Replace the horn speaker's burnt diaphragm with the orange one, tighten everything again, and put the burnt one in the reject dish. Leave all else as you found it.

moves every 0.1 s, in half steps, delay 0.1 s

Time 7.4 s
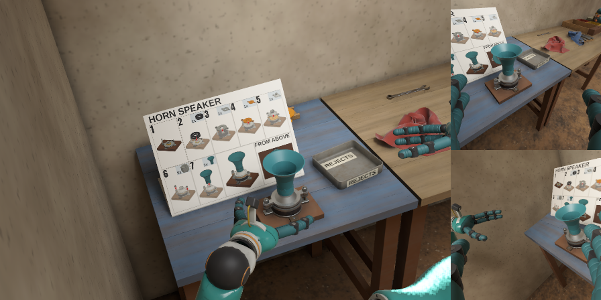C537 R574664465403521512520538591126t500425646i512574647m488574647e654716488 L502681438536534587593499463126t500575645i512426647m488426647e459723350

hold
R500496500e510492499 L500496500
R500484498e526474499 L500484498e501482494
R500468498502500500500e537456493 L502468498e501464488
R502454498e539442492 L502454498502500500500e501452488
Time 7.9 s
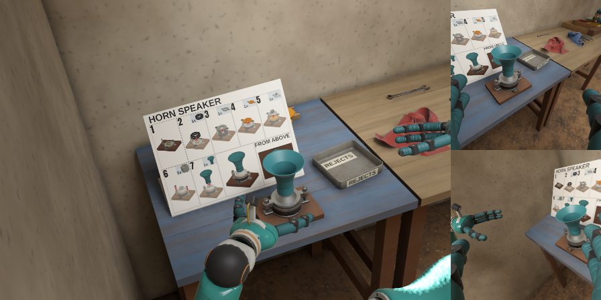C537 R574661465403521513520537591126t500425646i512574647m488574647e656713488 L502678437536533587593499463126t500575645i512426647m488426647e459721349

R502446498e535434491 L500446498e499444492
R500446498500500500500e529434491 L498446498e497444494
R500450498e523442490 L500450500e499448494
R500456498e521452486 L500456500e501454492
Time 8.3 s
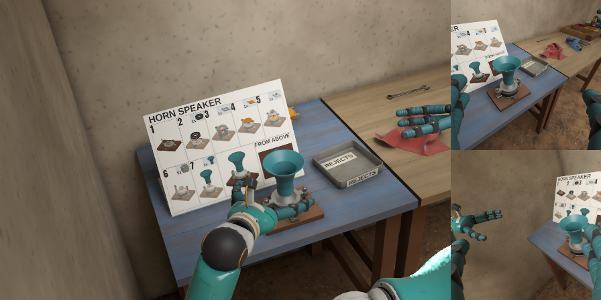C537 R574649464403521513520537591126t500425646i512574647m488574647e663699486 L502667437536533587593499462126t500575645i512426647m488426647e458709348

R500456498e522452484 L500456498502500500500e503454490
R500456498502500500500e524450482 L500454498e503452490
R500458500e524454480 L500458498e503452490
R500458500e524454478 L500460500e503450490
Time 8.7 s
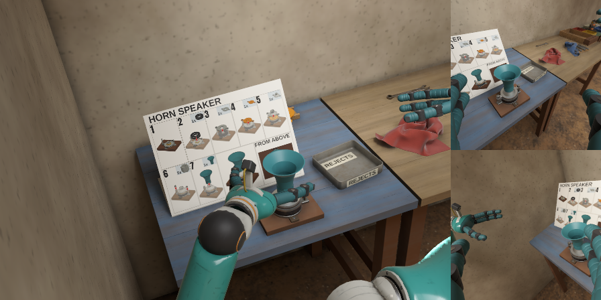C537 R574640463403520513520536591126t500425646i512574647m488574647e668688483 L502657437536532588593499462126t500575645i512426647m488426647e459699346

R500462502498500500500e525456474 L500462502e503452488
R500474504e529466469 L500474502498500500500e506456484
R499492506498500500500e527480472 L498490504e508472485
R499504506498500500500e517494486 L498502504498500500500
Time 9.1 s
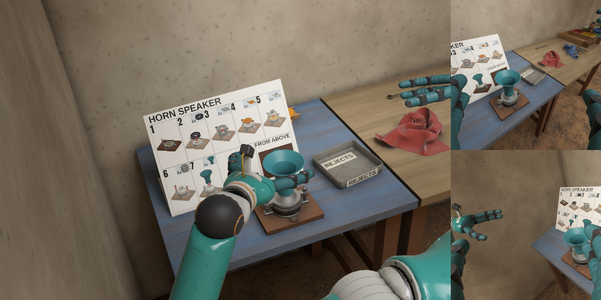C537 R574632464403520513520536591126t500425646i512574647m488574647e673679478 L502650437536533587593499462126t500575645i512426647m488426647e459689343

Re504500496
R500498502500500500500
hold
R500498498
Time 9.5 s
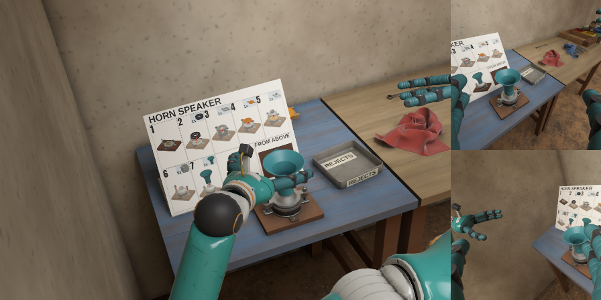C537 R574634465403521512520538591126t500425646i512574647m488574647e676678476 L501651438536533587593499462126t500575645i512426647m488426647e460688342

B501500502
B504499510
L500500502 B508499521
B512498534
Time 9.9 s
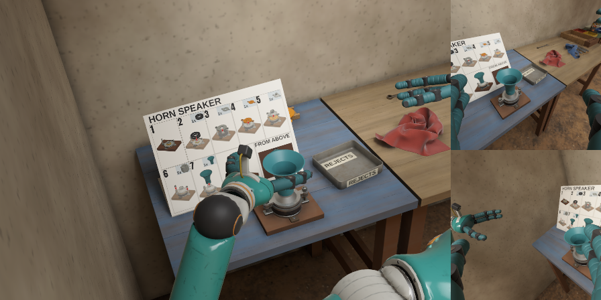C537 R572633465403521511518537591126t500425646i512574647m488574647e674678477 L500651436534533588593499464126t500575645i512426647m488426647e460688341

B517498545
B521498555
B524498563
B525497569
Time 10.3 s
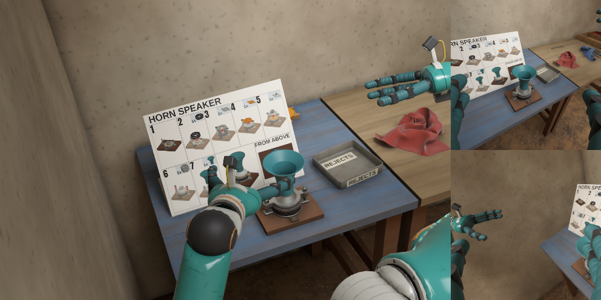C537 R558633469402521496505537593126t500425646i512574647m488574647e659678493 L490651430521533592598499478126t500575645i512426647m488426647e464688331

B527497574
B529497577
B529497578
B529497577
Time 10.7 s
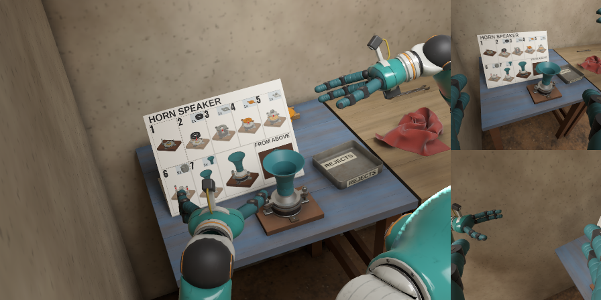C537 R534633470405521475484537591126t500425646i512574647m488574647e628678516 L477651417500533594600499500126t500575645i512426647m488426647e474688314

B528498574
B526498569
B523498563
B520498555
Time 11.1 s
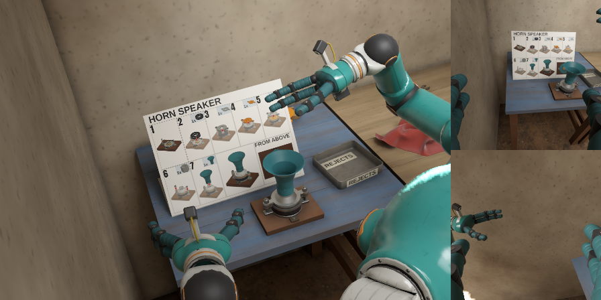C537 R511633465413521455464538586126t500425646i512574647m488574647e593678531 L467651402480533592598499522126t500575645i512426647m488426647e486688301

B516498545
B512498534
B508499522
B504499510
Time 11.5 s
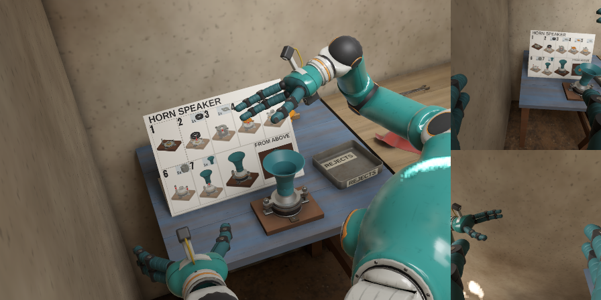C537 R499633461420521444454538580126t500425646i512574647m488574647e569678536 L463651392468533589594499534126t500575645i512426647m488426647e496688293

hold
hold
hold
hold
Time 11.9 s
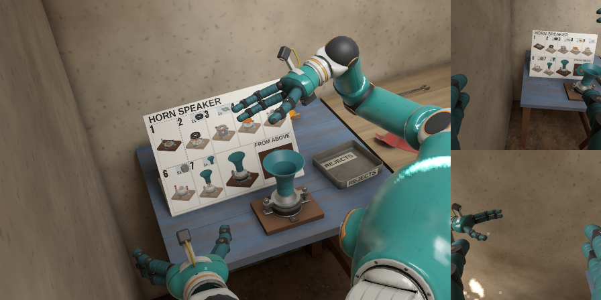C537 R499633460420521444453537580126t500425646i512574647m488574647e566678537 L463651391468533589594499535126t500575645i512426647m488426647e497688293

hold
hold
hold
R501508506500498496500t500501500i500499500m500499500
R503516514499496490500t500506502i500496501m500496501
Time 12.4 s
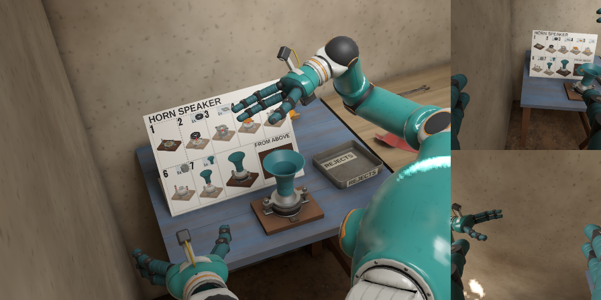C537 R498633460420521444453537580126t500425646i512574647m488574647e566678537 L463651391468533589594499535126t500575645i512426647m488426647e497688293

R506528525500492482500t500503500i500498500m500498500
R507538531502490474500t500505501i500496501m500496501
R508546537505488468500t500498499i500501499m500501499
R510548541509486469500t500503501i500497501m500497501
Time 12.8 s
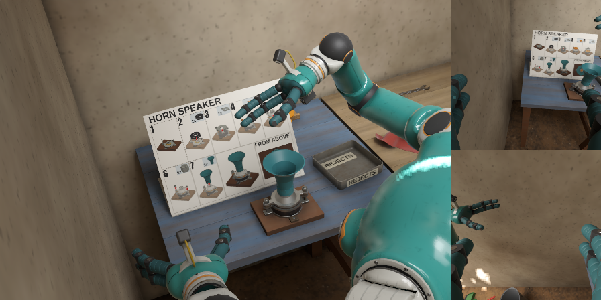C537 R500639465426530440454543578124t500430646i512570647m488570647e570680538 L463651391468533589594499535126t500575645i512426647m488426647e497688293

R510548541511484469500t500498499i500501499m500501499
R508548539515484469500
R508548539519484470500
R508548539521482470500e488482499
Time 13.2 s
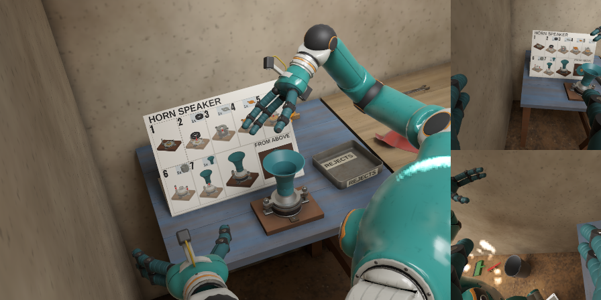C537 R502650474442550436456547576124t500429646i512570647m488570647e573679539 L463651391468533589594499535126t500575645i512426647m488426647e497688293

R508546539523480472500
R507546537527480474500
R506548539531478475500
R508546539532478477500e495454506
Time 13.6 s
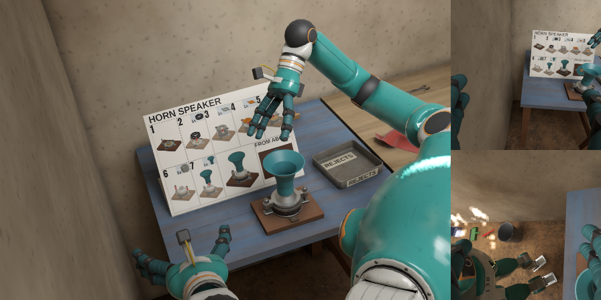C537 R504660482464570439455544578125t500428646i512571646m488571646e570675539 L463651391468533589594499535126t500575645i512426647m488426647e498687293

R508546537534476481500e507442509
R510546537536476483500e507442507
R510546537536474485500e502448502
R508548537537472490500e502452500
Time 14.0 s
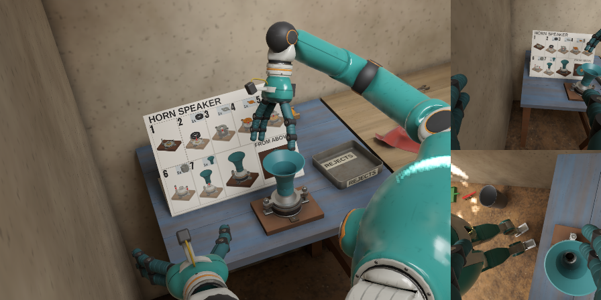C537 R506671490485588454446532578126t500428646i512571646m488571646e570664540 L463650391468533589594499535126t500575645i512426647m488426647e497687292

R508546537539470492500e502454500
R508546537539470494500e502458498
R509546535538470498500e506462499
R509538531536470501500e512462499
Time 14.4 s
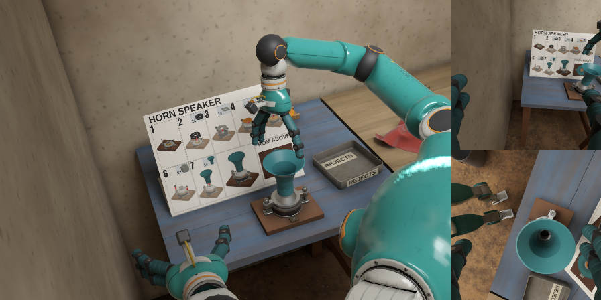C537 R509682499499598479432515572126t500428646i512571646m488571646e570655540 L463651391468533589594499535126t500575645i512426647m488426647e497688293

R508534525526476500500e510476501
R504520517516484502500e508484501
R503510508508494501500
hold
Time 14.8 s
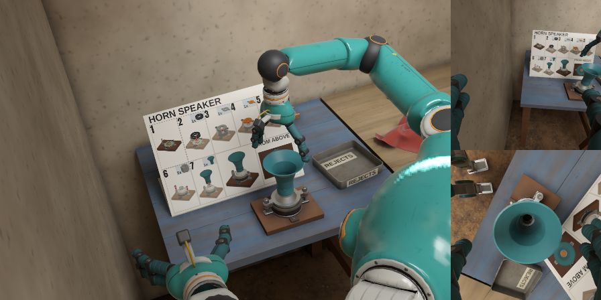C537 R510690505500600499420501560126t500428646i512571646m488571646e572649540 L463651391468533589594499535126t500575645i512426647m488426647e497688293

R500500500500500500500
hold
hold
R504518504500494500500
R507538509500488500500
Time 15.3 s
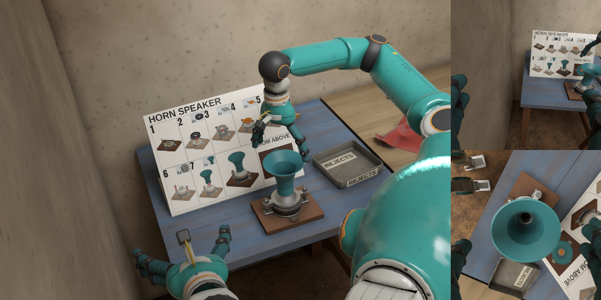C537 R510690505500600500419500559126t500428646i512571646m488571646e573648540 L463651391468533589594499535126t500575645i512426647m488426647e497688293

R507548511500488500500
R505548511500490500500t500505500i500495500m500495500
R503540506t500512500i500488500m500488500
R502530500500498500500t500512500i500488500m500488500
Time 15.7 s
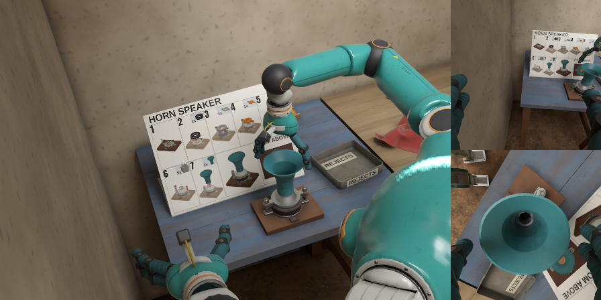C537 R512700508500600500415500553119t500431646i512567647m488567647e575653542 L463651391468533589594499535126t500575645i512426647m488426647e497688293

R500516498t500509500i500488500m500488500
Rt500506500i500488500m500488500
Rt500492500i500488500m500501500
R500500500t500505502i500495501m500493501
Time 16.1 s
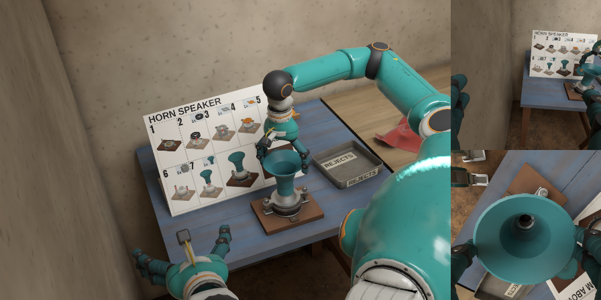C537 R512703508500600500415500552099t500439645i512554646m488556646e576655542 L463651391468533589594499535126t500575645i512426647m488426647e497688293

R502500500500496500500t500520502i500489501m500485501
R502498498500476500500t500530501i500479500m500477500
R500498500500452500500t500527501i500477500
R500498500498424498500t500530499i500472499m500473499
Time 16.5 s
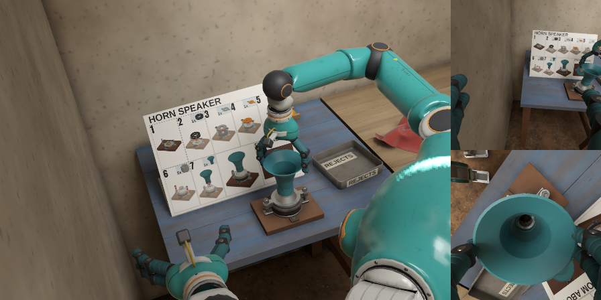C537 R512703508500600500409500543096t500441646i512553647m488555647e576655542 L463651391468533589594499535126t500575645i512426647m488426647e497688293

R500498500498402498500
R500498500500392498500i500474498
R500498500500392498500e500498500
R500498500498392498500
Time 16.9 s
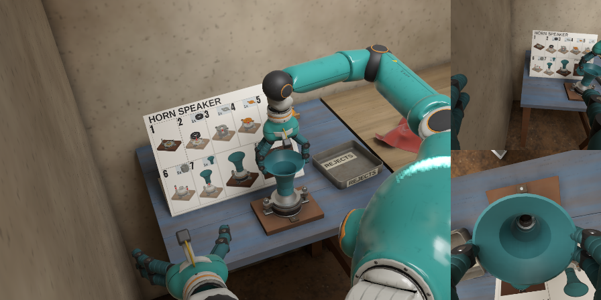C537 R511703508500600500404500473095t500440646i512551646m488553646e575656542 L463651391468533589594499535126t500575645i512426647m488426647e497688292

R502496500498394498500
R502496502500394496500
R500498502500392496500
R500496502500394498500
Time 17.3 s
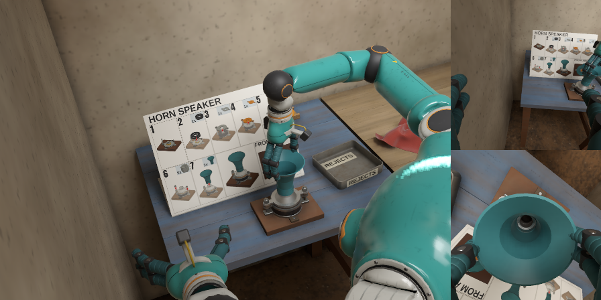C537 R512703507500600500452500412095t500440646i512552646m488553646e575657542 L463651391468533589594499535126t500575645i512426647m488426647e497688292

R500496502500394498500
R500496502500392496500
R500496502500394498500
R500496502498394498500e500498500
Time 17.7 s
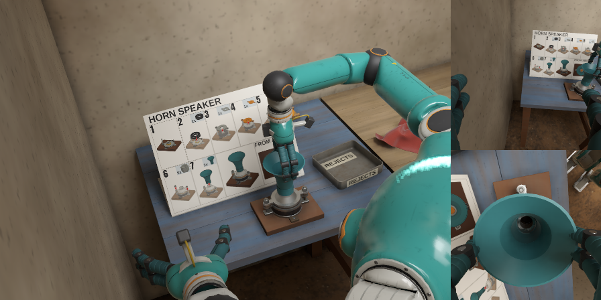C537 R512703507500600500529500404095t500441646i512552646m488553646e575659542 L463651391468533589594499535126t500575645i512426647m488426647e497688292

R500496502498394498500
R498496502498394498500
R498496502498394498500
R498496502498394498500
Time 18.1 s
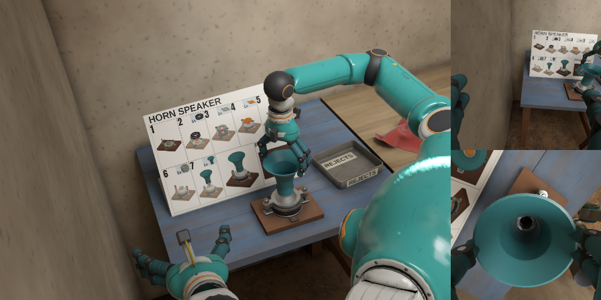C537 R512703507499600501588501453095t500441646i512552646m488553646e575659542 L463651391468533589594499535126t500575645i512426647m488426647e497688293

R498496502498400496500t500522501i500481500m500482500
R498496502498436496500t500508501i500493501m500494501
Rt500499500i500501500m500501500
Rt500498500i500502500m500502500
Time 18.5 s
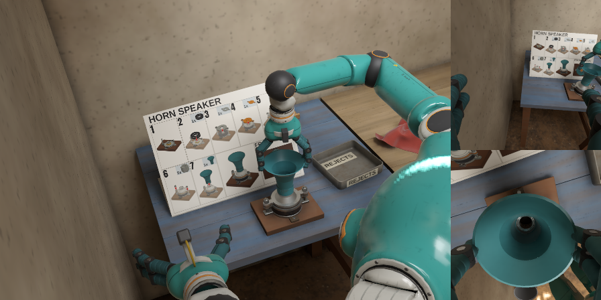C537 R512703507498600500600502509097t500439645i512553646m488554647e576661542 L463651391468533589594499535126t500575645i512426647m488426647e497688293

Rt500497500i500502500m500502500
Rt500496500i500503500m500502500
R498496500500500498500t500491500i500512500m500512500
R498498500t500493500i500513500m500513500
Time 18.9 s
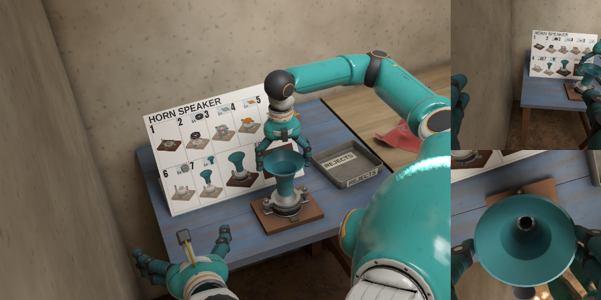C537 R512703507499600500600501509106t500435645i512558646m488559646e575661542 L463651391468533589594499535126t500575645i512426647m488426647e497688293

Rt500497500i500511500m500511500
Ri500503500m500502500
Rm500498500
hold
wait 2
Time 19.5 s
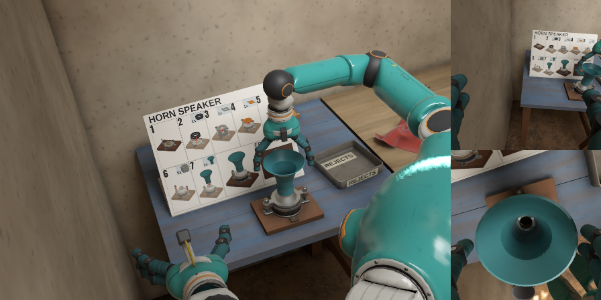C537 R512702507500600500600500509122t500430645i512569646m488568646e575660542 L463651391468533589594499535126t500575645i512426647m488426647e497688293

R500500500500504500500
R500500500500524500500
R500500500500548500500
R500500500500578502500e502490500
R500500500502602502500
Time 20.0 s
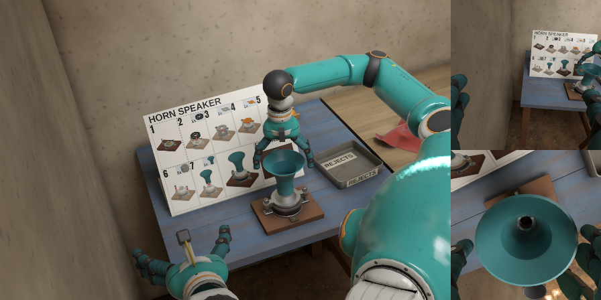C537 R512703507500600500600500491122t500430645i512569646m488568646e575660542 L463651391468533589594499535126t500575645i512426647m488426647e497688293

R500498500502610502500
R500500500502612502500
R500500502500614502500
R500500502500614502500e502490500
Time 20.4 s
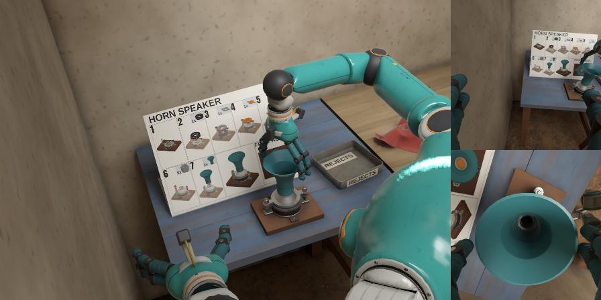C537 R512702507500600500564500423122t500430645i512569646m488568646e575659542 L463651391468533589594499535126t500575645i512426647m488426647e497688293

R500500500502614502500
R500498500502614502500
R500500500500614502500
R500500500500614502500e502490500
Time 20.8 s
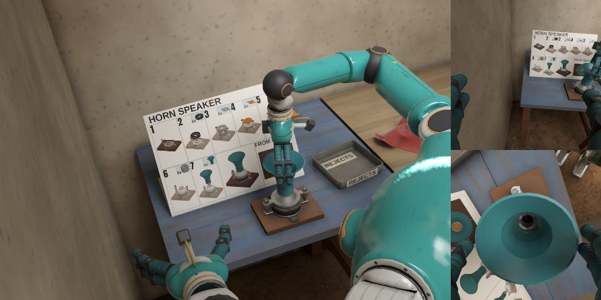C537 R512702508500600500484500401122t500430645i512569646m488568646e575658542 L463651391468533589594499535126t500575645i512426647m488426647e497688293

R500500500502614502500
R500500500502614502500
R500500500502614502500
R502500502502614502500
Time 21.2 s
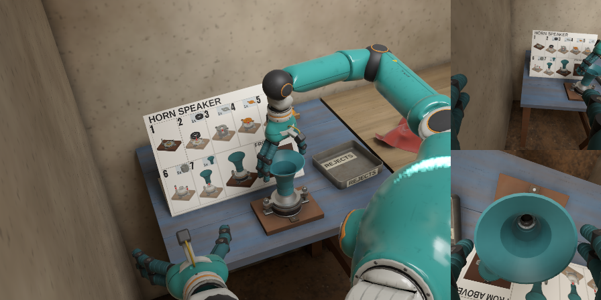C537 R512702507500600500415500447122t500430645i512569646m488568646e575656542 L463651391468533589594499535126t500575645i512426647m488426647e497688293

R500500500502614502500e504490500
R500500500500614502500
R500498500502614502500
R502500500502614502500
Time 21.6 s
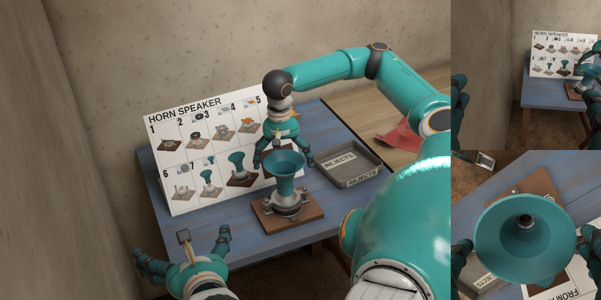C537 R512702508500600500404500528122t500430645i512569646m488568646e576655542 L463650391468533589594499535126t500575645i512426647m488426647e497687293

R500500500502614504500
R500500500502612502500t500504500i500495500m500496500e504488500
R500500500502614502500t500504501i500496501m500496501
R500500498502614502500t500513503i500490503m500490503
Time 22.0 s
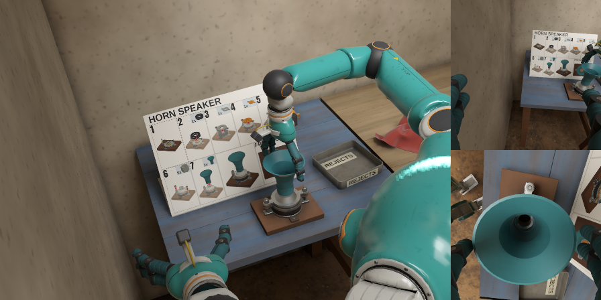C537 R512703508500600500457500591119t500431645i512568646m488567646e576654542 L463651391468533589594499535126t500575645i512426647m488426647e497688293

R500500498502614502500t500501501i500498501m500498501
R500500500502606502500t500507501i500493501m500493501
R500500502500568502500t500514502i500488501m500488501
Rt500527501i500479501m500479501
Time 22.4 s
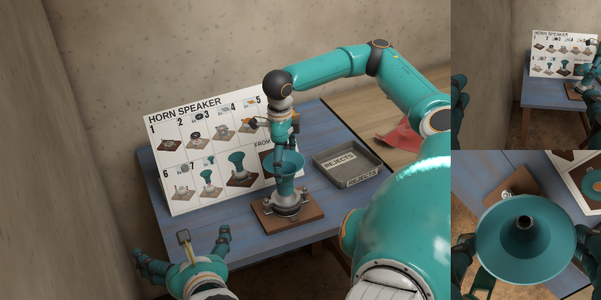C537 R512702507500600500538500593106t500438647i512561648m488561648e576652542 L463651391468533589594499535126t500575645i512426647m488426647e497688293

R500500500500504500500t500525500i500482501m500481501
Rt500527499i500481500m500479500
hold
R500498502t500527499m500479500
hold
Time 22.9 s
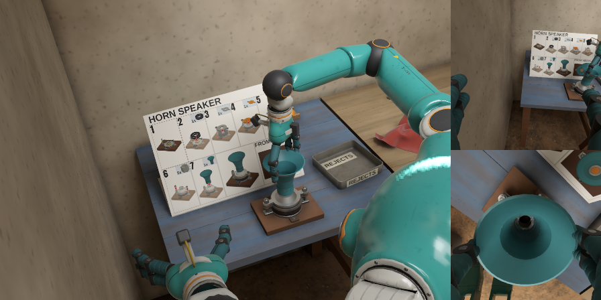C537 R512703507500600500548500588096t500442647i512555648m488556648e576653542 L463651391468533589594499535126t500575645i512426647m488426647e497688293

hold
R500498502500456500500t500524500i500484500m500482500e502494500
R500498502500410498500t500520501i500487501m500485501
R500496502498392498500t500517501i500489501m500487501
R500496502498390498500t500516501i500491500m500489501
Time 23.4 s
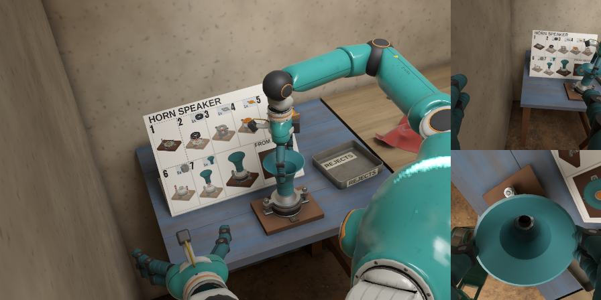C537 R512703507500600500508500600097t500441646i512555648m488556647e576652542 L463651391468533589594499535126t500575645i512426647m488426647e497688293

R500496502498390498500t500514501i500492500m500490501
R500496502498388498500i500493501m500491501
R500496502498390498500t500513501i500494501
R500496502498390498500t500512501m500492501e500500500
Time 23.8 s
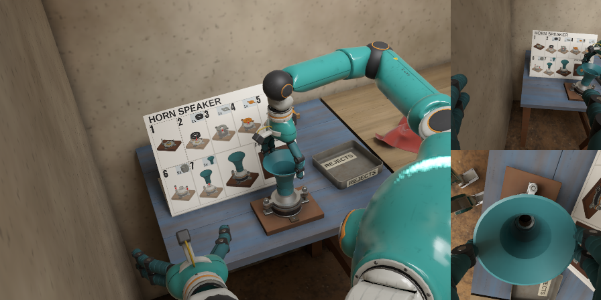C537 R512703507500600500433500574098t500441646i512555647m488556647e576654542 L463651391468533589594499535126t500575645i512426647m488426647e497688293

R498496502498390498500
R498496502498390498500i500494501
R498496502498390496500m500492501
R498496502499390494500
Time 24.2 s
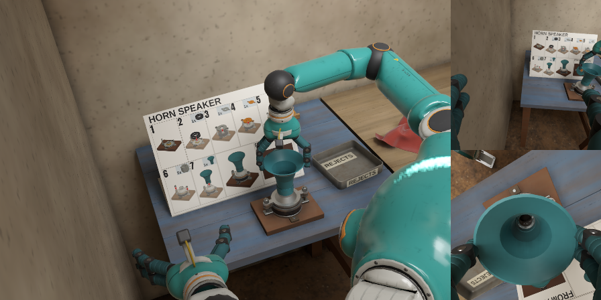C537 R512703508499600501400499502098t500441646i512555647m488557647e576655542 L463651391468533589594499535126t500575645i512426647m488426647e497688293

R498496500499388494500
R498496500498390496500
R498498500498388496500e494498497
R498498500500390496500
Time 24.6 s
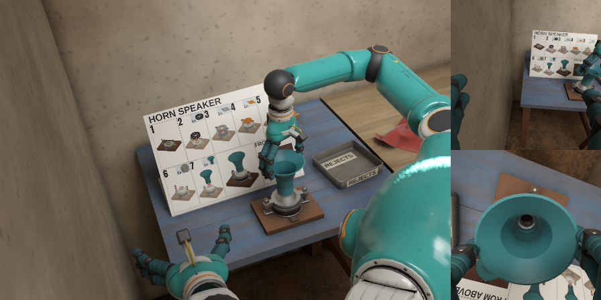C537 R512703508499600500431499428098t500441646i512556647m488557647e576657542 L463651391468533589594499535126t500575645i512426647m488426647e497688293

R498498500500390496500
R498498500500390496500
R498498500500390496500
R500498498500390498500
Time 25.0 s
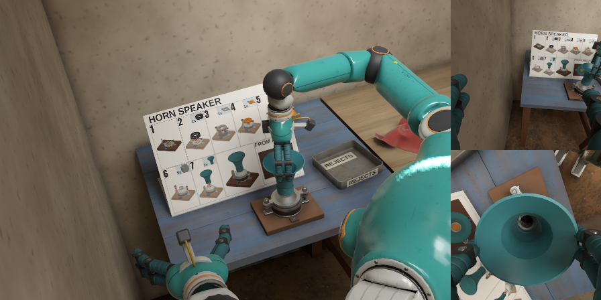C537 R512703508500600499505499400098t500442646i512556647m488557647e576658542 L463651391468533589594499535126t500575645i512426647m488426647e497688293

R500496498500390498500
R500496498500390498500
R500498500500390498500
R500498500500390498500e500498500
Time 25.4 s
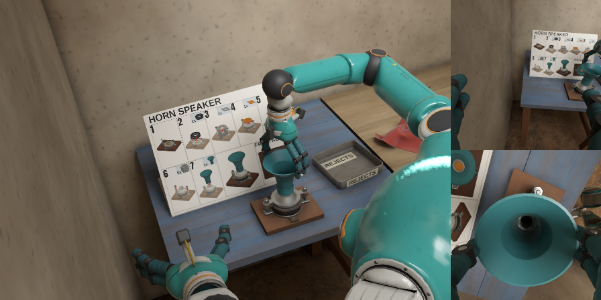C537 R512702507500600499576500435098t500442646i512556648m488557647e575659542 L463651391468533589594499535126t500575645i512426647m488426647e497688293

R500496500500390498500
R502496500498398498500t500507501i500495501m500494501
R502496500498436498500t500502500i500498500m500498500
Rt500499500i500501500m500501500
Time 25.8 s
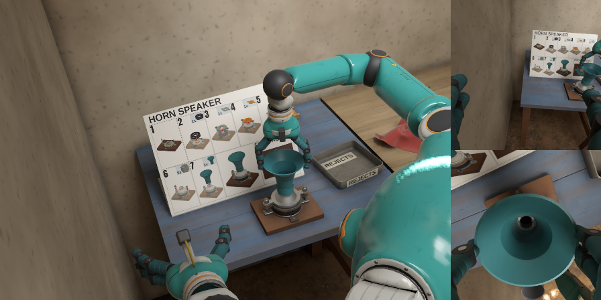C537 R512702507500600500600500505098t500441646i512557648m488557647e575660542 L463651391468533589594499535126t500575645i512426647m488426647e498687293

Rt500498500i500502500m500502500
Rt500498500i500503500m500503500
R500500500500500500500t500497500i500504500m500504500
Rt500491500i500509500m500510500
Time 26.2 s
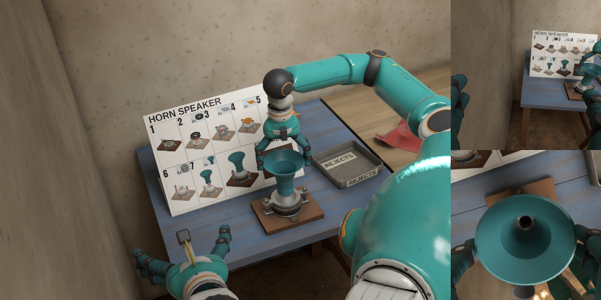C537 R512702507500600500600500509104t500438646i512559648m488560647e575660542 L463651391468533589594499535126t500575645i512426647m488426647e498687293

R500500500m500508500
Ri500505499
Rt500499499i500502499
hold
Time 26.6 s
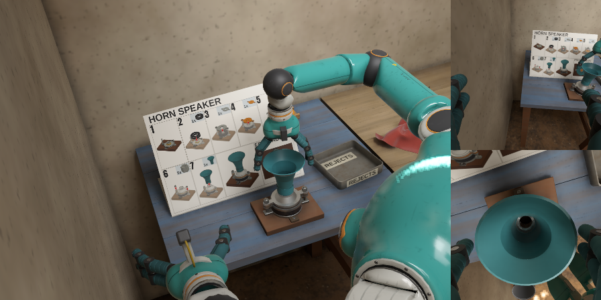C537 R512702507500600500600500509121t500430646i512567647m488569647e575660542 L463651391468533589594499535126t500575645i512426647m488426647e498688293

hold
R500500500500504500500
R500500500500522500500
R500500500502548500500
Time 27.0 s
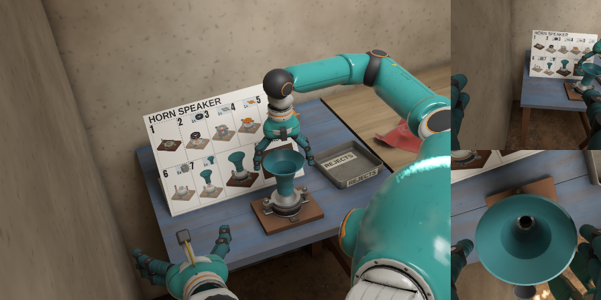C537 R512702507500600500600500506121t500430645i512568647m488569647e575660542 L463651391468533589594499535126t500575645i512426647m488426647e498688293

R500500500502578500500
R500500500502602502500
R500500500502612502500e506490503
R500500500502614502500
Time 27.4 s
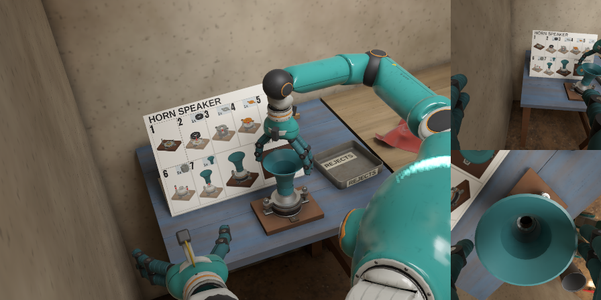C537 R512702507500600500585500447121t500430645i512568647m488569647e575660542 L463651391468533589594499535126t500575645i512426647m488426647e498688293

R500500502500614502500
R498500500500614504500
R500500500502614502500
R500500500502614502500e500490500
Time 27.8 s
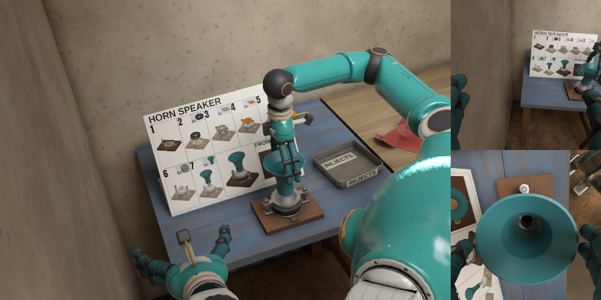C537 R512702508500600500516500401121t500430645i512568647m488569647e575658542 L463651391468533589594499535126t500575645i512426647m488426647e497688293

R500500500502614502500
R500500500500614502500
R500498500500614502500
R500500502502614502500e502490500
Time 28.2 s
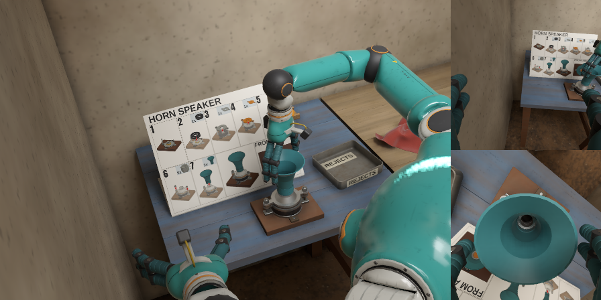C537 R512702507500600500437500423121t500430645i512568647m488569647e575657542 L463651391468533589594499535126t500575645i512426647m488426647e497688293

R502500502502614502500
R502500500502614502500
R500500500502614502500
R500500500502614502500e504490500
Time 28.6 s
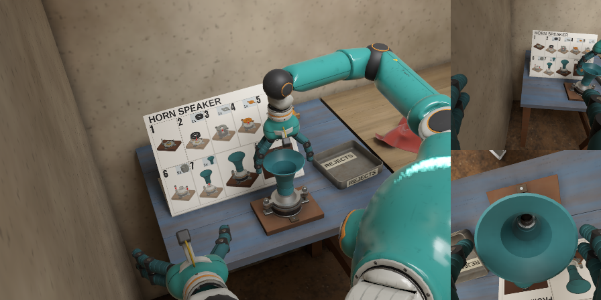C537 R512702508500600500400500496121t500430645i512568647m488569647e576655542 L463651391468533589594499535126t500575645i512426647m488426647e497688293

R500500500502616502500
R500498500502614502500
R500500500500614502500
R500500500502614504500t500505501i500496500m500497500
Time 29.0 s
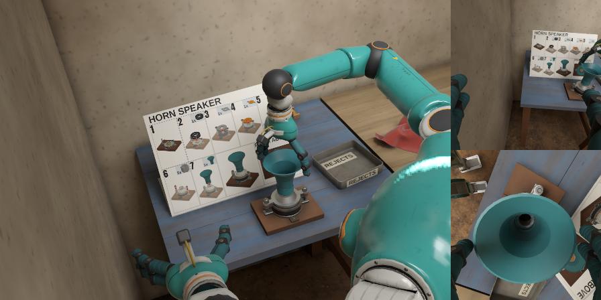C537 R512702508501600500432500573121t500430645i512568647m488569647e576654542 L463651391468533589594499535126t500575645i512426647m488426647e497688293

R500502498502614502500e504488500
R500500498502612502500t500504500m500497499
R500498500502612502500t500500501m500501500
R500500500502606502500t500504501i500496501m500498501
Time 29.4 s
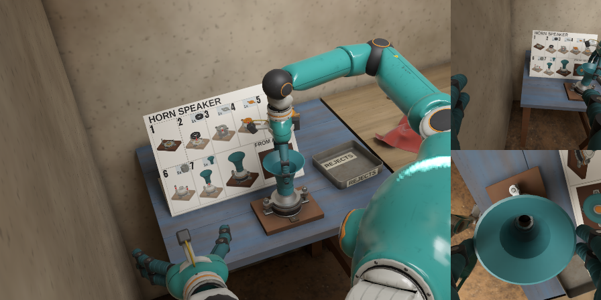C537 R512702507500600500510500600113t500435646i512564647m488565647e576652542 L463651391468533589594499535126t500575645i512426647m488426647e497688293

R500500500500568502500t500505500i500493500m500493500
Rt500510499i500489499m500490499
Rt500508499i500490499m500491499
Rt500495500i500501500m500490500
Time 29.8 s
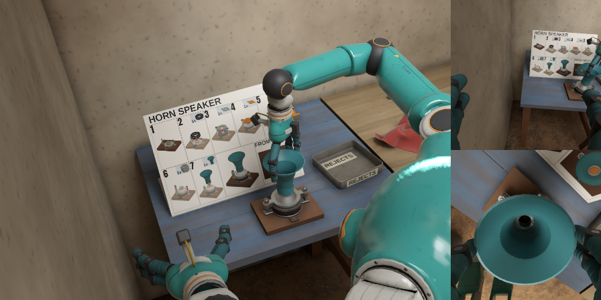C537 R512702507500600500548500588100t500440646i512556646m488558647e576652542 L463651391468533589594499535126t500575645i512426647m488426647e497688293

Rt500499501i500498501m500499501
Rt500507502i500493501m500497501
R500500500t500516502i500488501m500494501
Ri500490501m500492501
Rt500515501i500487501m500489501
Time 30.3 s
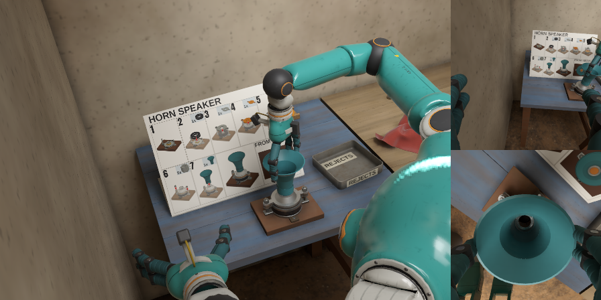C537 R512702507500600499548501588099t500440646i512555647m488557647e576652542 L463651391468533589594499535126t500575645i512426647m488426647e497688293

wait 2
R500500500500456498500
R500500500500410498500
R500500502500392498500
R500500502498390498500e500500500
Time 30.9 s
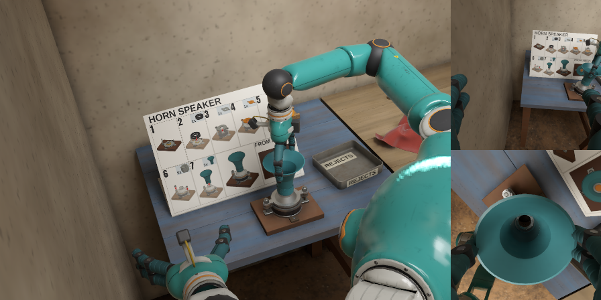C537 R512702507500600500517500598098t500440646i512555647m488556647e576653542 L463651391468533589594499535126t500575645i512426647m488426647e497688293

R500500500498390498500
R500500500498390498500
R500500502498390498500
R500500502498390498500
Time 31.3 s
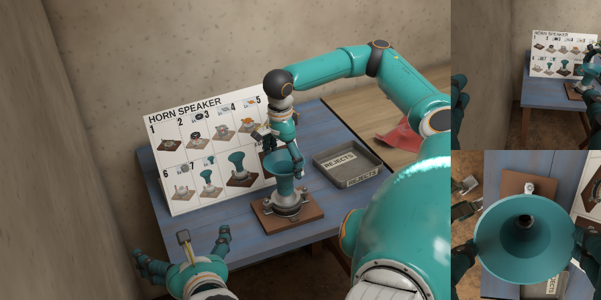C537 R512702507500600500440500580098t500440646i512555647m488556647e576653542 L463651391468533589594499535126t500575645i512426647m488426647e497688293

R500500500498392498500
R500500502498392496500
R500500502498390496500
R500498502498388496500e498500500
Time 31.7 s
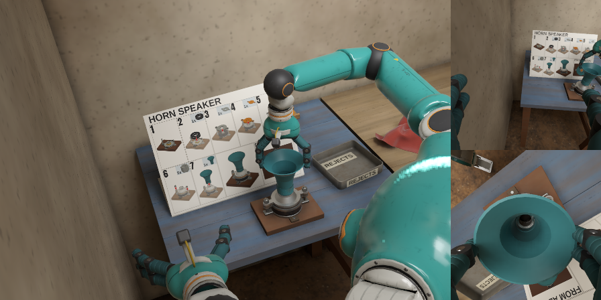C537 R512702508499600500401499512098t500440646i512554647m488556647e576655542 L463651391468533589594499535126t500575645i512426647m488426647e497688293

R500498500498392496500
R500498500500392496500
R498498502500390496500
R498498502500390496500
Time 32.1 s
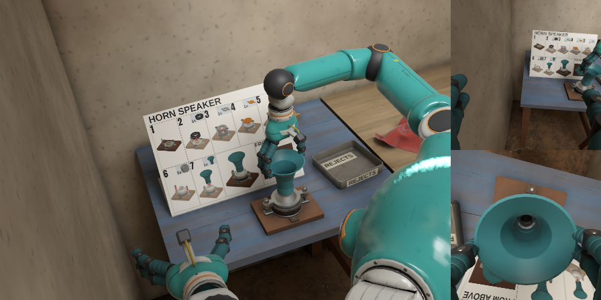C537 R512702507499600500423499436098t500440646i512554647m488556647e576656542 L463651391468533589594499535126t500575645i512426647m488426647e497688293

R498498500500392496500
R500498500500390496500
R500498500500390496500e494498497
R498498500500390498500
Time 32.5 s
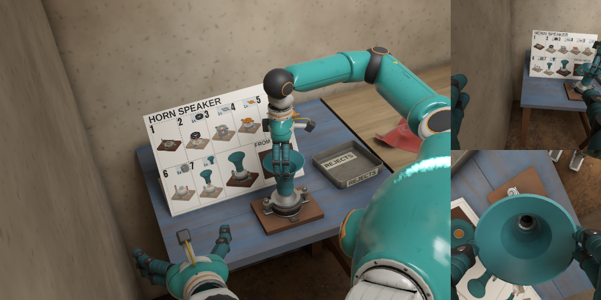C537 R512702507500600499494499400098t500440646i512555647m488556647e575658542 L463651391468533589594499535126t500575645i512426647m488426647e497688293

R498498500500390498500
R500498500500390498500
R500498500500390500500
R500498500500390500500
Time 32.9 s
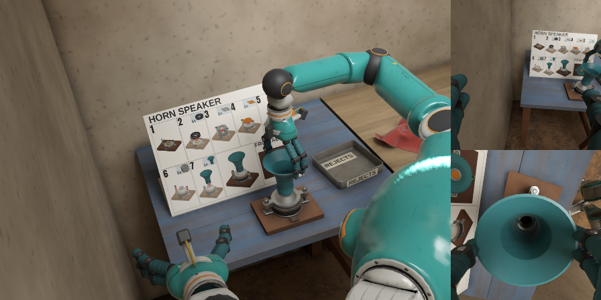C537 R512702507500600499569499428098t500440646i512555647m488556647e575659542 L463651391468533589594499535126t500575645i512426647m488426647e497688293

R500498500500390498500
R500498500500398498500t500510501i500490501m500493501
R500498500498436498500t500504500i500497500m500498500
R500498500500476498500t500499500i500501500m500501500
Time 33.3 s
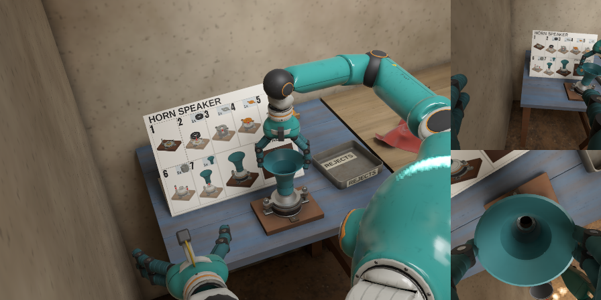C537 R512702507499600500600501499098t500440646i512555647m488556647e575660542 L463651391468533589594499535126t500575645i512426647m488426647e497688293

Rt500498500i500502500m500502500
Rt500497500i500503500m500503500
Rt500496500i500504500m500504500
Rt500492500i500512500m500511500
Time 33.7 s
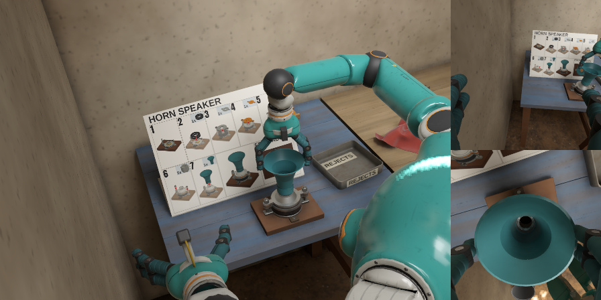C537 R512702507500600500600500510104t500437646i512558647m488558647e575660542 L463651391468533589594499535126t500575645i512426647m488426647e497688293

R500500500t500494500i500510500m500509500
hold
hold
hold
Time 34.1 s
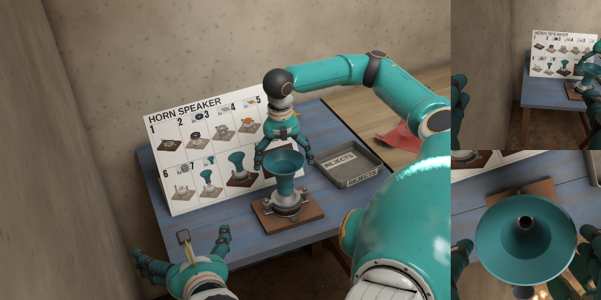C537 R512702507500600500600500509122t500430646i512569647m488569647e574660542 L463651391468533589594499535126t500575645i512426647m488426647e497688293

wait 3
R500500500500504500500
R500500500500524500500
R500500500500550502500e502490500
R500500500500578502500
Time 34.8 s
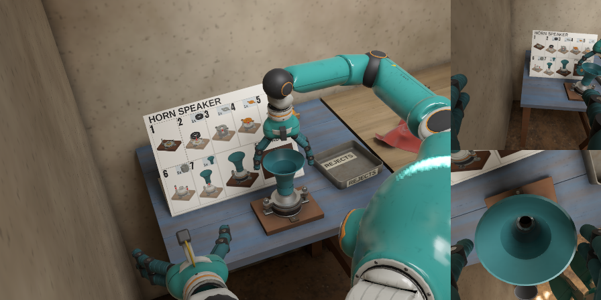C537 R512702507500600500600500502122t500430646i512569647m488569647e574660542 L463651391468533589594499535126t500575645i512426647m488426647e497688293

R500498500502600502500
R500500502502612502500
R500500500500614502500
R500500500500614502500e502490500
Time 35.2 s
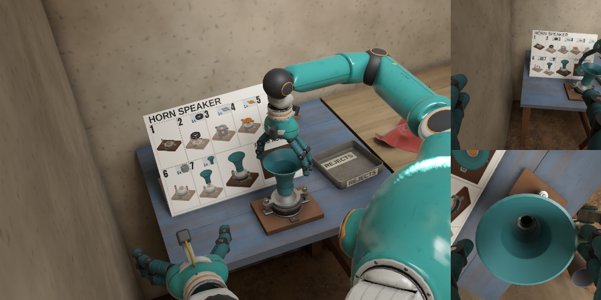C537 R512702507500600500578500438122t500430646i512569647m488569647e575659542 L463651391468533589594499535126t500575645i512426647m488426647e497688293

R500500500502614502500
R500500500502614502500
R500500500500614502500
R500500502500614502500
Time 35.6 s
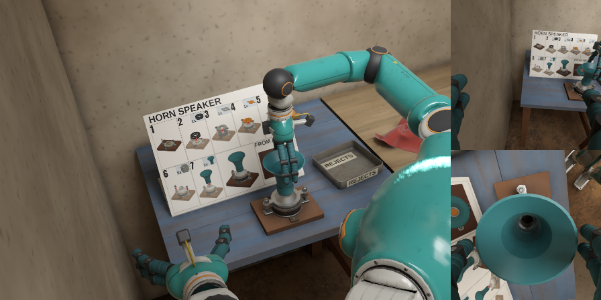C537 R512702507500600500506500400122t500430646i512569647m488569647e575658542 L463651391468533589594499535126t500575645i512426647m488426647e497688293

R500500502502614502500e502488500
R500500500502614502500
R500500500502614502500
R500500500502614502500
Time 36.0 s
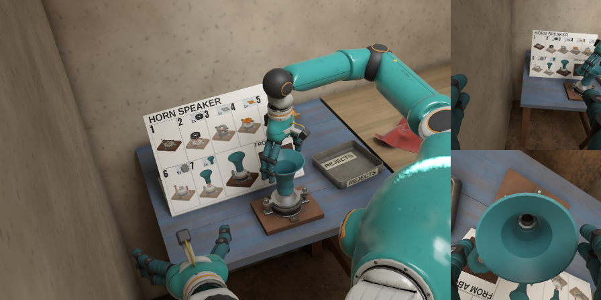C537 R512702508500600500428500430122t500430646i512569647m488569647e575656542 L463651391468533589594499535126t500575645i512426647m488426647e497688293

R500500500502614502500
R502500500500614502500e504490500
R502500500500614502500
R500498500502614502500
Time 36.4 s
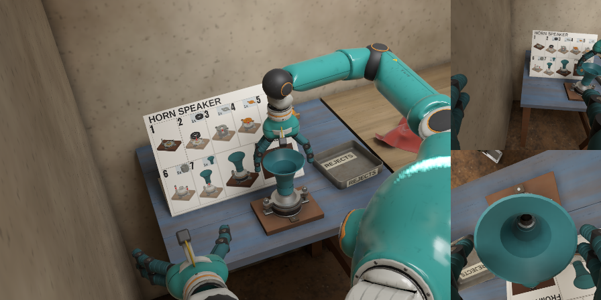C537 R512702508500600500400500507122t500430646i512569647m488569647e576655542 L463651391468533589594499535126t500575645i512426647m488426647e497688293

R500500500502612502500
R500500500502612502500e504490500
R500500500502614502500t500505500i500496500m500497500
R500500500502614502500i500495500m500496500
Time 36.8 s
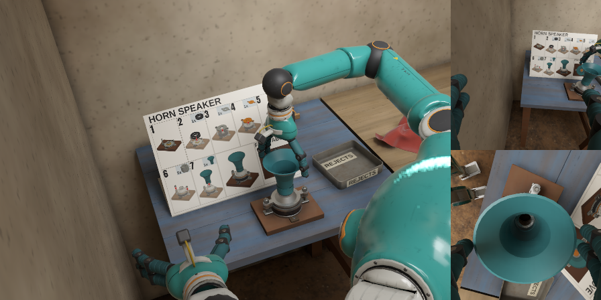C537 R512702508500600500439500580122t500430646i512569647m488569647e576653542 L463651391468533589594499535126t500575645i512426647m488426647e497688293

R500500500502614504500t500503500i500499500m500499500
R500500500502614504500t500503501i500498501m500498501
R500500500502606502500t500501500i500497500m500498500e500488498
R500500500500568500500t500509500i500489500m500490500
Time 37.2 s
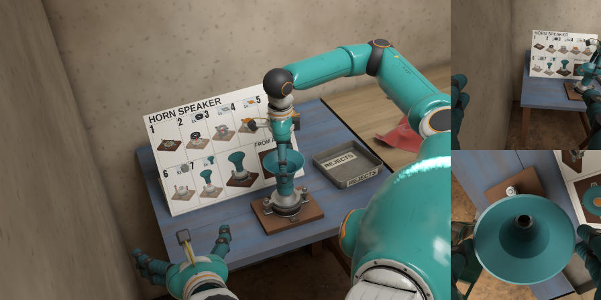C537 R512702508500600500520500598114t500435646i512566647m488566647e576652542 L463651391468533589594499535126t500575645i512426647m488426647e497688293

Rt500510499i500490499m500490499
R500502500500504500500t500504500i500490499m500490499
Rt500496500i500501500m500501500
Rt500502502i500498501m500499501
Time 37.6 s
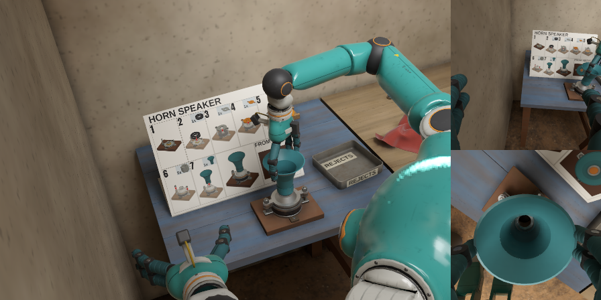C537 R512702507500600500548500588100t500439645i512556646m488556647e576651542 L463651391468533589594499535126t500575645i512426647m488426647e497688292

Rt500511502i500494501m500495501
Rt500515502i500489501m500490501
hold
Rt500515501i500487501m500488501
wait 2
R500498500500454500500t500514501i500488500m500489500
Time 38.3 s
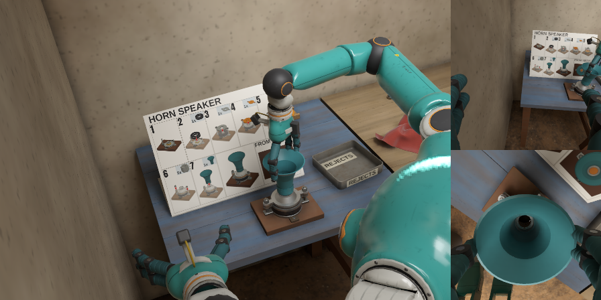C537 R512702507500600500548500588099t500439646i512555647m488555647e576651542 L463651391468533589594499535126t500575645i512426647m488426647e497688293

R500498500500410498500
R500498500498392498500i500489500m500490500
R500498500498390498500i500490501m500491501
R500498500498388498500t500513502
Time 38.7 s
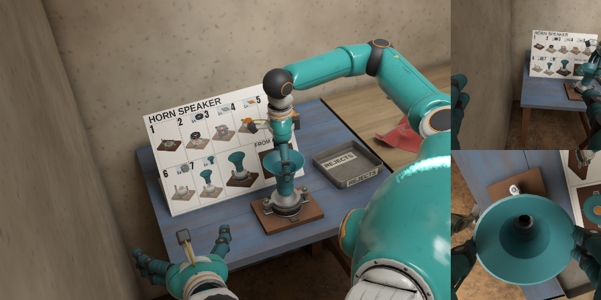C537 R512702508500600500488500599099t500439646i512554646m488555647e576652542 L463651391468533589594499535126t500575645i512426647m488426647e497688293

R500498500498390498500
R500498500498392498500e500500500
R500498500498390498500
R500498502498388498500
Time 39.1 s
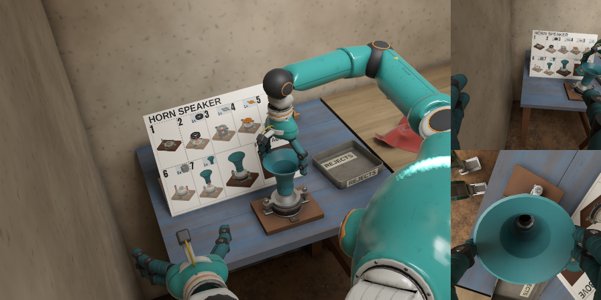C537 R512702507500600500419500559099t500439646i512555647m488555647e576654542 L463651391468533589594499535126t500575645i512426647m488426647e497688292

R500498502498388496500
R500498502498390496500
R500498502498390496500
R500498500500390496500
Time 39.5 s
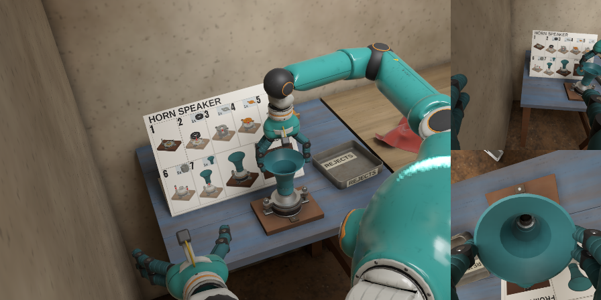C537 R512702508499600500402499480099t500439646i512555647m488555647e576655542 L463651391468533589594499535126t500575645i512426647m488426647e497688293

R500500500500390496500e492500497
R500500500498390496500
R500498500500390496500
R500498500500390496500
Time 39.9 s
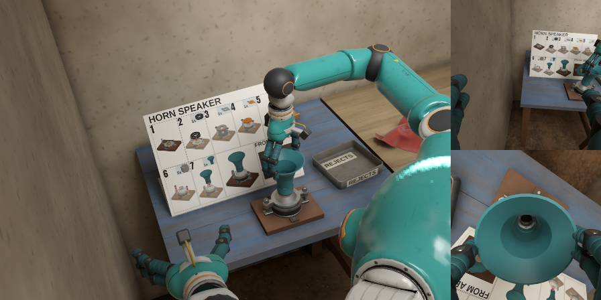C537 R512702507499600499447499415098t500439646i512555647m488555647e576656542 L463651391468533589594499535126t500575645i512426647m488426647e497688293

R500498500500390496500
R500498500500390496500
R500498500500390498500
R500498500500390498500e498500500
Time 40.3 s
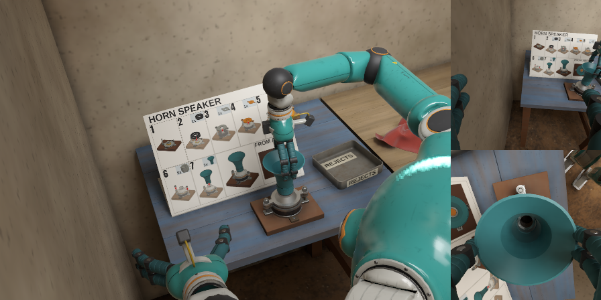C537 R512702507500600499526499403099t500439646i512555647m488555647e575658542 L463651391468533589594499535126t500575645i512426647m488426647e497688293

R500498500500390498500
R500498500500390498500
R500498500500388498500
R500500500498390498500
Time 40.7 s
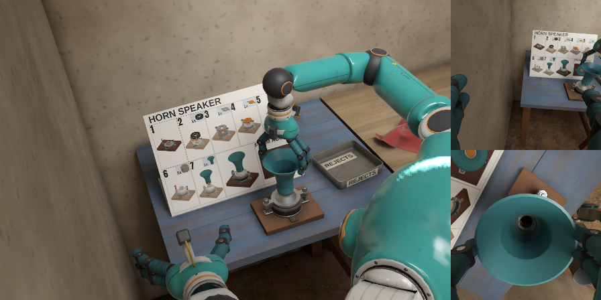C537 R512701507500600500588500453099t500439646i512555647m488555647e575659542 L463651391468533589594499535126t500575645i512426647m488426647e497688293

R500500500498398498500
R500500500500436500500
R502500500500476500500
hold
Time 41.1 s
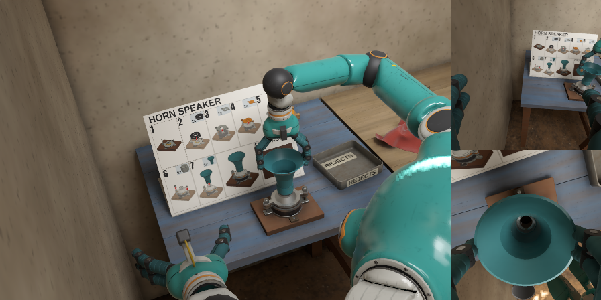C537 R512701507500600500599500511099t500439646i512555647m488555647e575660542 L463651391468533589594499535126t500575645i512426647m488426647e497688293

R500498500
hold
R500496500
R500492500
R500482502e500482500
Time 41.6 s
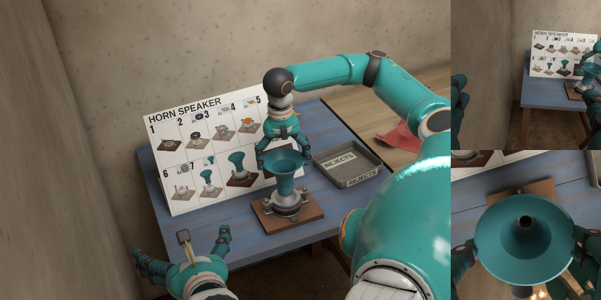C537 R512701507500600500599500511099t500439646i512555647m488555647e575660542 L463651391468533589594499535126t500575645i512426647m488426647e497688293

R504472504500504500500e506466501
R516464518502518500500e522456502
R529460533502532500500e540462506
R547474555500548500500e564472508
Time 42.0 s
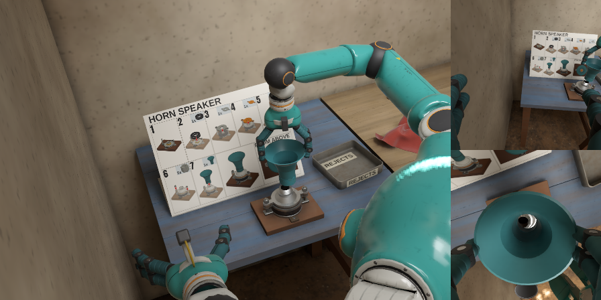C537 R514695510500600500600500502097t500440646i512554647m488554647e577654542 L463650391468533589594499535126t500575645i512426647m488426647e497688293

R559496572500560500500
R569512581502566500500
R572524585502568498500
R566526587502568498500
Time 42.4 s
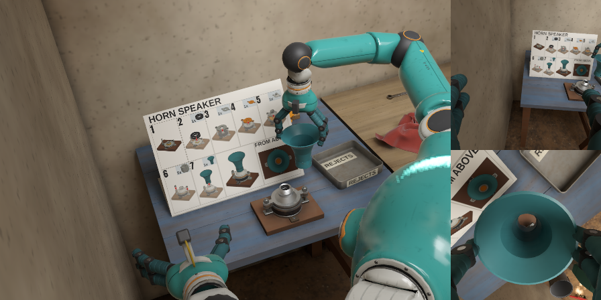C537 R527695526500600501591500458097t500440646i512554647m488554647e594650544 L463651391468533589594499535126t500575645i512426647m488426647e498688293

R555526592502570498500
R543526599502570498500
R532528604502568498500
R524528605502568500500
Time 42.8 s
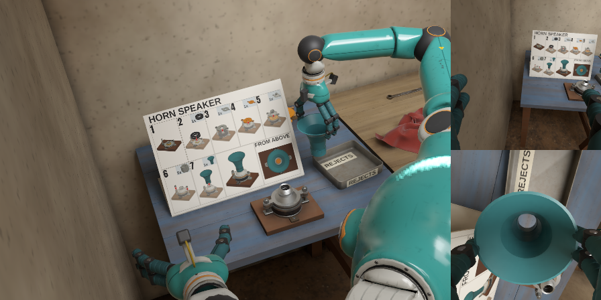C537 R538700546502600501558499418097t500440646i512554647m488554647e609648542 L463651391468533589594499535126t500575645i512426647m488426647e498688293

R520528606502568498500
R518528608502568498500
R516532604502568498500
R515542596502566498500
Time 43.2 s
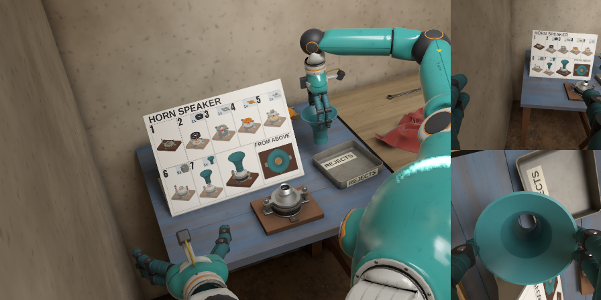C537 R542706570503600499510499401097t500440646i512554647m488554647e610650543 L463651391468533589594499535126t500575645i512426647m488426647e498688293

R514552582502560498500
R509556557502544498500
R503554532502528498500
R501544512502514500500
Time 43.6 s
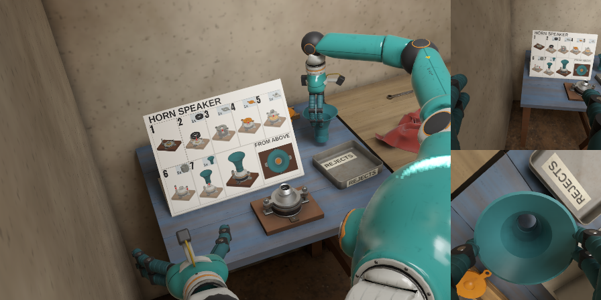C537 R545717585503600498471499404097t500440646i512554647m488554647e604657544 L463651391468533589594499535126t500575645i512426647m488426647e498687293

R500530502e500502500
R500516498502500500500
R498510498
hold
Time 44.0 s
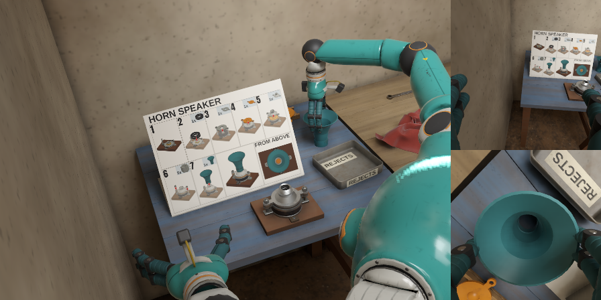C537 R545722587503600499467500406095t500440646i512554647m488552647e603658544 L463651391468533589594499535126t500575645i512426647m488426647e498687292

hold
Rt500510500m500497500
hold
R500500500500500500500
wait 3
Rt500508501i500492500
Rt500503500i500497500m500498500
R500502498498500500500t500499500i500501500m500501500
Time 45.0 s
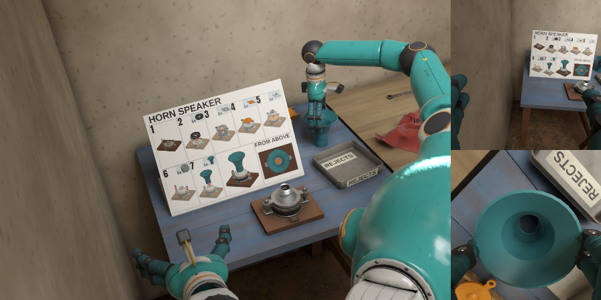C537 R545723587503600499467501406093t500442645i512553647m488551647e603658544 L463651391468533589594499535126t500575645i512426647m488426647e498687292

R500504498t500498500i500502500m500502500
Rt500498500i500503500m500504500
Rt500497500i500504500m500504500
R500500500t500492500i500511500m500512500
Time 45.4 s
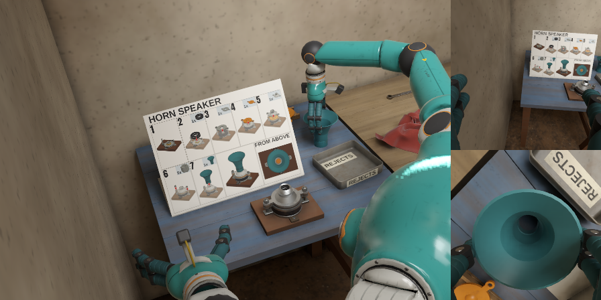C537 R545724586504600499467500406099t500439645i512556647m488554647e603659544 L463651391468533589594499535126t500575645i512426647m488426647e498687292

Rt500488500i500514500m500516500
Rt500491500i500511500
hold
hold
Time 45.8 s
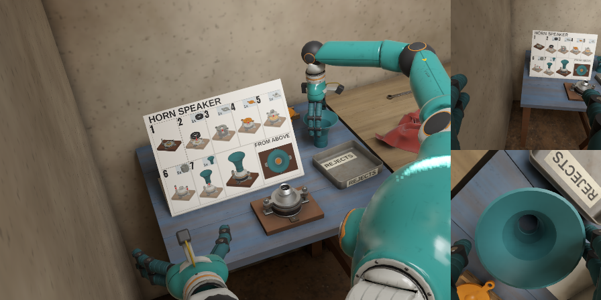C537 R545724586504600499467500406126t500427645i512570647m488570647e603659544 L463651391468533589594499535126t500575645i512426647m488426647e498687292

Rt500501500
hold
R500498500
R500496500
R500484500500498502500
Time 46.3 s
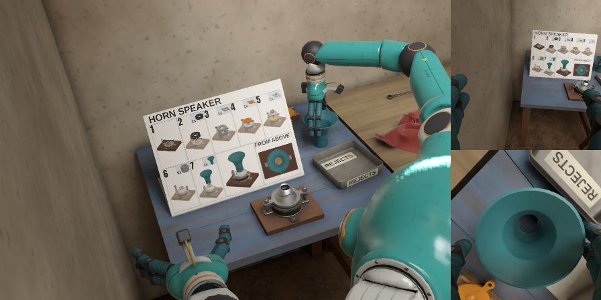C537 R545723586504600499467500406126t500428645i512571647m488571647e603659544 L463651391468533589594499535126t500575645i512426647m488426647e498687292

R502468500502498504500
R502462500501500506500
R500466500
R500478500
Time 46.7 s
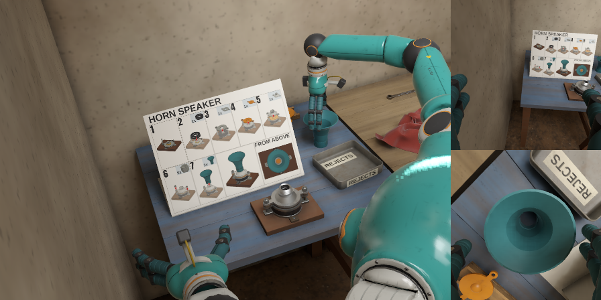C537 R546717586500600499467500406126t500428645i512571647m488571647e605656544 L463651391468533589594499535126t500575645i512426647m488426647e498687292

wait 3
Rm500501500
Rt500499501i500501500
Rt500498501i500502500m500502500
Rt500497500i500503500m500502500
hold
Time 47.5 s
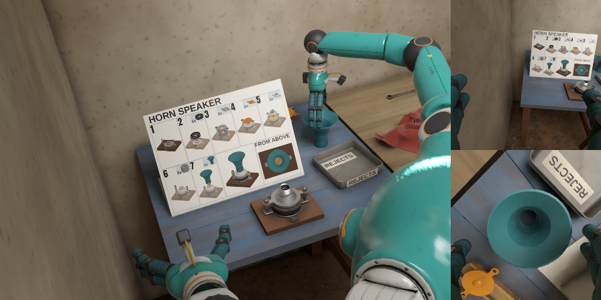C537 R546715586500600499467499406126t500426646i512573647m488573647e605655544 L463651391468533589594499535126t500575645i512426647m488426647e498687292

hold
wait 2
R497494494502498500500t500503500i500497500m500498500
R495486487502494500500t500512500i500489500m500489500
R492480477500492502500t500512500i500488500m500489500
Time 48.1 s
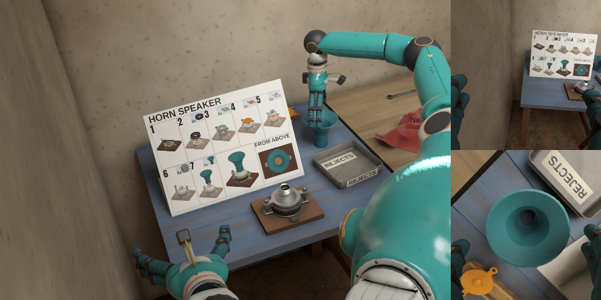C537 R545714585500600500468500405126t500427646i512572647m488572647e606655544 L463651391468533589594499535126t500575645i512426647m488426647e498687292

R489482467500490502500t500511500i500489500m500490500
R486484456500486500500t500507500i500489500m500490500
R483488448500484500500t500506500i500489500m500490500
R481494444500484500500t500505500i500489500m500490500
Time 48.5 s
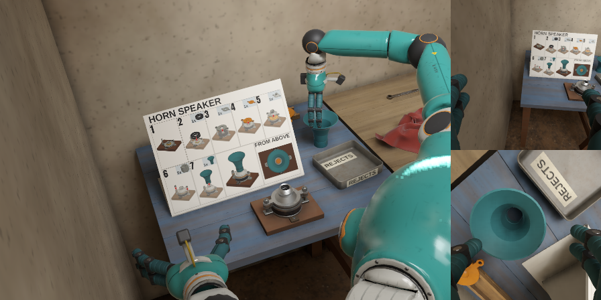C537 R542711577500600500477500403099t500441646i512556647m488557647e608653543 L463651391468533589594499535126t500575645i512426647m488426647e498687292

R480500440498484500500t500506500i500489499m500490499
R480504438498482500500t500507500i500489495m500490498
R480506438500482500500t500508499i500488489m500489492
R480506438500484500500t500508499i500487485m500488487
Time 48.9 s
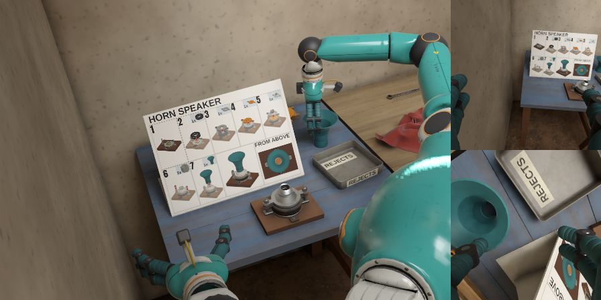C537 R538711564500600500490500401077t500448646i512541644m488544646e609652543 L463651391468533589594499535126t500575645i512426647m488426647e498687292

R478506438498484500500t500509495i500489489m500488486e492500501
R478506438498482500500t500509492i500490494m500489491e490496501
R478504438500482502500t500509489i500490498m500490496e490502501
R480504436500484502500t500512488i500489499m500490499e486508503
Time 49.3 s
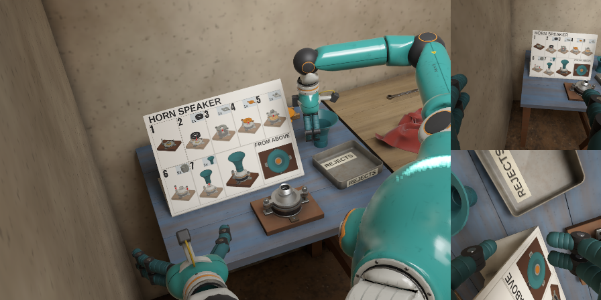C537 R534712550500600500502500400051t500460639i512527631m488529631e607652543 L463651391468533589594499535126t500575645i512426647m488426647e498687292

R480506436498484500500t500510492i500495500m500490500e478512504
R478508436498482500500t500508496i500495500m500495500e476512504
R478500438500482502500t500505499m500496500
R480508438500484500500t500505500
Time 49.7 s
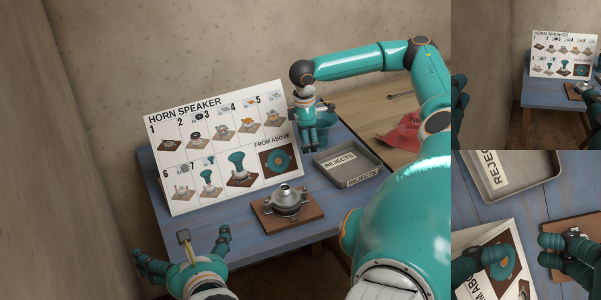C537 R529713536499600500515500401030t500472629i512519630m488519631e603654544 L463650391468533589594499535126t500575645i512426647m488426647e498687292

R480512438500484500500t500507500m500498500
R479512442500484500500t500506500
R483518446500484500500t500505500
R484522454500484500500t500500499i500499500m500499500
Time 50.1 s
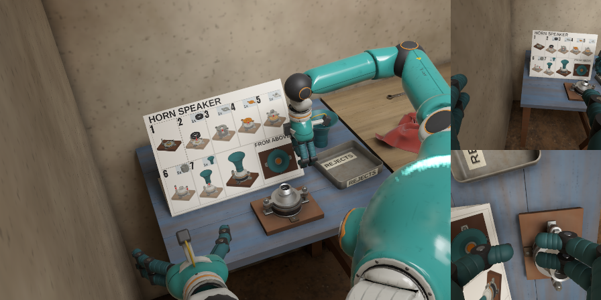C537 R525716524500600500527501404021t500479630i512517630m488517631e596657545 L463651391468533589594499535126t500575645i512426647m488426647e498687292

R488524463498486500500t500502499i500497499m500497499
R491522473498490500500t500501500i500499500m500499500
R494518481500494502500t500503499i500498499m500498499
R497510490t500501501i500501501m500501501
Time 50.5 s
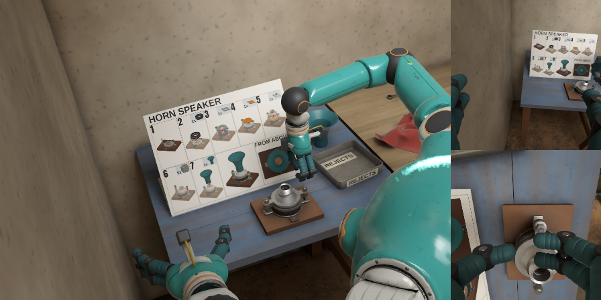C537 R522721516500600500536500407017t500481629i512516630m488516630e590662544 L463651391468533589594499535126t500575645i512426647m488426647e498687292

hold
Rt500500501
Ri500501500m500501500
R500502502500500498500
R502512502501500494500
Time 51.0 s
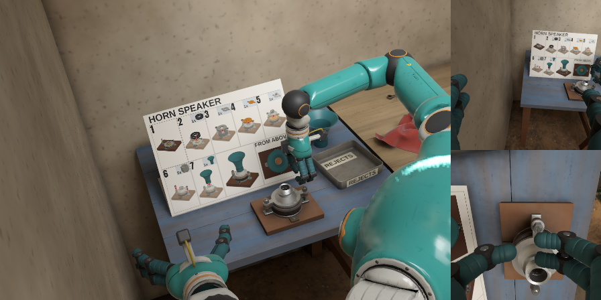C537 R522722515499600500536500407017t500482630i512516631m488516631e590662544 L463651391468533589594499535126t500575645i512426647m488426647e498687292

R504522500503500492500
R504528498503500492500
R502530500503500492500
R502524500503500494500
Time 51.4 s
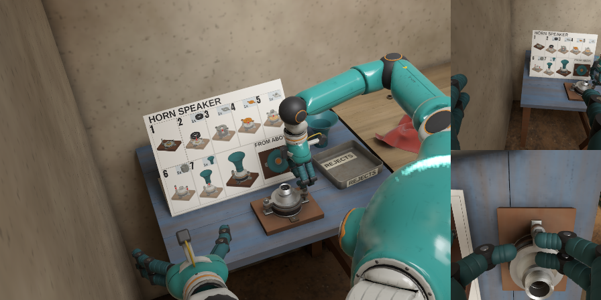C537 R523727516505600502536500407018t500482630i512517631m488517631e588665544 L463651391468533589594499535126t500575645i512426647m488426647e498687292

R502516500
R500508500
R500506500
R502502502
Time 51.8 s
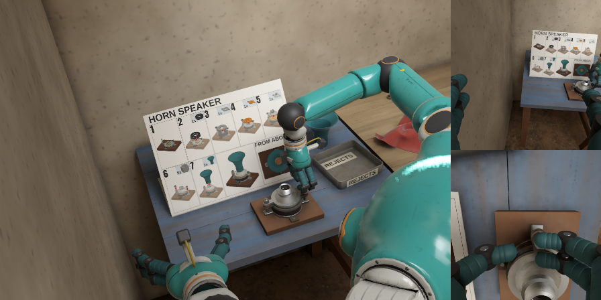C537 R523730516507600502536500407018t500482630i512517630m488517631e586667544 L463651391468533589594499535126t500575645i512426647m488426647e498687292

R504502502
R506502503
R508502503
R508502503500500502500
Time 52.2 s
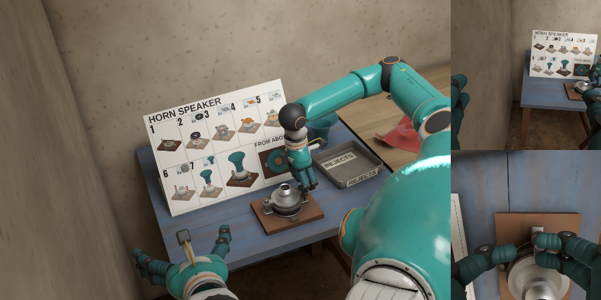C537 R524730516506600502536500407018t500482630i512517630m488517631e587667544 L463651391468533589594499535126t500575645i512426647m488426647e498687292

R508502503498500504500
R506502503497500508500
R506504503495500510500
R502506500
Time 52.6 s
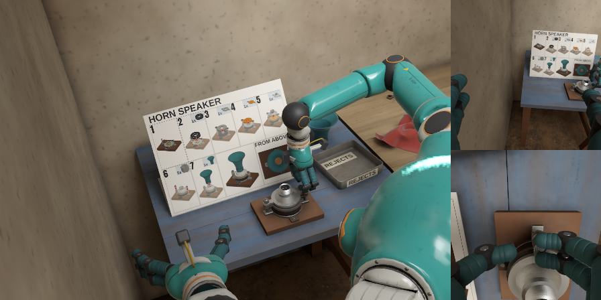C537 R524730516502600501536500407018t500482630i512517630m488517631e590666544 L463651391468533589594499535126t500575645i512426647m488426647e498687292

R500506500
R500506500m500501500
Rm500501501
hold
Ri500501501
Rm500502502
R500502500
R500500500500498500500
R500500500500492500500i500501501
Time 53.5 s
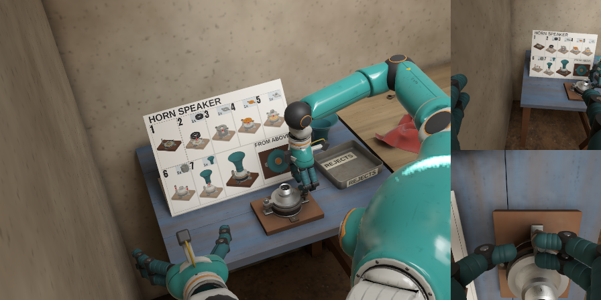C537 R524731516500600500536500407017t500482630i512517630m488516630e591666544 L463651391468533589594499535126t500575645i512426647m488426647e498687292

R500502498500488500500i500501501
R500506498500490500500
R500508498
R500508498500490500500m500503502
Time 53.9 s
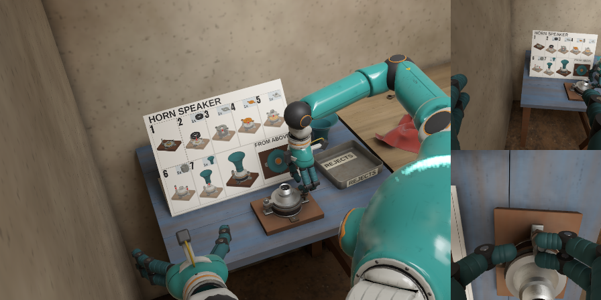C537 R523731516500600500542500409018t500482630i512517631m488516630e591666544 L463651391468533589594499535126t500575645i512426647m488426647e498687292

R498508498500482500500e496496502
R498508498500478500500
R498508498500478498500m500504503
R498508498500476498500m500505503
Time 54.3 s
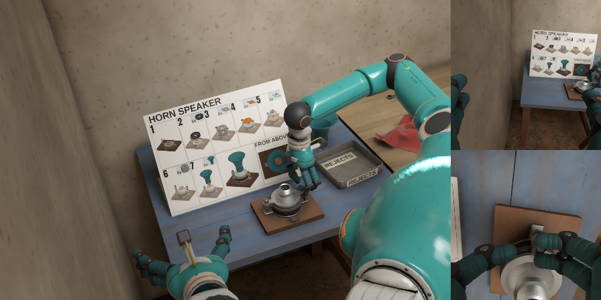C537 R523731516500600499551500414017t500482630i512517630m488515629e590666544 L463651391468533589594499535126t500575645i512426647m488426647e497688293

R498508498500476500500i500500502m500506503
hold
Rm500507504
R500508498500494500500i500498502m500508504
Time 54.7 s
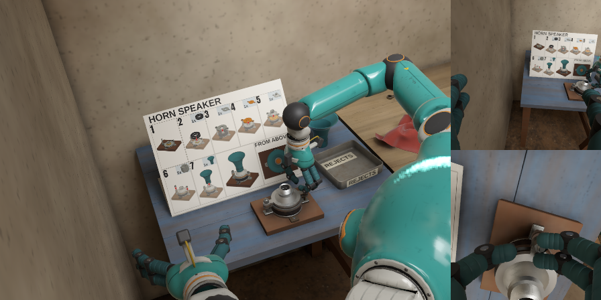C537 R523731515500600500561500421017t500482630i512519630m488514630e590666544 L463651391468533589594499535126t500575645i512426647m488426647e497688293

hold
R500508498500492500500m500509504
R500508498500484500500i500497502
R498508496500474500500m500510504
R498508496500468500500
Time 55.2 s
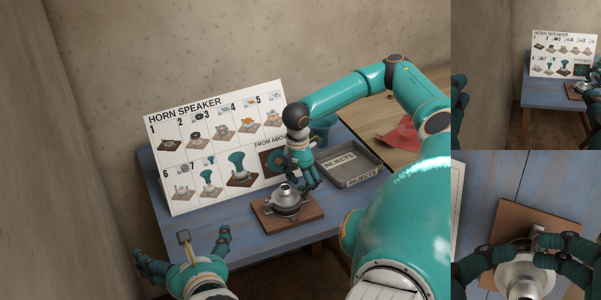C537 R522731515501600500565500424017t500482630i512519630m488514630e589666544 L463651391468533589594499535126t500575645i512426647m488426647e497688293

R498508496498466502500i500496502m500512504
R499508494498464502500i500495502
R499508494500464500500i500493502m500514505
R499508494500464500500m500515505
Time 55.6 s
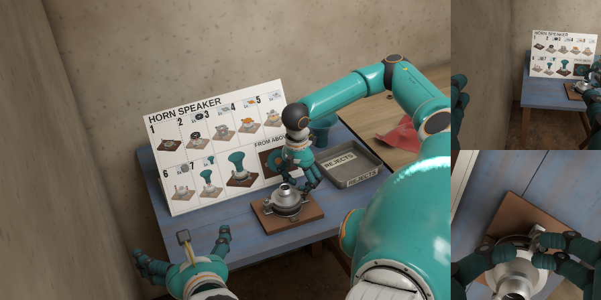C537 R522731515500600500581500441018t500482630i512521631m488512630e589666544 L463651391468533589594499535126t500575645i512426647m488426647e497688293

R499508494498468500500i500492501m500516505
R500510496498480500500i500490501m500517505
R502510496i500489500m500518505
Rm500519505
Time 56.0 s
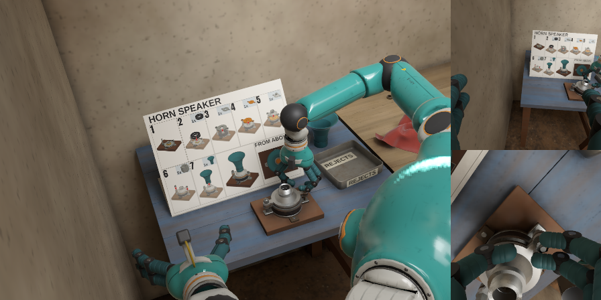C537 R521730514501600500590499457018t500482630i512521632m488512630e588666544 L463651391468533589594499535126t500575645i512426647m488426647e497688293

R502510496500498502500i500488499m500520505
Rm500521505
Ri500487498m500522505
Ri500486498m500523505
R504508498498506500500i500485497m500524504
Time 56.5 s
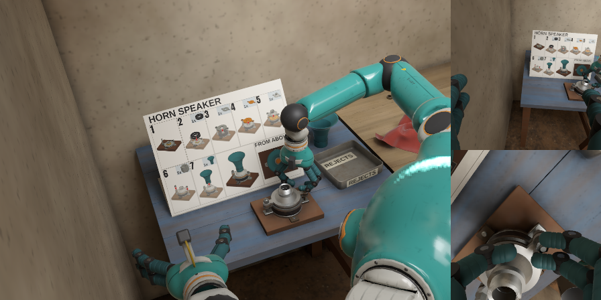C537 R521730514500600501590500457018t500482630i512521632m488512630e588666544 L463651391468533589594499535126t500575645i512426647m488426647e497688293

R504508498498512500500
R504500502500518502500
R500492502502520502500i500501500m500490498
R500480502502516500500i500506501m500484497
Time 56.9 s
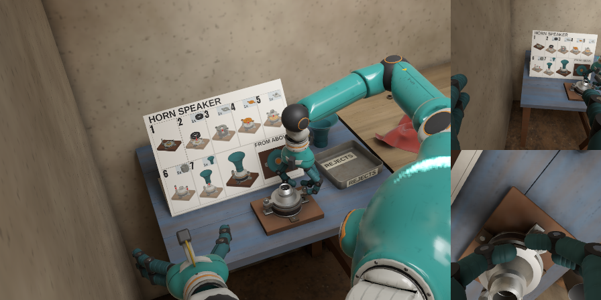C537 R522731514500600500586500449022t500482630i512507629m488535634e588666544 L463651391468533589594499535126t500575645i512426647m488426647e497688293

R500470502500512500500i500509502m500484497
R500464504500520500500i500508501
R500466504500536500500i500505501
R500476504500558500500
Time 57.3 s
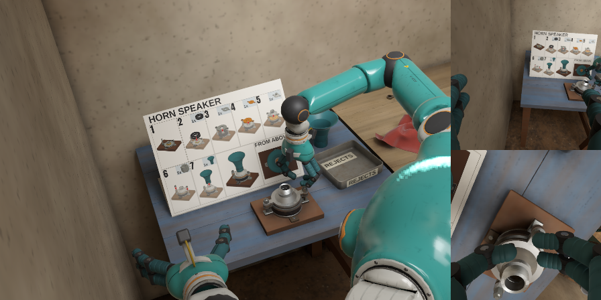C537 R522724515500600500577500437017t500482630i512515630m488518631e589664544 L463650391468533589594499535126t500575645i512426647m488426647e497687293

R500486504500572500500e502488500
R500492504502562500500
R500496502502542500500
R502500500500522500500
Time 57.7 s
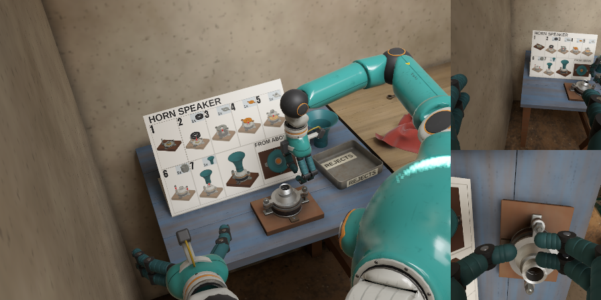C537 R522721515500600500542500409018t500482630i512516631m488517631e589661544 L463651391468533589594499535126t500575645i512426647m488426647e497687292

hold
hold
hold
R502514500502500496500
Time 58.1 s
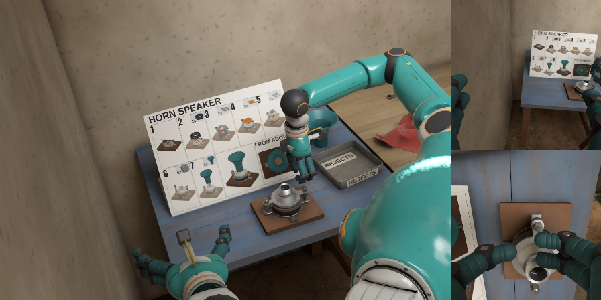C537 R522721515500600500536500407018t500482630i512516631m488517631e589661544 L463651391468533589594499535126t500575645i512426647m488426647e498687293

R504528500503500494500
R504534500503500492500
R504532498503500492500
R502526498
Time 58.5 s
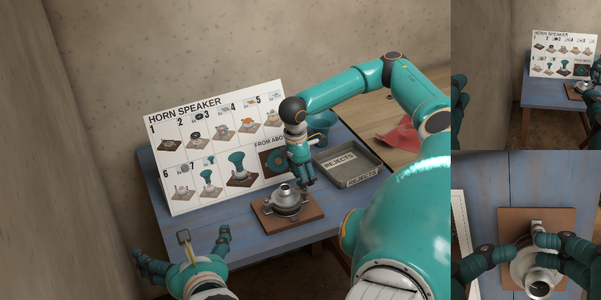C537 R523727516505600502536500407018t500482630i512516631m488517631e587664544 L463651391468533589594499535126t500575645i512426647m488426647e498687293

R500518498
R500510500
R500506500
R502506502
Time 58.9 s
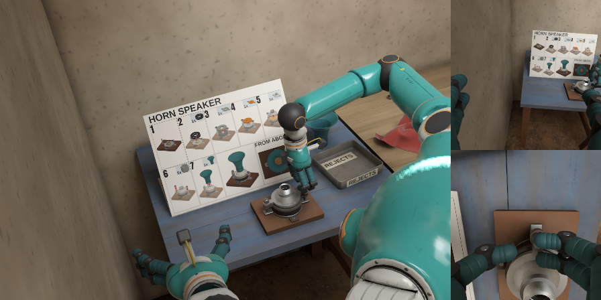C537 R523730515506600502536500407017t500482630i512516630m488517631e586666544 L463651391468533589594499535126t500575645i512426647m488426647e498687293

R504504502i500501501
R504504502
R506504503
Ri500502501
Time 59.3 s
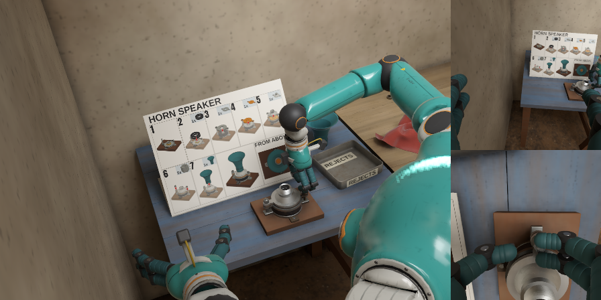C537 R524730516506600502536500407017t500482630i512516630m488517631e587666544 L463651391468533589594499535126t500575645i512426647m488426647e498687293

R506502503500500502500i500501501
R506502503497500508500
R504504502495498510500i500500499
R500506500497498508500
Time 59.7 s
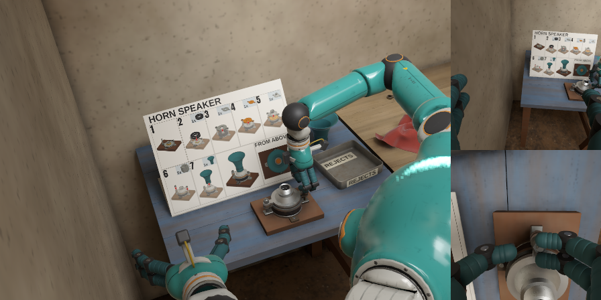C537 R524731516502600501536500407018t500482630i512517631m488517630e589666544 L463651391468533589594499535126t500575645i512426647m488426647e498688292

R498508500
R498508500500500500500i500500501m500501502
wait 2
R500502502m500502503
R500500502
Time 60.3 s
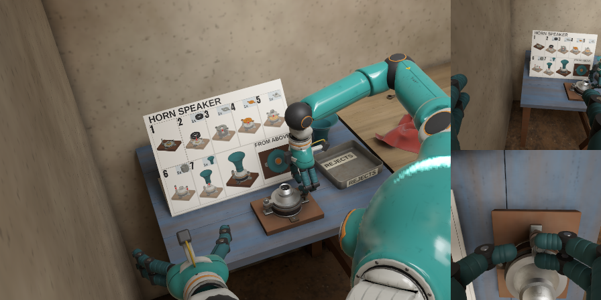C537 R524731515500600500537500407017t500482630i512517629m488516629e591666544 L463651391468533589594499535126t500575645i512426647m488426647e498688293

R498500502500494500500i500500502m500502503
R498502500500488500500m500502502
R498506500i500500501
R500510500500496500500
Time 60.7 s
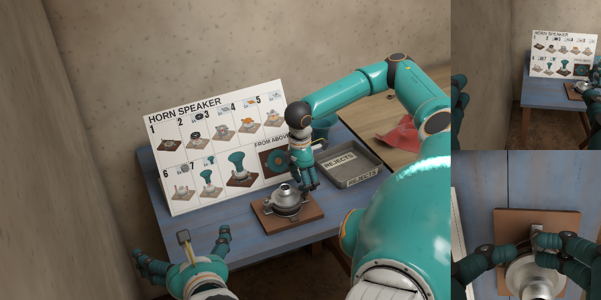C537 R524730516500600500541500409018t500482630i512517631m488516631e591665544 L463651391468533589594499535126t500575645i512426647m488426647e498688293

R498510500500490500500
R498510500500482500500m500503502
R496510500500478500500
R496508500500476500500m500504503
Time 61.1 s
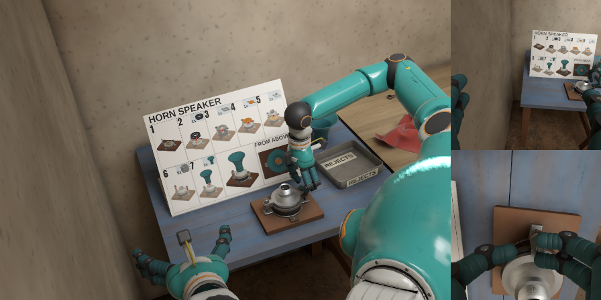C537 R523731515500600499548500412017t500482630i512518630m488515630e591666544 L463651391468533589594499535126t500575645i512426647m488426647e498687292

R496508500500476500500i500499501
R498508498502478500500i500498501m500505503
R498508500502484500500
R498510500500492500500i500497501m500506503
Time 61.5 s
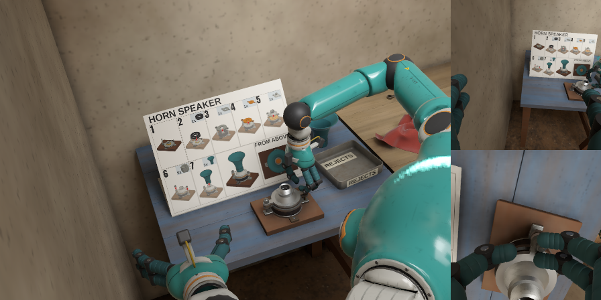C537 R523731515500600500560500420018t500482630i512519631m488515630e590666544 L463651391468533589594499535126t500575645i512426647m488426647e498688293

Ri500496501m500507503
hold
R500510500500494500500i500495501m500508503
R498508500500486500500
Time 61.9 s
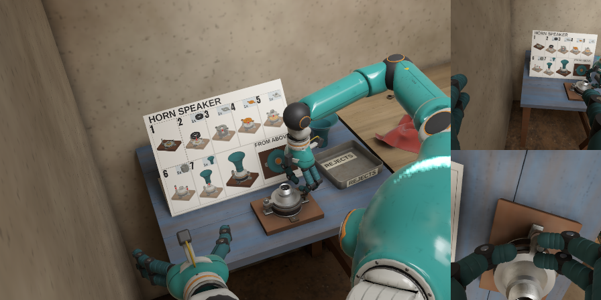C537 R523731515500600500562500421018t500482630i512519631m488515630e590666544 L463651391468533589594499535126t500575645i512426647m488426647e498688293

R498508500500476500500i500494501
R496508498500468500500m500509504
R496508498500466502500i500492500m500510504
R496508498498466502500i500491499m500511504
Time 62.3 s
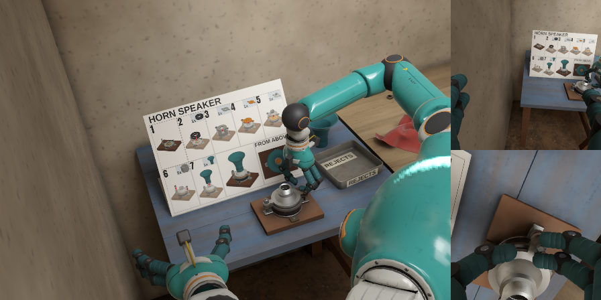C537 R522731515501600500574500432018t500482630i512521632m488514630e589666544 L463651391468533589594499535126t500575645i512426647m488426647e498688292

R496508498498466500500i500490498m500511504
R496508500500466500500i500489497
R494504497500468502500i500491497
R494502497500478502500i500492497m500499500
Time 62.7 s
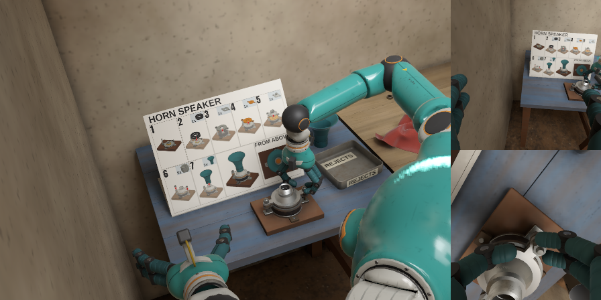C537 R522732514500600500588500452021t500482630i512515632m488525634e588667544 L463651391468533589594499535126t500575645i512426647m488426647e497688293

Ri500496497m500497499
R498502498i500499498m500495498
Ri500501500m500494498
R498500500500502500500i500503501m500493497
R498500500500506500500i500505502m500492497
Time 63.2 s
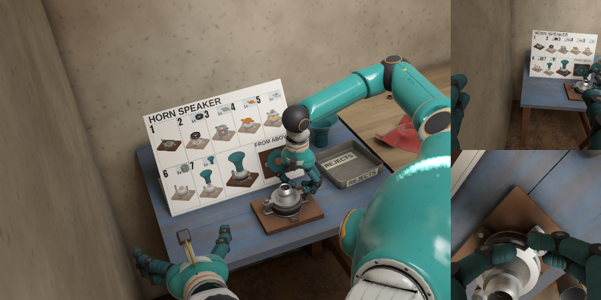C537 R522732514500600500591500458018t500482630i512510628m488524633e588667544 L463651391468533589594499535126t500575645i512426647m488426647e497687292

R498498500500512500500i500506502m500491496
R500496502500518500500i500507503m500491496
R500492502500522500500i500507503m500493497e500490500
R502482502500516500500i500507503m500494498
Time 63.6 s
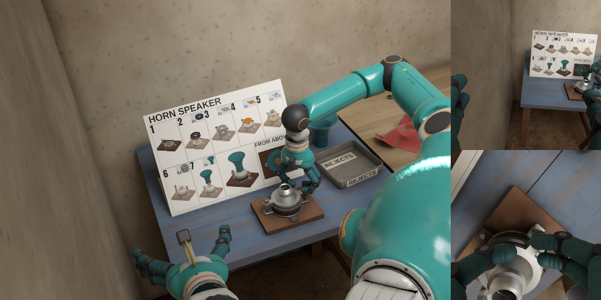C537 R521731514500600500587500451016t500482630i512512629m488518630e588666544 L463651391468533589594499535126t500575645i512426647m488426647e497687292

R502470500500510500500i500507503
R500464502500520500500i500502501m500501501
R498466504500538500500i500499500m500503502
R497474506502558500500i500498499
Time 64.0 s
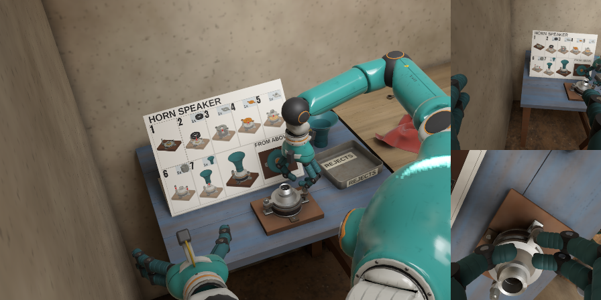C537 R522725514500600500580500440017t500482630i512519632m488513629e589663544 L463651391468533589594499535126t500575645i512426647m488426647e498687292

R500486504502570500500m500502501
R502494502500562500500
R502496502500544500500m500501500
R500498502500522500500
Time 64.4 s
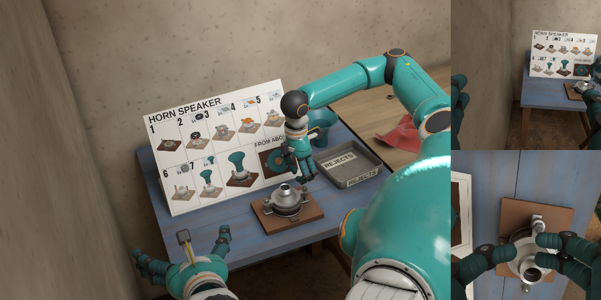C537 R522722515500600500546500411018t500482630i512517631m488516631e589662544 L463651391468533589594499535126t500575645i512426647m488426647e498687292

hold
hold
hold
R504514498502500496500
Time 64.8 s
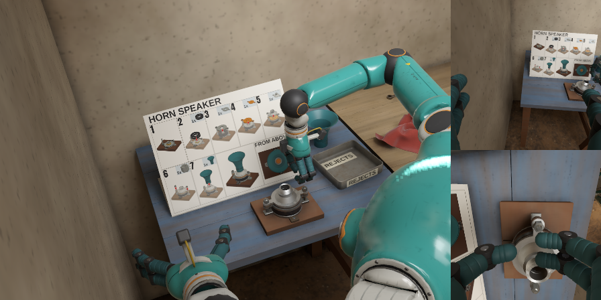C537 R522721515500600500537500407018t500482630i512517631m488517631e589662544 L463651391468533589594499535126t500575645i512426647m488426647e498687292

R506526499503500492500
R506534499503500492500
R504532498503498492500
R502524498e490506499
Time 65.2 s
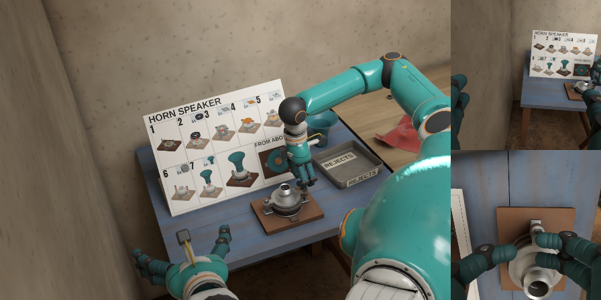C537 R523727515505600502537500407018t500482630i512517631m488517631e587664544 L463651391468533589594499535126t500575645i512426647m488426647e498687292

R502516498502500498500
R500510500
R500508500
R502506500
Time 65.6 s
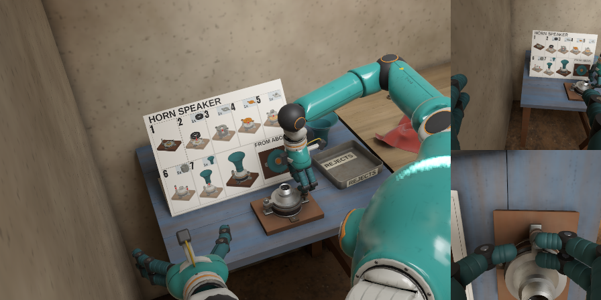C537 R523730515507600503537500407018t500482630i512517630m488517631e586665544 L463651391468533589594499535126t500575645i512426647m488426647e498687293

R504504502
R506504505
R506502503
R506504503498500502500
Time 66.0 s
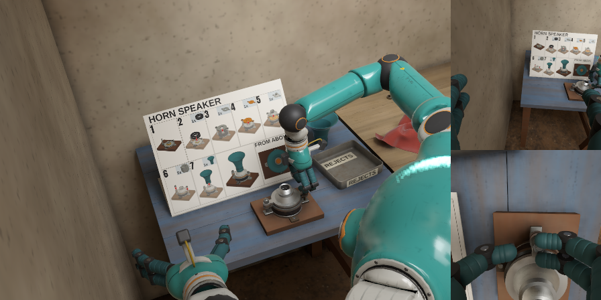C537 R524730515506600503537500407018t500482630i512517630m488517630e587665544 L463651391468533589594499535126t500575645i512426647m488426647e498687292

R506504503498500504500
R506502503497500508500
R504504500497500510500m500501501
R502506500497500506500
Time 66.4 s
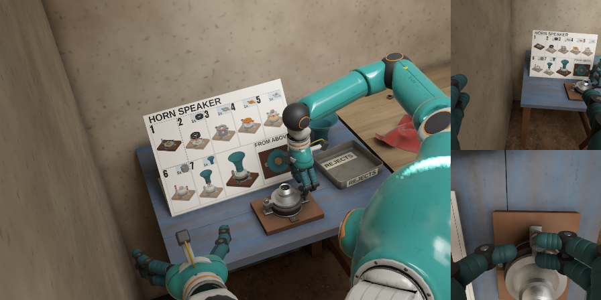C537 R524731515502600501537500407018t500482630i512517631m488517630e589665544 L463651391468533589594499535126t500575645i512426647m488426647e498688292

R498508500
Rm500501502
Rm500502502
Rm500502503
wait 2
R500504500i500501502m500503503
R500500500500498500500
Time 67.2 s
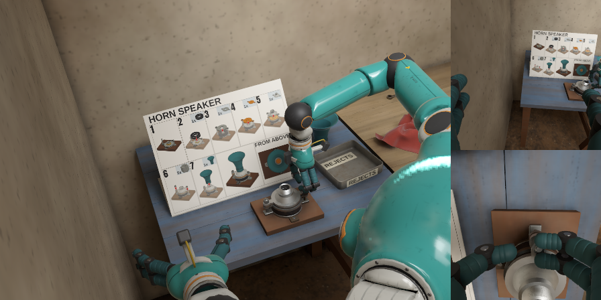C537 R524731515500600500537500407017t500482630i512517630m488516630e591665544 L463651391468533589594499535126t500575645i512426647m488426647e498688292

R498500500500490500500m500503503
R498502500500484500500m500503503
R498506500500486500500
R500510500m500503502
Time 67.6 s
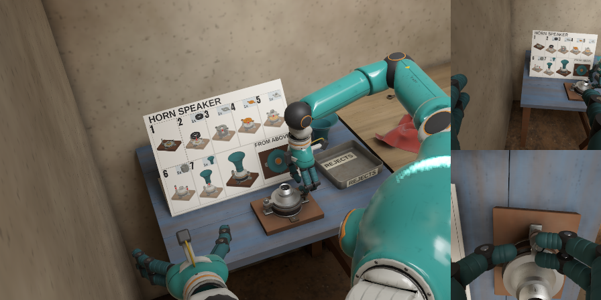C537 R524730515500600500544500410018t500482630i512518631m488516631e591665544 L463651391468533589594499535126t500575645i512426647m488426647e498688293

R498510500500490500500
R498510500500482500500
R498510500500480500500
R498510498500480500500m500504503
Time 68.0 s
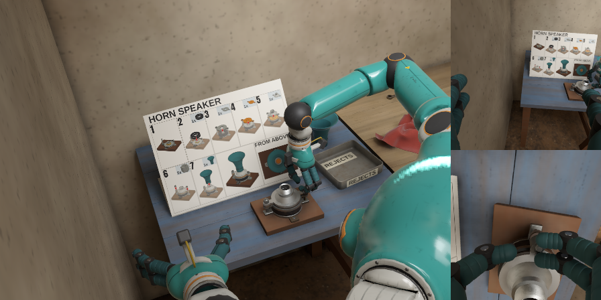C537 R523731515500600500552500415018t500482630i512518631m488516630e590665544 L463651391468533589594499535126t500575645i512426647m488426647e498687292

R498510498500478500500m500505503
R498508500500478500500i500498501
R498508500500486500500m500506503
Rm500507503
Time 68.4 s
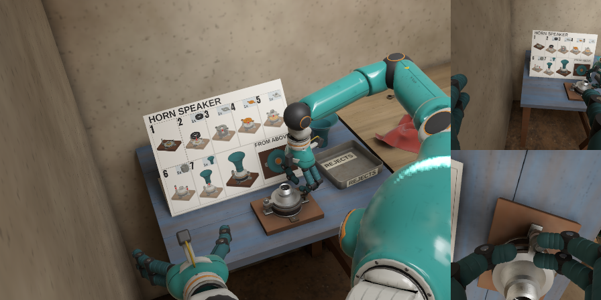C537 R523731515500600500564500423018t500482630i512519631m488515630e590665544 L463651391468533589594499535126t500575645i512426647m488426647e498688292

hold
Ri500496501m500508504
hold
R500508500500504500500m500509504
R500508500500512500500i500495500m500509503
R500504502500518500500m500510503
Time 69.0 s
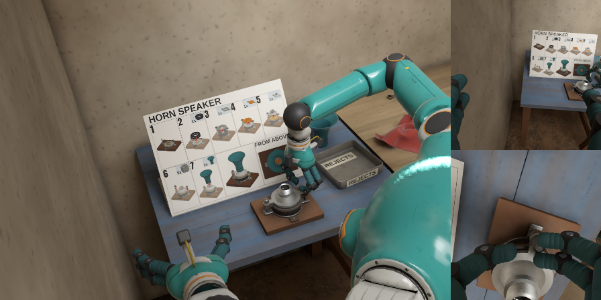C537 R523731515500600500563500422018t500482630i512519631m488515630e590665544 L463651391468533589594499535126t500575645i512426647m488426647e498688293

R500500502500520502500i500495500
R500488500502514502500i500494500
R500474498502508500500m500509503
R496462500500512500500i500494498
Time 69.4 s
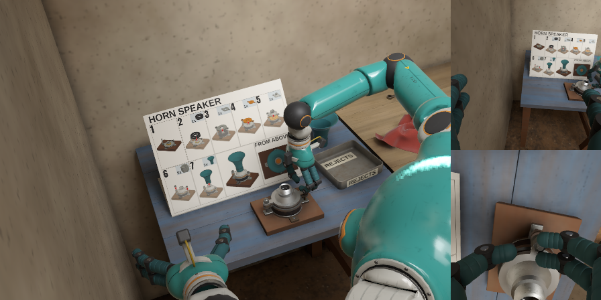C537 R523730515500600500553500415019t500482630i512519633m488518631e590665544 L463651391468533589594499535126t500575645i512426647m488426647e497688293

R494460501500518500500i500500499m500497499
R494470501500522500500i500502500m500493498
R494482501500520500500i500503500m500493498
R496494500500512500500
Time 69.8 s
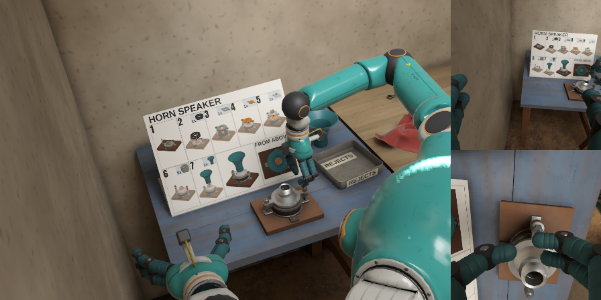C537 R522722515500600500542500409019t500482630i512515631m488521632e590662544 L463650391468533589594499535126t500575645i512426647m488426647e497687292

Rm500498499
R500500500500502500500
hold
hold
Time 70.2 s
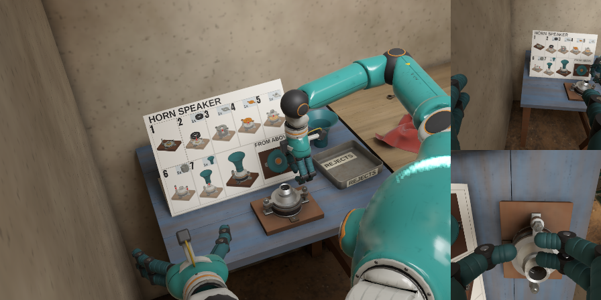C537 R522721515500600500537500407018t500482630i512517631m488517631e589662544 L463651391468533589594499535126t500575645i512426647m488426647e498687293

R504514500500502496500
R506528501503504492500
R506534499503506490500e486510499
R506534499503506492500
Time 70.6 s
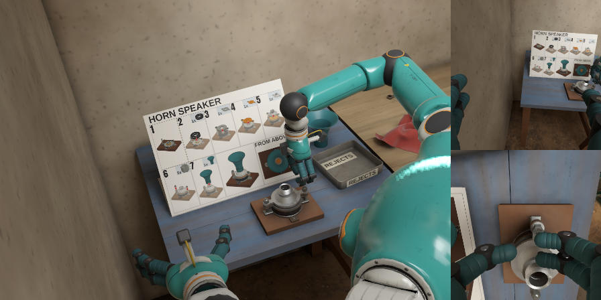C537 R522724515503600501535500406018t500482630i512517631m488517631e588663544 L463651391468533589594499535126t500575645i512426647m488426647e498687293

R504526500502504496500
R502518500
R500510500
R500506500
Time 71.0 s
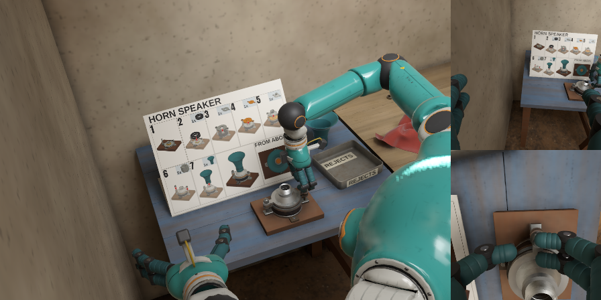C537 R523730515506600502532500405018t500482630i512517631m488517631e586665544 L463651391468533589594499535126t500575645i512426647m488426647e498687292

R502504500
R504504502
R506504503i500501501
R506504503
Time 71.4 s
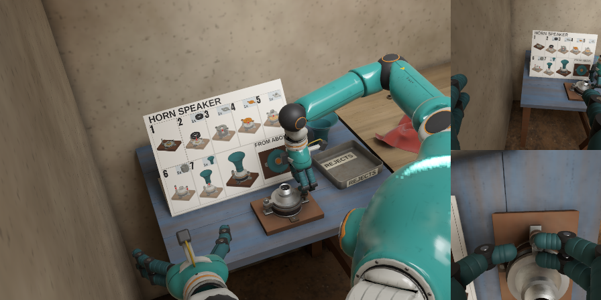C537 R524730515506600502532500405018t500482630i512516630m488517631e587665544 L463651391468533589594499535126t500575645i512426647m488426647e498687292

R506504503500500502500
R506504503500500504500
R506504503497500508500
R504504502495500510500
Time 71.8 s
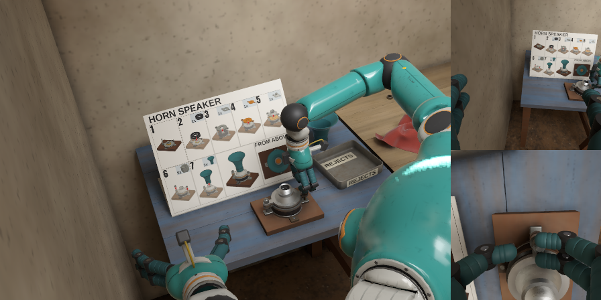C537 R524731515505600502532500405017t500482630i512517631m488517630e588665544 L463651391468533589594499535126t500575645i512426647m488426647e498687292

R500506500
R498508500i500501500
R498508500m500501501
hold
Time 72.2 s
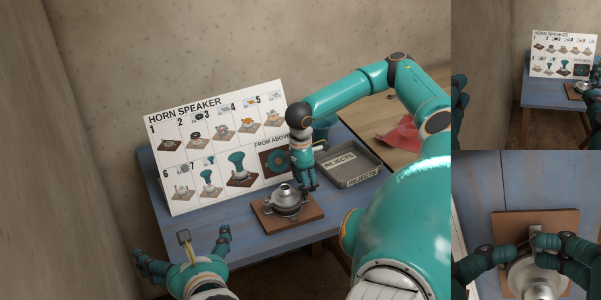C537 R524731515500600500532500405017t500482630i512516630m488516629e591665544 L463651391468533589594499535126t500575645i512426647m488426647e498687292

Rm500502502
hold
Rm500502503
R500504500i500502502
R500500500500498500500
R498500500500490500500
R498502500500484500500
R498506498502488500500m500503502
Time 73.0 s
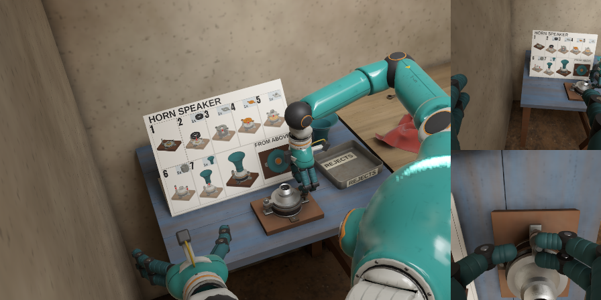C537 R524730515500600499535499406018t500482630i512517631m488516631e591665544 L463651391468533589594499535126t500575645i512426647m488426647e498687292

R500510498502492500500
R500510498500488500500
R498510498498482500500
R498510498500478500500
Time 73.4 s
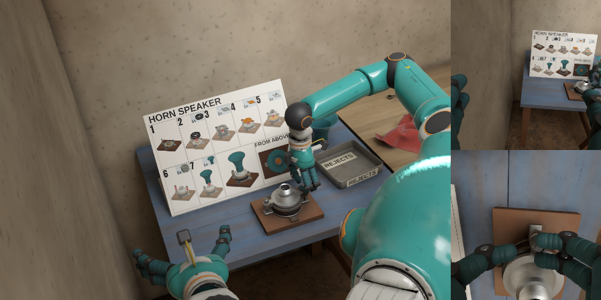C537 R524731515500600500543500410017t500482630i512517630m488516630e591665544 L463651391468533589594499535126t500575645i512426647m488426647e498687292

R498508498500476500500i500500502m500505503
R498508498500476500500
R498508498500478500500m500506504
R498508500500486500500m500507504
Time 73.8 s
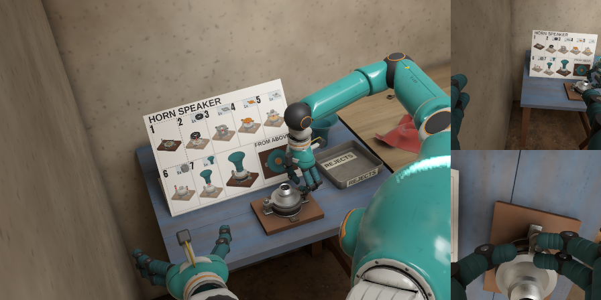C537 R523731515500600500558500418017t500482630i512518630m488515630e590665544 L463651391468533589594499535126t500575645i512426647m488426647e498687292

Ri500498502
Rm500508504
Ri500497502m500509504
R500510500500500500500
R500508500500504500500i500496502m500510504
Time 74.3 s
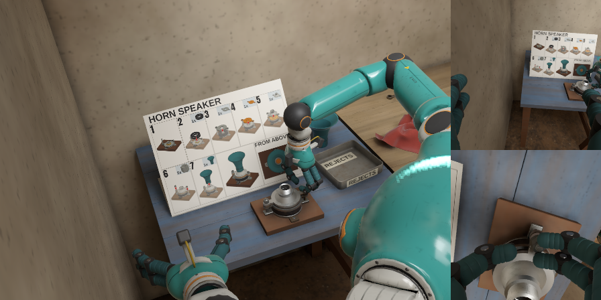C537 R523731515500600500562500422018t500482630i512519631m488514630e590665544 L463651391468533589594499535126t500575645i512426647m488426647e498687292

R500508500500512500500
R500504502500518500500i500495501m500510504
R500500502500520500500m500510504
R500490500500514502500i500495500m500510504
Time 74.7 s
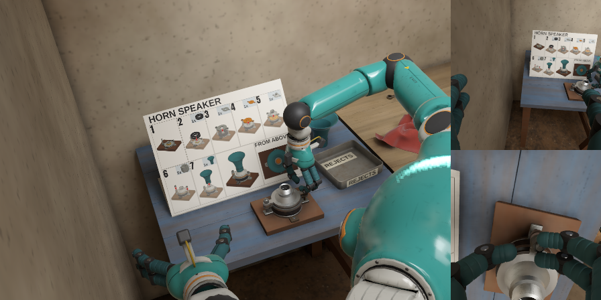C537 R523730515501600500554499416019t500482630i512519632m488517631e590665544 L463651391468533589594499535126t500575645i512426647m488426647e498687292

R500478500502508502500i500495499
R496464500502510500500m500504501
R494460501500516500500i500499498m500495497
R492470501500518500500i500502499m500493497
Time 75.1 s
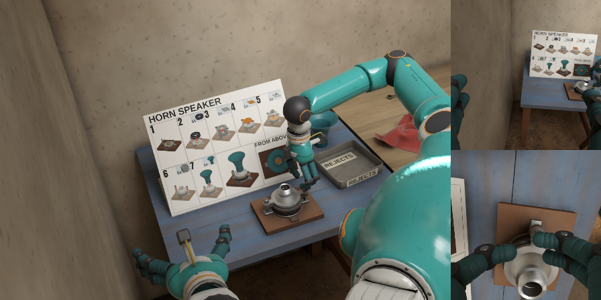C537 R523725515500600500546500411020t500482630i512514632m488525634e590663544 L463650391468533589594499535126t500575645i512426647m488426647e498687292

R494482501500518500500m500493497
R496492500500512500500
hold
hold
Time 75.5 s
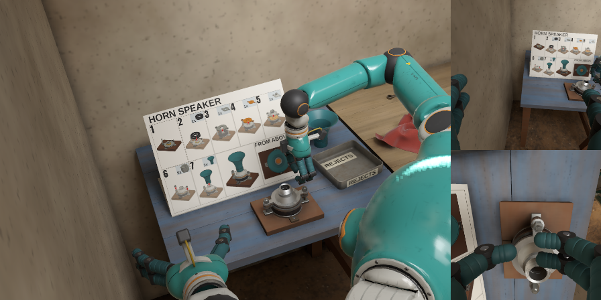C537 R522721515500600500537500407018t500482630i512516631m488517631e589661544 L463651391468533589594499535126t500575645i512426647m488426647e498687292

hold
R502514500500498496500
R504528498503496492500
R506534499503494490500
R506532499503496492500
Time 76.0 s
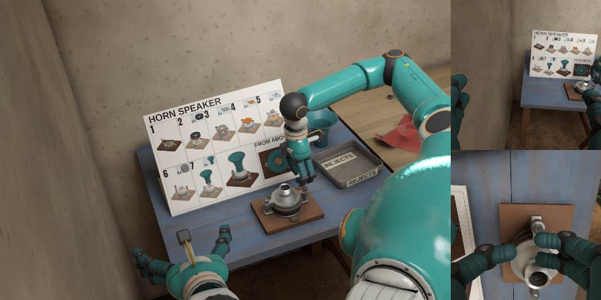C537 R522724515503600501538500407018t500482630i512516631m488517631e588663544 L463651391468533589594499535126t500575645i512426647m488426647e498687292

R504526500502498496500
R502518498
R500510500
R500506500
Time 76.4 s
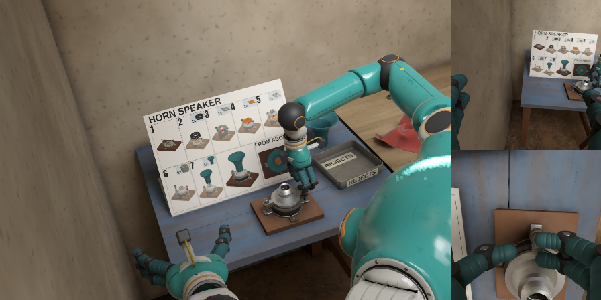C537 R523730515506600502540500408018t500482630i512517631m488517631e586666544 L463651391468533589594499535126t500575645i512426647m488426647e498687292

R502504502
R504506502i500501500
R506504503e502492500
R506504503
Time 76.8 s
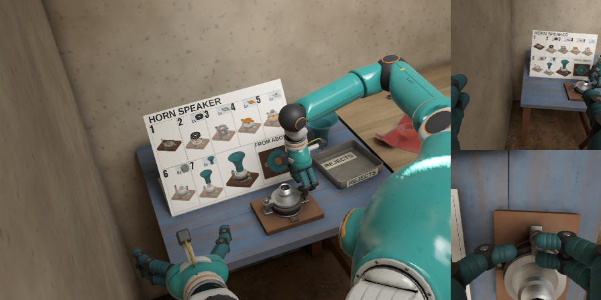C537 R523730515506600502540500408018t500482630i512516630m488517631e587666544 L463651391468533589594499535126t500575645i512426647m488426647e498687292

R506504503
R506504503500500504500
R506504503497500508500
R504504502495500510500
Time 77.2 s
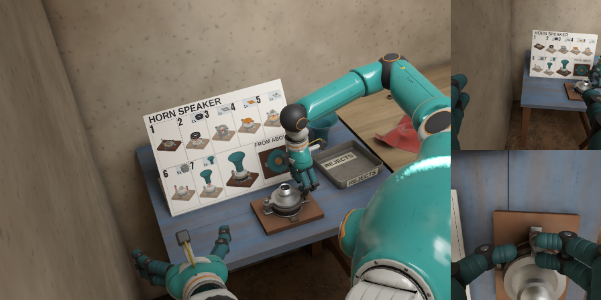C537 R524731515505600502540500408017t500482630i512517630m488516630e588665544 L463651391468533589594499535126t500575645i512426647m488426647e498687292

R502506502m500501502
R500508500
R498508500i500500501
Rm500502502
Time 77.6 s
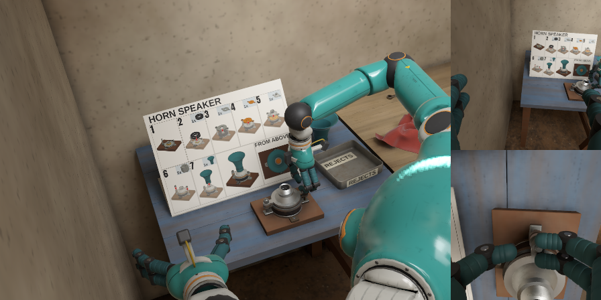C537 R524731515500600500540500408017t500482630i512517630m488516629e590664544 L463651391468533589594499535126t500575645i512426647m488426647e498687293

hold
Rm500502503
Rm500503503
R500508502
R500508502500498500500i500501502
R498508502500490500500m500503504
R498508502500480500500
R496508500500476500500m500504504
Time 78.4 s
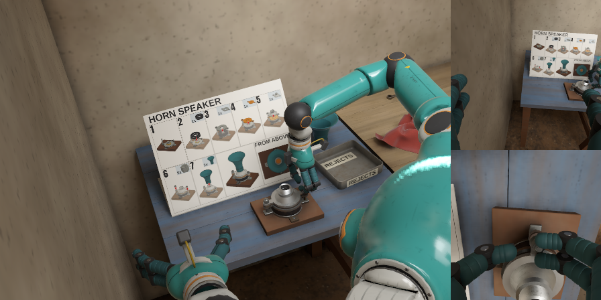C537 R524731515500600499545499410017t500482630i512517630m488516630e590664544 L463651391468533589594499535126t500575645i512426647m488426647e498687292

R496508500502474500500i500500502
R496508500502474500500
R498508500500476500500m500505504
R498510500500484500500
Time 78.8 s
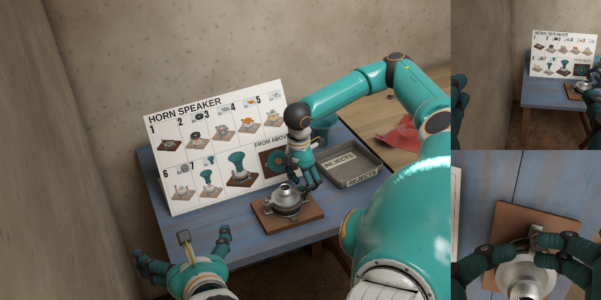C537 R523731515500600500560500420018t500482630i512519631m488515630e590665544 L463651391468533589594499535126t500575645i512426647m488426647e498688292

Ri500498501m500507503
Ri500497501
hold
R500510502500502500500i500496501m500508504
R502510502500516500500
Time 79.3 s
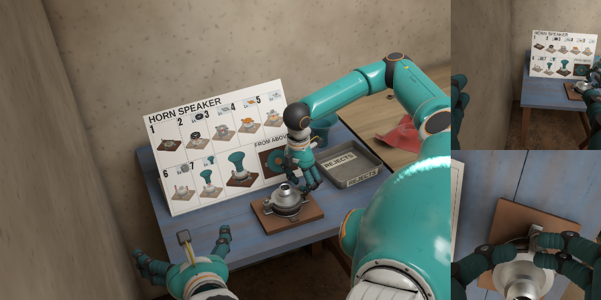C537 R523731515500600500563500422018t500482630i512519631m488515630e589665544 L463651391468533589594499535126t500575645i512426647m488426647e498687292

R504510502500532502500i500495501m500509504
R504510504500540502500
R504508504500538500500i500496500m500509503
R504506502500526500500i500496500
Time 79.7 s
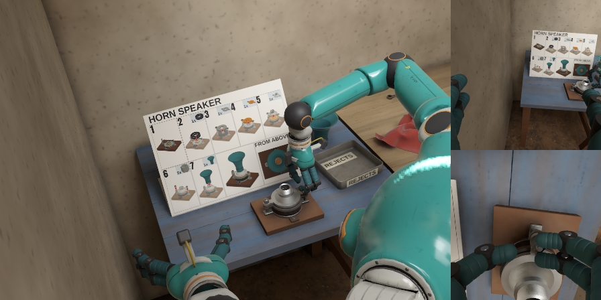C537 R524730515500600500544500410018t500482630i512518631m488517631e590665544 L463651391468533589594499535126t500575645i512426647m488426647e498687292

R502502502
R500502504502500500500
R498502504502496500500i500499500m500501501
R496502502500490500500m500497499
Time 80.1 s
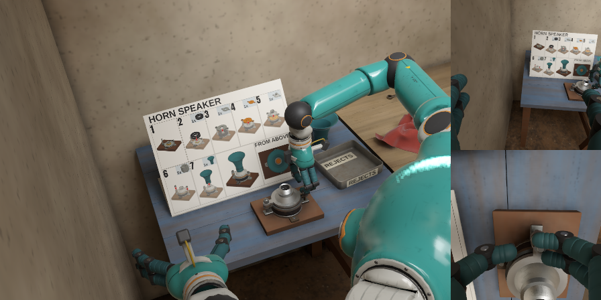C537 R524731516500600500537500407020t500482630i512514631m488524633e591665544 L463651391468533589594499535126t500575645i512426647m488426647e498687293

R496502500500486500500i500501500m500495499
R498506500500490500500m500494498
R498508500i500502500m500493498
R498508502m500492497
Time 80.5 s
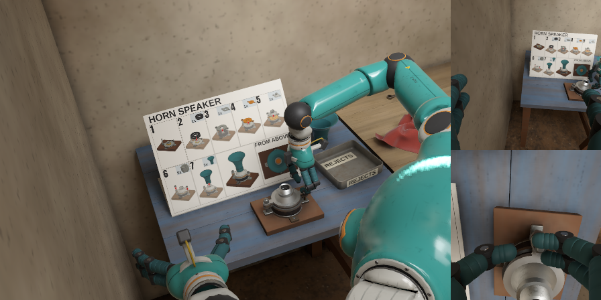C537 R524731516500600500544500410019t500482630i512514630m488523633e591665544 L463650391468533589594499535126t500575645i512426647m488426647e498687293

Ri500504501m500492497
Ri500504502m500491497
Ri500505503m500490496
Ri500505503m500489496
R498504504502502500500i500506504
R498504504502506500500i500507504m500488495
R498502504500512500500i500507504m500487494
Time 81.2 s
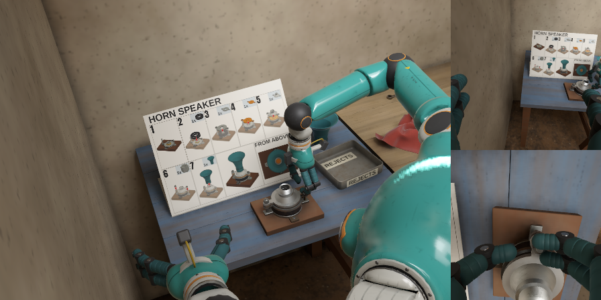C537 R524731515500600500544500410019t500482630i512514629m488522632e590665544 L463651391468533589594499535126t500575645i512426647m488426647e498687292

R500498504500514500500i500508505m500486494
R497488506500512502500
R495478506m500486493
R496468502m500496498
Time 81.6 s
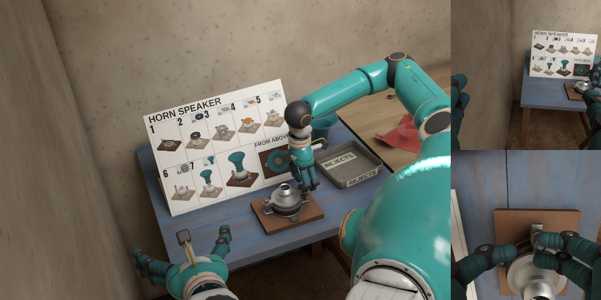C537 R523729516500600500536500407017t500482630i512521633m488512628e591665544 L463651391468533589594499535126t500575645i512426647m488426647e498688292

R494460497i500498499m500505503
R492466497i500496498m500508504
R492478497i500496497
R494490497i500497498
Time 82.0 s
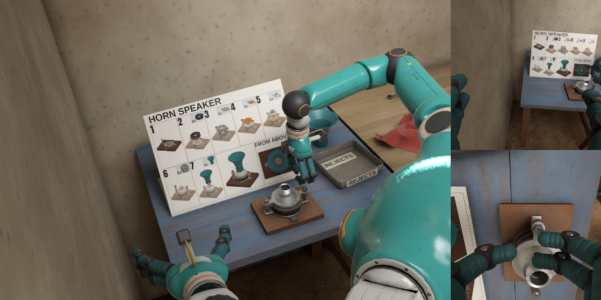C537 R522722516500600500536500407018t500482630i512519632m488515630e590662544 L463651391468533589594499535126t500575645i512426647m488426647e498687293

hold
hold
hold
R504514500502498496500
R506526503505498492500
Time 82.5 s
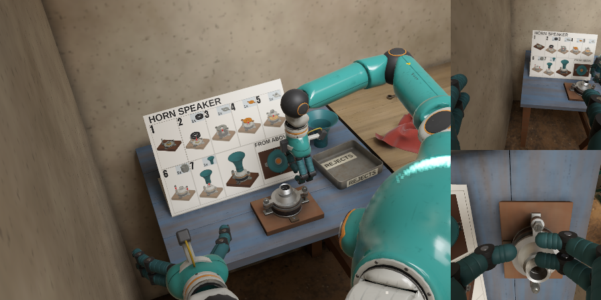C537 R522721515500600499536500407018t500482630i512517631m488516630e589661544 L463651391468533589594499535126t500575645i512426647m488426647e498687292

R506532503505498490500e482510498
R504532500503500490500e482510498
R502526500503500494500
R500516500
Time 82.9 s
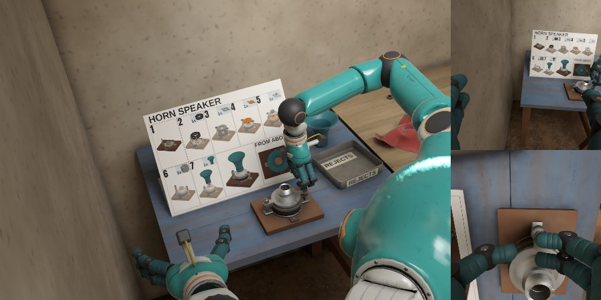C537 R523728516506600502537500407018t500482630i512517631m488516630e586664544 L463651391468533589594499535126t500575645i512426647m488426647e497688293

R500510498
R500508500
R502506500
R504504502
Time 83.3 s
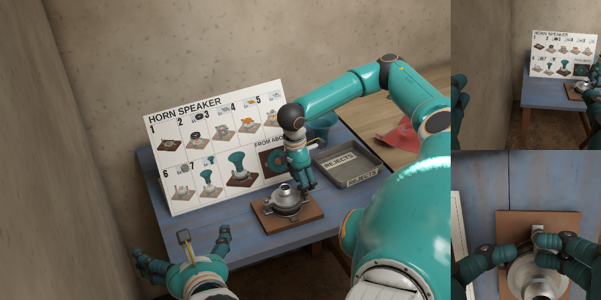C537 R523730516507600503537500407017t500482630i512517630m488516630e586665544 L463651391468533589594499535126t500575645i512426647m488426647e497687293

R506504503
R506502503
R506502503500500502500
R508502503498500504500
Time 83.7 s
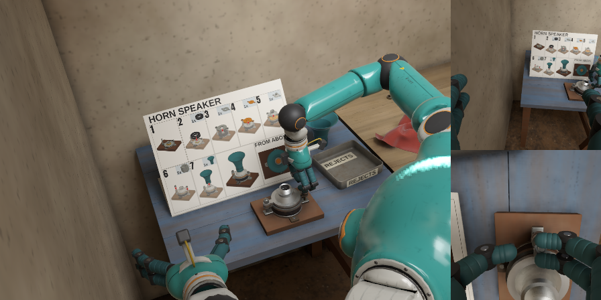C537 R524731516507600503537500407017t500482630i512517630m488516630e587665544 L463651391468533589594499535126t500575645i512426647m488426647e497688292

R506504503497500508500m500501501
R506504503497500510500
R502506500497500506500
R500508500m500502501
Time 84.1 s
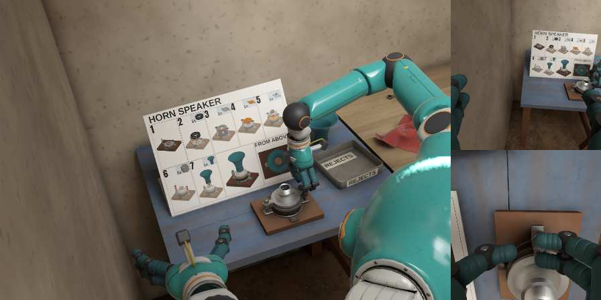C537 R524731516501600501537501407017t500482630i512517630m488516630e590664544 L463651391468533589594499535126t500575645i512426647m488426647e497688293

hold
Rm500503502
hold
Ri500501502m500503503
hold
R500504502m500504503
R500500502500498500500
R500500500500492500500i500501502m500504504
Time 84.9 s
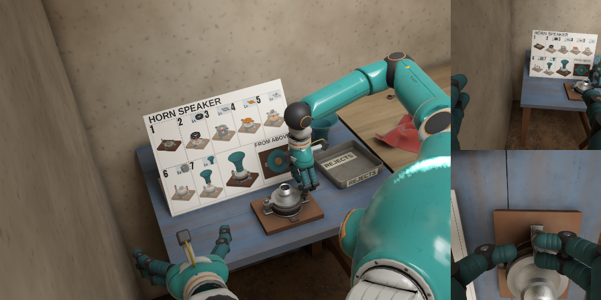C537 R524731516501600500537500407017t500482630i512517630m488516630e590665544 L463651391468533589594499535126t500575645i512426647m488426647e497688293

R498502500500488500500m500504503
R500506500500490500500
R500510500500494500500
R500510498500488500500
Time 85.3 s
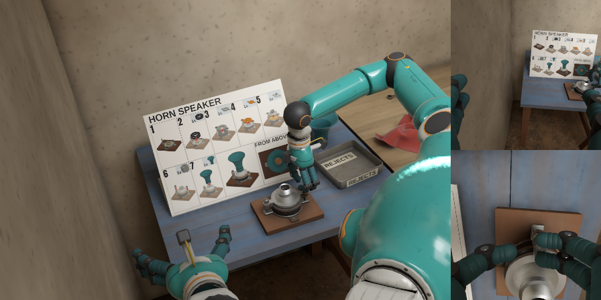C537 R523730516500600500543500410018t500482630i512518631m488516631e590664544 L463651391468533589594499535126t500575645i512426647m488426647e497688293

R498510498500478500500
R496510498500472500500i500500501
R496510498500470500500i500500501m500506503
R496510498500468500500
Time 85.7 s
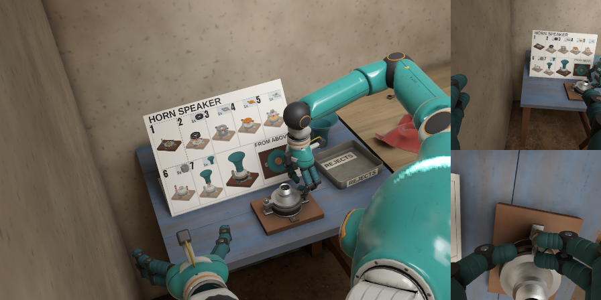C537 R523731516500600500554500416017t500482630i512518631m488515630e590665544 L463651391468533589594499535126t500575645i512426647m488426647e497688293

R496508498500468500500m500507503
R498508496500466500500i500497501
R498508496500464500500m500509504
R499508494500464500500i500495501
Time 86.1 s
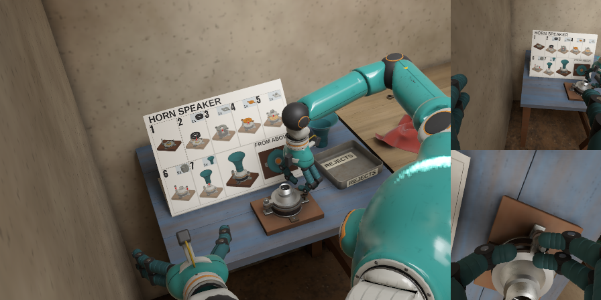C537 R522731515500600500571500430018t500482630i512521630m488514630e589665544 L463651391468533589594499535126t500575645i512426647m488426647e497688293

R499508494500462500500i500494501m500511504
R499508494500462500500m500512504
R499508494500464500500i500492500m500513504
R500508496500478500500m500514504
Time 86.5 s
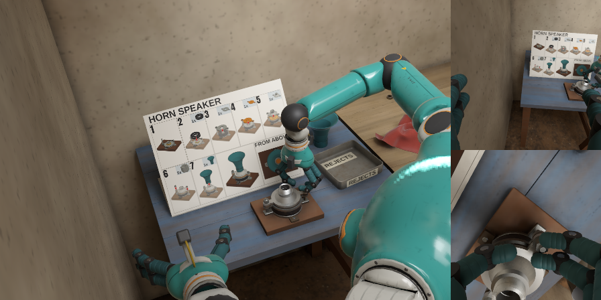C537 R521731514500600501587500451018t500482630i512521631m488512630e588665544 L463651391468533589594499535126t500575645i512426647m488426647e497688293

Ri500491500m500515505
R504508496498498500500i500493500m500515504
Rm500514505
Ri500500501m500512504
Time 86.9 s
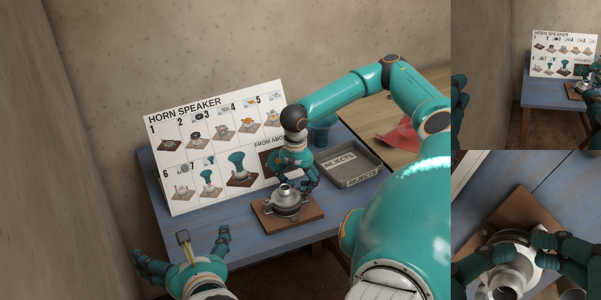C537 R521731514500600500591500459016t500482630i512512630m488518630e587666544 L463651391468533589594499535126t500575645i512426647m488426647e497688292

Ri500503502m500505502
R500502500500506500500i500505502m500495499
R500500500500512500500i500506502m500490497
R500498500500518500500i500507502m500490497
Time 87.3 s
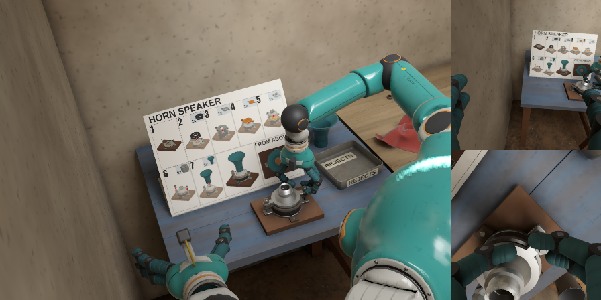C537 R521731514500600500591500458020t500482630i512511630m488528634e588666544 L463651391468533589594499535126t500575645i512426647m488426647e497688293

R500492502500520500500i500508502m500490496
R500480502500516500500i500507502m500492497
R500468502502512500500i500507502m500493497
R500462502502522502500i500503501e504474500
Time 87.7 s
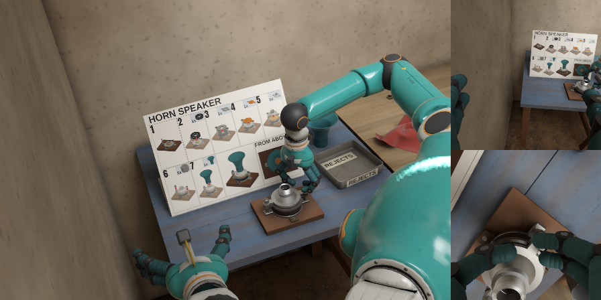C537 R521729514501600500585499447018t500482630i512516631m488518631e588665544 L463651391468533589594499535126t500575645i512426647m488426647e497688293

R502468502500540500500i500499499m500501500
R502476504500560500500m500502501
R501486506500574500500i500498499
R502494504502564500500
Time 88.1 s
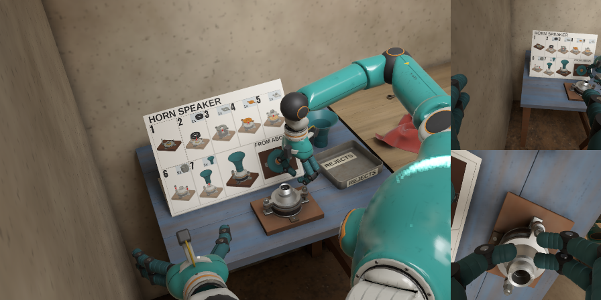C537 R522722515500600500566500425018t500482630i512518631m488516630e589661544 L463651391468533589594499535126t500575645i512426647m488426647e498687292

R502498502502544500500
R500498500500522502500
hold
hold
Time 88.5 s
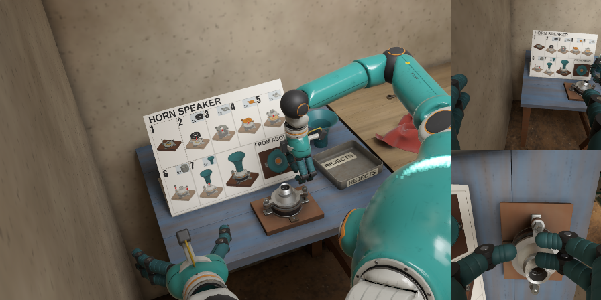C537 R522721515500600500536500407018t500482630i512517631m488516630e589661544 L463651391468533589594499535126t500575645i512426647m488426647e498687292

hold
R502514500502498496500
R502528502503496492500
R502534502503496490500
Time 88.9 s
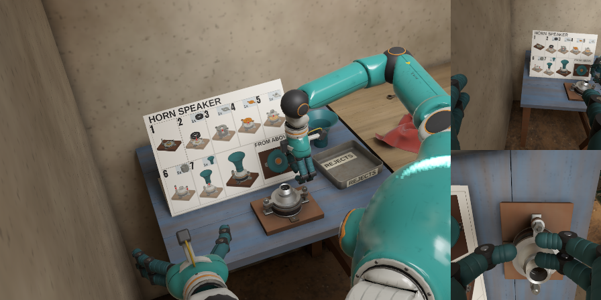C537 R522722515501600501537500407018t500482630i512517631m488516630e589661544 L463651391468533589594499535126t500575645i512426647m488426647e498687292

R504532500503496490500
R502526500
R500518500
R502510500
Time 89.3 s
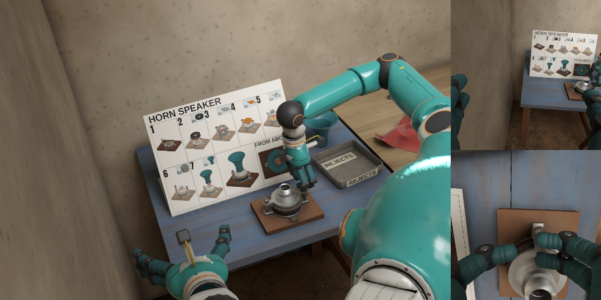C537 R523729516507600503539500408018t500482630i512517631m488516630e585665544 L463651391468533589594499535126t500575645i512426647m488426647e498687292

R502508500
R504508502
R506508505
R508508505i500501503
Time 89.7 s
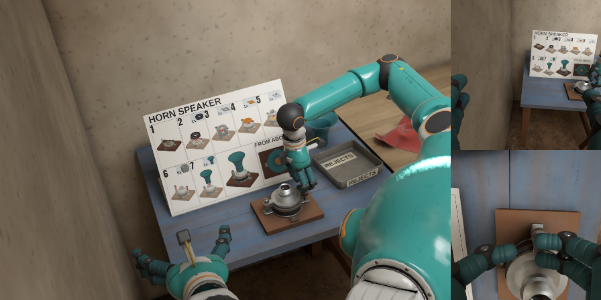C537 R523730516507600503539500408017t500482630i512516629m488516630e586665544 L463651391468533589594499535126t500575645i512426647m488426647e498687292

R506502503i500501502
R506502503500500502500
R506502503500500504500m500501501
R506504503497500508500
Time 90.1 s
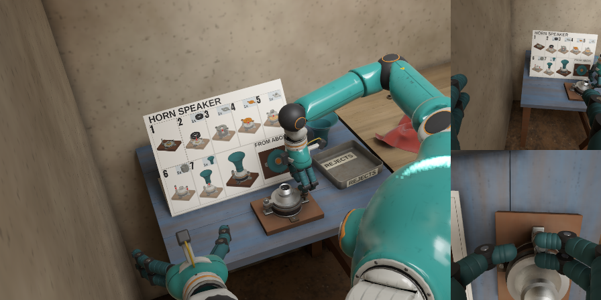C537 R523731516506600502539500408017t500482630i512517631m488516630e587665544 L463651391468533589594499535126t500575645i512426647m488426647e498687292

R504504500495500510500m500502501
R502506500i500501500
R498508500
R498508500
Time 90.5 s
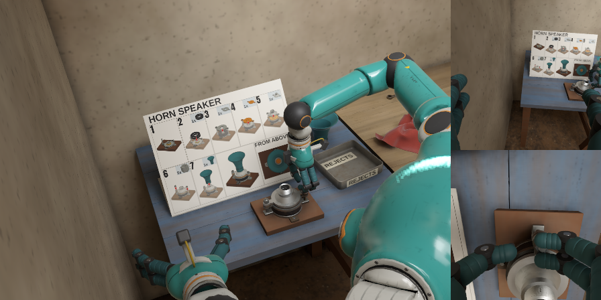C537 R523731516501600500539500408017t500482630i512516630m488516630e590665544 L463651391468533589594499535126t500575645i512426647m488426647e498687292

hold
Ri500501502m500503503
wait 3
R500508500500498500500i500501503m500504504
R500508500500490500500
R498508498500482500500i500502503
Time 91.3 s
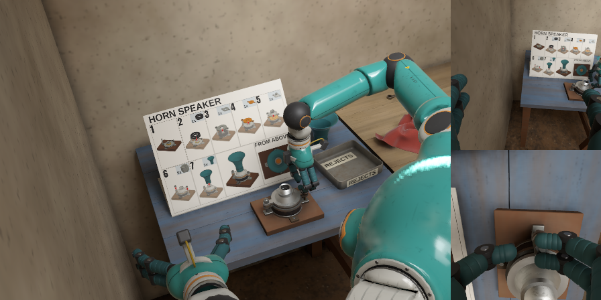C537 R523731516501600500540500408017t500482630i512517630m488516630e590665544 L463651391468533589594499535126t500575645i512426647m488426647e498687293

R498508498500476500500
R498508498500472500500
R498508498500472500500m500506503
R498508496500476500500
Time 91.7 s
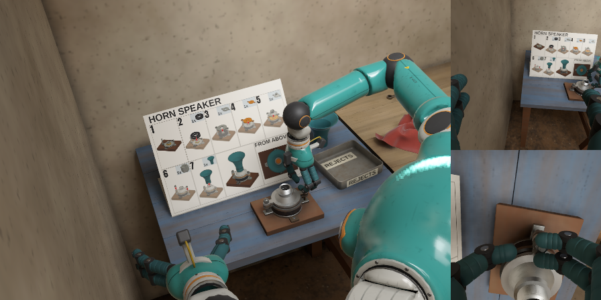C537 R523731516500600500554500416017t500482630i512518631m488515630e590665544 L463651391468533589594499535126t500575645i512426647m488426647e498688292

R500508498500484500500i500500502m500507504
R500508498m500508504e498496500
hold
Ri500499502m500509504
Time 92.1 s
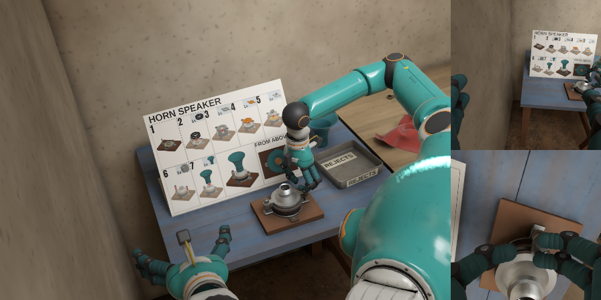C537 R522731516500600500563499422017t500482630i512519631m488514630e589664544 L463651391468533589594499535126t500575645i512426647m488426647e498687292

R502510498500502500500i500498502m500510503
R504510500502516500500
R506510501502534500500m500511503
R506510501500542500500i500498502
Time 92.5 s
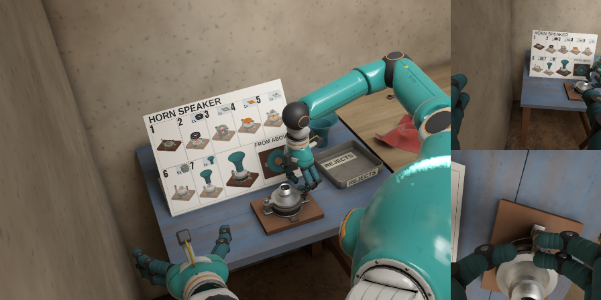C537 R522731516500600500559500419017t500482630i512519631m488515630e589664544 L463651391468533589594499535126t500575645i512426647m488426647e498687292

R506510501500542502500i500498502
R504508500497526508500m500510504
R500508498495510514500
R500508496
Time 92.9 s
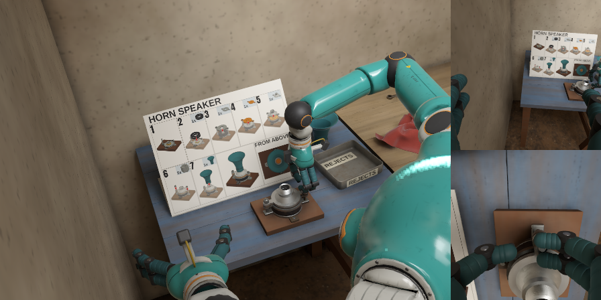C537 R524731516498600499536500407018t500482630i512516631m488519631e592664544 L463651391468533589594499535126t500575645i512426647m488426647e498687292

R501508494m500505503
R500508496503500494500i500502502m500501501
R498508498505500488500i500504503m500494498
R496506500505500490500i500505503m500492497
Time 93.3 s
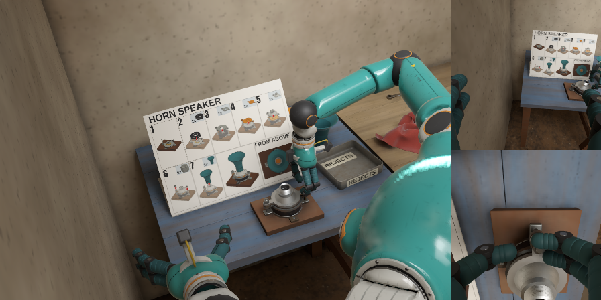C537 R524731516496600498535500406020t500482630i512513630m488525634e594664545 L463651391468533589594499535126t500575645i512426647m488426647e498687293

R496502504m500493497
Ri500505502m500493497
Ri500506503m500492497
Ri500506502m500491496
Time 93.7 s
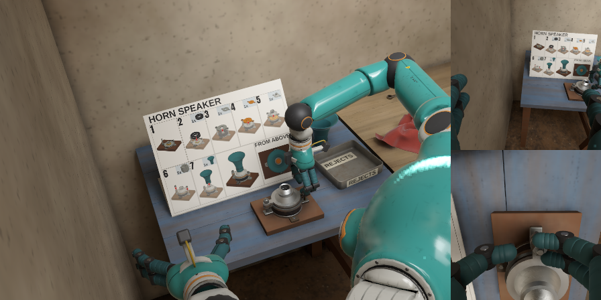C537 R524732516501600500535500406020t500482630i512515630m488523633e591665544 L463650391468533589594499535126t500575645i512426647m488426647e498687292

Rm500489495
R496500504i500506502m500488495
R496494504i500507502m500487494
R496488504m500486494
R494482501503500494500i500506502m500486493
R492484501507500487500m500486493
R494498497i500497500m500499500
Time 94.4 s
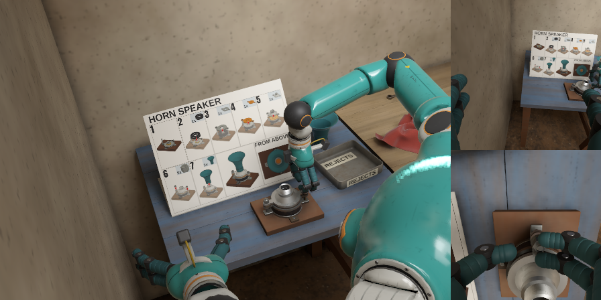C537 R524729516502600501535500406018t500482630i512521632m488513629e590664544 L463650391468533589594499535126t500575645i512426647m488426647e498687292

R498508498i500496498m500506503
R500510500i500495498m500507504
R500508500
R502506502m500503501
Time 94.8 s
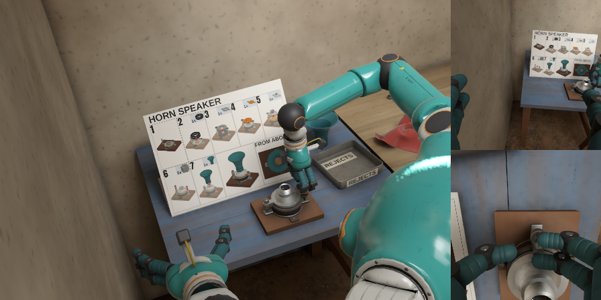C537 R523730515507600503535500406017t500482630i512519631m488514629e586665544 L463651391468533589594499535126t500575645i512426647m488426647e498687292

R504504502i500498500
R506504505
R506504505
R504504504i500500501
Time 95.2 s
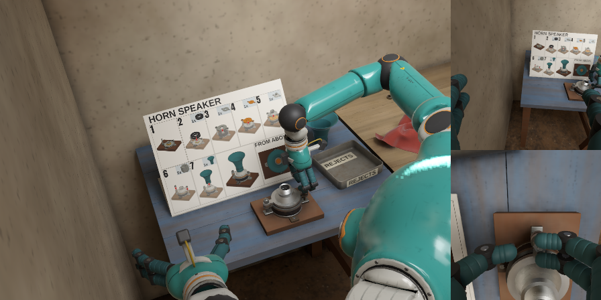C537 R524731516506600503535500406017t500482630i512516630m488517630e587665544 L463651391468533589594499535126t500575645i512426647m488426647e498687292

R505504507498498502500
R506504505497500506500m500500501
R504506502497500510500
R502508500497500508500i500501500
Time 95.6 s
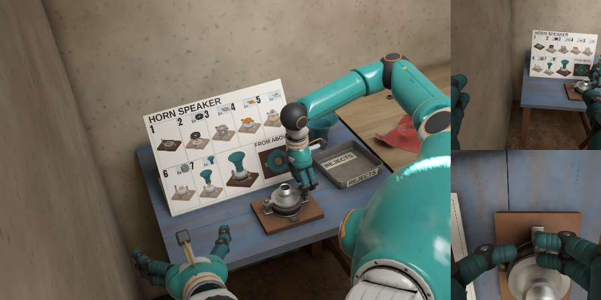C537 R524731516504600501535500407018t500482630i512516631m488518630e589665544 L463651391468533589594499535126t500575645i512426647m488426647e498687292

R500508500
R500508500
Rm500500502
hold
Ri500502502
Rm500501503
R502506502503500492500i500503502
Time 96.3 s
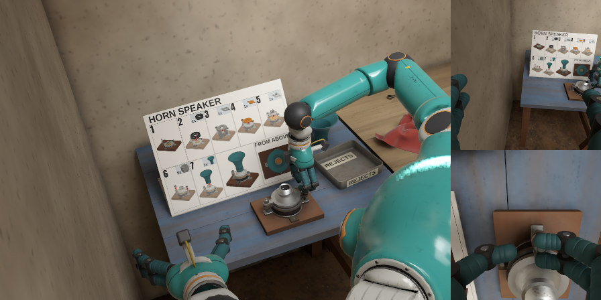C537 R524731516500600500536500407017t500482630i512516629m488516630e591665544 L463651391468533589594499535126t500575645i512426647m488426647e498687292

R502504504505500486500
R501506506i500503502
R501506506
R501508506499500506500
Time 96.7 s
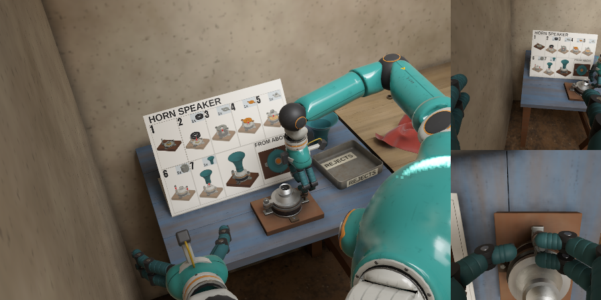C537 R524731516506600502536499407018t500482630i512518631m488517631e587665544 L463651391468533589594499535126t500575645i512426647m488426647e498687292

R502508504497500512500
R502510500497500510500
R502510498i500500501
hold
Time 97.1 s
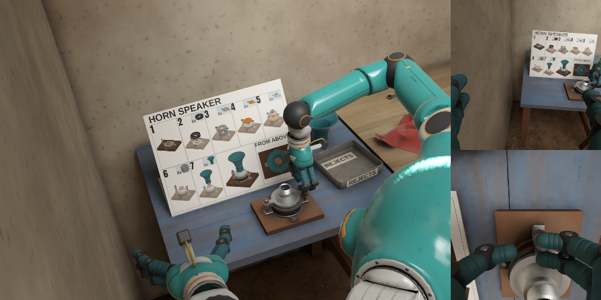C537 R523731516500600500536500407018t500482630i512518630m488517631e591665544 L463651391468533589594499535126t500575645i512426647m488426647e498687292

hold
R500506500
R500502500500498500500
R500502500500488500500m500502502
R498502498500480500500
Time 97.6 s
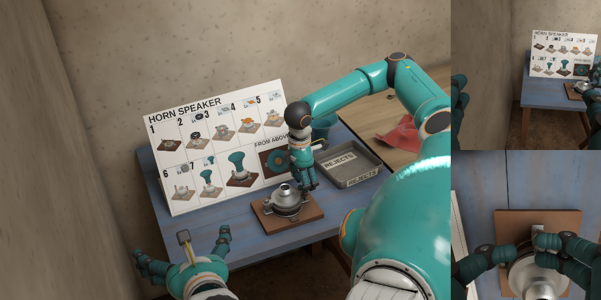C537 R523730516500600500536500407017t500482630i512517631m488516631e591665544 L463651391468533589594499535126t500575645i512426647m488426647e498688292

R498504498500484498500m500502501
hold
R500506498m500503501
R500510498500498500500i500500501
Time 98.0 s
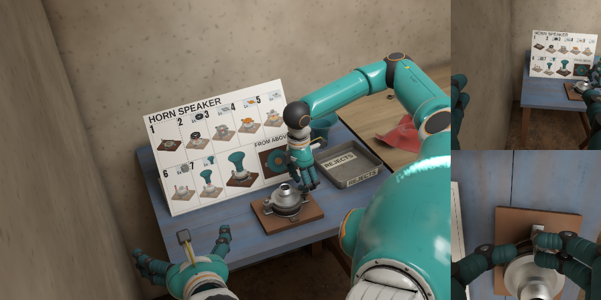C537 R523730516501600500545500411018t500482630i512518631m488516631e590665544 L463651391468533589594499535126t500575645i512426647m488426647e498687292

R500510498500488500500
R498508498500480500500
R498508496500474500500m500504502
R498508496500474500500m500505502
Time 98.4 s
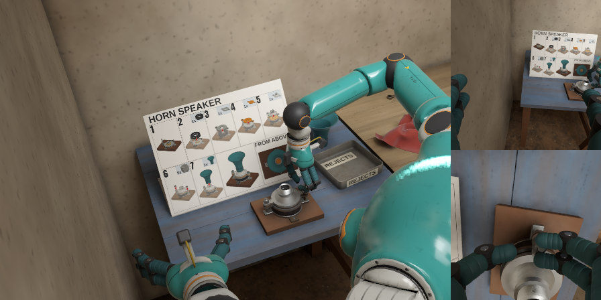C537 R523731516501600500552500414017t500482630i512518630m488515630e590665544 L463651391468533589594499535126t500575645i512426647m488426647e498687292

R500508496500482500500m500506502
R500508498i500499502
Rm500508503
Ri500498502
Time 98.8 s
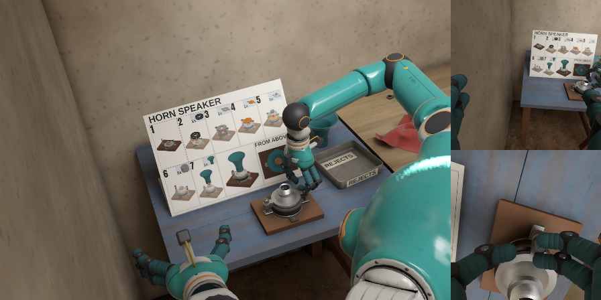C537 R523731515501600500561500421017t500482630i512518630m488514630e589665544 L463651391468533589594499535126t500575645i512426647m488426647e498687292

Rm500509503
R502510496
Ri500497502m500510503
R505512494
R505514494m500511503
Rm500512504
Rm500513505
Ri500497503m500514505
Rm500515505
R505512494500498500500m500516505
R504510496500508500500i500497504
R504508500500520502500m500517506e504494500
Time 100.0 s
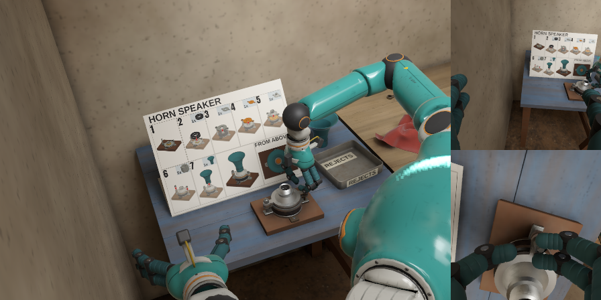C537 R523731515501600500560500420016t500482630i512518630m488513629e589665544 L463651391468533589594499535126t500575645i512426647m488426647e498687292

R504504500500522502500m500518506
R504500500500518500500
R502496498500512500500m500517504
R502492496502506498500i500496501
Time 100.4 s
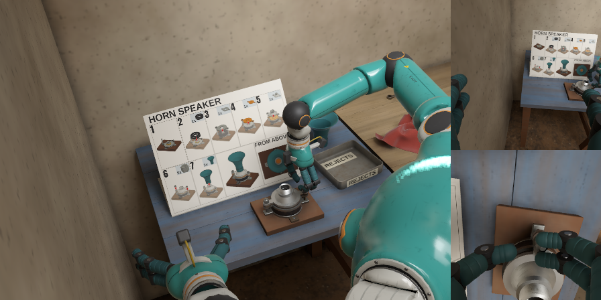C537 R523730516501600500547500412019t500482630i512518633m488519632e590664544 L463651391468533589594499535126t500575645i512426647m488426647e498688292

R498492496505506492500m500511502
R496494496505510490500i500498498m500500499
R496502496505508492500i500501498m500489497
R500508498i500502498m500487497
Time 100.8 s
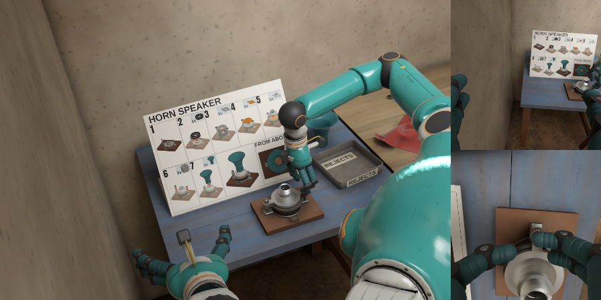C537 R523729515506600502542500409022t500482630i512514633m488529634e587664544 L463650391468533589594499535126t500575645i512426647m488426647e498687292

R500510500
R500508500i500503500
R502506502i500502500m500498499
R506506503
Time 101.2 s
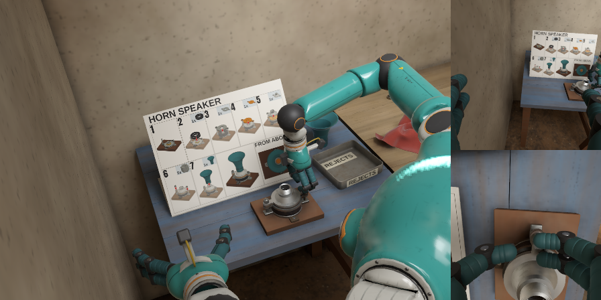C537 R523730515507600503541500409017t500482630i512516630m488518631e585665544 L463650391468533589594499535126t500575645i512426647m488426647e498687293

R506506505i500502501
R506504505
R505504507
R505504507498500502500
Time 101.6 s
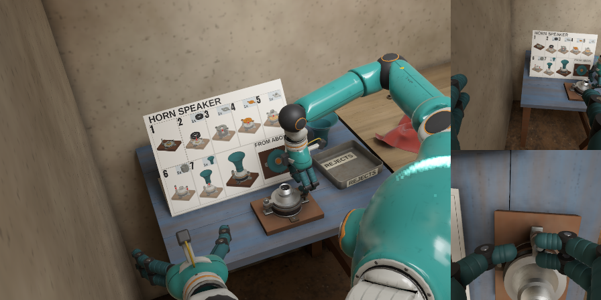C537 R524731516506600503541500409018t500482630i512517630m488517630e586665544 L463651391468533589594499535126t500575645i512426647m488426647e498687292

R505506507495500508500
R504506504495500512500
R502508502m500499501
R500508500
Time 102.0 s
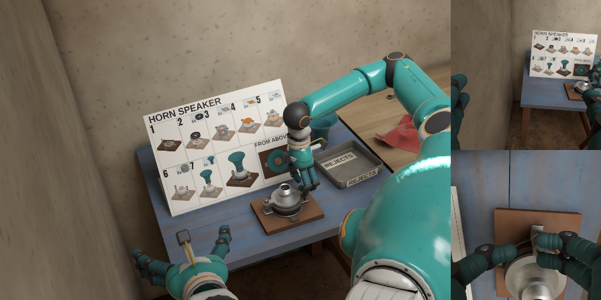C537 R523731516501600500541500409018t500482630i512518630m488518630e590664544 L463651391468533589594499535126t500575645i512426647m488426647e498687292

R500508500i500500501m500499501
Rm500499502
hold
R500508502
R500508502500498500500
R500508502500490500500
R498510502500482500500i500502502m500501503
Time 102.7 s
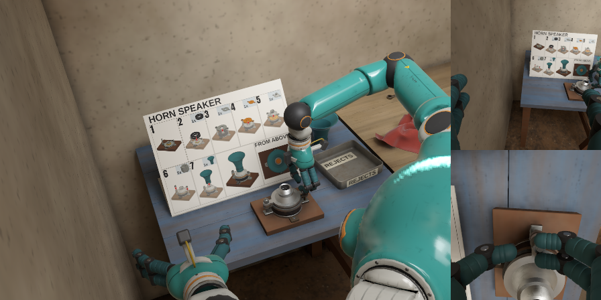C537 R524731515501600500542500409017t500482630i512516630m488516630e590664544 L463651391468533589594499535126t500575645i512426647m488426647e498687292

R498510502500478500500
R498510502500478500500
R498510500502478500500
R498512500502476500500i500501502m500502503
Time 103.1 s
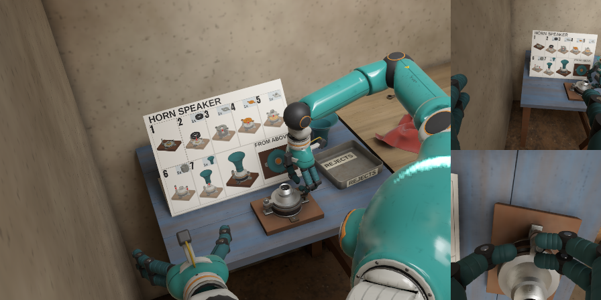C537 R523731515500600499554499416017t500482630i512517630m488515630e590664544 L463651391468533589594499535126t500575645i512426647m488426647e498687292

R498512500500482500500m500503503
Rm500503504
Rm500504504
hold
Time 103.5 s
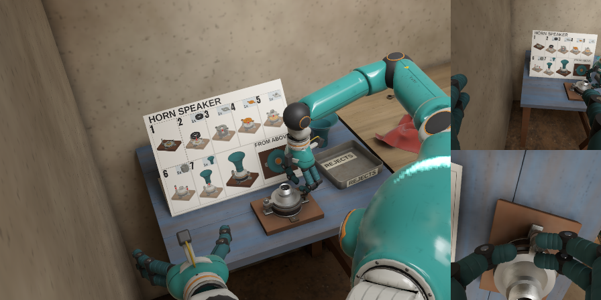C537 R523731515500600500561500420017t500482630i512517630m488515630e590665544 L463651391468533589594499535126t500575645i512426647m488426647e498687292

R500512502500492500500
R498512500500482500500i500500503m500505504
R498512498502470500500
R498512498500462500500
R498512496500460500500m500506505
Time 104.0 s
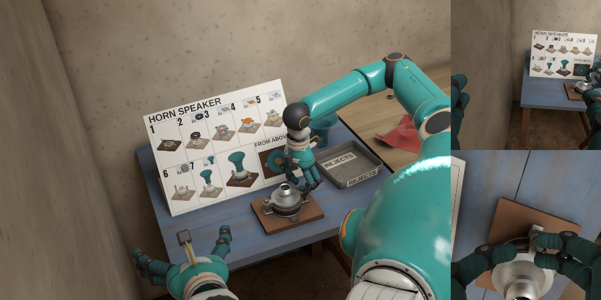C537 R523731515500600500567500426017t500482630i512518630m488515630e589665544 L463651391468533589594499535126t500575645i512426647m488426647e498687292

R498512496500458500500
R498512496500456500500m500507504
R500512496500456498500
R500512496500462498500
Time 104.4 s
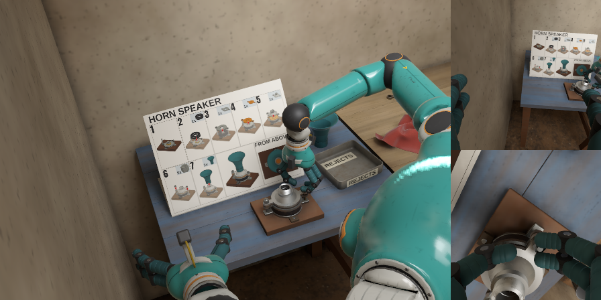C537 R522731514500600500585500448017t500482630i512516631m488516631e588665544 L463651391468533589594499535126t500575645i512426647m488426647e498687292

R502514498500476500500
hold
Ri500502502m500506504
hold
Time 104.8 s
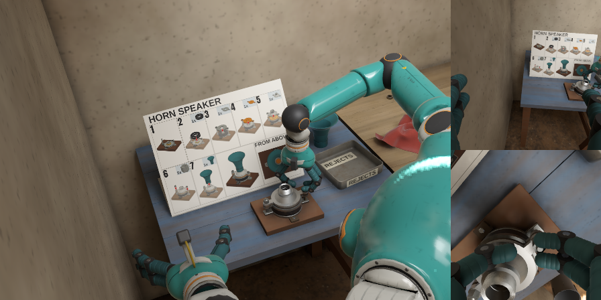C537 R522731513500600501593500464017t500482630i512516631m488517630e588665544 L463651391468533589594499535126t500575645i512426647m488426647e498687292

R502512500i500503501m500507504
R502512500500502500500
R504510502500504500500
R504506502500508500500
R504500502500510500500
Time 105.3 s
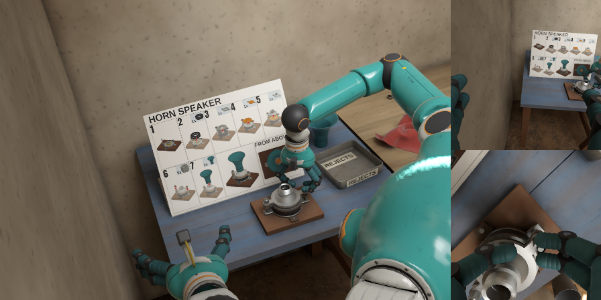C537 R522731514500600500593500462018t500482630i512517631m488517630e588665544 L463651391468533589594499535126t500575645i512426647m488426647e498688292

R504490500
R502476500500504500500m500504503
R494458499500508500500i500499499m500500501
R486446497500514500500m500496497
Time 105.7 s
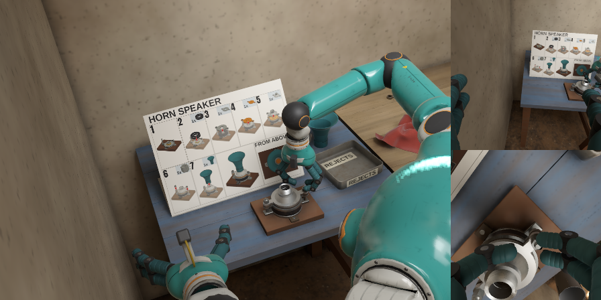C537 R522728514500600500591500458021t500482630i512519632m488523634e588664544 L463650391468533589594499535126t500575645i512426647m488426647e497687293

R478442496500524500500m500495496e478472496
R471444493502534500500m500496497
R459462490502542500500
R449488487500544500500
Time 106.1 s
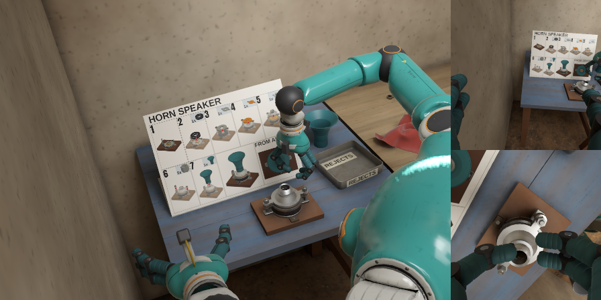C537 R518716513500600501582500443019t500482630i512518631m488518631e584658544 L463650391467533589594499535126t500575645i512426647m488426647e498687292

R439508484500544500500
R435524484502544500500
R435530482502544502500
R439530482500540502500
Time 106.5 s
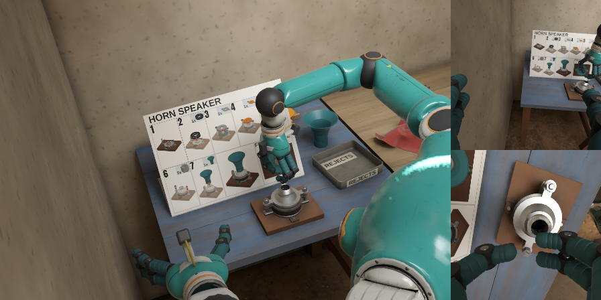C537 R505716510501600500559500419019t500482630i512518631m488518631e571661541 L463651391468533589594499535126t500575645i512426647m488426647e498687292

R455522488500530502500
R473516491502520502500
R488508497
R496502498500502500500
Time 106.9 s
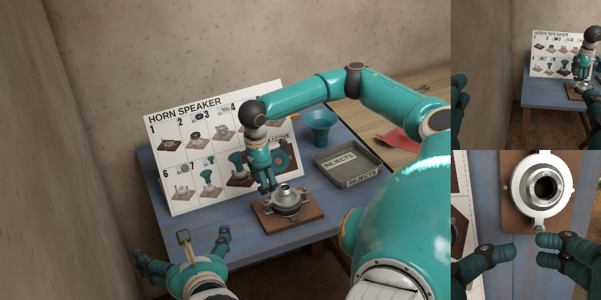C537 R495721507501600500538500408019t500482630i512518631m488518631e562665537 L463651391468533589594499535126t500575645i512426647m488426647e498687292

hold
hold
R502514500502498498500
R504526498503496494500
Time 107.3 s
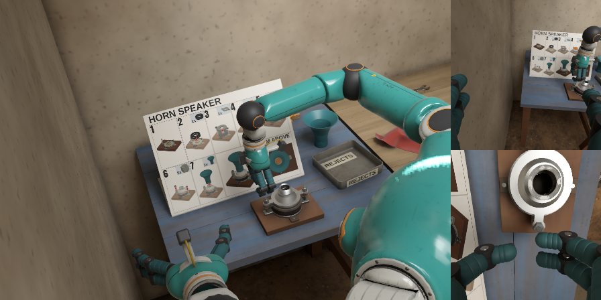C537 R495721507501600500537500407019t500482630i512518631m488518631e561665536 L463651391468533589594499535126t500575645i512426647m488426647e498687292

R504534496503494492500
R504534496503494492500
R502526498503496494500
R502516498
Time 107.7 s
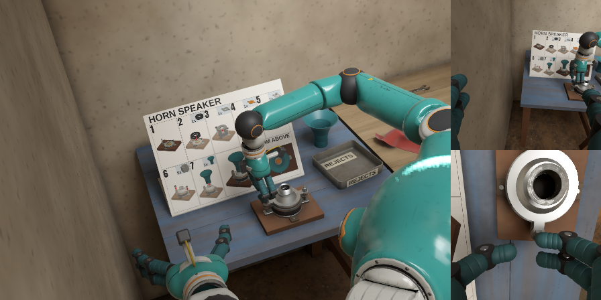C537 R496728506505600502541500409019t500482630i512518631m488518631e559668535 L463651391468533589594499535126t500575645i512426647m488426647e498687292

R500510500
R500508500
R502504502
R504504502i500499500
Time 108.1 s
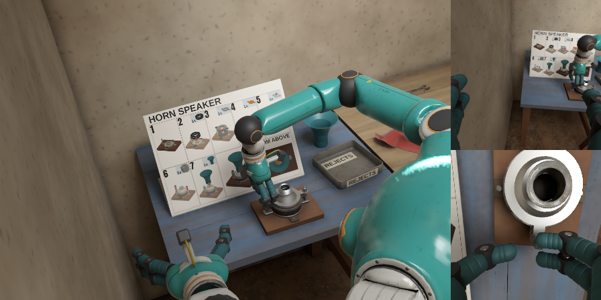C537 R496730506507600503541500409018t500482630i512518630m488518631e559669535 L463651391468533589594499535126t500575645i512426647m488426647e498687292

R506504505
R506504505
R505504507500500500500i500500501m500499500
R505504507500500502500
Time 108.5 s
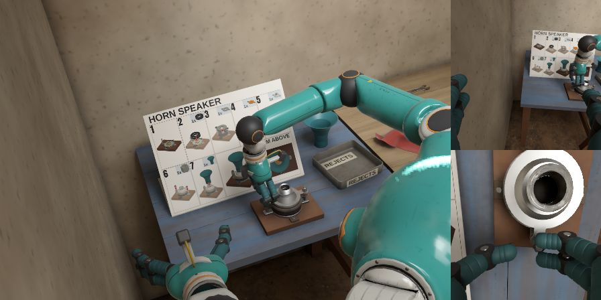C537 R497730506506600503541500409018t500482630i512517630m488518631e560670535 L463651391468533589594499535126t500575645i512426647m488426647e498687292

R503506506497500508500
R503506506495500512500e523498512
R502508504
R500510500
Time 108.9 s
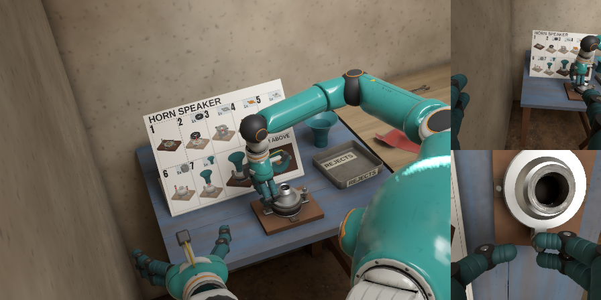C537 R496731507501600501541500409018t500482630i512517631m488518630e563669537 L463651391468533589594499535126t500575645i512426647m488426647e498687292

R500510500500500500500
R500508502i500501501m500499501
hold
Ri500502502
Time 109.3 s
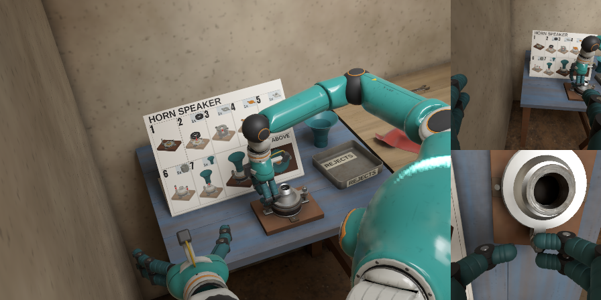C537 R497731506500600500541500409017t500482630i512516630m488517630e563669537 L463651391468533589594499535126t500575645i512426647m488426647e498687293

R500508502500498500500m500499502
R498508502500488500500
R498510502500478498500i500503502
R496510500500474498500
R496510500502474500500
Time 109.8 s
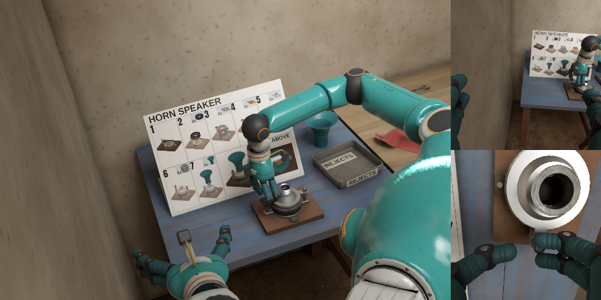C537 R496731506500600499549500413017t500482630i512516630m488516630e563669537 L463651391468533589594499535126t500575645i512426647m488426647e498687292

R498510500502472500500m500500502
R498512498500470500500i500502502
R498512498500468498500m500501503
R498512498500466498500
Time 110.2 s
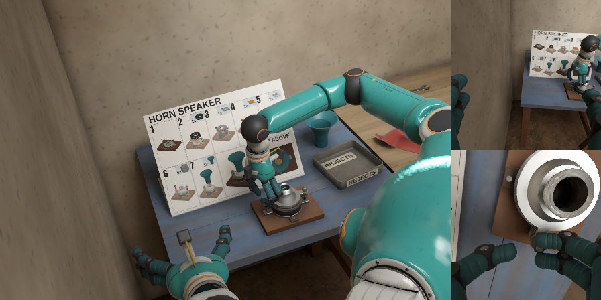C537 R496731506500600500563500422017t500482630i512517630m488516630e562669537 L463651391468533589594499535126t500575645i512426647m488426647e498687292

R498512498500464500500
R498512496500462500500
R498512496500462500500
R498512496500464498500m500502504
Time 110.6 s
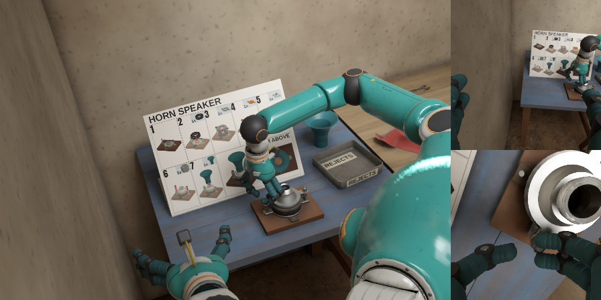C537 R495731505500600500579500438017t500482630i512516630m488516630e562669536 L463651391468533589594499535126t500575645i512426647m488426647e498687292

R500512498500476498500i500504503
Rm500502504
Rm500503504
Ri500505503
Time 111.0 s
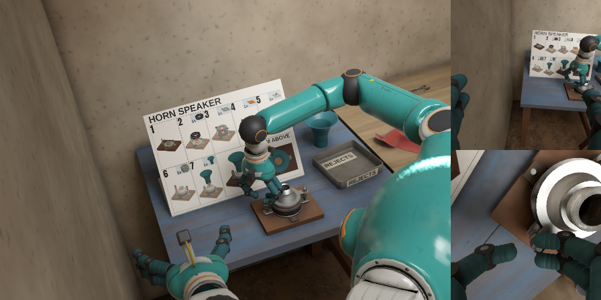C537 R495731505500600499588499452017t500482630i512516630m488516630e561669536 L463651391468533589594499535126t500575645i512426647m488426647e498687292

hold
R502510500502502500500
R502508500502504500500i500506503m500503504
R502506500500508500500
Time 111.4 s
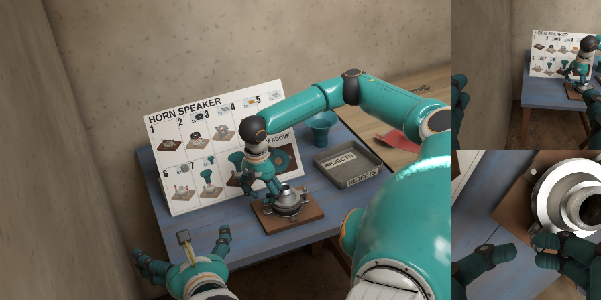C537 R495731505500600500587500451017t500482630i512516631m488517630e561669536 L463651391468533589594499535126t500575645i512426647m488426647e498687292

R502500500500510500500
R502490500m500503503
R500476500
R496460498i500498498m500501500
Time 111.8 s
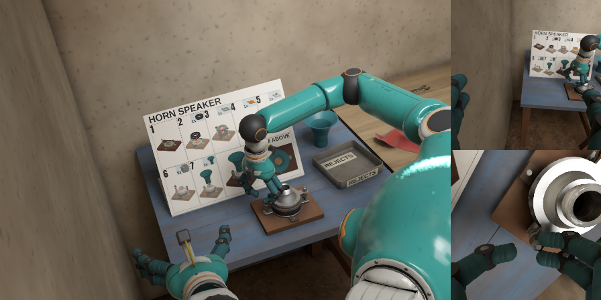C537 R495729505500600500585499447021t500482630i512521633m488519634e561669536 L463651391468533589594499535126t500575645i512426647m488426647e498687292

R496452498i500496498m500499498
R498456498i500496498m500498497
R498464500500502500500
R500482500
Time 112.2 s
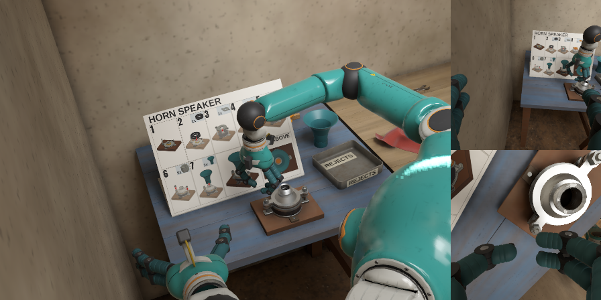C537 R495719504500600500585500447018t500482630i512518631m488518631e561664536 L463650391468533589594499535126t500575645i512426647m488426647e498687292

R500494502
R500500500
hold
Rt500499500
Rt500489507i500510507m500511507
Rt500462513i500538514m500538514
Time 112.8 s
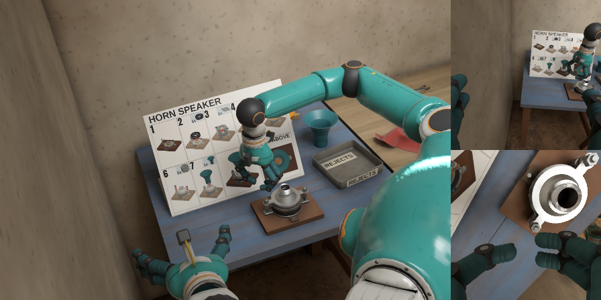C537 R495718505500600500584500446019t500481630i512517631m488517631e560663536 L463651391468533589594499535126t500575645i512426647m488426647e498687292

Rt500434504i500565507m500566507
Rt500432489i500570491m500569491
hold
Ri500523487m500523487
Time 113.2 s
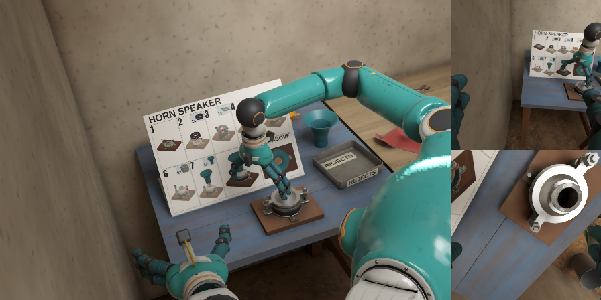C537 R495718505500600500584500446126t500411635i512588639m488587638e560663536 L463651391468533589594499535126t500575645i512426647m488426647e498687292

Rt500492494i500509493m500510493
hold
R500500500500502500500t500504504i500496502m500496502
R500500500500514500500t500512510i500487508m500487508e502492500
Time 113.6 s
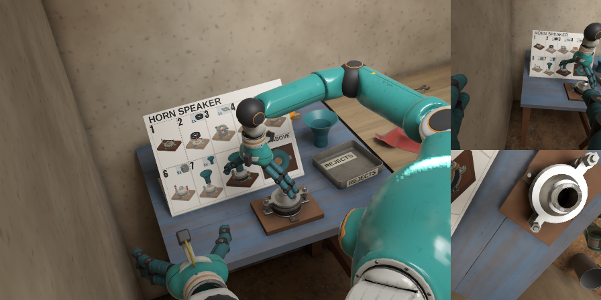C537 R495718505500600500584500446126t500399626i512601629m488602629e560663536 L463651391468533589594499535126t500575645i512426647m488426647e498687292

R502502500500532500500t500512510i500487508m500487508
R504502500500558500500t500511509i500488508m500488508
R506504501500580500500t500510508i500488508m500489507
R506498501500592502500t500511508i500488508m500488508
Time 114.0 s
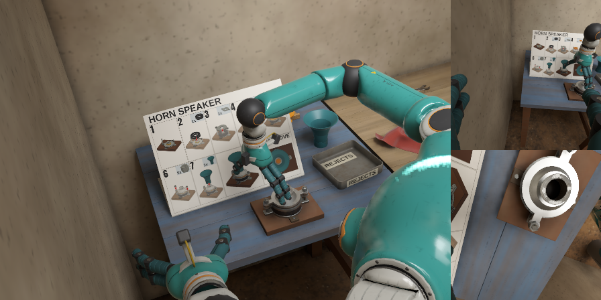C537 R495718504501600499563499422126t500413638i512586639m488587639e561663536 L463651391468533589594499535126t500575645i512426647m488426647e498687292

R506498501500598502500t500513506i500488506m500488507e506496505
R504496500500602500500t500513504i500488504m500488505
R504496498500600500500i500489502m500488503
R504494500502602502500i500488501m500489501
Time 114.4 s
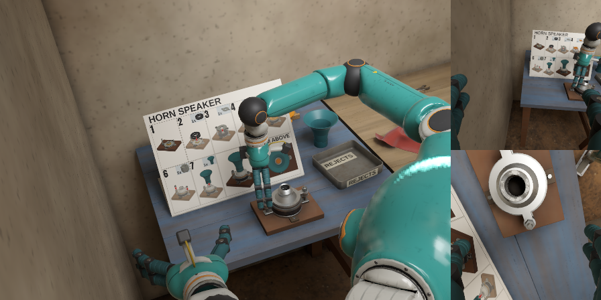C537 R496717504500600498495498400126t500428645i512571646m488572646e562663537 L463651391468533589594499535126t500575645i512426647m488426647e498688293

R506496501502602500500i500488500m500488500e506494503
R504494498500600500500t500503500i500489500m500490500
R502494498500600502500t500510500i500489500m500490500
R504498498500602500500t500510500i500488500m500489500
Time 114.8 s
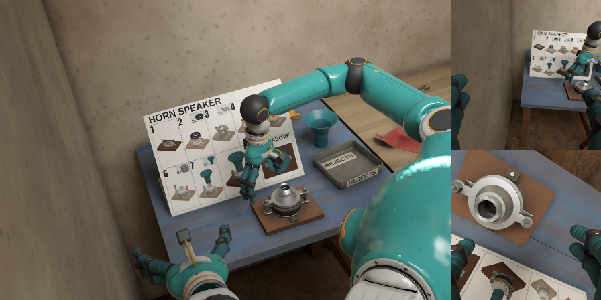C537 R497716504500600498428499431108t500432646i512557647m488558647e563662537 L463651391468533589594499535126t500575645i512426647m488426647e497687293

R504498498500602500500t500510500i500488500m500489500e504494500
R502500496500602500500t500508500i500488500m500489500
R502502496502602502500t500508500i500488500m500489500
R502508496500602500500t500509500i500488500m500489500
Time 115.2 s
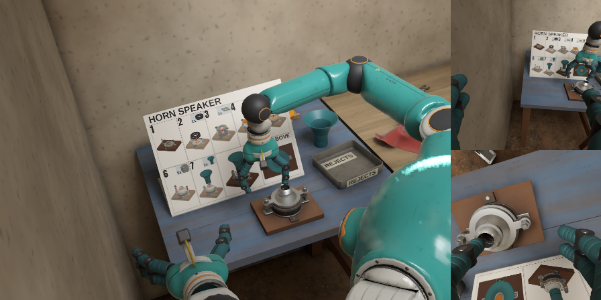C537 R498716504499600498400499499082t500445646i512542647m488545647e564661538 L463651391468533589594499535126t500575645i512426647m488426647e498687292

R500504498500600502500t500510500i500488500m500488500e502498502
R500504498500602500500t500510500i500488500m500488500
R502504496500602500500t500510500i500488500m500488500
R500506498500602500500t500509500i500494500m500487500
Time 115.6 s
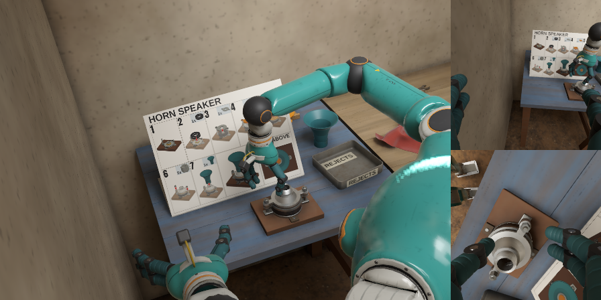C537 R498717503499600498427501568056t500457646i512528647m488531647e564662538 L463651391468533589594499535126t500575645i512426647m488426647e498688292

R500508498502602500500t500511500i500494500m500494500
R500506498502596500500t500512499m500494499e498498500
R500504498500590500500t500513499
R500502500500568500500t500503499i500497499m500496499
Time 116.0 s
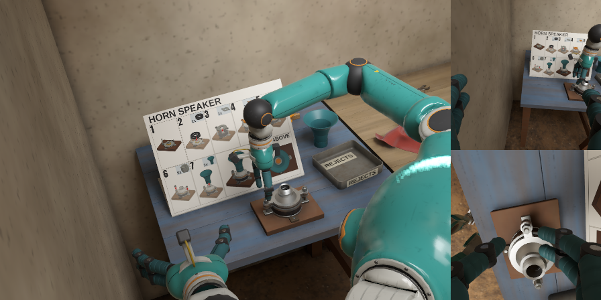C537 R498718503499600499491501600034t500470646i512521647m488522647e563662538 L463651391468533589594499535126t500575645i512426647m488426647e498688293

R500502500500544500500t500509497i500491497m500491497
R500502500500522500500t500505500i500499500m500500501
Rt500503501i500502501m500502501
Rt500498501i500503501m500503501
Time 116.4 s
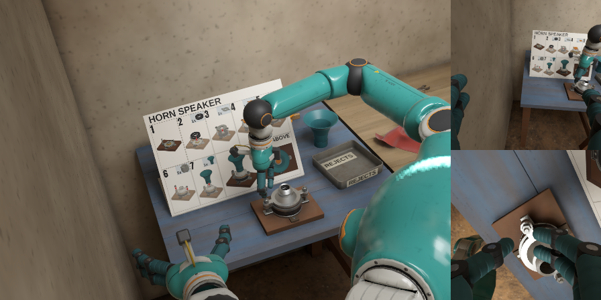C537 R498719503499600498520502598022t500478644i512517646m488517646e563663538 L463651391468533589594499535126t500575645i512426647m488426647e497688293

Rt500501500i500502500m500502500
R498502500500504500500t500504500i500499500m500499500
R496514498500530500500t500503500i500498500m500498500
R496526498500556500500i500499500
R496532500500562500500t500502500i500498500
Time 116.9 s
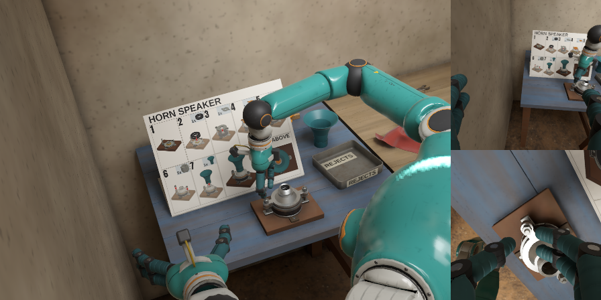C537 R498720502499600498528502596021t500480645i512518646m488518646e563664538 L463651391468533589594499535126t500575645i512426647m488426647e497687293

R498532500500554502500t500505499i500496499m500496499e500510498
R500528500502532502500t500504500i500496500m500496500
R502522500t500504500i500496500m500496500
Rt500503501i500497501m500496501
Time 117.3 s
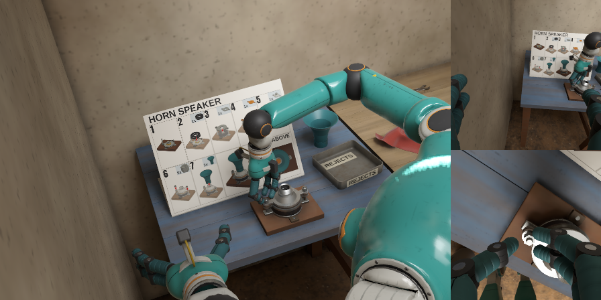C537 R497726503499600499562502579014t500484645i512515646m488515646e563666537 L463650391468533589594499535126t500575645i512426647m488426647e498687292

Rt500504500i500496500m500496500
Rt500504500i500496500m500495500
R500500500t500505500i500495500m500499500
R500500500498496500500i500495500
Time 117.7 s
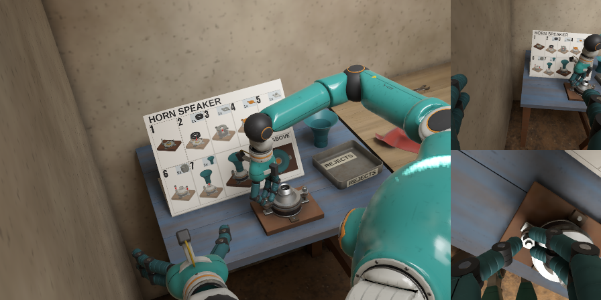C537 R497728503499600499562502579006t500488645i512511646m488511647e563667537 L463651391468533589594499535126t500575645i512426647m488426647e498687292

R500500500498458500500t500499500i500495500
R502500500500414498500t500502499i500498499m500497499
R502500500500390500500t500505498i500497498m500495498
R502500500500386500500t500509496i500495497m500493497
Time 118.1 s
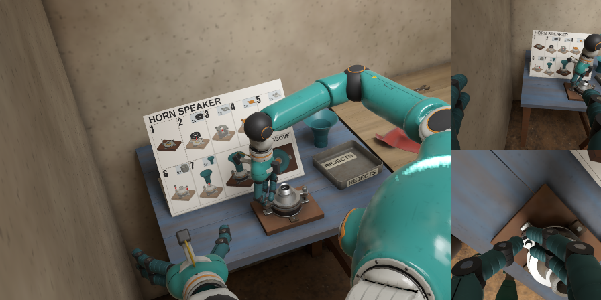C537 R498728503499600498535502594004t500489646i512508647m488511647e563667537 L463651391468533589594499535126t500575645i512426647m488426647e498687292

R502500502500386500500t500510496i500494497
R502500502500384500500t500509496e500490502
R502500504500384500500
R500500504500386500500
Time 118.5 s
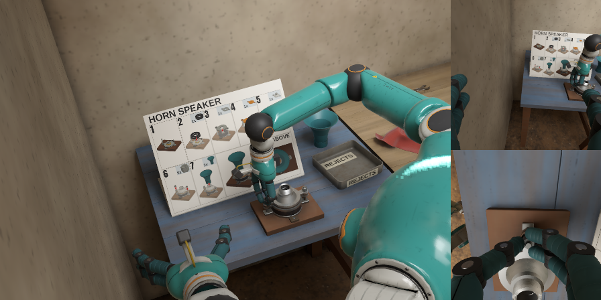C537 R498728502499600498452501588001t500490645i512507646m488510646e563666538 L463651391468533589594499535126t500575645i512426647m488426647e498687292

R500498504500386500500
R497500506500386500500
R497500506500384500500
R496500504500384500500e498492498
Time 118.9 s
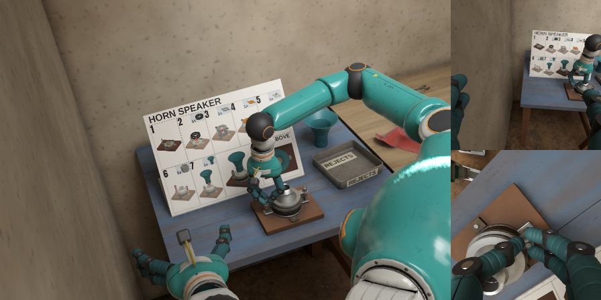C537 R499728503499600498403500523001t500490645i512507646m488509646e564666538 L463651391468533589594499535126t500575645i512426647m488426647e497688293

R496500504500386500500
R496498504500386500500
R494500503500386500500
R494500501500386500500
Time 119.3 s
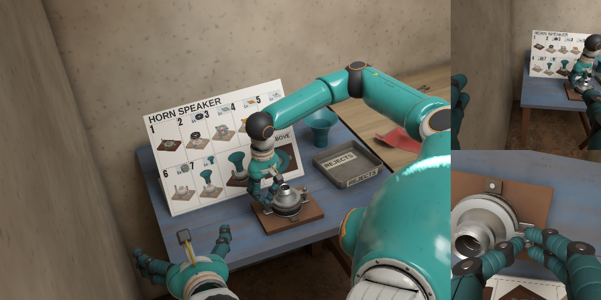C537 R499728503499600498419499441001t500490645i512507646m488509646e564665538 L463651391468533589594499535126t500575645i512426647m488426647e498687292

R494500501500384500500
R494498499500384500500e496492500
R494498499500386500500
R494500497498386500500
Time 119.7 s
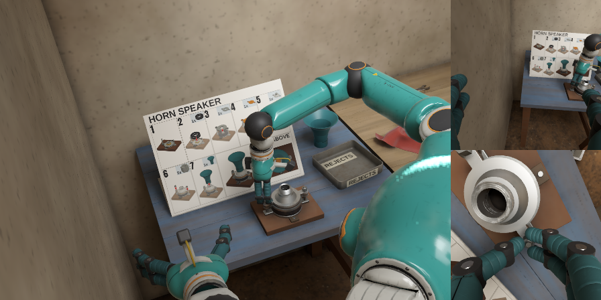C537 R498728504499600499491499400001t500490645i512507646m488509646e563664538 L463651391468533589594499535126t500575645i512426647m488426647e498687292

R494500497498386500500
R494500495500384500500
R496500496500386500500
R496498496500386500500e494492497
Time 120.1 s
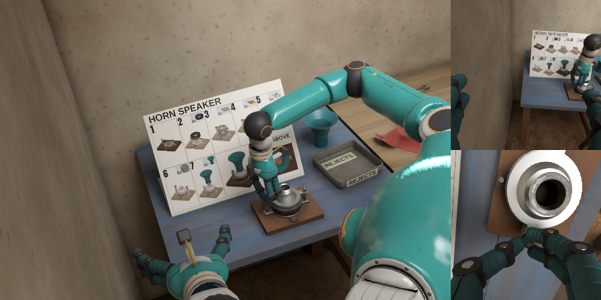C537 R497728504499600499569500427001t500490645i512508646m488509646e563664537 L463651391468533589594499535126t500575645i512426647m488426647e498687292

R498500496498386500500
R498498496498390500500t500507497i500496498m500497499
R498496496500428500500t500502499i500498499m500498499
R498494496t500499500i500501500m500501500
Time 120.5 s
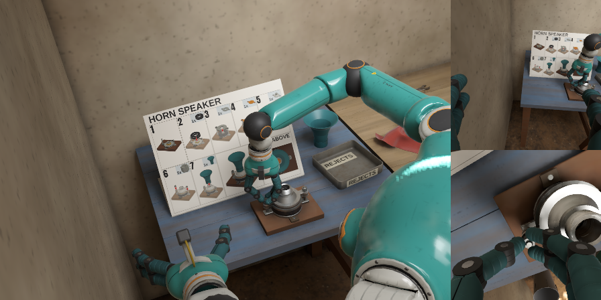C537 R497728503499600498600501502001t500491645i512508646m488510646e563664537 L463651391468533589594499535126t500575645i512426647m488426647e498687292

R496488498500516500500t500498500i500501500m500501500
R496484500500546500500t500496500i500502500m500503500
R498488500500576500500t500495500i500503500m500504500
R500492502500598500500t500493500i500508499m500506500e500492500
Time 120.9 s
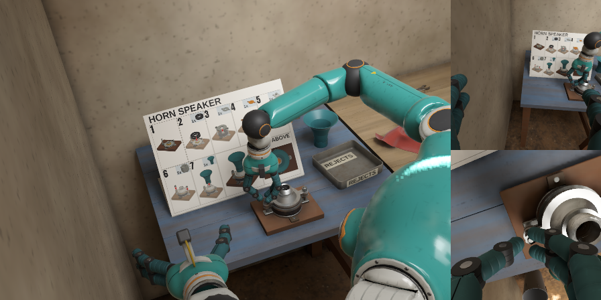C537 R496726503499600499600501498005t500489645i512511647m488511646e562663537 L463651391468533589594499535126t500575645i512426647m488426647e498687292

R502496502500610500500t500494500i500507500m500505500e500490500
R502496504500614500500m500504500
R502500502500614500500
R502500502502612500500
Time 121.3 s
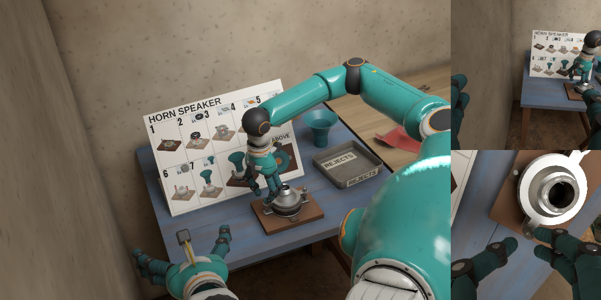C537 R497724503499600498570499429018t500482645i512517646m488517646e562662537 L463651391468533589594499535126t500575645i512426647m488426647e498687292

R502502500500612500500e500498500
R502500500500614500500
R502500500500614500500
R502500500500612502500
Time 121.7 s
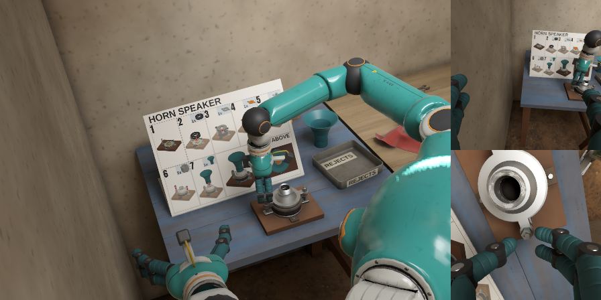C537 R497724503499600499494498400020t500481645i512518646m488518646e563662537 L463651391468533589594499535126t500575645i512426647m488426647e498687292

R502502500500612502500e500498500
R502500500500614500500
R502500498500612500500
R502500496500612500500
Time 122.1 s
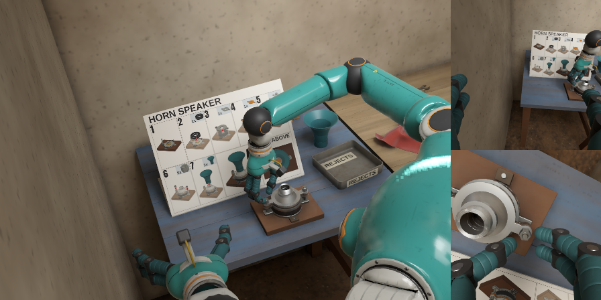C537 R497724503499600498422498438020t500481645i512518646m488518646e563662538 L463651391468533589594499535126t500575645i512426647m488426647e498687292

R500500496500614500500e500498500
R500500498500614500500
R500500500502612500500
R500502498502614500500
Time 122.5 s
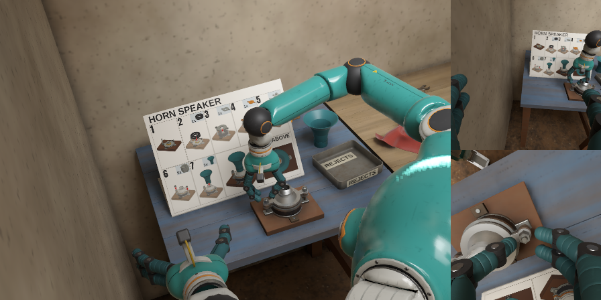C537 R498724503499600498401500516020t500481645i512518646m488518646e563662538 L463651391468533589594499535126t500575645i512426647m488426647e498687292

R498500498500612502500e500498500
R498500498500612502500t500501500i500499500m500498500
R498502500500614502500t500502500i500498500
R498506498500614500500
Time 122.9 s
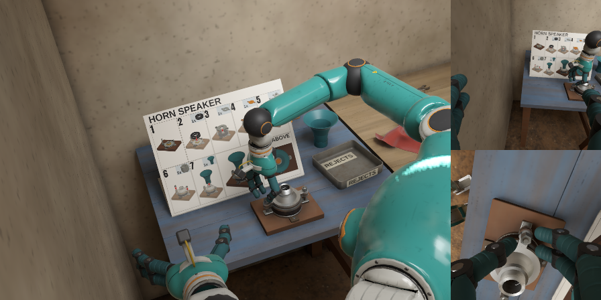C537 R497724503499600498446501584020t500481645i512518646m488518646e563663537 L463651391468533589594499535126t500575645i512426647m488426647e498687292

R498508500500614500500t500502500i500498500e498502500
R500512500502606500500i500498500m500499500e498500500
R502514500502570500500t500504500i500495500m500496500
R502512500
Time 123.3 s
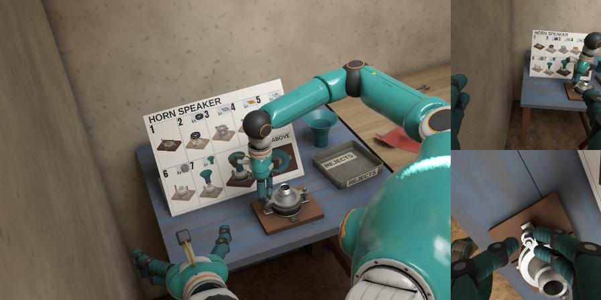C537 R497726502499600499526501597015t500483645i512516646m488516646e562664537 L463651391468533589594499535126t500575645i512426647m488426647e498688292

R502508500t500504500i500495500m500496500
Rt500504500i500495500m500501500
Ri500495500
Rt500504500i500495500
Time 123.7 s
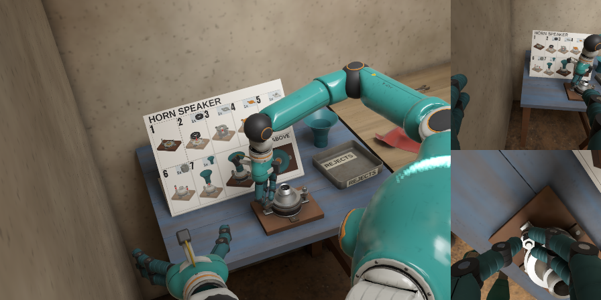C537 R498728502499600499537501593006t500488645i512510647m488513646e563665537 L463651391468533589594499535126t500575645i512426647m488426647e498687292

R500500500500496500500t500501500i500499499m500498500
R502500500500458500500t500502498i500498498m500496499
R502500500498412500500t500502498
R502500502498388500500t500504498i500496498
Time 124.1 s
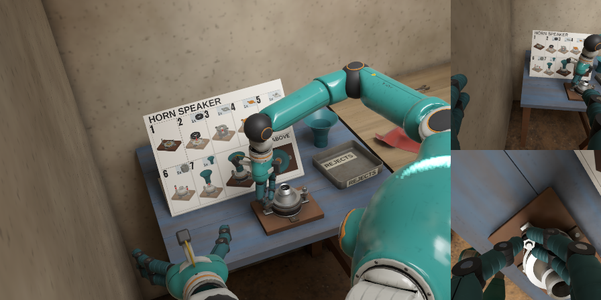C537 R498728502499600499525501597005t500489645i512509647m488513646e563665537 L463651391468533589594499535126t500575645i512426647m488426647e498687292

R502498502500382500500t500505499i500495499m500497500
R502498502500382500500t500506498m500496499e502490500
R502500504500382498500t500507498i500496499
R502500504500382500500t500508496i500496498m500495498
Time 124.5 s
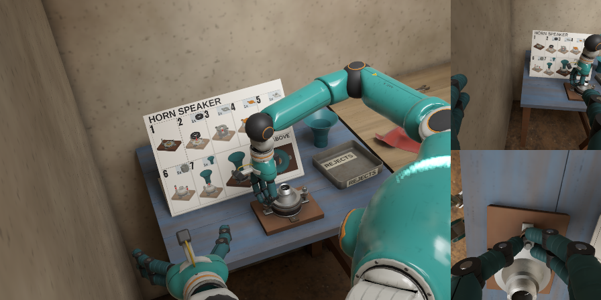C537 R498728502499600498444501583003t500489645i512507646m488512646e563664538 L463651391468533589594499535126t500575645i512426647m488426647e498687292

R500500504500384500500t500509496i500495498
R498500504500382500500
R498500504500382500500
R496500504500382500500m500497499e498492500
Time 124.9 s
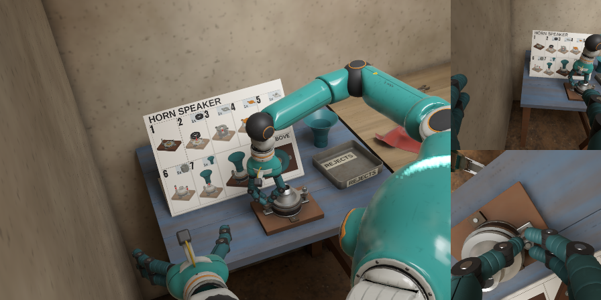C537 R499728503499600498400499510002t500489645i512507646m488510646e564664538 L463651391468533589594499535126t500575645i512426647m488426647e498687292

R496500504500384500500
R494498503500384500500
R494498503500382500500
R492500501500382500500
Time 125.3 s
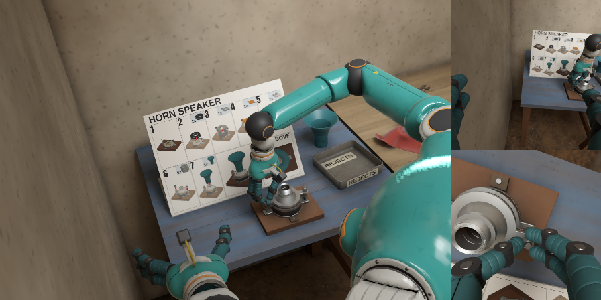C537 R499728503499600498428498430002t500489645i512507646m488510646e564663538 L463651391468533589594499535126t500575645i512426647m488426647e498687292

R492500499500382500500
R492498499500382500500
R492498497500382500500e494492497
R494500495500382500500e494492497
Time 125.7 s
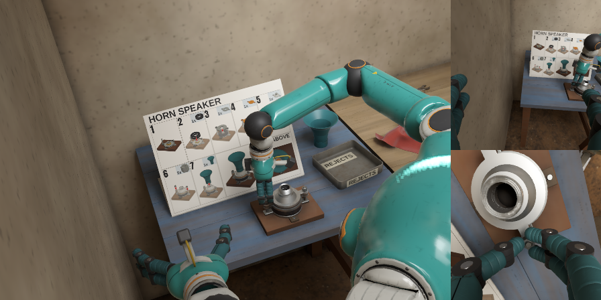C537 R498728504500600498508498400001t500490645i512507646m488510646e563664538 L463651391468533589594499535126t500575645i512426647m488426647e498687292

R494500495500384500500
R494500495498382500500
R497498494498382500500
R499498494500382500500
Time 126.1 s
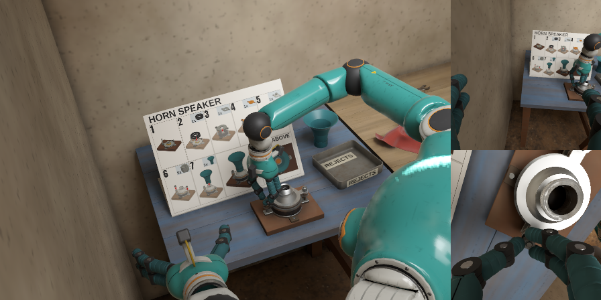C537 R497728504500600499581500442001t500490645i512507646m488510646e563663537 L463651391468533589594499535126t500575645i512426647m488426647e498687292

R499500494500388500500t500506497i500495498m500498499
R498496496500426500500t500502499i500498499m500499500
R498492496t500499500i500501500m500501500
R496488498500516500500t500498500i500502500m500502500e496488500
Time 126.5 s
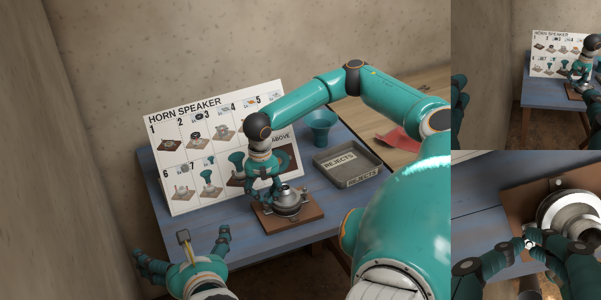C537 R497728503499600499599501512002t500490645i512508647m488511646e562663537 L463651391468533589594499535126t500575645i512426647m488426647e498687292

R496486498500546500500t500496500i500503500m500503500e496486500
R498488500500576500500t500495500i500503499m500504500e500492500
R500488502500598502500t500493500i500509499m500506500e502494500
R500494502500610502500i500509499m500504500e502496500
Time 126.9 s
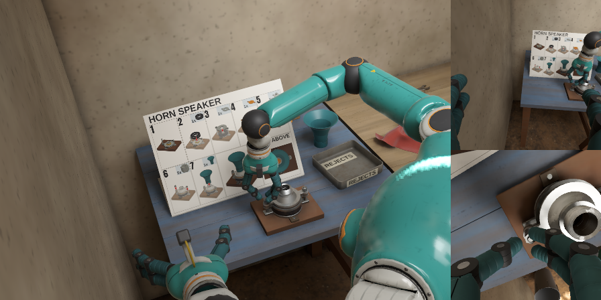C537 R496725503499600499598500482009t500487645i512512647m488514646e562661537 L463651391468533589594499535126t500575645i512426647m488426647e498687292

R502500502500614500500t500496501i500506501
R502500502500614500500i500502501
R502500502500612500500
R502500502500612500500e502496500
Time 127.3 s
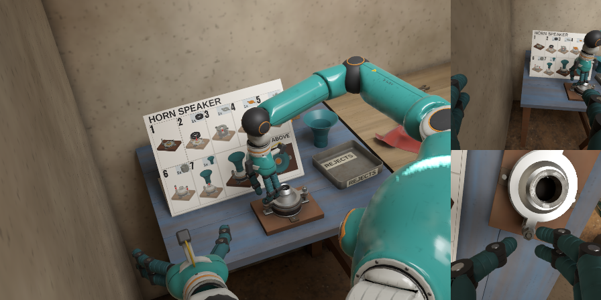C537 R497724503499600499554499416021t500481645i512519647m488518646e562661537 L463651391468533589594499535126t500575645i512426647m488426647e498687292

R502500500500612500500
R502500500502614502500
R502502500502612500500
R502500500500612500500e502496502
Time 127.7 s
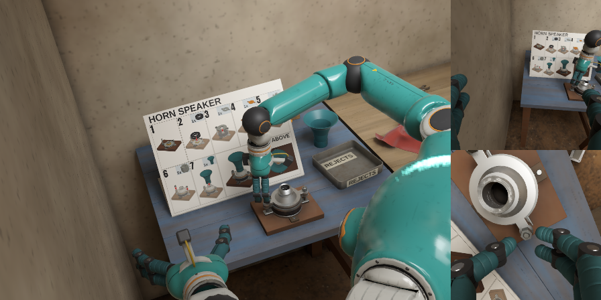C537 R497724503499600499473498404021t500481646i512519647m488518646e563661537 L463651391468533589594499535126t500575645i512426647m488426647e498687292

R502500498500612502500
R502500498500612502500
R500500498500612500500
R500500498500614500500e498496500
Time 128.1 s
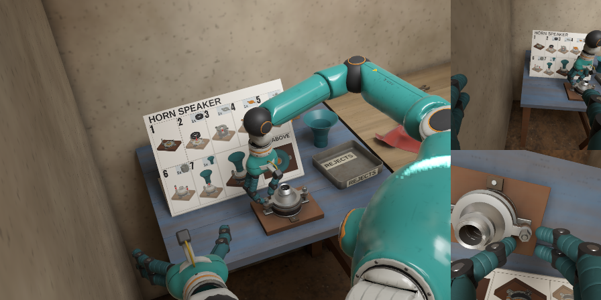C537 R497724503499600498411498455021t500481646i512519647m488518646e563661538 L463651391468533589594499535126t500575645i512426647m488426647e498687292

R500500498500612502500
R500500498500612502500
R500500498500614500500
R500500498500612500500e496496498
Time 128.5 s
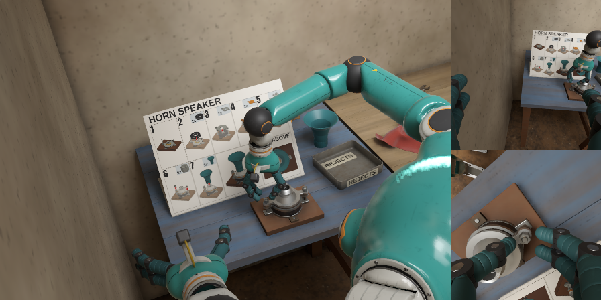C537 R498724503499600498407499536021t500481646i512519647m488518646e563661538 L463651391468533589594499535126t500575645i512426647m488426647e497688292

R498500498500612500500t500502500i500497500m500499501
R498502498502612500500t500503499i500497499m500499500
R498508498500612500500t500501500i500498500m500499500
R498510500500612502500e500502500
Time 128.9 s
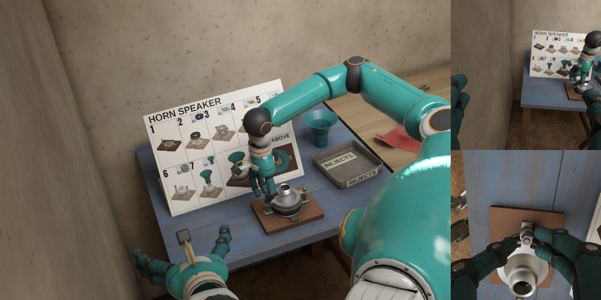C537 R497725502499600499465501594018t500482645i512517647m488517647e562661537 L463651391468533589594499535126t500575645i512426647m488426647e498687292

R500512500500608502500t500502500i500497500m500497500
R502512500500572500500t500505500i500495500m500495500
R502512500i500495500
R502508502t500504500i500495500m500495500
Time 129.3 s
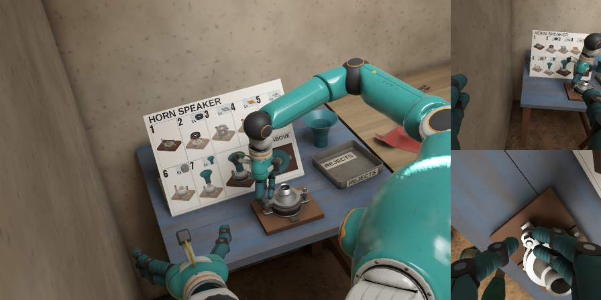C537 R497727502499600498535502594013t500484645i512514647m488515646e562662537 L463651391468533589594499535126t500575645i512426647m488426647e498687292

Rt500505500i500495500m500501500
R500500500i500495500m500501500
Rt500499500i500495500
R500500500502496500500t500502499i500498499m500498500
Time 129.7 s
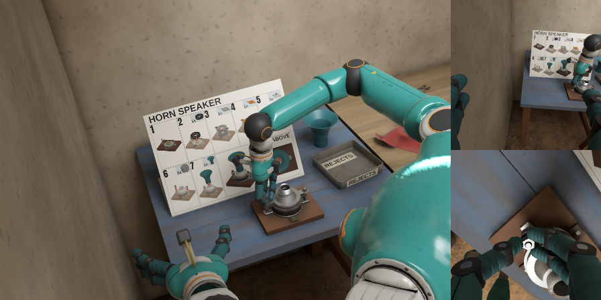C537 R498728502499600498537502593005t500489646i512509647m488513647e563663537 L463651391468533589594499535126t500575645i512426647m488426647e498687292

R502500500500458500500t500505498i500496498m500495499
R502500500500410500500i500498498
R502500500500388500500m500497499e502494500
R502500502500384500500t500505498i500497498
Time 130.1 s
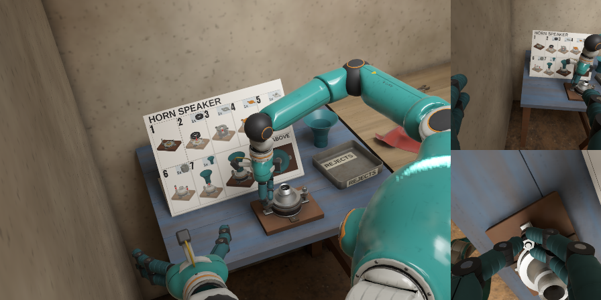C537 R498728502499600499505501600003t500489645i512508647m488511646e563663537 L463651391468533589594499535126t500575645i512426647m488426647e498687292

R502498502500382498500t500506498m500497499
R502500504500382498500t500507497i500496499
R500500504500382500500t500508496m500496498
R500500504500382500500t500509496i500495498m500495498e502494502
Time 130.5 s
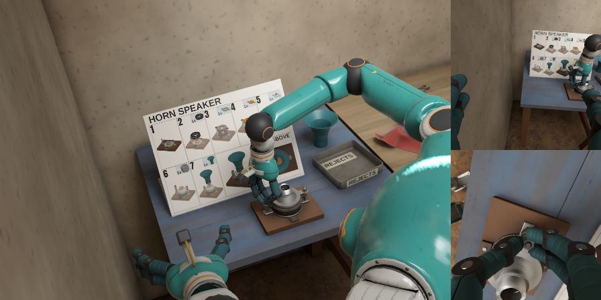C537 R498728502499600499427500568003t500489645i512508646m488511646e563662537 L463651391468533589594499535126t500575645i512426647m488426647e498687292

R498500504500382500500m500496498
R498498504500384498500
R496498504500384498500t500508497m500497499
R496500504500384500500
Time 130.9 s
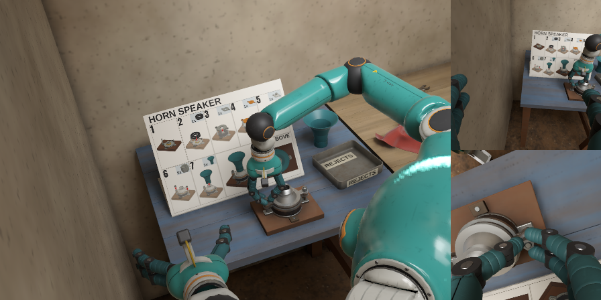C537 R499728503499600499401499488002t500489645i512507646m488510646e563662538 L463651391468533589594499535126t500575645i512426647m488426647e498688293

R494498503498382500500e500494500
R494498503498380500500
R494498501500382500500
R494498499500382500500
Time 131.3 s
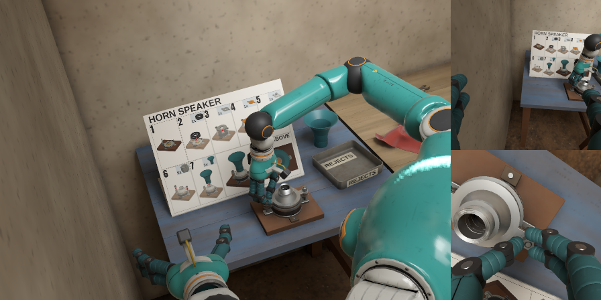C537 R498728504500600498446498416002t500490645i512507646m488510646e563662538 L463650391468533589594499535126t500575645i512426647m488426647e498687293

R492500497500382500500
R492500497500382500500e494494497
R494498497500384500500
R494498495498382500500
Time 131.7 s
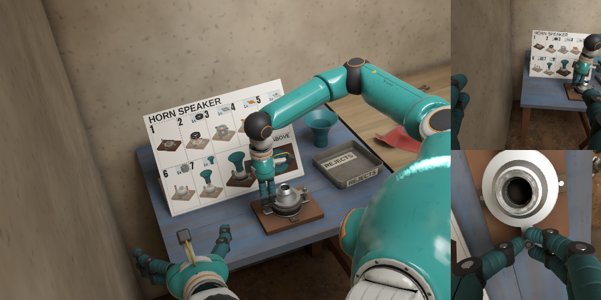C537 R498728504500600499529499404001t500490645i512508646m488510646e563662537 L463651391468533589594499535126t500575645i512426647m488426647e498687293

R497500494498382500500
R497498494500382500500
R499498494500382500500
R499498494500388500500e498494498
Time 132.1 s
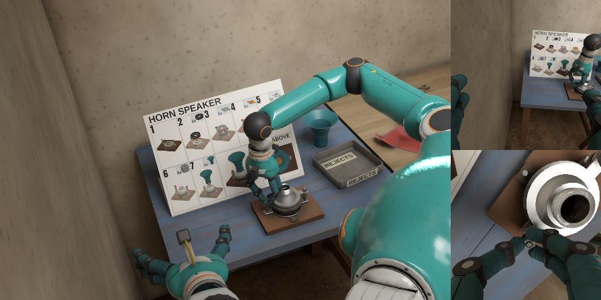C537 R497728504499600499592500461001t500490645i512508646m488510646e562662537 L463651391468533589594499535126t500575645i512426647m488426647e498687292

R498496496500426500500t500502499i500498500m500499500
R498492496500474500500t500499500i500501500m500501500
R496488498500516500500t500498500i500502500m500502500
R496484498500546500500t500497500i500503499m500503499
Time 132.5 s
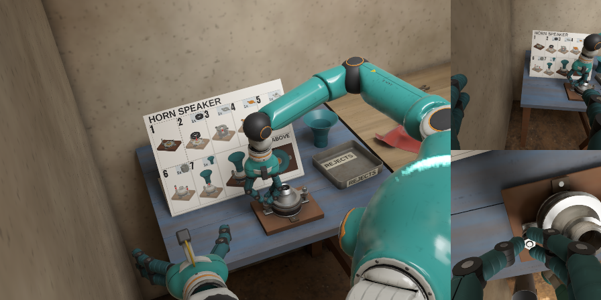C537 R497727503499600499599501514003t500490645i512509647m488511646e562661537 L463651391468533589594499535126t500575645i512426647m488426647e498687292

R498486500500576500500t500495500i500503499m500504500
R500492502500600500500t500492500i500508499m500506500e500492502
R500494502500610500500i500508500e502492502
R502498504500612500500i500505500
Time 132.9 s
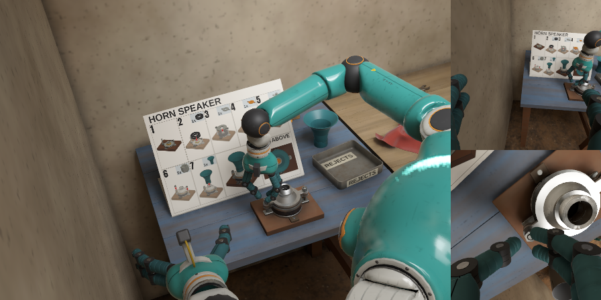C537 R496725503499600499593500463013t500485645i512514646m488515646e562660537 L463651391468533589594499535126t500575645i512426647m488426647e498687292

R502498502500614502500
R502502502500614500500e502498500
R502500502500614500500
R502500500502612500500
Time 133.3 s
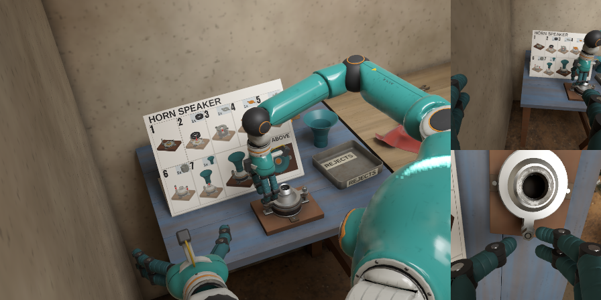C537 R497724503499600498535499406021t500481645i512519646m488518646e562660537 L463651391468533589594499535126t500575645i512426647m488426647e498687292

R502502500502612500500e502498502
R502500500500614502500
R502500498500612502500
R502500498500612500500e502496500
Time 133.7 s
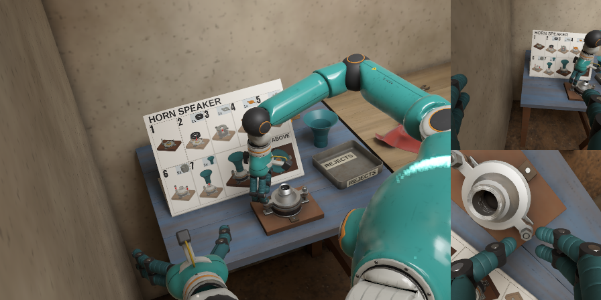C537 R497724503499600499454498411021t500481645i512519646m488518646e563659537 L463651391468533589594499535126t500575645i512426647m488426647e498688292

R502500498500612500500
R500500498500614502500
R502502498500612500500
R502500500500612500500e500496500
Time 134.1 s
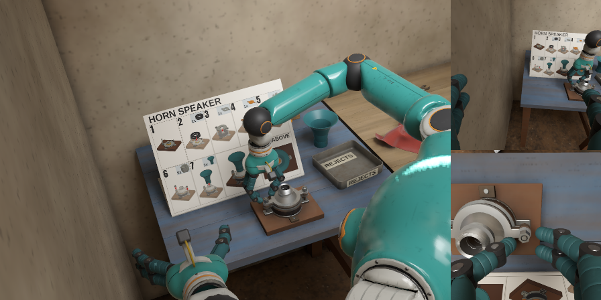C537 R497724503499600498403499475021t500481645i512519646m488518646e563659537 L463651391468533589594499535126t500575645i512426647m488426647e498687292

R500500498502612500500
R498498498502612502500
R498500498500612502500e498498500
R498500498500612502500t500502500i500498500m500498500
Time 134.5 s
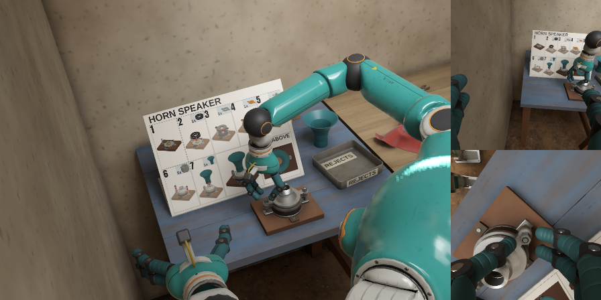C537 R498724503499600499416500555021t500481645i512519646m488518646e563659537 L463651391468533589594499535126t500575645i512426647m488426647e498687292

R498502498500614500500i500499500m500499500
R500506498500612500500
R500510500500612500500t500502500i500499500m500499500e498502498
R498512500500608502500e498500498
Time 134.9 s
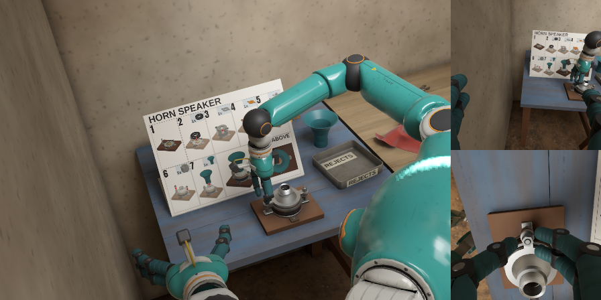C537 R497725502499600499485501599018t500482645i512518646m488517646e562660537 L463651391468533589594499535126t500575645i512426647m488426647e497688293

R500512500500570502500t500504500i500496500m500496500
R504514500500528500500t500504500
R502508502t500504500i500496500m500496500
Rt500504500i500496500m500496500
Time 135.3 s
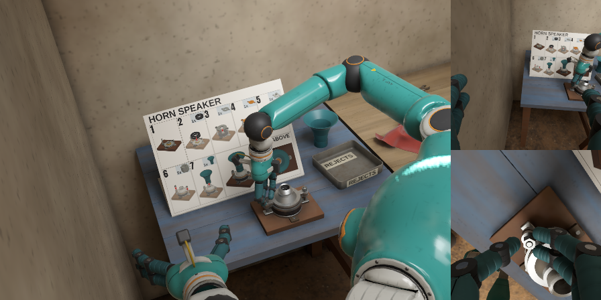C537 R497728502499600498537502593012t500486645i512515646m488514646e562660537 L463651391468533589594499535126t500575645i512426647m488426647e498687292

Rt500504500i500496500
Rt500499500i500496500m500501500
R500500500500494500500i500496500
R502500500500456500500i500496500m500501500
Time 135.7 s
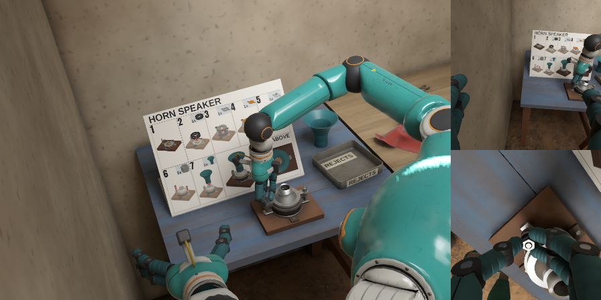C537 R497728502499600499537502593006t500488646i512511646m488513646e562660537 L463651391468533589594499535126t500575645i512426647m488426647e498687292

R502500500500410500500i500496500
R502500500500388498500t500501500i500500499
R502500500500384498500t500504498i500498498m500497499e500496500
R502500500500384500500t500508497i500496498m500495498
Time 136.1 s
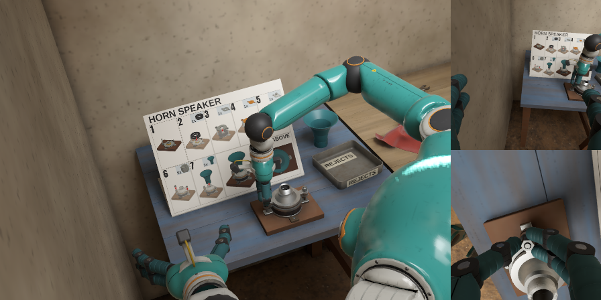C537 R498728503499600499483501599007t500486645i512508647m488514646e563661537 L463651391468533589594499535126t500575645i512426647m488426647e498687292

R502498502500382500500t500509497i500495498m500494498
R502500504500382498500
R499500506500382498500
R499498506500382500500t500507497i500496499e502494500
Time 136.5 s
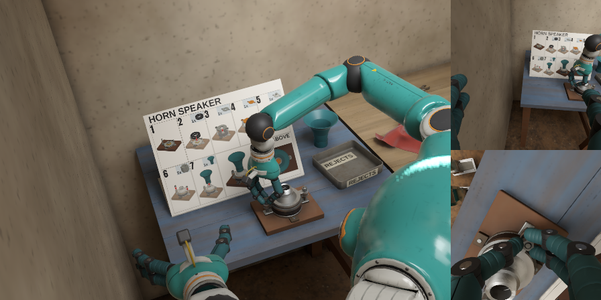C537 R498728502499600499414500551002t500489645i512506645m488511645e563661537 L463651391468533589594499535126t500575645i512426647m488426647e498687292

R497498506498384500500
R495500506500382500500
R496500504500382500500
R496498504500384500500
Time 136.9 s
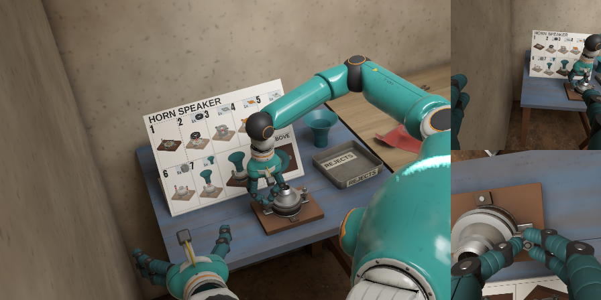C537 R499728503499600498406499466002t500489645i512506645m488510645e563660538 L463651391468533589594499535126t500575645i512426647m488426647e498687292

R494500503500382500500e496494500
R492500501500382500500
R492498501500384500500
R492498499500382500500
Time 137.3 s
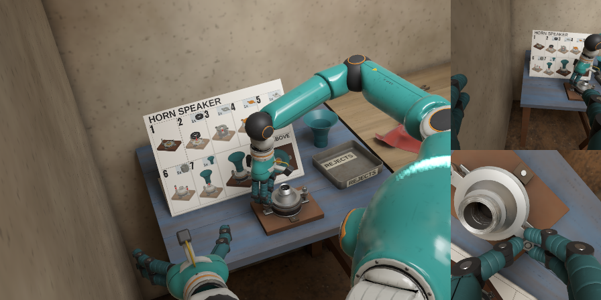C537 R498728504499600498465498406001t500489645i512506645m488510645e563660538 L463651391468533589594499535126t500575645i512426647m488426647e498688293

R492500499500382500500
R492498497500382500500e496496498
R494498495498384500500e496494498
R494500495498382500500t500507497i500495498
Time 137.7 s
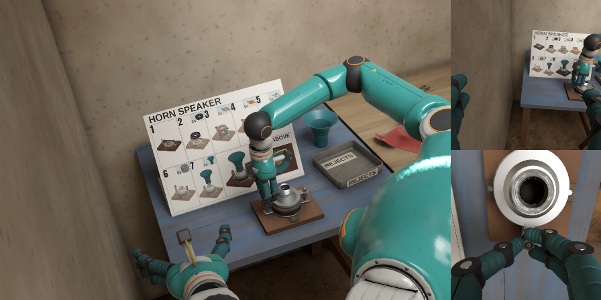C537 R498728504500600499549499413001t500490645i512506646m488510645e563660537 L463651391468533589594499535126t500575645i512426647m488426647e498687292

R497500494500380500500
R497498494500382500500
R499498494498388500500t500506498i500496498m500497499
R499496494498424500500t500502499i500498499m500499500
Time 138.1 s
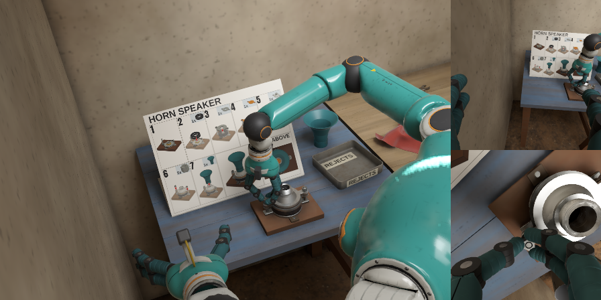C537 R497728503499600499598500481001t500490645i512506646m488510645e562661537 L463651391468533589594499535126t500575645i512426647m488426647e498687292

R496492496500472500500t500499500i500501500m500501500
R496488496500516500500t500498500i500502500m500502500e496488498
R496484498500546502500t500497500i500503500m500503500e498486500
R496484500500576502500t500495500i500503500m500504500e500488500
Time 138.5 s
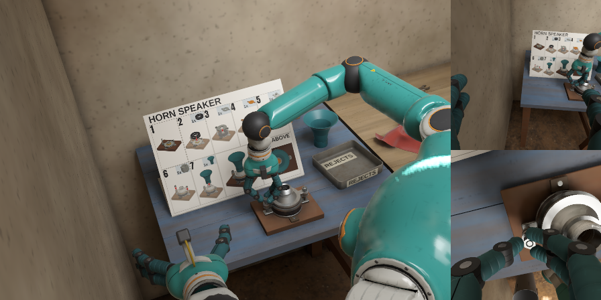C537 R497727503500600499600500509005t500489645i512509646m488512646e562660537 L463651391468533589594499535126t500575645i512426647m488426647e498687292

R500490500500600500500t500494500i500509500m500505500e500494500
R500492500500610500500t500495500i500510500e500494500
R500498500500614500500e500498500
R500500502502614500500t500498501i500503501m500502501
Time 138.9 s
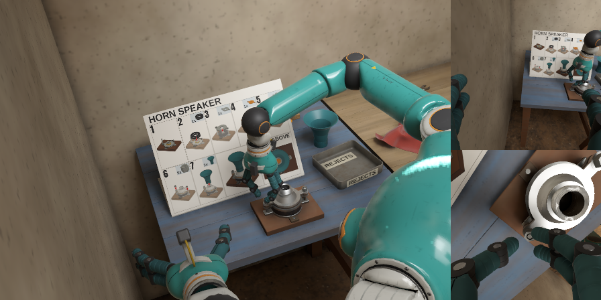C537 R497724503499600498584500445017t500483645i512516646m488517646e562658537 L463651391468533589594499535126t500575645i512426647m488426647e498687292

R502498502502612500500
R504502502500612500500i500499500
R502500502500612502500e504494502
R502500500500614502500
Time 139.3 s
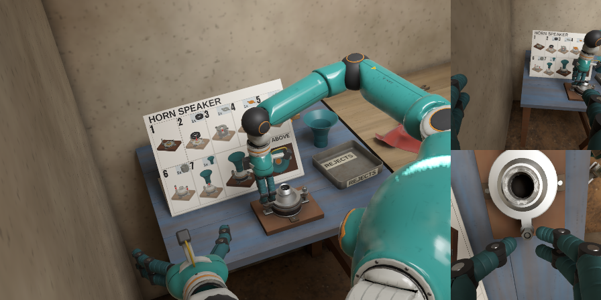C537 R497724503500600499515499401021t500481646i512519647m488519647e562659537 L463651391468533589594499535126t500575645i512426647m488426647e498687292

R502500500500614500500
R502500500500612500500
R502500498502612500500e500494500
R502500498502612500500
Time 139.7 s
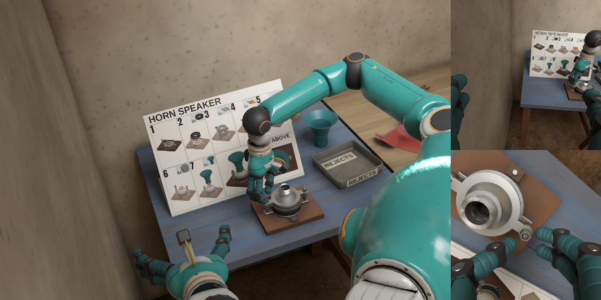C537 R497724503499600498436498423021t500481646i512519646m488519647e563658537 L463651391468533589594499535126t500575645i512426647m488426647e498687292

R500498498500614502500
R500500498500614502500e502496500
R500500498500612502500
R500500498500612500500
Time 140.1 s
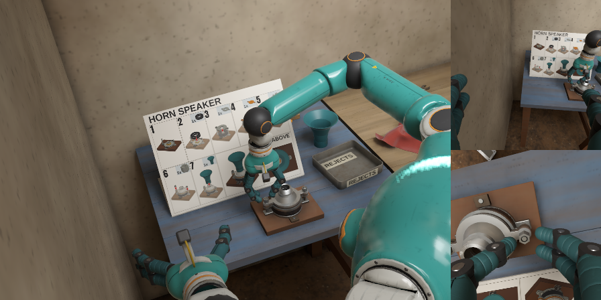C537 R498724503499600498400499496021t500481646i512519646m488519647e563657537 L463651391468533589594499535126t500575645i512426647m488426647e498687292

R500502498500612500500
R498500498502612500500e498494500
R498500498502612502500t500502500i500498500m500498500
R498502498500612502500t500504498m500497499
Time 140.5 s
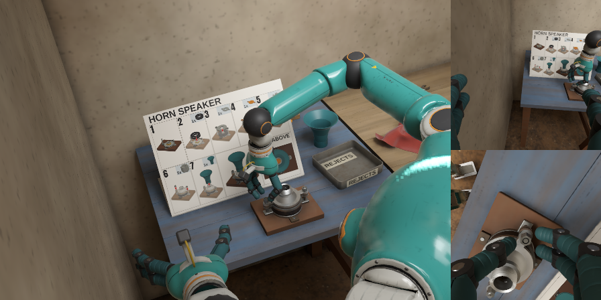C537 R497724502499600499430501571021t500481646i512519646m488519647e562657537 L463651391468533589594499535126t500575645i512426647m488426647e498688292

R500504500500614502500t500501500m500498500e500500500
R500510500500614500500
R500512500500608500500t500502500i500497500m500497500
R500514500500570500500t500505500i500495500m500495500
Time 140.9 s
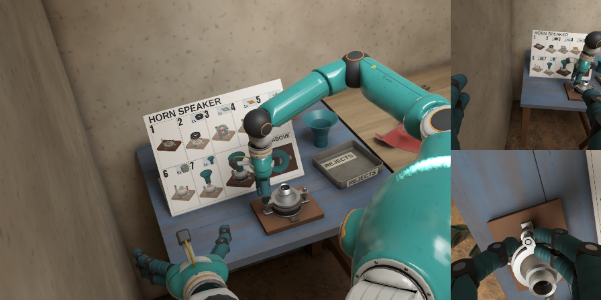C537 R497725502499600499506501600017t500482645i512517646m488517647e562657537 L463651391468533589594499535126t500575645i512426647m488426647e497688293

R502512500500526500500t500505500m500495500
Rt500504500i500495500m500498500
Rt500505500i500495500m500501500
R500500500t500505500i500495500
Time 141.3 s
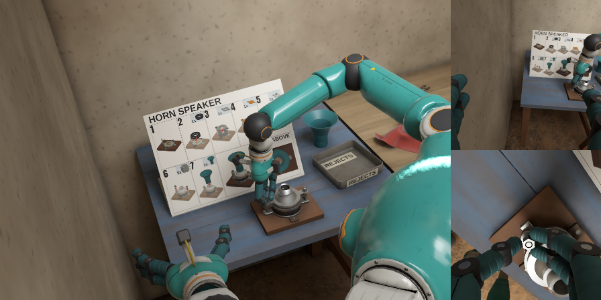C537 R498728502499600499537502593008t500487645i512512647m488512647e562659537 L463651391468533589594499535126t500575645i512426647m488426647e497688293

Rt500499500i500495500
R500500502500496500500t500499500i500494500
R502500502500458500500t500504498i500497498m500497499e502492500
R502500500500414500500t500508497i500496497m500494498
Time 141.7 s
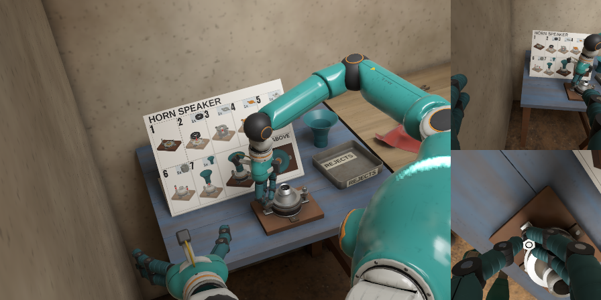C537 R497728502499600499536502593006t500488646i512508647m488514647e562659537 L463651391468533589594499535126t500575645i512426647m488426647e497688293

R502500500500392500500i500498498m500495499
R504500500500386498500t500506498m500497499
R504500502500386498500t500506498m500497499
R502500504500386500500t500507498i500497499m500496499e502496500
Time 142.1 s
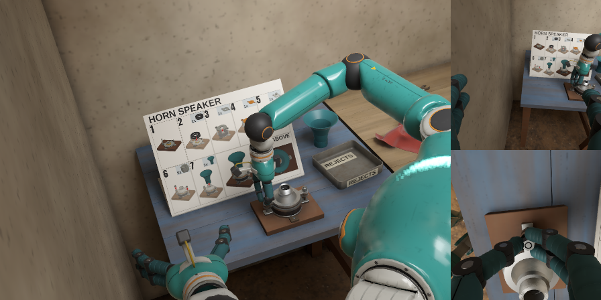C537 R498728502499600499465501594003t500489646i512507646m488512646e562659537 L463651391468533589594499535126t500575645i512426647m488426647e498687292

R502500504498386500500t500508497i500496498m500495498
R499500506500386500500t500509496
R497500506500388500500t500510496i500495498m500495498
R497500506500386500500
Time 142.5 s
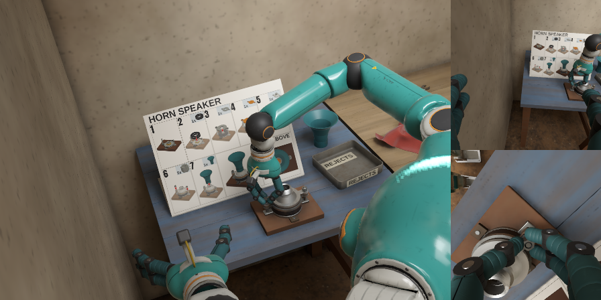C537 R499728502499600498407500536002t500490646i512507646m488511646e563658537 L463651391468533589594499535126t500575645i512426647m488426647e498687292

R495500506500386500500e498496500
R495498506500386500500
R494498503500388500500
R494500503500386500500
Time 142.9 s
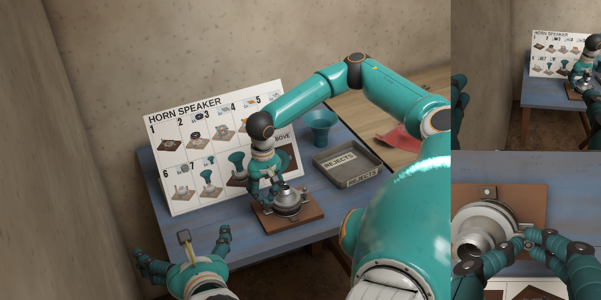C537 R499728503499600498411499454001t500490646i512507646m488510646e563658538 L463651391468533589594499535126t500575645i512426647m488426647e498688293

R492500501500386500500
R492498499500388500500e494496497
R492498499500386500500e494494497
R492500497498386500500e496498498
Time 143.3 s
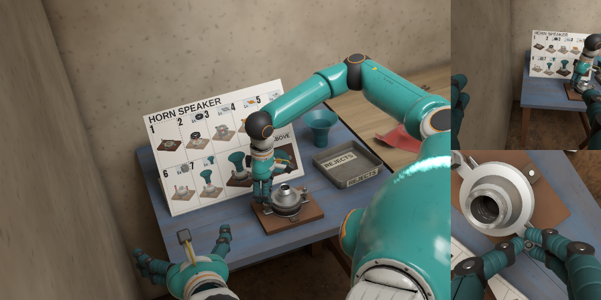C537 R498728504499600499476499403001t500490646i512507646m488510646e563659538 L463651391468533589594499535126t500575645i512426647m488426647e497688293

R494500495498386500500e496500498
R494498495500386500500
R495500493500386500500
R497500494498390500500
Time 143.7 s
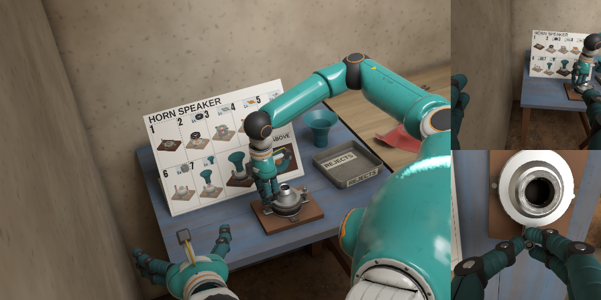C537 R498728504499600499556499417001t500491646i512507646m488510646e562659537 L463651391468533589594499535126t500575645i512426647m488426647e498687292

R499498494498428500500
R498500496500472500500
hold
R500500496500500500500
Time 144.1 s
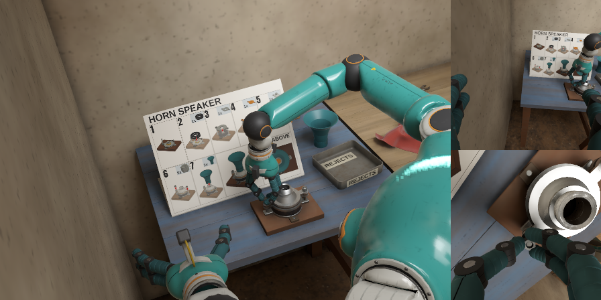C537 R497728504499600499590500457001t500491646i512507646m488511646e562659537 L463651391468533589594499535126t500575645i512426647m488426647e498687292

Rt500508496i500497499
R500496496
R500492496t500507497i500498500m500497499
R496484496500504500500t500506497i500496498
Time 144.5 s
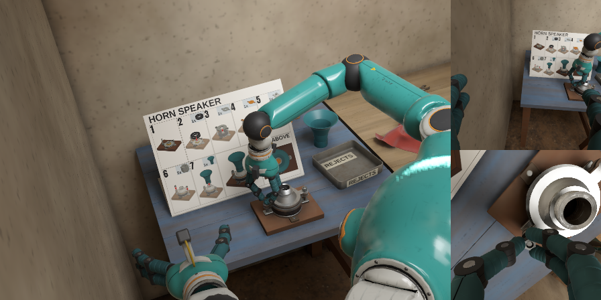C537 R497727503499600499591500458001t500491645i512508646m488511646e562659537 L463651391468533589594499535126t500575645i512426647m488426647e498687292

R492474495500508500500t500504498i500496498m500498499
R482464494500528500500t500505498m500497499
R474460496500552500500t500504499i500497499e481476488
R470472495500576500500t500503499i500498499m500497499e475480486
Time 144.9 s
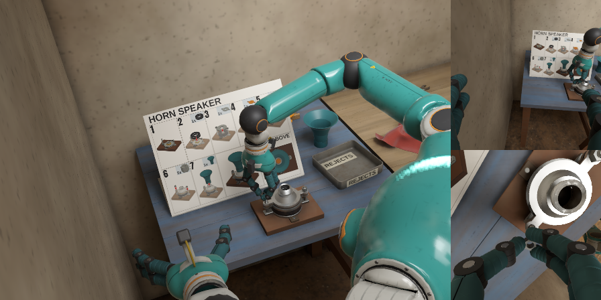C537 R495721503499600499583500445002t500491645i512508646m488512646e561657536 L463651391468533589594499535126t500575645i512426647m488426647e498687292

R468490495500592500500e473494485
R470520495500600500500e473512487
R470538495502600502500t500504498i500497499e475518488
R474552496502602502500t500505498i500496499m500496499e475524486
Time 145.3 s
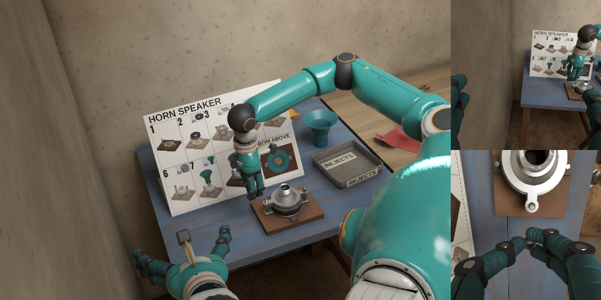C537 R488721502500600498530498405002t500491646i512508646m488512646e555655533 L463651391468533589594499535126t500575645i512426647m488426647e498687292

R474552496502602502500e477526486
R473552493500602502500e475530484
R473554493500600502500e476532482
R475546494500588502500e478526482
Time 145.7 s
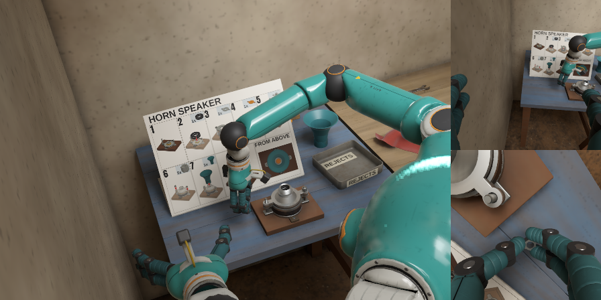C537 R482733500499600498457498410002t500491645i512508647m488512646e550661530 L463651391468533589594499535126t500575645i512426647m488426647e498687292

R480544494500570500500
R488536497500542500500
R494526499502520502500
R498518500t500504499i500498499m500497499
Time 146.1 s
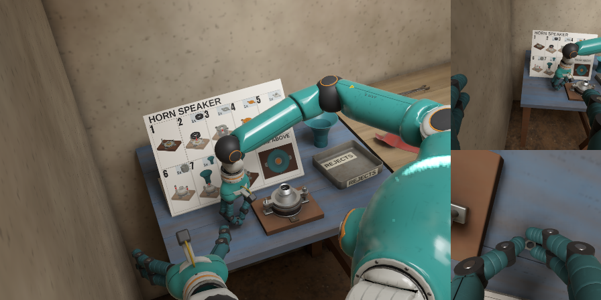C537 R478741500500600498422499437002t500491645i512508647m488512646e545667526 L463651391468533589594499535126t500575645i512426647m488426647e498687292

R500512500
R500504500500500500500t500504498
Ri500497499
Rt500504498m500496499
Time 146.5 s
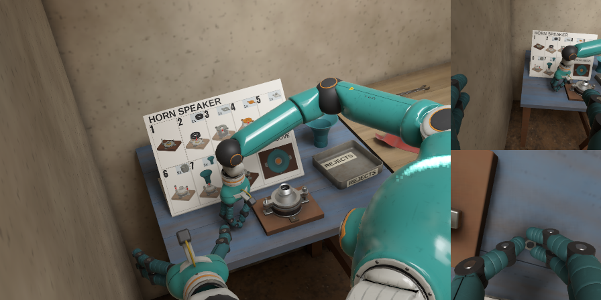C537 R478743500499600499421499438002t500491646i512508647m488512647e545668526 L463651391468533589594499535126t500575645i512426647m488426647e498687292

Rt500505498i500496499m500496498
Rt500504499i500497499
Rt500502499i500499499m500499499
Rt500499500i500501500m500501500
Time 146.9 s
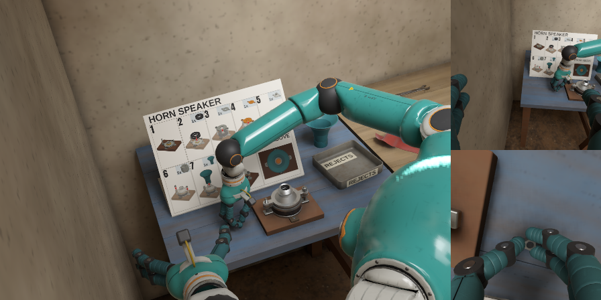C537 R478743500499600499421499438002t500491646i512508647m488511646e545668526 L463651391468533589594499535126t500575645i512426647m488426647e498687292

Rt500498500i500502500m500502500
R500502500t500496500i500504500m500503500
Rt500495500i500505500m500504500
Rt500488500i500512500m500510500
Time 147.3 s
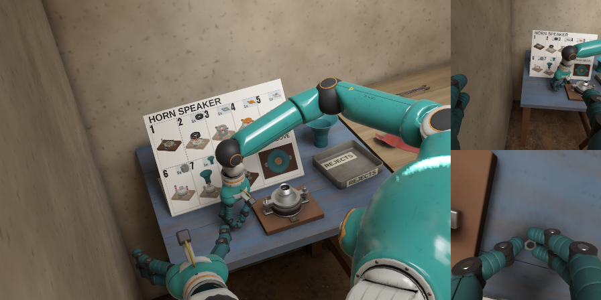C537 R478743500499600499421499438006t500489645i512510646m488514646e545668526 L463651391468533589594499535126t500575645i512426647m488426647e498687292

Rt500487500i500513500m500511500
Rt500488500i500512500m500510500
Ri500508501m500507501
Rt500499500i500503501m500502501
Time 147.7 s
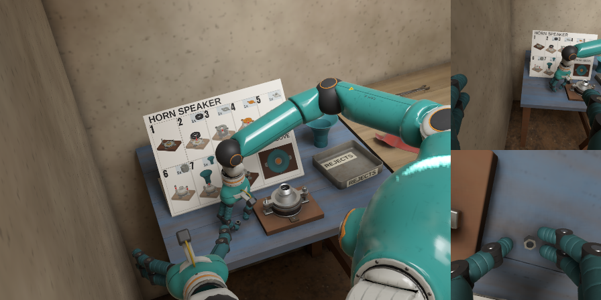C537 R478743500499600499421499438030t500475645i512522646m488524646e545668526 L463651391468533589594499535126t500575645i512426647m488426647e498687292

Rt500506499i500497500m500497500
Rt500508499i500495500m500495500
Rm500496499
Rm500497499
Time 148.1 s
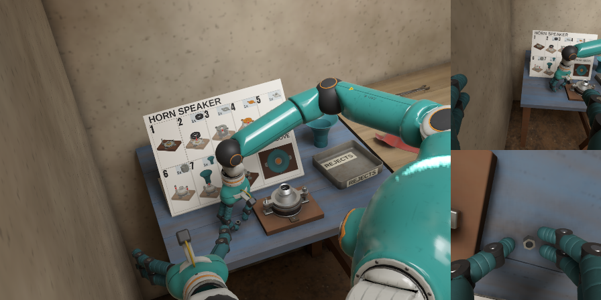C537 R478743500499600499421498438024t500480644i512520646m488522646e545668526 L463651391468533589594499535126t500575645i512426647m488426647e498687292

Rt500503500i500497500m500497500
hold
Rt500497501i500501501m500500501
R500500500i500503501
R500494500t500496501
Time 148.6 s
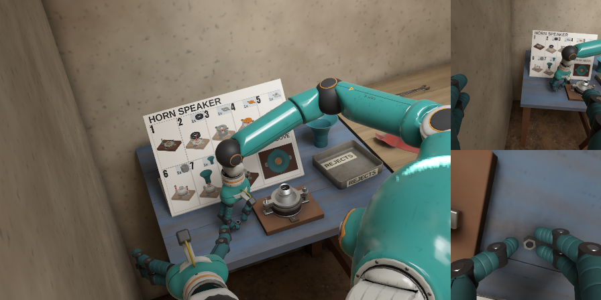C537 R478743500499600499421499438019t500482645i512518646m488519646e545668526 L463651391468533589594499535126t500575645i512426647m488426647e498687292

R500482500500504500500i500503501
R504458504500520500500
R507438509500538500500
R513422513500562500500i500500499e519454516
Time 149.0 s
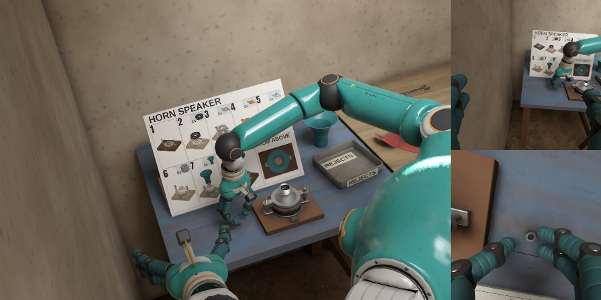C537 R479737500499600499416499446024t500479645i512521647m488520646e546666527 L463651391468533589594499535126t500575645i512426647m488426647e498687292

R520414518500582500500e524448518
R532422527500594500500i500499500e540454526
R545440536500598500500e549462529
R561458538500600500500e563468534
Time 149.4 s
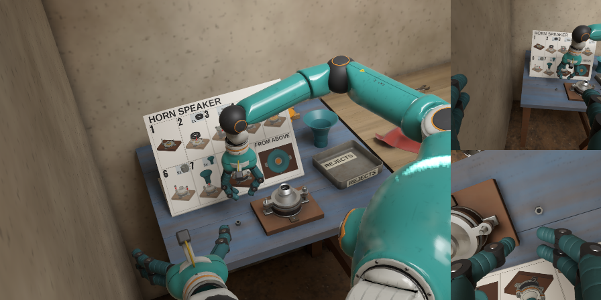C537 R484720505499600498400499505024t500479645i512520646m488520646e552656531 L463651391468533589594499535126t500575645i512426647m488426647e498687292

R575468533500600500500e575472535
R588478525500600500500e583476534
R593476513500600500500e586474528
R596484505500600500500e586476522
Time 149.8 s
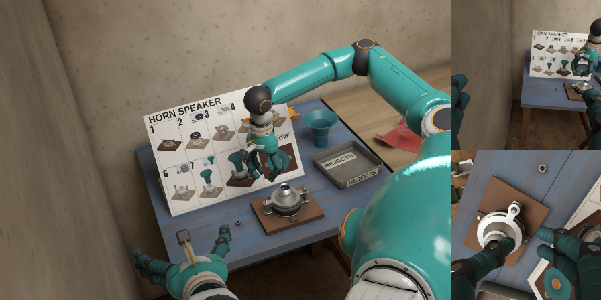C537 R501713511498600499429500571023t500479645i512520647m488520646e567650539 L463651391468533589594499535126t500575645i512426647m488426647e498688292

R592490503500602500500e583478516
R582508502500598498500e571486511
R566528502498590498500e556498507
R544534502498570500500
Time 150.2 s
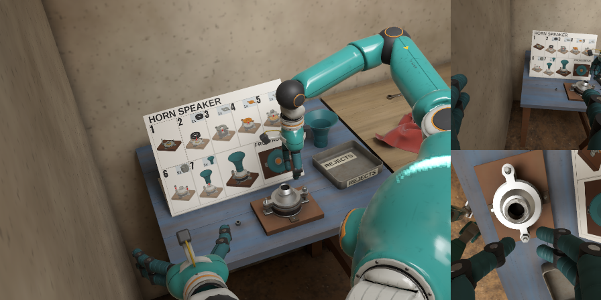C537 R520713511499600499495501600023t500479645i512520647m488520646e585645542 L463650391468533589594499535126t500575645i512426647m488426647e498687292

R526532500500546500500
R512518501500524500500
R502506500
hold
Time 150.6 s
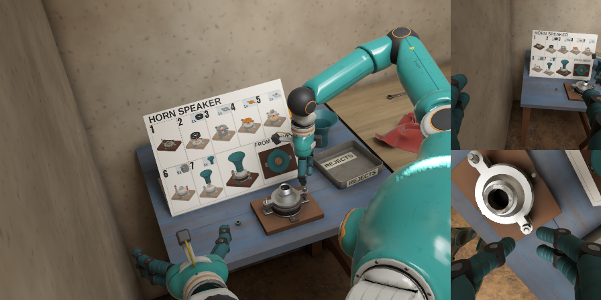C537 R525719512499600499525502597023t500479645i512520647m488520646e591647543 L463651391468533589594499535126t500575645i512426647m488426647e498687292

hold
R500516500500512500500t500502500i500498500m500498500
R502530500500526500500t500503499i500497499
R500536500500526500500t500503500i500497500m500497500
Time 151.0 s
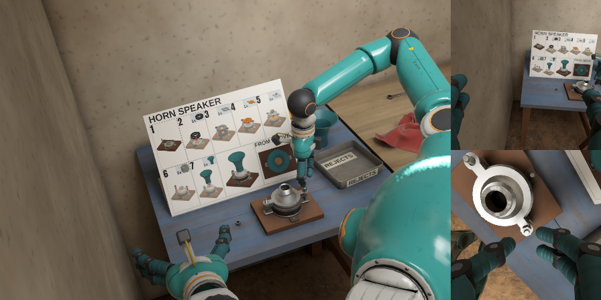C537 R525721511499600499531502595022t500480645i512519647m488519646e591647543 L463651391468533589594499535126t500575645i512426647m488426647e498687292

R498532500500520500500t500502500i500498500m500499500
R498526498500512500500t500504499i500496499m500497499
R498518498t500504500i500495500m500496500
R498510500
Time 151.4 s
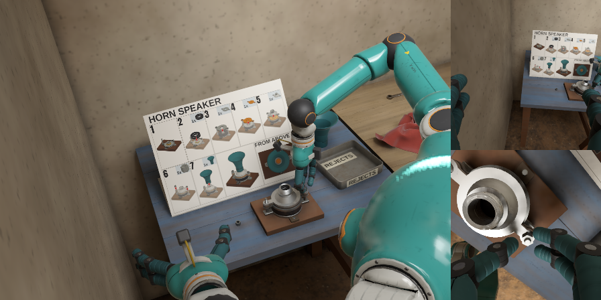C537 R525727511499600499543502590015t500484645i512515646m488516646e589650544 L463651391468533589594499535126t500575645i512426647m488426647e498687292

Rt500503501i500496501m500497501
Rt500503500i500496500m500496500
Rt500504500i500495500m500495500
R500500500500494500500t500504500i500495500m500495500
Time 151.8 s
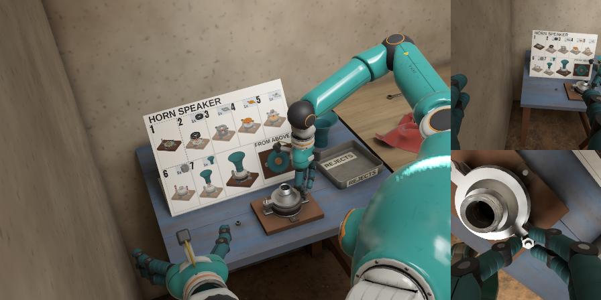C537 R525728511499600499543502590006t500488645i512510647m488512647e589651544 L463651391468533589594499535126t500575645i512426647m488426647e498687292

R502500500500456500500t500499500i500495500m500495500
R502500500500412500500i500500499m500494500e502498500
R502500500500388500500t500502499i500498499m500498499
R502500500500382500500t500507498i500496498m500498498
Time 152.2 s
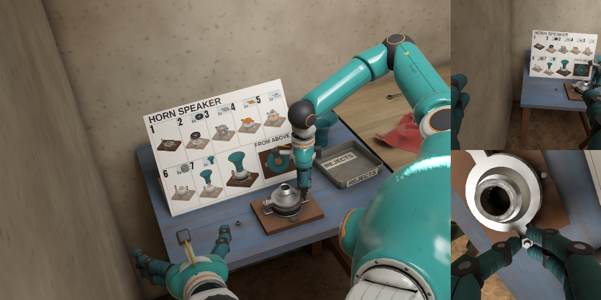C537 R525728512499600499501501600004t500487646i512508647m488508647e589651544 L463651391468533589594499535126t500575645i512426647m488426647e498687292

R502500500500382498500t500510496i500493497m500496497e500496500
R502500502500382498500t500510496i500492497m500495497
R500500502500382500500m500495498
R500500504498382500500
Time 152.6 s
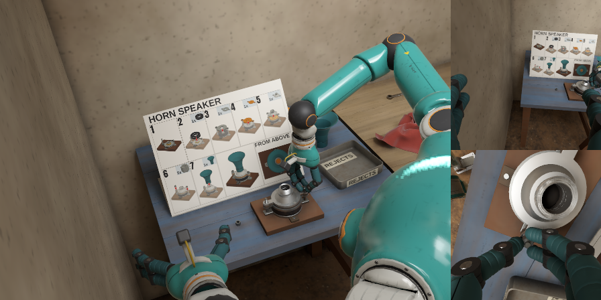C537 R525728512499600499423500564001t500489645i512507647m488508646e589651544 L463651391468533589594499535126t500575645i512426647m488426647e498687292

R500500504498382500500
R498500504500384500500e500494500
R498500504500384500500
R498500504500380500500
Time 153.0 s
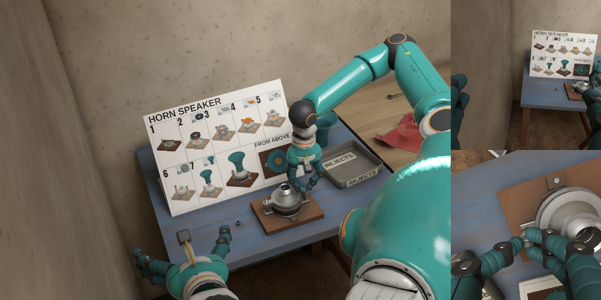C537 R525728512499600498401499483001t500489645i512507647m488507646e590651544 L463651391468533589594499535126t500575645i512426647m488426647e498688292

R496500502500382500500
R496500502500382500500
R496500502500382500500e494496497
R494500501500382500500
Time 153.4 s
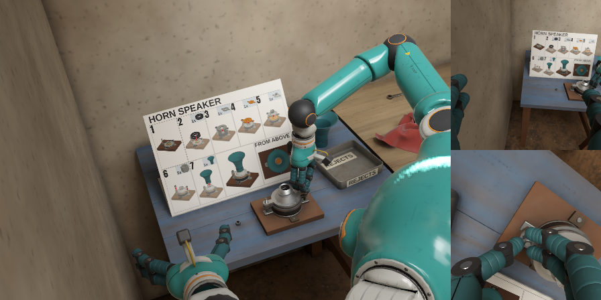C537 R525728512499600498450498413001t500489645i512507647m488507646e590651544 L463651391468533589594499535126t500575645i512426647m488426647e497688293

R494500499500382500500
R496500500500382500500
R496500498500382500500
R496500498500382500500
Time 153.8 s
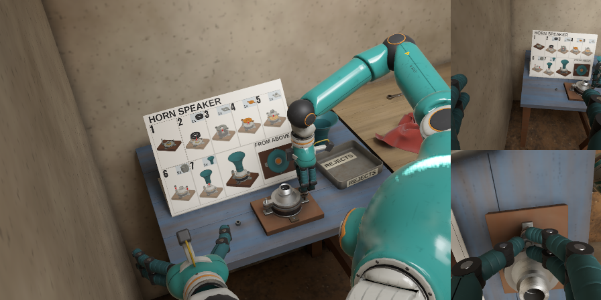C537 R525728513499600499535499406001t500490645i512508647m488507646e589651544 L463651391468533589594499535126t500575645i512426647m488426647e498687292

R496500498498382500500e496496500
R496500496498382498500
R498500496500382500500
R498500496500386500500t500507497i500493497m500497499
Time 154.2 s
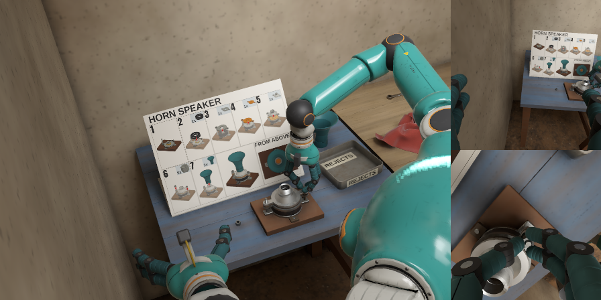C537 R524728512500600499594500466001t500490645i512508647m488507646e589651544 L463651391468533589594499535126t500575645i512426647m488426647e498687292

R500496498500426500500t500502499i500497499m500499500
R502494500t500499500i500501500m500501500
R504490500500516500500t500498500i500502500m500502500
R502486502500546500500t500497500i500503500m500503500
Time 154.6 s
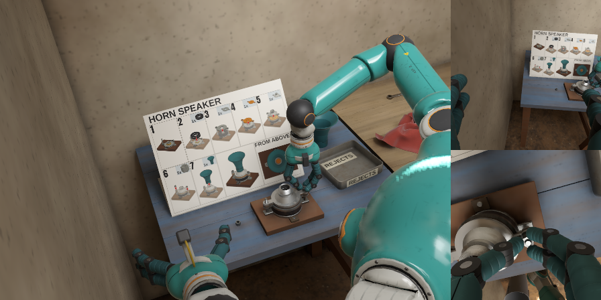C537 R524727512499600499600501508002t500489645i512509647m488508646e589651544 L463651391468533589594499535126t500575645i512426647m488426647e498687292

R502486502500576500500t500495500i500507500m500506500e502486498
R502490504500598500500t500493500i500509499m500508500e502486498
R502494502500608500500m500507500
R500498502500612500500i500504500
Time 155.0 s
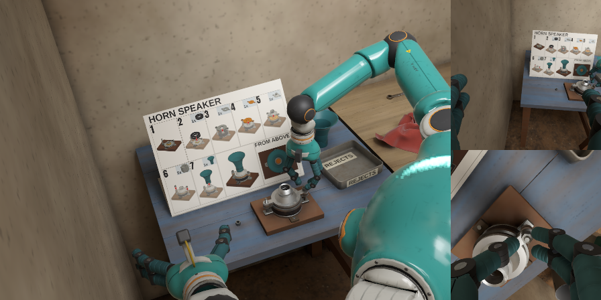C537 R525724512499600498587500451015t500483645i512516647m488515646e590649544 L463651391468533589594499535126t500575645i512426647m488426647e498687292

R502500502500614500500
R502502502500612500500e498496498
R502502500502614500500
R502500500502614500500
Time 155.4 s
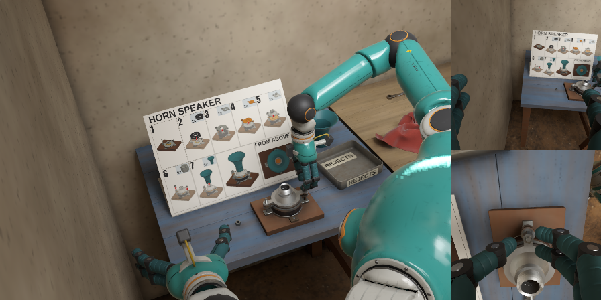C537 R525724513499600498521499402020t500481645i512519647m488518646e590649544 L463650391468533589594499535126t500575645i512426647m488426647e498687292

R502500500500612500500
R502500500500612500500
R502500500500612500500e504494500
R502500498500612500500
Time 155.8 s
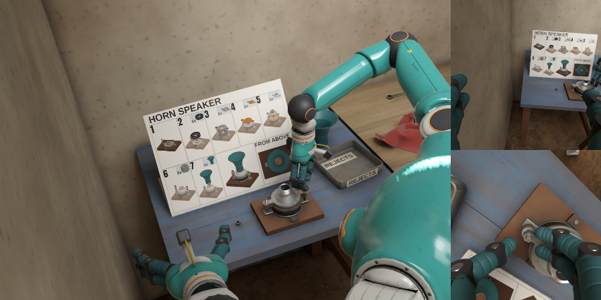C537 R525724513499600498441498419020t500481645i512519647m488518646e591649544 L463651391468533589594499535126t500575645i512426647m488426647e498687292

R502500498502614500500
R502502498502612500500
R500500498500612502500e498494498
R500500498500612502500
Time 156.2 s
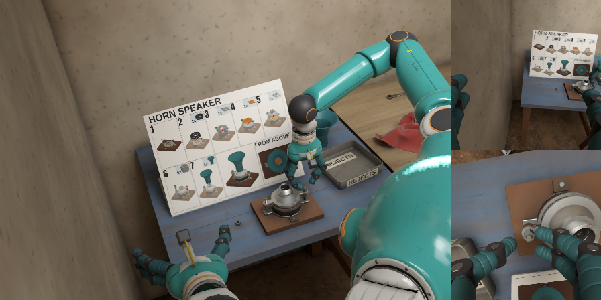C537 R526725512499600499401499489020t500481645i512519647m488518646e591649544 L463651391468533589594499535126t500575645i512426647m488426647e498687292

R500500498500612500500
R500500498500612500500
R498500498502612500500e496496500
R498500498502614500500t500501501i500498500m500499501
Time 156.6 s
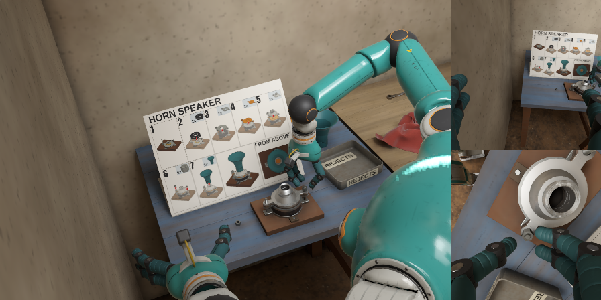C537 R526724512499600499426500567020t500481645i512519647m488518646e591649543 L463651391468533589594499535126t500575645i512426647m488426647e498687292

R498502498500612500500t500502500i500497499m500498500
R498506498500612500500t500501500i500498500m500499500
R498510498502612500500m500499500e492498499
R496514500502608500500t500503500i500497500m500497500
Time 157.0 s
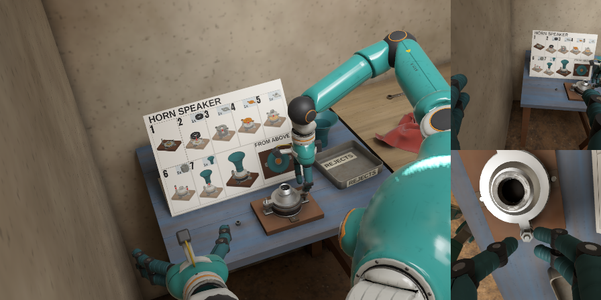C537 R525725511500600499500501600017t500482645i512516647m488517647e590649543 L463651391468533589594499535126t500575645i512426647m488426647e498687292

R496512500500572502500t500504500i500495500m500495500
R498512500500528502500t500504500i500495500m500495500
R498506500t500504500i500495500m500495500
Rt500504500i500495500m500495500
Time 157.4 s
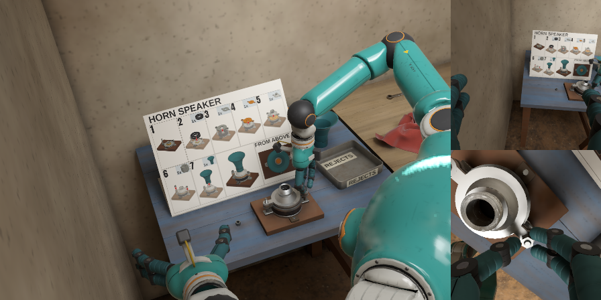C537 R525728511499600499541502591009t500486645i512512647m488512647e589649543 L463651391468533589594499535126t500575645i512426647m488426647e498687292

Rt500504500i500495500m500495500
Rt500499500i500495500m500494500
R500500500500494500500t500501499i500498499m500498499
R500502500500456500500t500505498i500497498m500497498
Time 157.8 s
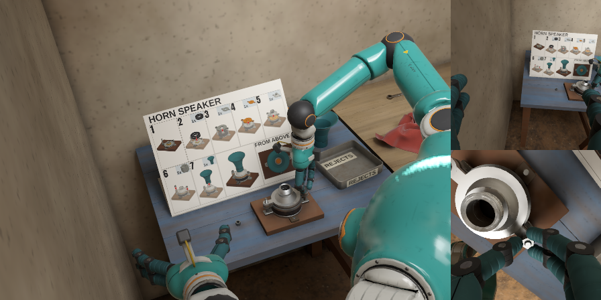C537 R525728511499600499541501591004t500487646i512508647m488509648e588649543 L463651391468533589594499535126t500575645i512426647m488426647e498687292

R500502500500412500500t500509497i500495497m500495497
R502500500500388498500t500510496i500494497m500494497
R502498502500384498500e500496500
R502500502498382500500
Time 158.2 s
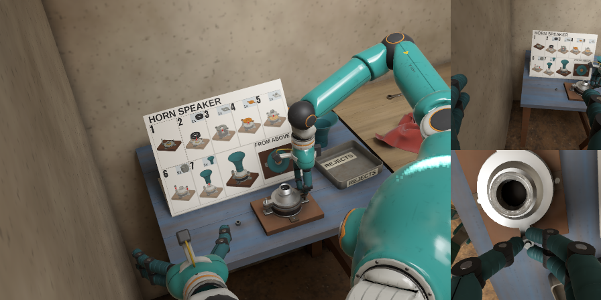C537 R525728511499600499477501597002t500489645i512508646m488508646e589650544 L463651391468533589594499535126t500575645i512426647m488426647e498687292

R502500502498382500500
R500498504500382500500
R500500504500382500500e498496498
R500500504500384500500
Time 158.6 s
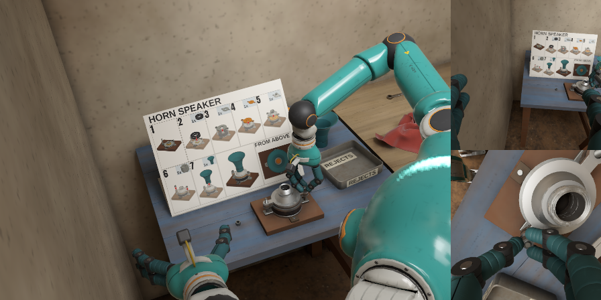C537 R525728512499600499411500545001t500489645i512508646m488508646e589650544 L463651391468533589594499535126t500575645i512426647m488426647e498687292

R498498504500384500500
R498500504500384500500
R496500504500382500500
R496498504500382500500e500496500
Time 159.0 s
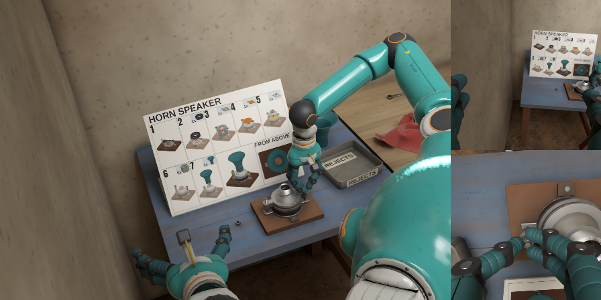C537 R526728512499600499408498461001t500489645i512508646m488508646e590650544 L463651391468533589594499535126t500575645i512426647m488426647e498687292

R496498502500382500500
R494498501500382500500
R494500501500382498500
R494498499500382500500e496500500
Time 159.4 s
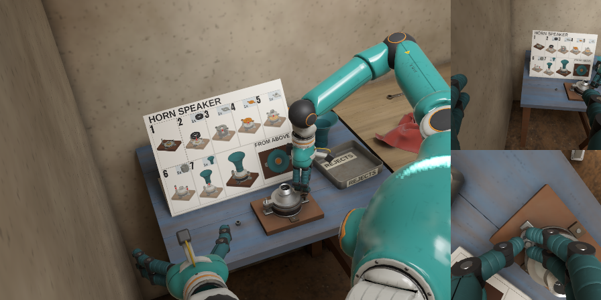C537 R525728513499600499471498404001t500489645i512508646m488508646e590650544 L463651391468533589594499535126t500575645i512426647m488426647e498687292

R494498499498382500500
R496498498498382500500
R496500498500382500500e496498500
R496500496500382500500
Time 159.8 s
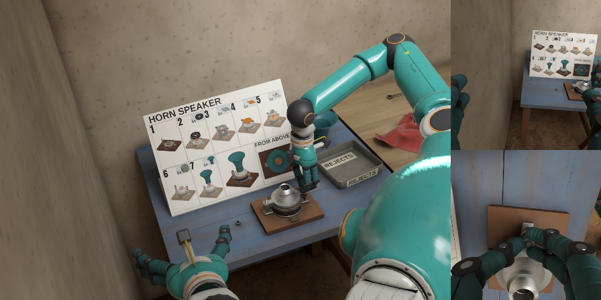C537 R525728513499600498554499416001t500490645i512508646m488508646e589651544 L463651391468533589594499535126t500575645i512426647m488426647e498687292

R496498496500382500500
R498498496498382500500
R500498496500388500500t500506498m500496499e500498500
R502496498500428500500t500502499i500498499m500498499
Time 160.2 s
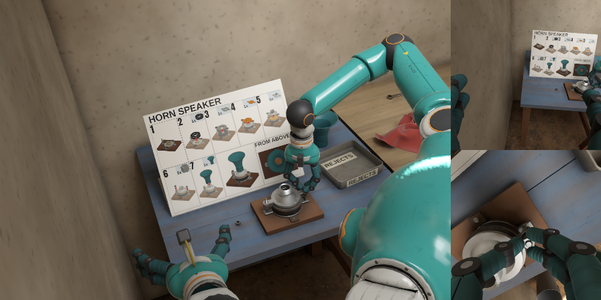C537 R524728512499600498599501488001t500490645i512508646m488508646e589651544 L463651391468533589594499535126t500575645i512426647m488426647e498687292

R502492500t500499500i500501500m500501500
R502488500500516500500t500498500i500502500m500502500
R502486502500544500500t500497500i500503500m500503500
R502488502500574500500t500494500i500507500m500507500
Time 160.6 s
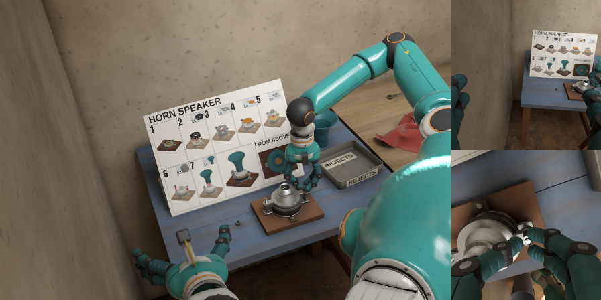C537 R524726512499600498600501500004t500488645i512510646m488509646e589650544 L463651391468533589594499535126t500575645i512426647m488426647e498687292

R502490504500600500500t500494500i500508500m500508500e502490498
R502494502500610500500t500495500e500490498
R500498502500612500500m500504500
R500500502502612500500
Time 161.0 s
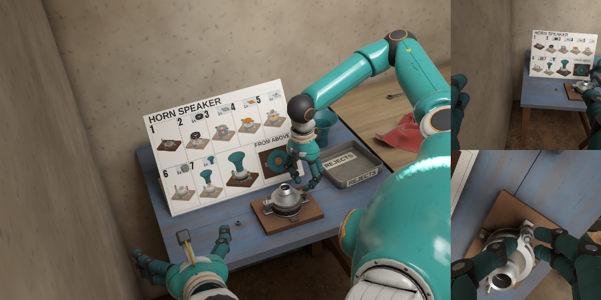C537 R525724512499600498575499434019t500481645i512517646m488517646e590648543 L463651391468533589594499535126t500575645i512426647m488426647e498688293

R502502502502614500500
R502500500500612500500e500492498
R504500500500612500500
R502500500500614500500
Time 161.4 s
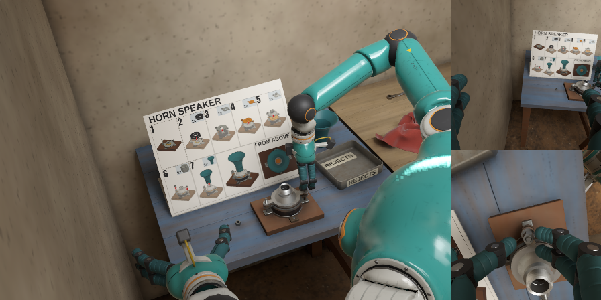C537 R525724513499600498500498400020t500481645i512518646m488518646e590648543 L463650391468533589594499535126t500575645i512426647m488426647e498687292

R504504500500614500500
R502498500502612500500
R502498498502612500500e500494500
R500500498500614502500
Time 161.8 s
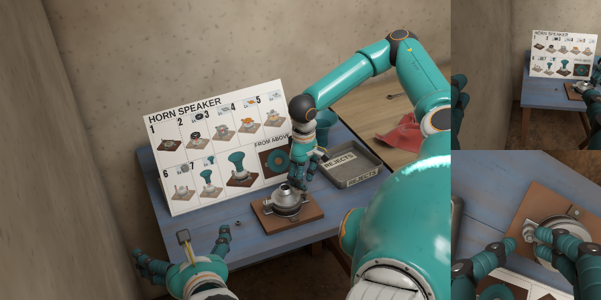C537 R526724513499600499426499433020t500481645i512518646m488518646e591648543 L463651391468533589594499535126t500575645i512426647m488426647e498687292

R500500498500614502500
R502500498500612500500
R502502498500612500500e494496497
R500500498500612500500
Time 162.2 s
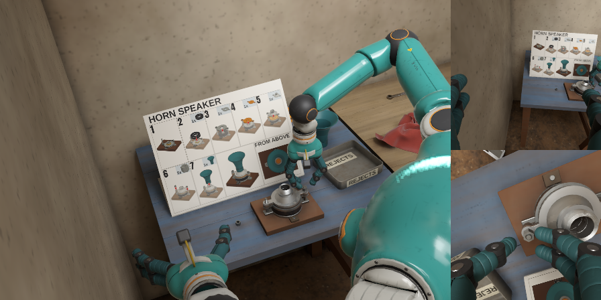C537 R526724512499600499401499511020t500481645i512518646m488518646e591648543 L463651391468533589594499535126t500575645i512426647m488426647e498687292

R498500498502612500500
R498500498502612500500
R498500498500612500500t500502500i500498500m500498500e498496500
R500502498500614502500t500503499
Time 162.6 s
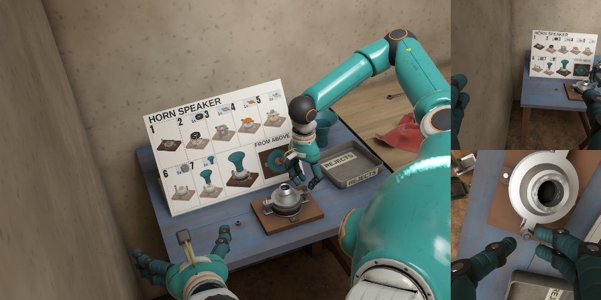C537 R526724512500600499441501581020t500481645i512518646m488518646e590648543 L463651391468533589594499535126t500575645i512426647m488426647e498687292

R498506498502612502500t500501500
R498510498500612500500t500502500i500498500m500499500
R496512500500608500500i500498500m500498500e492500499
R496514500500572500500t500504500i500495500m500496500
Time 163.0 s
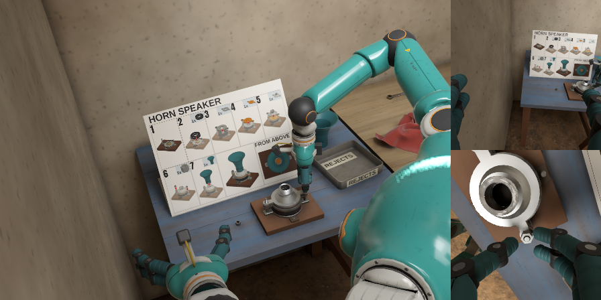C537 R525726511499600498520502598016t500483645i512516646m488516646e589648543 L463651391468533589594499535126t500575645i512426647m488426647e498687292

R496512500500528500500t500504500m500496500
R498508500t500504500i500495500m500496500
Rt500504500i500495500m500496500
Rt500504500i500495500m500496500
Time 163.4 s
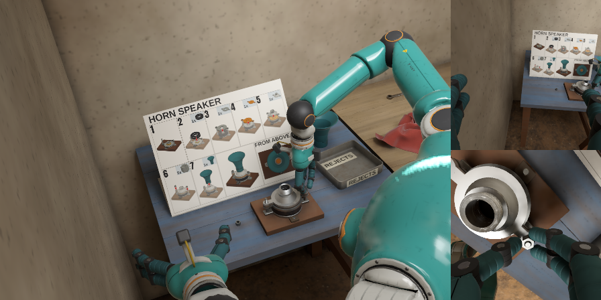C537 R525728511500600498541502591007t500487645i512511647m488512646e588648543 L463651391468533589594499535126t500575645i512426647m488426647e498687292

Rt500499500i500495500m500495500
R500500500500494500500i500500499m500495500
R500500500500456500500m500494500
R502500500500412500500t500503499i500497499m500499499
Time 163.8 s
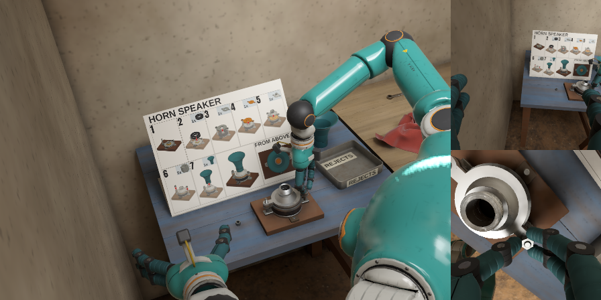C537 R525728511500600498536502593005t500487645i512509647m488509647e588648543 L463651391468533589594499535126t500575645i512426647m488426647e498687292

R502500500500388500500t500507498i500493498m500498498
R502500500500382500500t500509497i500492498m500497498e502498500
R502500500498382500500t500509497m500495498
R502500502498382500500i500493497
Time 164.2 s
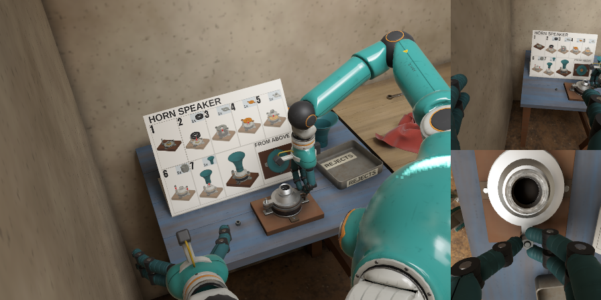C537 R525728511499600499456501590002t500488645i512508647m488508646e588649543 L463651391468533589594499535126t500575645i512426647m488426647e498687292

R500500502500384500500
R500500502500382500500m500495498e502498500
R500500502500382498500t500509496m500496498
R500500504500382498500
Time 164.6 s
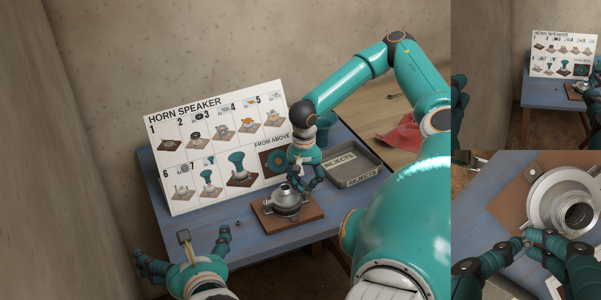C537 R525728512499600499403499525002t500488645i512507646m488507646e589649543 L463651391468533589594499535126t500575645i512426647m488426647e497687292

R498500504500382500500e502500500
R498498504498382500500
R498498502498382500500
R496500502500382500500e498498500
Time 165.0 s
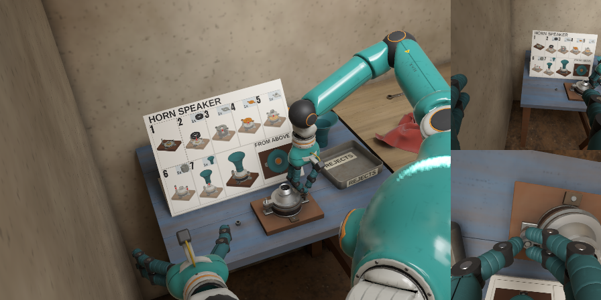C537 R525728512499600498419498442001t500489645i512508647m488507646e590649543 L463651391468533589594499535126t500575645i512426647m488426647e498687292

R496500502500382500500
R496498502500384500500
R496500500500382500500
R496500500500382500500e492496497
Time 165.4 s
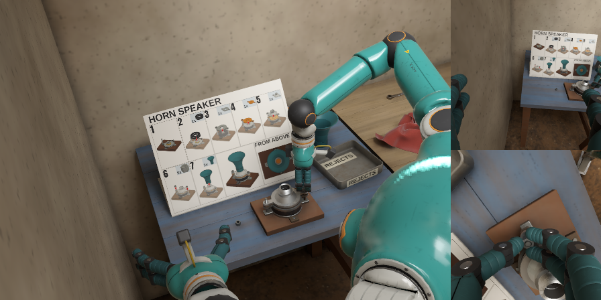C537 R525728512499600498492498400001t500489645i512508647m488507646e589649544 L463651391468533589594499535126t500575645i512426647m488426647e498688293

R496500500500382500500
R496498498500382500500
R496500498500384500500
R498500498500384500500
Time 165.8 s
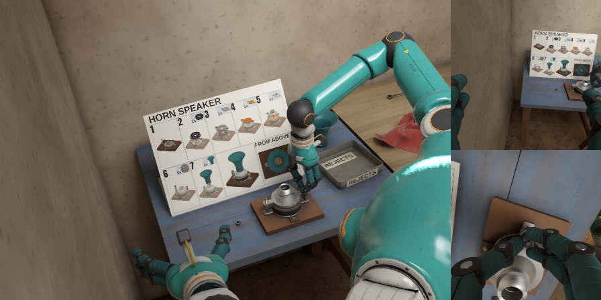C537 R524728512499600498571500430001t500489645i512508647m488507646e589649543 L463651391468533589594499535126t500575645i512426647m488426647e498687292

R498498496500382500500e498496500
R500498496500386498500t500506498m500497499
R500496498500424500500t500502499i500497499m500499499
R502494500498474500500t500499500i500501500m500501500
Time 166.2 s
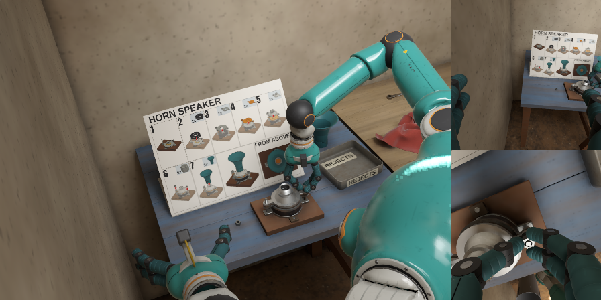C537 R524728512500600499600501505001t500489645i512508647m488507646e588649543 L463651391468533589594499535126t500575645i512426647m488426647e498687292

R504488502500516500500t500498500i500502500m500502500
R502484502500546500500t500497500i500503500m500503500
R502486502500576500500t500496500i500504500m500504500
R502492502500600500500t500494500i500508500m500508500e502492498
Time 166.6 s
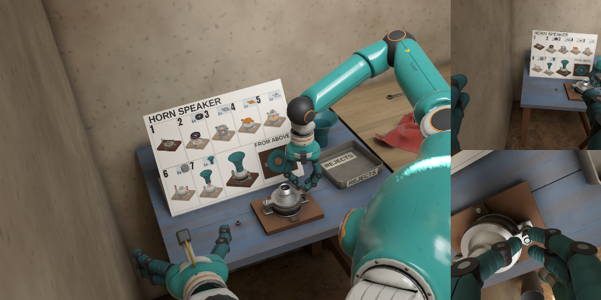C537 R525725512499600498599501487007t500486645i512511647m488510646e589648543 L463651391468533589594499535126t500575645i512426647m488426647e498687292

R502496502500610500500e500492498
R502498502502612500500t500497500m500506501
R502500502500612500500
R500498502500614500500t500499500m500502500
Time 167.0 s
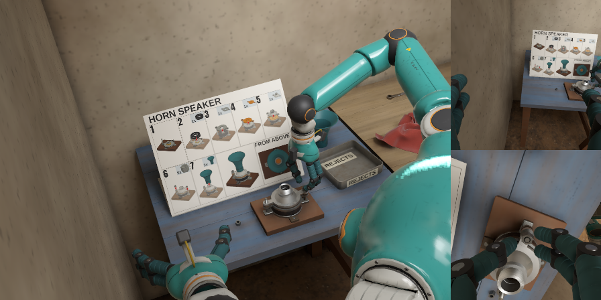C537 R525724512499600499559500419019t500481645i512518647m488517647e590647543 L463651391468533589594499535126t500575645i512426647m488426647e498688292

R502502502500614500500e498494498
R502502500502612500500
R502500500502612500500
R504500500500612500500
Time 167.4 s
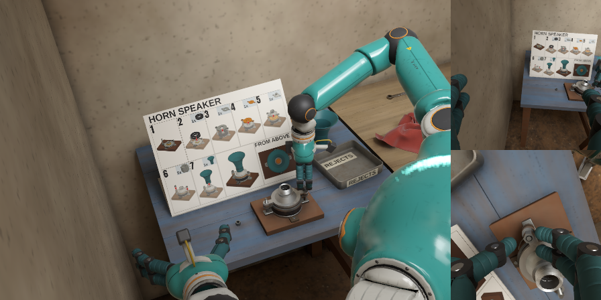C537 R525724513499600499480499402021t500481645i512518647m488519646e590647543 L463651391468533589594499535126t500575645i512426647m488426647e498687292

R502500500500614502500
R502500498500614500500e502494500
R502500498500612500500
R500500498502612500500
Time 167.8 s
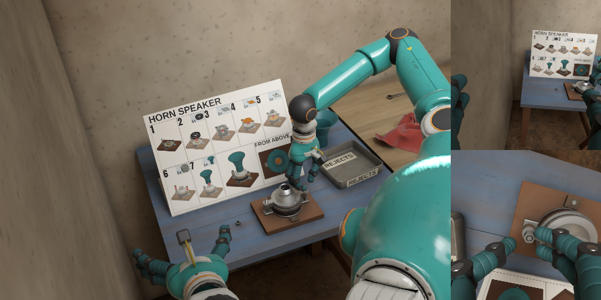C537 R526724513499600499413499450021t500480645i512518647m488519646e590647543 L463651391468533589594499535126t500575645i512426647m488426647e498687292

R502500498502612500500
R500500498500612500500e500494500
R500500498500614502500
R500500498502612502500
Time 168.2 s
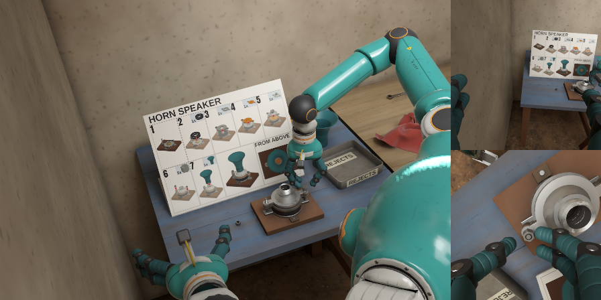C537 R526724512499600499405500531021t500480645i512518647m488519646e590646543 L463651391468533589594499535126t500575645i512426647m488426647e498687292

R498500498502612500500
R498500498500614500500t500502500i500498500m500498500e496498500
R498504498500612500500t500503499i500497499
R498506498500612502500t500502500i500498500e494496497
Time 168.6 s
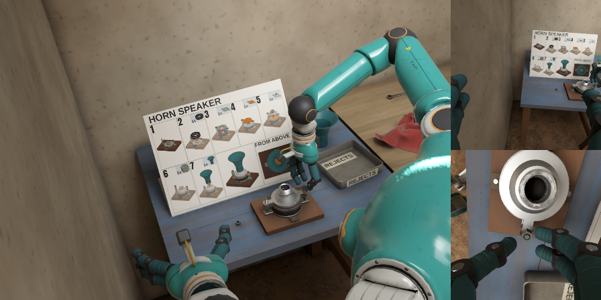C537 R526725512500600499460501591019t500481645i512517647m488518646e590646543 L463651391468533589594499535126t500575645i512426647m488426647e498687292

R498510498502612502500t500502500i500498500
R496512500502608500500i500498500m500498500
R496514500500570500500t500504500i500495500m500496500
R496510500500528500500t500504500i500495500m500496500
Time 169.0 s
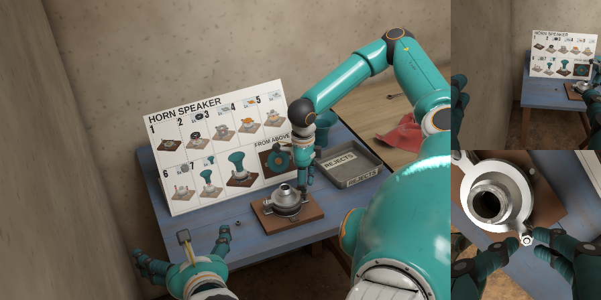C537 R525727511500600499536501593015t500484645i512515647m488516646e588647543 L463651391468533589594499535126t500575645i512426647m488426647e498687292

R498506500t500504500i500495500m500496500
R500504500t500504500i500495500m500496500
Rt500504500i500495500m500496500
Rt500499500i500495500m500495500
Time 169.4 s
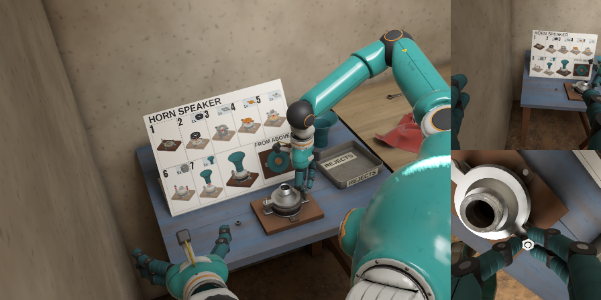C537 R525728511500600499541501591005t500488645i512509647m488512647e588648543 L463651391468533589594499535126t500575645i512426647m488426647e498687292

R500500500500494500500i500500499m500495500
R502500500500456500500i500500499m500494500
R502500500498410500500t500502499i500497499m500499499e504496500
R502500500498388500500t500506498i500493498m500498498
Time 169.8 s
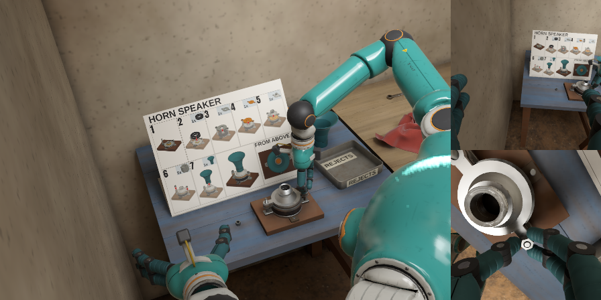C537 R525728511500600499520501598005t500486646i512509647m488508647e588648543 L463651391468533589594499535126t500575645i512426647m488426647e498687292

R500500500500384500500t500509497i500491497m500497498
R502500500500382500500t500509497m500496498
R502500502498382500500t500509497i500492497m500495498e504498500
R502498502498382500500
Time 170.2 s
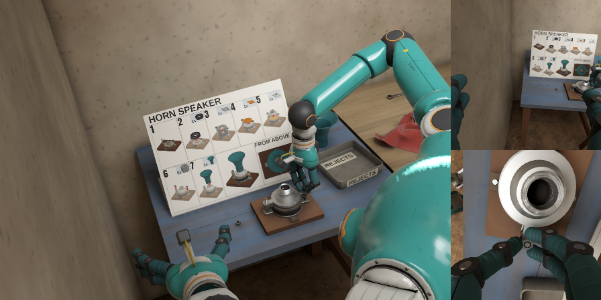C537 R525728511499600499438500579002t500488645i512507647m488508646e588648543 L463651391468533589594499535126t500575645i512426647m488426647e498687292

R500498502500382500500
R500500504500382500500t500508496
R500500504500382498500e500496500
R498500504500382498500
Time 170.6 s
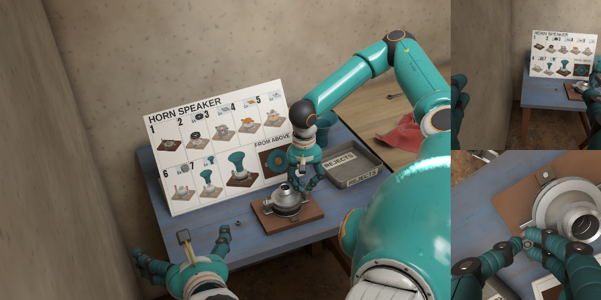C537 R525728512499600499400499503001t500489645i512507647m488507646e589648543 L463651391468533589594499535126t500575645i512426647m488426647e498687292

R498500504500382500500
R498500504500382500500
R498498502500384500500e500498500
R496498502500384500500
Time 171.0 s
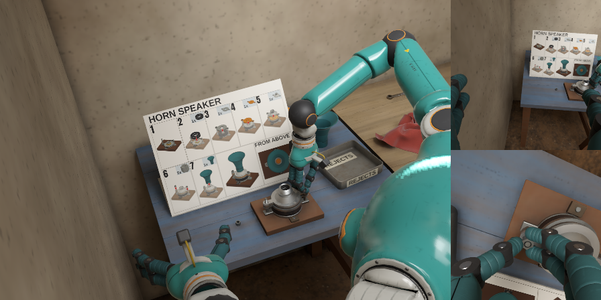C537 R525728512499600499433498426001t500489645i512507647m488507646e589648543 L463651391468533589594499535126t500575645i512426647m488426647e498687292

R496500502500382500500
R496500502500382500500e498500500
R496498500500382498500
R496498500500382498500
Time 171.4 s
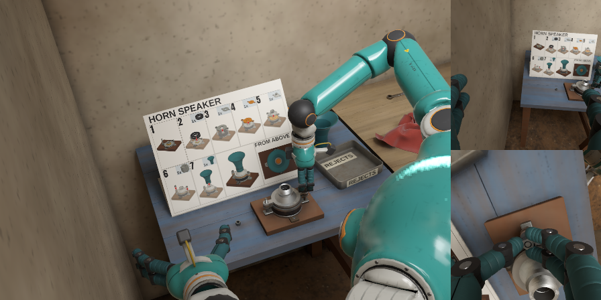C537 R525728512499600498514499401001t500489645i512507647m488507646e589648543 L463651391468533589594499535126t500575645i512426647m488426647e498687292

R496500500498382500500e498500500
R496500498498382500500
R498498498500384500500
R498498498500382500500e498498500
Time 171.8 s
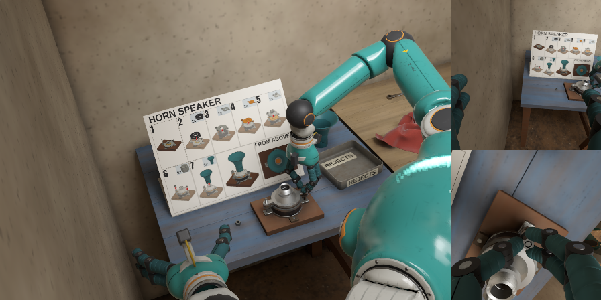C537 R524728512500600498585499447001t500489645i512508647m488507646e588648543 L463651391468533589594499535126t500575645i512426647m488426647e498687292

R498498498500388500500t500506498i500493497m500498499
R500496498500426500500t500502499i500497499m500499500
R502492500t500499500i500501500m500501500
R502488502500516500500t500498500i500502500m500501500
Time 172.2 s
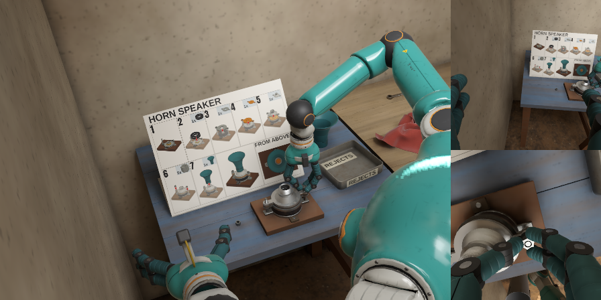C537 R524727512500600499600501510003t500488645i512508647m488508646e588649543 L463651391468533589594499535126t500575645i512426647m488426647e498687292

R502486502500546500500t500497500i500503500m500503500
R502488502500576500500t500496500i500504500m500504500
R502490502500598500500t500494500i500510499m500508500e502492498
R502494502500610500500i500508499m500507500e502488498
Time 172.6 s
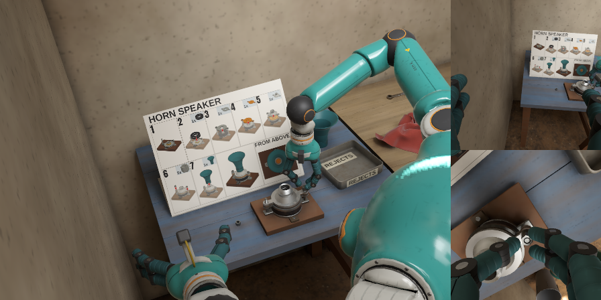C537 R525725512499600498595500468010t500484645i512512647m488511646e589648543 L463651391468533589594499535126t500575645i512426647m488426647e498687292

R500498502502612502500m500506500
R502500500502612500500
R502500502500612500500
R502500502500614500500e504496500
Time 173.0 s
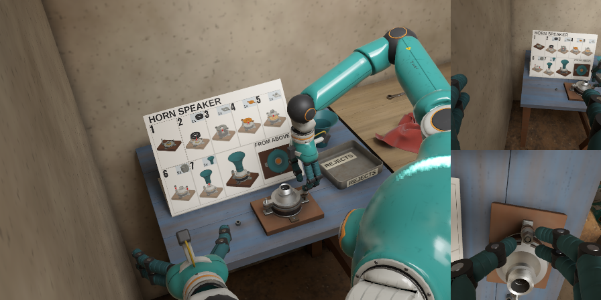C537 R525724512499600499541499409020t500481645i512519646m488518646e590646543 L463651391468533589594499535126t500575645i512426647m488426647e498688292

R502500500500614500500
R502500500502612500500
R502500500502612500500e502496500
R502500500500612502500
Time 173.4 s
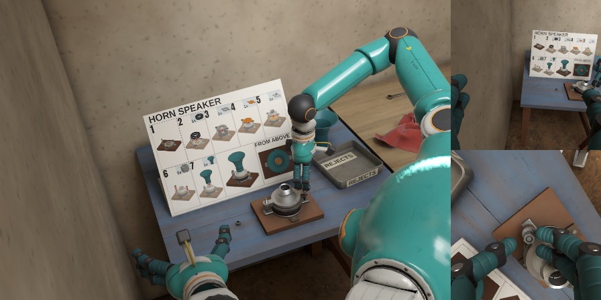C537 R525724513499600499459499409021t500481645i512519646m488519646e590646543 L463651391468533589594499535126t500575645i512426647m488426647e498687292

R502500498500614502500
R502502498500612500500e500498500
R500500498502612500500
R500498498502614500500
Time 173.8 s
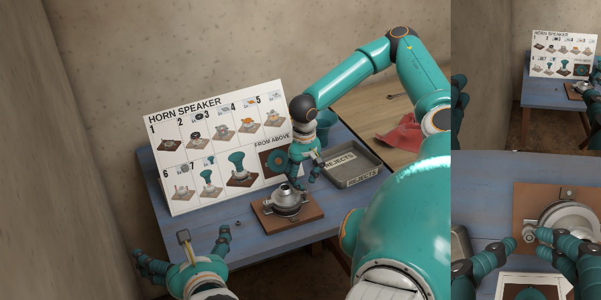C537 R526724512499600499405498469021t500481645i512519646m488519646e590646543 L463651391468533589594499535126t500575645i512426647m488426647e498687292

R502500498500612500500e496494498
R502500498500612500500
R500500498500614502500
R498500498500614502500
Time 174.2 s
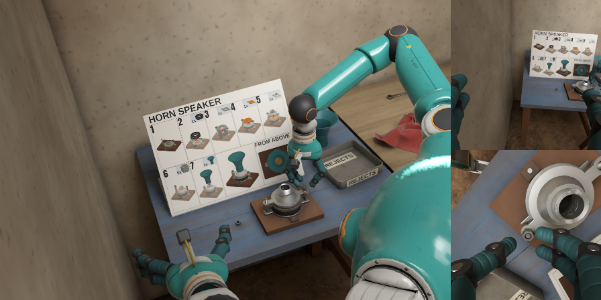C537 R526724512499600499413500550021t500481645i512519646m488519646e590645543 L463651391468533589594499535126t500575645i512426647m488426647e498687292

R498500498502612500500t500502500i500498500m500498500e496496500
R498502498502612500500i500498499
R498506498500612500500i500498500
R498510500500614500500t500502500i500498500m500498500
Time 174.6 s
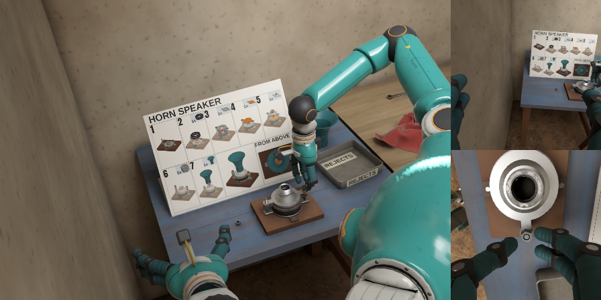C537 R526725512499600499479501598018t500482645i512517646m488517646e589645543 L463651391468533589594499535126t500575645i512426647m488426647e498687292

R496512500502608500500e490498499
R496514500502570500500t500504500i500496500m500496500
R496512498500528502500t500504500i500496500m500496500
Rt500504500i500496500m500495500
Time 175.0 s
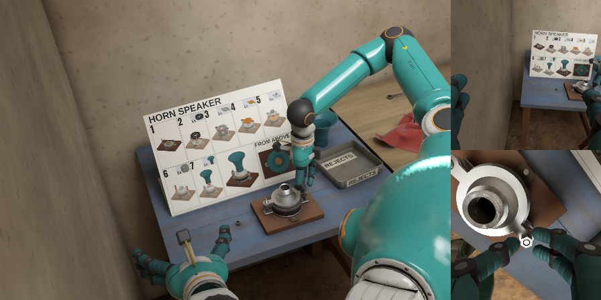C537 R525727511500600499541501591012t500485645i512515646m488514646e587645543 L463651391468533589594499535126t500575645i512426647m488426647e498687292

Rt500504500i500496500m500495500
Rt500504500i500496500m500495500
Rt500499500i500496500m500495500
R500500502500494500500i500495500m500495500
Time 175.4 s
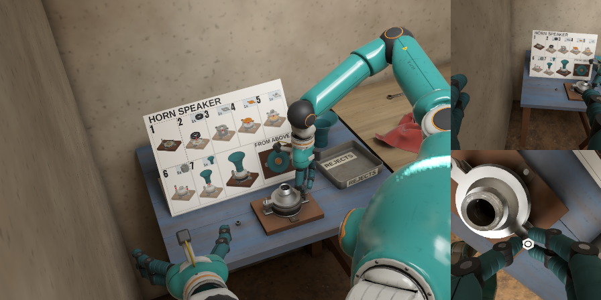C537 R525728511499600499541502591005t500488646i512510647m488510647e588646543 L463651391468533589594499535126t500575645i512426647m488426647e498687292

R500500502500456500500t500502499i500499499m500499499
R500500500500414498500t500507498i500498499m500498499
R502500500500392498500t500509497i500498498m500498498
R502500500498386500500i500497498m500496498
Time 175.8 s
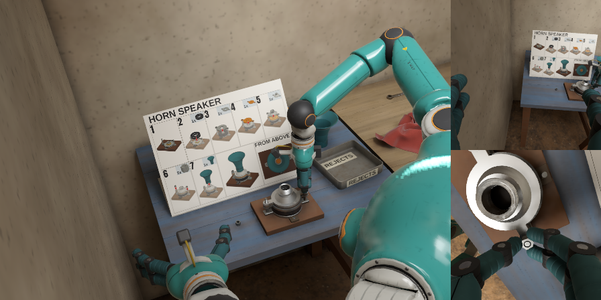C537 R525728511500600499500501600003t500488645i512509646m488508647e588646543 L463651391468533589594499535126t500575645i512426647m488426647e498687292

R502500502498386500500t500508497i500496498m500495498e506494501
R502500504500384500500t500508497i500495498
R500500504500386500500t500509496m500495498
R500500504500386500500
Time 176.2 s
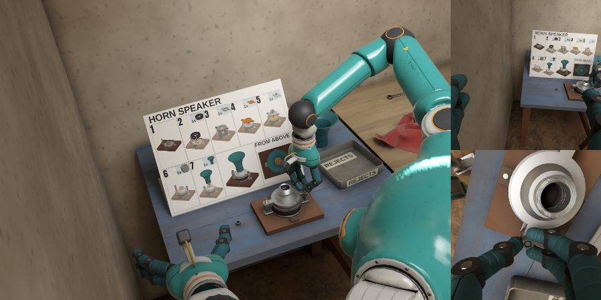C537 R525728511499600499425500566002t500489645i512509646m488507646e588646543 L463651391468533589594499535126t500575645i512426647m488426647e498687292

R500500504500384500500
R498498504500386500500e502500500
R498498504498386498500
R496500504498386498500
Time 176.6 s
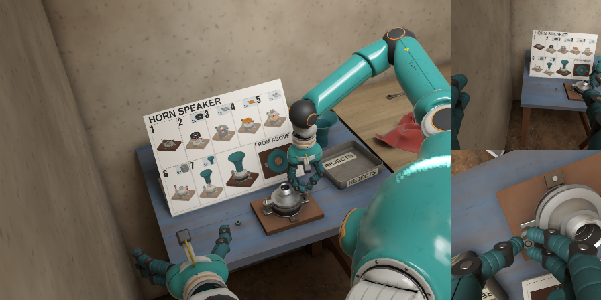C537 R526728512499600499401499487001t500489645i512509646m488507646e589647543 L463651391468533589594499535126t500575645i512426647m488426647e498687292

R496500502500386500500e498496500
R496498502500386502500
R496498502500384500500
R496500502500386500500
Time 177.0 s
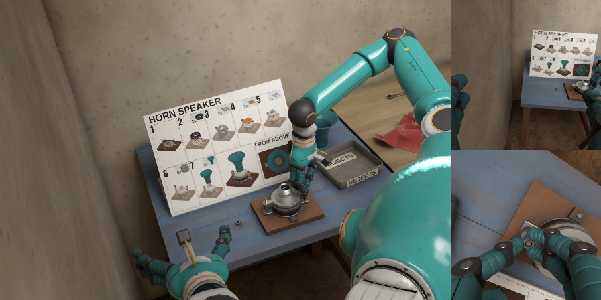C537 R525728512499600499444498417001t500490645i512509646m488507646e589647543 L463651391468533589594499535126t500575645i512426647m488426647e497688293

R496500500498386500500e494498497
R496498500498386500500
R496500498500386500500
R498502498500384500500
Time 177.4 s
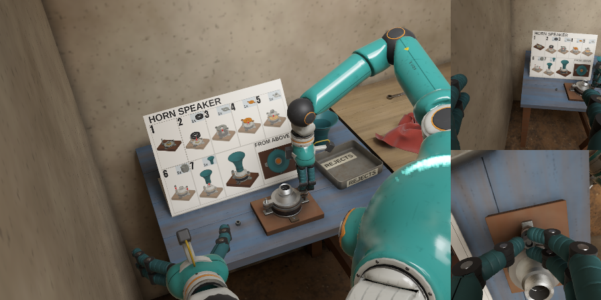C537 R524727513499600498525498403001t500490645i512509646m488507646e589646543 L463651391468533589594499535126t500575645i512426647m488426647e498687292

R498500498500384500500
R498500498500390500500e496498500
R500500498500428498500
R500498498500472500500
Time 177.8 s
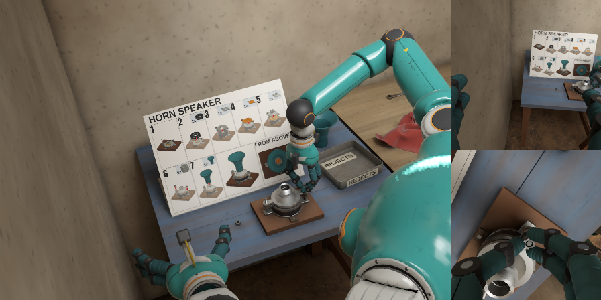C537 R524728512499600498587500451001t500490645i512509646m488507646e588647543 L463651391468533589594499535126t500575645i512426647m488426647e498687292

R500498500
hold
Rt500506498i500494498
R500498500m500496499
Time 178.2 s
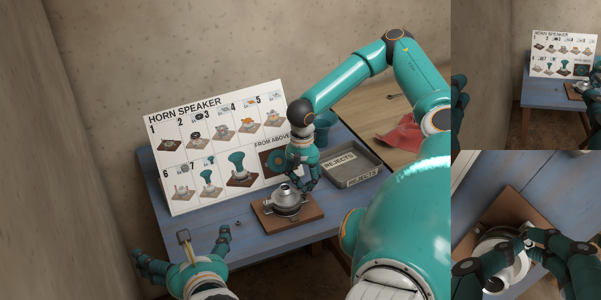C537 R524727512499600498590500456001t500490645i512509646m488507646e588647543 L463651391468533589594499535126t500575645i512426647m488426647e498687292

R500494500t500505498i500495498m500497499
R504482500500502500500
R510470501500506500500i500496498
R526460500500520498500t500505498
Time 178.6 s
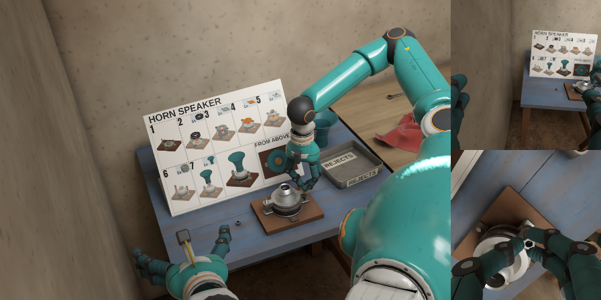C537 R525725512499600498589500454001t500490645i512509646m488508646e589646543 L463651391468533589594499535126t500575645i512426647m488426647e498687292

R544460500500536498500
R558488502500552500500
R562526506500564500500
R546560526500568500500
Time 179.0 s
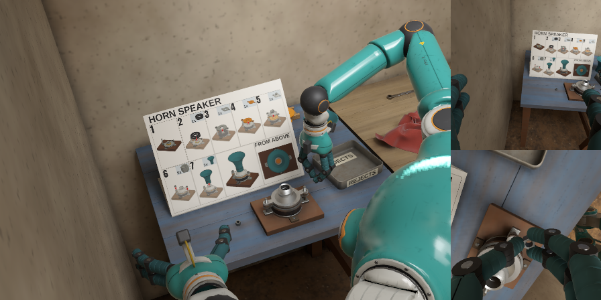C537 R535720512499600498571500430001t500490645i512509646m488508646e598643543 L463651391468533589594499535126t500575645i512426647m488426647e498687292

R520578546500568500500i500496499m500497499
R503580555500560498500t500504499e499522506
R493570550500548500500e487522505
R493550533500530500500t500504498e486518503
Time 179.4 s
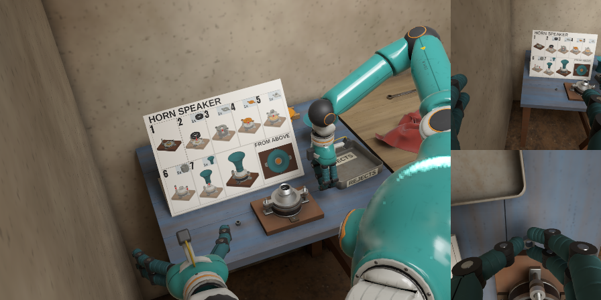C537 R539736522499600498531498405002t500490645i512510646m488508646e603647543 L463651391468533589594499535126t500575645i512426647m488426647e497688292

R496536516500514500500
R499522506
R502518500500502500500
hold
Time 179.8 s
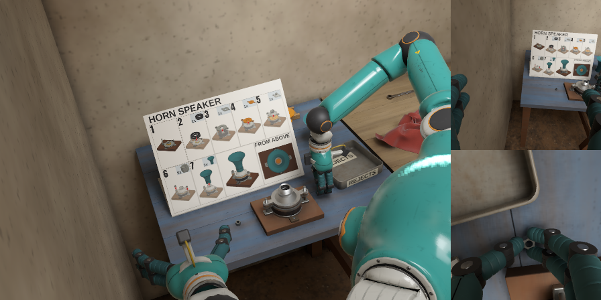C537 R538743525499600498521498402002t500490645i512509646m488508646e601650544 L463651391468533589594499535126t500575645i512426647m488426647e498687292

R500502500
hold
hold
R500500500
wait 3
Rt500503499i500497499m500498499
Rt500501500i500499500m500499500
R500502500t500499500i500501500m500501500
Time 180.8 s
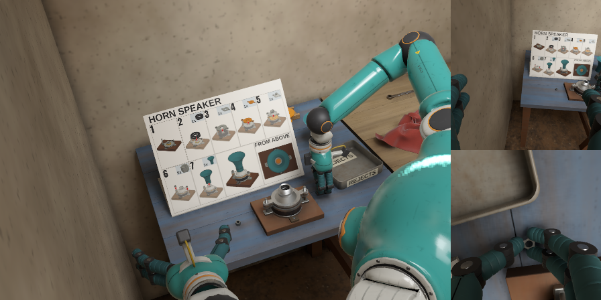C537 R538743525499600498521498402002t500490645i512509646m488508646e601651544 L463651391468533589594499535126t500575645i512426647m488426647e498687292

Rt500497500i500503500m500503500
Rt500496500i500504500m500504500
Rt500494500i500506500m500508500
Rt500489500i500510500m500512500
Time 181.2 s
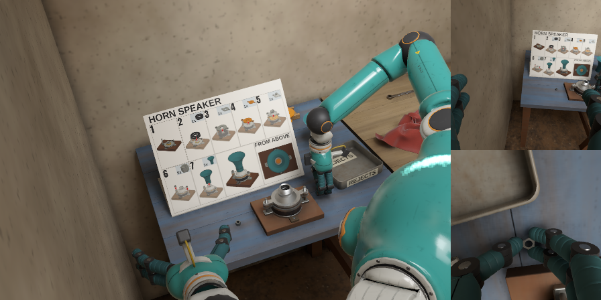C537 R538743525499600498521498402006t500488645i512512646m488510646e601651544 L463651391468533589594499535126t500575645i512426647m488426647e498687292

Rt500489500i500510500m500513500
Rt500490501i500509500m500511500
Rt500493501i500506500
Rt500497501
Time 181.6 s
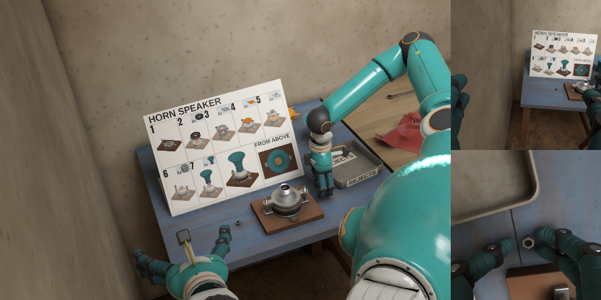C537 R538743525499600498521498402028t500477645i512521646m488522646e601651544 L463651391468533589594499535126t500575645i512426647m488426647e498687292

Rt500502500i500497500m500497500
Rt500505499i500494499m500494499
Rt500505499
hold
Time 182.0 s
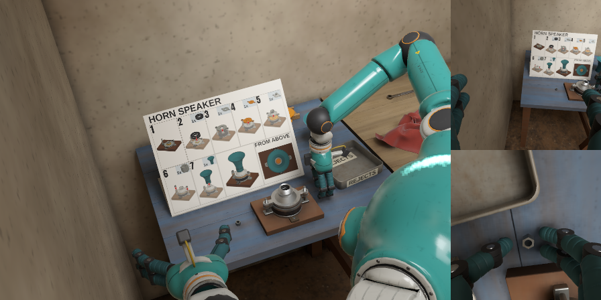C537 R538743525499600498521499402028t500477645i512522646m488522646e601651544 L463651391468533589594499535126t500575645i512426647m488426647e498687292

Rt500503500i500498500m500498500
Rt500502500i500498500m500498500
Rt500502500i500498500m500498500
Rt500497501i500502501m500501501
hold
R498496500t500496502
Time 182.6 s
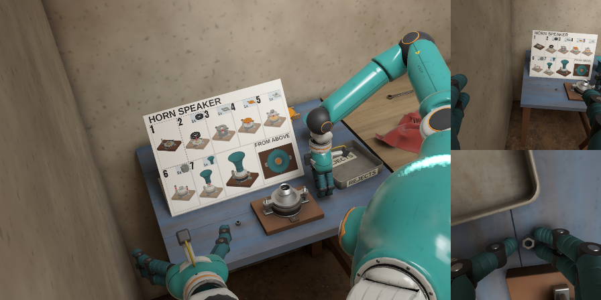C537 R538743525499600498521498402019t500482644i512518646m488518645e601651544 L463651391468533589594499535126t500575645i512426647m488426647e498687292

R498486500m500501501
R499470494t500492501i500507501m500507501
R498446482500498500500t500489500i500512500m500512500
R493428467502496500500i500511500m500511500
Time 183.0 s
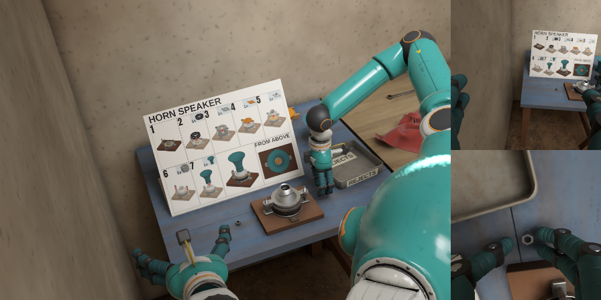C537 R538740525499600498521498402027t500477646i512521647m488521647e602649544 L463651391468533589594499535126t500575645i512426647m488426647e498687292

R485420446502494500500
R474420437500494500500
R453428445500492500500
R433438461500492500500e428484495
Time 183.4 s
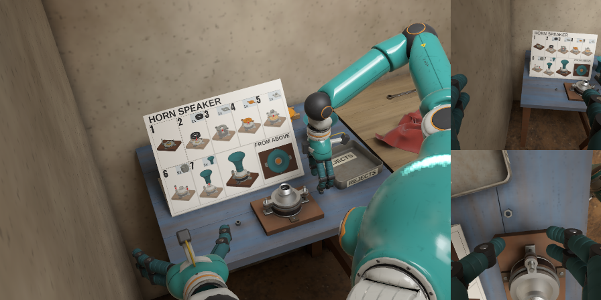C537 R535724514499600499525499403047t500467646i512531647m488531647e600644543 L463651391468533589594499535126t500575645i512426647m488426647e498687292

R416452478500494500500e416486492
R415468490500494500500
R434488496
R460498500500498500500
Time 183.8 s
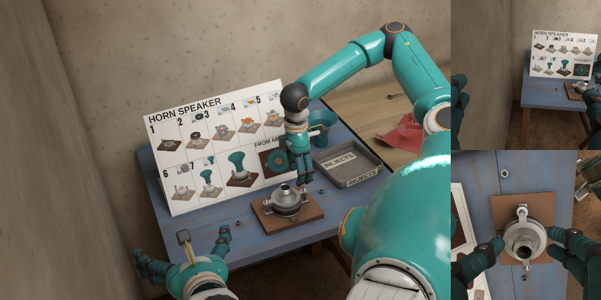C537 R518713508499600499530499405047t500467646i512532647m488532647e584642541 L463651391468533589594499535126t500575645i512426647m488426647e498687292

R482502500
hold
hold
R496516498
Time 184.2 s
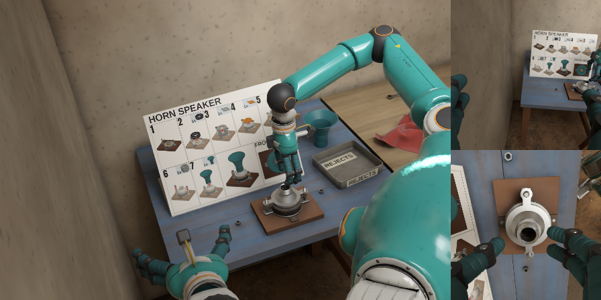C537 R513713508499600498531499405047t500467646i512532647m488532647e579642541 L463651391468533589594499535126t500575645i512426647m488426647e498687292

R492532497
R492542497
R494542497t500505500i500496500m500496500
R496534498t500513500i500488500m500488500
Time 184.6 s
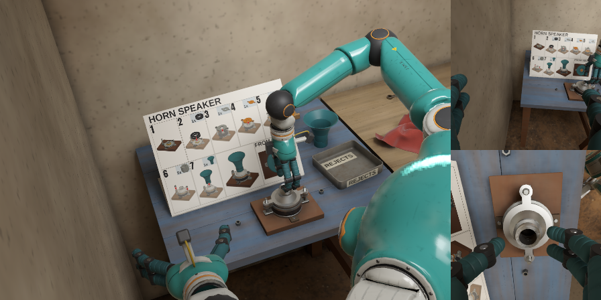C537 R512718508499600499531499405047t500467646i512532647m488532647e577645541 L463651391468533589594499535126t500575645i512426647m488426647e498687292

R500522498t500513500i500488500m500488500
R500512500t500503499i500498500m500498500
Rt500507497i500495498m500495498
Rt500513495i500490497m500491497
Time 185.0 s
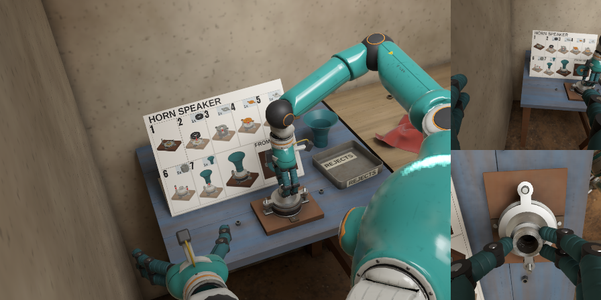C537 R511724508499600499531499405028t500477646i512523647m488523647e575648541 L463651391468533589594499535126t500575645i512426647m488426647e498687292

Rt500516494i500487496m500487496
hold
hold
R500500500
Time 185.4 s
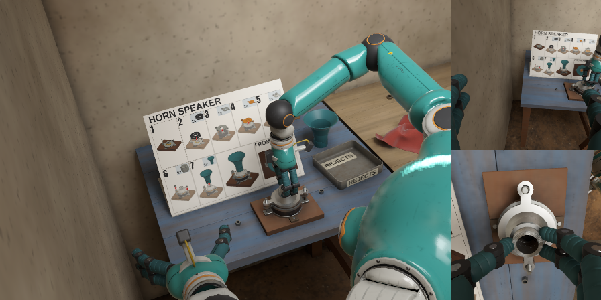C537 R511724508499600498531499405026t500479645i512522646m488522646e575648541 L463651391468533589594499535126t500575645i512426647m488426647e498687292

R500496500t500510497i500492498m500492498
R500492500
R500484500i500491498
R500476500
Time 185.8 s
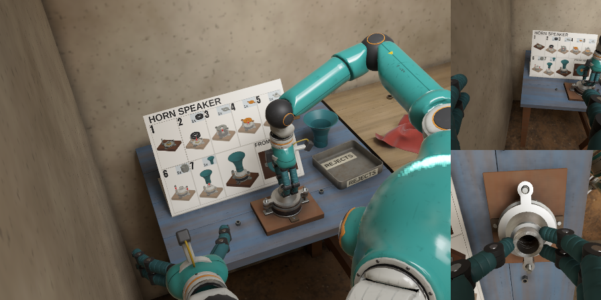C537 R511723508499600498531499405026t500479645i512523646m488522646e575648541 L463651391468533589594499535126t500575645i512426647m488426647e498687292

R500468500
R496462498i500490497m500491497
R485450489t500512496i500489497m500490497e487474491
R470446479t500513495i500488496m500488496e469472485
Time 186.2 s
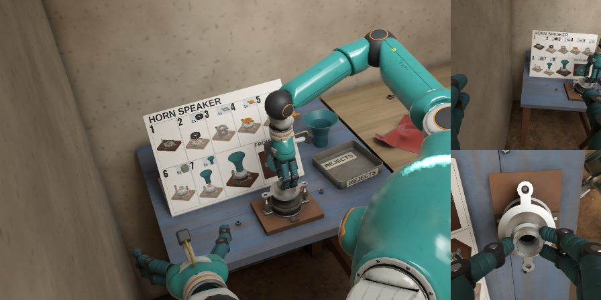C537 R511716507499600498531499405026t500479645i512523647m488522646e576645541 L463651391468533589594499535126t500575645i512426647m488426647e498687292

R449458465t500514495i500487496e446482479
R432484451t500515495m500487496e424500473
R419508442e409512463
R414526435e402520452
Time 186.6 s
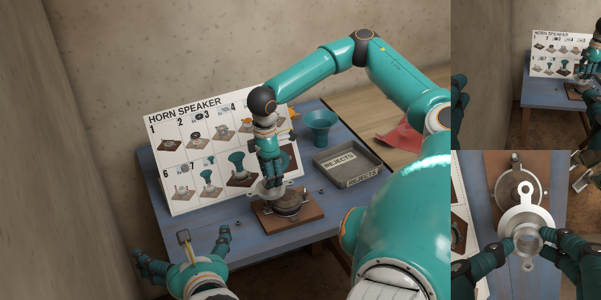C537 R499709499499600498531498405025t500480645i512523647m488522646e566642536 L463651391468533589594499535126t500575645i512426647m488426647e498687292

R414538435502498500500e405526447
R416542438e411530441
R425554445e425536445
R438564454e441540450
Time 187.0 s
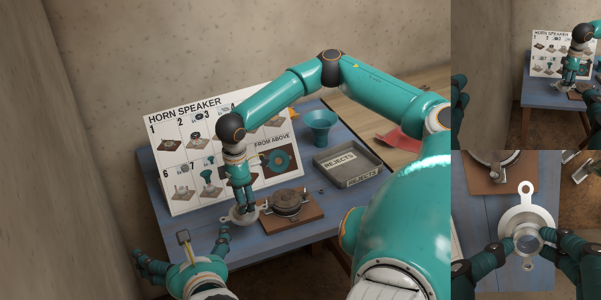C537 R480717485500600499532499405025t500480645i512523647m488522646e545647525 L463651391467533589594499535126t500575645i512426647m488426647e498687292

R459576468e459548462
R474574479500498502500e474544473
R489560491e487534487
R496542496e494524495
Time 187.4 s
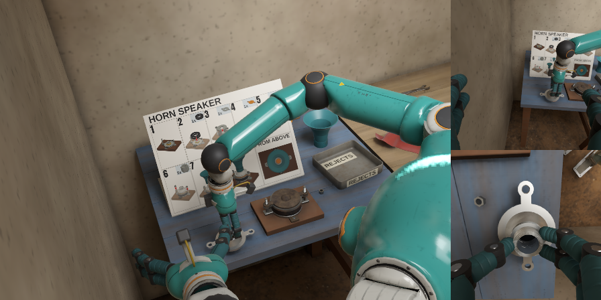C537 R472733479500600499532499405025t500480645i512523647m488522646e534656515 L463651391468533589594499535126t500575645i512426647m488426647e498687292

R498520500
R500510500
hold
hold
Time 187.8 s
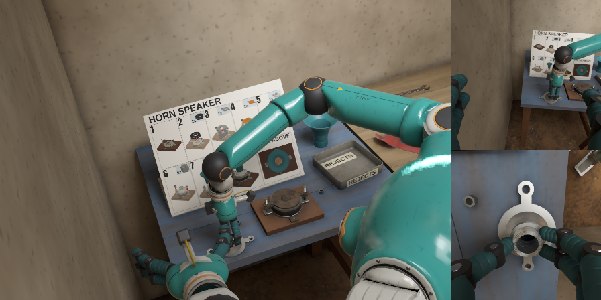C537 R471737479499600498532499405026t500479645i512522646m488522646e534660515 L463651391468533589594499535126t500575645i512426647m488426647e498687292

R500500500
hold
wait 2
R500500500500500500500
hold
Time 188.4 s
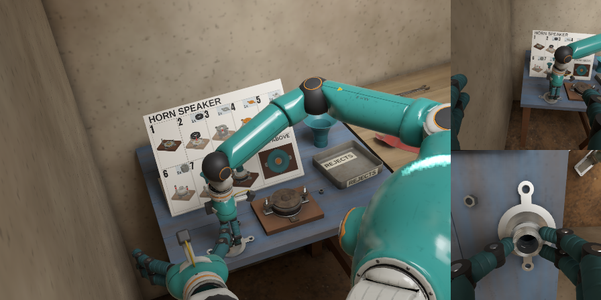C537 R471737479499600498532499405026t500479645i512522646m488522646e534660515 L463651391468533589594499535126t500575645i512426647m488426647e498687292

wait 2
Rt500514495m500488496
R500502500t500507498i500494498m500494498
R500504500t500499500i500501500m500501500
R502504500t500498500i500502500m500502500
Rt500498500i500503500m500503500
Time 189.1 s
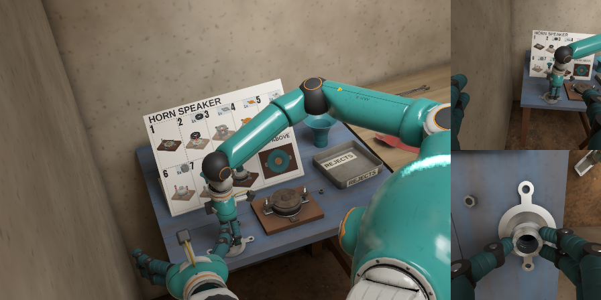C537 R471737479499600498532498405027t500478645i512523646m488522646e534660515 L463651391468533589594499535126t500575645i512426647m488426647e498687292

Rt500497500i500504500m500504500
Rt500491500i500509500m500510500
Rt500489500i500507500
Rt500493500m500505500
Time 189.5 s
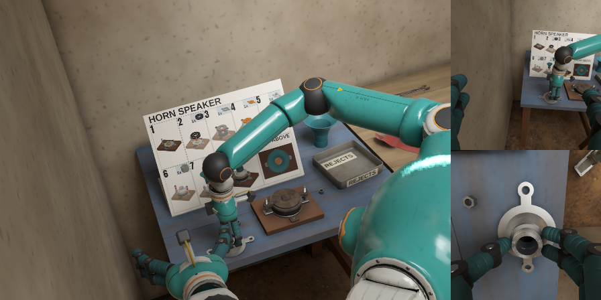C537 R472738479499600498532499405037t500473646i512528646m488527646e534660515 L463651391468533589594499535126t500575645i512426647m488426647e498687292

Rt500498500
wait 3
R500498500
hold
R500488500
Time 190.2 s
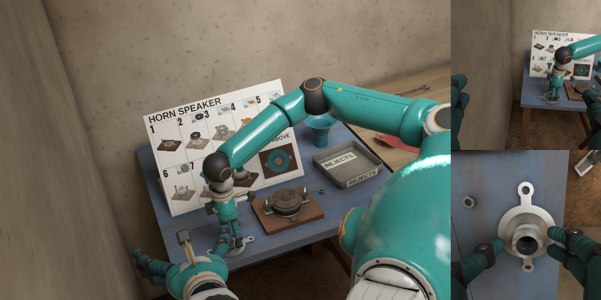C537 R472737479499600498532499405048t500467646i512532646m488532646e534660515 L463651391468533589594499535126t500575645i512426647m488426647e498687292

R500474502500502500500t500499500i500501500m500501500
R505454507500514500500t500491500i500509500m500509500
R513436511500532500500t500482500i500517500m500518500
R528430521500554502500t500476500i500524500m500524500
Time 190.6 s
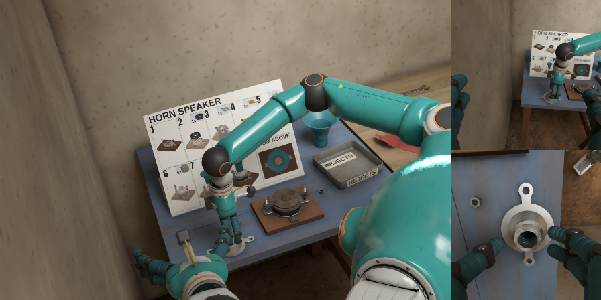C537 R472732480499600498528499404052t500465646i512534647m488534646e535657516 L463651391468533589594499535126t500575645i512426647m488426647e498687292

R545438534500572502500t500477500i500527500m500527500e544450540
R566456549500584500500t500474499i500523500m500523500e559456550
R579478560500588500500t500476495i500521496m500521496e575470555
R586494565500588500500i500516495m500516495e585480556
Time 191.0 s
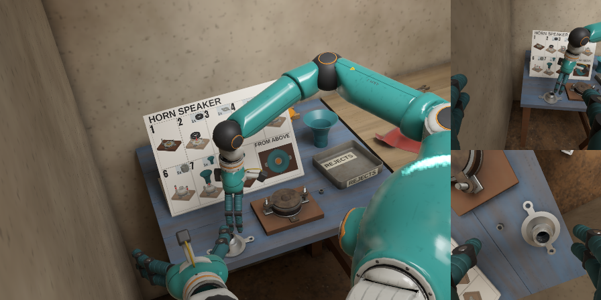C537 R481719486498600499479498402113t500435646i512565647m488565647e544648524 L463651391468533589594499535126t500575645i512426647m488426647e498687292

R588500565500588500500t500495498e588484551
R588508563498588498500t500496499e588490545
R585508560498584498500t500498500e593490539
R570508549500568500500t500498499i500501500m500501500e572494525
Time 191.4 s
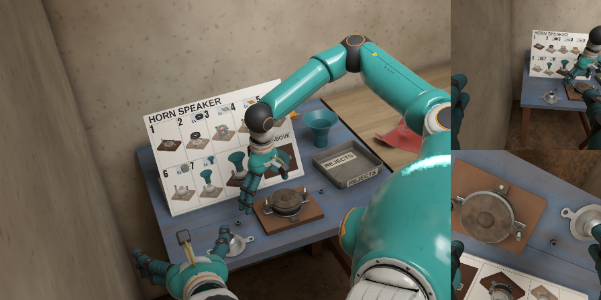C537 R500719500498600499424498435126t500420642i512580643m488580643e563644536 L463651391468533589594499535126t500575645i512426647m488426647e498687292

R547508533500546500500e551496515
R524508518500526498500
R507504507
hold
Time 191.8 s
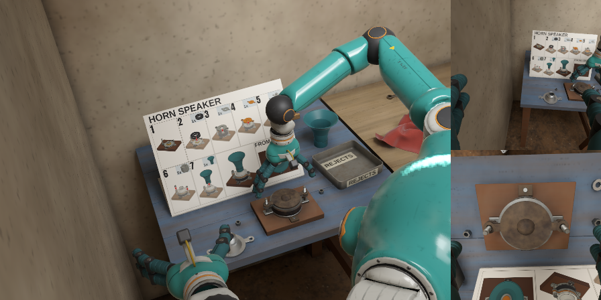C537 R512720508499600499405498468126t500418641i512581643m488581642e576643540 L463650391468533589594499535126t500575645i512426647m488426647e498687292

hold
R500500500
R500512500
R500528498500502500500
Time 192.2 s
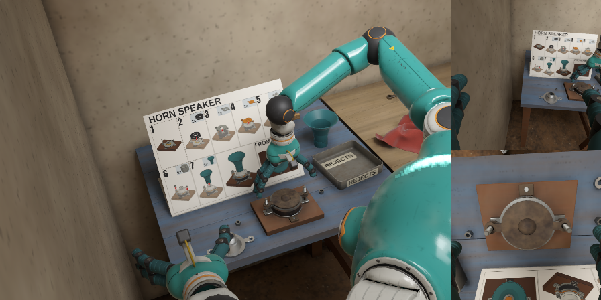C537 R512721508499600499405499469126t500418641i512581643m488581643e576643540 L463651391468533589594499535126t500575645i512426647m488426647e498687292

R500538496
R500542498t500504503i500495503m500496503
R500536498t500503502i500497501m500498501
R500526500500502502500t500506503i500495502m500495502
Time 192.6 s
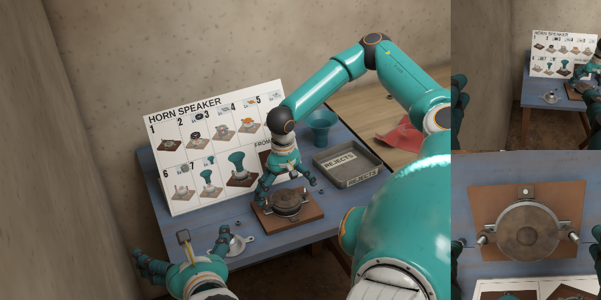C537 R512729507500600499405499470126t500420643i512579644m488580644e574647540 L463651391468533589594499535126t500575645i512426647m488426647e498687292

R500518500t500501500i500499500m500497501
R500514500500500500500t500503501i500497501m500496502
R500508500t500502501i500497502m500496502
Rt500499500i500500501m500501500
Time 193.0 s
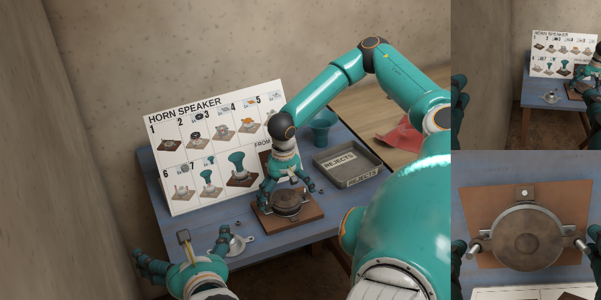C537 R512733507499600499405499470126t500424644i512576645m488575645e573649540 L463651391468533589594499535126t500575645i512426647m488426647e498687292

R500500500m500502499
Rt500505501i500496501m500494501
Ri500494501m500496501
Rt500507501i500496501m500493501
Rt500502500i500495500
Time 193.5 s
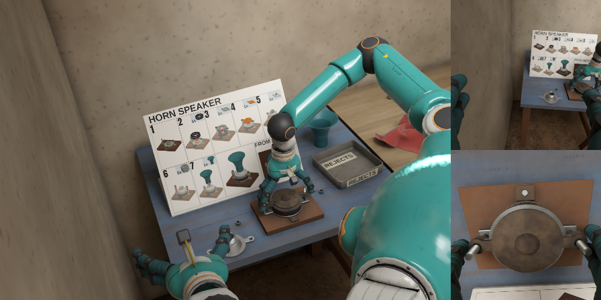C537 R512733507499600499405499470126t500427645i512572647m488572646e573649540 L463651391468533589594499535126t500575645i512426647m488426647e498687292

Rt500503502i500497501m500497501
Rt500505503i500496502m500497502
Rt500506503i500497502
Rt500507501i500495501m500496501
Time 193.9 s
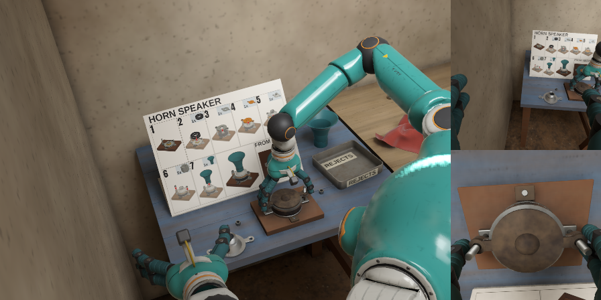C537 R512733507499600499405499470126t500428646i512571647m488570647e573649540 L463651391468533589594499535126t500575645i512426647m488426647e498687292

hold
Rt500506501
Rm500496501
R500498500
R500496500
R498488500
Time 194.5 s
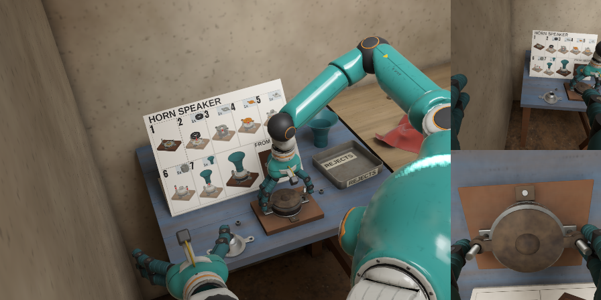C537 R512733507499600499405499470124t500428645i512570646m488570647e573649540 L463651391468533589594499535126t500575645i512426647m488426647e498687292

R500482500
R500478500
R500476500
R504470504500502500500
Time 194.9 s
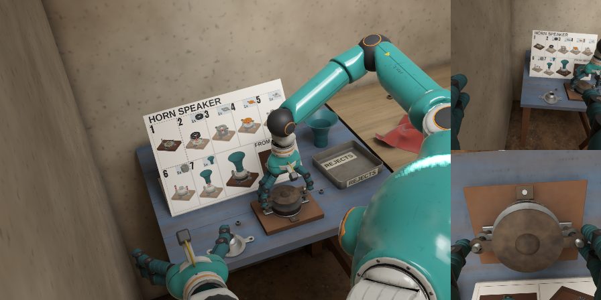C537 R512729507499600499405499470124t500428645i512570646m488570647e574648540 L463651391468533589594499535126t500575645i512426647m488426647e498687292

R509464509500504500500
R522462520500508500500e532474503
R543466536500514500500e558476508
R559478552500518500500e579482510
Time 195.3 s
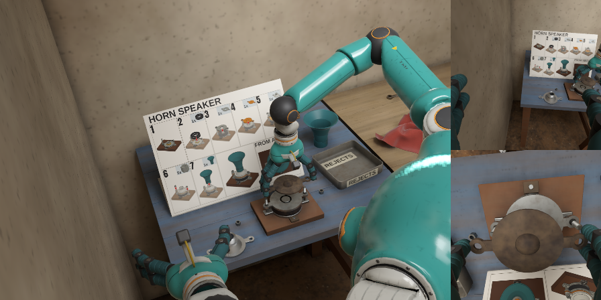C537 R515721511499600499403498474124t500428645i512570646m488570647e578644541 L463651391468533589594499535126t500575645i512426647m488426647e498687292

R568490561498522498500e586486506
R572500563498522498500
R576504566500524498500
R578504566500524498500
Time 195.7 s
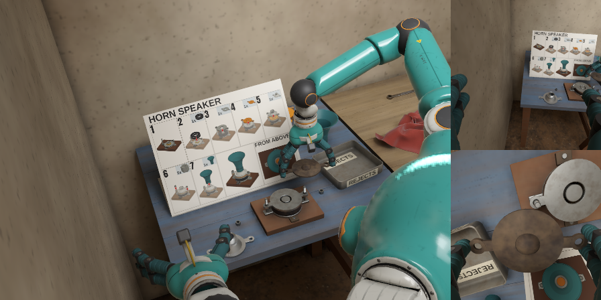C537 R530720523499600498400499490124t500428645i512570646m488570647e596641542 L463651391468533589594499535126t500575645i512426647m488426647e498687292

R576502566500522500500
R574502563500522500500
R574504563500524498500
R572502563500524498500
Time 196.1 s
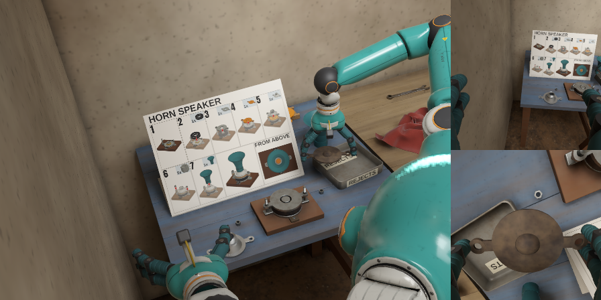C537 R546720538499600499400499508124t500428645i512570646m488570647e615640540 L463651391468533589594499535126t500575645i512426647m488426647e498687292

R570502561500522498500
R559500550500518500500
R541500536500512500500
R522500520500506498500
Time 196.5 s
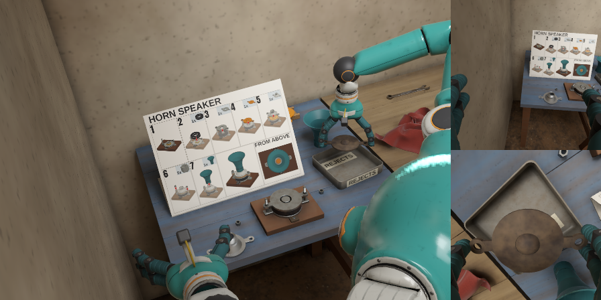C537 R560720550499600499403499523124t500428645i512570646m488570647e628638535 L463651391468533589594499535126t500575645i512426647m488426647e498687292

R507500509
hold
hold
hold
R498516498500504502500
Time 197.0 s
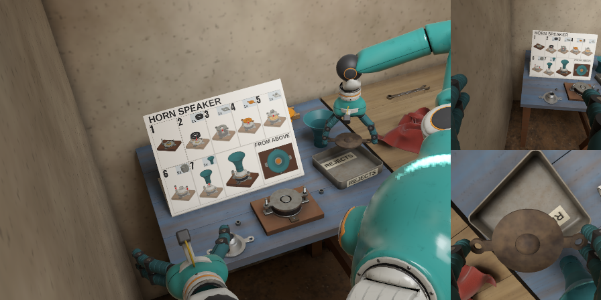C537 R562720551500600499403500524124t500428645i512570646m488570647e629638534 L463651391468533589594499535126t500575645i512426647m488426647e498687292

R498534496500506502500
R499552494500508500500
R497562492500510500500
R498558496
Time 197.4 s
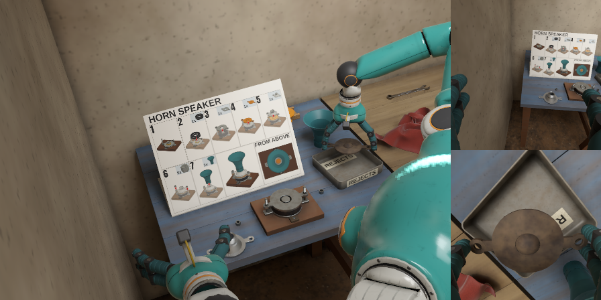C537 R562727551499600499404499528124t500428645i512570646m488570647e627639535 L463651391468533589594499535126t500575645i512426647m488426647e498687292

R498546498500504500500
R500538498
R500534498
R500526500
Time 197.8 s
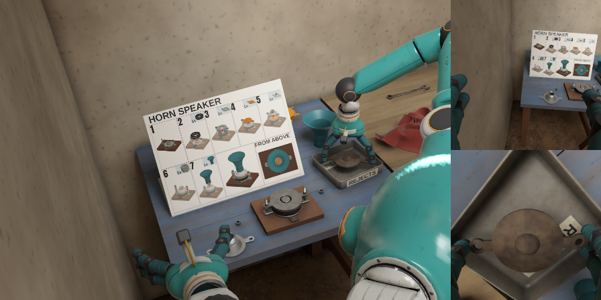C537 R561738550499600498405500532124t500428645i512570646m488570647e623642538 L463651391468533589594499535126t500575645i512426647m488426647e498687292

R500520500t500505502m500498501
Rt500502500i500499500m500499500
Rt500499500i500501500m500501500
Rt500498500i500502500m500502500
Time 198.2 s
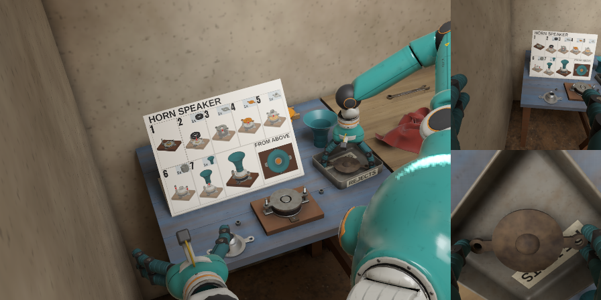C537 R561742550499600499405500532125t500428645i512570646m488570647e622643539 L463651391468533589594499535126t500575645i512426647m488426647e498687292

Rt500497500i500503500m500503500
Rt500496499i500504499m500504499
Rt500494498i500506498m500506498
Rt500496498
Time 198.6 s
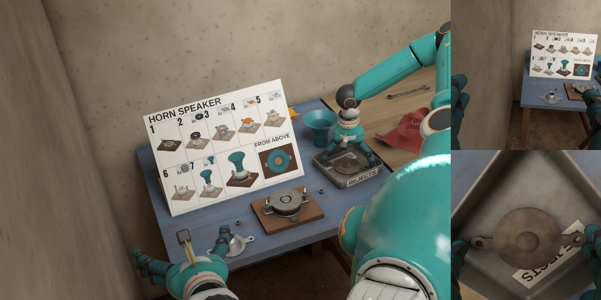C537 R561742550499600499405500532126t500424645i512574646m488574646e622643539 L463651391468533589594499535126t500575645i512426647m488426647e498687292

hold
hold
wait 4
R500490500
R500474500500498500500
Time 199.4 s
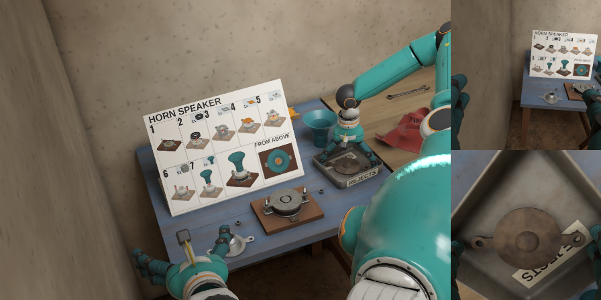C537 R561742550499600499405500532126t500420643i512578644m488578645e622643539 L463651391468533589594499535126t500575645i512426647m488426647e498687292

R497452506500494500500
R493436513500486500500t500506503i500495502m500494502
R485422531500468500500t500514503i500488502m500487502
R475414548498450500500
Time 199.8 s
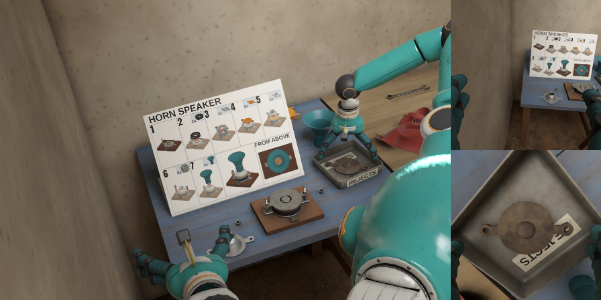C537 R561733551499600499404499527126t500422643i512578645m488577645e625641537 L463651391468533589594499535126t500575645i512426647m488426647e498687292

R468412557498438500500i500489501m500488501
R468418559498436500500t500508500i500487500m500488500
R475438546500450500500t500507500i500488500m500490500
R483460531500466500500t500506500i500495500m500496500
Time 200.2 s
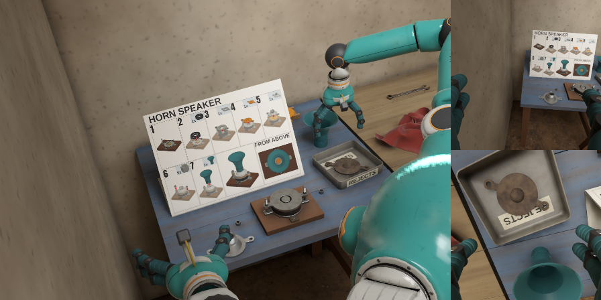C537 R555714563499600498401499485108t500436646i512562647m488560647e622639537 L463651391468533589594499535126t500575645i512426647m488426647e498687292

R491480515500482500500t500506500i500497500m500497500
Rt500497500i500497500
Rt500499500i500494500m500494500
Rt500503499i500499500m500499500
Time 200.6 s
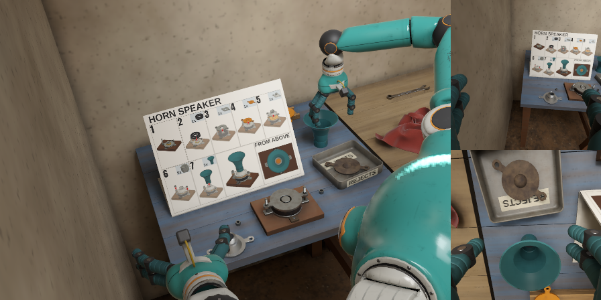C537 R553708567499600498405498469095t500442646i512555646m488555647e620639538 L463651391468533589594499535126t500575645i512426647m488426647e498687292

Rt500505500i500498500m500498500
Rt500503500i500502500m500502500
R502502500t500501500e496492498
hold
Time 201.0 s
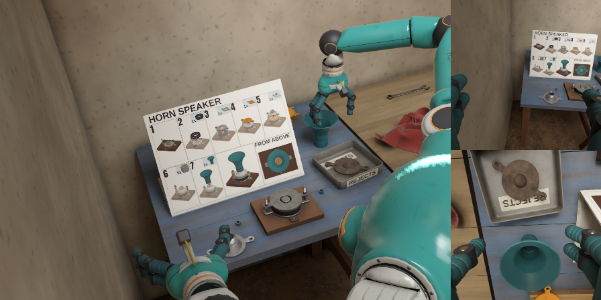C537 R553709567499600499405498469091t500444646i512552646m488552647e620639538 L463651391468533589594499535126t500575645i512426647m488426647e498687292

R498500500
hold
hold
hold
B503498500
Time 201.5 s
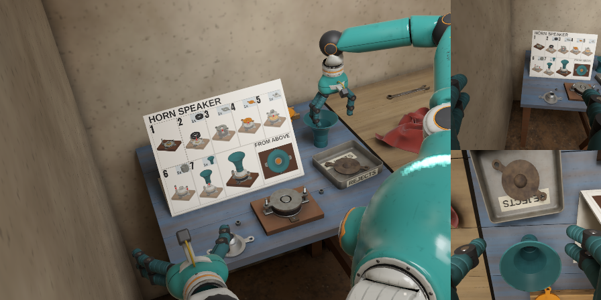C537 R553709567499600498405498469091t500445646i512554646m488554647e619638538 L463651391468533589594499535126t500575645i512426647m488426647e498687292

B510493500
B520485500
B530477500
B538472500
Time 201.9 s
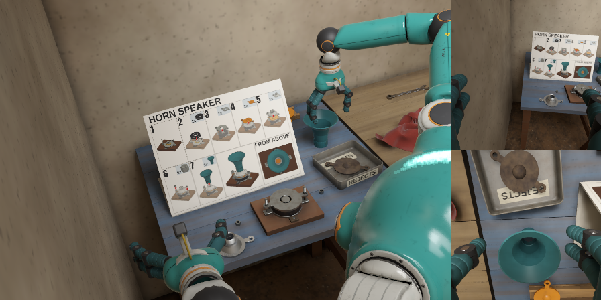C537 R550708573498600499405498469091t500445646i512554646m488554647e618638543 L461651397468533589594499535126t500575645i512426647m488426647e496687297

B542469500
B543468500
B540470500
B534474500
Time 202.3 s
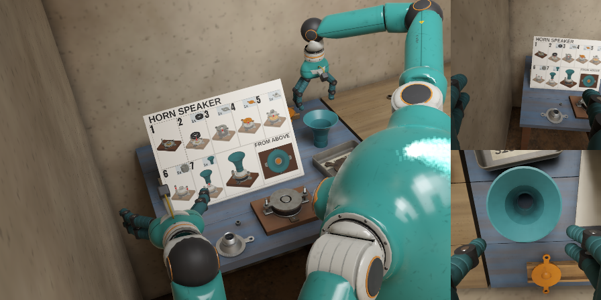C537 R542709594499600498405498469091t500445646i512554646m488554647e610638563 L452651419468533589594499535126t500575645i512426647m488426647e488687317

B526481500
B516488500
hold
hold
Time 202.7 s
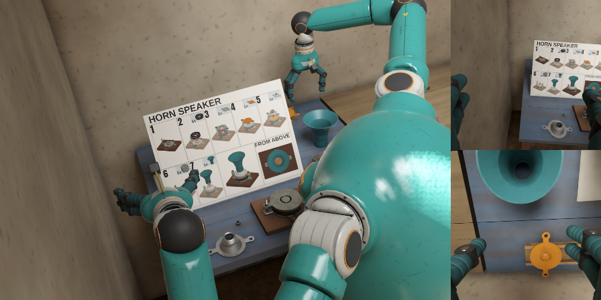C537 R537709606499600498405498469091t500445646i512554646m488554647e604638577 L448651431468533589594499535126t500575645i512426647m488426647e483687331

R500498498 B500500500
R491508509
R477524526
R462540543
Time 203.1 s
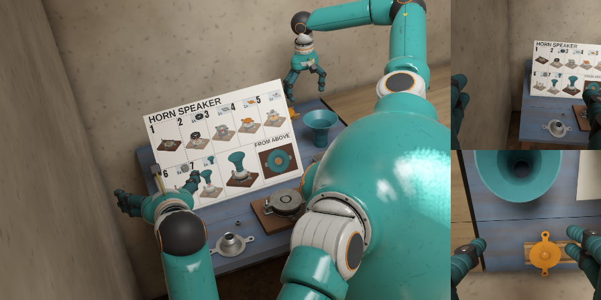C537 R536710607499600498405498469091t500445646i512554646m488554647e603638577 L448651430468533589594499535126t500575645i512426647m488426647e483687331

R449550553
R440556559
R440556561
R453544548
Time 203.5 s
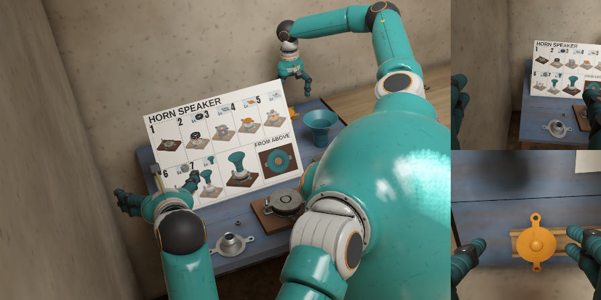C537 R525721619499600498405498469091t500445646i512554646m488554647e588644582 L448651430468533589594499535126t500575645i512426647m488426647e483687332

R471530531
R487512515502500500500
hold
hold
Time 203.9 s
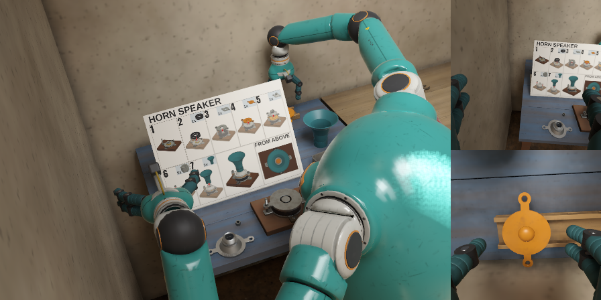C537 R520726625499600498405499469091t500445646i512554646m488554647e577650583 L448651431468533589594499535126t500575645i512426647m488426647e483687332

hold
hold
hold
R500498500
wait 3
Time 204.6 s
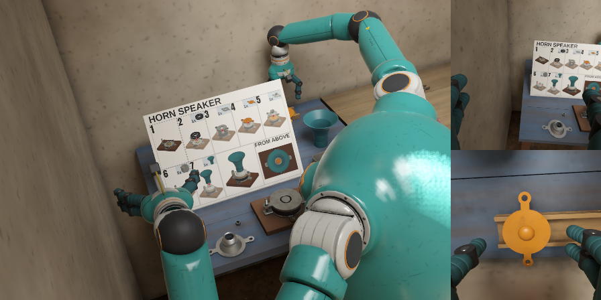C537 R520726626499600499405499469091t500445646i512554646m488554647e577650583 L448651431468533589594499535126t500575645i512426647m488426647e483687332

R500514504
R497528508e484510500
R497542512e478520502
R495546514500500500500e476524500
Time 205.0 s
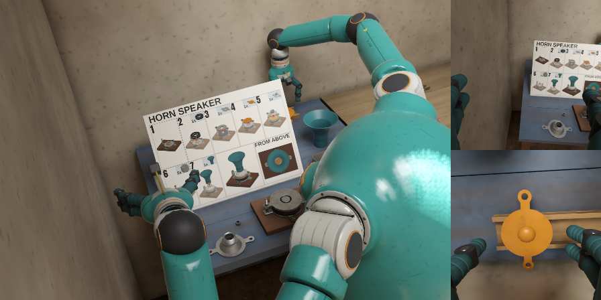C537 R519730627499600499405499469091t500445646i512554646m488554647e576651583 L448651431468533589594499535126t500575645i512426647m488426647e483687332

R497544508
R498530504
R500522502
R500516500
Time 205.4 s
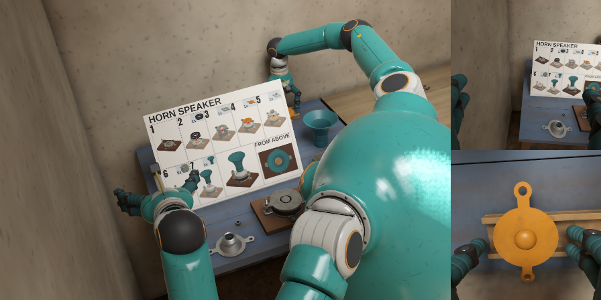C537 R519738628499600499405499470091t500445646i512554646m488554647e572656583 L448651431468533589594499535126t500575645i512426647m488426647e483687332

hold
hold
hold
Rt500509500i500491500m500492500
Rt500512500i500488500m500489500
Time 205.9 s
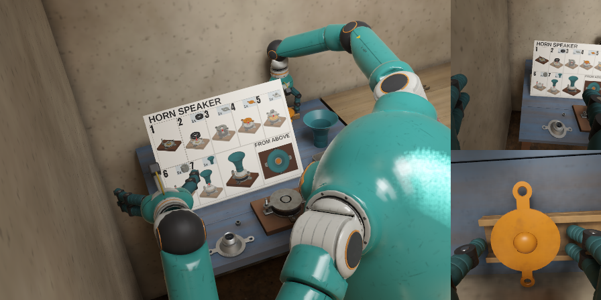C537 R519740628499600499405499470091t500445646i512553646m488553647e571657583 L448651431468533589594499535126t500575645i512426647m488426647e483687332

Rt500511500i500488500m500489500
Ri500495500m500496500
Rt500495500i500499500m500499500
Rt500501500i500496500m500497500
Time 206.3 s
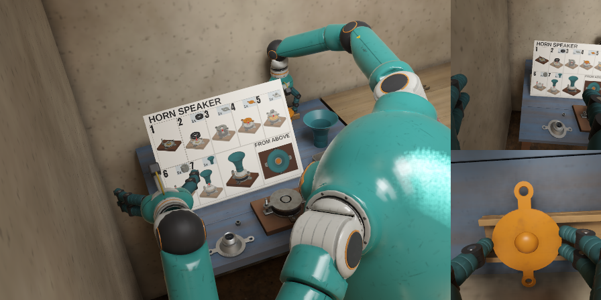C537 R519739628499600499405499470074t500454646i512545647m488545647e571657583 L448651431468533589594499535126t500575645i512426647m488426647e483687332

Rt500506500i500493500m500493500
Rt500508500i500492500m500492500
Rt500511499i500489499m500489499
Rt500512499i500489499
hold
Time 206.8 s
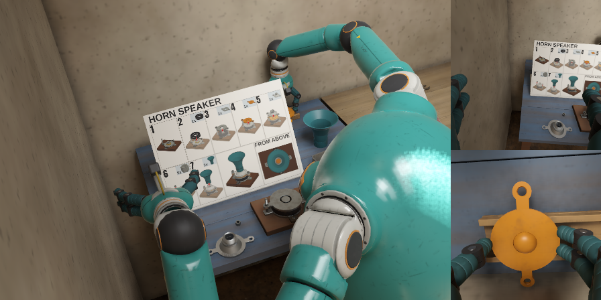C537 R519739628499600499405499470072t500453646i512542647m488542647e571657583 L448651431468533589594499535126t500575645i512426647m488426647e483687332

hold
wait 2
R500498500
R500492500
R500482500
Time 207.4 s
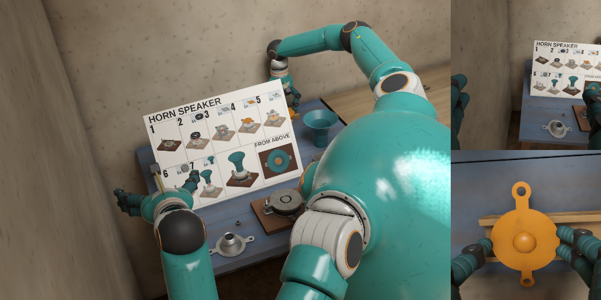C537 R519739628499600499405499470071t500453646i512541646m488541647e571656583 L448651431468533589594499535126t500575645i512426647m488426647e483687332

R502476498t500511499i500489499m500490499
R507464495t500509499i500491499m500491499
R511452487t500507500i500493500m500494500
R526434476t500505500i500495500m500496500
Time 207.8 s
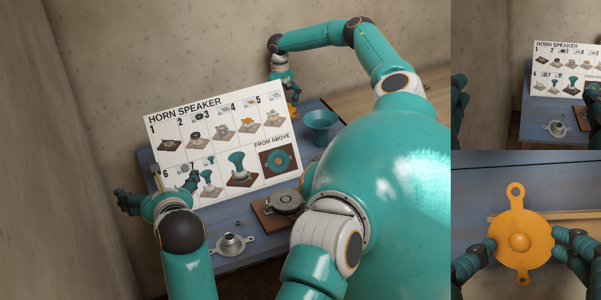C537 R520733627499600499405499469061t500458645i512536646m488536646e574654583 L448651431468533589594499535126t500575645i512426647m488426647e483687332

R539422468t500504500i500497500m500497500
R550416465t500503500m500498500
R552420465t500502500i500498500
R541438474m500499500
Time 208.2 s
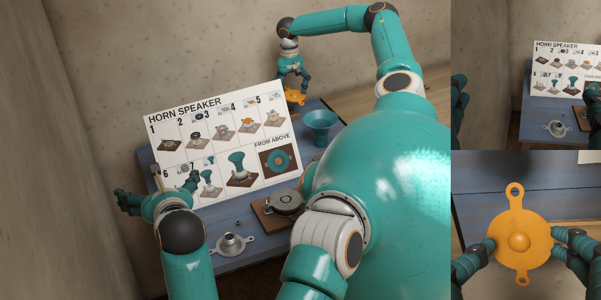C537 R528716620499600499405499469062t500457646i512536647m488536647e587644582 L448651431468533589594499535126t500575645i512426647m488426647e483687332

R526460482t500502500
R511482491498502498500t500501500
Ri500499500
Ri500503500m500502500
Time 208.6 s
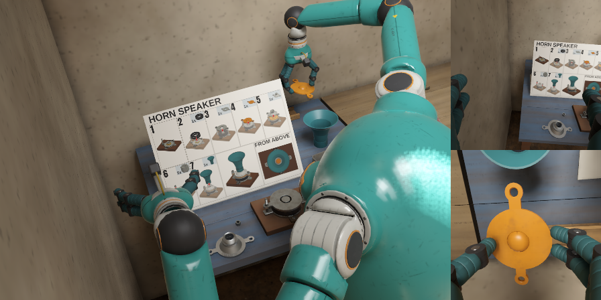C537 R533709617499600499405499470061t500457646i512535647m488536647e596640580 L448651431468533589594499535126t500575645i512426647m488426647e483687332

R500500500t500502500i500504500m500503500
Ri500504500m500503500
hold
hold
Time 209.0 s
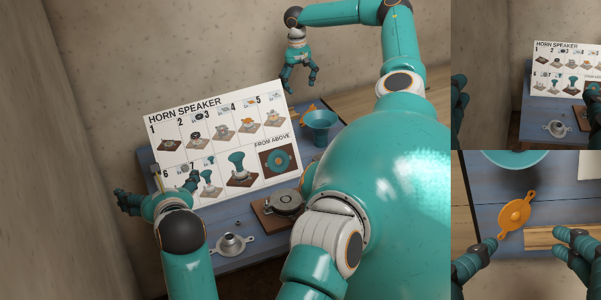C537 R533709617499600498405499470062t500459646i512538647m488538647e596640580 L448651431468533589594499535126t500575645i512426647m488426647e483687332

hold
hold
hold
hold
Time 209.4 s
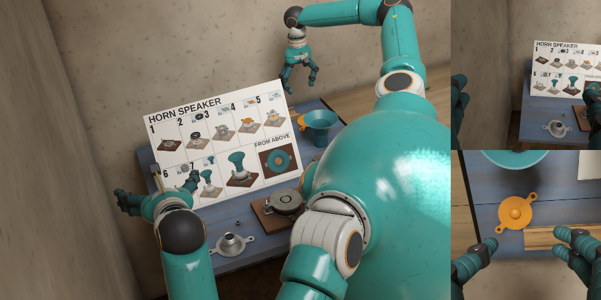C537 R533709617499600498405499470062t500459646i512539647m488538647e596640580 L448651431468533589594499535126t500575645i512426647m488426647e483687332

hold
R502506502500486500500t500496500i500504500m500505500
R504514504500470502500t500488500i500513500m500513500
R510528505500448502500t500486500i500514500m500515500e502502500
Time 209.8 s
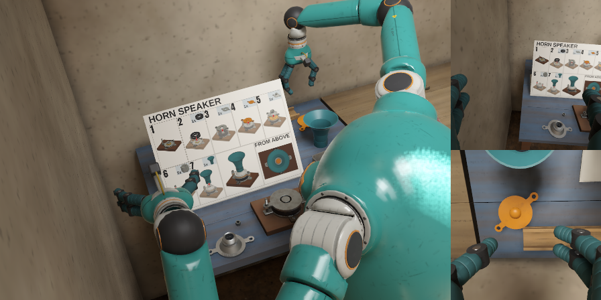C537 R533709617499600499407499463067t500457646i512541647m488541647e596640580 L448651431468533589594499535126t500575645i512426647m488426647e483687332

R513536507498428500500i500511500e500502500
R513542507498416502500
R513546509498410502500
R517544510498408502500
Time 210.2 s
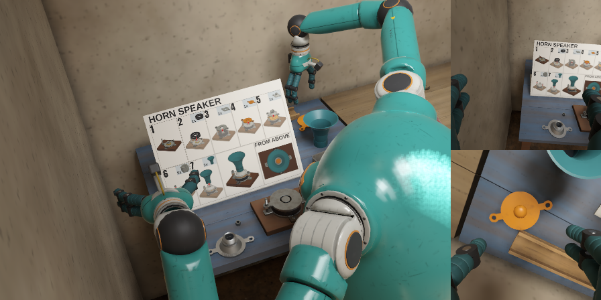C537 R536718619499600499439498421091t500445646i512554647m488554647e596641580 L448651431468533589594499535126t500575645i512426647m488426647e483687332

R515544509498408502500
R515544508498412502500
R513542507498418500500
R510530505498438500500
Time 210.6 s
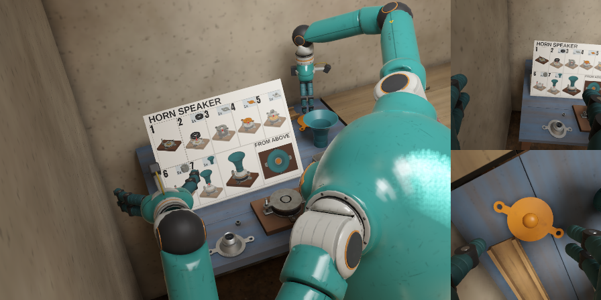C537 R539727621499600498501498400092t500445646i512554647m488554647e596645581 L448651431468533589594499535126t500575645i512426647m488426647e483687332

R506518505500460502500e496500504
R504510502500480502500
hold
hold
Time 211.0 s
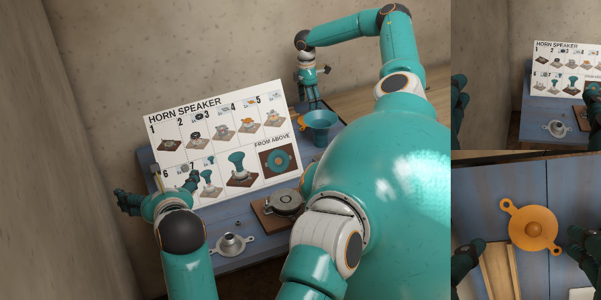C537 R540731622499600498527499404092t500445646i512554647m488554647e596646581 L448651431468533589594499535126t500575645i512426647m488426647e483687332

hold
R499514494
R499528490502500502500
R499540488
R499542488502500502500
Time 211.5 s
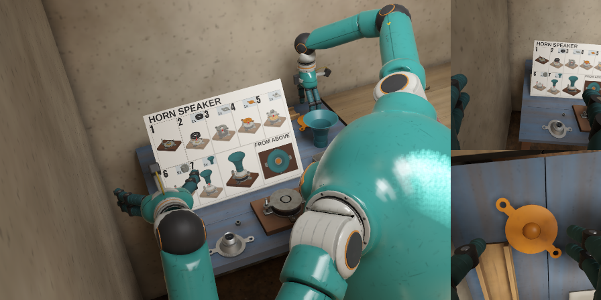C537 R540734620498600499527499404092t500445646i512554647m488554647e596647581 L448651431468533589594499535126t500575645i512426647m488426647e483687332

R499538490502500502500
R500526496
R500518496
R500514498
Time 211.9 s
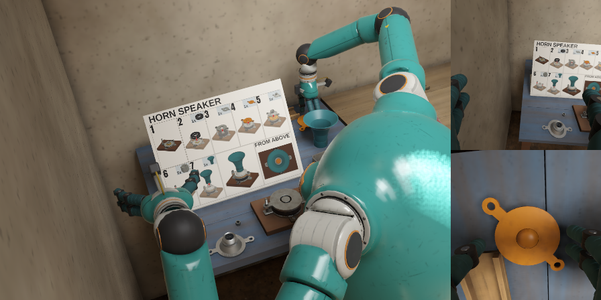C537 R540741619497600500527501404092t500445646i512554647m488554647e595649582 L448651431468533589594499535126t500575645i512426647m488426647e483687332

hold
hold
hold
Rt500510500i500492500m500492500
Rt500513500i500488500m500488500
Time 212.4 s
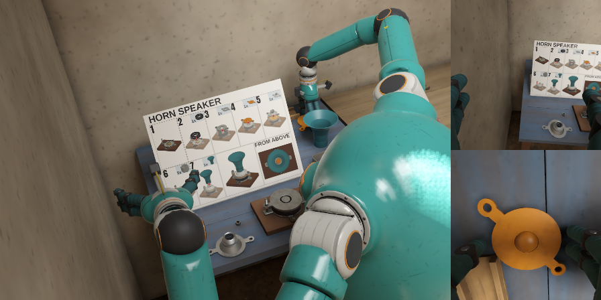C537 R540743618497600500527501404092t500445646i512554647m488554647e595649582 L448651431468533589594499535126t500575645i512426647m488426647e483687332

R500502500i500488500m500488500
Ri500495500m500495500
Rt500494500i500499500m500499500
Rt500498500i500497500m500497500
Rt500503500i500495500m500495500
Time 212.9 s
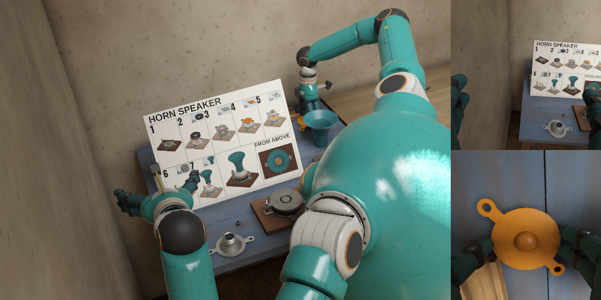C537 R540743618497600500527501404075t500453646i512546647m488545647e595649582 L448651430468533589594499535126t500575645i512426647m488426647e483687332

Rt500508500i500492500m500492500
Ri500491500m500491500
hold
Rt500507499
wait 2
R500502502
R502498502
R502492502
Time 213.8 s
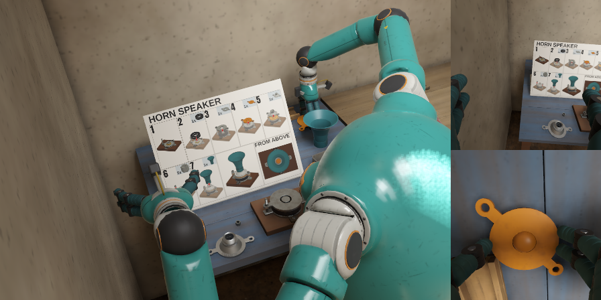C537 R540743618497600499527500404073t500453645i512543647m488542647e595649582 L448651430468533589594499535126t500575645i512426647m488426647e483687332

R502482500
R502474502t500507500i500494499m500494499
R502468504
R500468504
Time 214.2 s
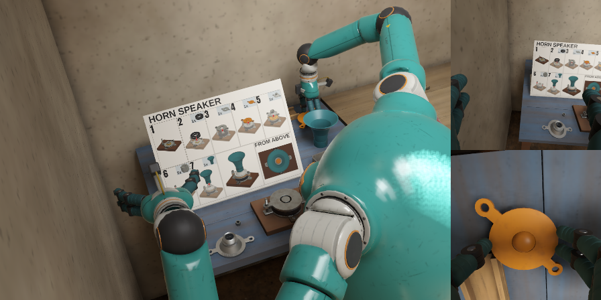C537 R541740618497600500527501404072t500452645i512542647m488542647e596648581 L448651431468533589594499535126t500575645i512426647m488426647e483687332

R500470504
R500482502
hold
hold
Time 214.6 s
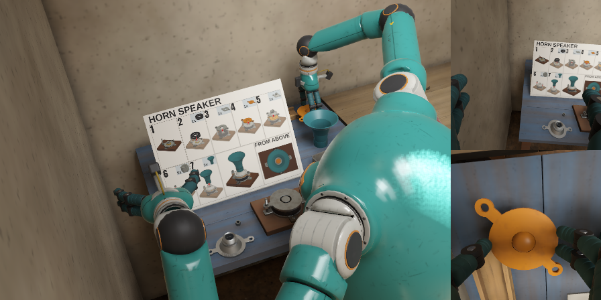C537 R541734619497600500527501404073t500452645i512542646m488542646e598646581 L448651431468533589594499535126t500575645i512426647m488426647e483687332

hold
R500486500500504500500
R500468498500508498500
R500444496500516498500
R501426494498522498500
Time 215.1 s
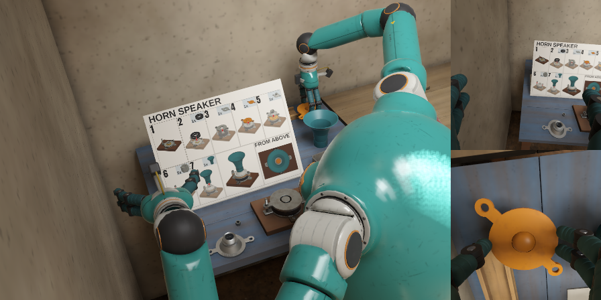C537 R541730619497600500524501403073t500452645i512542646m488542646e599645580 L448651431468533589594499535126t500575645i512426647m488426647e483687332

R499416494498526498500
R499420492498524496500
R499436494500518498500
R500460496500512498500
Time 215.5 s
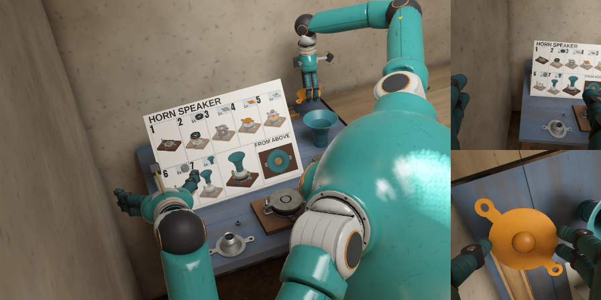C537 R541714617499600499507499400073t500452645i512542646m488542646e602641579 L448651431468533589594499535126t500575645i512426647m488426647e483687332

R500480498
hold
hold
hold
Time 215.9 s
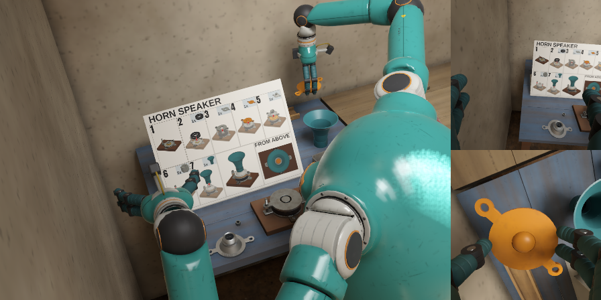C537 R541708616500600499502499400073t500452645i512542646m488542646e602640578 L448651431468533589594499535126t500575645i512426647m488426647e483687332

hold
hold
R500502500
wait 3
B497502500
B490507500
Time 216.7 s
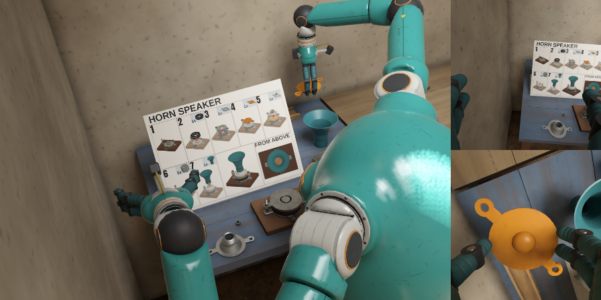C537 R541708616500600499502499400073t500452645i512542646m488542646e602640578 L448651431468533589594499535126t500575645i512426647m488426647e483687332

B480515500
B470523501
B462528501
B457531501
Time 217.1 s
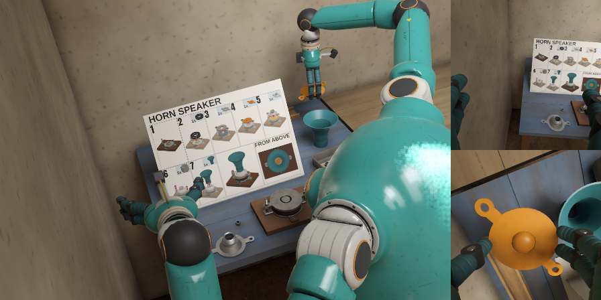C537 R544709608500600498502498400073t500452645i512542646m488542646e605640569 L451651422468533588594499535126t500575645i512426647m488426647e486687323

B458531500
B461530500
B467525501
B475519501
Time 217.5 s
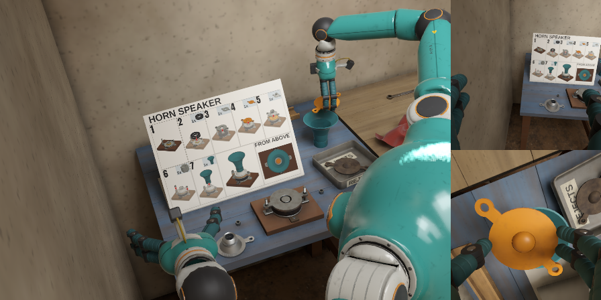C537 R552708586499600499502499400073t500452645i512542646m488542646e614640549 L460650400467533589594499535126t500575645i512426647m488426647e495687302

B485510500
hold
hold
hold
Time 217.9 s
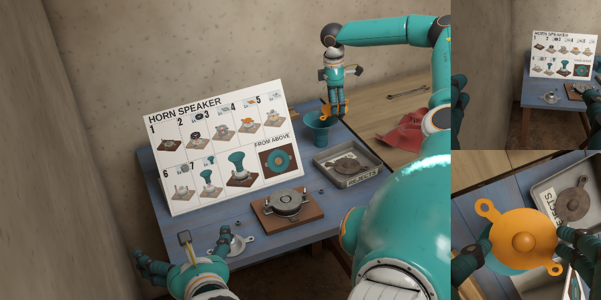C537 R556708577499600499502499400073t500452645i512542646m488542646e617640540 L464651391467533589594499535126t500575645i512426647m488426647e499687293

hold
hold
hold
hold
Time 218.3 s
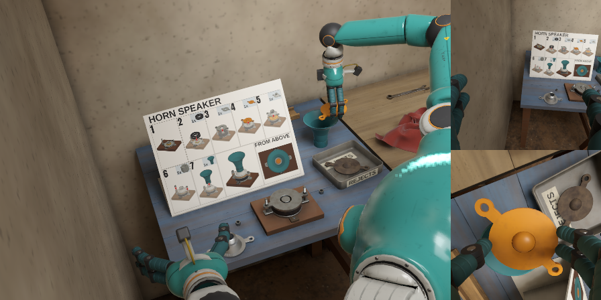C537 R555708578500600499502499400073t500452645i512542646m488542646e617640541 L463651392467533589594499535126t500575645i512426647m488426647e498687294

hold
hold
R493500487500502500500
R485502472500506500500
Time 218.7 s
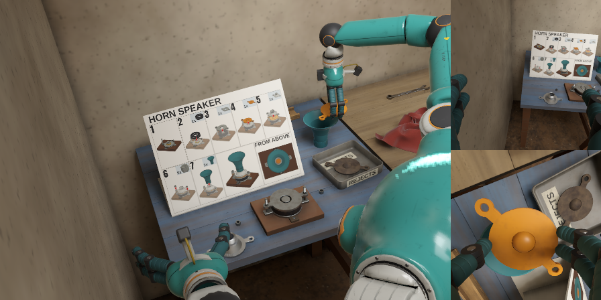C537 R555708578500600499502499400073t500452645i512542646m488542646e617640541 L463651392467533588594499535126t500575645i512426647m488426647e498687293

R471506451500508500500
R460508432502512500500
R454510419502514500500
R452508415500516500500
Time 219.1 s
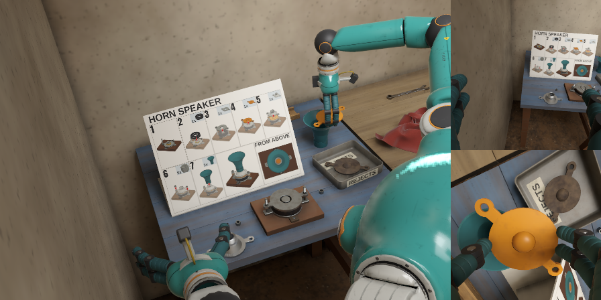C537 R549710569500600499496499400073t500452645i512542646m488542646e616640541 L463651392467533588594499535126t500575645i512426647m488426647e498687293

R450508415500516502500
R450510417500516502500
R450510415500516500500e459500506
R450510415500516500500
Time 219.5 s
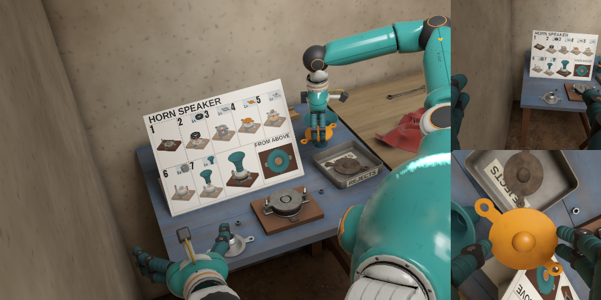C537 R539712550499600499484499401073t500452645i512542646m488542646e611641542 L463651392467533588594499535126t500575645i512426647m488426647e498687293

R450508415500514502500
R450512415500514502500
R452510415500516502500
R452510415500516500500e428502499
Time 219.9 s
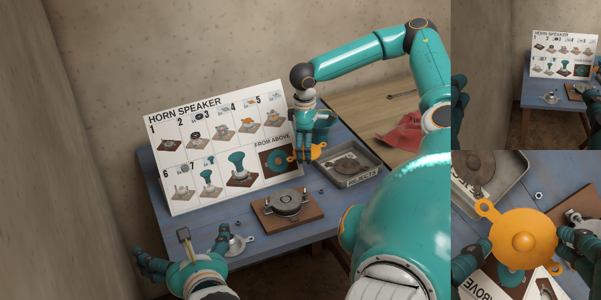C537 R528714531499600499473499404073t500452645i512542646m488542646e599642544 L463651392467533588594499535126t500575645i512426647m488426647e499687293

R452508417500516500500
R455506425500514502500
R467506443500510502500
R479504464500506502500
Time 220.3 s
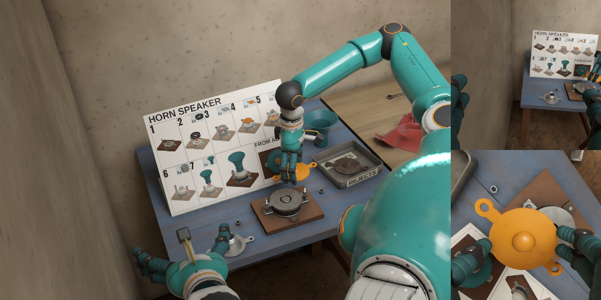C537 R518716514499600499462499407073t500452645i512542646m488542646e584643543 L463651392467533588594499535126t500575645i512426647m488426647e499687293

R490502483500504500500
hold
hold
hold
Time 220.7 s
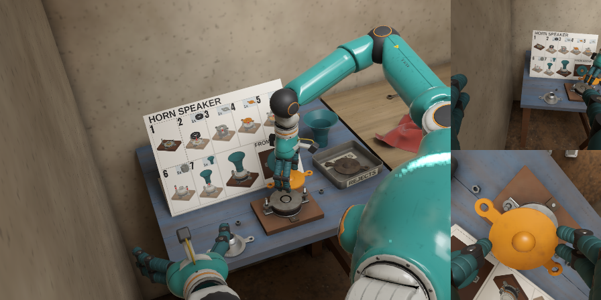C537 R515717509499600499459499409073t500452645i512542646m488542646e579644542 L463651392467533588594499535126t500575645i512426647m488426647e499687293

hold
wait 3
R496506498498500500500
R490514495
R485522491496498500500
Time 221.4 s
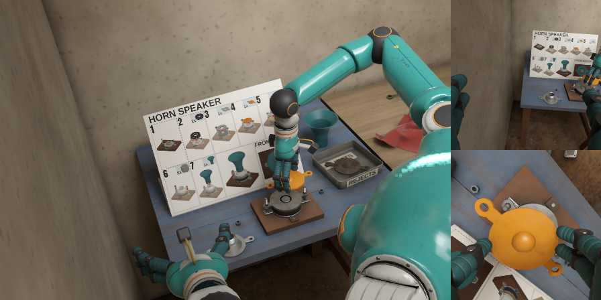C537 R514717509500600498459498409073t500452645i512542646m488542646e579644542 L463651392467533588594499535126t500575645i512426647m488426647e499687293

R483526488
R487526493498500500500
R494522495
R498516498
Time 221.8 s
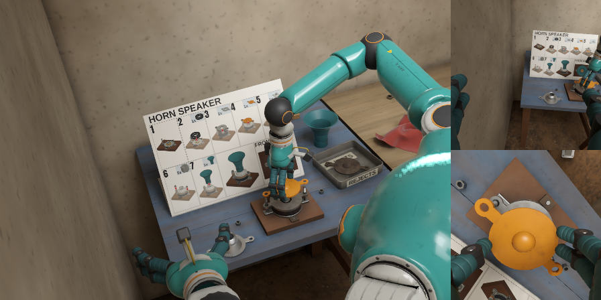C537 R511723507500600496459497409073t500452645i512542646m488542646e575647542 L463651392467533588594499535126t500575645i512426647m488426647e499687293

R498512500
hold
hold
hold
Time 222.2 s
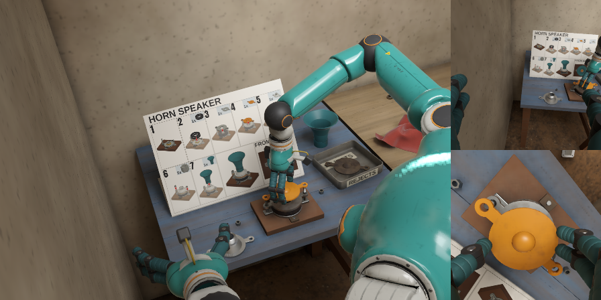C537 R511725507500600496459497409073t500452645i512542646m488542646e574649542 L463651392467533588594499535126t500575645i512426647m488426647e499687293

R502502500
R500508500
R500512500
R500514500
R500516500
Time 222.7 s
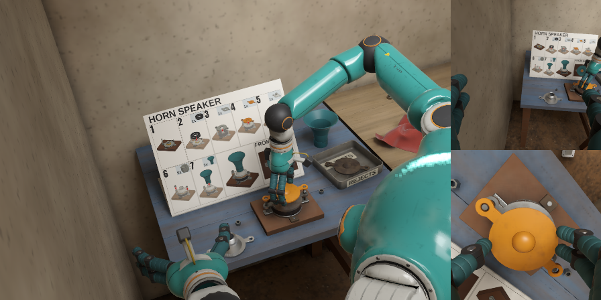C537 R511727507500600496459496409073t500452645i512542646m488542646e574650542 L463651392467533588594499535126t500575645i512426647m488426647e499687293

R500518500
R500516500
R500514498t500505500i500496500m500496500e496500500
Rt500502500i500499500m500499500
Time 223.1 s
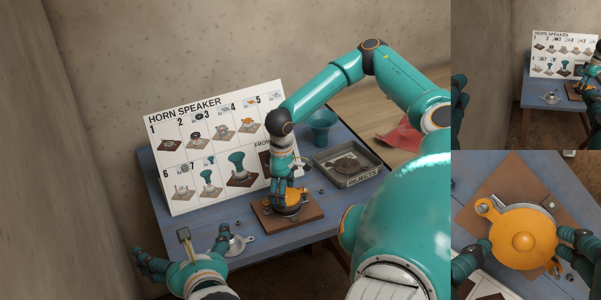C537 R511730507500600496459497409073t500452645i512542646m488542646e573652542 L463651392467533588594499535126t500575645i512426647m488426647e499687293

Rt500499500i500501500m500501500
R500498500t500498500i500502500m500502500
Rt500497500i500504500m500504500
Rt500496500i500505500m500505500
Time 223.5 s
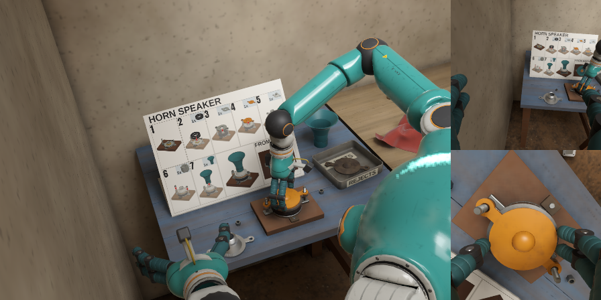C537 R511731507500600496459497409076t500450645i512543646m488543646e573651542 L463651392467533588594499535126t500575645i512426647m488426647e498687293

Rt500492500i500511500m500511500
Rt500495500
Rt500498500m500507500
hold
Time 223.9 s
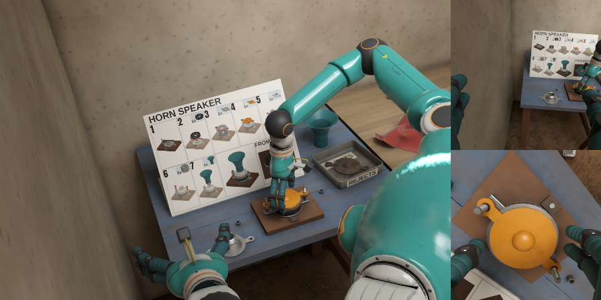C537 R511731507500600496459497409093t500444645i512554646m488554647e573651542 L463651392467533588594499535126t500575645i512426647m488426647e498687293

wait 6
R500490500
R500478500
R494460499500498500500
R486448497500494500500t500508500i500495500m500496500
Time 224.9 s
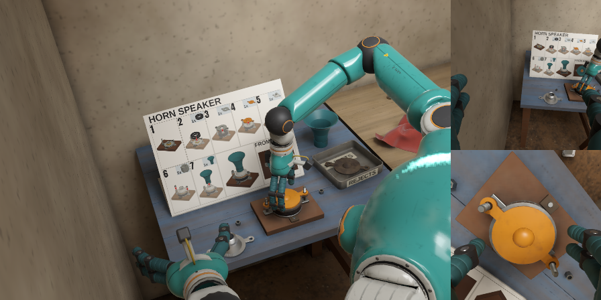C537 R511728507500600496460497409093t500444645i512555646m488555647e573650542 L463651392467533588594499535126t500575645i512426647m488426647e498687293

R463448488500482500500t500516500i500487500m500488500
R438462480500470500500t500513500m500488500
R415486470502460500500t500506500i500488500m500488500
R401510462502454500500t500502500i500488500m500488500e404514457
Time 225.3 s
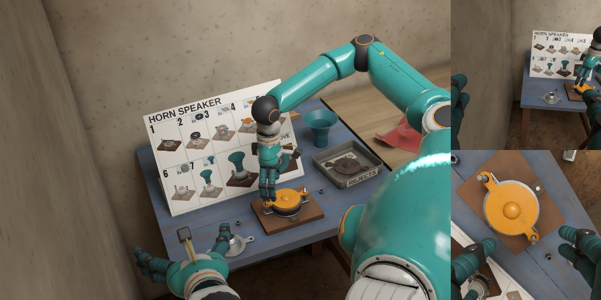C537 R501718504500600496475496403069t500458645i512543646m488544647e567647539 L463651392467533588594499535126t500575645i512426647m488426647e498687293

R398524452502452500500t500502500i500494500m500489500e401520446
R407528443502452502500t500505500i500495500m500495500e409524443
R429528427502454502500i500496500m500496500
R448526417502456502500t500505500m500498500
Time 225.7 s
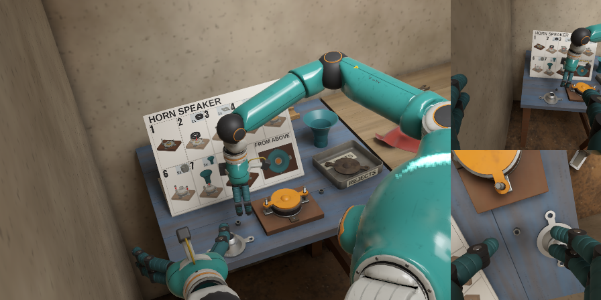C537 R480723493500600497511497401056t500461646i512535646m488534647e547651529 L463651392467533588594499535126t500575645i512426647m488426647e498687293

R465514430502468504500t500505500
R480508454500480502500t500502500m500498500
R492504479500490502500t500505499i500495499m500495499
R499502494t500502500i500499500m500500499
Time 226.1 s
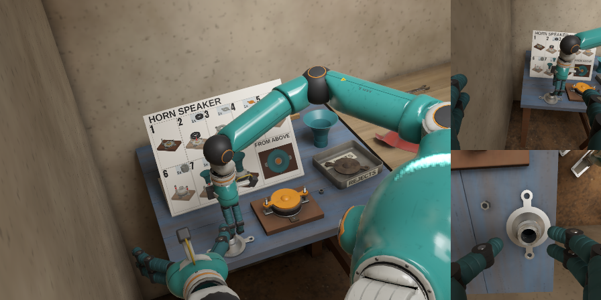C537 R474726480500600498532498405049t500465646i512532646m488532647e536655519 L463651392467533588594499535126t500575645i512426647m488426647e498687293

Ri500501500m500501500
hold
R500502500
R496516498
R492530497500502500500
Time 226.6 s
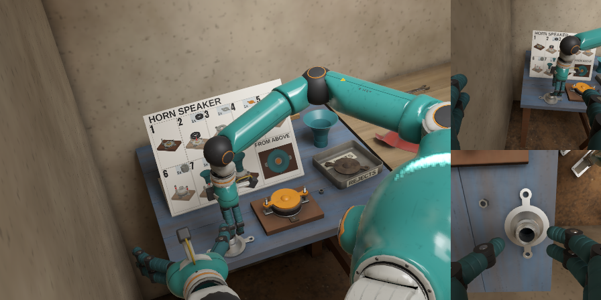C537 R474726479499600498532499405047t500467645i512532646m488532646e536655519 L463651392467533588594499535126t500575645i512426647m488426647e498687293

R490540497500504500500
R492542499t500504500i500496500m500496500
R496534498t500512500i500488500m500488500e495514491
R498522500t500512500e496506496
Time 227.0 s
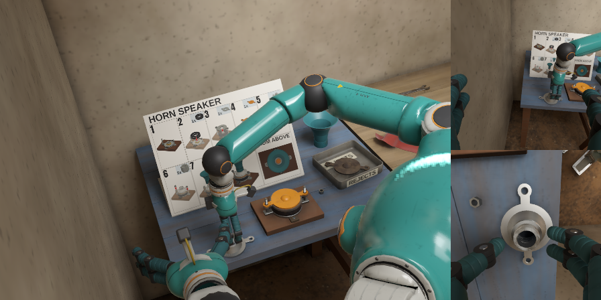C537 R472734479499600498530499405046t500468646i512531646m488531646e534660517 L463651392467533588594499535126t500575645i512426647m488426647e498687293

R500510500t500502500i500499500m500499500
Rt500504498i500497499m500497499
R500500500t500511496i500493498m500493498
Rt500517494i500488496m500488496
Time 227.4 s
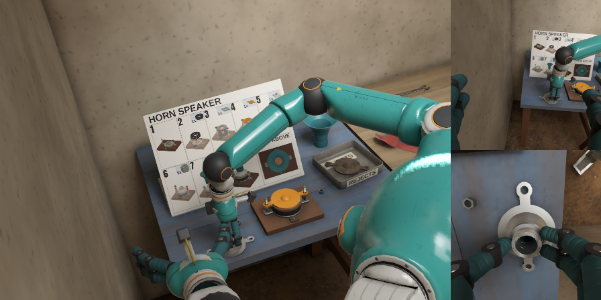C537 R472737479499600498530499405030t500476645i512524646m488523646e533661516 L463651392467533588594499535126t500575645i512426647m488426647e498687293

Ri500489497
Ri500488497m500488497
R500498500
R500494500
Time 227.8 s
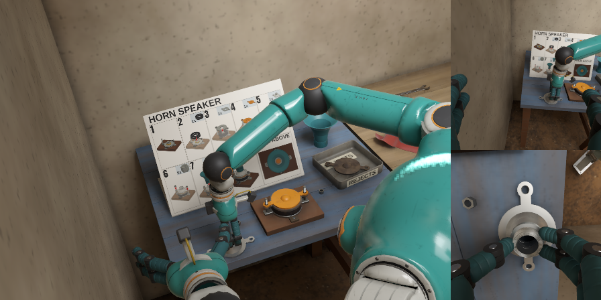C537 R472737479499600498530499405026t500479645i512522646m488522646e533661516 L463651392467533588594499535126t500575645i512426647m488426647e498687293

R500488500m500488496
R502470502
R506450505
R511428511
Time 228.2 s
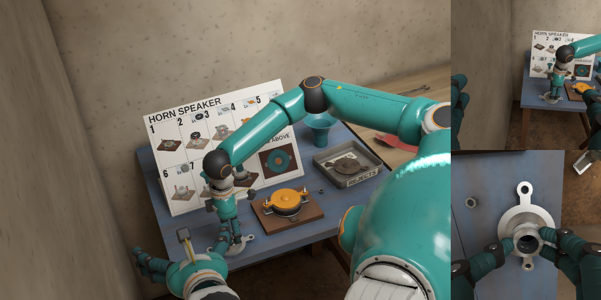C537 R472734479499600498530499405026t500479644i512522646m488522647e534660517 L463651392467533588594499535126t500575645i512426647m488426647e498687293

R519414516
R534418525e533448529
R549438535e545454536
R566464549
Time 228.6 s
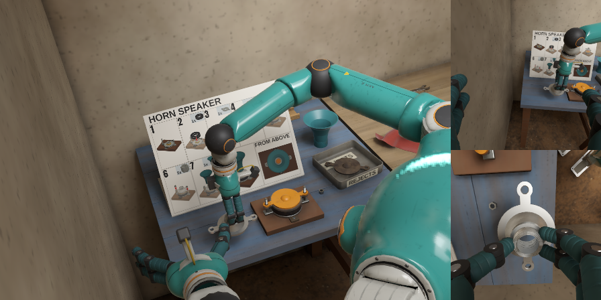C537 R476718482498600498530499405026t500479644i512522646m488522647e539650522 L463651392467533589594499535126t500575645i512426647m488426647e498687293

R579484560
R586498565
R588500565498500498500
R584502562
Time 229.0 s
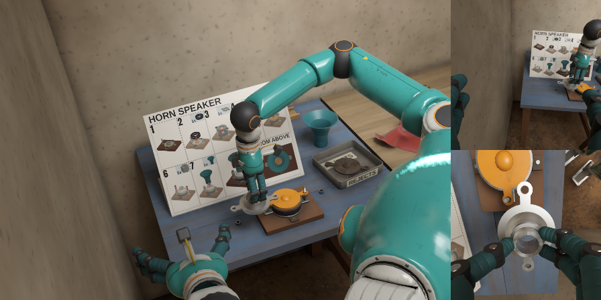C537 R493713494498600499530499405026t500479644i512522646m488522647e555646534 L463651392467533589594499535126t500575645i512426647m488426647e498687293

R579504558e585490532
R558504542500500498500e564490520
R538502528e543496512
R517502514e522498506
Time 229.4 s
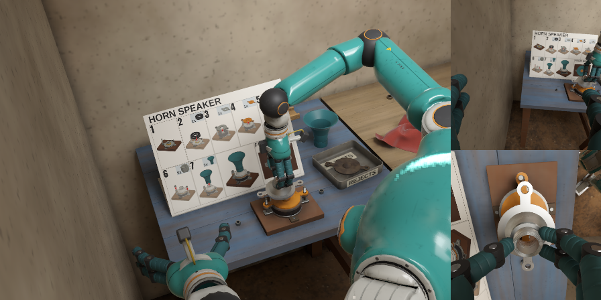C537 R509714506499600498530499405026t500479644i512522646m488522647e574645541 L463651392467533589594499535126t500575645i512426647m488426647e498687293

R506502505
hold
hold
R500506500498500498500
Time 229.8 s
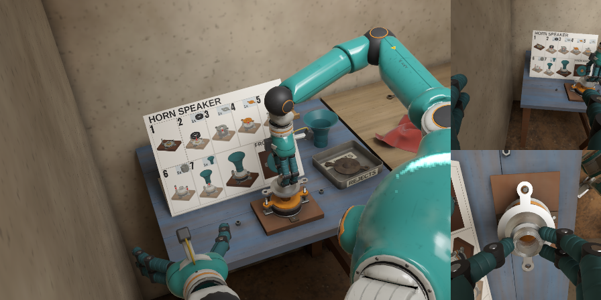C537 R511714508499600498530499405026t500479644i512522646m488522647e576645542 L463651392467533588594499535126t500575645i512426647m488426647e498687293

R500512500494498497500
R498518500
R498518500496498500500
R500518498
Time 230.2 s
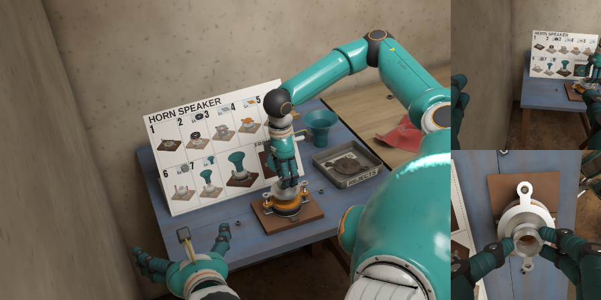C537 R511717508500600495531496405026t500479644i512522646m488522647e576646542 L463651392467533588594499535126t500575645i512426647m488426647e498687293

R500518498
R500520500
R500520500
R500518500
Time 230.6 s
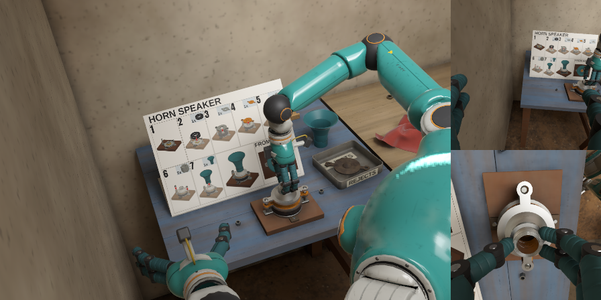C537 R511722508501600495532495405026t500479644i512522646m488522646e575648542 L463651392467533588594499535126t500575645i512426647m488426647e498687293

R500514500t500513496i500487496m500487496
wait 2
R500502500
hold
R500500500
hold
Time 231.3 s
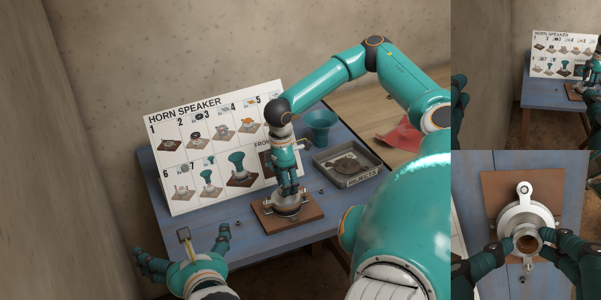C537 R511724508500600495532495405026t500478645i512522646m488521646e575650542 L463651392467533588594499535126t500575645i512426647m488426647e498687293

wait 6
Rt500513496i500488496m500488496
Rt500506498i500494498m500494498
R500502500t500499500i500501500m500501500
R500504500t500498500i500502500m500502500
Rt500497500i500503500m500503500
Rt500496500i500504500m500504500
Rt500492500i500507500m500508500
Rt500491500
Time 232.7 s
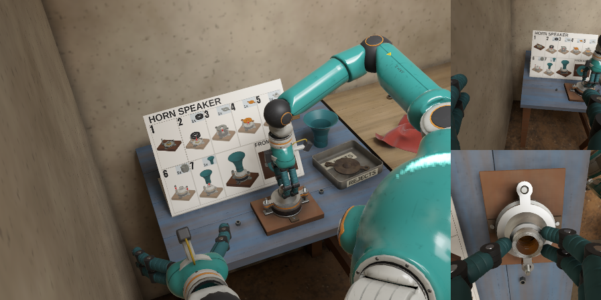C537 R511724508500600495532495405034t500474645i512526647m488525647e575650542 L463651392467533588594499535126t500575645i512426647m488426647e498687293

Rt500495500
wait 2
Rt500500501
hold
R500498500
R500494500
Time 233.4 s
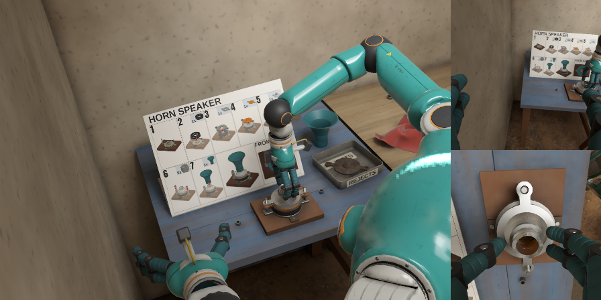C537 R511724508500600495532495405046t500468646i512531647m488531647e575650542 L463651392467533588594499535126t500575645i512426647m488426647e498687293

R502482502
R506464505t500501500i500499500m500499500
R517450512500502500500t500510500i500491500m500491500
R534444523502504500500t500504500i500498500m500498500
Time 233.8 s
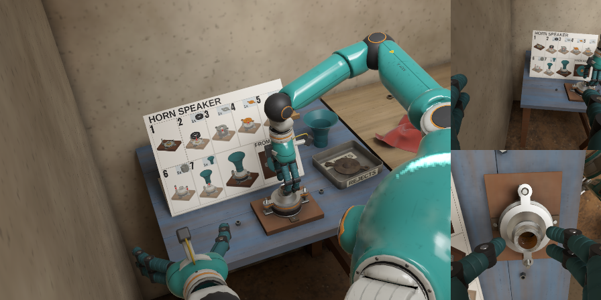C537 R512719508500600495532495405045t500469646i512530647m488530647e576648542 L463651392467533588594499535126t500575645i512426647m488426647e498687293

R557460538502506500500t500506498i500495499m500496499
R577486552502508500500t500505500i500496500m500496500
R581520554502508500500t500505500
R574548547502506498500i500496500m500496500
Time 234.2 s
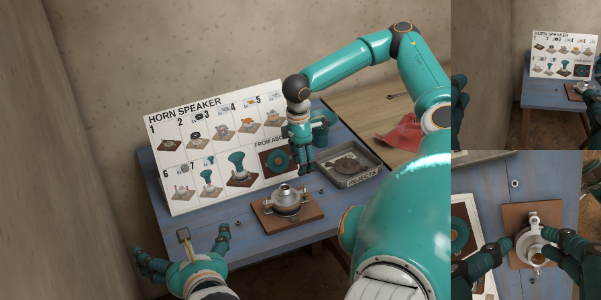C537 R525712517499600497527497404030t500477645i512524646m488524646e591643544 L463651392467533589594499535126t500575645i512426647m488426647e498687293

R559574536500506498500t500502500i500496500m500495500
R540588524502506500500t500505498i500496499m500496499e526514500
R525582514502504500500t500511496i500492498m500492498e508516503
R515560509502504500500t500502500i500499500m500499500
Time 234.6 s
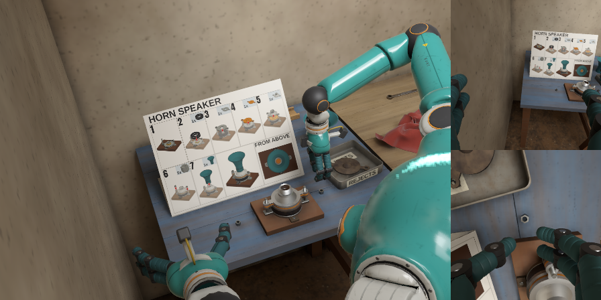C537 R536728524499600498523498403021t500481644i512519646m488519646e603646544 L463650392467533589594499535126t500575645i512426647m488426647e498687293

R508536505t500503499i500497499m500497499
R502510502t500494502i500503501m500502501
Rt500495502i500502501m500502501
hold
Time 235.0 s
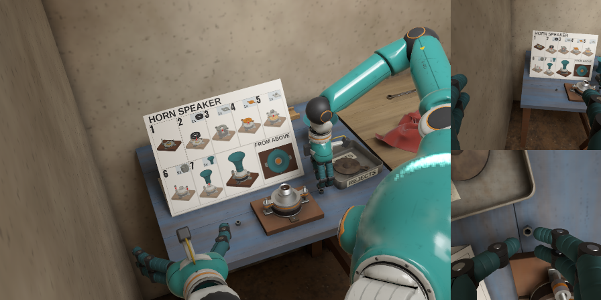C537 R538735525500600499521499402017t500483644i512517646m488517646e603648545 L463651392467533588594499535126t500575645i512426647m488426647e498687293

Rt500499501
R500508500500504500500t500502500i500499500m500499500
R500522500500510500500t500506498i500496499m500496499
R500530500500510500500t500502499i500499500m500499500
R500530500500506500500t500504498i500497499m500497499
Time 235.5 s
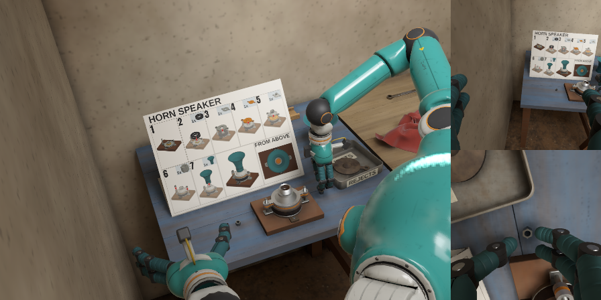C537 R538737525500600499518499402018t500483645i512518646m488517646e603649545 L463651392467533588594499535126t500575645i512426647m488426647e498687293

R500524502500504500500t500502501i500496501m500497501
R500520500
R500512500t500502502i500496501m500497501
R500506500t500504501i500495500m500495500
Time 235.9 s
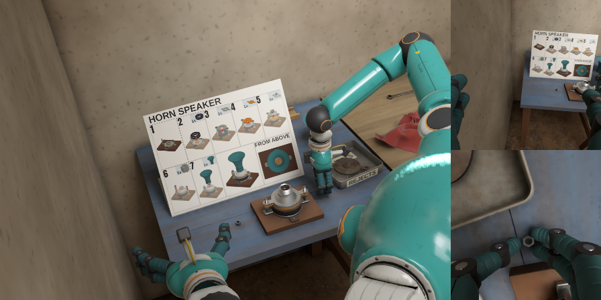C537 R538743525500600499514499401011t500486645i512514647m488515647e601652545 L463651392467533588594499535126t500575645i512426647m488426647e498687293

Rt500505500i500494500m500495500
Rt500506500i500494500m500494500
Rt500501500i500494500m500494500
R500504498t500504498i500497498m500498498
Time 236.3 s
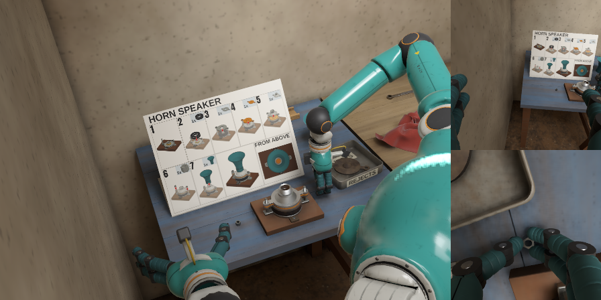C537 R538743526500600499514499401004t500489646i512509647m488510647e601652545 L463651392467533588594499535126t500575645i512426647m488426647e498687293

Rt500507496i500496497m500496497
R500506500t500507497m500498498
Rt500507498m500496499
Ri500495499
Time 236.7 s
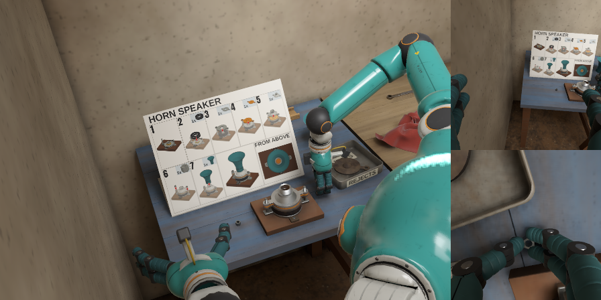C537 R538743526500600499514499401002t500490645i512508646m488509646e601652545 L463651392467533588594499535126t500575645i512426647m488426647e498687293

R500498498
R500492498
R500490500
hold
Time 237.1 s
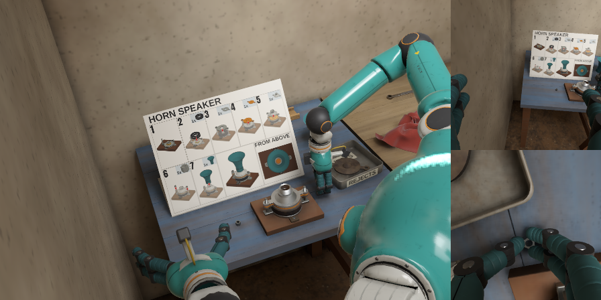C537 R538743525500600499514499401002t500490646i512508647m488510647e601652545 L463651392467533588594499535126t500575645i512426647m488426647e498687293

hold
hold
R500494500500496500500
R498482498500488500500
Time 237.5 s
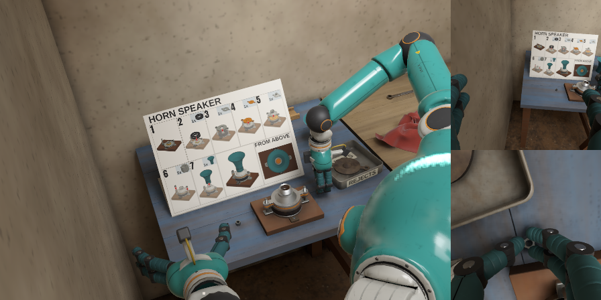C537 R538742525500600499514499401002t500490646i512508647m488510647e601652545 L463651392467533588594499535126t500575645i512426647m488426647e498687293

R495462493500470500500
R493444491500448500500
R489428489500424500500
R485420485498410500500
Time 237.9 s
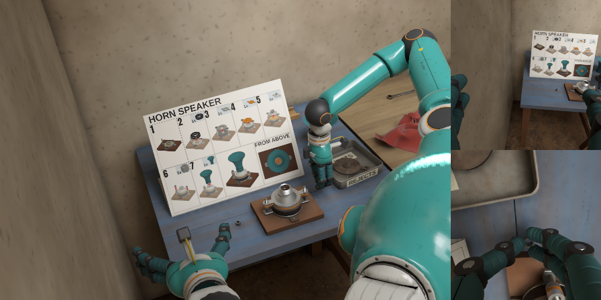C537 R537734524499600499536499407002t500490646i512508647m488510647e603649545 L463651392467533588594499535126t500575645i512426647m488426647e498687293

R478428476498402500500
R471446467500402500500e472484499
R462470454500404500500e452494501
R457490448500412500500e436502500
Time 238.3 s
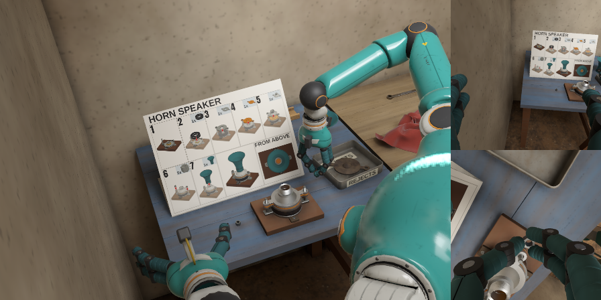C537 R533719519499600499588500452002t500490646i512508647m488510647e600644544 L463651392467533588594499535126t500575645i512426647m488426647e498687293

R464502456500434498500
R475500471500458500500
R487502485498480500500
R496500496498494502500
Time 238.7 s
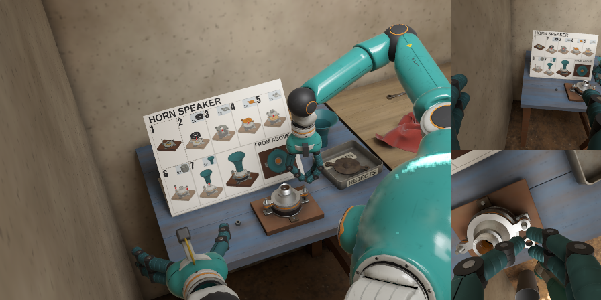C537 R525718510500600499600500501002t500490646i512508647m488510647e589645544 L463651392467533588594499535126t500575645i512426647m488426647e498687293

hold
hold
R499514506
R499526510
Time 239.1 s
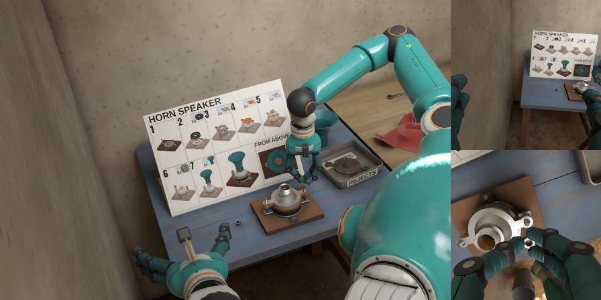C537 R525718509499600498600501504002t500490646i512508647m488510647e589645544 L463651392467533588594499535126t500575645i512426647m488426647e498687293

R499530510
R499528510
R499522506
R500514502
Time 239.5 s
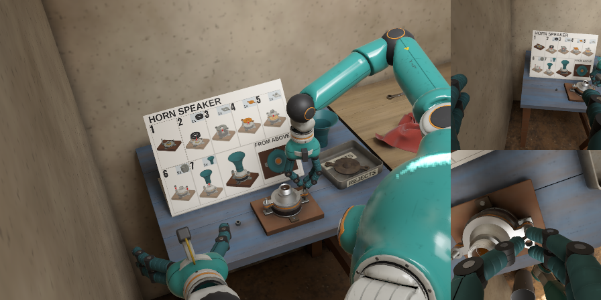C537 R524724511499600498600501504002t500490646i512508647m488510647e589648545 L463651392467533588594499535126t500575645i512426647m488426647e498687293

R500506500
R500502500
hold
hold
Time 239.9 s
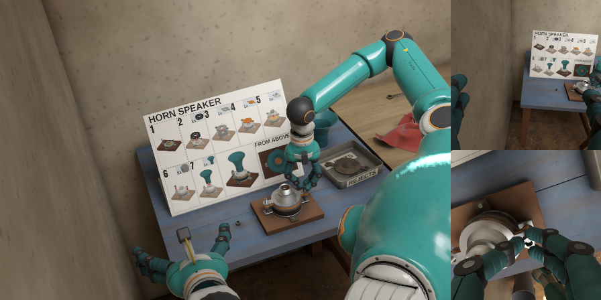C537 R524726512499600498600501503002t500490646i512508647m488510647e588649545 L463651392467533588594499535126t500575645i512426647m488426647e498687293

R500504500t500508496i500492496m500493497
R500508500t500509496
R500508500
R500508498500508500500
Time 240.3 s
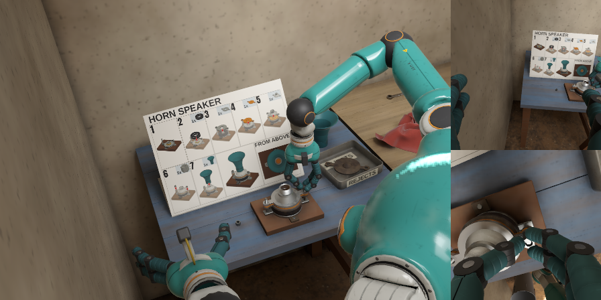C537 R524727512499600498600501503001t500490646i512508647m488509646e588649545 L463651392467533588594499535126t500575645i512426647m488426647e498687293

R500504500500548500500
R500504500500592500500
R502504502500614500500e496496498
R502504500500618500500
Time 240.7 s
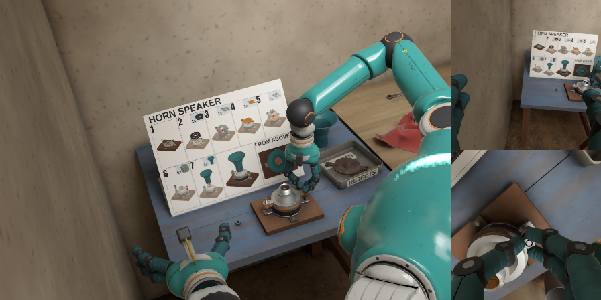C537 R524727512499600498591501459000t500490646i512507646m488508646e588650545 L463651392467533588594499535126t500575645i512426647m488426647e498687293

R502502500500620500500
R502502500500620500500
R502504500500620500500e500498500
R502504500500620500500
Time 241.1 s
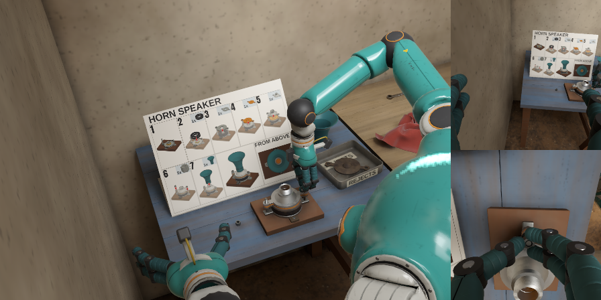C537 R525727513499600499527499404000t500490646i512507646m488508646e589650545 L463651392467533588594499535126t500575645i512426647m488426647e498687293

R502502498500620500500
R502502498500620500500
R502504498500620500500e500498500
R500504498500622502500
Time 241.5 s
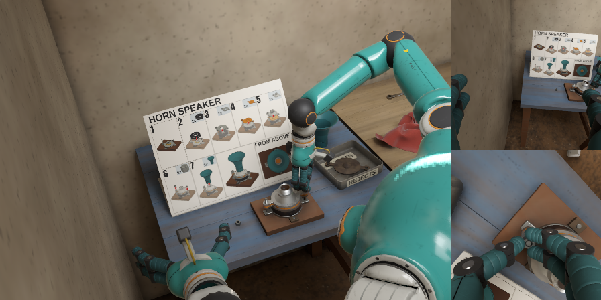C537 R525727513499600499443498418000t500490646i512507646m488508646e589650545 L463651392467533588594499535126t500575645i512426647m488426647e498687293

R500502498502622502500
R500502498500620500500
R500504498500620500500e498498500
R498504498500620500500
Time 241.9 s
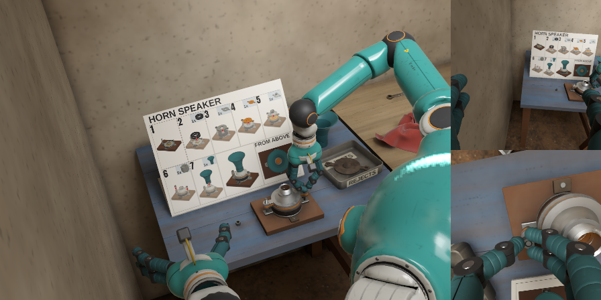C537 R526727512499600498400499492000t500490646i512507646m488508646e589650545 L463651392467533588594499535126t500575645i512426647m488426647e498687293

R498502498500620500500
R498502498500620500500e496498500
R498504498502620500500
R498504500502620500500
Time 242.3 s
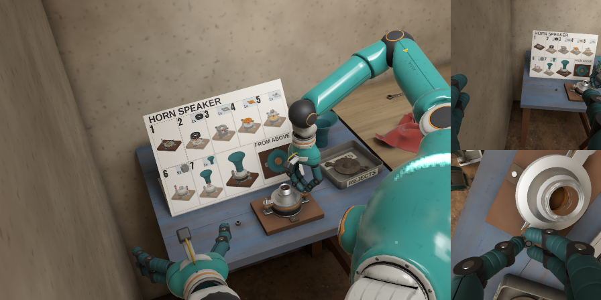C537 R525727511499600498430501572000t500490646i512507646m488508646e589649545 L463651392467533588594499535126t500575645i512426647m488426647e498687293

R498502500500620502500
R498502500500620500500e498498500
R498504500500620500500
R498502500502612500500t500507497i500496499m500496499
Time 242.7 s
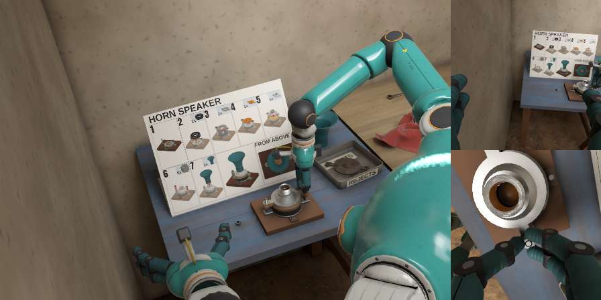C537 R525727511499600498511502599000t500490646i512507646m488508646e588649545 L463651392467533588594499535126t500575645i512426647m488426647e498687293

R500500502500570500500t500502499i500499499m500499499
R504496502500522500500t500499500i500501500m500501500
R506490501500482500500t500498500i500502500m500502500
R506486501500452500500t500497500i500503500m500503500
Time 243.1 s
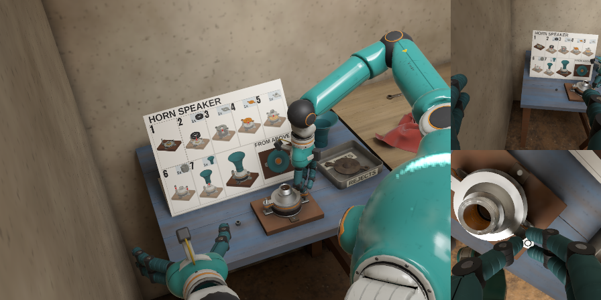C537 R525727511499600499549502587004t500488646i512508646m488509646e588649545 L463651392467533588594499535126t500575645i512426647m488426647e498687293

R504486500500422500500t500497500i500504500m500505500e504488498
R502490500500400500500t500493500i500509500m500508500e502490498
R502494500500388500500e500496498
R502498502500386498500
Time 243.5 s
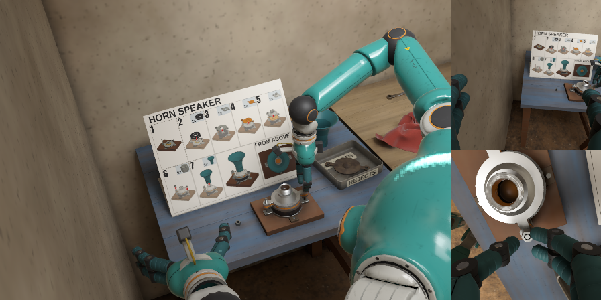C537 R526724511499600499489501599015t500483646i512515646m488515646e589648545 L463650392467533589594499535126t500575645i512426647m488426647e498687293

R502500502500388498500
R502500502498388500500
R502502502498388500500
R502500502500388500500e504498500
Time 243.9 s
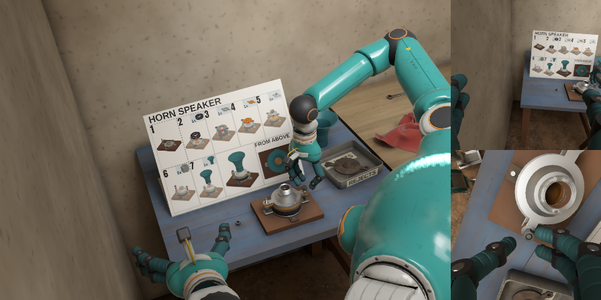C537 R526724512499600498419500559021t500480646i512519647m488518646e590648545 L463651392467533588594499535126t500575645i512426647m488426647e498687293

R500500502500386500500
R498500504500386500500
R500500504500388498500e498498500
R498500502500388498500
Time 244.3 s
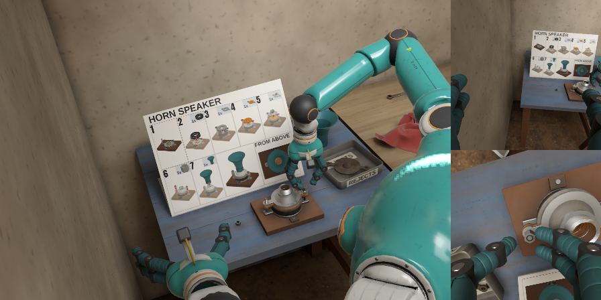C537 R526724512499600499402499479021t500480646i512519647m488518646e591648545 L463651392467533588594499535126t500575645i512426647m488426647e498687293

R498500502498388500500
R498500502498386500500
R498500502500388500500e500500500
R496500500500388500500
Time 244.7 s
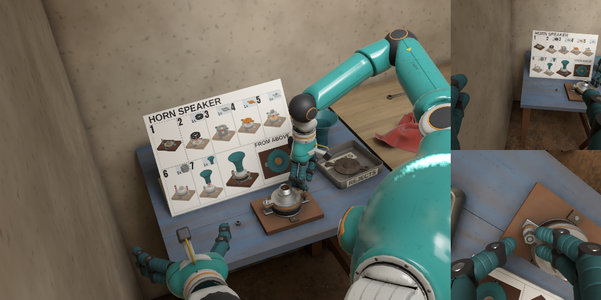C537 R526724513499600498450498413021t500480646i512519647m488518646e591649545 L463651392467533588594499535126t500575645i512426647m488426647e498687293

R496500500500388500500
R498502498500388498500
R498500498500386498500e494496499
R498500498500388500500t500502499
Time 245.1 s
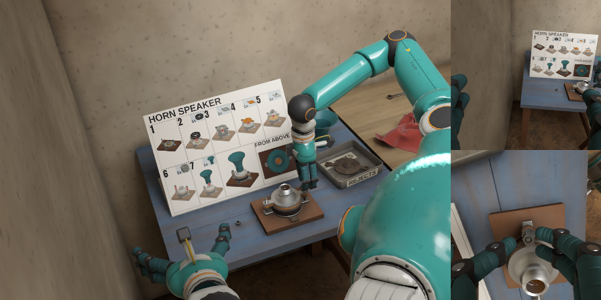C537 R525724513499600499531499405021t500480646i512519647m488518646e590649545 L463651392467533588594499535126t500575645i512426647m488426647e498687293

R498502498500388500500t500505498i500497499m500498499
R500506498500386500500t500502500i500498500m500498500
R498510498500386500500t500503500i500498500
R498514498498396498500i500498501m500499501e496504502
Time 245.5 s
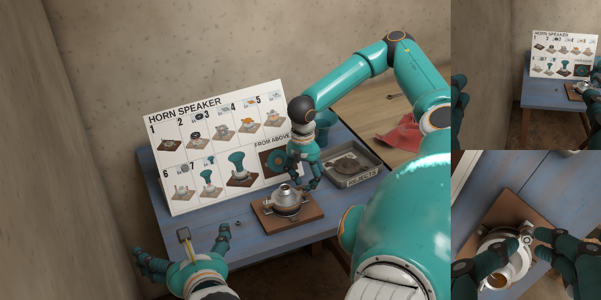C537 R525725512499600499591501459016t500483645i512517646m488517646e589649545 L463651392467533588594499535126t500575645i512426647m488426647e498687293

R498514498500434498500t500505500i500496500m500496500e490502499
R496510498500476500500i500495500m500495500
R498506498t500504500i500495500m500495500
Rt500505500i500495500m500495500
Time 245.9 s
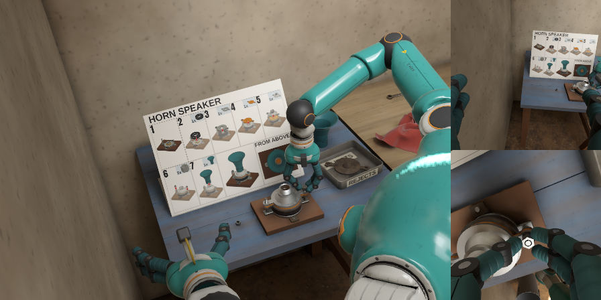C537 R524728512500600499600500498008t500488645i512513647m488513646e588650545 L463651392467533588594499535126t500575645i512426647m488426647e498687293

Rt500499500i500500499m500495500
R500500500500500500500t500499500i500501500m500495500
R500500500500508500500m500495500
R500500500500548500500t500504499i500497499m500499499
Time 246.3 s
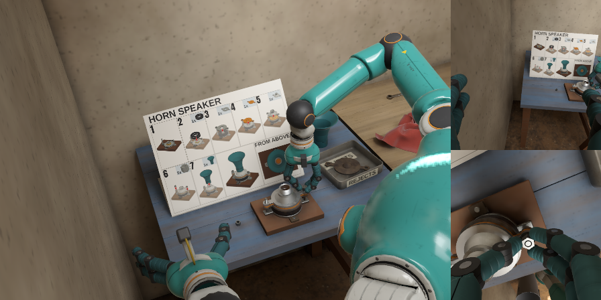C537 R524728512500600499600500498006t500488646i512512647m488509647e588651545 L463651392467533588594499535126t500575645i512426647m488426647e498687293

R500500502500592500500t500507497i500494498m500497497
R500500504502612500500t500509497i500493498m500496497
R502500502502616500500t500507497i500495498e502496500
R502500502500618502500t500507497i500495498
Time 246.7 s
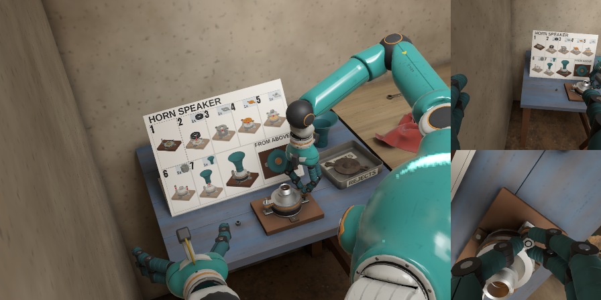C537 R524728512500600499577500436002t500490645i512510646m488508646e588651545 L463651392467533588594499535126t500575645i512426647m488426647e498687293

R502500500500618502500t500508497i500495498m500495498
R502500500500618500500e500496500
R502500500500618500500
R502500498500616500500
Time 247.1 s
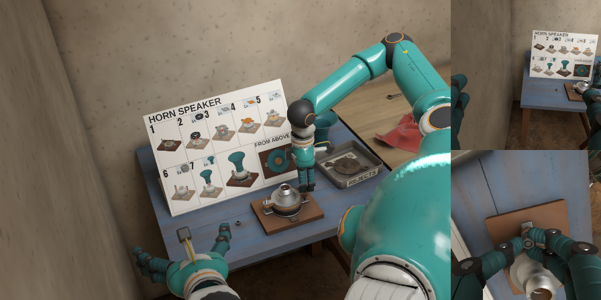C537 R525728513499600498501498400002t500490645i512510646m488507646e589651545 L463651392467533588594499535126t500575645i512426647m488426647e498687293

R502500498500618500500
R502500498500618500500e498496498
R502500498500618500500
R500500496500618500500
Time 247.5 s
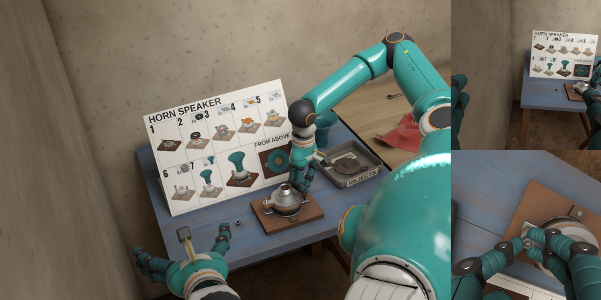C537 R525728513499600498424498435002t500490645i512510646m488507646e589650545 L463650392467533589594499535126t500575645i512426647m488426647e498687293

R500500496500618500500
R500500496502618500500e498498500
R498500496502616500500
R498500498500618502500
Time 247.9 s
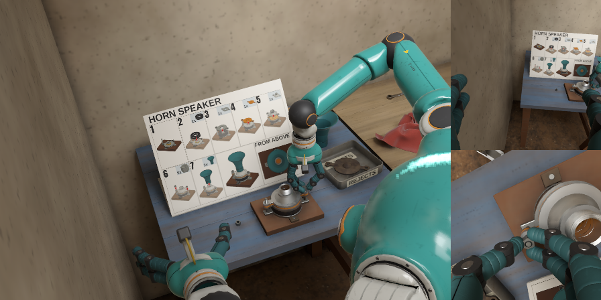C537 R526728512499600499401500517002t500490645i512510646m488507646e589651545 L463651392467533588594499535126t500575645i512426647m488426647e498687293

R498500498500618502500e500498500
R496500498502618500500
R496500498502618500500
R496500500500618502500
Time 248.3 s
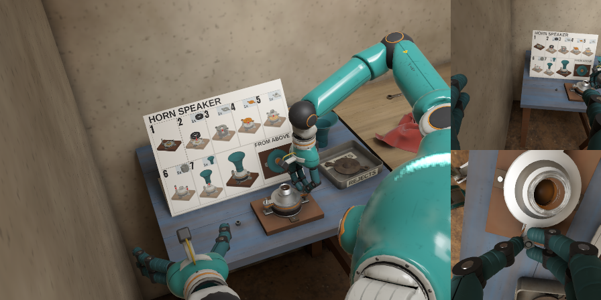C537 R525728511499600499449501586002t500490645i512510646m488507646e589650545 L463651392467533588594499535126t500575645i512426647m488426647e498687293

R496500500500618502500e500498500
R496500502500616500500
R498500502500608500500t500506497i500496499m500497499
R500496502500570500500t500502499i500499500m500499500
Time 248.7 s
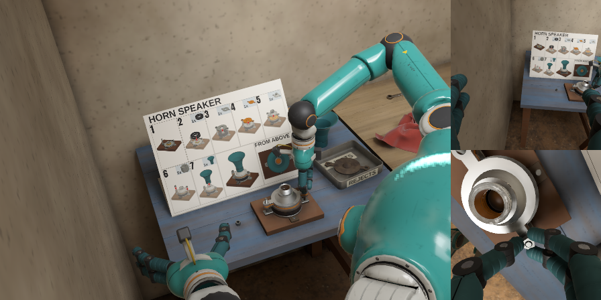C537 R525728511499600498533502595002t500490645i512510646m488508646e588651545 L463651392467533588594499535126t500575645i512426647m488426647e498687293

R502492502502522500500t500499500i500501500m500501500
R504488502502482500500t500498500i500502500m500502500
R504486500500452500500t500498500i500504500m500503500
R504488500498422498500t500497500i500505500m500505500e502488498
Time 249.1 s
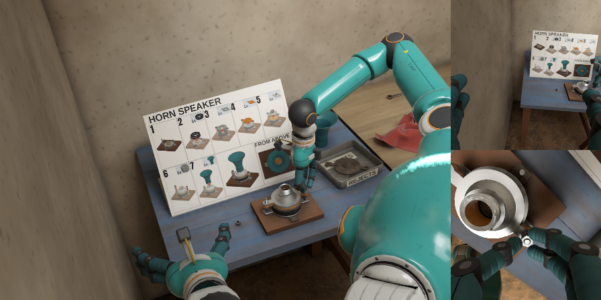C537 R525726511499600499541501591006t500487646i512511646m488509646e589651545 L463651392467533588594499535126t500575645i512426647m488426647e498687293

R502490500500400498500t500493500i500506500m500508500e504488500
R502494500500390500500e506494501
R502500500498388500500i500503500
R502500502498386500500m500503500
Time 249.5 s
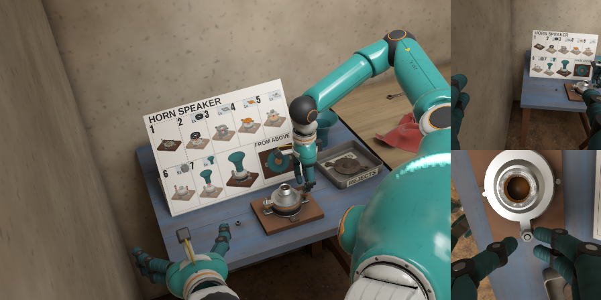C537 R526725511499600499469501595019t500481646i512517646m488516646e590649545 L463651392467533588594499535126t500575645i512426647m488426647e498687293

R502500502500388500500
R502500502500386500500
R500500502500386498500e498496500
R500500502500388498500
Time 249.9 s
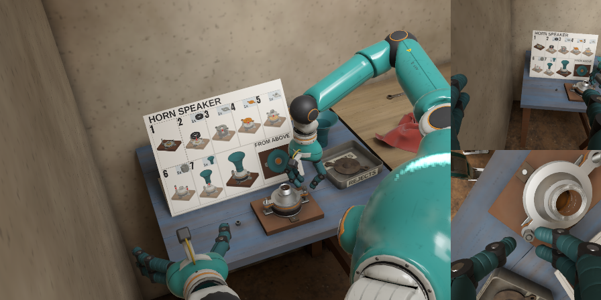C537 R526725512499600498408500540021t500480646i512518646m488519646e591650545 L463651392467533588594499535126t500575645i512426647m488426647e498687293

R498500502500388500500
R500502502498388500500
R500500502498388500500
R498498502500386500500e498496500
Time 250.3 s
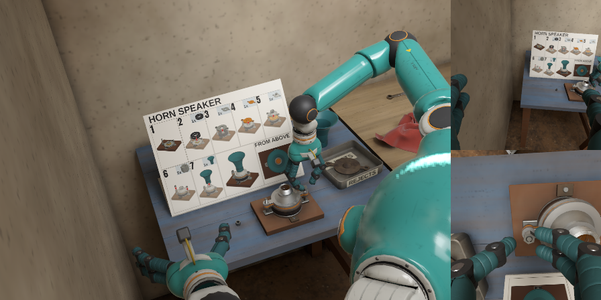C537 R526725512499600498409498460021t500480646i512518646m488519646e591650545 L463651392467533588594499535126t500575645i512426647m488426647e498687293

R498500502500386500500
R498500500500388500500
R498500500500388500500
R498500500500388500500
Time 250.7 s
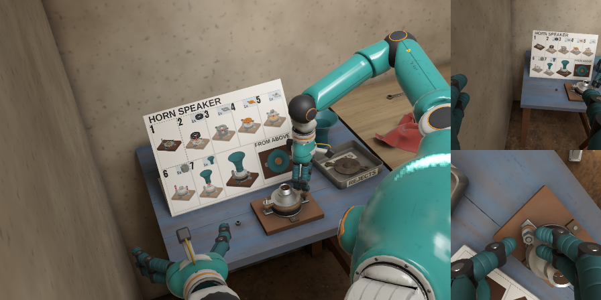C537 R526725513499600498469498405021t500480646i512518646m488519646e590650545 L463651392467533588594499535126t500575645i512426647m488426647e498687293

R498500500500388500500e494494497
R498500500500386498500
R496500498500386500500t500502500i500498500m500498500
R500506498500386500500t500504499m500499500
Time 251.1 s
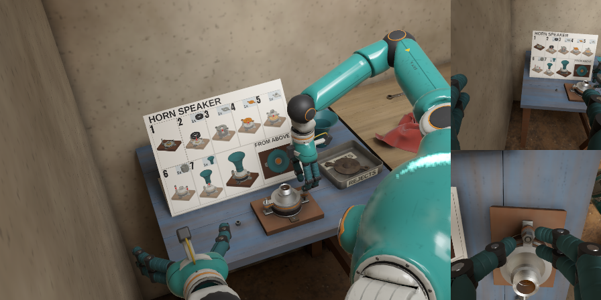C537 R525724512500600499550499414021t500480646i512518646m488519646e590649545 L463651392467533589594499535126t500575645i512426647m488426647e498687293

R500506498500388500500t500502500m500498501
R498508498500388500500t500503499i500498500m500499500
R498512498500396500500t500503500i500497500m500497500
R498514498500434500500t500504500i500496500m500495500
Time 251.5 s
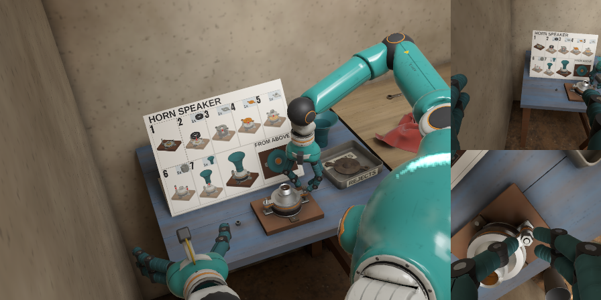C537 R525726512499600499598501479015t500484645i512516646m488517647e589651545 L463651392467533588594499535126t500575645i512426647m488426647e498687293

R496512498t500504500i500496500
R498506498500496500500t500504500i500496500m500495500e494496499
Rt500504500i500495500m500495500
Rt500499500i500501500m500495500
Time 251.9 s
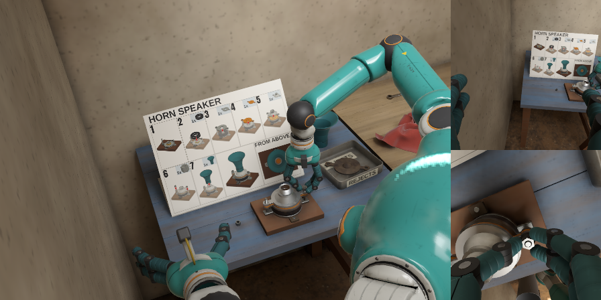C537 R524728512499600499600501498007t500488645i512512647m488512647e588652545 L463651392467533588594499535126t500575645i512426647m488426647e498687293

R500500500m500495500
R500500500500508500500m500495500
R500500502500548500500t500504499i500496499m500498499
R500500502500592500500t500508497i500493498m500496497
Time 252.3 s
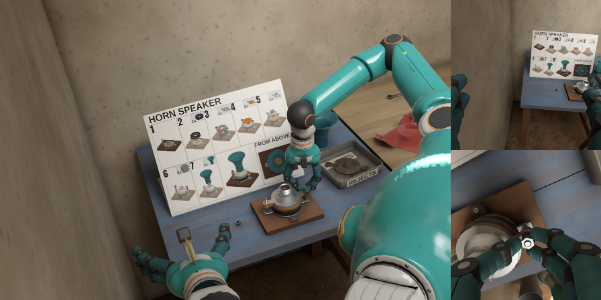C537 R524728512499600499600501492006t500487645i512513647m488508647e588652545 L463651392467533588594499535126t500575645i512426647m488426647e498687293

R500502502500614500500t500505499i500495499m500498498
R500500502500616500500t500505498m500497498e502496500
R502500502500618500500t500506498i500495499
R502500502500618500500i500495498m500496498
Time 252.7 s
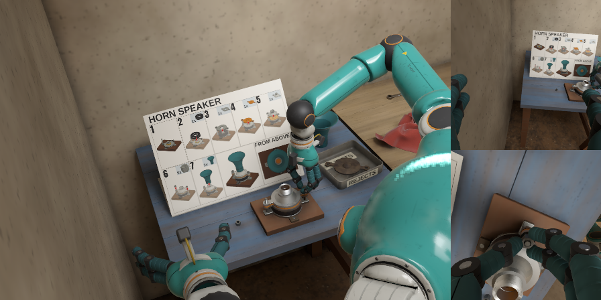C537 R524728512499600498562499421004t500488645i512511647m488507646e588652545 L463651392467533588594499535126t500575645i512426647m488426647e498687293

R502500502500616500500t500508497i500494498
R502500500500618500500i500493498e502496500
R504500500502618500500t500509496i500493497m500496498
R502500498502618500500
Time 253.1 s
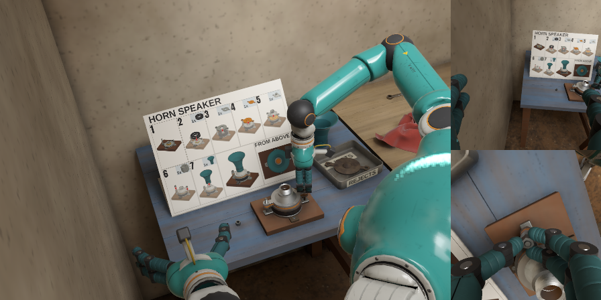C537 R525728512499600498479498402003t500489645i512511647m488507646e589652545 L463651392467533588594499535126t500575645i512426647m488426647e498687293

R502500498500618500500
R502500498500618502500e500496498
R502500498500618500500
R500498496500618500500
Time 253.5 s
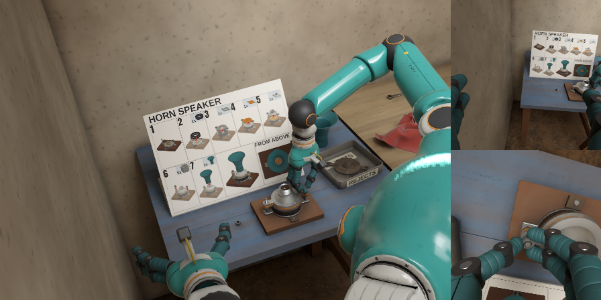C537 R525728512499600499412498453002t500489645i512510646m488507645e589652545 L463650392467533589594499535126t500575645i512426647m488426647e498687293

R500500496500618500500
R500500496500618502500e502496500
R498498496500618502500
R498498496500616500500
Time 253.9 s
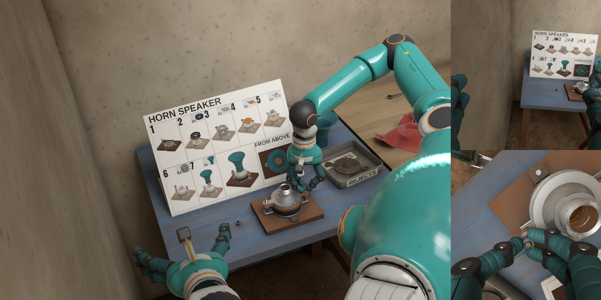C537 R526728512499600498407499538002t500489645i512509646m488507646e590652545 L463651392467533588594499535126t500575645i512426647m488426647e498687293

R496500498500618500500
R496498498502618500500t500507497i500495498m500494498e494498499
R496498498502618500500
R496498500500618500500
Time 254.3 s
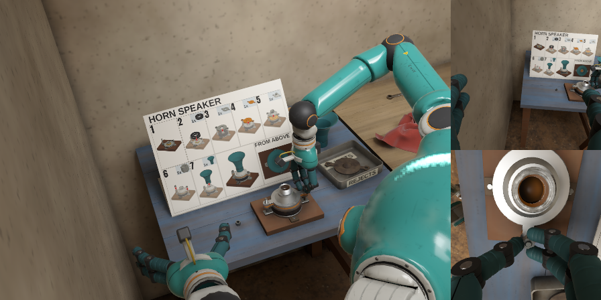C537 R525728511499600499469501595002t500490645i512510646m488507646e589652545 L463651392467533588594499535126t500575645i512426647m488426647e498687293

R496498500500616502500e500498500
R496498500502610500500t500506498i500496499m500496498
R500496502500568500500t500502499i500499499m500499499
R502492502500522500500t500499500i500501500m500501500
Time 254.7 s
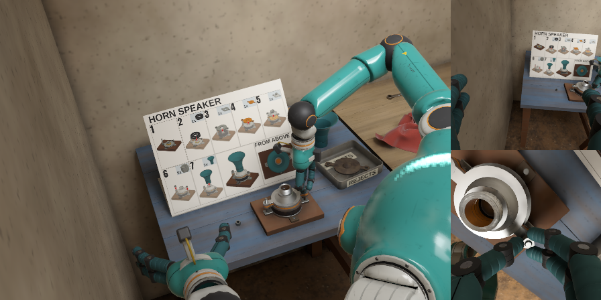C537 R525728511499600499547501588002t500489645i512510646m488507646e588652545 L463651392467533588594499535126t500575645i512426647m488426647e498687293

R504488500500482500500t500498500i500502500m500502500
R504484500500452500500t500497500i500503500m500503500
R504488500500422500500t500496500i500504500m500505500
R504492502500400500500t500494500i500506500m500508500e504492498
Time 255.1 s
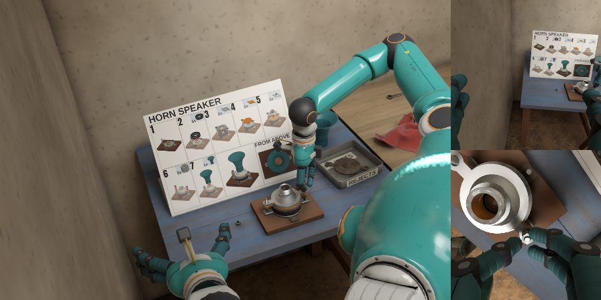C537 R525725511499600499529502596008t500486645i512512646m488510646e589651545 L463651392467533589594499535126t500575645i512426647m488426647e498687293

R504496502500388498500m500507500e500490498
R502498500500388498500t500497500i500504500
R502500500498386500500
R502500502498388500500m500502500
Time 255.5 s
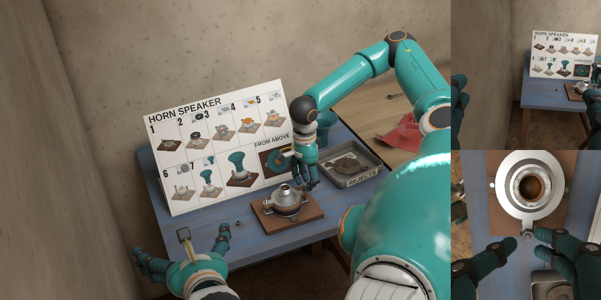C537 R526725511499600499450501586019t500481645i512518646m488517646e590650545 L463651392467533588594499535126t500575645i512426647m488426647e498687293

R502500502500388500500
R500500502500388500500
R498500502500388500500
R498500502500388500500e498496500
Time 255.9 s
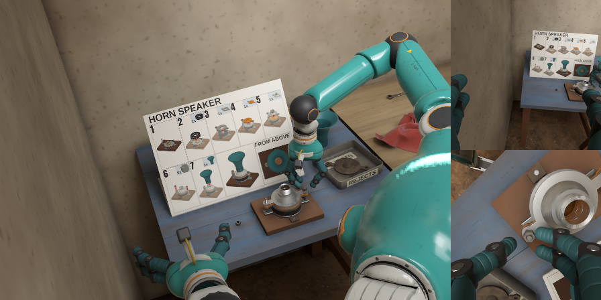C537 R526725512499600498402499521020t500481645i512518646m488519646e591651545 L463651392467533588594499535126t500575645i512426647m488426647e498687293

R500500502500386500500
R500500502500388500500
R500500502500388498500
R498500502500386498500
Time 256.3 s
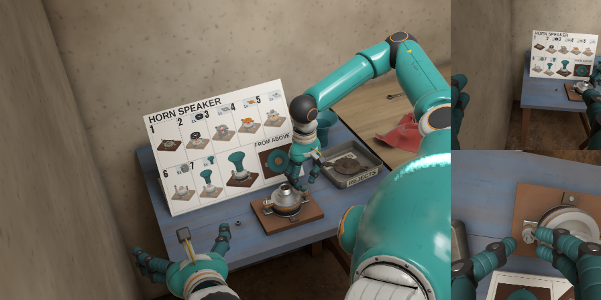C537 R526725512499600498419498441020t500481645i512518646m488519646e591651545 L463651392467533588594499535126t500575645i512426647m488426647e498687293

R496500500500386500500e496496500
R498500500500388500500
R498498500500388500500
R498500500498386500500
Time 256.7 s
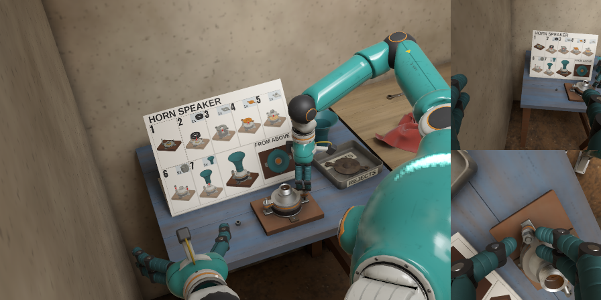C537 R525725513499600499490499401020t500481645i512518646m488519646e590651545 L463651392467533588594499535126t500575645i512426647m488426647e498687293

R498500500500388500500
R498502498500388500500t500501500i500498500m500498500e492498497
R498504498500388498500t500503499i500499500m500499500
R498504498500388500500t500501500i500498500m500498500
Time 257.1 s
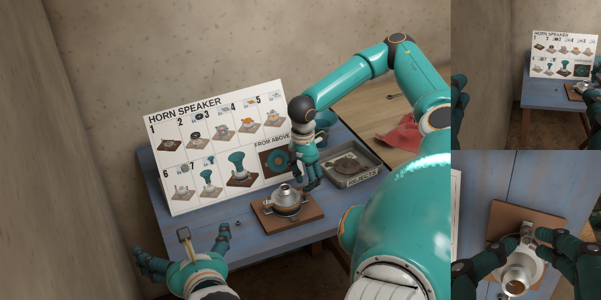C537 R525725512499600499567499426019t500481645i512518646m488518646e590651545 L463650392467533589594499535126t500575645i512426647m488426647e498687293

R498510498500386500500t500502500m500499500
R498512498500394500500t500505499i500497499m500497500
R498514498500434500500t500504501i500496501m500497501
R498512498t500503501i500496501m500497501
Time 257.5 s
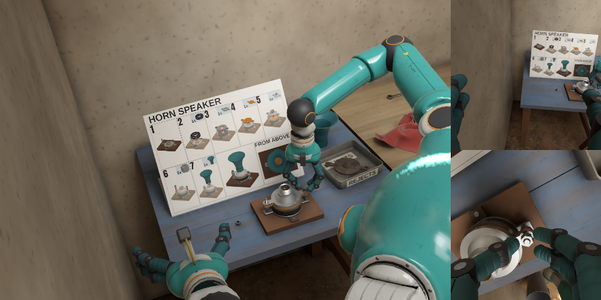C537 R525727512499600499600501494013t500485645i512516646m488516646e589653545 L463651392467533588594499535126t500575645i512426647m488426647e498687293

R498506498500496500500t500503501i500496501m500496501
Rt500505500i500494500m500495500
Rt500506500i500499500m500494500
Rt500500499i500499499m500494499
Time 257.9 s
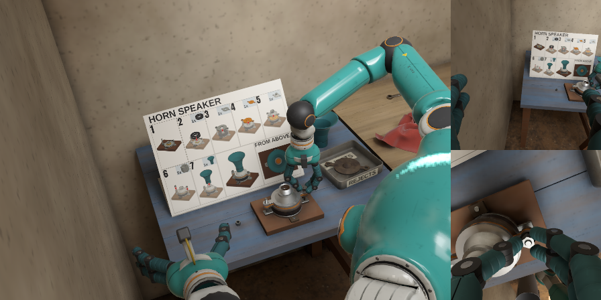C537 R524728512499600499600501499006t500489646i512512648m488511647e588653545 L463651392467533588594499535126t500575645i512426647m488426647e498687293

R500502500500510500500t500500499m500494500
R500502502500550500500t500505498i500495498m500498499e500494500
R500500502500592500500t500509497i500493498m500498498
R500500502500614500500t500512496i500491497m500496497
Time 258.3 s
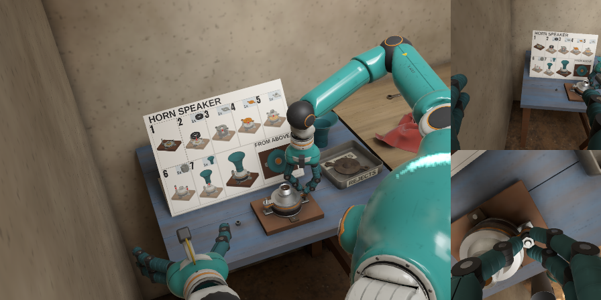C537 R524728512499600499597501474004t500489646i512512647m488508647e588653545 L463651392467533588594499535126t500575645i512426647m488426647e498687293

R502500502500616500500m500494497
R502500500500618500500e502496500
R504500500500618500500m500495498
R504500498500618500500
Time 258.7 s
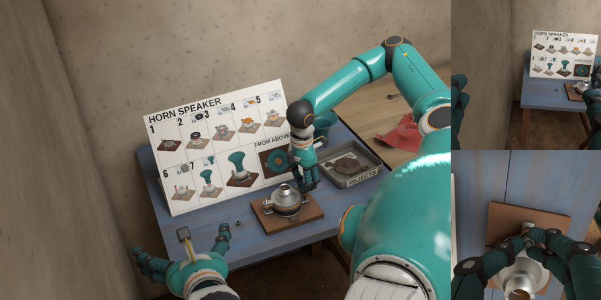C537 R524728513499600499543499410002t500490646i512511647m488507646e589653545 L463651392467533588594499535126t500575645i512426647m488426647e498687293

R502500498500618500500
R502500498500616500500e502496500
R502500496500618500500
R502500496500618500500
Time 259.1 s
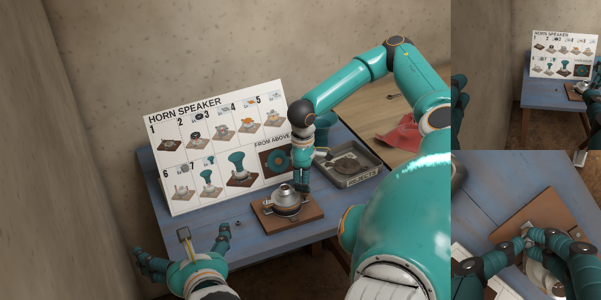C537 R525728513500600498458498409001t500490646i512510647m488507646e589653545 L463651392467533588594499535126t500575645i512426647m488426647e498687293

R500500496500616502500
R500500496502618502500e500496500
R500500496500618500500
R498498496500618500500i500495498
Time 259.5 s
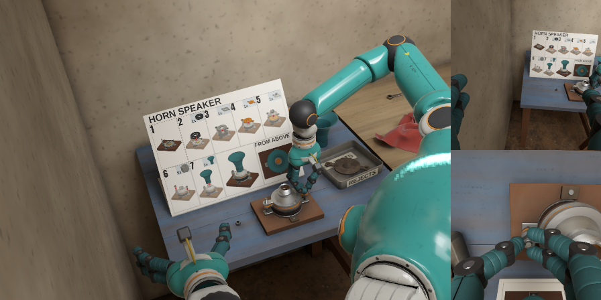C537 R526728512499600499404499474001t500490646i512509646m488507646e590653545 L463651392467533588594499535126t500575645i512426647m488426647e498687293

R498498496500616500500
R496500496500616502500e500498500
R496500496502618502500
R496498498502618500500
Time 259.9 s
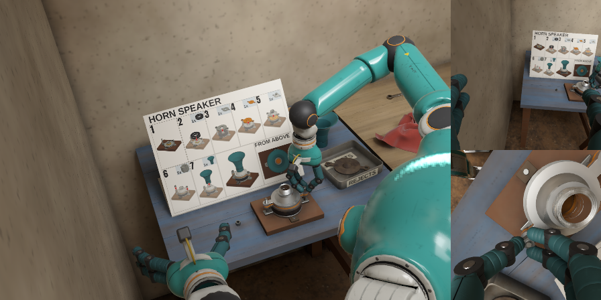C537 R526728512499600498418500557001t500490646i512510646m488508646e590653545 L463650392467533588594499535126t500575645i512426647m488426647e498687293

R496498498500618500500
R496498500500618502500e494498497
R496500500502618502500
R496498502502616500500
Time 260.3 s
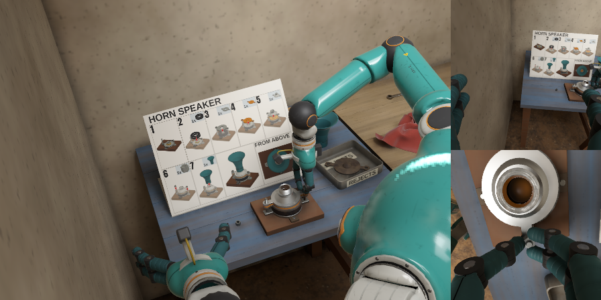C537 R525728511499600499491501600001t500491646i512510646m488508646e589653545 L463651392467533588594499535126t500575645i512426647m488426647e498687293

R496498502500608500500t500508497i500496499m500496499
R500496502500570500500t500503499i500498500m500499500
R502492502500522500500t500499500i500501500m500501500
R504488502500482500500t500498499i500502499m500502499e504486498
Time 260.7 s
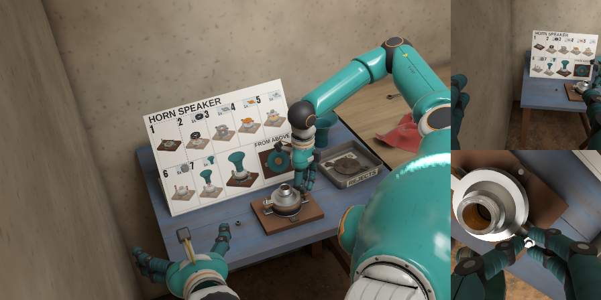C537 R525728511499600499551502586003t500490646i512511647m488509647e589654545 L463651392467533588594499535126t500575645i512426647m488426647e498687293

R504484502500452500500t500497499i500503499m500503499
R504486500500422500500t500496500i500505500m500505500
R504492500500398500500t500492500i500507500m500508500
R502496500500390500500m500507501
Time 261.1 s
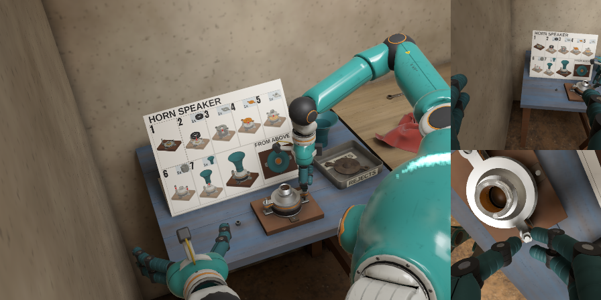C537 R526725511499600499510501599011t500486646i512514646m488512646e590652545 L463651392467533589594499535126t500575645i512426647m488426647e499687293

R502498502500388500500i500503500
R502500502500388500500e504494500
R502500502500386498500m500501500
R500500500500386498500
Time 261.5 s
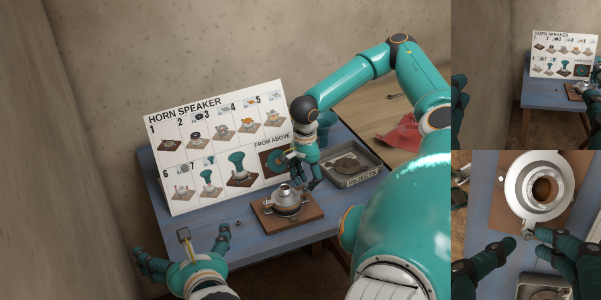C537 R526725512498600499433500574021t500480646i512518646m488518647e591651545 L463651392467533588594499535126t500575645i512426647m488426647e498687293

R500500502498388500500
R500500502498388500500
R500500502500388500500
R500500502500388500500e500496500
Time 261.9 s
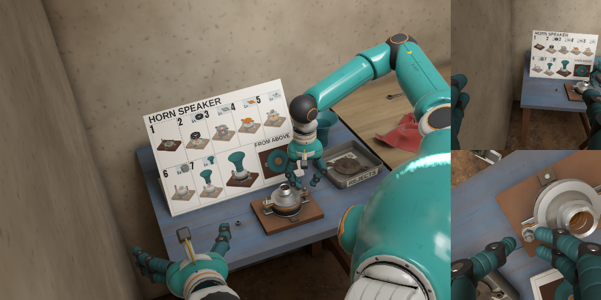C537 R526725512499600498400499500021t500480646i512518646m488518647e591652545 L463651392467533588594499535126t500575645i512426647m488426647e498687293

R500500502500386500500
R498500502500388500500
R498500502500388500500
R498500502500388498500
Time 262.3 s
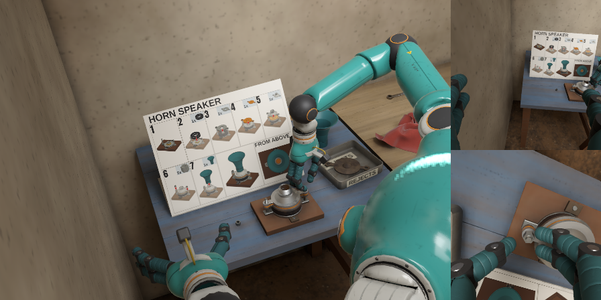C537 R526725513499600498433498426021t500480646i512518646m488518647e591652545 L463651392467533588594499535126t500575645i512426647m488426647e498687293

R498500500500386498500e494496499
R498500498500386500500
R496500500500388500500
R498502498500388500500
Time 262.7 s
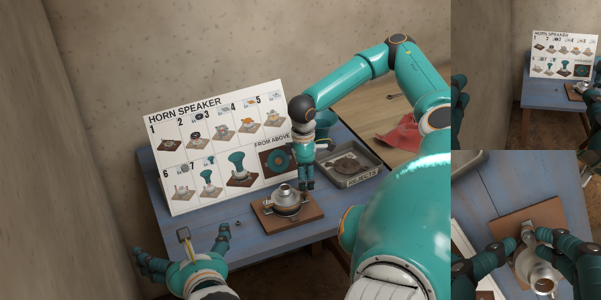C537 R525725512499600499510499401021t500480646i512518646m488518647e590652545 L463651392467533588594499535126t500575645i512426647m488426647e498687293

R498500498500386500500t500501500
R500502498500388500500t500504499i500498500m500497499
R498506498498388500500t500502500m500498500e496498500
R498510498498388500500t500503499m500497499
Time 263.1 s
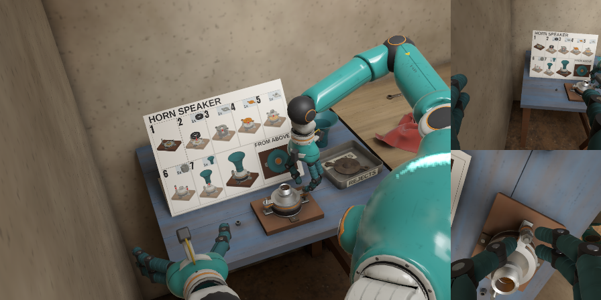C537 R525725512499600499581500441018t500482645i512517646m488517646e590653545 L463651392467533588594499535126t500575645i512426647m488426647e498687293

R498512498500394500500t500502500i500498500m500498500
R498512498500434500500t500504500i500496500m500496500
R498510498500476500500
R498506500t500504500i500496500m500496500
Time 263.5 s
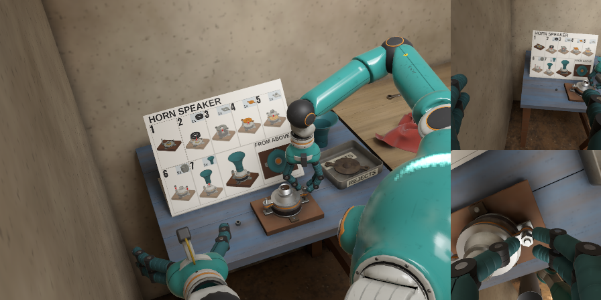C537 R525728512499600499600501498012t500485645i512514646m488514646e589654545 L463651392467533588594499535126t500575645i512426647m488426647e498687293

Rt500504500i500496500m500496500
Rt500504500i500499500m500496500
Rt500499500i500501500m500496500
R500500500500508500500m500496500
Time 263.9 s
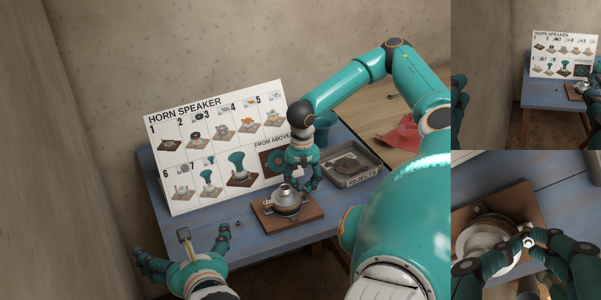C537 R524728512499600499600501498005t500489646i512513647m488510646e589654545 L463651392467533588594499535126t500575645i512426647m488426647e498687293

R500502500500548500500m500498500
R500502502500592500500t500505499i500497499m500498499
R500500502502614500500t500509497i500494498m500496498e500496500
R502500502502620500500t500512496i500491497m500493497
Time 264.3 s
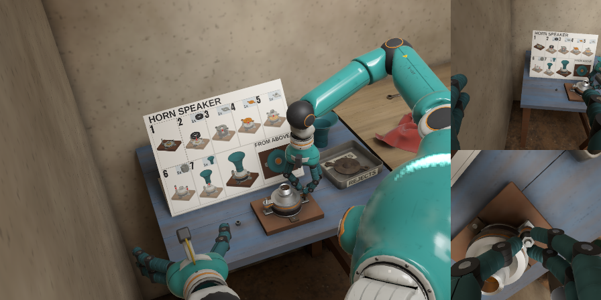C537 R524728512499600498589500455005t500488645i512513646m488508646e589655545 L463651392467533588594499535126t500575645i512426647m488426647e498687293

R504500502500620500500t500511495
R504500500500618500500i500492497
R504500498500618500500i500491497m500499499e502496500
R504500498500620500500
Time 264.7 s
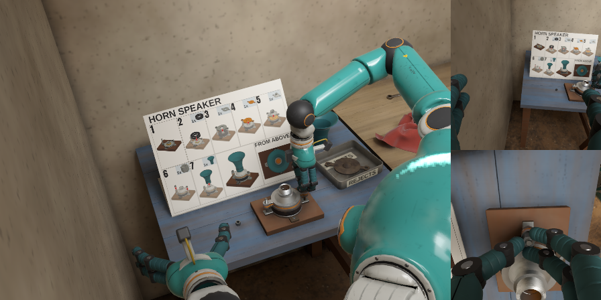C537 R524728513499600499521499402000t500490645i512512646m488503644e589655545 L463651392467533588594499535126t500575645i512426647m488426647e498687293

R504500496498620500500
R504500496498620500500
R503500494500618500500e502496500
R503500494500618500500
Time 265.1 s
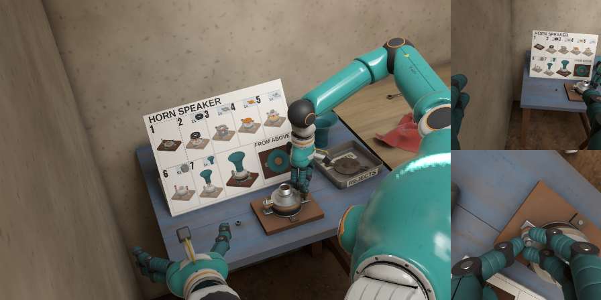C537 R525728513499600498438498422000t500490645i512511646m488503644e590655545 L463651392467533588594499535126t500575645i512426647m488426647e498687293

R501500492500618500500
R501500492500618500500
R499500494500618502500e498496500
R499498494500620502500
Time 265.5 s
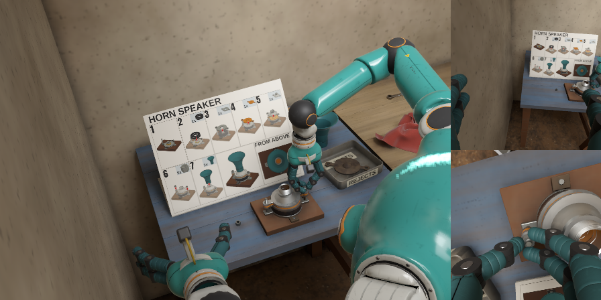C537 R526728512500600499400500498000t500490645i512510646m488504644e590655545 L463651392467533588594499535126t500575645i512426647m488426647e498687293

R497498494500618502500
R496500496500618500500
R494500495500618500500e494498499
R494498497500620502500
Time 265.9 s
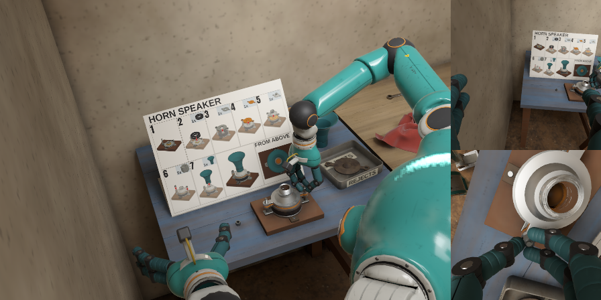C537 R526728512499600498435501576000t500490645i512510646m488504644e590655545 L463651392467533588594499535126t500575645i512426647m488426647e498687293

R494498497502620502500
R494500499502610500500
R496500500500568500500
R498498502500526502500
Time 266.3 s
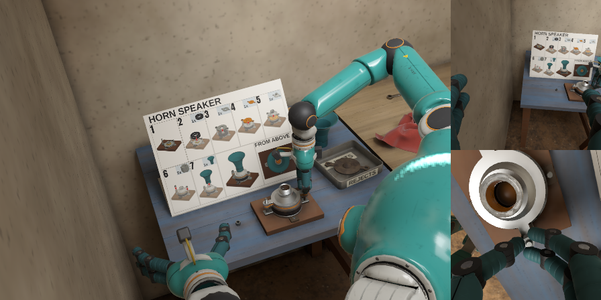C537 R525728511500600499511501599000t500490645i512510646m488504644e589655545 L463651392467533588594499535126t500575645i512426647m488426647e498687293

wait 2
Rt500507497i500495498m500499500
Rt500502499i500498499
Rt500499500i500501500m500501500
Rt500498500i500502500m500502500
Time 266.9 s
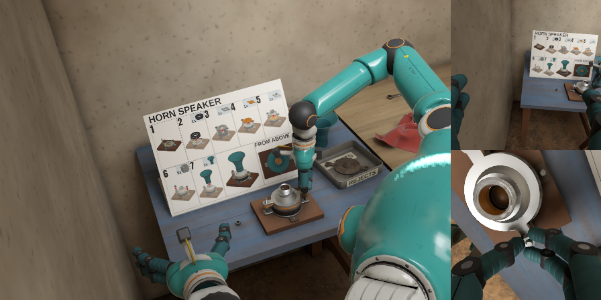C537 R525728511499600499516502599000t500490645i512511646m488504644e590655545 L463651392467533588594499535126t500575645i512426647m488426647e498687293

Rt500497500i500503500m500504500
R498500500t500496500i500504500m500505500
Rt500493500i500507500m500512501
Ri500505500m500514502
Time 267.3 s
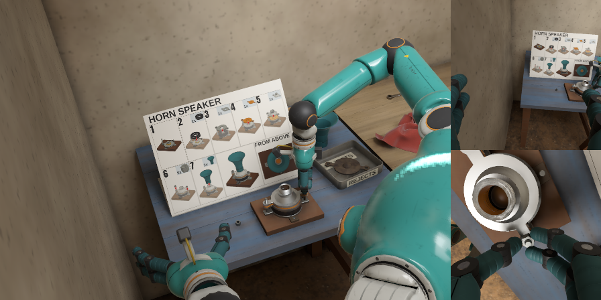C537 R525728511499600499516501599007t500486645i512514646m488507644e590655545 L463651392467533588594499535126t500575645i512426647m488426647e498687293

Rm500513502
Rm500505501
Rm500500501
R500500500
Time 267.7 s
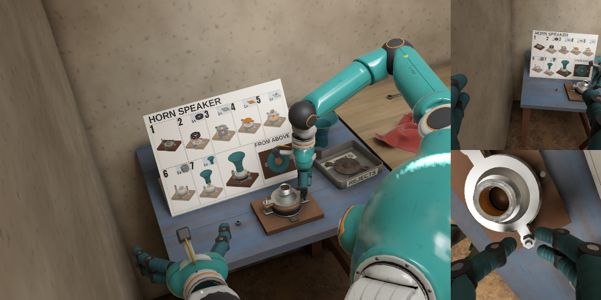C537 R525728511499600499516501599022t500481645i512519647m488520646e589655545 L463651392467533588594499535126t500575645i512426647m488426647e498687293

Rm500498500
hold
R502496500m500499500
R502486500
R502474502500496500500
R494458499500480500500
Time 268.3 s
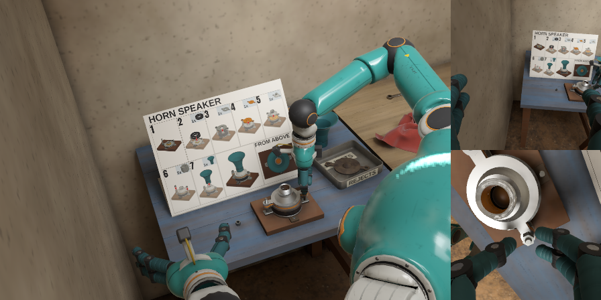C537 R525726511498600499515501599021t500481645i512519647m488519647e590654545 L463651392467533588594499535126t500575645i512426647m488426647e498687293

R482444496500462500500e484470494
R463444490500438498500e464478495
R445454485500418498500e446492493
R429476481500410498500
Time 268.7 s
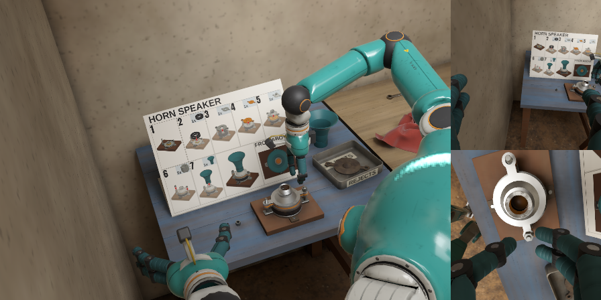C537 R520715510499600499480501598021t500481645i512519647m488518647e587650545 L463651392467533588594499535126t500575645i512426647m488426647e498687293

R416492478500406500500
R412506475500404500500
R410510475500402500500
R412512477500404500500
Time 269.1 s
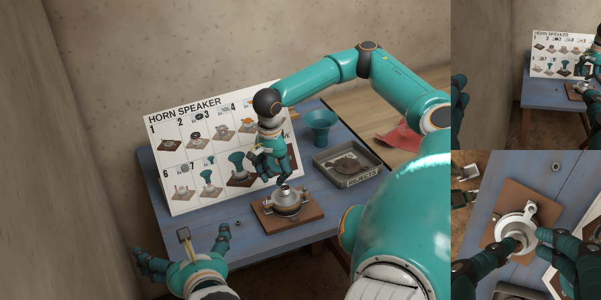C537 R502714505499600498421501562021t500481645i512519647m488518647e570653541 L463651392467533588594499535126t500575645i512426647m488426647e498687293

R414518478500404500500e421514462
R427534481500404500500
R443552484500402502500
R461568490500406502500
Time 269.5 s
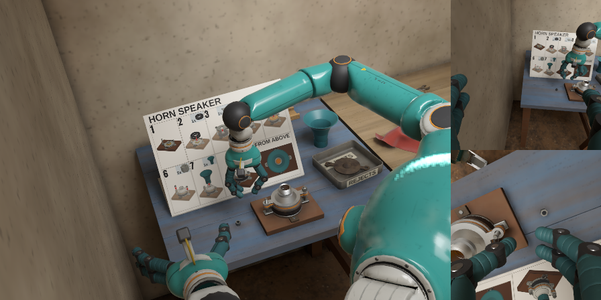C537 R485720501500600498400500495021t500481645i512519647m488518647e553657533 L463651392467533588594499535126t500575645i512426647m488426647e498687293

R473574493500414500500
R482560494500434500500
R488540497500458502500
R494518499500480502500
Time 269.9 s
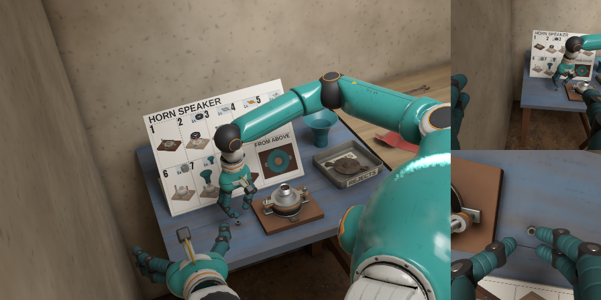C537 R479733500500600498418499443021t500481645i512519647m488518647e547666529 L463651392467533588594499535126t500575645i512426647m488426647e498687293

hold
hold
R498516502500492500500t500499500
R494530501500486500500t500503499i500497499m500497499
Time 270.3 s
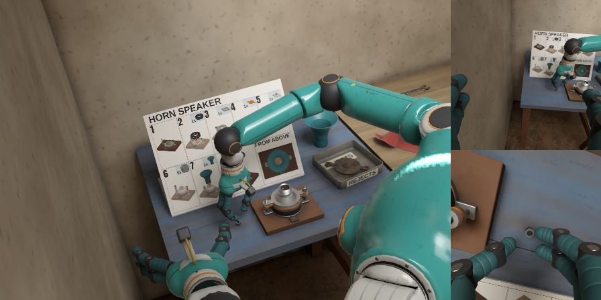C537 R478735500499600498422498438021t500481645i512519647m488518647e546667528 L463651392467533588594499535126t500575645i512426647m488426647e498687293

R494534499500486500500t500501500i500498500m500499500
R496526502502490500500t500502500i500498500m500498500
R498522500t500501501i500498501m500498501
R500518500t500503500i500496500m500496500e498502498
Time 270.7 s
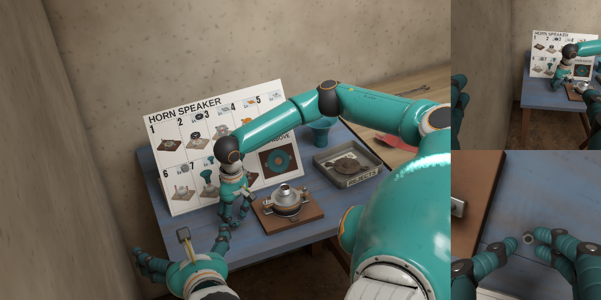C537 R477741500500600499428499431017t500482645i512517646m488517646e545671527 L463651392467533588594499535126t500575645i512426647m488426647e498687293

R500510500t500504500i500495500m500495500
Rt500504500i500495500m500494500
R500502500t500504500i500495500m500495500
Rt500504500i500495500m500495500
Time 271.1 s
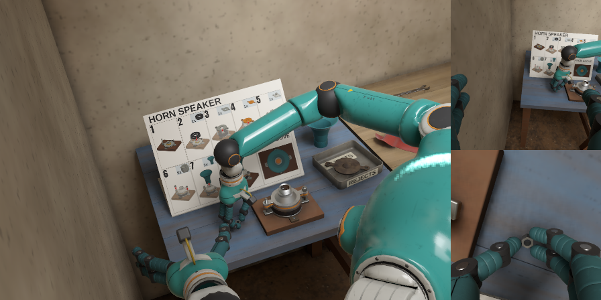C537 R477743500499600499428499431008t500486645i512512647m488511647e545671527 L463651392467533588594499535126t500575645i512426647m488426647e498687293

Rt500504500i500495500m500495500
R502504500t500499500i500499500m500495500
Rt500502499i500498499m500498499
Rt500506498i500496498m500497498
Rt500507497
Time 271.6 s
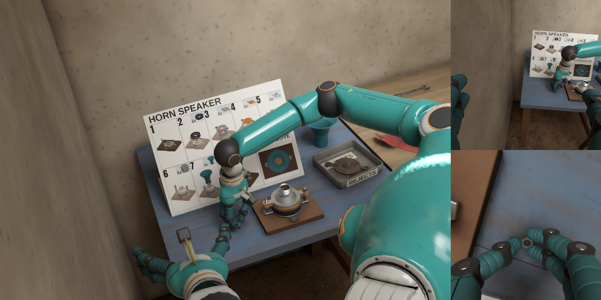C537 R477743500499600499428498431004t500487646i512509647m488508647e545671527 L463651392467533588594499535126t500575645i512426647m488426647e498687293

R502502502t500506498m500497499
R500496500m500496499
R500490500
R500490500m500496498
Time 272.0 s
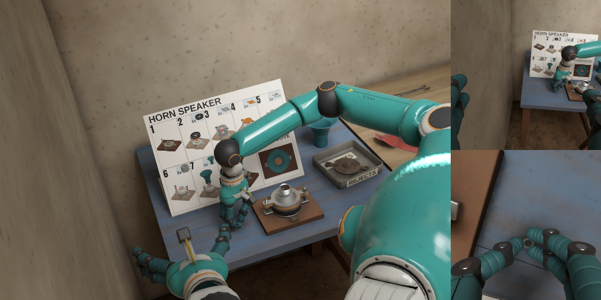C537 R477743500499600499428499431002t500489645i512508646m488508647e545671527 L463651392467533588594499535126t500575645i512426647m488426647e498687293

hold
hold
hold
R500494500498496500500
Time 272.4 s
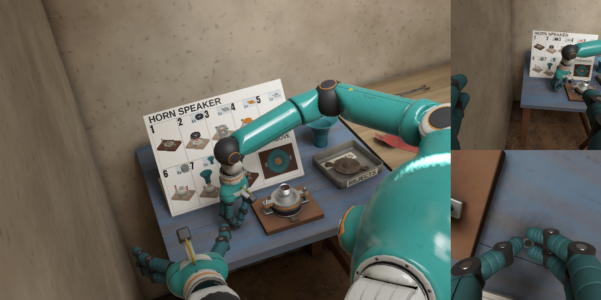C537 R477742500499600499428499431002t500489645i512508646m488508646e545670527 L463651392467533588594499535126t500575645i512426647m488426647e498687293

R500488500498490500500
R504478502500472500500
R508470501500450500500
R508462503500428500500
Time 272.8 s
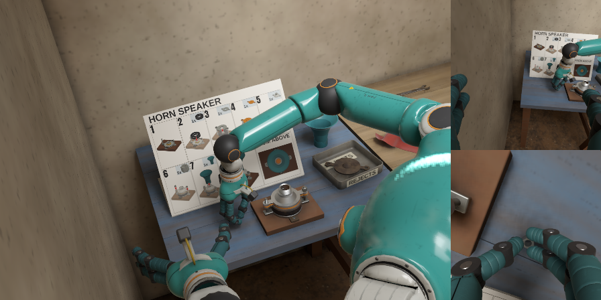C537 R478739500499600498435498424002t500489645i512508646m488508646e545669527 L463651392467533588594499535126t500575645i512426647m488426647e498687293

R510458503500414500500
R512456501500408498500
R514456501500406498500e509470509
R514458501500404500500e511470509
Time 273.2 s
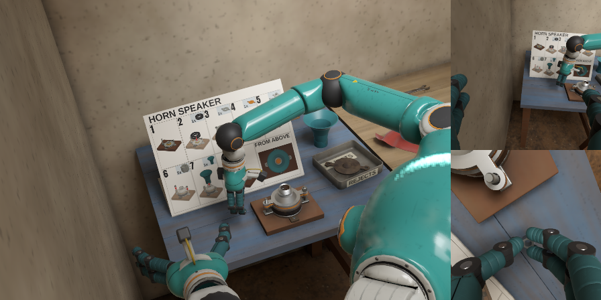C537 R480730500499600498489498401002t500489645i512508646m488508646e548664530 L463651392467533589594499535126t500575645i512426647m488426647e498687293

R518462500500404500500e515476511
R526468500500406498500e521482514
R534476503500406498500e525486516
R536478501498406498500e531486517
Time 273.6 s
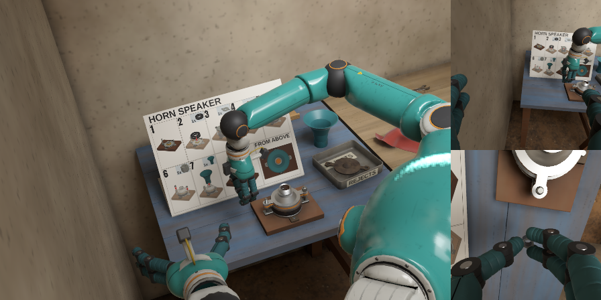C537 R484722500499600499557500418002t500489645i512508646m488508646e551659532 L463651392467533589594499535126t500575645i512426647m488426647e498687293

R538482502498406498500
R540488502500410500500
R540496502500418498500
R528498501498438498500
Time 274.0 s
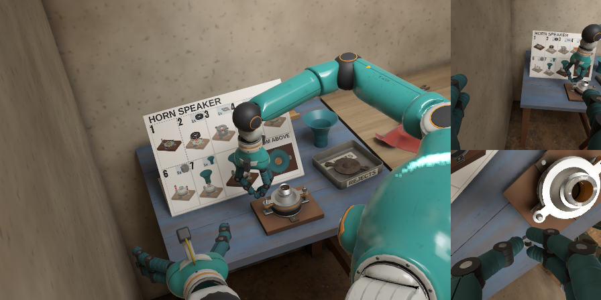C537 R493718500499600499596501473002t500489645i512508646m488508646e558657536 L463651392467533589594499535126t500575645i512426647m488426647e499687293

R518500500498458500500
R510502501500478500500
hold
hold
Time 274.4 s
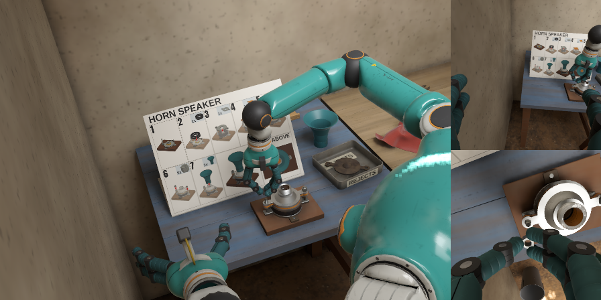C537 R497718501499600498600501507002t500489645i512508646m488508646e562657538 L463651392467533589594499535126t500575645i512426647m488426647e498687293

hold
R500512504
R499524508
R501532510
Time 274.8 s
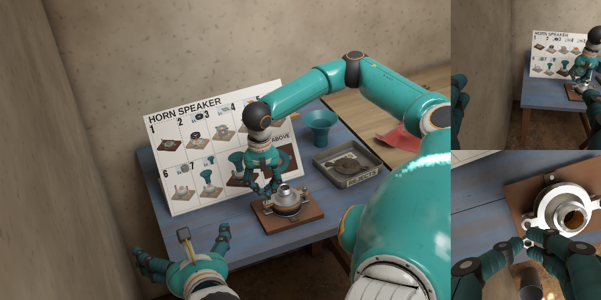C537 R497720501499600499600501507002t500489645i512508646m488508646e562657538 L463651392467533588594499535126t500575645i512426647m488426647e498687293

R499528508
R500522504
R500512502
R500506500
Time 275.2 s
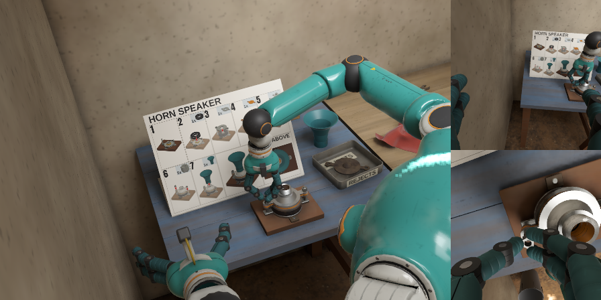C537 R497725503499600499600501507002t500489645i512508646m488508646e562660538 L463651392467533588594499535126t500575645i512426647m488426647e498687293

hold
hold
hold
R500504500t500508497i500494498m500495499
R500506500t500508496m500495498
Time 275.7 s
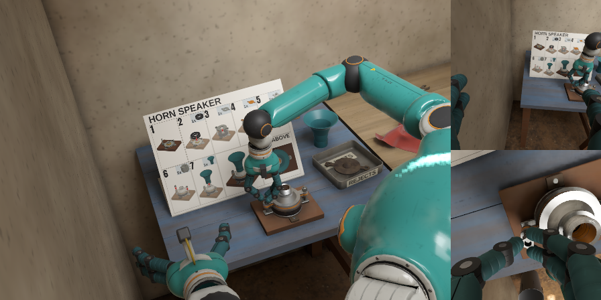C537 R497726503499600499600501507002t500489645i512508646m488508646e562661538 L463651392467533588594499535126t500575645i512426647m488426647e498687293

R500508500m500494498
R500508500500508500500i500493497
R500506500500548500500t500507497e500496502
R500504500500592500500
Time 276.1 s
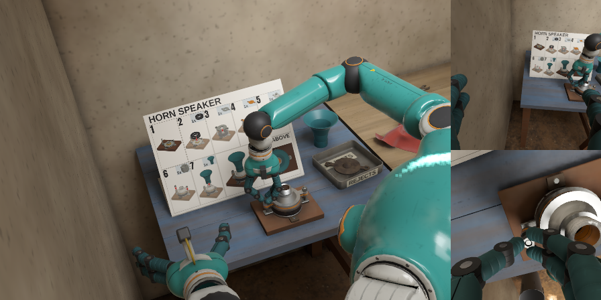C537 R497727503499600499600501505001t500490644i512508647m488507646e562662538 L463651392467533588594499535126t500575645i512426647m488426647e498687293

R502502500500614500500
R500502500500620502500
R500504500500620502500e502498500
R500502500500620500500
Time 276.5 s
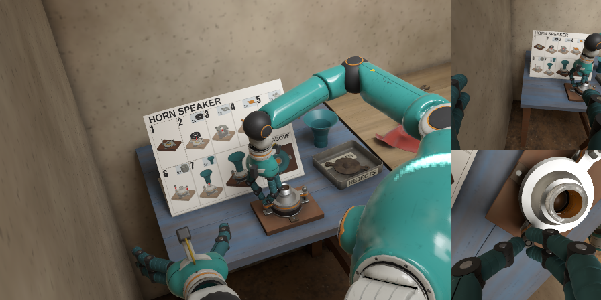C537 R497727503499600499576500435001t500490645i512508646m488507646e562662538 L463651392467533588594499535126t500575645i512426647m488426647e498687293

R500502500500620500500
R500504498500620502500
R500502498500620502500e502500500
R500502498500620500500
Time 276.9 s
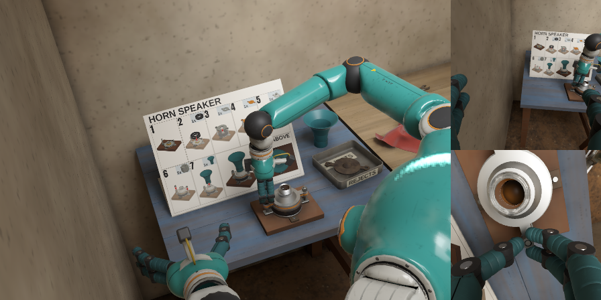C537 R498727504499600499498499400001t500489645i512508646m488507646e563662539 L463651392467533588594499535126t500575645i512426647m488426647e498687293

R500502498500620500500
R500502498500620500500e500500500
R498502498500620502500
R498502498502620502500
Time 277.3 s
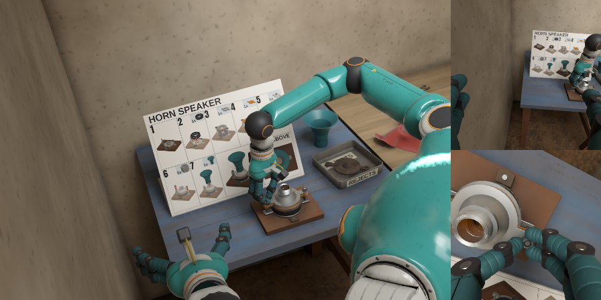C537 R498727503499600498421499438001t500489645i512507646m488507646e563662539 L463651392467533588594499535126t500575645i512426647m488426647e498687293

R498502498500620500500
R498502498500620500500e498500500
R498502500500620502500i500495499
R498502500502620502500
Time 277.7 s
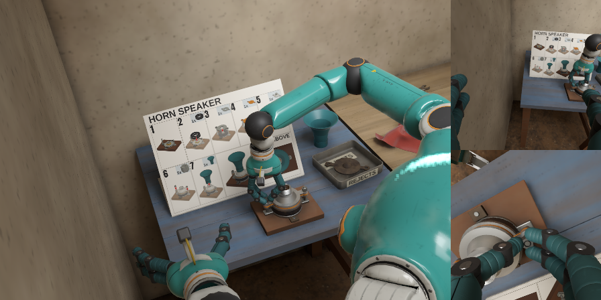C537 R498727503500600498402500521001t500489645i512507646m488506646e563662539 L463651392467533588594499535126t500575645i512426647m488426647e498687293

R498502500500620500500e498500500
R498504500500620500500
R496504500502620500500
R496502500502620502500
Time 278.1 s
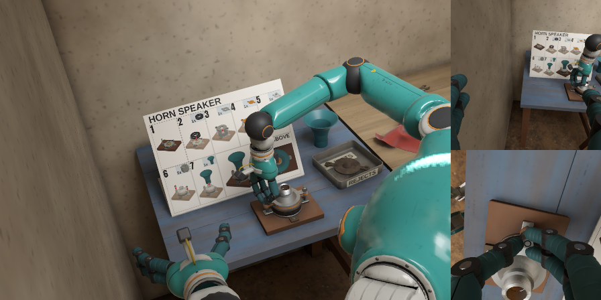C537 R498727503499600498454501589001t500489645i512507646m488507646e563662539 L463651392467533588594499535126t500575645i512426647m488426647e498687293

R498502500500620502500e500500500
R498502500500612500500t500507497i500496498m500497498
R496500500500572500500t500502499i500499499m500499499
R496496500500522500500t500499500i500501500m500501500
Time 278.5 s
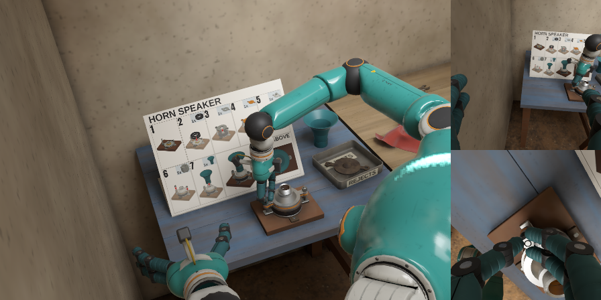C537 R498727502499600498538502592001t500489645i512507647m488507646e562663538 L463651392467533588594499535126t500575645i512426647m488426647e498687293

R496490500500482500500t500497500i500502500m500501500
R496486500500452500500t500496500i500503500m500502500
R498486500500422500500t500495500i500503499m500503499
R500490502500400500500t500494501i500509500m500510500
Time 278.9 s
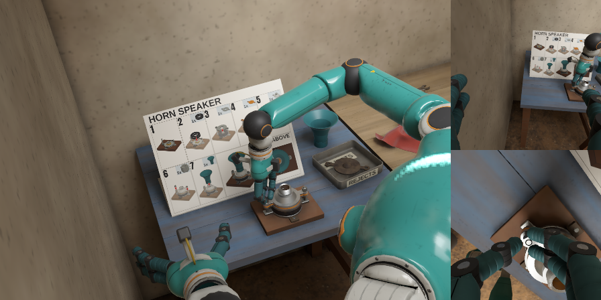C537 R497726502499600498532502595006t500487645i512510647m488510647e562663538 L463651392467533588594499535126t500575645i512426647m488426647e498687293

R502494502500390500500e502490500
R502498502500386500500m500506500
R502500500500388498500i500502500
R502502500500388498500
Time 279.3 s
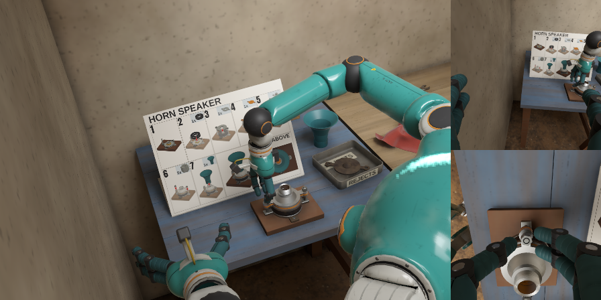C537 R497724503499600499456500590020t500481646i512518647m488519647e562661538 L463650392467533589594499535126t500575645i512426647m488426647e498687293

R500500502498388498500
R500500504498388500500
R500500502500386500500e500494500
R500500502500386500500
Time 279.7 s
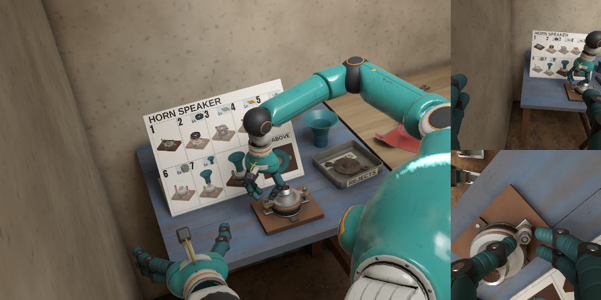C537 R498724503499600498404500528020t500481646i512518647m488519646e563662538 L463651392467533588594499535126t500575645i512426647m488426647e498687293

R498500500500386498500
R498502500500388498500
R498500500500388500500
R500500502500386500500
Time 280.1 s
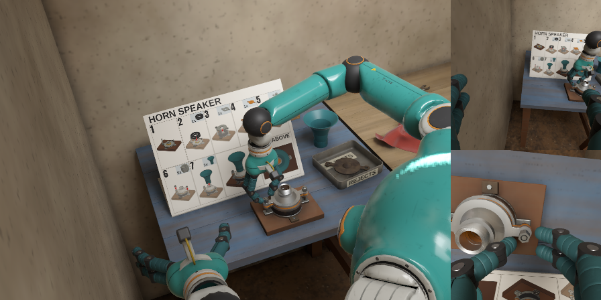C537 R497724503499600499415499447020t500481646i512518647m488519646e562661538 L463651392467533588594499535126t500575645i512426647m488426647e498687293

R498500502500386500500e498494500
R498500500500388498500
R498500500500388498500
R498500498500386500500
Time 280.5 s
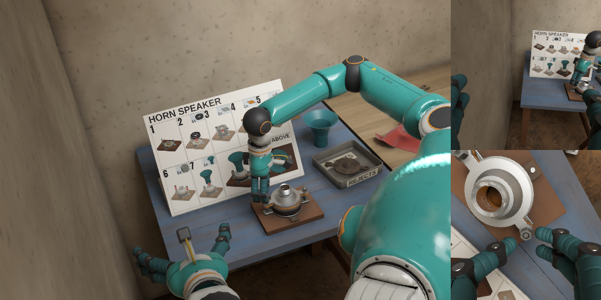C537 R497724503499600499483499402020t500481646i512518647m488519646e562661538 L463651392467533588594499535126t500575645i512426647m488426647e498687293

R498500498500388500500
R500500498500388498500t500501500i500498500m500498500
R500502500500388498500t500504499e498496498
R500506498498386500500t500501500
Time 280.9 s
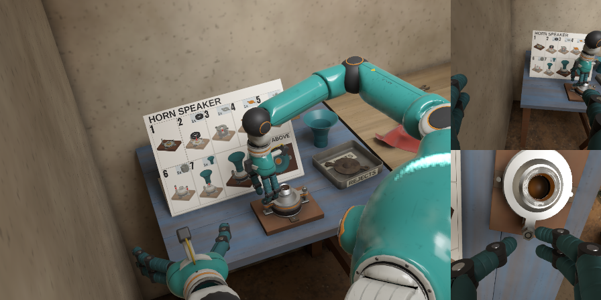C537 R497724503499600499562500421020t500481646i512518647m488518646e562661538 L463651392467533588594499535126t500575645i512426647m488426647e498687293

R500510498500386500500t500503499i500498499m500499500
R502516498500396498500t500504500i500496500m500497500
R502512500500434500500i500495500m500496500
R502510500500474500500t500504500m500496500
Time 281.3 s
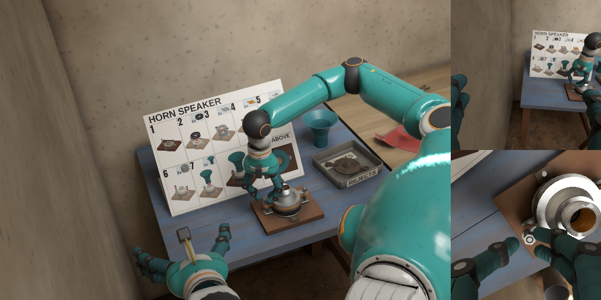C537 R497726503499600499600500491014t500485645i512515646m488516646e562662538 L463651392467533588594499535126t500575645i512426647m488426647e498687293

R502506500t500504500i500501500m500496500
Rt500504500m500496500
Rt500502500m500496500
Rt500499500m500496500
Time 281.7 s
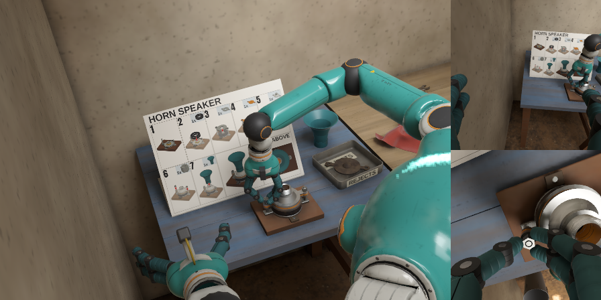C537 R497728503499600499600501502007t500489645i512514647m488512646e562663538 L463651392467533588594499535126t500575645i512426647m488426647e498687293

R502500500500508500500m500496500
R500500502500550500500t500502500i500499500m500499500e500496502
R500502502500594502500t500506498i500497499m500497498
R500500502500612502500t500509496i500494498m500495497
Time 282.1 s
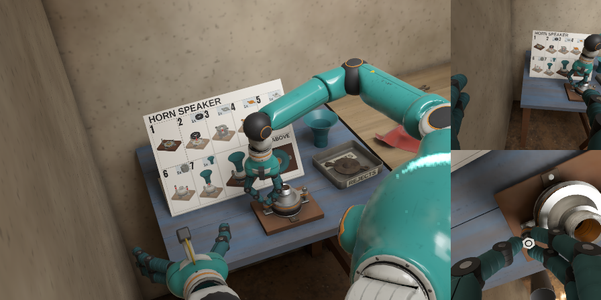C537 R497728503500600498599500487006t500488646i512514646m488509647e562662538 L463651392467533588594499535126t500575645i512426647m488426647e498687293

R502500504500616500500t500509496e502498500
R502500502500618500500i500494498
R504500502500618500500m500497499
R504500500500616500500
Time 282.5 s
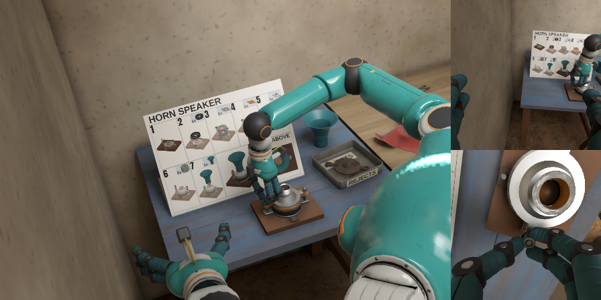C537 R497728504499600498555499417003t500490645i512513646m488507645e562663538 L463651392467533588594499535126t500575645i512426647m488426647e498687293

R504500498500618500500i500493498m500499500e502498500
R504500498500618500500
R502500496500618500500
R502500496500618500500
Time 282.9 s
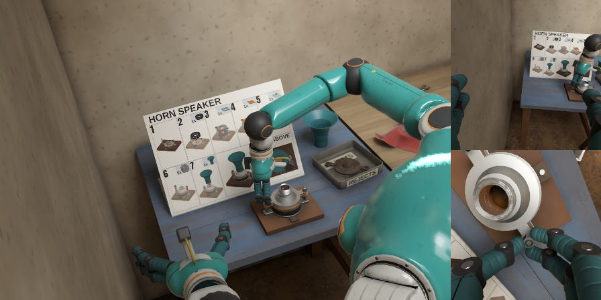C537 R498728504499600499472498404002t500490645i512513646m488507645e563663539 L463650392467533589594499535126t500575645i512426647m488426647e498687293

R502500496500618502500e500498500
R501500494500616502500
R501500494500618502500
R499500494500618500500
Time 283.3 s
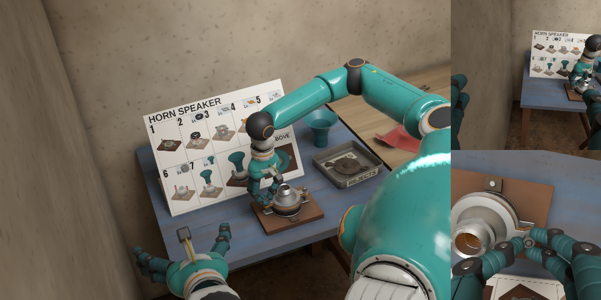C537 R499728504499600499408499460002t500490645i512512646m488506645e564663539 L463651392467533588594499535126t500575645i512426647m488426647e498687293

R497500494500618500500e496500498
R497500494500618502500
R494500495500618502500
R494500495500616502500
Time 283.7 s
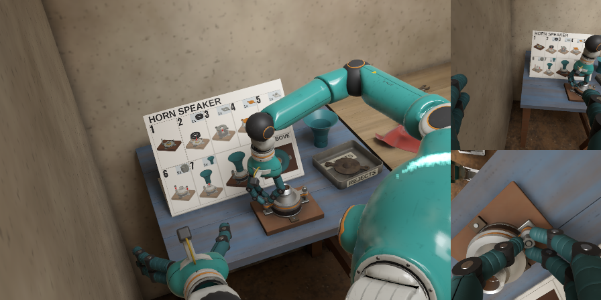C537 R499728503499600499410500545002t500490645i512512646m488506645e563664539 L463650392467533589594499535126t500575645i512426647m488426647e499687293

R494500497500618502500e496500500
R492500497500618502500
R492500499500618502500
R494500501502616500500i500493497m500500501e496502498
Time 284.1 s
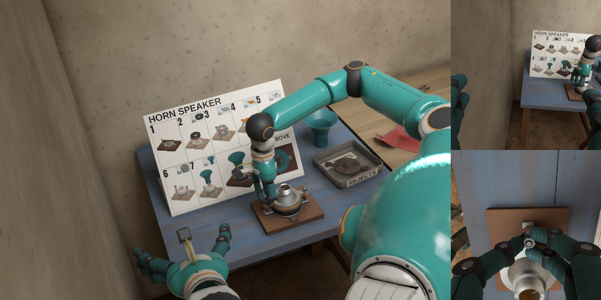C537 R499728502499600498477501597002t500490645i512512646m488506645e563665539 L463651392467533588594499535126t500575645i512426647m488426647e498687293

R494498501502610500500t500506497i500495497
R494496501500570502500t500502499i500498499m500500499
R494494501500522502500t500499500i500501500m500500499
R494488501500480500500t500498500i500502500m500502499
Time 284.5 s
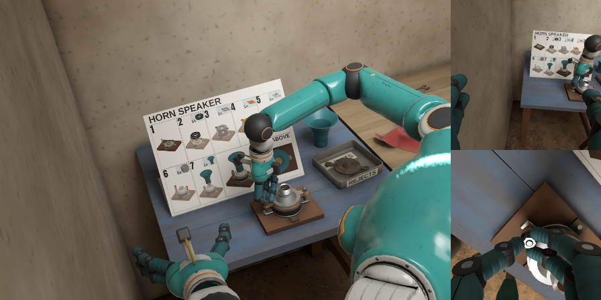C537 R498728502500600498547502588003t500490645i512513646m488507646e562666538 L463651392467533588594499535126t500575645i512426647m488426647e498687293

R494484501500452500500t500497500i500503500m500503500
R496484502500422500500t500496500i500504500m500504500
R500490500500398500500t500493500i500504500m500509500
R502494500500388500500i500502500m500509501e502488502
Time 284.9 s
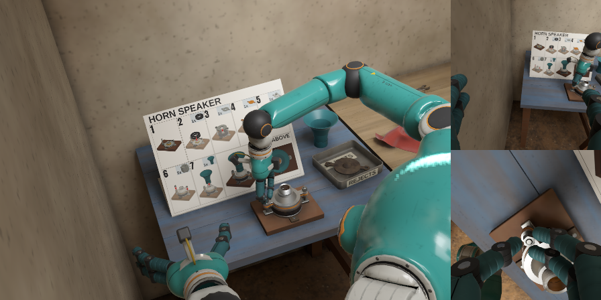C537 R497725502500600498517502598010t500486645i512516646m488510646e562665538 L463651392467533588594499535126t500575645i512426647m488426647e498687293

R502496502500386500500m500506501
R500498502500386500500
R500500502500388500500t500499500
R502502502500388498500
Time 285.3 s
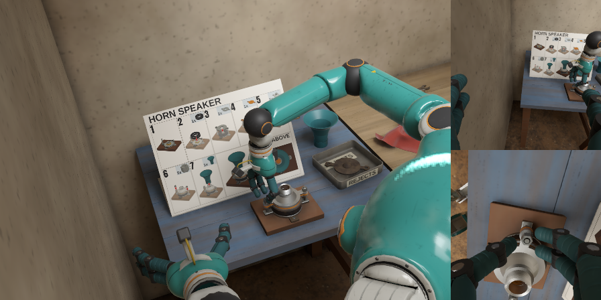C537 R498724502499600499438500579020t500481645i512518646m488518646e562663538 L463651392467533588594499535126t500575645i512426647m488426647e498687293

R502500502500386498500
R500500502500388498500e500494500
R500500502500386500500
R498500502498388500500
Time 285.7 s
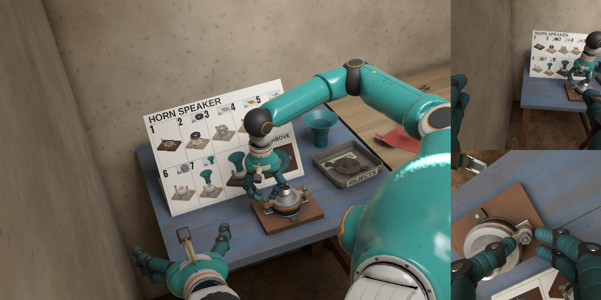C537 R498725503499600499400499507021t500480645i512518646m488518646e562663538 L463651392467533588594499535126t500575645i512426647m488426647e498687293

R500500502498388498500
R498500502500386498500
R498500502500386500500e498494500
R498500502500386500500
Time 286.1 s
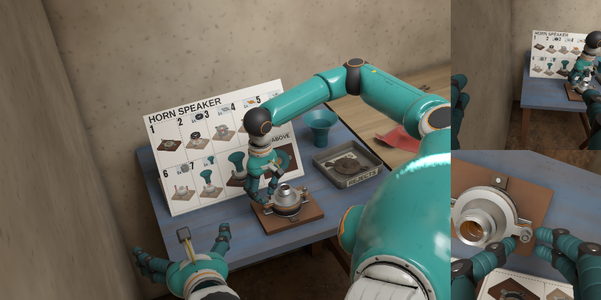C537 R498725503499600499428499431021t500480645i512518646m488518646e563663538 L463651392467533588594499535126t500575645i512426647m488426647e498687293

R498500500500388500500
R498500500500388500500
R498500500500388500500
R498500500500388498500
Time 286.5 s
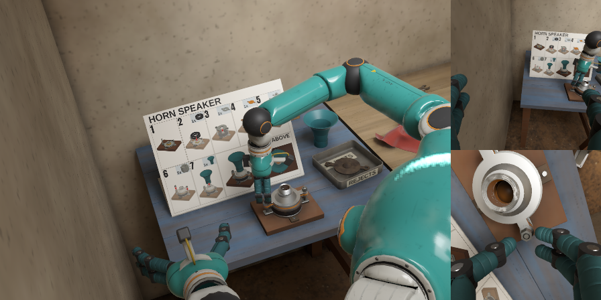C537 R497725503499600499504499400021t500480645i512518646m488518646e562663538 L463651392467533588594499535126t500575645i512426647m488426647e498687293

R498500498500388498500e496494498
R498502498500388500500t500503499i500498499m500498499
R498506498500386500500t500502500i500498500m500498500
R500512496500386500500t500502500
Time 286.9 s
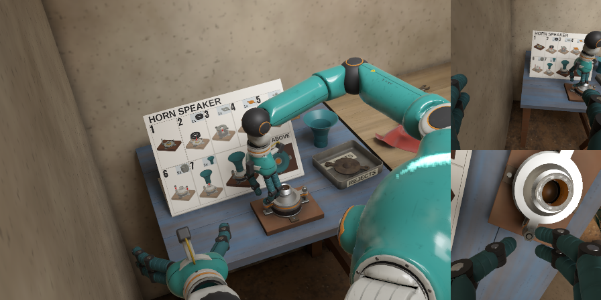C537 R497725503499600499577500436020t500481645i512518646m488518646e562662538 L463650392467533589594499535126t500575645i512426647m488426647e498687293

R500512498500394500500t500502501i500498501m500498501
R502512498500434500500t500504500i500496500m500496500
R504512500t500504500i500495500m500495500
R504508500500496500500t500505500i500499500m500495500
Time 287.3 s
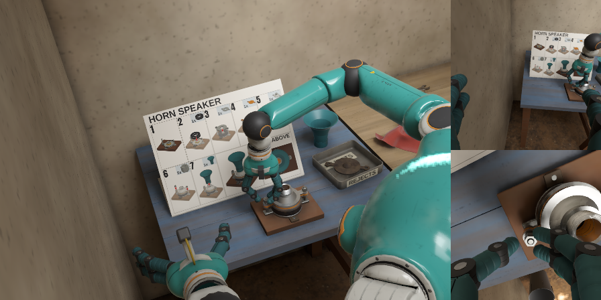C537 R497727503499600499600501500014t500484645i512515647m488515647e562664538 L463651392467533588594499535126t500575645i512426647m488426647e498687293

Rt500504500i500501500m500495500
R500500500t500504500m500495500
Rt500501500i500499500m500499500
R500500500500508500500t500503498i500496499m500497498
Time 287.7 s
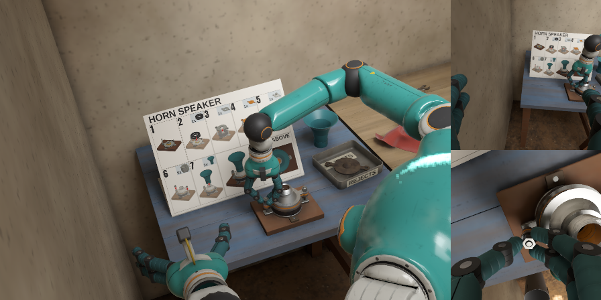C537 R497728503499600499600501502007t500488646i512514646m488511647e562664538 L463651392467533588594499535126t500575645i512426647m488426647e498687293

R500500502500548500500t500505497i500494498m500496497e500496500
R500500502500592500500i500495499m500496498
R500500502500614500500t500506498i500496499m500496499
R502500502500618500500t500507498i500496499e502500502
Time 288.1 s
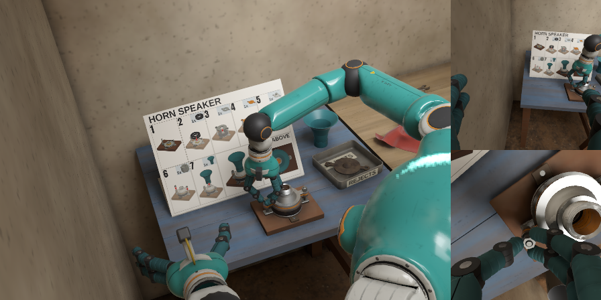C537 R497728503499600499595500468004t500489645i512512646m488509645e562664538 L463651392467533588594499535126t500575645i512426647m488426647e498687293

R502500500500616502500m500496499
R502500500500616502500t500507497i500496498
R502500498500618500500t500508497
R502500498500618500500e500498500
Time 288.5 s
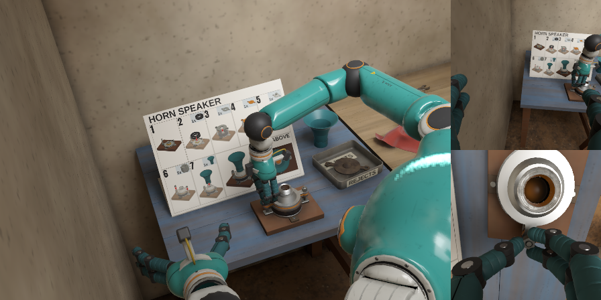C537 R497728504499600499536499407002t500490645i512510646m488507646e563665539 L463651392467533588594499535126t500575645i512426647m488426647e498687293

R500500498500618502500
R500498496500618502500
R500498496500618502500
R498500496500618500500e500500500
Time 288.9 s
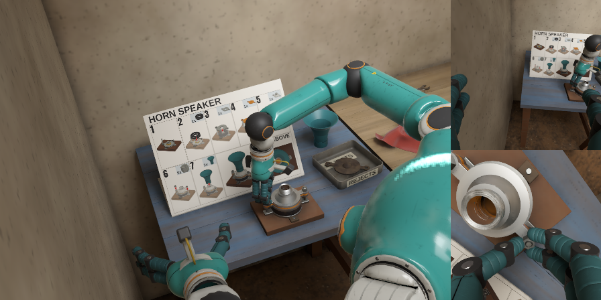C537 R498728504499600499452499412001t500490645i512510645m488507646e563665539 L463651392467533588594499535126t500575645i512426647m488426647e498687293

R498500496500618502500
R498498496500618502500
R496498496500618502500
R496500496500618502500e498500498
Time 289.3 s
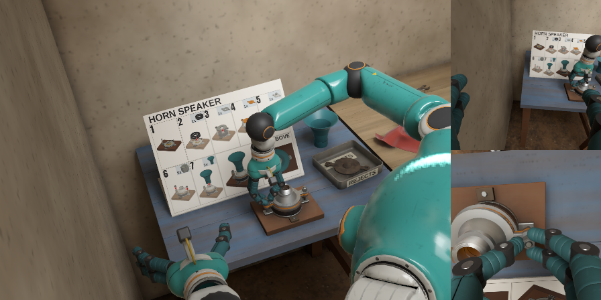C537 R499728503499600499402499481001t500490645i512510645m488507646e564666539 L463651392467533588594499535126t500575645i512426647m488426647e498687293

R496498496500618502500
R494498497500618502500
R494500497500618502500
R494498497500618502500e496500500
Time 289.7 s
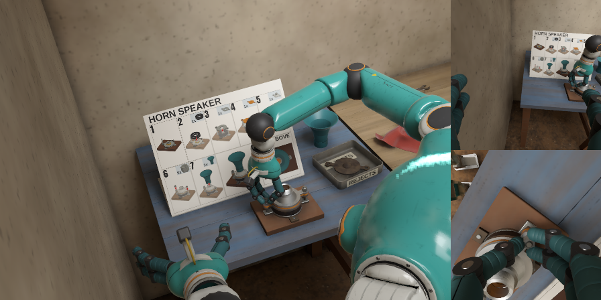C537 R499728503500600499422501563001t500490645i512510645m488508646e563667538 L463651392467533588594499535126t500575645i512426647m488426647e499687293

R494498499500616502500
R494498499502618500500
R494498501502618500500
R494498501500610502500t500506497i500497499m500497499e498500498
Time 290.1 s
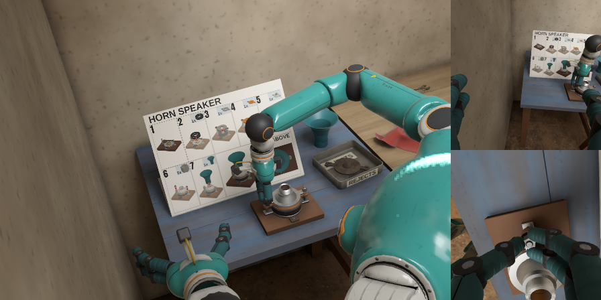C537 R498728502500600499498501600001t500491645i512510645m488508646e563668538 L463651392467533588594499535126t500575645i512426647m488426647e498687293

R496496502500570502500t500502499i500499499m500499499
R496492502500522500500t500499500i500501500m500501500
R496488502500480500500t500497500i500502500m500501500
R496484500500452500500t500496500i500503500m500502500
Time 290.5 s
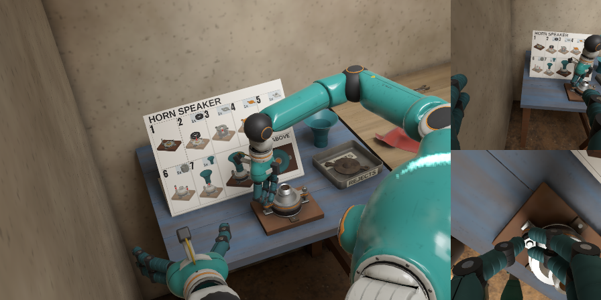C537 R498728502500600498548502588003t500490645i512511646m488510646e562668538 L463651392467533588594499535126t500575645i512426647m488426647e498687293

R498486500500422500500t500495500i500504500m500503499
R500490500500398500500t500493500i500506500m500508499
R502494502500388500500i500504501m500507500
R504498502500386500500
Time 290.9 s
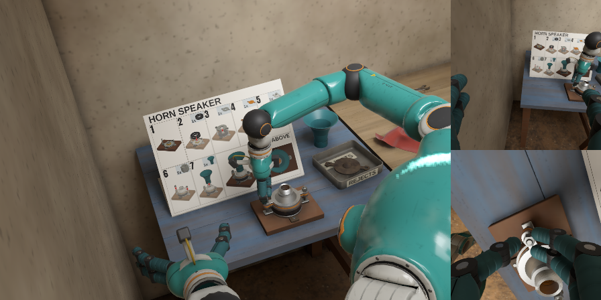C537 R497725502499600498497502600013t500484645i512515646m488514646e562666538 L463651392467533588594499535126t500575645i512426647m488426647e498687293

R502500502500386500500
R502500502500386500500t500499500i500501500e500490502
R500500502500388498500
R500500502500388498500
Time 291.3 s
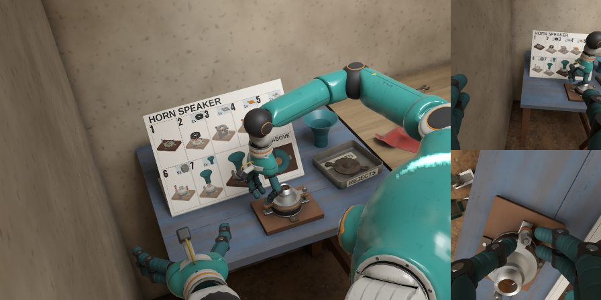C537 R498725503499600499423500564020t500481645i512518647m488518646e563665538 L463651392467533588594499535126t500575645i512426647m488426647e498687293

R500498502500388500500
R500500502500388500500
R500500502500386498500
R500500502500386498500
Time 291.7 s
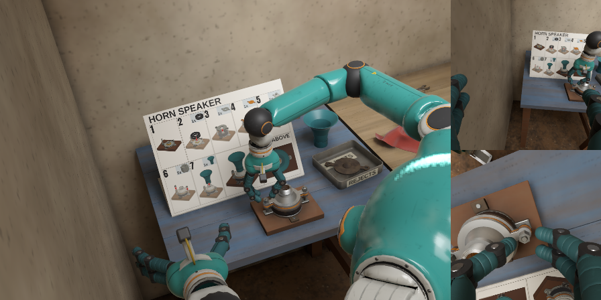C537 R498725503499600499401499486021t500481645i512519646m488518646e563665539 L463651392467533588594499535126t500575645i512426647m488426647e498687293

R498500502498386500500e500492500
R498500500498388500500
R498500500500388500500
R498502500500388498500
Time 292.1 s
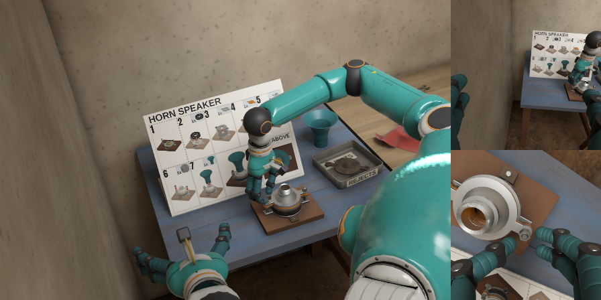C537 R497724503499600498444498417021t500481645i512519646m488518646e563664539 L463651392467533588594499535126t500575645i512426647m488426647e498687293

R498500500500386498500
R498498500500386500500
R498500500500388500500
R498502498500388500500e498494500
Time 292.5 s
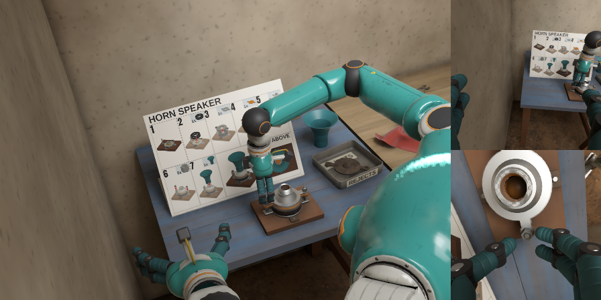C537 R497725503499600498525499403021t500481645i512519646m488518646e562664538 L463651392467533588594499535126t500575645i512426647m488426647e498687293

R498504498500388500500t500503499i500498499m500498499
R500504498500388500500t500502500i500498500m500498500
R500510498500386500500t500502500i500498500
R500512498500394500500t500501501i500498501
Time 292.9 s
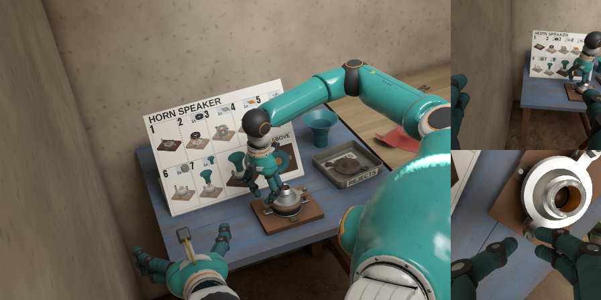C537 R497725503499600499588500453018t500482645i512517646m488517646e562664538 L463651392467533588594499535126t500575645i512426647m488426647e498687293

R502514498500434498500t500504500i500496500m500496500
R504512500500476500500t500504500i500495500
R502506500500496500500t500505500i500495500m500496500
Rt500504500i500501500m500496500
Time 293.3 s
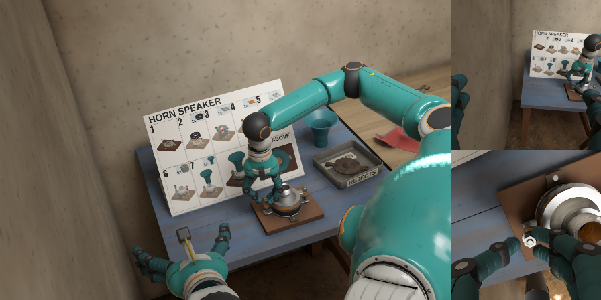C537 R497728503499600499600501502011t500486645i512514647m488514646e562665538 L463651392467533588594499535126t500575645i512426647m488426647e498687293

R500500500t500504500i500502500m500496500
Rt500504500m500496500
R500500500500508500500t500499500m500496500
R500500502500548500500t500499500m500495500e502496500
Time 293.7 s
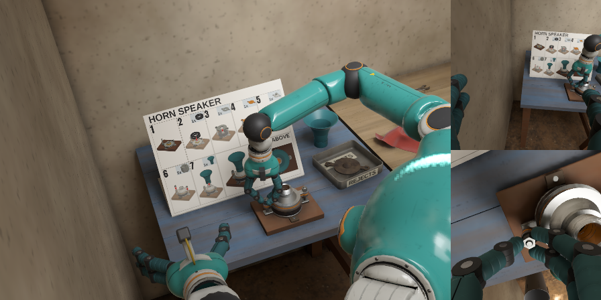C537 R497728503499600499600501502005t500490645i512514647m488510646e562665538 L463651392467533588594499535126t500575645i512426647m488426647e498687293

R500500502500592500500m500495500
R500500502500612502500t500504499i500498499m500498499
R502502502500618502500t500507497i500495498m500496497e502502502
R502500504500618500500t500510496i500493498m500496497
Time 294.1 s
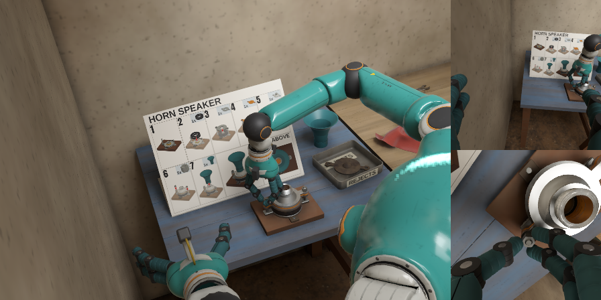C537 R497728503499600498586500448005t500489646i512514647m488507647e562665538 L463651392467533588594499535126t500575645i512426647m488426647e498687293

R504500502500618500500
R504500500500618500500
R504500498500616500500t500508497i500494498e502500500
R504500496500616500500
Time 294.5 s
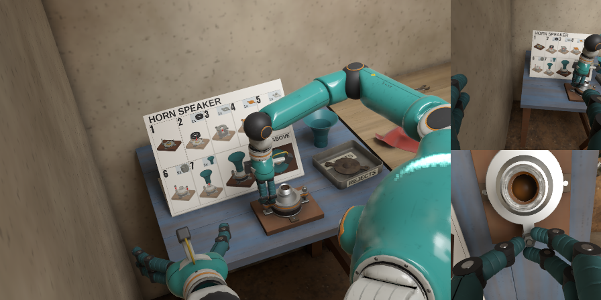C537 R497728504499600499515499401001t500490645i512513646m488504644e563666539 L463651392467533588594499535126t500575645i512426647m488426647e498687293

R505500494500618500500
R503500494500618500500
R501500494500618502500e500500500
R501500492500616502500
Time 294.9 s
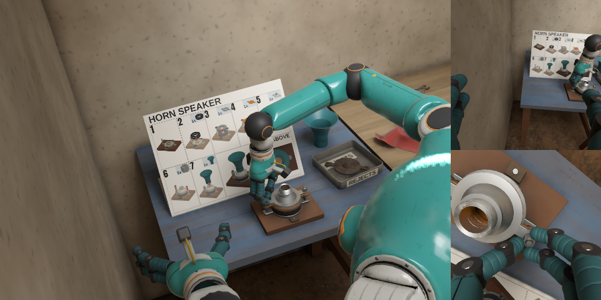C537 R498728504499600499434499425001t500490645i512513646m488503644e563667539 L463651392467533588594499535126t500575645i512426647m488426647e498687293

R499500492498618502500
R497500492498616502500i500495498
R497500492500618502500e498502498
R495500493500616502500e496500498
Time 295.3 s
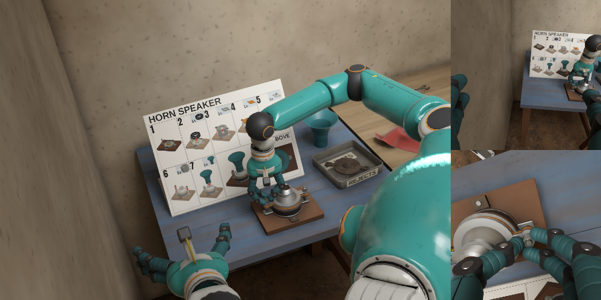C537 R499728504500600499400500503001t500490646i512513646m488503644e564668539 L463651392467533588594499535126t500575645i512426647m488426647e498687293

R493500493500618502500
R492500495500618502500
R492498495500618502500
R492498497500618502500t500509496e496502498
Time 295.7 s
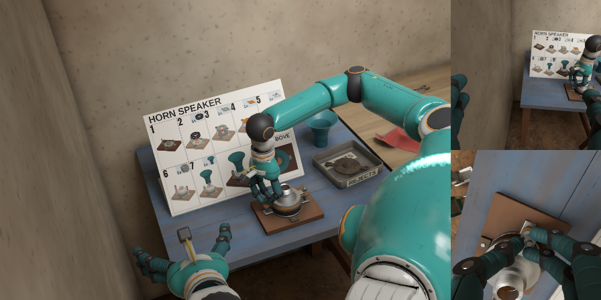C537 R499728503500600499437501578001t500490646i512512646m488503644e563669538 L463651392467533588594499535126t500575645i512426647m488426647e498687293

R492498499502618502500e496500498
R492498501502618502500e496502498
R492498501500610502500t500506498i500496499e498504500
R492496503500570502500t500502500i500499500
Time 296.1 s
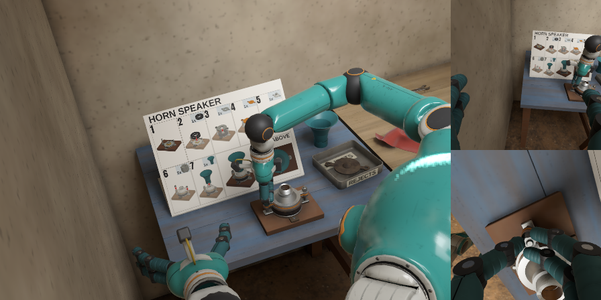C537 R498728502500600499519501598001t500490645i512513646m488504644e563670538 L463651392467533588594499535126t500575645i512426647m488426647e498687293

R494492503t500499500i500501500m500501500
R494486501502482500500t500498500i500502500m500502500
R494484501500452500500t500497500i500503500m500503500
R498486502500420500500t500495500i500504500m500505500
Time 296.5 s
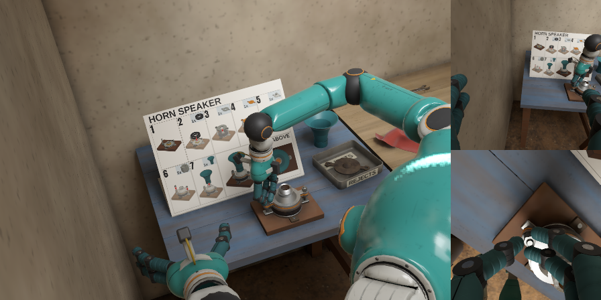C537 R498727502499600499543501590003t500489646i512514646m488505644e562670538 L463650392467533588594499535126t500575645i512426647m488426647e498687293

R498488504500398502500t500492500i500505500m500512501
R500492502500388500500i500502500m500512502
R502498500500386498500m500508502
R502500500500388498500
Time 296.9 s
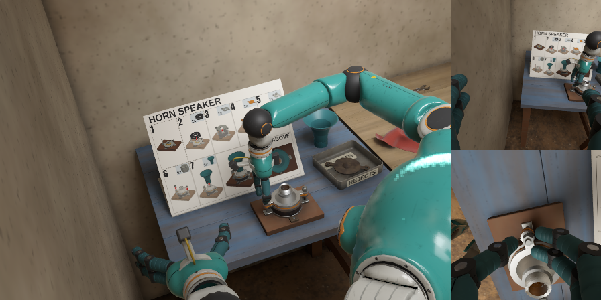C537 R497725502499600499476501597018t500482646i512519647m488515645e562668538 L463651392467533588594499535126t500575645i512426647m488426647e498687293

R502500502500386500500e502490502
R502500504500388500500
R500500504500388500500
R500500502498388498500
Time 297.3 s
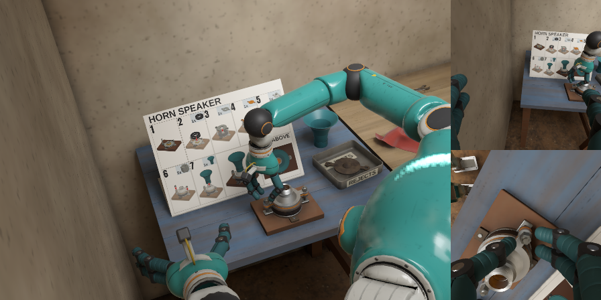C537 R498725503499600499412500547021t500480646i512518646m488518647e563667538 L463651392467533588594499535126t500575645i512426647m488426647e498687293

R500500502500388498500
R498500502500386500500
R498500500500386500500
R498500502500388500500e498490500
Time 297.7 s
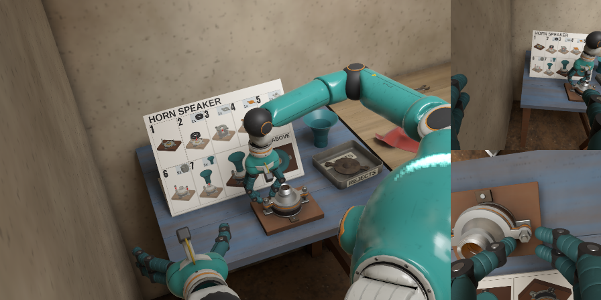C537 R498725503499600499406499466021t500480646i512518646m488518647e563667538 L463651392467533588594499535126t500575645i512426647m488426647e498687293

R498500502500386498500
R498500502500388498500
R498500500500388498500
R498500498500388500500
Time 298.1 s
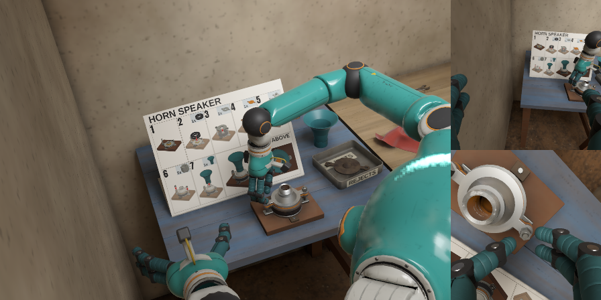C537 R497725503499600499463499407021t500480646i512518646m488518647e562665538 L463651392467533588594499535126t500575645i512426647m488426647e498687293

R498500498498386500500
R500500498500386500500
R498500498500388500500t500501500
R498504498500386498500t500505498i500497499m500497499e496492498
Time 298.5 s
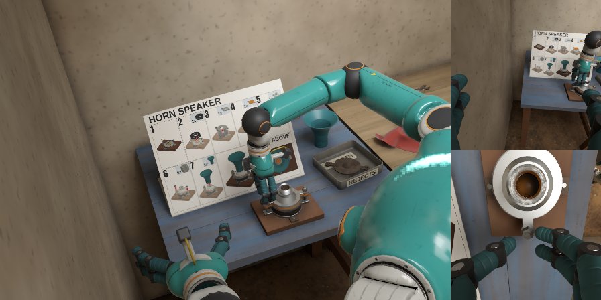C537 R497725503499600498544499410021t500480646i512518646m488518647e562665538 L463651392467533588594499535126t500575645i512426647m488426647e498687293

R498506498500388498500t500502500i500498500m500498500
R500508498500388500500t500503499m500498499
R502514498500394500500t500502501i500498501m500498501
R504512500500434500500t500504500i500496500m500496500
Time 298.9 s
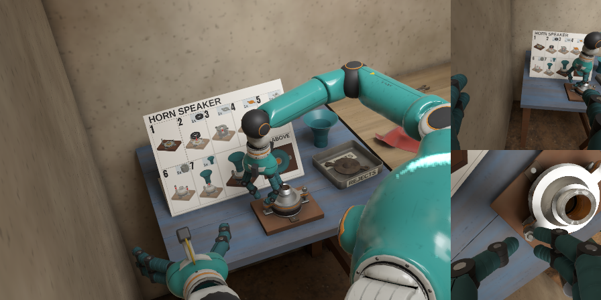C537 R496726503499600499596500473016t500483645i512517646m488516646e562665538 L463651392467533588594499535126t500575645i512426647m488426647e498687293

R504512502500476500500t500504500i500495500
Rt500505500i500495500m500495500
Rt500504500i500495500m500495500
Rt500499500i500499500m500495500
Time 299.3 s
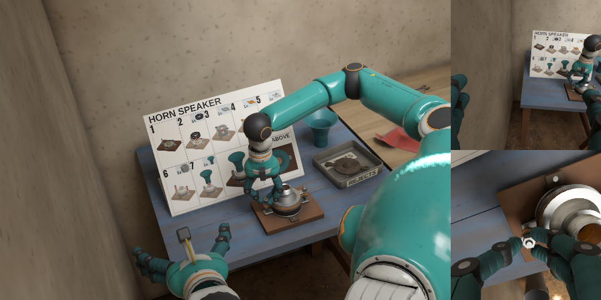C537 R497728503499600499600501502007t500488645i512512647m488512646e562666538 L463651392467533588594499535126t500575645i512426647m488426647e498687293

Rt500499500m500494500
R500500500500508500500t500501499i500498499m500499499
R498500500500548500500t500505498i500495498m500497498
R498500502500592500500t500508497i500494497m500495497
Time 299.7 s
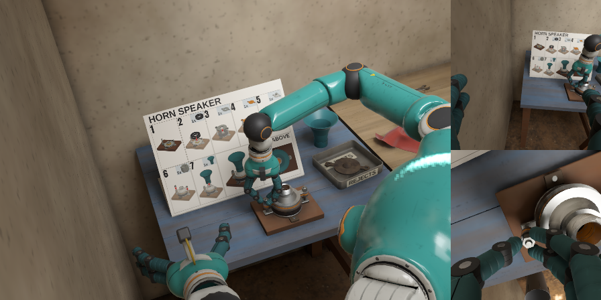C537 R497728503499600499600501499006t500487646i512512647m488509647e562666538 L463651392467533588594499535126t500575645i512426647m488426647e498687293

R500500502500612500500i500494498e502500500
R500500500500618502500t500506498i500494498m500495498
R500500500500618502500t500507497i500493498
R502500500500616500500
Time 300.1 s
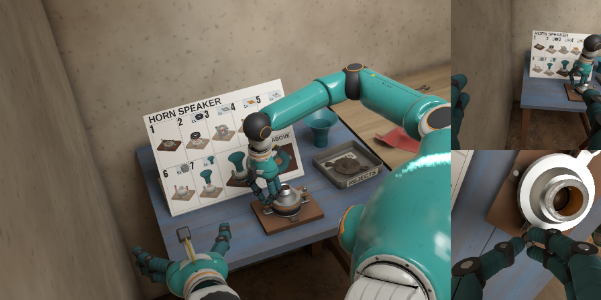C537 R497728504499600499572500431002t500490645i512510646m488508646e563667538 L463650392467533588594499535126t500575645i512426647m488426647e498687293

R500500498500616500500e500500502
R500500498500618500500
R500498498500618502500
R500498498500616502500
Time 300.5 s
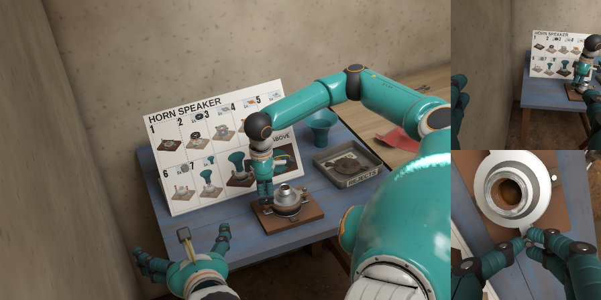C537 R498728504500600499493499400001t500490645i512509646m488507646e563667538 L463651392467533588594499535126t500575645i512426647m488426647e498687293

R500500496500618502500e500502498
R498500496500618500500
R498498496500618500500
R498498496500618502500
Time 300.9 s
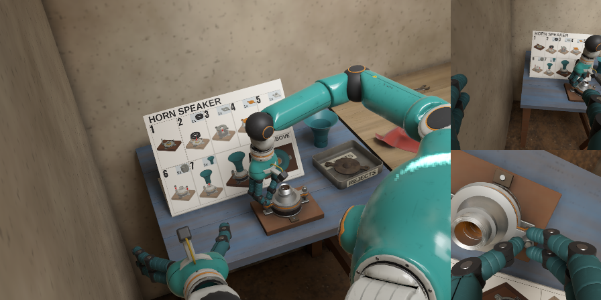C537 R498728504499600499419499441001t500489645i512509646m488507645e564668538 L463650392467533589594499535126t500575645i512426647m488426647e498687293

R498498496500618502500e500502500
R496498496500618502500
R496498496500616502500t500509497i500496498m500498500
R496498496500616502500
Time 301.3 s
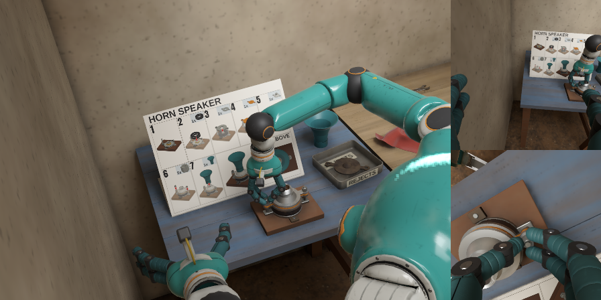C537 R499728503499600498403500524001t500489645i512508646m488507645e564670538 L463651392467533588594499535126t500575645i512426647m488426647e498687293

R494498495500618500500e494502497
R494500497500618500500
R494500497500616502500
R494498499502618502500
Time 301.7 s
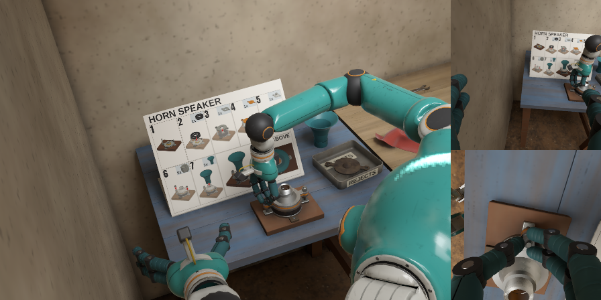C537 R499728502500600498455501590001t500490645i512509646m488508646e563671538 L463651392467533588594499535126t500575645i512426647m488426647e498687293

R494498499500618500500e496504498
R494498501500610500500t500506497
R494496501500568500500t500502499i500498499m500499499
R494492499502522502500t500499500i500501500m500501500
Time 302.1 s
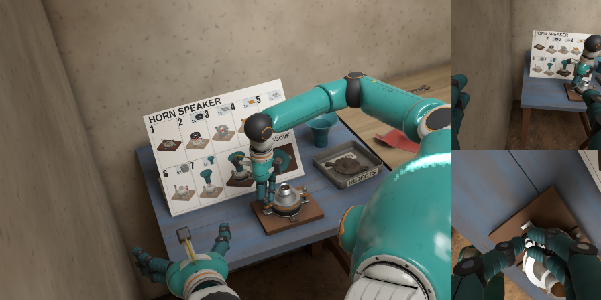C537 R498728502500600498539502592001t500491645i512510646m488508647e563673538 L463651392467533588594499535126t500575645i512426647m488426647e498687293

R496488500502484502500t500497500i500502500m500502500
R496484500500456500500t500496500i500503500m500502500
R498486502500428500500t500495500i500504500m500503499
R500490502500408500500t500493500i500506500m500508499
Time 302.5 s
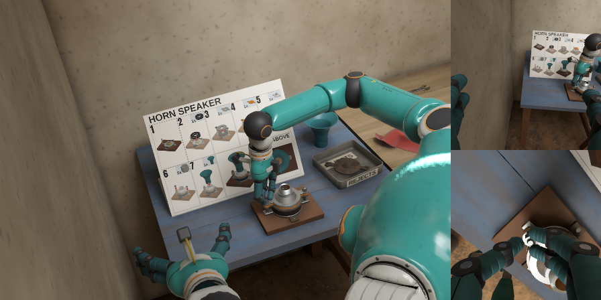C537 R497726502499600499534502594006t500488645i512512647m488511647e562672537 L463651392467533588594499535126t500575645i512426647m488426647e498687293

R502494500500398500500t500494500i500505500
R502498500500398498500m500505500
R502500502500398500500e500488502
R502500502500398500500i500499500
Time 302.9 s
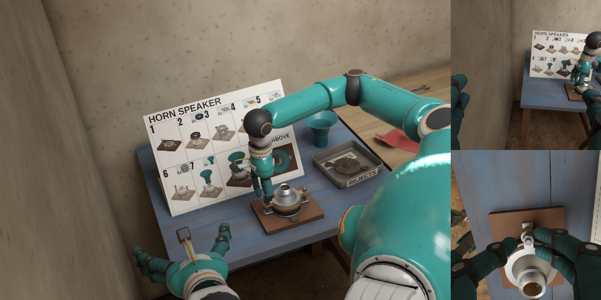C537 R497725502499600499464501593019t500481645i512518647m488518646e562670538 L463651392467533588594499535126t500575645i512426647m488426647e498687293

R502502502500398500500t500503499i500497499m500498499
R500504502500396500500t500502500i500499500m500498500
R502510502500398498500t500502500i500498500
R502514502500406498500t500501501i500498501
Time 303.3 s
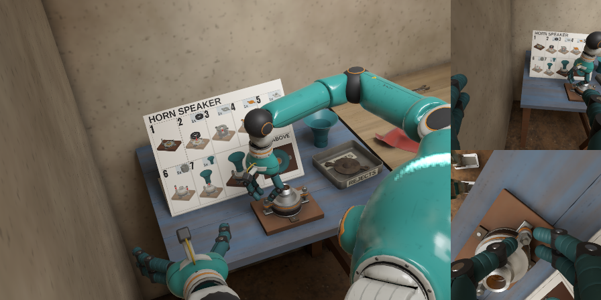C537 R498725503499600499409499542017t500483645i512516646m488517646e563669538 L463651392467533588594499535126t500575645i512426647m488426647e498687293

R502514502500440500500t500504500i500495500m500496500
R504512502500476500500t500504500i500495500
R504506500500496500500t500505500i500494500m500496500
R500502500t500499500i500495500m500496500
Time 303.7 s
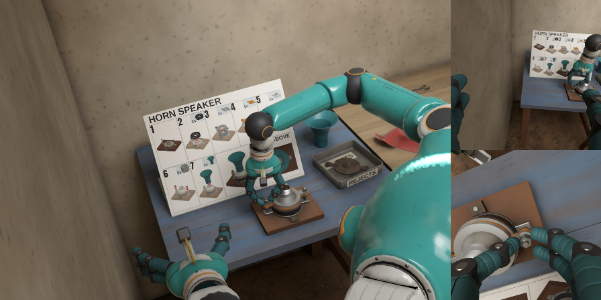C537 R498728503499600499400499498011t500486645i512512647m488514646e563670538 L463651392467533588594499535126t500575645i512426647m488426647e498687293

Ri500495500m500496500
Ri500495500m500496500
Rm500496500
Rm500496500
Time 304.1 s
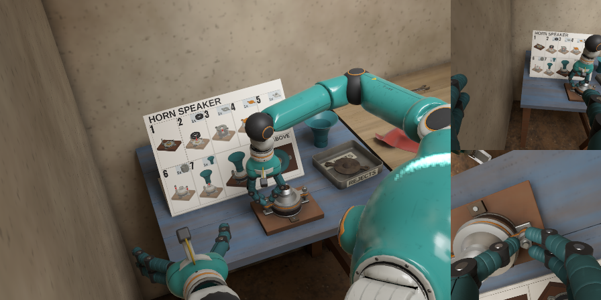C537 R498728503499600499400499498006t500485645i512507647m488510646e563670538 L463651392467533588594499535126t500575645i512426647m488426647e498687293

R502500500500522500500i500498499m500496500
R502500498500562500500t500502499i500496498m500499499e500498500
R500500498500592500500t500506498i500493497m500496498
R500500498500600500500t500511496i500490496m500492496
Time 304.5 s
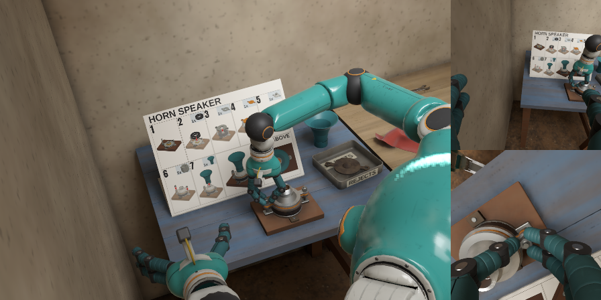C537 R498728503499600499404499528005t500485645i512505647m488509647e563670538 L463651392467533588594499535126t500575645i512426647m488426647e498687293

R500500498500602500500t500515494i500489495m500487494
R500500498500602500500t500515493i500490495m500485493e500504498
R498500498500602500500t500516492m500482491
R496500498500602502500i500493496
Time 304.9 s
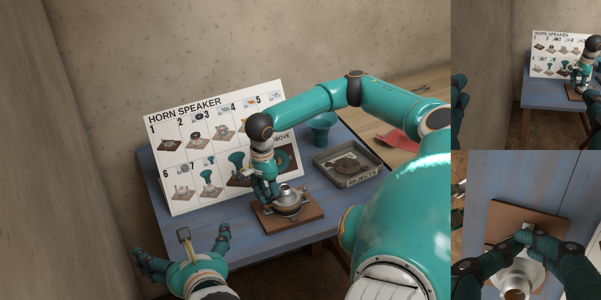C537 R498728503500600499449501586000t500490643i512496643m488507646e563671538 L463650392467533589594499535126t500575645i512426647m488426647e498687293

R496502498500602502500t500513494i500493497m500488495
R494504499502602500500t500507497i500497499m500495498e496504500
R494502503502602500500t500502500i500500501m500500501
R496502504500602500500t500498502i500502502m500503502
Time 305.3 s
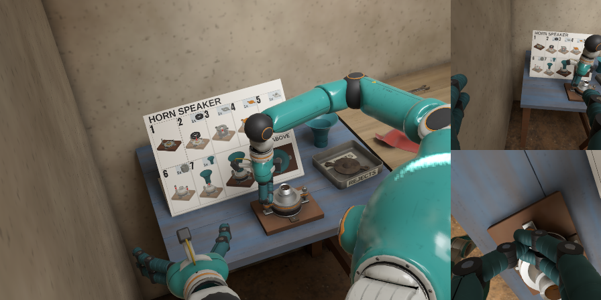C537 R498728502499600499522502598000t500495641i512495643m488498642e563673537 L463651392467533588594499535126t500575645i512426647m488426647e498687293

R498502504500580500500t500497502i500502502m500504502
R500502504502540500500t500498501
Rt500499501i500501501m500502501
R500504502500500500500
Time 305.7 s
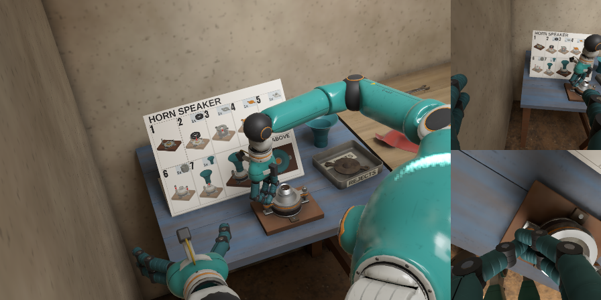C537 R497728502499600499563501577000t500493643i512496644m488500644e562674537 L463651392467533588594499535126t500575645i512426647m488426647e498687293

hold
R500502502t500498501i500503501m500503502
Rt500494502i500511502m500509502
R500498504t500489502i500518502m500516502
R500492504t500487503i500515502m500517503
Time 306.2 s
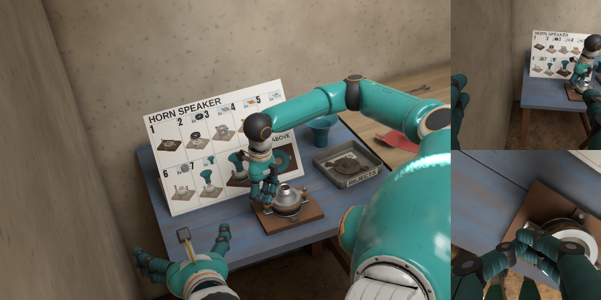C537 R497728502499600498563502577000t500493643i512498644m488501644e562674537 L463651392467533588594499535126t500575645i512426647m488426647e498687293

R502480504t500490502i500518502m500518503
R502462504i500518503m500514503
R500454502i500511501m500505500
R500458502i500503501m500499500
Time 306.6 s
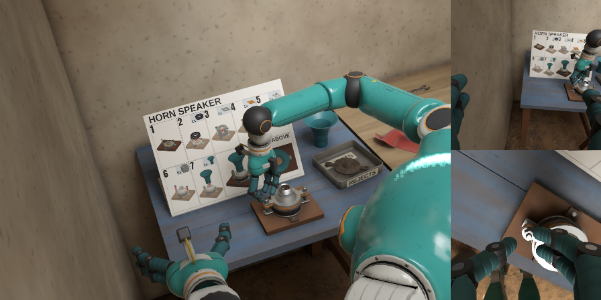C537 R497722502499600498563502578022t500481646i512518646m488520647e562672538 L463651392467533588594499535126t500575645i512426647m488426647e498687293

R502472502i500499500m500498500
R500488500i500498500
R500498500e500492500
hold
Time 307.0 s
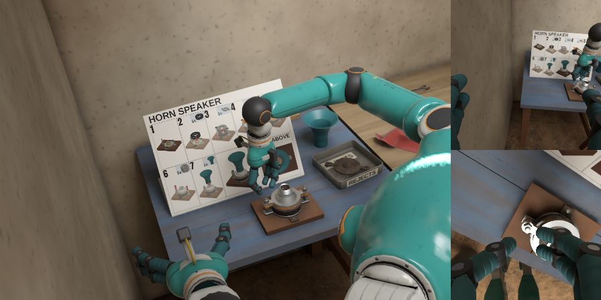C537 R498717503499600498563502578022t500480646i512519647m488519647e562669538 L463651392467533588594499535126t500575645i512426647m488426647e498687293

hold
hold
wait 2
Rt500492502i500508502m500508502
Rt500478505i500524505m500525505
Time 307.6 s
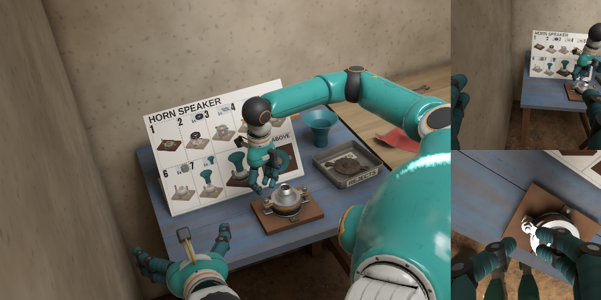C537 R498717503499600498563502578021t500480646i512519647m488519647e562668538 L463651392467533588594499535126t500575645i512426647m488426647e498687293

Rt500456503i500543503m500538503
Rt500457499i500545498m500545498
Rt500468495i500532495m500533495
Rt500484495
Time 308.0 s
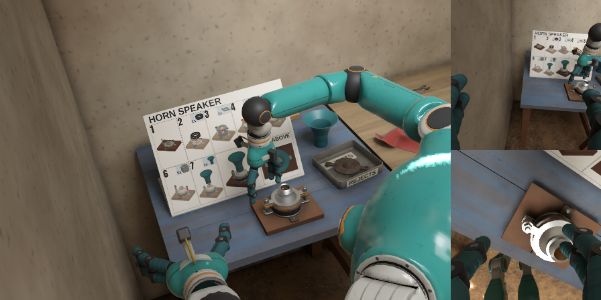C537 R498717503499600498563502578099t500441650i512558651m488556651e562668538 L463651392467533588594499535126t500575645i512426647m488426647e498687293

hold
Rt500497499i500502499
R500500500500498500500t500504500i500497499m500497499
R504498498500486500500t500512500i500488500m500488500
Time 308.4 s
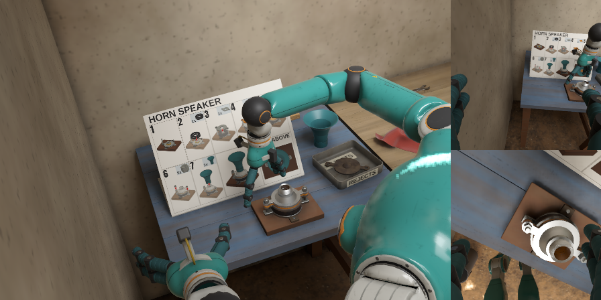C537 R498717503499600498563502578126t500425646i512574647m488574647e562668538 L463651392467533588594499535126t500575645i512426647m488426647e498687293

R510498499500470500500t500512500
R520496500500444500500t500510499i500489499m500489499
R528494501500420500500t500507499i500490499m500490499
R532492503500408500500t500505500i500489500m500489500
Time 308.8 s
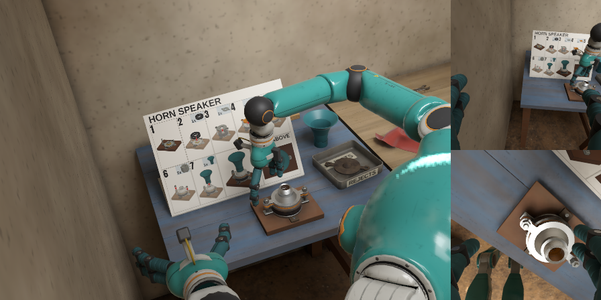C537 R500716502499600499543502590105t500439646i512561647m488561647e564668539 L463651392467533588594499535126t500575645i512426647m488426647e498687293

R534494505500404500500t500505500i500488500m500488500
R535496507500402498500t500506500i500488497m500488497
R535496509500400498500t500508500i500488493m500488493
R533498513498400500500t500509500i500487486m500487486
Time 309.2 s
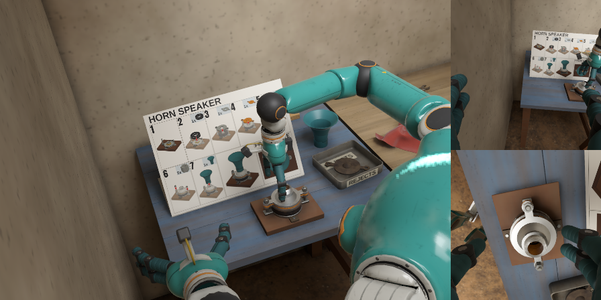C537 R507715503499600499474501596083t500445646i512546646m488546646e570666541 L463651392467533589594499535126t500575645i512426647m488426647e498687293

R533498515498400500500t500509498i500488487m500488487
R531498517500400498500t500509494i500490491m500489491
R529500517500400498500t500509491i500490497m500490497
R524500518500398500500t500511487i500489499m500489499e533486507
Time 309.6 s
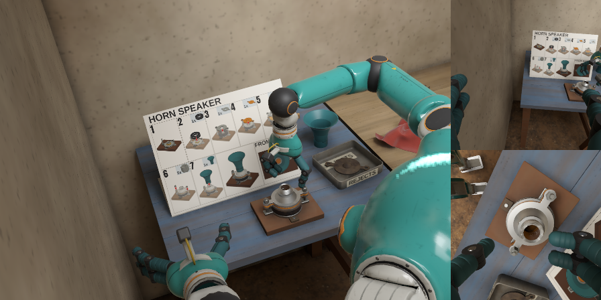C537 R514714506499600499415500553056t500457643i512530631m488530631e578665544 L463651392467533589594499535126t500575645i512426647m488426647e498687293

R522498518500400500500t500511489i500490500m500493500
R520498520500400500500t500508493i500495500m500495500
R518502520500400498500t500506498i500496500m500496500
R514504517500400500500t500505500i500498500
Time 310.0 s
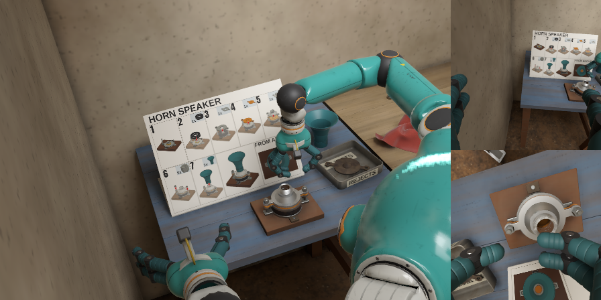C537 R519714510499600499402498481032t500470630i512519631m488520631e585663545 L463651392467533589594499535126t500575645i512426647m488426647e498687293

R509506515500400500500t500506500
R505512513500398500500t500507500
R501516510500400500500t500506500
R499518508500400500500t500501500
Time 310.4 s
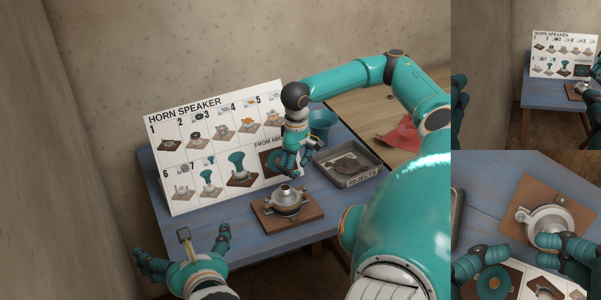C537 R521716514499600498441498420023t500477630i512517631m488517631e589663545 L463651392467533589594499535126t500575645i512426647m488426647e498687293

R499518506500400500500t500501499i500498499m500498499
R500516504500404500500t500502500i500500499m500500501
R500516500500410500500t500502499i500499499m500499499
R500512498500432500500t500502500i500501500m500501500
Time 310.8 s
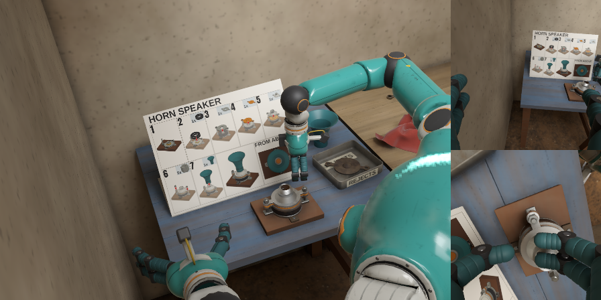C537 R521719515499600498510498400019t500480629i512516630m488516630e589665545 L463651392467533588594499535126t500575645i512426647m488426647e498687293

R500508498500456500500i500501501
R500504500500478500500
R500502500
hold
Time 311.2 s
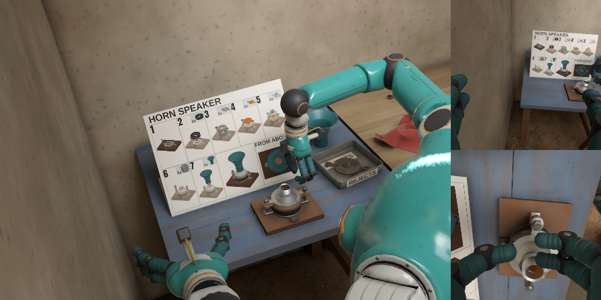C537 R521721515499600498545499411018t500482629i512517630m488517630e589666545 L463651392467533588594499535126t500575645i512426647m488426647e498687293

hold
R504512502502516496500
R508526505505530492500e492504499
R510534505505536490500
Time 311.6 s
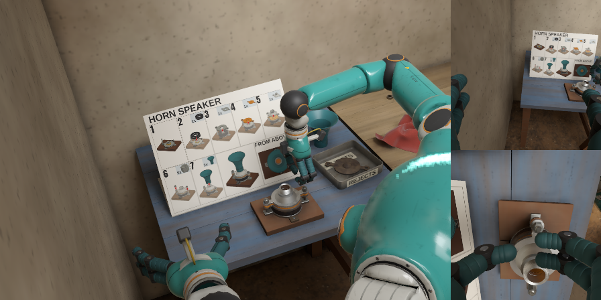C537 R522723515501600499538499407018t500482629i512517631m488517630e589666545 L463651392467533588594499535126t500575645i512426647m488426647e498687293

R508530503503534492500
R506524503500520496500
R504516502500506498500
R500510500
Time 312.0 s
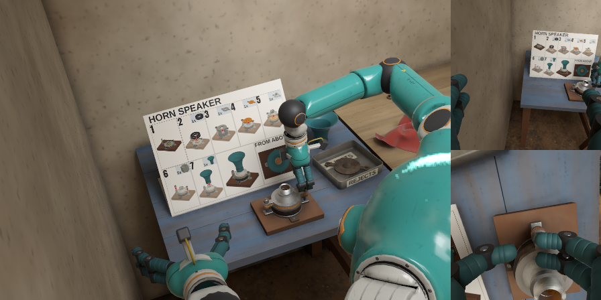C537 R523729516506600500520499402018t500482629i512517631m488517630e588668545 L463651392467533588594499535126t500575645i512426647m488426647e498687293

R500506498
R502504500
R504506500
R506504501
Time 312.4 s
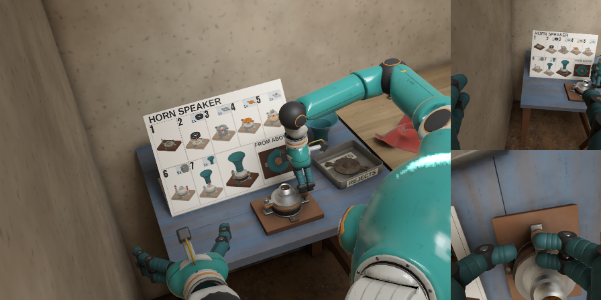C537 R524730516506600500520499402018t500482629i512516630m488517630e588669545 L463651392467533588594499535126t500575645i512426647m488426647e498687293

R506504501
R506502499
R506502499500500502500m500500501
R506502499499500508500
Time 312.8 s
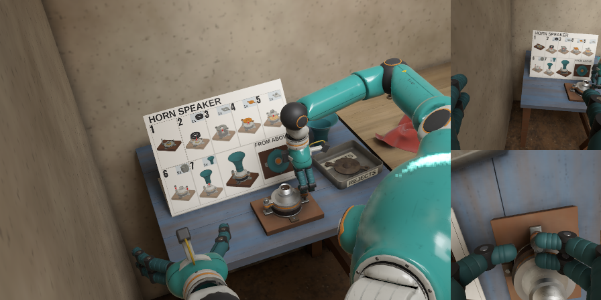C537 R524731516506600500520499402017t500482629i512517630m488516630e589669545 L463651392467533588594499535126t500575645i512426647m488426647e498687293

R504504500497500512500
R500506500497500508500
R498508502500500504500i500501501m500502501
Rm500502502
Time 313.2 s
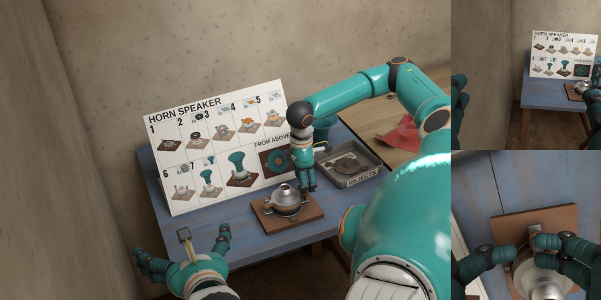C537 R524731516500600498519498402017t500482629i512516629m488515630e592669545 L463651392467533589594499535126t500575645i512426647m488426647e498687293

R498506502i500502502m500503502
hold
Ri500502503m500503503
R498506502500502500500m500503503
R498506502500512500500
R500508500502524500500m500503503
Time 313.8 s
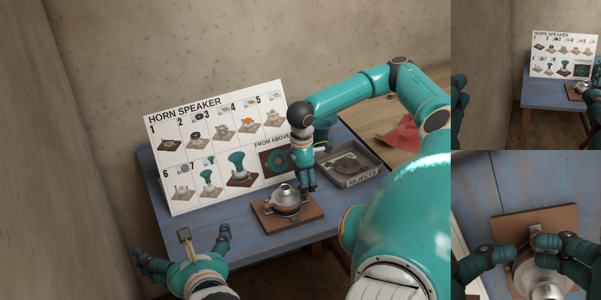C537 R524731516499600498519498402017t500482629i512517630m488516630e593668545 L463651392467533589594499535126t500575645i512426647m488426647e498687293

R502508500502530500500i500502503m500503503
R502508500500530500500
R500508500500532500500m500504503
R500510500502532500500
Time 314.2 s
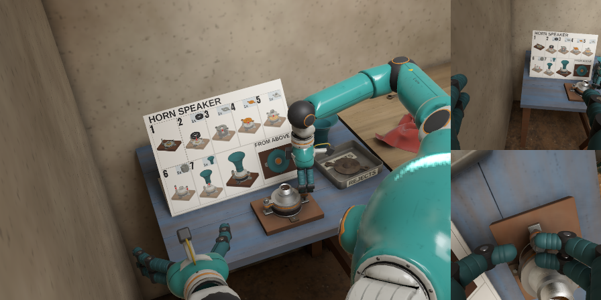C537 R525731516499600498500498400017t500482629i512516630m488516630e593669545 L463651392467533589594499535126t500575645i512426647m488426647e498687293

R500510500502530500500i500503503
R500510500500530498500
R500510500500532498500
R500510500500532500500m500505503
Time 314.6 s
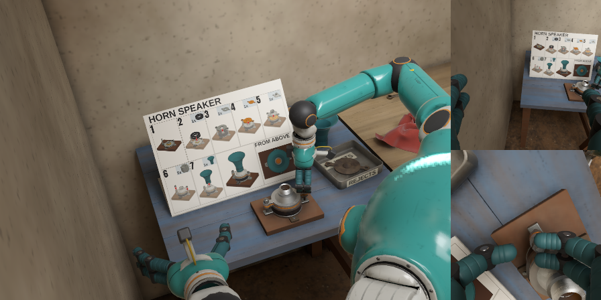C537 R526731516499600498478498402017t500482629i512516630m488516630e594669545 L463651392467533589594499535126t500575645i512426647m488426647e498687293

R500510500502532500500i500504503
R500510500502532500500
R500510500500530498500i500504504
R500510500500528498500i500505504
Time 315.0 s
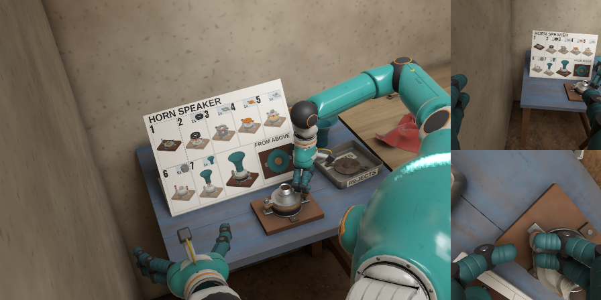C537 R527731515499600498456498410017t500482629i512516630m488516630e595669545 L463651392467533589594499535126t500575645i512426647m488426647e498687293

R498510500502520498500
R498510502502508500500m500506503
hold
Ri500506504
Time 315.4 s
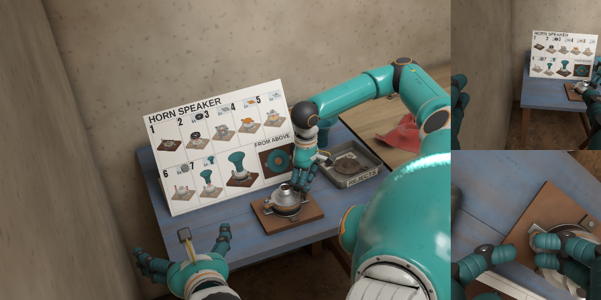C537 R527731515499600499445498417017t500482629i512516630m488516630e595669545 L463651392467533589594499535126t500575645i512426647m488426647e498687293

R496510502500504498500
R498510500500516498500m500506503e494498501
R500510498500530498500
R500510498502536498500
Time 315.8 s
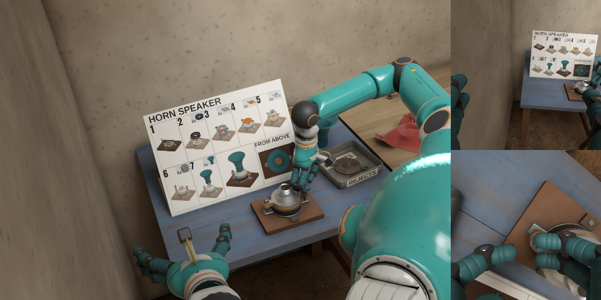C537 R527731515499600498441498419017t500482629i512516630m488517630e595669546 L463651392467533588594499535126t500575645i512426647m488426647e498687293

R500510498502538500500
R500510496500538500500i500506504
R500510496500540498500
R498510496500538498500i500506504m500506503
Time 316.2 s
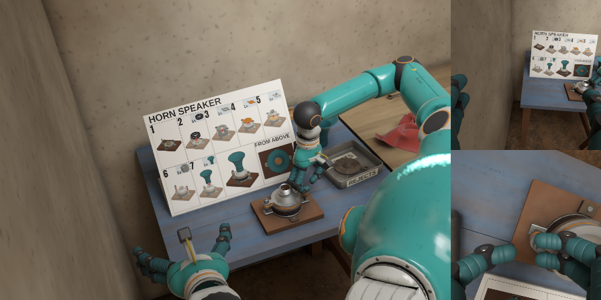C537 R528731515498600498422497438018t500482629i512517630m488517631e596669546 L463650392467533589594499535126t500575645i512426647m488426647e498687293

R498510496500538498500
R498510496500538498500
R498510496500538498500i500507505
R498510496500538498500
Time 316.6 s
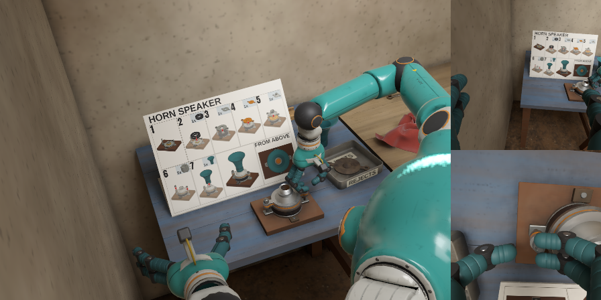C537 R529731514498600499408498461017t500482629i512516630m488517630e596669546 L463650392467533589594499535126t500575645i512426647m488426647e498687293

R498510496500538498500
R498510496500538498500i500508505
R496508496498536498500
R496508498498524498500
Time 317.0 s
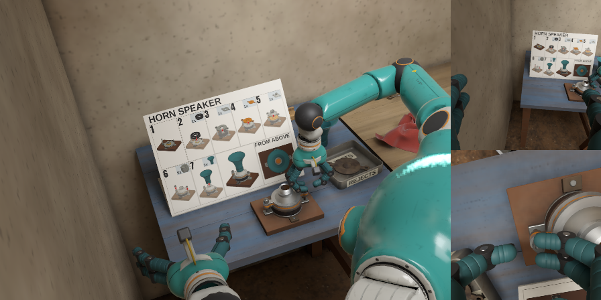C537 R529731513498600499401498487017t500482629i512516630m488517630e596670546 L463651392467533589594499535126t500575645i512426647m488426647e498687293

R496510500500510498500i500509505
hold
hold
R496510498500516498500
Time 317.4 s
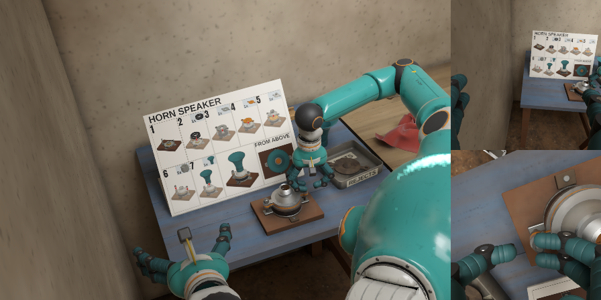C537 R529731512498600499400498497017t500482629i512516630m488517631e596670545 L463650392467533589594499535126t500575645i512426647m488426647e498687293

R496510496500532498500i500509505
R496510496498538498500
R496510496498538498500
R494510497500538498500i500510505e492502499
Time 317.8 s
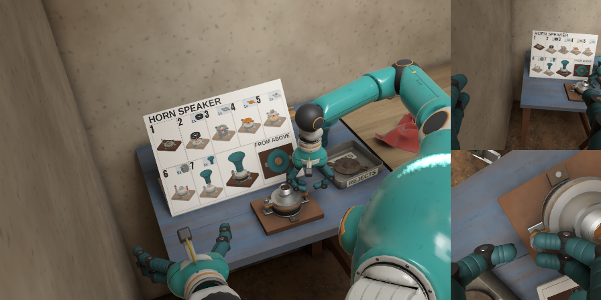C537 R529731512498600499401498515018t500482629i512516630m488517631e596671545 L463651392467533589594499535126t500575645i512426647m488426647e498687293

R494510497500538498500
R494510497498538498500
R494510497498540498500
R494510497498540498500
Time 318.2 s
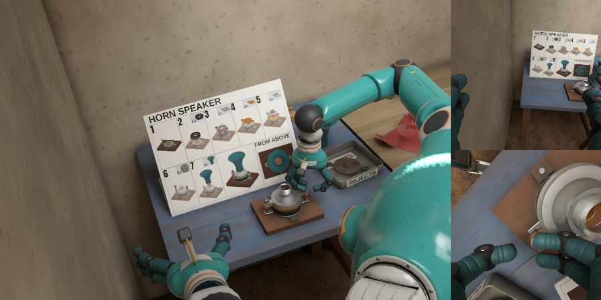C537 R529731511499600499409499540018t500482629i512516630m488518631e595671545 L463651392467533589594499535126t500575645i512426647m488426647e498687293

R494510497498540500500
R494510497500540500500i500511505
R494510497500540498500
R494508499498540498500m500504503
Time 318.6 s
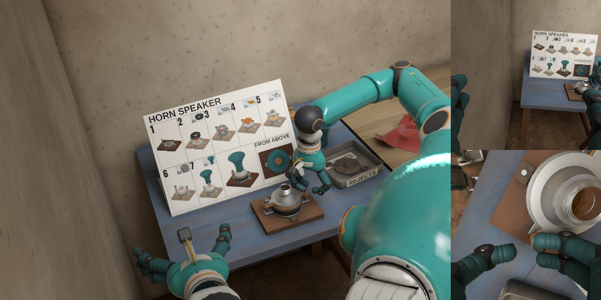C537 R528731510498600499423499564018t500482629i512516630m488518631e594672545 L463651392467533589594499535126t500575645i512426647m488426647e498687293

R494508499498538500500
R494510501498524500500
R496510502498512500500m500503503
hold
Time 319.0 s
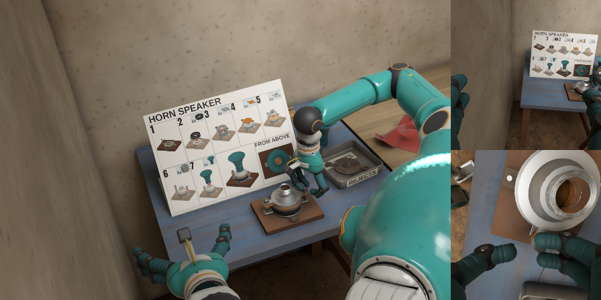C537 R528731509499600499439500579018t500482629i512517630m488518631e593673545 L463650392467533589594499535126t500575645i512426647m488426647e498687293

Rm500502503
hold
R496510502498514500500
R494510501498526500500i500511506
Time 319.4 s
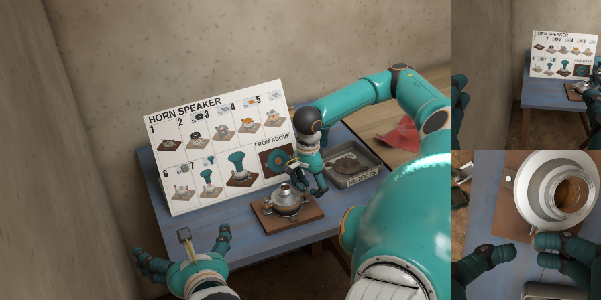C537 R528731509499600499440500580018t500482629i512517630m488518631e593673545 L463651392467533589594499535126t500575645i512426647m488426647e498687293

R494510501498530500500m500501503
R494510501498530500500
R494510501498532500500
R494510501498532500500m500501502
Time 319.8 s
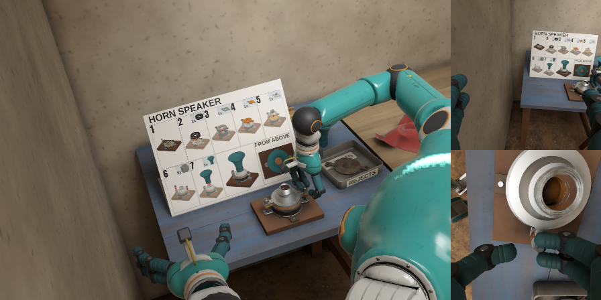C537 R527731509499600499454500589018t500482629i512516631m488518631e592674545 L463651392467533589594499535126t500575645i512426647m488426647e498687293

R494510503498532500500i500512505
R494510503498532500500m500500502
R494510503498532500500
R494510503498532500500e498500500
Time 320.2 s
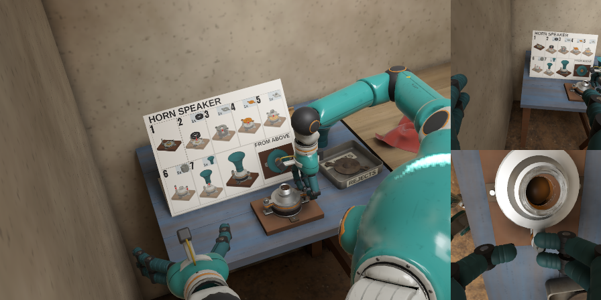C537 R526731508499600499473500596018t500482629i512516631m488518631e591675545 L463651392467533589594499535126t500575645i512426647m488426647e498687293

R493510505498534500500m500499501
R500500502500498500500
Ri500513505m500498501
Ri500512504m500497500
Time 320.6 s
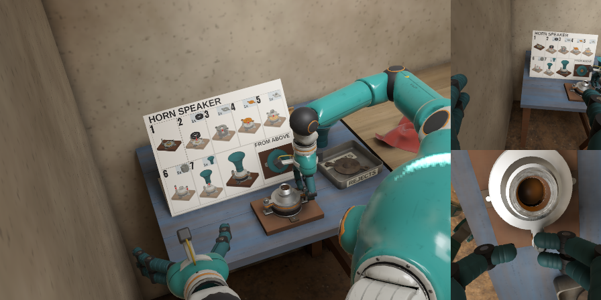C537 R526731508500600499478501598019t500482629i512517631m488520632e590674545 L463651392467533588594499535126t500575645i512426647m488426647e498687293

hold
Ri500511503m500496499
hold
R498502504500504502500m500495499
R500502504500496502500i500511503
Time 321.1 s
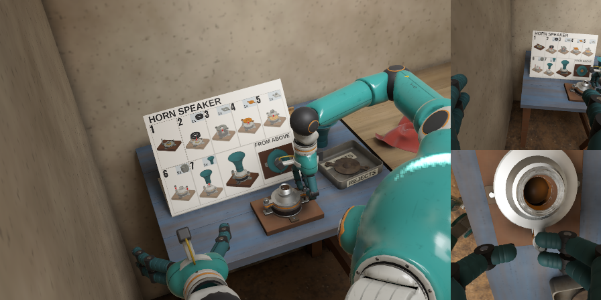C537 R526730508500600499476501597019t500482629i512517632m488520632e591674545 L463650392467533589594499535126t500575645i512426647m488426647e498687293

R500500504500488502500m500494498
R502498504500482502500
R500488504500486502500i500510502
R500478504500490502500m500494497
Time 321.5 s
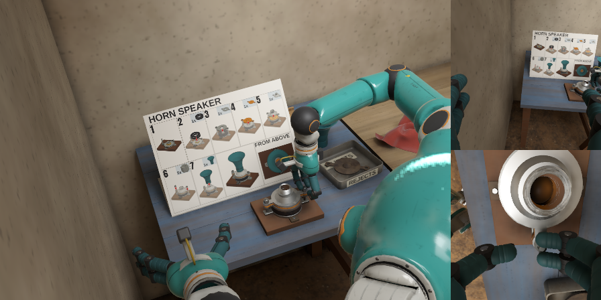C537 R527730508500600499465501594019t500482629i512518632m488519632e591674545 L463651392467533589594499535126t500575645i512426647m488426647e498687293

R497464506500482502500
R498462502500470500500i500495498m500501499
R496466502500446500500i500491497m500503501
R496472504500424500500
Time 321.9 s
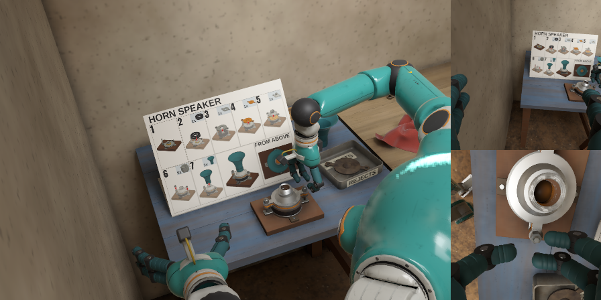C537 R526724509499600498452501588021t500482629i512526633m488514629e592670545 L463650392467533589594499535126t500575645i512426647m488426647e498687293

R493478505500410500500i500495499m500502501
R489480505500402500500
R485482507500398500500
R481486506500398500500
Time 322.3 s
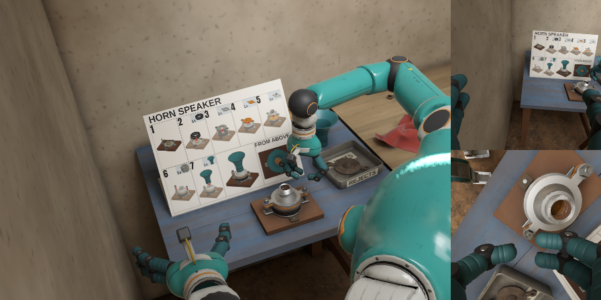C537 R525718510498600498409499541018t500482629i512518631m488516630e590668545 L463651392467533588594499535126t500575645i512426647m488426647e498687293

R476492504500400500500
R472496503500400500500
R470498503500398500500
R466500503502398500500
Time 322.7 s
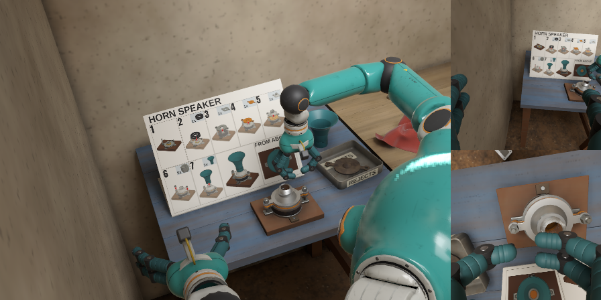C537 R520716511499600497405498468018t500482629i512517631m488517630e586668545 L463651392467533588594499535126t500575645i512426647m488426647e498687293

R464500499502398500500
R462498496500400500500
R460500494500400500500
R461500492500398500500
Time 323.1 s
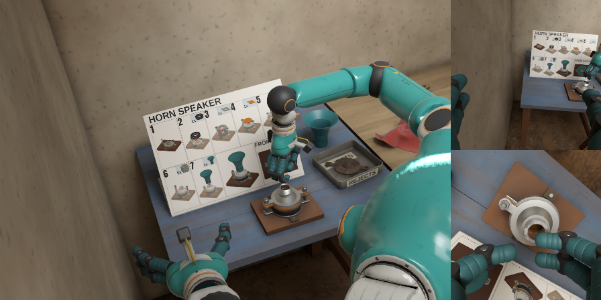C537 R512716511500600498453498412018t500482629i512517631m488517630e578669543 L463651392467533588594499535126t500575645i512426647m488426647e498687293

R461498490500398500500
R461498486500400500500
R463504484502400500500
R466508483502400500500
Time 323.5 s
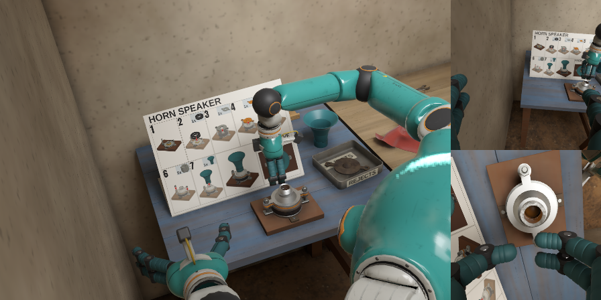C537 R504716509500600498526498403018t500482629i512517631m488517630e569670540 L463651392467533588594499535126t500575645i512426647m488426647e498687293

R470512481500400500500
R474516479498398500500
R478520482500402500500
R480520482500408502500
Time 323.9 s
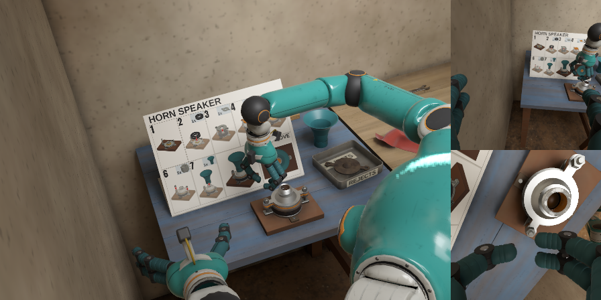C537 R497718505500600499585499447018t500482629i512517631m488517630e562671537 L463651392467533588594499535126t500575645i512426647m488426647e498687293

R485514485500430502500
R493508491500454500500
R496504496500476500500
hold
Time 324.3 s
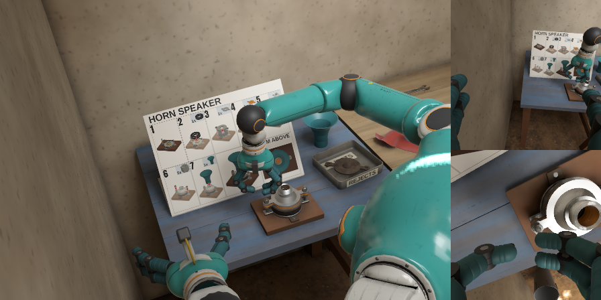C537 R494721502499600499600501497018t500482629i512517631m488517630e559672536 L463651392467533588594499535126t500575645i512426647m488426647e498687293

hold
R502512502504502500500
R502524504508502501500
R502532502508502501500
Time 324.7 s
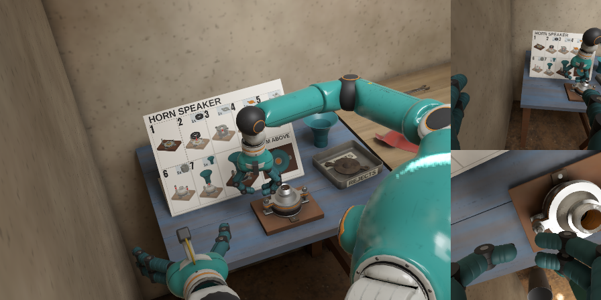C537 R494722502499600501600501500018t500482629i512517631m488517630e559673535 L463651392467533588594499535126t500575645i512426647m488426647e498687293

R502532502508504501500
R502524502
R502516502
R500510502
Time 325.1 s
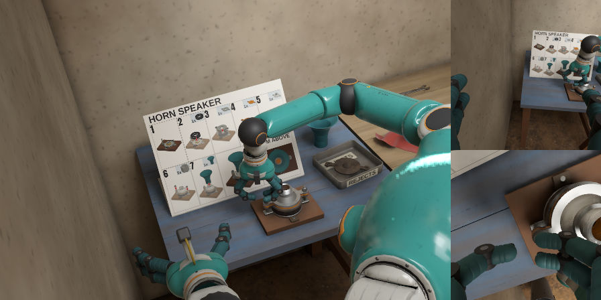C537 R494729503499600506600501498018t500482629i512517631m488517630e558675535 L463651392467533588594499535126t500575645i512426647m488426647e498687293

R500506500
R500504502
R500504504
R501504506
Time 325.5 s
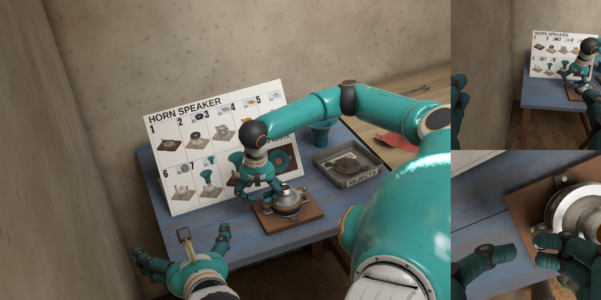C537 R494730503499600506600501498018t500482629i512517631m488517630e559676535 L463651392467533588594499535126t500575645i512426647m488426647e498687293

R503502506
R503502508
R503502508498500500500
R503504508492500499500
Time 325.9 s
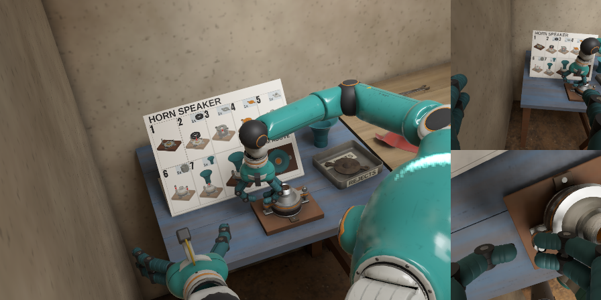C537 R494731503499600505600501498017t500482629i512516630m488516630e559676535 L463651392467533588594499535126t500575645i512426647m488426647e498687293

R503504506488500499500m500502501
R502506504492500499500i500502501
R500508502
R500508500i500503502m500503501
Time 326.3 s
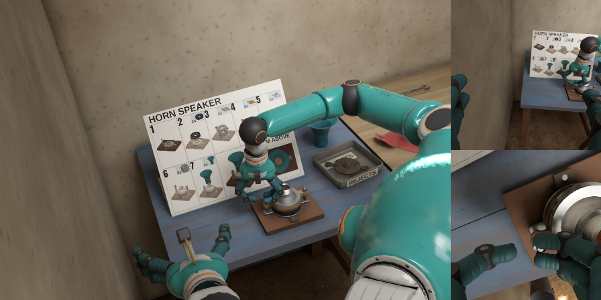C537 R494731503499600499600501498016t500482629i512515629m488516630e561677536 L463651392467533589594499535126t500575645i512426647m488426647e498687293

Ri500503503
hold
Ri500503504
Ri500504504
R502502500
R502500500i500504504m500502501
R502500500i500505504m500502501
Ri500505504m500499500
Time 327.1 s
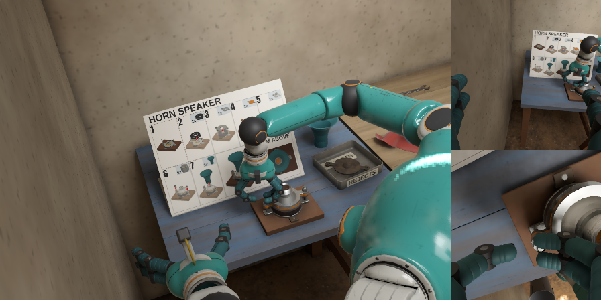C537 R494731503499600499600501498018t500482629i512516630m488518631e561677536 L463651392467533588594499535126t500575645i512426647m488426647e498687293

R504506500
R504510500
R502510500
hold
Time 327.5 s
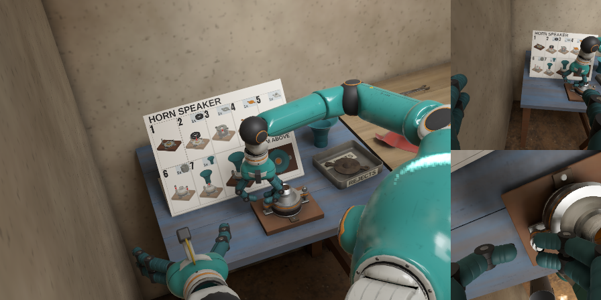C537 R495730503499600499600501498018t500482629i512516630m488518631e561677536 L463651392467533589594499535126t500575645i512426647m488426647e498687293

hold
R502508504i500506504
R501506506i500506505
R500508504
R500510502
hold
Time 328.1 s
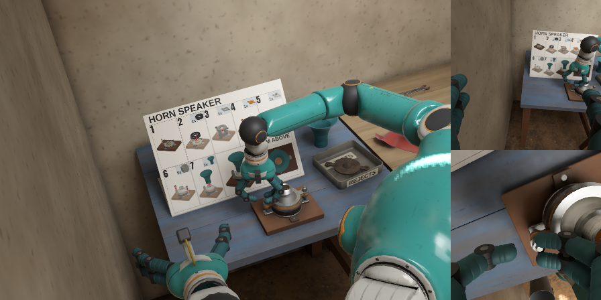C537 R494731503499600499600501498018t500482629i512517631m488518631e561677536 L463651392467533589594499535126t500575645i512426647m488426647e498687293

Ri500505503m500499499
hold
Rm500498499
R502510502498502500500
R502510504498512502500
R502510504500522502500
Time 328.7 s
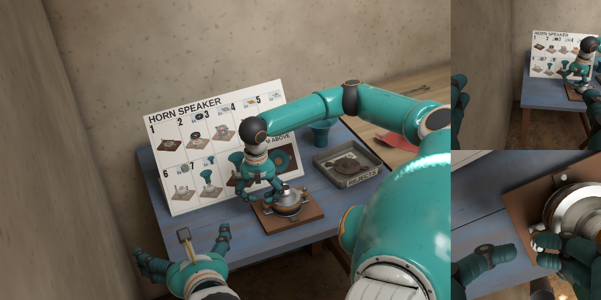C537 R494731503500600499600500497018t500482629i512517631m488518631e561677536 L463651392467533589594499535126t500575645i512426647m488426647e498687293

R501510506500528500500
R501510506500528500500m500497499
R501510506500530500500m500496500
R501510506500530500500
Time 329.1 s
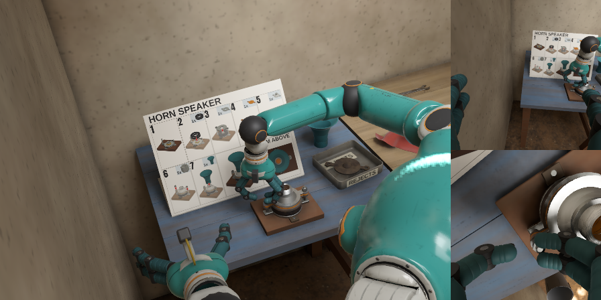C537 R495731504499600499598500478018t500482629i512516630m488519630e561678536 L463651392467533589594499535126t500575645i512426647m488426647e498687293

R502510504500530500500e506500503
R502510504500530500500
R502510504502530500500m500495500
R502510504502530500500i500507504
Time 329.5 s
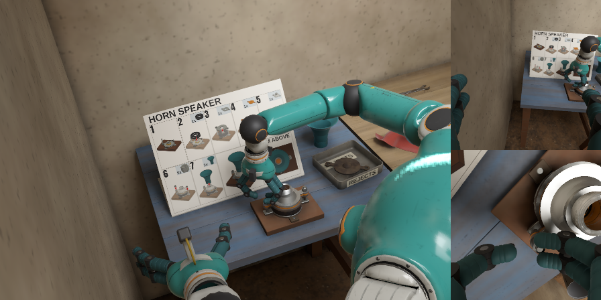C537 R495731505499600498591500458018t500482629i512516630m488519631e562677536 L463651392467533589594499535126t500575645i512426647m488426647e498687293

R502510504500530500500
R502510504500528500500
R502510504500518500500m500494499
hold
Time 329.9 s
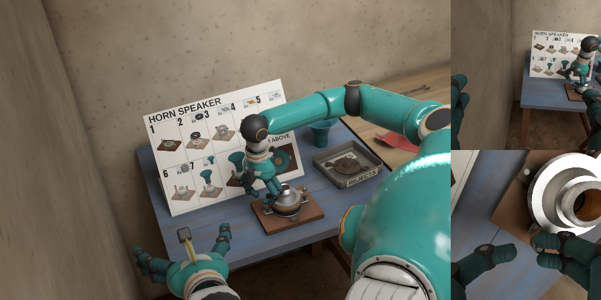C537 R495731505499600498581500442018t500482629i512516631m488519631e562678536 L463651392467533589594499535126t500575645i512426647m488426647e498687293

hold
R500510504502514500500i500508503m500493499
R502510504502524500500
R502510504502528500500
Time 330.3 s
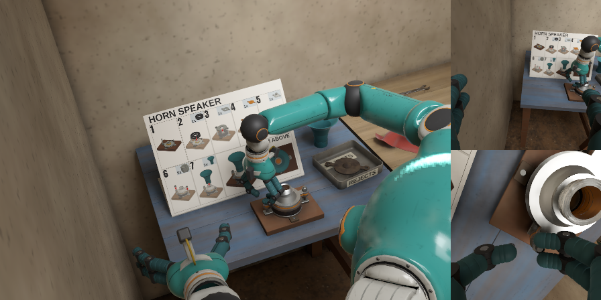C537 R495731506499600498577500436018t500482629i512516630m488519631e563678536 L463651392467533589594499535126t500575645i512426647m488426647e498687293

R501510506500530500500i500509504
R501510506500530500500m500492499
R501510506502530500500i500510504
R501512506502530498500
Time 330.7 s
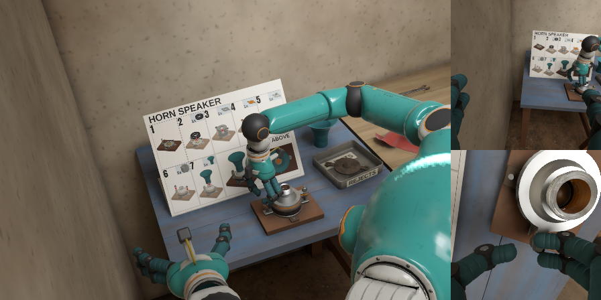C537 R496731506499600498563499423018t500482629i512515630m488519631e563679536 L463651392467533589594499535126t500575645i512426647m488426647e498687293

R501512506502530498500
R501512506502530500500i500511504m500489499
R501512506502528500500i500512504
R502510504500528500500m500487497
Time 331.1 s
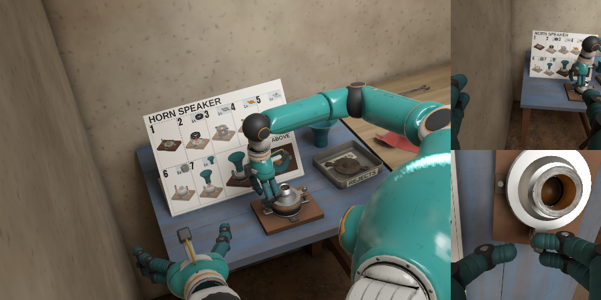C537 R496731507499600498546499411019t500482629i512515630m488521633e564679537 L463651392467533589594499535126t500575645i512426647m488426647e498687293

R502510504500526498500i500513505m500486496
R499508506502518498500m500487495
Ri500503501
Ri500498499m500497498
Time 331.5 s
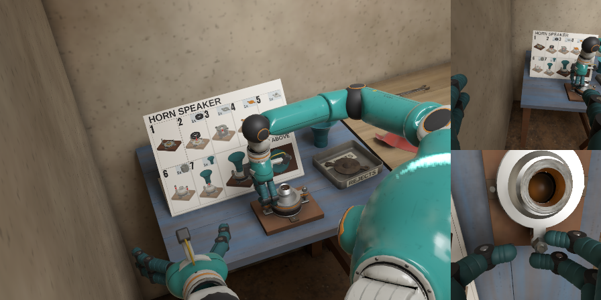C537 R496732507500600499533499406019t500482629i512527635m488509629e564681536 L463651392467533588594499535126t500575645i512426647m488426647e498687293

Ri500494498m500501500
Ri500491497m500503501
Ri500490496m500506501
Ri500488495m500507502
R502500502i500487494m500508503
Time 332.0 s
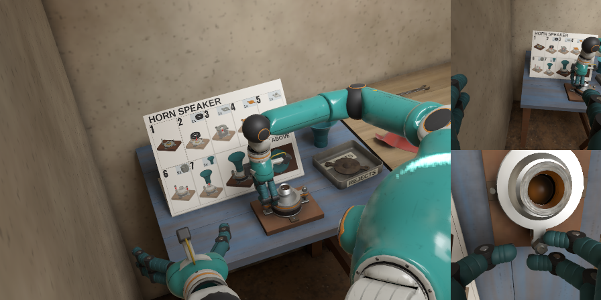C537 R497732507500600499533499405018t500482629i512526634m488508627e564680536 L463651392467533589594499535126t500575645i512426647m488426647e498687293

R500494504i500486494m500509504
R500484504i500488494m500509504
R500476500500496502500m500508504
R498480498498476504500i500499500m500505502
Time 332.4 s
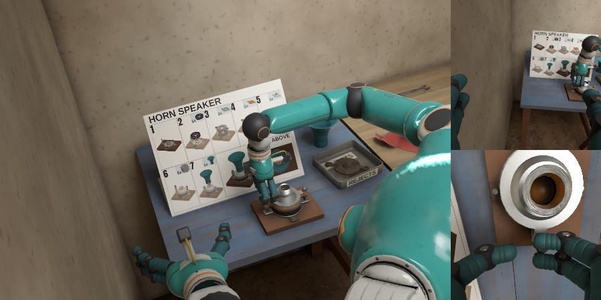C537 R497730508500600499533499405015t500482629i512514629m488515630e564680537 L463651392467533588594499535126t500575645i512426647m488426647e498687293

R496490498498452504500i500504503m500499500
R496500496497440506500i500506503
R496502496495436506500
R496502496494440503500
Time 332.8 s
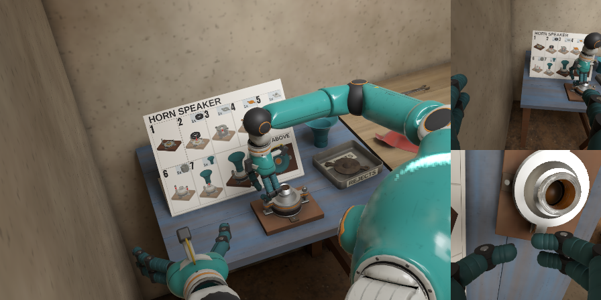C537 R496727507497600497559500419017t500482629i512514630m488519631e565678537 L463651392467533589594499535126t500575645i512426647m488426647e498687293

R496502496496450504500m500499499
R498502496498470502500
hold
R500500500500498500500
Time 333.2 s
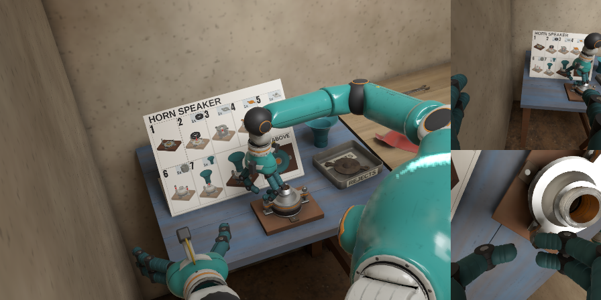C537 R496728506496600493583500445018t500482629i512517630m488517631e566678538 L463651392467533588594499535126t500575645i512426647m488426647e498687293

hold
hold
R500508500
R500514500
R500514500
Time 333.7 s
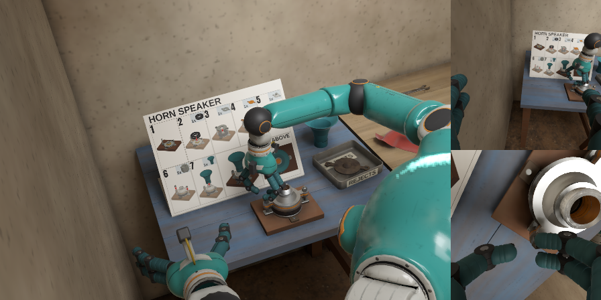C537 R496728506496600493584500445018t500482629i512517630m488517630e566678538 L463651392467533588594499535126t500575645i512426647m488426647e498687293

R500508500
R498504498
R496504496
R496504496m500500501
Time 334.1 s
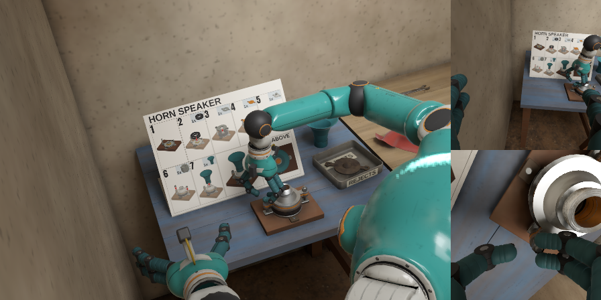C537 R495730506496600493584500445018t500482629i512517630m488517630e566679537 L463651392467533588594499535126t500575645i512426647m488426647e498687293

R496502496
R494502495
R494502497502500500500i500500501
R494502497506500497500i500500501
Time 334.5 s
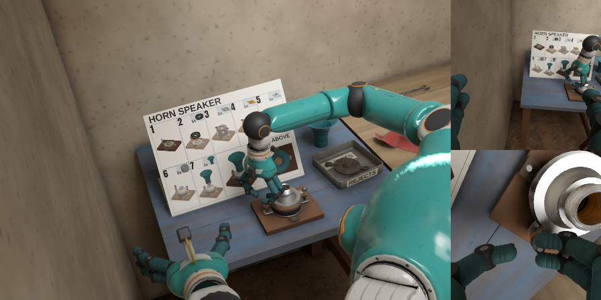C537 R495731505496600493584500445018t500482629i512517630m488517631e565679537 L463651392467533588594499535126t500575645i512426647m488426647e498687293

R496504498511500493500
R498506498
R502506500i500499501
hold
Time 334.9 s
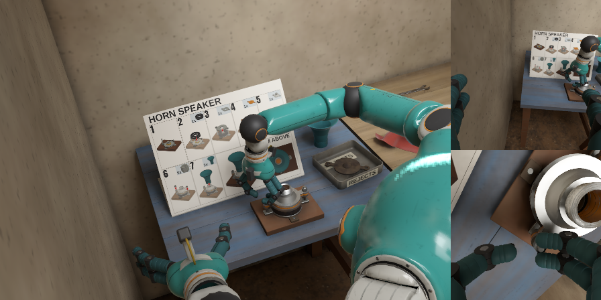C537 R495731505499600498584500446018t500482629i512518630m488517631e562679536 L463651392467533588594499535126t500575645i512426647m488426647e498687293

hold
R500508502502512500500m500501500
R502508504502524500500
R504508504500530500500
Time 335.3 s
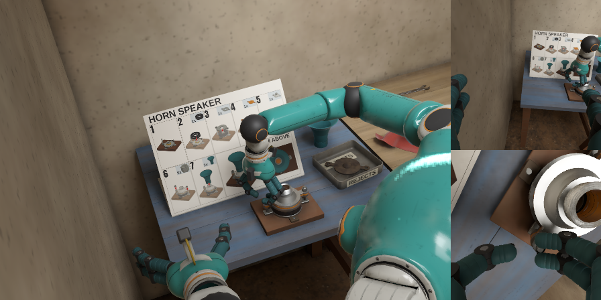C537 R495731506499600499582500443018t500482629i512517630m488517630e562679536 L463651392467533588594499535126t500575645i512426647m488426647e498687293

R504508504500532500500i500500502m500501501
R504508504500532500500i500501502
R504508504500532500500e504500502
R504510502500532500500i500502502
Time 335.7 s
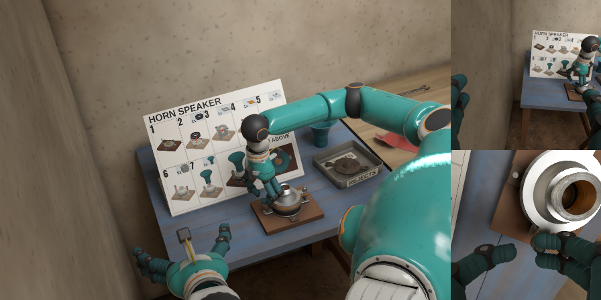C537 R496731506499600499568499427017t500482629i512516630m488517630e563680536 L463651392467533588594499535126t500575645i512426647m488426647e498687293

R504510502500532500500i500502503
R504510502500532500500m500501502
R504508502502532500500i500503504
R504508504502532500500
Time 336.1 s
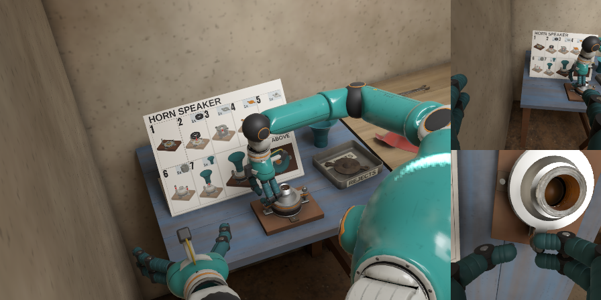C537 R496731506499600498551499414017t500482629i512515629m488516630e564680537 L463651392467533588594499535126t500575645i512426647m488426647e498687293

R504510502500532500500i500504504
R502510502500522498500
Ri500505504m500502502
hold
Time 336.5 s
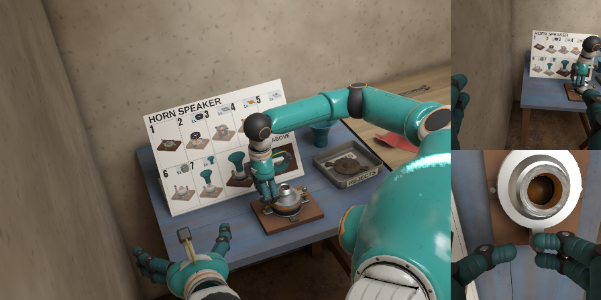C537 R497731507499600498534499406017t500482629i512515630m488516630e564680537 L463651392467533589594499535126t500575645i512426647m488426647e498687293

hold
R502510502502516500500i500506504
R504510502502526500500m500502502
R504510502500532498500i500506504
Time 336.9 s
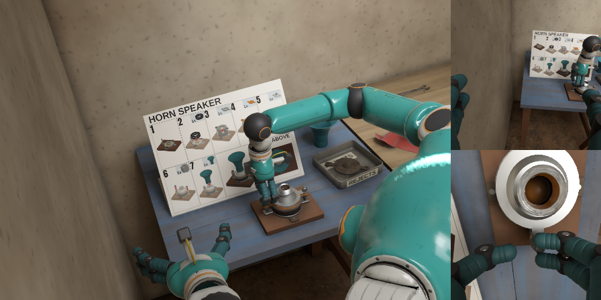C537 R497731507499600499529499404017t500482629i512516630m488517630e565680537 L463651392467533588594499535126t500575645i512426647m488426647e498687293

R504512502500532498500
R504512500500532500500i500507504
R504512500500532500500
R504512500500532498500
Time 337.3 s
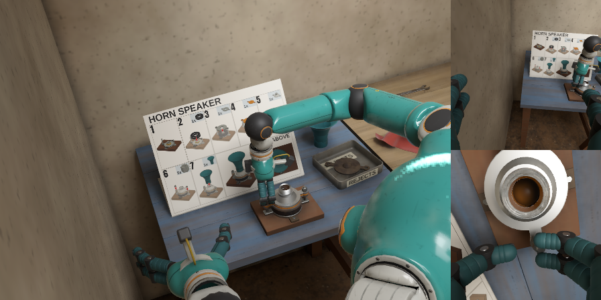C537 R498731507499600498509498400017t500482629i512516630m488517630e565681537 L463651392467533589594499535126t500575645i512426647m488426647e498687293

R504512500502532498500
R504512500502532498500i500508504
R504512500500532498500
R504512500500532500500
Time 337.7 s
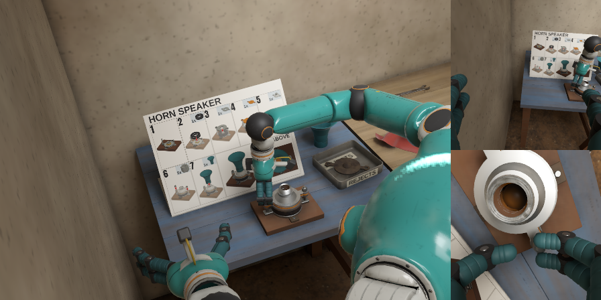C537 R499731507499600498489498401017t500482629i512516630m488517630e566682537 L463651392467533588594499535126t500575645i512426647m488426647e498687293

R504512500500532498500
R504512500500534498500i500509505
R504512498502534498500
R502510498502534498500
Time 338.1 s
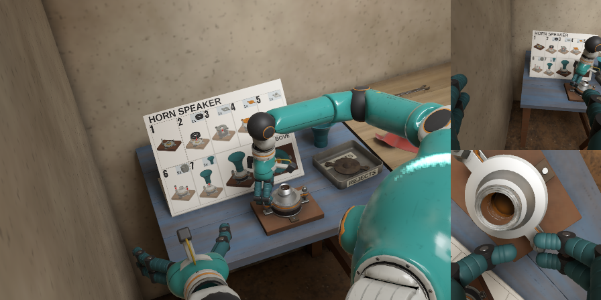C537 R499731507499600498469498405018t500482629i512516630m488518630e567683537 L463651392467533589594499535126t500575645i512426647m488426647e498687293

R502512498500532498500i500509505e500502500
R502512500500522500500i500510505
hold
R500510500500508498500
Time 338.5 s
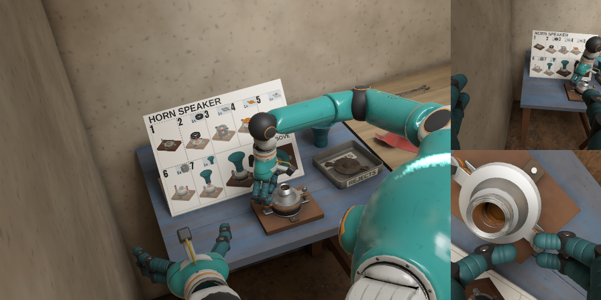C537 R500731507498600498456498410018t500482629i512516630m488518630e567683537 L463651392467533588594499535126t500575645i512426647m488426647e498687293

hold
R500512500500508498500i500511505
R500512500500514498500
R500512498500522498500
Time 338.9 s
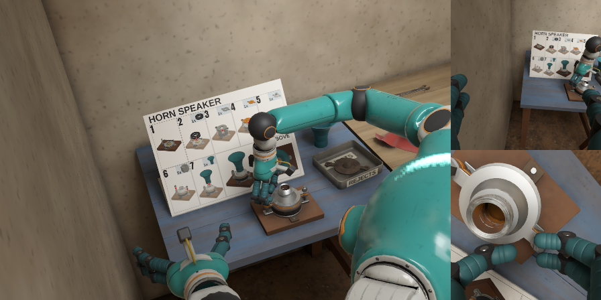C537 R500731507499600498455498411018t500482629i512516630m488518630e567683537 L463650392467533589594499535126t500575645i512426647m488426647e498687293

R502510498500528498500m500500503
R500510498500528498500i500511506
R500512498
R500512500500512498500i500512505
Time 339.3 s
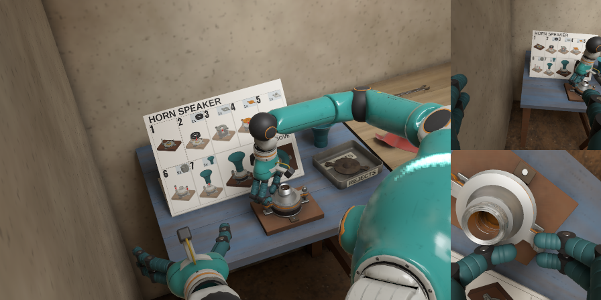C537 R500731506499600498443498418017t500482629i512516630m488518631e567683537 L463651392467533589594499535126t500575645i512426647m488426647e498687293

hold
hold
R498510500500500498500m500500502
R498508502500492498500i500513505
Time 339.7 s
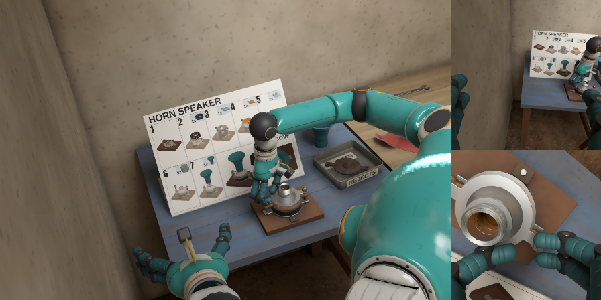C537 R500731506499600498442498418017t500482629i512516630m488517631e567683537 L463651392467533589594499535126t500575645i512426647m488426647e498687293

R496506502500484498500
R496502502500482500500i500513505
R496490500500488500500
R496480498500494500500m500499501
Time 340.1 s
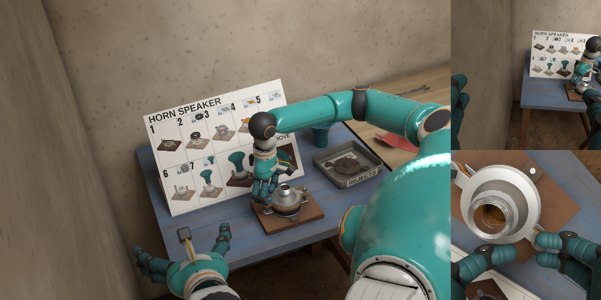C537 R500730507499600498454498411020t500482629i512519632m488518632e567683537 L463651392467533588594499535126t500575645i512426647m488426647e498687293

R494468497500486500500i500507502
R496466500500470498500i500495498m500499498
R494476501500444498500i500490496
R490490499500422500500i500490496
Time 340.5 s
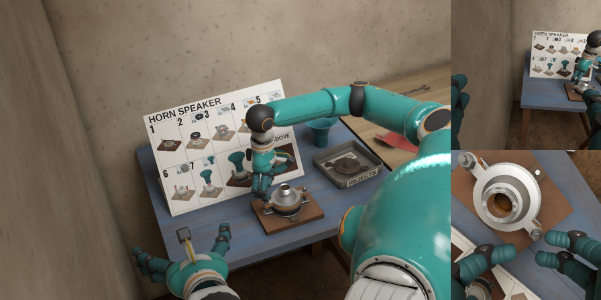C537 R499724507500600498470498405022t500482629i512525634m488517632e565679537 L463650392467533589594499535126t500575645i512426647m488426647e498687293

R488496497500408500500
R488498495500406500500
R489498493500404500500
R491498491500404500500
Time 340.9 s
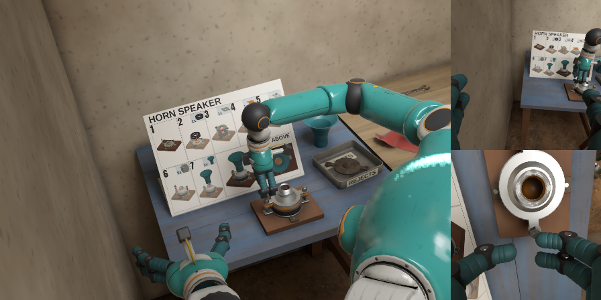C537 R497723506499600499536499407018t500482629i512518631m488517631e563677537 L463651392467533588594499535126t500575645i512426647m488426647e498687293

R493498489500404500500
R493498487500406500500
R493496487500406500500
R495496487500408500500
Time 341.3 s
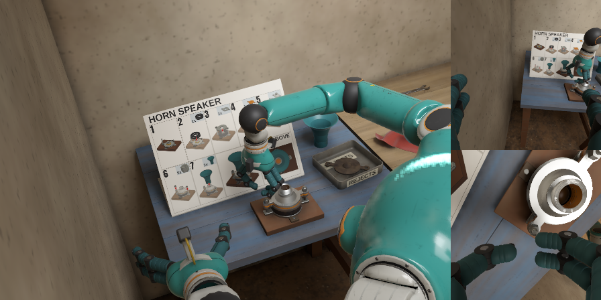C537 R495722504499600499588500453018t500482629i512517631m488517631e561675536 L463651392467533588594499535126t500575645i512426647m488426647e498687293

R499498488500424500500
R501500490500444500500
R500500496500470500500
hold
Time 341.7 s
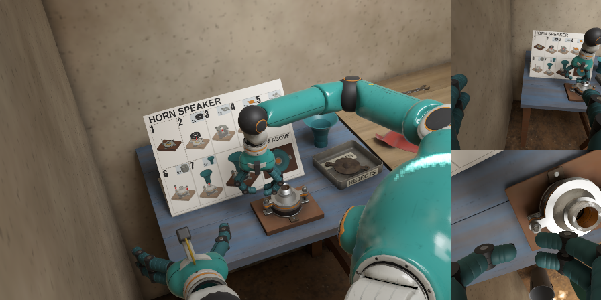C537 R495722501499600499600501501018t500482629i512517631m488517631e560674536 L463651392467533588594499535126t500575645i512426647m488426647e498687293

R500500500
hold
R500502500
R499514506496498500500
R501526510492496499500
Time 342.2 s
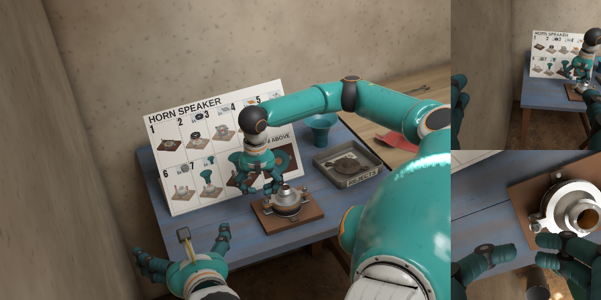C537 R495722501499600499600501502018t500482629i512517631m488517631e560674536 L463651392467533588594499535126t500575645i512426647m488426647e498687293

R503532512490496499500
R501532512490496499500
R501524508
R500516502498498500500
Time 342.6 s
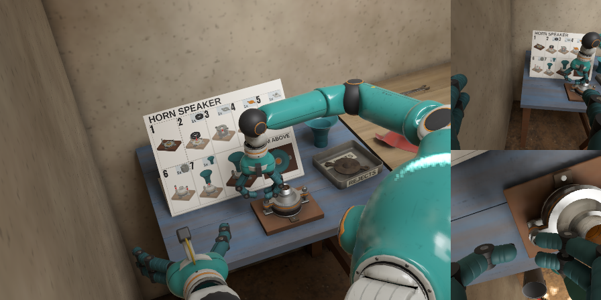C537 R495728504500600492600501505018t500482629i512517631m488517631e562677536 L463651392467533588594499535126t500575645i512426647m488426647e498687293

R500510500
R500508500
R500506498
R501506494
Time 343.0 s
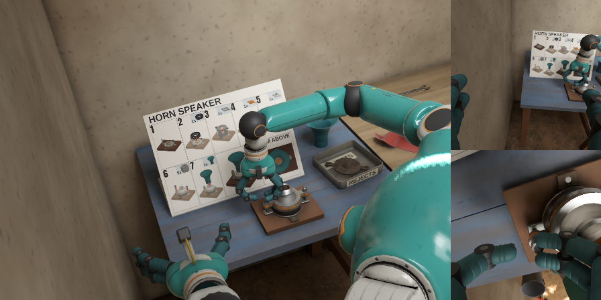C537 R495730504500600491600501506018t500482629i512517631m488517630e563678536 L463651392467533589594499535126t500575645i512426647m488426647e498687293

R499504494
R499504494
R499504494
R499504494502500500500m500501501
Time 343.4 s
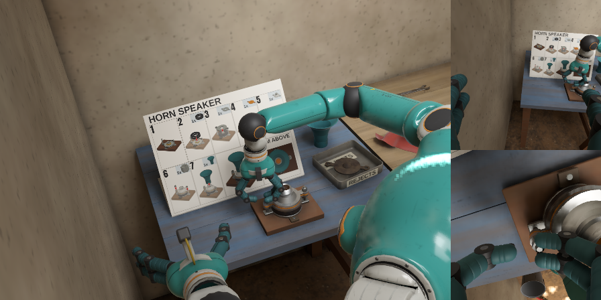C537 R495730503500600492600501506018t500482629i512517631m488517630e562679536 L463651392467533588594499535126t500575645i512426647m488426647e498687293

R497504494508500501500
R498504496512500503500
R500506498510500503500
R502508500i500499500
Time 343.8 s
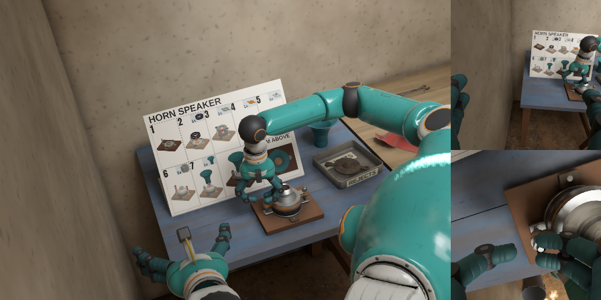C537 R494731503499600497600501506018t500482629i512518630m488517631e561678536 L463651392467533588594499535126t500575645i512426647m488426647e498687293

hold
hold
R500508502500512500500
R500508504500522500500i500499501
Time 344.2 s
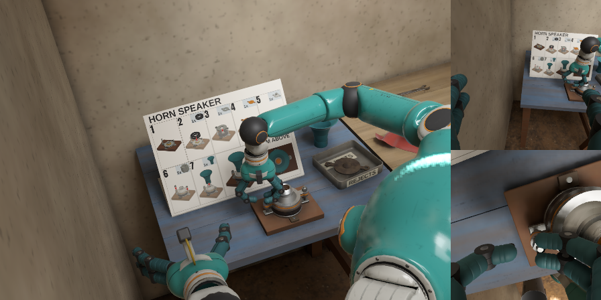C537 R494731503499600499600501507018t500482629i512517630m488517630e561678536 L463651392467533588594499535126t500575645i512426647m488426647e498687293

R502510504500524500500m500501501
R502510504500526500500
R502510504500528500500
R500510504500528502500m500501502
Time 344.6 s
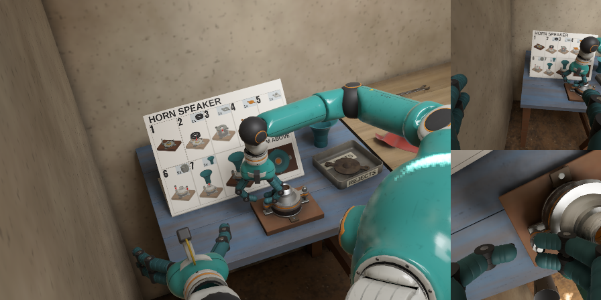C537 R495731504500600499600500491017t500482629i512516630m488517630e561679535 L463651392467533588594499535126t500575645i512426647m488426647e498687293

R500510504500528502500i500501502
R500510504500528500500
R500510504502524500500
R500510502502520500500i500502502
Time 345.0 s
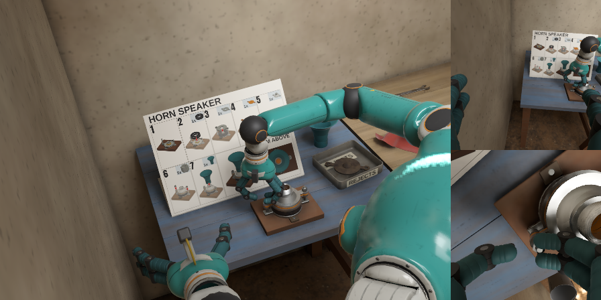C537 R495731504500600498597500475017t500482629i512516630m488517630e561679536 L463651392467533588594499535126t500575645i512426647m488426647e498687293

R500510502500516500500i500502503
R500510502500516500500i500503503
R500510502502516500500
R502510502502518500500m500501502
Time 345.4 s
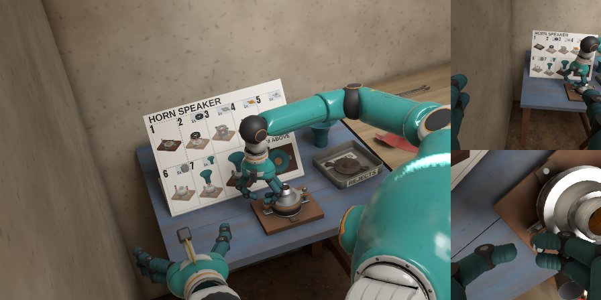C537 R495731504499600498595500468017t500482629i512516630m488517630e562680536 L463651392467533588594499535126t500575645i512426647m488426647e498687293

R502510502500518500500i500503503m500501502
R500510502500518500500i500504504m500501503
R500510502502516500500
R502512502502516500500
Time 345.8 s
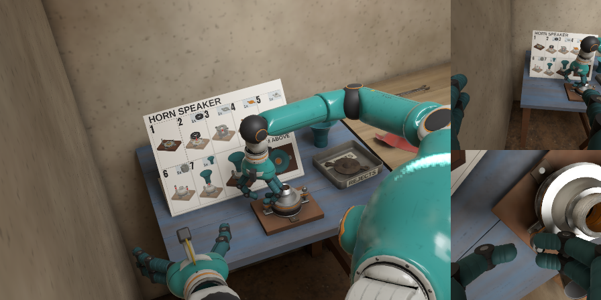C537 R495731505499600498593500462017t500482629i512516630m488517630e562680536 L463651392467533588594499535126t500575645i512426647m488426647e498687293

R502512502500518500500i500504503
R502512502500518500500
R500512502500518500500i500505503
R500512502500518498500
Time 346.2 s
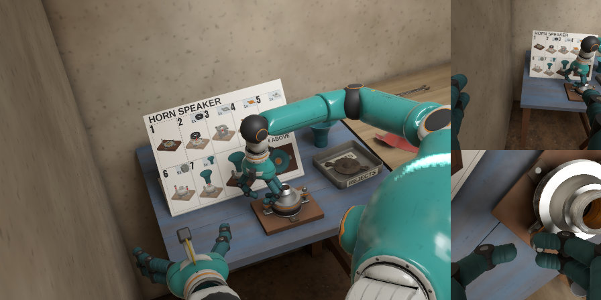C537 R495731505499600498590500457017t500482629i512516630m488517631e562680536 L463651392467533588594499535126t500575645i512426647m488426647e498687293

R502512502500518498500
R502512502502518500500i500506503m500500502
R502512502502518500500
R502512502500520500500
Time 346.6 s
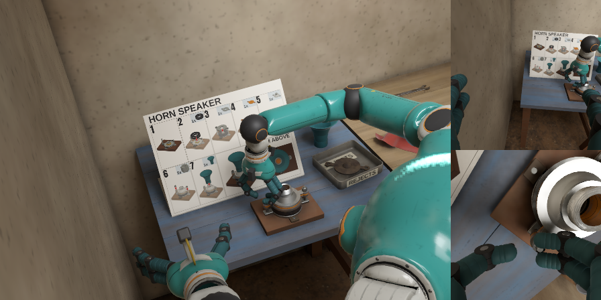C537 R495731505499600498587500451017t500482629i512516630m488517631e562680536 L463651392467533588594499535126t500575645i512426647m488426647e498687293

R502512502500520498500
R502512502500518498500
R502512502500518500500i500507503
R500500500500498500500i500507504
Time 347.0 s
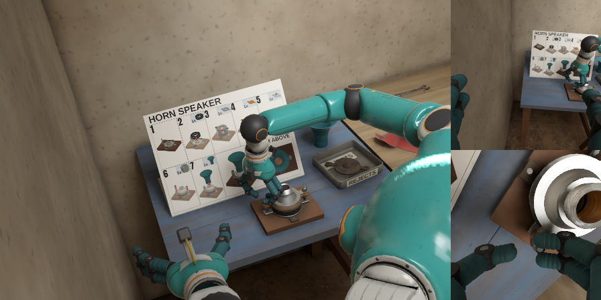C537 R495731505499600498584500446017t500482629i512516630m488517631e562680536 L463651392467533588594499535126t500575645i512426647m488426647e498687293

hold
R500502500i500507503
hold
hold
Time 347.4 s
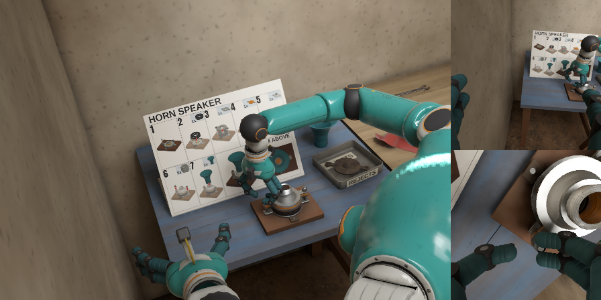C537 R495730505499600498586500449018t500482629i512517632m488518632e562680536 L463651392467533588594499535126t500575645i512426647m488426647e498687293

R500504500500498500500m500499500
R500502498500492500500
R500500498500488498500i500506502
R500498498500486498500
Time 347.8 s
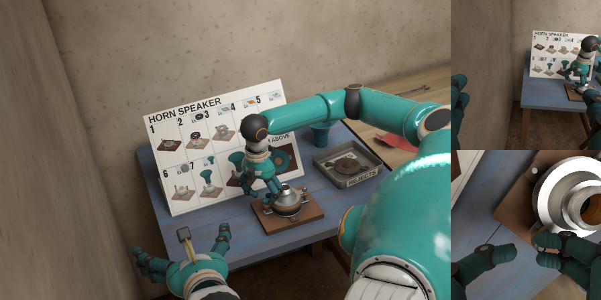C537 R495730505498600498588501452018t500482629i512517632m488518632e562680536 L463651392467533589594499535126t500575645i512426647m488426647e498687293

R502488498500490500500i500506501
R502478498500496500500i500505501m500498499
R502460500i500503500
R500454500i500497499m500500499
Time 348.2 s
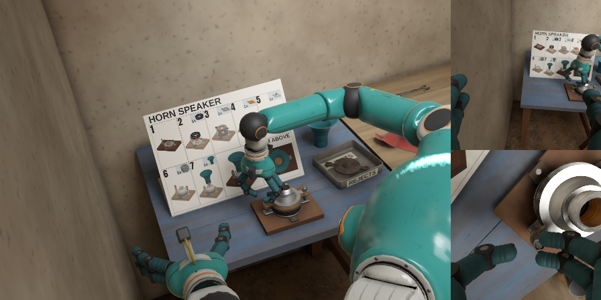C537 R495728505499600498591500459020t500482629i512522633m488517632e562679536 L463650392467533589594499535126t500575645i512426647m488426647e498687293

R500456500i500495498
R498464500
R500480500i500497499
hold
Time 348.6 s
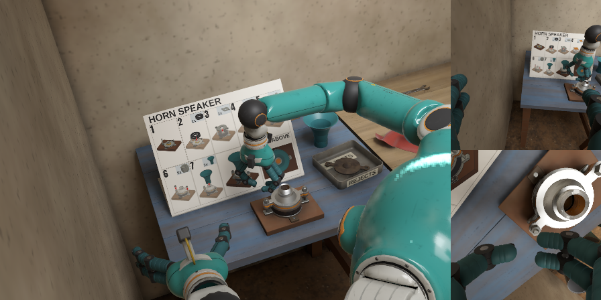C537 R495719505499600498591500459019t500482629i512519631m488517631e561674536 L463651392467533589594499535126t500575645i512426647m488426647e498687293

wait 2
Rt500498503i500502502m500502502
Rt500486512i500514511m500514511
Rt500467518i500534517m500535517
Rt500453513i500544513m500544513
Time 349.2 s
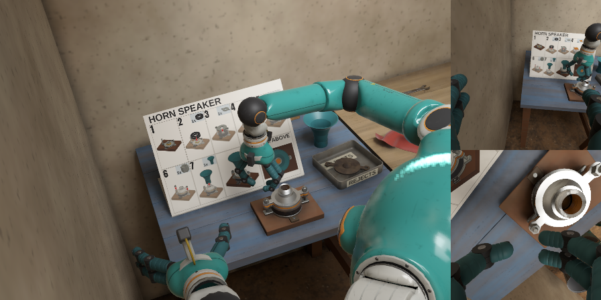C537 R495718505499600498591500459035t500474638i512526638m488525639e561674536 L463651392467533588594499535126t500575645i512426647m488426647e498687293

Rt500459504i500538505m500538505
hold
Rt500489497i500513498m500513498
Rt500496499
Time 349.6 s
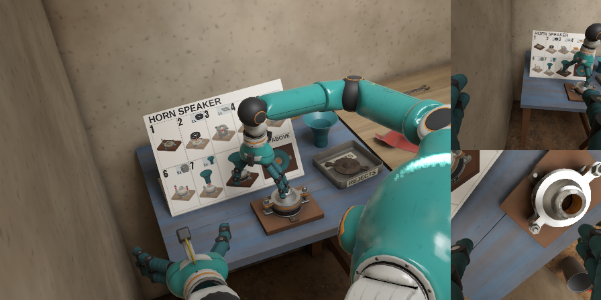C537 R495718505499600498591500459124t500427646i512569648m488569648e561674536 L463651392467533588594499535126t500575645i512426647m488426647e498687293

hold
hold
R513498511500502500500t500502500i500499500m500499500
R528496525500508500500t500508503i500494502m500494502
R552494545500514500500t500502501i500498501m500498501
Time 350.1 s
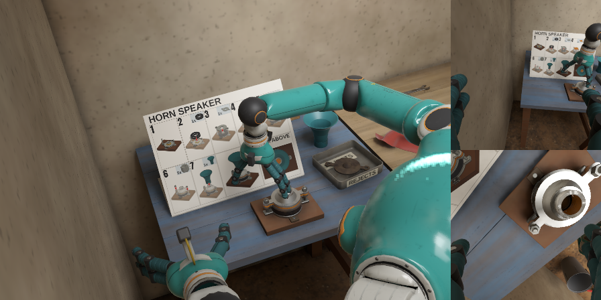C537 R496718506499600498591500458126t500426646i512574647m488573647e562674537 L463651392467533588594499535126t500575645i512426647m488426647e498687293

R572492561500518500500t500508502i500494502m500494502
R583490572500522500500t500499500i500501500m500501500
R585490575500522498500t500505501i500496501m500496501
R587492575498524498500t500511502i500491502m500491502
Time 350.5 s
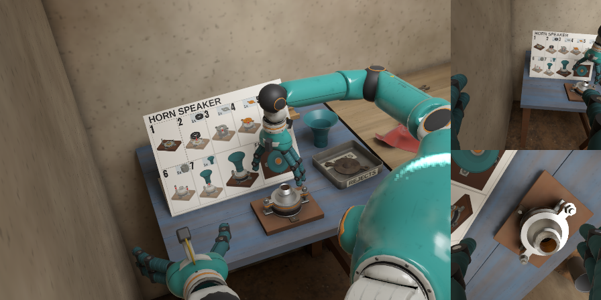C537 R510716518498600499585501447120t500432648i512569648m488569649e579671543 L463651392467533589594499535126t500575645i512426647m488426647e498687293

R589492575498524498500t500513502i500490502m500490502
R591490575500522498500t500492497i500505498m500505498
R589490575500522498500t500487496i500509497m500509497
R587490575498524498500e592434485
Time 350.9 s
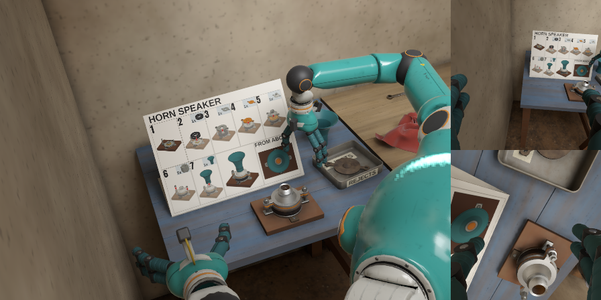C537 R529714534499600499574500433106t500440649i512563650m488563650e602663546 L463651392467533589594499535126t500575645i512426647m488426647e498687293

R583490578498524500500
R566490585500524500500
R547490593500524498500
R524492605500522498500
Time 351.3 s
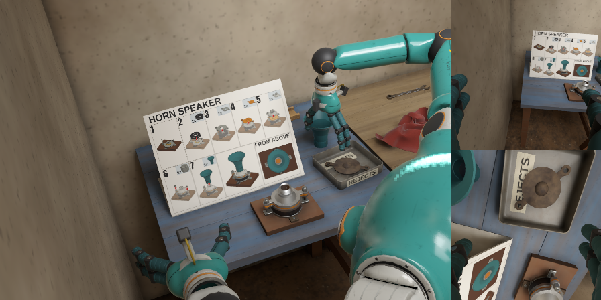C537 R546711551499600499561500421125t500428646i512571647m488571647e620650542 L463651392467533589594499535126t500575645i512426647m488426647e498687293

R505492611500522498500
R496492608500522498500
R494492600502520498500
R497494576502516498500
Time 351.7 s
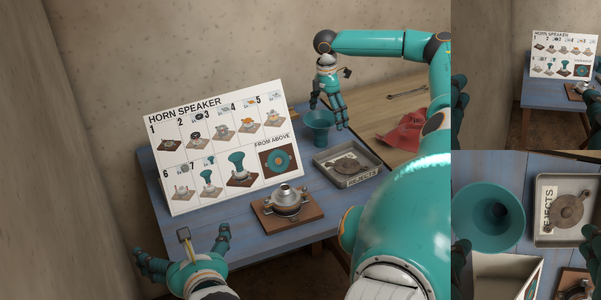C537 R549709574499600498547499412126t500428646i512571647m488571647e616654543 L463651392467533588594499535126t500575645i512426647m488426647e498687293

R497496548502510498500
R498498522502504498500
hold
hold
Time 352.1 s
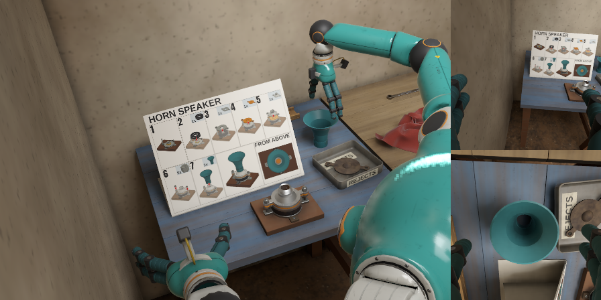C537 R549708586499600498540499408126t500428646i512571647m488571647e609657545 L463651392467533588594499535126t500575645i512426647m488426647e498687293

R500500500
R498502500
R492518499
R486534497
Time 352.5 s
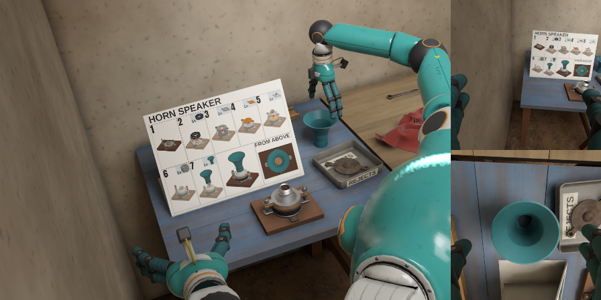C537 R548708586500600499540499408126t500428646i512571647m488571647e609657545 L463651392467533588594499535126t500575645i512426647m488426647e498687293

R484546496
R486548497t500505500i500497500m500497500
R492542497t500512500i500489500m500489500
R498530498t500512500
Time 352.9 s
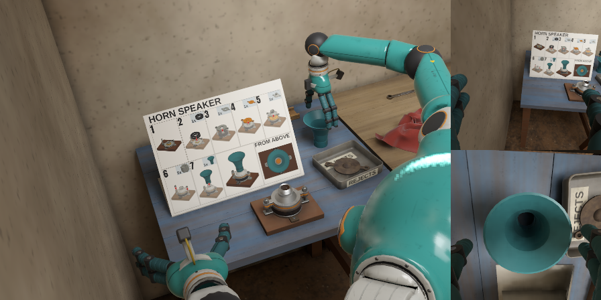C537 R545718585500600499540499408120t500431646i512569647m488568647e607662545 L463651392467533588594499535126t500575645i512426647m488426647e498687293

R500514500t500509499i500490499m500490499
Rt500506499i500504499m500490499
Rt500498501m500495500
Rt500499502i500496501m500499501
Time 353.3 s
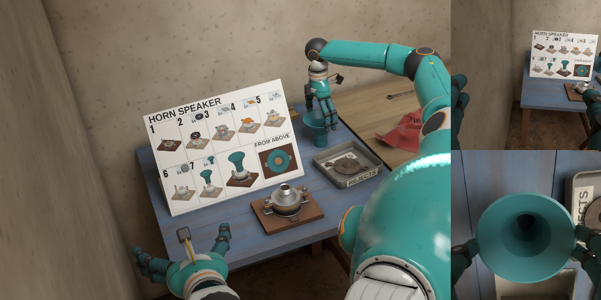C537 R545721585500600499539499408102t500440645i512562647m488557646e607663545 L463651392467533588594499535126t500575645i512426647m488426647e498687293

Rt500506502i500488501m500496501
Rt500513502i500485501m500493501
Rt500511502i500491501
R500494500t500514501i500489501m500489501
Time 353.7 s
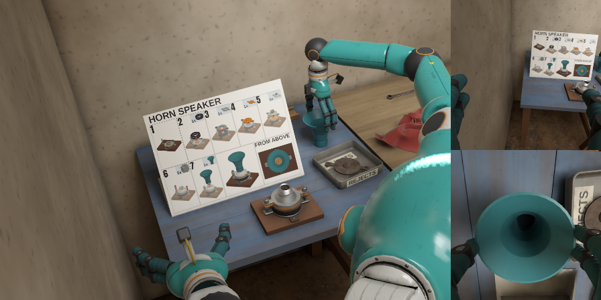C537 R545721585500600499539499408100t500440647i512557647m488556647e607663545 L463651392467533588594499535126t500575645i512426647m488426647e498687293

R500486498
R499472492500496502500i500488500
R496462480500490502500i500488501
R490454455500480500500e517470496
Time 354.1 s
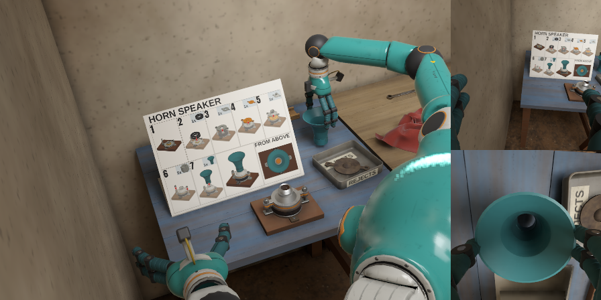C537 R545717584499600499541499409099t500440646i512557647m488556647e608662545 L463651392467533588594499535126t500575645i512426647m488426647e498687293

R487454428500468500500
R485458408500460500500
R482466396498456500500
R478468391498454502500
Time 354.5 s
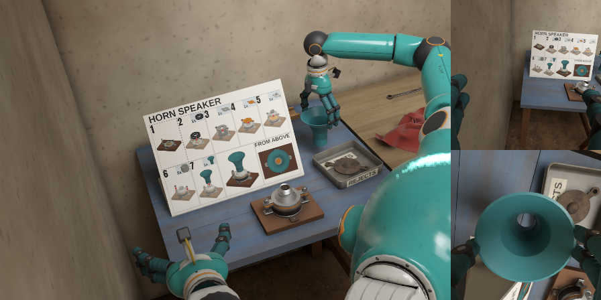C537 R542708567500600499563500422099t500440646i512557647m488556647e612656544 L463651392467533589594499535126t500575645i512426647m488426647e498687293

R478470391500454502500
R476470393500454502500
R470468395498454502500
R455468399498454500500
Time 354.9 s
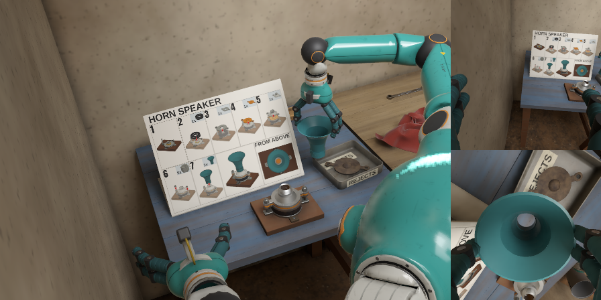C537 R537702544499600500585501448099t500440646i512557647m488556647e612654544 L463651392467533588594499535126t500575645i512426647m488426647e498687293

R443470406498456500500e419522510
R432472411500456500500e405512505
R428470413500454502500e400496498
R430474417500456502500e402482491
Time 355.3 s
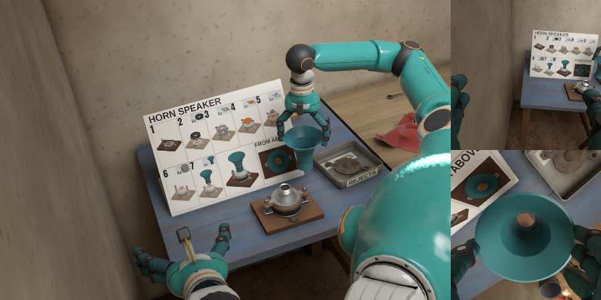C537 R525696523499600499598501479099t500440646i512557647m488556647e596658546 L463650392467533588594499535126t500575645i512426647m488426647e498687293

R435486423498460500500e411478485
R451492445500470500500e437478486
R469500463500480500500e459488490
R486504483500490502500
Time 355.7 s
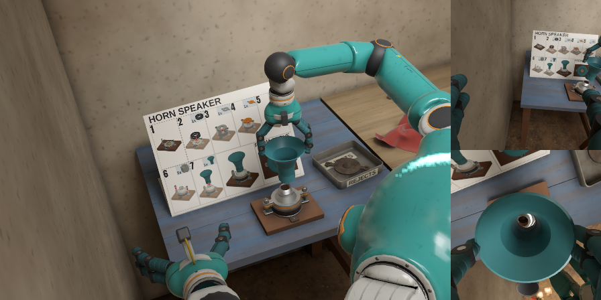C537 R513693509500600499600500505099t500440646i512557647m488556647e577653543 L463651392467533588594499535126t500575645i512426647m488426647e498687293

hold
hold
hold
R502508496
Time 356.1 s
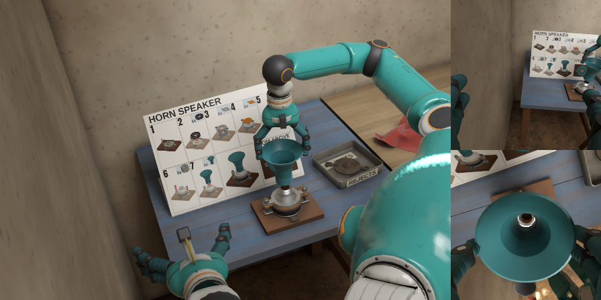C537 R511694508499600499600501508099t500440646i512557647m488556647e575653543 L463651392467533588594499535126t500575645i512426647m488426647e498687293

R503518494
R503522494
R502522496502500502500
R500520498
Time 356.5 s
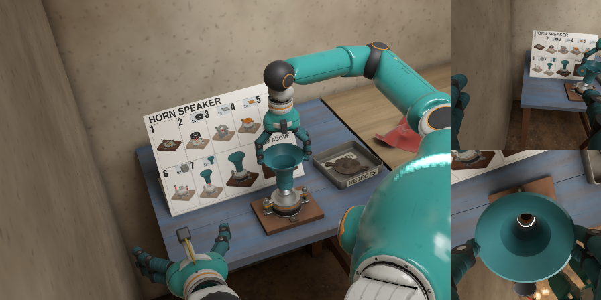C537 R512697507499600499600502508099t500440646i512557647m488556647e575655543 L463651392467533588594499535126t500575645i512426647m488426647e498687293

R500516500
R500512500
R500508500
R500504500
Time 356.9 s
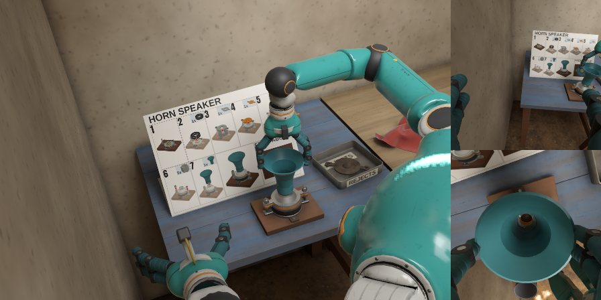C537 R512701507498600500600502508099t500440646i512557647m488556647e576657543 L463651392467533588594499535126t500575645i512426647m488426647e498687293

R500502498
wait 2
R498502498500548500500
R498502498500596500500
R496502498500616500500e494492497
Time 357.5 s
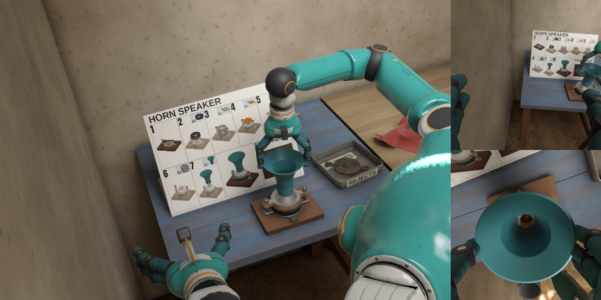C537 R512701507498600500600502495099t500440646i512557647m488556647e575657543 L463651392467533588594499535126t500575645i512426647m488426647e498687293

R496502498500618500500
R496502500500618500500
R496502500500618500500
R496502500500618500500e498492500
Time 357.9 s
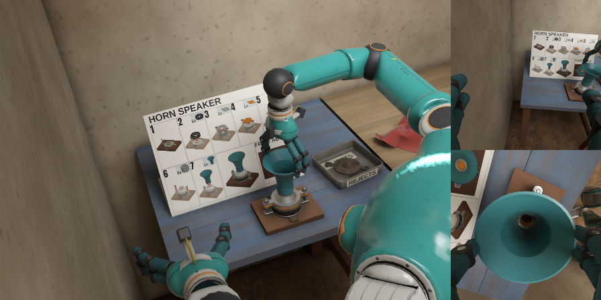C537 R511701507499600500561501421099t500440646i512557647m488555647e574656543 L463651392467533588594499535126t500575645i512426647m488426647e498687293

R498502502500618502500t500512501i500488501
R498500502500618502500
R498500502500618500500
R498502502500618500500t500514501i500490501e502490500
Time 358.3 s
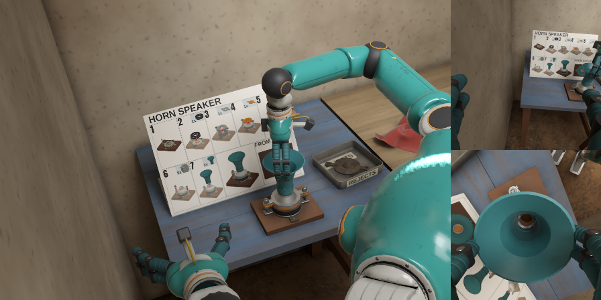C537 R511701507500600499479499402099t500439646i512556647m488555647e575654543 L463651392467533588594499535126t500575645i512426647m488426647e498687293

R500502502500618500500
R502500504500618500500
R502500502500618500500
R502500502502616500500e508490501
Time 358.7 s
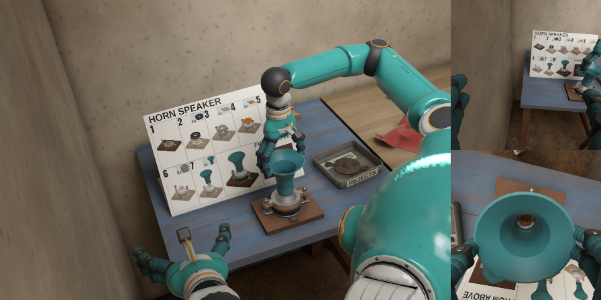C537 R511701508501600498411500454099t500439646i512556647m488554647e575653543 L463651392467533588594499535126t500575645i512426647m488426647e498687293

R502500502502616500500
R502500500500618502500
R504502500500620502500
R504500498500618500500e506488501
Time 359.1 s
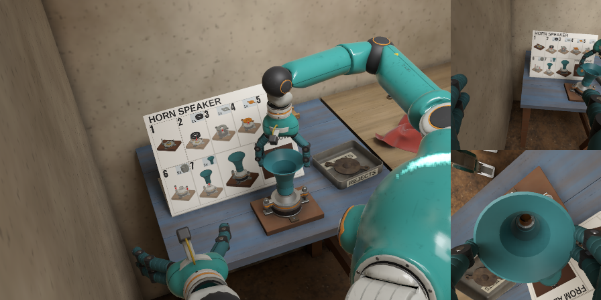C537 R512701508500600497408501538099t500439646i512556647m488554647e577651543 L463651392467533589594499535126t500575645i512426647m488426647e498687293

R502500498500616500500
R502500498502618500500
R502500498502618502500
R500500498502618502500e502488498
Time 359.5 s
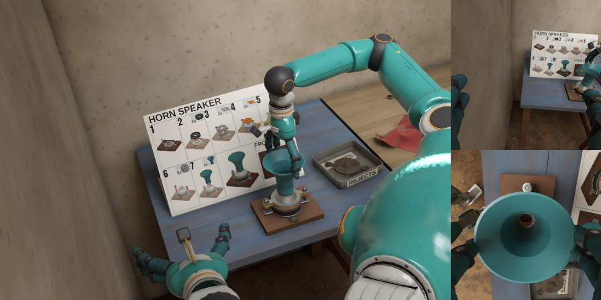C537 R512701508499600497470502595099t500439646i512556647m488555647e578650543 L463651392467533588594499535126t500575645i512426647m488426647e498687293

R500502498502610500500t500510501i500492501m500494500
R500500498502570500500t500503500i500497500m500498500
Rt500499500i500501500m500501500
R500500500500504500500t500498500i500502500m500502500
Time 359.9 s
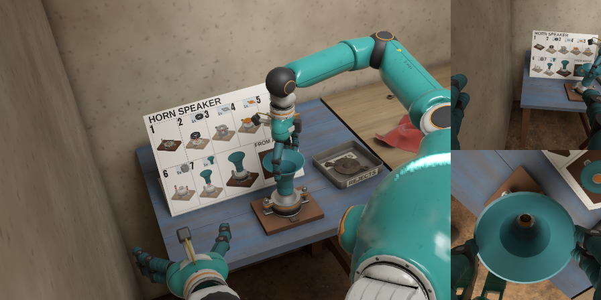C537 R512702507498600498541503591100t500439645i512557647m488555647e578648543 L463651392467533588594499535126t500575645i512426647m488426647e498687293

Rt500497500i500503500m500503500
Rt500496500i500504500m500504500
Rt500493500i500510500m500510500
Rm500510500
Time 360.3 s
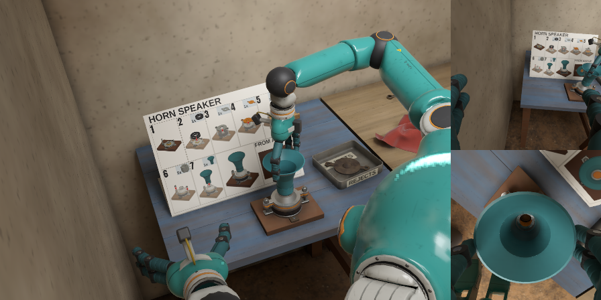C537 R512701507498600498543503590107t500435645i512560647m488558647e578648543 L463651392467533588594499535126t500575645i512426647m488426647e498687293

Rt500497500
hold
hold
hold
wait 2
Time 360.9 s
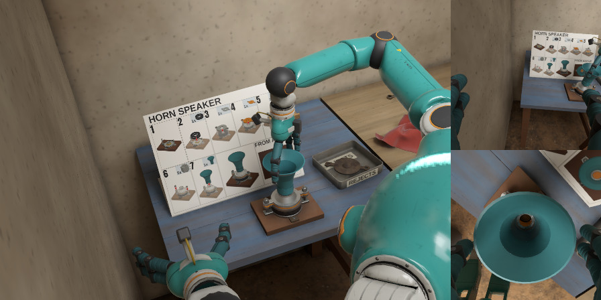C537 R512701507498600498543503590122t500430645i512569647m488569647e578648543 L463651392467533588594499535126t500575645i512426647m488426647e498687293

R500500500500496500500
R500500500500476500500
R500500500500452500500
R500500502500424500500
R500500504500400498500
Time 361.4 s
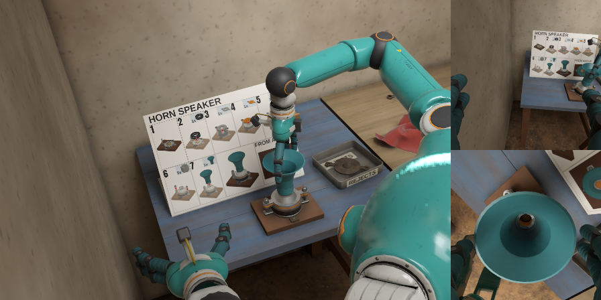C537 R512701507498600498526503597122t500430645i512569647m488569647e578648543 L463651392467533588594499535126t500575645i512426647m488426647e498687293

R498500502500390498500e496502500
R498500502500386500500
R498500502500388500500
R498502502500388498500
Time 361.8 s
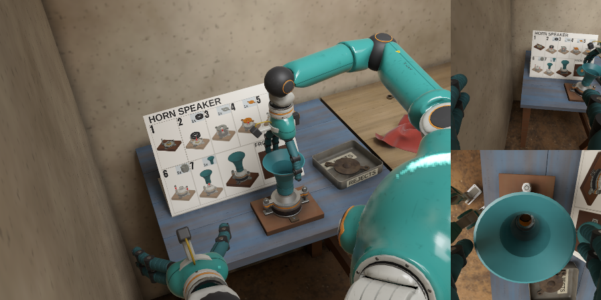C537 R512701508499600498450501587122t500430645i512569647m488569647e578649543 L463651392467533588594499535126t500575645i512426647m488426647e498687293

R496500500500386498500
R496500500500388500500
R498500500500388500500
R498500498500388500500e496502500
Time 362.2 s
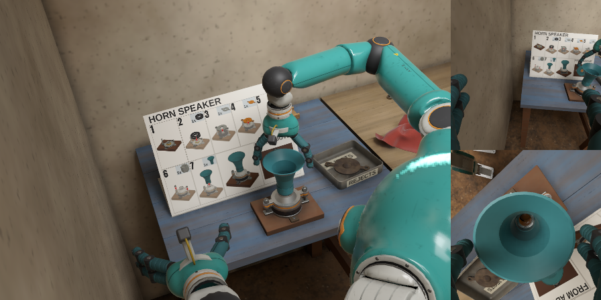C537 R511701508500600498402500521122t500430645i512569647m488569647e576652543 L463651392467533588594499535126t500575645i512426647m488426647e498687293

R496500498500386500500
R498500498500386500500
R498500498500388500500
R500500498500388498500
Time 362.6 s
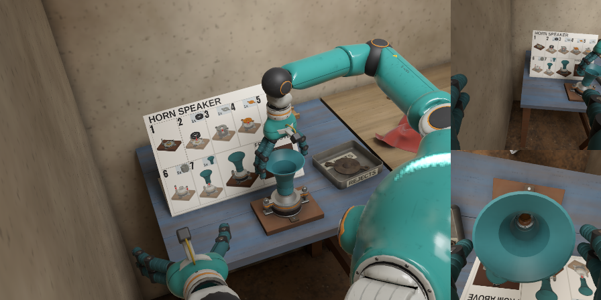C537 R511702508499600499419499441122t500430645i512569647m488569647e576653543 L463651392467533588594499535126t500575645i512426647m488426647e498687293

R500500498500388498500
R500500498500388500500e500502500
R500500496498388500500
R500500496498388500500
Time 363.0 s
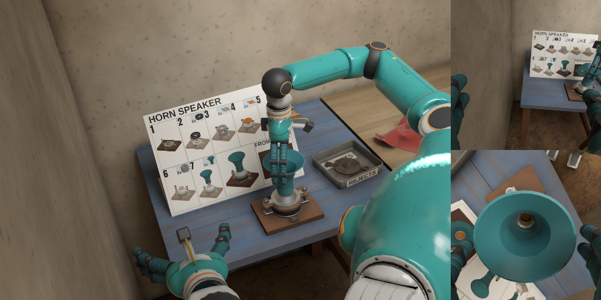C537 R511702507499600499489499401122t500430645i512569647m488569647e575655543 L463651392467533588594499535126t500575645i512426647m488426647e498687293

R502500498500386500500
R502500498500386500500t500505500i500496500m500497500
R502500498500388500500i500495500m500496500
R502500500500388500500t500502501i500499500m500501500e502500500
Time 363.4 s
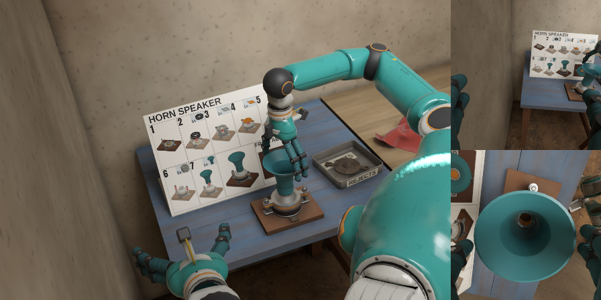C537 R511701507499600499567500426120t500431645i512568647m488568647e575656543 L463651392467533588594499535126t500575645i512426647m488426647e498687293

R502500500500388500500t500504502i500498501m500498501
R502500500500396500500t500502500i500497500m500497500
R502500500500434498500t500510500i500489500m500489500
R502500500500476498500t500509499i500489499m500490499
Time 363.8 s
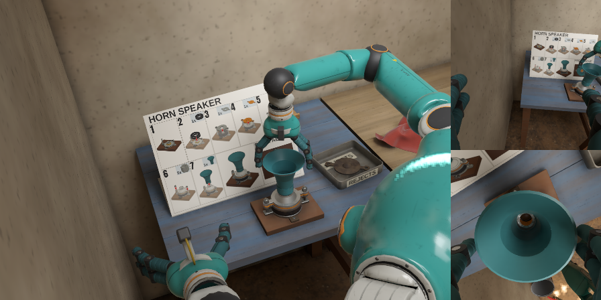C537 R512702507499600498600501498111t500436646i512564647m488565647e575657543 L463651392467533588594499535126t500575645i512426647m488426647e498687293

R500500500500496500500t500508499i500489499m500490499
Rt500496500i500499500m500502500
Rt500501502i500496502m500499501
Rt500509502i500493501m500495501
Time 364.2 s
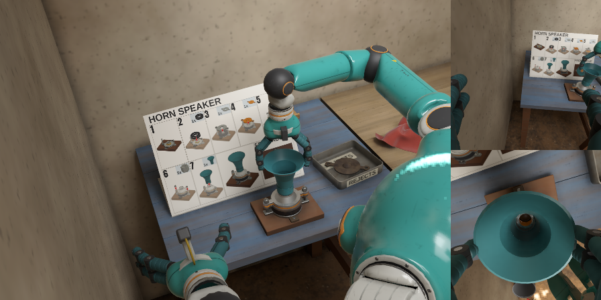C537 R512702507499600499600501509101t500439645i512557646m488557646e575657543 L463651392467533588594499535126t500575645i512426647m488426647e498687293

Rt500514502i500489501m500490501
hold
Rt500514501i500486501m500488501
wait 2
R498500500500548500500
R498500500500596500500
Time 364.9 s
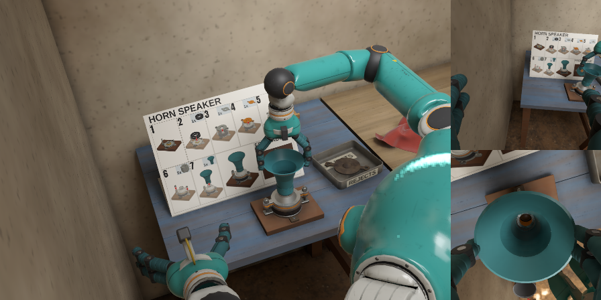C537 R512702507499600499600501508099t500441646i512557646m488556647e575657543 L463651392467533588594499535126t500575645i512426647m488426647e498687293

R498500500500616500500e500490500
R496500500500618500500
R496500500500618500500
R498500502500618500500
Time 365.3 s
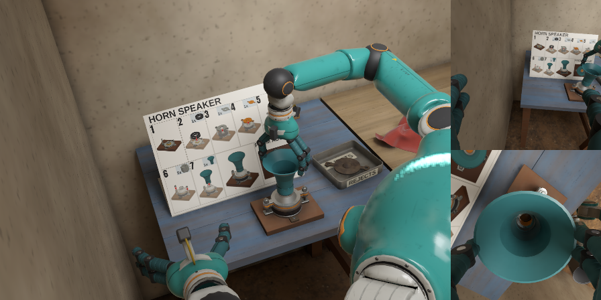C537 R511702507499600499577500436099t500440646i512556646m488555647e575656543 L463651392467533588594499535126t500575645i512426647m488426647e498687293

R498500502500618500500e502490500
R498500502500618500500
R498500502500616500500
R500500502500618502500
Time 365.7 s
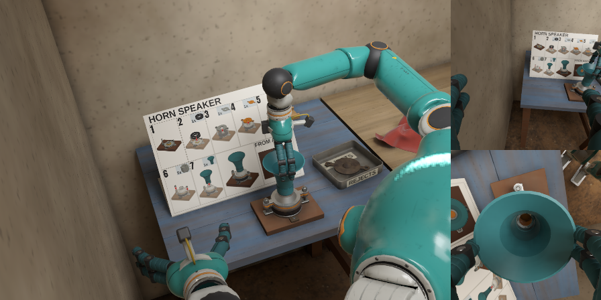C537 R511702507499600498500498400099t500440646i512556647m488555647e575655543 L463651392467533588594499535126t500575645i512426647m488426647e498687293

R500500502502618502500e504488500
R500500502500618500500i500489501m500491500
R502500502500618500500
R502500502500618500500
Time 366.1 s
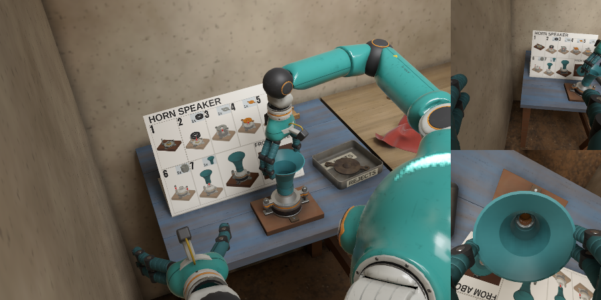C537 R511702508499600499423498436099t500439646i512556647m488555647e576653543 L463651392467533588594499535126t500575645i512426647m488426647e498687293

R502500500500618500500e504492500
R502500500500616500500
R502500500502618500500
R502500498502618500500e504488500
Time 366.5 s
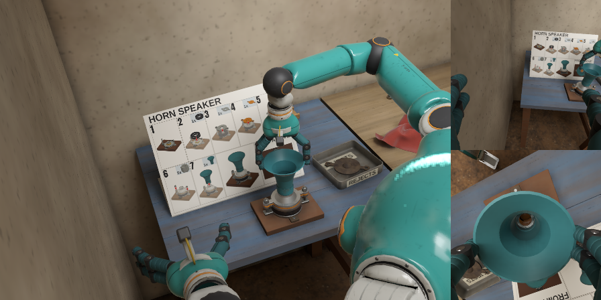C537 R512702508499600499401500517099t500439646i512556647m488555647e576652543 L463651392467533588594499535126t500575645i512426647m488426647e498687293

R502500498502618502500
R502500498500618502500
R502500498500616502500
R500500498502616500500
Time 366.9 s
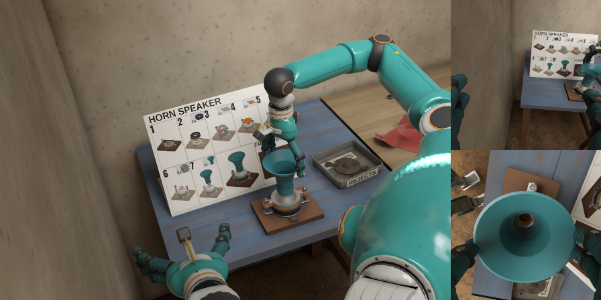C537 R512702508499600498450501587099t500440646i512556647m488555647e577650543 L463651392467533588594499535126t500575645i512426647m488426647e498687293

R500500498502618500500e498488498
R500500498502610500500t500511501i500491501m500493501
R500498498502570500500t500504500i500497500m500498500
R498498500502526500500t500499500i500501500m500501500
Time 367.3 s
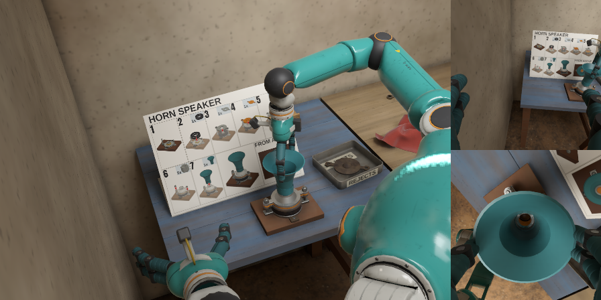C537 R512702507499600498532502595099t500439646i512556647m488555647e577648543 L463651392467533588594499535126t500575645i512426647m488426647e498687293

Rt500498500i500502500m500502500
R500498500t500497500i500503500m500503500
Rt500496500i500504500m500504500
Rt500492500i500511500m500512500
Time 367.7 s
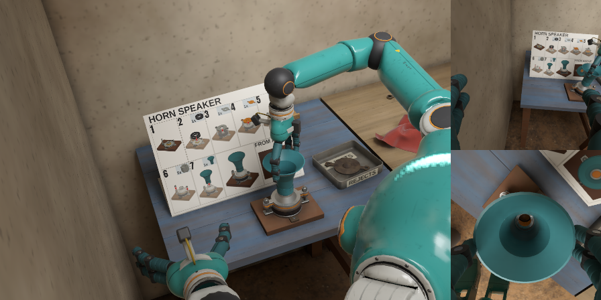C537 R512702507499600498543502590104t500437645i512558646m488558647e577648543 L463651392467533588594499535126t500575645i512426647m488426647e498687293

Rt500495500i500509500m500510500
hold
hold
hold
hold
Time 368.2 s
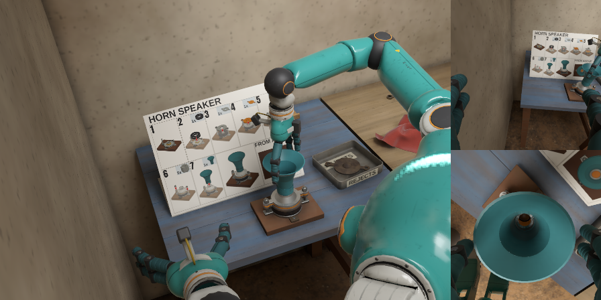C537 R512702507499600499543501590121t500430645i512569646m488569647e577648543 L463651392467533588594499535126t500575645i512426647m488426647e498687293

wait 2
R500500500500496500500
R500500500500476500500
R500500500500452500500
R500500502500424500500
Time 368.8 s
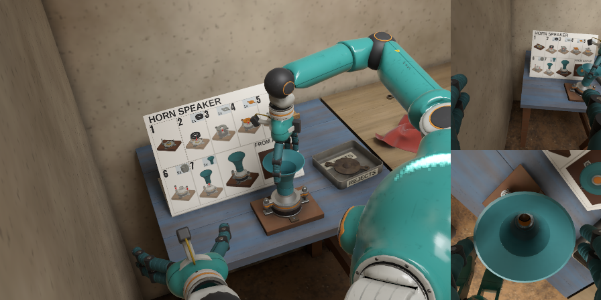C537 R512702507499600499531501595122t500430645i512569646m488569647e577648543 L463651392467533588594499535126t500575645i512426647m488426647e498687293

R500502502498400500500
R498502502498388498500e498504500
R498500502500388498500
R498498502500388500500
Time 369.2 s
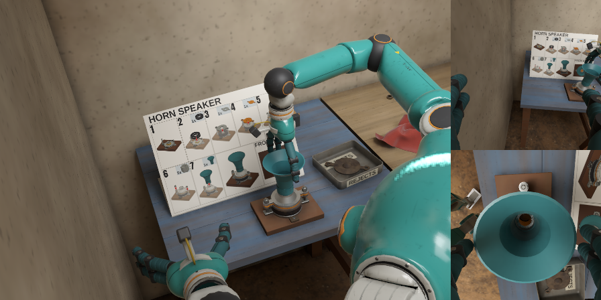C537 R512702508500600499459501591122t500430645i512569646m488569647e577650543 L463650392467533588594499535126t500575645i512426647m488426647e498687293

R498500502500388500500
R498500502500388500500
R496500502500388500500
R496500500500388498500e496502500
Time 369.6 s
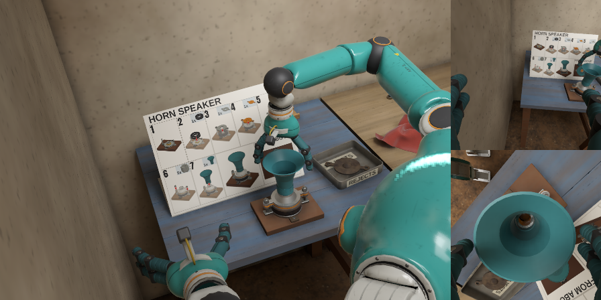C537 R512702508499600499405499531122t500430645i512569646m488569647e577652543 L463651392467533588594499535126t500575645i512426647m488426647e498687293

R496500498500388498500
R498500498498386500500
R498502498498388500500
R498500498500388500500
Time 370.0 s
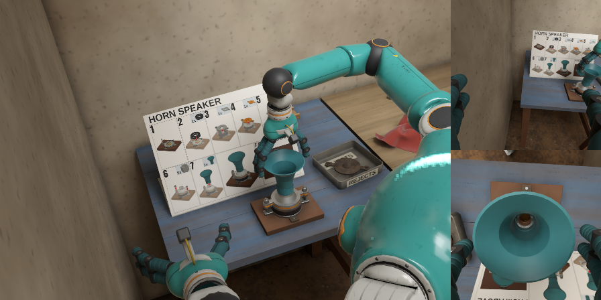C537 R511702508499600498413498450122t500430645i512569646m488569647e576653543 L463651392467533588594499535126t500575645i512426647m488426647e498687293

R498500498500388498500
R500500498500388498500
R500500498500386500500e500500500
R502500496500386500500
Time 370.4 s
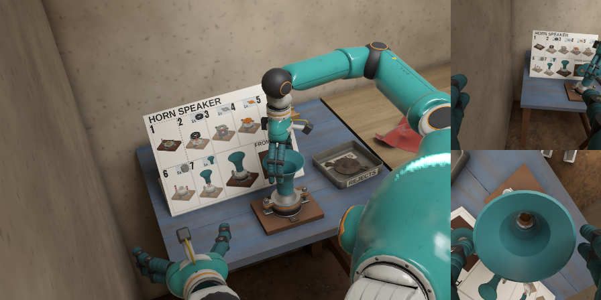C537 R511702507499600498479498402122t500430645i512569646m488569647e575655543 L463651392467533588594499535126t500575645i512426647m488426647e498687293

R502498496500388500500
R500500498500388500500
R500500498500388500500t500505500i500495500m500496500
R502502498500388498500t500504501i500497501m500498501
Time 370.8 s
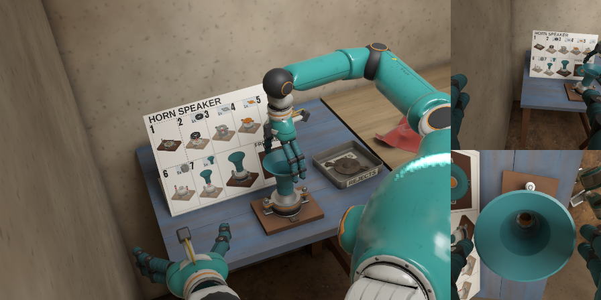C537 R511702507499600499559499419121t500430645i512569646m488569647e575656543 L463651392467533588594499535126t500575645i512426647m488426647e498687293

R504500500500388500500t500508502i500494502m500495502
R502500500500388500500t500499500i500499500m500499500e502500500
R504500500500394500500t500503501i500496501m500496501
R502500500500434500500t500499499i500500499m500500499
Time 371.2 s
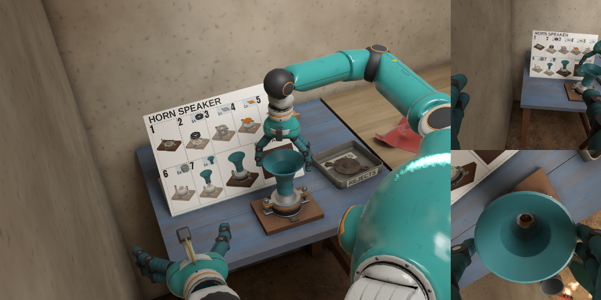C537 R512702507499600499599501489112t500435646i512563647m488564648e575657543 L463651392467533588594499535126t500575645i512426647m488426647e498687293

R500500500500476500500t500509499i500492499m500493499
Rt500509499i500491499m500491499
Rt500509499i500490499m500490499
Rt500497500i500499500m500501500
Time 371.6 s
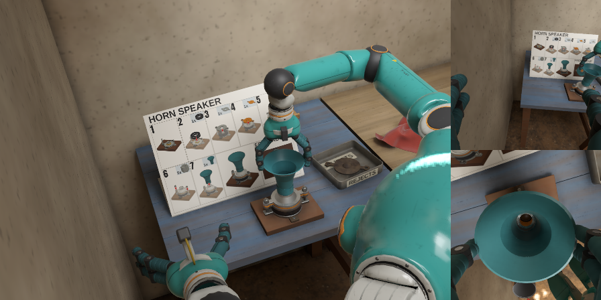C537 R512702507499600499600501509100t500441645i512558646m488557647e575657543 L463651392467533588594499535126t500575645i512426647m488426647e498687293

Rt500502501i500496501m500498500
R500498500t500509502i500492501m500494501
Rt500514502i500489501m500490501
hold
Rt500515501i500486501m500489501
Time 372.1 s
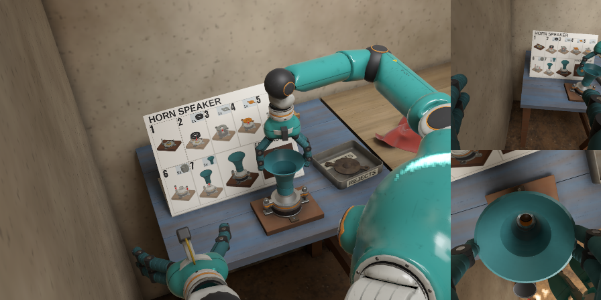C537 R512702507498600499600502508099t500441646i512557646m488556647e576657543 L463651392467533588594499535126t500575645i512426647m488426647e498687293

hold
R500500500500500498500
R500500500500508498500t500518501i500484501m500487501
R500500500500548498500t500528499i500476500m500479500
R498500500500592500500t500531499i500475500m500477500
R498500500500614500500i500475500
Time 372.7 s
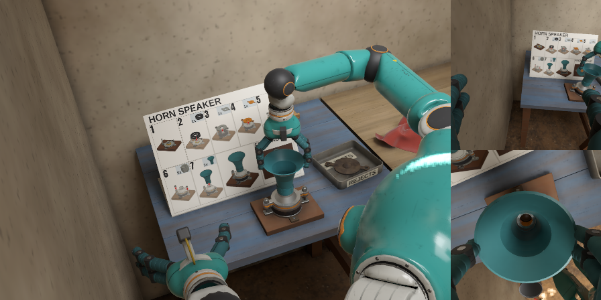C537 R512702507499600499600501494098t500441646i512556646m488556647e575657543 L463651392467533588594499535126t500575645i512426647m488426647e498687293

R498498500500616500500e498488500
R498498500500618498500
R498498500498618500500
R498498500500618500500
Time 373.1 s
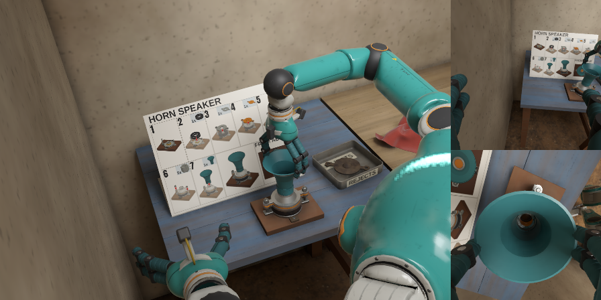C537 R511702507499600499561500421097t500441646i512556646m488555647e575656543 L463651392467533588594499535126t500575645i512426647m488426647e498687293

R498498502500616500500e498488498
R498498502498618500500
R500498502500618502500
R500498502500616502500
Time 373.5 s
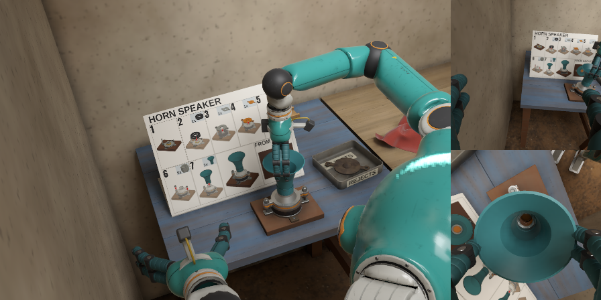C537 R511702508499600499478499402097t500441646i512556646m488555647e575654543 L463650392467533588594499535126t500575645i512426647m488426647e498687293

R500498502500618502500
R500498500500618502500e504488500
R500498500500618502500
R500498500498616502500
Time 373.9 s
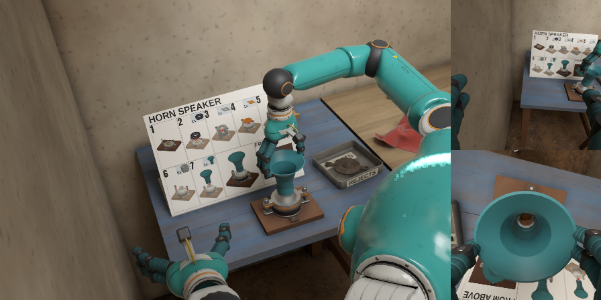C537 R511702508499600499411499454097t500441646i512556646m488555647e576653543 L463651392467533588594499535126t500575645i512426647m488426647e498687293

R500498500500618502500
R502498500500618502500e502488498
R502498500500618502500
R500498500502618502500
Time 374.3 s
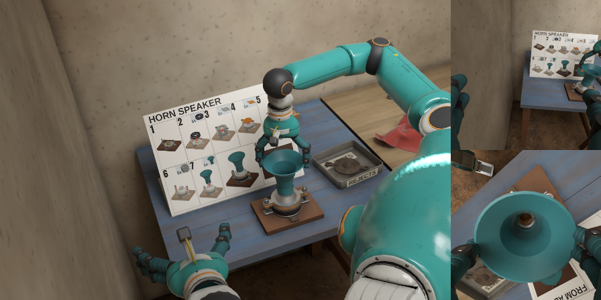C537 R512702508500600499408500538097t500441646i512556646m488555647e576652543 L463651392467533588594499535126t500575645i512426647m488426647e498687293

R500498498502618502500
R500498498502616502500e506488501
R500498498502616502500
R500498498504618502500
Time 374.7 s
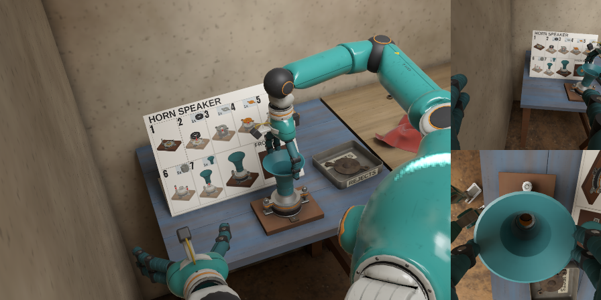C537 R512702508500600498470502595097t500441646i512556646m488555647e577650543 L463651392467533588594499535126t500575645i512426647m488426647e498687293

R500498498504610500500t500523500i500482501m500484501
R500498500502568500500t500508501i500494501m500494501
R500498500502524500500t500499500i500501500m500501500
Rt500498500i500502500m500502500
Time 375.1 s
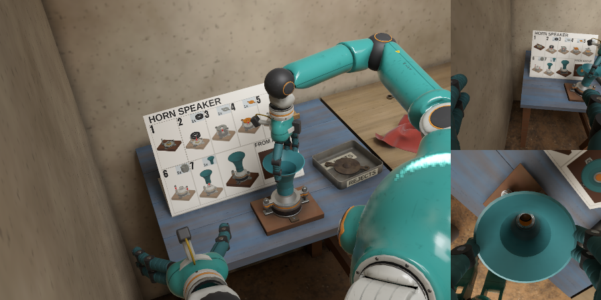C537 R512702507499600497541503591098t500440645i512556646m488555647e578649543 L463651392467533588594499535126t500575645i512426647m488426647e498687293

Rt500498500i500503500m500503500
Rt500497500i500504500m500504500
Rt500493500i500511500m500512500
Rt500493500m500510500
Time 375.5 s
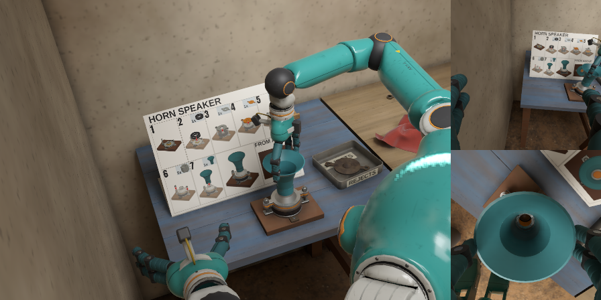C537 R512702507499600498542502591105t500437645i512560646m488559647e578649543 L463651392467533588594499535126t500575645i512426647m488426647e498687293

Ri500506500
Rt500499500
hold
hold
hold
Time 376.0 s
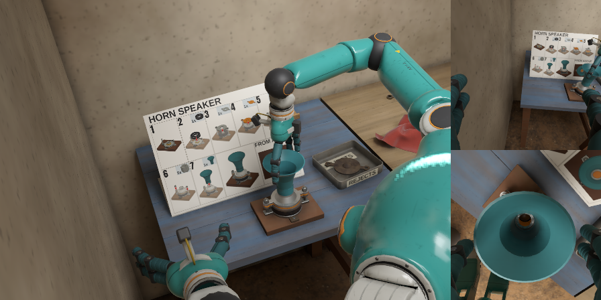C537 R512702507499600498542502591121t500430645i512569646m488569647e577649543 L463651392467533588594499535126t500575645i512426647m488426647e498687293

hold
R500500500500498500500
R500500500500478500500
R500500502500452500500
R500500502500422500500e500498500
R498500502500402500500
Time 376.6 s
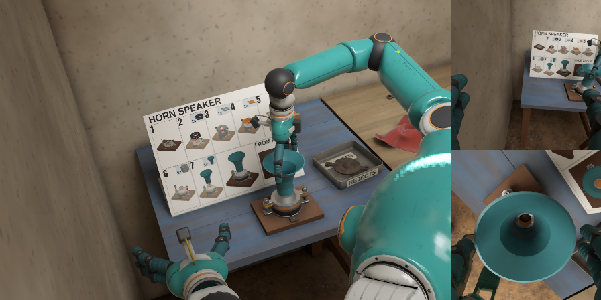C537 R512702507499600498526502597121t500430645i512569646m488569647e577649543 L463651392467533588594499535126t500575645i512426647m488426647e498687293

R498500502500392498500
R498500504500388498500
R498500502500388500500
R498500502500388500500
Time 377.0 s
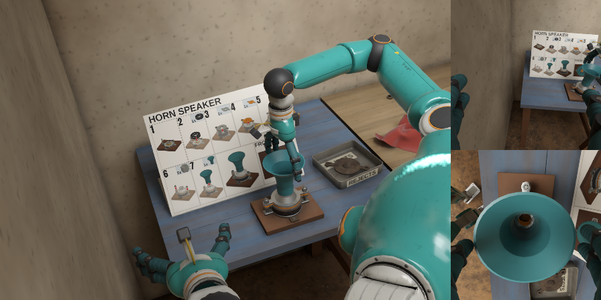C537 R512702508500600499451501587121t500430645i512569646m488569647e577650543 L463651392467533588594499535126t500575645i512426647m488426647e498687293

R498500500500388500500
R498500500498388500500e496502498
R498500500500390498500
R496500500500390500500
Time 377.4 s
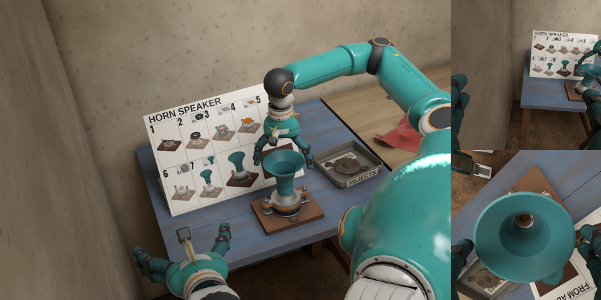C537 R512702508499600499402499522121t500430645i512569646m488569647e577652543 L463651392467533588594499535126t500575645i512426647m488426647e498687293

R498502498500390500500
R498498498500388500500
R498500498500388498500
R498500498500388498500e496502500
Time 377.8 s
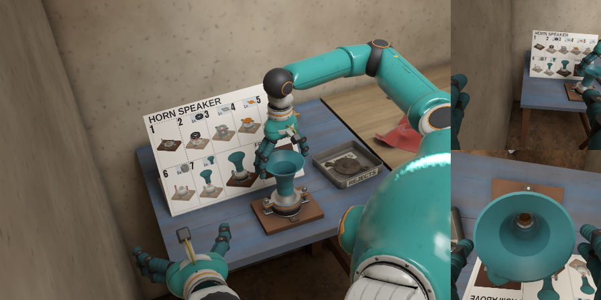C537 R511702508498600499418498443121t500430645i512569646m488569647e576654543 L463651392467533588594499535126t500575645i512426647m488426647e498687293

R498500498500388500500
R500500498500390500500t500505500i500495500m500496500
R502500498500388498500t500505501i500497501m500497501
R500500498500388498500t500513503i500491502m500491502
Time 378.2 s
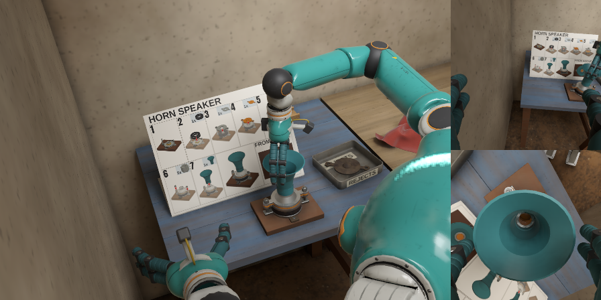C537 R511702507499600499487498401119t500432645i512568647m488568647e575655543 L463651392467533588594499535126t500575645i512426647m488426647e498687293

R500500498500388500500t500501500i500498500m500499500
R502500498500396500500t500506501i500493501m500494501e502500500
R502500498500434500500t500514501i500488501m500488501
Rt500527501i500479502m500479502
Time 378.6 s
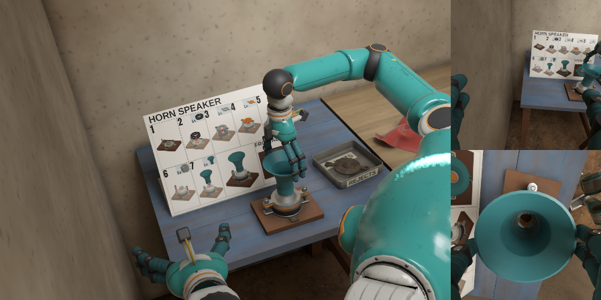C537 R511702507499600499563500422106t500438647i512561648m488562648e575656543 L463651392467533588594499535126t500575645i512426647m488426647e498687293

Rt500527500i500480501m500481501
Rt500528499i500477500m500482500
Rt500528499
hold
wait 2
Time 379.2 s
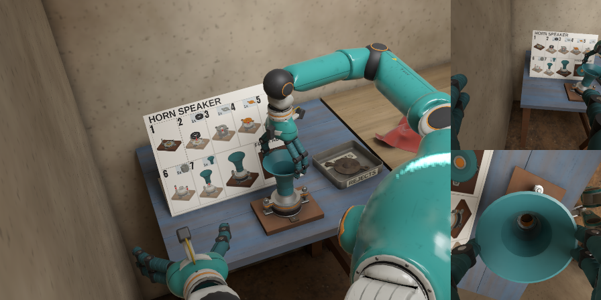C537 R511702507499600499571500429098t500441646i512558647m488555648e575656543 L463651392467533588594499535126t500575645i512426647m488426647e498687293

R500498498498548500500
R498498498498596500500
R498500500498616500500
R498498500498620500500e500490500
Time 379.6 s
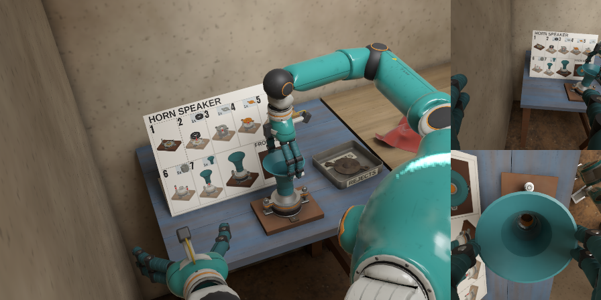C537 R511702507499600499534500406098t500441646i512557647m488555648e575656543 L463651392467533588594499535126t500575645i512426647m488426647e498687293

R498498500498622500500
R498498500500620500500
R498498500500620502500
R498498500500620502500e504490500
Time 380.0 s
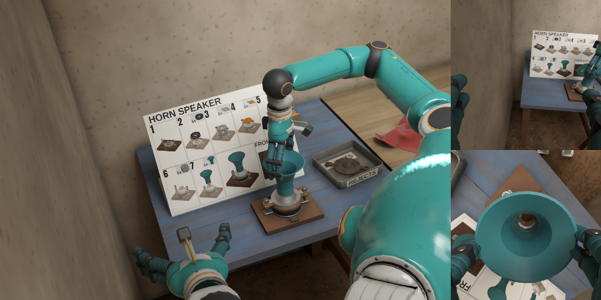C537 R511702508499600499449499414098t500441646i512557647m488555648e575654543 L463651392467533588594499535126t500575645i512426647m488426647e498687293

R498498500498620502500
R498498500498620502500
R500498500500622502500
R500498500500616502500e502488498
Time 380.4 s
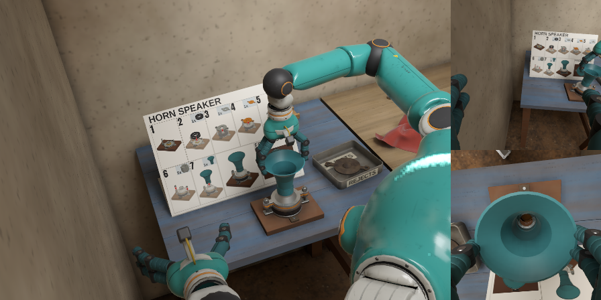C537 R512702508500600499401499484098t500441646i512557647m488555648e576653543 L463651392467533588594499535126t500575645i512426647m488426647e498687293

R498498500500594502500
R498498500500570502500
R498498502502560502500
R498498502502556502500
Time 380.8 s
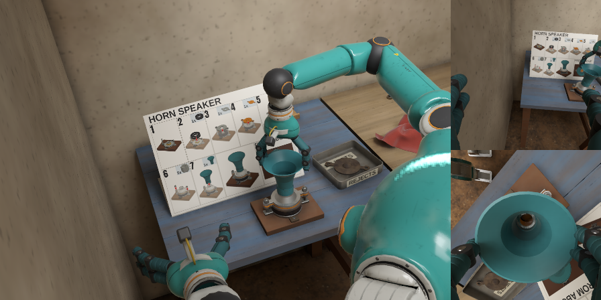C537 R512702508500600498411501546098t500441646i512557647m488555648e576652543 L463651392467533588594499535126t500575645i512426647m488426647e498687293

R498498502502548502500
R498498502502538502500
R498498502502534502500
R498498502502534502500
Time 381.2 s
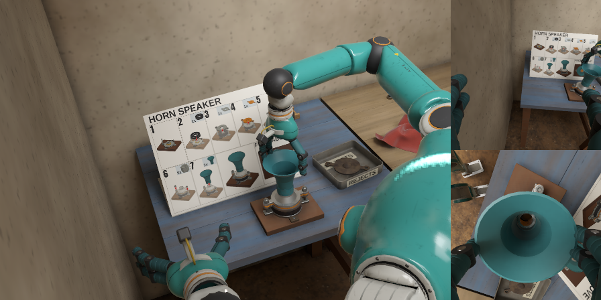C537 R512702508500600498429501571098t500441646i512557647m488555648e576651543 L463651392467533588594499535126t500575645i512426647m488426647e498687293

R498498502502534502500
R498498502502532502500e504490500
R500498502502526502500
R502498504502522502500
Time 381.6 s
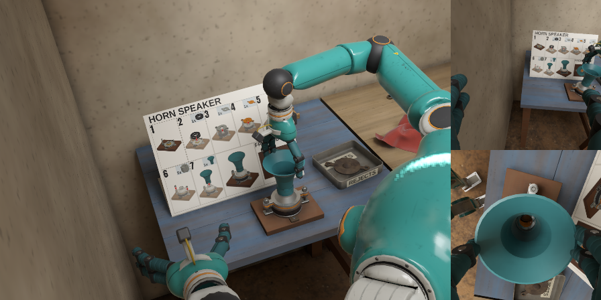C537 R512702507500600498444501583097t500441646i512556647m488555648e576651543 L463651392467533588594499535126t500575645i512426647m488426647e498687293

R500500500500498500500
hold
hold
hold
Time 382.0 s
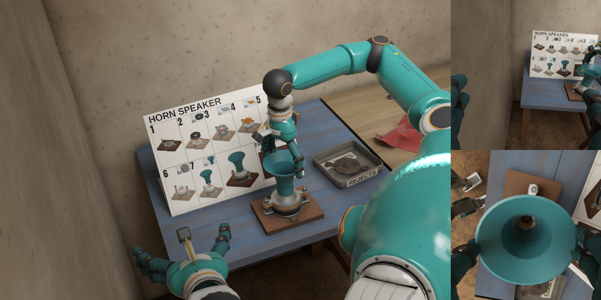C537 R512703507500600498443502582097t500442646i512557647m488555648e576651543 L463651392467533588594499535126t500575645i512426647m488426647e498687293

hold
Rt500519501i500486501m500488501
Rt500506501i500496501m500496501
Rt500499500i500501500m500501500
Rt500498500i500502500m500502500
Rt500497500i500503500m500503500
Rt500496500i500504500m500504500
Rt500489500i500512500m500513500
Ri500510500m500511500
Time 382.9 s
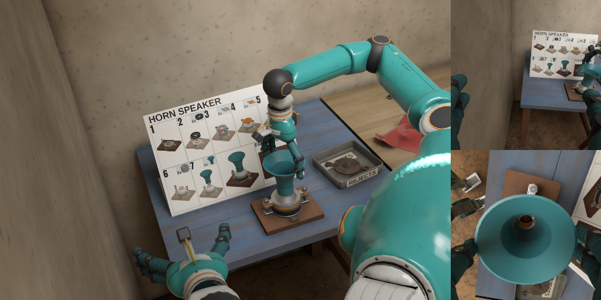C537 R512702507500600498444502583106t500437646i512561647m488560648e576651543 L463651392467533588594499535126t500575645i512426647m488426647e498687293

Rm500507499
hold
hold
R502498500t500501500
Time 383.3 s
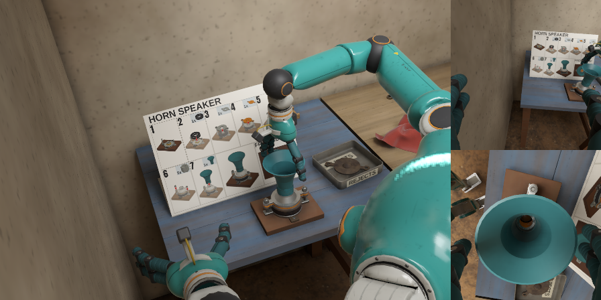C537 R512702507500600498444501583126t500427646i512571647m488570647e576651543 L463651392467533588594499535126t500575645i512426647m488426647e498687293

R502492500
R500478502
R500462500504500500500
R503440490510502501500
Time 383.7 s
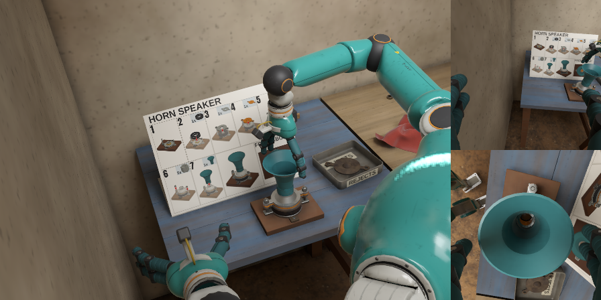C537 R512699508500600498444501583125t500428646i512571647m488571647e577650543 L463651392467533588594499535126t500575645i512426647m488426647e498687293

R504424474518502504500
R507422450527502507500e460444476
R511434429535500507500e446420461
R513454411537500508500e435402444
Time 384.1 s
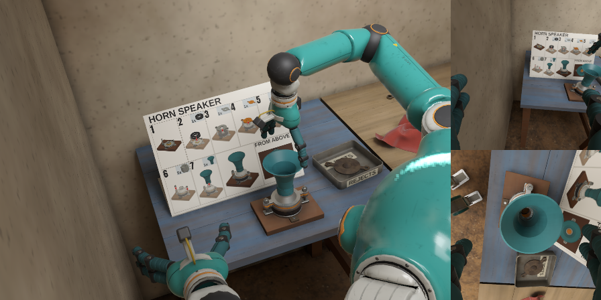C537 R513684500496599514445486582125t500428646i512571647m488571647e572641540 L463650392467533588594499535126t500575645i512426647m488426647e498687293

R513478403538500506500e425400426
R513506409536500505500e418414414
R511530427530498505500e424438412
R509538453522498504500e447458429
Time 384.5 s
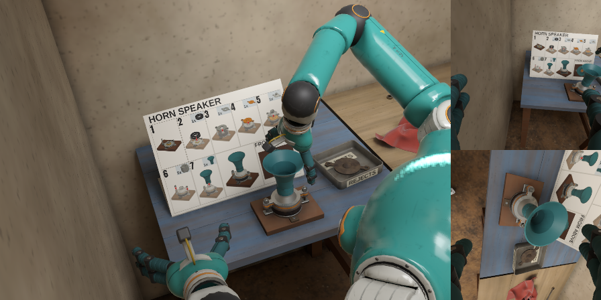C537 R516682481493591540446463575125t500428646i512571647m488571647e556621525 L463651392467533588594499535126t500575645i512426647m488426647e498687293

R504532474514498503500e464478452
R503520490506500501500e478502480
Re494502495
hold
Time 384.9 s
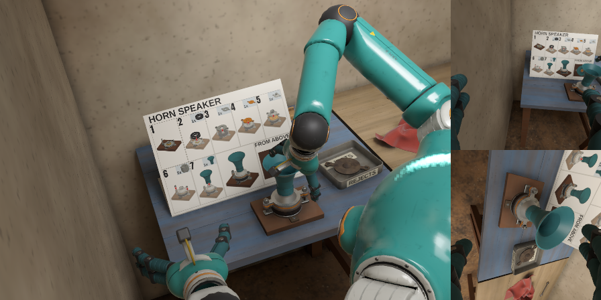C537 R517687476492587549446455571125t500428646i512571647m488571647e547616514 L463650392467533588594499535126t500575645i512426647m488426647e498687293

R500502500
hold
hold
R498500500
hold
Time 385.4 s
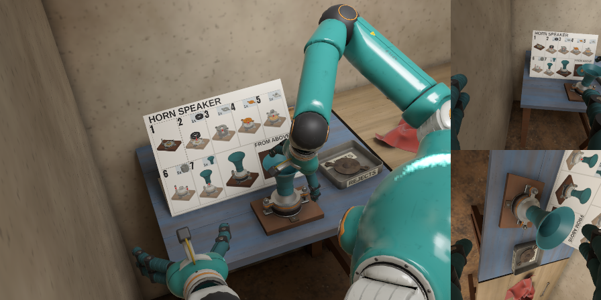C537 R517688476492587548446455571125t500428646i512571647m488571647e547616514 L463651392467533588594499535126t500575645i512426647m488426647e498687293

hold
R500500498
hold
R500500500
hold
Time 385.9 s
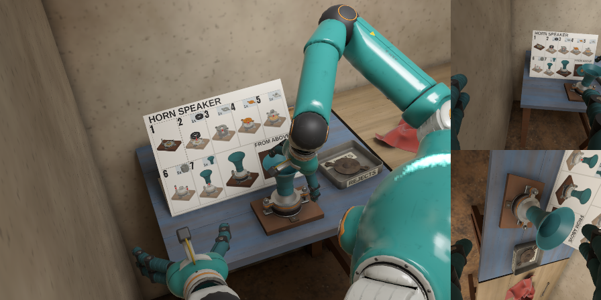C537 R517687476492587548446455571125t500428646i512571647m488571647e547616513 L463651392467533588594499535126t500575645i512426647m488426647e498687293

hold
hold
hold
hold
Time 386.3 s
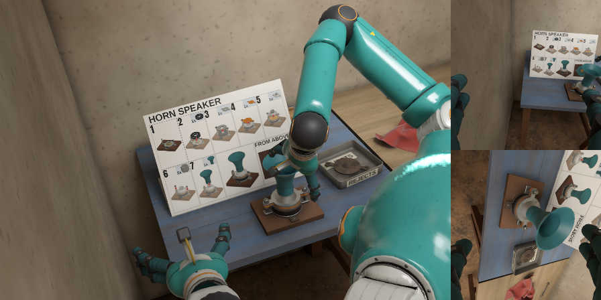C537 R517687476492587548446455571125t500428646i512571647m488571647e547616514 L463651392467533588594499535126t500575645i512426647m488426647e498687293

hold
hold
hold
hold
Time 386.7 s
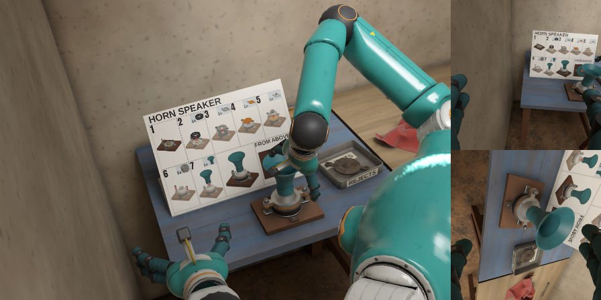C537 R517688476492587548446455571125t500428646i512571647m488571647e547616514 L463651392467533588594499535126t500575645i512426647m488426647e498687293

done
